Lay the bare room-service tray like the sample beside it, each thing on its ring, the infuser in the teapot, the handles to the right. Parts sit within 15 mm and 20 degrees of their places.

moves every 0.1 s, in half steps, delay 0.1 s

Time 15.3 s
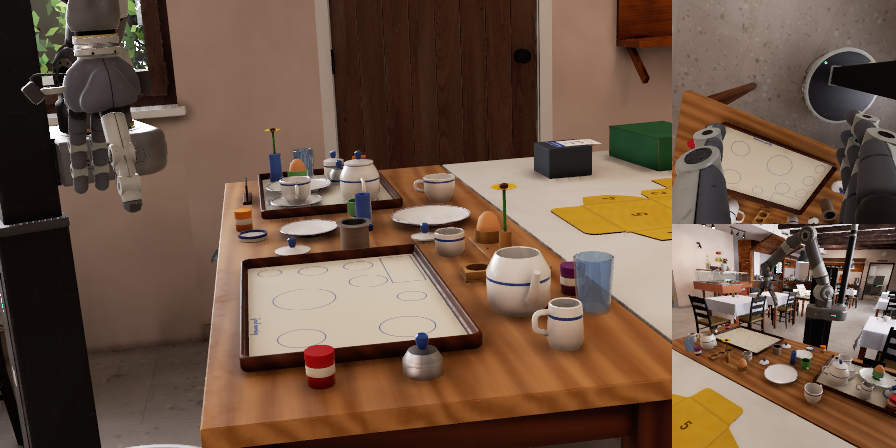C513 R421550542500600500454500589152t500408676i530590678m500590678r470590678e413429626

hold
Rt500498499i500503499m500503499r500503499
Rt500490494i500510495m500510495r500510495
Rt500481487i500520488m500520488r500520488
Rt500476482i500520487m500520487r500520487
Rt500480484i500519486m500519486r500519486
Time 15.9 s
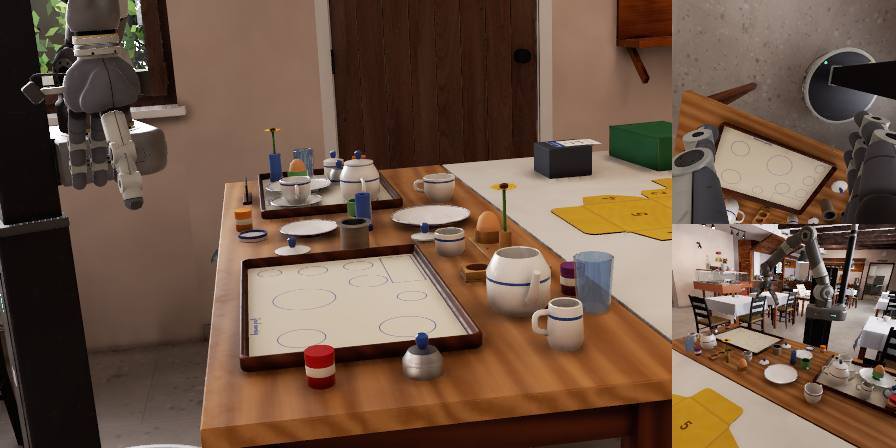C513 R421550542500600500454500589152t500397669i530603671m500603671r470603671e413429626

Ri500512491m500512491r500512491
hold
hold
R500498500t500500501i500499500m500499500r500499500
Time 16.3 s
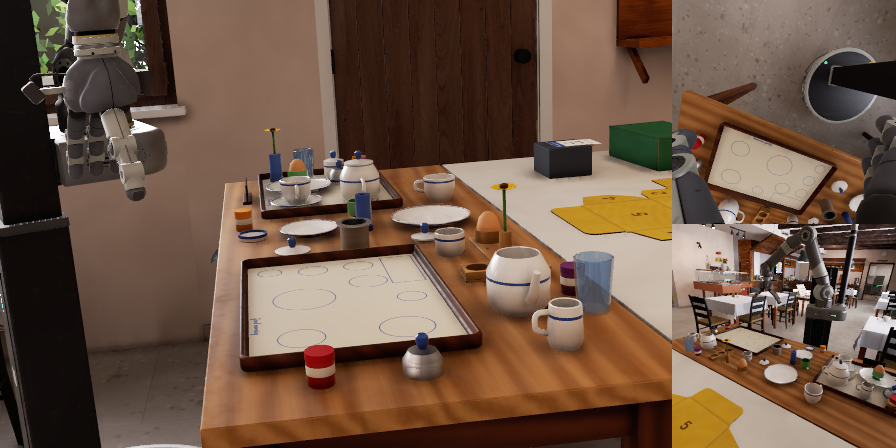C513 R421550542500600500454500589152t500381656i530618660m500618660r470618660e413429626

R501490504500498500500t500509508i500490506m500490506r500490506
R504482510500494500500t500513511i500487509m500487509r500487509
R511488523500484500500t500514511i500488508m500488508r500488508
R520500536500474500500t500513509i500489507m500489507r500489507
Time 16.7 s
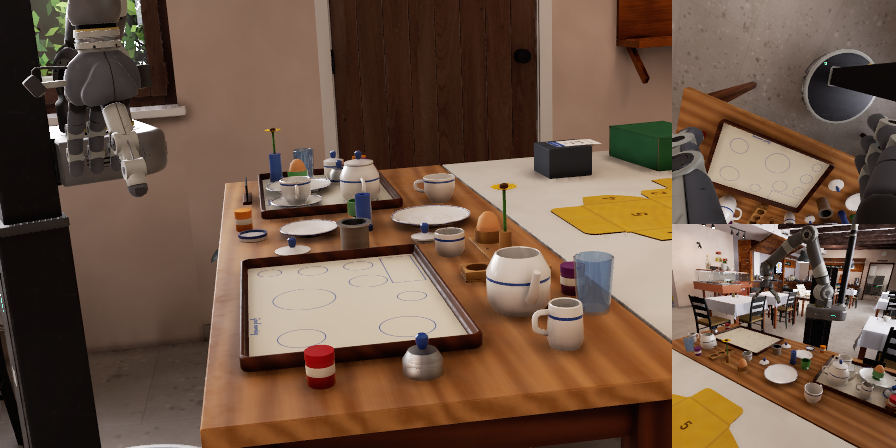C513 R421547544500600500451500587152t500388663i530609667m500609667r470609667e412428628

R528512553500466500500t500512509i500487509m500487509r500487509
R534518564500458500500t500511507i500488507m500488507r500488507
R536520570501452501500t500512506i500489506m500489506r500489506
R539522573501450501500t500516504i500487503m500487503r500487503
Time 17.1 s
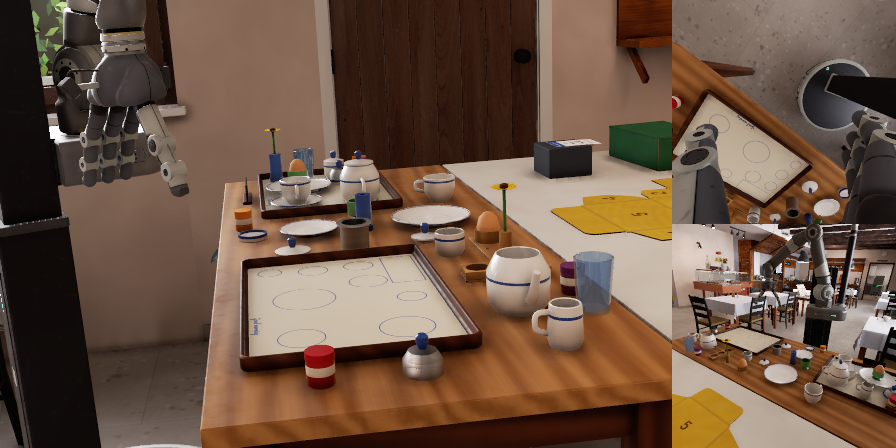C513 R428550556500600500428500570152t500401673i530595676m500595676r470595676e407425634

R539522573500450500500t500510502i500490502m500490502r500490502
R538522574500450500500t500503501
R538522574501450499500t500493499i500495500m500495500r500495500
R538522574503450500500t500494500i500495500m500495500r500495500
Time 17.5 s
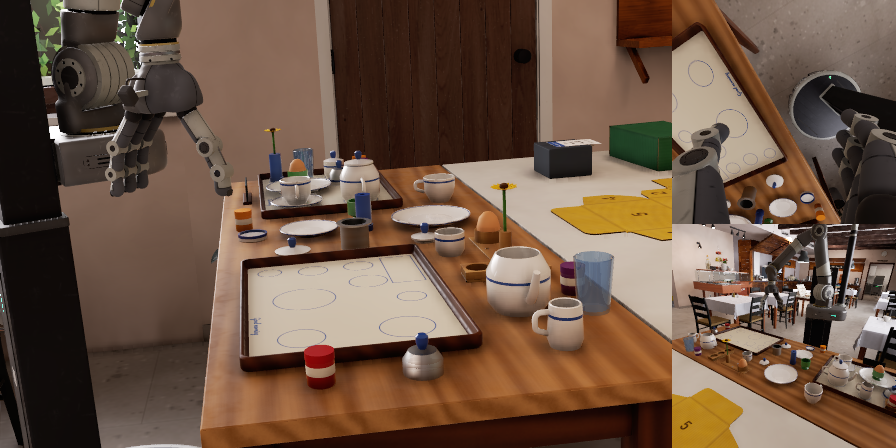C513 R436555572500600500407500537148t500412676i530583678m500583678r470583678e403423640

R538522574501450501500t500504500
R539522573500450500500t500511501
R541522575501450499500t500505501i500499500m500499500r500499500
R538522574501450499500t500512503i500493501m500493501r500493501
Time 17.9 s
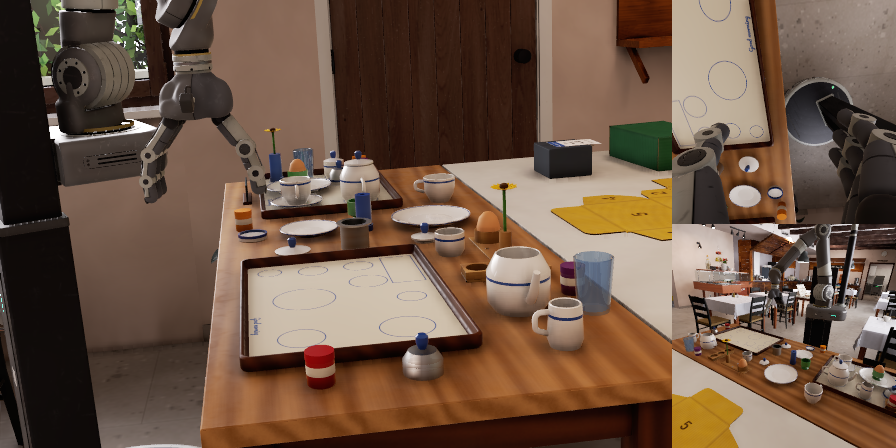C513 R445560589499600500400499499140t500415676i530579678m500579678r470579678e401422644

R538522574501450499500t500504499i500500499m500500499r500500499
R538522574500452500500t500503500i500499500m500499500r500499500
R538522574500452500500t500499498i500504499m500504499r500504499
R538522574501450499500
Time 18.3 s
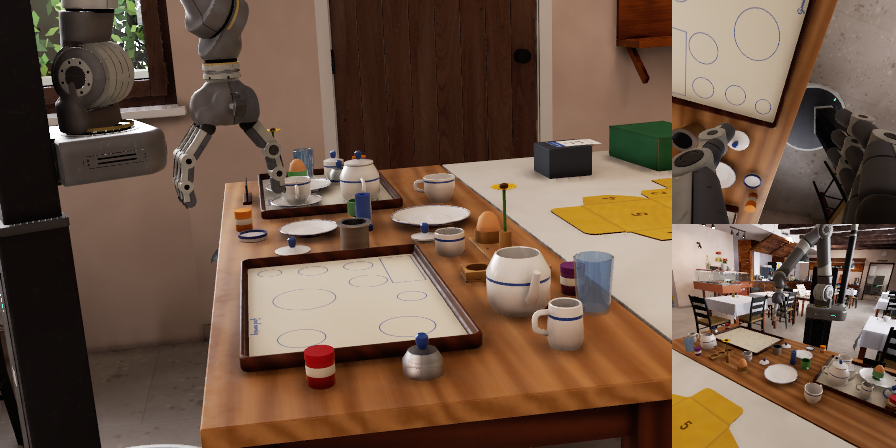C513 R453565605499600499408499462134t500419677i530576678m500576678r470576678e402422647

R535522574501450499500t500500499i500502500m500502500r500502500
R534522576500450500500
R532522577501450501500
R532522577503450500500
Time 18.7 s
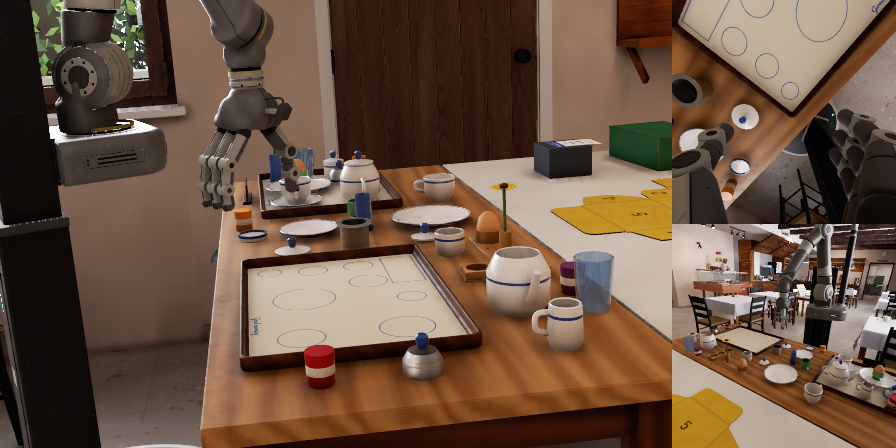C513 R461570622499600499429498429136t500419676i530579678m500579678r470579678e406423649

R531522576501450499500
R528522576501450499500
R528522578501450499500
R528522578501450499500
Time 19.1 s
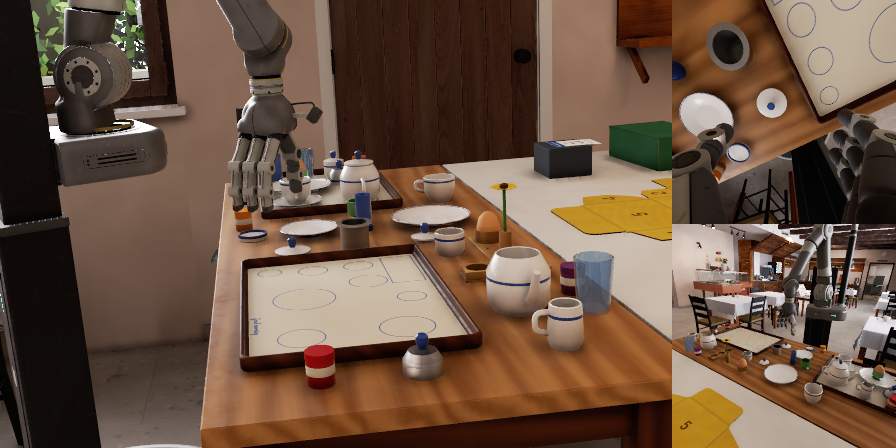C513 R467575639499600499461499408136t500419676i530579678m500579678r470579678e412424652

R525522578501450499500
R522522578501452499500e532512511
R522522578500452500500e535512511
R522520578500450500500e535514516
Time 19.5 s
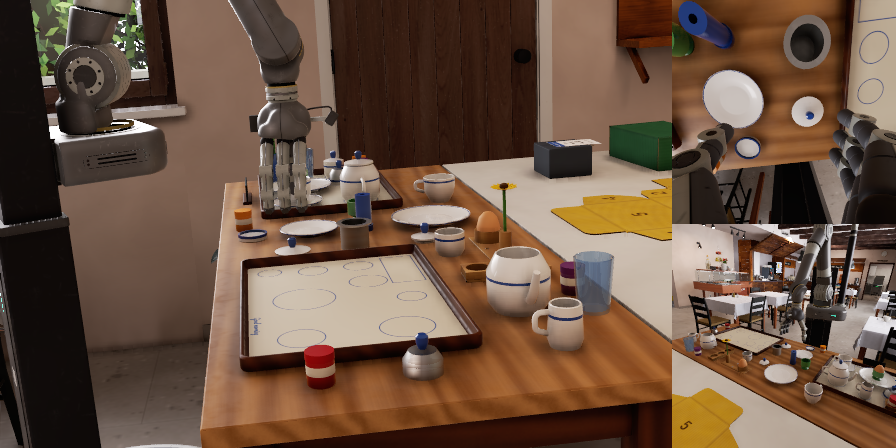C513 R473580656500600498499498400136t500419676i530579678m500579678r470579678e420427656

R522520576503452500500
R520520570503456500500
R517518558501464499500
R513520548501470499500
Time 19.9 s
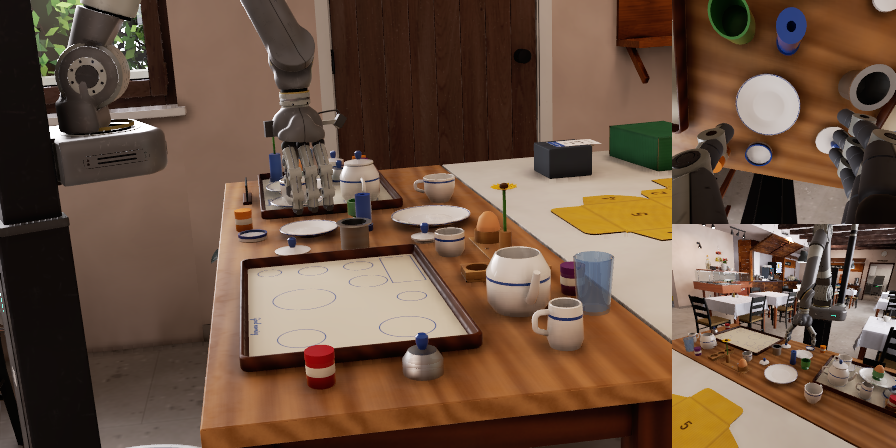C513 R477585672500600499534499406136t500419676i530579678m500579678r470579678e428430660

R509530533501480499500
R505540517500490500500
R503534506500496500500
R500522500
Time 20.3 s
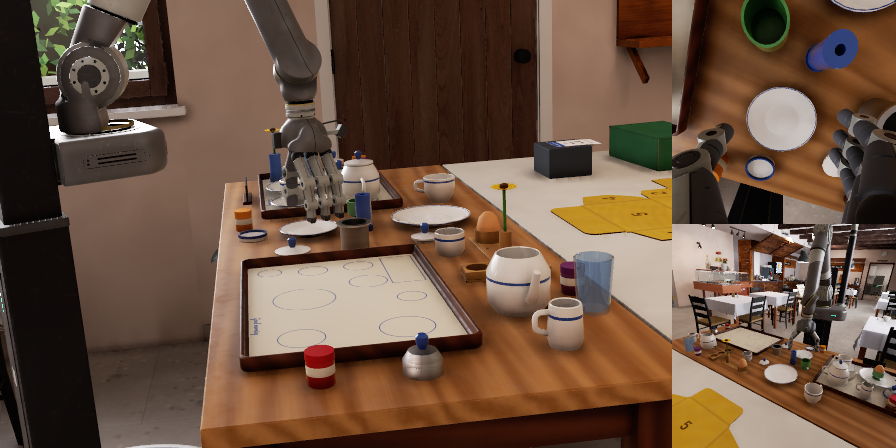C513 R479592678500600498546499411136t500419676i530579678m500579678r470579678e435434664

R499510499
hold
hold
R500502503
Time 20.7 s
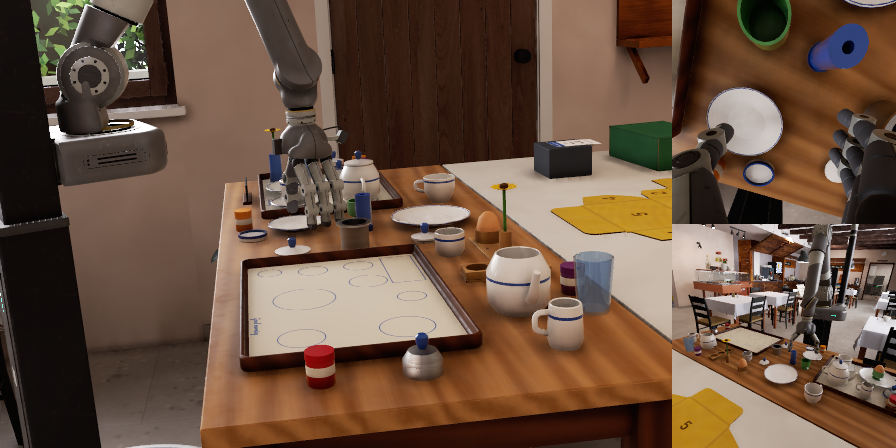C513 R479594678500600499546499411136t500419676i530579678m500579678r470579678e437436664

R498508507
R496514510
R494518511
R496524507
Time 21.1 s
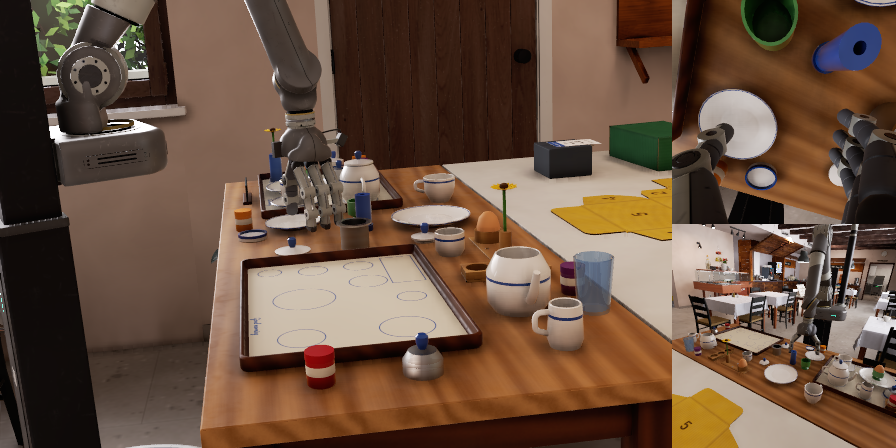C513 R478596680500600499546499411136t500419676i530579678m500579678r470579678e439437666

R500528503
R500524500
R500516500
hold
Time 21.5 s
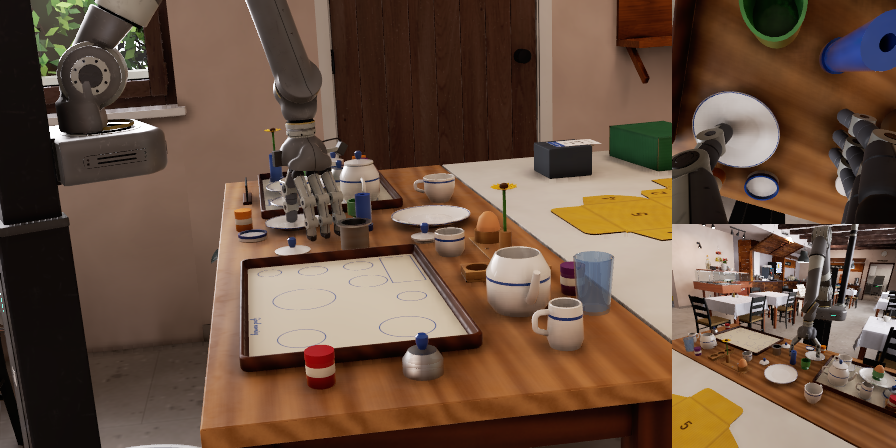C513 R478600681500600500546500411138t500418675i530579678m500579678r470579678e443440667

Rt500502501
R499510501
Rt500503501
R497508500
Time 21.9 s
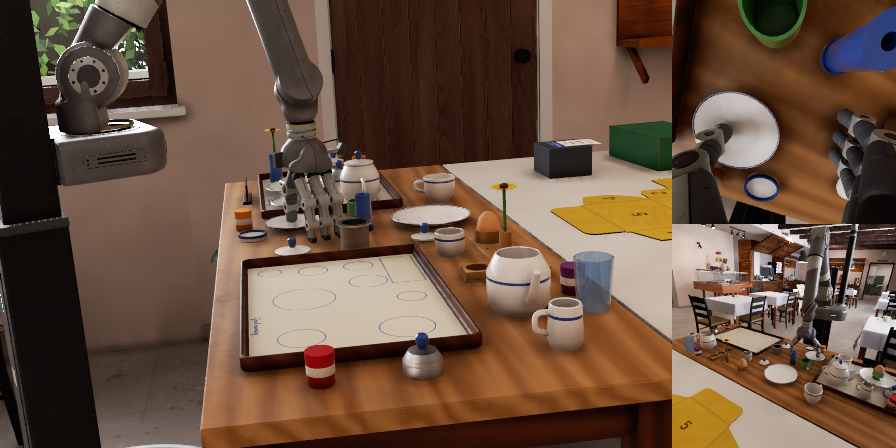C513 R478601681499600502546502411138t500418675i530579678m500579678r470579678e444440665

R497498500
R499486499t500503501
R500468500t500503501
R500456500t500501500
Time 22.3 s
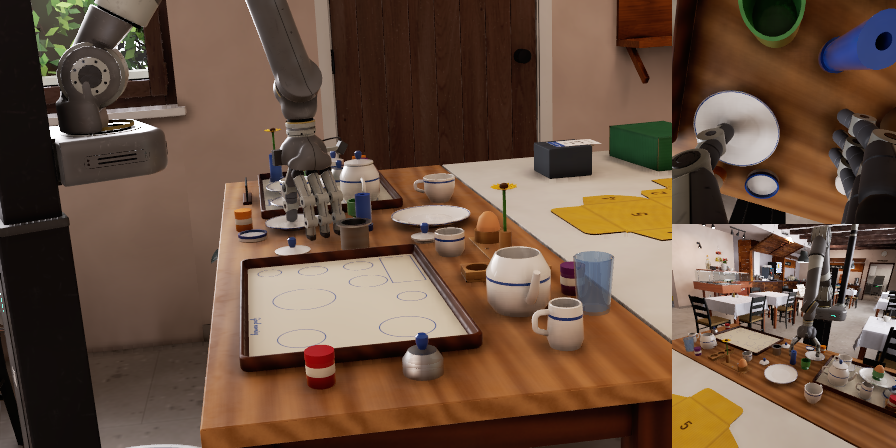C513 R478599680500600500546500411136t500420676i530579678m500579678r470579678e442440666

R500464500t500499500
R500478500
hold
R500498500
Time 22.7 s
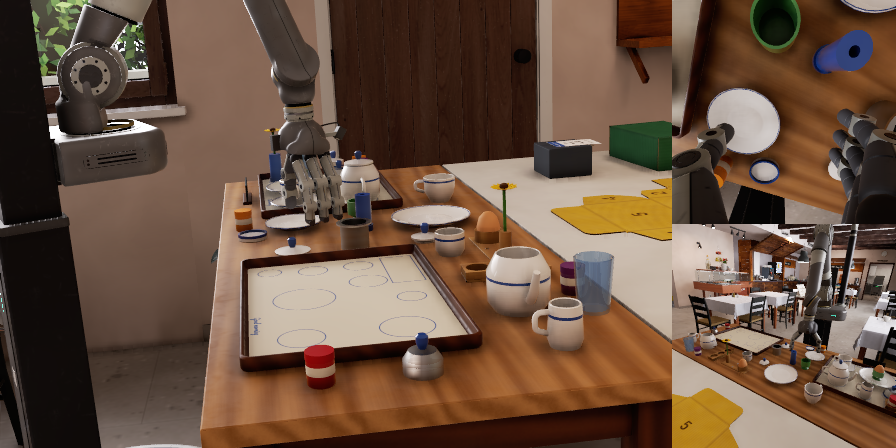C513 R478592681501600499546499411136t500420676i530579678m500579678r470579678e435435665

hold
hold
R499490501
R497478503500498500500
R493468513500490500500
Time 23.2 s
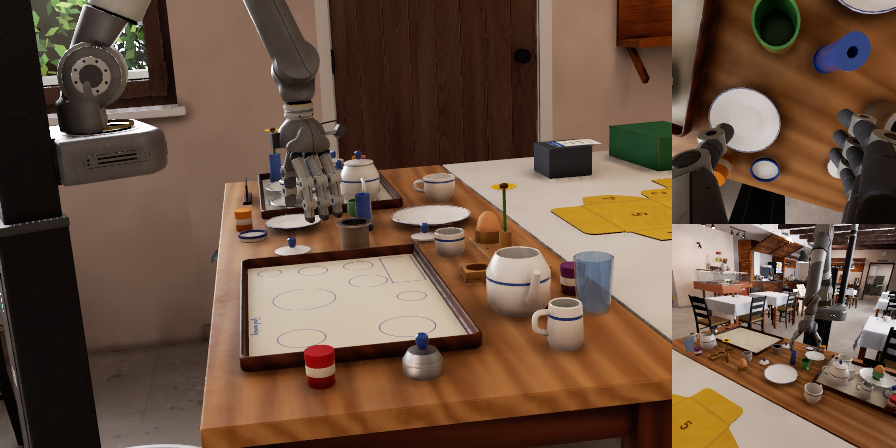C513 R478590681500600499546499411136t500419676i530579678m500579678r470579678e435434665

R487462521500482500500
R482456531500476500500
R478454538500474500500
R478460538500474500500
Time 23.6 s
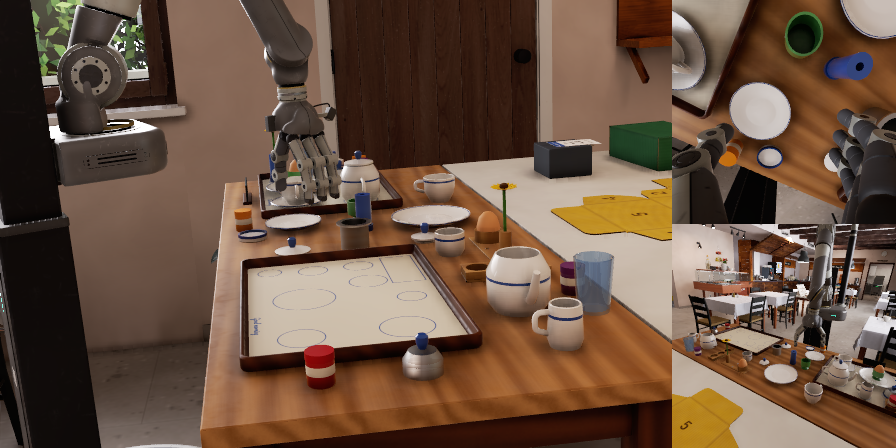C513 R475582686501600499559499419136t500419676i530579678m500579678r470579678e426430665

R482466531500476500500
R488472525501482501500
R490478521500486503500
R493486513499490501500
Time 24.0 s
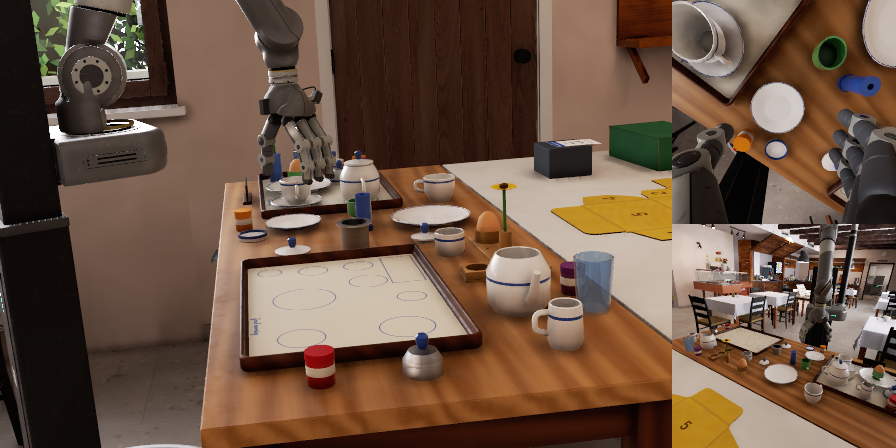C513 R471574693501600499571499429136t500419676i530579678m500579678r470579678e418427664

R497490508500494500500
hold
hold
hold
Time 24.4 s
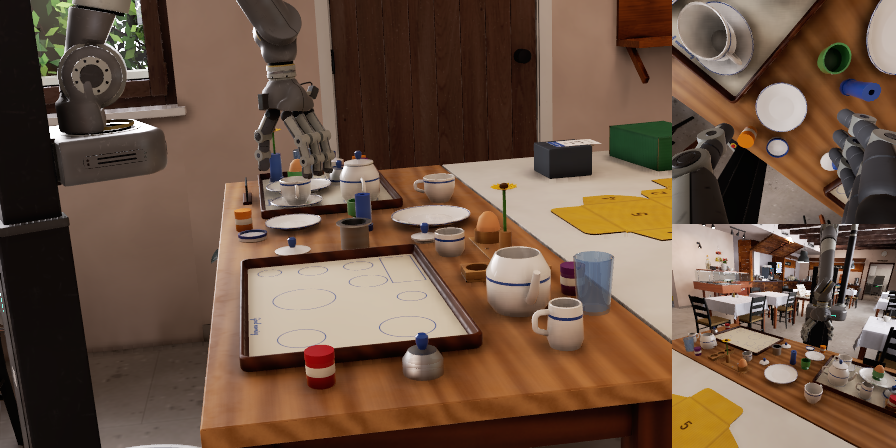C513 R470572694501600499574498432136t500419676i530579678m500579678r470579678e416426664

hold
R499510501
R499522501
R500540500
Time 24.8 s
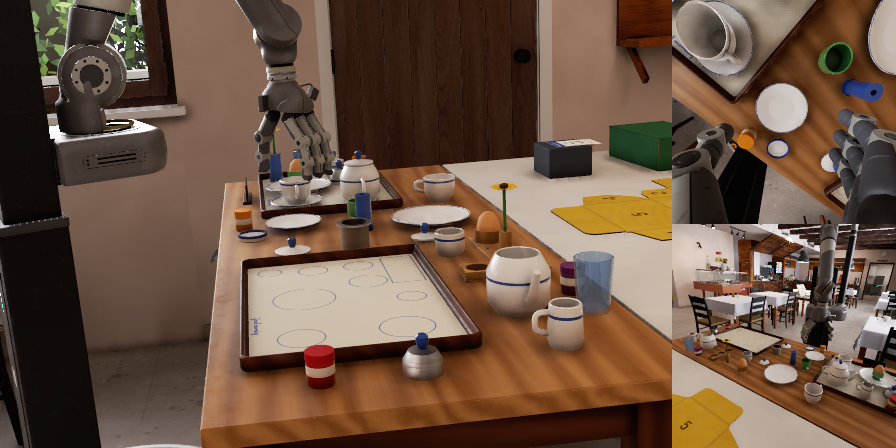C513 R470574694501600499574499432136t500419676i530579678m500579678r470579678e417426664

R501552499e548520507
R500560500
R500562500
R497560500
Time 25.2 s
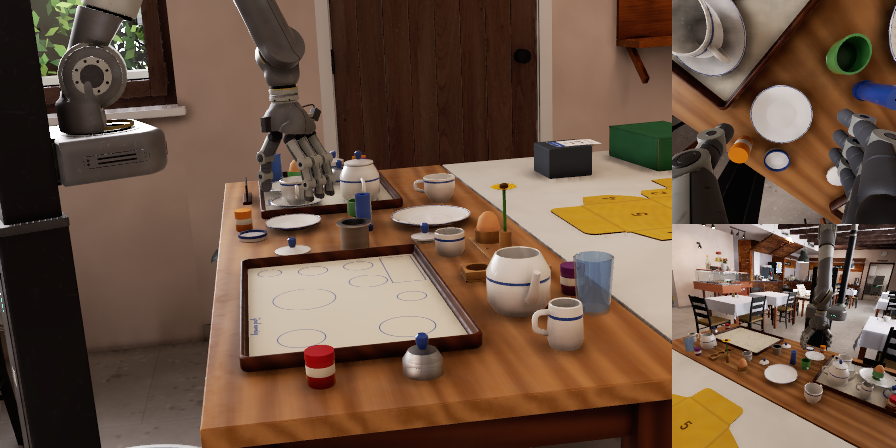C513 R470586694501600499574499432136t500419676i530579678m500579678r470579678e427431667

R499558499
R500554500
R500546500
R500530500
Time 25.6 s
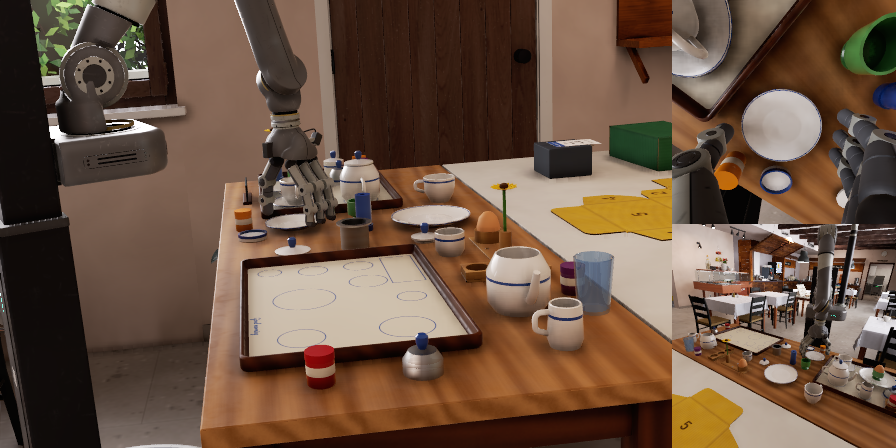C513 R470599694500600499574499432136t500419676i530579678m500579678r470579678e437437672

R500518500
hold
hold
hold
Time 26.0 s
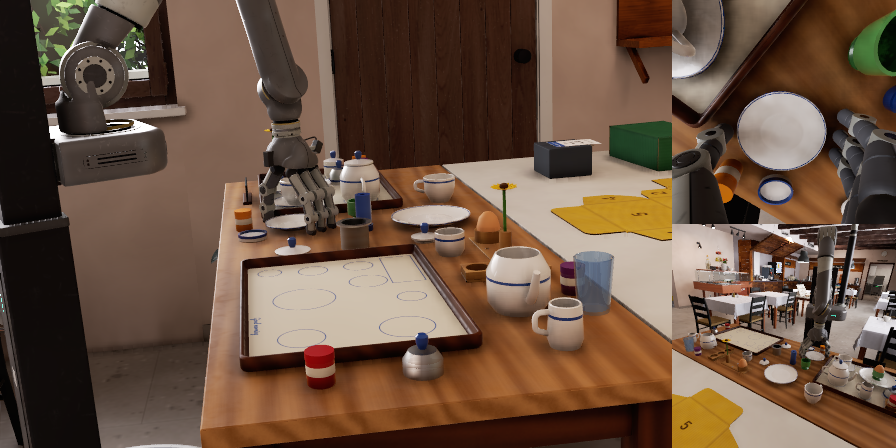C513 R470602694500600499574499432137t500419676i530579678m500579678r470579678e441440674

Rt500505500i500496500m500496500r500496500
Rt500512500i500488500m500488500r500488500
Rt500512500i500488500m500488500r500488500
Rt500511500i500488500m500488500r500488500
Rt500509500i500495500m500495500r500495500
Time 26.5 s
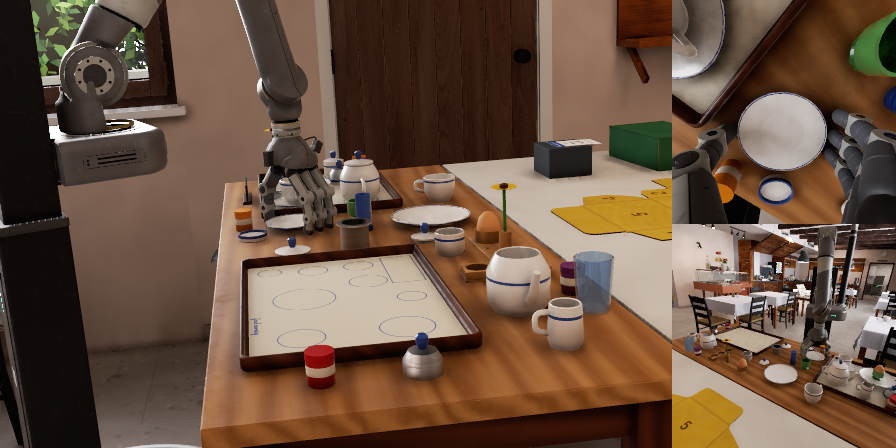C513 R470602695500600500574499432122t500424675i530570678m500570678r470570678e441440674

Rt500503501i500495500m500499500r500494500
Rt500498501i500499500m500499500r500499500
Rt500501502i500497501m500495501r500497501
Rt500507502i500496501m500492501r500497501
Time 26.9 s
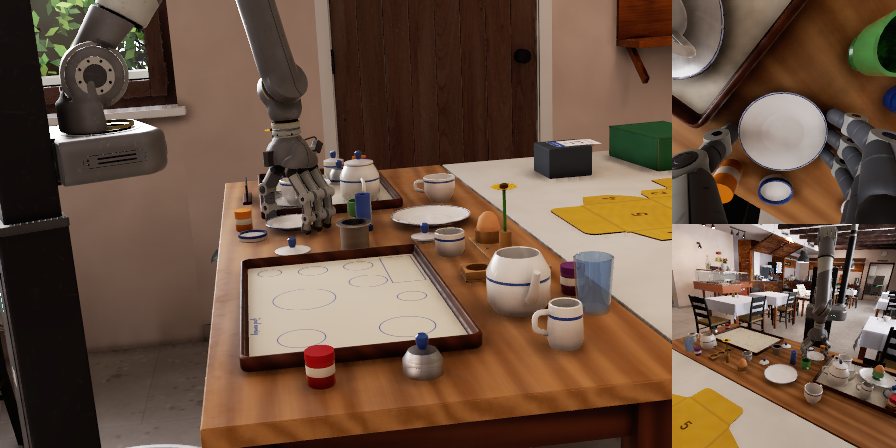C513 R470602694501600499574499432118t500426676i530564678m500567678r470564678e441440674

R497504500t500510502i500494501r500495501
Rt500510501
Rt500513501i500493500m500491500r500492500
R499502499m500490500
R499492499t500513501i500494500m500488500r500493500
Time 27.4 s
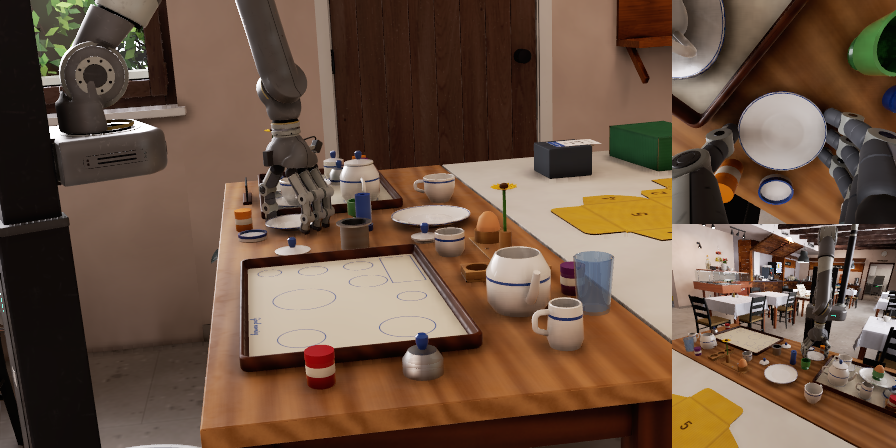C513 R470601694501600499574499432114t500428676i530560678m500566678r470561678e440440675

R500476497
R502450490500496500500
R501430477500492500500
R503428451500486500500
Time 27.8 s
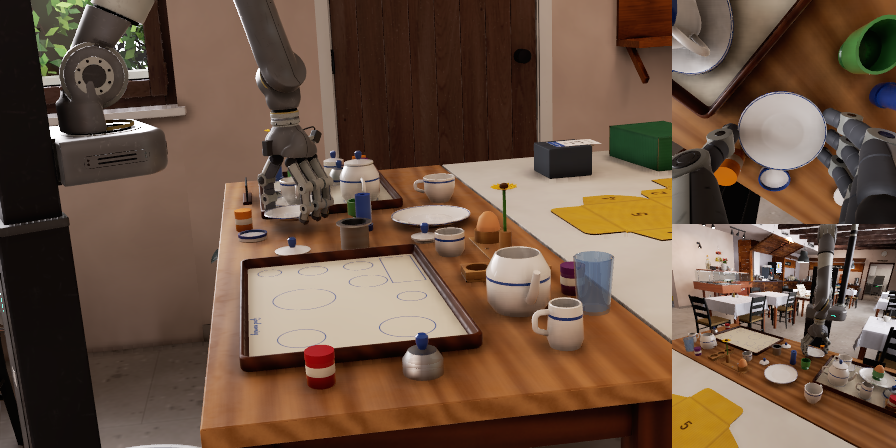C513 R470594693501600499575499434114t500428676i530559678m500566678r470560678e436436671

R505438427500478500500
R508462404500472500500
R507484388499466501500
R508498384499464501500
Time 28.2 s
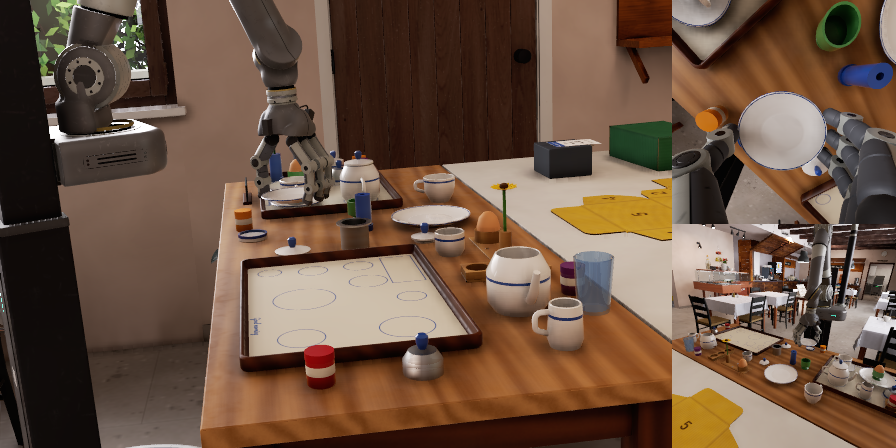C513 R471583675502600500586498448114t500428676i530559678m500566678r470560678e424429658

R509504381499464501500
R509504381499464501500e500504436
R509502381499464501500
R509502379500464500500
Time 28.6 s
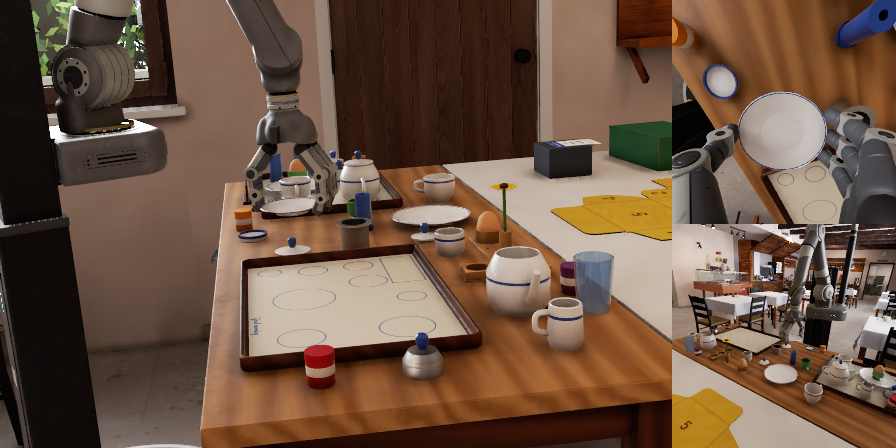C513 R473583650501600500597499474114t500428676i530559678m500566678r470560678e423429645

R507504380499464499500
R507504380497464500500
R509502381497462500500
R509502381499462501500
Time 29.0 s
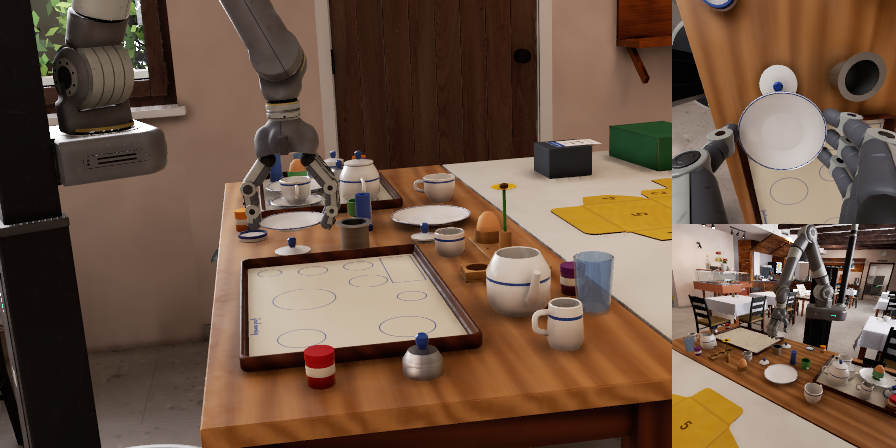C513 R475584623501600501600499502114t500428676i530559678m500566678r470560678e422431631

R506502381499464501500
R507502383499464499500
R509502381499464499500e486528430
R509504381497464500500
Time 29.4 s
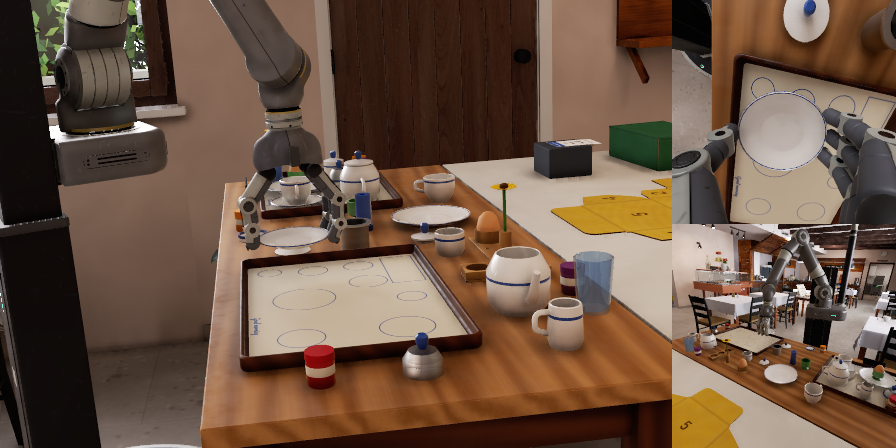C513 R477585597501600501595499530114t500428676i530559678m500566678r470560678e420435617

R509504381499464499500
R507502383499464499500
R507502383499464501500
R510504383499464501500
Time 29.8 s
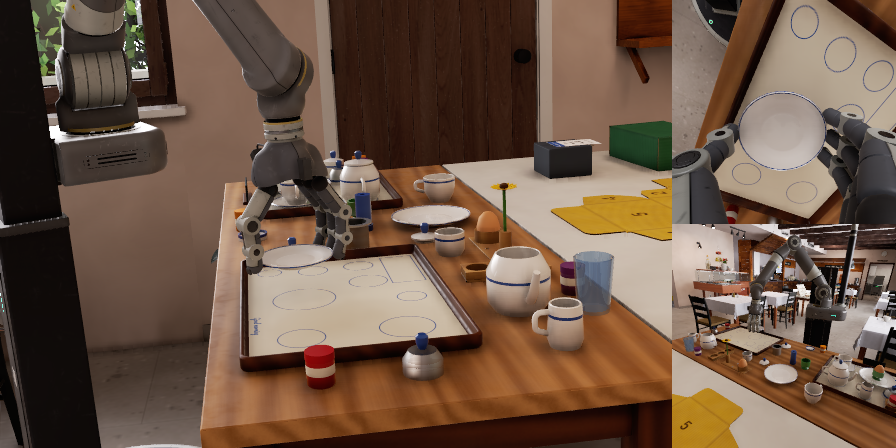C513 R478586571501600501584498555114t500428676i530559678m500566678r470560678e417443601

R510504383499464499500
R507502388499466499500
R505502398499470499500e491548450
R506504414497474500500e493546457
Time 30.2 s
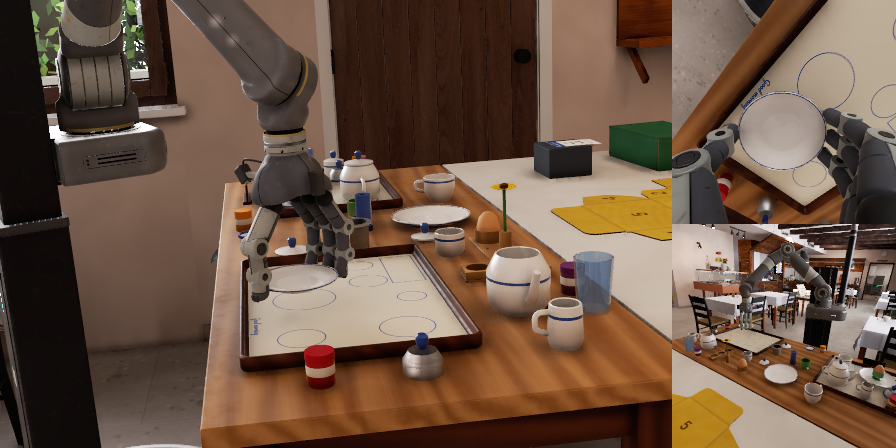C513 R480587546501600502566498575114t500428676i530559678m500566678r470560678e416454588

R505506427497478500500e498542466
R503520451499484499500e506536475
R502536476499492499500e509530480
R502534493
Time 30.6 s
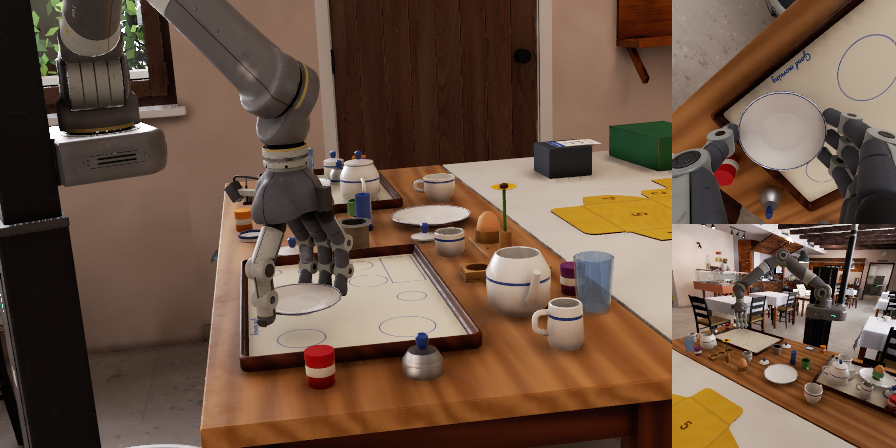C513 R481590532501600502554498584114t500428676i530559678m500566678r470560678e415464580

R501522499
hold
R500502503
hold
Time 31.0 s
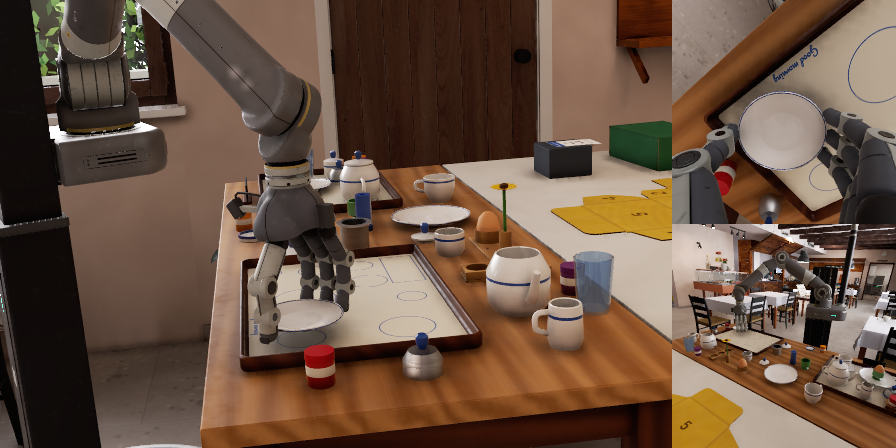C513 R482595531501600501554499584114t500428676i530559678m500566678r470560678e417467578

hold
R499510501
R499518501
R499520501
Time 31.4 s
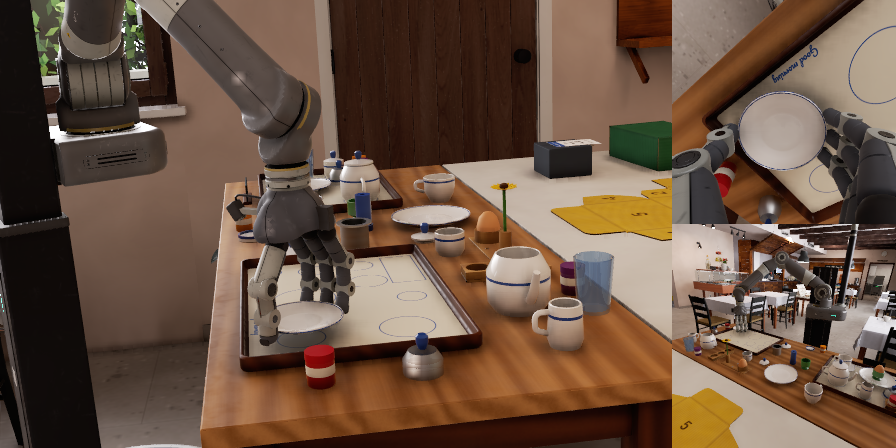C513 R481596532501600501554499584114t500428676i530559678m500566678r470560678e417467578

R500516500
R499510501
R500506500
Rm500487501
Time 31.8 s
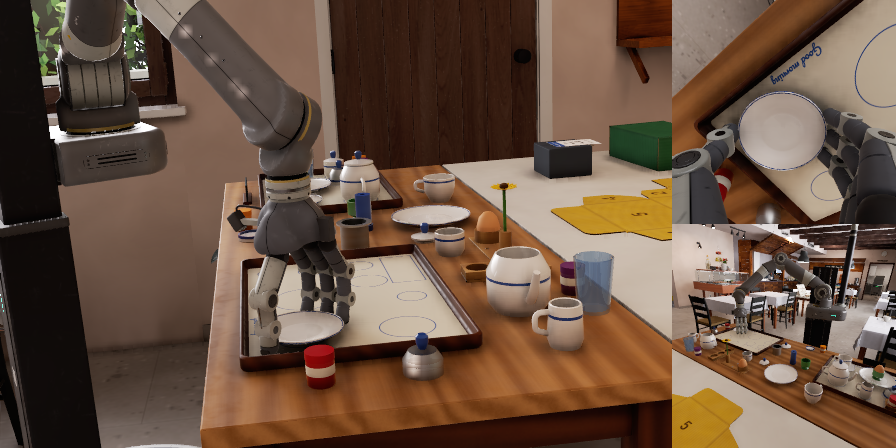C513 R481599532501600501554499584114t500428676i530559678m500566678r470560678e418469577

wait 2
R499500501t500507501i500498500m500494501r500498500
R499502501t500501500i500500501m500500499r500501500
Rt500498500i500502500m500501500r500502500
R500500500t500497500i500503500m500503500r500503500
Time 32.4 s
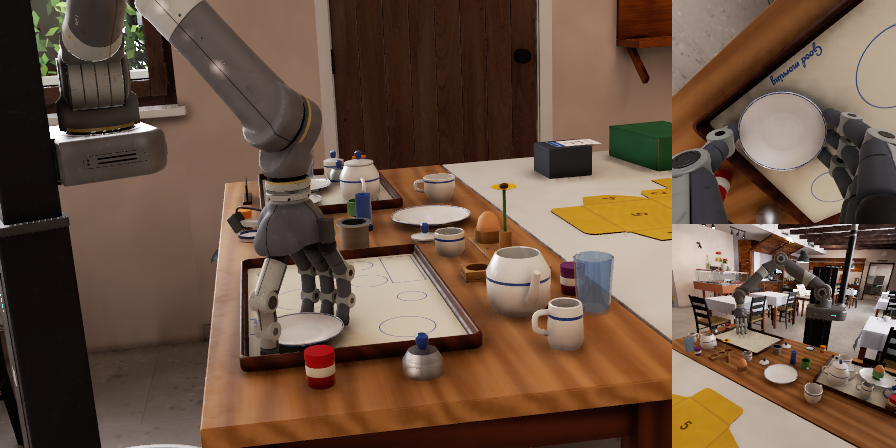C513 R481600532501600501554499584115t500428676i530559678m500566678r470560678e418470577

Rt500496500i500504500m500503500r500504500
R500498500t500494500i500513500m500507500r500511500
R500486500t500496500i500514500r500512500
R504470502t500499500i500511499
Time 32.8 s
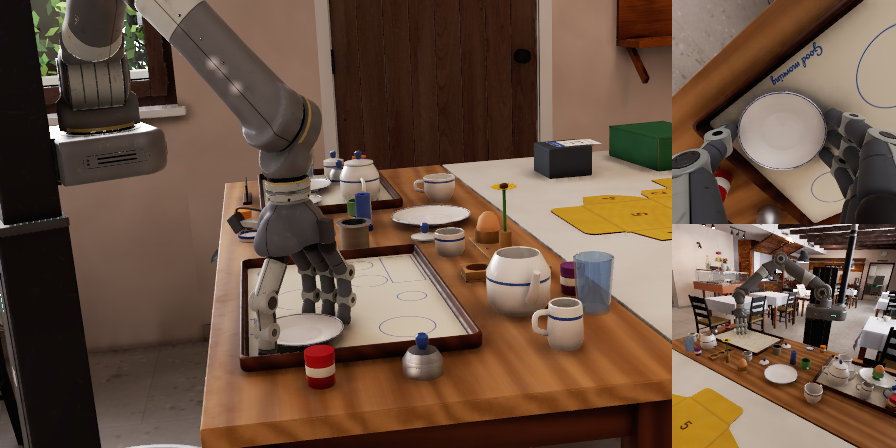C513 R481600532501600501554499584124t500423676i530565679m500570678r470566678e418470577

R514448503i500504499
R530432508499504499500
R559434516497508497500t500501500
R586446523497510497500
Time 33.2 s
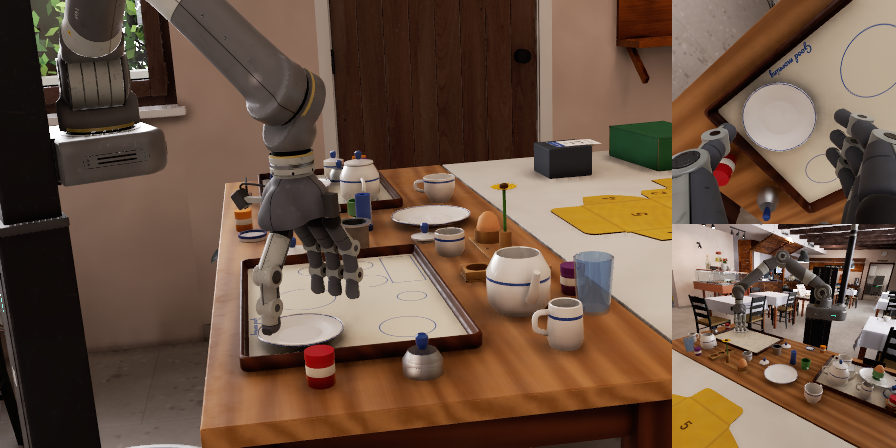C513 R484589532502600500555499583128t500423676i530575678m500574678r470574678e418464580

R604464528496512496500
R612476528496514496500e555518520
R614480530494516494500
R614482530496516493500
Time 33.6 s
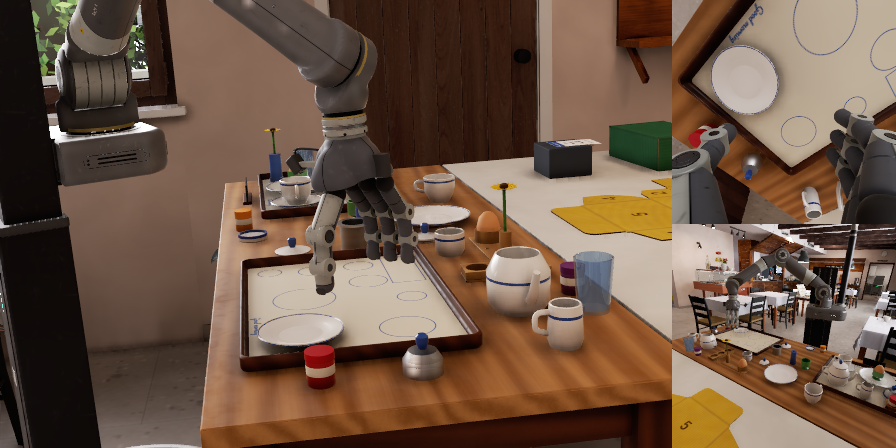C513 R506580538504600497563499578128t500423676i530574678m500574678r470574678e428465585

R614480530496514493500
R612480528494514494500
R612482528493514496500
R611482530494512494500
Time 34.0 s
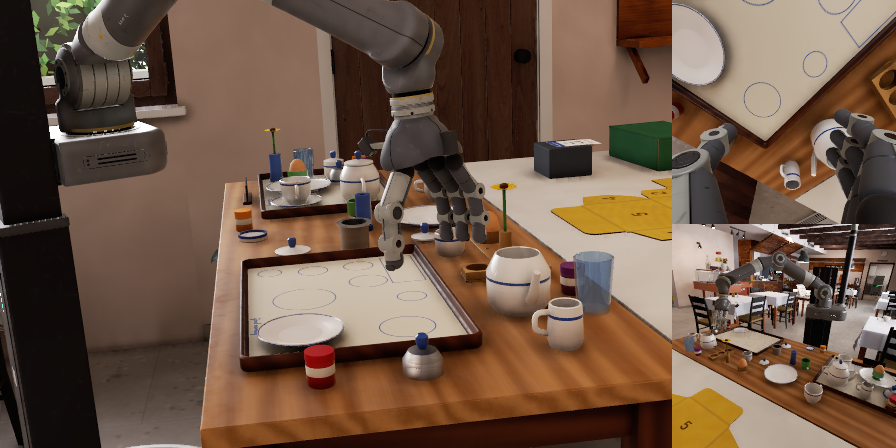C513 R531576544508599494572499570128t500423676i530574678m500574678r470574678e444472591

R600484526494512494500
R586486520494512494500
R566494517496508496500
R548504512496504498500
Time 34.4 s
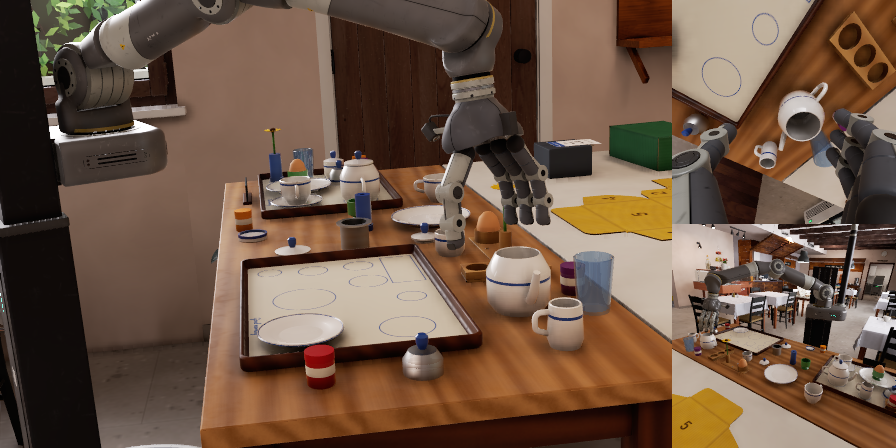C513 R553573550510599489578499563128t500423676i530575678m500574678r470574678e459485600

R527512505497502497500
R510516502
R499510499
R499502499500500500500
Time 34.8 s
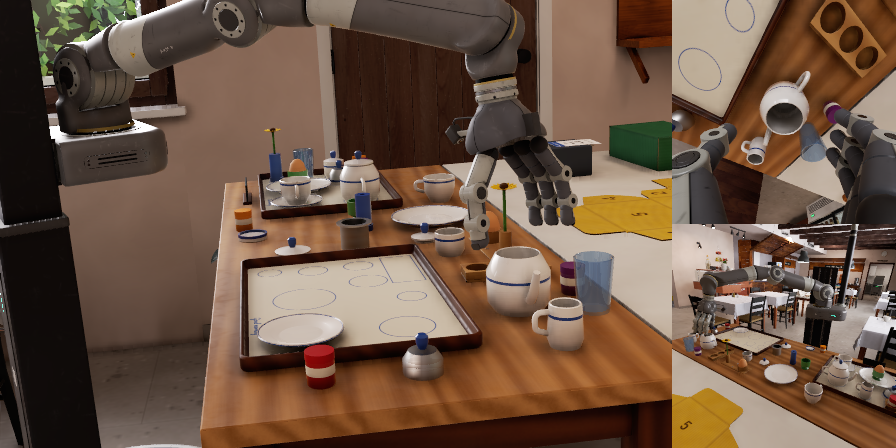C513 R560575552511599487579499561128t500423676i530575678m500574678r470574678e464493603

hold
hold
R501512504t500504500i500496500m500495501r500496500
R503526506500498500500t500510500i500495500m500494501r500490500
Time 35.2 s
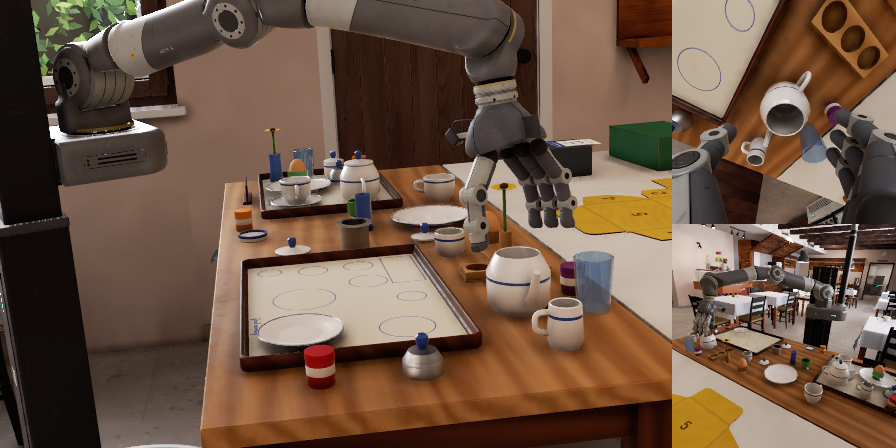C513 R560575551511599487579499561128t500423676i530575678m500574678r470574678e464494603

R503544503i500495500m500494500r500496500
R501558501t500502500i500495500m500496500r500496500
R500562500t500499500i500494500m500496500r500497500
R500554500t500499500m500497500
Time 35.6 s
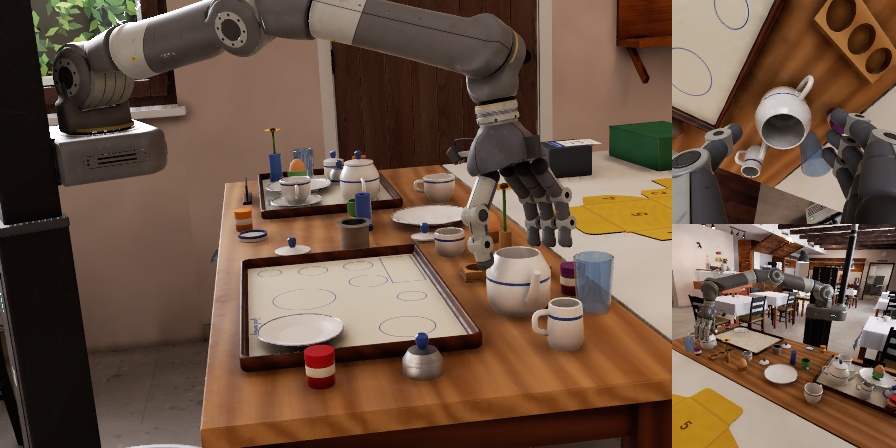C513 R560584552511599488579499562114t500431676i530569678m500568678r470568678e465498603

R500540500t500502500m500497500
R499524499t500502500m500501500r500501500
R500510500t500503500i500498500m500498500r500498500
Ri500500501m500499500r500499500
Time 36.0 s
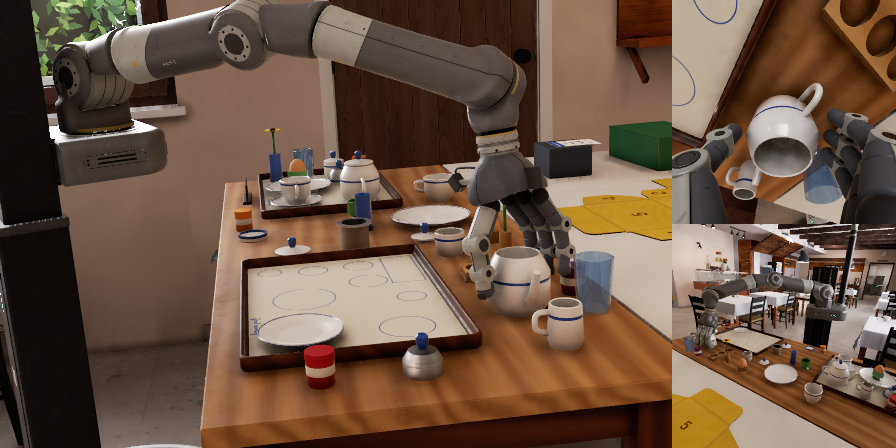C513 R560593552511599487579499562112t500431676i530565678m500565678r470565678e466502602

Rt500503500i500498500m500498500r500498500
Rt500501500i500501500m500499500r500500499
Rt500503500i500497500m500496500r500496500
Rt500511500i500489500m500488500r500488500
Rt500511500i500488500m500488500r500487500
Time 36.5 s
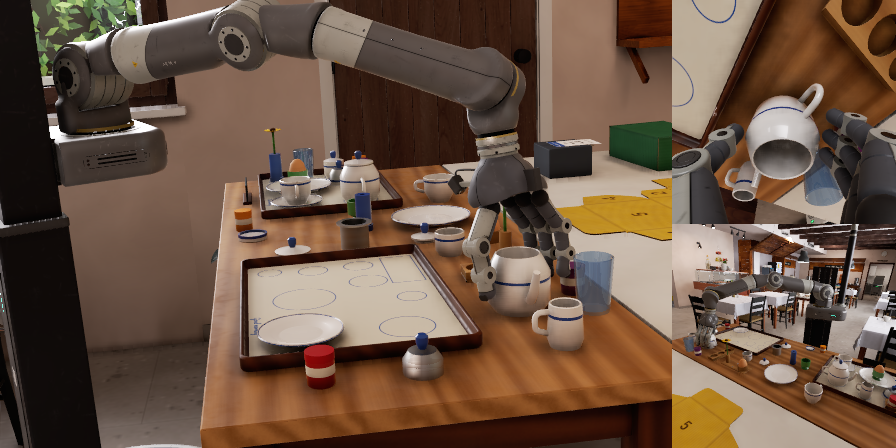C513 R560594552511599487579499562105t500434676i530563678m500562678r470562678e466502602

Rt500510500i500488500m500488500r500488500
Rt500506500i500488500m500488500r500488500
Rt500497500i500499500m500498500r500499500
Rt500505500i500499500m500495500r500498500
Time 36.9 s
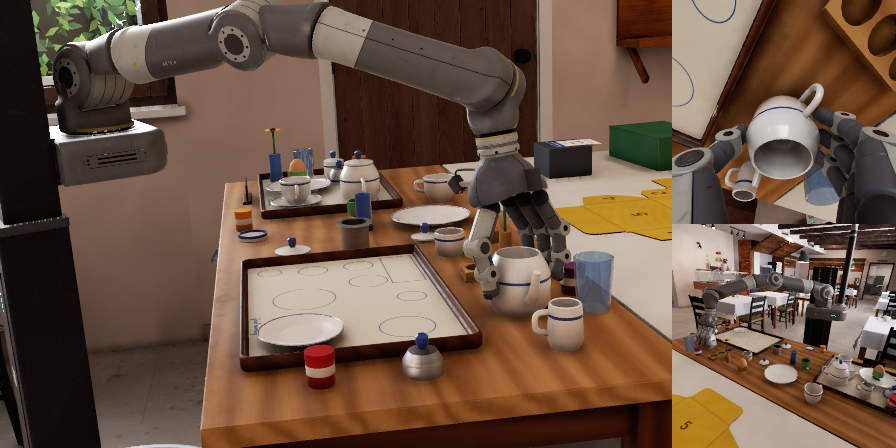C513 R560594552511599487579499562088t500441676i530548678m500553678r470547678e466502602

Rt500514499i500497499m500492499r500496499
R499498499t500518499i500494499m500490499r500493499
R499488499t500521498i500489499m500484499r500489499
R500474500500504500500t500520498i500490499m500481498r500489499
R494456500500514500500i500490499m500480498
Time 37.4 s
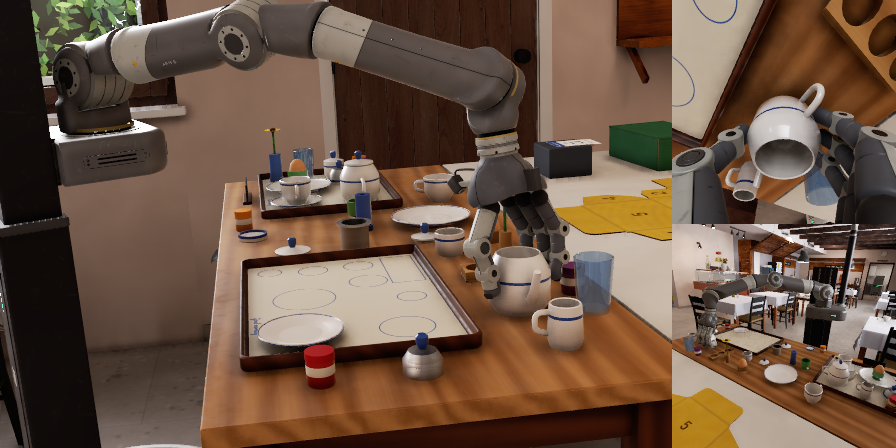C513 R560593552511599488579499562086t500444676i530546678m500554678r470545677e466502602

R489448497500524500500t500520498e489466500
R483454494500536500500r500491499
R479470492500544500500
R479484495500548500500
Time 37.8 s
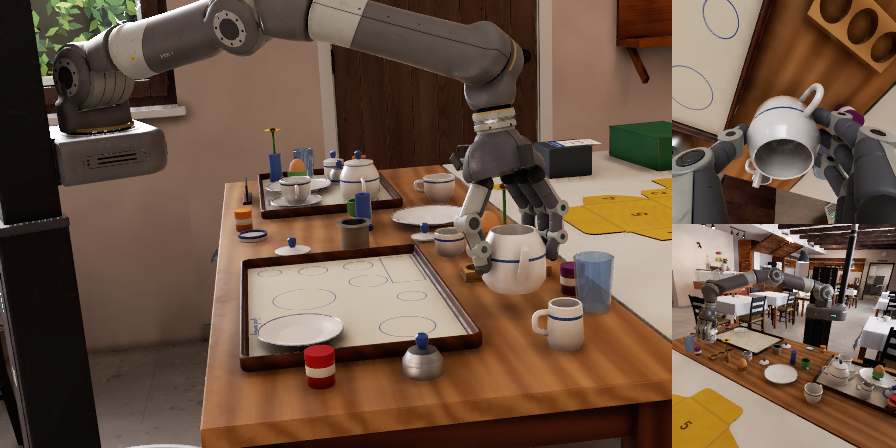C513 R558584551509599486589499546086t500444676i530544678m500553678r470544677e464496602

R478492494500550500500
R479494492500550500500
R479494492499550501500
R476496492499550501500
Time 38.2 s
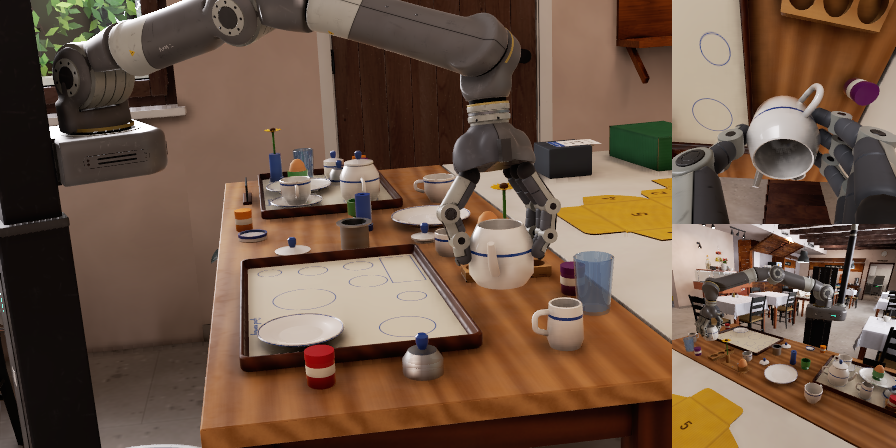C513 R553582549503599484599499510086t500444676i530544678m500553678r470544677e464493603

R476496492500550500500
R478496491500550500500
R479496492500550500500
R478496494500548500500
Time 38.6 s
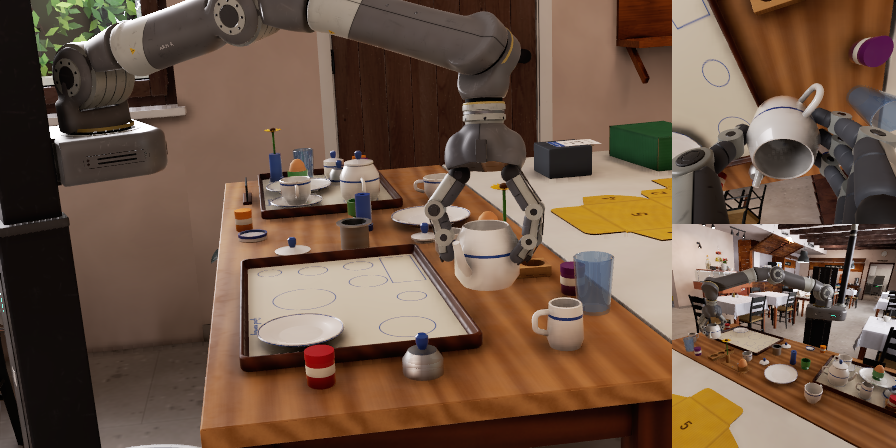C513 R548581547496599483596499471086t500444676i530544678m500553678r470544677e465494604

R478494491500548500500
R476496490500550500500
R478498491500550500500
R476496492501550501500
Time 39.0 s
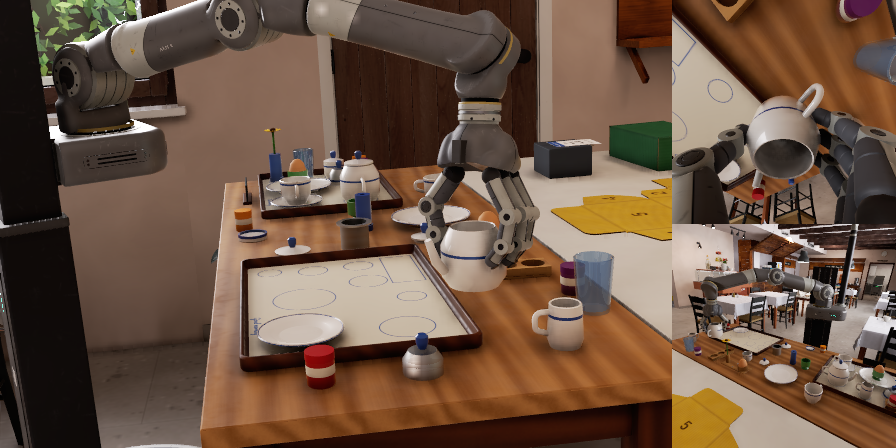C513 R543581546491599486578499438086t500444676i530544678m500553678r470544677e466496604

R476496492500550500500
R478496491499550501500
R476496492500550500500
R478496491500550500500
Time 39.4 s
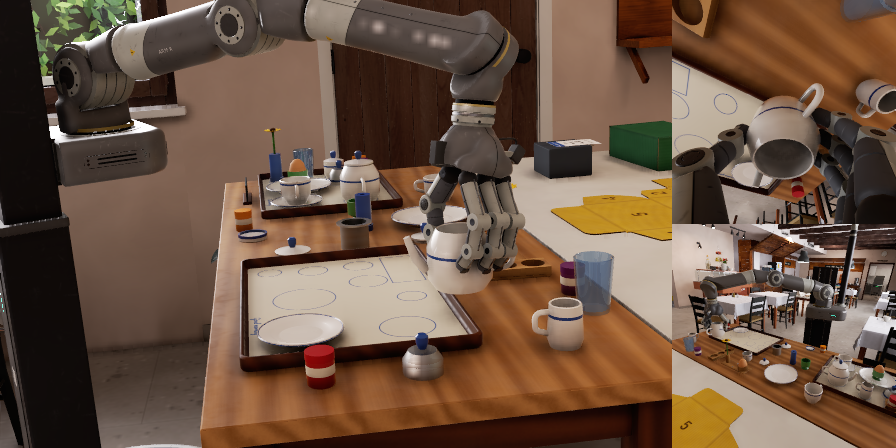C513 R538581544486599491548499413086t500444676i530544678m500553678r470544677e465499603

R476494490500550500500
R476496492500548500500
R476496492500548500500
R476496490500550500500
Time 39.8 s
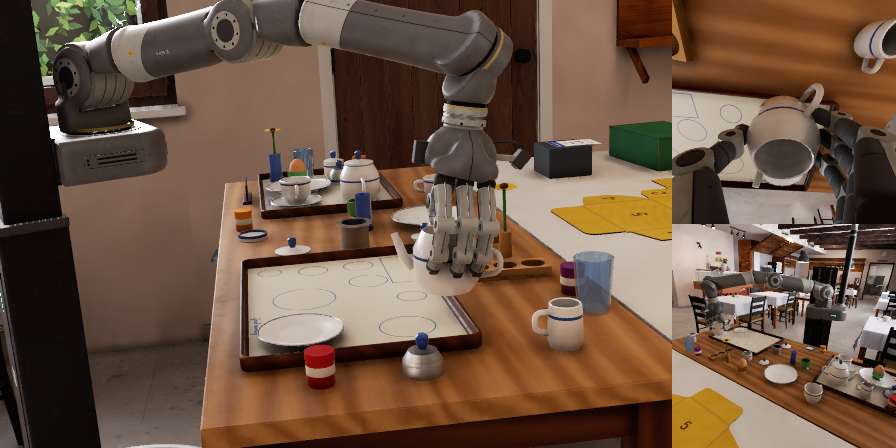C513 R533581542483599497512499401086t500444676i530544678m500553678r470544677e464501600

R476496490500550500500
R476496492500550500500
R476494492500550500500e484488480
R475494491500550500500
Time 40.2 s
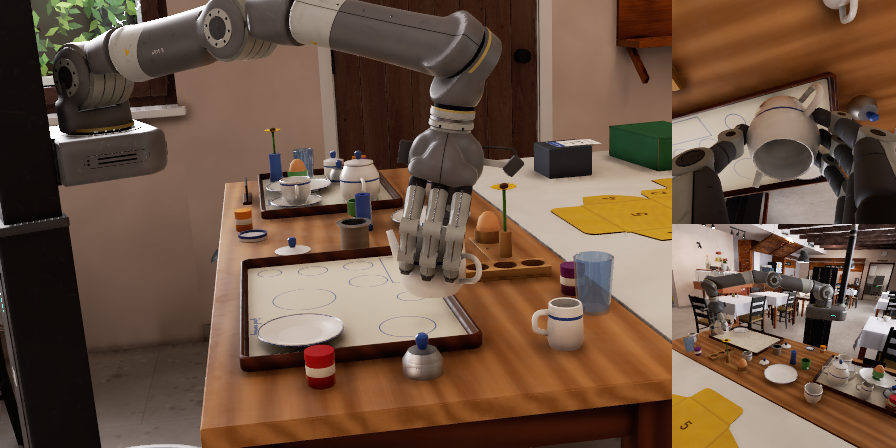C513 R528580540484599503473499404086t500444676i530544678m500553678r470544677e462500597

R475496491500550500500
R476496492500548500500
R479496492500546500500
R479500492500542500500
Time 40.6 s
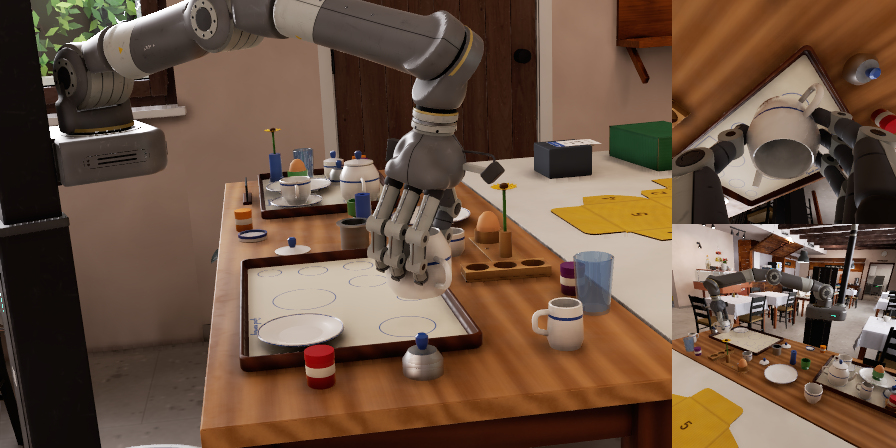C513 R523580538486599509439499421086t500444676i530544678m500553678r470544677e458495594

R482504492500536500500
R487516498500526500500
R493530498500514500500
R497530500500506500500
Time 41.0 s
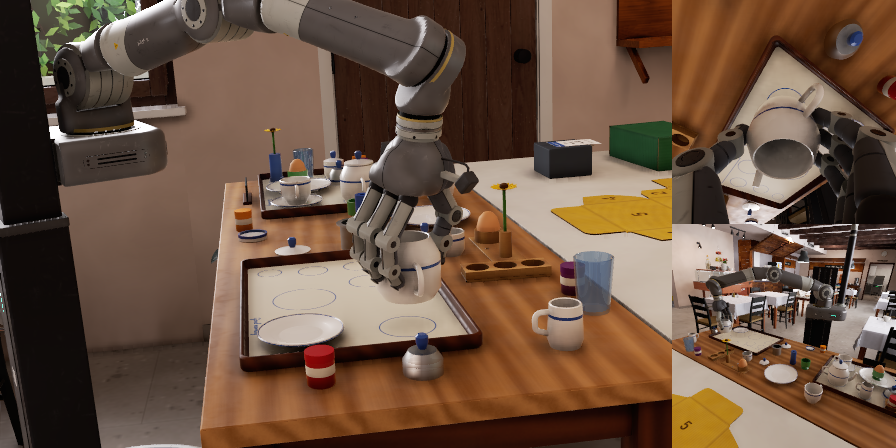C513 R519582537489599513420499440086t500444676i530544678m500553678r470544677e455492592

R499520499
R500508500
hold
hold
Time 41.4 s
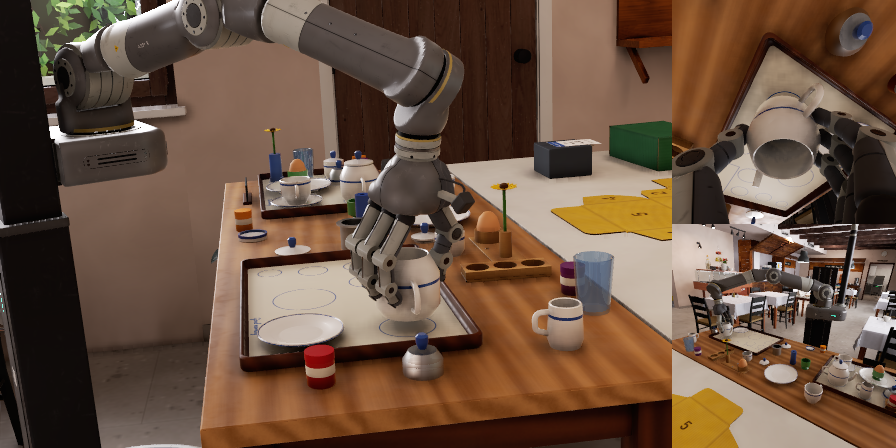C513 R519587536489599513418499443086t500444676i530544678m500553678r470544677e456495591

hold
hold
R497506500
R497516500
R499518501
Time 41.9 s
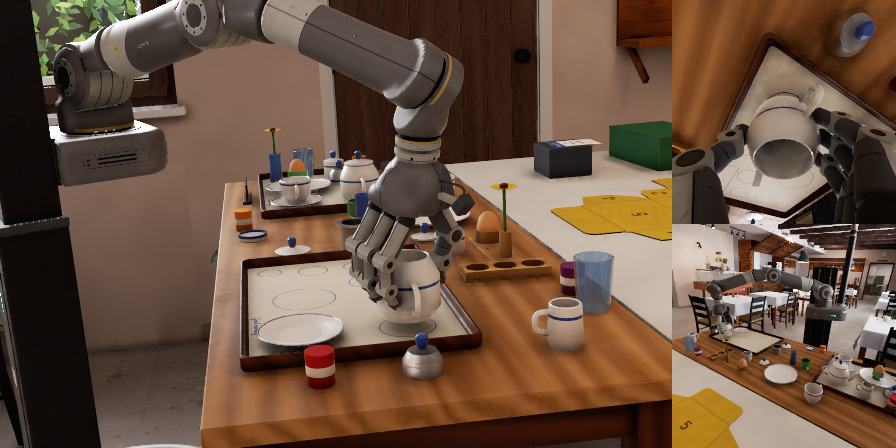C513 R519588536489599513418499442086t500444676i530544678m500553678r470544677e456495591

R500514500
R500510500
R500506500
hold
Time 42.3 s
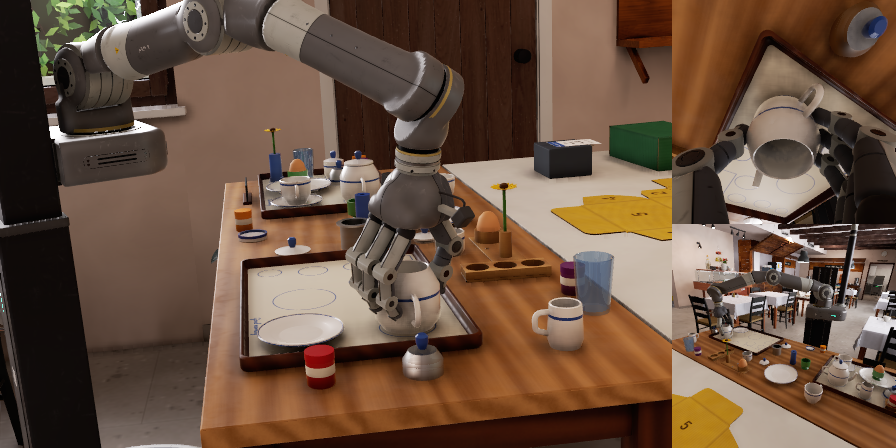C513 R519592536489599513418499442086t500444676i530544678m500553678r470544677e456497591

hold
R500500500t500515499i500494500m500486499r500493500
Rt500505500i500498500m500495500r500498500
R499500501t500499500i500501500m500501500r500501500
Rt500498500i500502500m500502500r500502500
Rt500497500i500503500m500503500r500503500
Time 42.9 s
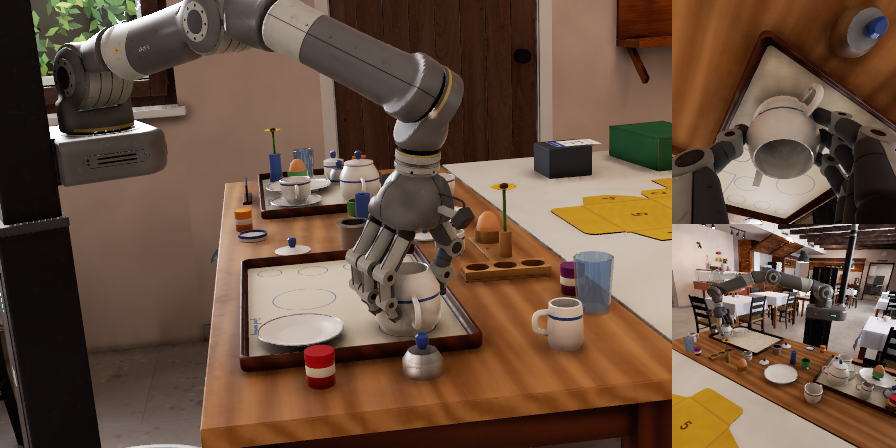C513 R519592536489599513418499442089t500442676i530546678m500554678r470545678e456497591

Rt500496500i500504500m500504500r500504500
R500490500t500490500i500517500m500509500r500518500
R500478500t500494500i500514500m500506500r500515500
R500460500t500498500m500503500
R499450501r500503500
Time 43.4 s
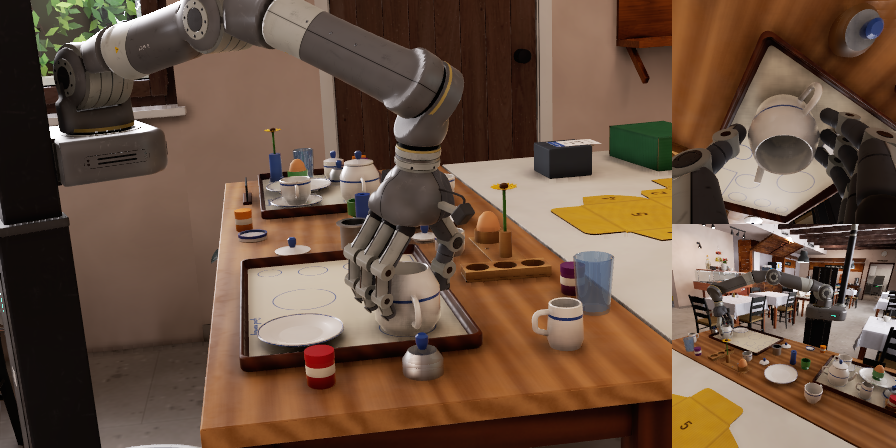C513 R519590536489599513418499442104t500435676i530559678m500562678r470559678e456496591

R499448501
R500456500
R500470500
R500484500
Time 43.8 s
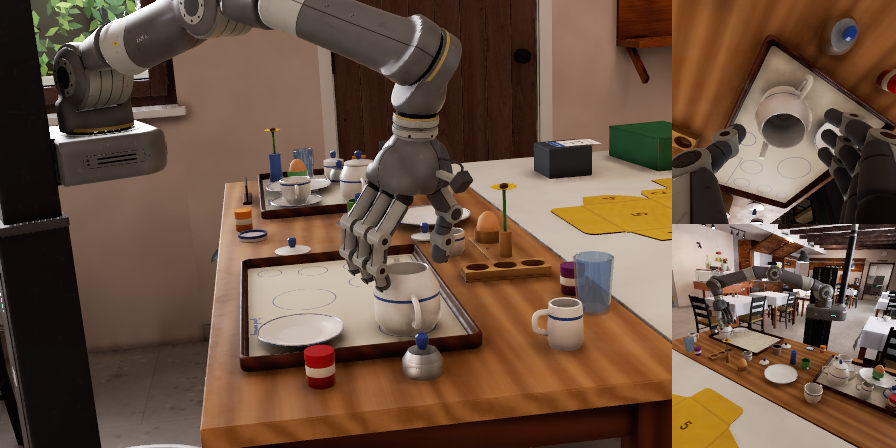C513 R519579536489599513418499442103t500436676i530561678m500562678r470562678e455490592

R499492501
hold
R500500500
hold
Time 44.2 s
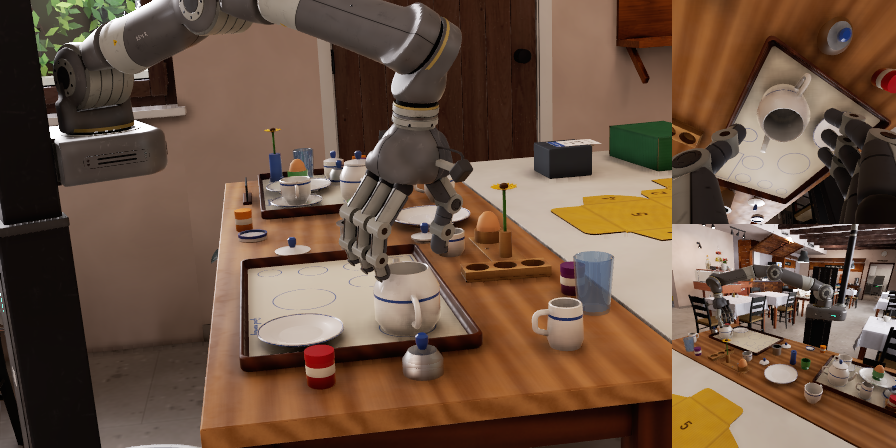C513 R519577536489599513418499442103t500436676i530561678m500562678r470562678e455489593

R500500500
R500494500
R500488500
R500488500
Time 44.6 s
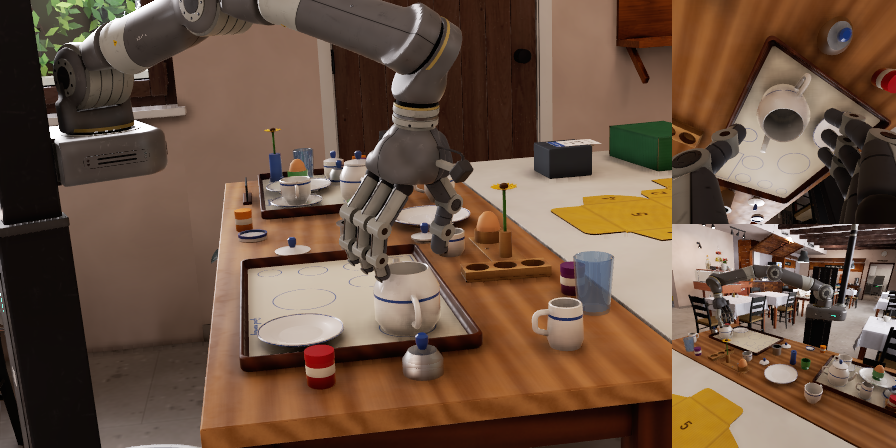C513 R519577536489599513418499442103t500436676i530561678m500562678r470562678e455490593

R499490501
hold
R500496500
hold
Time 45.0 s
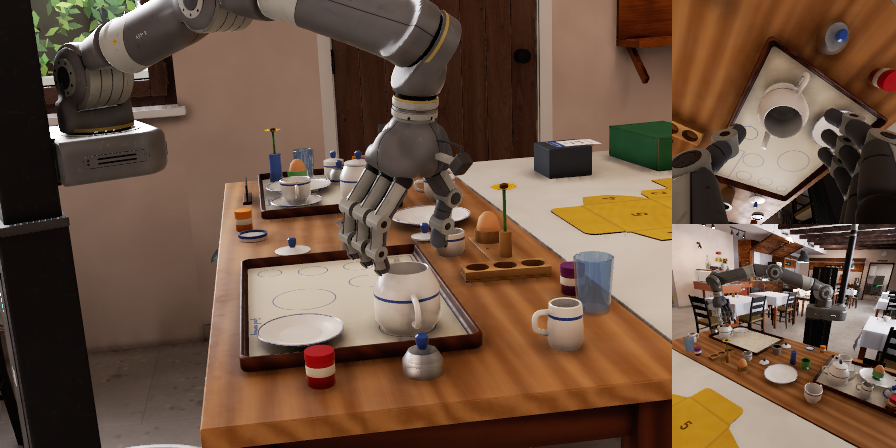C513 R519575536489599513418499442103t500436676i530561678m500562678r470562678e455489593

hold
R501488501t500505500i500495500m500496500r500496500
R504478504501498499500t500513500i500488500m500489500r500488500
R514472517500490497500i500488500m500489500r500488500
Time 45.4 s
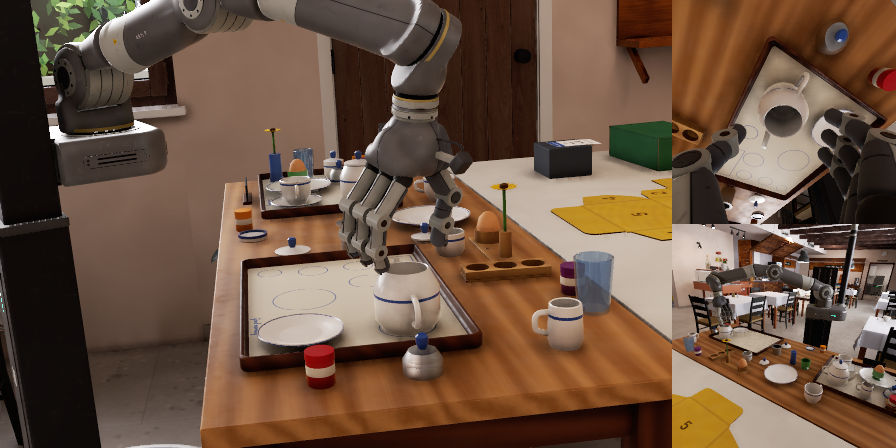C513 R519574536489599513418499442101t500437676i530561678m500562678r470561678e455489593

R528476532499482496500i500488500m500488500r500488500
R545494551497474494500i500488500m500488500r500488500
R555516564497466494500t500503500i500488500m500488500r500488500
R565526574499458493500t500510500i500488500m500488500r500488500e521496527
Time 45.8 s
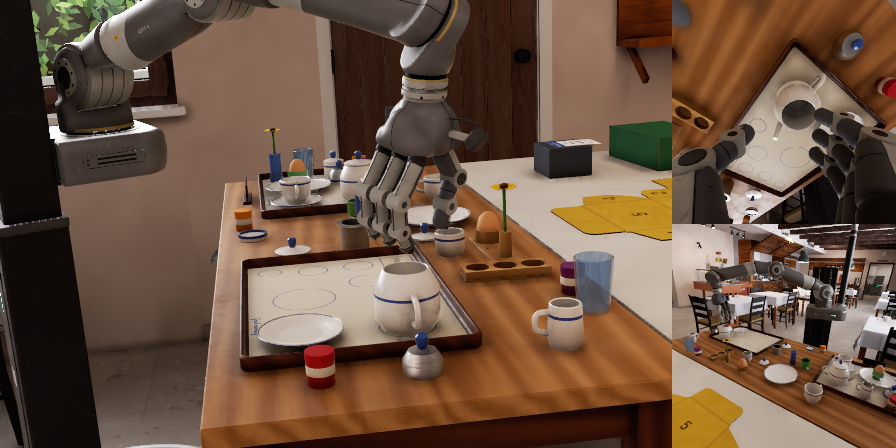C513 R525570543491599511426501432076t500448676i530546678m500547678r470547678e456484597

R570528580500454492500t500511500i500488500m500488500r500488500
R572530581500454489500t500512500i500488500m500488500r500488500
R573532582500454489500t500512500i500488500m500487500r500488500
R570528580502456490500t500512500i500489500m500487500r500488500
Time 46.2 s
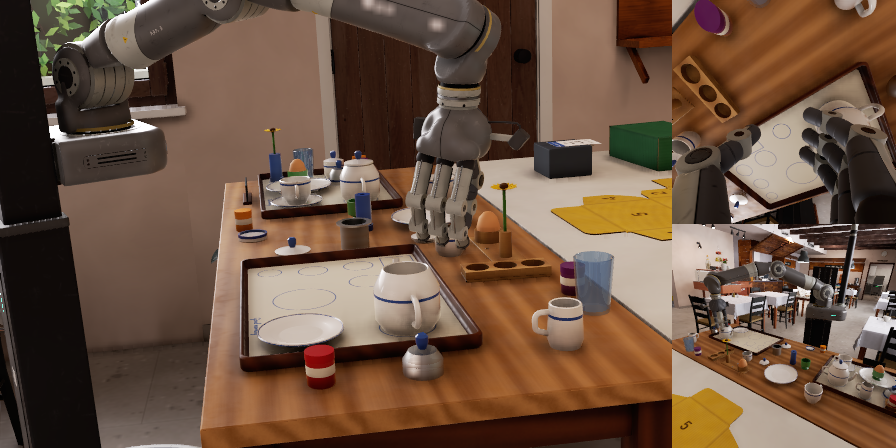C513 R540576560494599508453504412052t500458676i530531678m500533678r470532678e462485604

R568526574503458492500t500513500i500495500m500494500r500495500
R561526567503460492500t500513500i500495500m500495500r500495500
R555524561503464492500t500503499i500498499m500497499
R545520551504470493500t500507497i500494498m500493498r500493498
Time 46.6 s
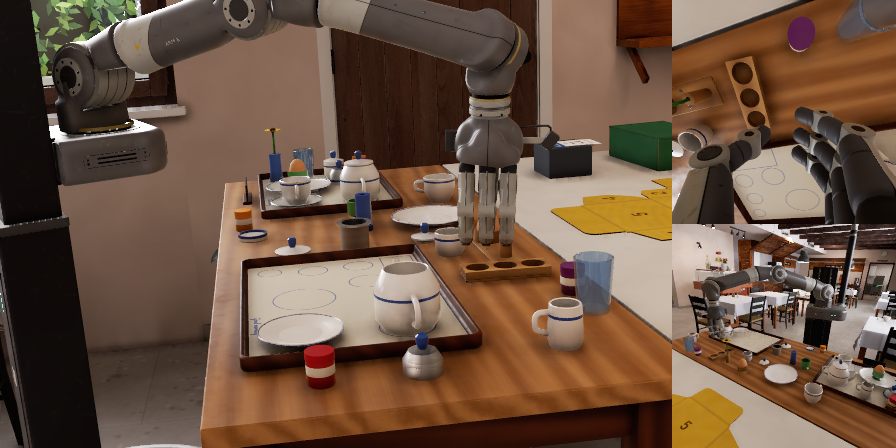C513 R555582576497600509485508402028t500472676i530522678m500523678r470523678e468493610

R539522541503476494500t500502499i500499500m500499499r500499499
R525532526502486496500t500509498i500497500m500497499r500497499
R512540513501494499500t500514496i500495499m500495499r500495499
R504532504501498499500t500500501i500501501m500502501r500501501
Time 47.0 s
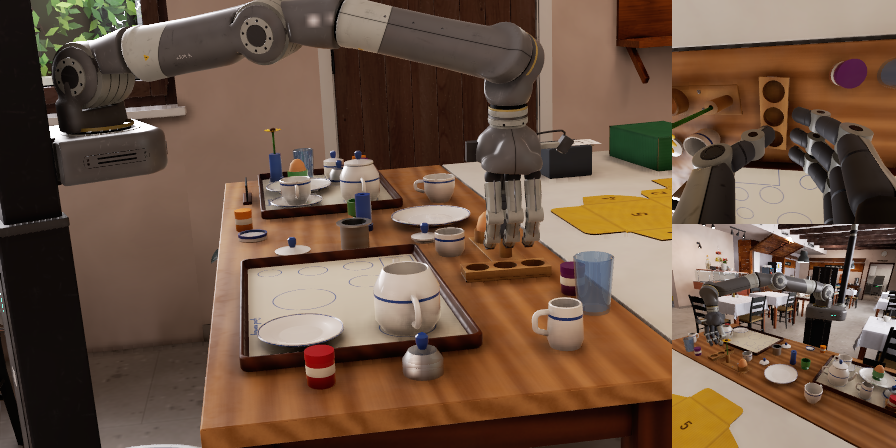C513 R563588586499599510503510401018t500477674i530519677m500518677r470519677e473503615

R501520501t500499501i500500501m500501501r500500501
R500508500t500494503i500504501m500504501r500504501
hold
hold
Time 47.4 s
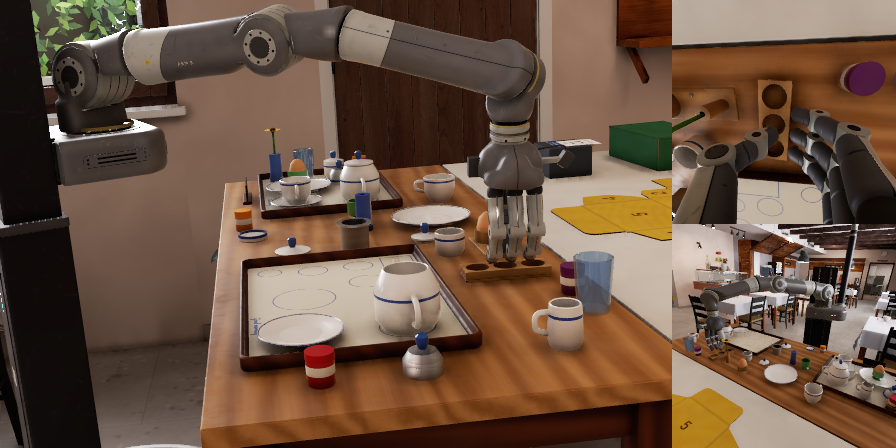C513 R563593586499599511504511401015t500480675i530518678m500518678r470518678e473507615

hold
R500500500
hold
hold
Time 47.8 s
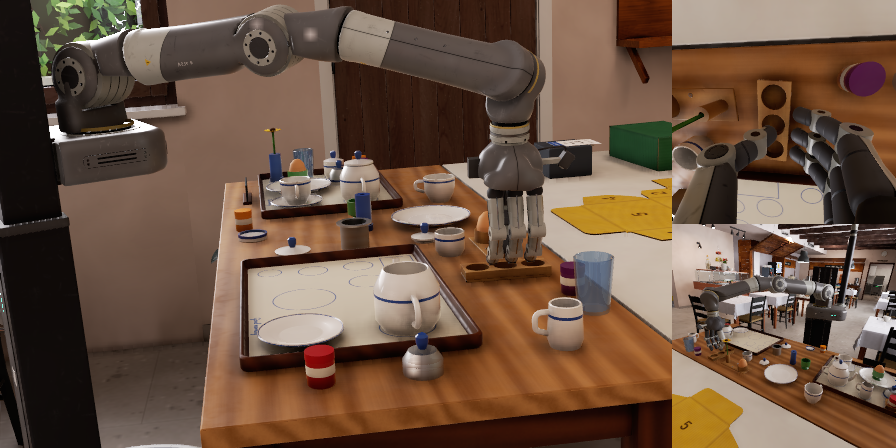C513 R564593586500599511504511401018t500478676i530520678m500520678r470520678e473507615

hold
R500488500
R499474501
R493452507500502500500
R486436514500506500500
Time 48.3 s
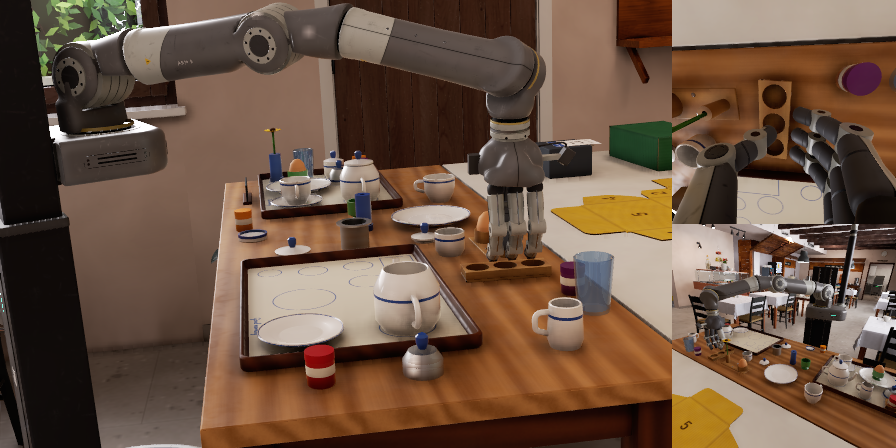C513 R564591586500599511504511401018t500478676i530520678m500520678r470520678e473505615

R474430525500512500500
R464432534500518500500e460384502
R457434541500522500500
R451436547500524500500
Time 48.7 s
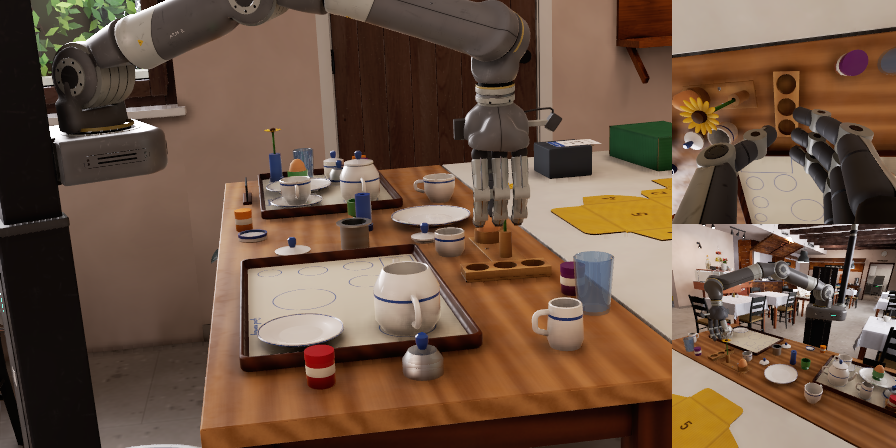C513 R558577591501599510495511401018t500478676i530520678m500520678r470520678e467483615

R451444547501524501500
R457452541500520503500
R465460533500516503500
R474468528501514501500
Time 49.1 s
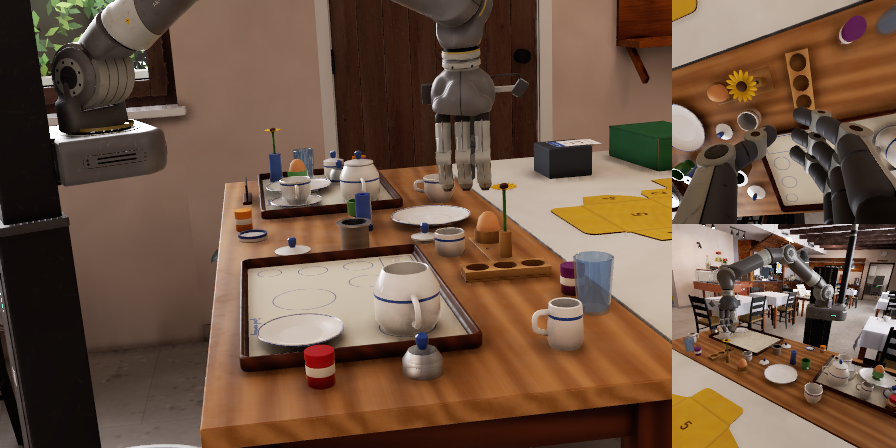C513 R548564601503599510478510403018t500478676i530520678m500520678r470520678e457462620

R480478519501510501500
R487486512
R496494507501502501500
R498498504
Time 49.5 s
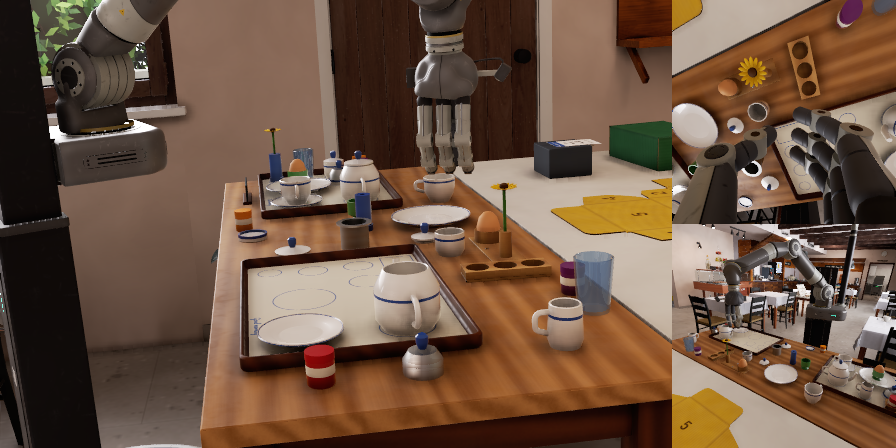C513 R544558605503599510471510405018t500478676i530520678m500520678r470520678e452455623

R499498501
hold
hold
hold
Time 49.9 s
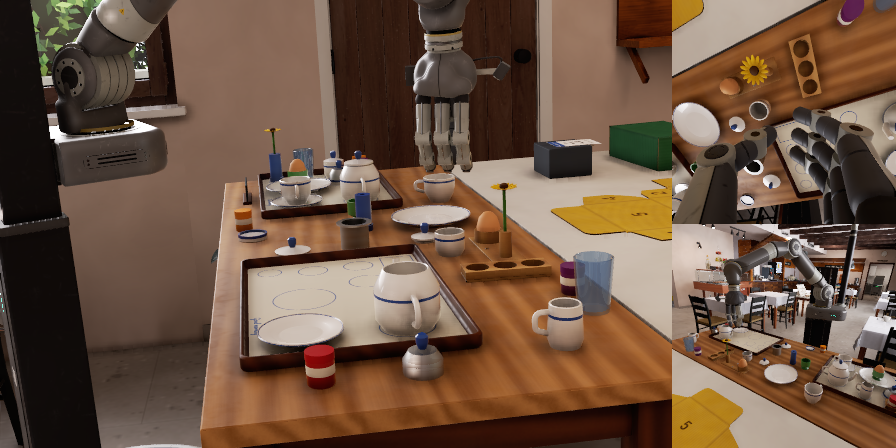C513 R543558606503599510470511405018t500478676i530520678m500520678r470520678e452454623

hold
B500500504
B500500511
B500500520
R500500503 B500500528
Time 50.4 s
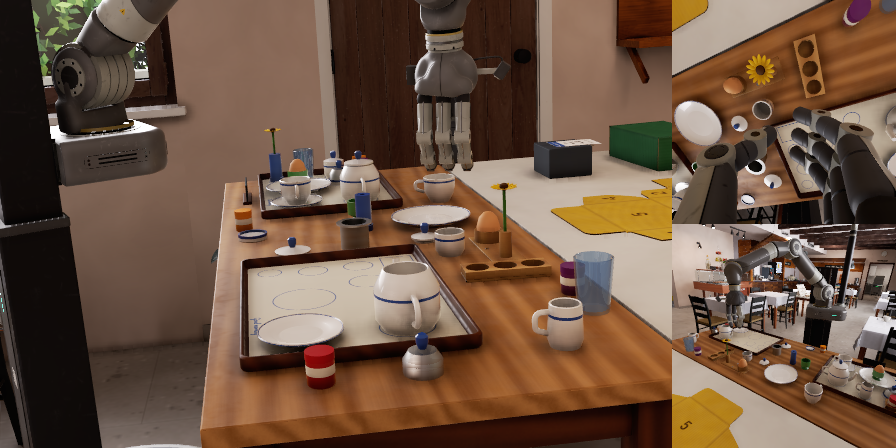C513 R544558609503599511472511405018t500478676i530520678m500520678r470520678e453454624

R500500503 B500500536
R500500503 B500500543
B500500549
R500500503 B500500555
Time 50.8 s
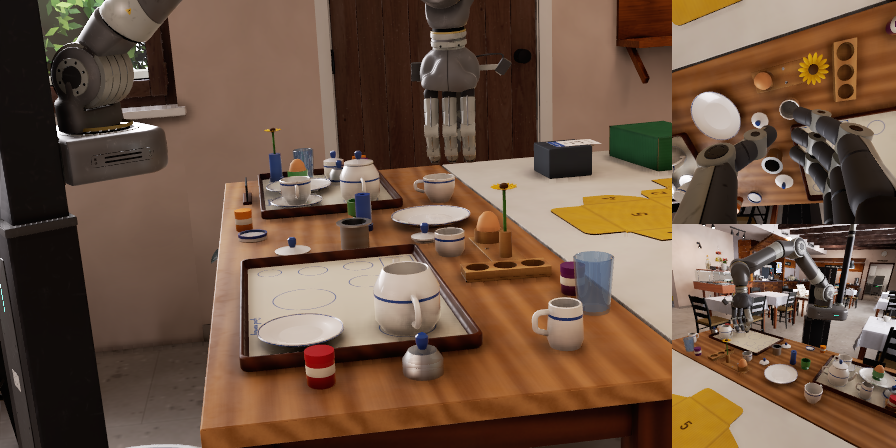C513 R548558630501599511484511402018t500478676i530520678m500520678r470520678e455454633

B500500561
B500500567
B500500571
B500500575
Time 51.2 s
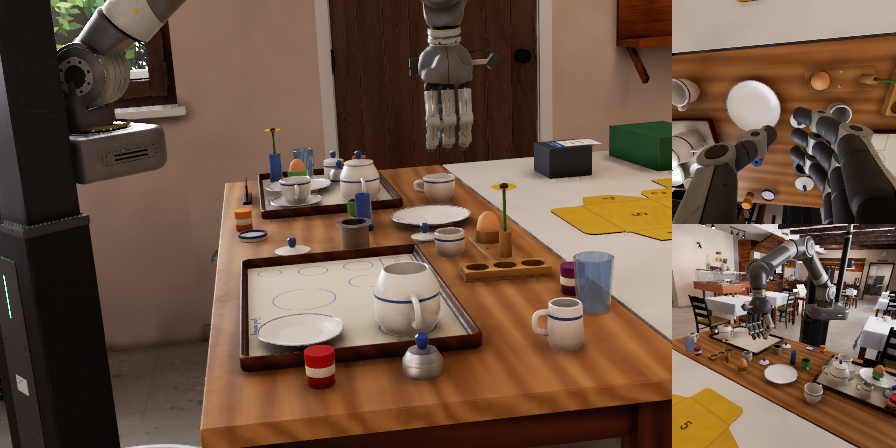C513 R548558664499599511503511401018t500478676i530520678m500520678r470520678e456454649

B500500578
R500498503 B500500580
B500500581
B500500582
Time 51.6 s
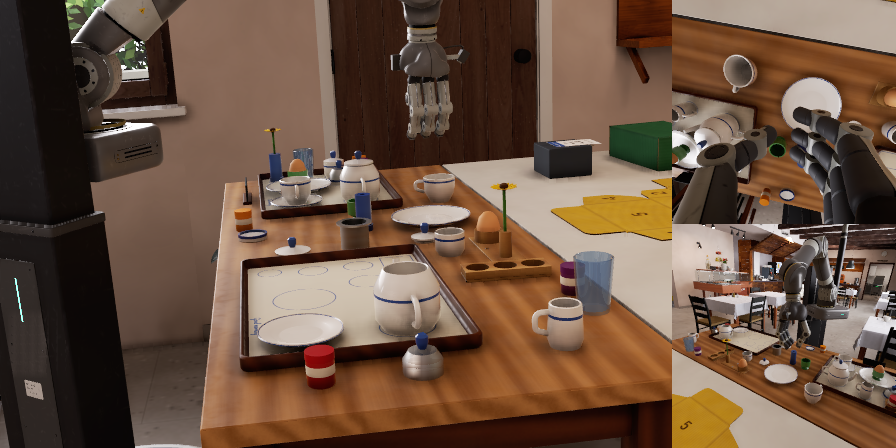C513 R539558706497599510526511404018t500478676i530520678m500520678r470520678e453454668

B500500582
B500500581
B500500579
B500500577
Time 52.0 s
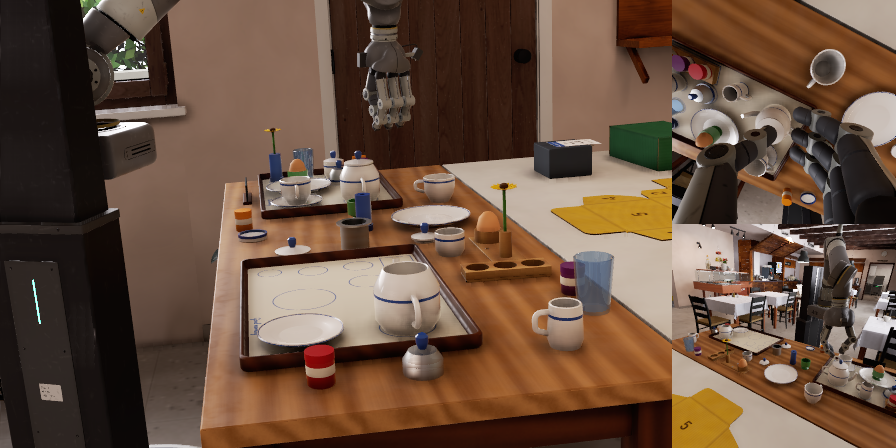C513 R519558745494599509549511414018t500478676i530520678m500520678r470520678e446454688

B500500574
B500500570
R500500497 B500500565
B500500559
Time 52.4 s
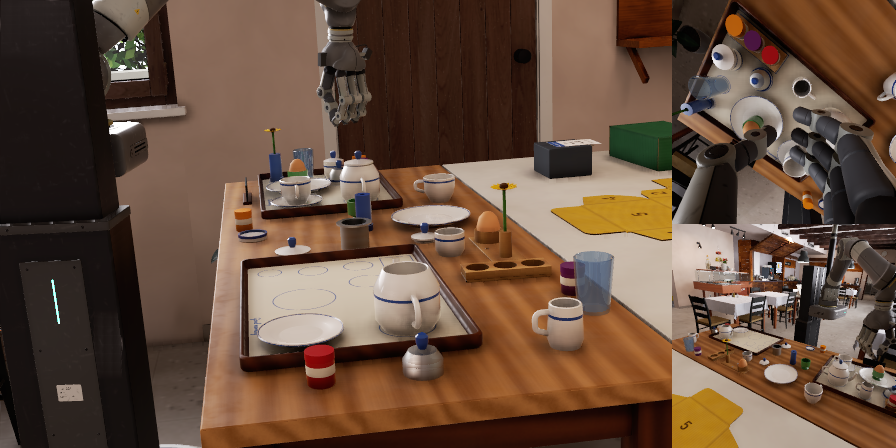C513 R494558775493599507567511427018t500478676i530520678m500520678r470520678e435454704

R501500499 B500500553
B500500547
B500500540
R501500499 B500500532
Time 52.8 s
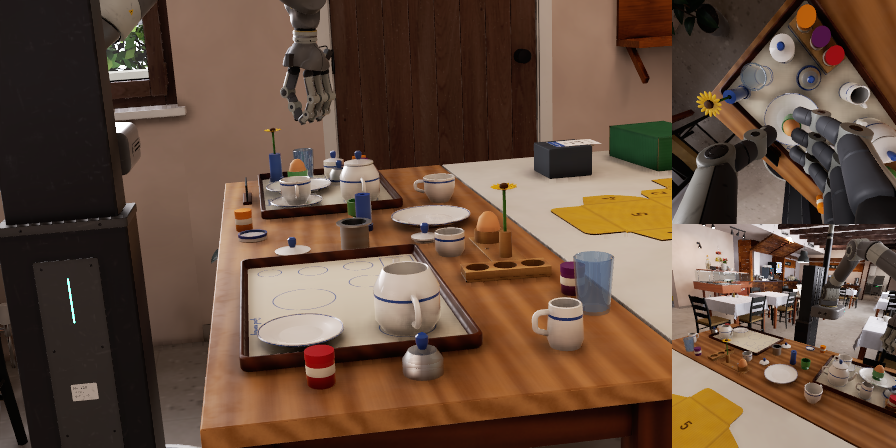C513 R473558793492599506578511438018t500478676i530520678m500520678r470520678e425454713

B500500524
B500500517
R501500499 B500500509
B498500503
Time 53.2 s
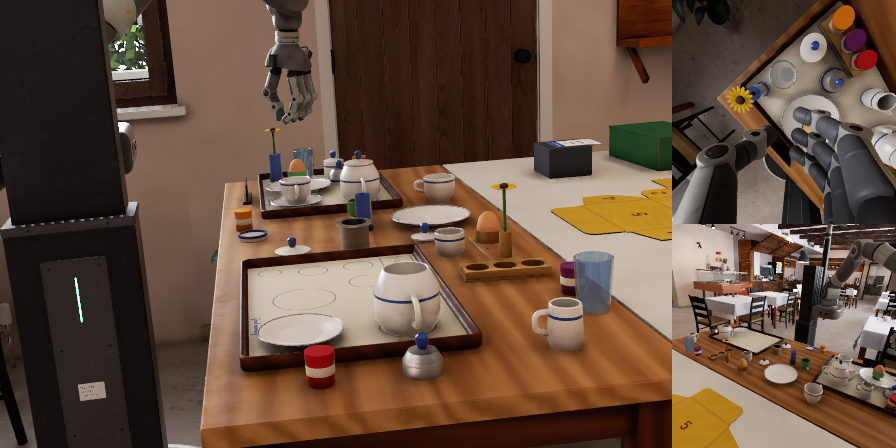C513 R463558799491599506582511444018t500478676i530520678m500520678r470520678e419454717

B490500500
R501498499 B479500499
B468500500
B458500500
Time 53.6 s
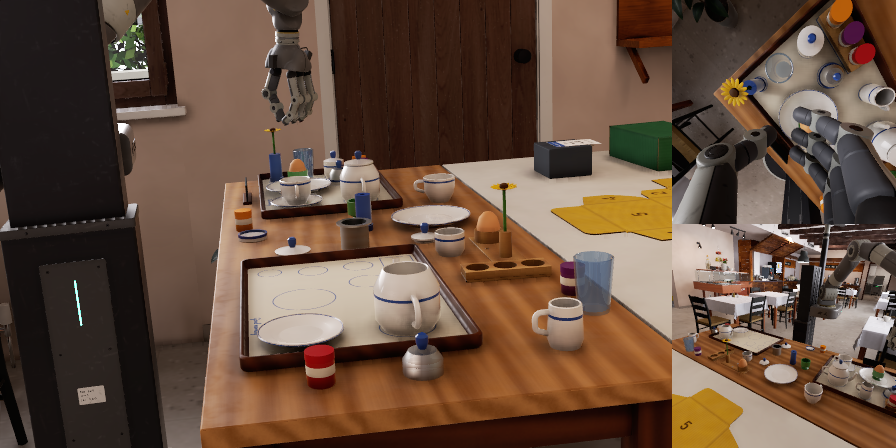C513 R464558793491599505582510444018t500478676i530520678m500520678r470520678e420454713

B450500500
B443500500
B438500501
B435500501
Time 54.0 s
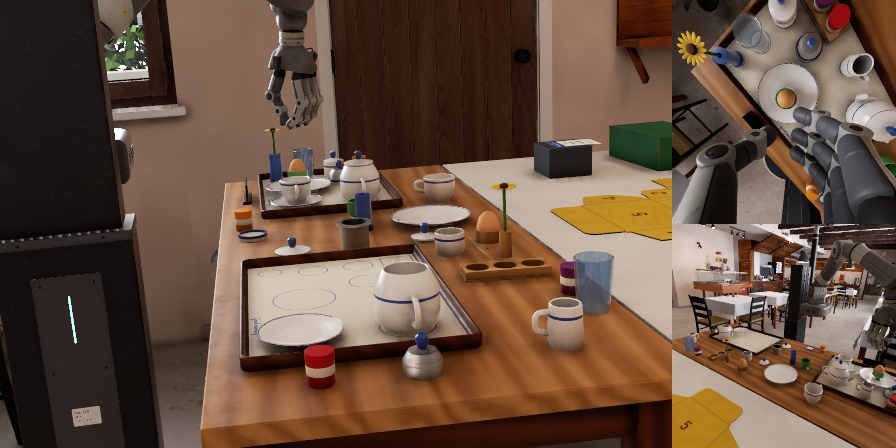C513 R468558771491599506582511444018t500478676i530520678m500520678r470520678e424454692

B434500501
B435500501
B438500501
B443500500
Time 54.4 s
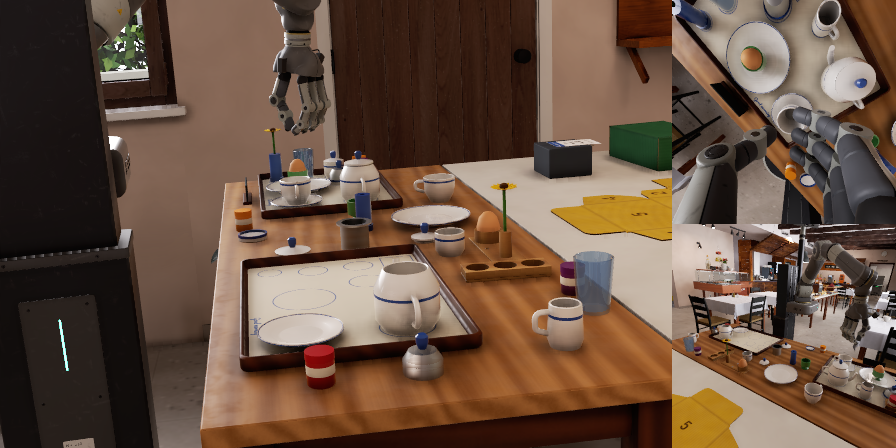C513 R473558742491599506582511444018t500478676i530520678m500520678r470520678e429454664

B449500500
B457500500
B466500500
B477500500
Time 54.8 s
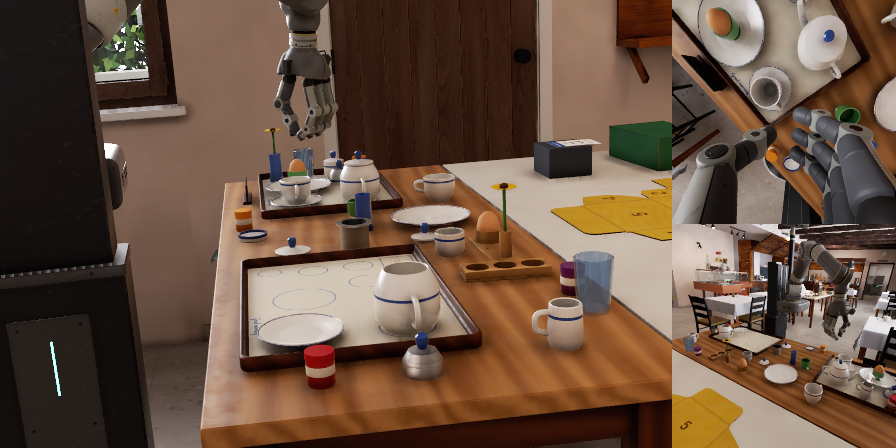C513 R477558721491599506582511444018t500478676i530520678m500520678r470520678e433454641

B488500500
B496500498
B500500491
B501500481
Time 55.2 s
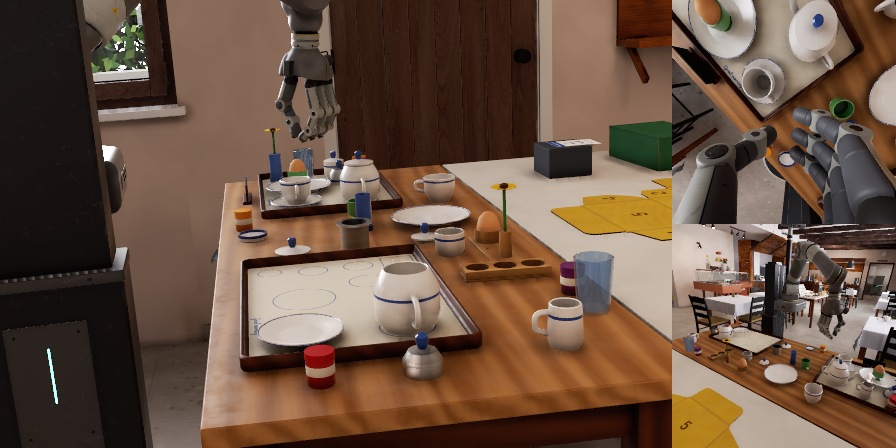C513 R478558717491599506582511444018t500478676i530520678m500520678r470520678e434454635

B500500470
R503500497 B500500461
B500500452
R501500499 B500500444
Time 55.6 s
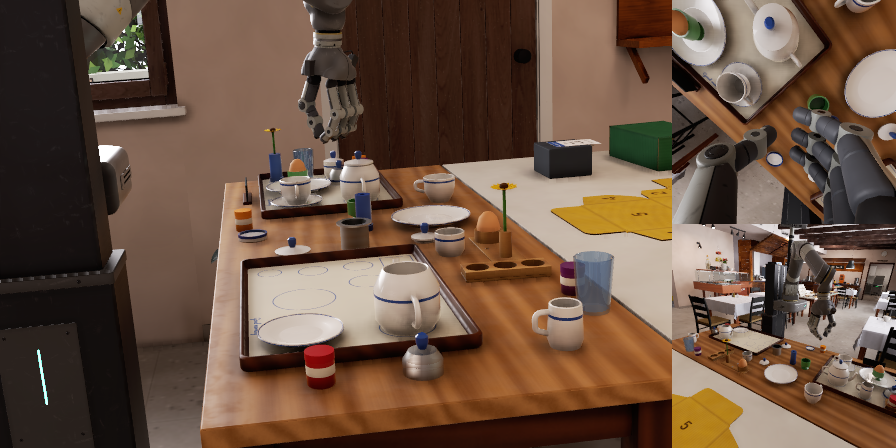C513 R493558707492599507576511436018t500478676i530520678m500520678r470520678e440454631

B500500438
B500500432
B500500427
R501500499 B500500424
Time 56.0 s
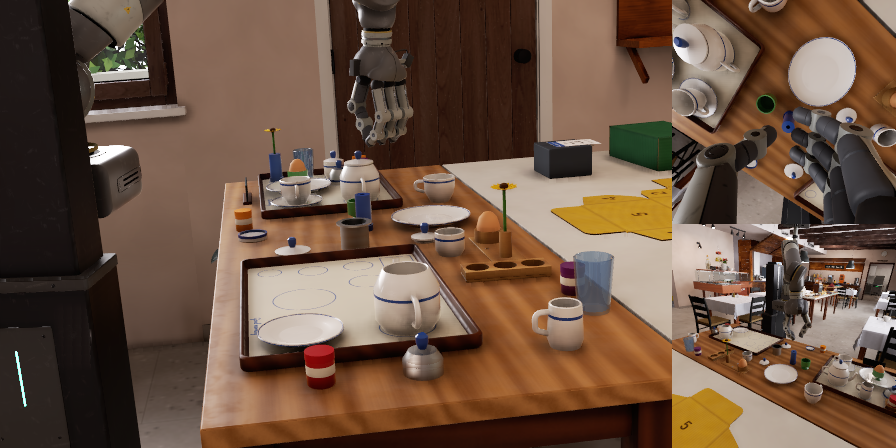C513 R519558683493599508562511422018t500478676i530520678m500520678r470520678e451454620

B500500422
B500500420
B500500421
B500500423
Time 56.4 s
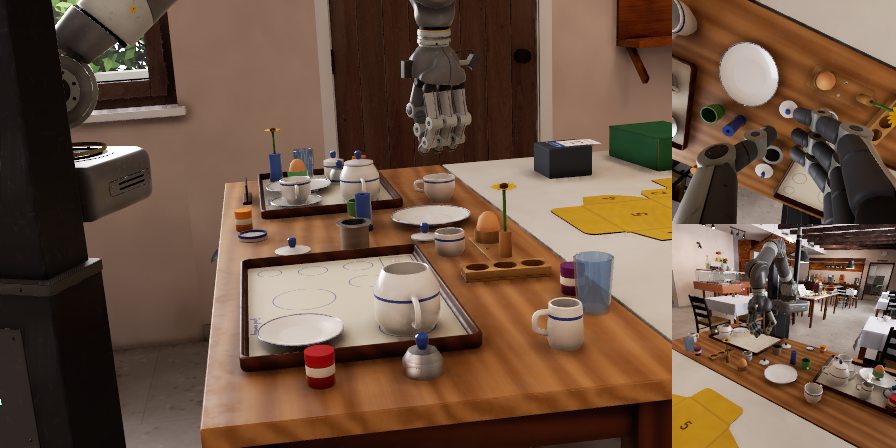C513 R543558648495599510541511410018t500478676i530520678m500520678r470520678e462455603

B500500426
B500500430
B500500435
B500500442
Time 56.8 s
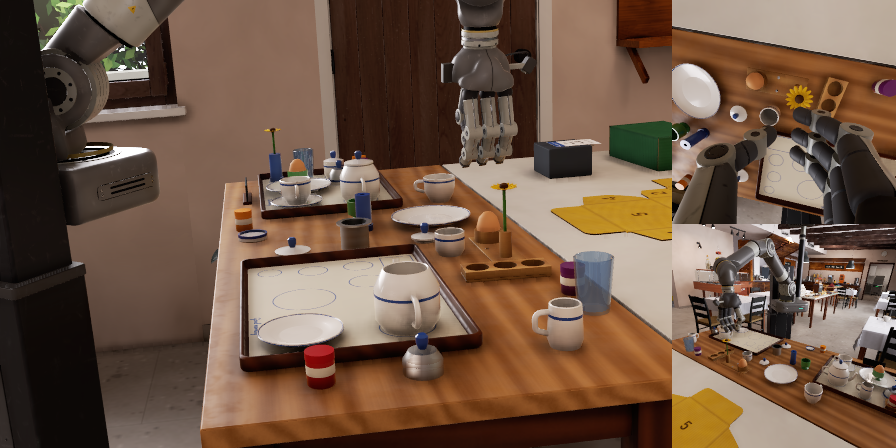C513 R558558612497599511520511403018t500478676i530520678m500520678r470520678e469455585

B500500449
R499500501 B500500458
B500500467
R498498504 B500500477
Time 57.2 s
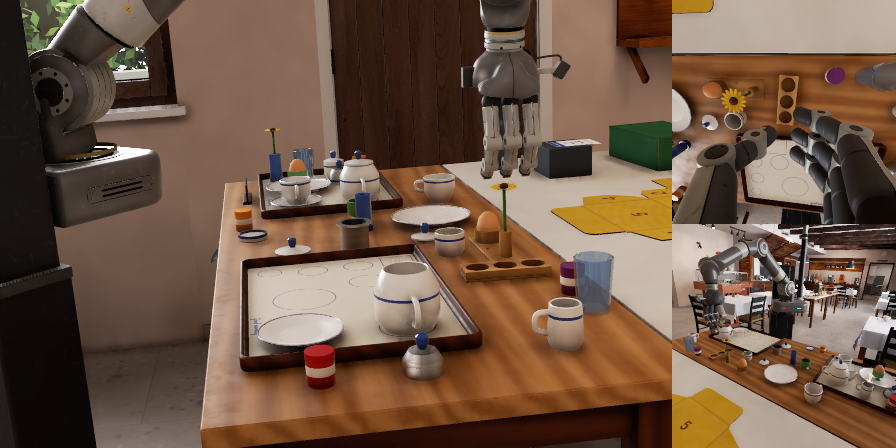C513 R562558586499599511506511401018t500478676i530520678m500520678r470520678e471455572

B500500487
R498500504
R500500503
hold
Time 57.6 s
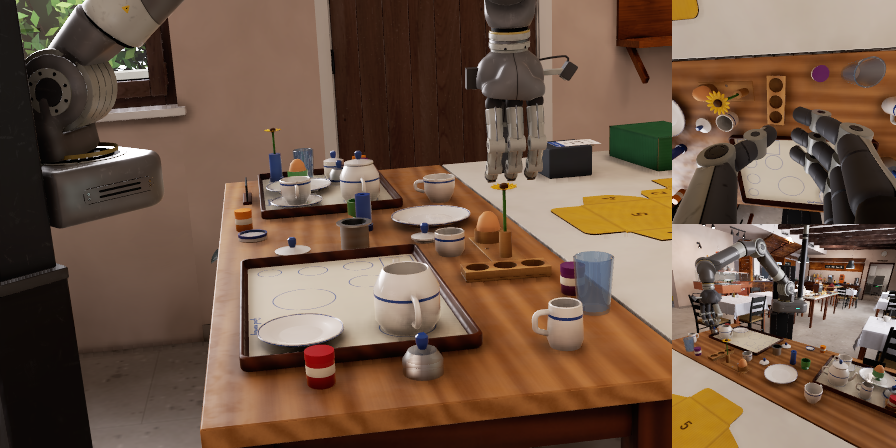C513 R563558581499599511502511401018t500478676i530520678m500520678r470520678e471454568

hold
R501504507
R502512517500498500500
R505526531500496500500
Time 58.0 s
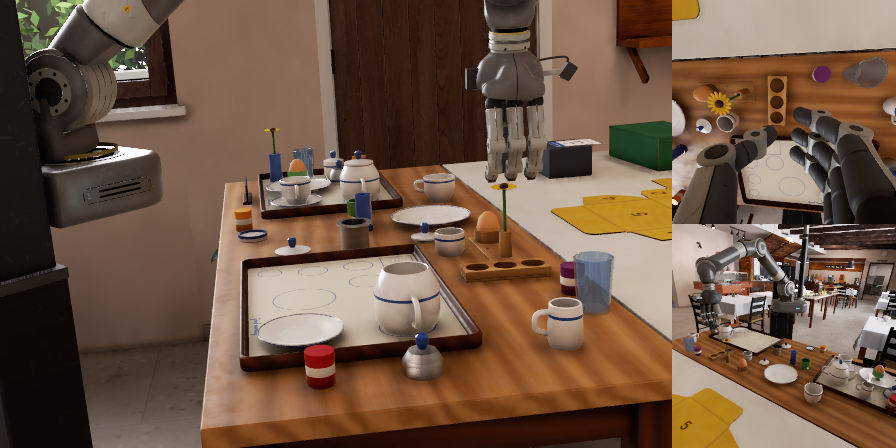C513 R563559582499599511503511401018t500478676i530520678m500520678r470520678e471455569

R506540538500496500500
R506554533
R502562520500498500500
R501558507
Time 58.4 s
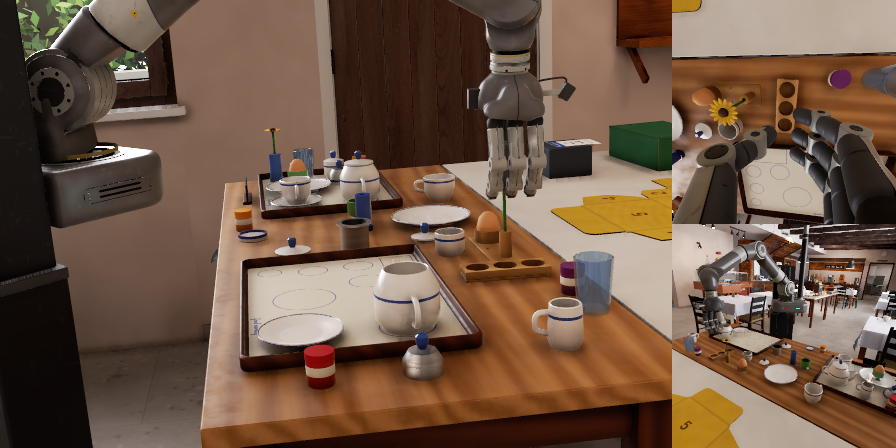C513 R564569589499599511505511401018t500478676i530520678m500520678r470520678e475459572

R501544501
R500528500
R497516500
R500506500
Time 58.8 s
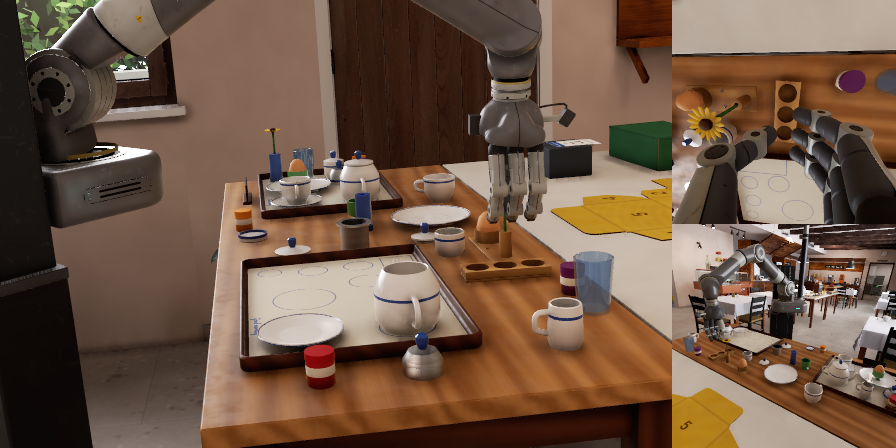C513 R564577590498599511506511401018t500478676i530520678m500520678r470520678e478463572

R500502500
hold
hold
R500500500
hold
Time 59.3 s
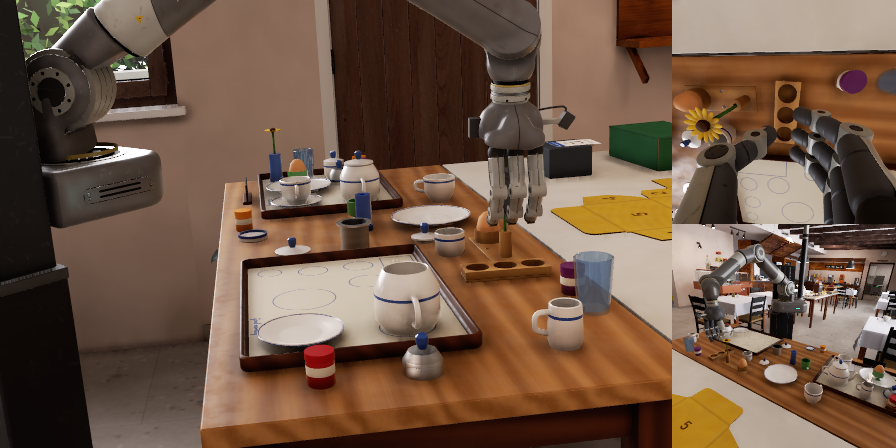C513 R564578590499599511506511401018t500478676i530520678m500520678r470520678e478463572

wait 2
R497506491
R495516483
R493536479
R496554482
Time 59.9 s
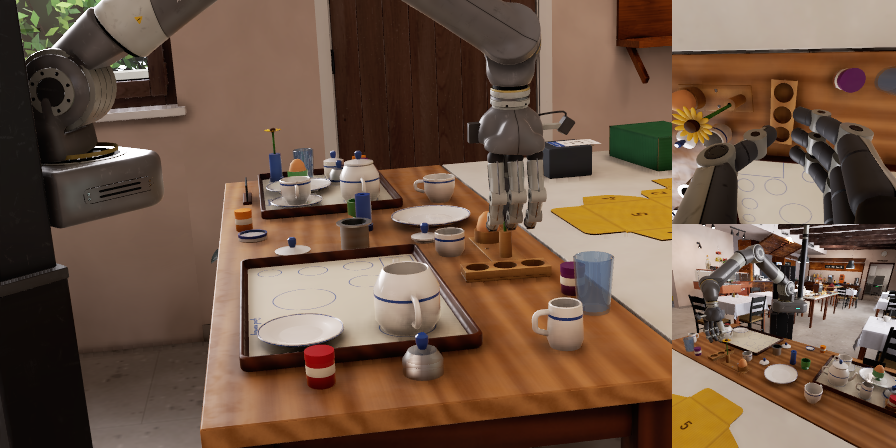C513 R564581588499599511506511401018t500478676i530520678m500520678r470520678e478464571

R497562489e516528485
R499562496
R500558500
R500550503
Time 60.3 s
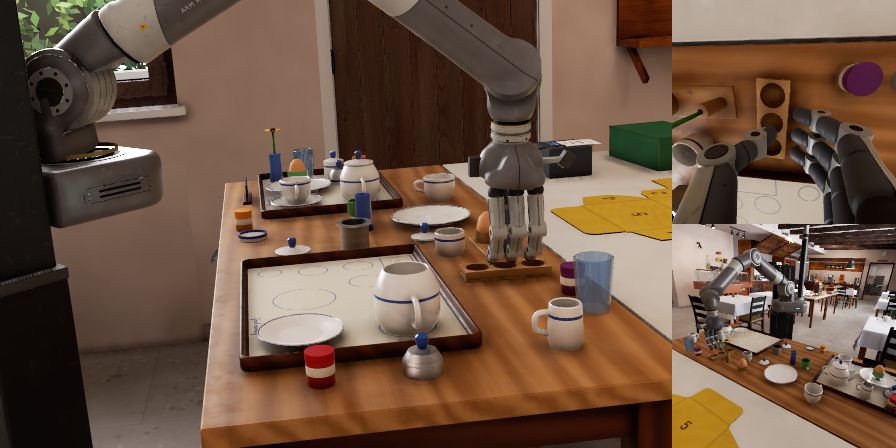C513 R563594585498599511506511401018t500478676i530520678m500520678r470520678e482470569

R500534503
R500518500
R500508500
hold
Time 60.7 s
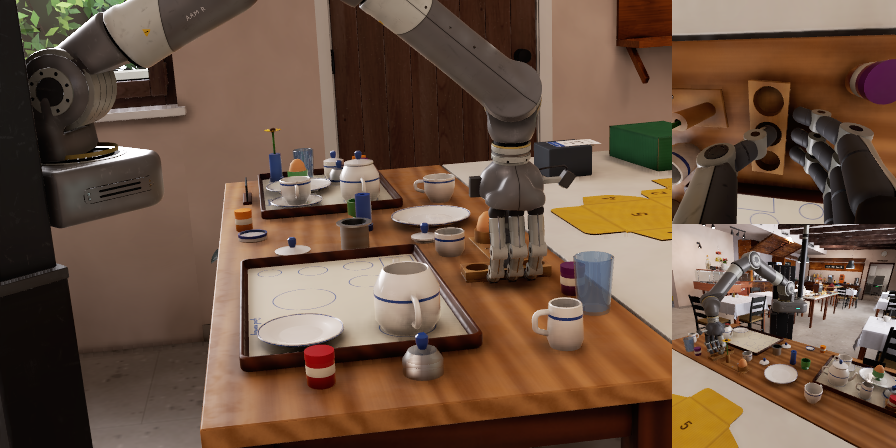C513 R563601586499599511506511401018t500478676i530520678m500520678r470520678e484474569

hold
Rt500504500i500495500m500496500r500495500
hold
Rt500504500m500496500
Rt500505500i500495500m500496500r500495500
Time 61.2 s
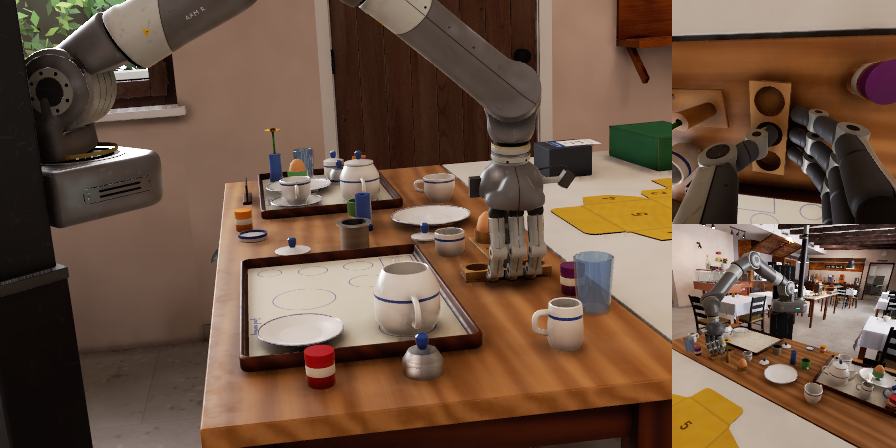C513 R563601586499599511506511401014t500480676i530516678m500517678r470516678e484474569

Rt500505500i500495500m500496500r500495500
R499502496t500505500i500499500m500496500r500495500
Rt500506500i500501500m500495500r500501500
Rt500506500m500495500r500501500
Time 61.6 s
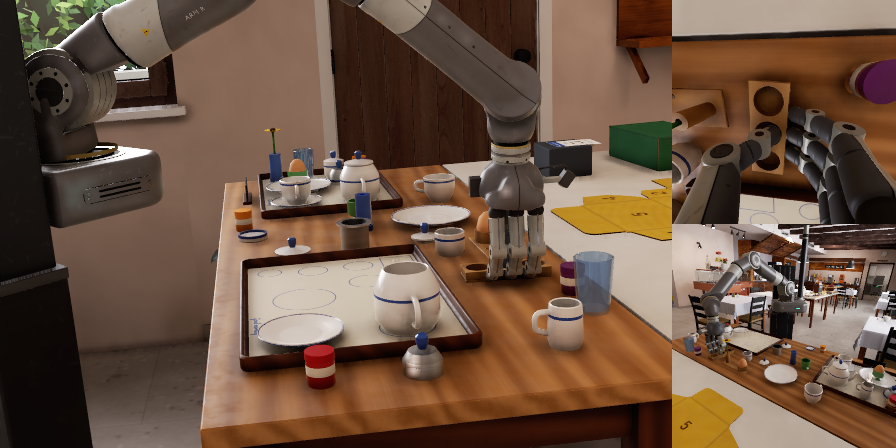C513 R563600585499599511506511401006t500483676i530514678m500513678r470512678e484474569

R499504501t500506500m500500499
Rt500506500
Rt500504498i500497499m500496499r500497499
Rt500507496i500495498m500492498r500494498
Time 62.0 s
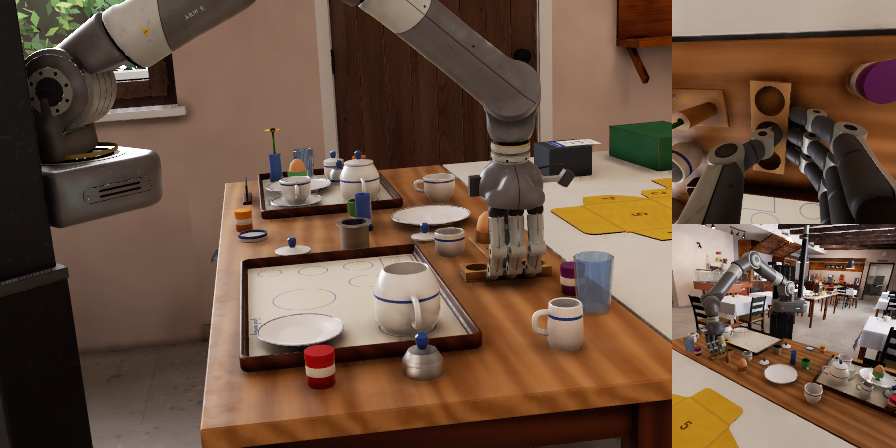C513 R563600586499599511506511401004t500487677i530515678m500514678r470514679e484474569

Rt500510494i500493497m500490497r500492497
Rt500510495i500495498
R500498500500498500500
R500486500r500495498
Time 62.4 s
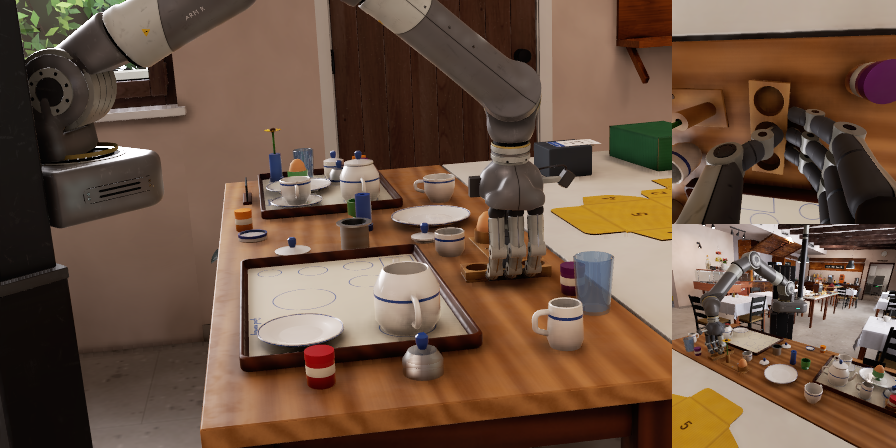C513 R563600586499599511506511401001t500487676i530513677m500512678r470512678e484474569

R497466500499494499500
R494448503499484499500
R489446505500472500500
R486456505500462503500
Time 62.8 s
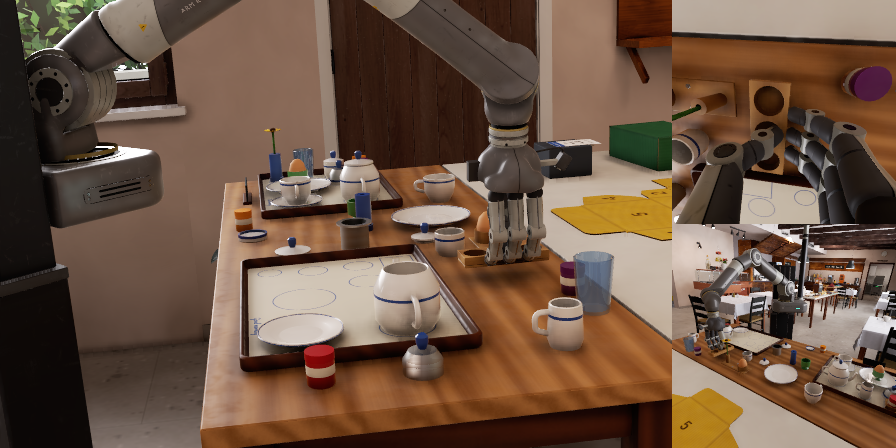C513 R563592586499599511515511402001t500487676i530513677m500512678r470511678e482470569

R486470505499454501500
R484482507500452500500
R483490508501452501500e498498486
R484496507500452500500e499500487
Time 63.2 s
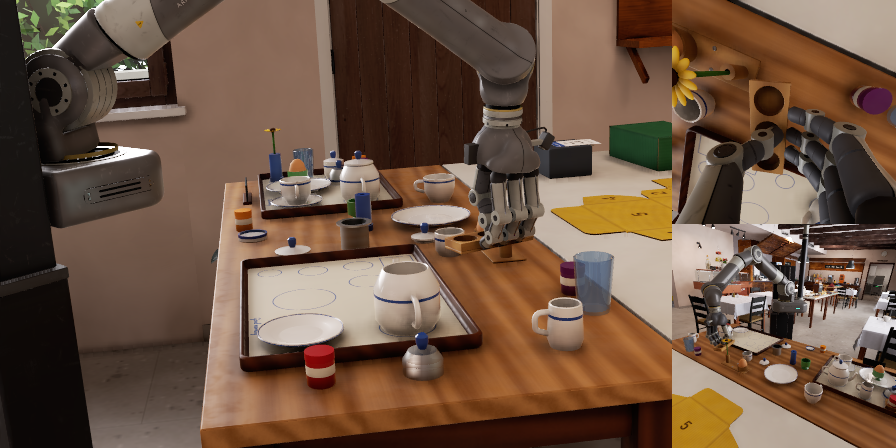C513 R559587587495599509547510413001t500487676i530513677m500512678r470511678e479466568

R484500507500450500500e502502493
R483500508499450501500e500500494
R483502508499452501500e500500497
R484502507501452501500
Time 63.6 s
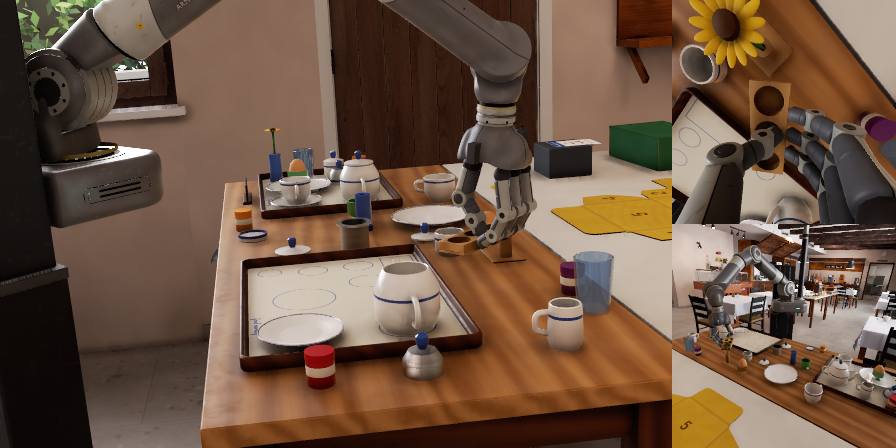C513 R555586589492599506577510437001t500487676i530513677m500512678r470511678e479465566

R483500508501452501500
R483500508500452500500
R483502508500452500500
R484502507500452500500
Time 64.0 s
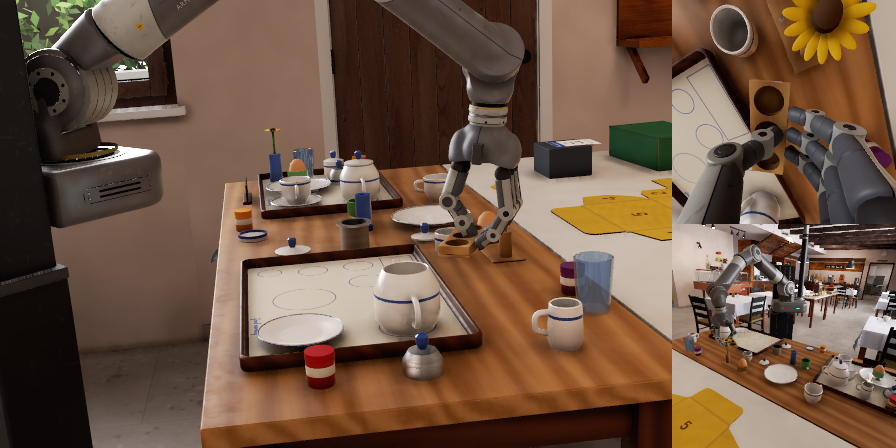C513 R552587591490599503594511469001t500487676i530513677m500512678r470511678e479465565

R483502505500450500500
R483500508500450500500
R483500508499452501500
R483502508499454501500e497498494
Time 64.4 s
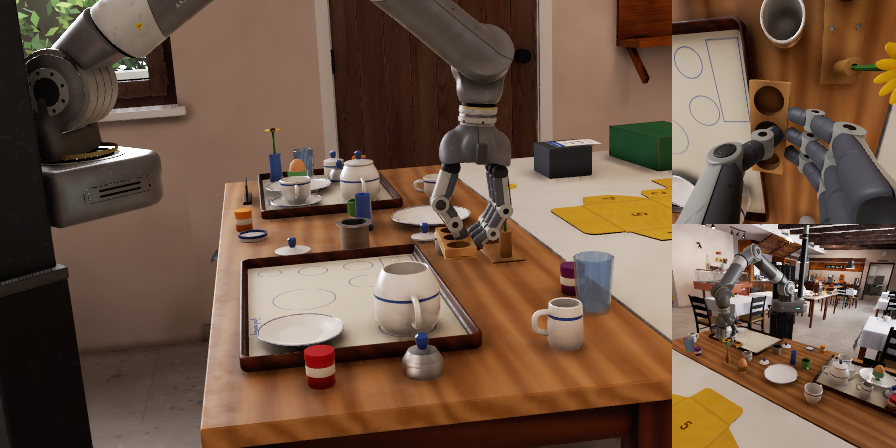C513 R548587592490599499599511506001t500487676i530513677m500512678r470511678e478464565

R486500508500458500500
R486500505500462500500
R489500505500468500500
R490502504500476500500
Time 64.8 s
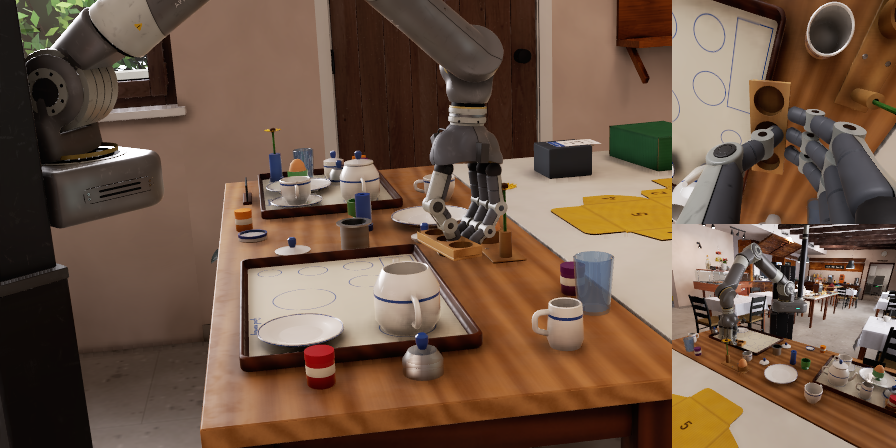C513 R545587593490599496592511537001t500487676i530513677m500512678r470511678e477462564

R494500503500484500500
R496498501500488500500
R496500501500492500500
hold
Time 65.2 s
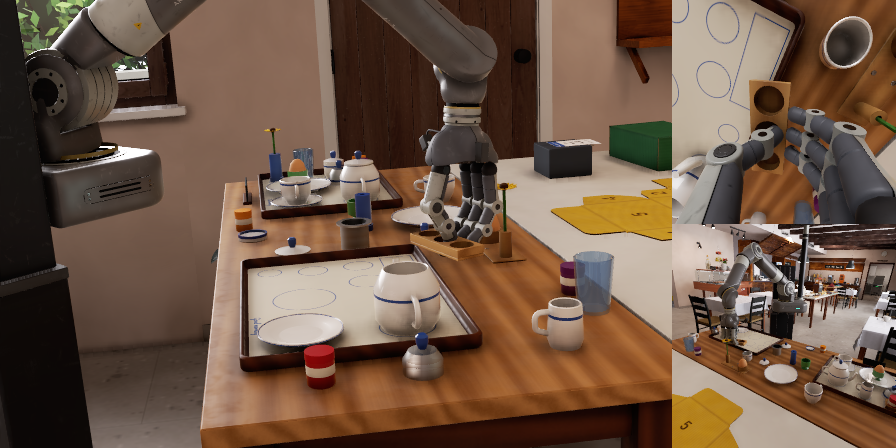C513 R543588594491599495587510548001t500487676i530513677m500512678r470511678e476462564

R500500500
hold
hold
R499500501500494500500
R496500501500488500500
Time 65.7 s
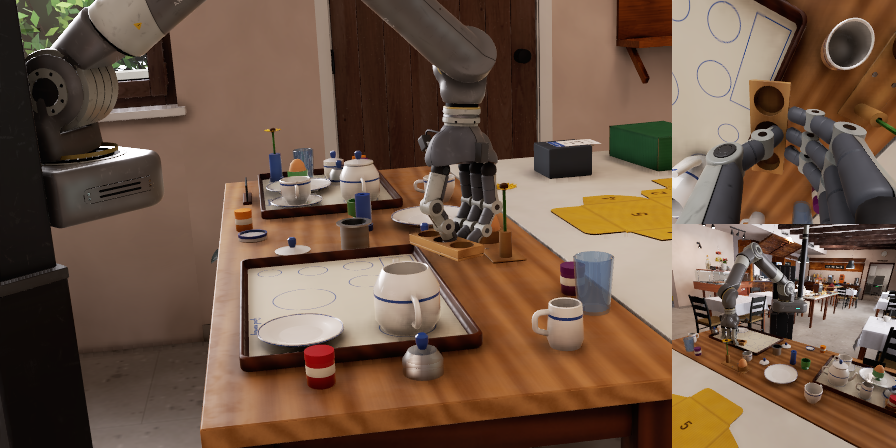C513 R543588594491599494587510549001t500487676i530513677m500512678r470511678e476461564

R491500503499478501500
R489500505499468501500
R486500508500460500500
R483500505500454500500
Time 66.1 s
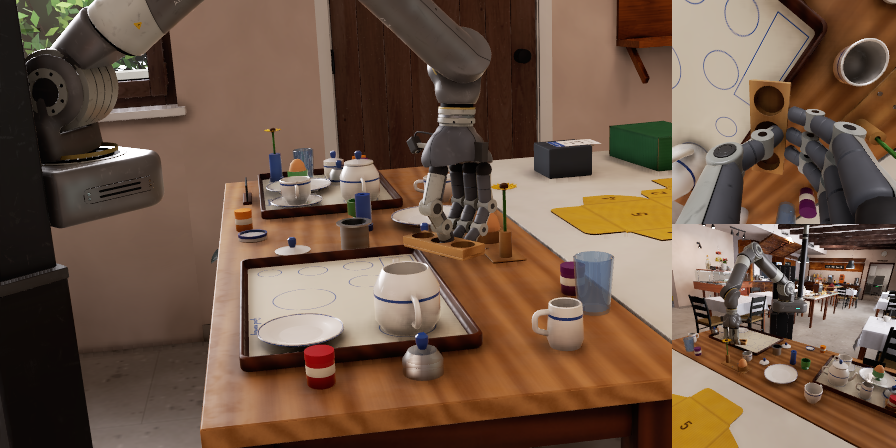C513 R541588595492599492575511565001t500487676i530513677m500512678r470511678e476461564

R481500507500450500500
R483500508500448500500e492494488
R481500509500450500500
R481500507500450500500
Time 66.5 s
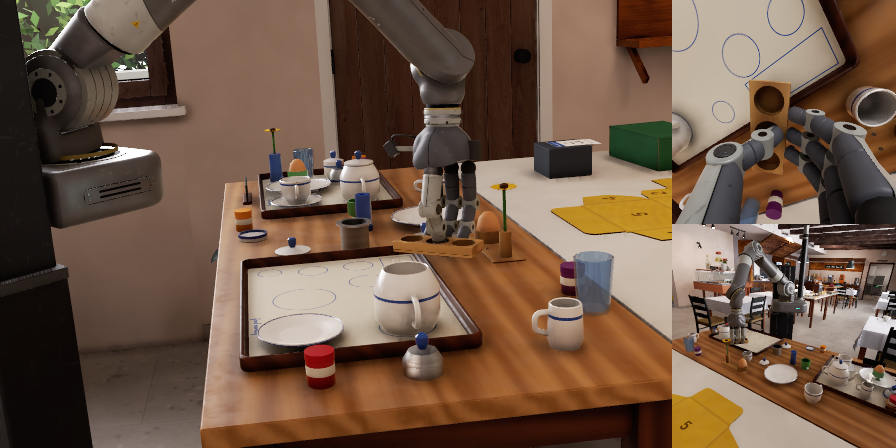C513 R538588596496599490545511588001t500487676i530513677m500512678r470511678e474459563

R481502507500450500500
R480502508499450501500
R481500507499450501500
R483500508500450500500
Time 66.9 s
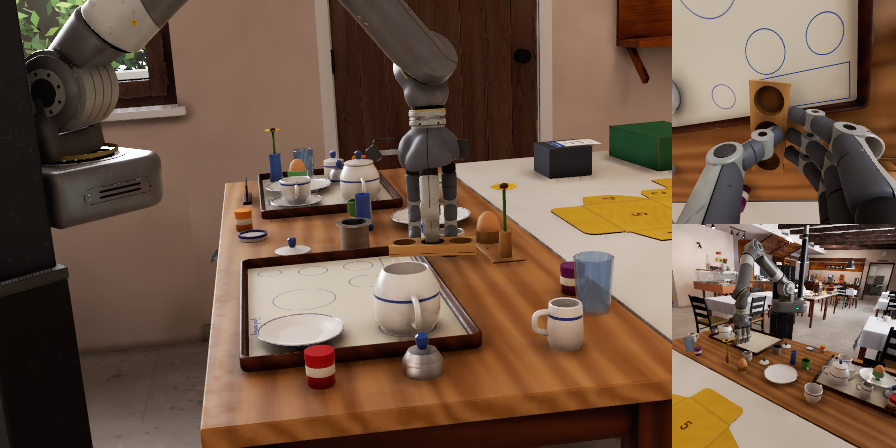C513 R533589598499599489509511599001t500487676i530513677m500512678r470511678e472457562

R481502507501450501500
R481502507500448500500e493494484
R483500508500448500500
R481500507500450500500
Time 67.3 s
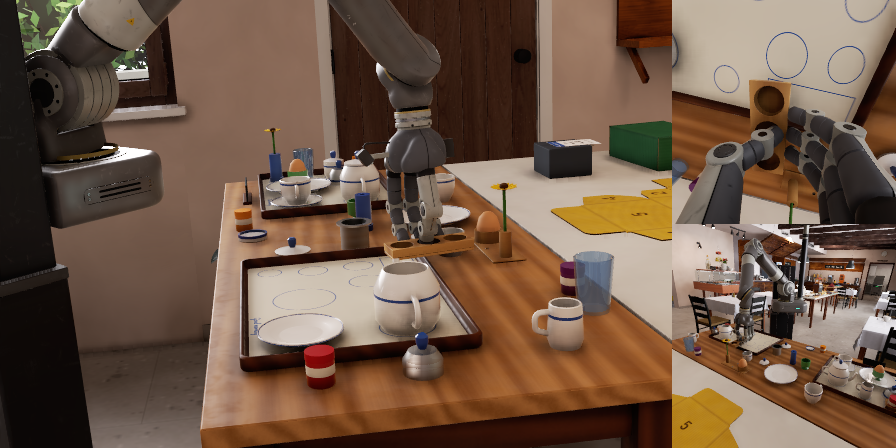C513 R530589599504599490469511595001t500487676i530513677m500512678r470511678e470455560

R481500507500450500500
R481502507500450500500
R481502507500450500500
R481502507500450500500
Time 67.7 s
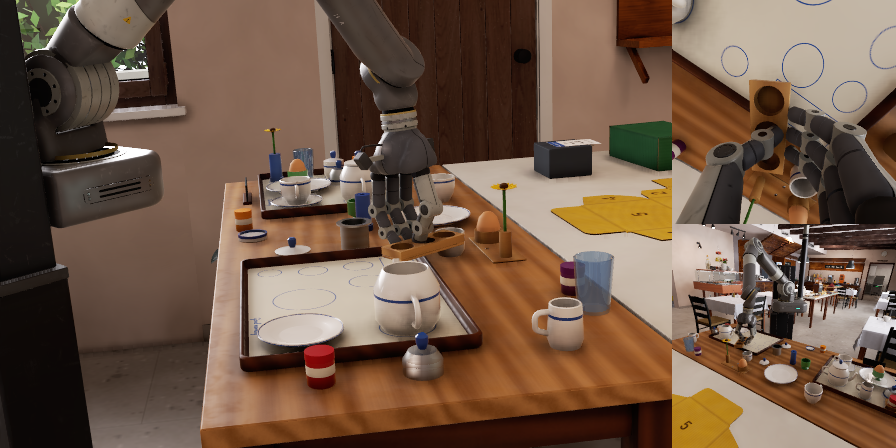C513 R526589601507599492436511576001t500487676i530513677m500512678r470511678e468453557

R481500507500450500500e492500480
R481500507500450500500i500497500m500491497r500495498
R481502507500450500500
R481500507500450500500
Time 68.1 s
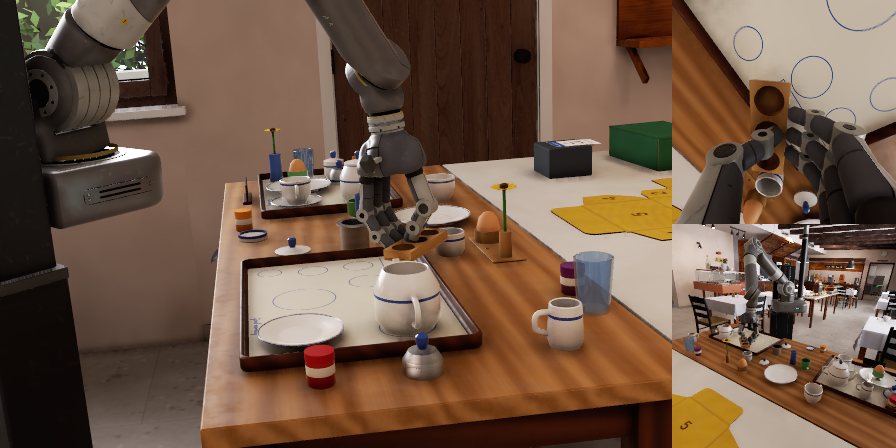C513 R522590602510599495412511546001t500487676i530513678m500512678r470511678e466453554

R481500507500450500500
R483500505500452500500
R486502505500456500500
R489504505500462500500
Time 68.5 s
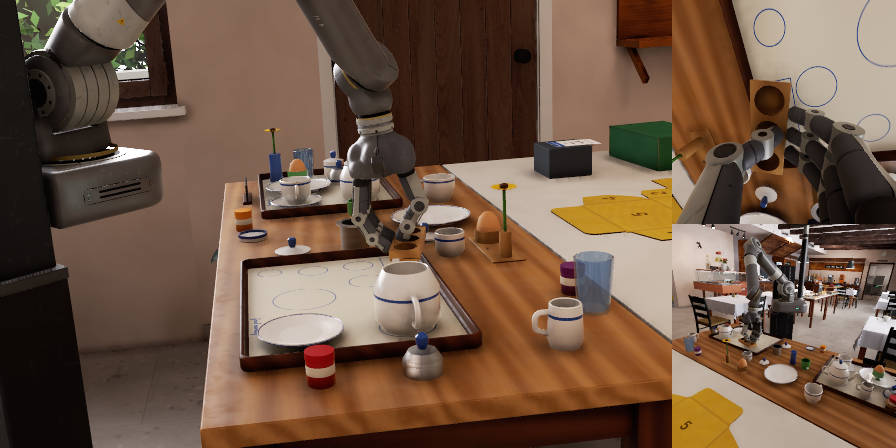C513 R518590604511599499401511510001t500487676i530513678m500511678r470511678e464452551

R489508503499470501500e505510485
R491512503500478500500
R496516501501488501500
R499516501500496500500
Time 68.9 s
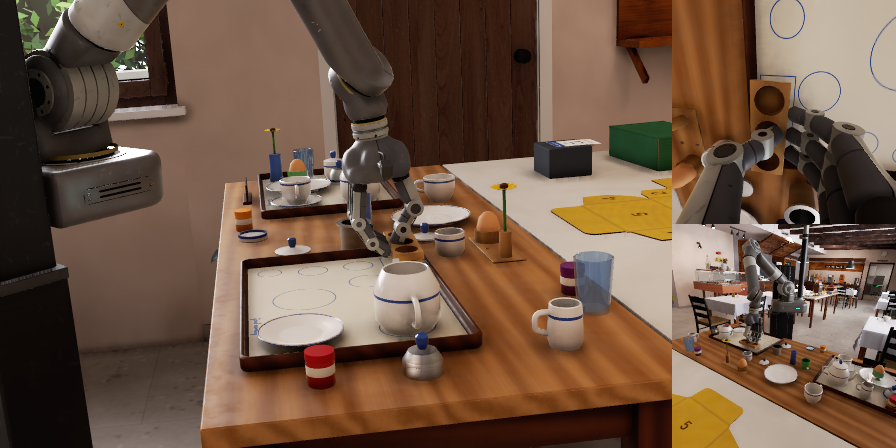C513 R516592605511599502401511489001t500487676i530513678m500511678r470511678e465454548

R500510500
R500504500500500500500
R499500499i500496498
hold
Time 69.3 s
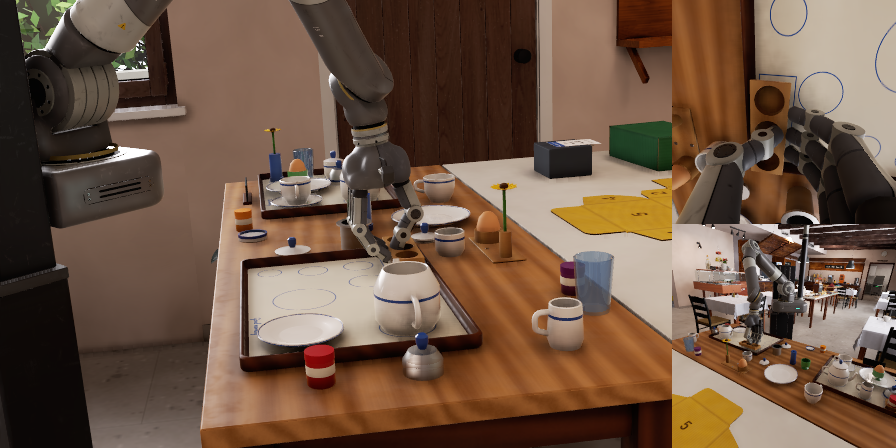C513 R516594605511599502401511488001t500487676i530513678m500511678r470511678e466455548

hold
hold
R497508497
R494518494
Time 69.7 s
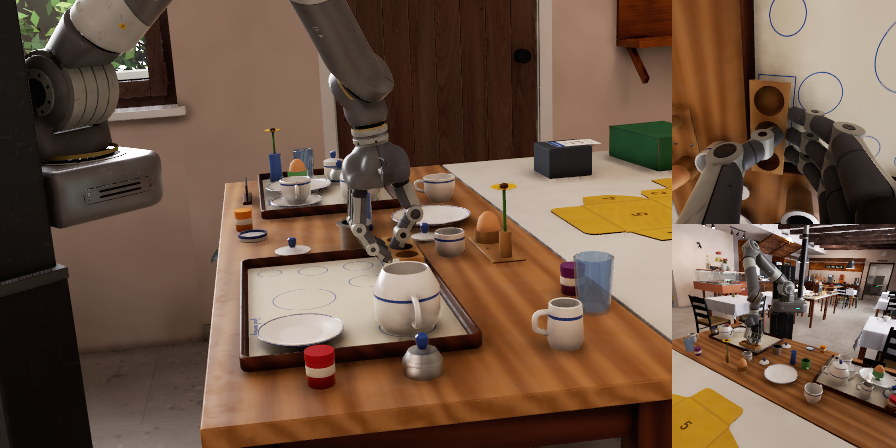C513 R516594604511599502401511488001t500487676i530513678m500511678r470511678e466455548

R496520496
R499516499
R500512500
R500506500
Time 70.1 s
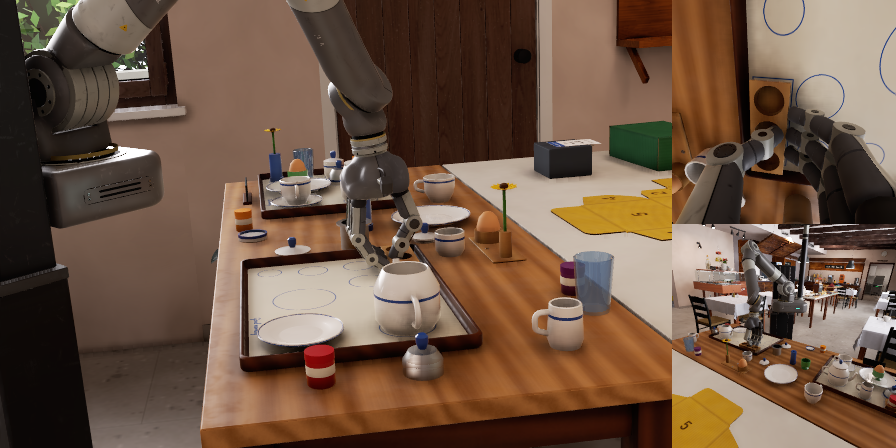C513 R515598604511599502401511488001t500487676i530513678m500511678r470511678e468457548

R500502500
hold
hold
R500502500t500507497i500497499m500493497r500496498
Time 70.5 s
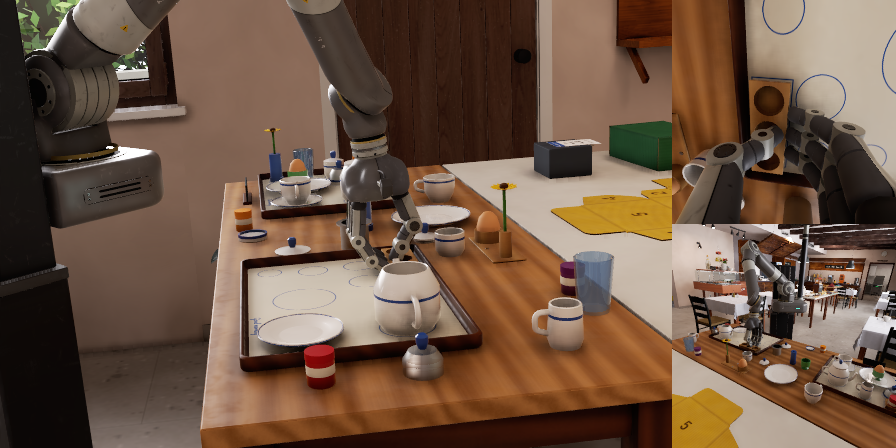C513 R515599604511599502401511488001t500487676i530513678m500511678r470511678e468457549

Rt500502499i500499500m500498499r500499500
Rt500499500i500501500m500501500r500501500
Rt500498500i500503500m500502500r500503500
Rt500497500i500504500m500504500r500504500
R500500500t500496500i500505500m500504500r500505500
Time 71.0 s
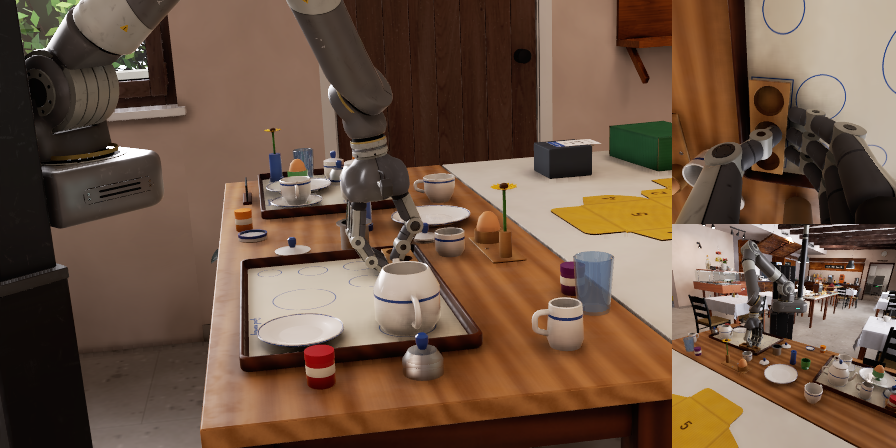C513 R515599604511599502401511488005t500485676i530514678m500513678r470513678e468457549

R499488501t500493500i500504500m500506500r500505500
R498474504t500493500i500503500r500504500
R496454510500506500500t500496500
R494442520500512503500
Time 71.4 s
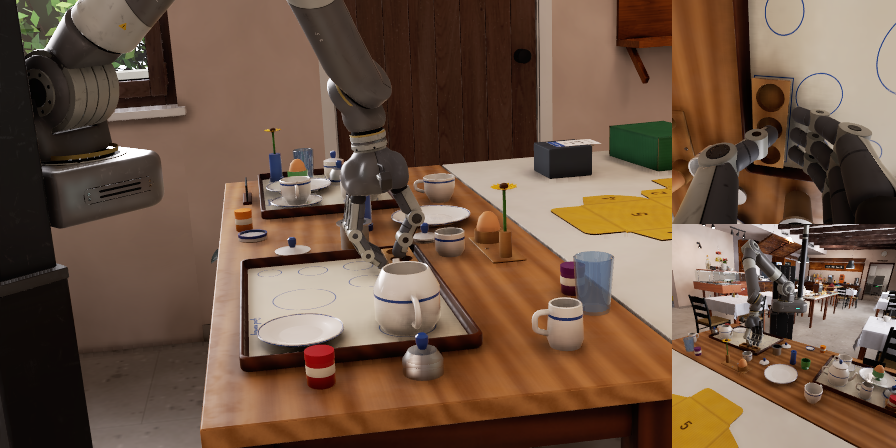C513 R515595604511599502401511489017t500479676i530519678m500519678r470518678e467456548

R488442539500522503500
R483452558500534506500e492480532
R477470572501542507500e507492543
R477486577501546507500e514500550
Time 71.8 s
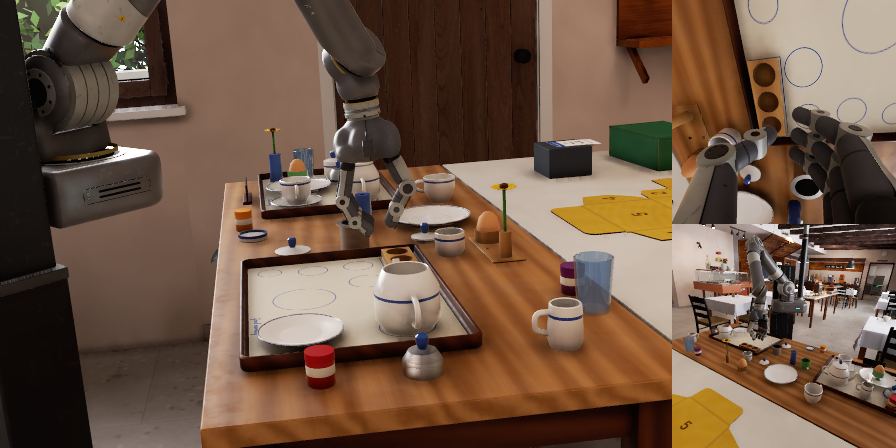C513 R512583614508600500401508509018t500478676i530519678m500519678r470519678e463449553

R475492579501546507500e517504553
R474494577501544507500e517504550
R477494569503542506500e514504544
R480496563504538504500e510506537
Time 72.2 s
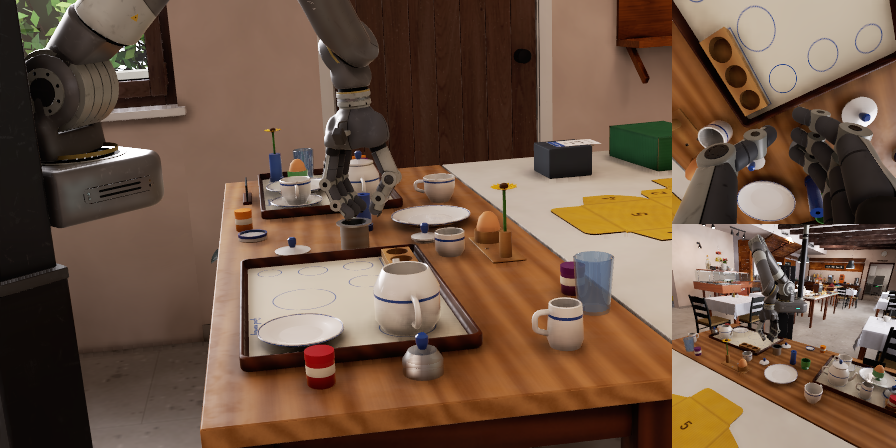C513 R506582631503600499410503543018t500478676i530519678m500519678r470519678e466449564

R483496555503532503500e508506531
R483498546503528503500
R489504535503522503500
R492512524501514501500
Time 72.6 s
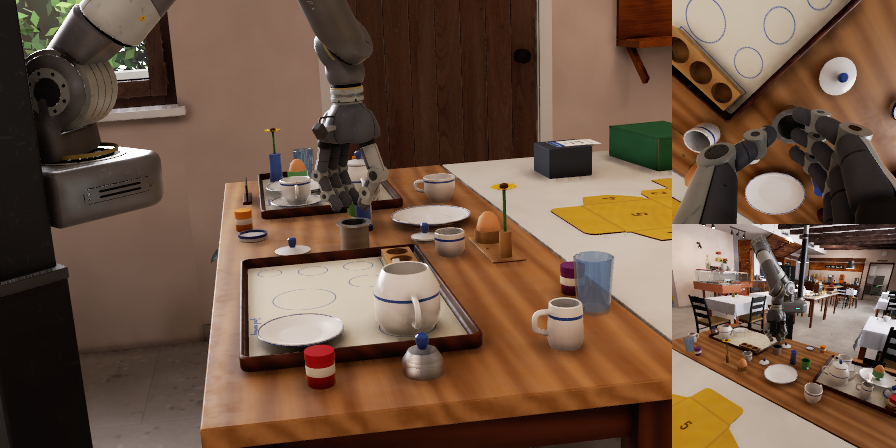C513 R502581642500600500423500563018t500478676i530519678m500519678r470519678e468450572

R495516513501506501500
R498514504
R500508500
hold
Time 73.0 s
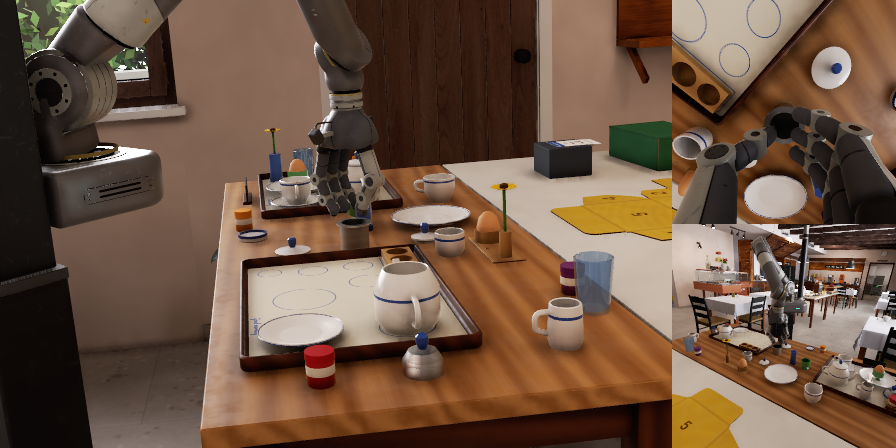C513 R501584645499600501425499567018t500478676i530519678m500519678r470519678e470452575

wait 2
R500502500t500492500i500509500m500509500r500509500
Rt500483500i500517500m500517500r500517500
Rt500476500i500522500m500522500r500522500
R500502500t500474500i500525500m500524500r500525500
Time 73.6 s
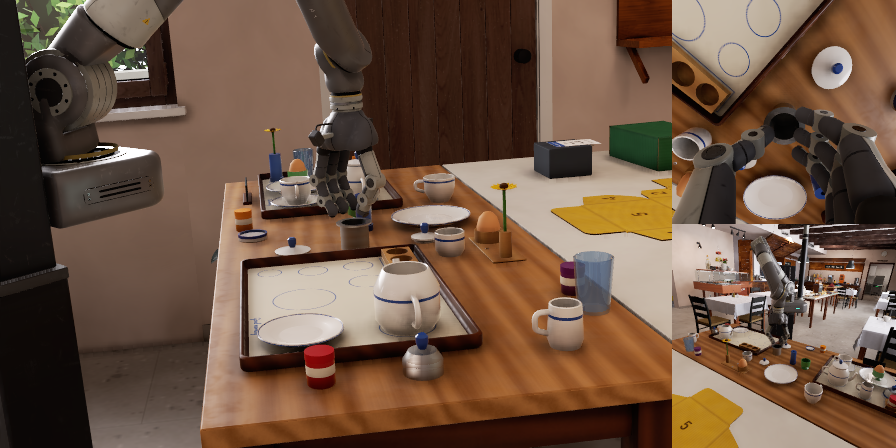C513 R501585645499600501425499566031t500472676i530526678m500527678r470526678e470453575

R500508500i500518500m500518500r500519500
R500514500i500511500
R500524500
R500530500
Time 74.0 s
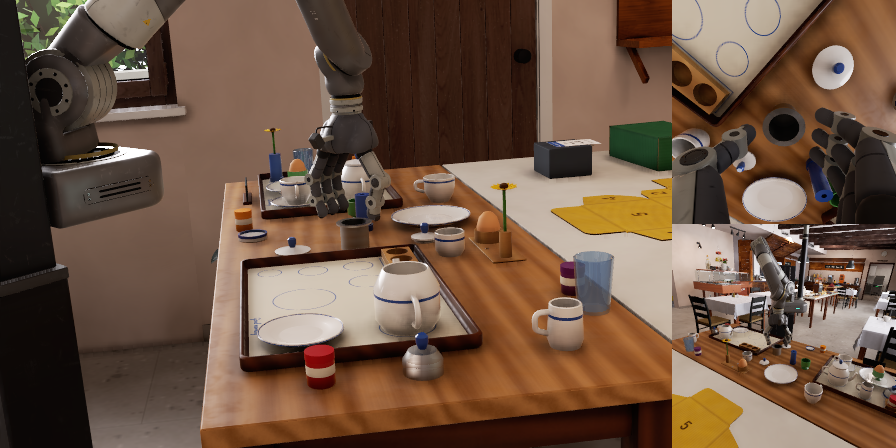C513 R501586645499600501425499566078t500448676i530550678m500550679r470550678e471454575

R501526501
R500516500t500499500
R500508500
R500502500
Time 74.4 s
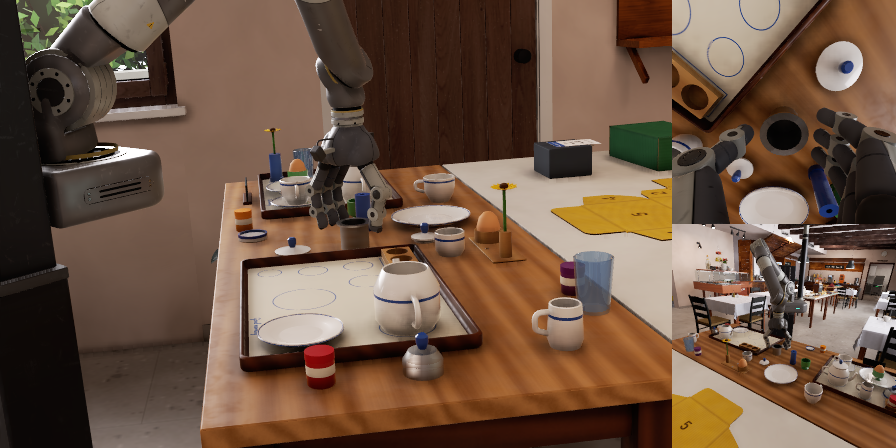C513 R501592645499600501425499566081t500447676i530551678m500551678r470552678e473456577

hold
hold
Rt500504500i500496500m500496500r500496500
Rt500512500i500488500m500488500r500488500
Ri500488500r500488500
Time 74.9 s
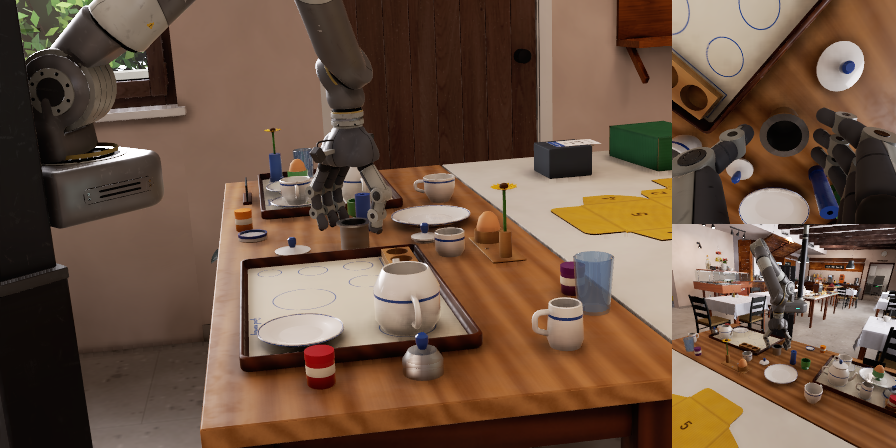C513 R501592645499600501425499566079t500448676i530550678m500550678r470550678e473457577

Rt500512500i500488500m500488500r500488500
Ri500488500r500488500
Rt500499500i500488500m500500499r500488500
Rt500501500i500500499m500498499r500501500
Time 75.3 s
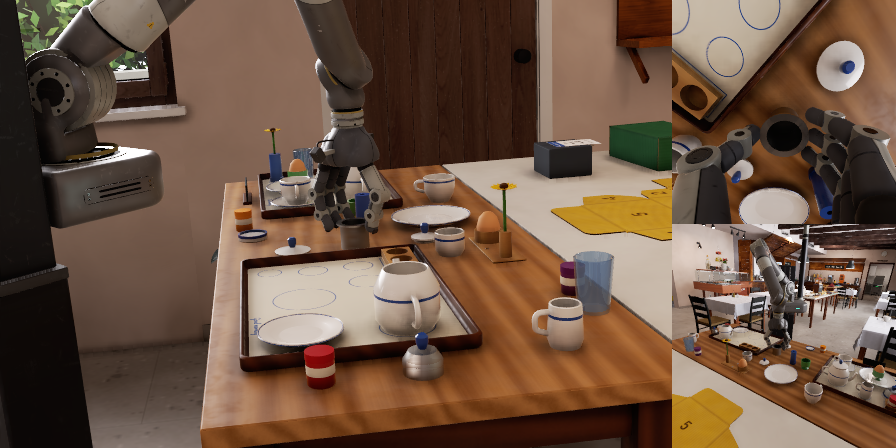C513 R501592645499600501425499566063t500456676i530534678m500542679r470535678e473457577

Rt500505499i500503500m500496499r500503500
Rt500509498i500502499m500494499r500503499
hold
Rm500493499r500498500
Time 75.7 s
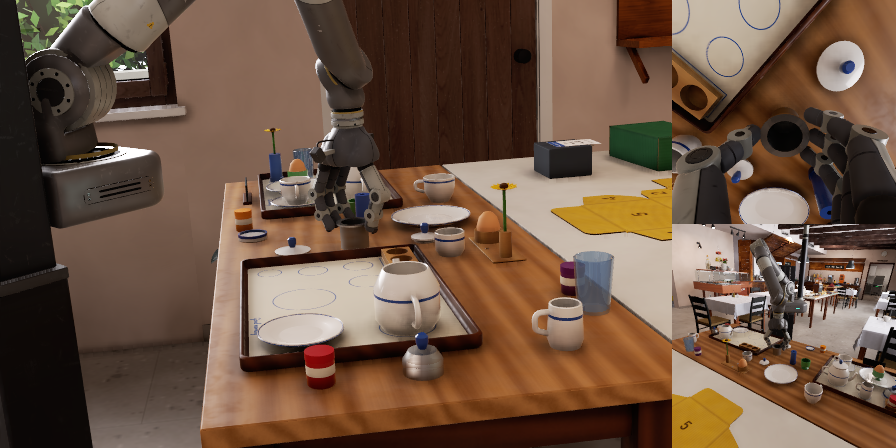C513 R501592645499600501425499566062t500458676i530534678m500543678r470535678e473457577

Rt500506499r500499500
R500498500m500492499
R500486500
R500472497500502500500
R502450484500506500500
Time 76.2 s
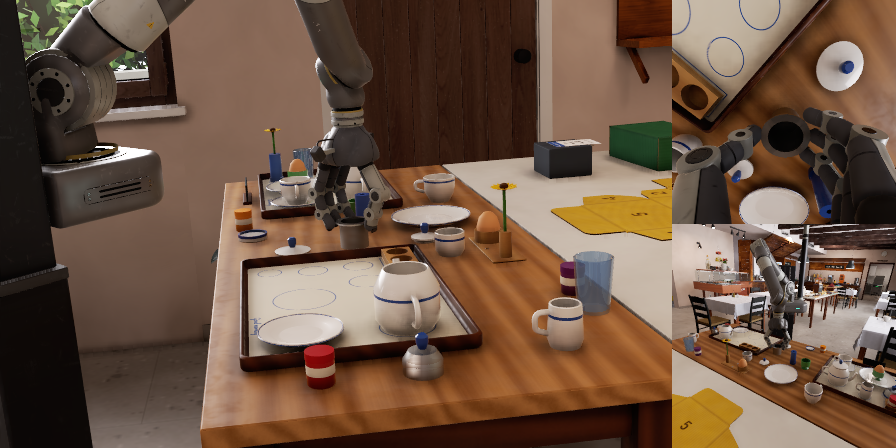C513 R502591645499600501425499566062t500458675i530533677m500544678r470534677e473456577

R504434469500512500500
R510436444500524500500e456458454
R513450415500534500500e453462445
R520466396499540501500
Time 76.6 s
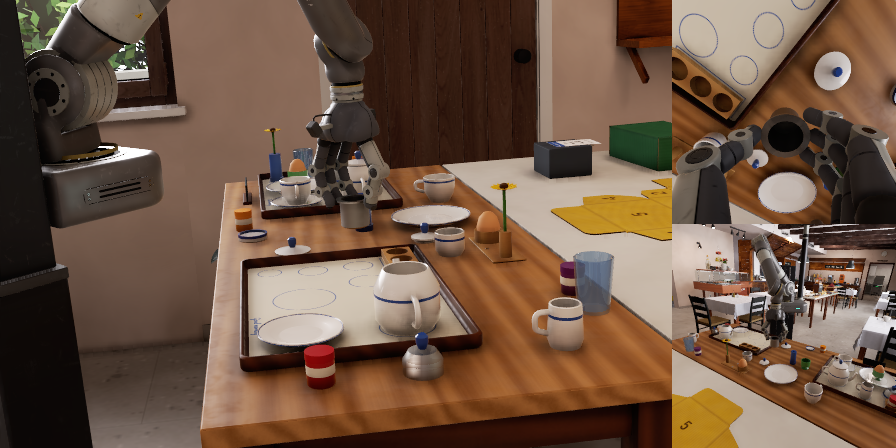C513 R503578638500600501433499574062t500458675i530533677m500544678r470534677e465448570

R518478386499546501500
R518486383500548500500
R520486382500548500500
R520484382499546501500
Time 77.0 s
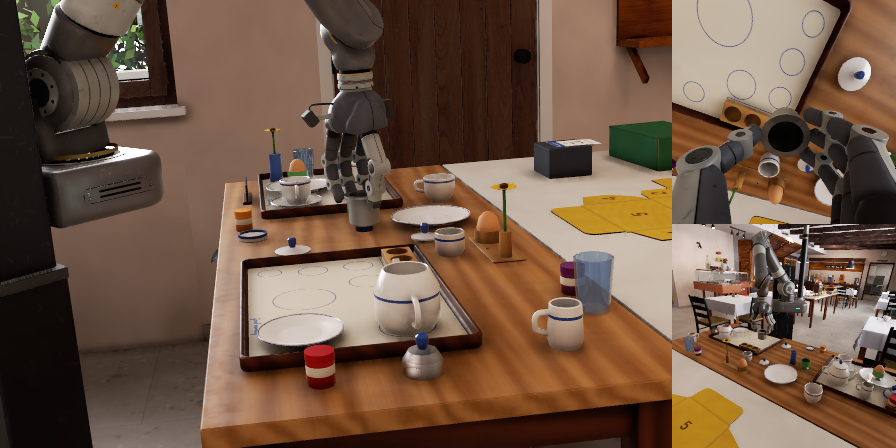C513 R507573614501600501461499592062t500458675i530533677m500544678r470534677e454440559

R521484383499546501500e463488461
R521484383500546500500
R521484380500548500500
R520484382499548501500
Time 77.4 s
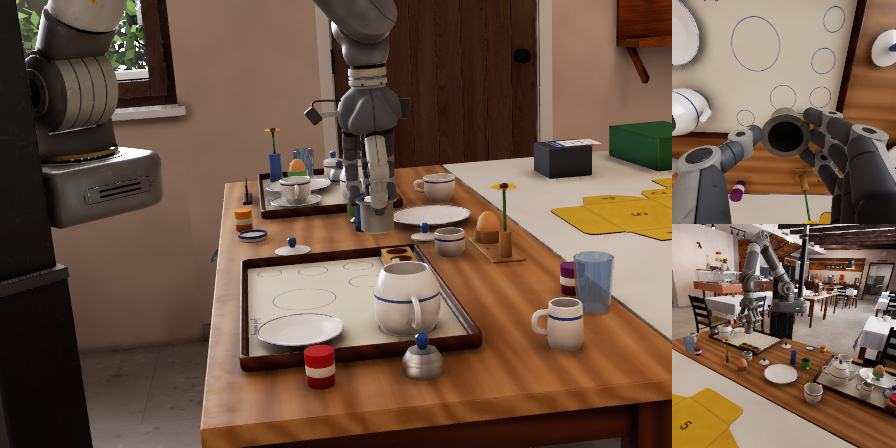C513 R511569588501600501496499600062t500458675i530533677m500544678r470534677e445437550

R520484384499546501500
R521484386499546499500
R520486387499546499500
R517486396499542501500e492506472
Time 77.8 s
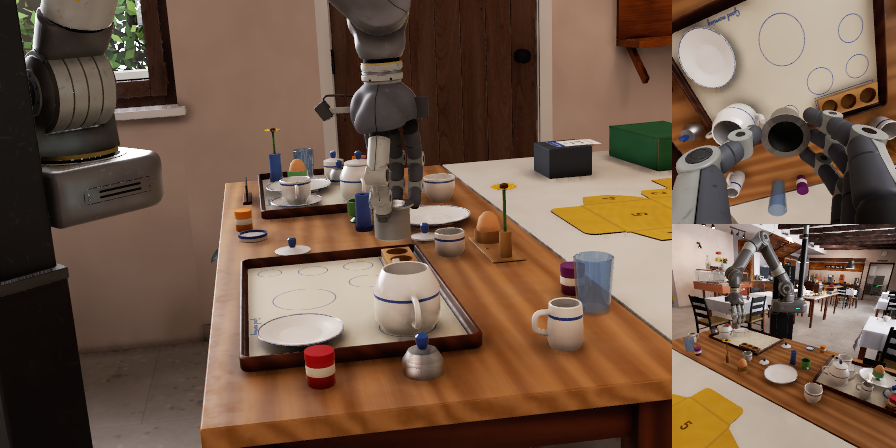C513 R516566562501600501531499595062t500458675i530533677m500544678r470534677e439436545

R516488407499536501500
R515490420500532500500
R512492434499526499500
R508498448497520500500
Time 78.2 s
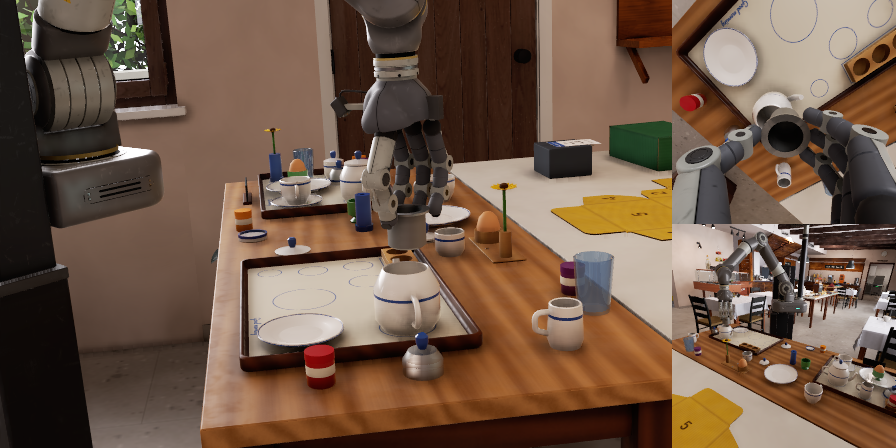C513 R520563541500600501558499582062t500458675i530533677m500544678r470534677e438437539

R507506463499514501500
R503512480500508500500
R500514494
R499510501
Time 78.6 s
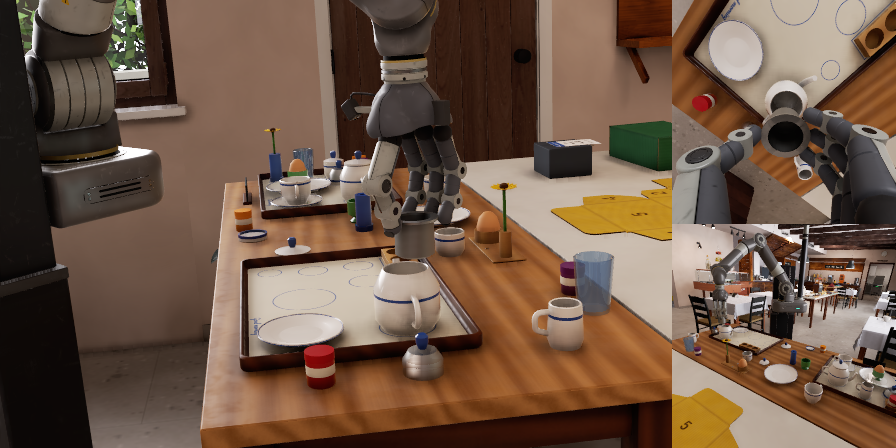C513 R521564533500600501567499575062t500458675i530533677m500544678r470534677e439439537

hold
R500502500
hold
hold
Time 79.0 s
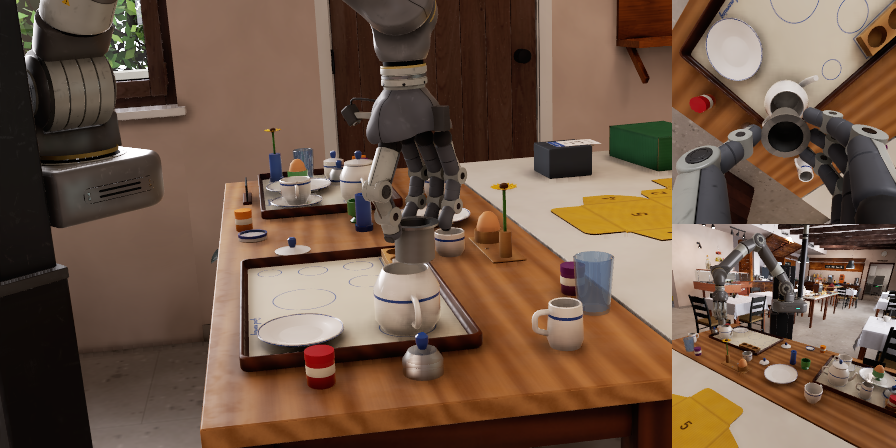C513 R521566533501600501567499575062t500458675i530533677m500544678r470534677e440440536

hold
R494502508
R488504514
R484504518
R484506518
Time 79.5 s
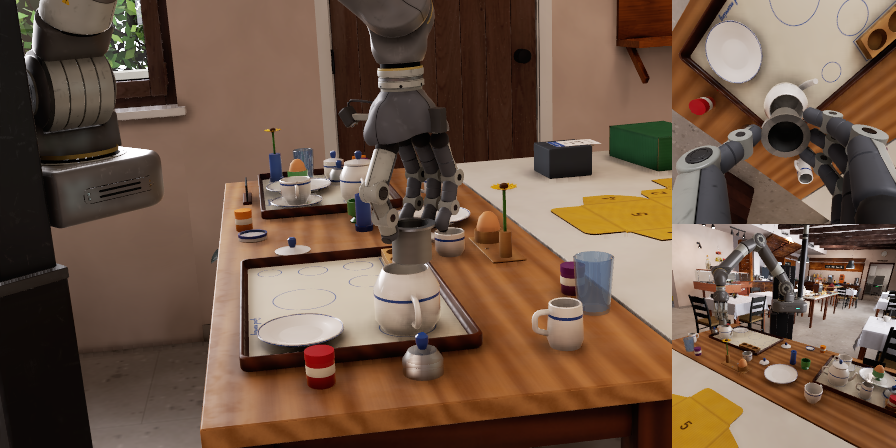C513 R520566534501600500567499575062t500458675i530533677m500544678r470534677e439439537

R491516511
R497528503
R500538500
R500542500
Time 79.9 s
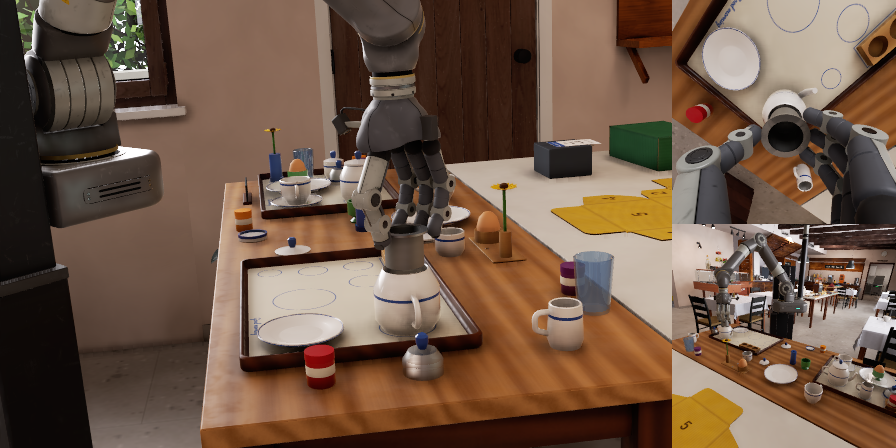C513 R518570536501600500567499575062t500458675i530533677m500544678r470534677e440439538

R500542500e517520483
R500538500e516518485
R500528500e513512490
R499518501
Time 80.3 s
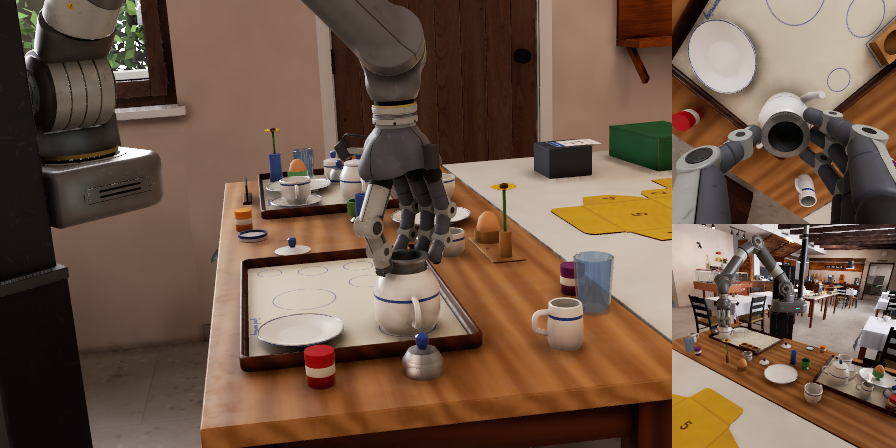C513 R518579536500600501567499575062t500458675i530533677m500544678r470534677e444443534

R499508501
hold
hold
hold
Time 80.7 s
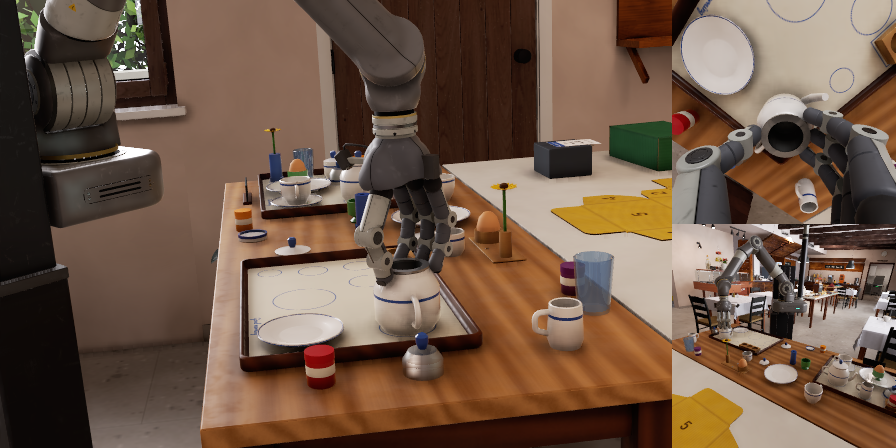C513 R518581537501600500567499575062t500458675i530533677m500544678r470534677e445444534

R500502500t500504500m500494499
Rt500501500m500498500
Rt500499500i500501500m500501500r500501500
Rt500498500i500503500m500502500r500502500
Rt500497500i500504500m500503500r500504500
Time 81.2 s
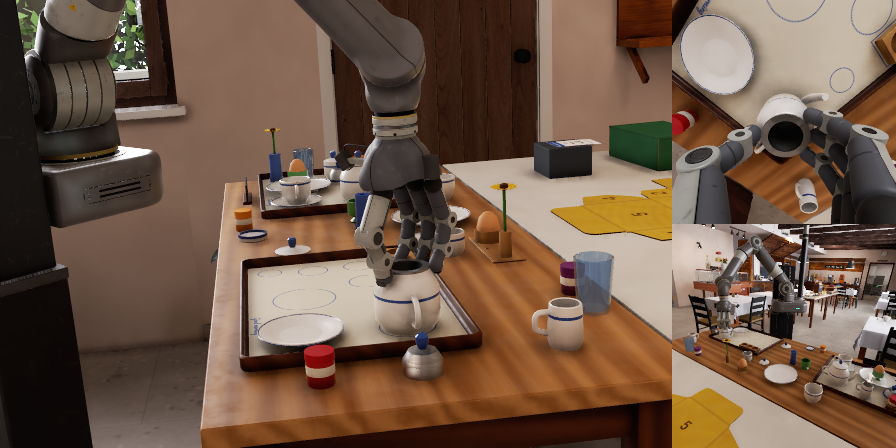C513 R518582537501600500567499575065t500457676i530533677m500545678r470535677e445444534

R500498500t500496500i500505500m500504500r500505500
R499486501t500488500i500516500m500511500r500516500
R500470506500502500500t500481500i500524501m500518500r500523501
R502452523500508500500t500475500i500529501m500524500r500528501
R507444545500514500500t500471500i500528500m500521500r500524500
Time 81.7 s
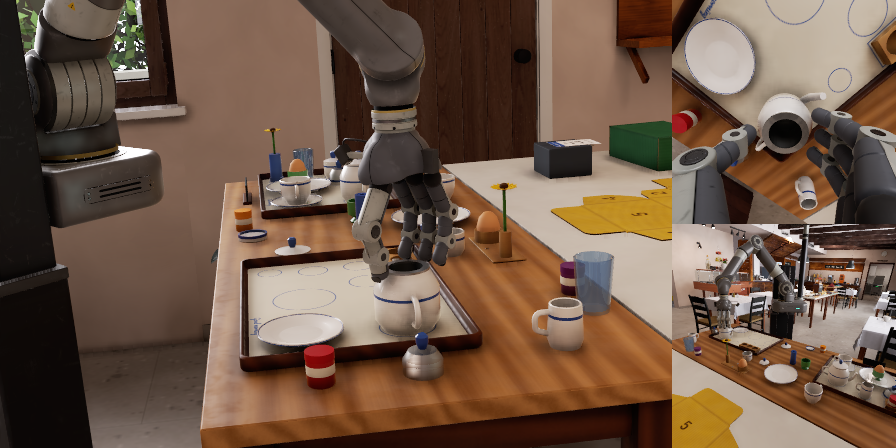C513 R518578537501600500567499574085t500447676i530549678m500556679r470549678e444443535

R514456578500522500500t500471500i500528500m500522501r500525500
R517478605500530500500t500474498i500526498m500524496r500524499
R520492619499536501500t500476494i500526493m500528489r500524494
R520494622499536501500i500516493m500518491r500519493e528500550
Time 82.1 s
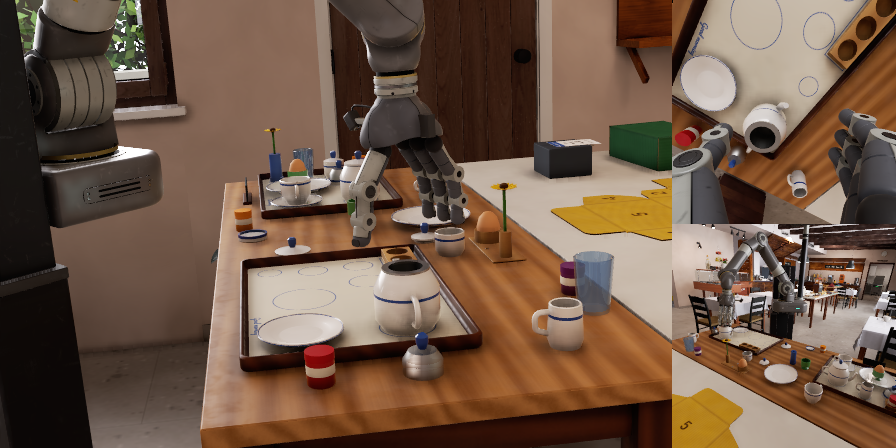C513 R520569553501600500578499562148t500414676i530585678m500586679r470583679e443438545

R518494624501536501500t500489495m500508496
R520494622503536500500t500492496
R521494624501536499500t500496497
R520494625500536500500t500499499
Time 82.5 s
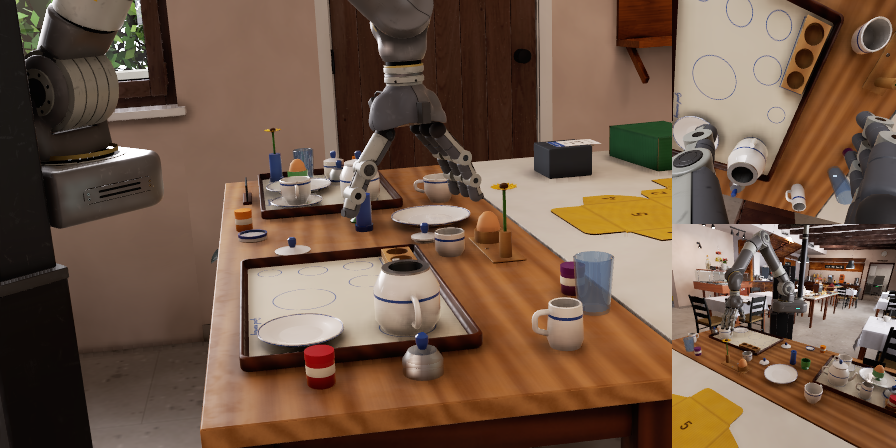C513 R525568580500600500593500538152t500398670i530601672m500602671r470601672e450438557

R520494622500538500500
R520494622501538499500
R520496622501536499500e533520555
R520494622501536499500e534524556
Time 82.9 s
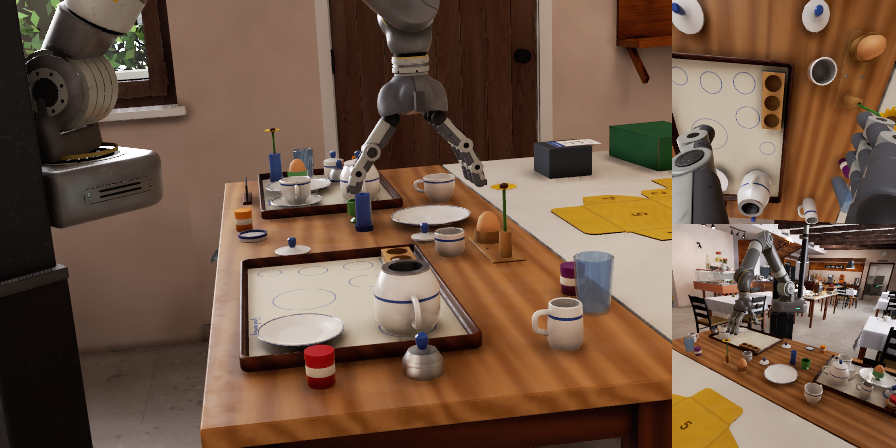C513 R529567607500600499600500509152t500397669i530601671m500601671r470601672e457441571

R520494622500536500500e530528563
R520494622500536500500
R518494624501536499500
R520494622501536499500
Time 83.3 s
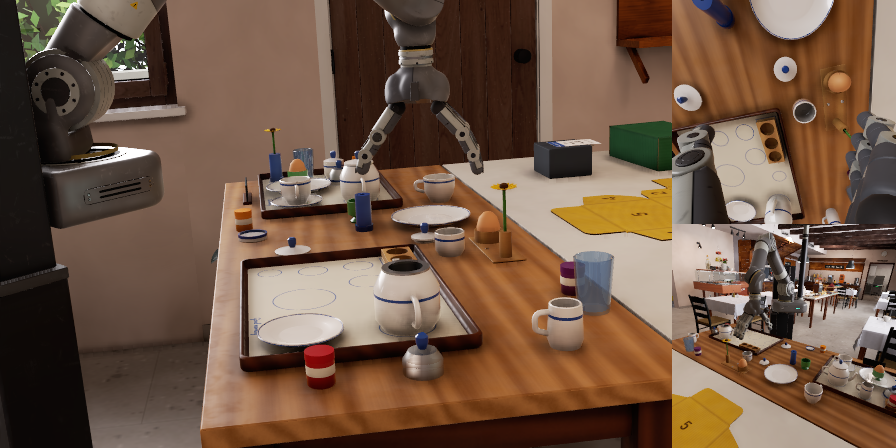C513 R533566634499600499598501481152t500397669i530601671m500601671r470601672e464447585

R520496622501536499500
R520496622501536499500
R520496622501536499500
R520504619501534499500e519566578
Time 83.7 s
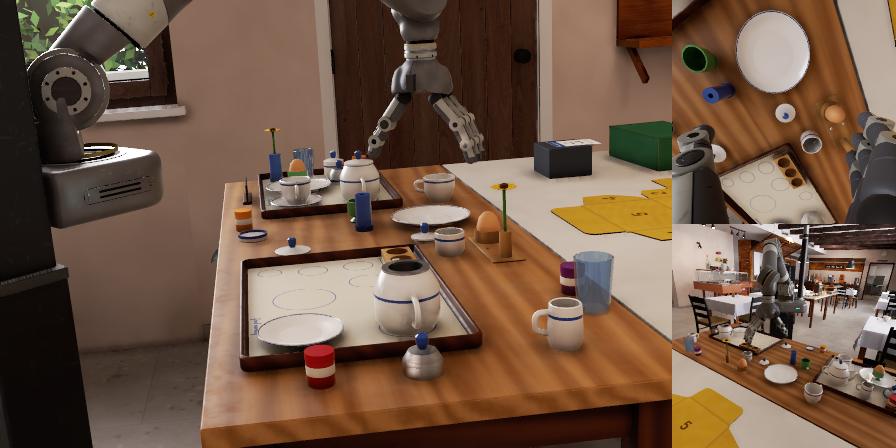C513 R537565661499600500589501454152t500397669i530601671m500601671r470601672e469457602

R517534605501530499500e522578573
R514568584501524499500
R509590550501514499500
R504596518
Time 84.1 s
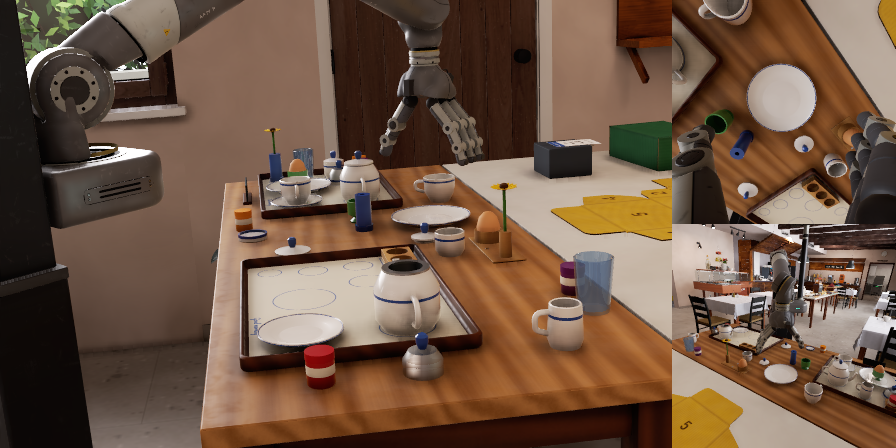C513 R541572684498600500576501435152t500397669i530601671m500601671r470601672e473474619

R503584500
R502566496
R500544497501500499500
R500526497
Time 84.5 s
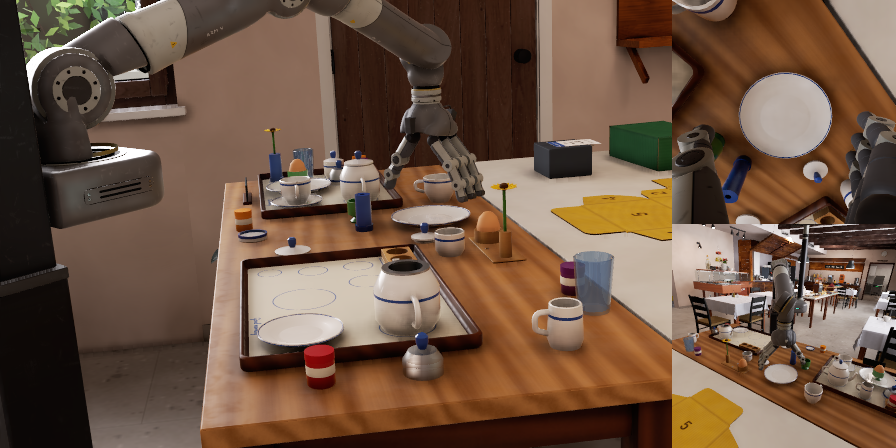C513 R541590687499600500575501433152t500397669i530601671m500601672r470601672e476484623

R501510499
hold
hold
hold
hold
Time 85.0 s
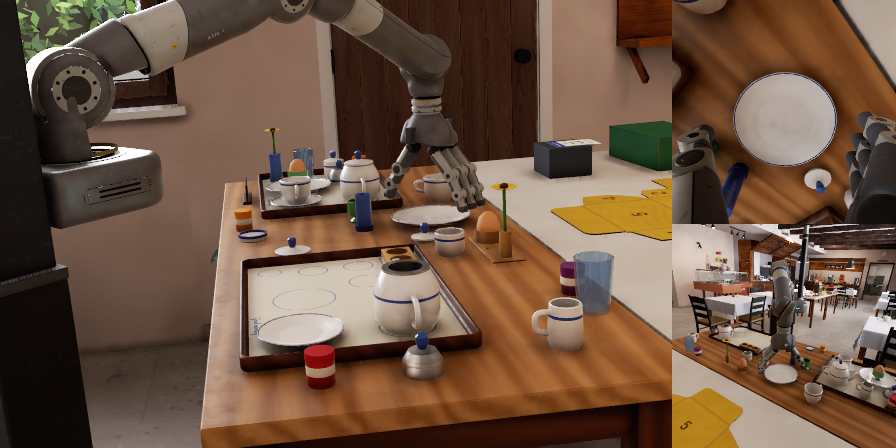C513 R541593687499600500574501433152t500397669i530601671m500601672r470601672e477486623

hold
R501500499
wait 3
R499508499
R499520499
R499532499
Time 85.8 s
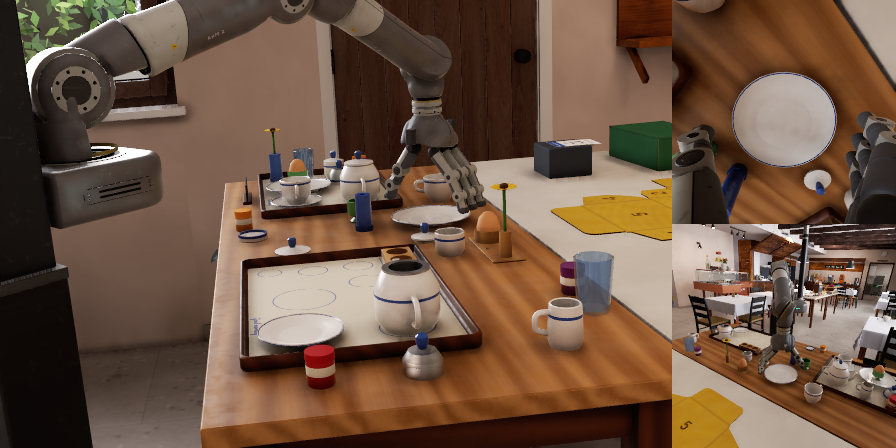C513 R542595686499600500574501433152t500397669i530601671m500601672r470601672e477486623

R497536500
R497528500
R500516500
R499508499
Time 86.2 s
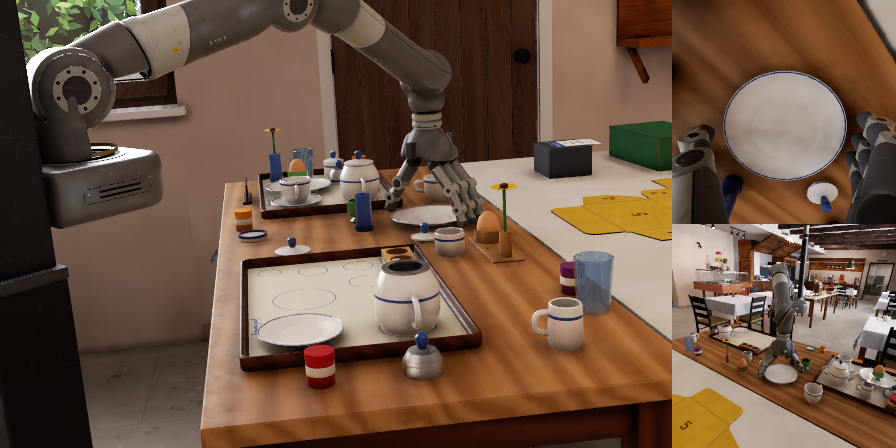C513 R541601686499600500574501433152t500397669i530601671m500601672r470601672e478489624

hold
R500500500
hold
Rt500500501i500495504m500495504r500493505
Rt500509505
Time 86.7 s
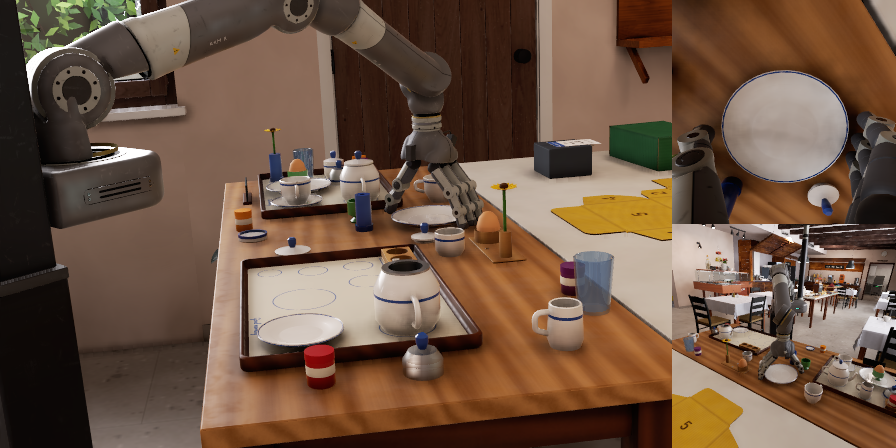C513 R541602686499600500574501433152t500397669i530601672m500601672r470601672e478490624

Rt500502501i500494504m500495504r500493504
Rt500517508i500495503r500496502
Rt500523510i500496502
Rt500523510
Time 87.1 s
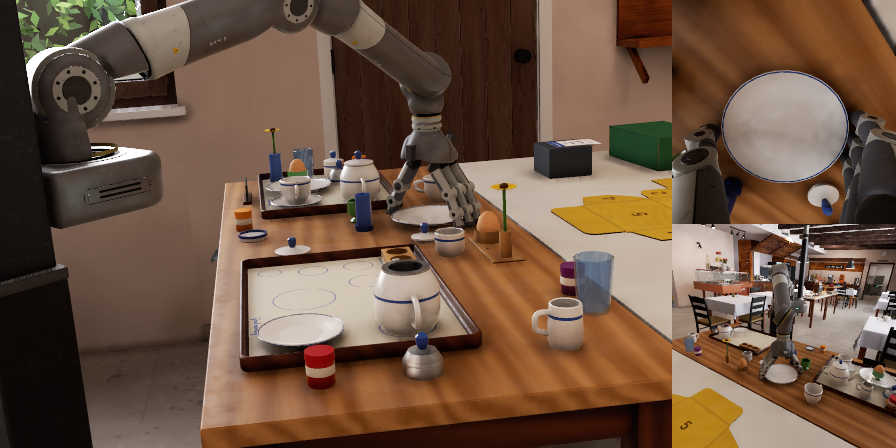C513 R541602686499600500574501433152t500405674i530595676m500596676r470594677e478490624

Rt500525508
Rt500530506m500497501
Rt500529506i500498501m500495502r500498501
R503504497i500494503m500492503r500495502
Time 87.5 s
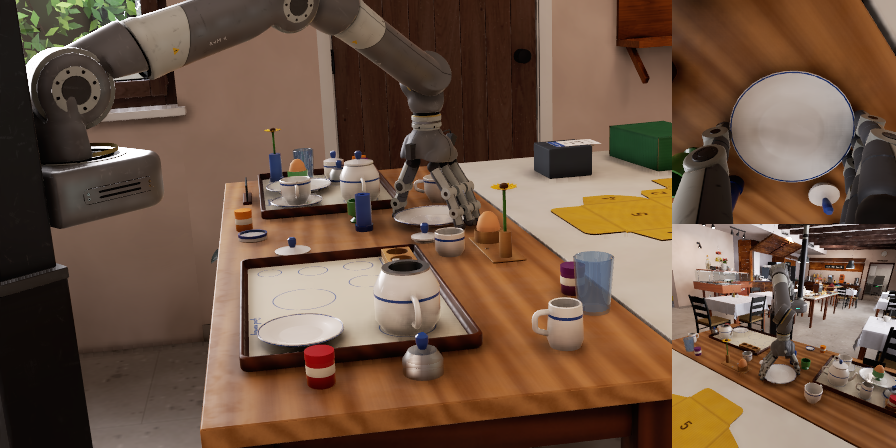C513 R541601687499600501575502433152t500420681i530597675m500602673r470597675e478490624

Ri500489505m500488506r500490504
Ri500487506
hold
hold
hold
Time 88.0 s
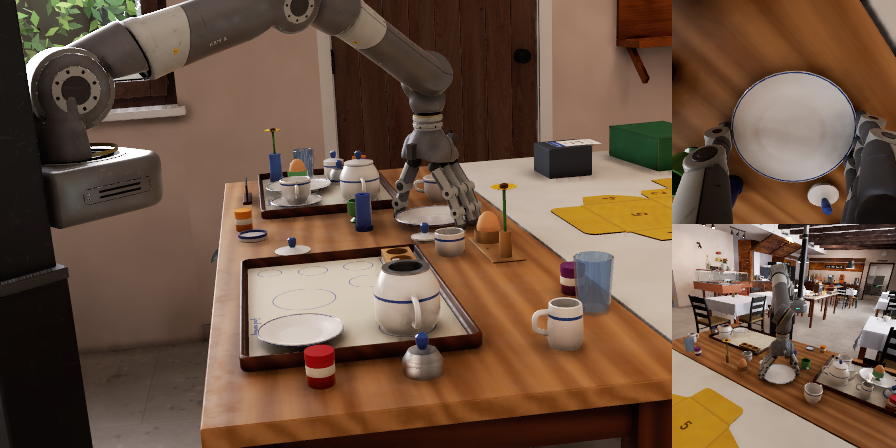C513 R541601686498600501574502433152t500421681i530597675m500602673r470597675e478490623

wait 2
R500502500
R499492499
R499476499e496482493
R496446496
R493420487
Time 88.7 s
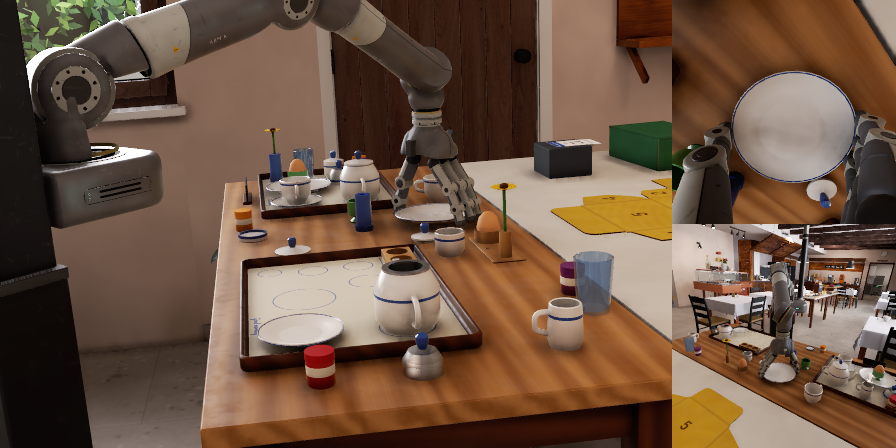C513 R541598686499600501574501433152t500421681i530597675m500602673r470597675e478488623

R484410471
R474416456500502500500
R465434434500504500500
R454454417499504501500
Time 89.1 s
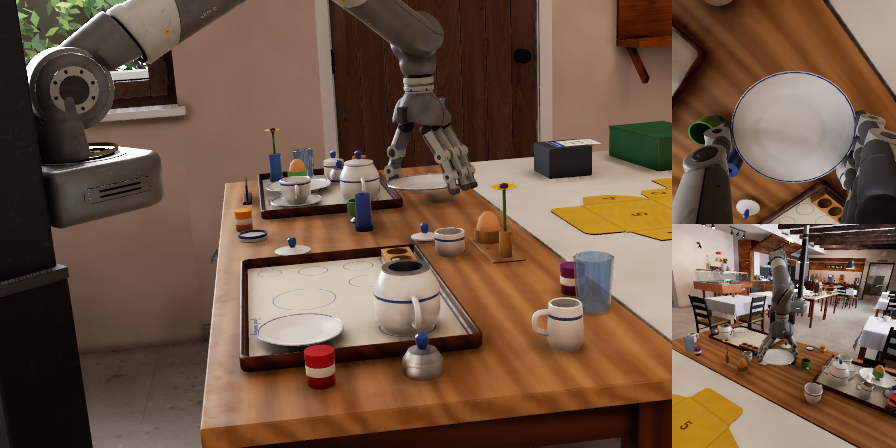C513 R537580679500600501574501433152t500421681i530597675m500602673r470597675e474472616

R446478405499504501500e472422433
R443498400499504501500
R442512395499506501500
R442516395
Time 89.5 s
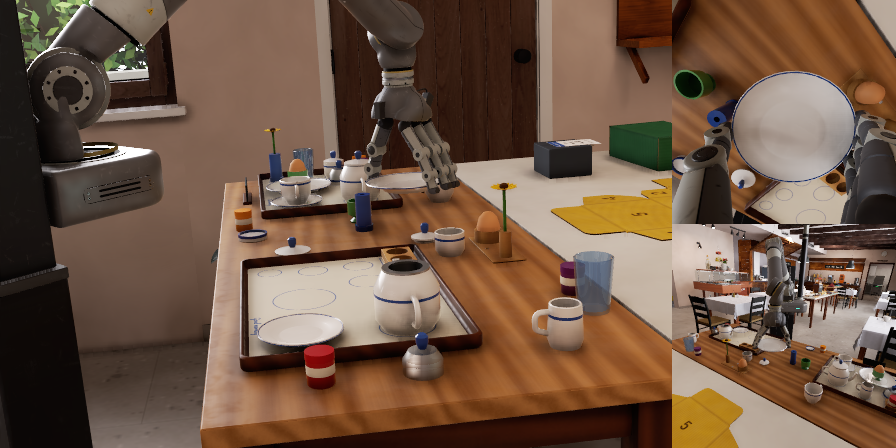C513 R525577657500600501571500430152t500421681i530597675m500602673r470597675e467454602

R439516395500504503500
R440516394500506503500
R442516395499506501500e466466450
R442516395499504501500e467470451
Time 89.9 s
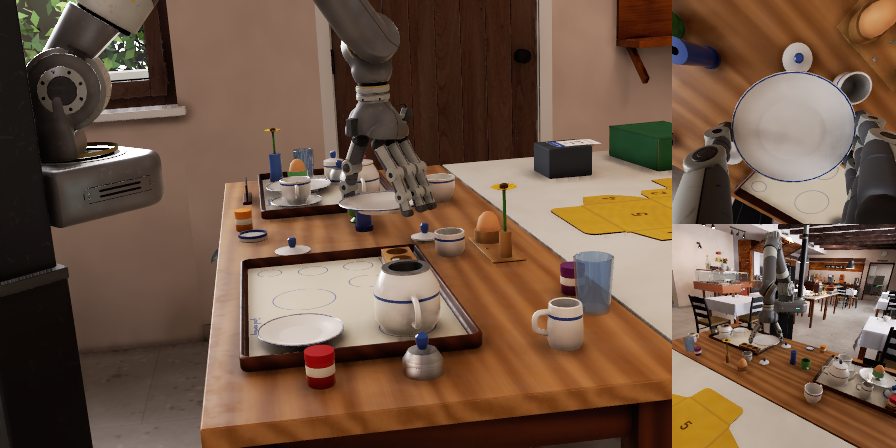C513 R512581634499600501569501427152t500421681i530597675m500602673r470597675e459443591

R442516395499504501500e467470457
R442516395499506501500e467472460
R440518397e468478461
R439518395499504501500e468480461
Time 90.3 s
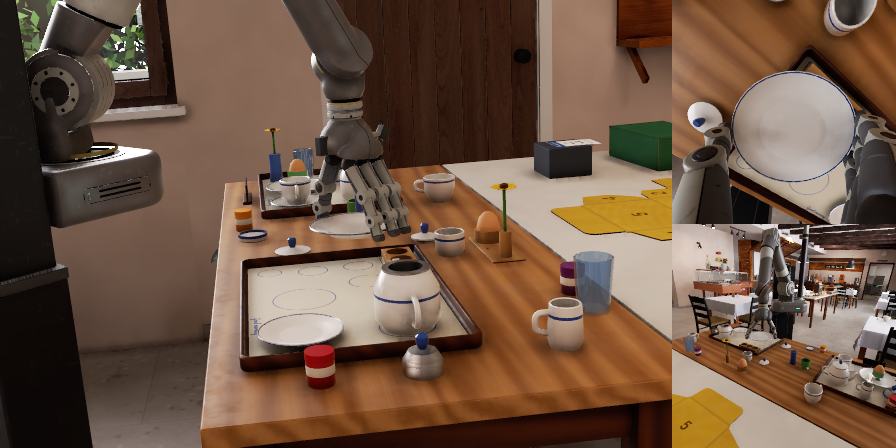C513 R499585611499600501566501425152t500421681i530597675m500602673r470597675e451436581

R442516395500506500500e468482461
R443516397500506500500e473486463
R446514405499504501500e477490464
R453514415499504501500e481494468
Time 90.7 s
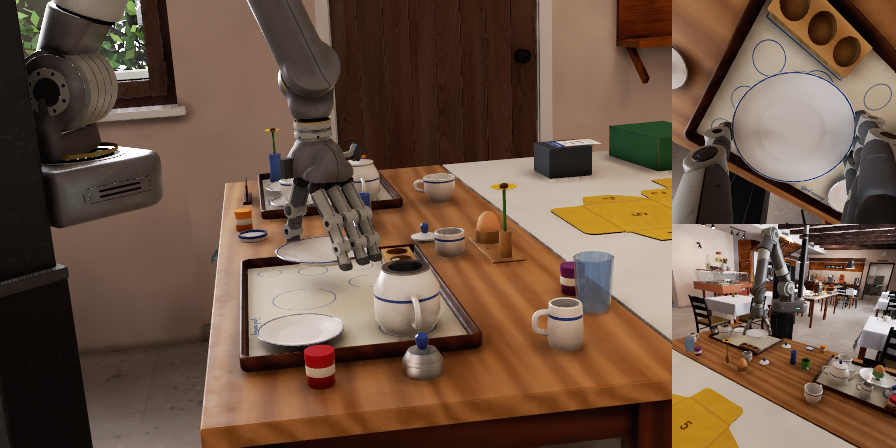C513 R486589588499600501563501422152t500421681i530597675m500602673r470597675e444433572

R462516434e492498477
R473518454497502500500e505504485
R486518477e514508495
R496518493e518510502
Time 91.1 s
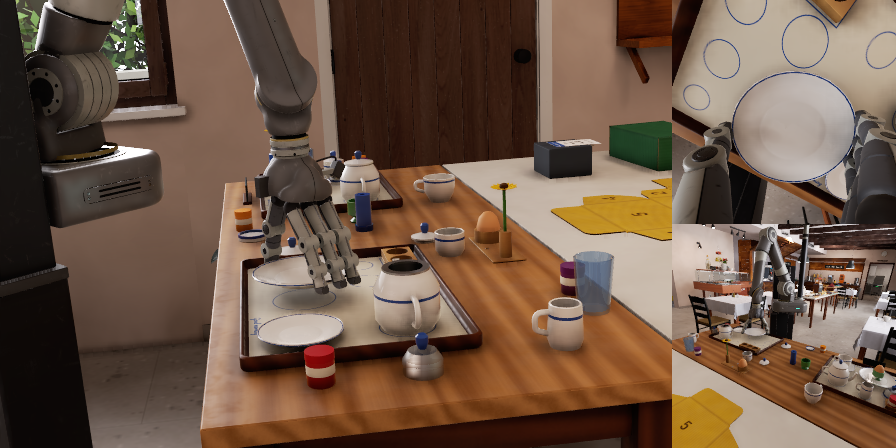C513 R479593575500600501562501421152t500421681i530597675m500602673r470597675e443432565

R500510500e511508506
Re501502504
hold
hold
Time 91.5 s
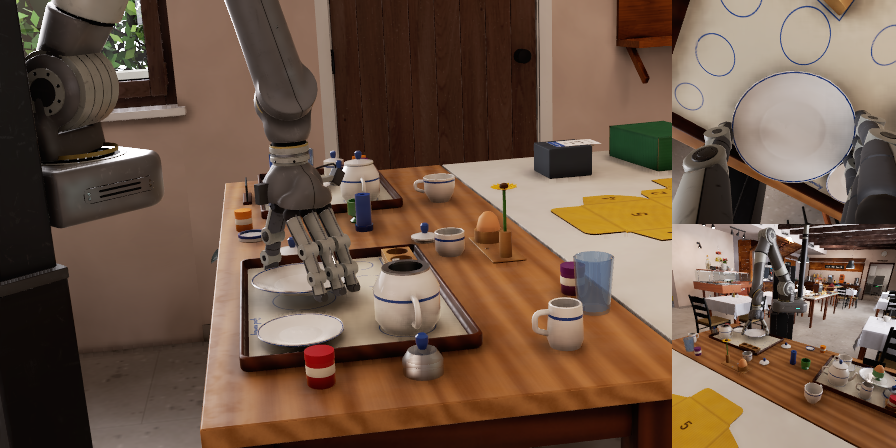C513 R479595575499600500562501421152t500421681i530597675m500602673r470597675e445433565

R499508499
R497518497
R497520500
R500514500
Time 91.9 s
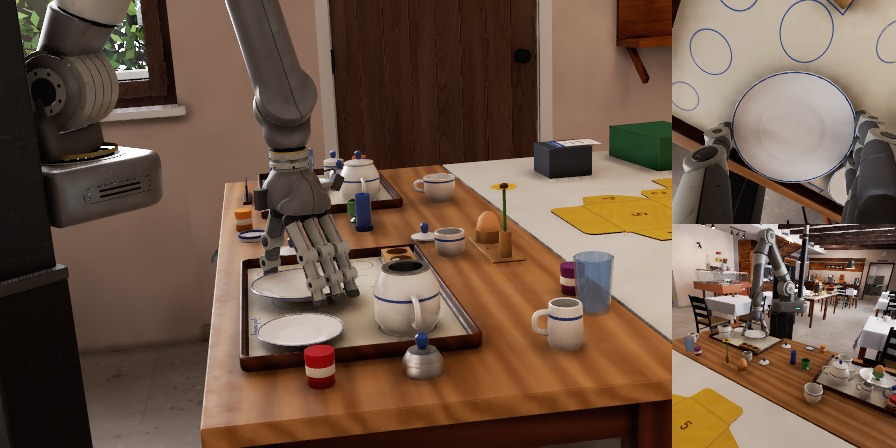C513 R478598575499600500562501421152t500421681i530597675m500602673r470597675e447435566

R500510500
R500506500
hold
hold
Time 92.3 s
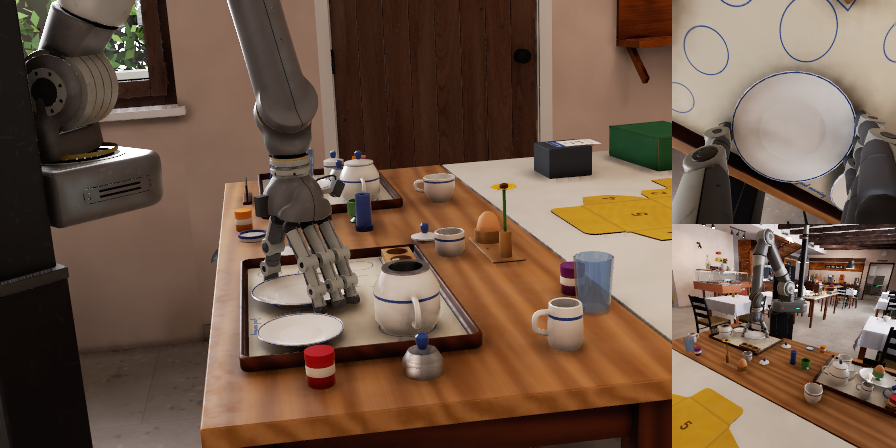C513 R478600575499600501562501421152t500421681i530597675m500602673r470597675e450436566

R500504500t500518504i500491504m500491504r500493503
Rt500506501i500497501m500497501r500498501
Rt500499500i500501499m500501499r500501499
Rt500498500i500502499m500502499r500502499
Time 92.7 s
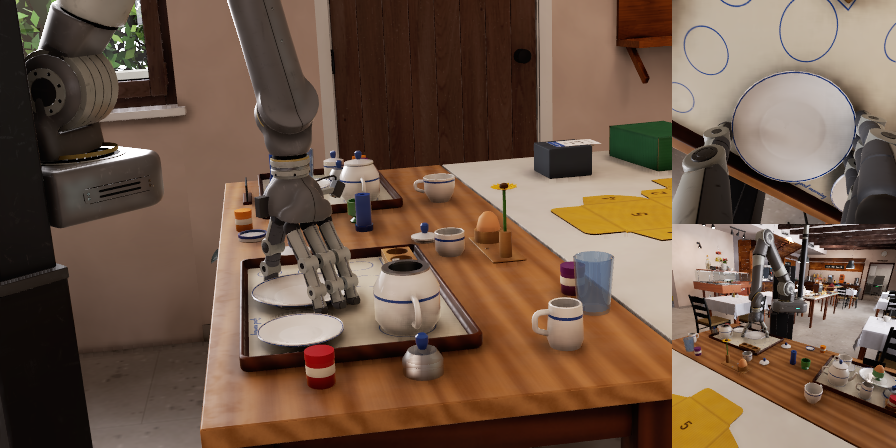C513 R478600575499600501562502421152t500420680i530598675m500602672r470597675e450437565

Rt500497499i500503498m500503498r500503498
Rt500496498i500504497m500504497r500504497
R499494501t500483491i500505496m500503497r500506495
R499486501t500477488i500502498m500499500r500502498
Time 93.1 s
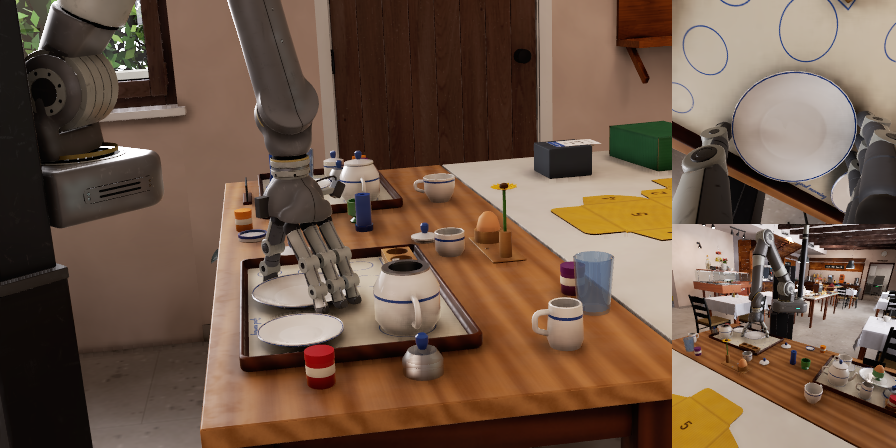C513 R478600575499600501562502421152t500417679i530601672m500606670r470601672e450437565

R500478500m500496502
R500474500t500490495i500498500r500498501
R500480500t500497499i500498501m500496502
R500488500
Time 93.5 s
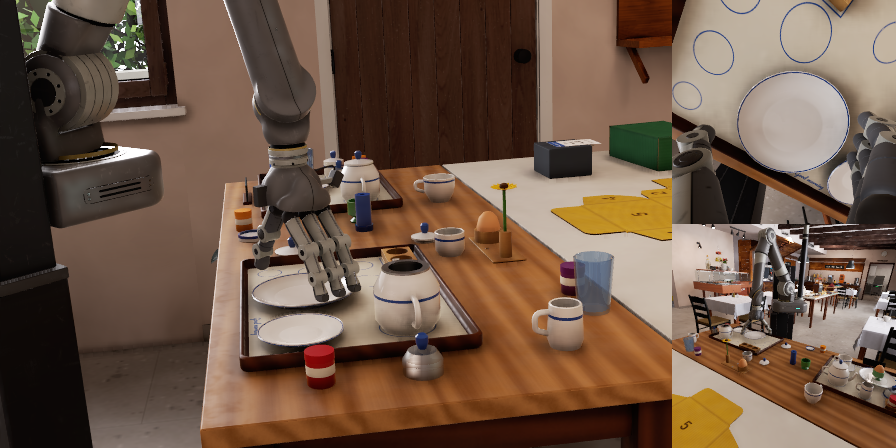C513 R478595575500600500562500421152t500397669i530602671m500603671r470602671e446434566

hold
R501498499
hold
hold
R500488500t500506503i500495503m500494503r500497502
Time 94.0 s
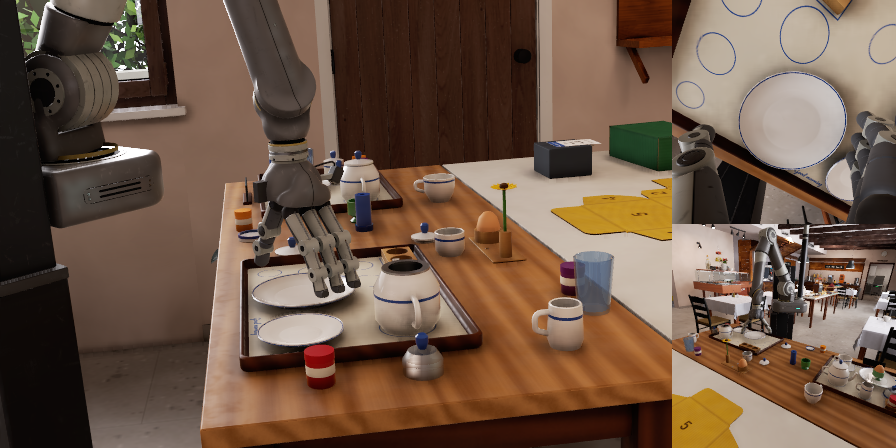C513 R478594575499600500562500421152t500397670i530601672m500601672r470601671e444433566

R500472500t500514506i500487506m500487506r500489507
R504450496t500513506m500487506
R513432490t500507504i500489504m500490504r500488505
R530422480500502500500i500490502m500490502r500487502
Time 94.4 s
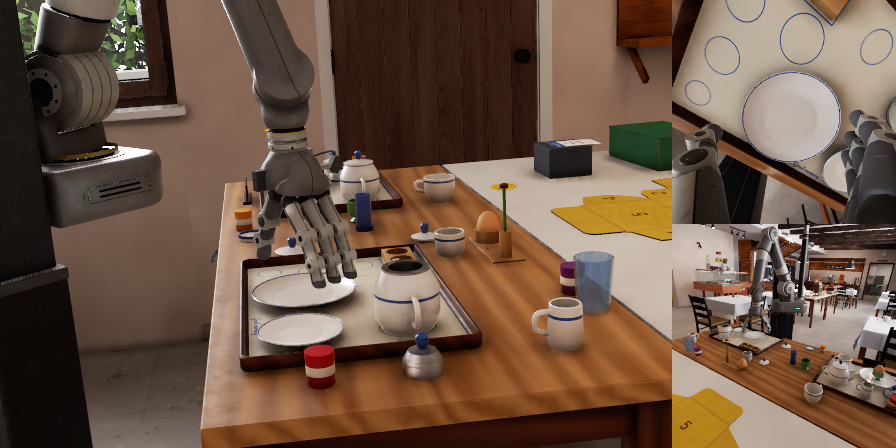C513 R479588575500600500562500421152t500407674i530591677m500591677r470594676e437430565

R547426469500504500500t500503500i500487500m500487500r500488500
R568444455500504500500t500507501i500489500m500489500r500489500
R583464445500504500500t500509500i500490500m500490500r500489500
R593486439499506501500t500511500i500489500m500489500r500489500e548524460
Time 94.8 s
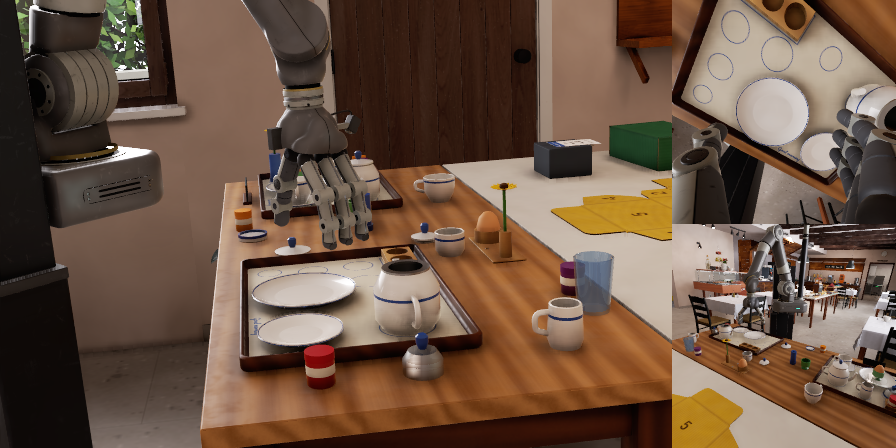C513 R489573568500600500560500420142t500411676i530576678m500577678r470578678e427426565

R595500434499506501500t500510500i500489500m500489500r500489500
R595506434499506499500t500509500i500489500m500489500r500489500
R596508436497506497500t500509500i500489500m500489500r500489500
R596508436497504497500t500509499i500489500m500489500r500489500
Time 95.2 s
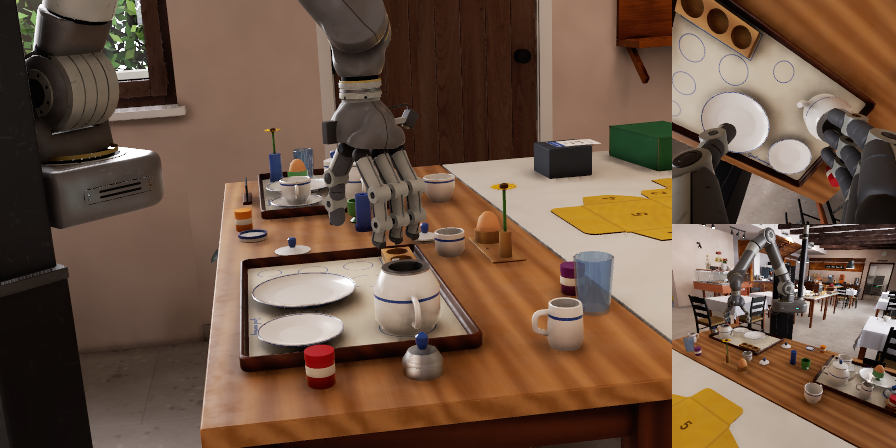C513 R509571554499600500557500418118t500423677i530564678m500564678r470565678e439432557

R596508436497504497500t500510499i500489500m500489500r500489500
R596506436499506499500t500510499i500488500m500488500r500489500e557550465
R595506437499506499500t500511500i500488500m500488500r500488500e557554465
R595508434497506497500t500511500i500495500m500495500r500495500e554558470
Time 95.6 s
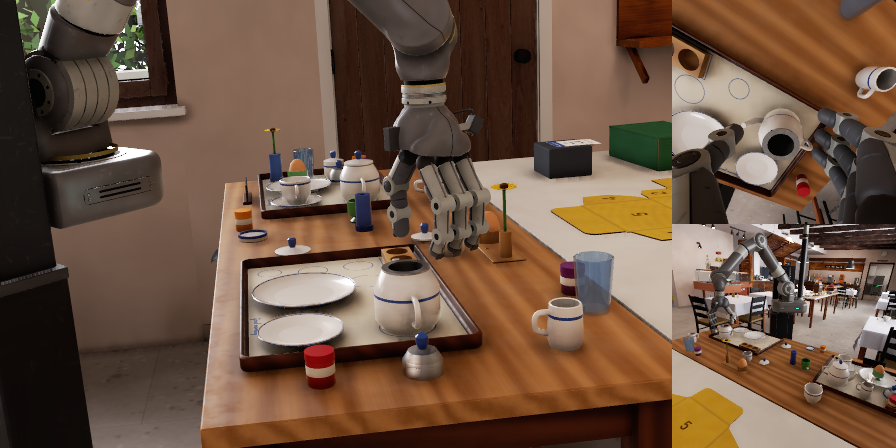C513 R531573540500600499553499415094t500434676i530551678m500551678r470552678e453443549

R596508436497504497500t500512500i500495500m500495500r500495500e556564474
R595506437497504497500t500511500r500496500e557568479
R593506439497506497500t500511500e557574482
R585508444497506497500t500502500i500498500m500498500
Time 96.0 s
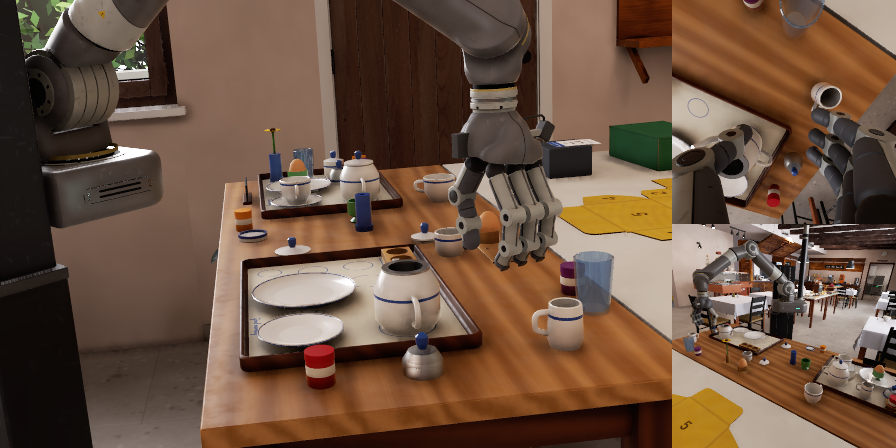C513 R552574526500600498550498413074t500446676i530543678m500543678r470544678e466458543

R572512454t500509499i500494499m500494499r500493499
R546524470497502497500t500505500i500499500m500499500r500499500
R522538485t500510499i500496499m500496499r500496499
R507534496t500501500i500503500m500502500r500503500
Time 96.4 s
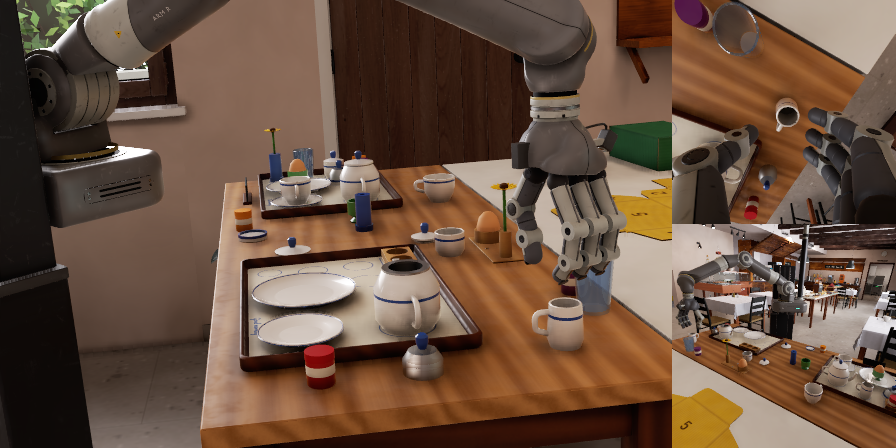C513 R567578516500600497547497412062t500454676i530539678m500540678r470539678e477474540

R503522500500500497500m500502500
R501508501
hold
hold
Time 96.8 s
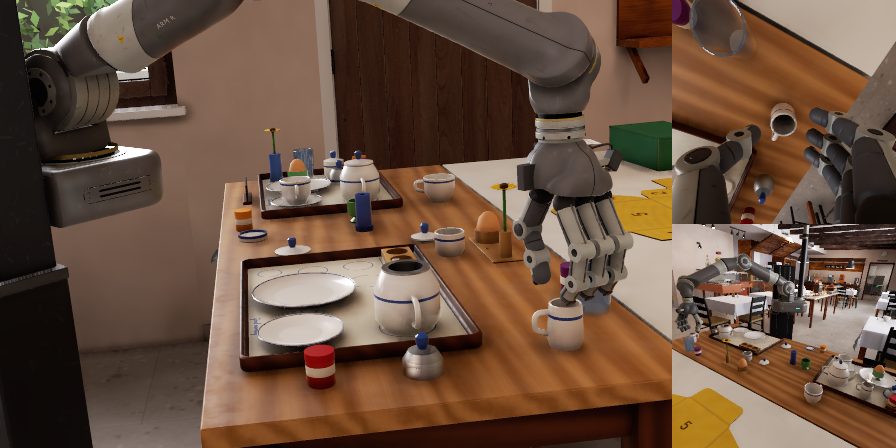C513 R568583515501600497547497412061t500456676i530542678m500541678r470541678e478477540

hold
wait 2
R497500500
hold
hold
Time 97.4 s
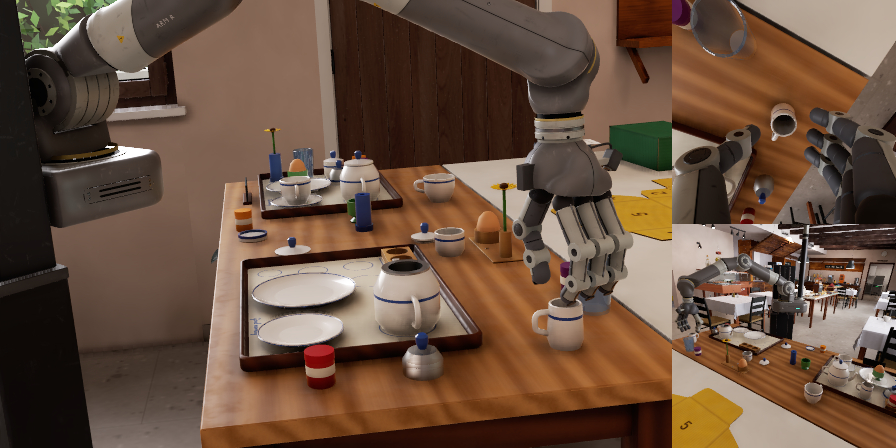C513 R568583515502600497547496412062t500456676i530542678m500541678r470542678e478477540

hold
R500508500
R500518503
R500532503
R501544501500498500500
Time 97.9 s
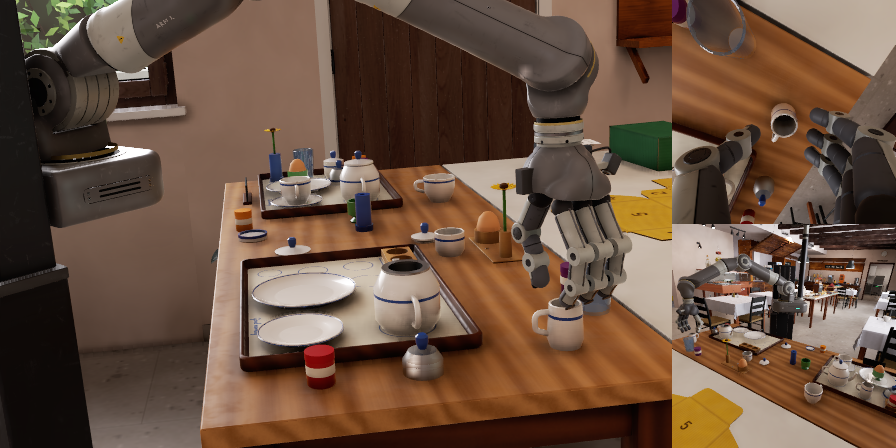C513 R568585515502600497547496412062t500456676i530542678m500541678r470542678e478477540

R500546500
R501538501
R500526503
R499514501
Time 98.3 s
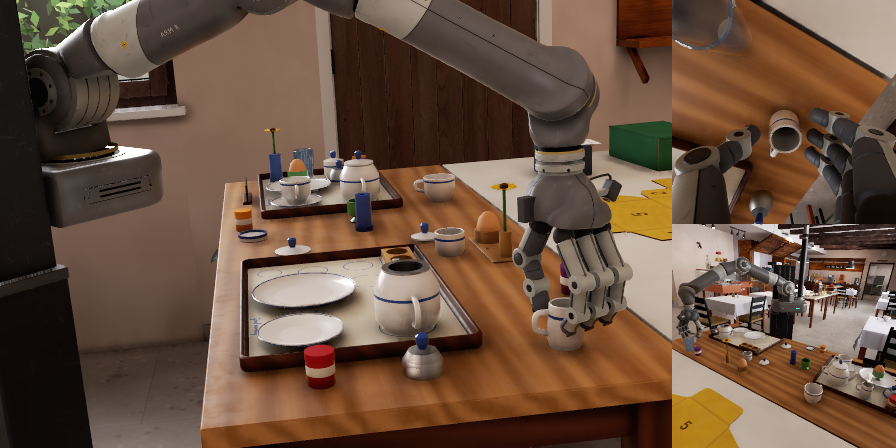C513 R568594515501600497548497412062t500456676i530542678m500541678r470542678e480482539

R499506499
hold
hold
hold
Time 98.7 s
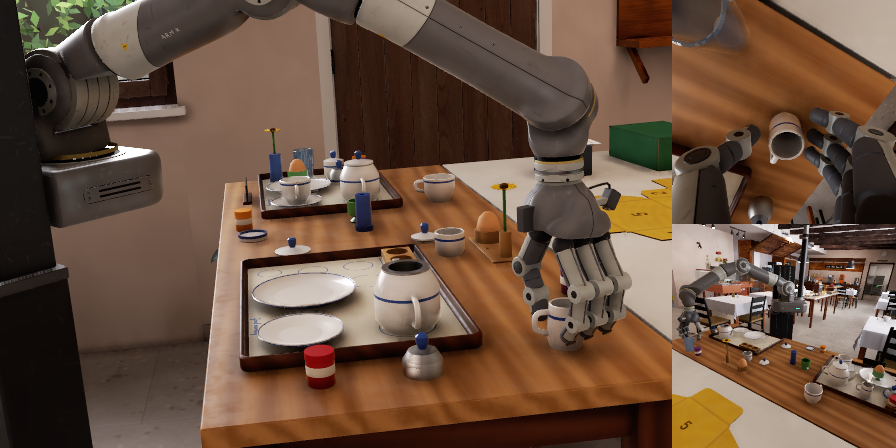C513 R568596515502600497548496412062t500456676i530542678m500541678r470542678e481483539

Rt500508500i500492500m500492500r500492500
Rt500512500i500488500m500488500r500488500
Rt500512500i500488500m500488500r500488500
Rt500512500i500488500m500488500r500488500
Rt500501500i500499500m500499500r500499500
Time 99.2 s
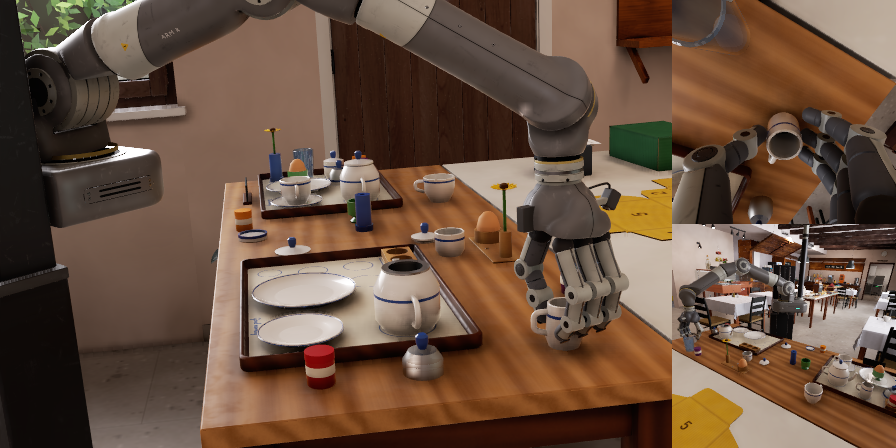C513 R568596515502600497548496412042t500466676i530531678m500531678r470531678e481483539

Rt500504499i500500499m500498499r500500499
Rt500509497i500499499m500495498r500499499
Rt500512496i500496499m500493498r500496499
R499494501500498500500
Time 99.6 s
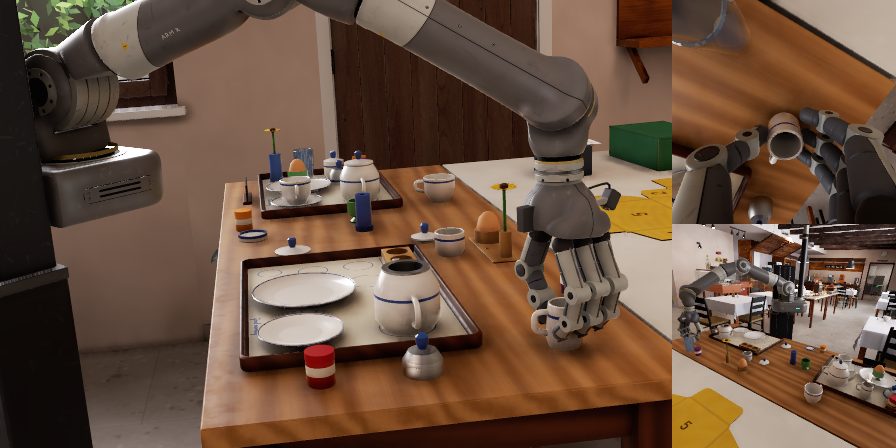C513 R568596515502600497548496412040t500468675i530528677m500532678r470528677e481483539

R498484504500496500500t500511497i500495499m500488497r500495499
R491476511500492500500
R481472521500482500500m500486497e480464497
R471474533500470500500m500485497r500498500
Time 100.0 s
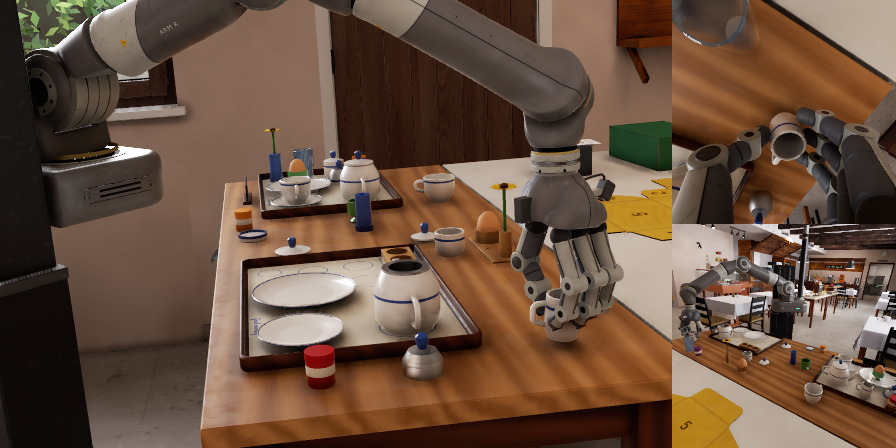C513 R566593517502600497552496415039t500471675i530523676m500533678r470523676e480480539

R462476542500462500500i500499500
R456476550500456500500
R453474555501452501500
R452474554500452503500
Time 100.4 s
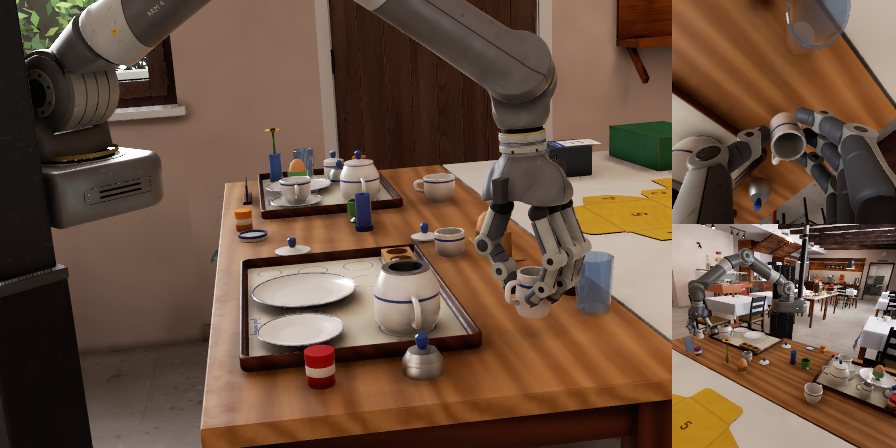C513 R558588527503600497575496435039t500471675i530522676m500533679r470522676e473469540

R452476554499452501500
R452476554500452500500e465454501
R451474555501452501500e463458499
R452476554501452501500e465462503
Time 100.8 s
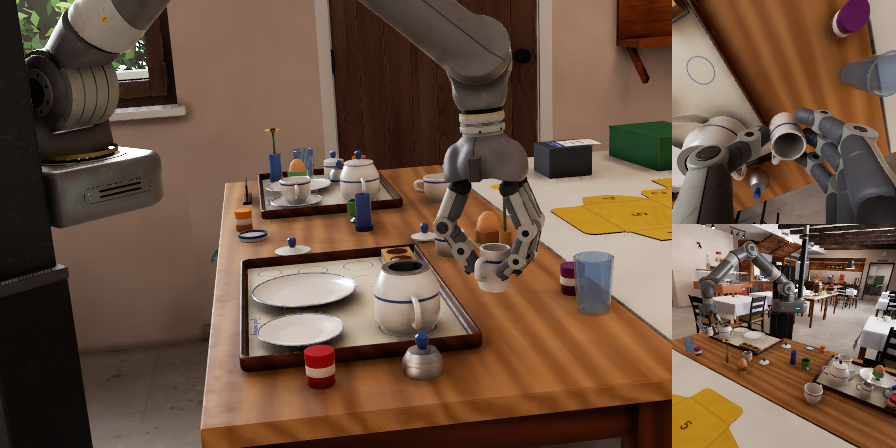C513 R547582539504600498594495467039t500471675i530522676m500533679r470522676e465457541

R453476555501452501500e467466506
R453474555500452503500e466466508
R452474554500450503500
R452476554501452501500
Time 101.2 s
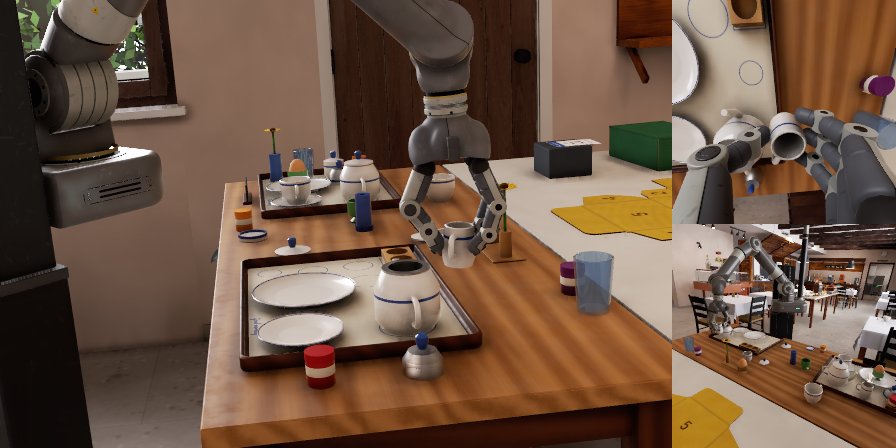C513 R537577551504600499600496504039t500471675i530522676m500533679r470522676e457448543

R453476555501452501500
R453484553501454501500
R456496550501458501500
R466520540501466501500
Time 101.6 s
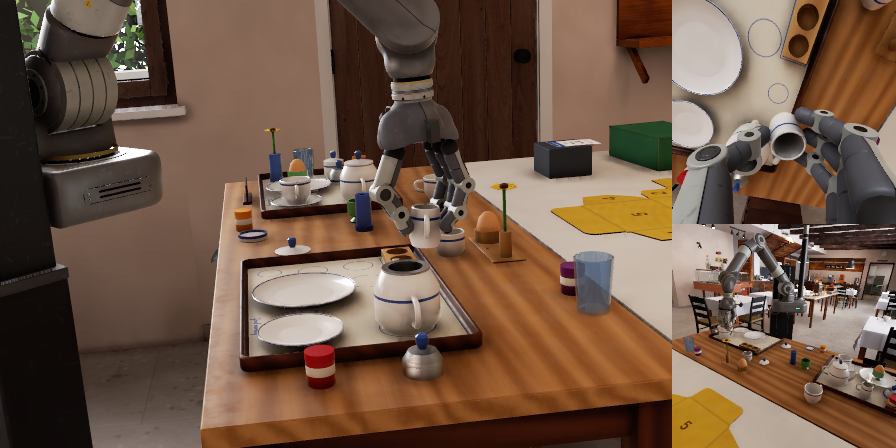C513 R526573563504600501592496539039t500471675i530522676m500533679r470522676e449442545

R480552525500478500500t500510498i500499500m500484496
R491568511500490500500e536530488
R496562504501496501500
R499546499
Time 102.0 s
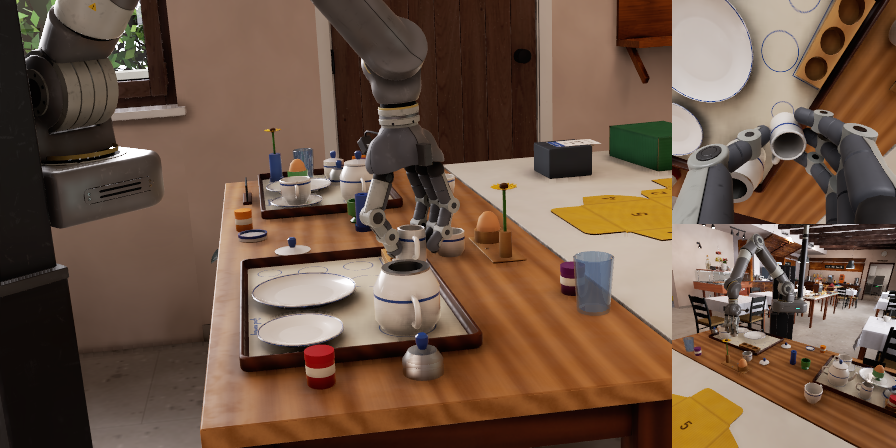C513 R522584568503600502585496552039t500471675i530521676m500533679r470522676e453444545

R500530500
R501514501i500499500m500483496r500499500
R500504500
hold
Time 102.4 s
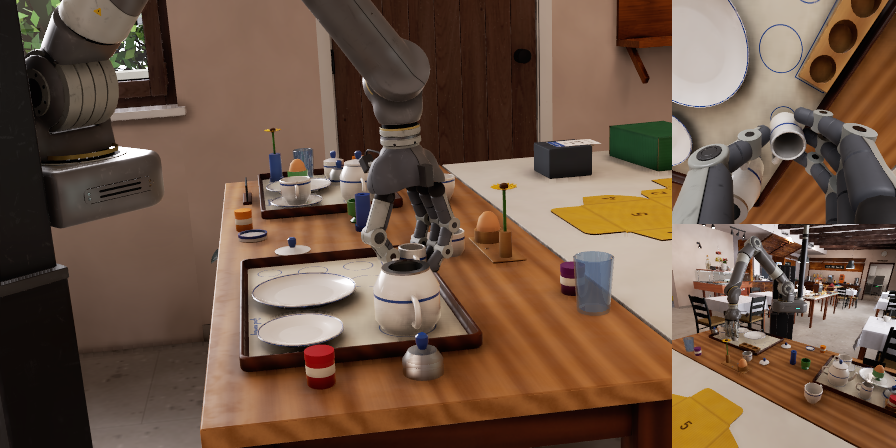C513 R522590568503600502585496552039t500471675i530521676m500533679r470521676e457448544

hold
R500500500
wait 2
R499502501499502499500
R497506500
R497510500500504497500
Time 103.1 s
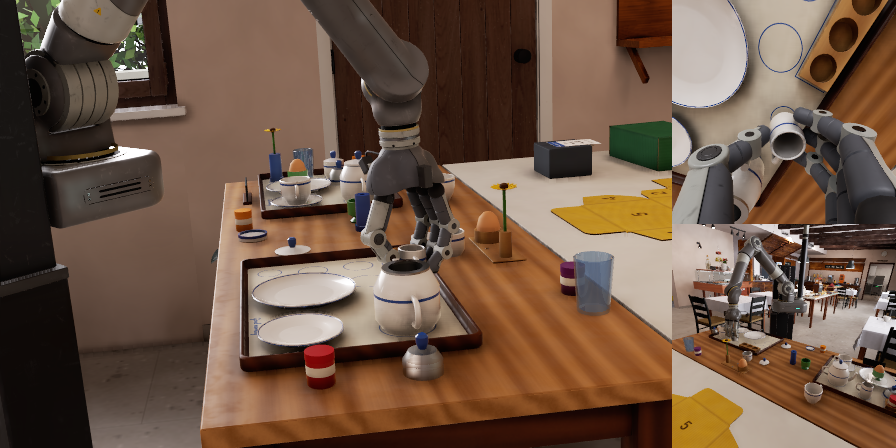C513 R522590568504600502586496551039t500471675i530520676m500533679r470521676e457448544

R496514498500506497500
R497516500500504497500
R499516501
R500512500
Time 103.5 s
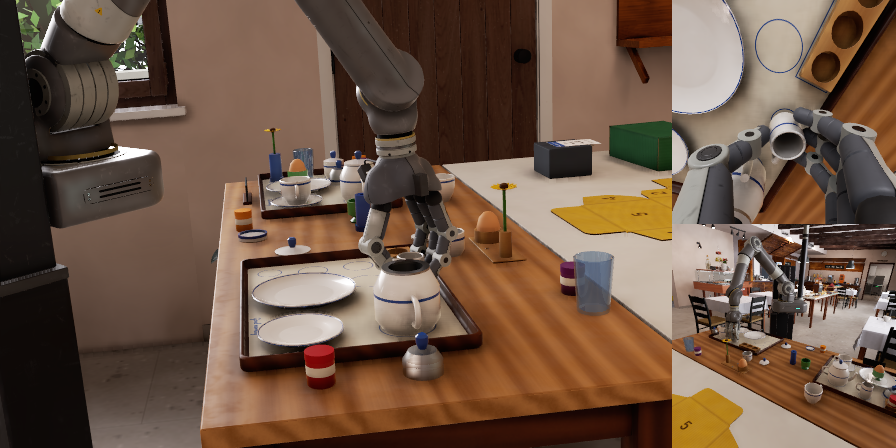C513 R522594568506600502587494549039t500471675i530520676m500533679r470521676e458448545

R499506499
hold
R500500500
hold
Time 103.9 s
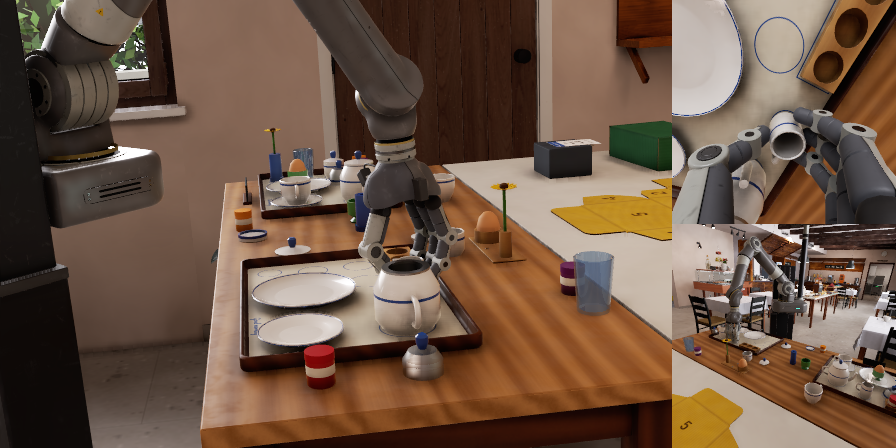C513 R521595568506600502587494549039t500471675i530520676m500533679r470521676e459449545

hold
R500502500t500508498m500487497r500499500
Rt500503499m500495499r500499500
Rt500499500i500501500m500501500r500501500
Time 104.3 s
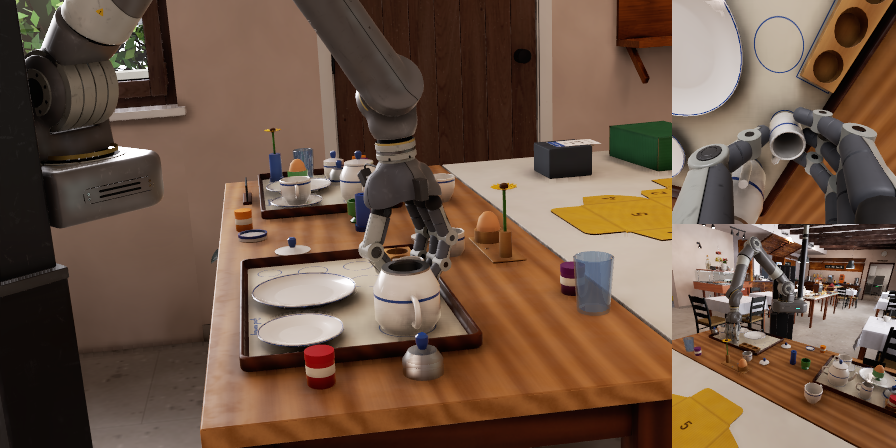C513 R522595567506600502587494549039t500470675i530520676m500533679r470520676e459449545

Rt500498500i500502500m500502500r500503500
Rt500497500i500504500m500503500r500505500
R500500500t500496500i500505500m500504500r500505500
R500488500t500489500i500514501m500508499r500514501
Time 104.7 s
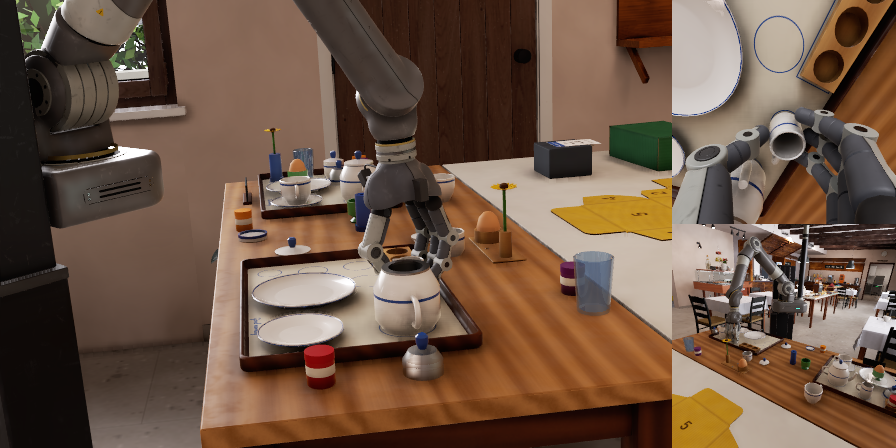C513 R522595567506600502587494549045t500468676i530523676m500536679r470523676e459449545

R501474501t500492500i500514501m500505499r500514501
R508452500i500511501m500501499r500511501
R521434499i500506501r500506501
R547432497
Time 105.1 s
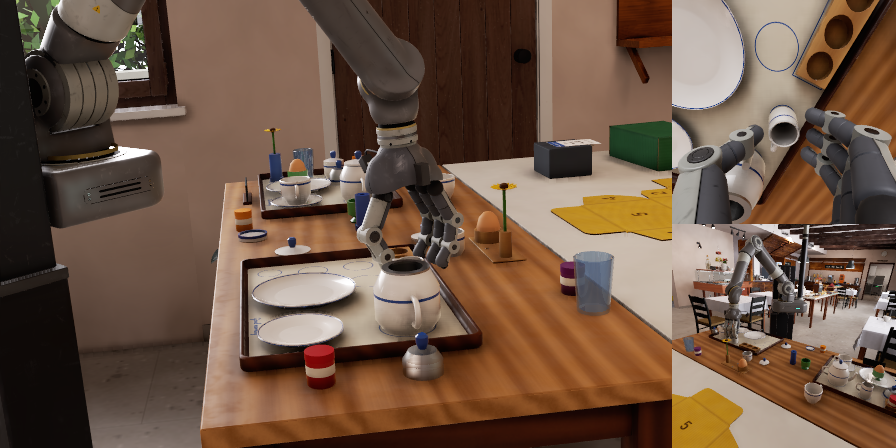C513 R523587567506600501587494549057t500460676i530537677m500541678r470537677e456447545

R572444498e511512495
R595472495e540536492
R606496496500502503500e561556497
R610510497e569568503
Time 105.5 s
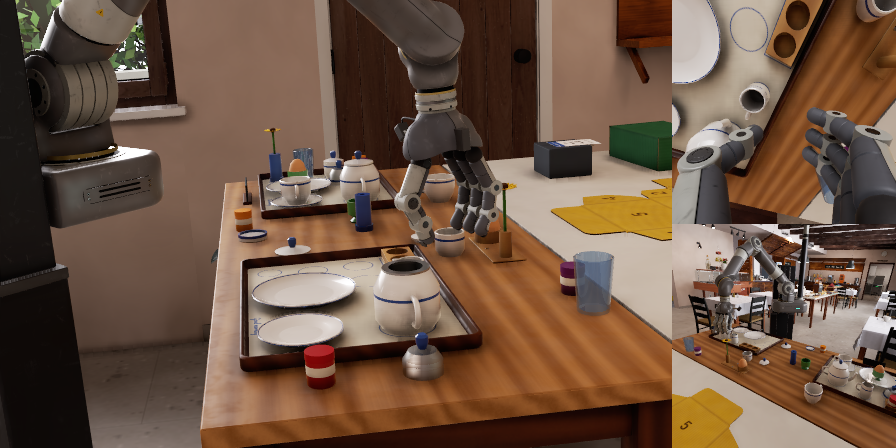C513 R540578567505600502587495549057t500460676i530538678m500540678r470539678e458448545

R612514496e568572507
R610514494i500501500
R608514494500502497500
R599514497
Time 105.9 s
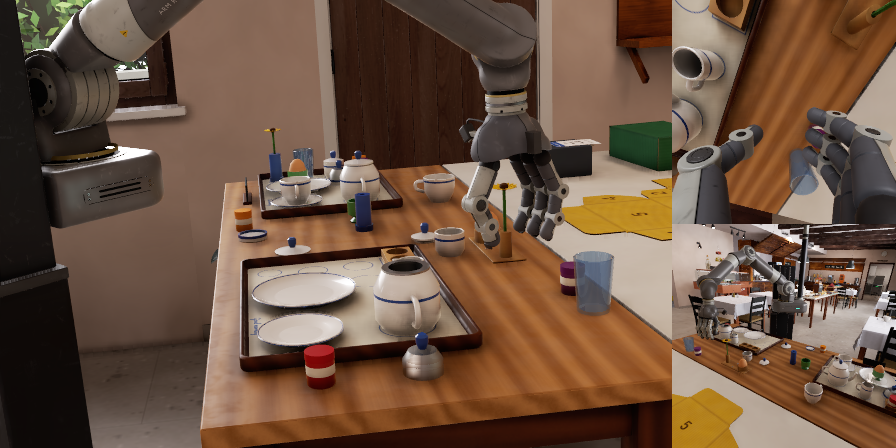C513 R564580566504600502588496548057t500460676i530539678m500540678r470539678e473465546

R586512495
R565516496499500499500
R544520497
R523520501
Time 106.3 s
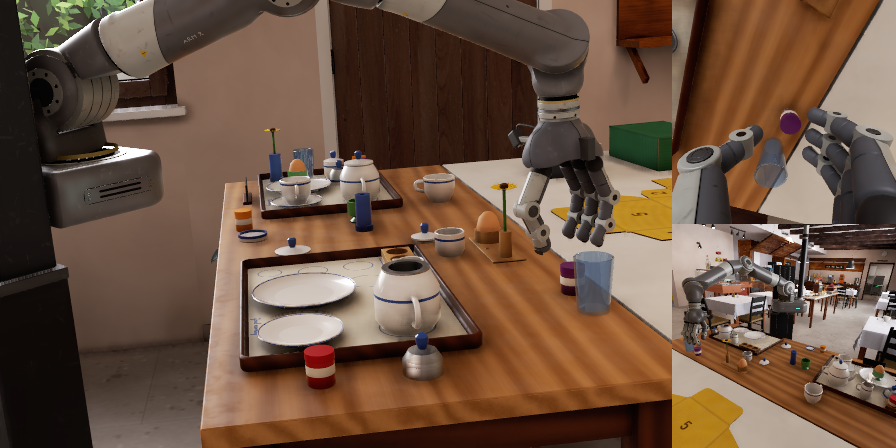C513 R581584565503600502588496547057t500460676i530539678m500540678r470539678e485482552

R507514499
R500508500
hold
R500500500
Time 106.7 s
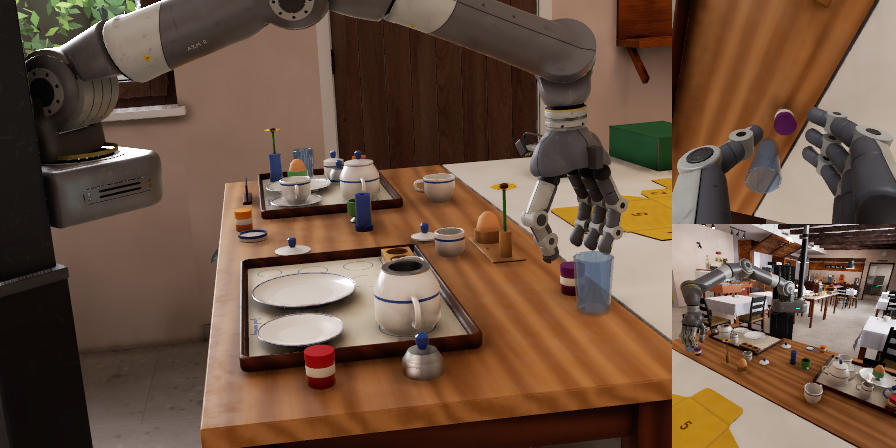C513 R583587565504600502588496547057t500460676i530539678m500540678r470539678e487486554

hold
R499502499t500501500i500498500m500497500r500498500
R500510500t500503500m500499500
R500520503t500501500m500498500r500499500
R500532503t500504500i500498500m500498500r500498500
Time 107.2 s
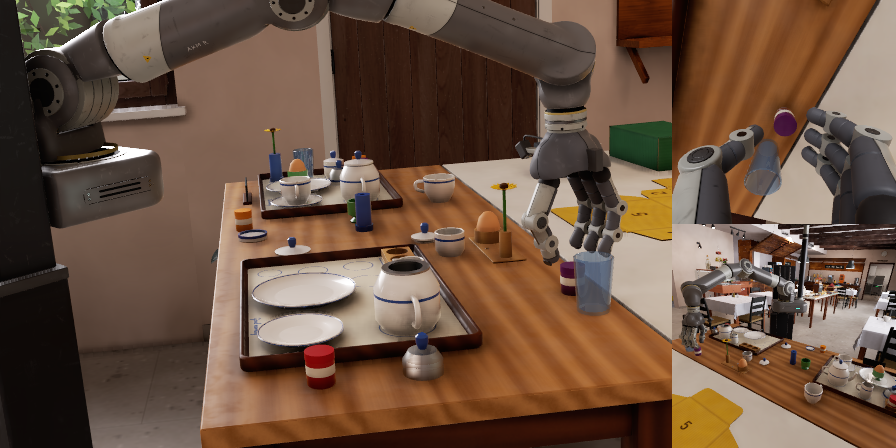C513 R583588565504600502588496547054t500461676i530538678m500538678r470537678e487486554

R501538501t500500501i500499500m500499500r500499500
R501530501r500499500
R501518501t500499500r500501500
R501506501
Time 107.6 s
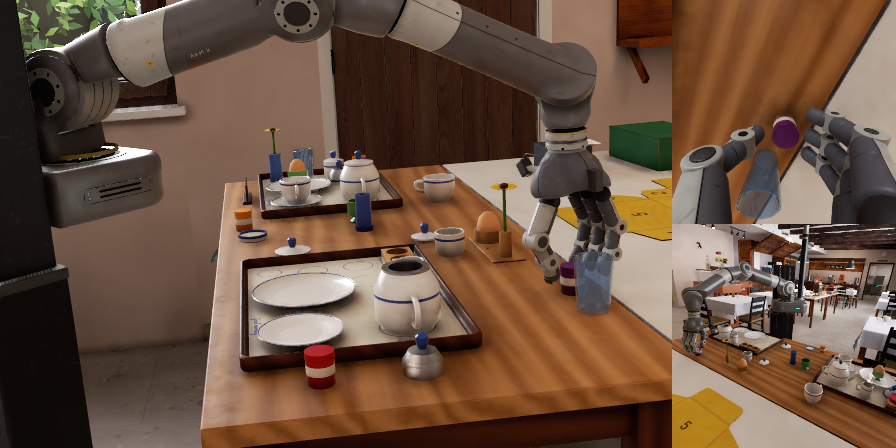C513 R583595565504600502588496547053t500461676i530537678m500537678r470536678e488491554

hold
hold
Rt500504500i500496500m500496500r500496500
Rt500512500i500488500m500488500r500488500
Rt500512500r500488500
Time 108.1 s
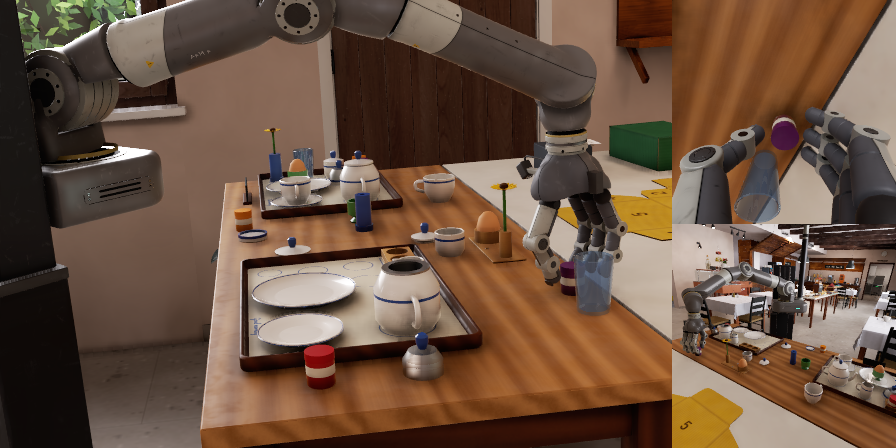C513 R583596565504600502588495547049t500463676i530535678m500535678r470535678e489491554

Rt500512500i500488500m500488500r500488500
Rt500502500i500500499m500499500r500499500
Rt500503498i500501499m500499499r500501499
Rt500507497i500500499m500497498r500500499
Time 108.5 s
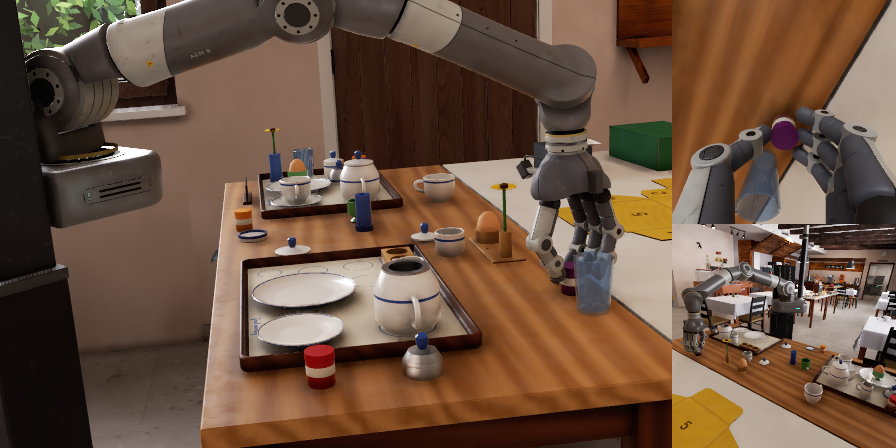C513 R583596565504600502588495547033t500471676i530525677m500528679r470525678e489491554

Rm500496498
R499498501t500508498i500496500m500493499r500496500
R497488503
R491478505m500491498r500497499
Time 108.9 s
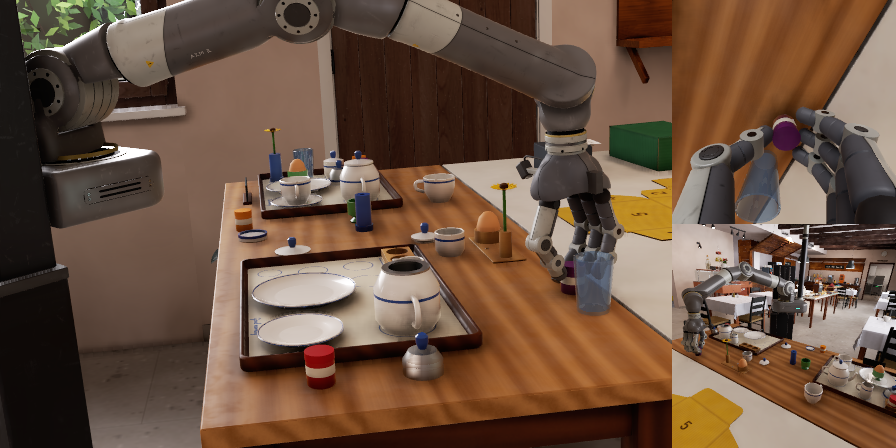C513 R583596566504600502588496547031t500475675i530523677m500529678r470523677e489491554

R468476519i500498500m500489498e482456487
R443478535i500498500r500498500e471434484
R422480549m500489497r500499500e462420489
R409482559t500507499m500489497
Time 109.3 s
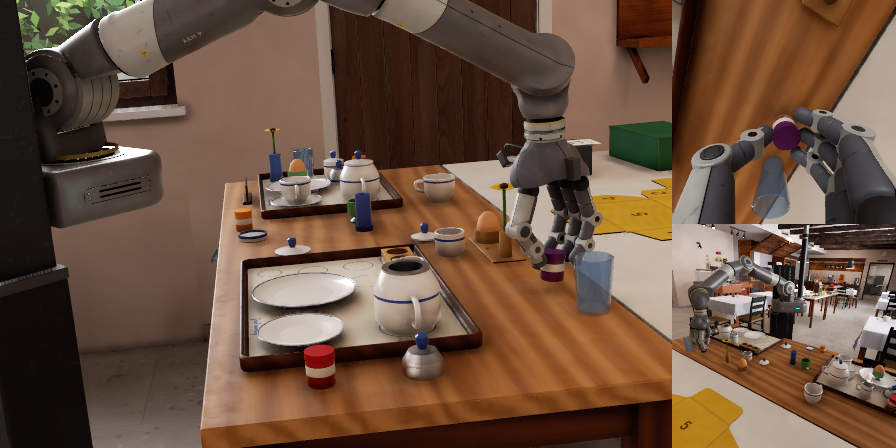C513 R574591571505600502588495547031t500475675i530521677m500529679r470521677e485481552

R404484561
R402484560501500501500
R401484561
R402484563501500501500t500508498i500498500m500488497r500498500e459440515
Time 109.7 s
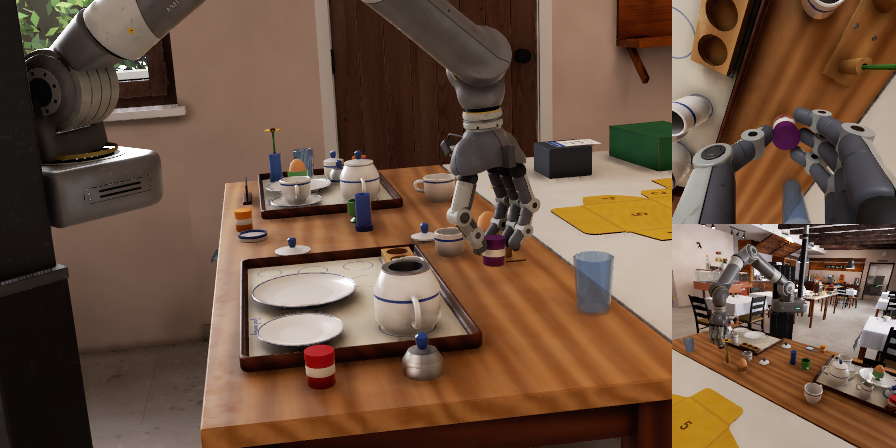C513 R553587584505600502588495547031t500475676i530520677m500529679r470520677e475464553

R405484563e460446516
R407486559e460450522
R414486554e463456525
R425488546e468466522
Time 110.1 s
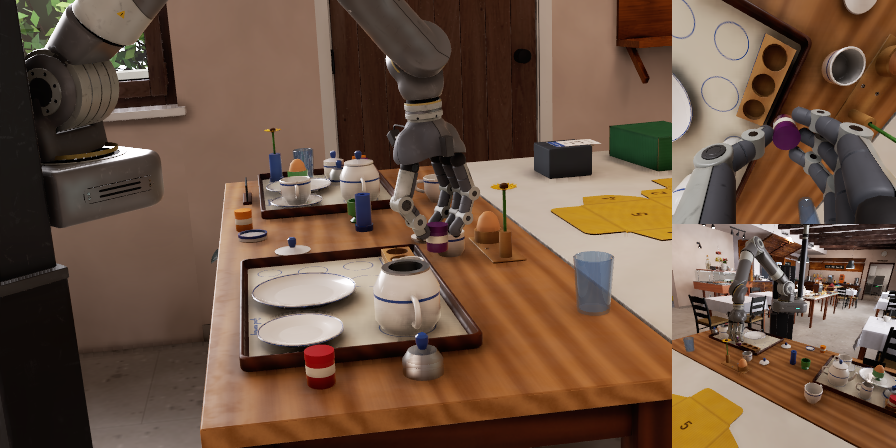C513 R532584597505600502588494547031t500475676i530518677m500529679r470519677e466451558

R443498535
R461508526501500501500
R480512514
R493512504
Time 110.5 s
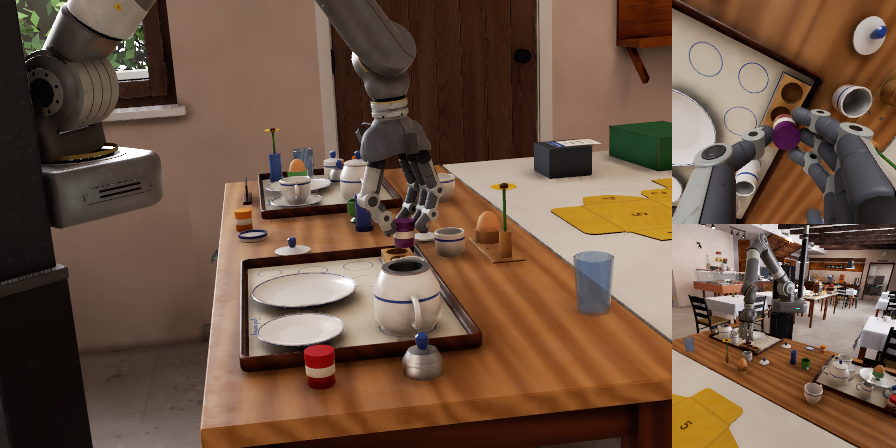C513 R521584605505600502588494547031t500475676i530518677m500529679r470518677e461445562

R500510500
hold
hold
hold
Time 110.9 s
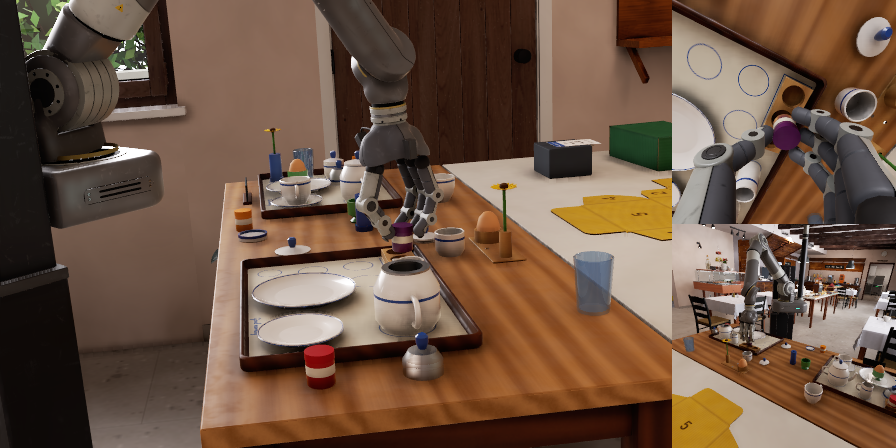C513 R521586605505600502588495547031t500475676i530518677m500529679r470518677e462446563

hold
R500500500
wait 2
R496506498499500496500
R492510497502500493500
R493514498
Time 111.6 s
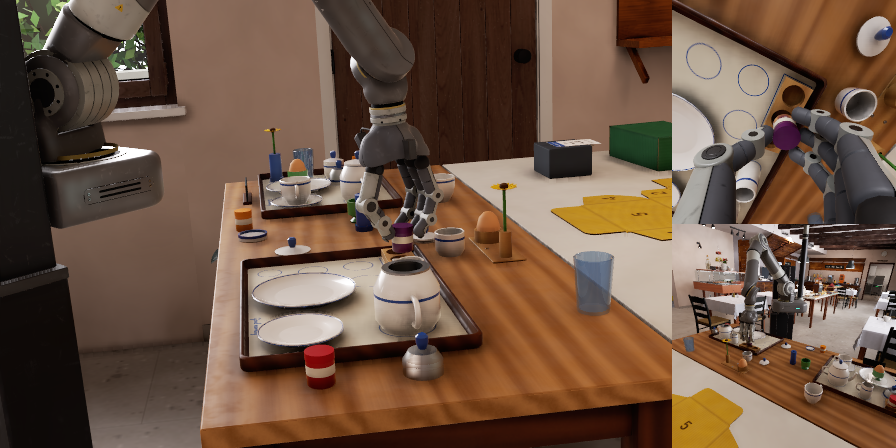C513 R521587605506600502588494547031t500475676i530518677m500529679r470518677e462446563

R499518499
R501520501
R500518500499500499500
R499514499
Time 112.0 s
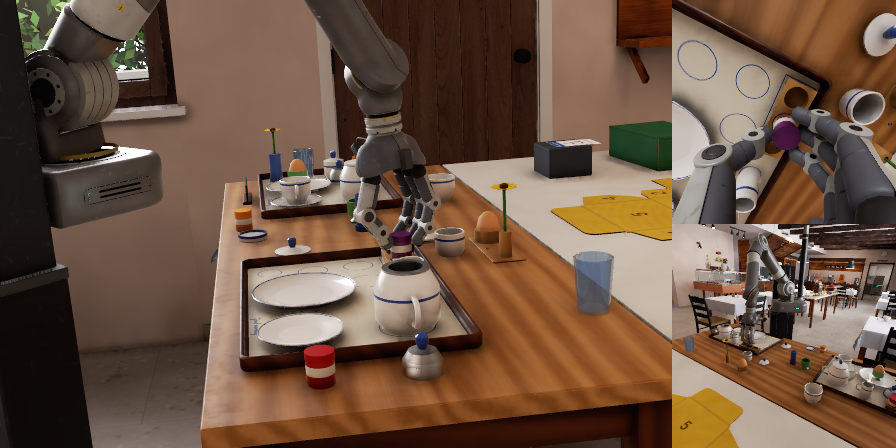C513 R520590605508600503588492547031t500475676i530518677m500529679r470518677e463447564

R500510500
hold
R500502500
hold
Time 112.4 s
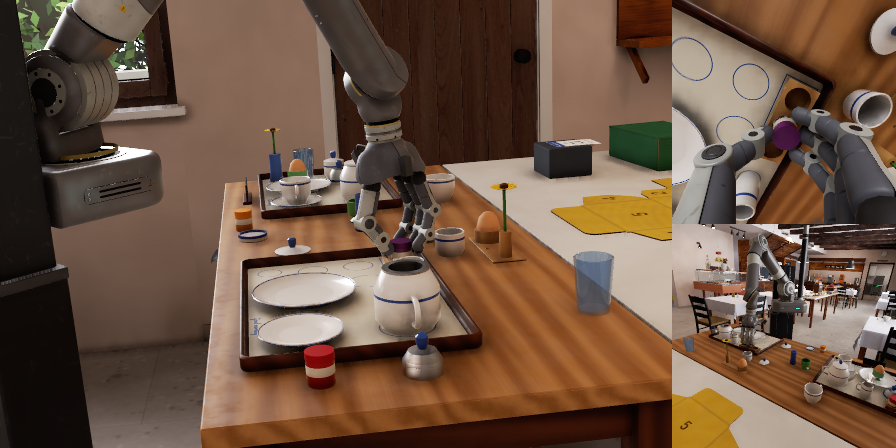C513 R520593604508600503588491547031t500475676i530518677m500529679r470518677e464448565

hold
Rt500506498m500490497
R500502500t500502499m500497499
Rt500499500i500501500m500501500r500501500
Rt500498500i500503500m500502500r500503500
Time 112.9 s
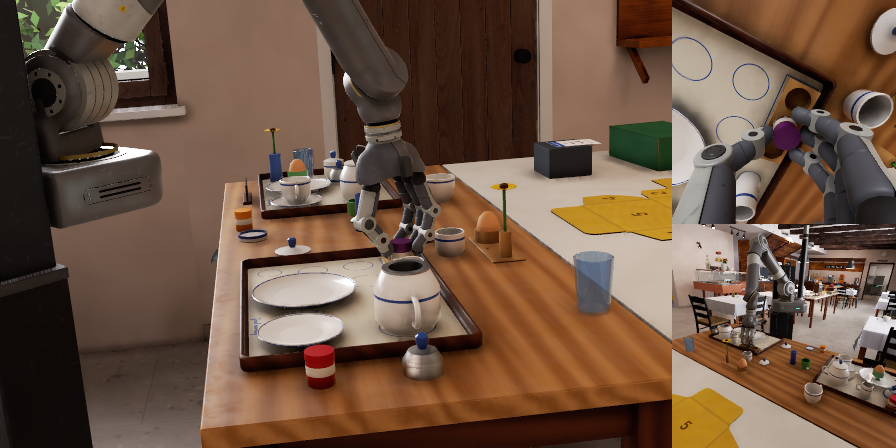C513 R520593604508600502588491547032t500474676i530518677m500530679r470518677e464448565

Rt500496500i500504500m500503500r500504500
R500498500t500495500i500505500m500504500r500505500
R500486500t500488500i500515501m500510500r500514501
R498474507t500483500i500521501m500515499r500520501
R495464530m500510499r500518501
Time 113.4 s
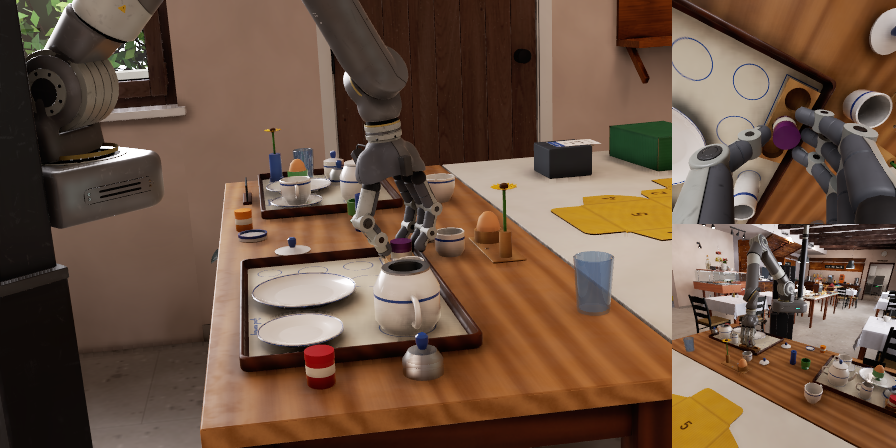C513 R520592604508600503588491547043t500469676i530525677m500535679r470525677e463447565

R490460556m500504499
R487470585500500503500e499494534
R483484604i500502500m500499500e512506547
R482494614e517512558
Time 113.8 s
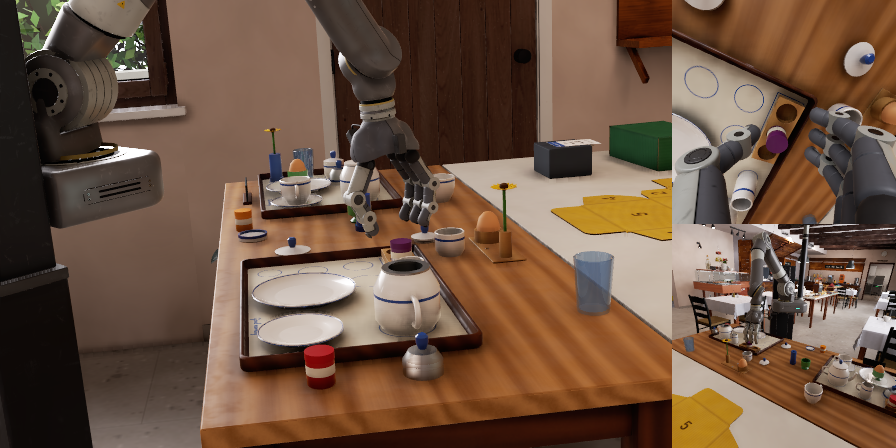C513 R518584616508600503588492547066t500455676i530542678m500544678r470542678e461444569

R482494617499500501500r500501500
R479492614
R480492616500500503500
R480492616
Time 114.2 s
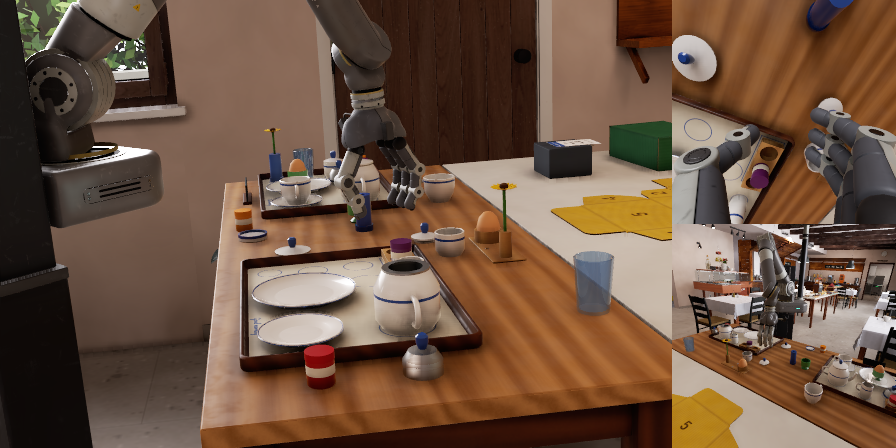C513 R514583641507600502588493547066t500455676i530543678m500544678r470543678e464447583

R482492614
R482492614e510528560
R479492614501500501500
R480492613
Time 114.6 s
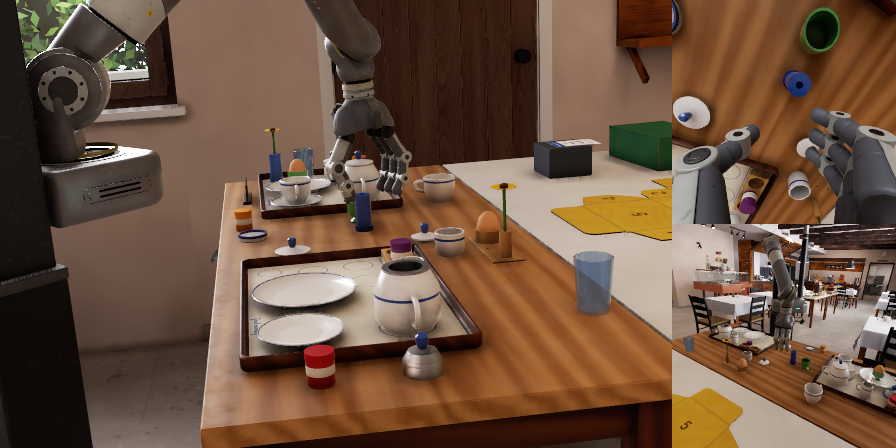C513 R510581667505600501588495547066t500455676i530543678m500544678r470543678e466452598

R482492611501498501500
R483494601
R487498587500500500500
R492516558
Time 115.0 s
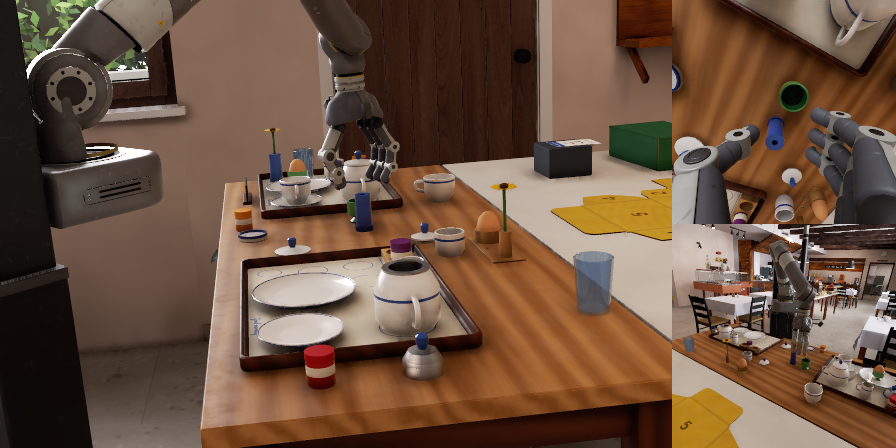C513 R505579691504600501588496547066t500455676i530543678m500544678r470543678e467460612

R495534530
R498534507
R500522500
R500510500
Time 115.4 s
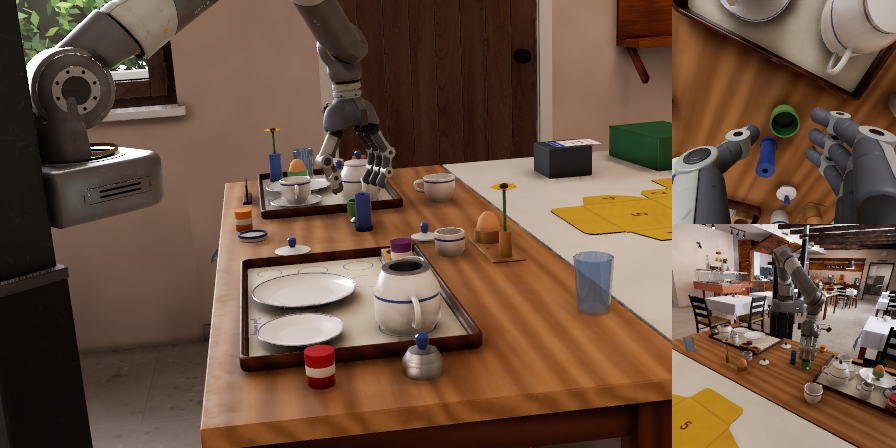C513 R504585699504600501588496547066t500455676i530543678m500544678r470543678e467466620

R500504500501500501500
hold
hold
hold
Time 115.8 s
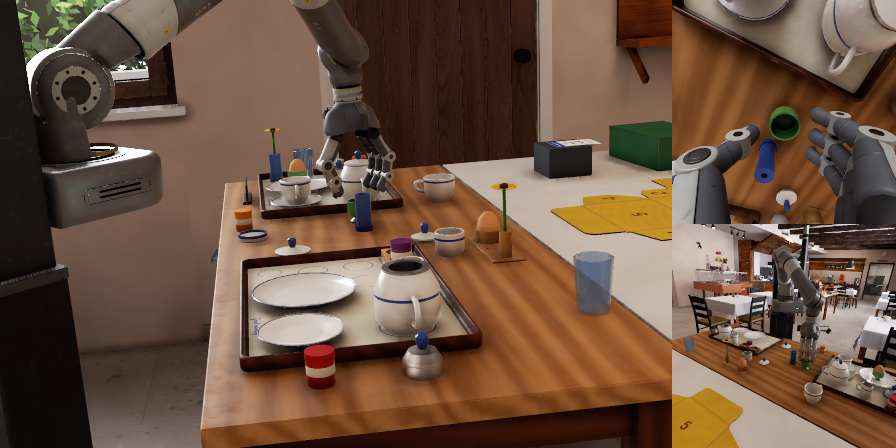C513 R504586699503600501588497547066t500455676i530543678m500544678r470543678e468467620

hold
hold
R503500500
hold
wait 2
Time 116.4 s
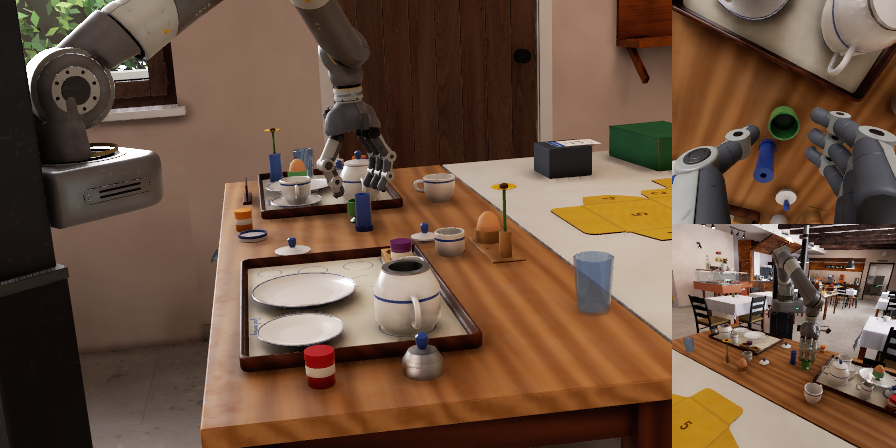C513 R504586699503600502588497547066t500455676i530543678m500544678r470543678e468467620

R499510499
R499522499e510512502
R500534500e513520505
R501538499e510522507
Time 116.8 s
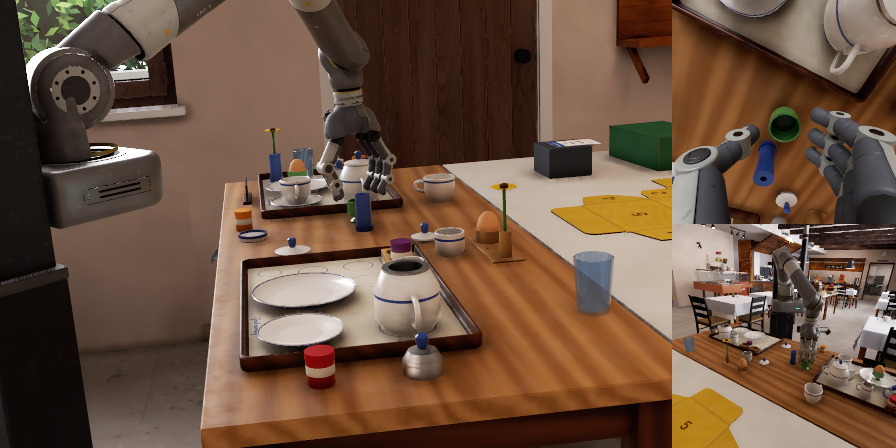C513 R504589699503600501588497547066t500455676i530543678m500544678r470543678e469468620

R501534499e507518507
R500520500e504510504
Re501504501
hold
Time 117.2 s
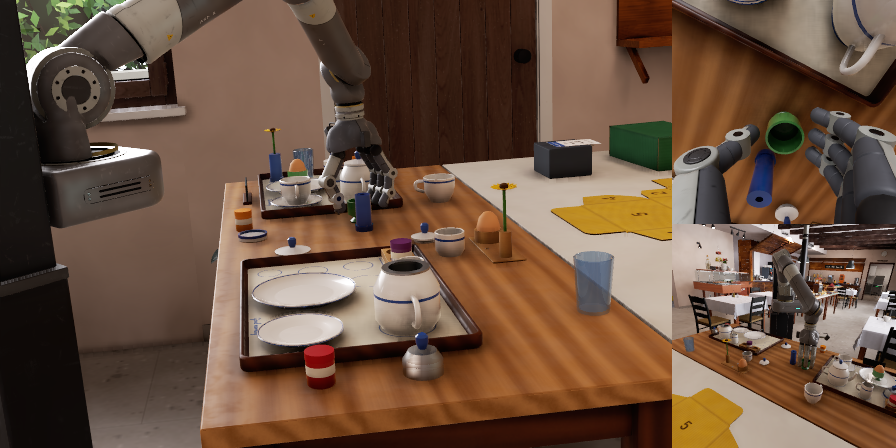C513 R504595699503600502588497547066t500455676i530543678m500544678r470543678e471472621

R500500500
hold
Rt500504500i500496500m500496500r500496500
Rt500512500i500488500m500488500r500488500
Rt500512500m500488500
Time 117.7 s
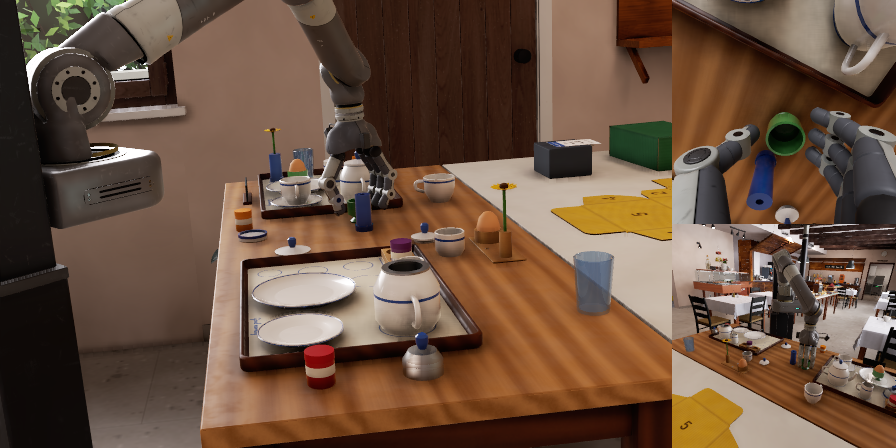C513 R504596699503600502588497547065t500455676i530543678m500543678r470543678e471472621

Rt500512500i500488500m500488500r500488500
Rt500502500i500499500m500499500r500499500
Rt500504499i500501500m500498499r500500499
Rt500508497i500500499m500495498r500500499
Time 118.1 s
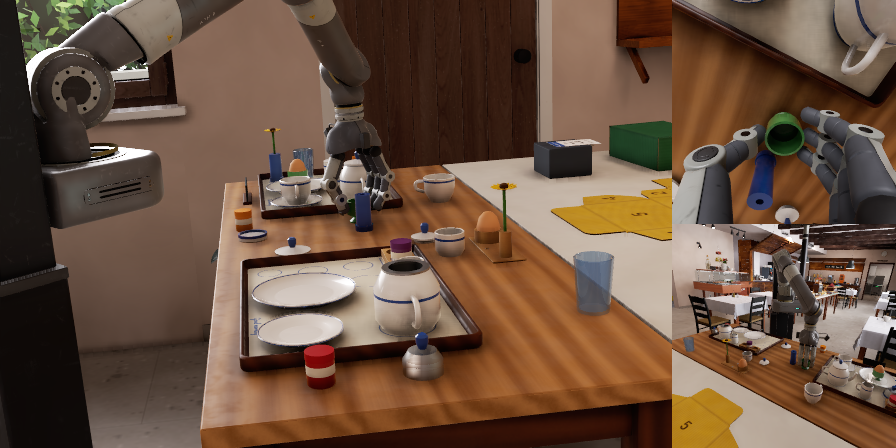C513 R504596699503600502588496547048t500464676i530531678m500535679r470531678e471472621

Ri500498499r500498499
R500498500t500509497i500496499m500491498r500496499
R500486500t500508499r500497500
R500472500t500507499m500489498
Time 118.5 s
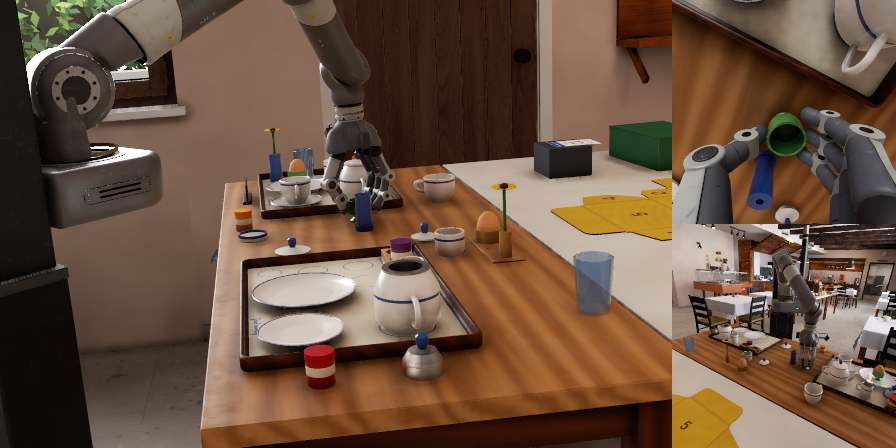C513 R504596699503600502588497547046t500467675i530529677m500536678r470529677e471472621

R499450496
R497428489t500508498i500498500r500498500
R495416477500498500500
R494416464500496500500e480444456
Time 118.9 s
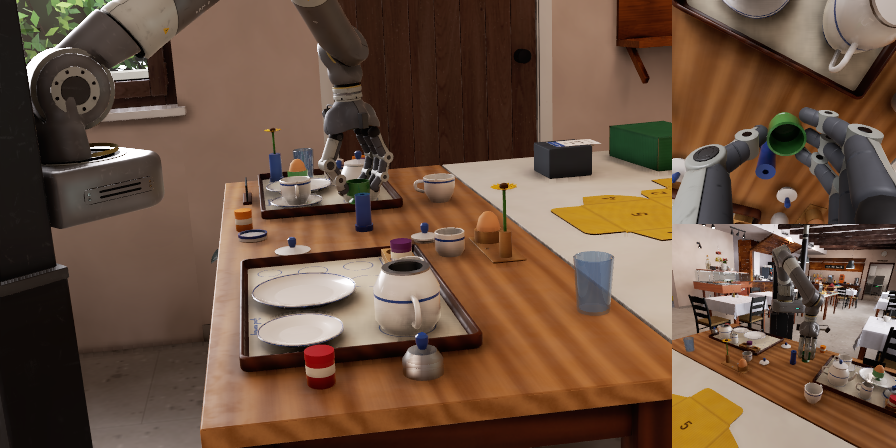C513 R504583697503600502588496547046t500467675i530527677m500536678r470527677e468465618

R490424446499492501500e480442444
R488438426499490501500e475438436
R482458409499490501500e472440430
R480476398499488501500m500488498e471446426
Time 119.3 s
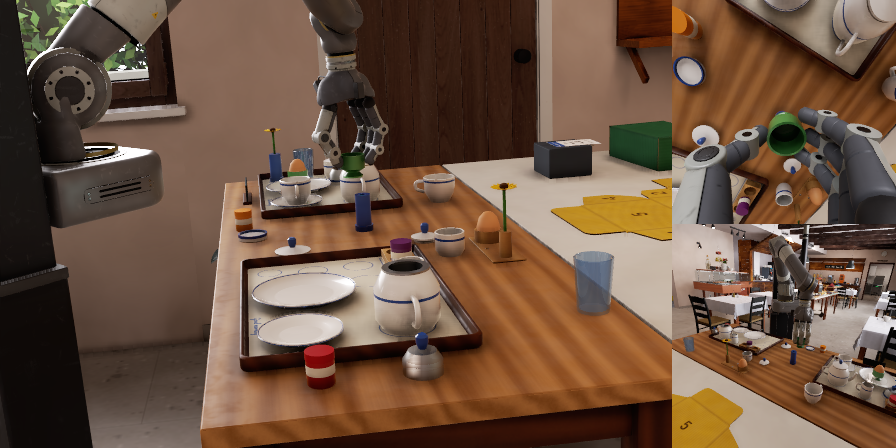C513 R502568684504600502585496553046t500467675i530526677m500536678r470526677e463452606

R480496392499488501500e472454427
R479510388499488501500e471462431
R479516388499486501500e469466436
R479518388499486501500e469470438
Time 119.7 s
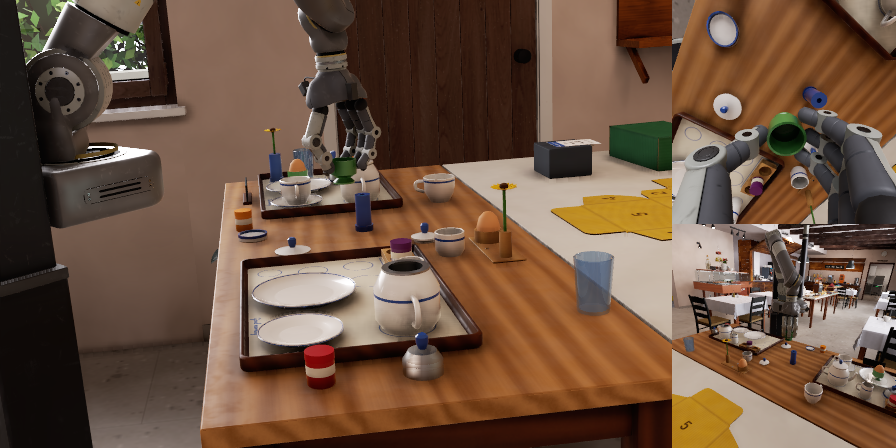C513 R497568660503600502579496561046t500467675i530526677m500536678r470526677e456441590

R477520386499488501500e469472441
R477520386499488501500
R477518386499486501500
R479518388499486501500
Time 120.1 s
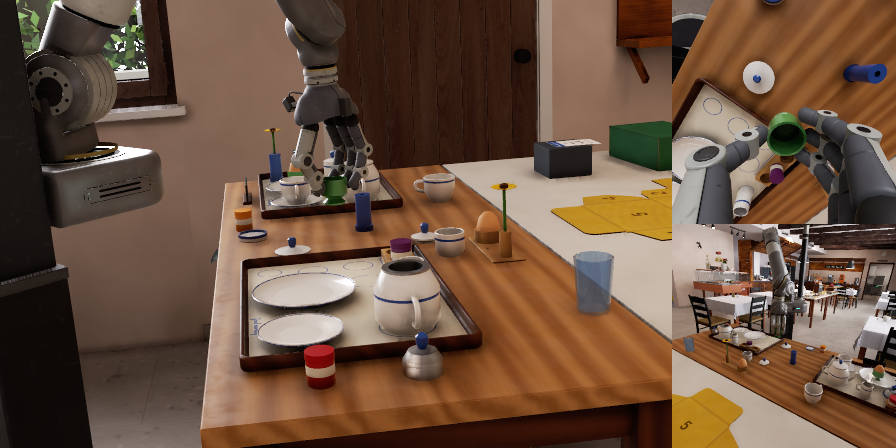C513 R492572635503600503573496568046t500467675i530526677m500536678r470526677e448435577

R479520388499486501500
R479520388500488500500
R477518386500488500500e467490451
R477518386499486501500e470494451
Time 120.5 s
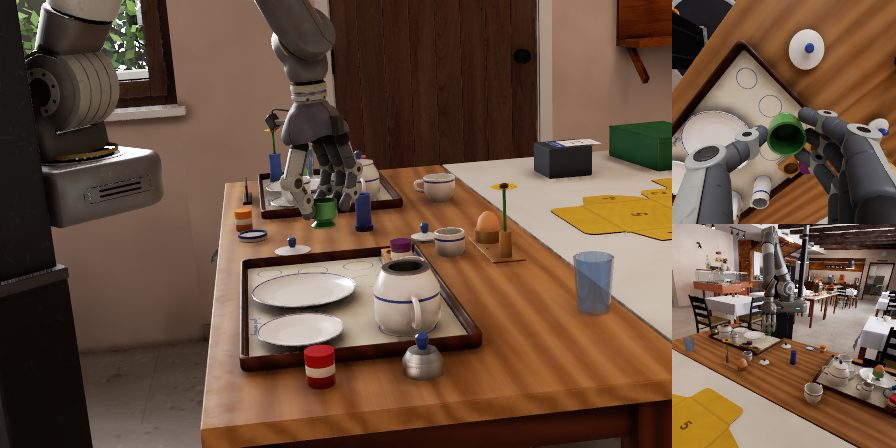C513 R487576610503600503565495576046t500467675i530526677m500536678r470526677e440431567

R480520386497486500500e471496455
R480518392497488500500
R480516400499490501500
R482516415499490501500
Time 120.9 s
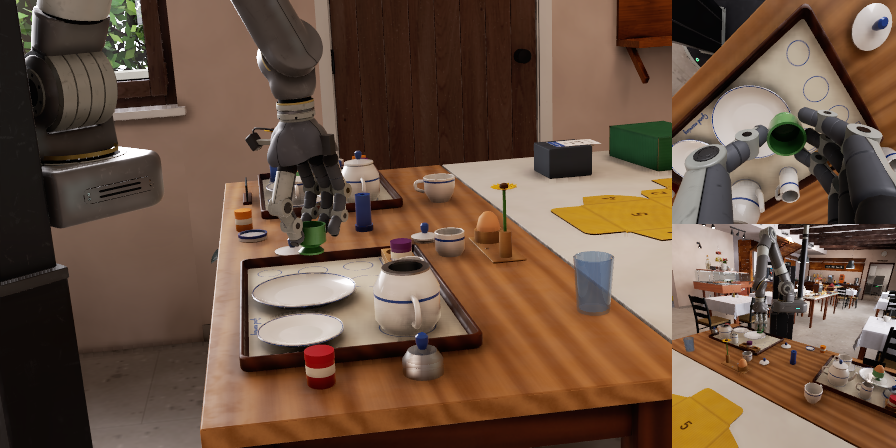C513 R483580585502600503557496582046t500467675i530526677m500536678r470526677e433430556

R489518436497492500500
R491520456497494500500
R495520477
R499516493500500500500
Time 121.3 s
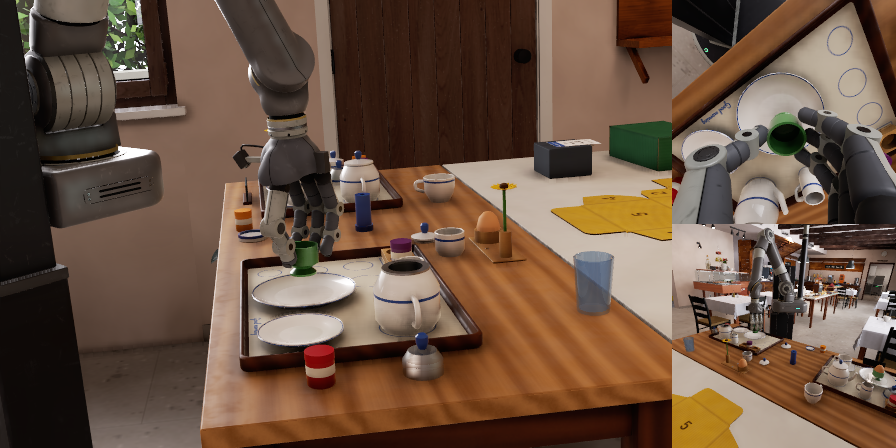C513 R480585573502600503552496585046t500467675i530526677m500536678r470526677e432431550

R500508500
R500502500
hold
hold
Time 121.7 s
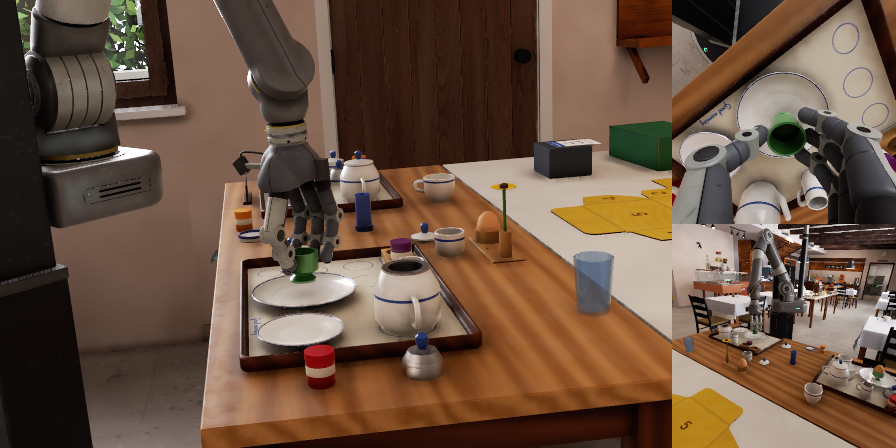C513 R480587572502600503553496585046t500467675i530526677m500536678r470526677e434432549

R499510499
R497522497
R496524498
R499518501
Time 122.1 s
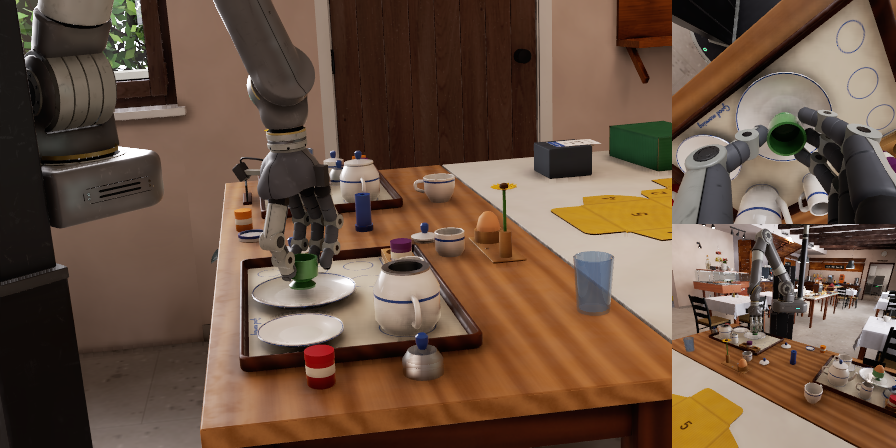C513 R480590572502600503553496585046t500467675i530526677m500536678r470526677e436433549

R500510500
R500506500
hold
R500500500
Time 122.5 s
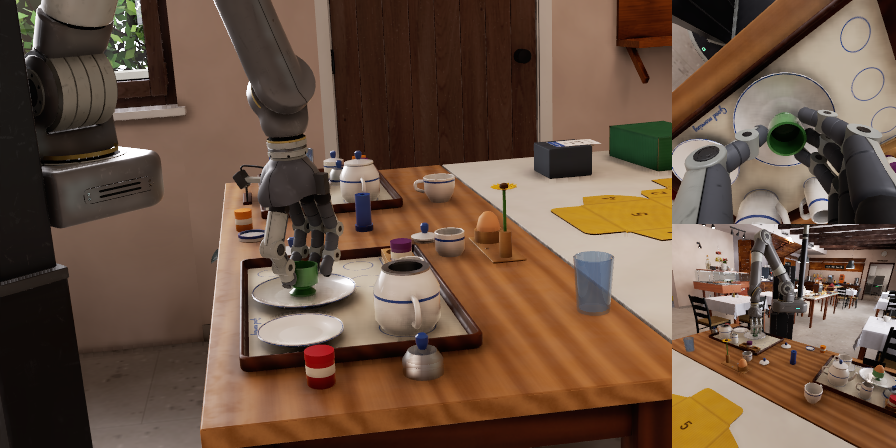C513 R480592572502600503553496585046t500467675i530526677m500536678r470526677e439434549

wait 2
Rt500506499m500490498
R500502500t500502500m500497500
Rt500499500i500501500m500501500r500501500
Rt500498500i500502500m500502500r500502500
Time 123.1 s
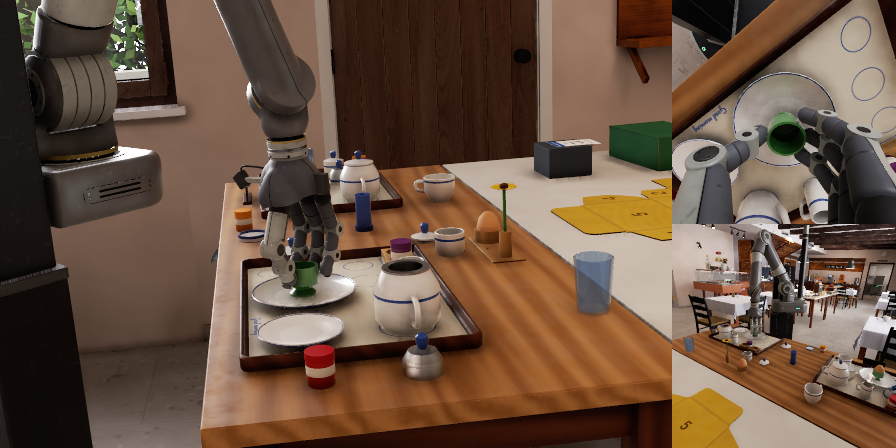C513 R480592572502600503553496585046t500467676i530526677m500536679r470526677e440434549

Rt500497500i500504500m500503500r500504500
R499498501t500496500i500505500m500504500r500505500
R499486501t500488500i500515501m500511500r500515501
R500472503t500486500i500517501m500511499r500517501
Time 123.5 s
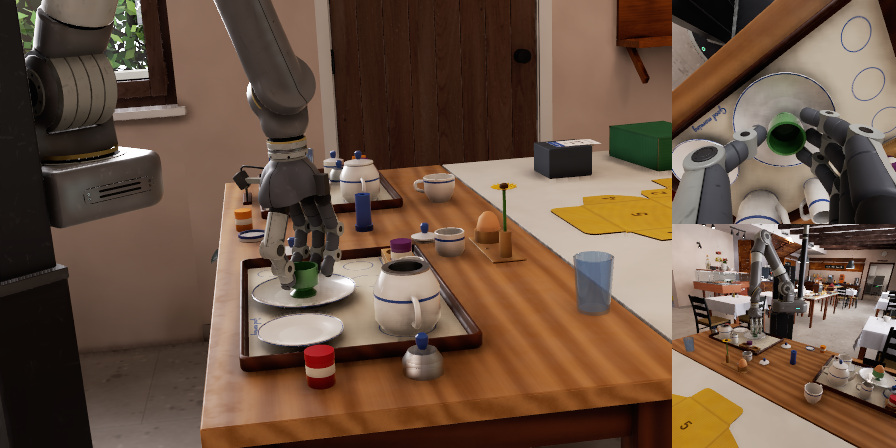C513 R480592572502600503553496585052t500464676i530530677m500540679r470530677e440434549

R501450516500502500500i500514501m500506499r500514501
R501438535500504500500
R500452569500506500500m500499500
R498476599499508501500e505492540
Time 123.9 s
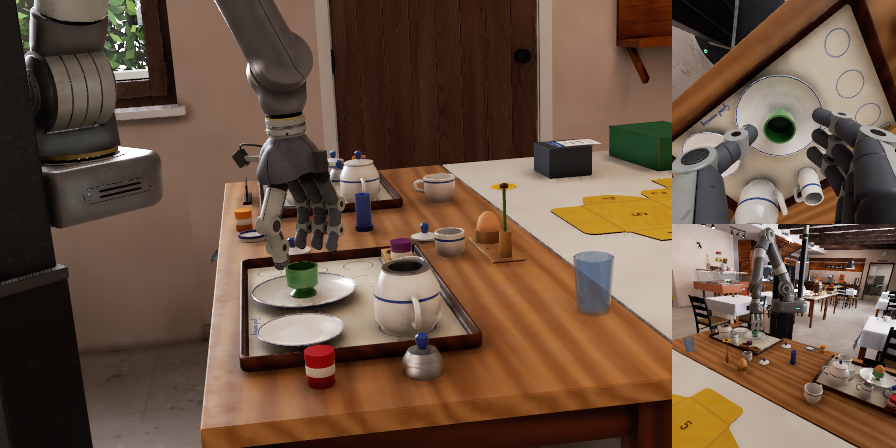C513 R480582576503600503554496584074t500452676i530546678m500548678r470546678e430429553

R496498609500510503500i500501500r500501500e530504532
R493510603501510501500e542510532
R485514603500510500500e543510542
R479514606500508500500e537510550
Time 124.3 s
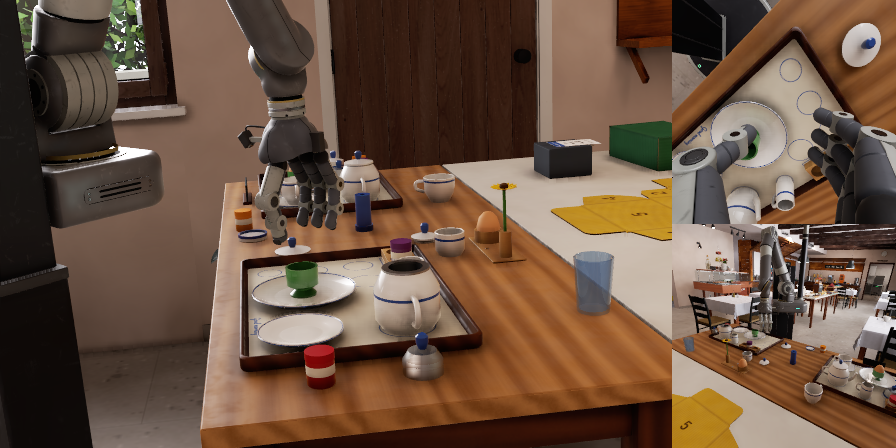C513 R479580598502600502560498580074t500451676i530547678m500548678r470547678e435429561

R471514605501508501500e533510555
R464514604503510500500e530510560
R458514604501512499500e527510566
R455514606500512500500e524514568
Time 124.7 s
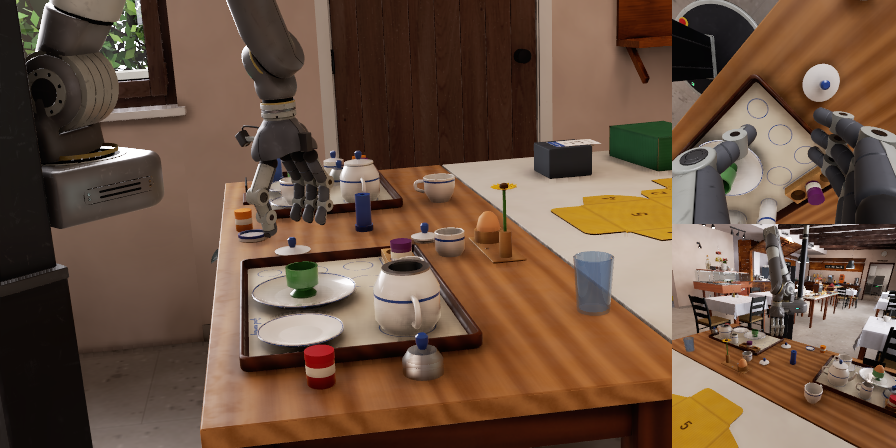C513 R472583621502600501565498576074t500450676i530547678m500548678r470547678e442431574

R455514609501510501500e522518573
R455514609501510501500e519520575
R455514606501510501500e515524577
R454514608500510500500e512526577
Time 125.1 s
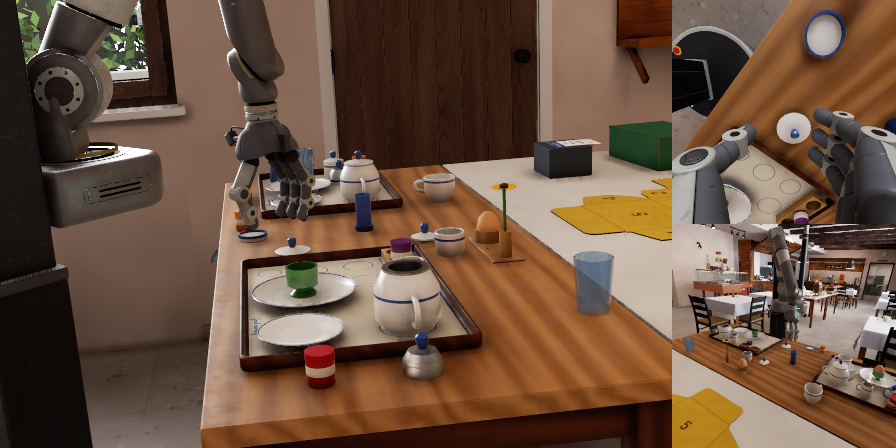C513 R463587644501600500572499570074t500450676i530547678m500548678r470547678e448435591

R456514602500510500500
R461512592501510501500
R468512574503508500500
R476516556
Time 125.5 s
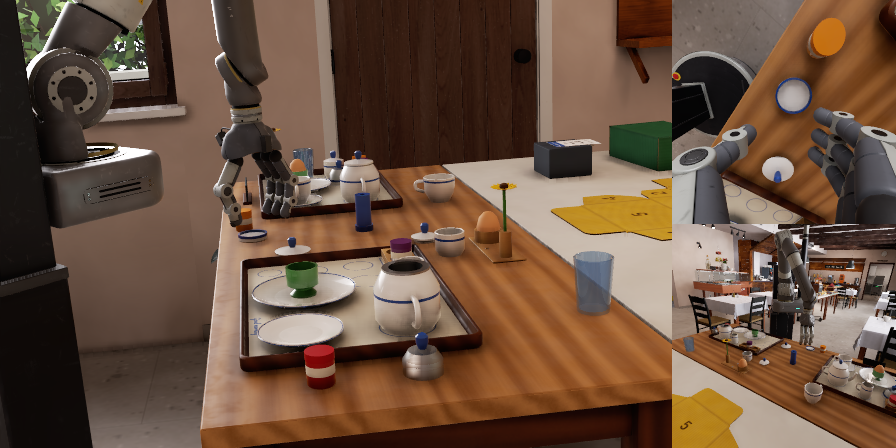C513 R453590667501600500577500564074t500450676i530547678m500548678r470547678e450442607

R485520536500502500500
R494520517500502500500
R500514503
hold
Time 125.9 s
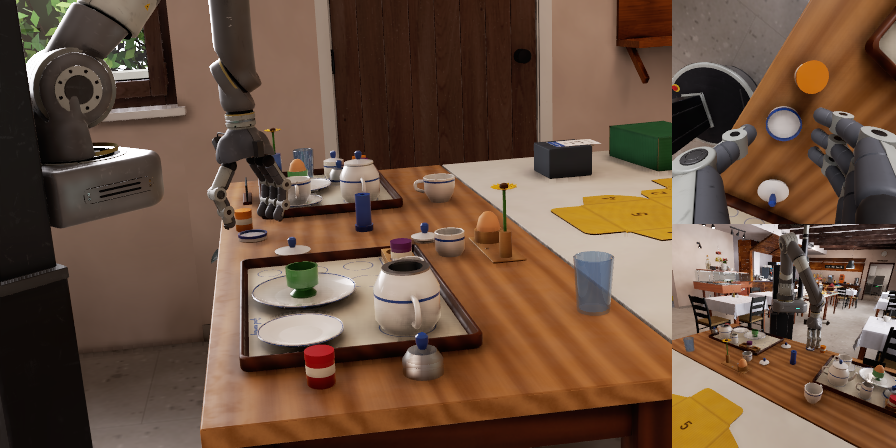C513 R449594675501600499579500562074t500450676i530547678m500548678r470547678e450446616

hold
hold
R499508499
R499518499
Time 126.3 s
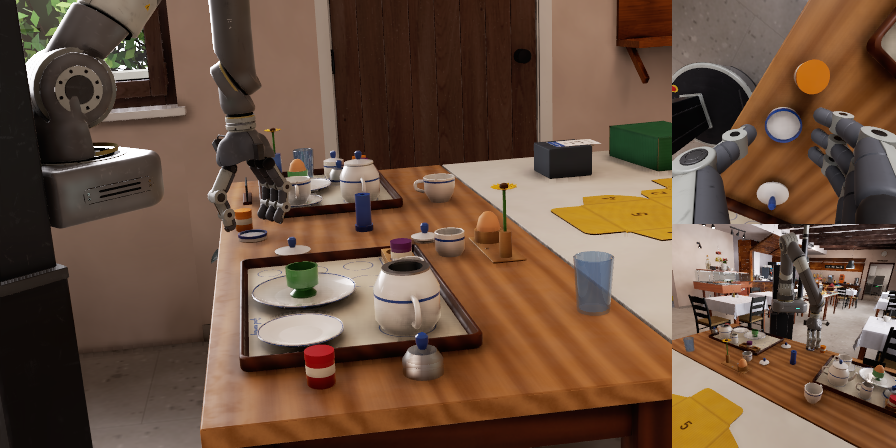C513 R449595675501600500579499562074t500450676i530547678m500548678r470547678e450446616

R499526499
R501530499
R500524497
R500514500
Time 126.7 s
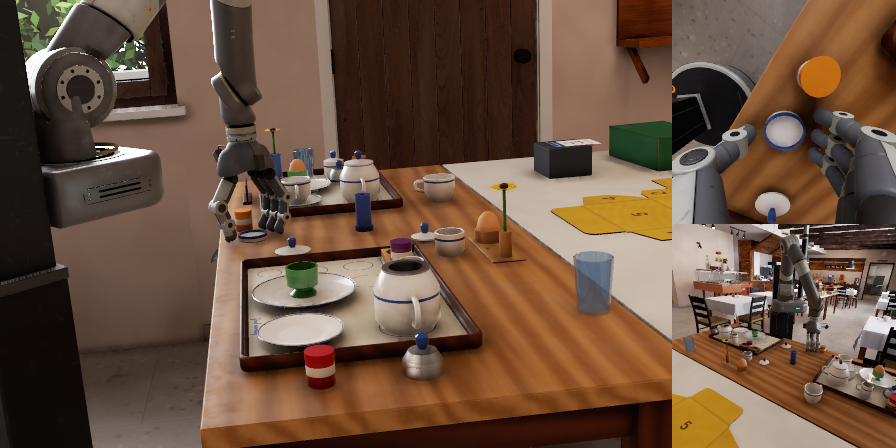C513 R449601675501600500579499562074t500450676i530547678m500548678r470547678e451449619

R500506500
hold
Ri500501500
R499504499
Rt500504500i500496500m500496500r500496500
Rt500512500i500488500m500488500r500488500
hold
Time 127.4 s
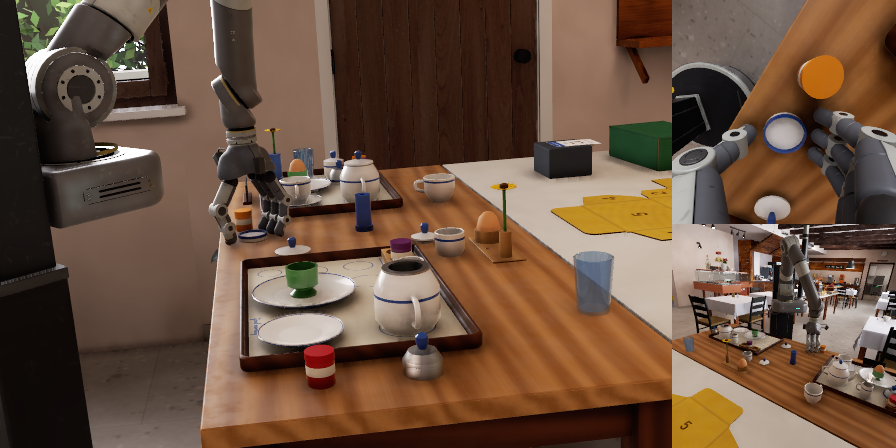C513 R449601675501600500579499562074t500450676i530547678m500548678r470547678e452450620

Rt500512500i500488500m500488500r500488500
Rt500510500i500495500m500501500r500495500
Rt500501500i500495500r500496500
Rt500502500i500501500m500498500r500500499
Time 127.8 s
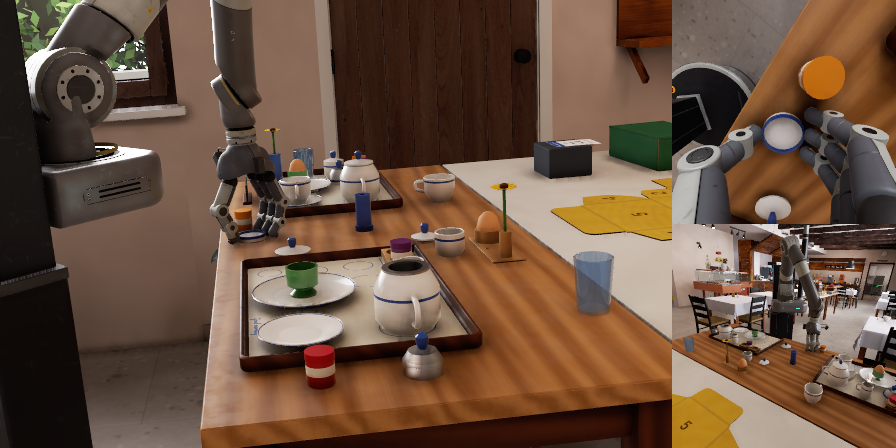C513 R449601675501600500579500562056t500459676i530534678m500538678r470534678e452450620

Rt500504499i500500499m500494499r500499499
Rt500506499
Rt500507499i500498500r500498500
R503502500r500499500
R503492500i500499500
R504476496501498499500
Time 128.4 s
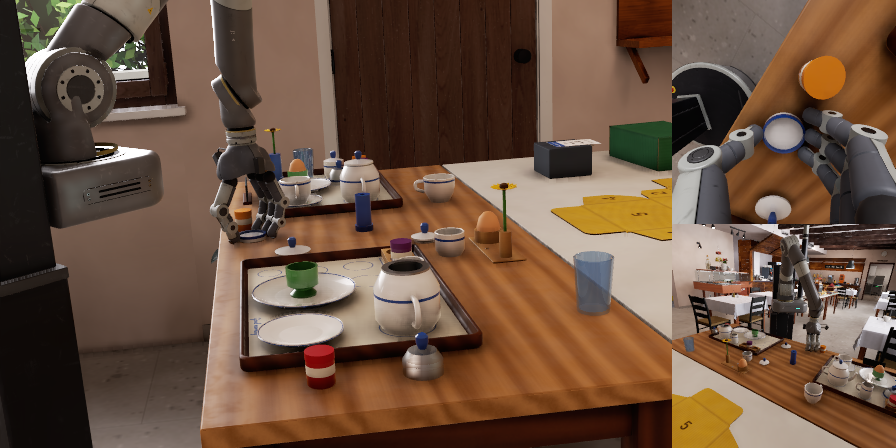C513 R449601675501600500579500562055t500460676i530532678m500538678r470532677e452450620

R509450486501494499500t500506499i500499500m500493499r500499500e497470456
R518434472500488500500e496462435
R535444447500476500500
R550462425500464500500
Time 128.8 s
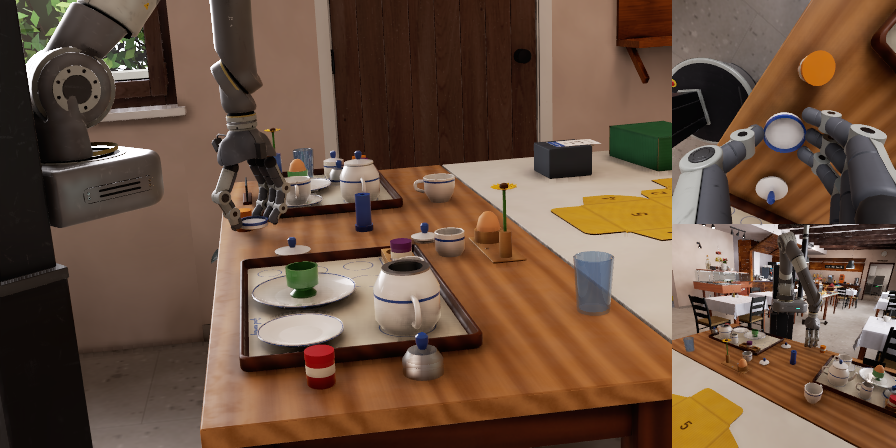C513 R451592672501600500576499565055t500461676i530531677m500539678r470531677e451444611

R562482408499458501500
R568496400499454501500
R569502398499452501500e522498416
R569500398499452501500e520500414
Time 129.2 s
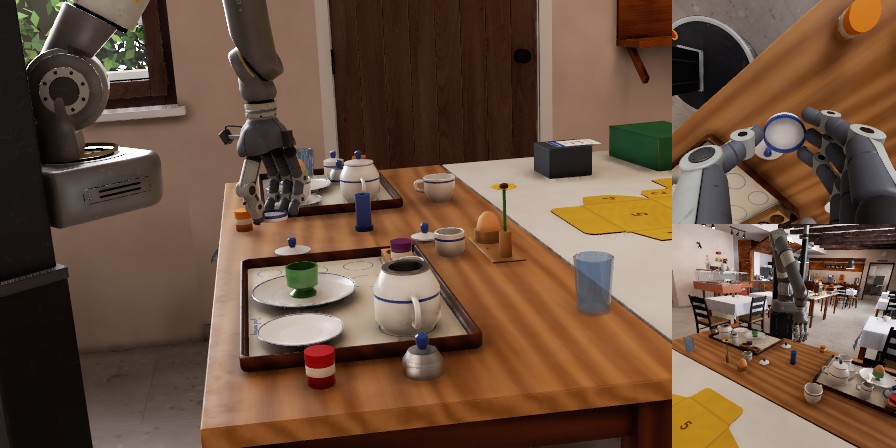C513 R464587653501600501552499585055t500461676i530531678m500539678r470531677e452439593

R569500398500452500500e513502415
R568502397499452499500e509504417
R568502397499452499500
R568500400499452499500
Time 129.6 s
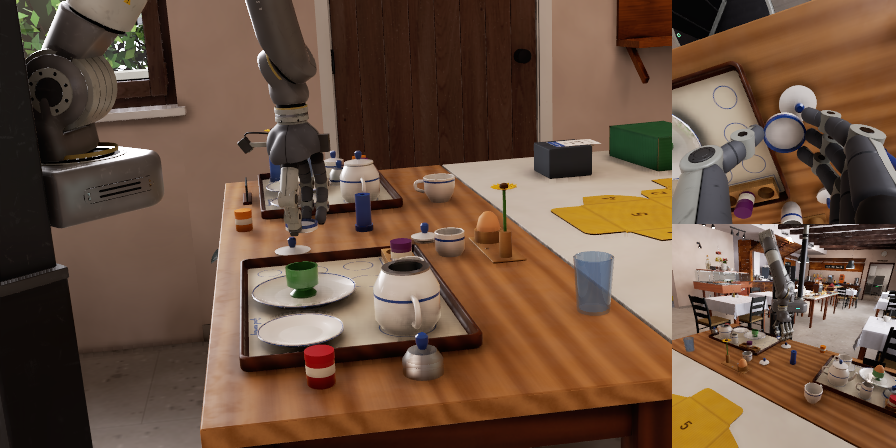C513 R479587630500600501518499598055t500461676i530531678m500539678r470531677e455439574

R568500400499452499500
R565500403497454500500
R560500410497458500500e500520431
R554500418499462499500
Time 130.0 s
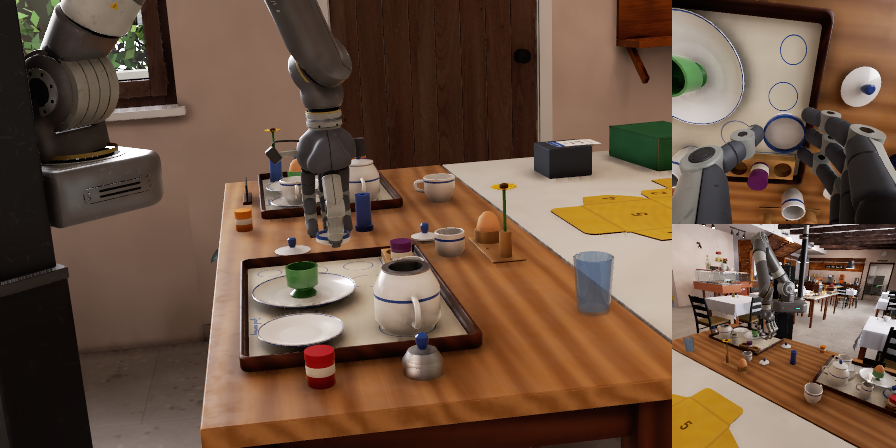C513 R494587608500600501482499598055t500461676i530531678m500539678r470531677e456442557

R548500429499466499500
R538504444499472499500
R525520462499482499500
R513536479500490500500
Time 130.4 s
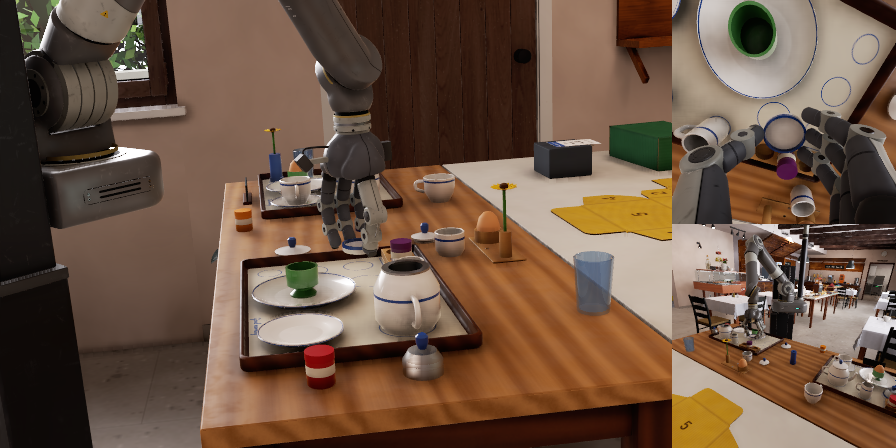C513 R504588593500600501457499590055t500461676i530531678m500539678r470531677e456447545

R506534492
R503522500
R500510503499500499500
hold
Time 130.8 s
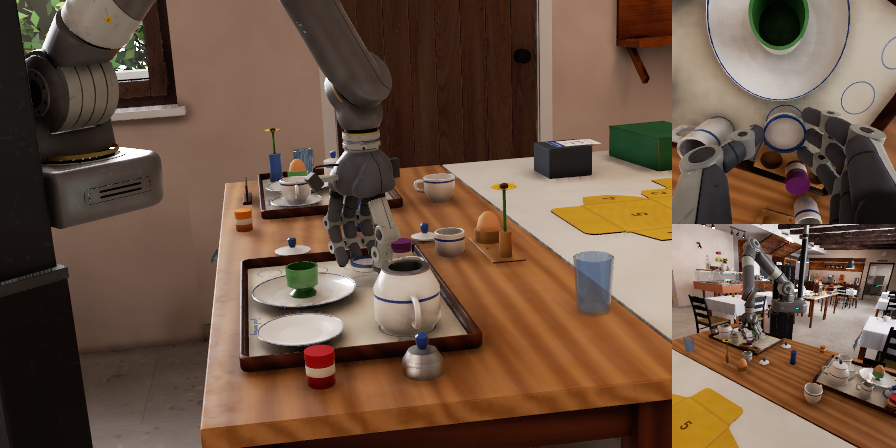C513 R506594590499600501453498588055t500461676i530531678m500539678r470531677e460451543

hold
hold
R496508498
R496516498
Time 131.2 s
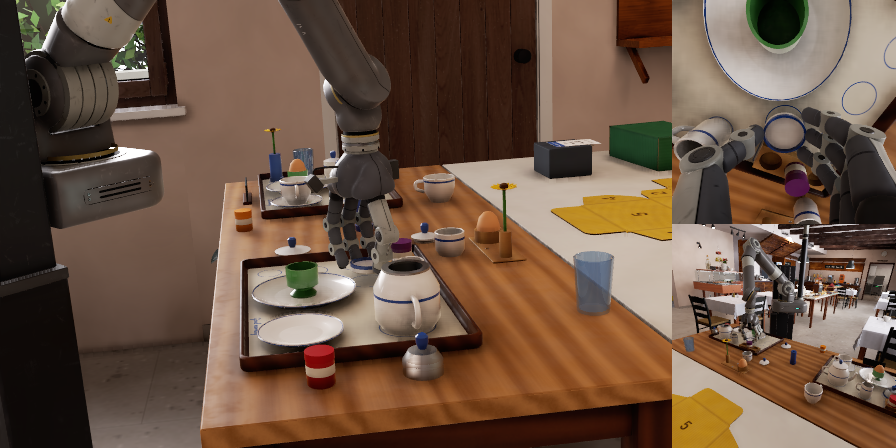C513 R506595590500600501453499588055t500461676i530531678m500539678r470531677e460451544

R497518500
R500514500
R500510500
R500508500
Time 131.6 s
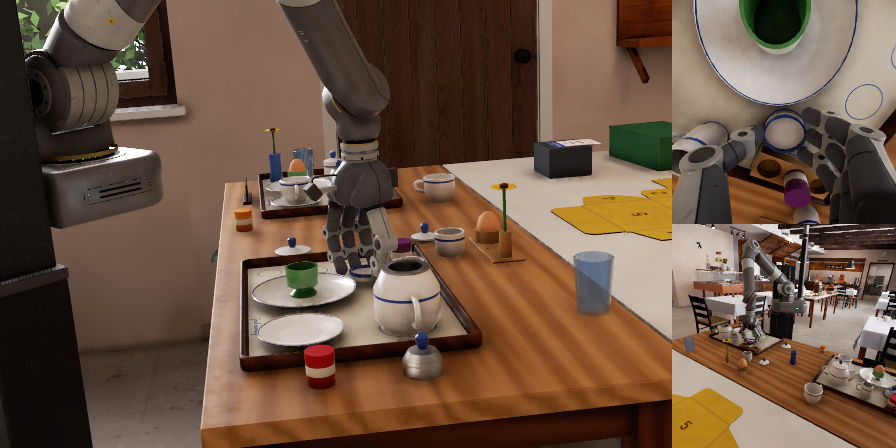C513 R506598590500600501453499588055t500461676i530531678m500539678r470531677e462453544

hold
R500500500
hold
hold
R500500500t500504499m500494499r500499500
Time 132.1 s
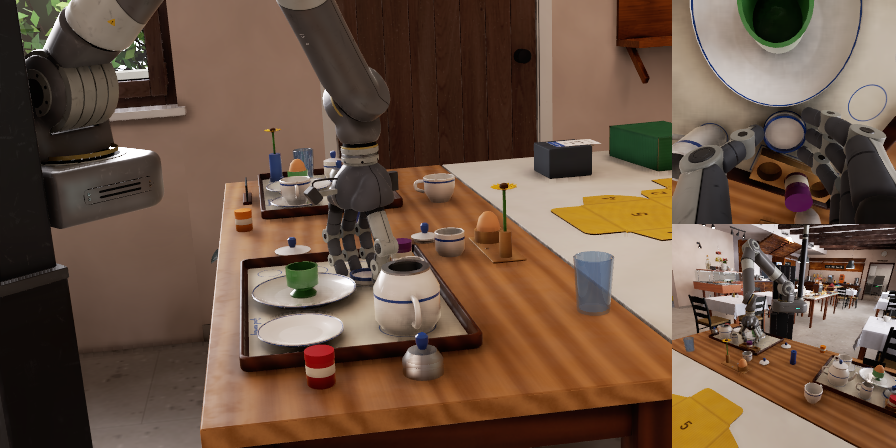C513 R506599590500600501453499588055t500461676i530531678m500539678r470531677e463453544

R500502500t500501500m500498500r500499500
Rt500499500i500501500m500501500r500501500
Rt500498500i500503500m500502500r500503500
Rt500496500i500504500m500503500r500505500
R500498500t500495500i500505500m500504500r500505500
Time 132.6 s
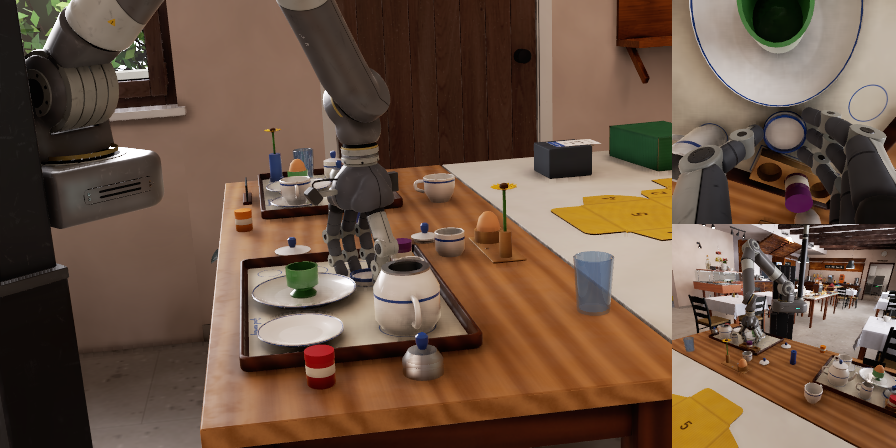C513 R506600590500600501453499588058t500460676i530532678m500541678r470531677e463453545

R500486500t500493500i500511500m500507500r500512500e492496491
R500472500t500495500m500504500
R504450496500502500500i500508501m500501500r500508501
R514430492500506500500
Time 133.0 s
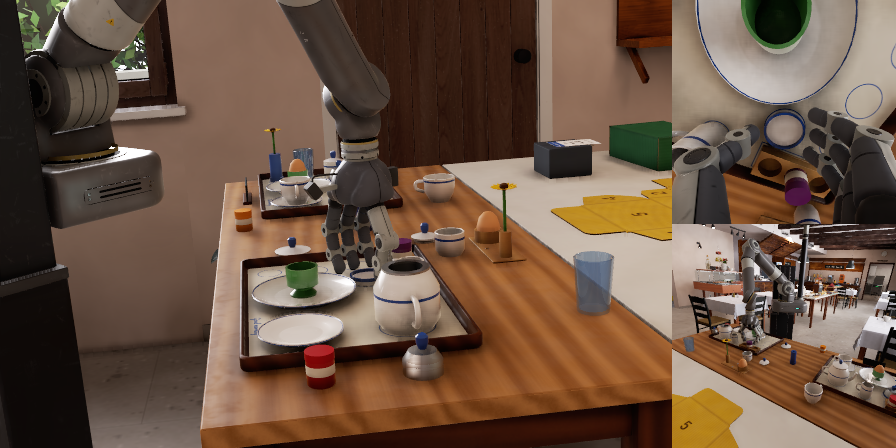C513 R506597590500600501453499588069t500454676i530541678m500546678r470541677e461452543

R530422482500512500500i500502500
R546424473501518501500r500501500
R566438462501524501500e488498481
R583456454501530501500
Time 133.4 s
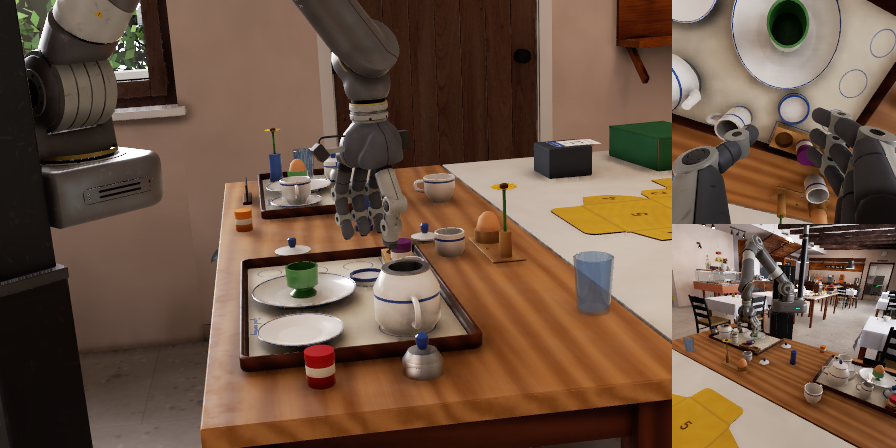C513 R512580586500600501461499592069t500453676i530545678m500546678r470545678e452445542

R596478447501536501500
R599494444501538501500
R600500443501538499500
R602500442501538499500e544548491
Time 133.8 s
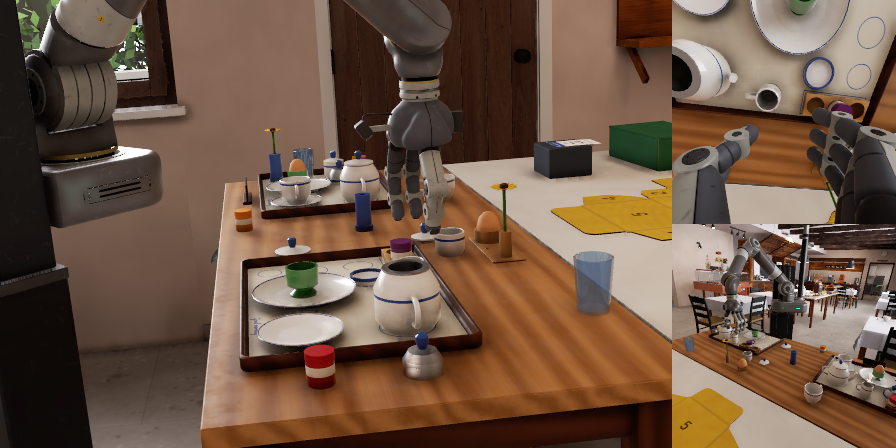C513 R532574575499600503485497599069t500453676i530545678m500546678r470545678e457451539

R600498443501538499500e545554493
R600500443501538499500e547556500
R600500443500538497500e548556507
R598500446500536497500e549560511
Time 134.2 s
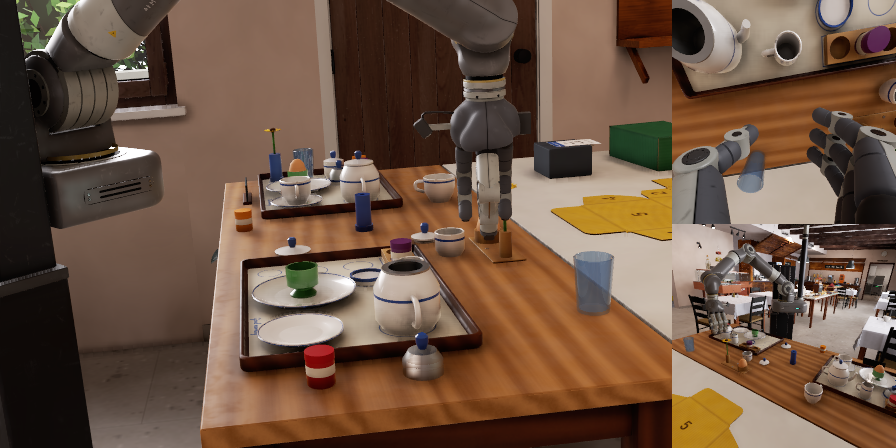C513 R554574563500600504515496599069t500453676i530545678m500546678r470545678e468463538

R590500450500534497500e548562515
R582500452500532497500e546564520
R572500459499528499500e542566521
R562502466499522499500e536564524
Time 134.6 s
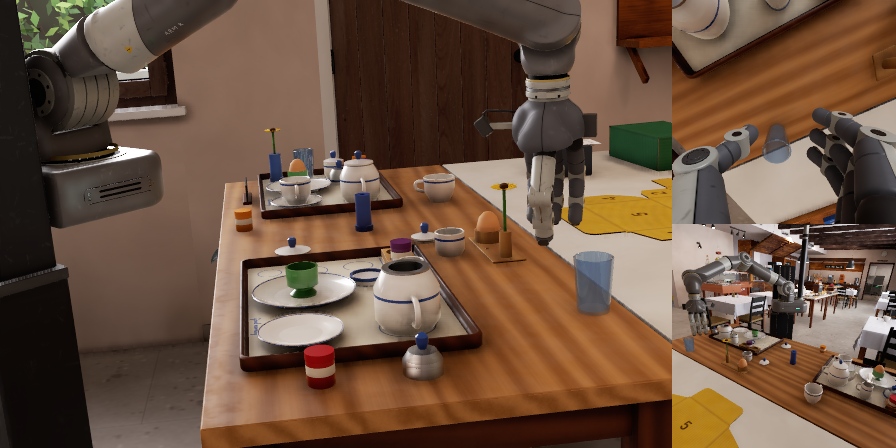C513 R574574551501600505540495591069t500453676i530545678m500545678r470545678e479477541

R547508474500516497500
R533512482500512497500
R516516490
R506516497
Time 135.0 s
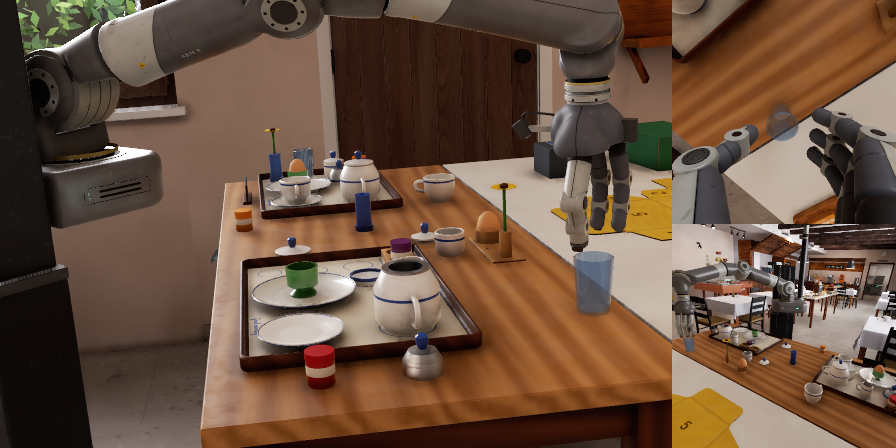C513 R585576546503600505552494585069t500453676i530545678m500545678r470545678e486490546

R500508500
R499502501
hold
hold
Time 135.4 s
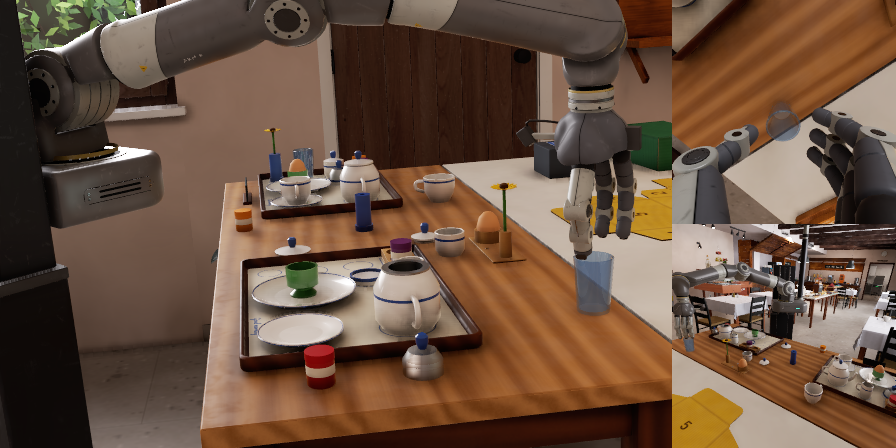C513 R585578545503600505553494585069t500453676i530545678m500545678r470545678e486491546

R500512500
R499524499
R499538499
R500542497
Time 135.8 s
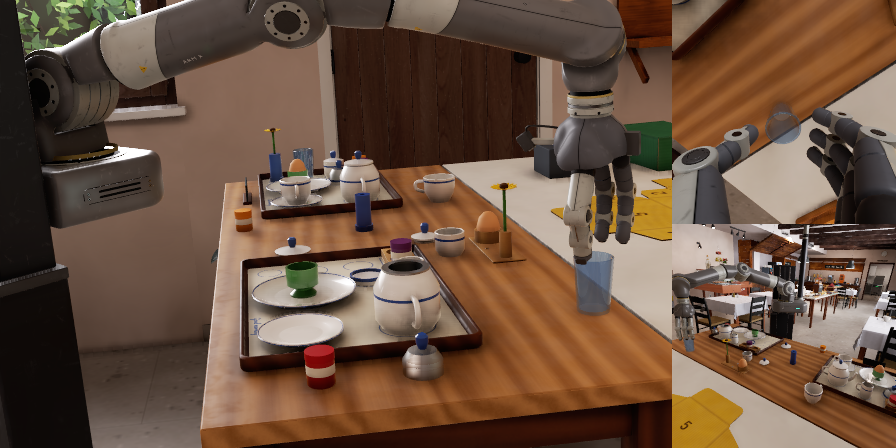C513 R585581545503600505552494585069t500453676i530545678m500545678r470545678e486492545

R499534499
R499522499
hold
R500502500
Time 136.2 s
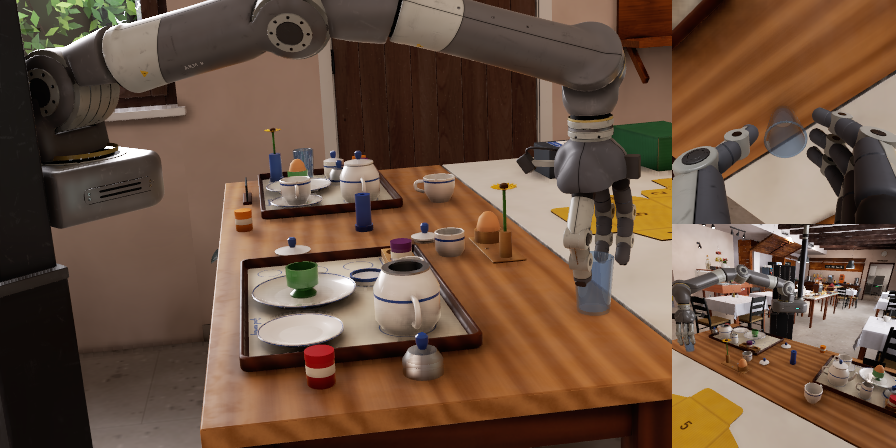C513 R585588545503600505553494585069t500453676i530545678m500545678r470545678e487496545

hold
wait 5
Rt500508500i500492500m500491500r500492500
Rt500512500i500488500m500488500r500488500
Rt500512500i500488500m500488500r500488500
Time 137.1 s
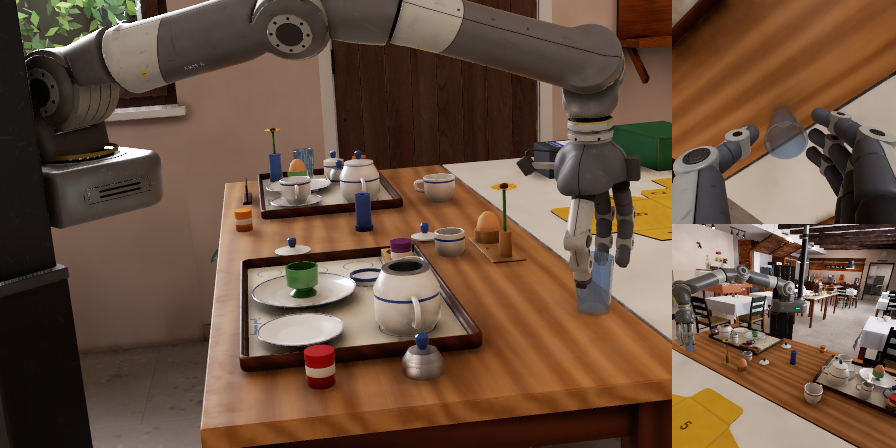C513 R585588545503600505553494585062t500456676i530542678m500542678r470542678e487496545

Rt500512500i500488500m500488500r500488500
Rt500501500i500501500m500500499r500501500
Rt500504498i500502499m500498498r500501499
Rt500508497i500501499m500495498r500501499
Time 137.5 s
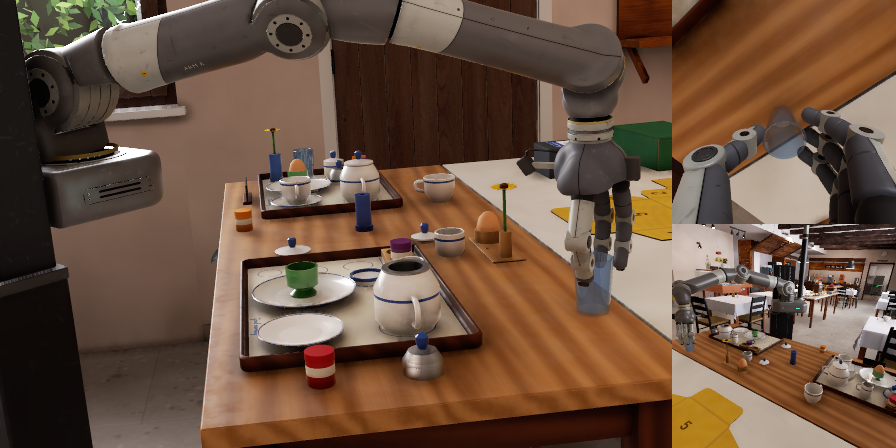C513 R585588545503600505553494585050t500463676i530533678m500537679r470533678e487496545

Rt500509497m500493499r500498499
R497492500t500510498i500495500m500490499r500495500
R497480500m500489498r500496499
R490462507500502500500i500496500m500488498r500496500
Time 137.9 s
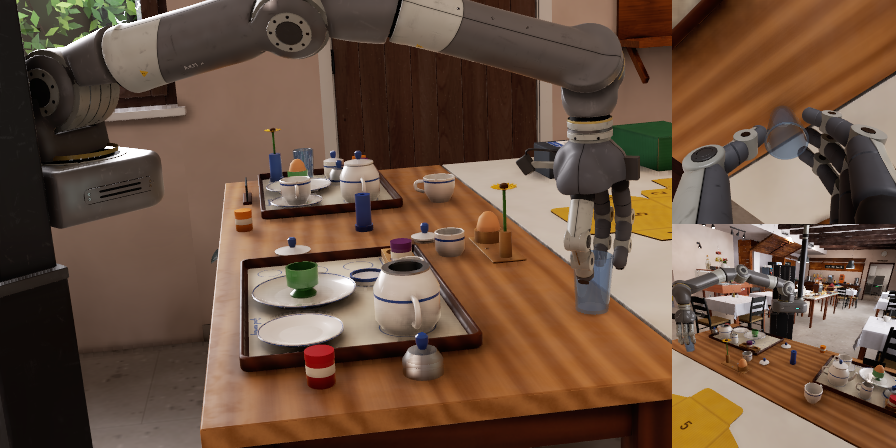C513 R585587545503600505552494585048t500466675i530531677m500538679r470531677e487495545

R476444515500506500500t500509498i500497499m500486497r500497499
R457442527500508500500
R440460538500512500500i500498500r500498500e455414479
R427476545500514500500
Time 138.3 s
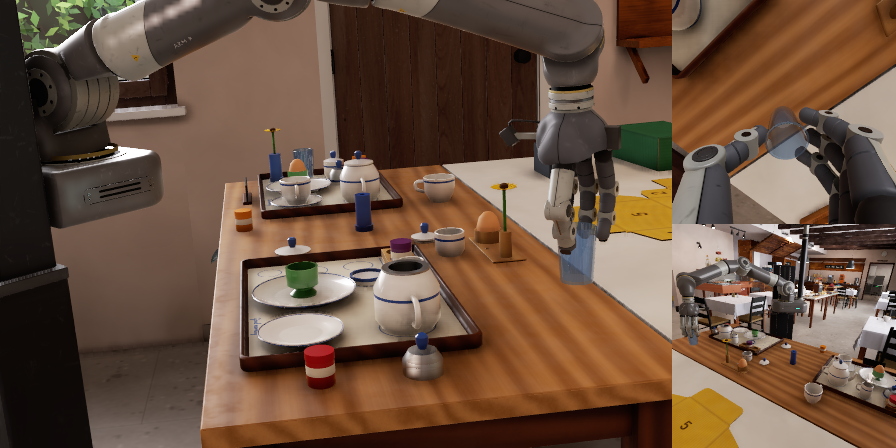C513 R578577549504600504557494582048t500467675i530528676m500538679r470527676e482483543

R417482552501516501500
R407482559501518501500
R399484563501518501500
R399484563501518501500e443428513
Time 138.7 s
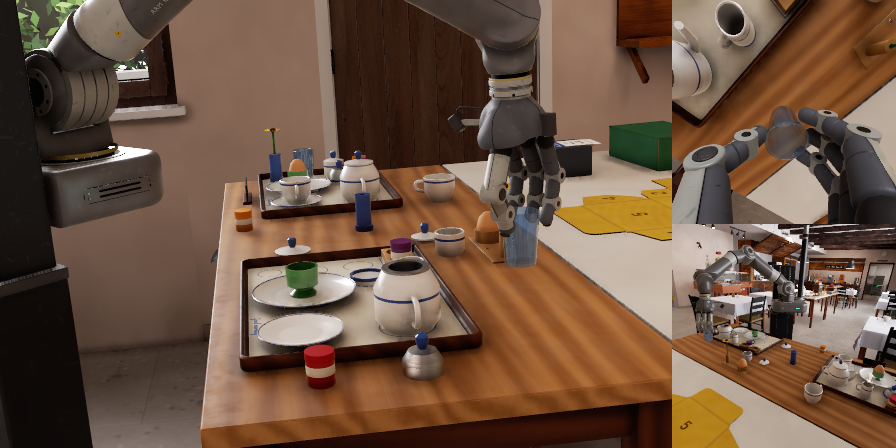C513 R559573561505600504567494574048t500467675i530527677m500538679r470527677e470463541

R399486563500518503500e444434517
R399486563500520503500e446438524
R401484564501520501500
R399484563501518501500
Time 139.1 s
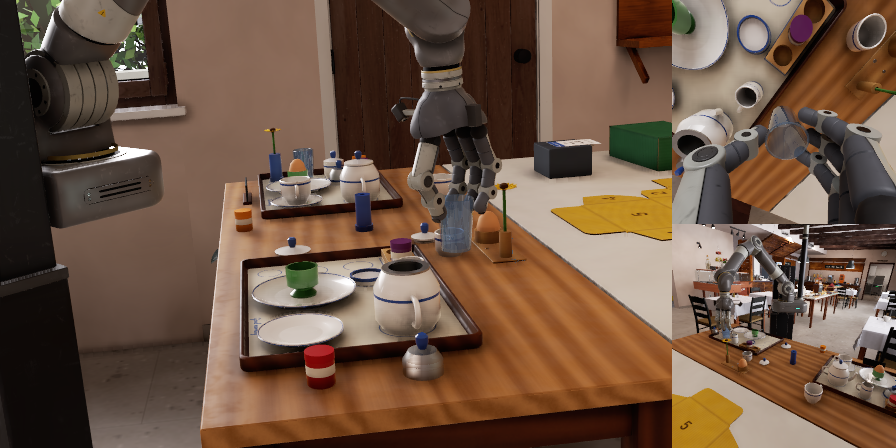C513 R537570574505600503577494563048t500467675i530527677m500538679r470527677e457448545

R399484563501518501500
R401484564501518501500t500510498m500485497r500499500
R402486563500518503500
R402486563500520503500e441462542
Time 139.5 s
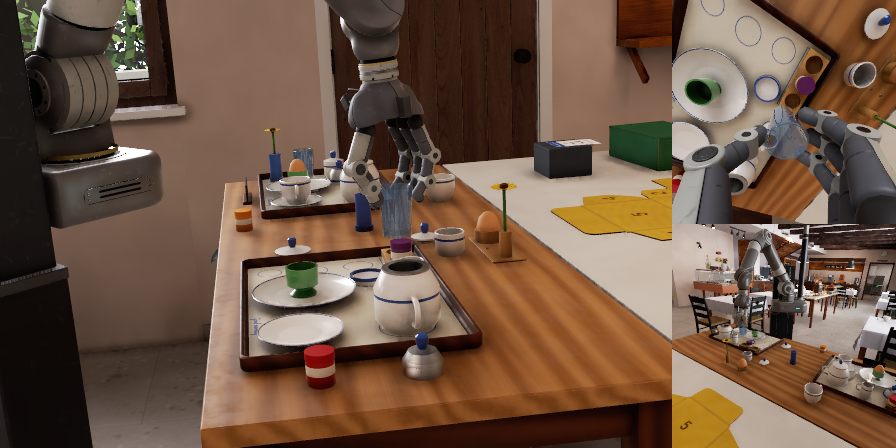C513 R515567588506600502585494552048t500467675i530527677m500538679r470526677e443435555

R402484563501520501500e438464542
R401484561501518501500e432466548
R404494561501518501500e439474549
R411508557503516503500
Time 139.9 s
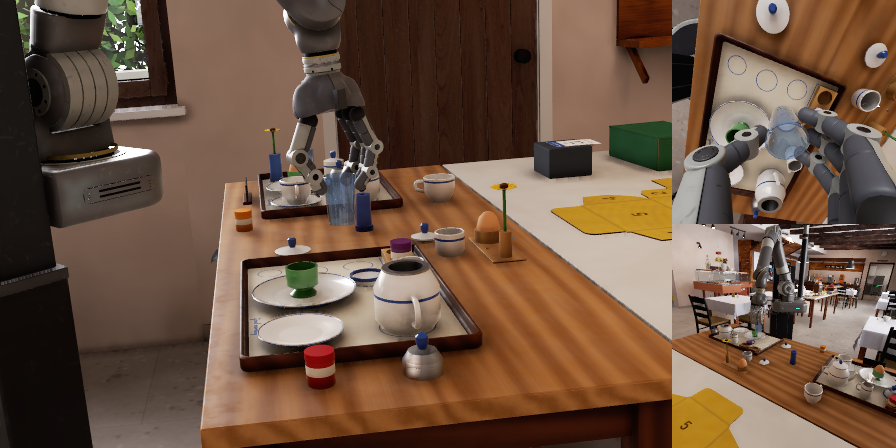C513 R493564602506600501592494538048t500467675i530527677m500538679r470526677e429426566

R438536540503512503500
R468564522
R490572510501502501500
R498560504
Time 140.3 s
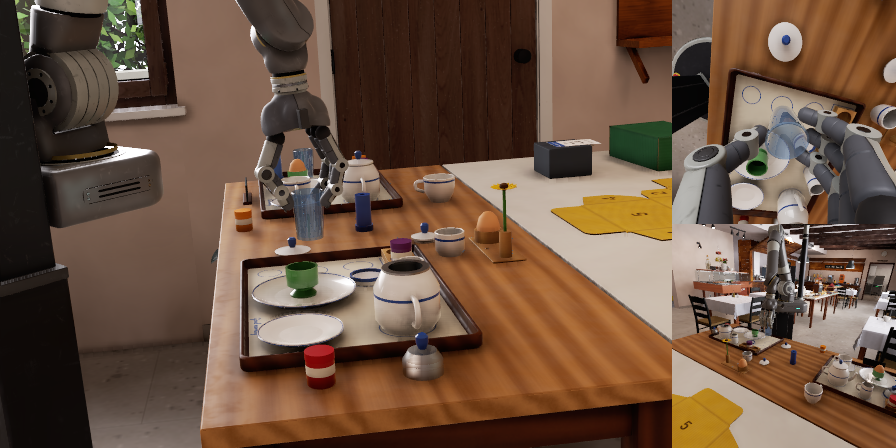C513 R482574609505600502595494531048t500467675i530527677m500538679r470526677e428426571

R499540501
R500522500
R501510499
R500502500
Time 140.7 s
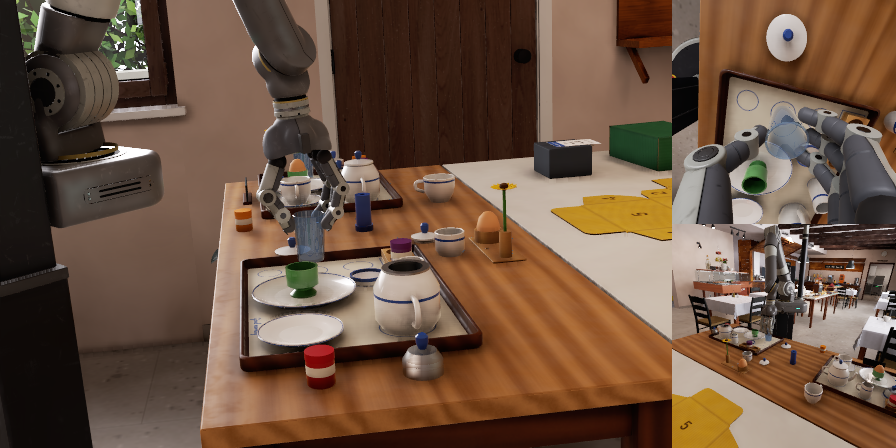C513 R482582609505600502595494531048t500467675i530527677m500538679r470526677e438429571

hold
hold
R500508500
R499516501
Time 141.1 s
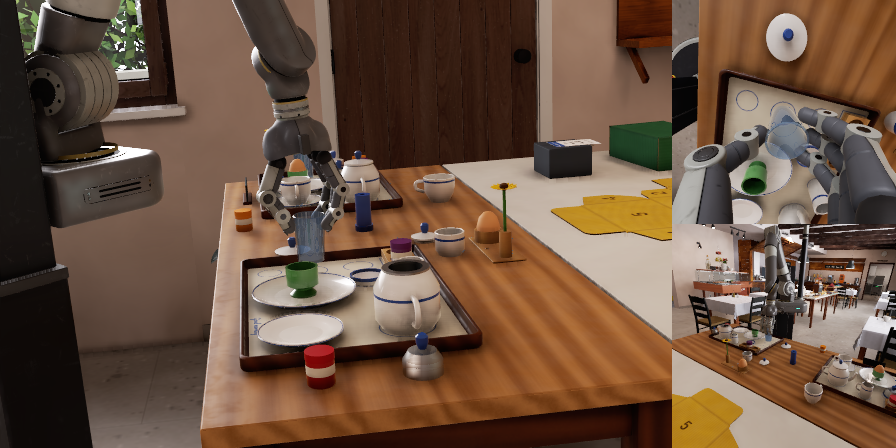C513 R482582609506600502595494531048t500467675i530527677m500538679r470526677e438430572

R499518501
R499516501
R499510499
R500506500
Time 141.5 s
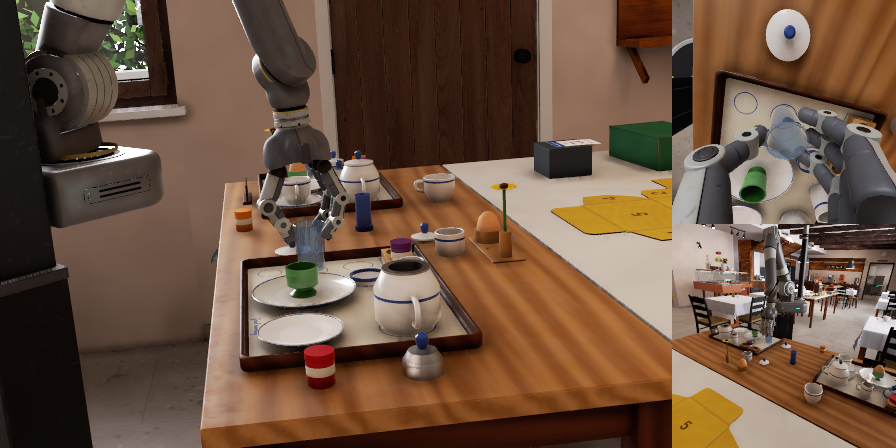C513 R481586609505600502595494531048t500467675i530527677m500538679r470526677e442431573

hold
hold
hold
R500502500t500507499m500488498
Rt500502500m500496500
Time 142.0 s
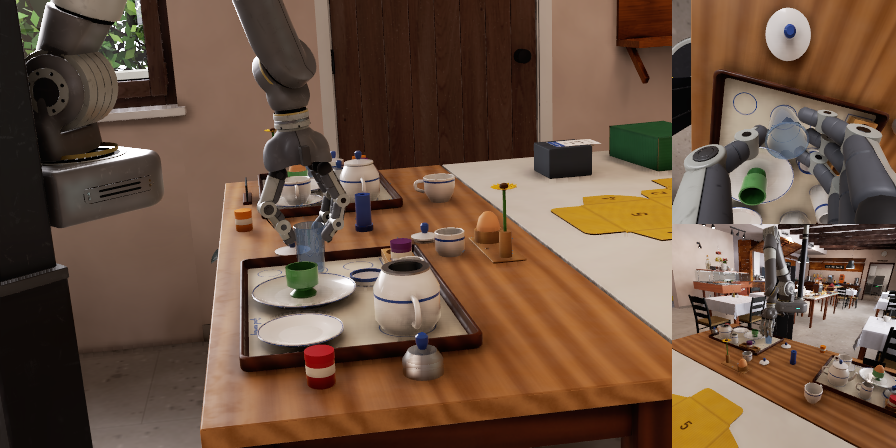C513 R481586609506600502595494531048t500467675i530527677m500538679r470526677e443432573

Rt500499500i500501500m500501500r500501500
Rt500498500i500503500m500502500r500503500
Rt500497500i500504500m500503500r500504500
R500498500t500496500i500505500m500504500r500505500
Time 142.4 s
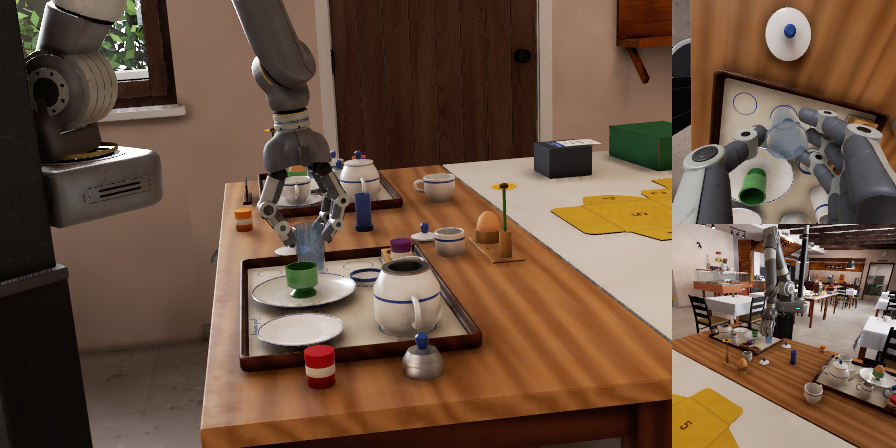C513 R481587609506600502595494531051t500465676i530527677m500539679r470527677e443432573

R500486500t500491500i500512501m500507500r500513501
R500470500i500511501m500504500
R499444501t500494500i500509501m500500499r500509501
R496424510r500504500
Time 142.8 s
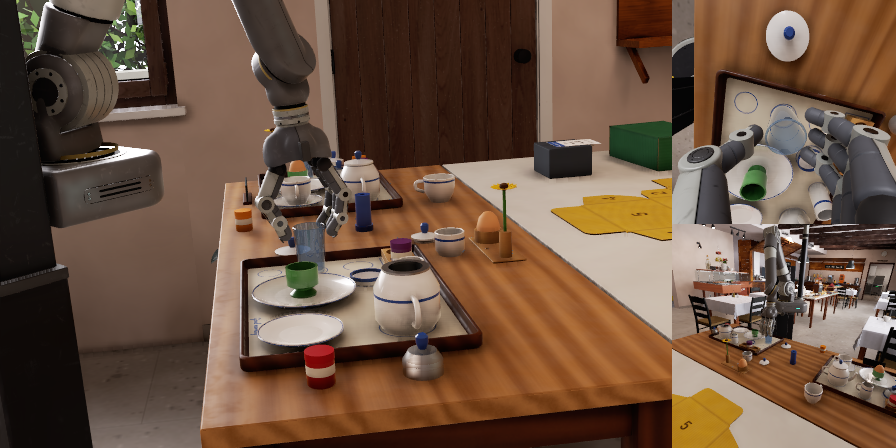C513 R481584609506600502595494531063t500458676i530538678m500545679r470538678e440430572

R482430539r500502500e435476507
R467452573m500499500
R457484597i500501500
R451510608
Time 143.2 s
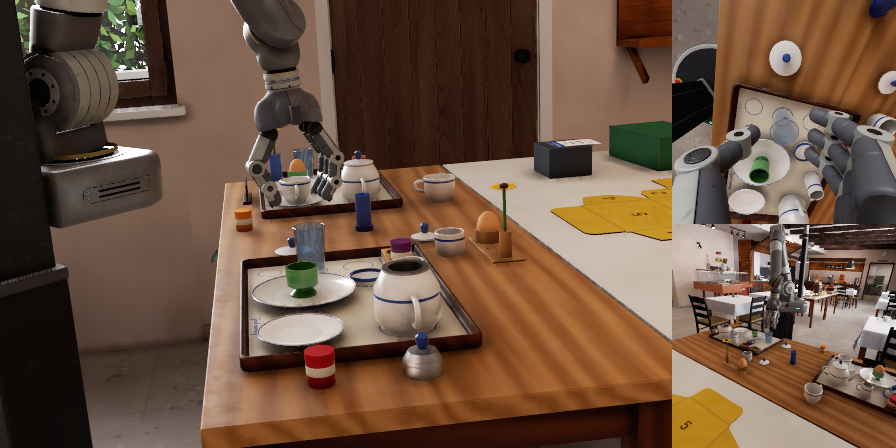C513 R478570618506600502595494531064t500456676i530541678m500543678r470542678e426425574

R451520611
R452522612500500503500
R449522612e552526555
R449522612e545528562
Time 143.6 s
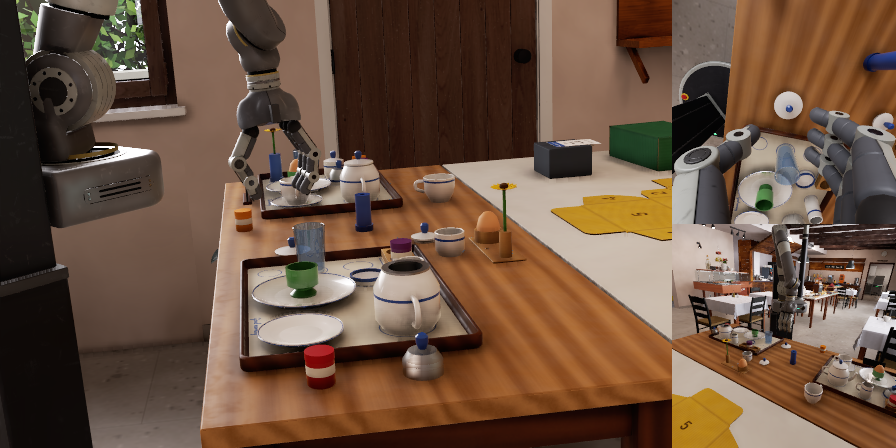C513 R467573641505600501595495531064t500456676i530542678m500542678r470542678e434428584

R449520609e535530569
R451520611e529532574
R451522611e524536580
R451520608e516538581
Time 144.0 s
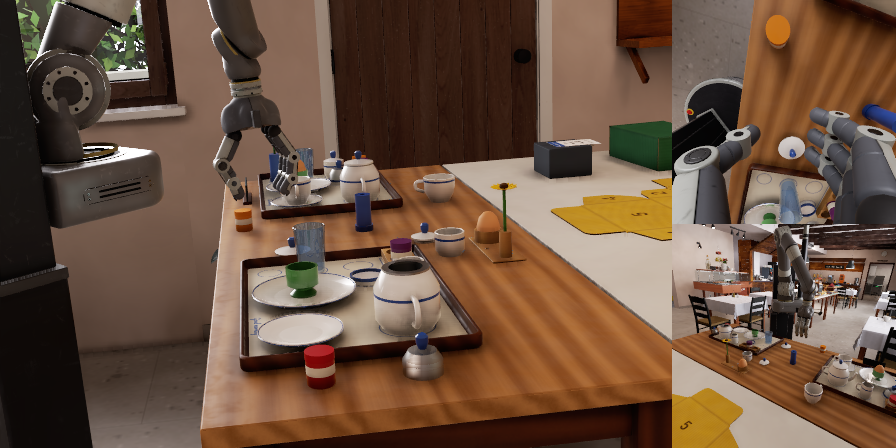C513 R456577666505600500595495531064t500456676i530542678m500542678r470542678e443435600

R455518601
R458518590
R469520569
R478520549
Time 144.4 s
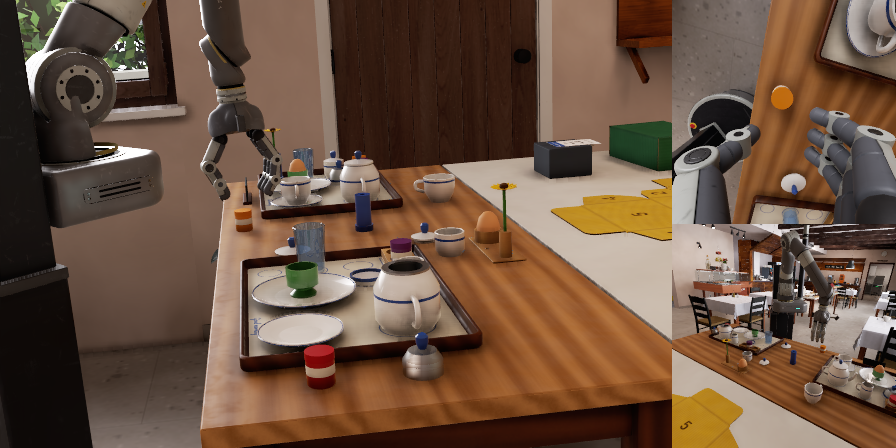C513 R446582688505600500595496531064t500456676i530542678m500542678r470542678e445444617

R488520525
R497518508
hold
R501502499
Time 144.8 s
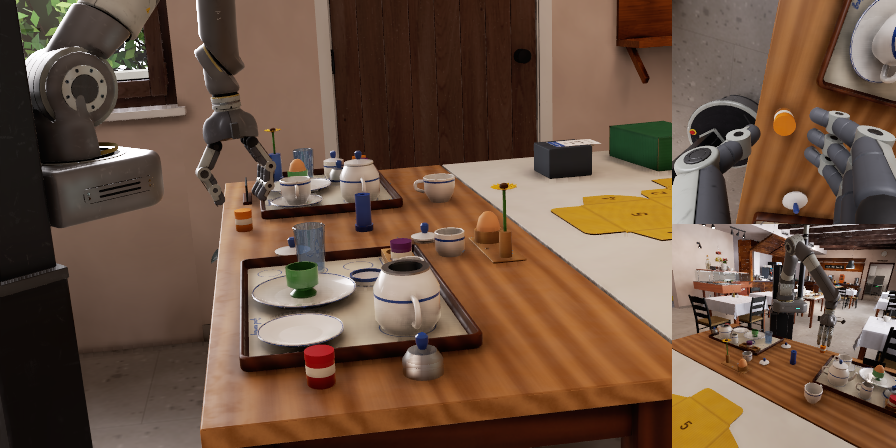C513 R442587695505600500595495531064t500456676i530542678m500542678r470542678e446448624

R501500499
hold
hold
hold
hold
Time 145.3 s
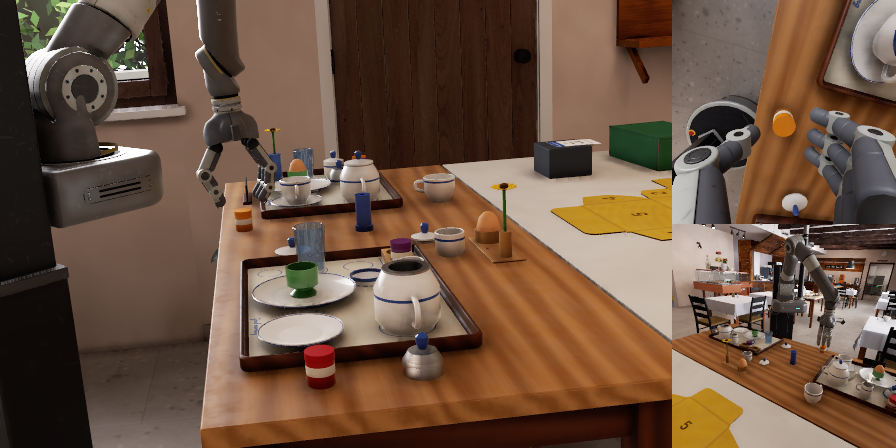C513 R443587695505600501595495531064t500456676i530542678m500542678r470542678e446448624

R503500500
hold
hold
hold
R500508500t500505500i500495500m500495500r500495500
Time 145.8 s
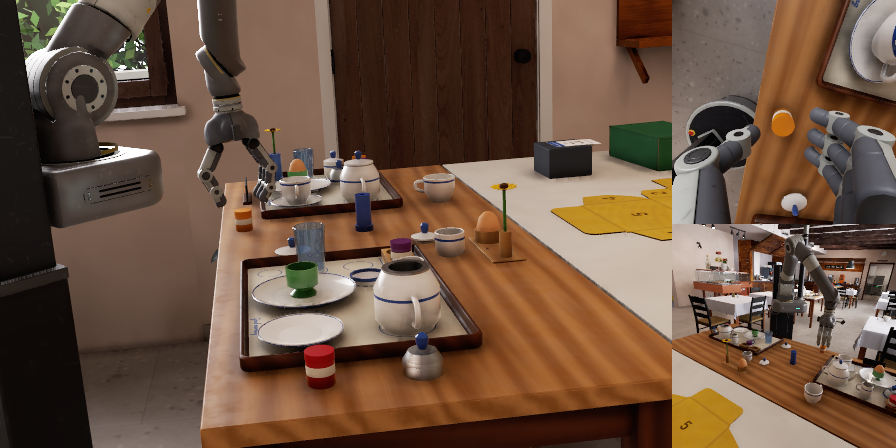C513 R443587695505600501595495531064t500456676i530542678m500542678r470542678e446448624

R500520500
R500532500t500501500i500499500m500499500r500499500
R499538499t500504500i500498500m500498500r500498500
R499530499t500501500i500499500m500499500r500499500e512518510
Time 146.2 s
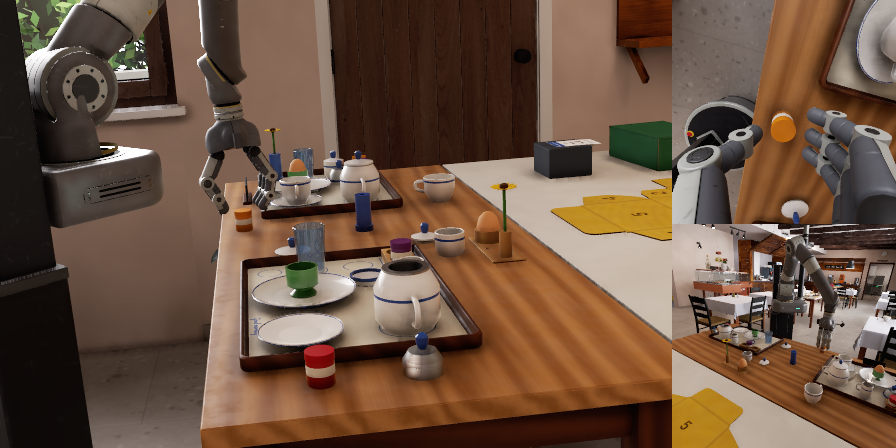C513 R443592695505600501595495531057t500459676i530539678m500539678r470539678e447450626

R501518499t500505499i500497499m500497499r500497499e511512506
R501508499t500509498i500494499m500495499r500495499e504504502
Rt500501500i500499500m500499500r500499500
Rt500498501r500501501
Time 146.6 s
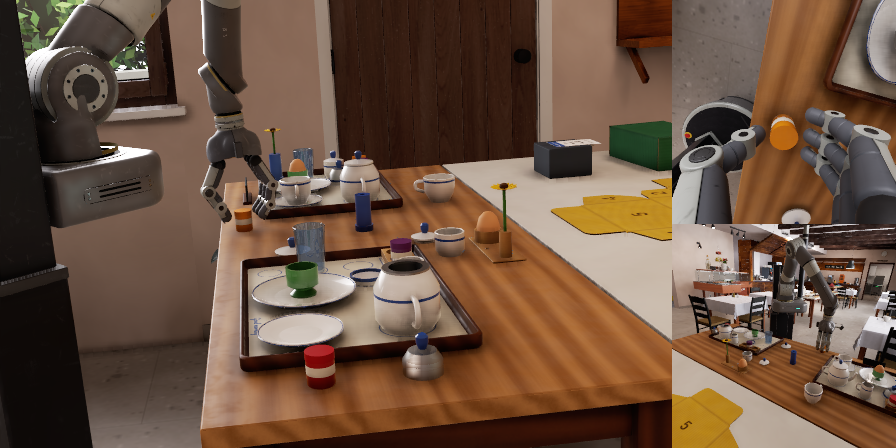C513 R443596695505600501595495531048t500464675i530535678m500536677r470535677e448453628

hold
Rt500503500i500496500m500496500r500496500
Rt500512500i500488500m500488500r500488500
Ri500488500r500488500
Rt500511500i500489500m500489500r500489500
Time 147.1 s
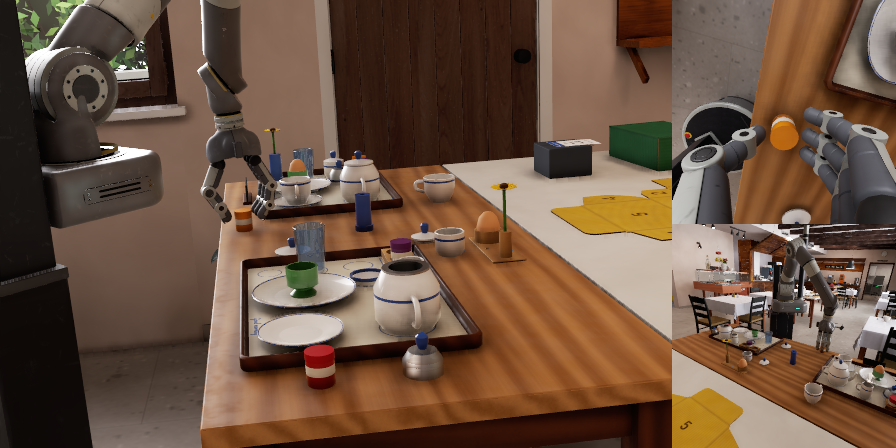C513 R443596695505600501595495531044t500465676i530532678m500532678r470532678e448453628

Rt500501500i500500499m500501500r500500499
Rt500504498i500501499m500498499r500501499
Rt500507497i500500499m500496498r500500499
hold
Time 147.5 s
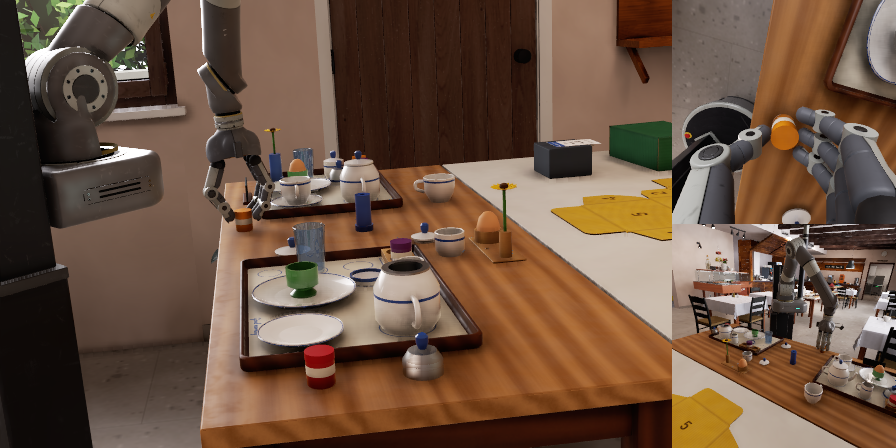C513 R443596695505600501595495531034t500471676i530525677m500529678r470525678e448453628

R500498500t500508497i500496499m500492498r500496499
R501488499t500507498
R504476496i500498500m500491498
R519466479500498500500
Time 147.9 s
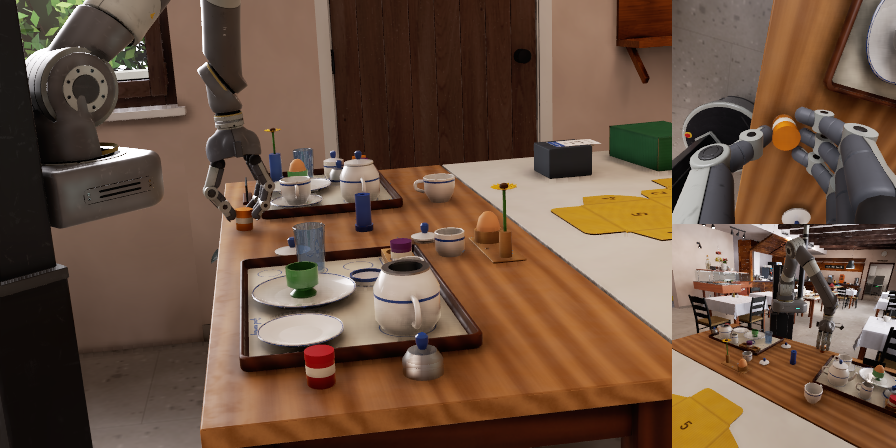C513 R443595695505600501595495531032t500474675i530522676m500529678r470522677e448452628

R536460460500494500500m500490498r500499500
R558470439500492500500i500499500
R574486424500490500500
R580494418499490501500
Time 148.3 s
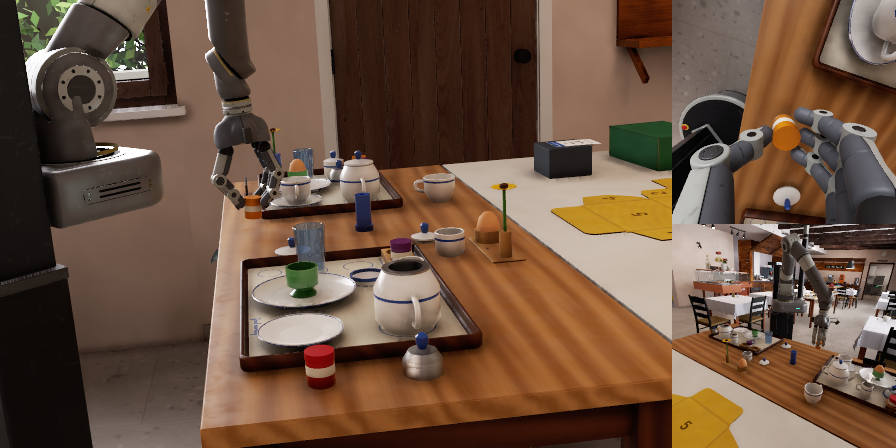C513 R451587687505600502594494534032t500474675i530521677m500529678r470521676e449446618

R581494417499490501500e527488430
R581494417500490500500e526490428
R581494417500490500500e519490433
R581494417499490499500e516494435
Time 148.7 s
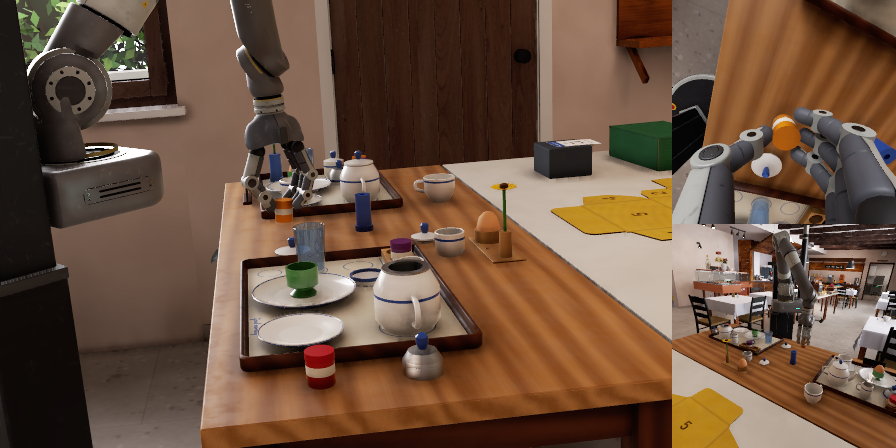C513 R469586669505600502591495542032t500474675i530521677m500529679r470521676e454443602

R580494418499490499500e516496435
R580494418499490499500e514498437
R581494417500490500500
R581494417500490500500
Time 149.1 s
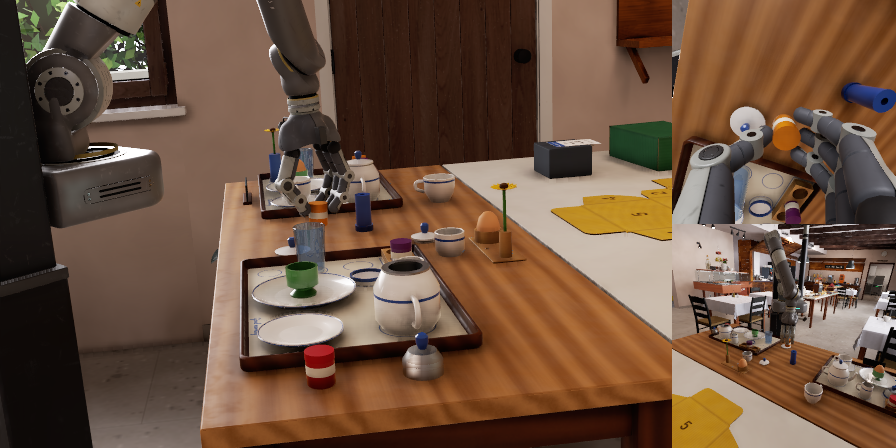C513 R486585650505600502587495549032t500474675i530521677m500529679r470521676e458442588

R581494417499490499500
R578494417499490499500
R577494421500490497500e513512441
R570494428499490499500
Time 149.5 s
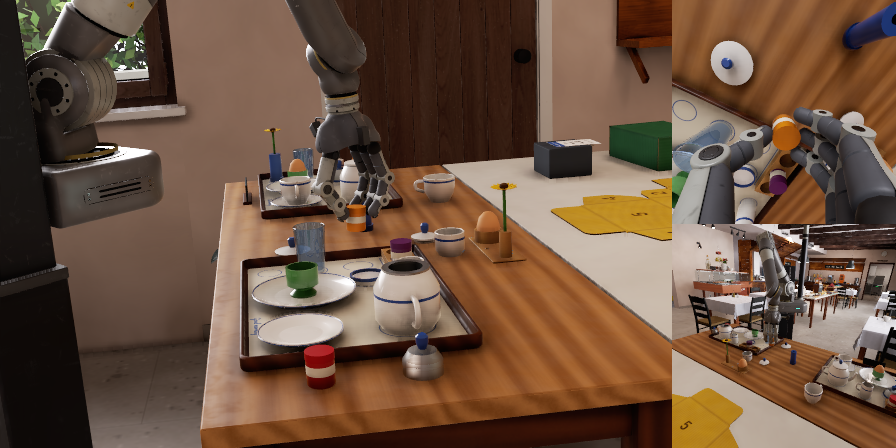C513 R504584632505600503583494556032t500474675i530521677m500529679r470521676e460443575

R561496436500492500500
R546504453500494500500
R532510467
R517512483499498499500t500506499m500489497r500499500
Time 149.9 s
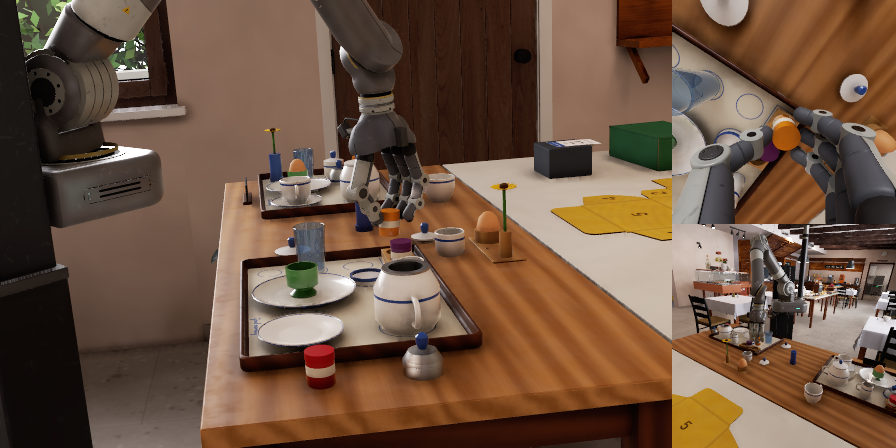C513 R518583618505600504579494561032t500474675i530521677m500529679r470521676e463447564

R504512496
R499508501
R499504501
R500502500
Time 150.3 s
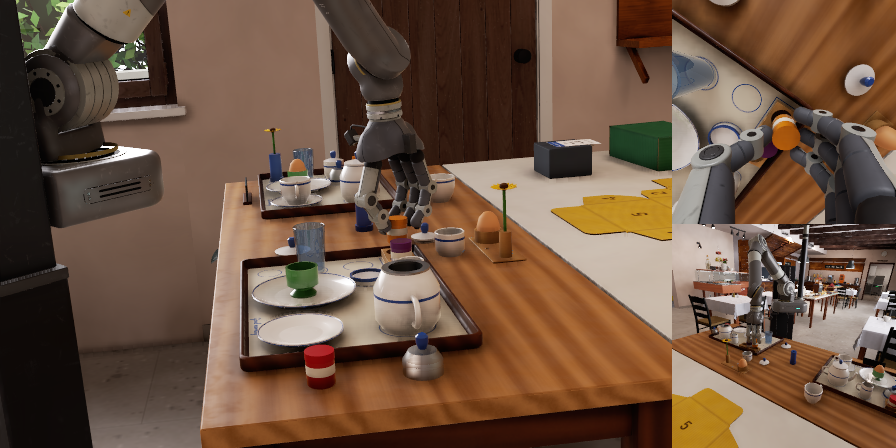C513 R520586616505600503578494562032t500474675i530521677m500529678r470520676e465449564

hold
hold
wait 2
R497504497501500499500
R496508496503500497500
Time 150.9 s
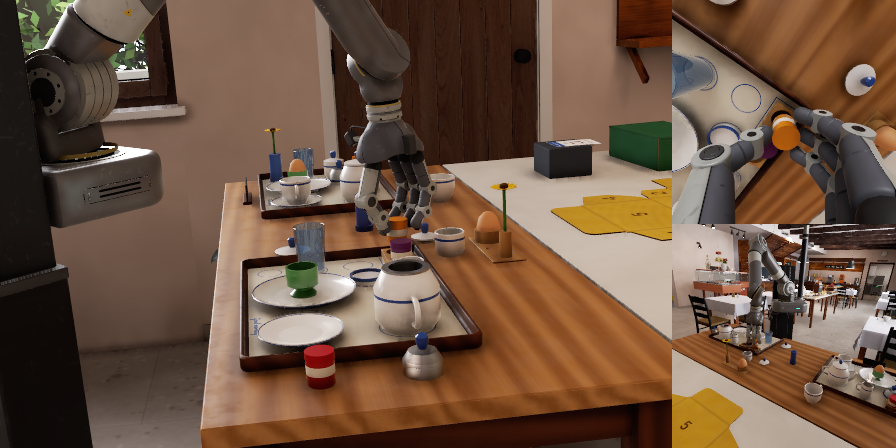C513 R520586616505600503578494562032t500474675i530521677m500529678r470520676e465449564

R497512497
R499518499
R499520501
R499518501
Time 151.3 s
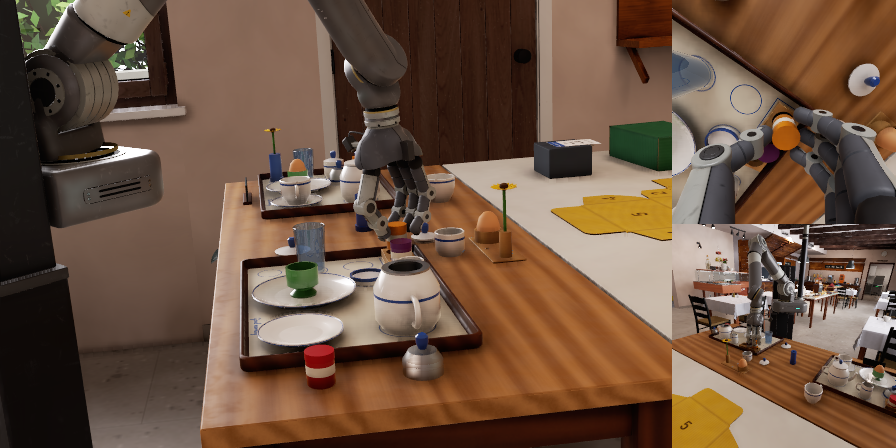C513 R519589616506600505578492562032t500474675i530521677m500529678r470520676e466449564

R500514500
R500510500
R500506500
hold
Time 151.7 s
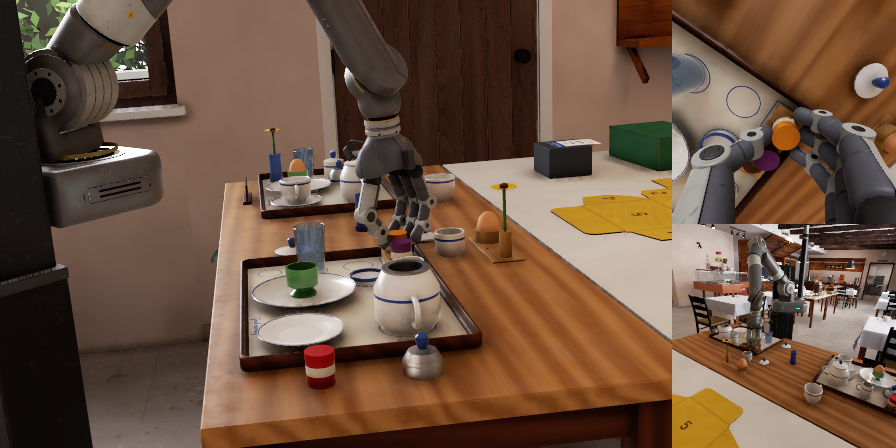C513 R519593616506600505578492562032t500474675i530521677m500529678r470520676e468451565

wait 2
Rt500503499m500494498
R500500500t500499500m500499500
Rt500498500i500502500m500502500r500502500
Rt500497500i500503500m500503500r500503500
Rt500497500i500505500m500504500r500505500
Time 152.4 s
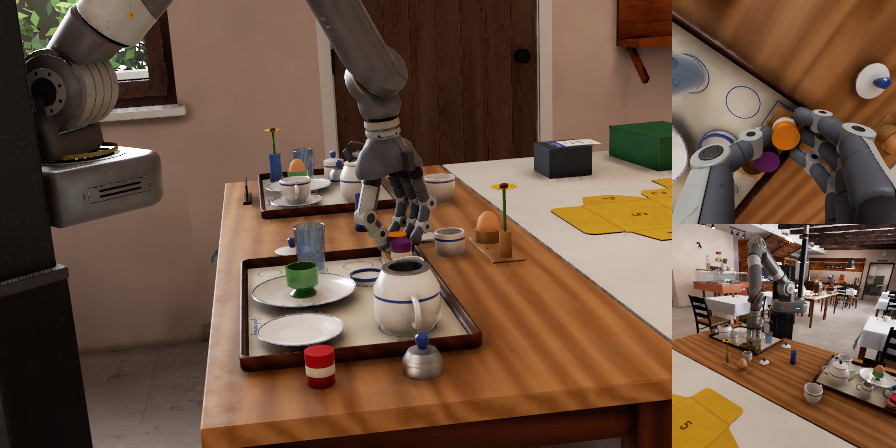C513 R519593616506600505578492562035t500472676i530521677m500530679r470520676e468451565

Rt500492500i500510501m500507500r500510501
R500490500t500485500i500518501m500514499r500519501
R501476501500498500500t500484500i500519501m500513499r500519501
R508460503500492500500m500508500r500514501e486488486
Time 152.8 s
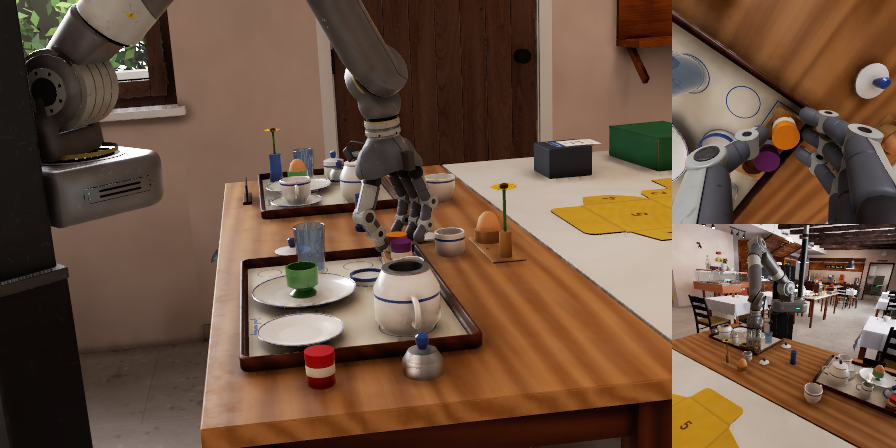C513 R519592616506600505578492562049t500465676i530531677m500538679r470531677e467451565

R517452506500484500500t500493500m500503500e489492483
R528458512499472501500i500503500r500503500e500504486
R539470518497462503500r500502500e516518490
R546484520497458503500
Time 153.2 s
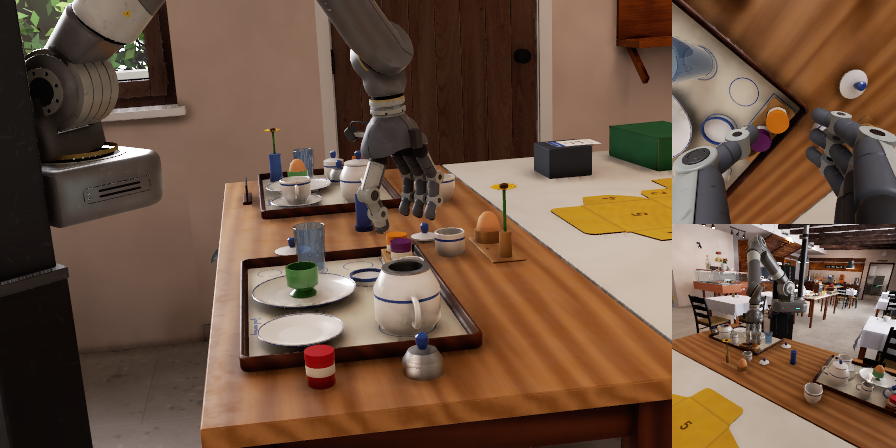C513 R523583617506600505570492571069t500453676i530544678m500546678r470544678e465449562

R549494520499456501500
R548498521499454501500
R545496521497454500500
R543496519497456500500
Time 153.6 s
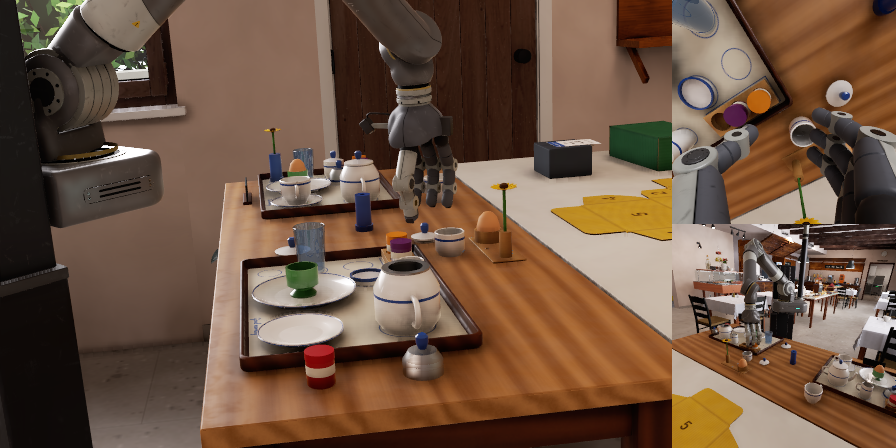C513 R533581622502600505542495590069t500453676i530545678m500546678r470545678e472457562

R541498517497460500500
R536502515497466500500
R529508513499472499500
R517522509499480499500e518530505
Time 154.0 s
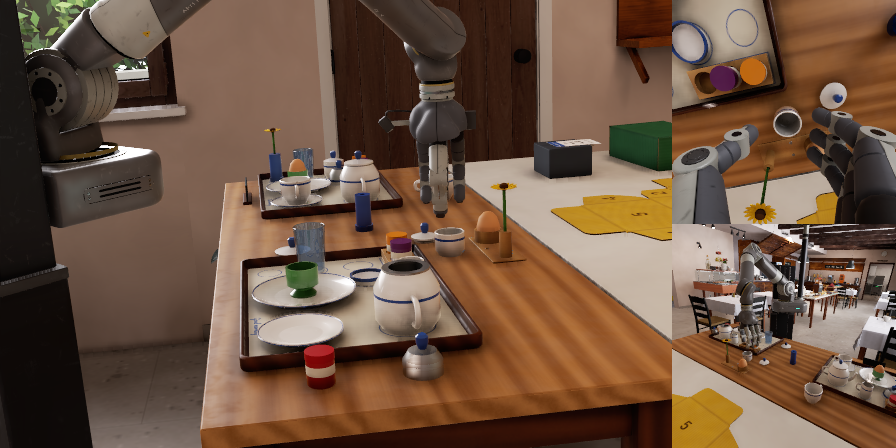C513 R542580626500600503513497599069t500453676i530545678m500546678r470545678e478463565

R510534504499490499500
R504532502
R500520500
hold
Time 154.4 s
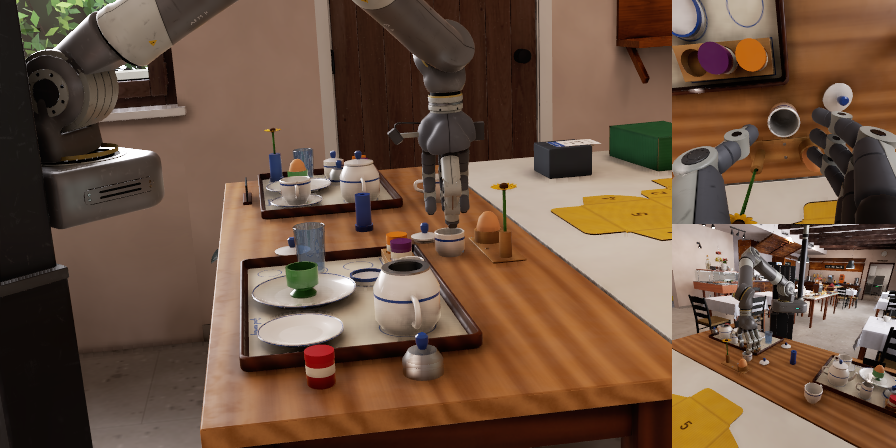C513 R545586627500600502503498600069t500453676i530545678m500546678r470545678e481469566

R500502500
hold
hold
R500508500
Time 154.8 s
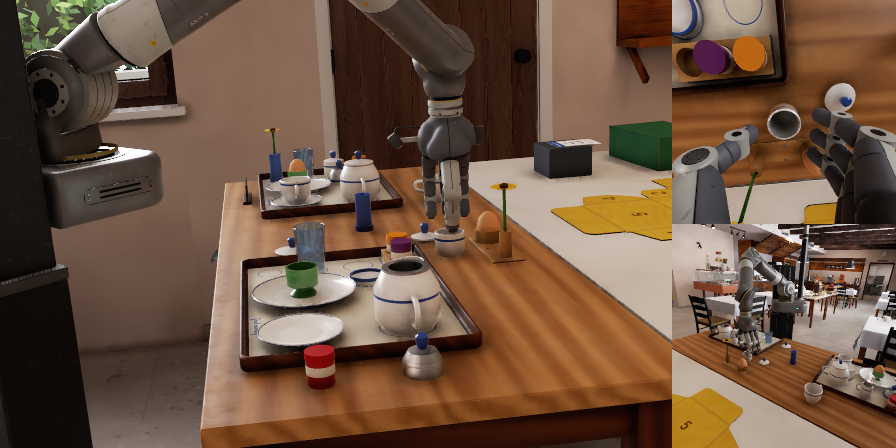C513 R545588627501600502504498600069t500453676i530545678m500546678r470545678e481470566

R497520500
R497534500
R499540501
R499532501
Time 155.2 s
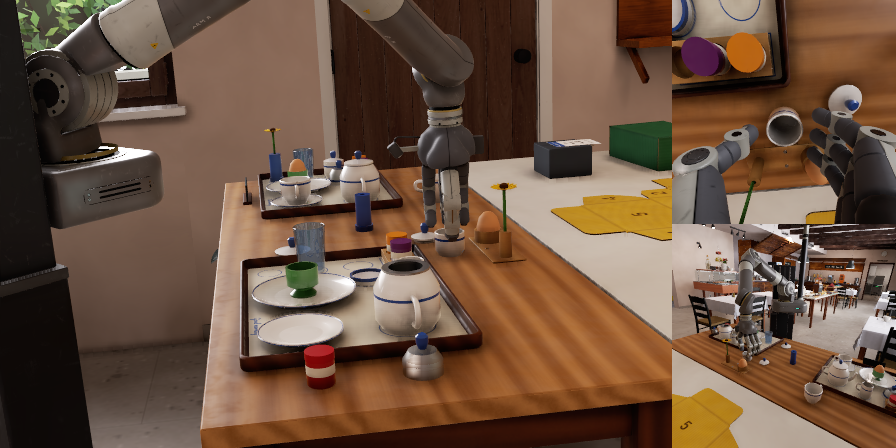C513 R544593627500600502504498600069t500453676i530545678m500546678r470545678e483472567

R500520500
hold
hold
R500500500
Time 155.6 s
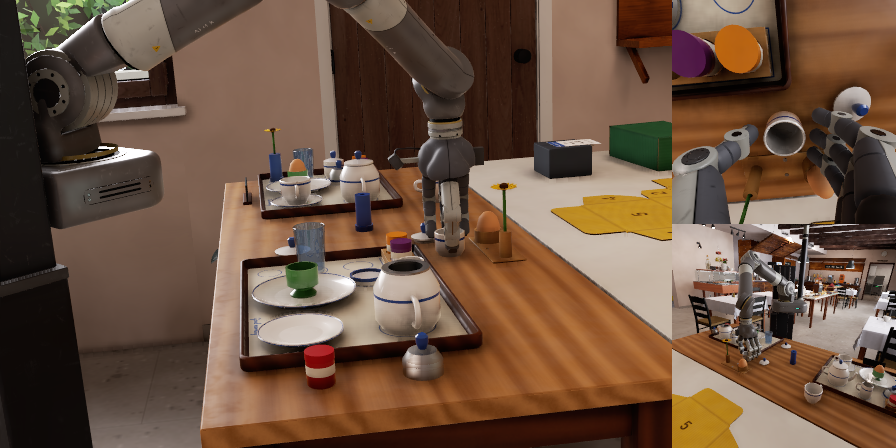C513 R544597627501600502504498600069t500453676i530545678m500546678r470545678e484474567

hold
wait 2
Rt500508500i500492500m500492500r500492500
Rt500512500i500488500m500488500r500488500
Rt500512500i500488500m500488500r500488500
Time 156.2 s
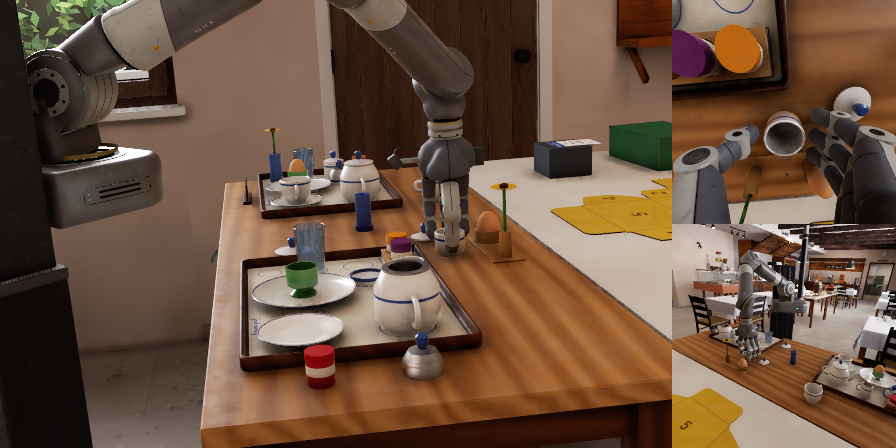C513 R544597627501600502504498600063t500456676i530542678m500542678r470542678e484474567

Rt500512500i500489500m500488500r500489500
Rt500502500i500500499m500499500r500500499
Rt500504499i500501500m500497499r500500499
Rt500508497i500500499m500495498r500500499
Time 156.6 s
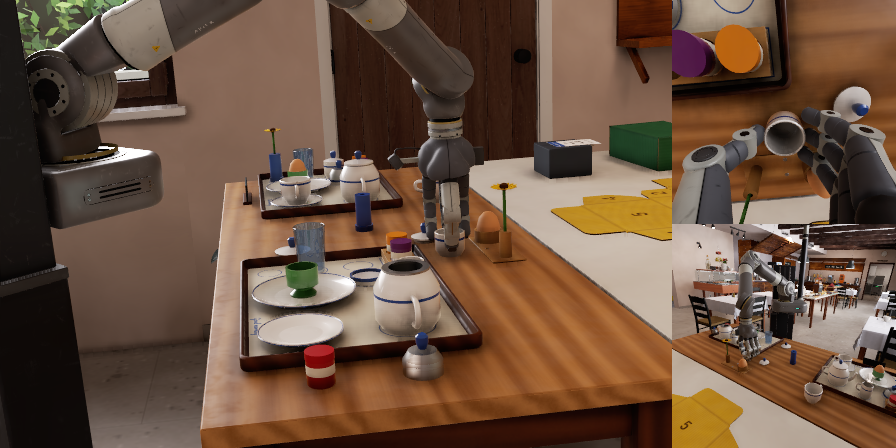C513 R544597627501600502504498600050t500463676i530532678m500536679r470532678e484474567

Rt500509497m500494498
R500492500t500510497i500495499m500491498r500495499
R499480499t500508498m500489498r500496500
R493460498
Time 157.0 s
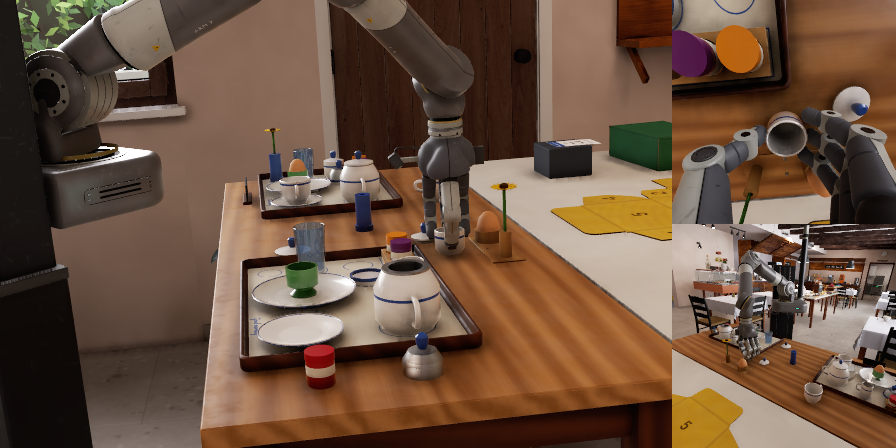C513 R544596627501600502504498600048t500466675i530530677m500538678r470530677e484474567

R485438495m500488498r500498500
R466426488t500508499i500499500e465446475
R444428479i500499500
R421444473
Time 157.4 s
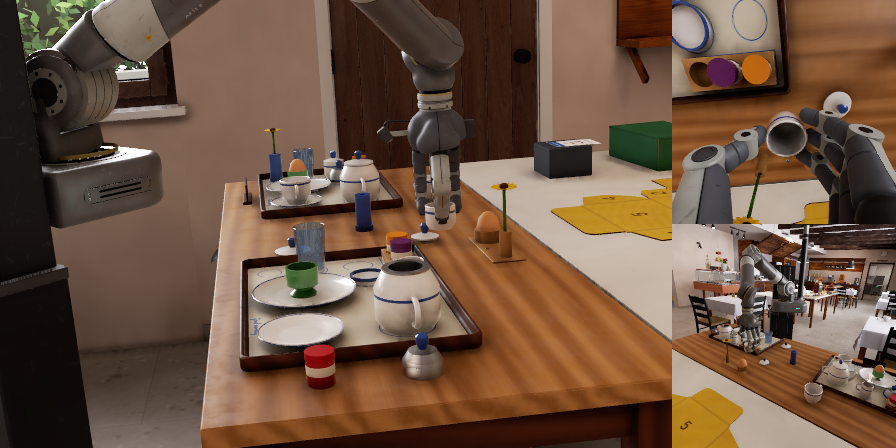C513 R539582625501600503504497600048t500466675i530528677m500538678r470528677e479465564

R403466468
R391484463t500509498i500499500m500487498r500499500
R388494460e436446467
R400512465
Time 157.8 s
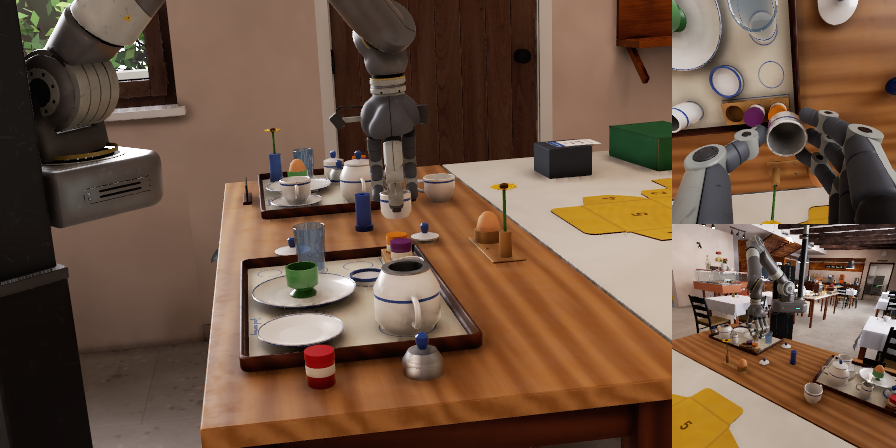C513 R517576617502600502504497600048t500467675i530527677m500538679r470527677e464450557

R423538474
R452554485
R480558494
R496548498
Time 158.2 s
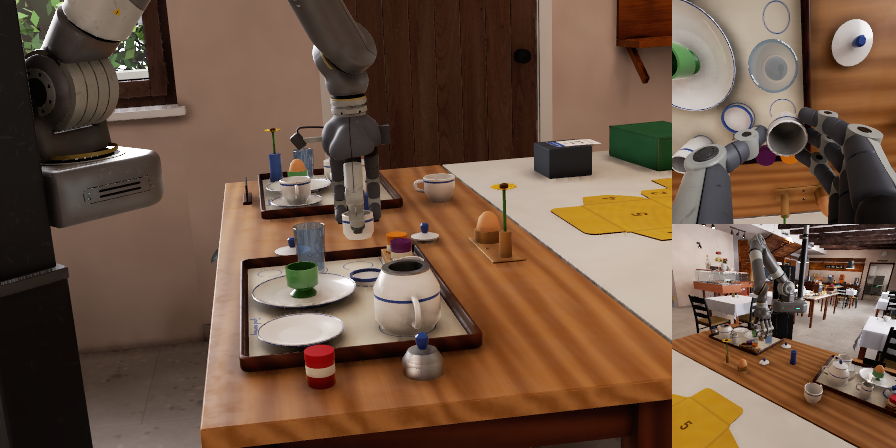C513 R503584612501600502504498600048t500467675i530527677m500538679r470527677e459445555

R500532500
R500514500i500499500m500486497r500499500
R500504500
hold
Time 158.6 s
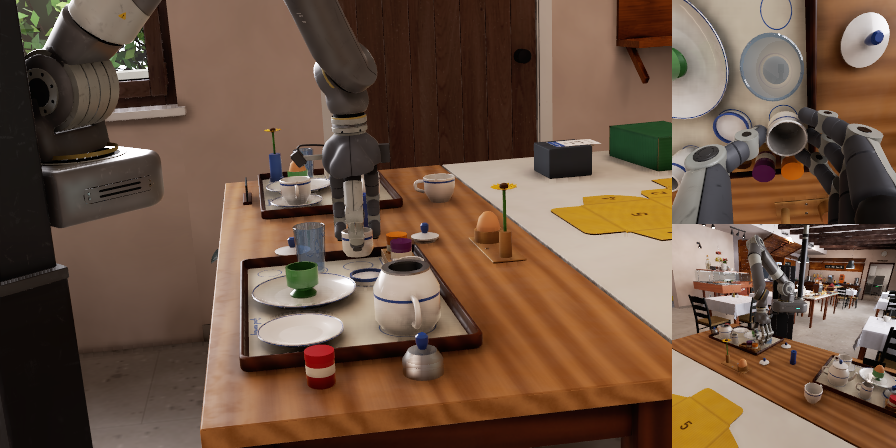C513 R503590612501600502504498600048t500467675i530527677m500538679r470527677e463449556

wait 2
R500502500503500500500
R499506499
R499510496506500500500
R499514496507500502500
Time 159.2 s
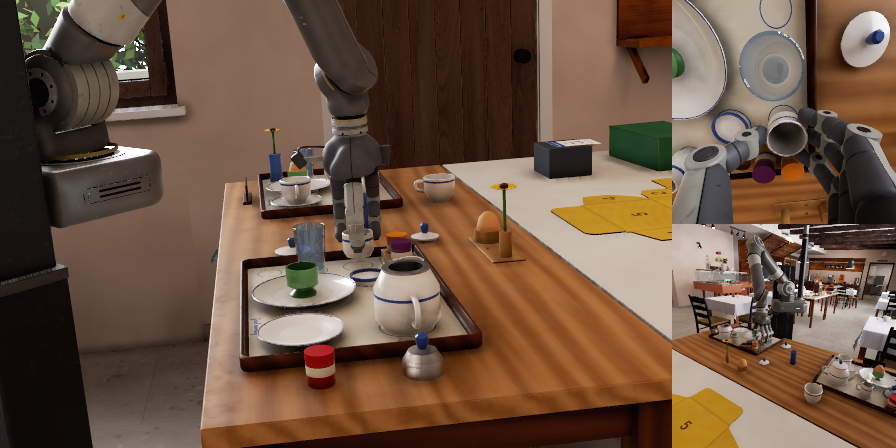C513 R503591612501600504504496600048t500467675i530526676m500538679r470526677e463449555

R499516496
R499516499
R499512501
R500506500
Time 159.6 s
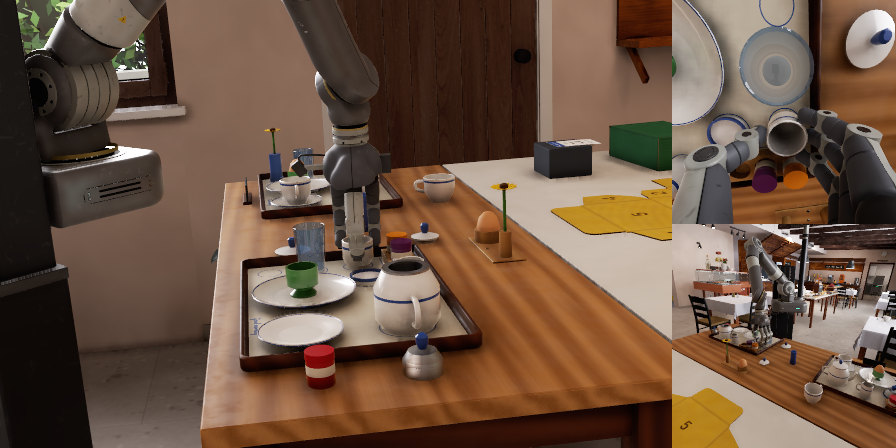C513 R502595612500600507504493600048t500467675i530526676m500538679r470526677e465451553

hold
R500500500
hold
hold
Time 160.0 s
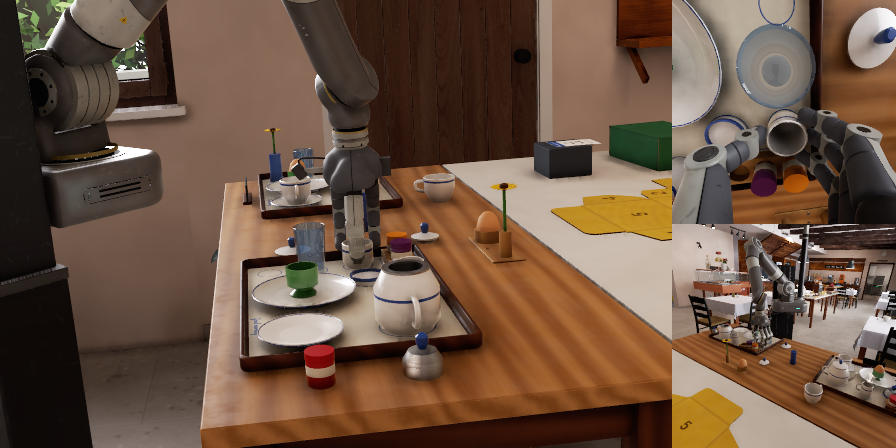C513 R502595612500600507504493600048t500467675i530526676m500538679r470526677e466452553

hold
hold
hold
R497500500
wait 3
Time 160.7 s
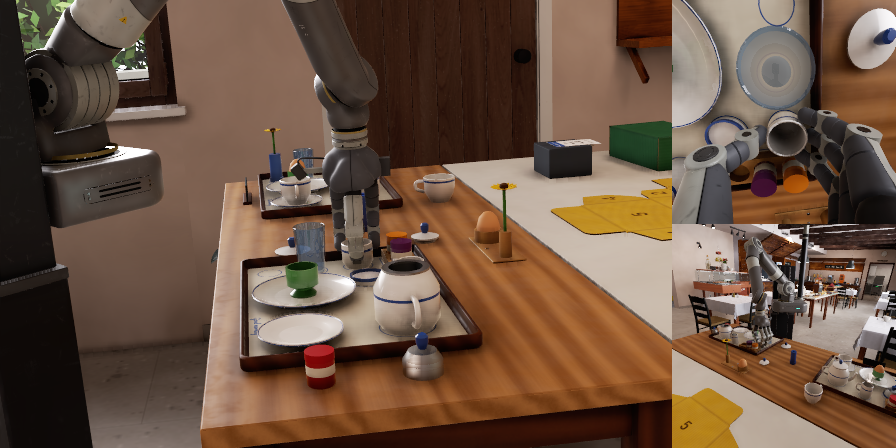C513 R502595612500600507504493600048t500467675i530526676m500538679r470526677e465452554

R500502500t500504499m500492499
Rt500499500m500499500
R500502500t500498500i500502500m500501500r500502500
Rt500497500i500503500m500503500r500503500
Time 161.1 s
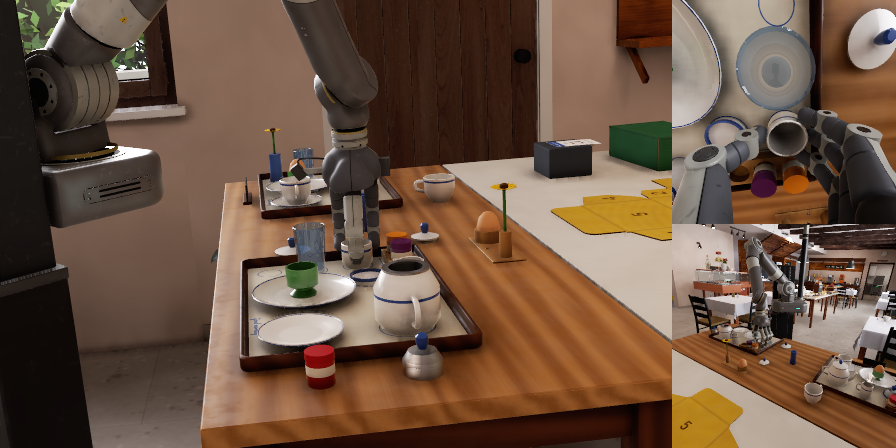C513 R502595612500600507504493600049t500466675i530526676m500539679r470526677e465452554

Rt500496500i500505500m500504500r500505500
R500498500t500492500i500511500m500507499r500511500
R501486501t500492500i500512501r500513501
R503470503i500510501m500501499
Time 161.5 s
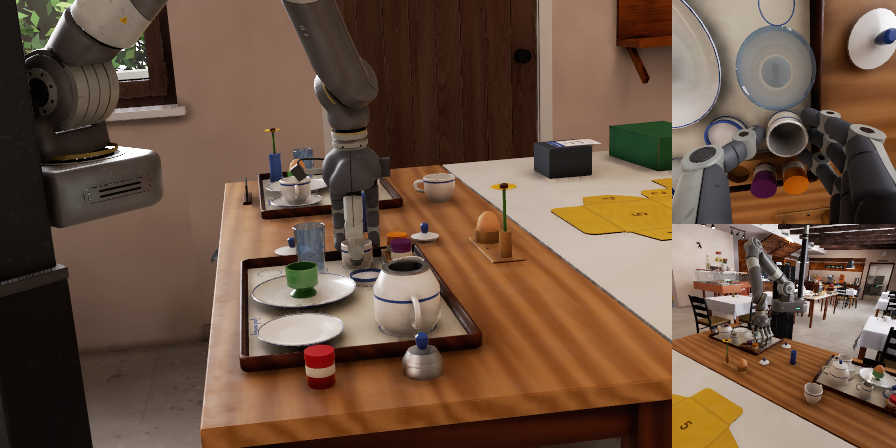C513 R502596612500600507504493600058t500462675i530531677m500543679r470532677e466452554

R511450512501504499500i500506501m500498500r500506501e478482491
R522436526500510500500m500497500e479482498
R543446551500520500500
R560466575501528501500i500501500
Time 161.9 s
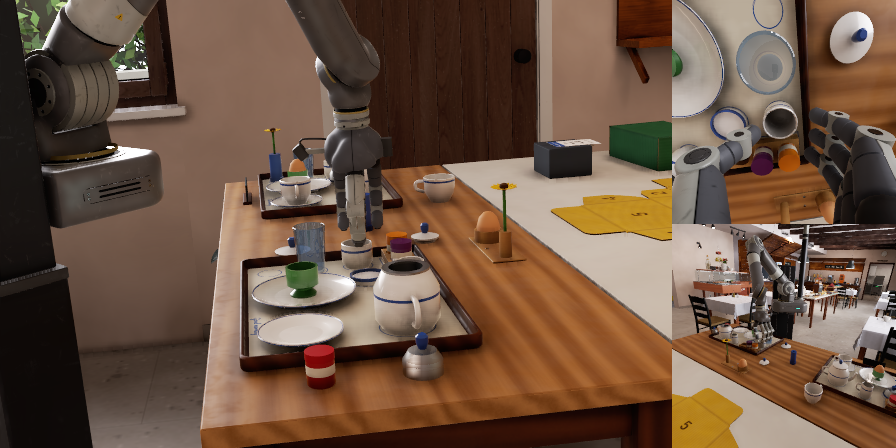C513 R505585614501600507507493599064t500456675i530541678m500544678r470542678e461448553

R571486589501532501500
R576498591501534499500
R573504591501534499500e548542565
R567504585501532499500e542542562
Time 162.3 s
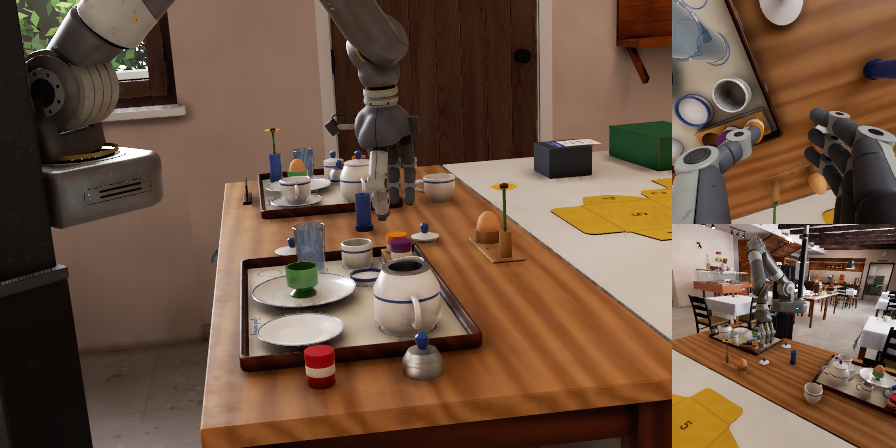C513 R520581632502600507530492595064t500456675i530542678m500543678r470542678e469453565

R560504572500528497500e534538559
R551506559500522497500
R534522539500514497500
R518538522503508497500
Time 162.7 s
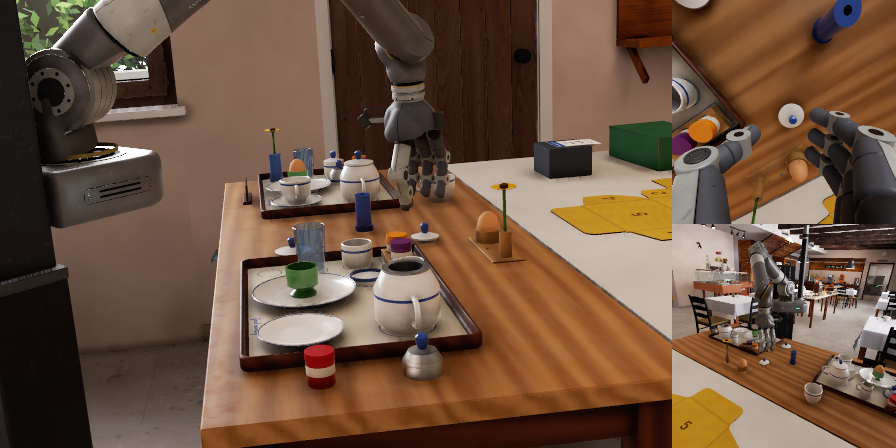C513 R533582649503600507550493586064t500456675i530542678m500543678r470542678e477462578

R507536507
R501522501
R499510499
R499504499499500499500
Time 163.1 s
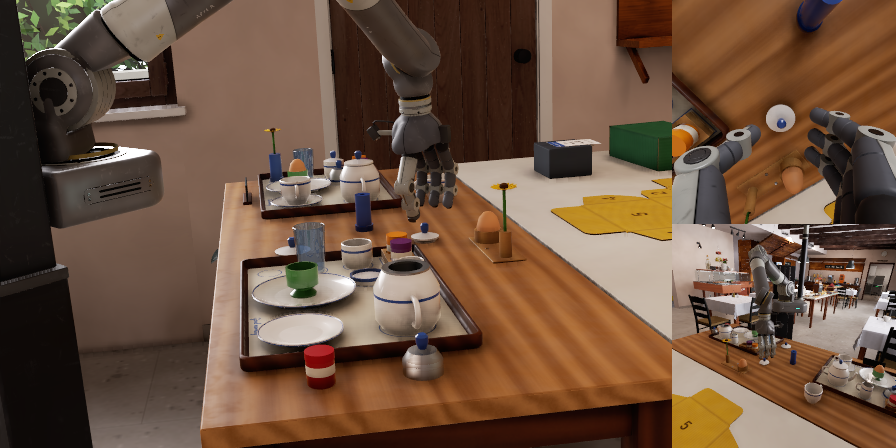C513 R535589652504600508553491584064t500456675i530542678m500543678r470542678e480467581

hold
hold
R500508500t500504500i500496500m500496500r500496500
R499520499t500511500i500488500m500488500r500488500
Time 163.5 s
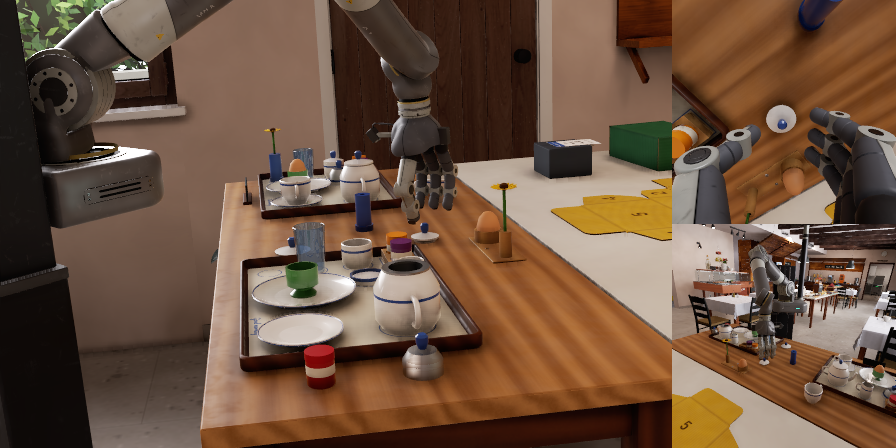C513 R535589652505600507553492584064t500456675i530542678m500543678r470542678e480467582

R499530499t500511500m500488500r500488500
R499534499t500511500i500488500m500488500r500488500
R499530499t500501500i500500501m500499500r500499500
R500520497t500505499i500498499m500498499r500498499
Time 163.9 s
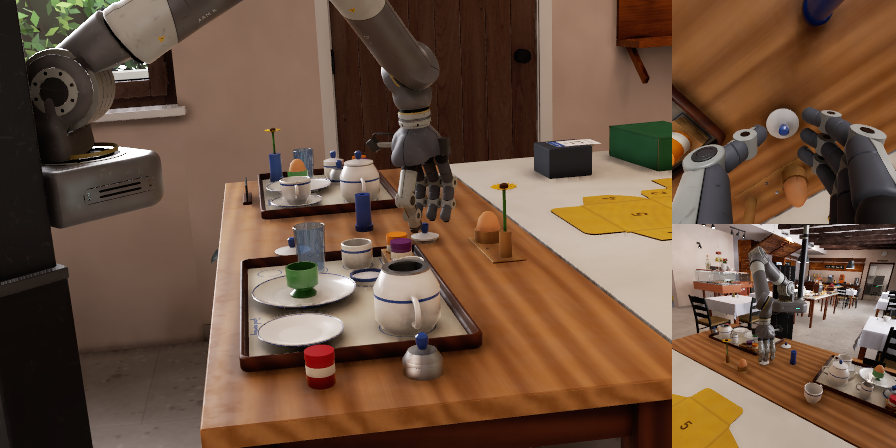C513 R535595651505600507553492585042t500466676i530530678m500531678r470530678e482470582

Rt500504500i500496500m500495500r500496500
Rm500495500
Rt500503501m500496501
Rt500502500i500499500m500499500r500499500
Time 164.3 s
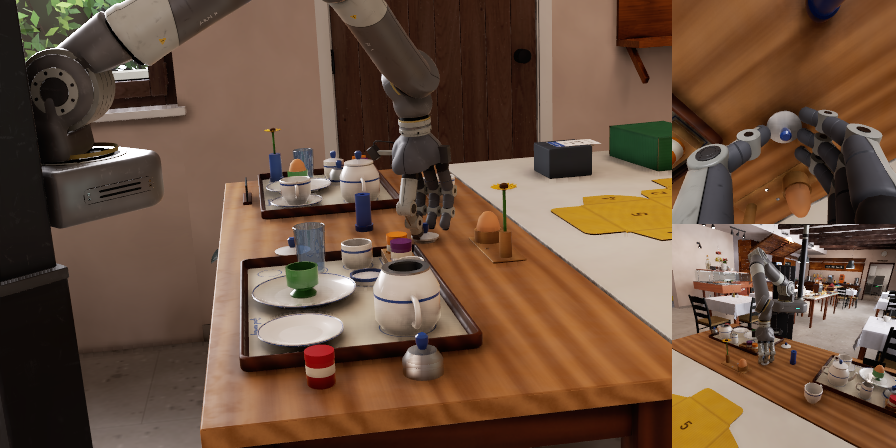C513 R535598651505600507553492585033t500470675i530527678m500527678r470526678e483471583

Rt500502500i500497500m500497500r500497500
Rt500505500i500495500m500494500r500495500
hold
Rt500504500i500495500m500494500r500495500
Rt500504500i500495500m500494500r500495500
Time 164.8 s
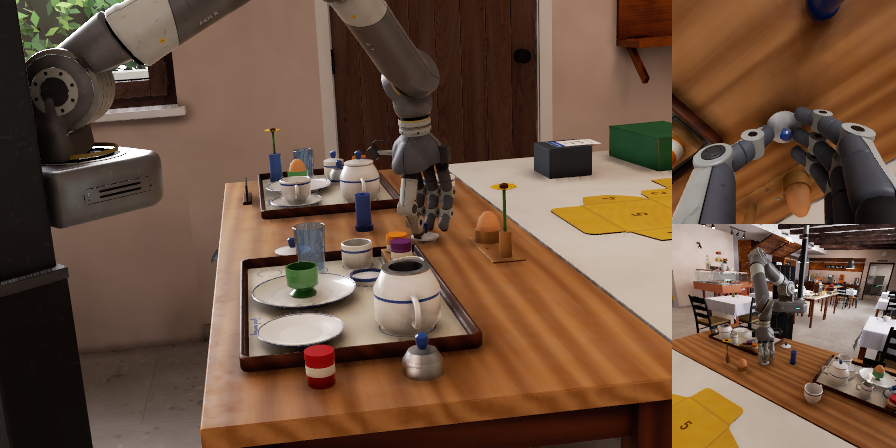C513 R535598651505600507553491584022t500475676i530521678m500521678r470521678e483471583

Rt500504500i500495500m500494500r500495500
Rt500504500i500495500m500494499r500495500
Rt500504500i500495500m500494499r500495500
Rt500499500i500495500m500499500r500495500
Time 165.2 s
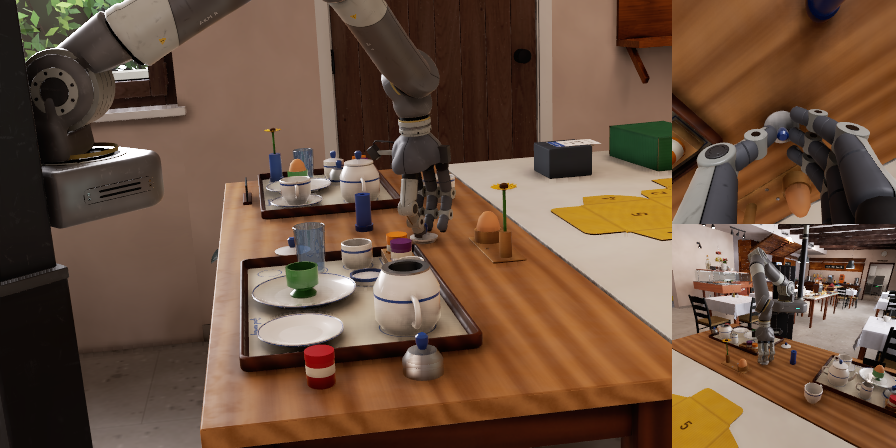C513 R535598651505600507553491584013t500479676i530516678m500515678r470515678e483471583

Rt500499500i500495500r500495500
Ri500495500r500495500
Ri500495500r500495500
Rt500502499i500500499m500498499r500500499
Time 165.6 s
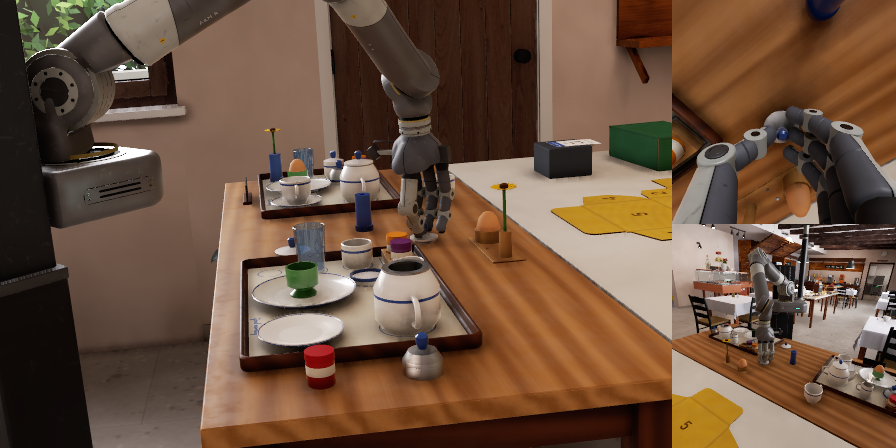C513 R535598651505600507553491585014t500478676i530510678m500515679r470509678e483471583

Rt500506498i500500499m500496498r500499499
Rt500509497i500499499m500494498r500499499
Ri500498499r500498499
R499498501m500494498r500498499
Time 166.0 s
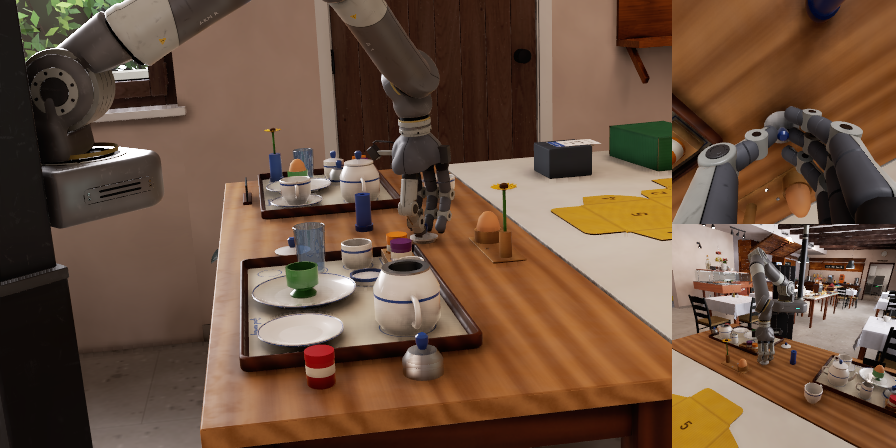C513 R535598651505600507553491584011t500480675i530509677m500515678r470508677e483471583

R500488500i500498500m500493498
R497472497
R493450487i500499500r500499500
R484432474500502500500m500492497e472454468
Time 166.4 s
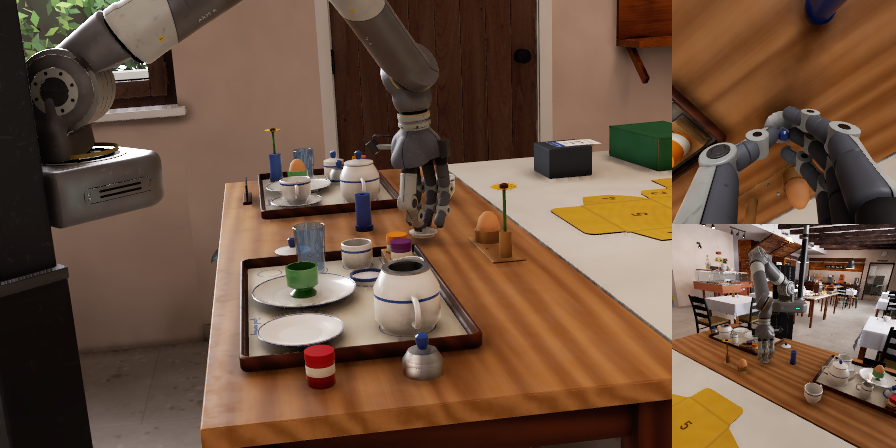C513 R534593651505600507553491585011t500481675i530507677m500516679r470507676e482469582

R469434450500506500500
R455446427501510501500
R444464412500510503500
R439476404499510501500
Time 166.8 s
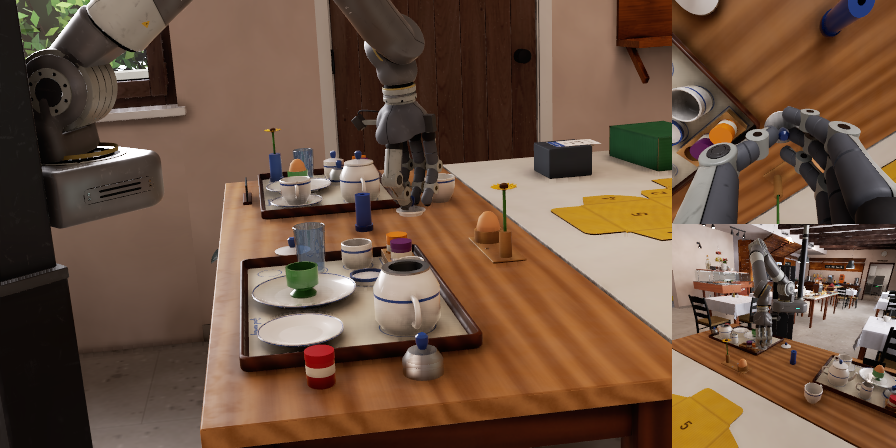C513 R527580638506600507557491582011t500481675i530506677m500515679r470506676e473456573

R439482401499512501500e436446442
R440482402500512503500e436452445
R446486411500510503500e437458455
R452492424499508501500e446468466
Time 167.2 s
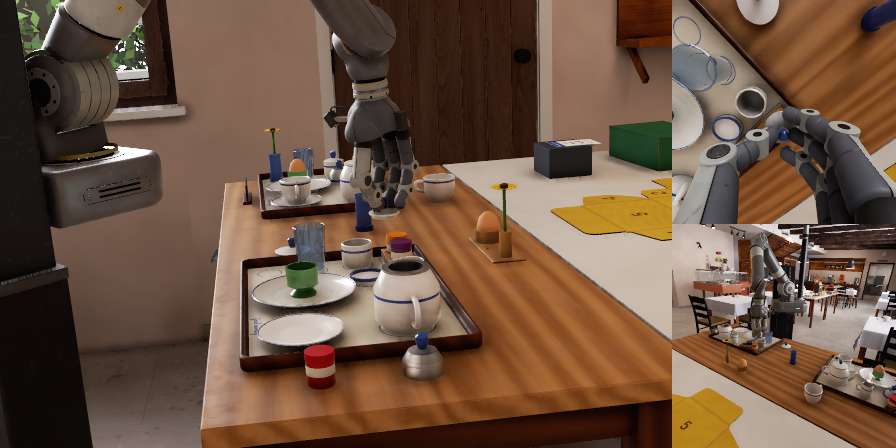C513 R514576617506600507564491577011t500481675i530506677m500515679r470506676e459444561

R467514451499506501500
R484532474
R495532491
R499520499
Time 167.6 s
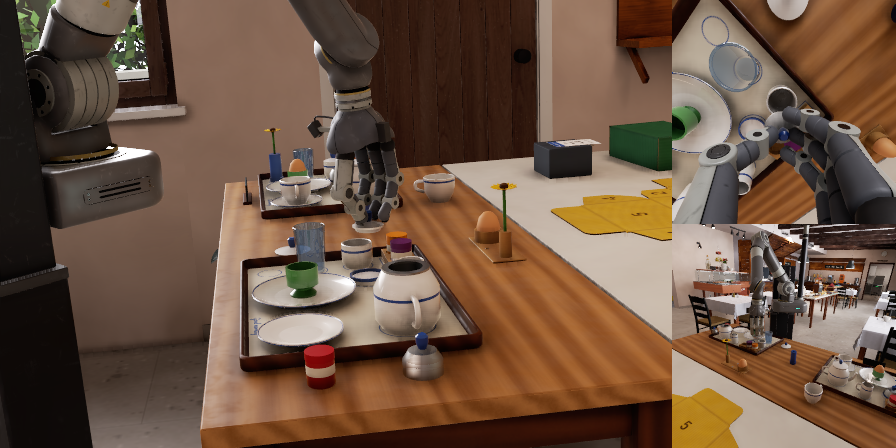C513 R508580607506600506566491574011t500481675i530506677m500515679r470506676e452440556

R499510499
hold
R501502499
R500500500
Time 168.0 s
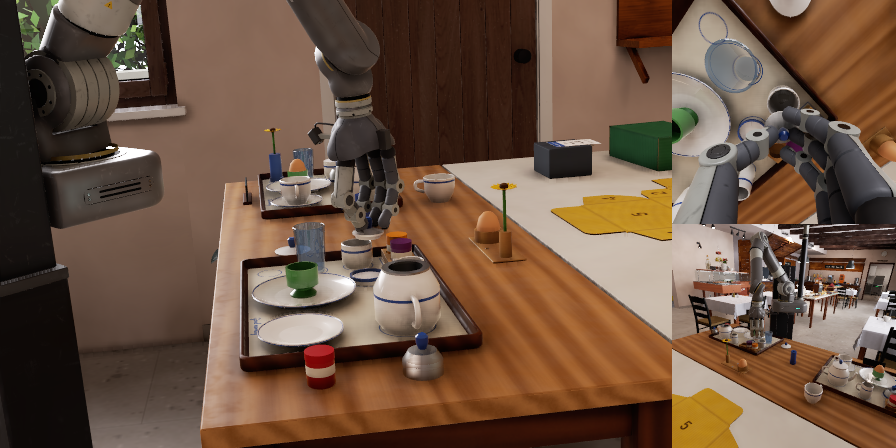C513 R508582607506600506566492574011t500481675i530506677m500515679r470506676e454441556

hold
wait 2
R494500506
R488502511t500506498m500491497
R484504518
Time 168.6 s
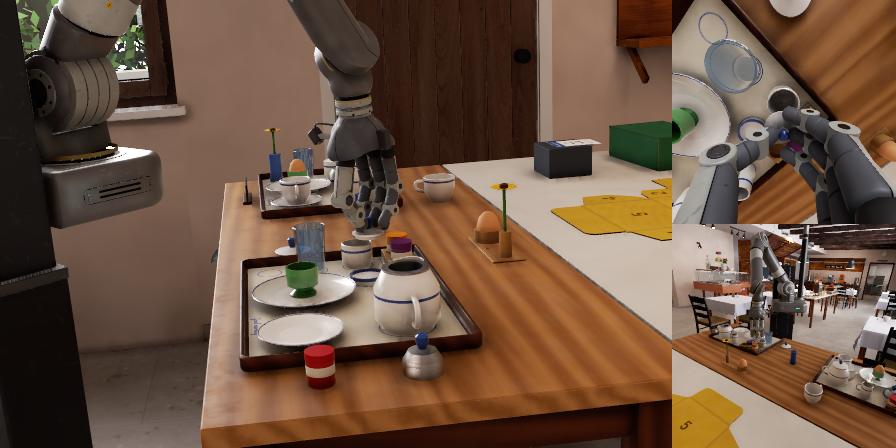C513 R507582608506600506566492574011t500481675i530506677m500515679r470506676e454441557

R480504522
R481504521
R484504515
R491510508
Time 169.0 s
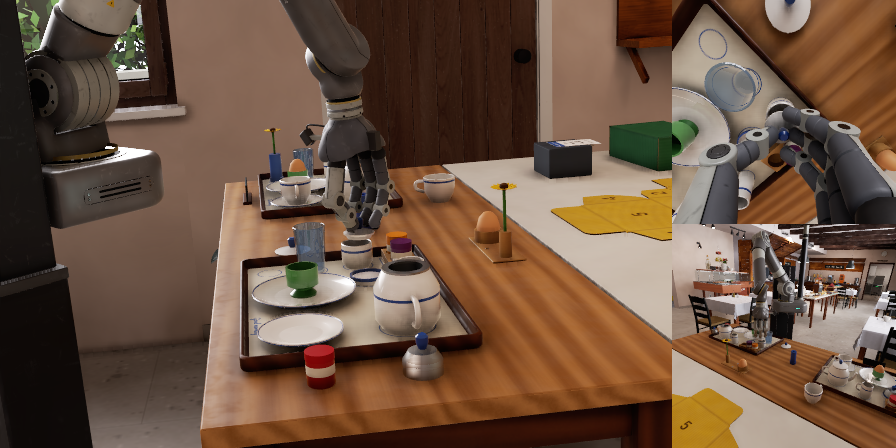C513 R503583612506600506566492574011t500481675i530506677m500515679r470506676e454440560

R497516503
R500518500
R500514500
R500508500
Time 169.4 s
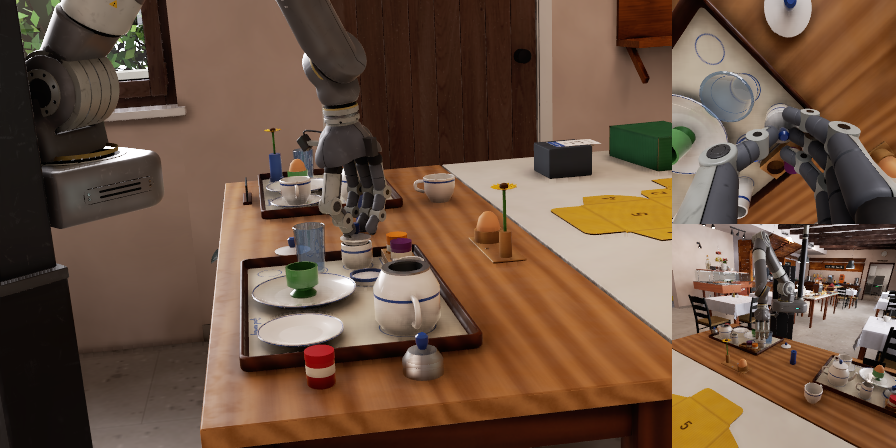C513 R502586613506600506566492574011t500481675i530506677m500515679r470506676e456441561

R500502500
hold
hold
R500500500t500503499m500495498
R500502500t500501500m500499500
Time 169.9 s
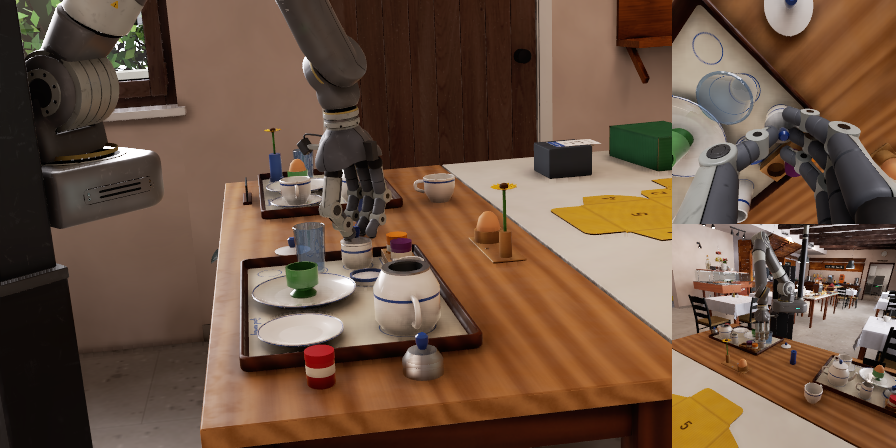C513 R502587613506600506566492574011t500481675i530506677m500515679r470506676e456442562

Rt500498500i500502500m500502500r500502500
Rt500497500i500503500m500503500r500503500
Rt500496500i500505500m500504500r500505500
R500498500t500492500i500513501m500508500r500513501
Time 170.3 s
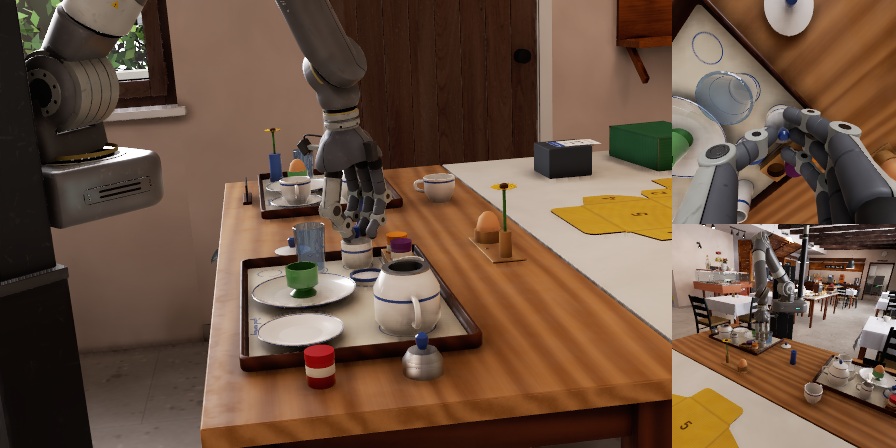C513 R502587613506600506566492574015t500479675i530508677m500517679r470507676e457442562

R500488500i500515501r500515501
R497474503t500496500m500505499r500513501
R491454508500502500500t500499500i500507501
R480442516500504500500e456470498
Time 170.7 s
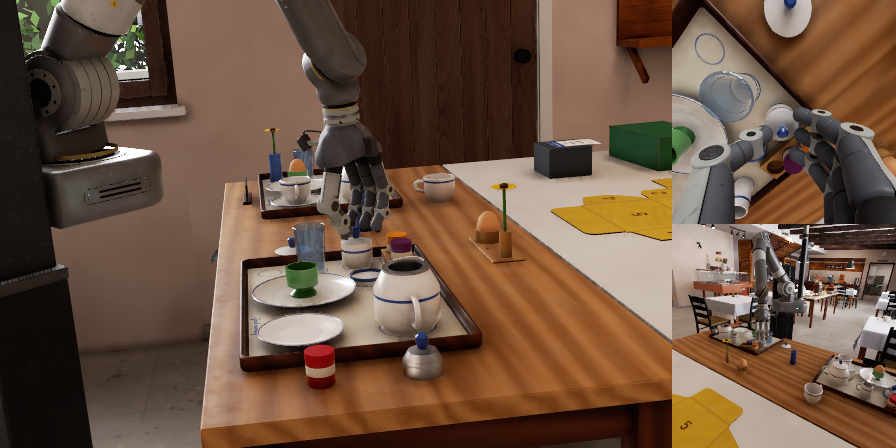C513 R502585613506600506566491574029t500473676i530522677m500524679r470521677e455440561

R458446537500508500500
R439462558501510501500i500501500r500501500
R425484572501512501500
R420498576500514500500
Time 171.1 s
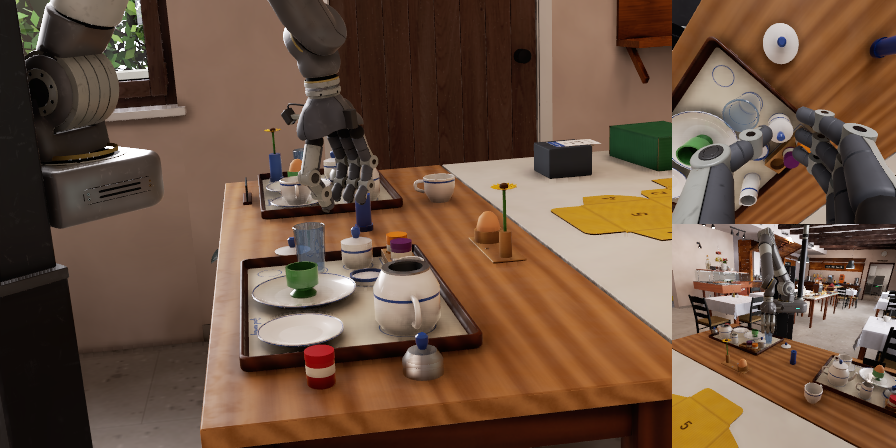C513 R493574621507600506570491571029t500472676i530524678m500525678r470524678e444433565

R420506573500512500500
R425514569501512501500e499498548
R445536550501510501500e523512542
R468556530
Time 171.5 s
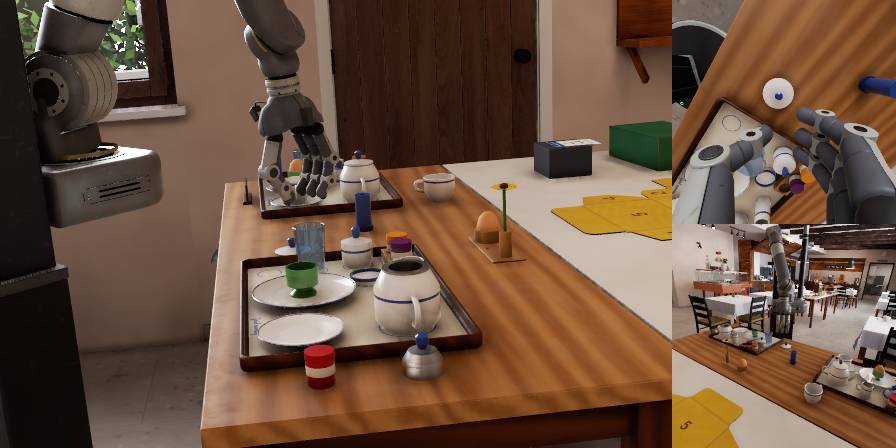C513 R476575637507600505577491563029t500472676i530525678m500525678r470525678e440430577

R486560514
R496550504
R500532500
R500518500
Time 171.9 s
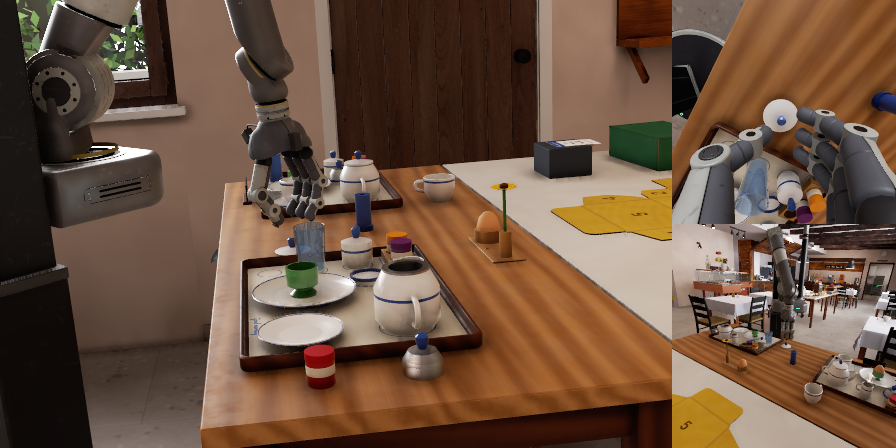C513 R472587641507600505578491562029t500472676i530525678m500525678r470525678e448435586

R500510500
hold
hold
R501498499
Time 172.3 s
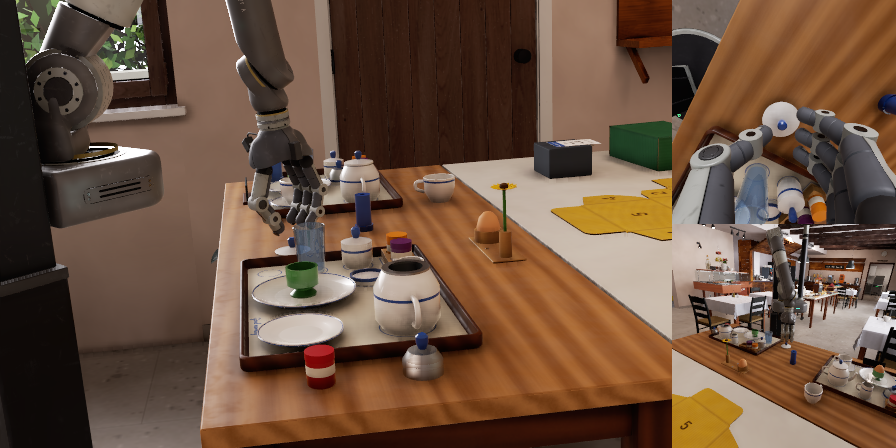C513 R472589641507600505578491562029t500472676i530525678m500525678r470525678e450437588

R501500499
R499508499
R499518499
R500530500
R500536500
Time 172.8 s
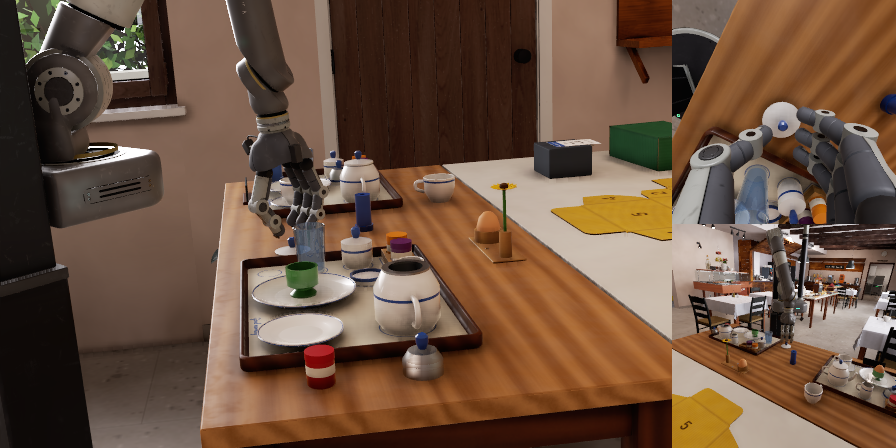C513 R472591641507600505578491562029t500472676i530525678m500525678r470525678e451437589

R499528499
R499516499
R499508499
hold
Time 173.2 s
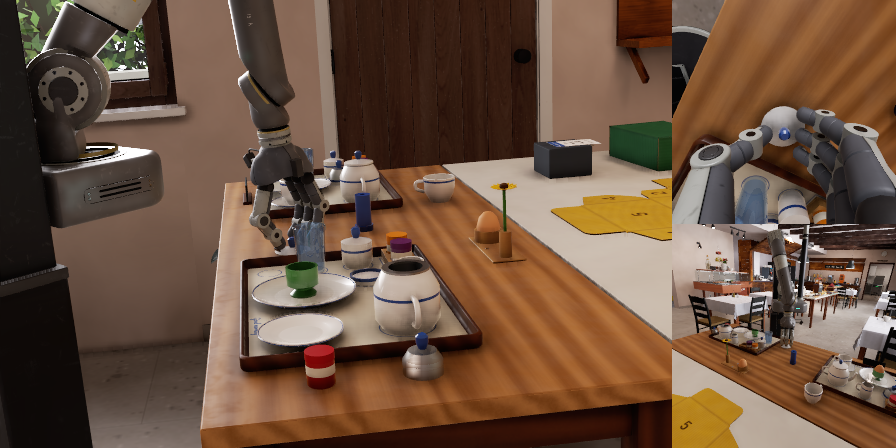C513 R472597641507600505578491562029t500472676i530525678m500525678r470525678e454440593

hold
hold
Rt500504500i500495500m500495500r500496500
hold
Rt500504500i500495500r500496500
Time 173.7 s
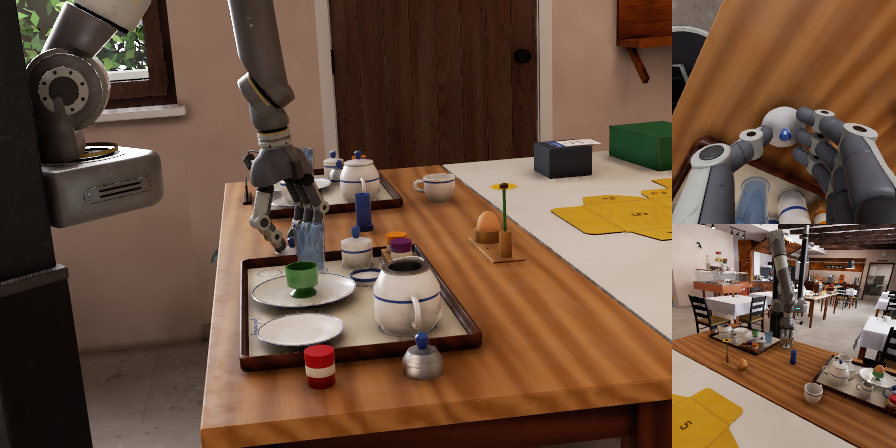C513 R472598640507600505578491562026t500474676i530523678m500523678r470523678e454441594

Rt500504500i500495500m500495500r500496500
Rt500504500i500495500m500495500r500496500
Rt500504500i500495500r500496500
Rt500504500i500495500m500495500r500496500
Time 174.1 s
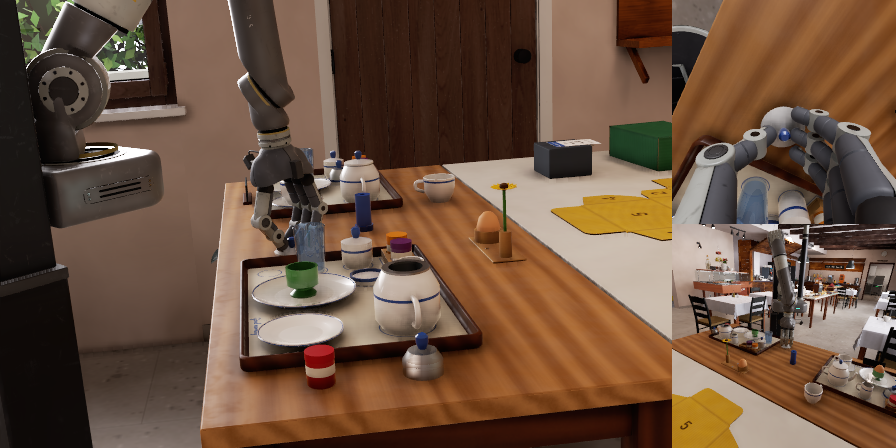C513 R472598640507600505578491562016t500478676i530517678m500518678r470519678e454441594

Rt500504500i500495500m500501500r500496500
Rt500504500i500495500m500501500r500496500
Rt500499500i500495500r500496500
Rt500499500i500495500r500496500
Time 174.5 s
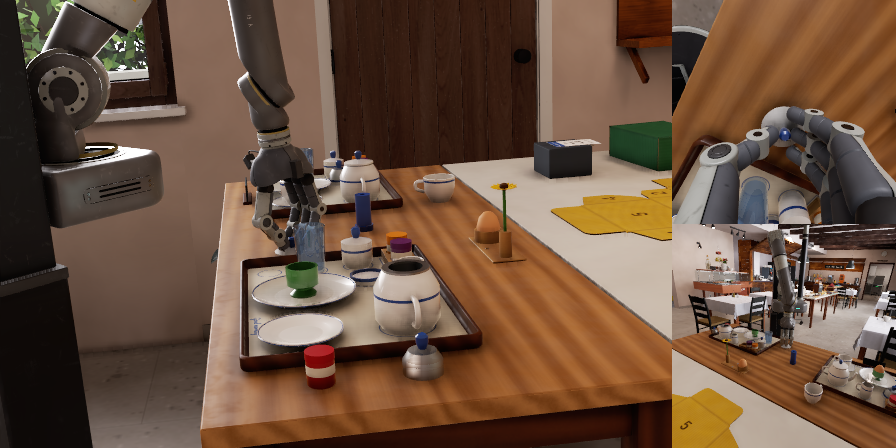C513 R472598640507600505578491562014t500481676i530511678m500519679r470514678e454440594

Rr500496500
Rr500496500
Rr500496500
Rt500502499i500498499m500497499r500500499
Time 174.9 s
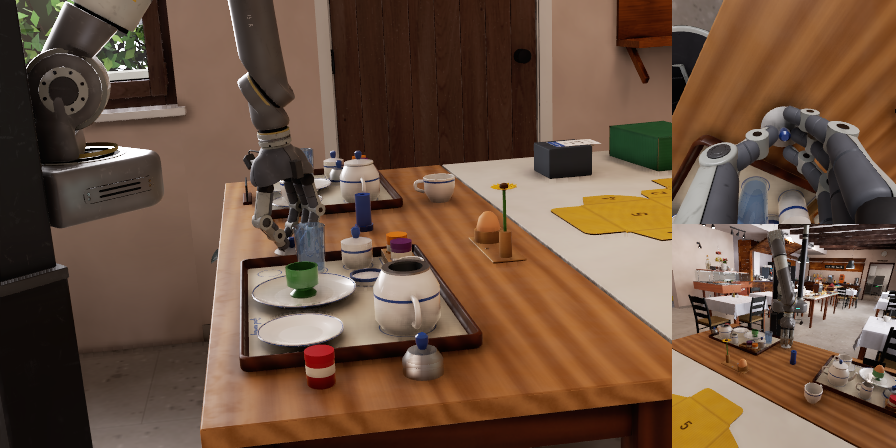C513 R472598640507600505578491562015t500481676i530507678m500519679r470509678e454440594

Rt500506498i500497498m500496498r500499499
Rt500509497i500495498m500494498r500498499
hold
R500492500
R500480500500502500500m500493498
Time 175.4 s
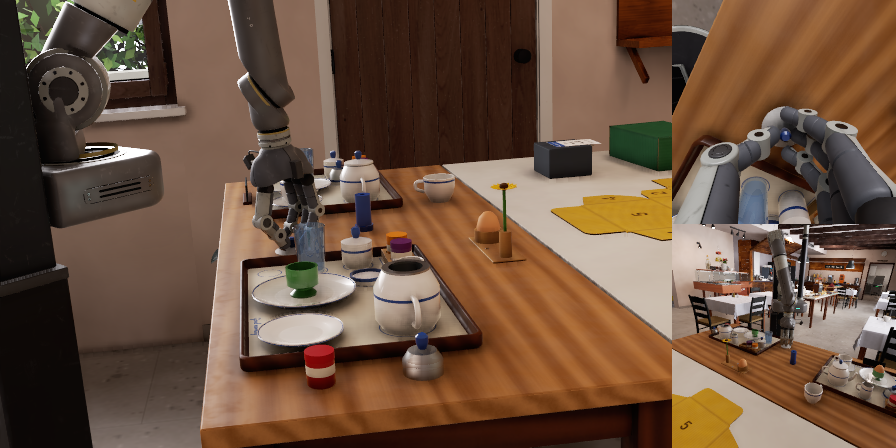C513 R472598640507600505578491562011t500484675i530503676m500518678r470507677e454441594

R502460496
R504438490500502500500m500492498e469470447
R508422482500504500500e454464434
R514416468500508500500
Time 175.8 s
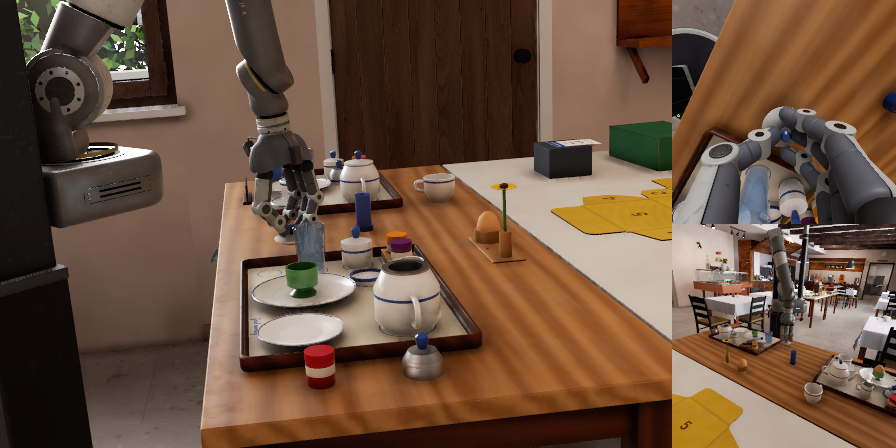C513 R472589640507600505579491561011t500484675i530502676m500519678r470506677e449436587

R520422451499514501500e422458450
R524434433499518501500e417462465
R530450419501522501500e426472471
R536466405501526501500
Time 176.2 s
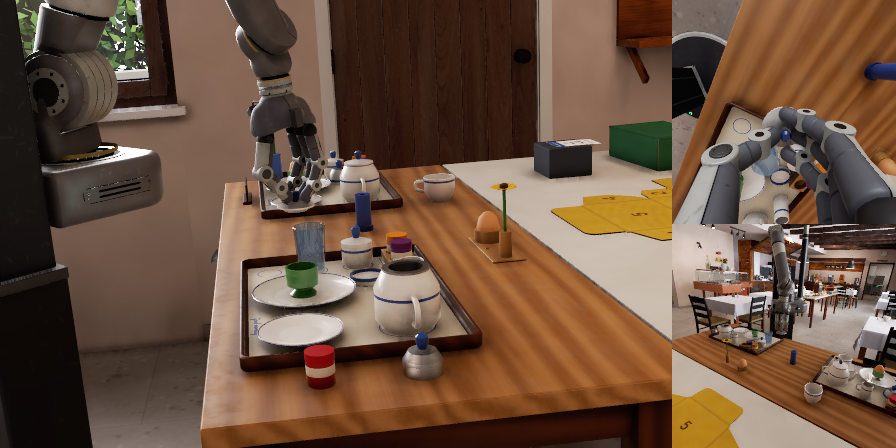C513 R476572629508600504584491553011t500484675i530502676m500518679r470506677e433427576

R542482396499528501500
R542494391499530501500
R544498389500530500500
R544498386499530499500
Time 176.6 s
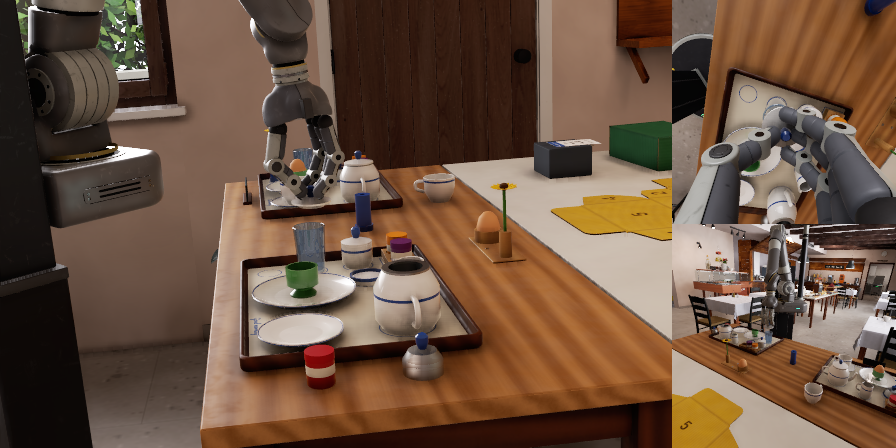C513 R484567607508600503593491534011t500484675i530502676m500518679r470506677e423424571

R542498388497530500500
R541500389499530501500
R542500388499530499500e514510459
R542498388499530499500
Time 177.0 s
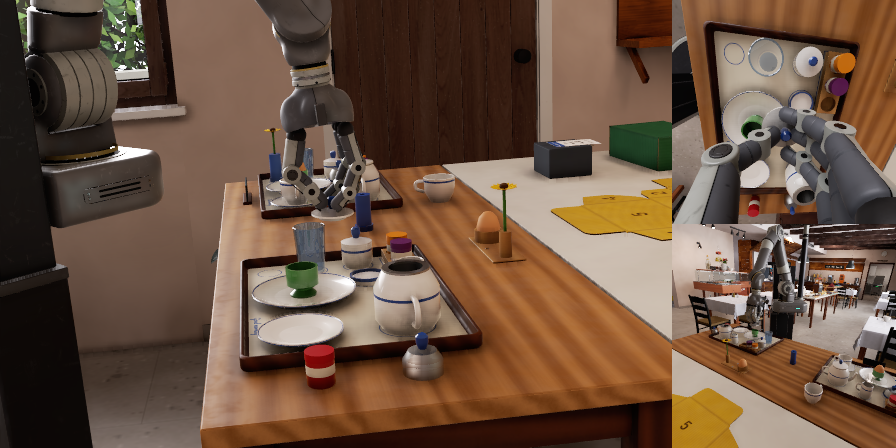C513 R494567583508600502599492512011t500484675i530502676m500518679r470506677e424425565

R542498388497530500500
R544500389497530500500
R544500392499530499500
R541498395499530499500
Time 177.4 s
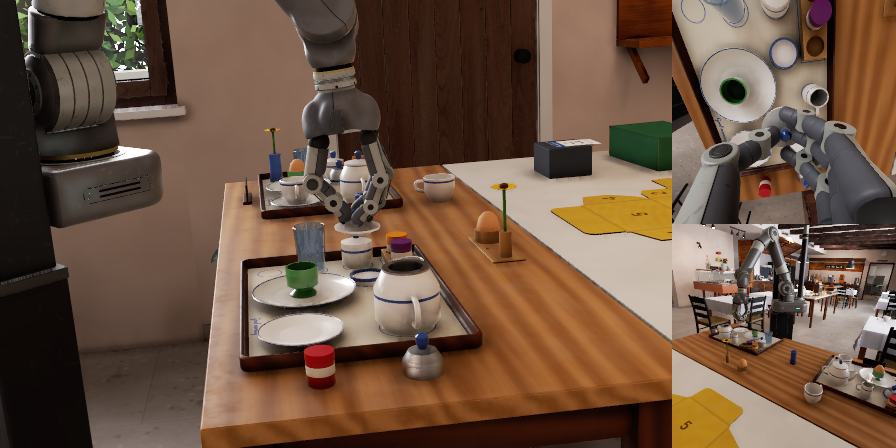C513 R503567558508600499599492489011t500484675i530502676m500518679r470506677e428428555

R536498402497526500500
R533500416497522500500e518520464
R527502433499518499500
R518508450499514499500
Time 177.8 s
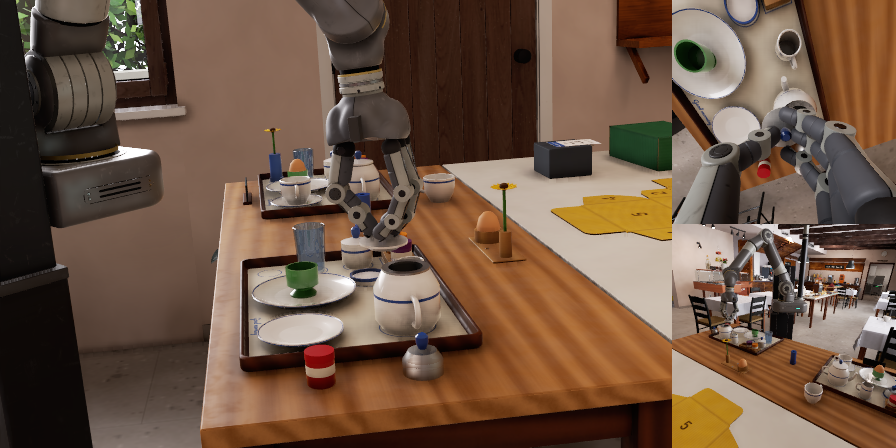C513 R512567536508600497595492470011t500484675i530502676m500518679r470506677e433432547

R512512469499508499500
R507514487499504499500
R501512499
R499506501t500505499m500491497
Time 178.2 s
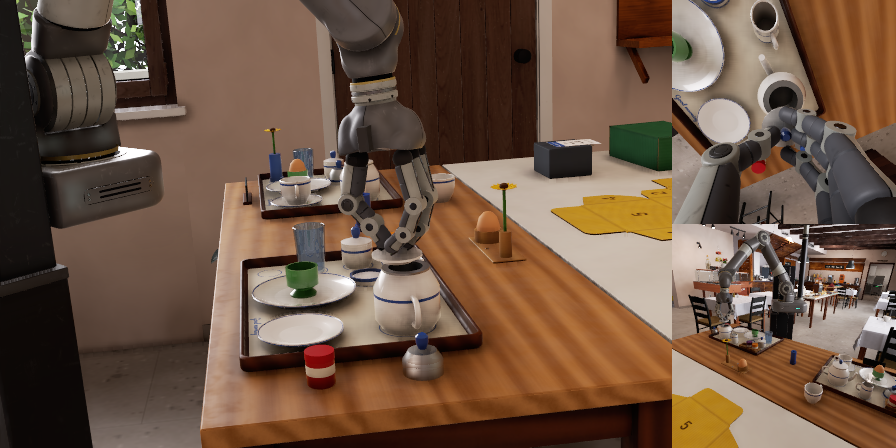C513 R515570529508600497592491463011t500484675i530502676m500518679r470506677e436435543

R500502500
hold
hold
hold
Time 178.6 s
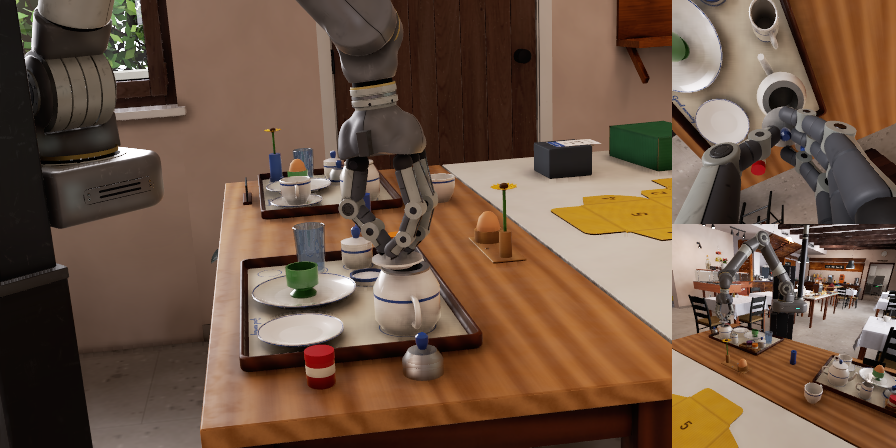C513 R515571529508600496592491463011t500484675i530502676m500518679r470506677e437436543

R499500501t500506498i500499500m500491497r500499500
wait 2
R503500506
R505502514
R509502527
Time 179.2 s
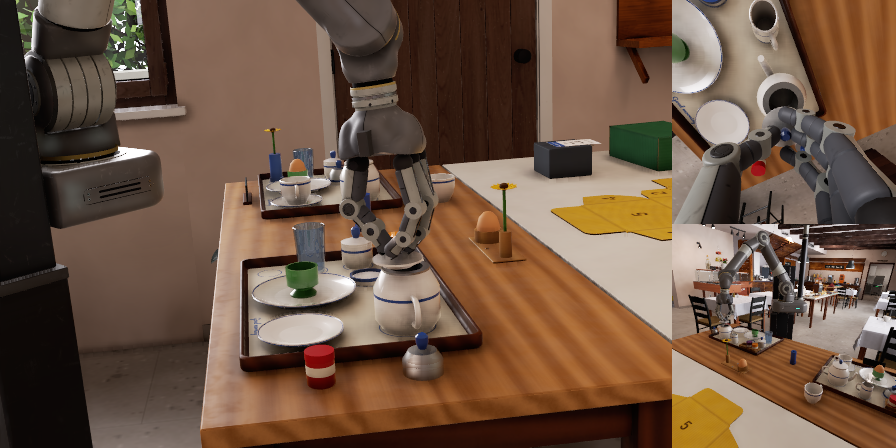C513 R515571530508600496592491463011t500484675i530501676m500518679r470506677e437435543

R512502533
R511502531
R508504523
R503512511
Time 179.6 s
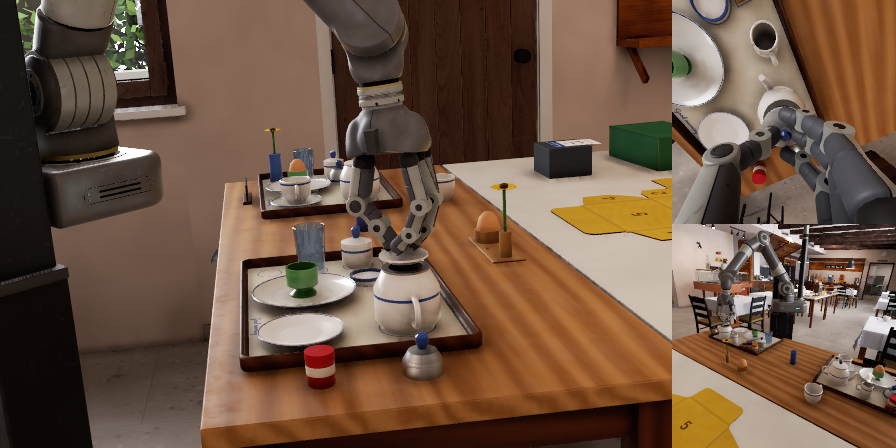C513 R517572536508600496592491463011t500484675i530501676m500518679r470506677e439436545

R501518504
R500518500
R500514500
hold
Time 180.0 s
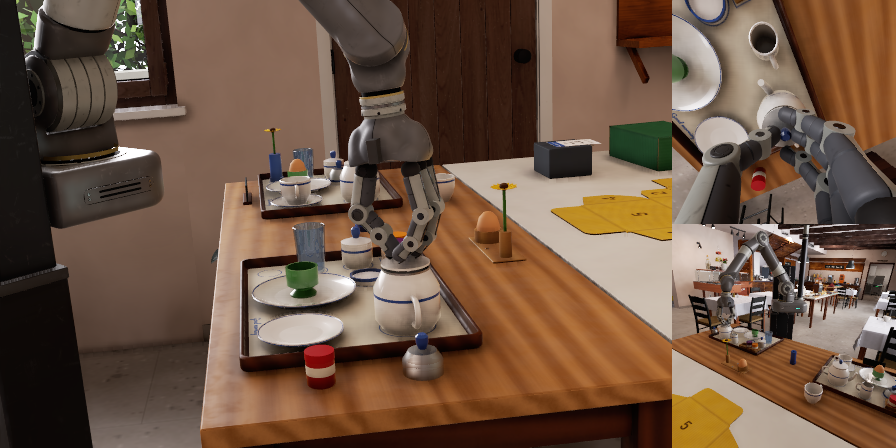C513 R518575537508600496592491463011t500484675i530501676m500518679r470506677e441437545

R500502500
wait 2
Rt500504499m500492498r500499500
R500502500t500501499m500497499r500499500
Rt500499500i500501500m500501500r500501500
Rt500498500i500503500m500502500r500503500
Rt500497500i500504500m500503500r500505500
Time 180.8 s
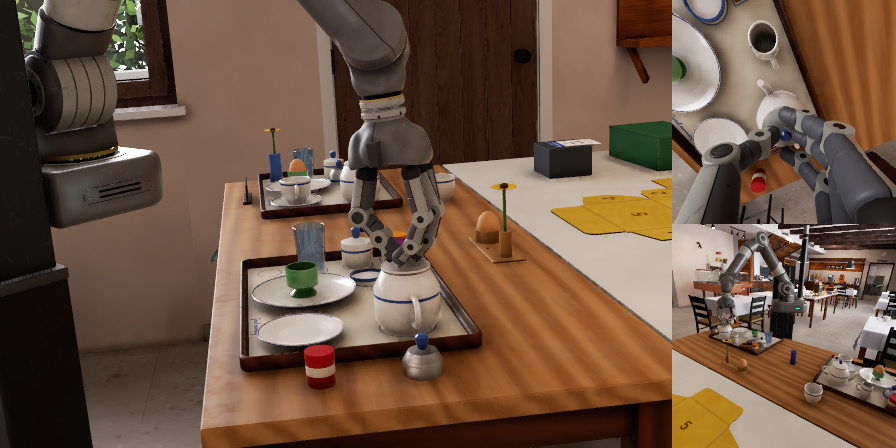C513 R518576537508600496592491463012t500483675i530501676m500519679r470505677e442437544

R500498500t500495500i500505500m500504500r500505500
R499488499t500487500i500518501m500510499r500516501
R499476493500502500500t500489500i500519502m500506499r500515501
R501470475500508500500t500494500i500516501m500501499r500512501
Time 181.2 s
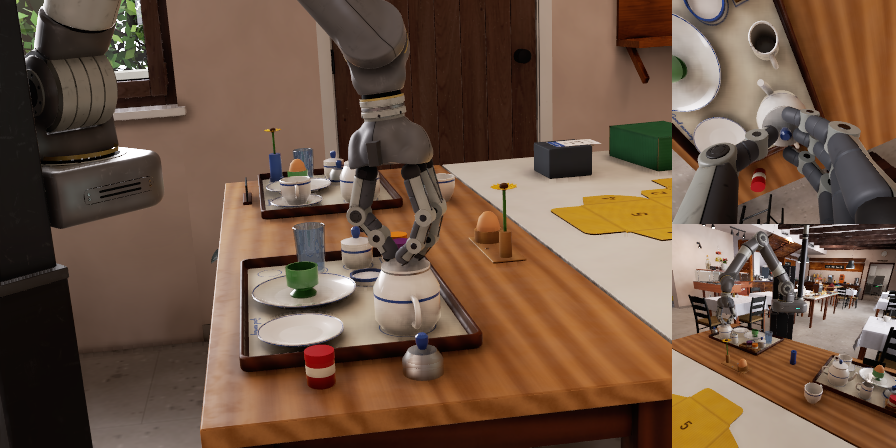C513 R518575537508600496592491463022t500478675i530508676m500524679r470512677e441437545

R503472451500514500500i500508501m500498500r500506501
R505490421500522500500e495508472
R504508402500526500500
R504516397500528500500t500501500i500501500
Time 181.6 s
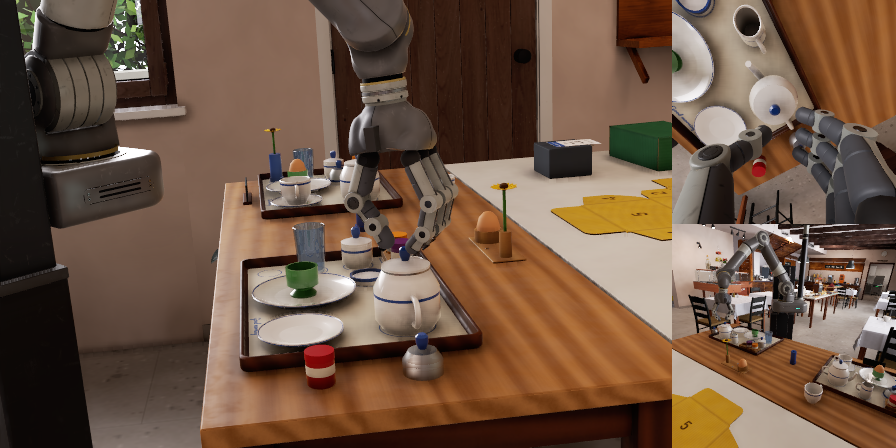C513 R518570526508600495588491453031t500472676i530524678m500526678r470524678e439437542

R505518401499528499500
R503526419499524499500
R502536438499518499500
R501546466
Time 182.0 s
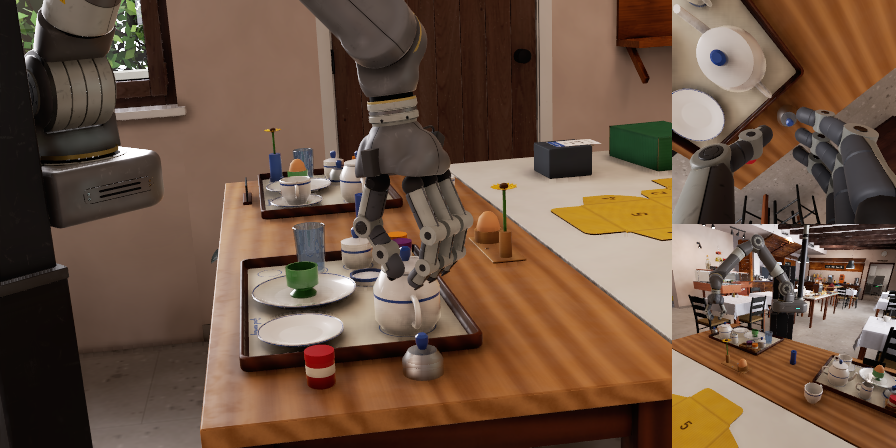C513 R519574505507600494577491437030t500472676i530525678m500525678r470524678e442442534

R500548489
R501536501500500500500
R500522503
R500510500
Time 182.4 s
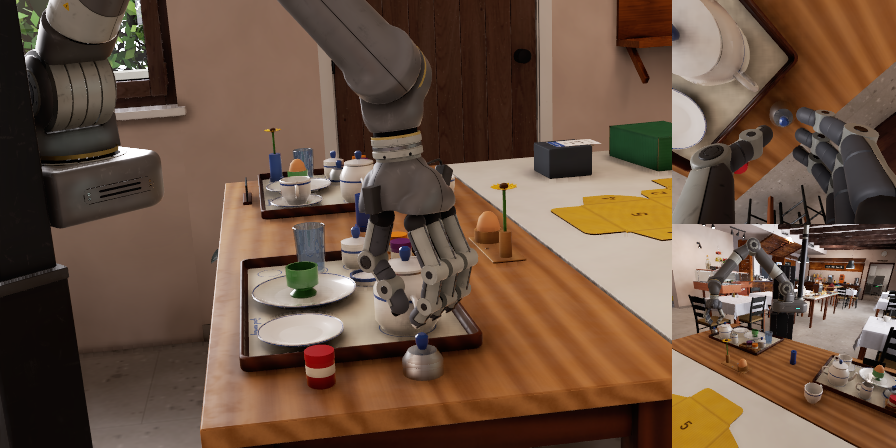C513 R519584501507600494574491434029t500473676i530525678m500525678r470525678e447448530

hold
hold
R503510503
R504522504
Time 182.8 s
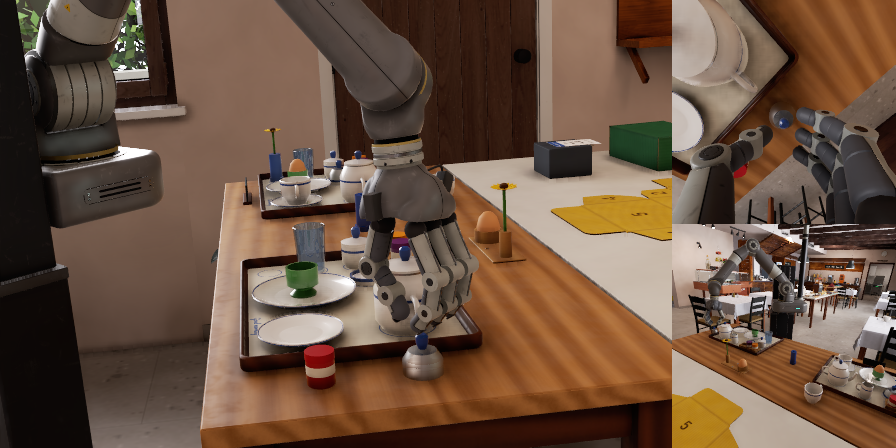C513 R519585501507600494574491434029t500473676i530525678m500525678r470525678e447448530

R504532504e513518490
R501534501e513518488
R499526499e512514492
R501514499e506508497
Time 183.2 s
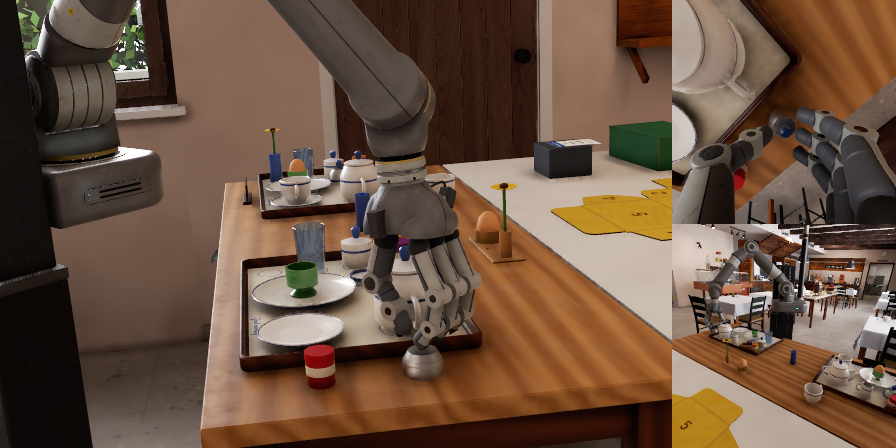C513 R520592501507600494574491434029t500473676i530525678m500525678r470525678e450452528

R500506500e501504499
hold
hold
hold
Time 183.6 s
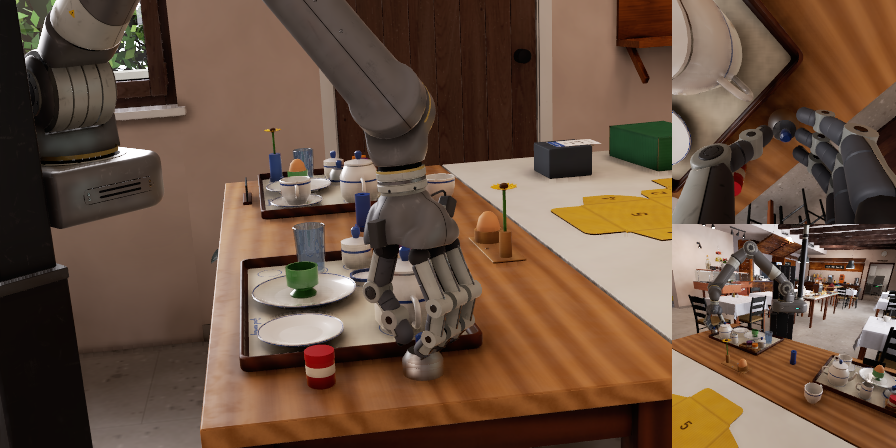C513 R520593501507600494574491434029t500473676i530525678m500525678r470525678e451453527

Rt500504501m500497501
Rt500505500m500495499
Rt500506500m500494499
Rt500507499m500494498
Rt500507499m500495499
Rt500507499m500495499
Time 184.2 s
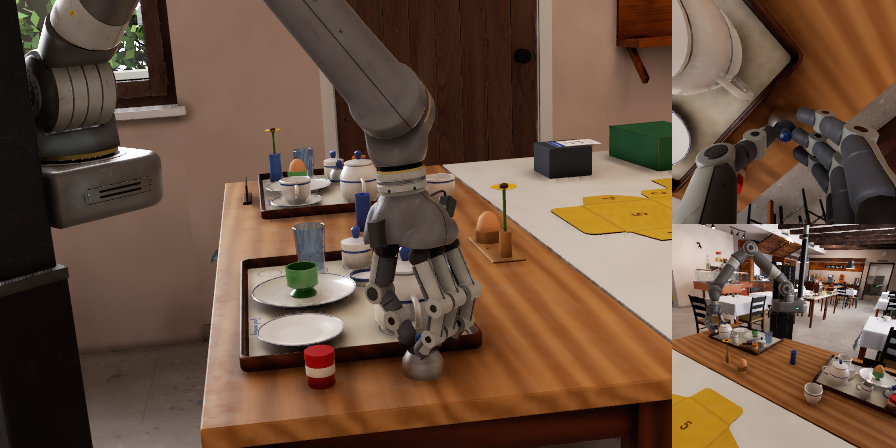C513 R520593501507600494574491434018t500478676i530525678m500520677r470525678e451453527

Rt500507499m500495499
Rm500495499
Rt500506500
hold
Rt500506499
R500502500t500507498
Rt500506498
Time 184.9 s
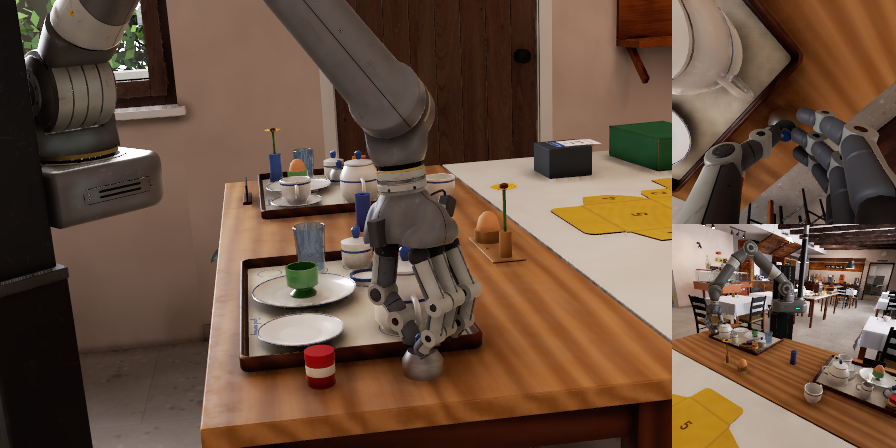C513 R520593501507600494574491434011t500485676i530525678m500519678r470525678e451453528

hold
R500500500
R500488500
R499472501
R498448504
R498426510
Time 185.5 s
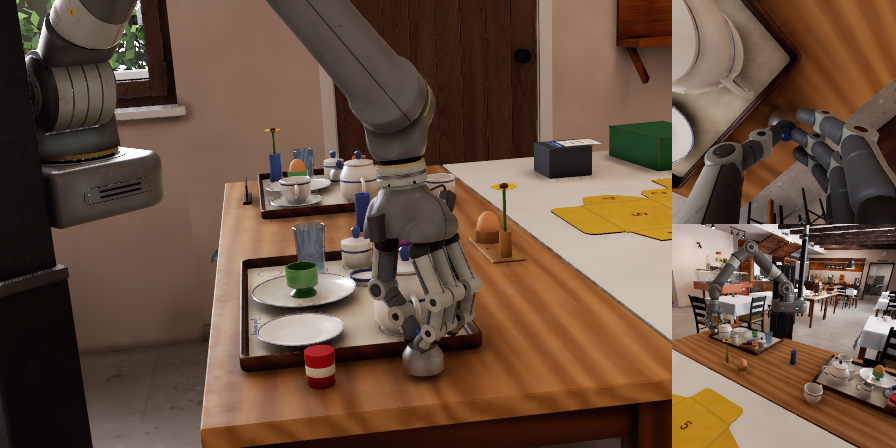C513 R520591501507600494574491434011t500485676i530525678m500519678r470525678e450451528

R497414520500502500500
R494410528e460454536
R490414542499502501500e459454541
R486422558499504501500
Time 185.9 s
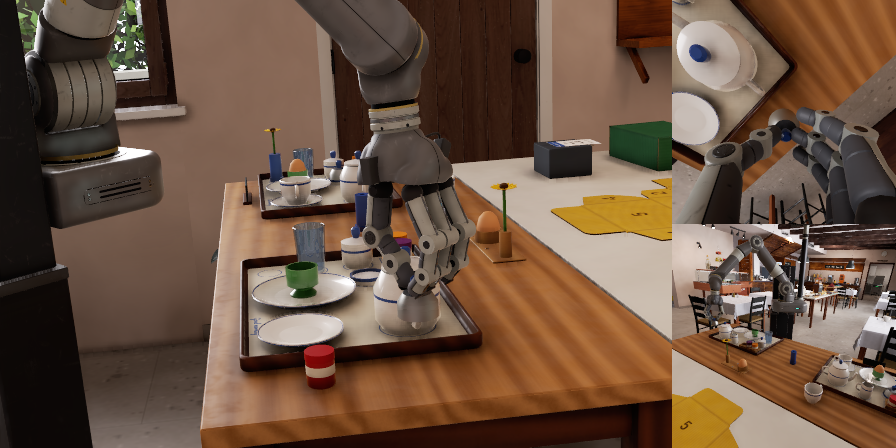C513 R519573505508599493574490433011t500485676i530525678m500520678r470525678e442442535

R483436577501506501500
R479452591501506501500
R476472603501506501500
R475488610501506501500
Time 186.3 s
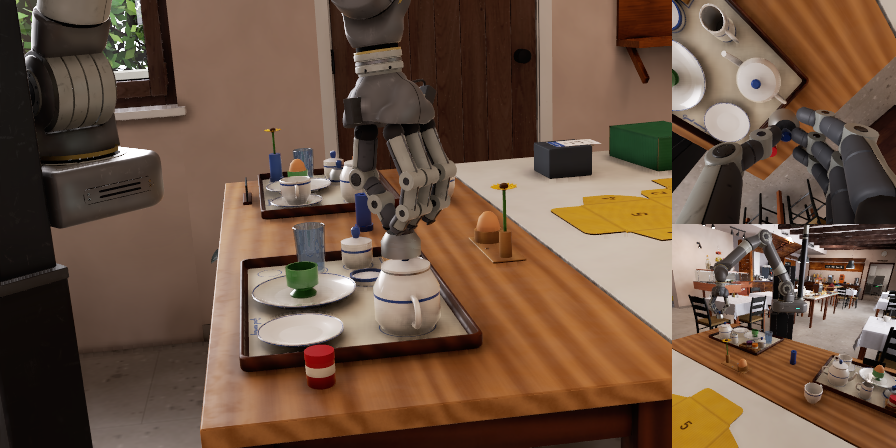C513 R515559521507599493571490430011t500485676i530525678m500520678r470525678e433432548

R475504613501506501500
R473512614500506500500
R475516615500506500500e489490535
R473518617501506501500
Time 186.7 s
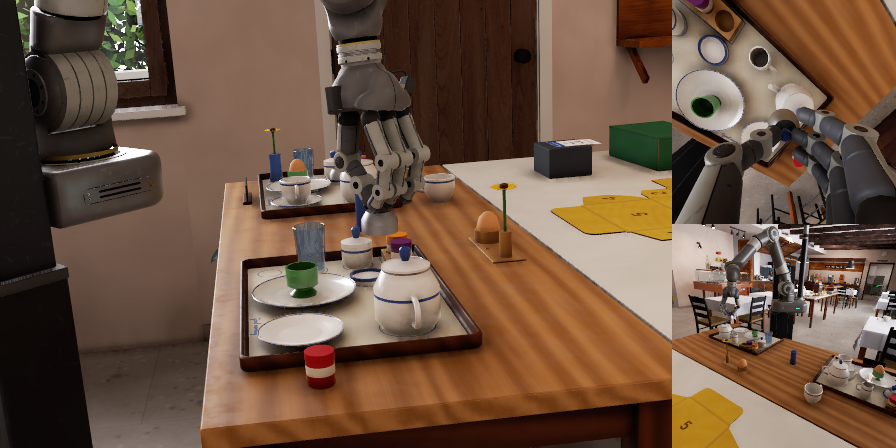C513 R510558546507599492568490427011t500485676i530525678m500520678r470525678e429427560

R472520615503506500500
R475520615503506500500
R475526610500506500500
R478538598500506500500
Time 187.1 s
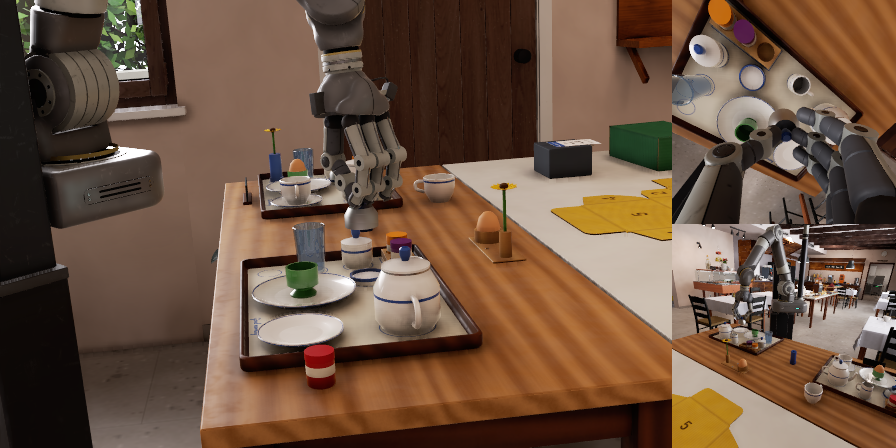C513 R504563571506600492564490424011t500485676i530525678m500520678r470525678e428426567

R484560568
R492574535503502500500
R497572514e562528493
R498560504
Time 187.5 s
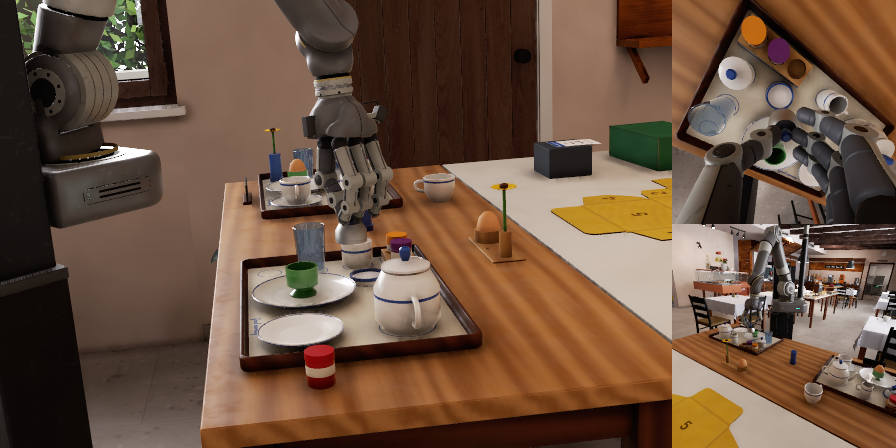C513 R500575587506599492561490422011t500485676i530525678m500520678r470525678e437429571

R499540499
R499520499
R500508500
R500504500
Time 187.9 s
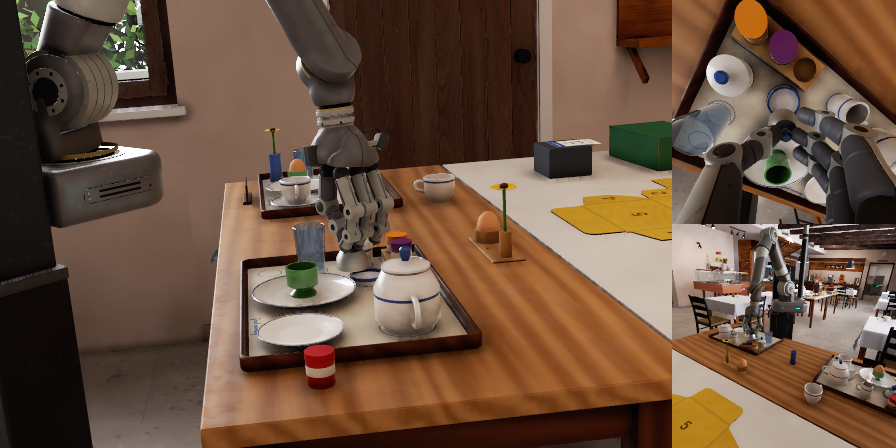C513 R500584587506600492561491422011t500485676i530525678m500520678r470525678e446433570

hold
hold
hold
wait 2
R511502506
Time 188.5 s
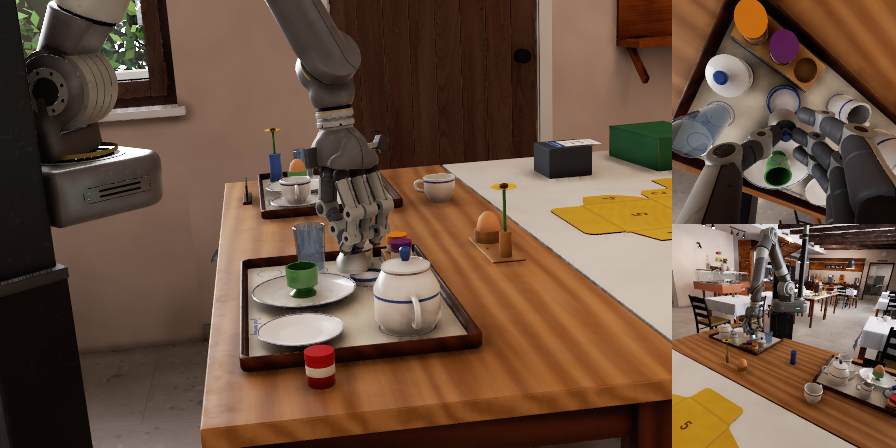C513 R500585587506600492561490422011t500485676i530525678m500520678r470525678e446433570

R522506515
R528506518
R526506516
R515512510
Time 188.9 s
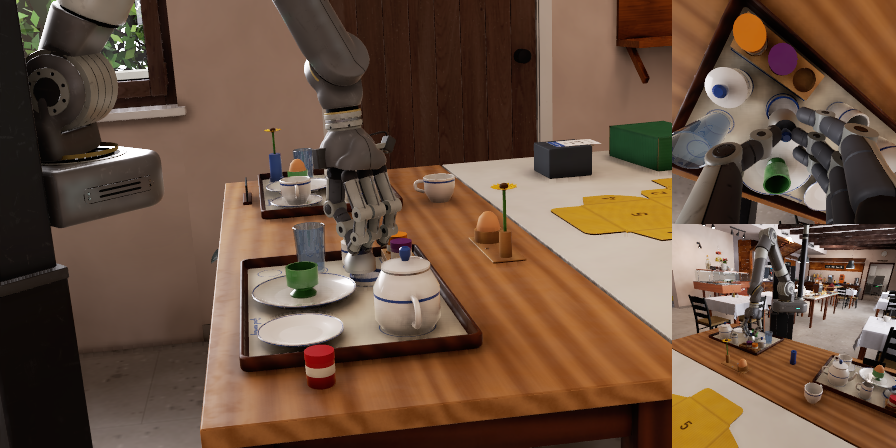C513 R504586590506600492561490422011t500485676i530525678m500520678r470525678e449435571

R504516504
R500516500
R500512500
hold
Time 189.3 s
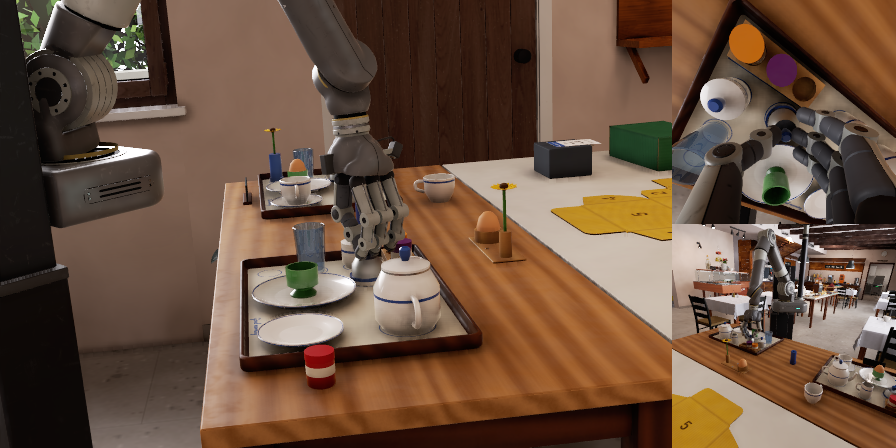C513 R506589591506600492562491422011t500485676i530525678m500520678r470525678e453438572

hold
hold
R500502500t500503499m500497499
Rt500501500m500499500
Rt500498500i500502500m500501500r500502500
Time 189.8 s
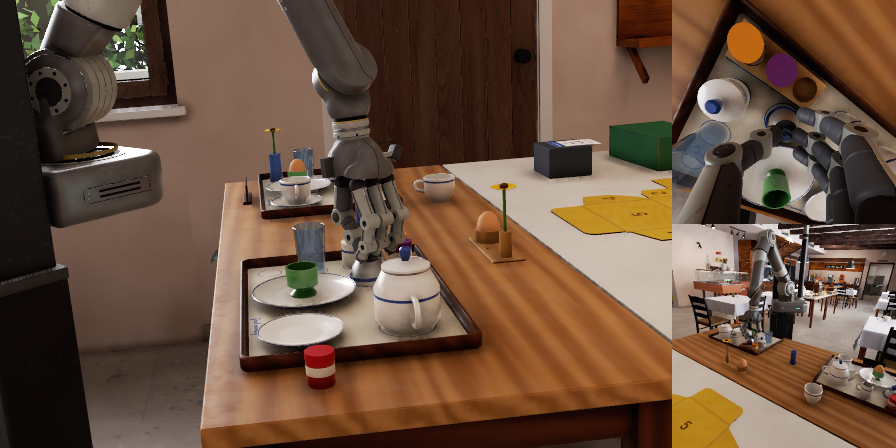C513 R506590591506600492561490422012t500485676i530525678m500520678r470525678e453438572

Rt500497500i500503500m500503500r500503500
Rt500496500i500505500m500504500r500505500
R500498500t500488500i500508500m500508500r500508500
R500488500t500481500i500514501m500513500r500514500
R499474501i500510501m500510500r500509500
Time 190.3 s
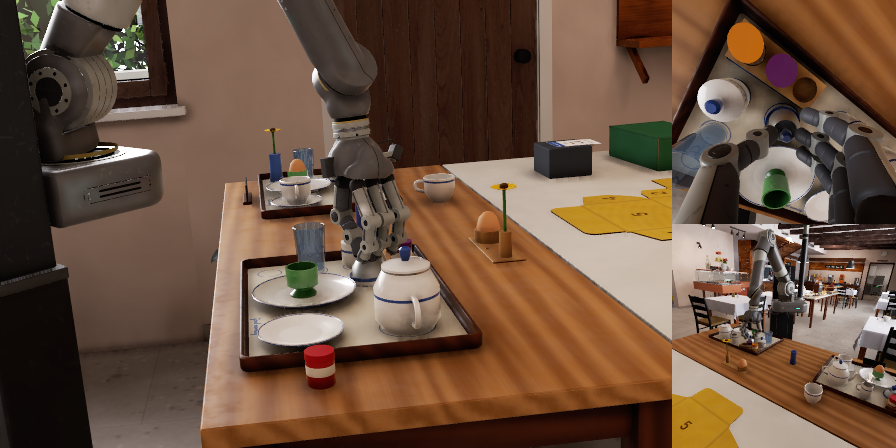C513 R506590591506600492562490422025t500478677i530531678m500526679r470531678e453438572

R496452510500502500500t500489499i500504500r500503500
R491434522500504500500i500498500r500497500e451472497
R485424545500506500500i500496500r500496500
R480424566500508503500
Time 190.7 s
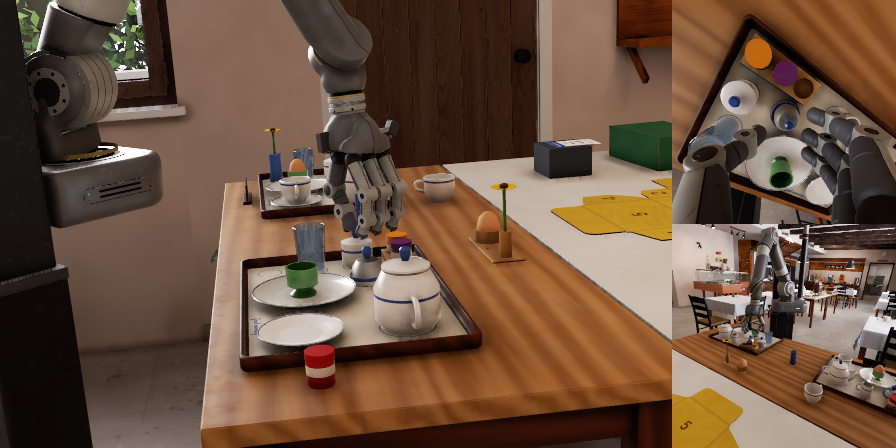C513 R504578595506600492560490420047t500464676i530537678m500534679r470536678e446433572

R477428580500510503500
R475434587501512501500
R472434587501512501500
R472436584501510501500
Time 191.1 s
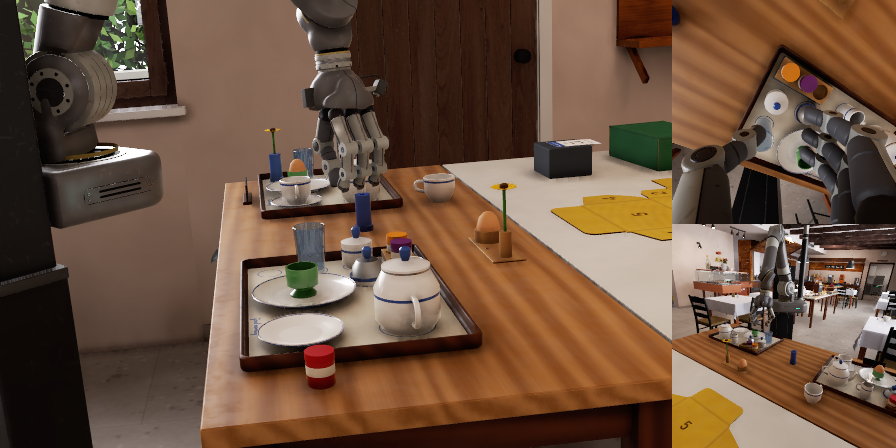C513 R499562612505600492553491416048t500464676i530535678m500535679r470534678e434428578

R477444577500508500500
R480452566500508500500
R485460553501508501500
R488470539
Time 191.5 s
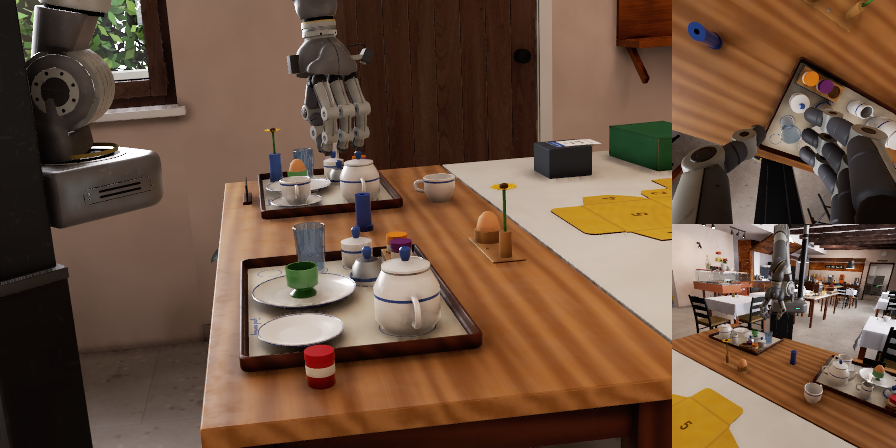C513 R494550628505600492547491412048t500463676i530535678m500535679r470534678e427425582

R492480527501502501500
R495488515500502500500
R498494507
hold
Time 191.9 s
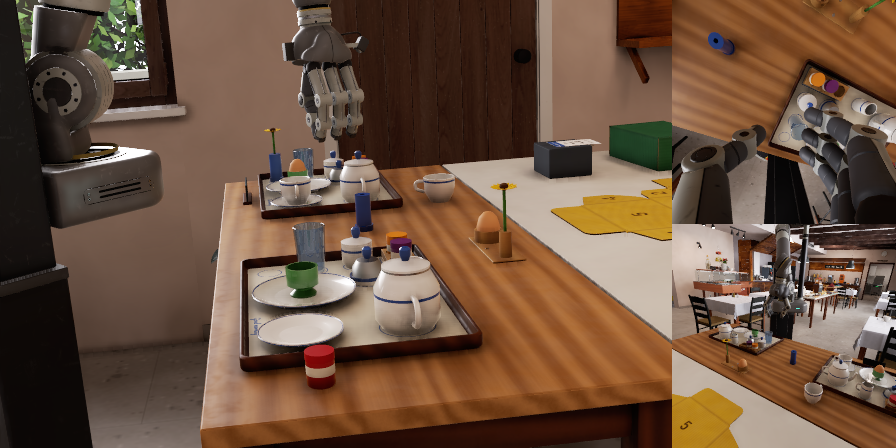C513 R492546633504600492546491411048t500463676i530535678m500535679r470534678e426425584

hold
hold
B500500505
B500500514
B500500525
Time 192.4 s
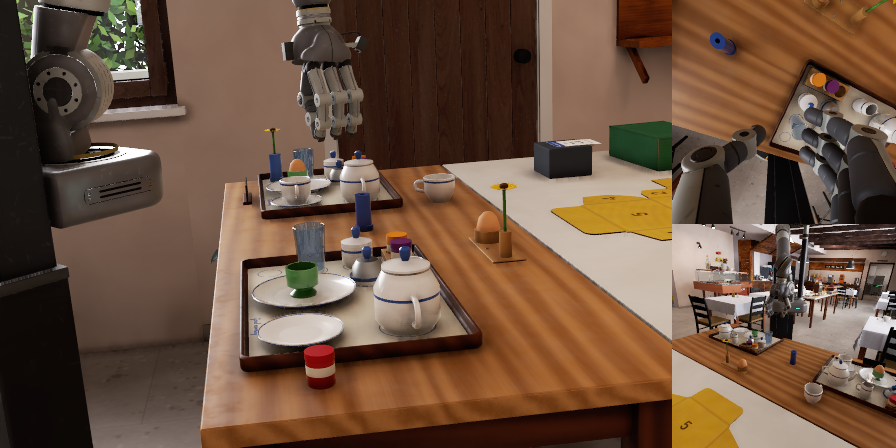C513 R492546634504600492546491412048t500463676i530535678m500535679r470534678e426425584

R499500501 B500500535
B500500544
R499500501 B500500552
B500500559
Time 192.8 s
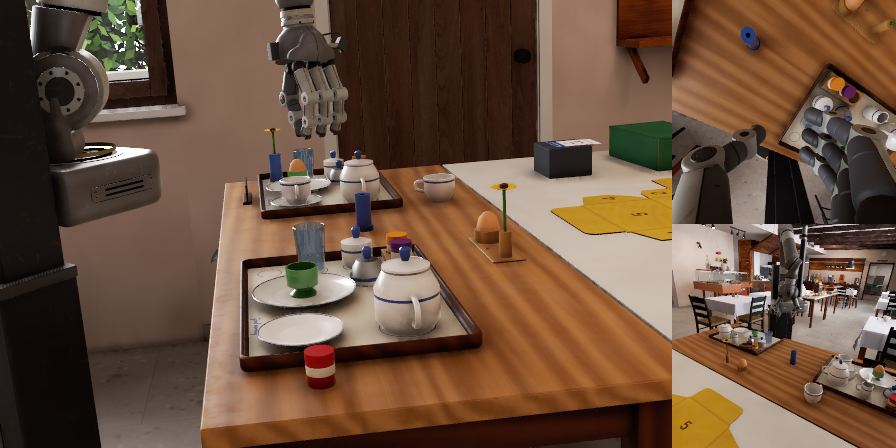C513 R483546646505600493556491418048t500463676i530535678m500535679r470534678e424425588

B500500565
B500500571
R499498501 B500500575
B500500577
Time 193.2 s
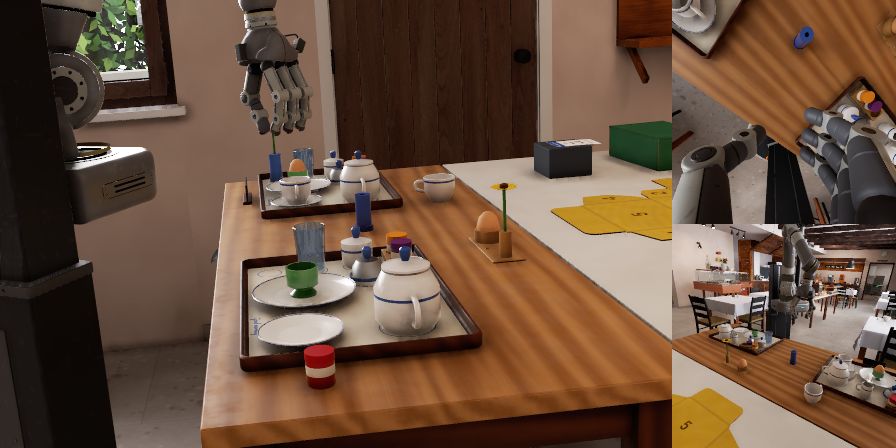C513 R464546664506600494572491431048t500463676i530535678m500535679r470534678e419425594

B500500579
B500500579
B500500578
B500500575
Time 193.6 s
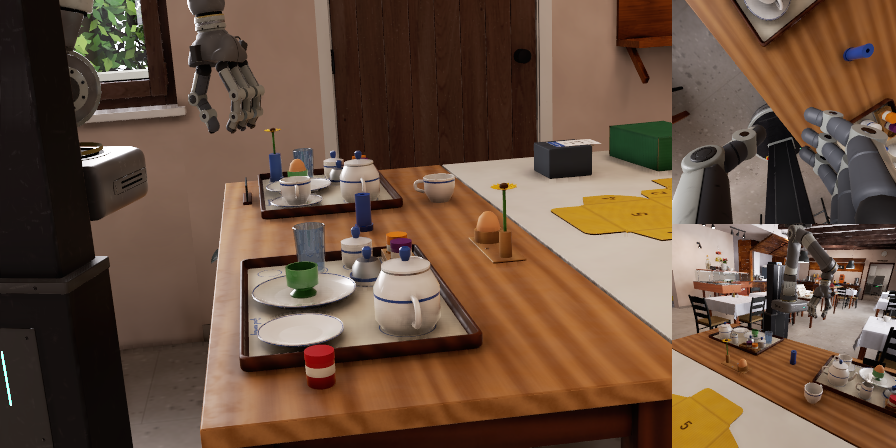C513 R438546680508600495586491450048t500463676i530535678m500535679r470534678e411425601

B500500571
B500500566
B500500559
B500500552
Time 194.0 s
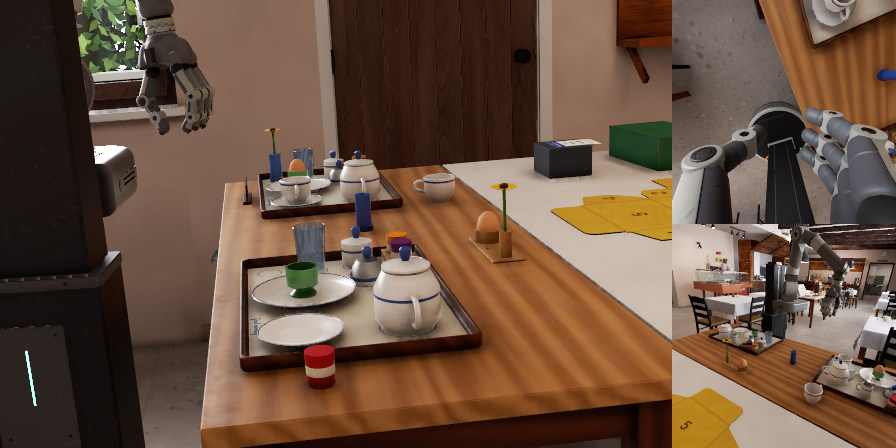C513 R413546688509600497595491470048t500463676i530535678m500535679r470534678e403425605

R503500500 B500500544
B500500535
B500500525
B500500515
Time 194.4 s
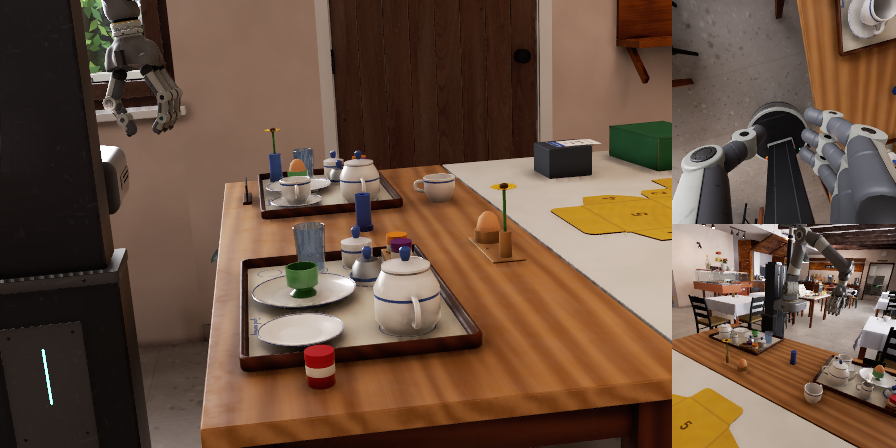C513 R398546690509600498598491482048t500463676i530535678m500535679r470534678e397425607

R503500500 B501500506
B507500501
B516500499
B528500499
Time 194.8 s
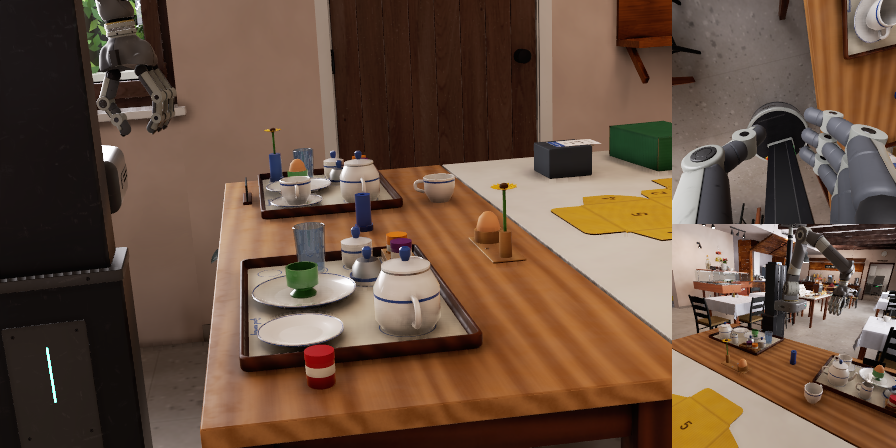C513 R396546692509600499598491483048t500463676i530535678m500535679r470534678e396425608

B538500500
B547500500
B554500500
B559500500
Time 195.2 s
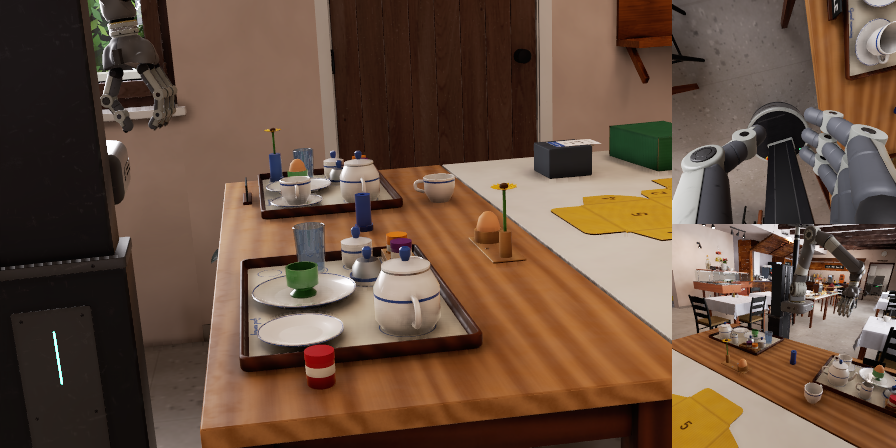C513 R393546709509600499598491483048t500463676i530535678m500535679r470534678e393425624

B563500500
B566500499
B566500499
B564500500
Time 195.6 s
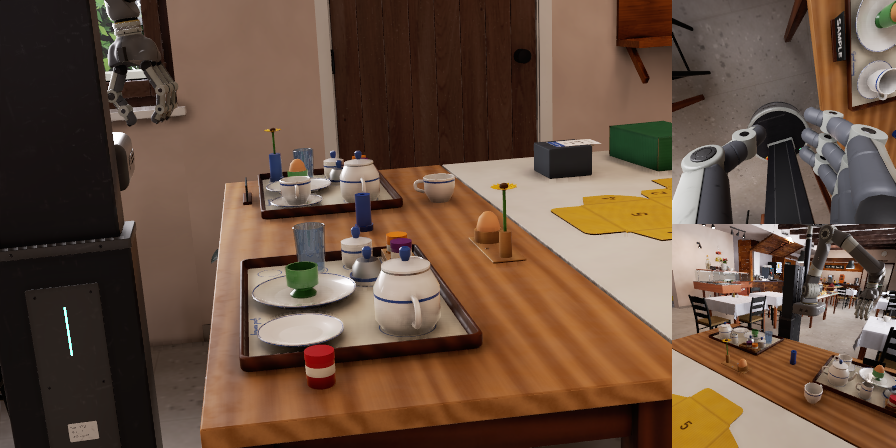C513 R388546737509600499598491483048t500463676i530535678m500535679r470534678e389425651

B559500500
R500500497 B554500500
B547500500
B539500500
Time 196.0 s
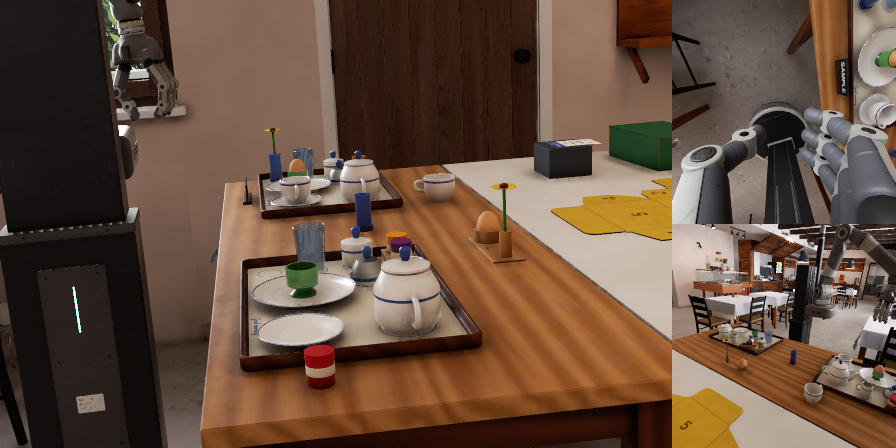C513 R384546762509600498598491483048t500463676i530535678m500535679r470534678e384425677

B529500500
B518500500
hold
B500500496
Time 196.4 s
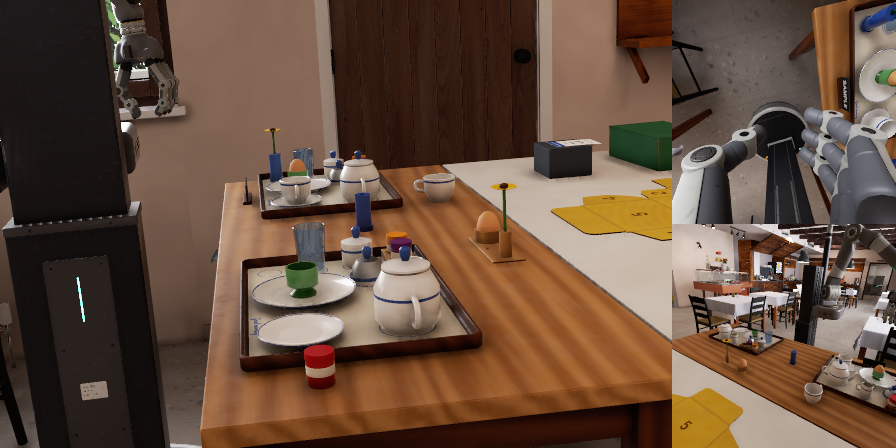C513 R382546774509600498598491483048t500463676i530535678m500535679r470534678e382425690

B499500489
B500500480
B500500472
B500500465
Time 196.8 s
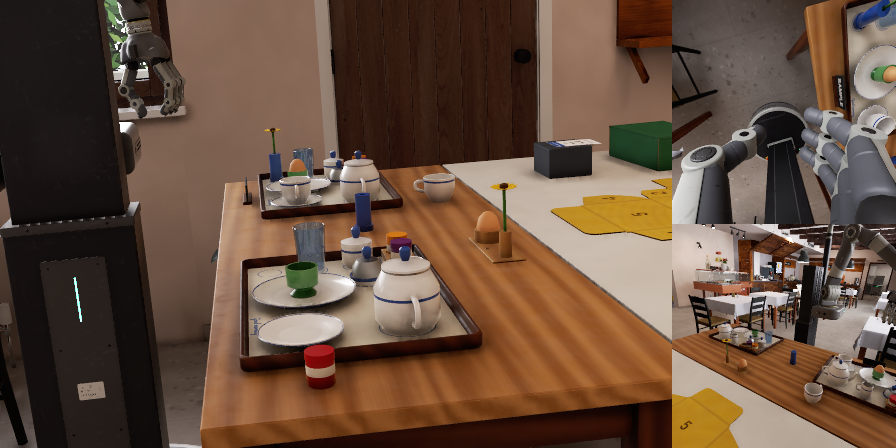C513 R387546773509600498597491479048t500463676i530535678m500535679r470534678e383425690

R501498499 B500500458
R503500500 B500500451
B500500445
B500500440
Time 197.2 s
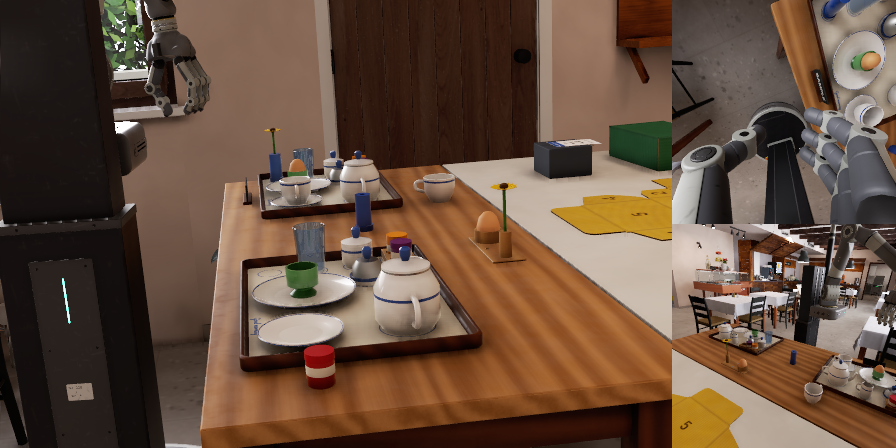C513 R404546770509600497594491466048t500463676i530535678m500535679r470534678e388425688

B500500435
B500500430
B500500426
B500500423
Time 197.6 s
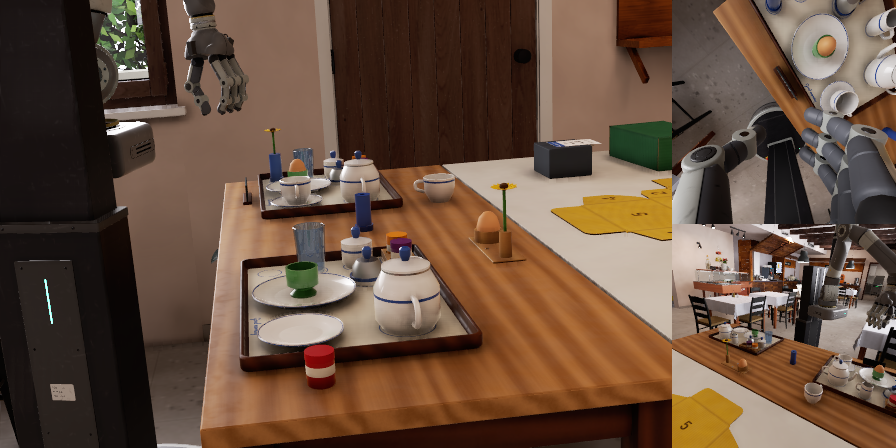C513 R428546761508600495585491448048t500463676i530535678m500535679r470534678e396425685

R501500499500502500500 B500500420
B500500419
B500500418
B500500418
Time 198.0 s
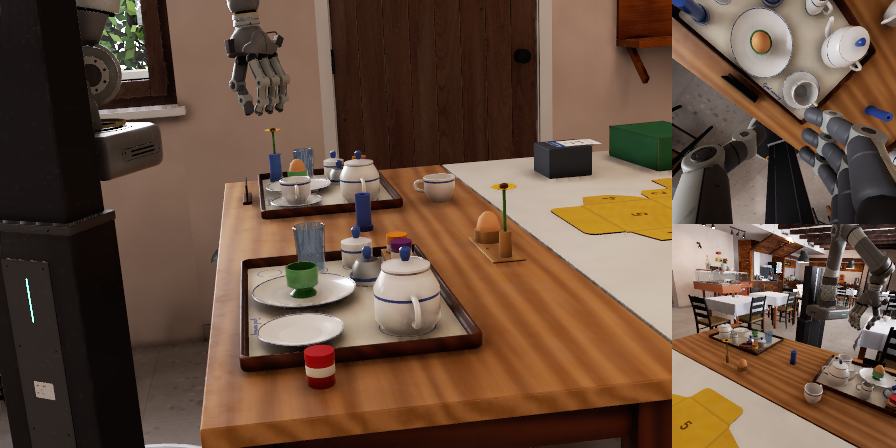C513 R454546744506600493569491428048t500463676i530535678m500535679r470534678e404425678

B500500419
B500500420
B500500422
B500500425
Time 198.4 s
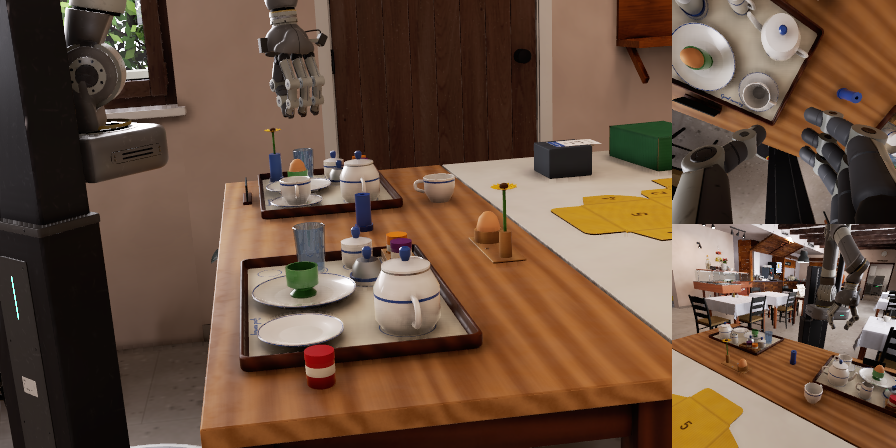C513 R475546721504600492549491413048t500463676i530535678m500535679r470534678e411425670

B500500429
B500500434
R499498501 B500500439
B500500445
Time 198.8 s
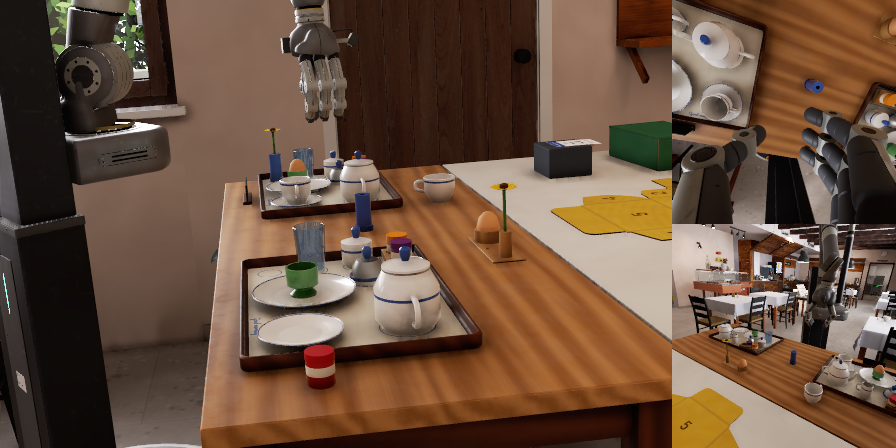C513 R488546698502600492530491405048t500463676i530535678m500535679r470534678e414425661

B500500450
B500500457
B500500464
B500500472
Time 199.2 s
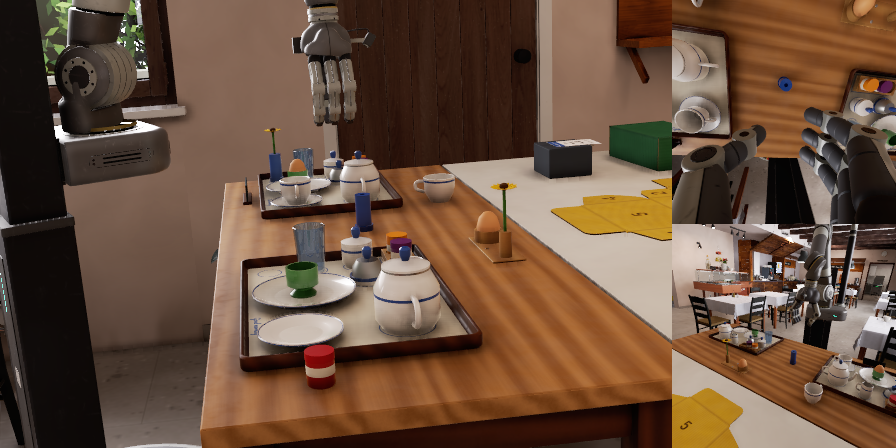C513 R494546681501600491515491402048t500463676i530535678m500535679r470534678e416425655

R500500503500498500500 B500500480
B500500488
B500500495
hold
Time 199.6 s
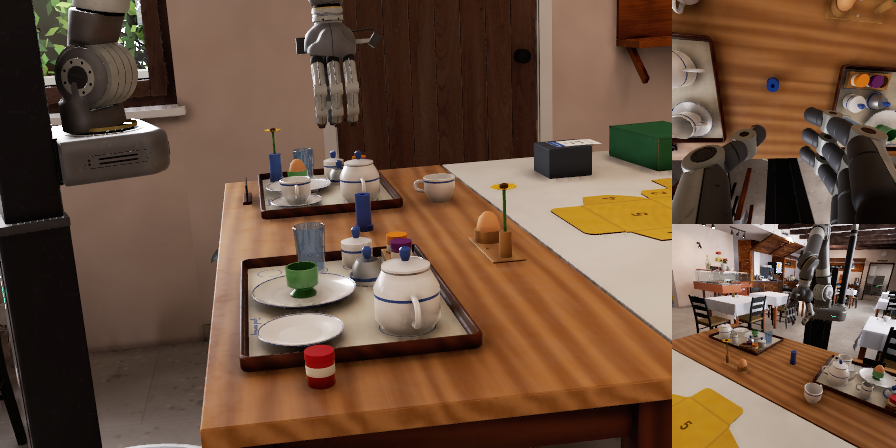C513 R496546674501600491511491401048t500463676i530535678m500535679r470534678e416425652

hold
R510508504
R522520509500498500500
R541542514
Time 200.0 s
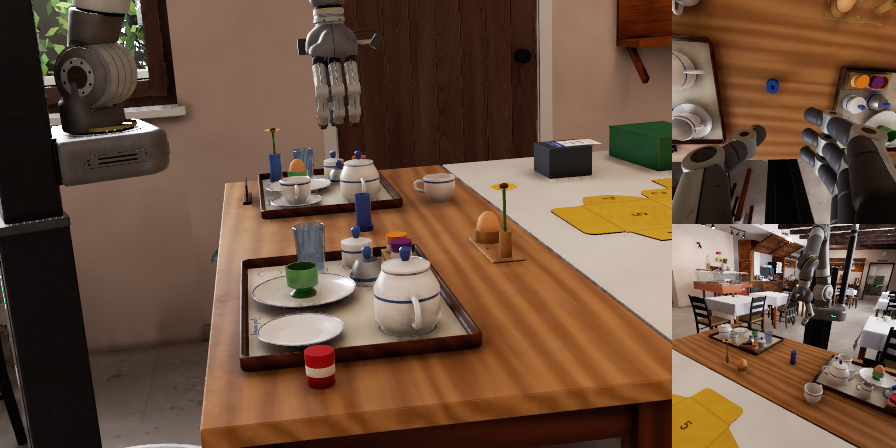C513 R497547675501600491511491401048t500463676i530535678m500535679r470534678e417426652

R549560517500498500500
R541580514500498500500
R525590509
R511580506
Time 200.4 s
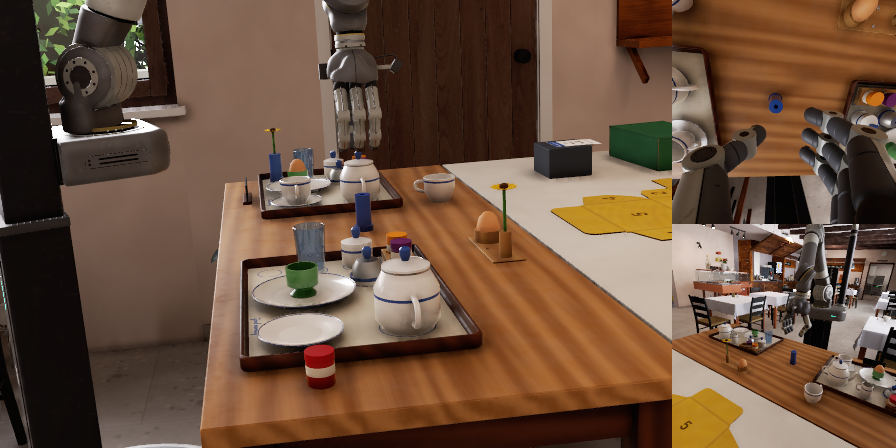C513 R506562678500600491513491401048t500463676i530535678m500535679r470534678e433432650

R503564503
R499544499e523516495
R497526500
R500510500
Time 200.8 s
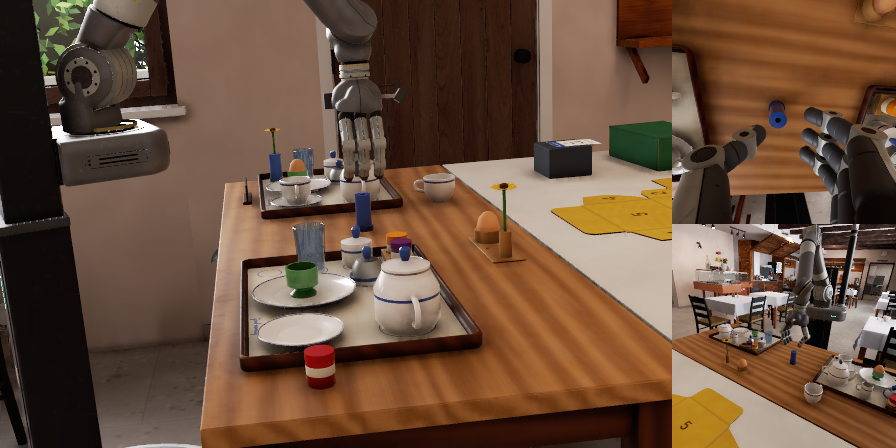C513 R507575679500600491513491401048t500463676i530535678m500535679r470534678e442438651

R500502500
hold
hold
R499504501
R500508506
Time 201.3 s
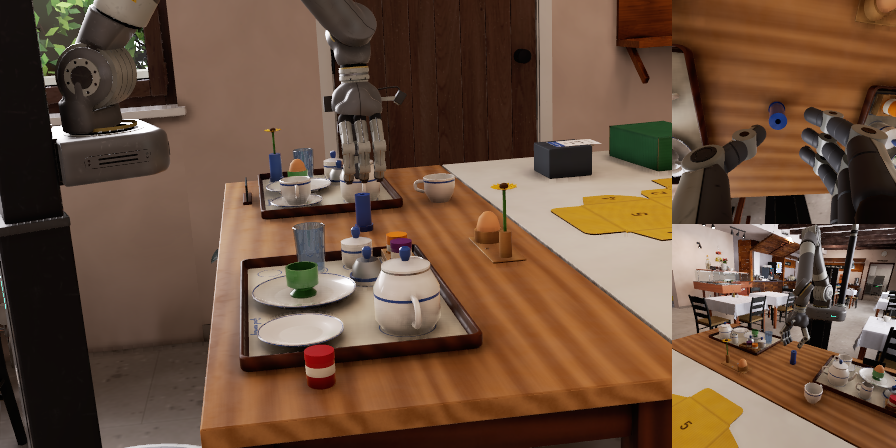C513 R507575678501600491513491401048t500463676i530535678m500535679r470534678e443439650

R501512510
R501518513
R500532508
R498542504
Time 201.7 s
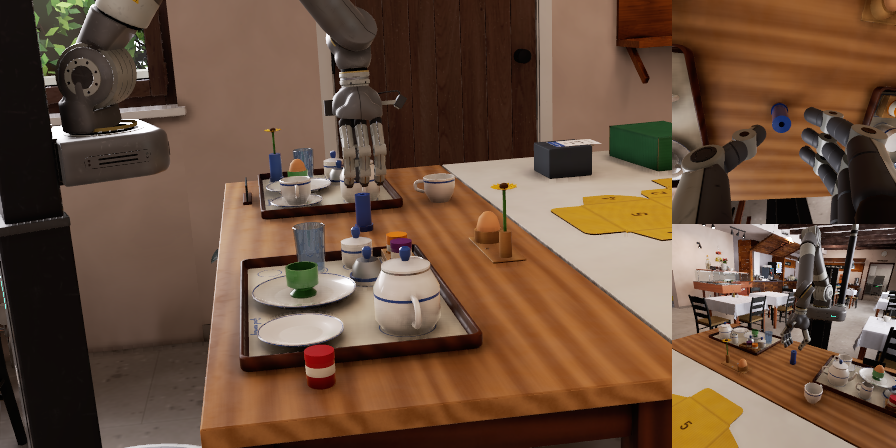C513 R507578680501600491513491401048t500463676i530535678m500535679r470534678e445440651

R500544500
R500540500
R500528500
R500516500
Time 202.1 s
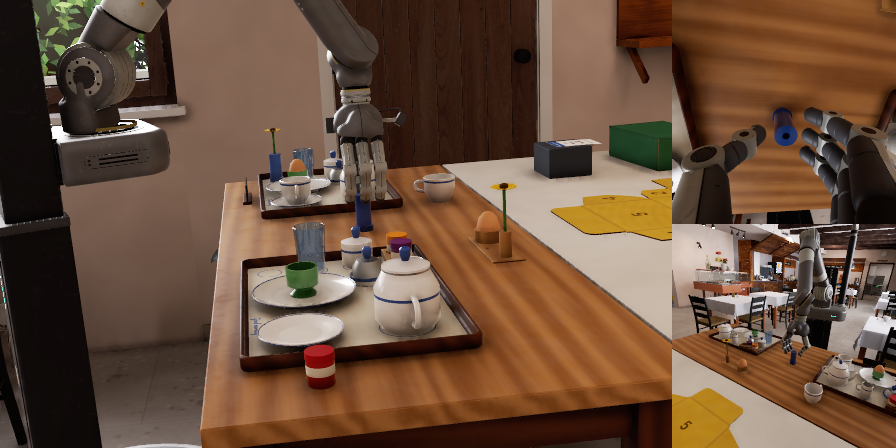C513 R507587681501600491513491401048t500463676i530535678m500535679r470534678e450444653

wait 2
R500500500
hold
Rt500504500i500495500m500495500r500495500
Rt500512500i500487500m500487500r500488500
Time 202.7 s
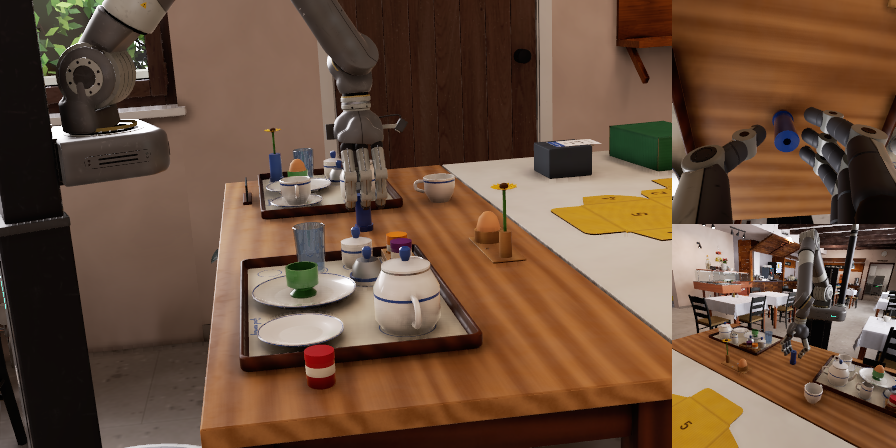C513 R507590681501600491513491401048t500463676i530535678m500535679r470534678e452445653

Ri500487500m500487500r500488500
Rt500512500i500487500m500488500r500488500
Rt500505500i500494499m500501499r500494499
Rt500501500i500499500m500497499r500499500
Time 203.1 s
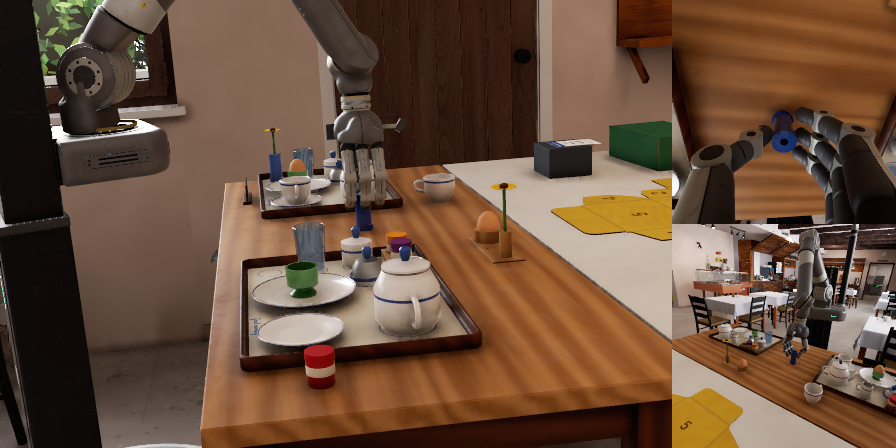C513 R507590681501600491513491401028t500473676i530522679m500524679r470522678e452445653

Rt500503498i500499499m500493497r500500499
Rt500506498i500498499m500490498r500498499
R500498500t500509496i500496498m500490497r500496498
R497488497t500509497m500491498r500497499
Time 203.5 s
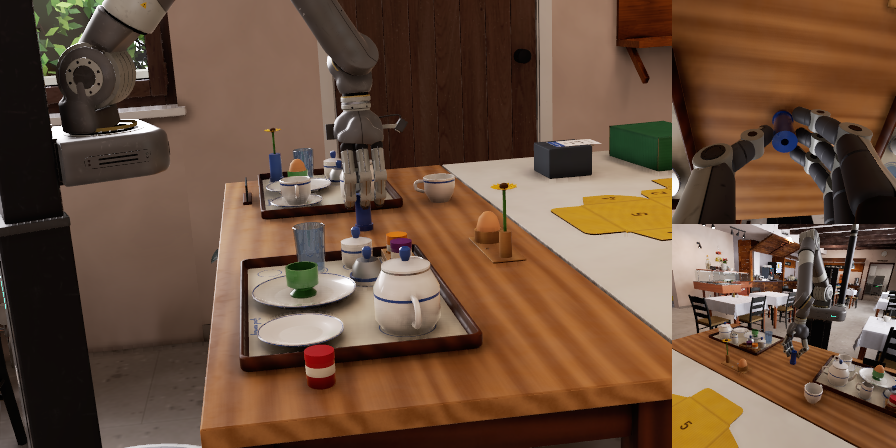C513 R507590681501600491513491401027t500474676i530519678m500524679r470520677e452445653

R493478490t500509497
R481474468500506500500m500490497r500499500
R466476444500512500500m500489497e463472469
R454478420500518500500
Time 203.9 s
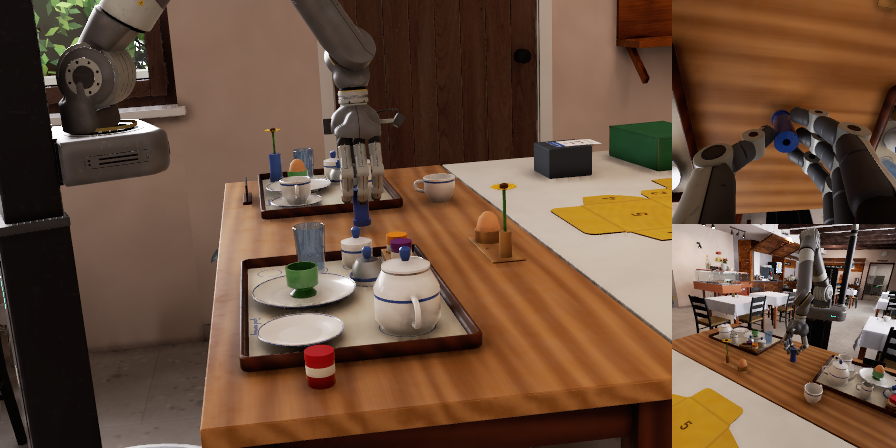C513 R505586678501600491511491401026t500476675i530516676m500525679r470517676e448442652

R444480407500520500500
R440480402500522500500
R440478400500522500500
R439478398500522503500
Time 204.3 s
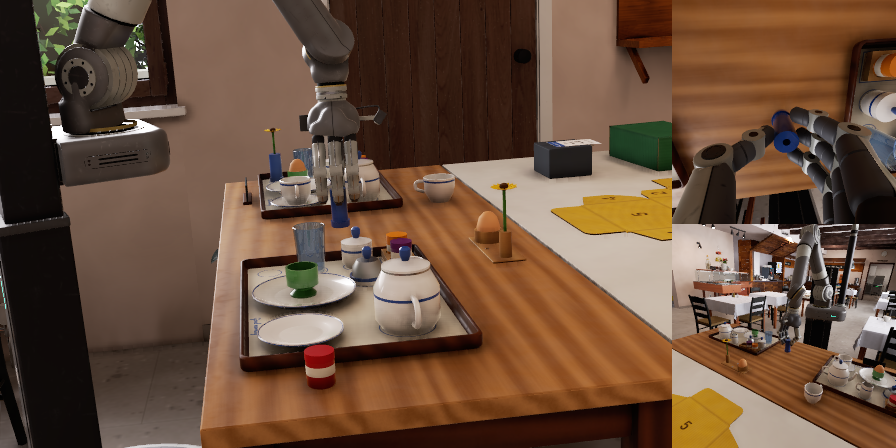C513 R493581659500600491496491400026t500476675i530516676m500525679r470516676e436434645

R439480398500522503500
R440480400499522501500e444478479
R442480401499520501500
R440480402499520501500
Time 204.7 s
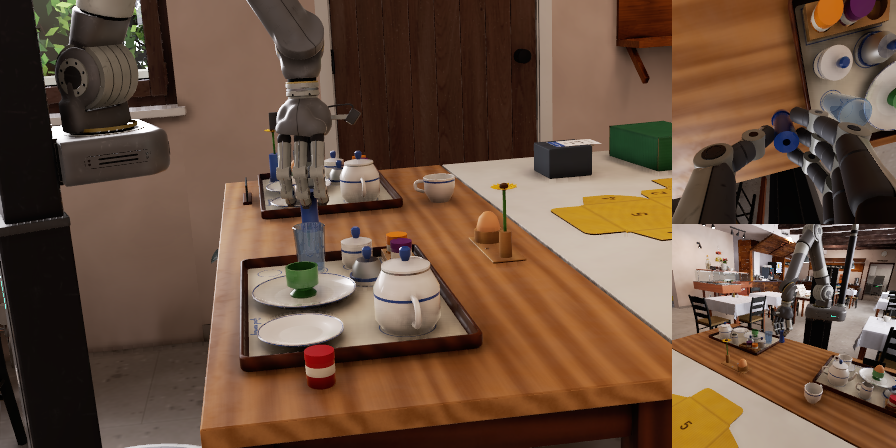C513 R480577636498600492480492402026t500476675i530516676m500525679r470516676e422428640

R443482405499520501500
R450494418499518501500
R459510434499514501500
R477532461499508501500
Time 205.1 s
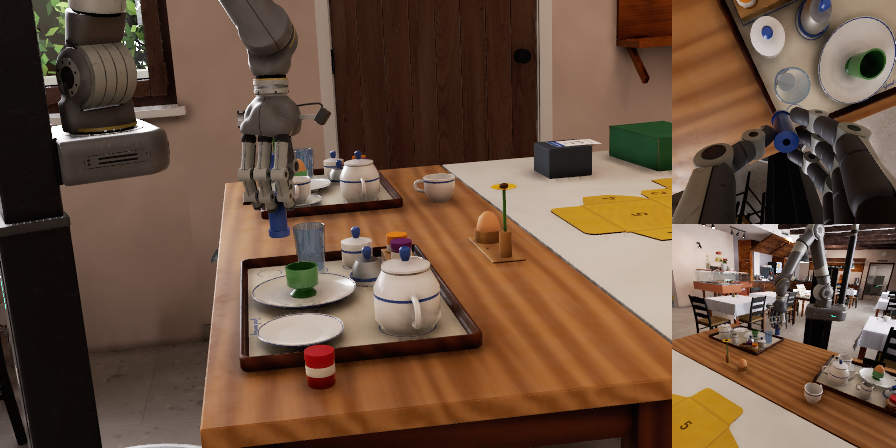C513 R468574616497600492466492406026t500476675i530516676m500525679r470516676e413426638

R492546486499504501500
R500538500
R501524501
hold
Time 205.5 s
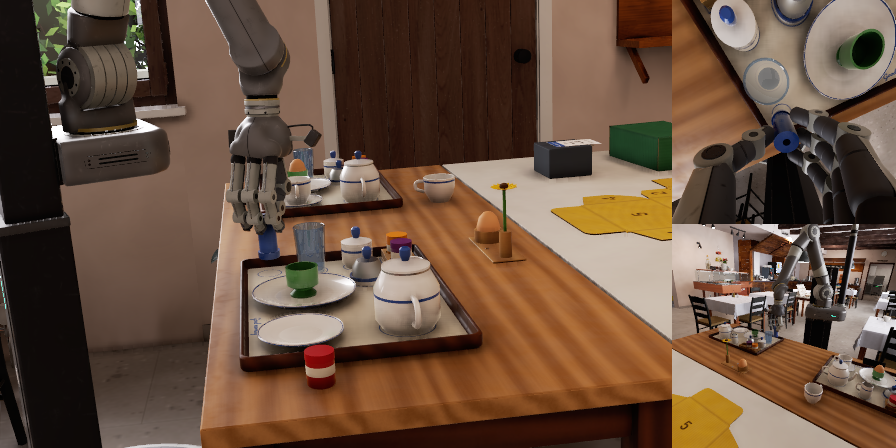C513 R465582611496600492462491408026t500476675i530516676m500525679r470516676e418428633

R500502500
hold
hold
R500508500
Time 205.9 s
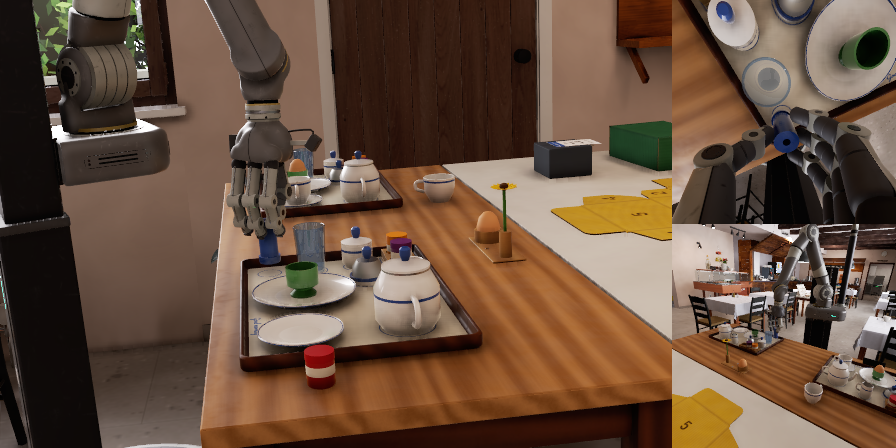C513 R465583611496600492462491408026t500476675i530516676m500525679r470516676e419429632

R500516500e512508486
R500518500
R500516500t500507498i500499500m500488496
R500512500
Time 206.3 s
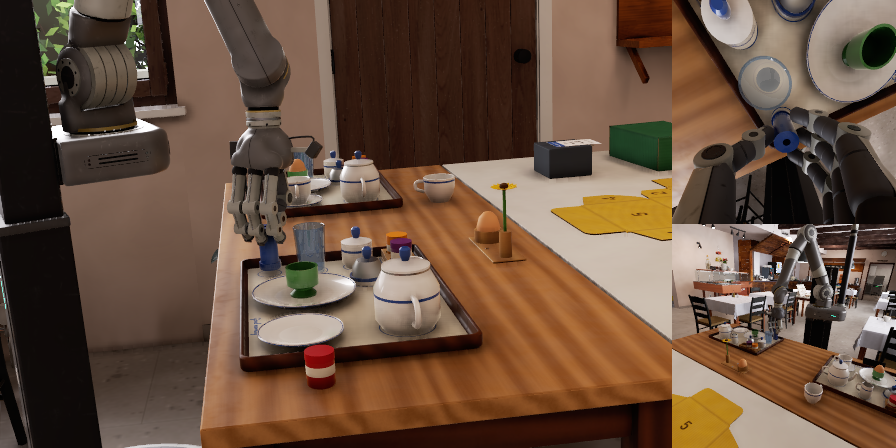C513 R465586610496600492462491408026t500476675i530516676m500525679r470516676e422430630

R500506500
R500502500
R500500500
hold
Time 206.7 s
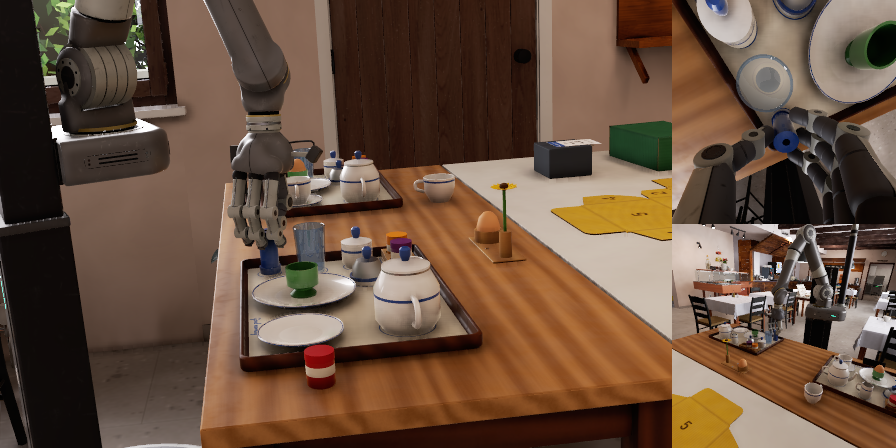C513 R465588611496600492462491408026t500476675i530515676m500525679r470516676e423431629

hold
R500500500t500505498m500491497
R500502500t500502499m500497499
Rt500499500i500501500m500501500r500501500
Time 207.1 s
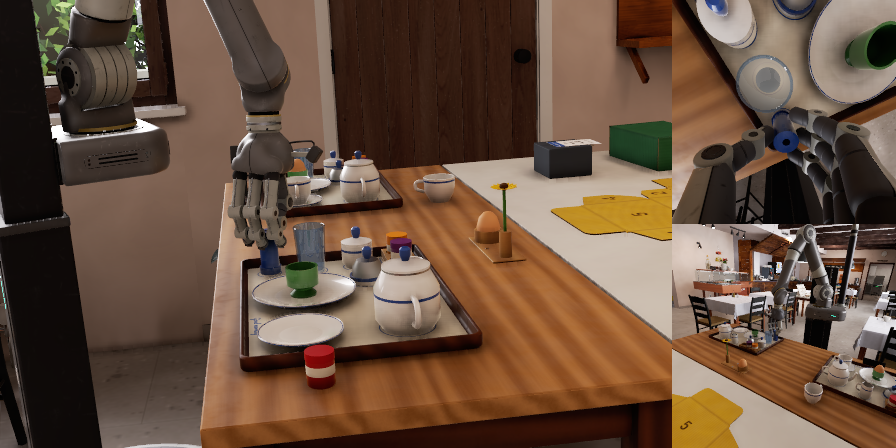C513 R465588610496600492462491408026t500476675i530515676m500525679r470516676e423431629

Rt500498500i500503500m500502500r500503500
Rt500497500i500504500m500503500r500504500
R500496500t500496500i500505500m500504500r500505500
R501486501t500488500i500516501m500510499r500515501
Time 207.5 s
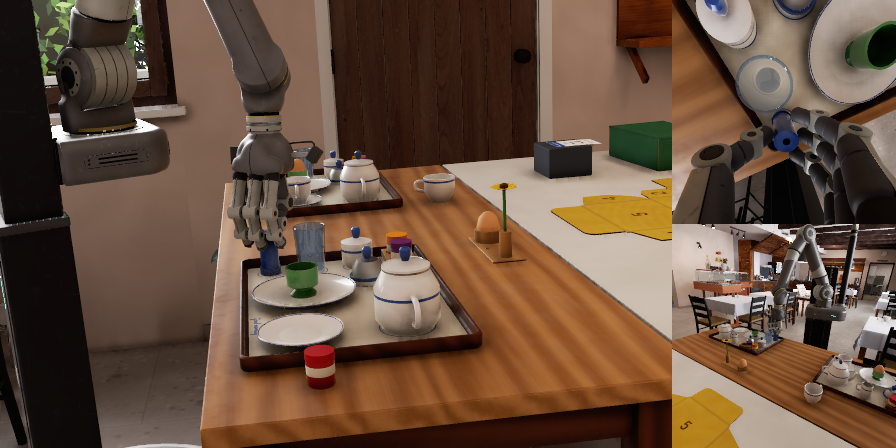C513 R465588610496600492462491408032t500473675i530518676m500528679r470519676e424431629

R504470502t500485501i500521502m500513499r500519502
R523450501t500487500m500510499r500517501
R545438501
R581448503i500504500
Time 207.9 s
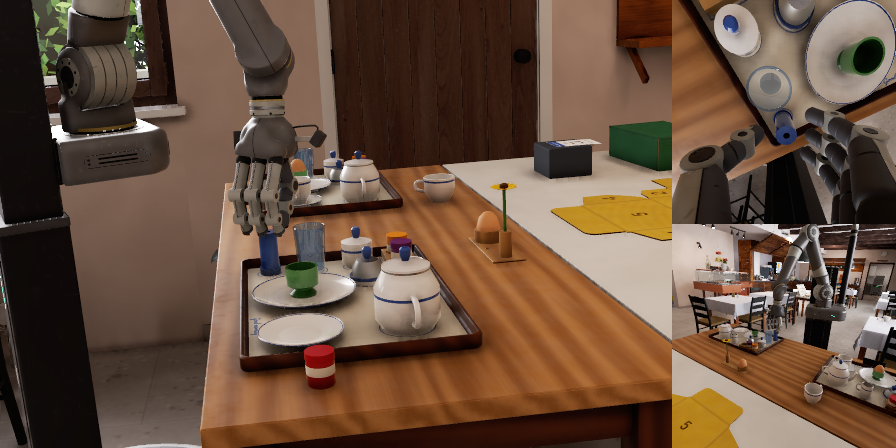C513 R468580611496600491462491408057t500460676i530537678m500540678r470538678e419429632

R609466504i500502500
R620478504e553528477
R620482504i500501500
R620480504
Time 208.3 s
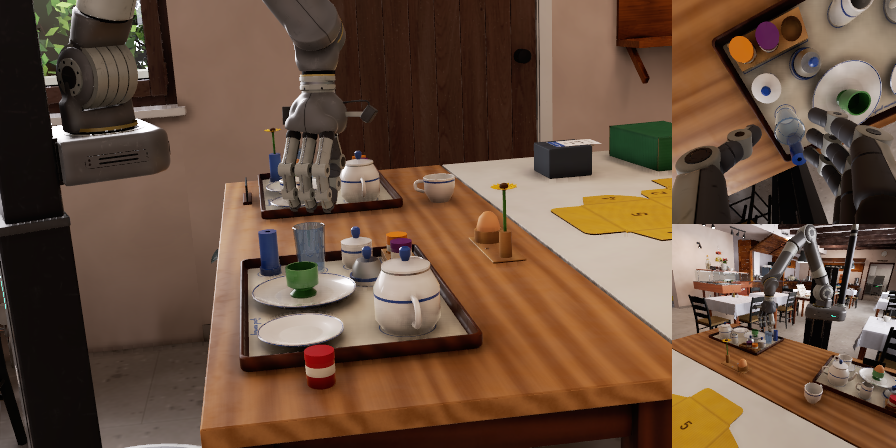C513 R491572612496600492462491408060t500457676i530540678m500541678r470540678e425431631

R623480504
R623482504
R620482504500500497500e564548489
R620480504e564554489
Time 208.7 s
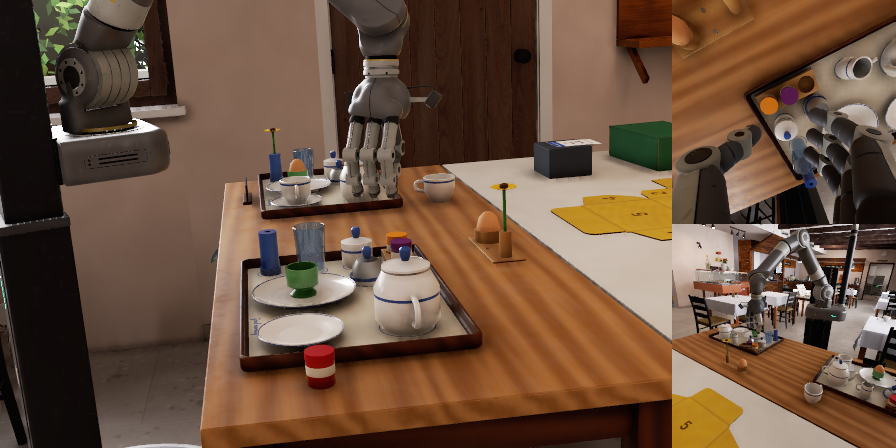C513 R518568613495600492462491408060t500457676i530540678m500541678r470540678e440440629

R620480504
R620482504
R614482504
R605482503
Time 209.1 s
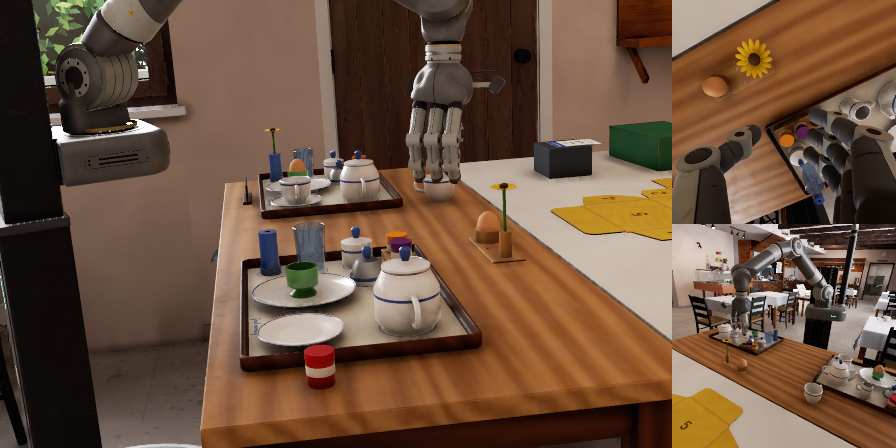C513 R545564614495600492462491408060t500457676i530540678m500541678r470540678e455454628

R593484502
R578492503
R562500502
R541506500
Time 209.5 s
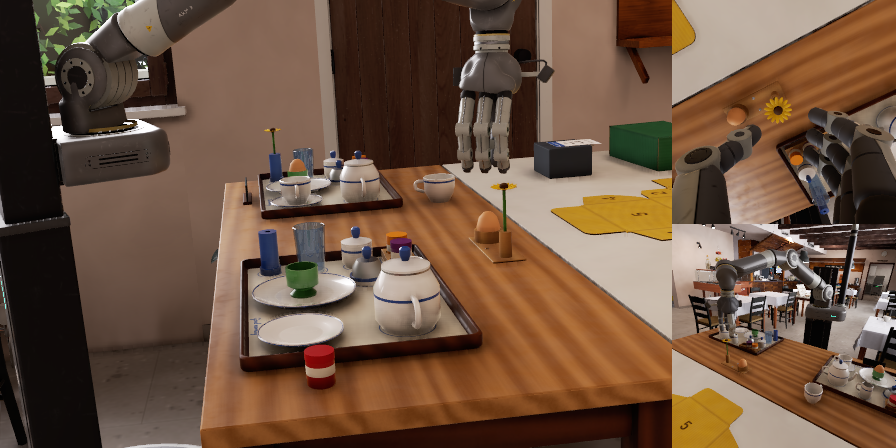C513 R563561615496600492462491408060t500457676i530540678m500541678r470540678e469471631

R517510498
R503510500
R500506500
R500504500
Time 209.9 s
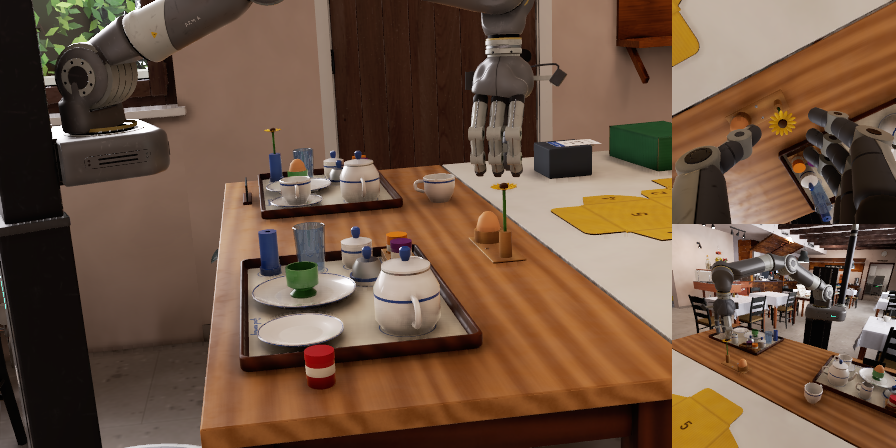C513 R567563615496600492462491408060t500457676i530540678m500541678r470540678e473478633

hold
hold
hold
hold
R500502500501500499500
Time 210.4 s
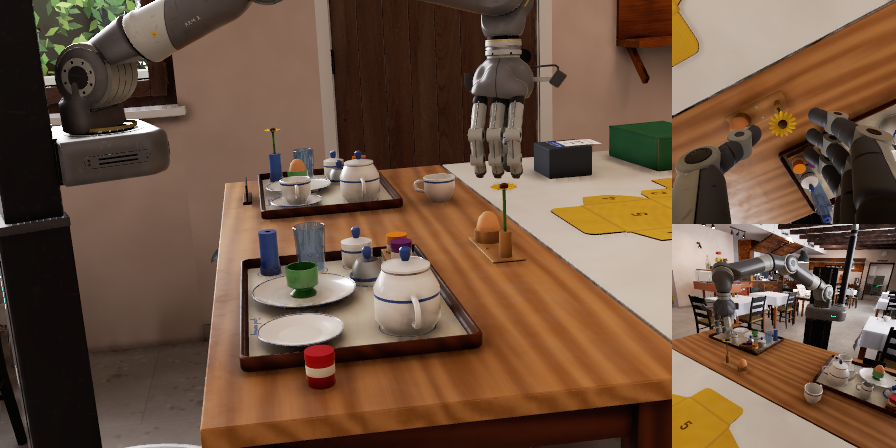C513 R567564615497600492462491408060t500457676i530540678m500541678r470540678e473478633

R500506500503500500500
R500512500504500499500
R501522501504500499500
R500534500
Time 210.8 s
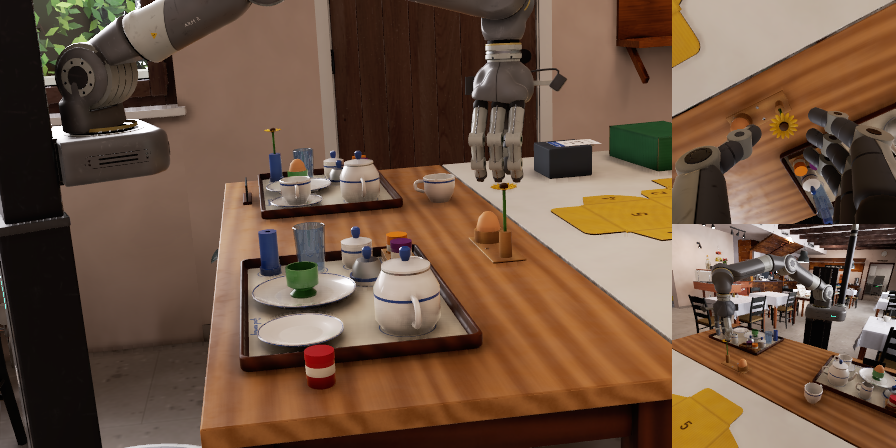C513 R567566615497600494462494408060t500457676i530540678m500541678r470540678e473478632

R500546500e503516486
R500552500501500499500e503516486
R500552500e507520490
R500546503
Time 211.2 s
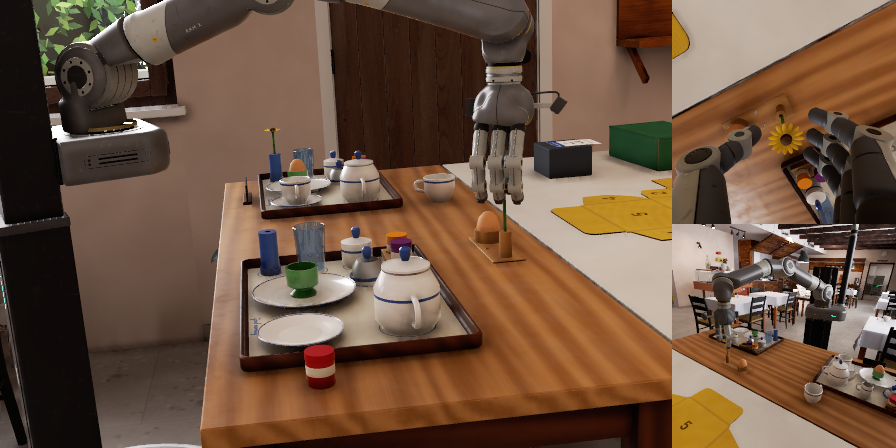C513 R567576615497600495462495408060t500457676i530540678m500541678r470540678e474482629

R500538503500500500500
R500526500
R500514500
R500504500
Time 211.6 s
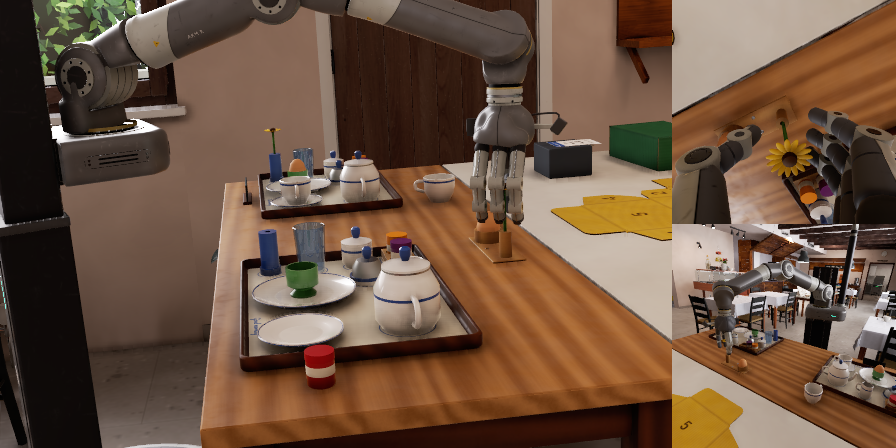C513 R567584615497600495462495408060t500457676i530540678m500541678r470540678e475486629

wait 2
R500500500
Rt500506500m500496500
Rt500504501m500498501
Rt500509498m500494499
Rt500510498m500494499
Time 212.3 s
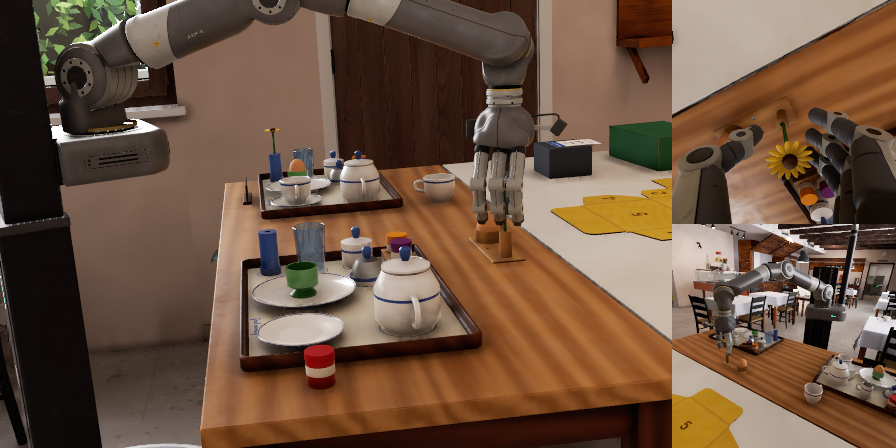C513 R567584615497600495462495408055t500460676i530540678m500539678r470540678e475486629

Rt500510498m500494499
Rt500508499m500494499
Rt500507499m500494499
Rt500507499m500494499
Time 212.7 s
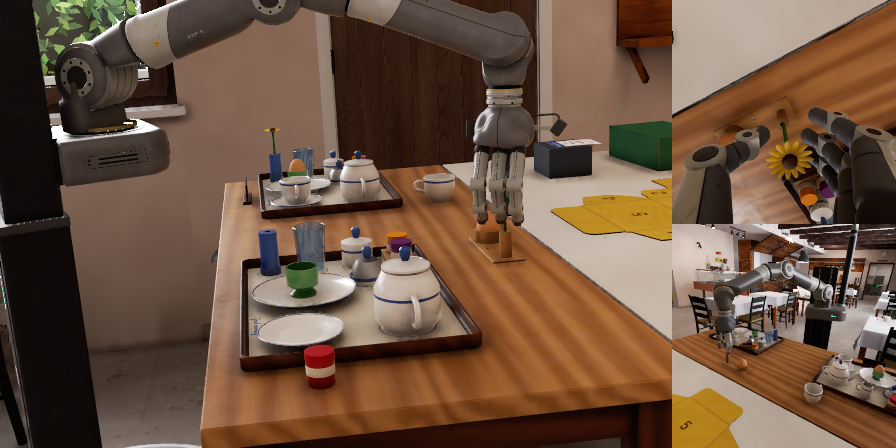C513 R567584615497600495462495408039t500470674i530540678m500533678r470540678e475486629

Rt500507499m500494498
Rt500506499m500494498
Rt500506499m500494498
Rt500506499m500494498
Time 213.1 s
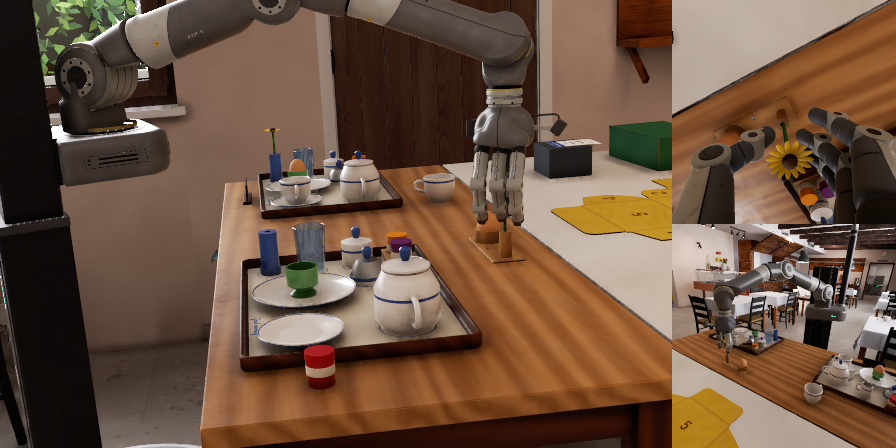C513 R567584615497600495462495408025t500477673i530540678m500525676r470540678e475486629

Rt500506499m500494498
Rt500506499m500494498
Rt500506499m500495498
Rt500506499m500495498
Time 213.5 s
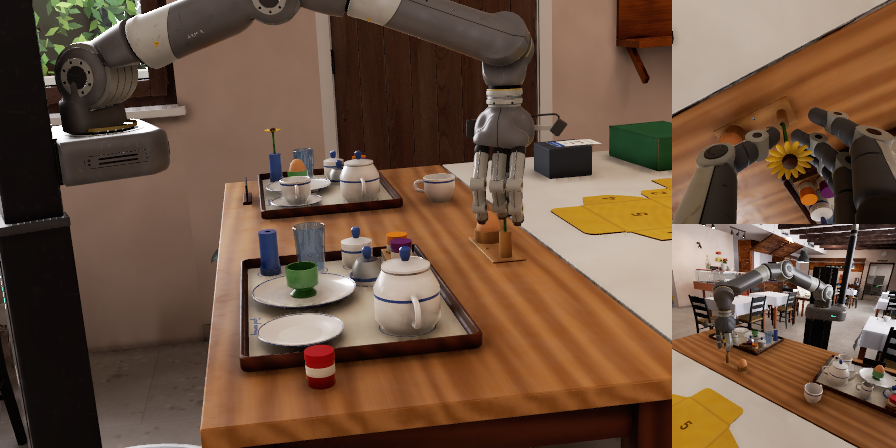C513 R567584615497600495462495408012t500484672i530540678m500518673r470540678e475486629

Rt500506499m500495498
Rt500506498m500495498
Rt500506499m500495498
Rt500506499
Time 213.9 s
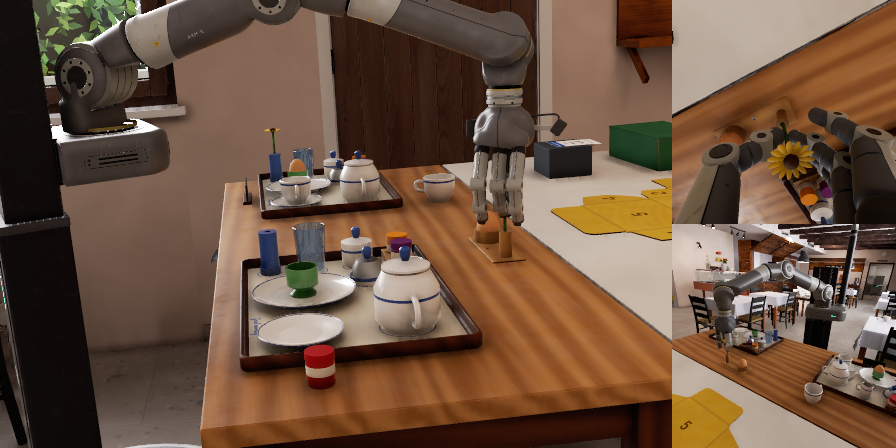C513 R567584615497600495462495408002t500489671i530540678m500515672r470540678e475486629

hold
R500498500
R499488499m500494497
R499474499t500504498
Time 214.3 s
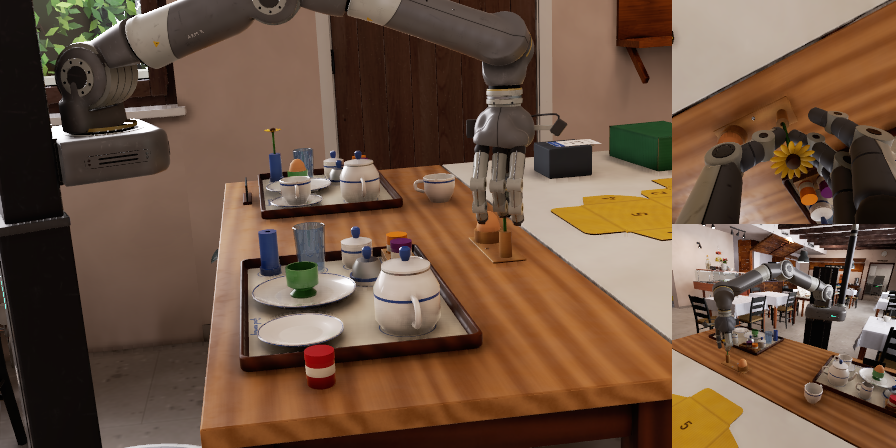C513 R567584615497600495462495408001t500491672i530540678m500515672r470540678e475486629

R499450499
R496432498
R477424499
R455428502
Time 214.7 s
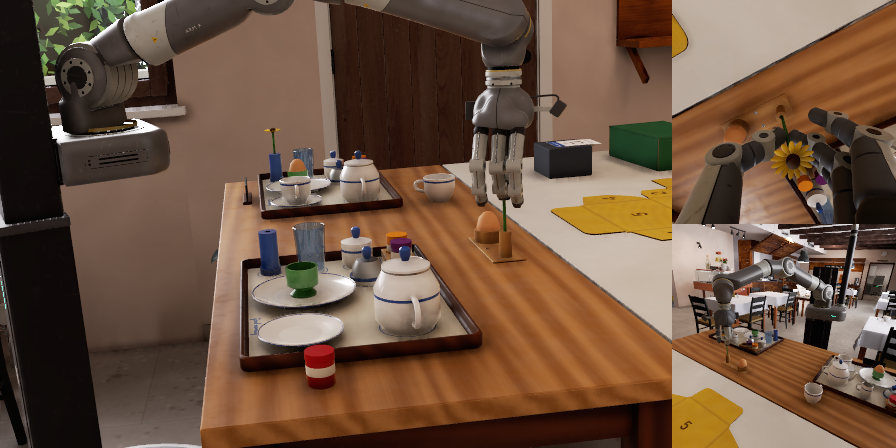C513 R567574615498600495462495408001t500491672i530540678m500515672r470540678e473481629

R432450501
R415476501e437412486
R404490500499500501500e431416486
R392492500
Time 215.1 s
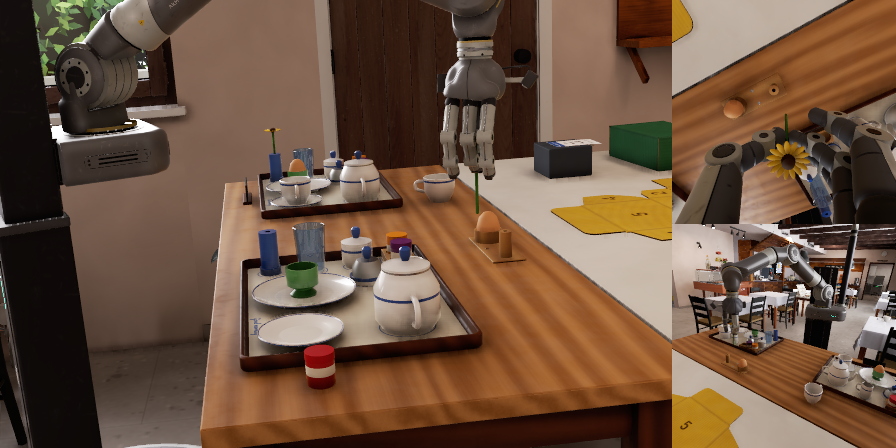C513 R553563615498600495462495408001t500491672i530540678m500515672r470540678e462462628

R385492501
R384492500500500503500
R383494499
R383494499
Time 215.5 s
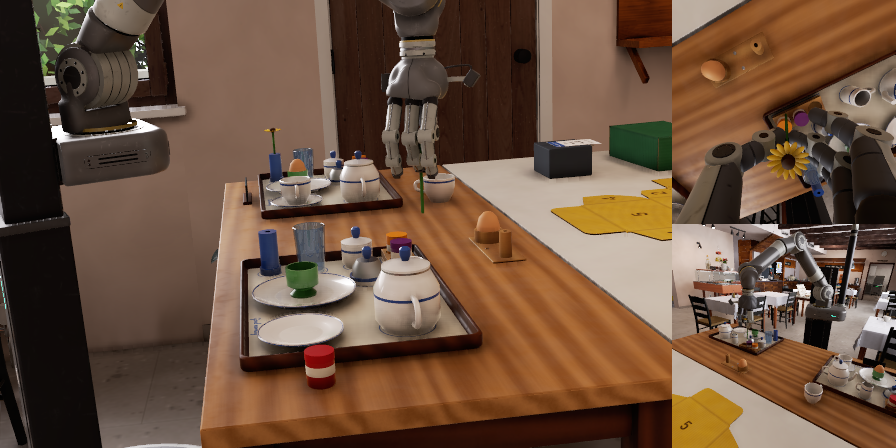C513 R529561615498600494462494408001t500491672i530540678m500515672r470540678e444444628

R384492500500500503500e422448514
R384492500e420454518
R384494500e422458528
R384492500500500503500e423462535
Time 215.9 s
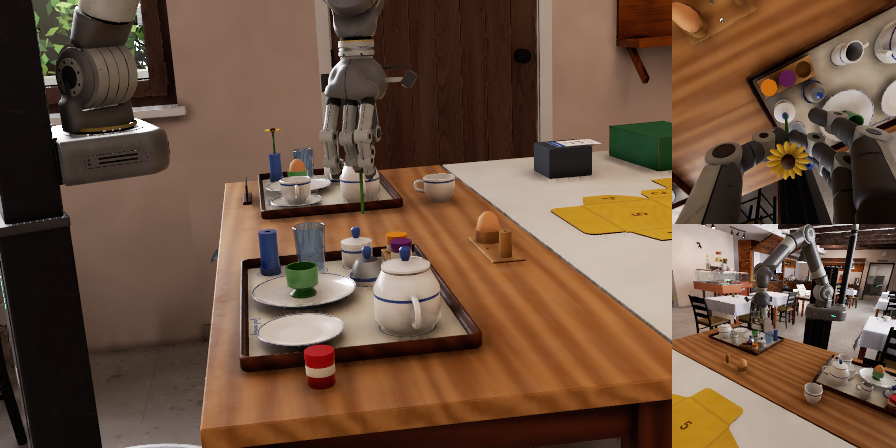C513 R503560614498600494462493408001t500491672i530540678m500515671r470540678e426432632

R384492500e423466541
R384492500e424472545
R391494499500500503500
R402494499
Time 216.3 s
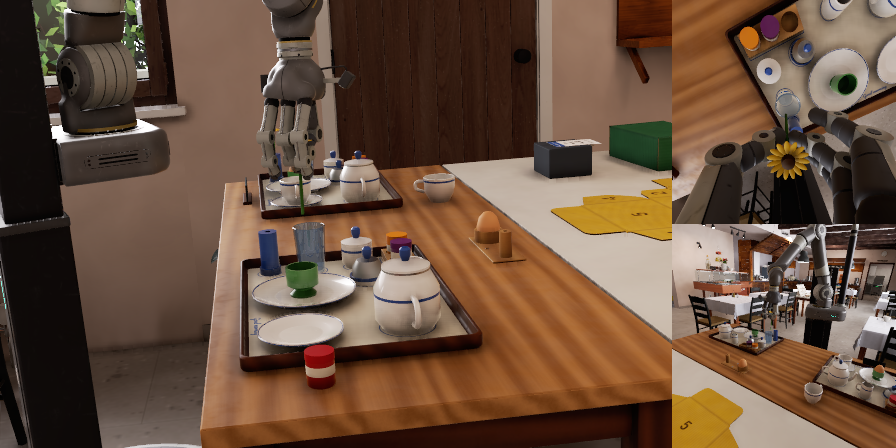C513 R478558614498600493462493408001t500491672i530540678m500515671r470540678e408424641

R422498500
R443506501500500503500
R465512501
R486514500
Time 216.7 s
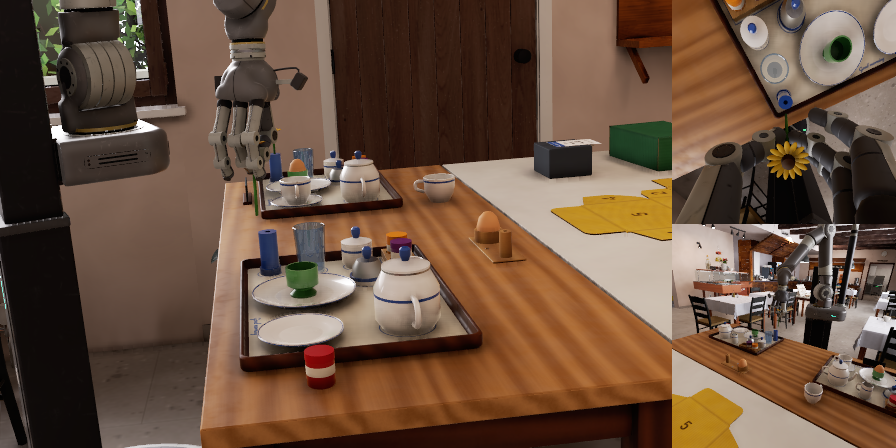C513 R460558614497600493462493408001t500491672i530540678m500515671r470540678e397421650

R497512500
hold
R501502499
hold
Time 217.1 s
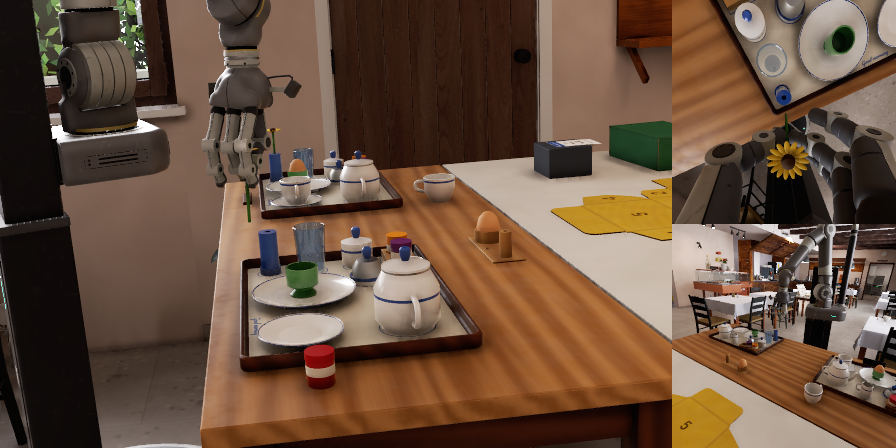C513 R458561614497600493462492408001t500491672i530540678m500515671r470540678e397421649

hold
R501500501
hold
R500500500
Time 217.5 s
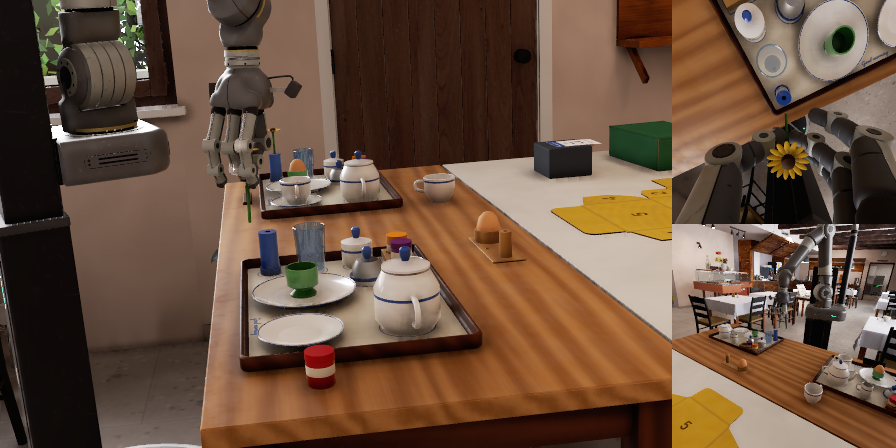C513 R458561614497600493462492408001t500491672i530540678m500515671r470540678e398421649

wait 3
R506502497
R513502493503500500500
R522502488507500499500
R527504485509500497500
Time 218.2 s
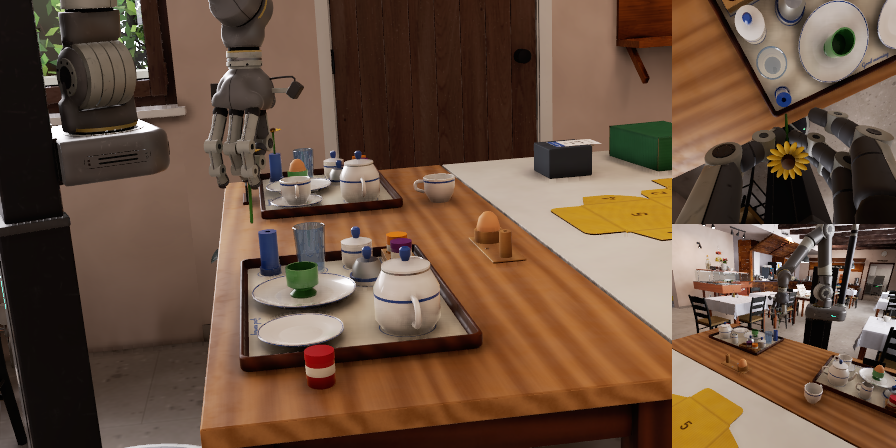C513 R459561614497600494462493408001t500491672i530540678m500515671r470540678e399422648

R526504486507500499500
R519504491506500497500
R509514495
R501526499
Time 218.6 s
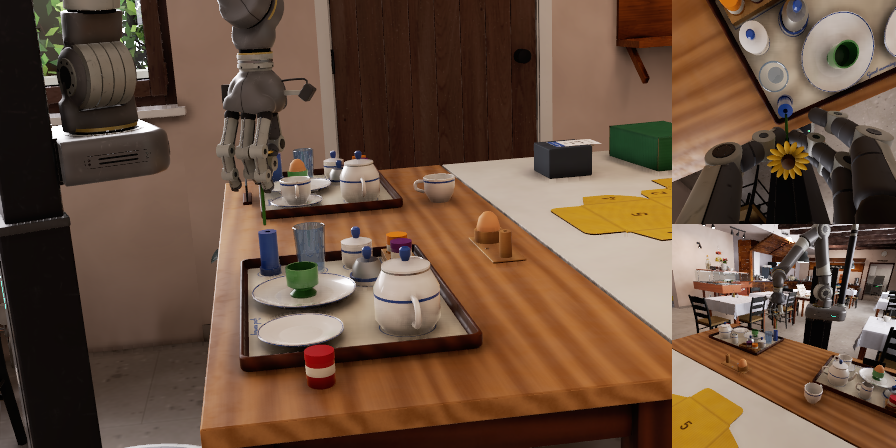C513 R465562611498600500462499407001t500491672i530540678m500515671r470540678e403423643

R500534500500500500500
R500538500
R500540500
R499540501
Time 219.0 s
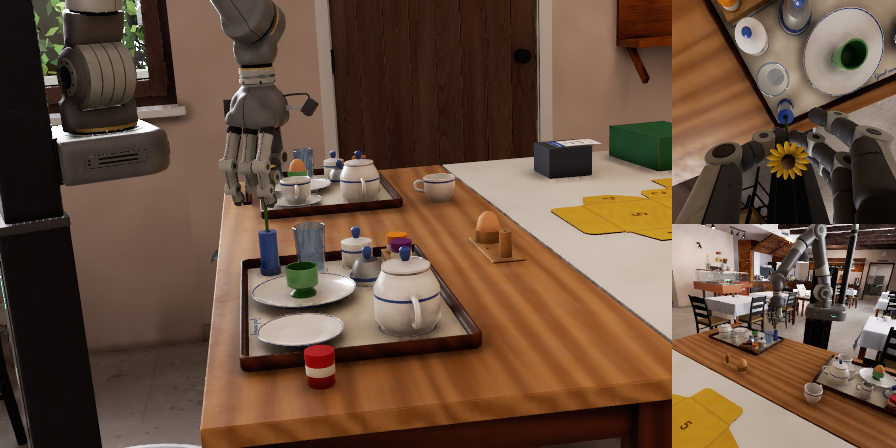C513 R465569611498600500462499408001t500491672i530540678m500515671r470540678e408424638

R499538501
R500534500e522512474
R500526500
R500518500
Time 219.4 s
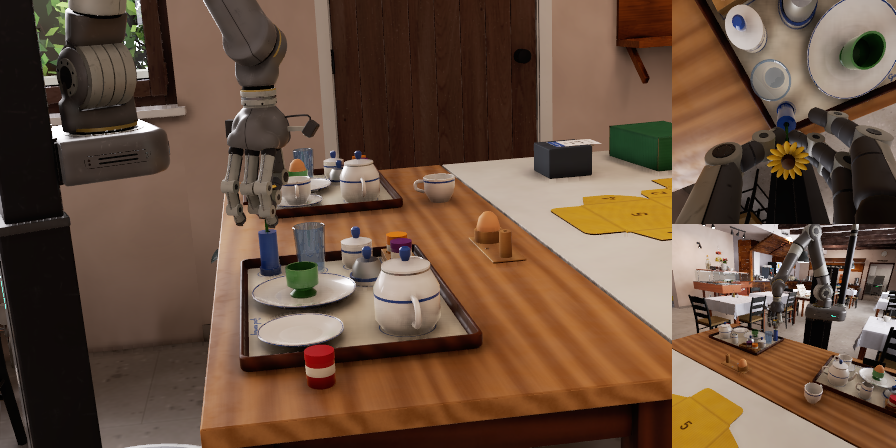C513 R465577611498600500462499407001t500491672i530540678m500515671r470540678e414427632

hold
hold
hold
hold
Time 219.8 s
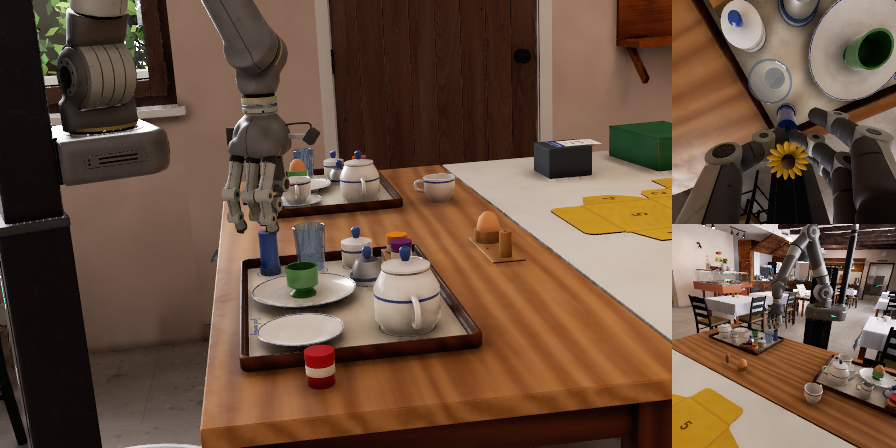C513 R465580611498600500462499407001t500491672i530540678m500515671r470540678e415428631

R500502500t500502499m500497499
Rt500499500m500499500
Rt500498500i500502500m500501500r500502500
Rt500497500i500503500m500503500r500503500
Rt500497500i500505500m500504500r500505500
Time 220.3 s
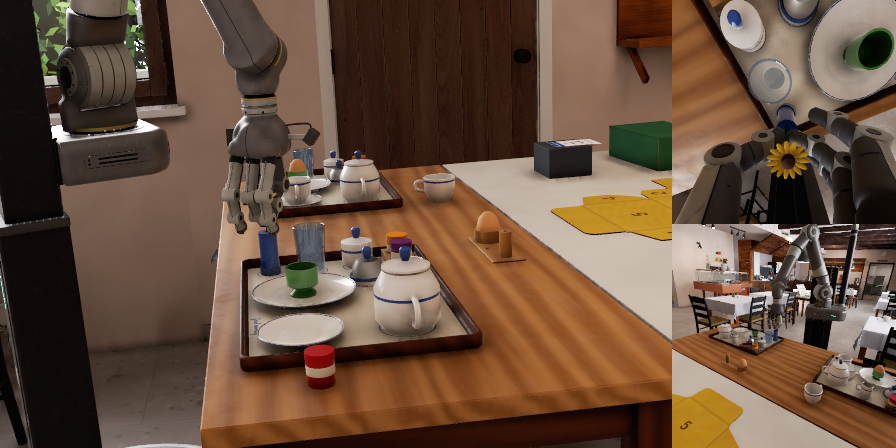C513 R465580611498600500462499407003t500489672i530540678m500516672r470540678e416428631

R500498500t500486501i500508500m500511502r500508500
R500486500t500470503i500515500m500522505r500516500
R501472501t500465504i500521500m500530505r500522500
R504448504t500469502m500525504r500517500
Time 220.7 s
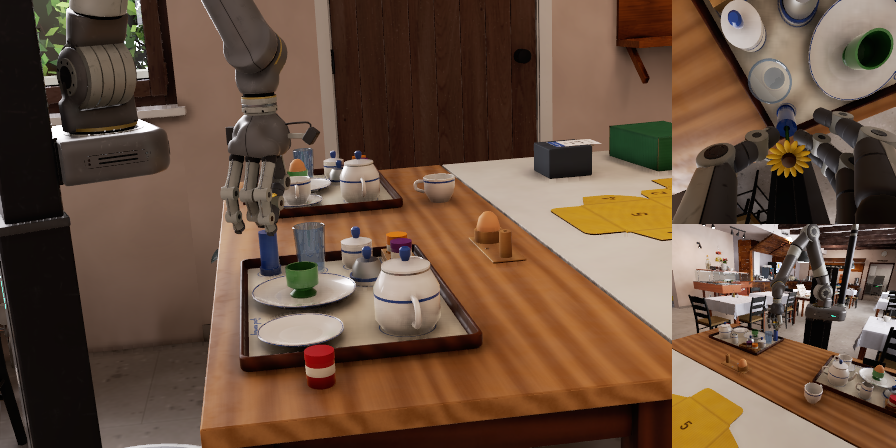C513 R465579611498600500462499407026t500477673i530549678m500527674r470549678e415428631

R508428512t500480501i500507500r500507500
R518416524t500489500i500499500m500507501r500499500
R527418540501498501500t500494500i500495500m500503500r500495500
R542434559i500494500r500493500
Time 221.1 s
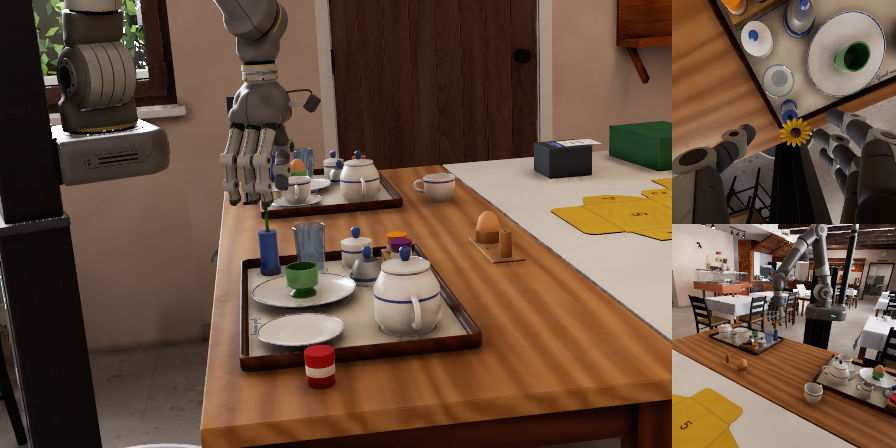C513 R467564614499600499462499408080t500448676i530564678m500551678r470564678e406423641

R555454575500496500500i500493500r500493500
R562476588500496500500i500493500r500493500
R564496594501496501500r500495500
R568508595501496501500
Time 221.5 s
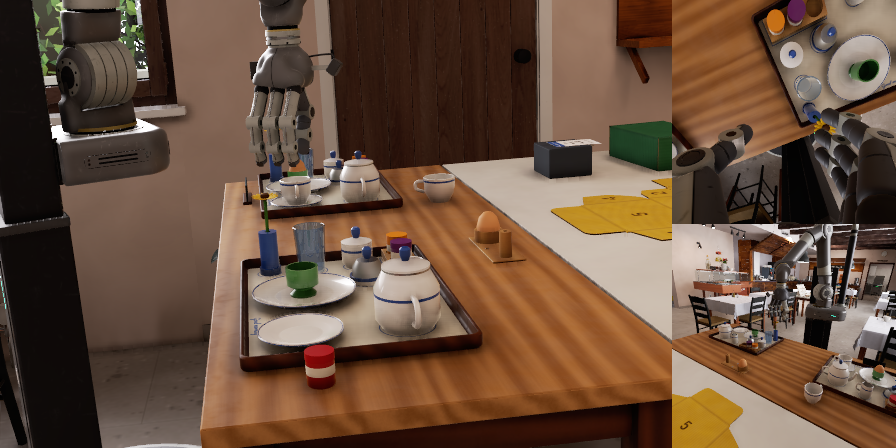C513 R478553629499600499464499407084t500445676i530556678m500553678r470556678e404422647

R568514595501496499500e557516484
R567514596500496497500e560520487
R566514595500496497500
R567514596501496499500
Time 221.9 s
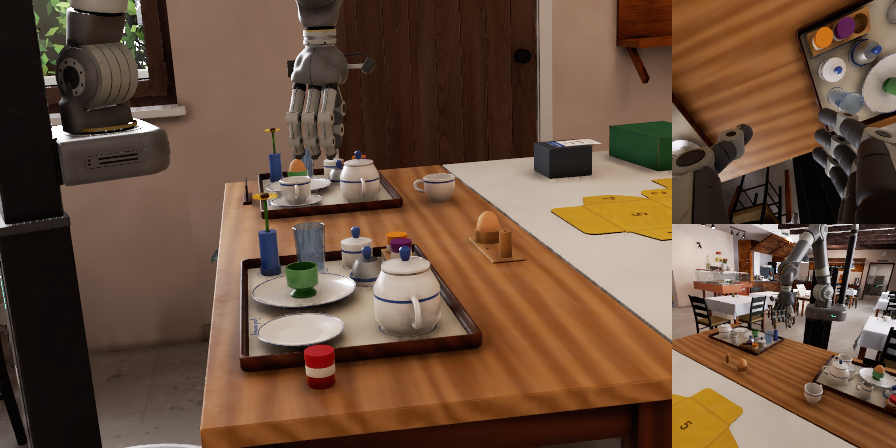C513 R493556650498600499467498406084t500445676i530553678m500553678r470554678e416426644

R567516596501496499500
R567516594501496499500
R566514595501496499500
R567514596500496497500e572540523
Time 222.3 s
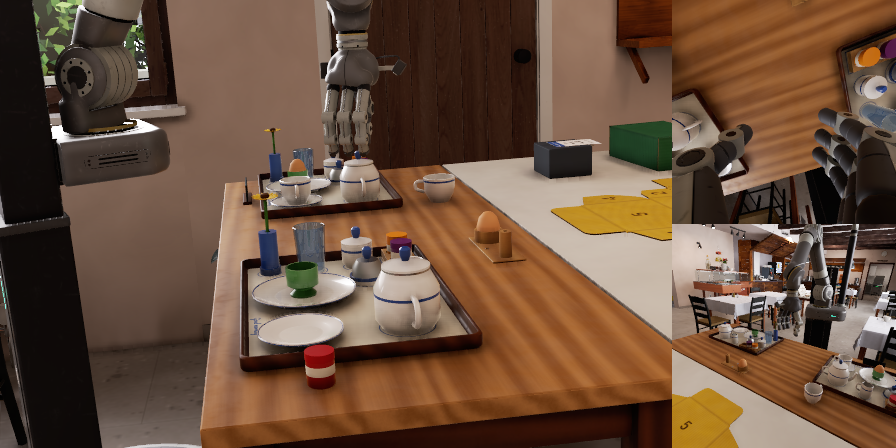C513 R507559672498600499470498405084t500445676i530553678m500553678r470554678e433432647

R567514596500496497500
R567514594501496499500
R567514594501496499500
R566514595500496497500
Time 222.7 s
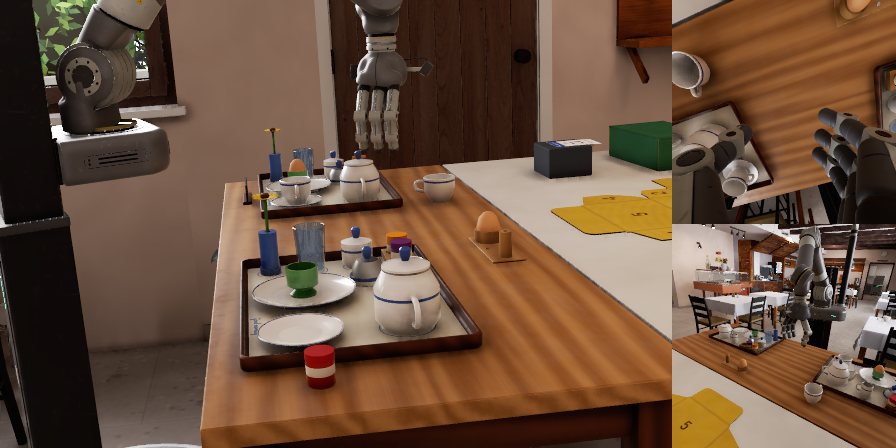C513 R522562693498600499473498404084t500445676i530553678m500553678r470554678e448442654

R567514596500496497500e557562551
R567514596e557570554
R567516594501496499500
R564514591
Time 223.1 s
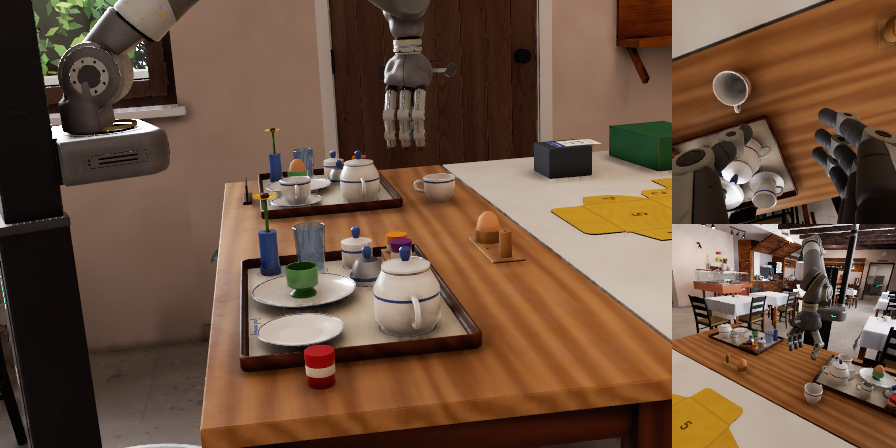C513 R537565714498600498475498403084t500445676i530553678m500553678r470554678e462457666

R560516586500496497500
R549532569
R536554549500498497500
R521562525
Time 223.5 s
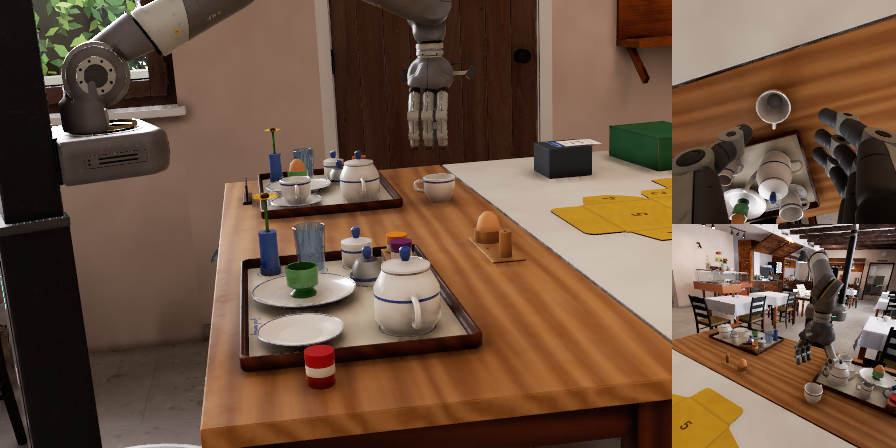C513 R549570732498600498478498403084t500445676i530553678m500553678r470554678e471476681

R510558507
R501540499
R500526497
R500512497501500499500
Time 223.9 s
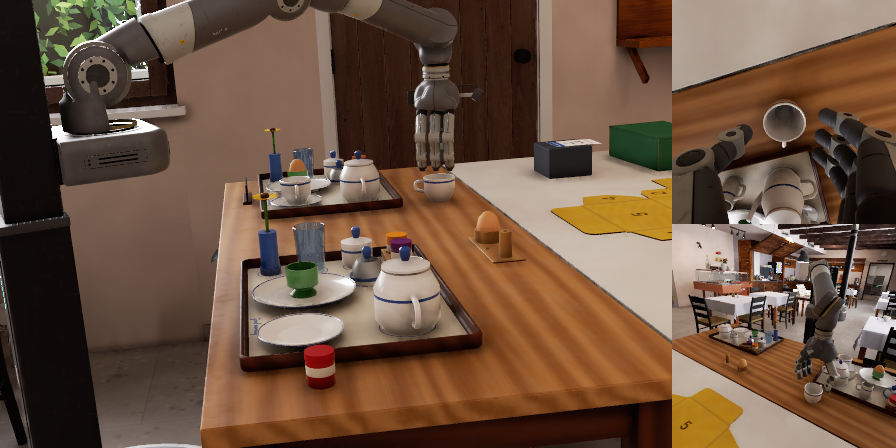C513 R552582736499600498478498402084t500445676i530553678m500553678r470554678e473485685

hold
R500498500
R501498499
R501500499
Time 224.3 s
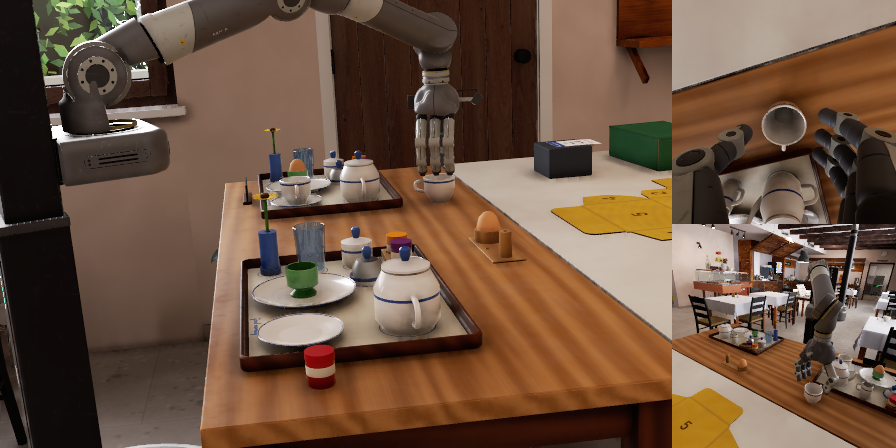C513 R552584736499600498478498402084t500445676i530553678m500553678r470554678e474485685

R499510499
R499520499
R500534500e509520495
R500544500500498500500
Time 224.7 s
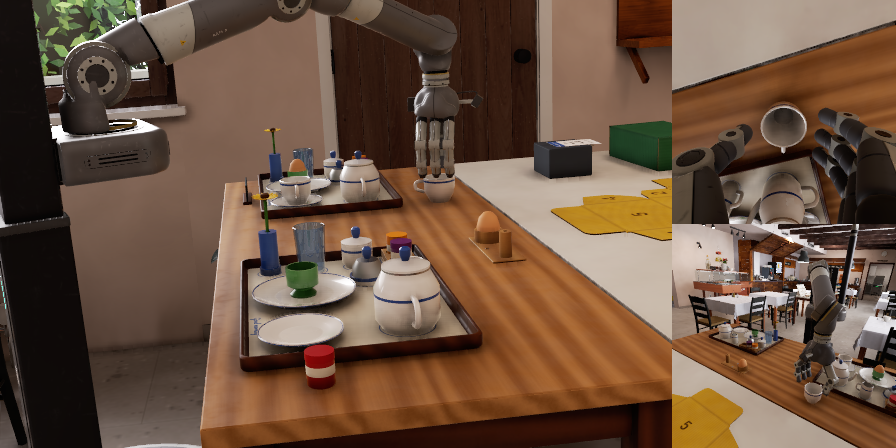C513 R552586735499600498478498402084t500445676i530553678m500553678r470554678e474486685

R499540499
R497526500
R497512503
hold
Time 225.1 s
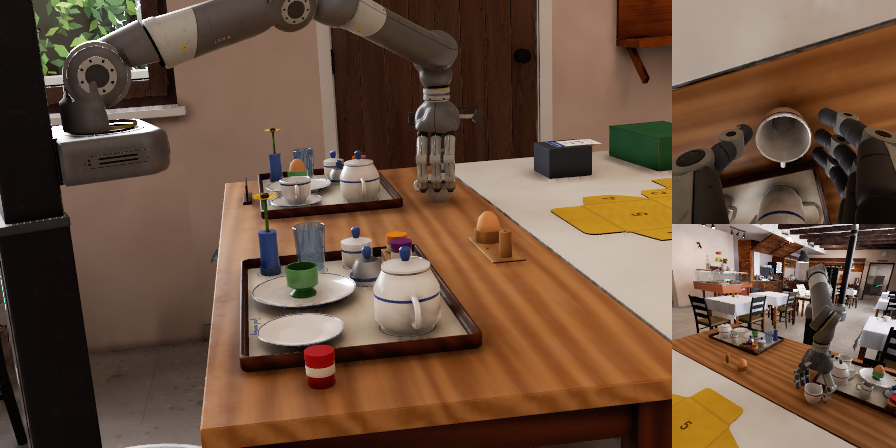C513 R552594735499600498479498402084t500445676i530553678m500553678r470554678e476490684

hold
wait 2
Rt500502500i500498500m500497500r500497500
Rt500511500i500489500m500489500r500489500
Rt500512500i500488500m500488500r500488500
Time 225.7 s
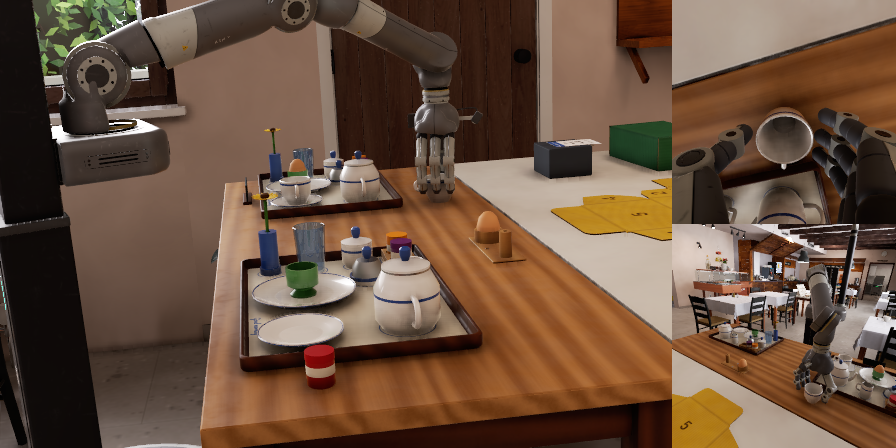C513 R552594736499600498479498402082t500446676i530552678m500551678r470552678e476490685

Rt500512500i500488500m500488500r500488500
Rt500512500i500488500m500501500r500488500
Rt500499500i500488500m500502500r500488500
Rt500503499i500500499m500495499r500501499
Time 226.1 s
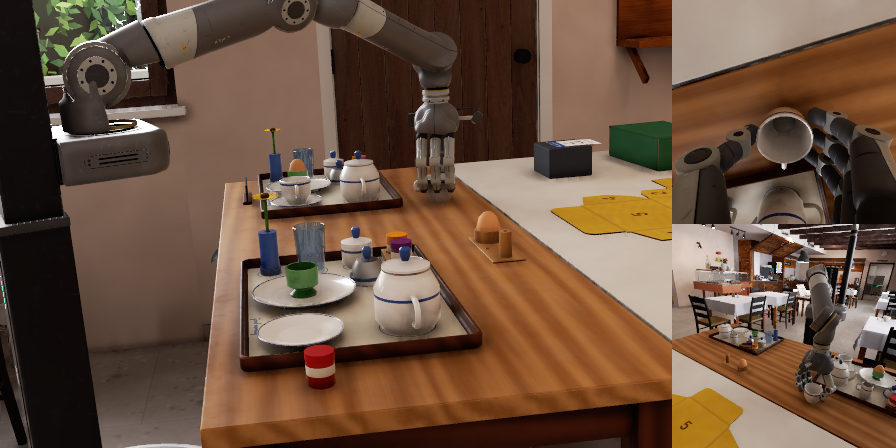C513 R552594736499600498479498402067t500456676i530537678m500546678r470537678e476490685

Rt500506498i500501499m500489499r500502499
Rt500513498i500500499m500488499r500500499
R500488500t500513498
R500474497t500514497i500496499m500487498r500495499
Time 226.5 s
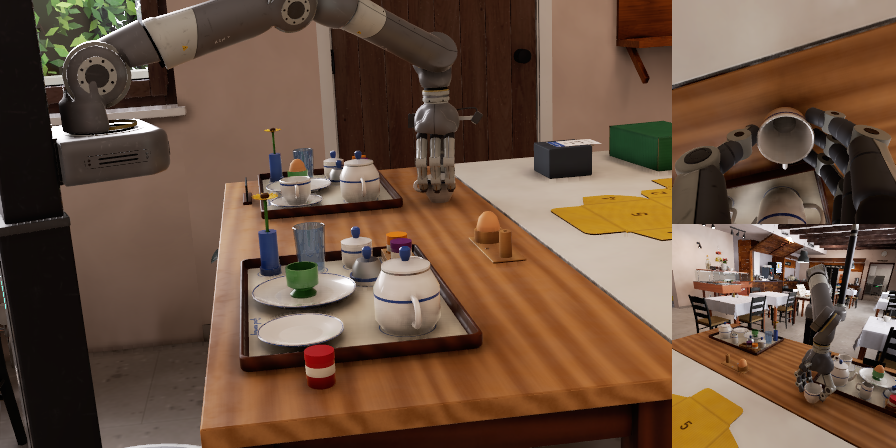C513 R551594736499600498479498402065t500457676i530536678m500546678r470536677e476490685

R499448493500498500500i500495500m500484498
R496424490t500513497i500495499m500483497
R492410480500494500500t500513498r500497500
R487408466500490500500
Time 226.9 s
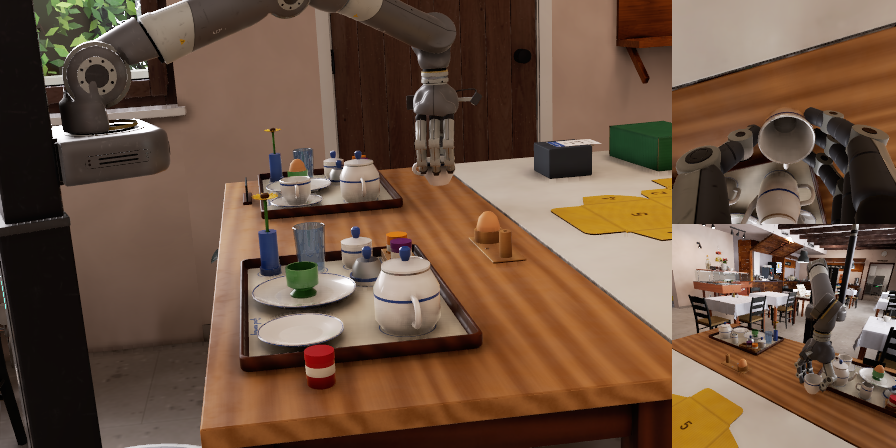C513 R551581734500600498481498402064t500458675i530534677m500546678r470534677e474484683

R482416443500486500500e477426447
R474428426499482501500
R468450409500478503500
R466468397500474503500
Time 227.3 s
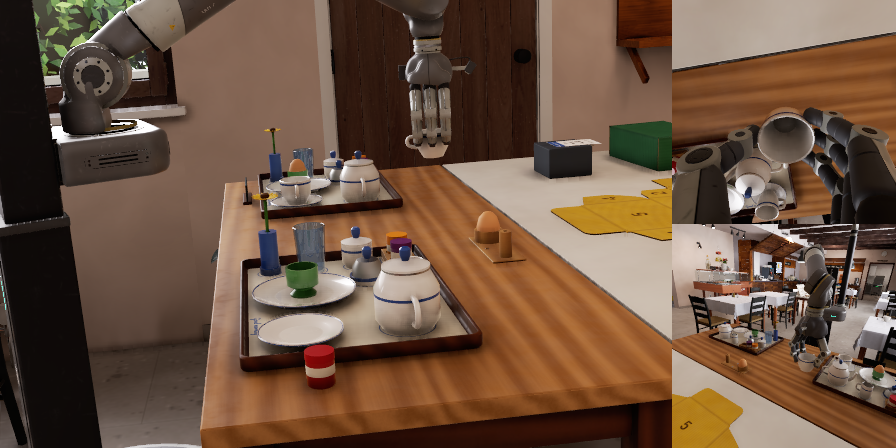C513 R546564721501600498493498400064t500458676i530534677m500545678r470533677e468467673

R462486387499470501500
R460498383499470501500
R458506383500470503500e464458421
R459508384500470503500e464464424
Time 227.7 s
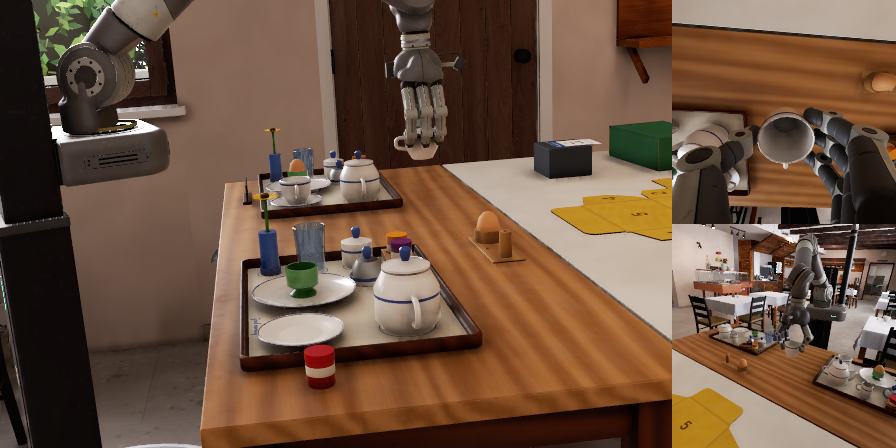C513 R538562696501600498515498401064t500458676i530534677m500545678r470533677e459453656

R459508382499470501500e461468433
R459508382499470501500
R459508382500470500500
R459508382500470500500
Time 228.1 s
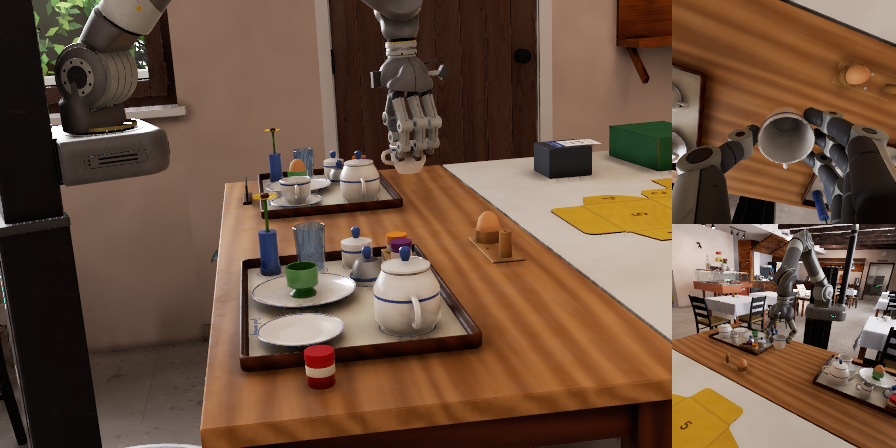C513 R529564670501600498538498407064t500458676i530534677m500545678r470533677e451446641

R459506382499470501500
R459506382499470501500e460488444
R459508382500470503500
R459510382500470503500
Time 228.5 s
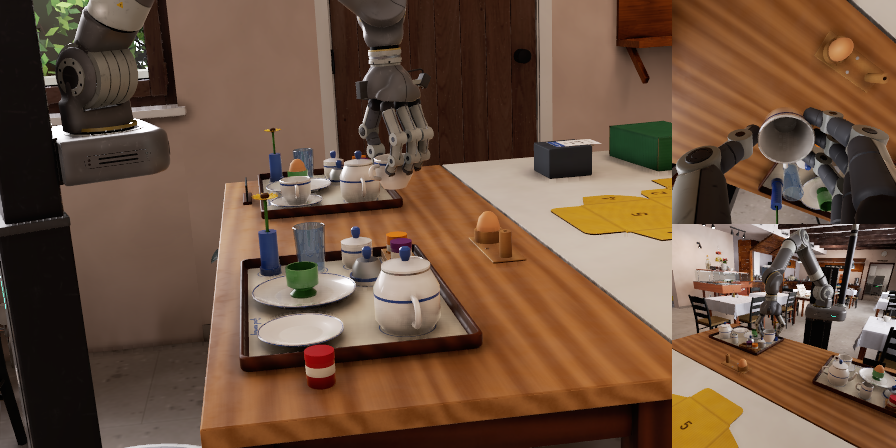C513 R520566644501600499558498419064t500458676i530534677m500545678r470533677e441441628

R460508383499470501500
R459508384499470501500
R460506383500468500500e460502450
R459508382500470500500e460506447
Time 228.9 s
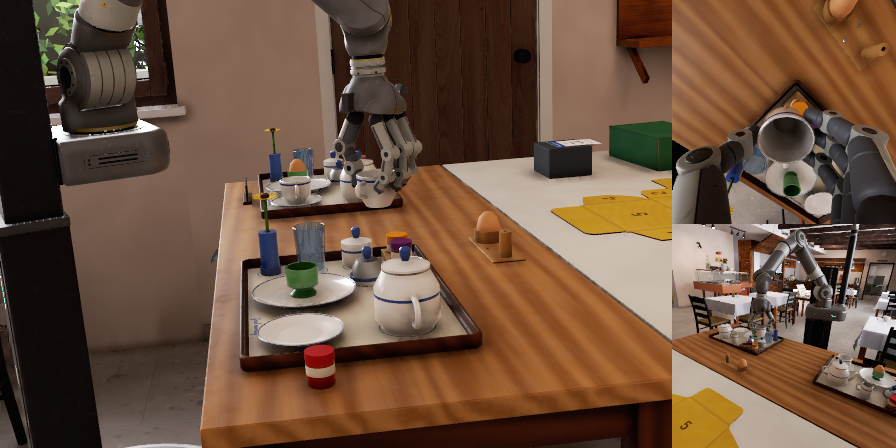C513 R511568618501600499576499435064t500458676i530534677m500545678r470533677e432440618

R459508382499470501500e462510448
R458508383499470501500
R459508384499470501500
R460508383497470500500
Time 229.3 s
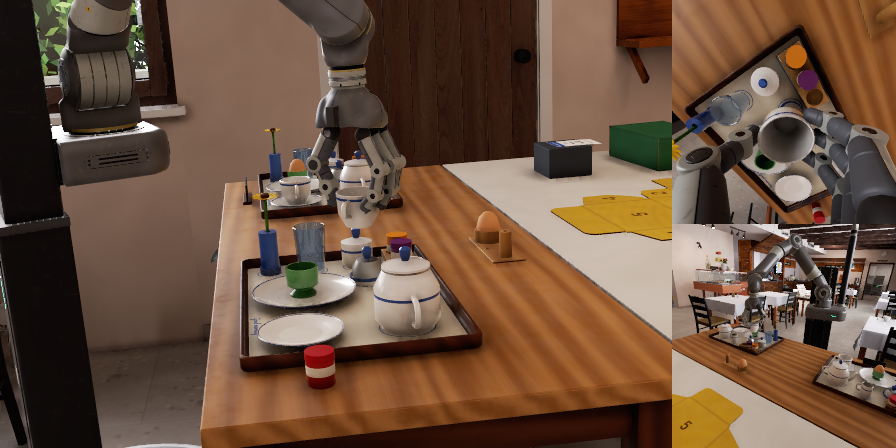C513 R502570592501600500589499454064t500458676i530534677m500545678r470533677e423442606

R460508383500470500500
R459508382500470500500e465528445
R459508382499468501500
R458508383497468500500
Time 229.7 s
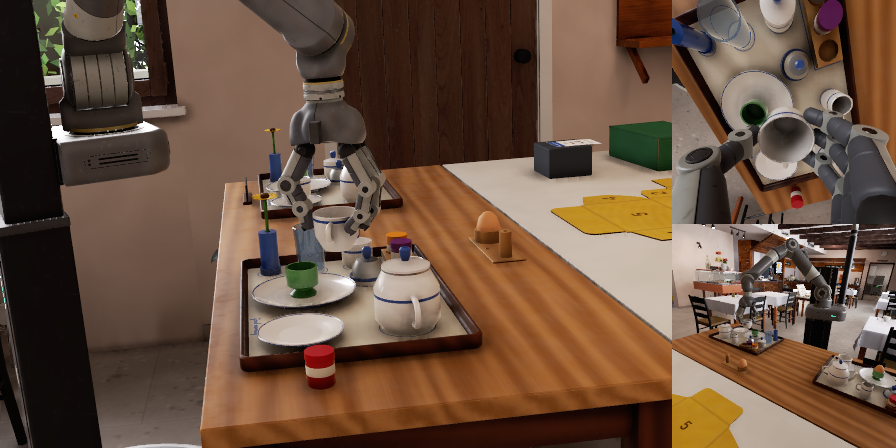C513 R493572566501600500597499476064t500458676i530534677m500545678r470533677e416447595

R460508386499470499500e485524470
R460508389500472500500e501522477
R466514403499474501500e505526476
R474522420499478501500e506528478
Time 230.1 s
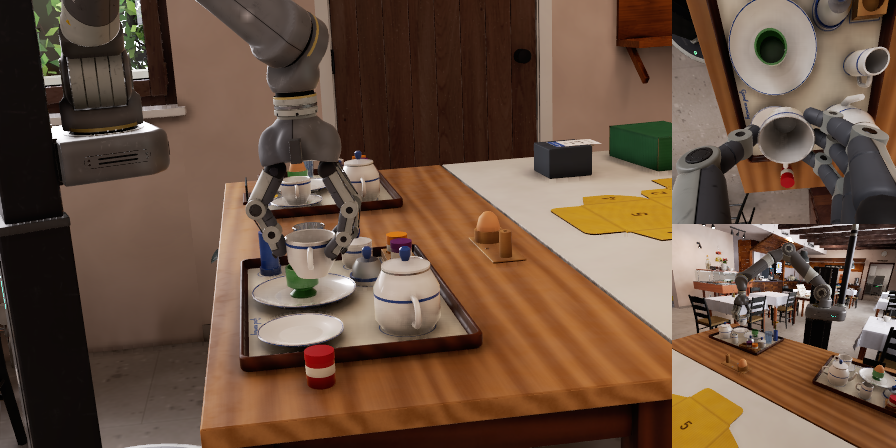C513 R485574541501600500600499498064t500458676i530534677m500545678r470533677e412453587

R483536450497486500500e512528480
R493548479e512526483
R500544497e510520488
R500530500500500500500e509512492
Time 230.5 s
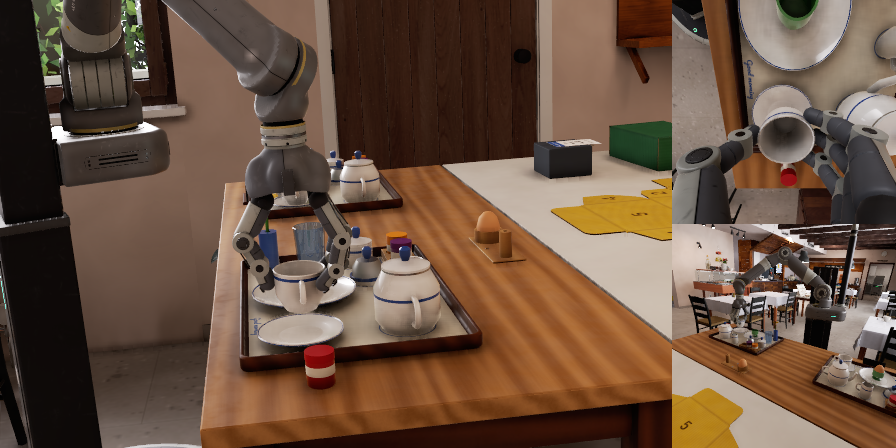C513 R482583531501600500600499507064t500458676i530534677m500545678r470533677e414460582

R499512501
hold
R500500503
hold
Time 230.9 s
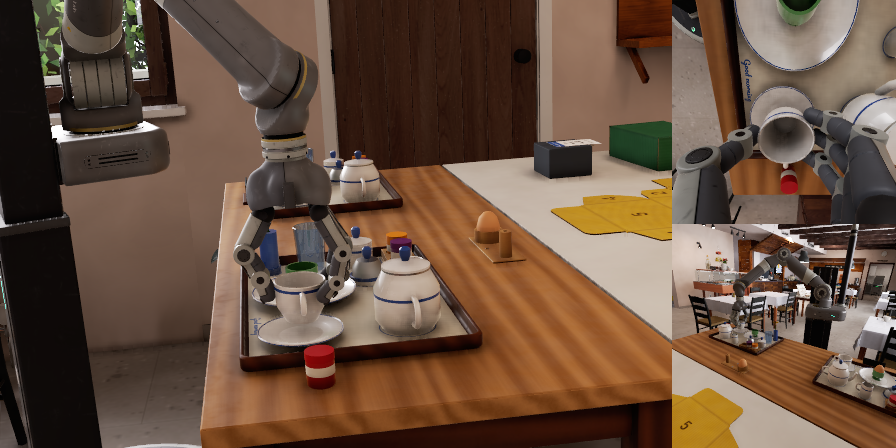C513 R481586532501600500600499507064t500458676i530534677m500545678r470533677e415461581

hold
R500500500499500499500
R499504499
R496510498497502497500
R494514497494504497500
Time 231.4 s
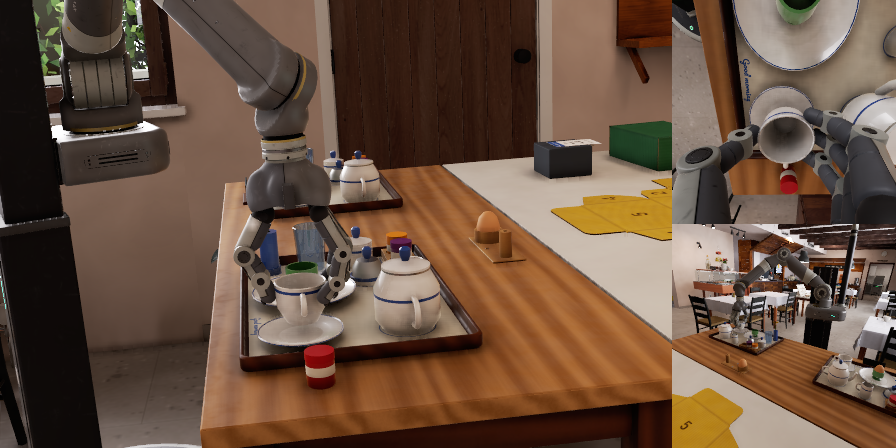C513 R482586531502600499600498507064t500458676i530534677m500545678r470533677e415461581

R496514498
R499514501
R500512500
R500508500
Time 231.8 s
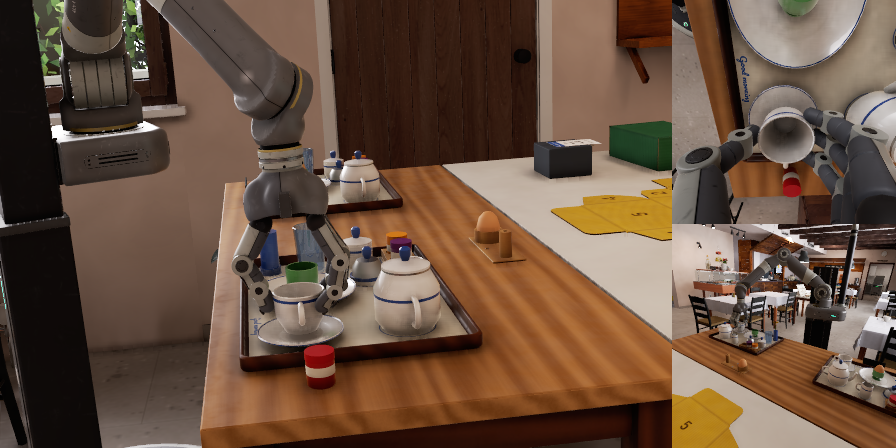C513 R481590531503600497600497506064t500458676i530534677m500545678r470533677e415462581

hold
R500500500
hold
hold
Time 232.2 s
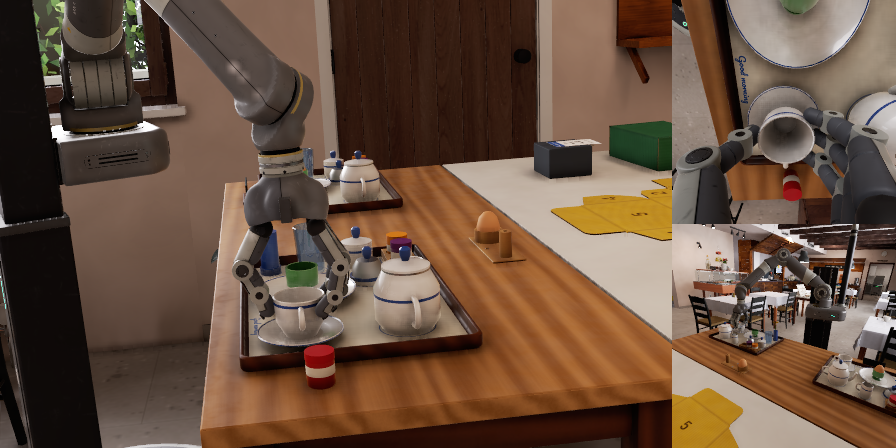C513 R481591531503600497600497506064t500458676i530533677m500545678r470533677e415462580

R499500501t500512498i500498500m500486498
R499502501t500505500i500499500m500494500r500499500
Rt500499500i500501500m500501500r500501500
Rt500498500i500502500m500502500r500502500
Rt500497500i500503500m500503500r500503500
R500500500t500496500i500504500m500504500r500504500
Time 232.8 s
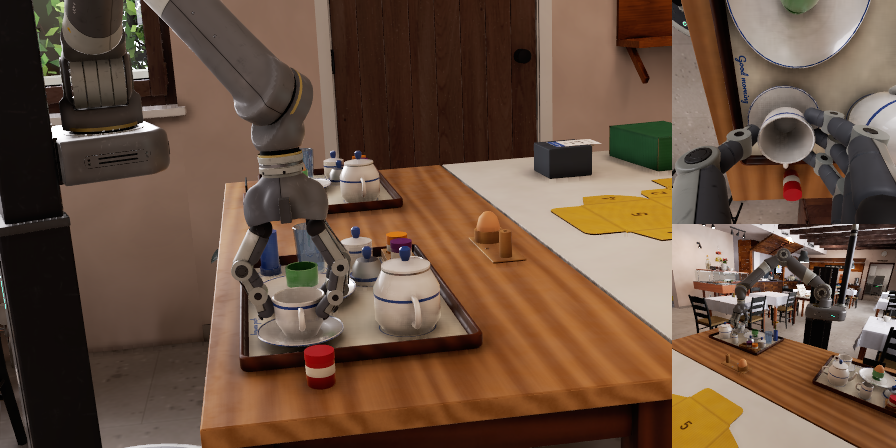C513 R481591531503600497600497506068t500456676i530535677m500548678r470535677e415462580

R500488500t500491500i500513501m500509500r500514501
R500474500t500493500i500513501m500506500
R500452497m500501500
R502440487501504499500m500496500
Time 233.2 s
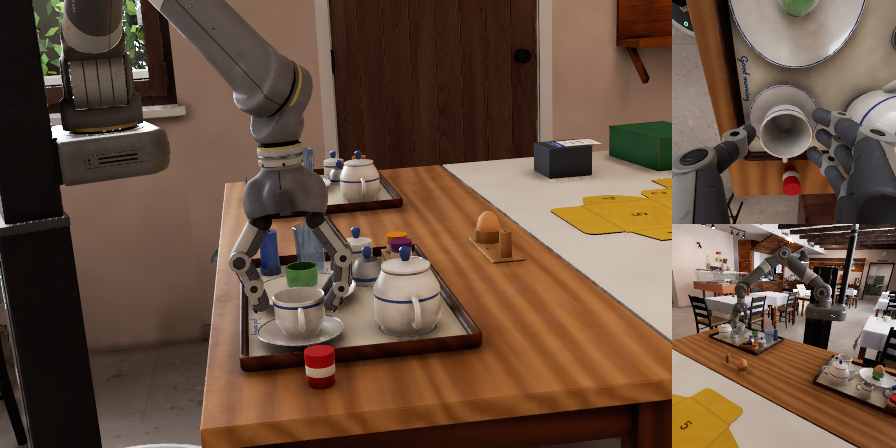C513 R481588531503600497600497506082t500449676i530547678m500554679r470547678e415461581

R510454455501512499500r500502500
R516484421503518500500
R521512406503520500500i500501500e524572458
R519524407501520499500
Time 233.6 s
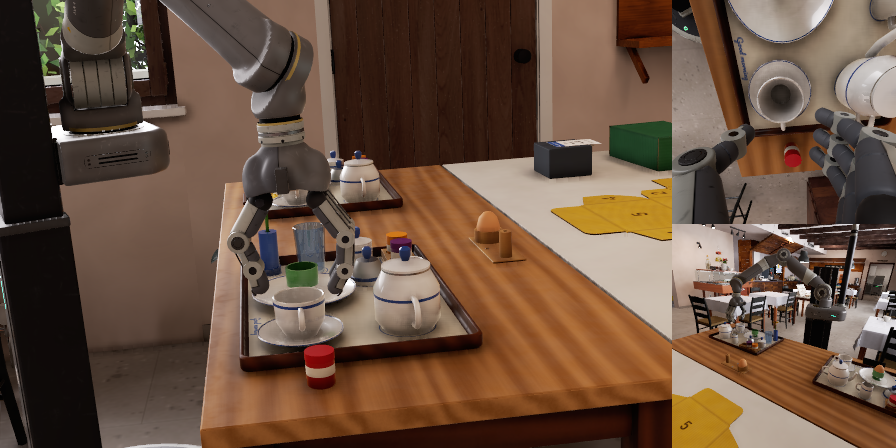C513 R483580519504600498600496496079t500448676i530549678m500551679r470549678e416462580

R515524420501518499500
R513520432501516499500
R511518445499512499500
R510514458499508499500
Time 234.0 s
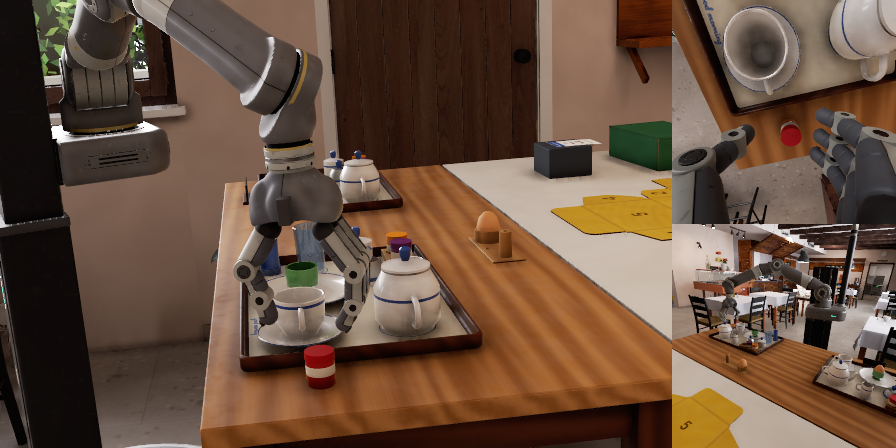C513 R487585502504600500598496483079t500448676i530550678m500551679r470549678e422480573

R505508473499506499500
R503506483499504499500
hold
R501500499
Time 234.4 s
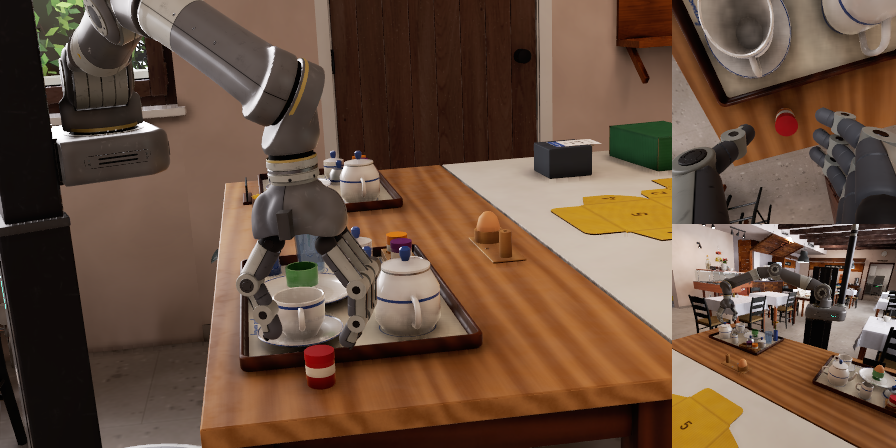C513 R488587497505600499598495479079t500448676i530550678m500551679r470549678e425488571

hold
hold
R504510499t500508500i500492500m500492500r500492500
R507522499t500512500i500488500m500488500r500488500
R506534500t500512500m500488500
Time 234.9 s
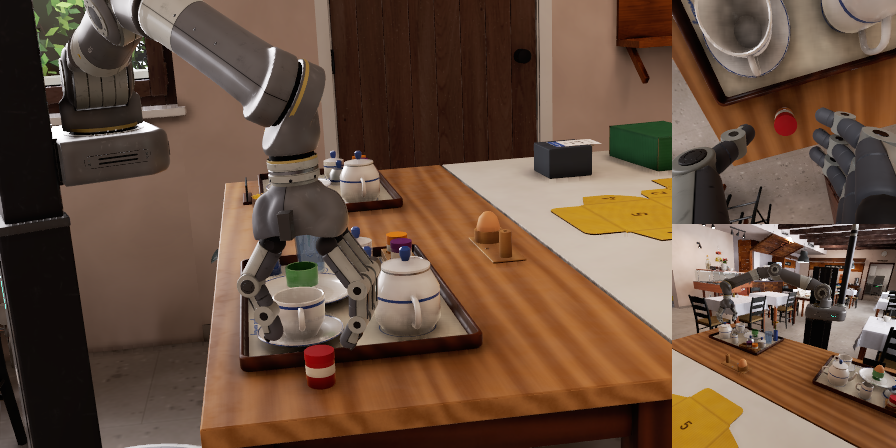C513 R488588496505600499598495479077t500449676i530549678m500549679r470548678e426489570

R501536499t500503500i500499500m500499500r500499500
R499528499t500507499i500496499m500496499r500496499
R499518501t500502499i500498499m500498499r500498499
R500508500t500507499i500495499m500494499r500495499
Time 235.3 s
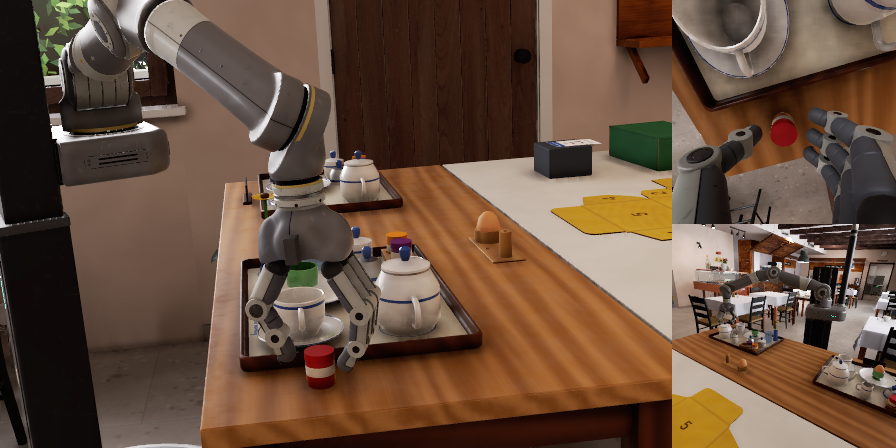C513 R489595496505600499598495479059t500459676i530540678m500541679r470540678e427494570

Rt500500501i500499500m500498500r500499500
Rt500504500i500498500m500498500r500498500
Rt500498501i500501501m500501501r500501501
Rm500501500
Rt500498500
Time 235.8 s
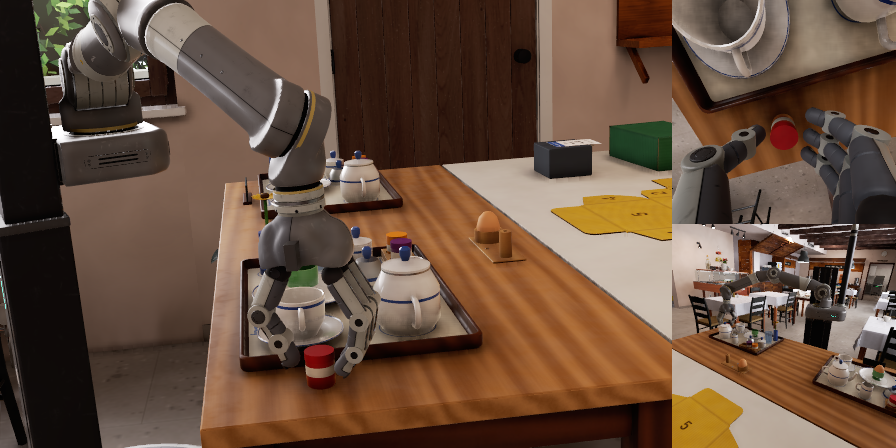C513 R489596496505600499598495479052t500462676i530537678m500537678r470537678e427494570

R499498501
hold
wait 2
Rt500504500i500495500m500496500r500495500
Rt500512500i500488500m500488500r500488500
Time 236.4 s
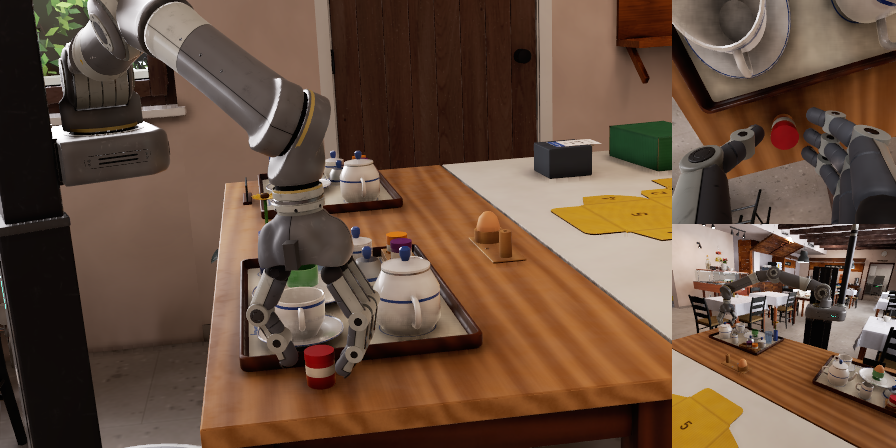C513 R489596496505600499598495479053t500461676i530538678m500537678r470537678e427494570

Rt500512500i500487500r500488500
Rt500512500i500488500m500488500r500488500
Rt500502499i500498499m500499499r500498499
Rt500504498i500499499m500498499r500499499
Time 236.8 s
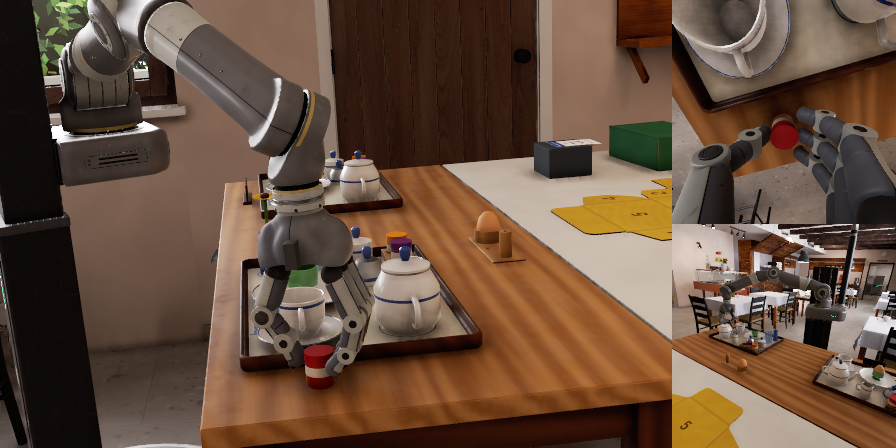C513 R489596496505600499598495479032t500472676i530524678m500527679r470524678e427494570

Rt500508497i500499499m500496498r500499499
Rm500495499r500497499
R500496500t500508498i500497499m500493498r500496499
R500486500i500497499m500491498
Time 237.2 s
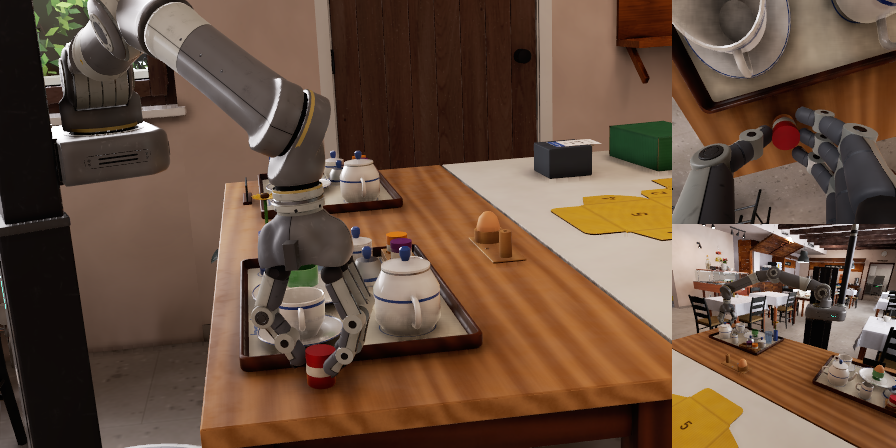C513 R489596496505600499598495479032t500474675i530523677m500529678r470523677e427494570

R499470501
R501442507
R504422516500502500500i500499500m500490498r500499500
R511412531
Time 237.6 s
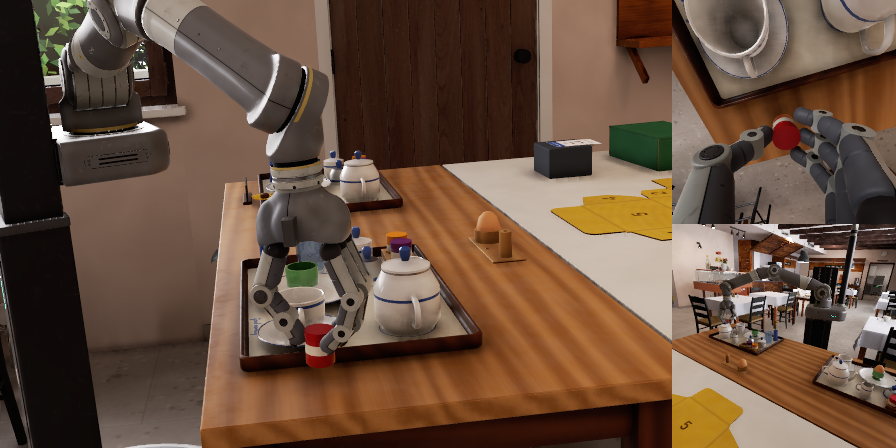C513 R489587497505600499598495479031t500474675i530521677m500529678r470521677e426489571

R516414548501502501500e489430527
R524426568501504501500
R529442586500504500500
R534464603500504500500
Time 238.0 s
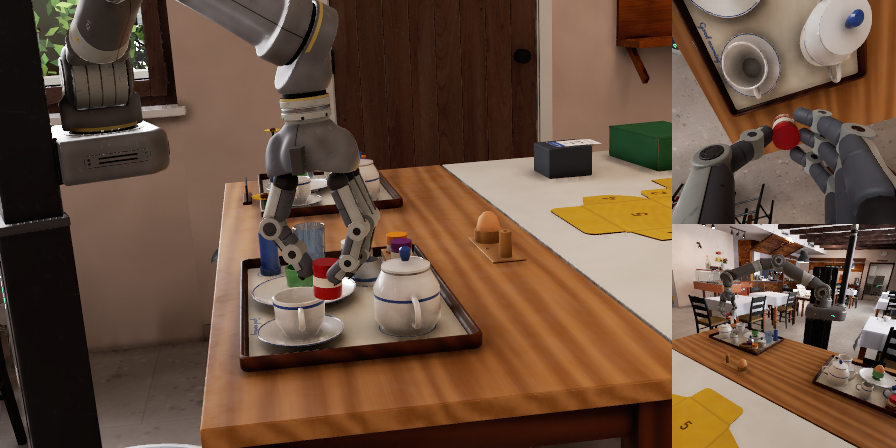C513 R493570509505600498597495476031t500474675i530520677m500529678r470520677e424473577

R538480613500506500500
R541492616503506500500
R541496616503506500500
R540500617501506499500e510464543
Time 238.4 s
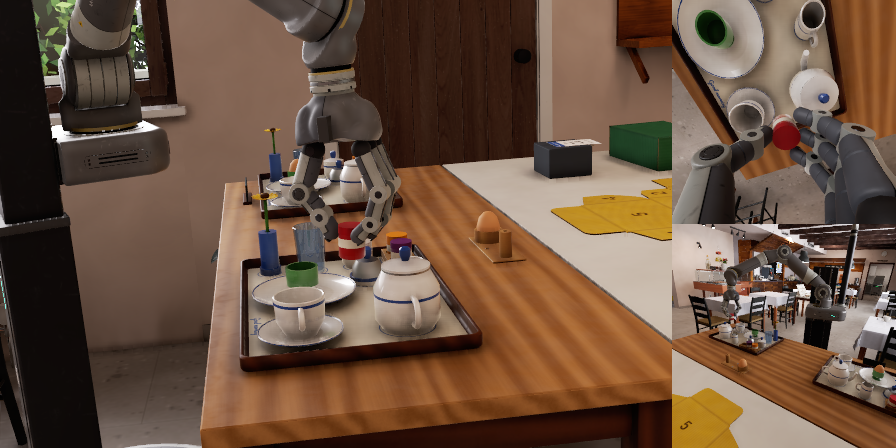C513 R501566534505600498596495472031t500474675i530520677m500529678r470520677e424458588

R540500617500506500500e512468541
R540500617500506500500
R542498620501506499500
R542500620501506499500
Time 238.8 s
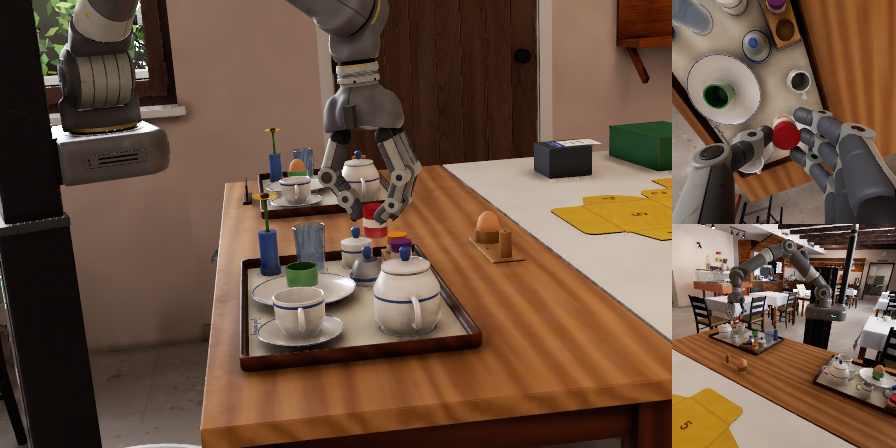C513 R510566560505600497594494467031t500474675i530520677m500529678r470520677e427451598

R541500618500506500500
R540506614500504500500
R536516607501504499500
R526544577503504500500e531514512
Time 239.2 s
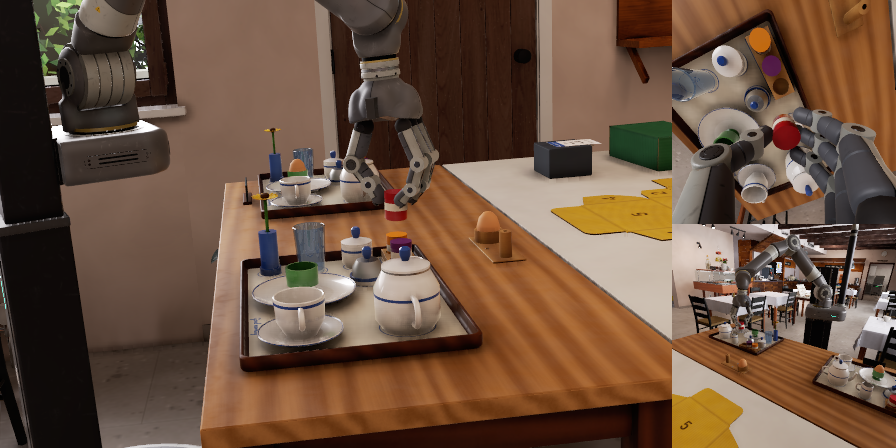C513 R519567585506600497593494464031t500474675i530520677m500529678r470520677e433446608

R514570544e534528492
R507576516e530532485
R501562504e523526486
R500540500e513518490
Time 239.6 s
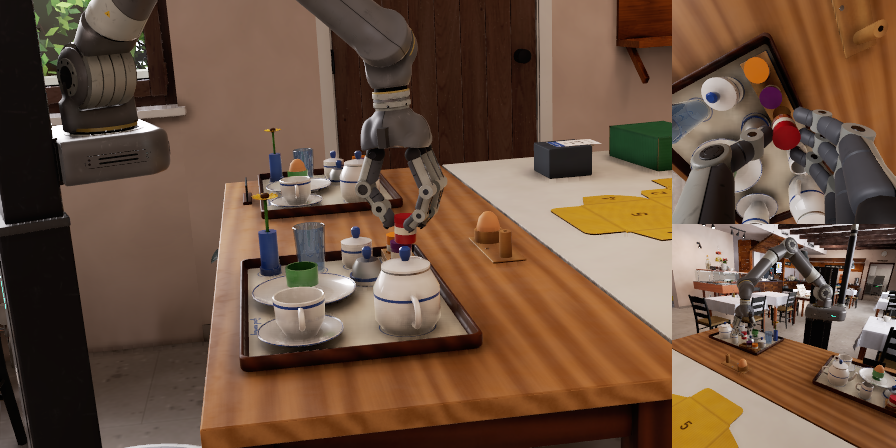C513 R522581594505600498592495462031t500474675i530520677m500529678r470520677e441451609

R499522499e506510494
R500510500t500506499i500499500m500489497e501504499
R500502500
R500500500499500499500
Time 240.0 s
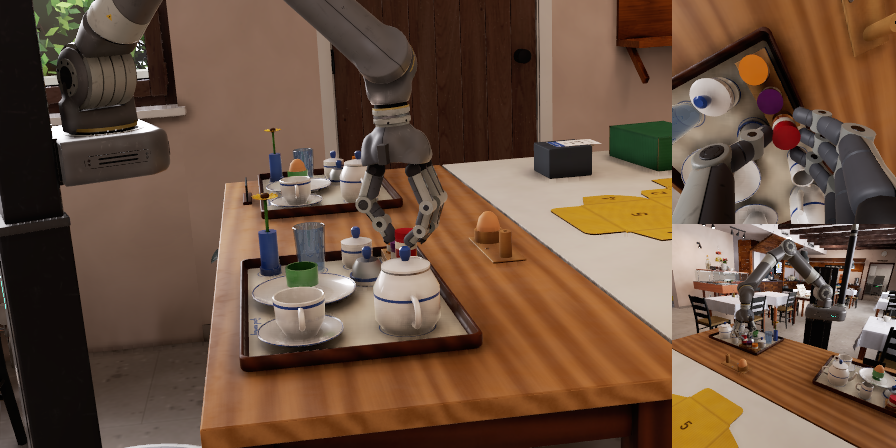C513 R522586594505600498592494462031t500474675i530520677m500529678r470520677e443454608

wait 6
R500500500
hold
hold
hold
R499504501
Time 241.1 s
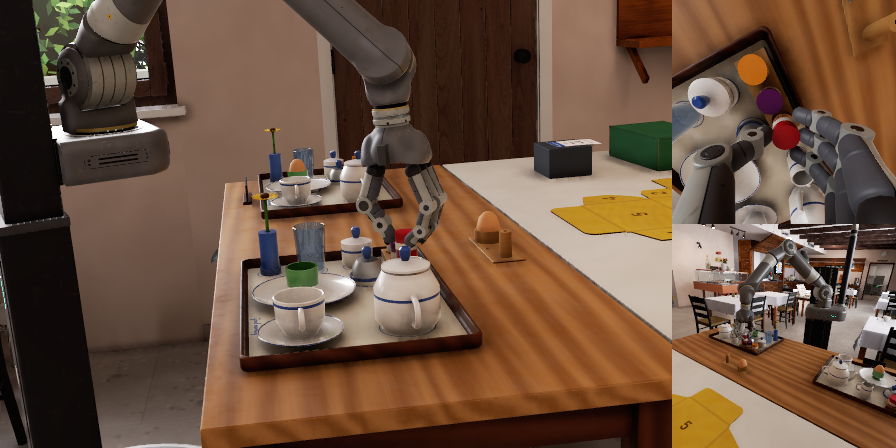C513 R522586594506600497592494462031t500474676i530519677m500529678r470520677e443454608

R497510500499500499500
R499516499
R500518500
R500520500
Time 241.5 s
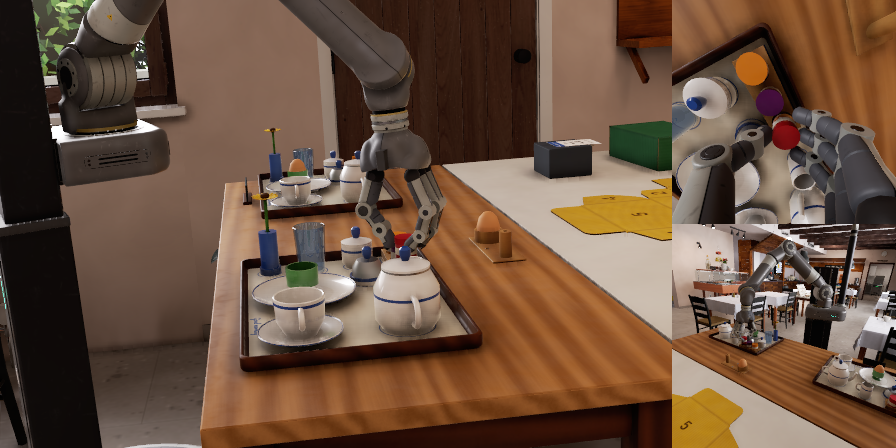C513 R522588594506600497592493462031t500474676i530519677m500529678r470520677e443454608

R500518500
R500514500
R500510500
hold
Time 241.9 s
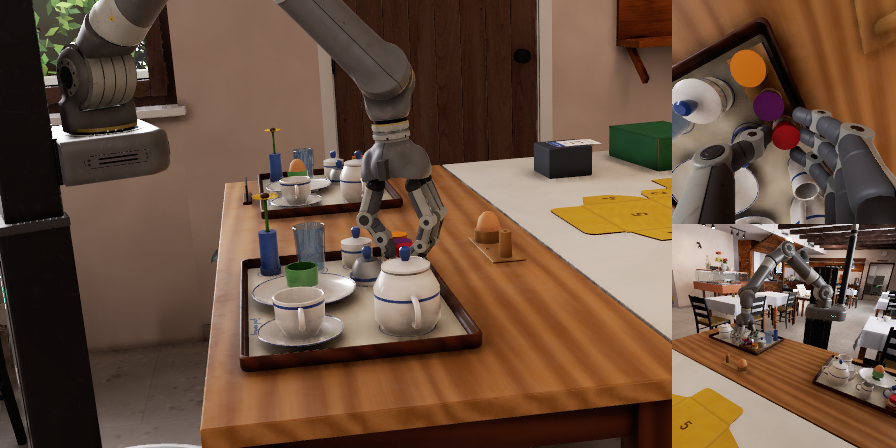C513 R522592594506600497592493462031t500474676i530519677m500529678r470520677e445456607

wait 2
R500500500t500503499m500494498r500499500
R500502500t500501500m500499500r500501500
Rt500498500i500502500m500502500r500502500
Rt500497500i500503500m500503500r500504500
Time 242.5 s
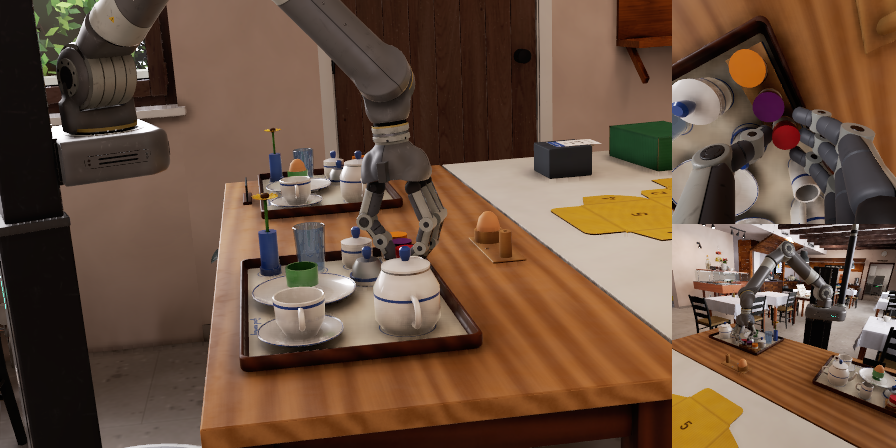C513 R522593594506600497592493462032t500474676i530519677m500529678r470520677e446457607

Rt500496500i500505500m500504500r500505500
R499498501t500492500i500511501m500507500r500510501
R499486501t500492500i500511501m500504500r500510501
R504470504i500509501m500501500r500508501
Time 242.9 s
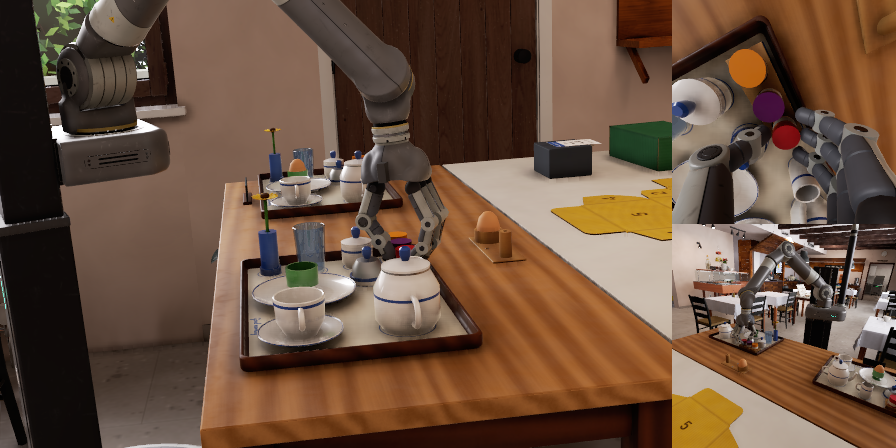C513 R522593594506600497592493462041t500469676i530525677m500534679r470525677e446457607

R518450519r500505501
R534442539
R554458565i500502500m500499499e519498529
R572480584501500501500
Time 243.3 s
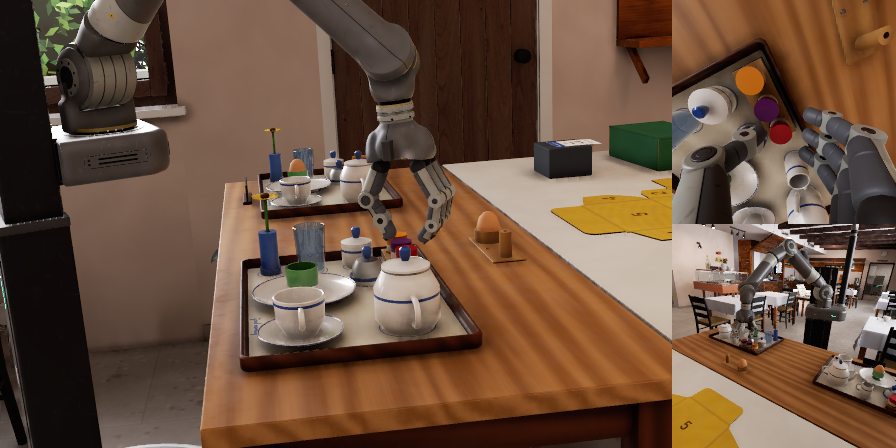C513 R526583598507600497592493462048t500463676i530533678m500535679r470534678e444453611

R580494592
R583494593
R580494592500500500500
R578496594501500501500
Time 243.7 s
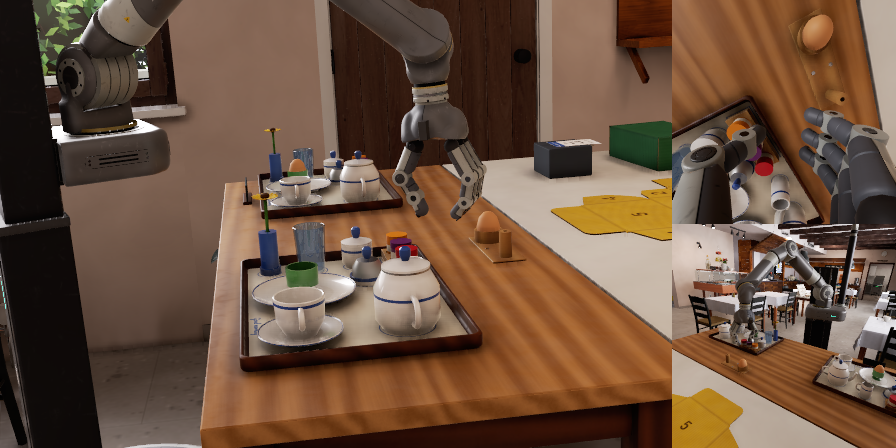C513 R542580617506600497592494462047t500463676i530535678m500534678r470534678e455458620

R573496588
R566498578500500500500e544544541
R552502561
R537510542
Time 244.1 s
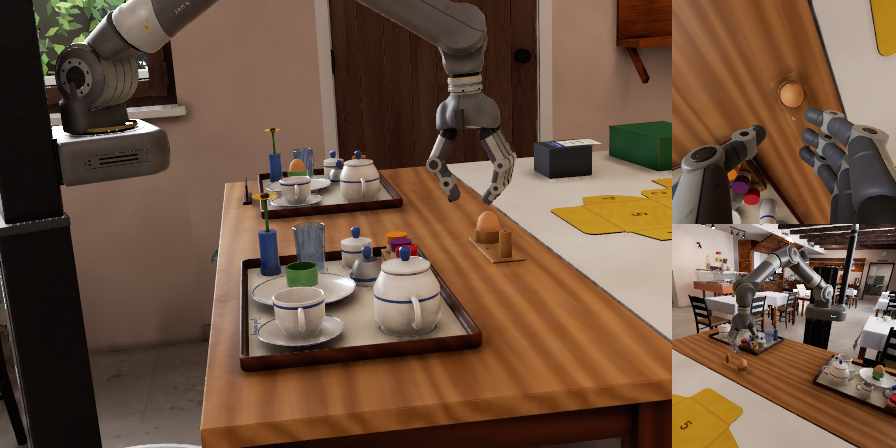C513 R558579637504600498592496462048t500463676i530535678m500534678r470534678e466468630

R521516522
R507516507
R499510499
hold
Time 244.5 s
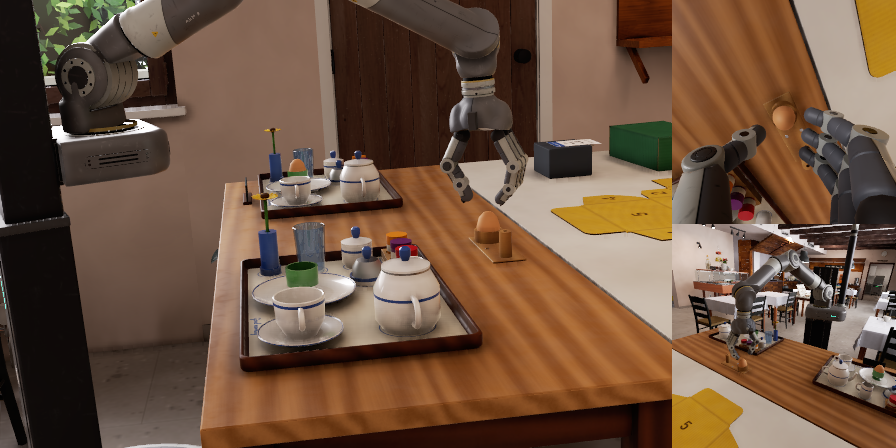C513 R563582643504600498592495462048t500463676i530535678m500534678r470534678e471473634

hold
R500500500
R500502500t500496500i500504500m500504500r500505500
R500514500
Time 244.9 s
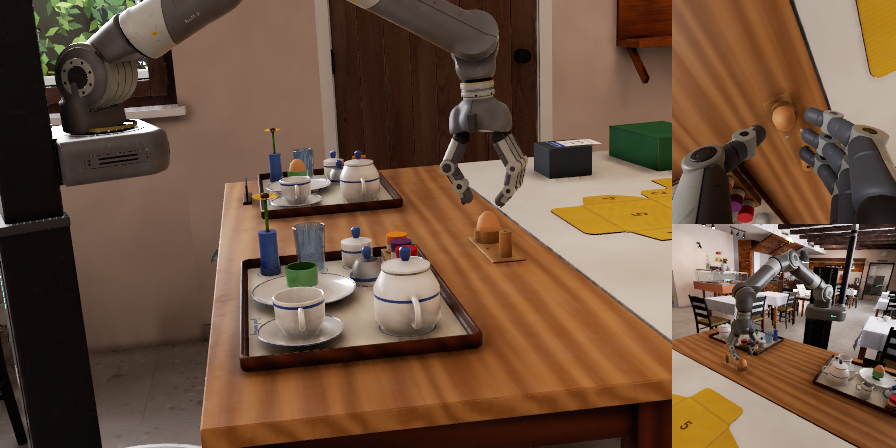C513 R563583642505600498592495462048t500463676i530535678m500534678r470534678e471473634

R500528500
R501544499m500502500
R501550499
R499542501
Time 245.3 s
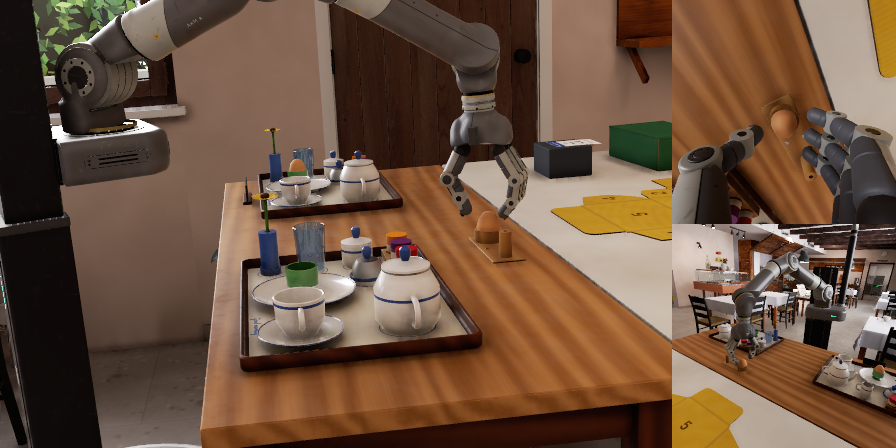C513 R563590642504600498592495462055t500460676i530538678m500538678r470539678e472476634

R501526501
hold
R500502500
hold
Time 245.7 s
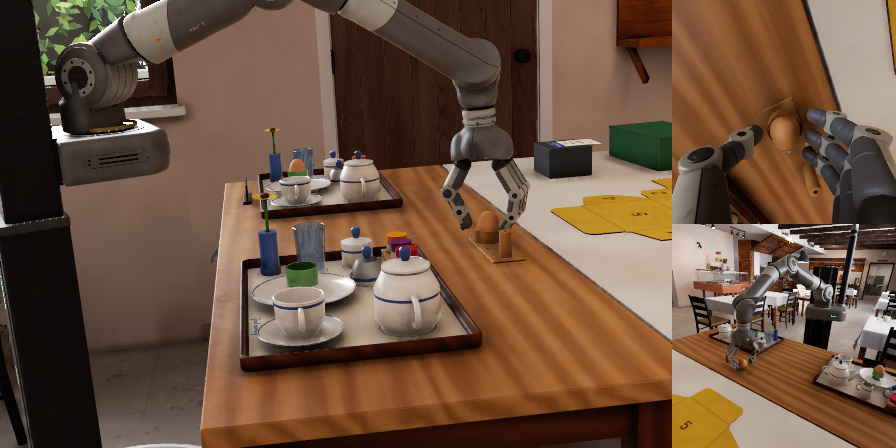C513 R564595642504600498592495462055t500460676i530538678m500538678r470539678e474480634

hold
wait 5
Rt500508500i500492500m500492500r500491500
Rt500512500i500489500m500488500r500488500
Rt500512500i500489500m500489500r500488500
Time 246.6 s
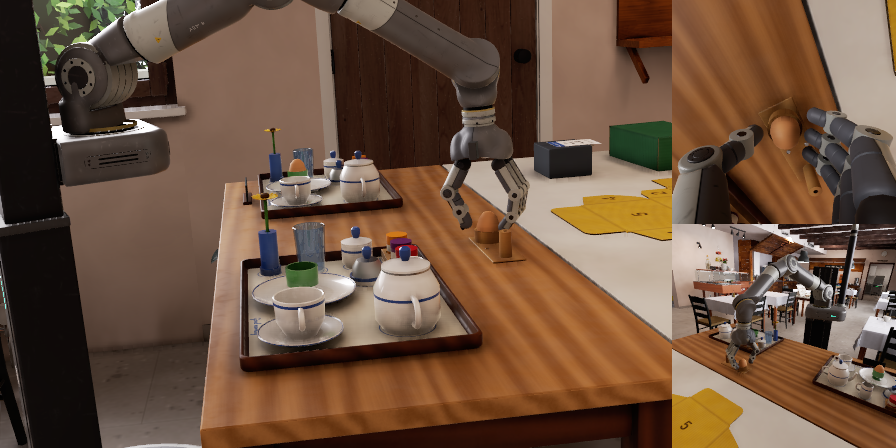C513 R564595642505600498592495462053t500461676i530537678m500537678r470537678e474479634

Rt500512500i500489500m500489500r500487500
Rt500512500i500489500r500487500
Rt500499500i500489500m500501500r500494500
Ri500496500r500494499
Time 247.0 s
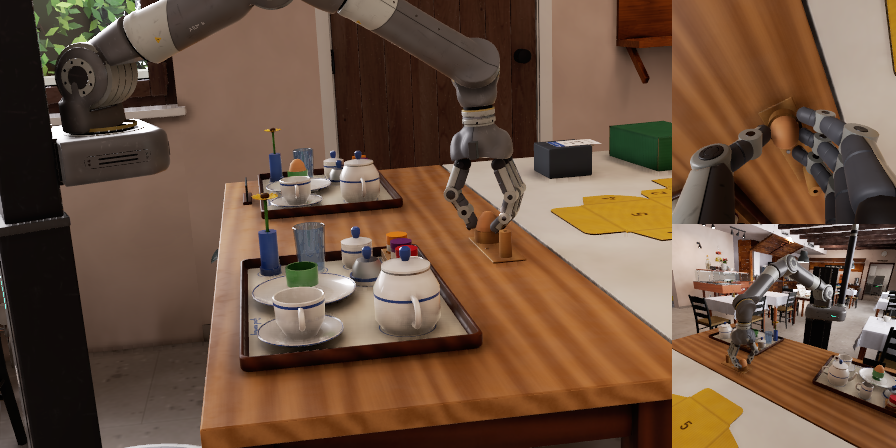C513 R564595642505600498592495462033t500472677i530523678m500528679r470521678e474479634

Ri500496500r500497500
Rt500510498i500500499m500494499r500497499
Rt500516496i500497498m500491498r500496498
Rt500519494i500495498m500489497r500494497
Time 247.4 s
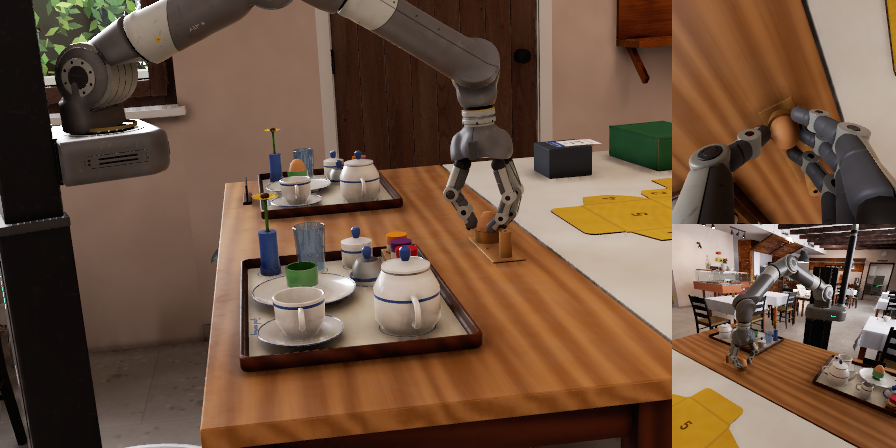C513 R564595642505600498592495462035t500471676i530517678m500529678r470516678e474479634

Rt500516495m500487497
Rt500514495r500497499
Ri500499500m500485496
R503500497
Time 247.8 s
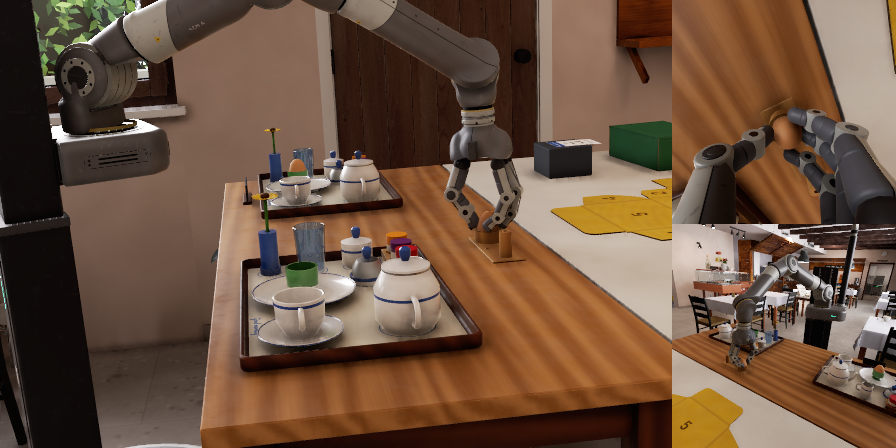C513 R563595642504600498592495462032t500476676i530513676m500531679r470511675e474479634

hold
R503500497500500500500
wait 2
R503488497
R503474497
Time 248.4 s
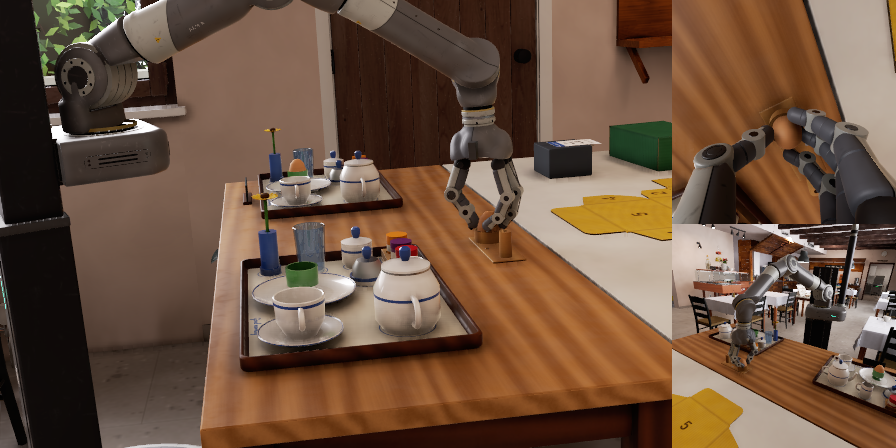C513 R563595642504600498592496462032t500476676i530513676m500531679r470510675e474479634

R499450496
R492430491
R476420481e465444484
R461422471e455436476
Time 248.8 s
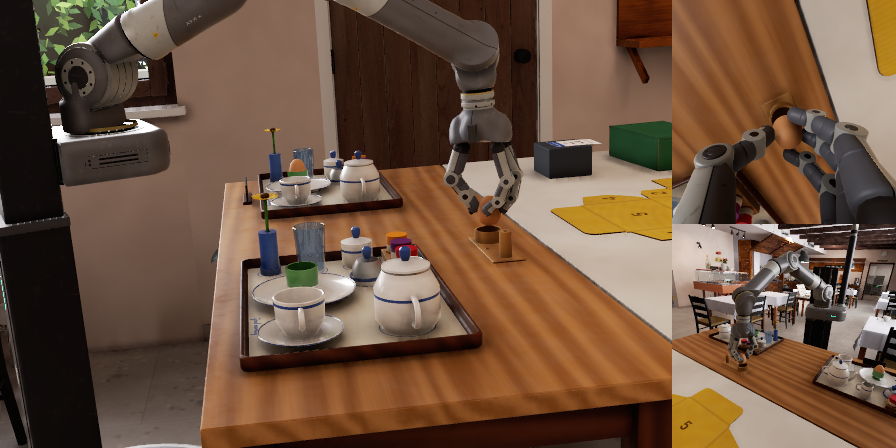C513 R563585641505600498592495462032t500477675i530513676m500532679r470510675e471473634

R443438455500500500500e446432472
R429458443e439434467
R418478434500500500500t500511496m500483495e437442463
R413492429
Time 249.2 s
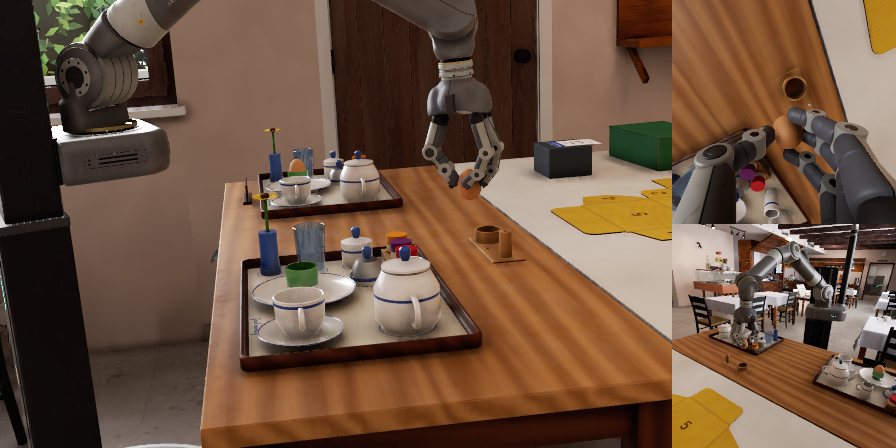C513 R551572632505600498592494462032t500477675i530513676m500532679r470510675e459459627

R410500426500500500500
R411502427
R411502427
R410502426500500500500e438468473
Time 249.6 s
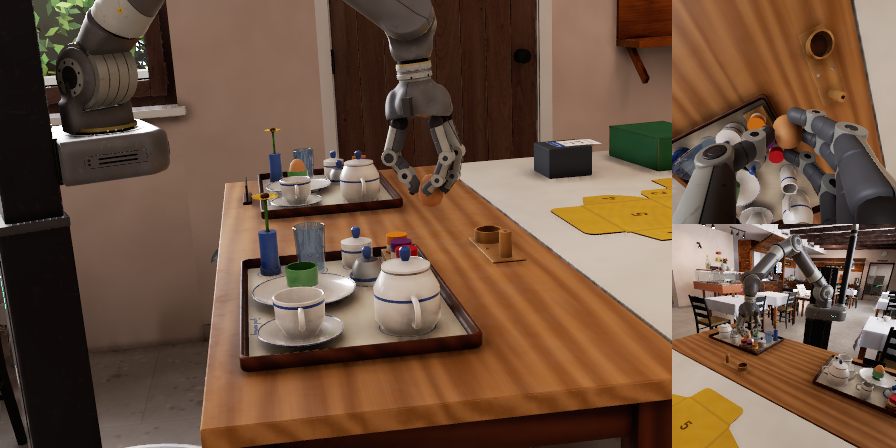C513 R532571616507600498592493462031t500477675i530513676m500532679r470510675e445448620

R410502426e438472473
R410502428e441474479
R410504428499500501500e442476483
R411504427497500500500e442480483
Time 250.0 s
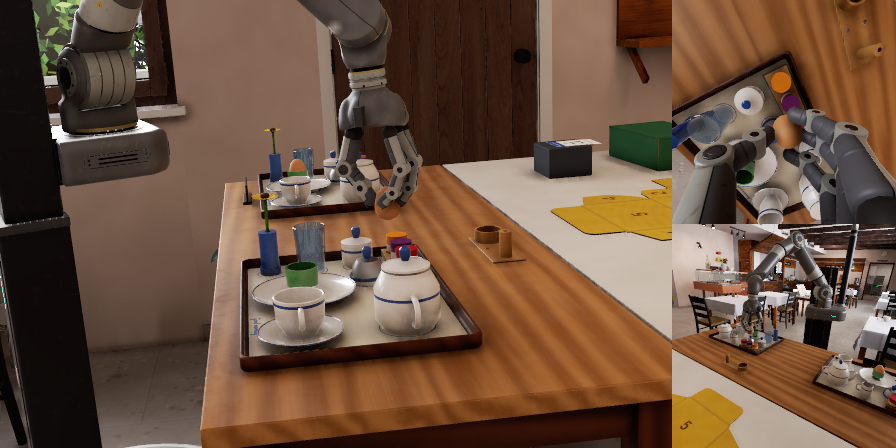C513 R512571600507600498592492462031t500477675i530513676m500532679r470510675e431441615

R410502426
R413502429
R421502434
R433502445500500500500
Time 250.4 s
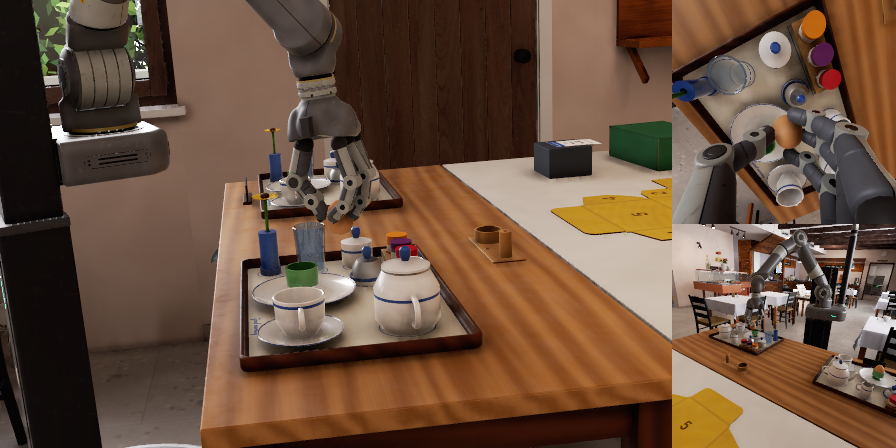C513 R492572584508600496592491462031t500477675i530513676m500532679r470510675e418437612

R447508459
R463514469
R481516483
R493514496
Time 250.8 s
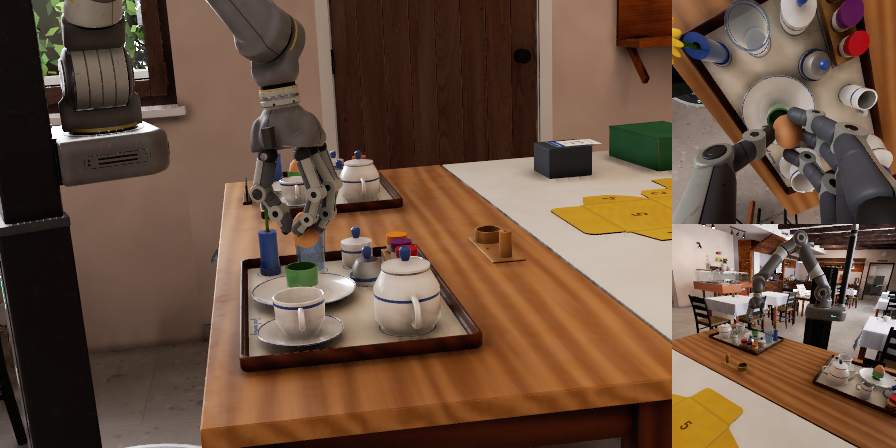C513 R480574574508600497592491462031t500477675i530513676m500532679r470510675e412436609

R500508500
R501504501
hold
hold
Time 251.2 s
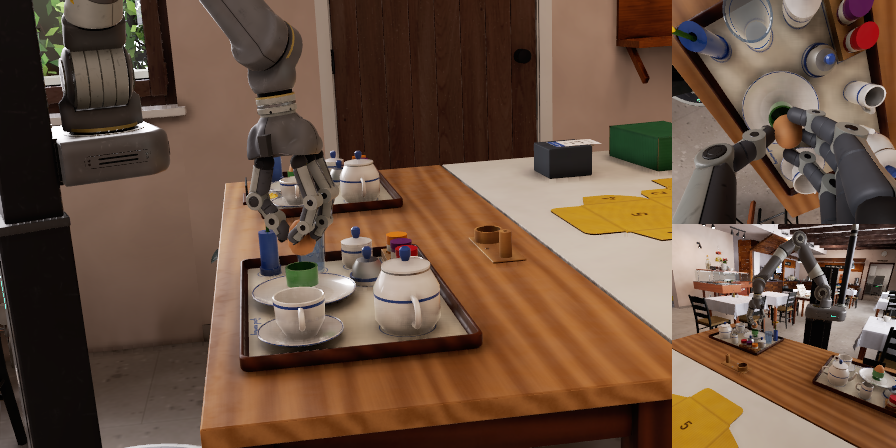C513 R480576573508600497592491462031t500477675i530513676m500532679r470510675e413437608

hold
hold
R497506503500500497500
R494510503499500496500t500510497m500482495
R496516501
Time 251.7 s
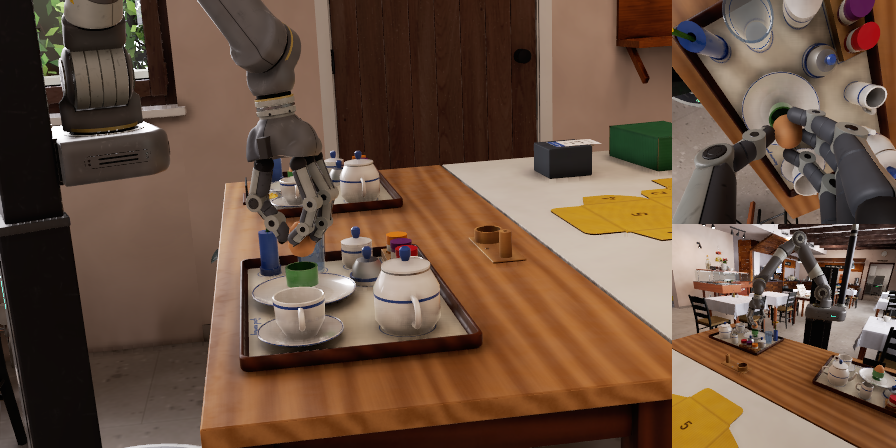C513 R479577573509600496592490462031t500477675i530513676m500532679r470510675e413437608

R500520500
R500524500
R500524500
R499522501
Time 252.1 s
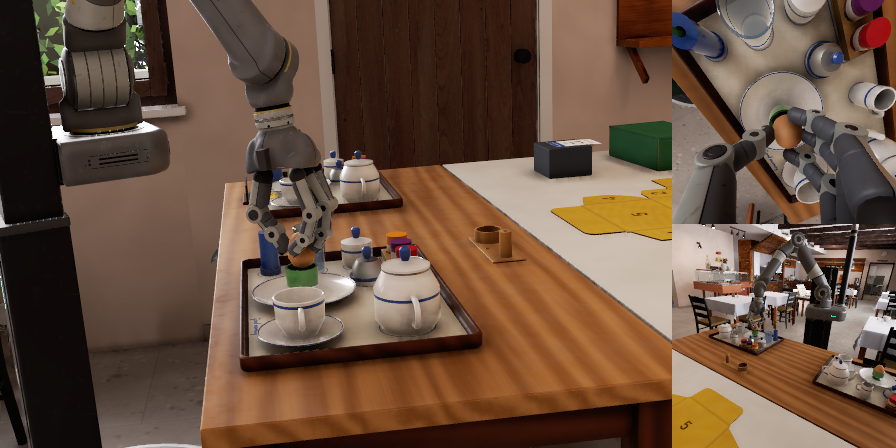C513 R479582573510599496592490462031t500477675i530513676m500531679r470510675e414438606

R500522500
R500518500
R500512500
R499506501
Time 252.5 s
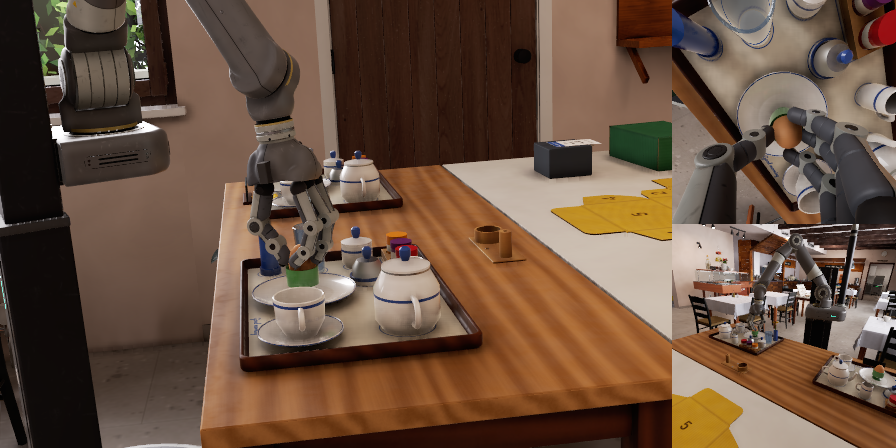C513 R479586573510599496592490462031t500477675i530513676m500531679r470510675e416441604

hold
R500500500
hold
Rt500508498m500486496
R500502500t500503499m500495499
Rt500499500i500501500m500501500r500501500
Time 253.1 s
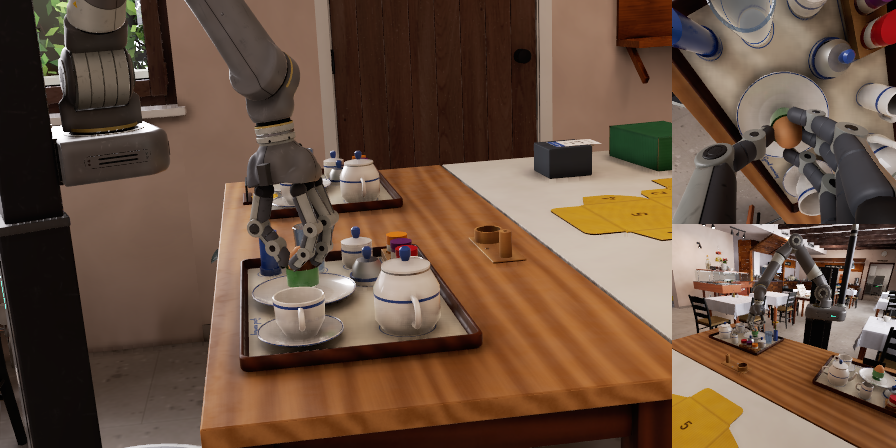C513 R479587573510599496592490462031t500477676i530513676m500531679r470510675e417441604

R500502500t500498500i500502500m500502500r500502500
Rt500496500i500504500m500503500r500504500
Rt500495500i500505500m500504500r500505500
R500500500t500485500i500518501m500510499r500520502
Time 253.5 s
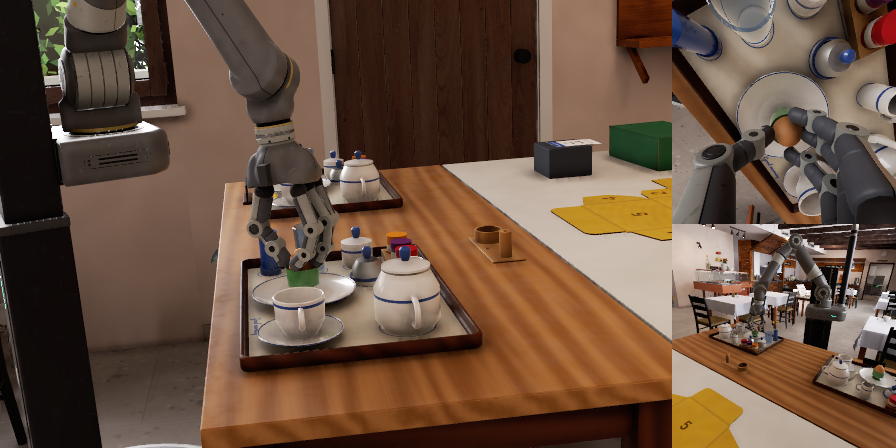C513 R479587573510599496592490462035t500476675i530514676m500534679r470512675e417441604

R500488500t500475500i500523502m500517499r500528503
R500470500t500471500i500526502m500523499r500526503e480486508
R499446501t500472500i500529501m500526499r500529501
R499426501t500474500i500532500m500527499r500532500
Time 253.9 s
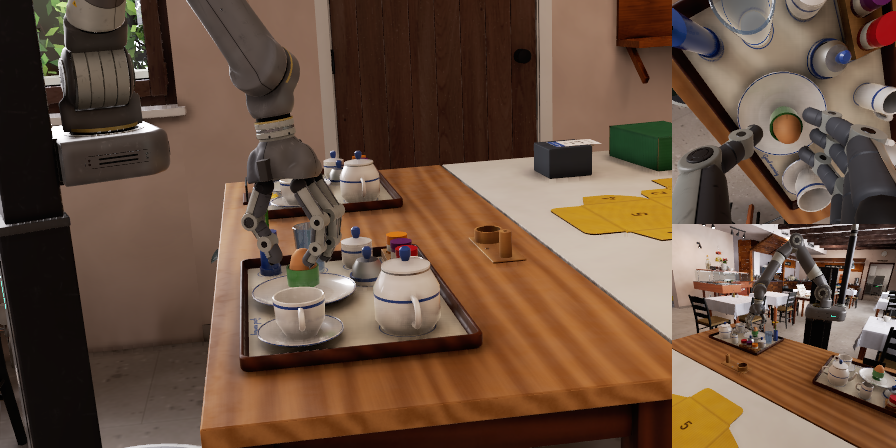C513 R479584573510599496592489462072t500455676i530536678m500550679r470537678e415440605

R491412505t500481500i500526500r500527500
R480408514m500508500r500516499
R465410525m500499500e462452591
R452414534m500495500e463454607
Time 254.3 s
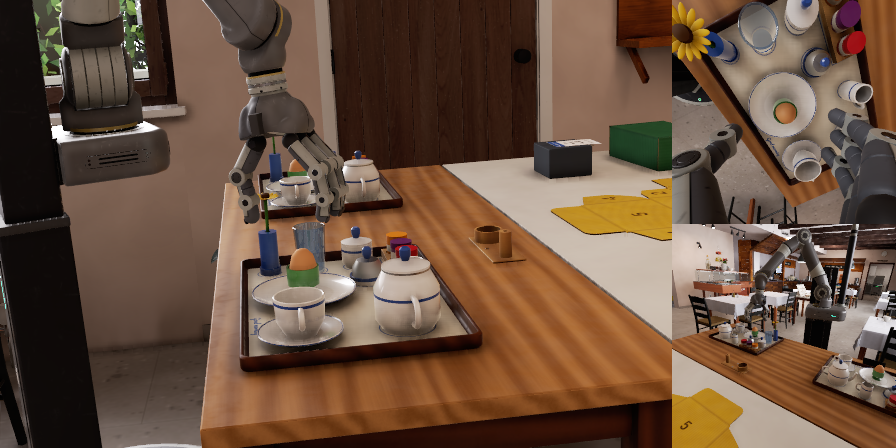C513 R477566575510599495592489462122t500430676i530568678m500575678r470569679e406431616

R447426543m500496500e461462607
R444440540e464472598
R451454533
R463464527t500499500
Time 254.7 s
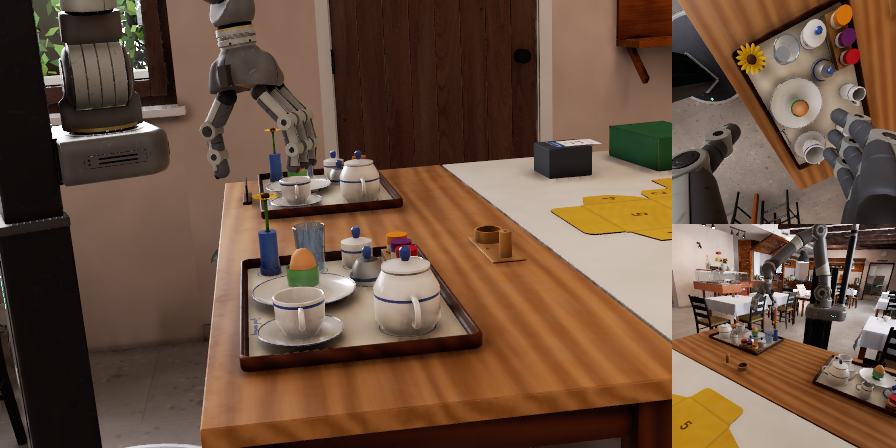C513 R465549583511599495592488463119t500428676i530570678m500571678r470570678e398423639

R474478519
R484488510
R493494504
hold
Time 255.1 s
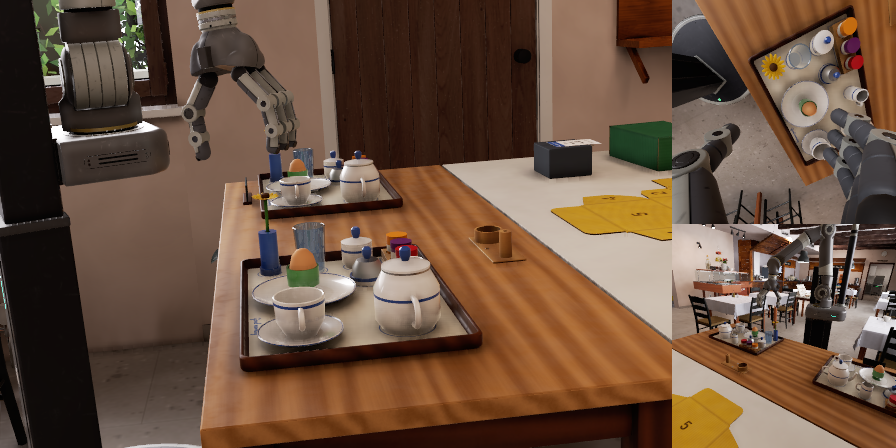C513 R459544587510599496592489462120t500428676i530570678m500571678r470570678e394421649

R500500500
hold
hold
hold
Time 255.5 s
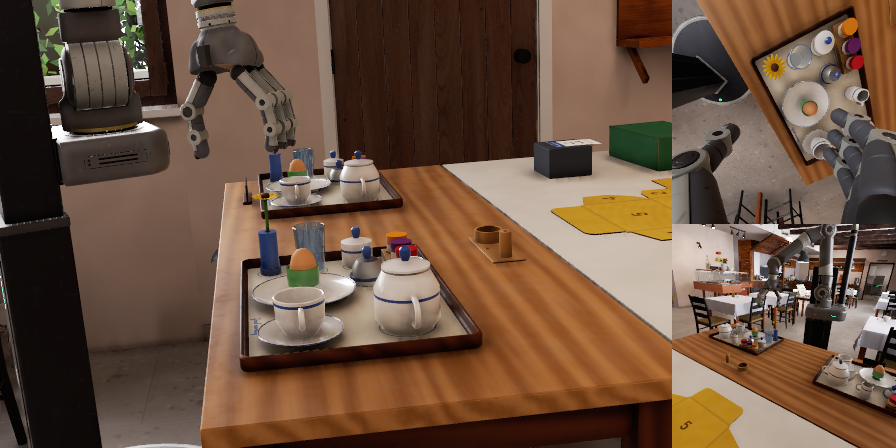C513 R459543587510599496592489462120t500428676i530570678m500571678r470570678e394421649

hold
hold
hold
hold
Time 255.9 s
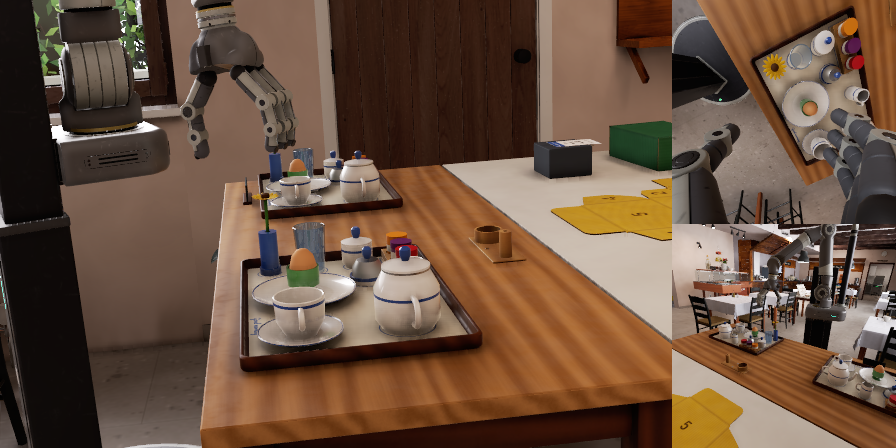C513 R459543587510599496592489462120t500428676i530570678m500571678r470570678e394421649

hold
hold
hold
hold
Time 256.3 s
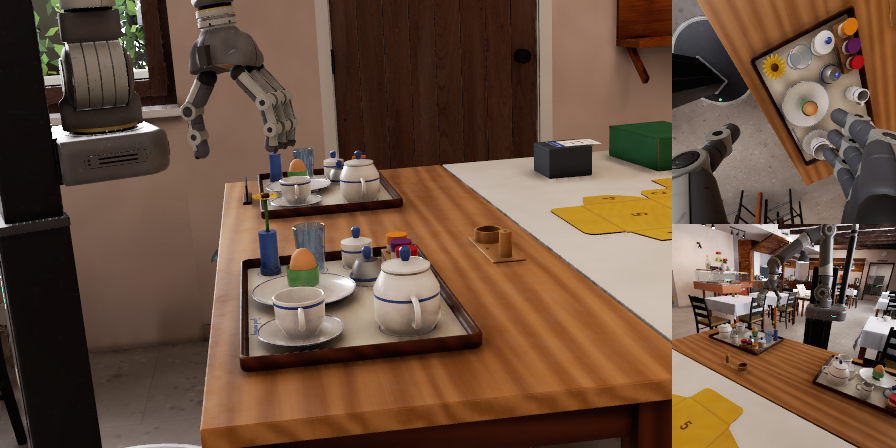C513 R459543587510599496592489462120t500428676i530570678m500571678r470570678e394421649

done
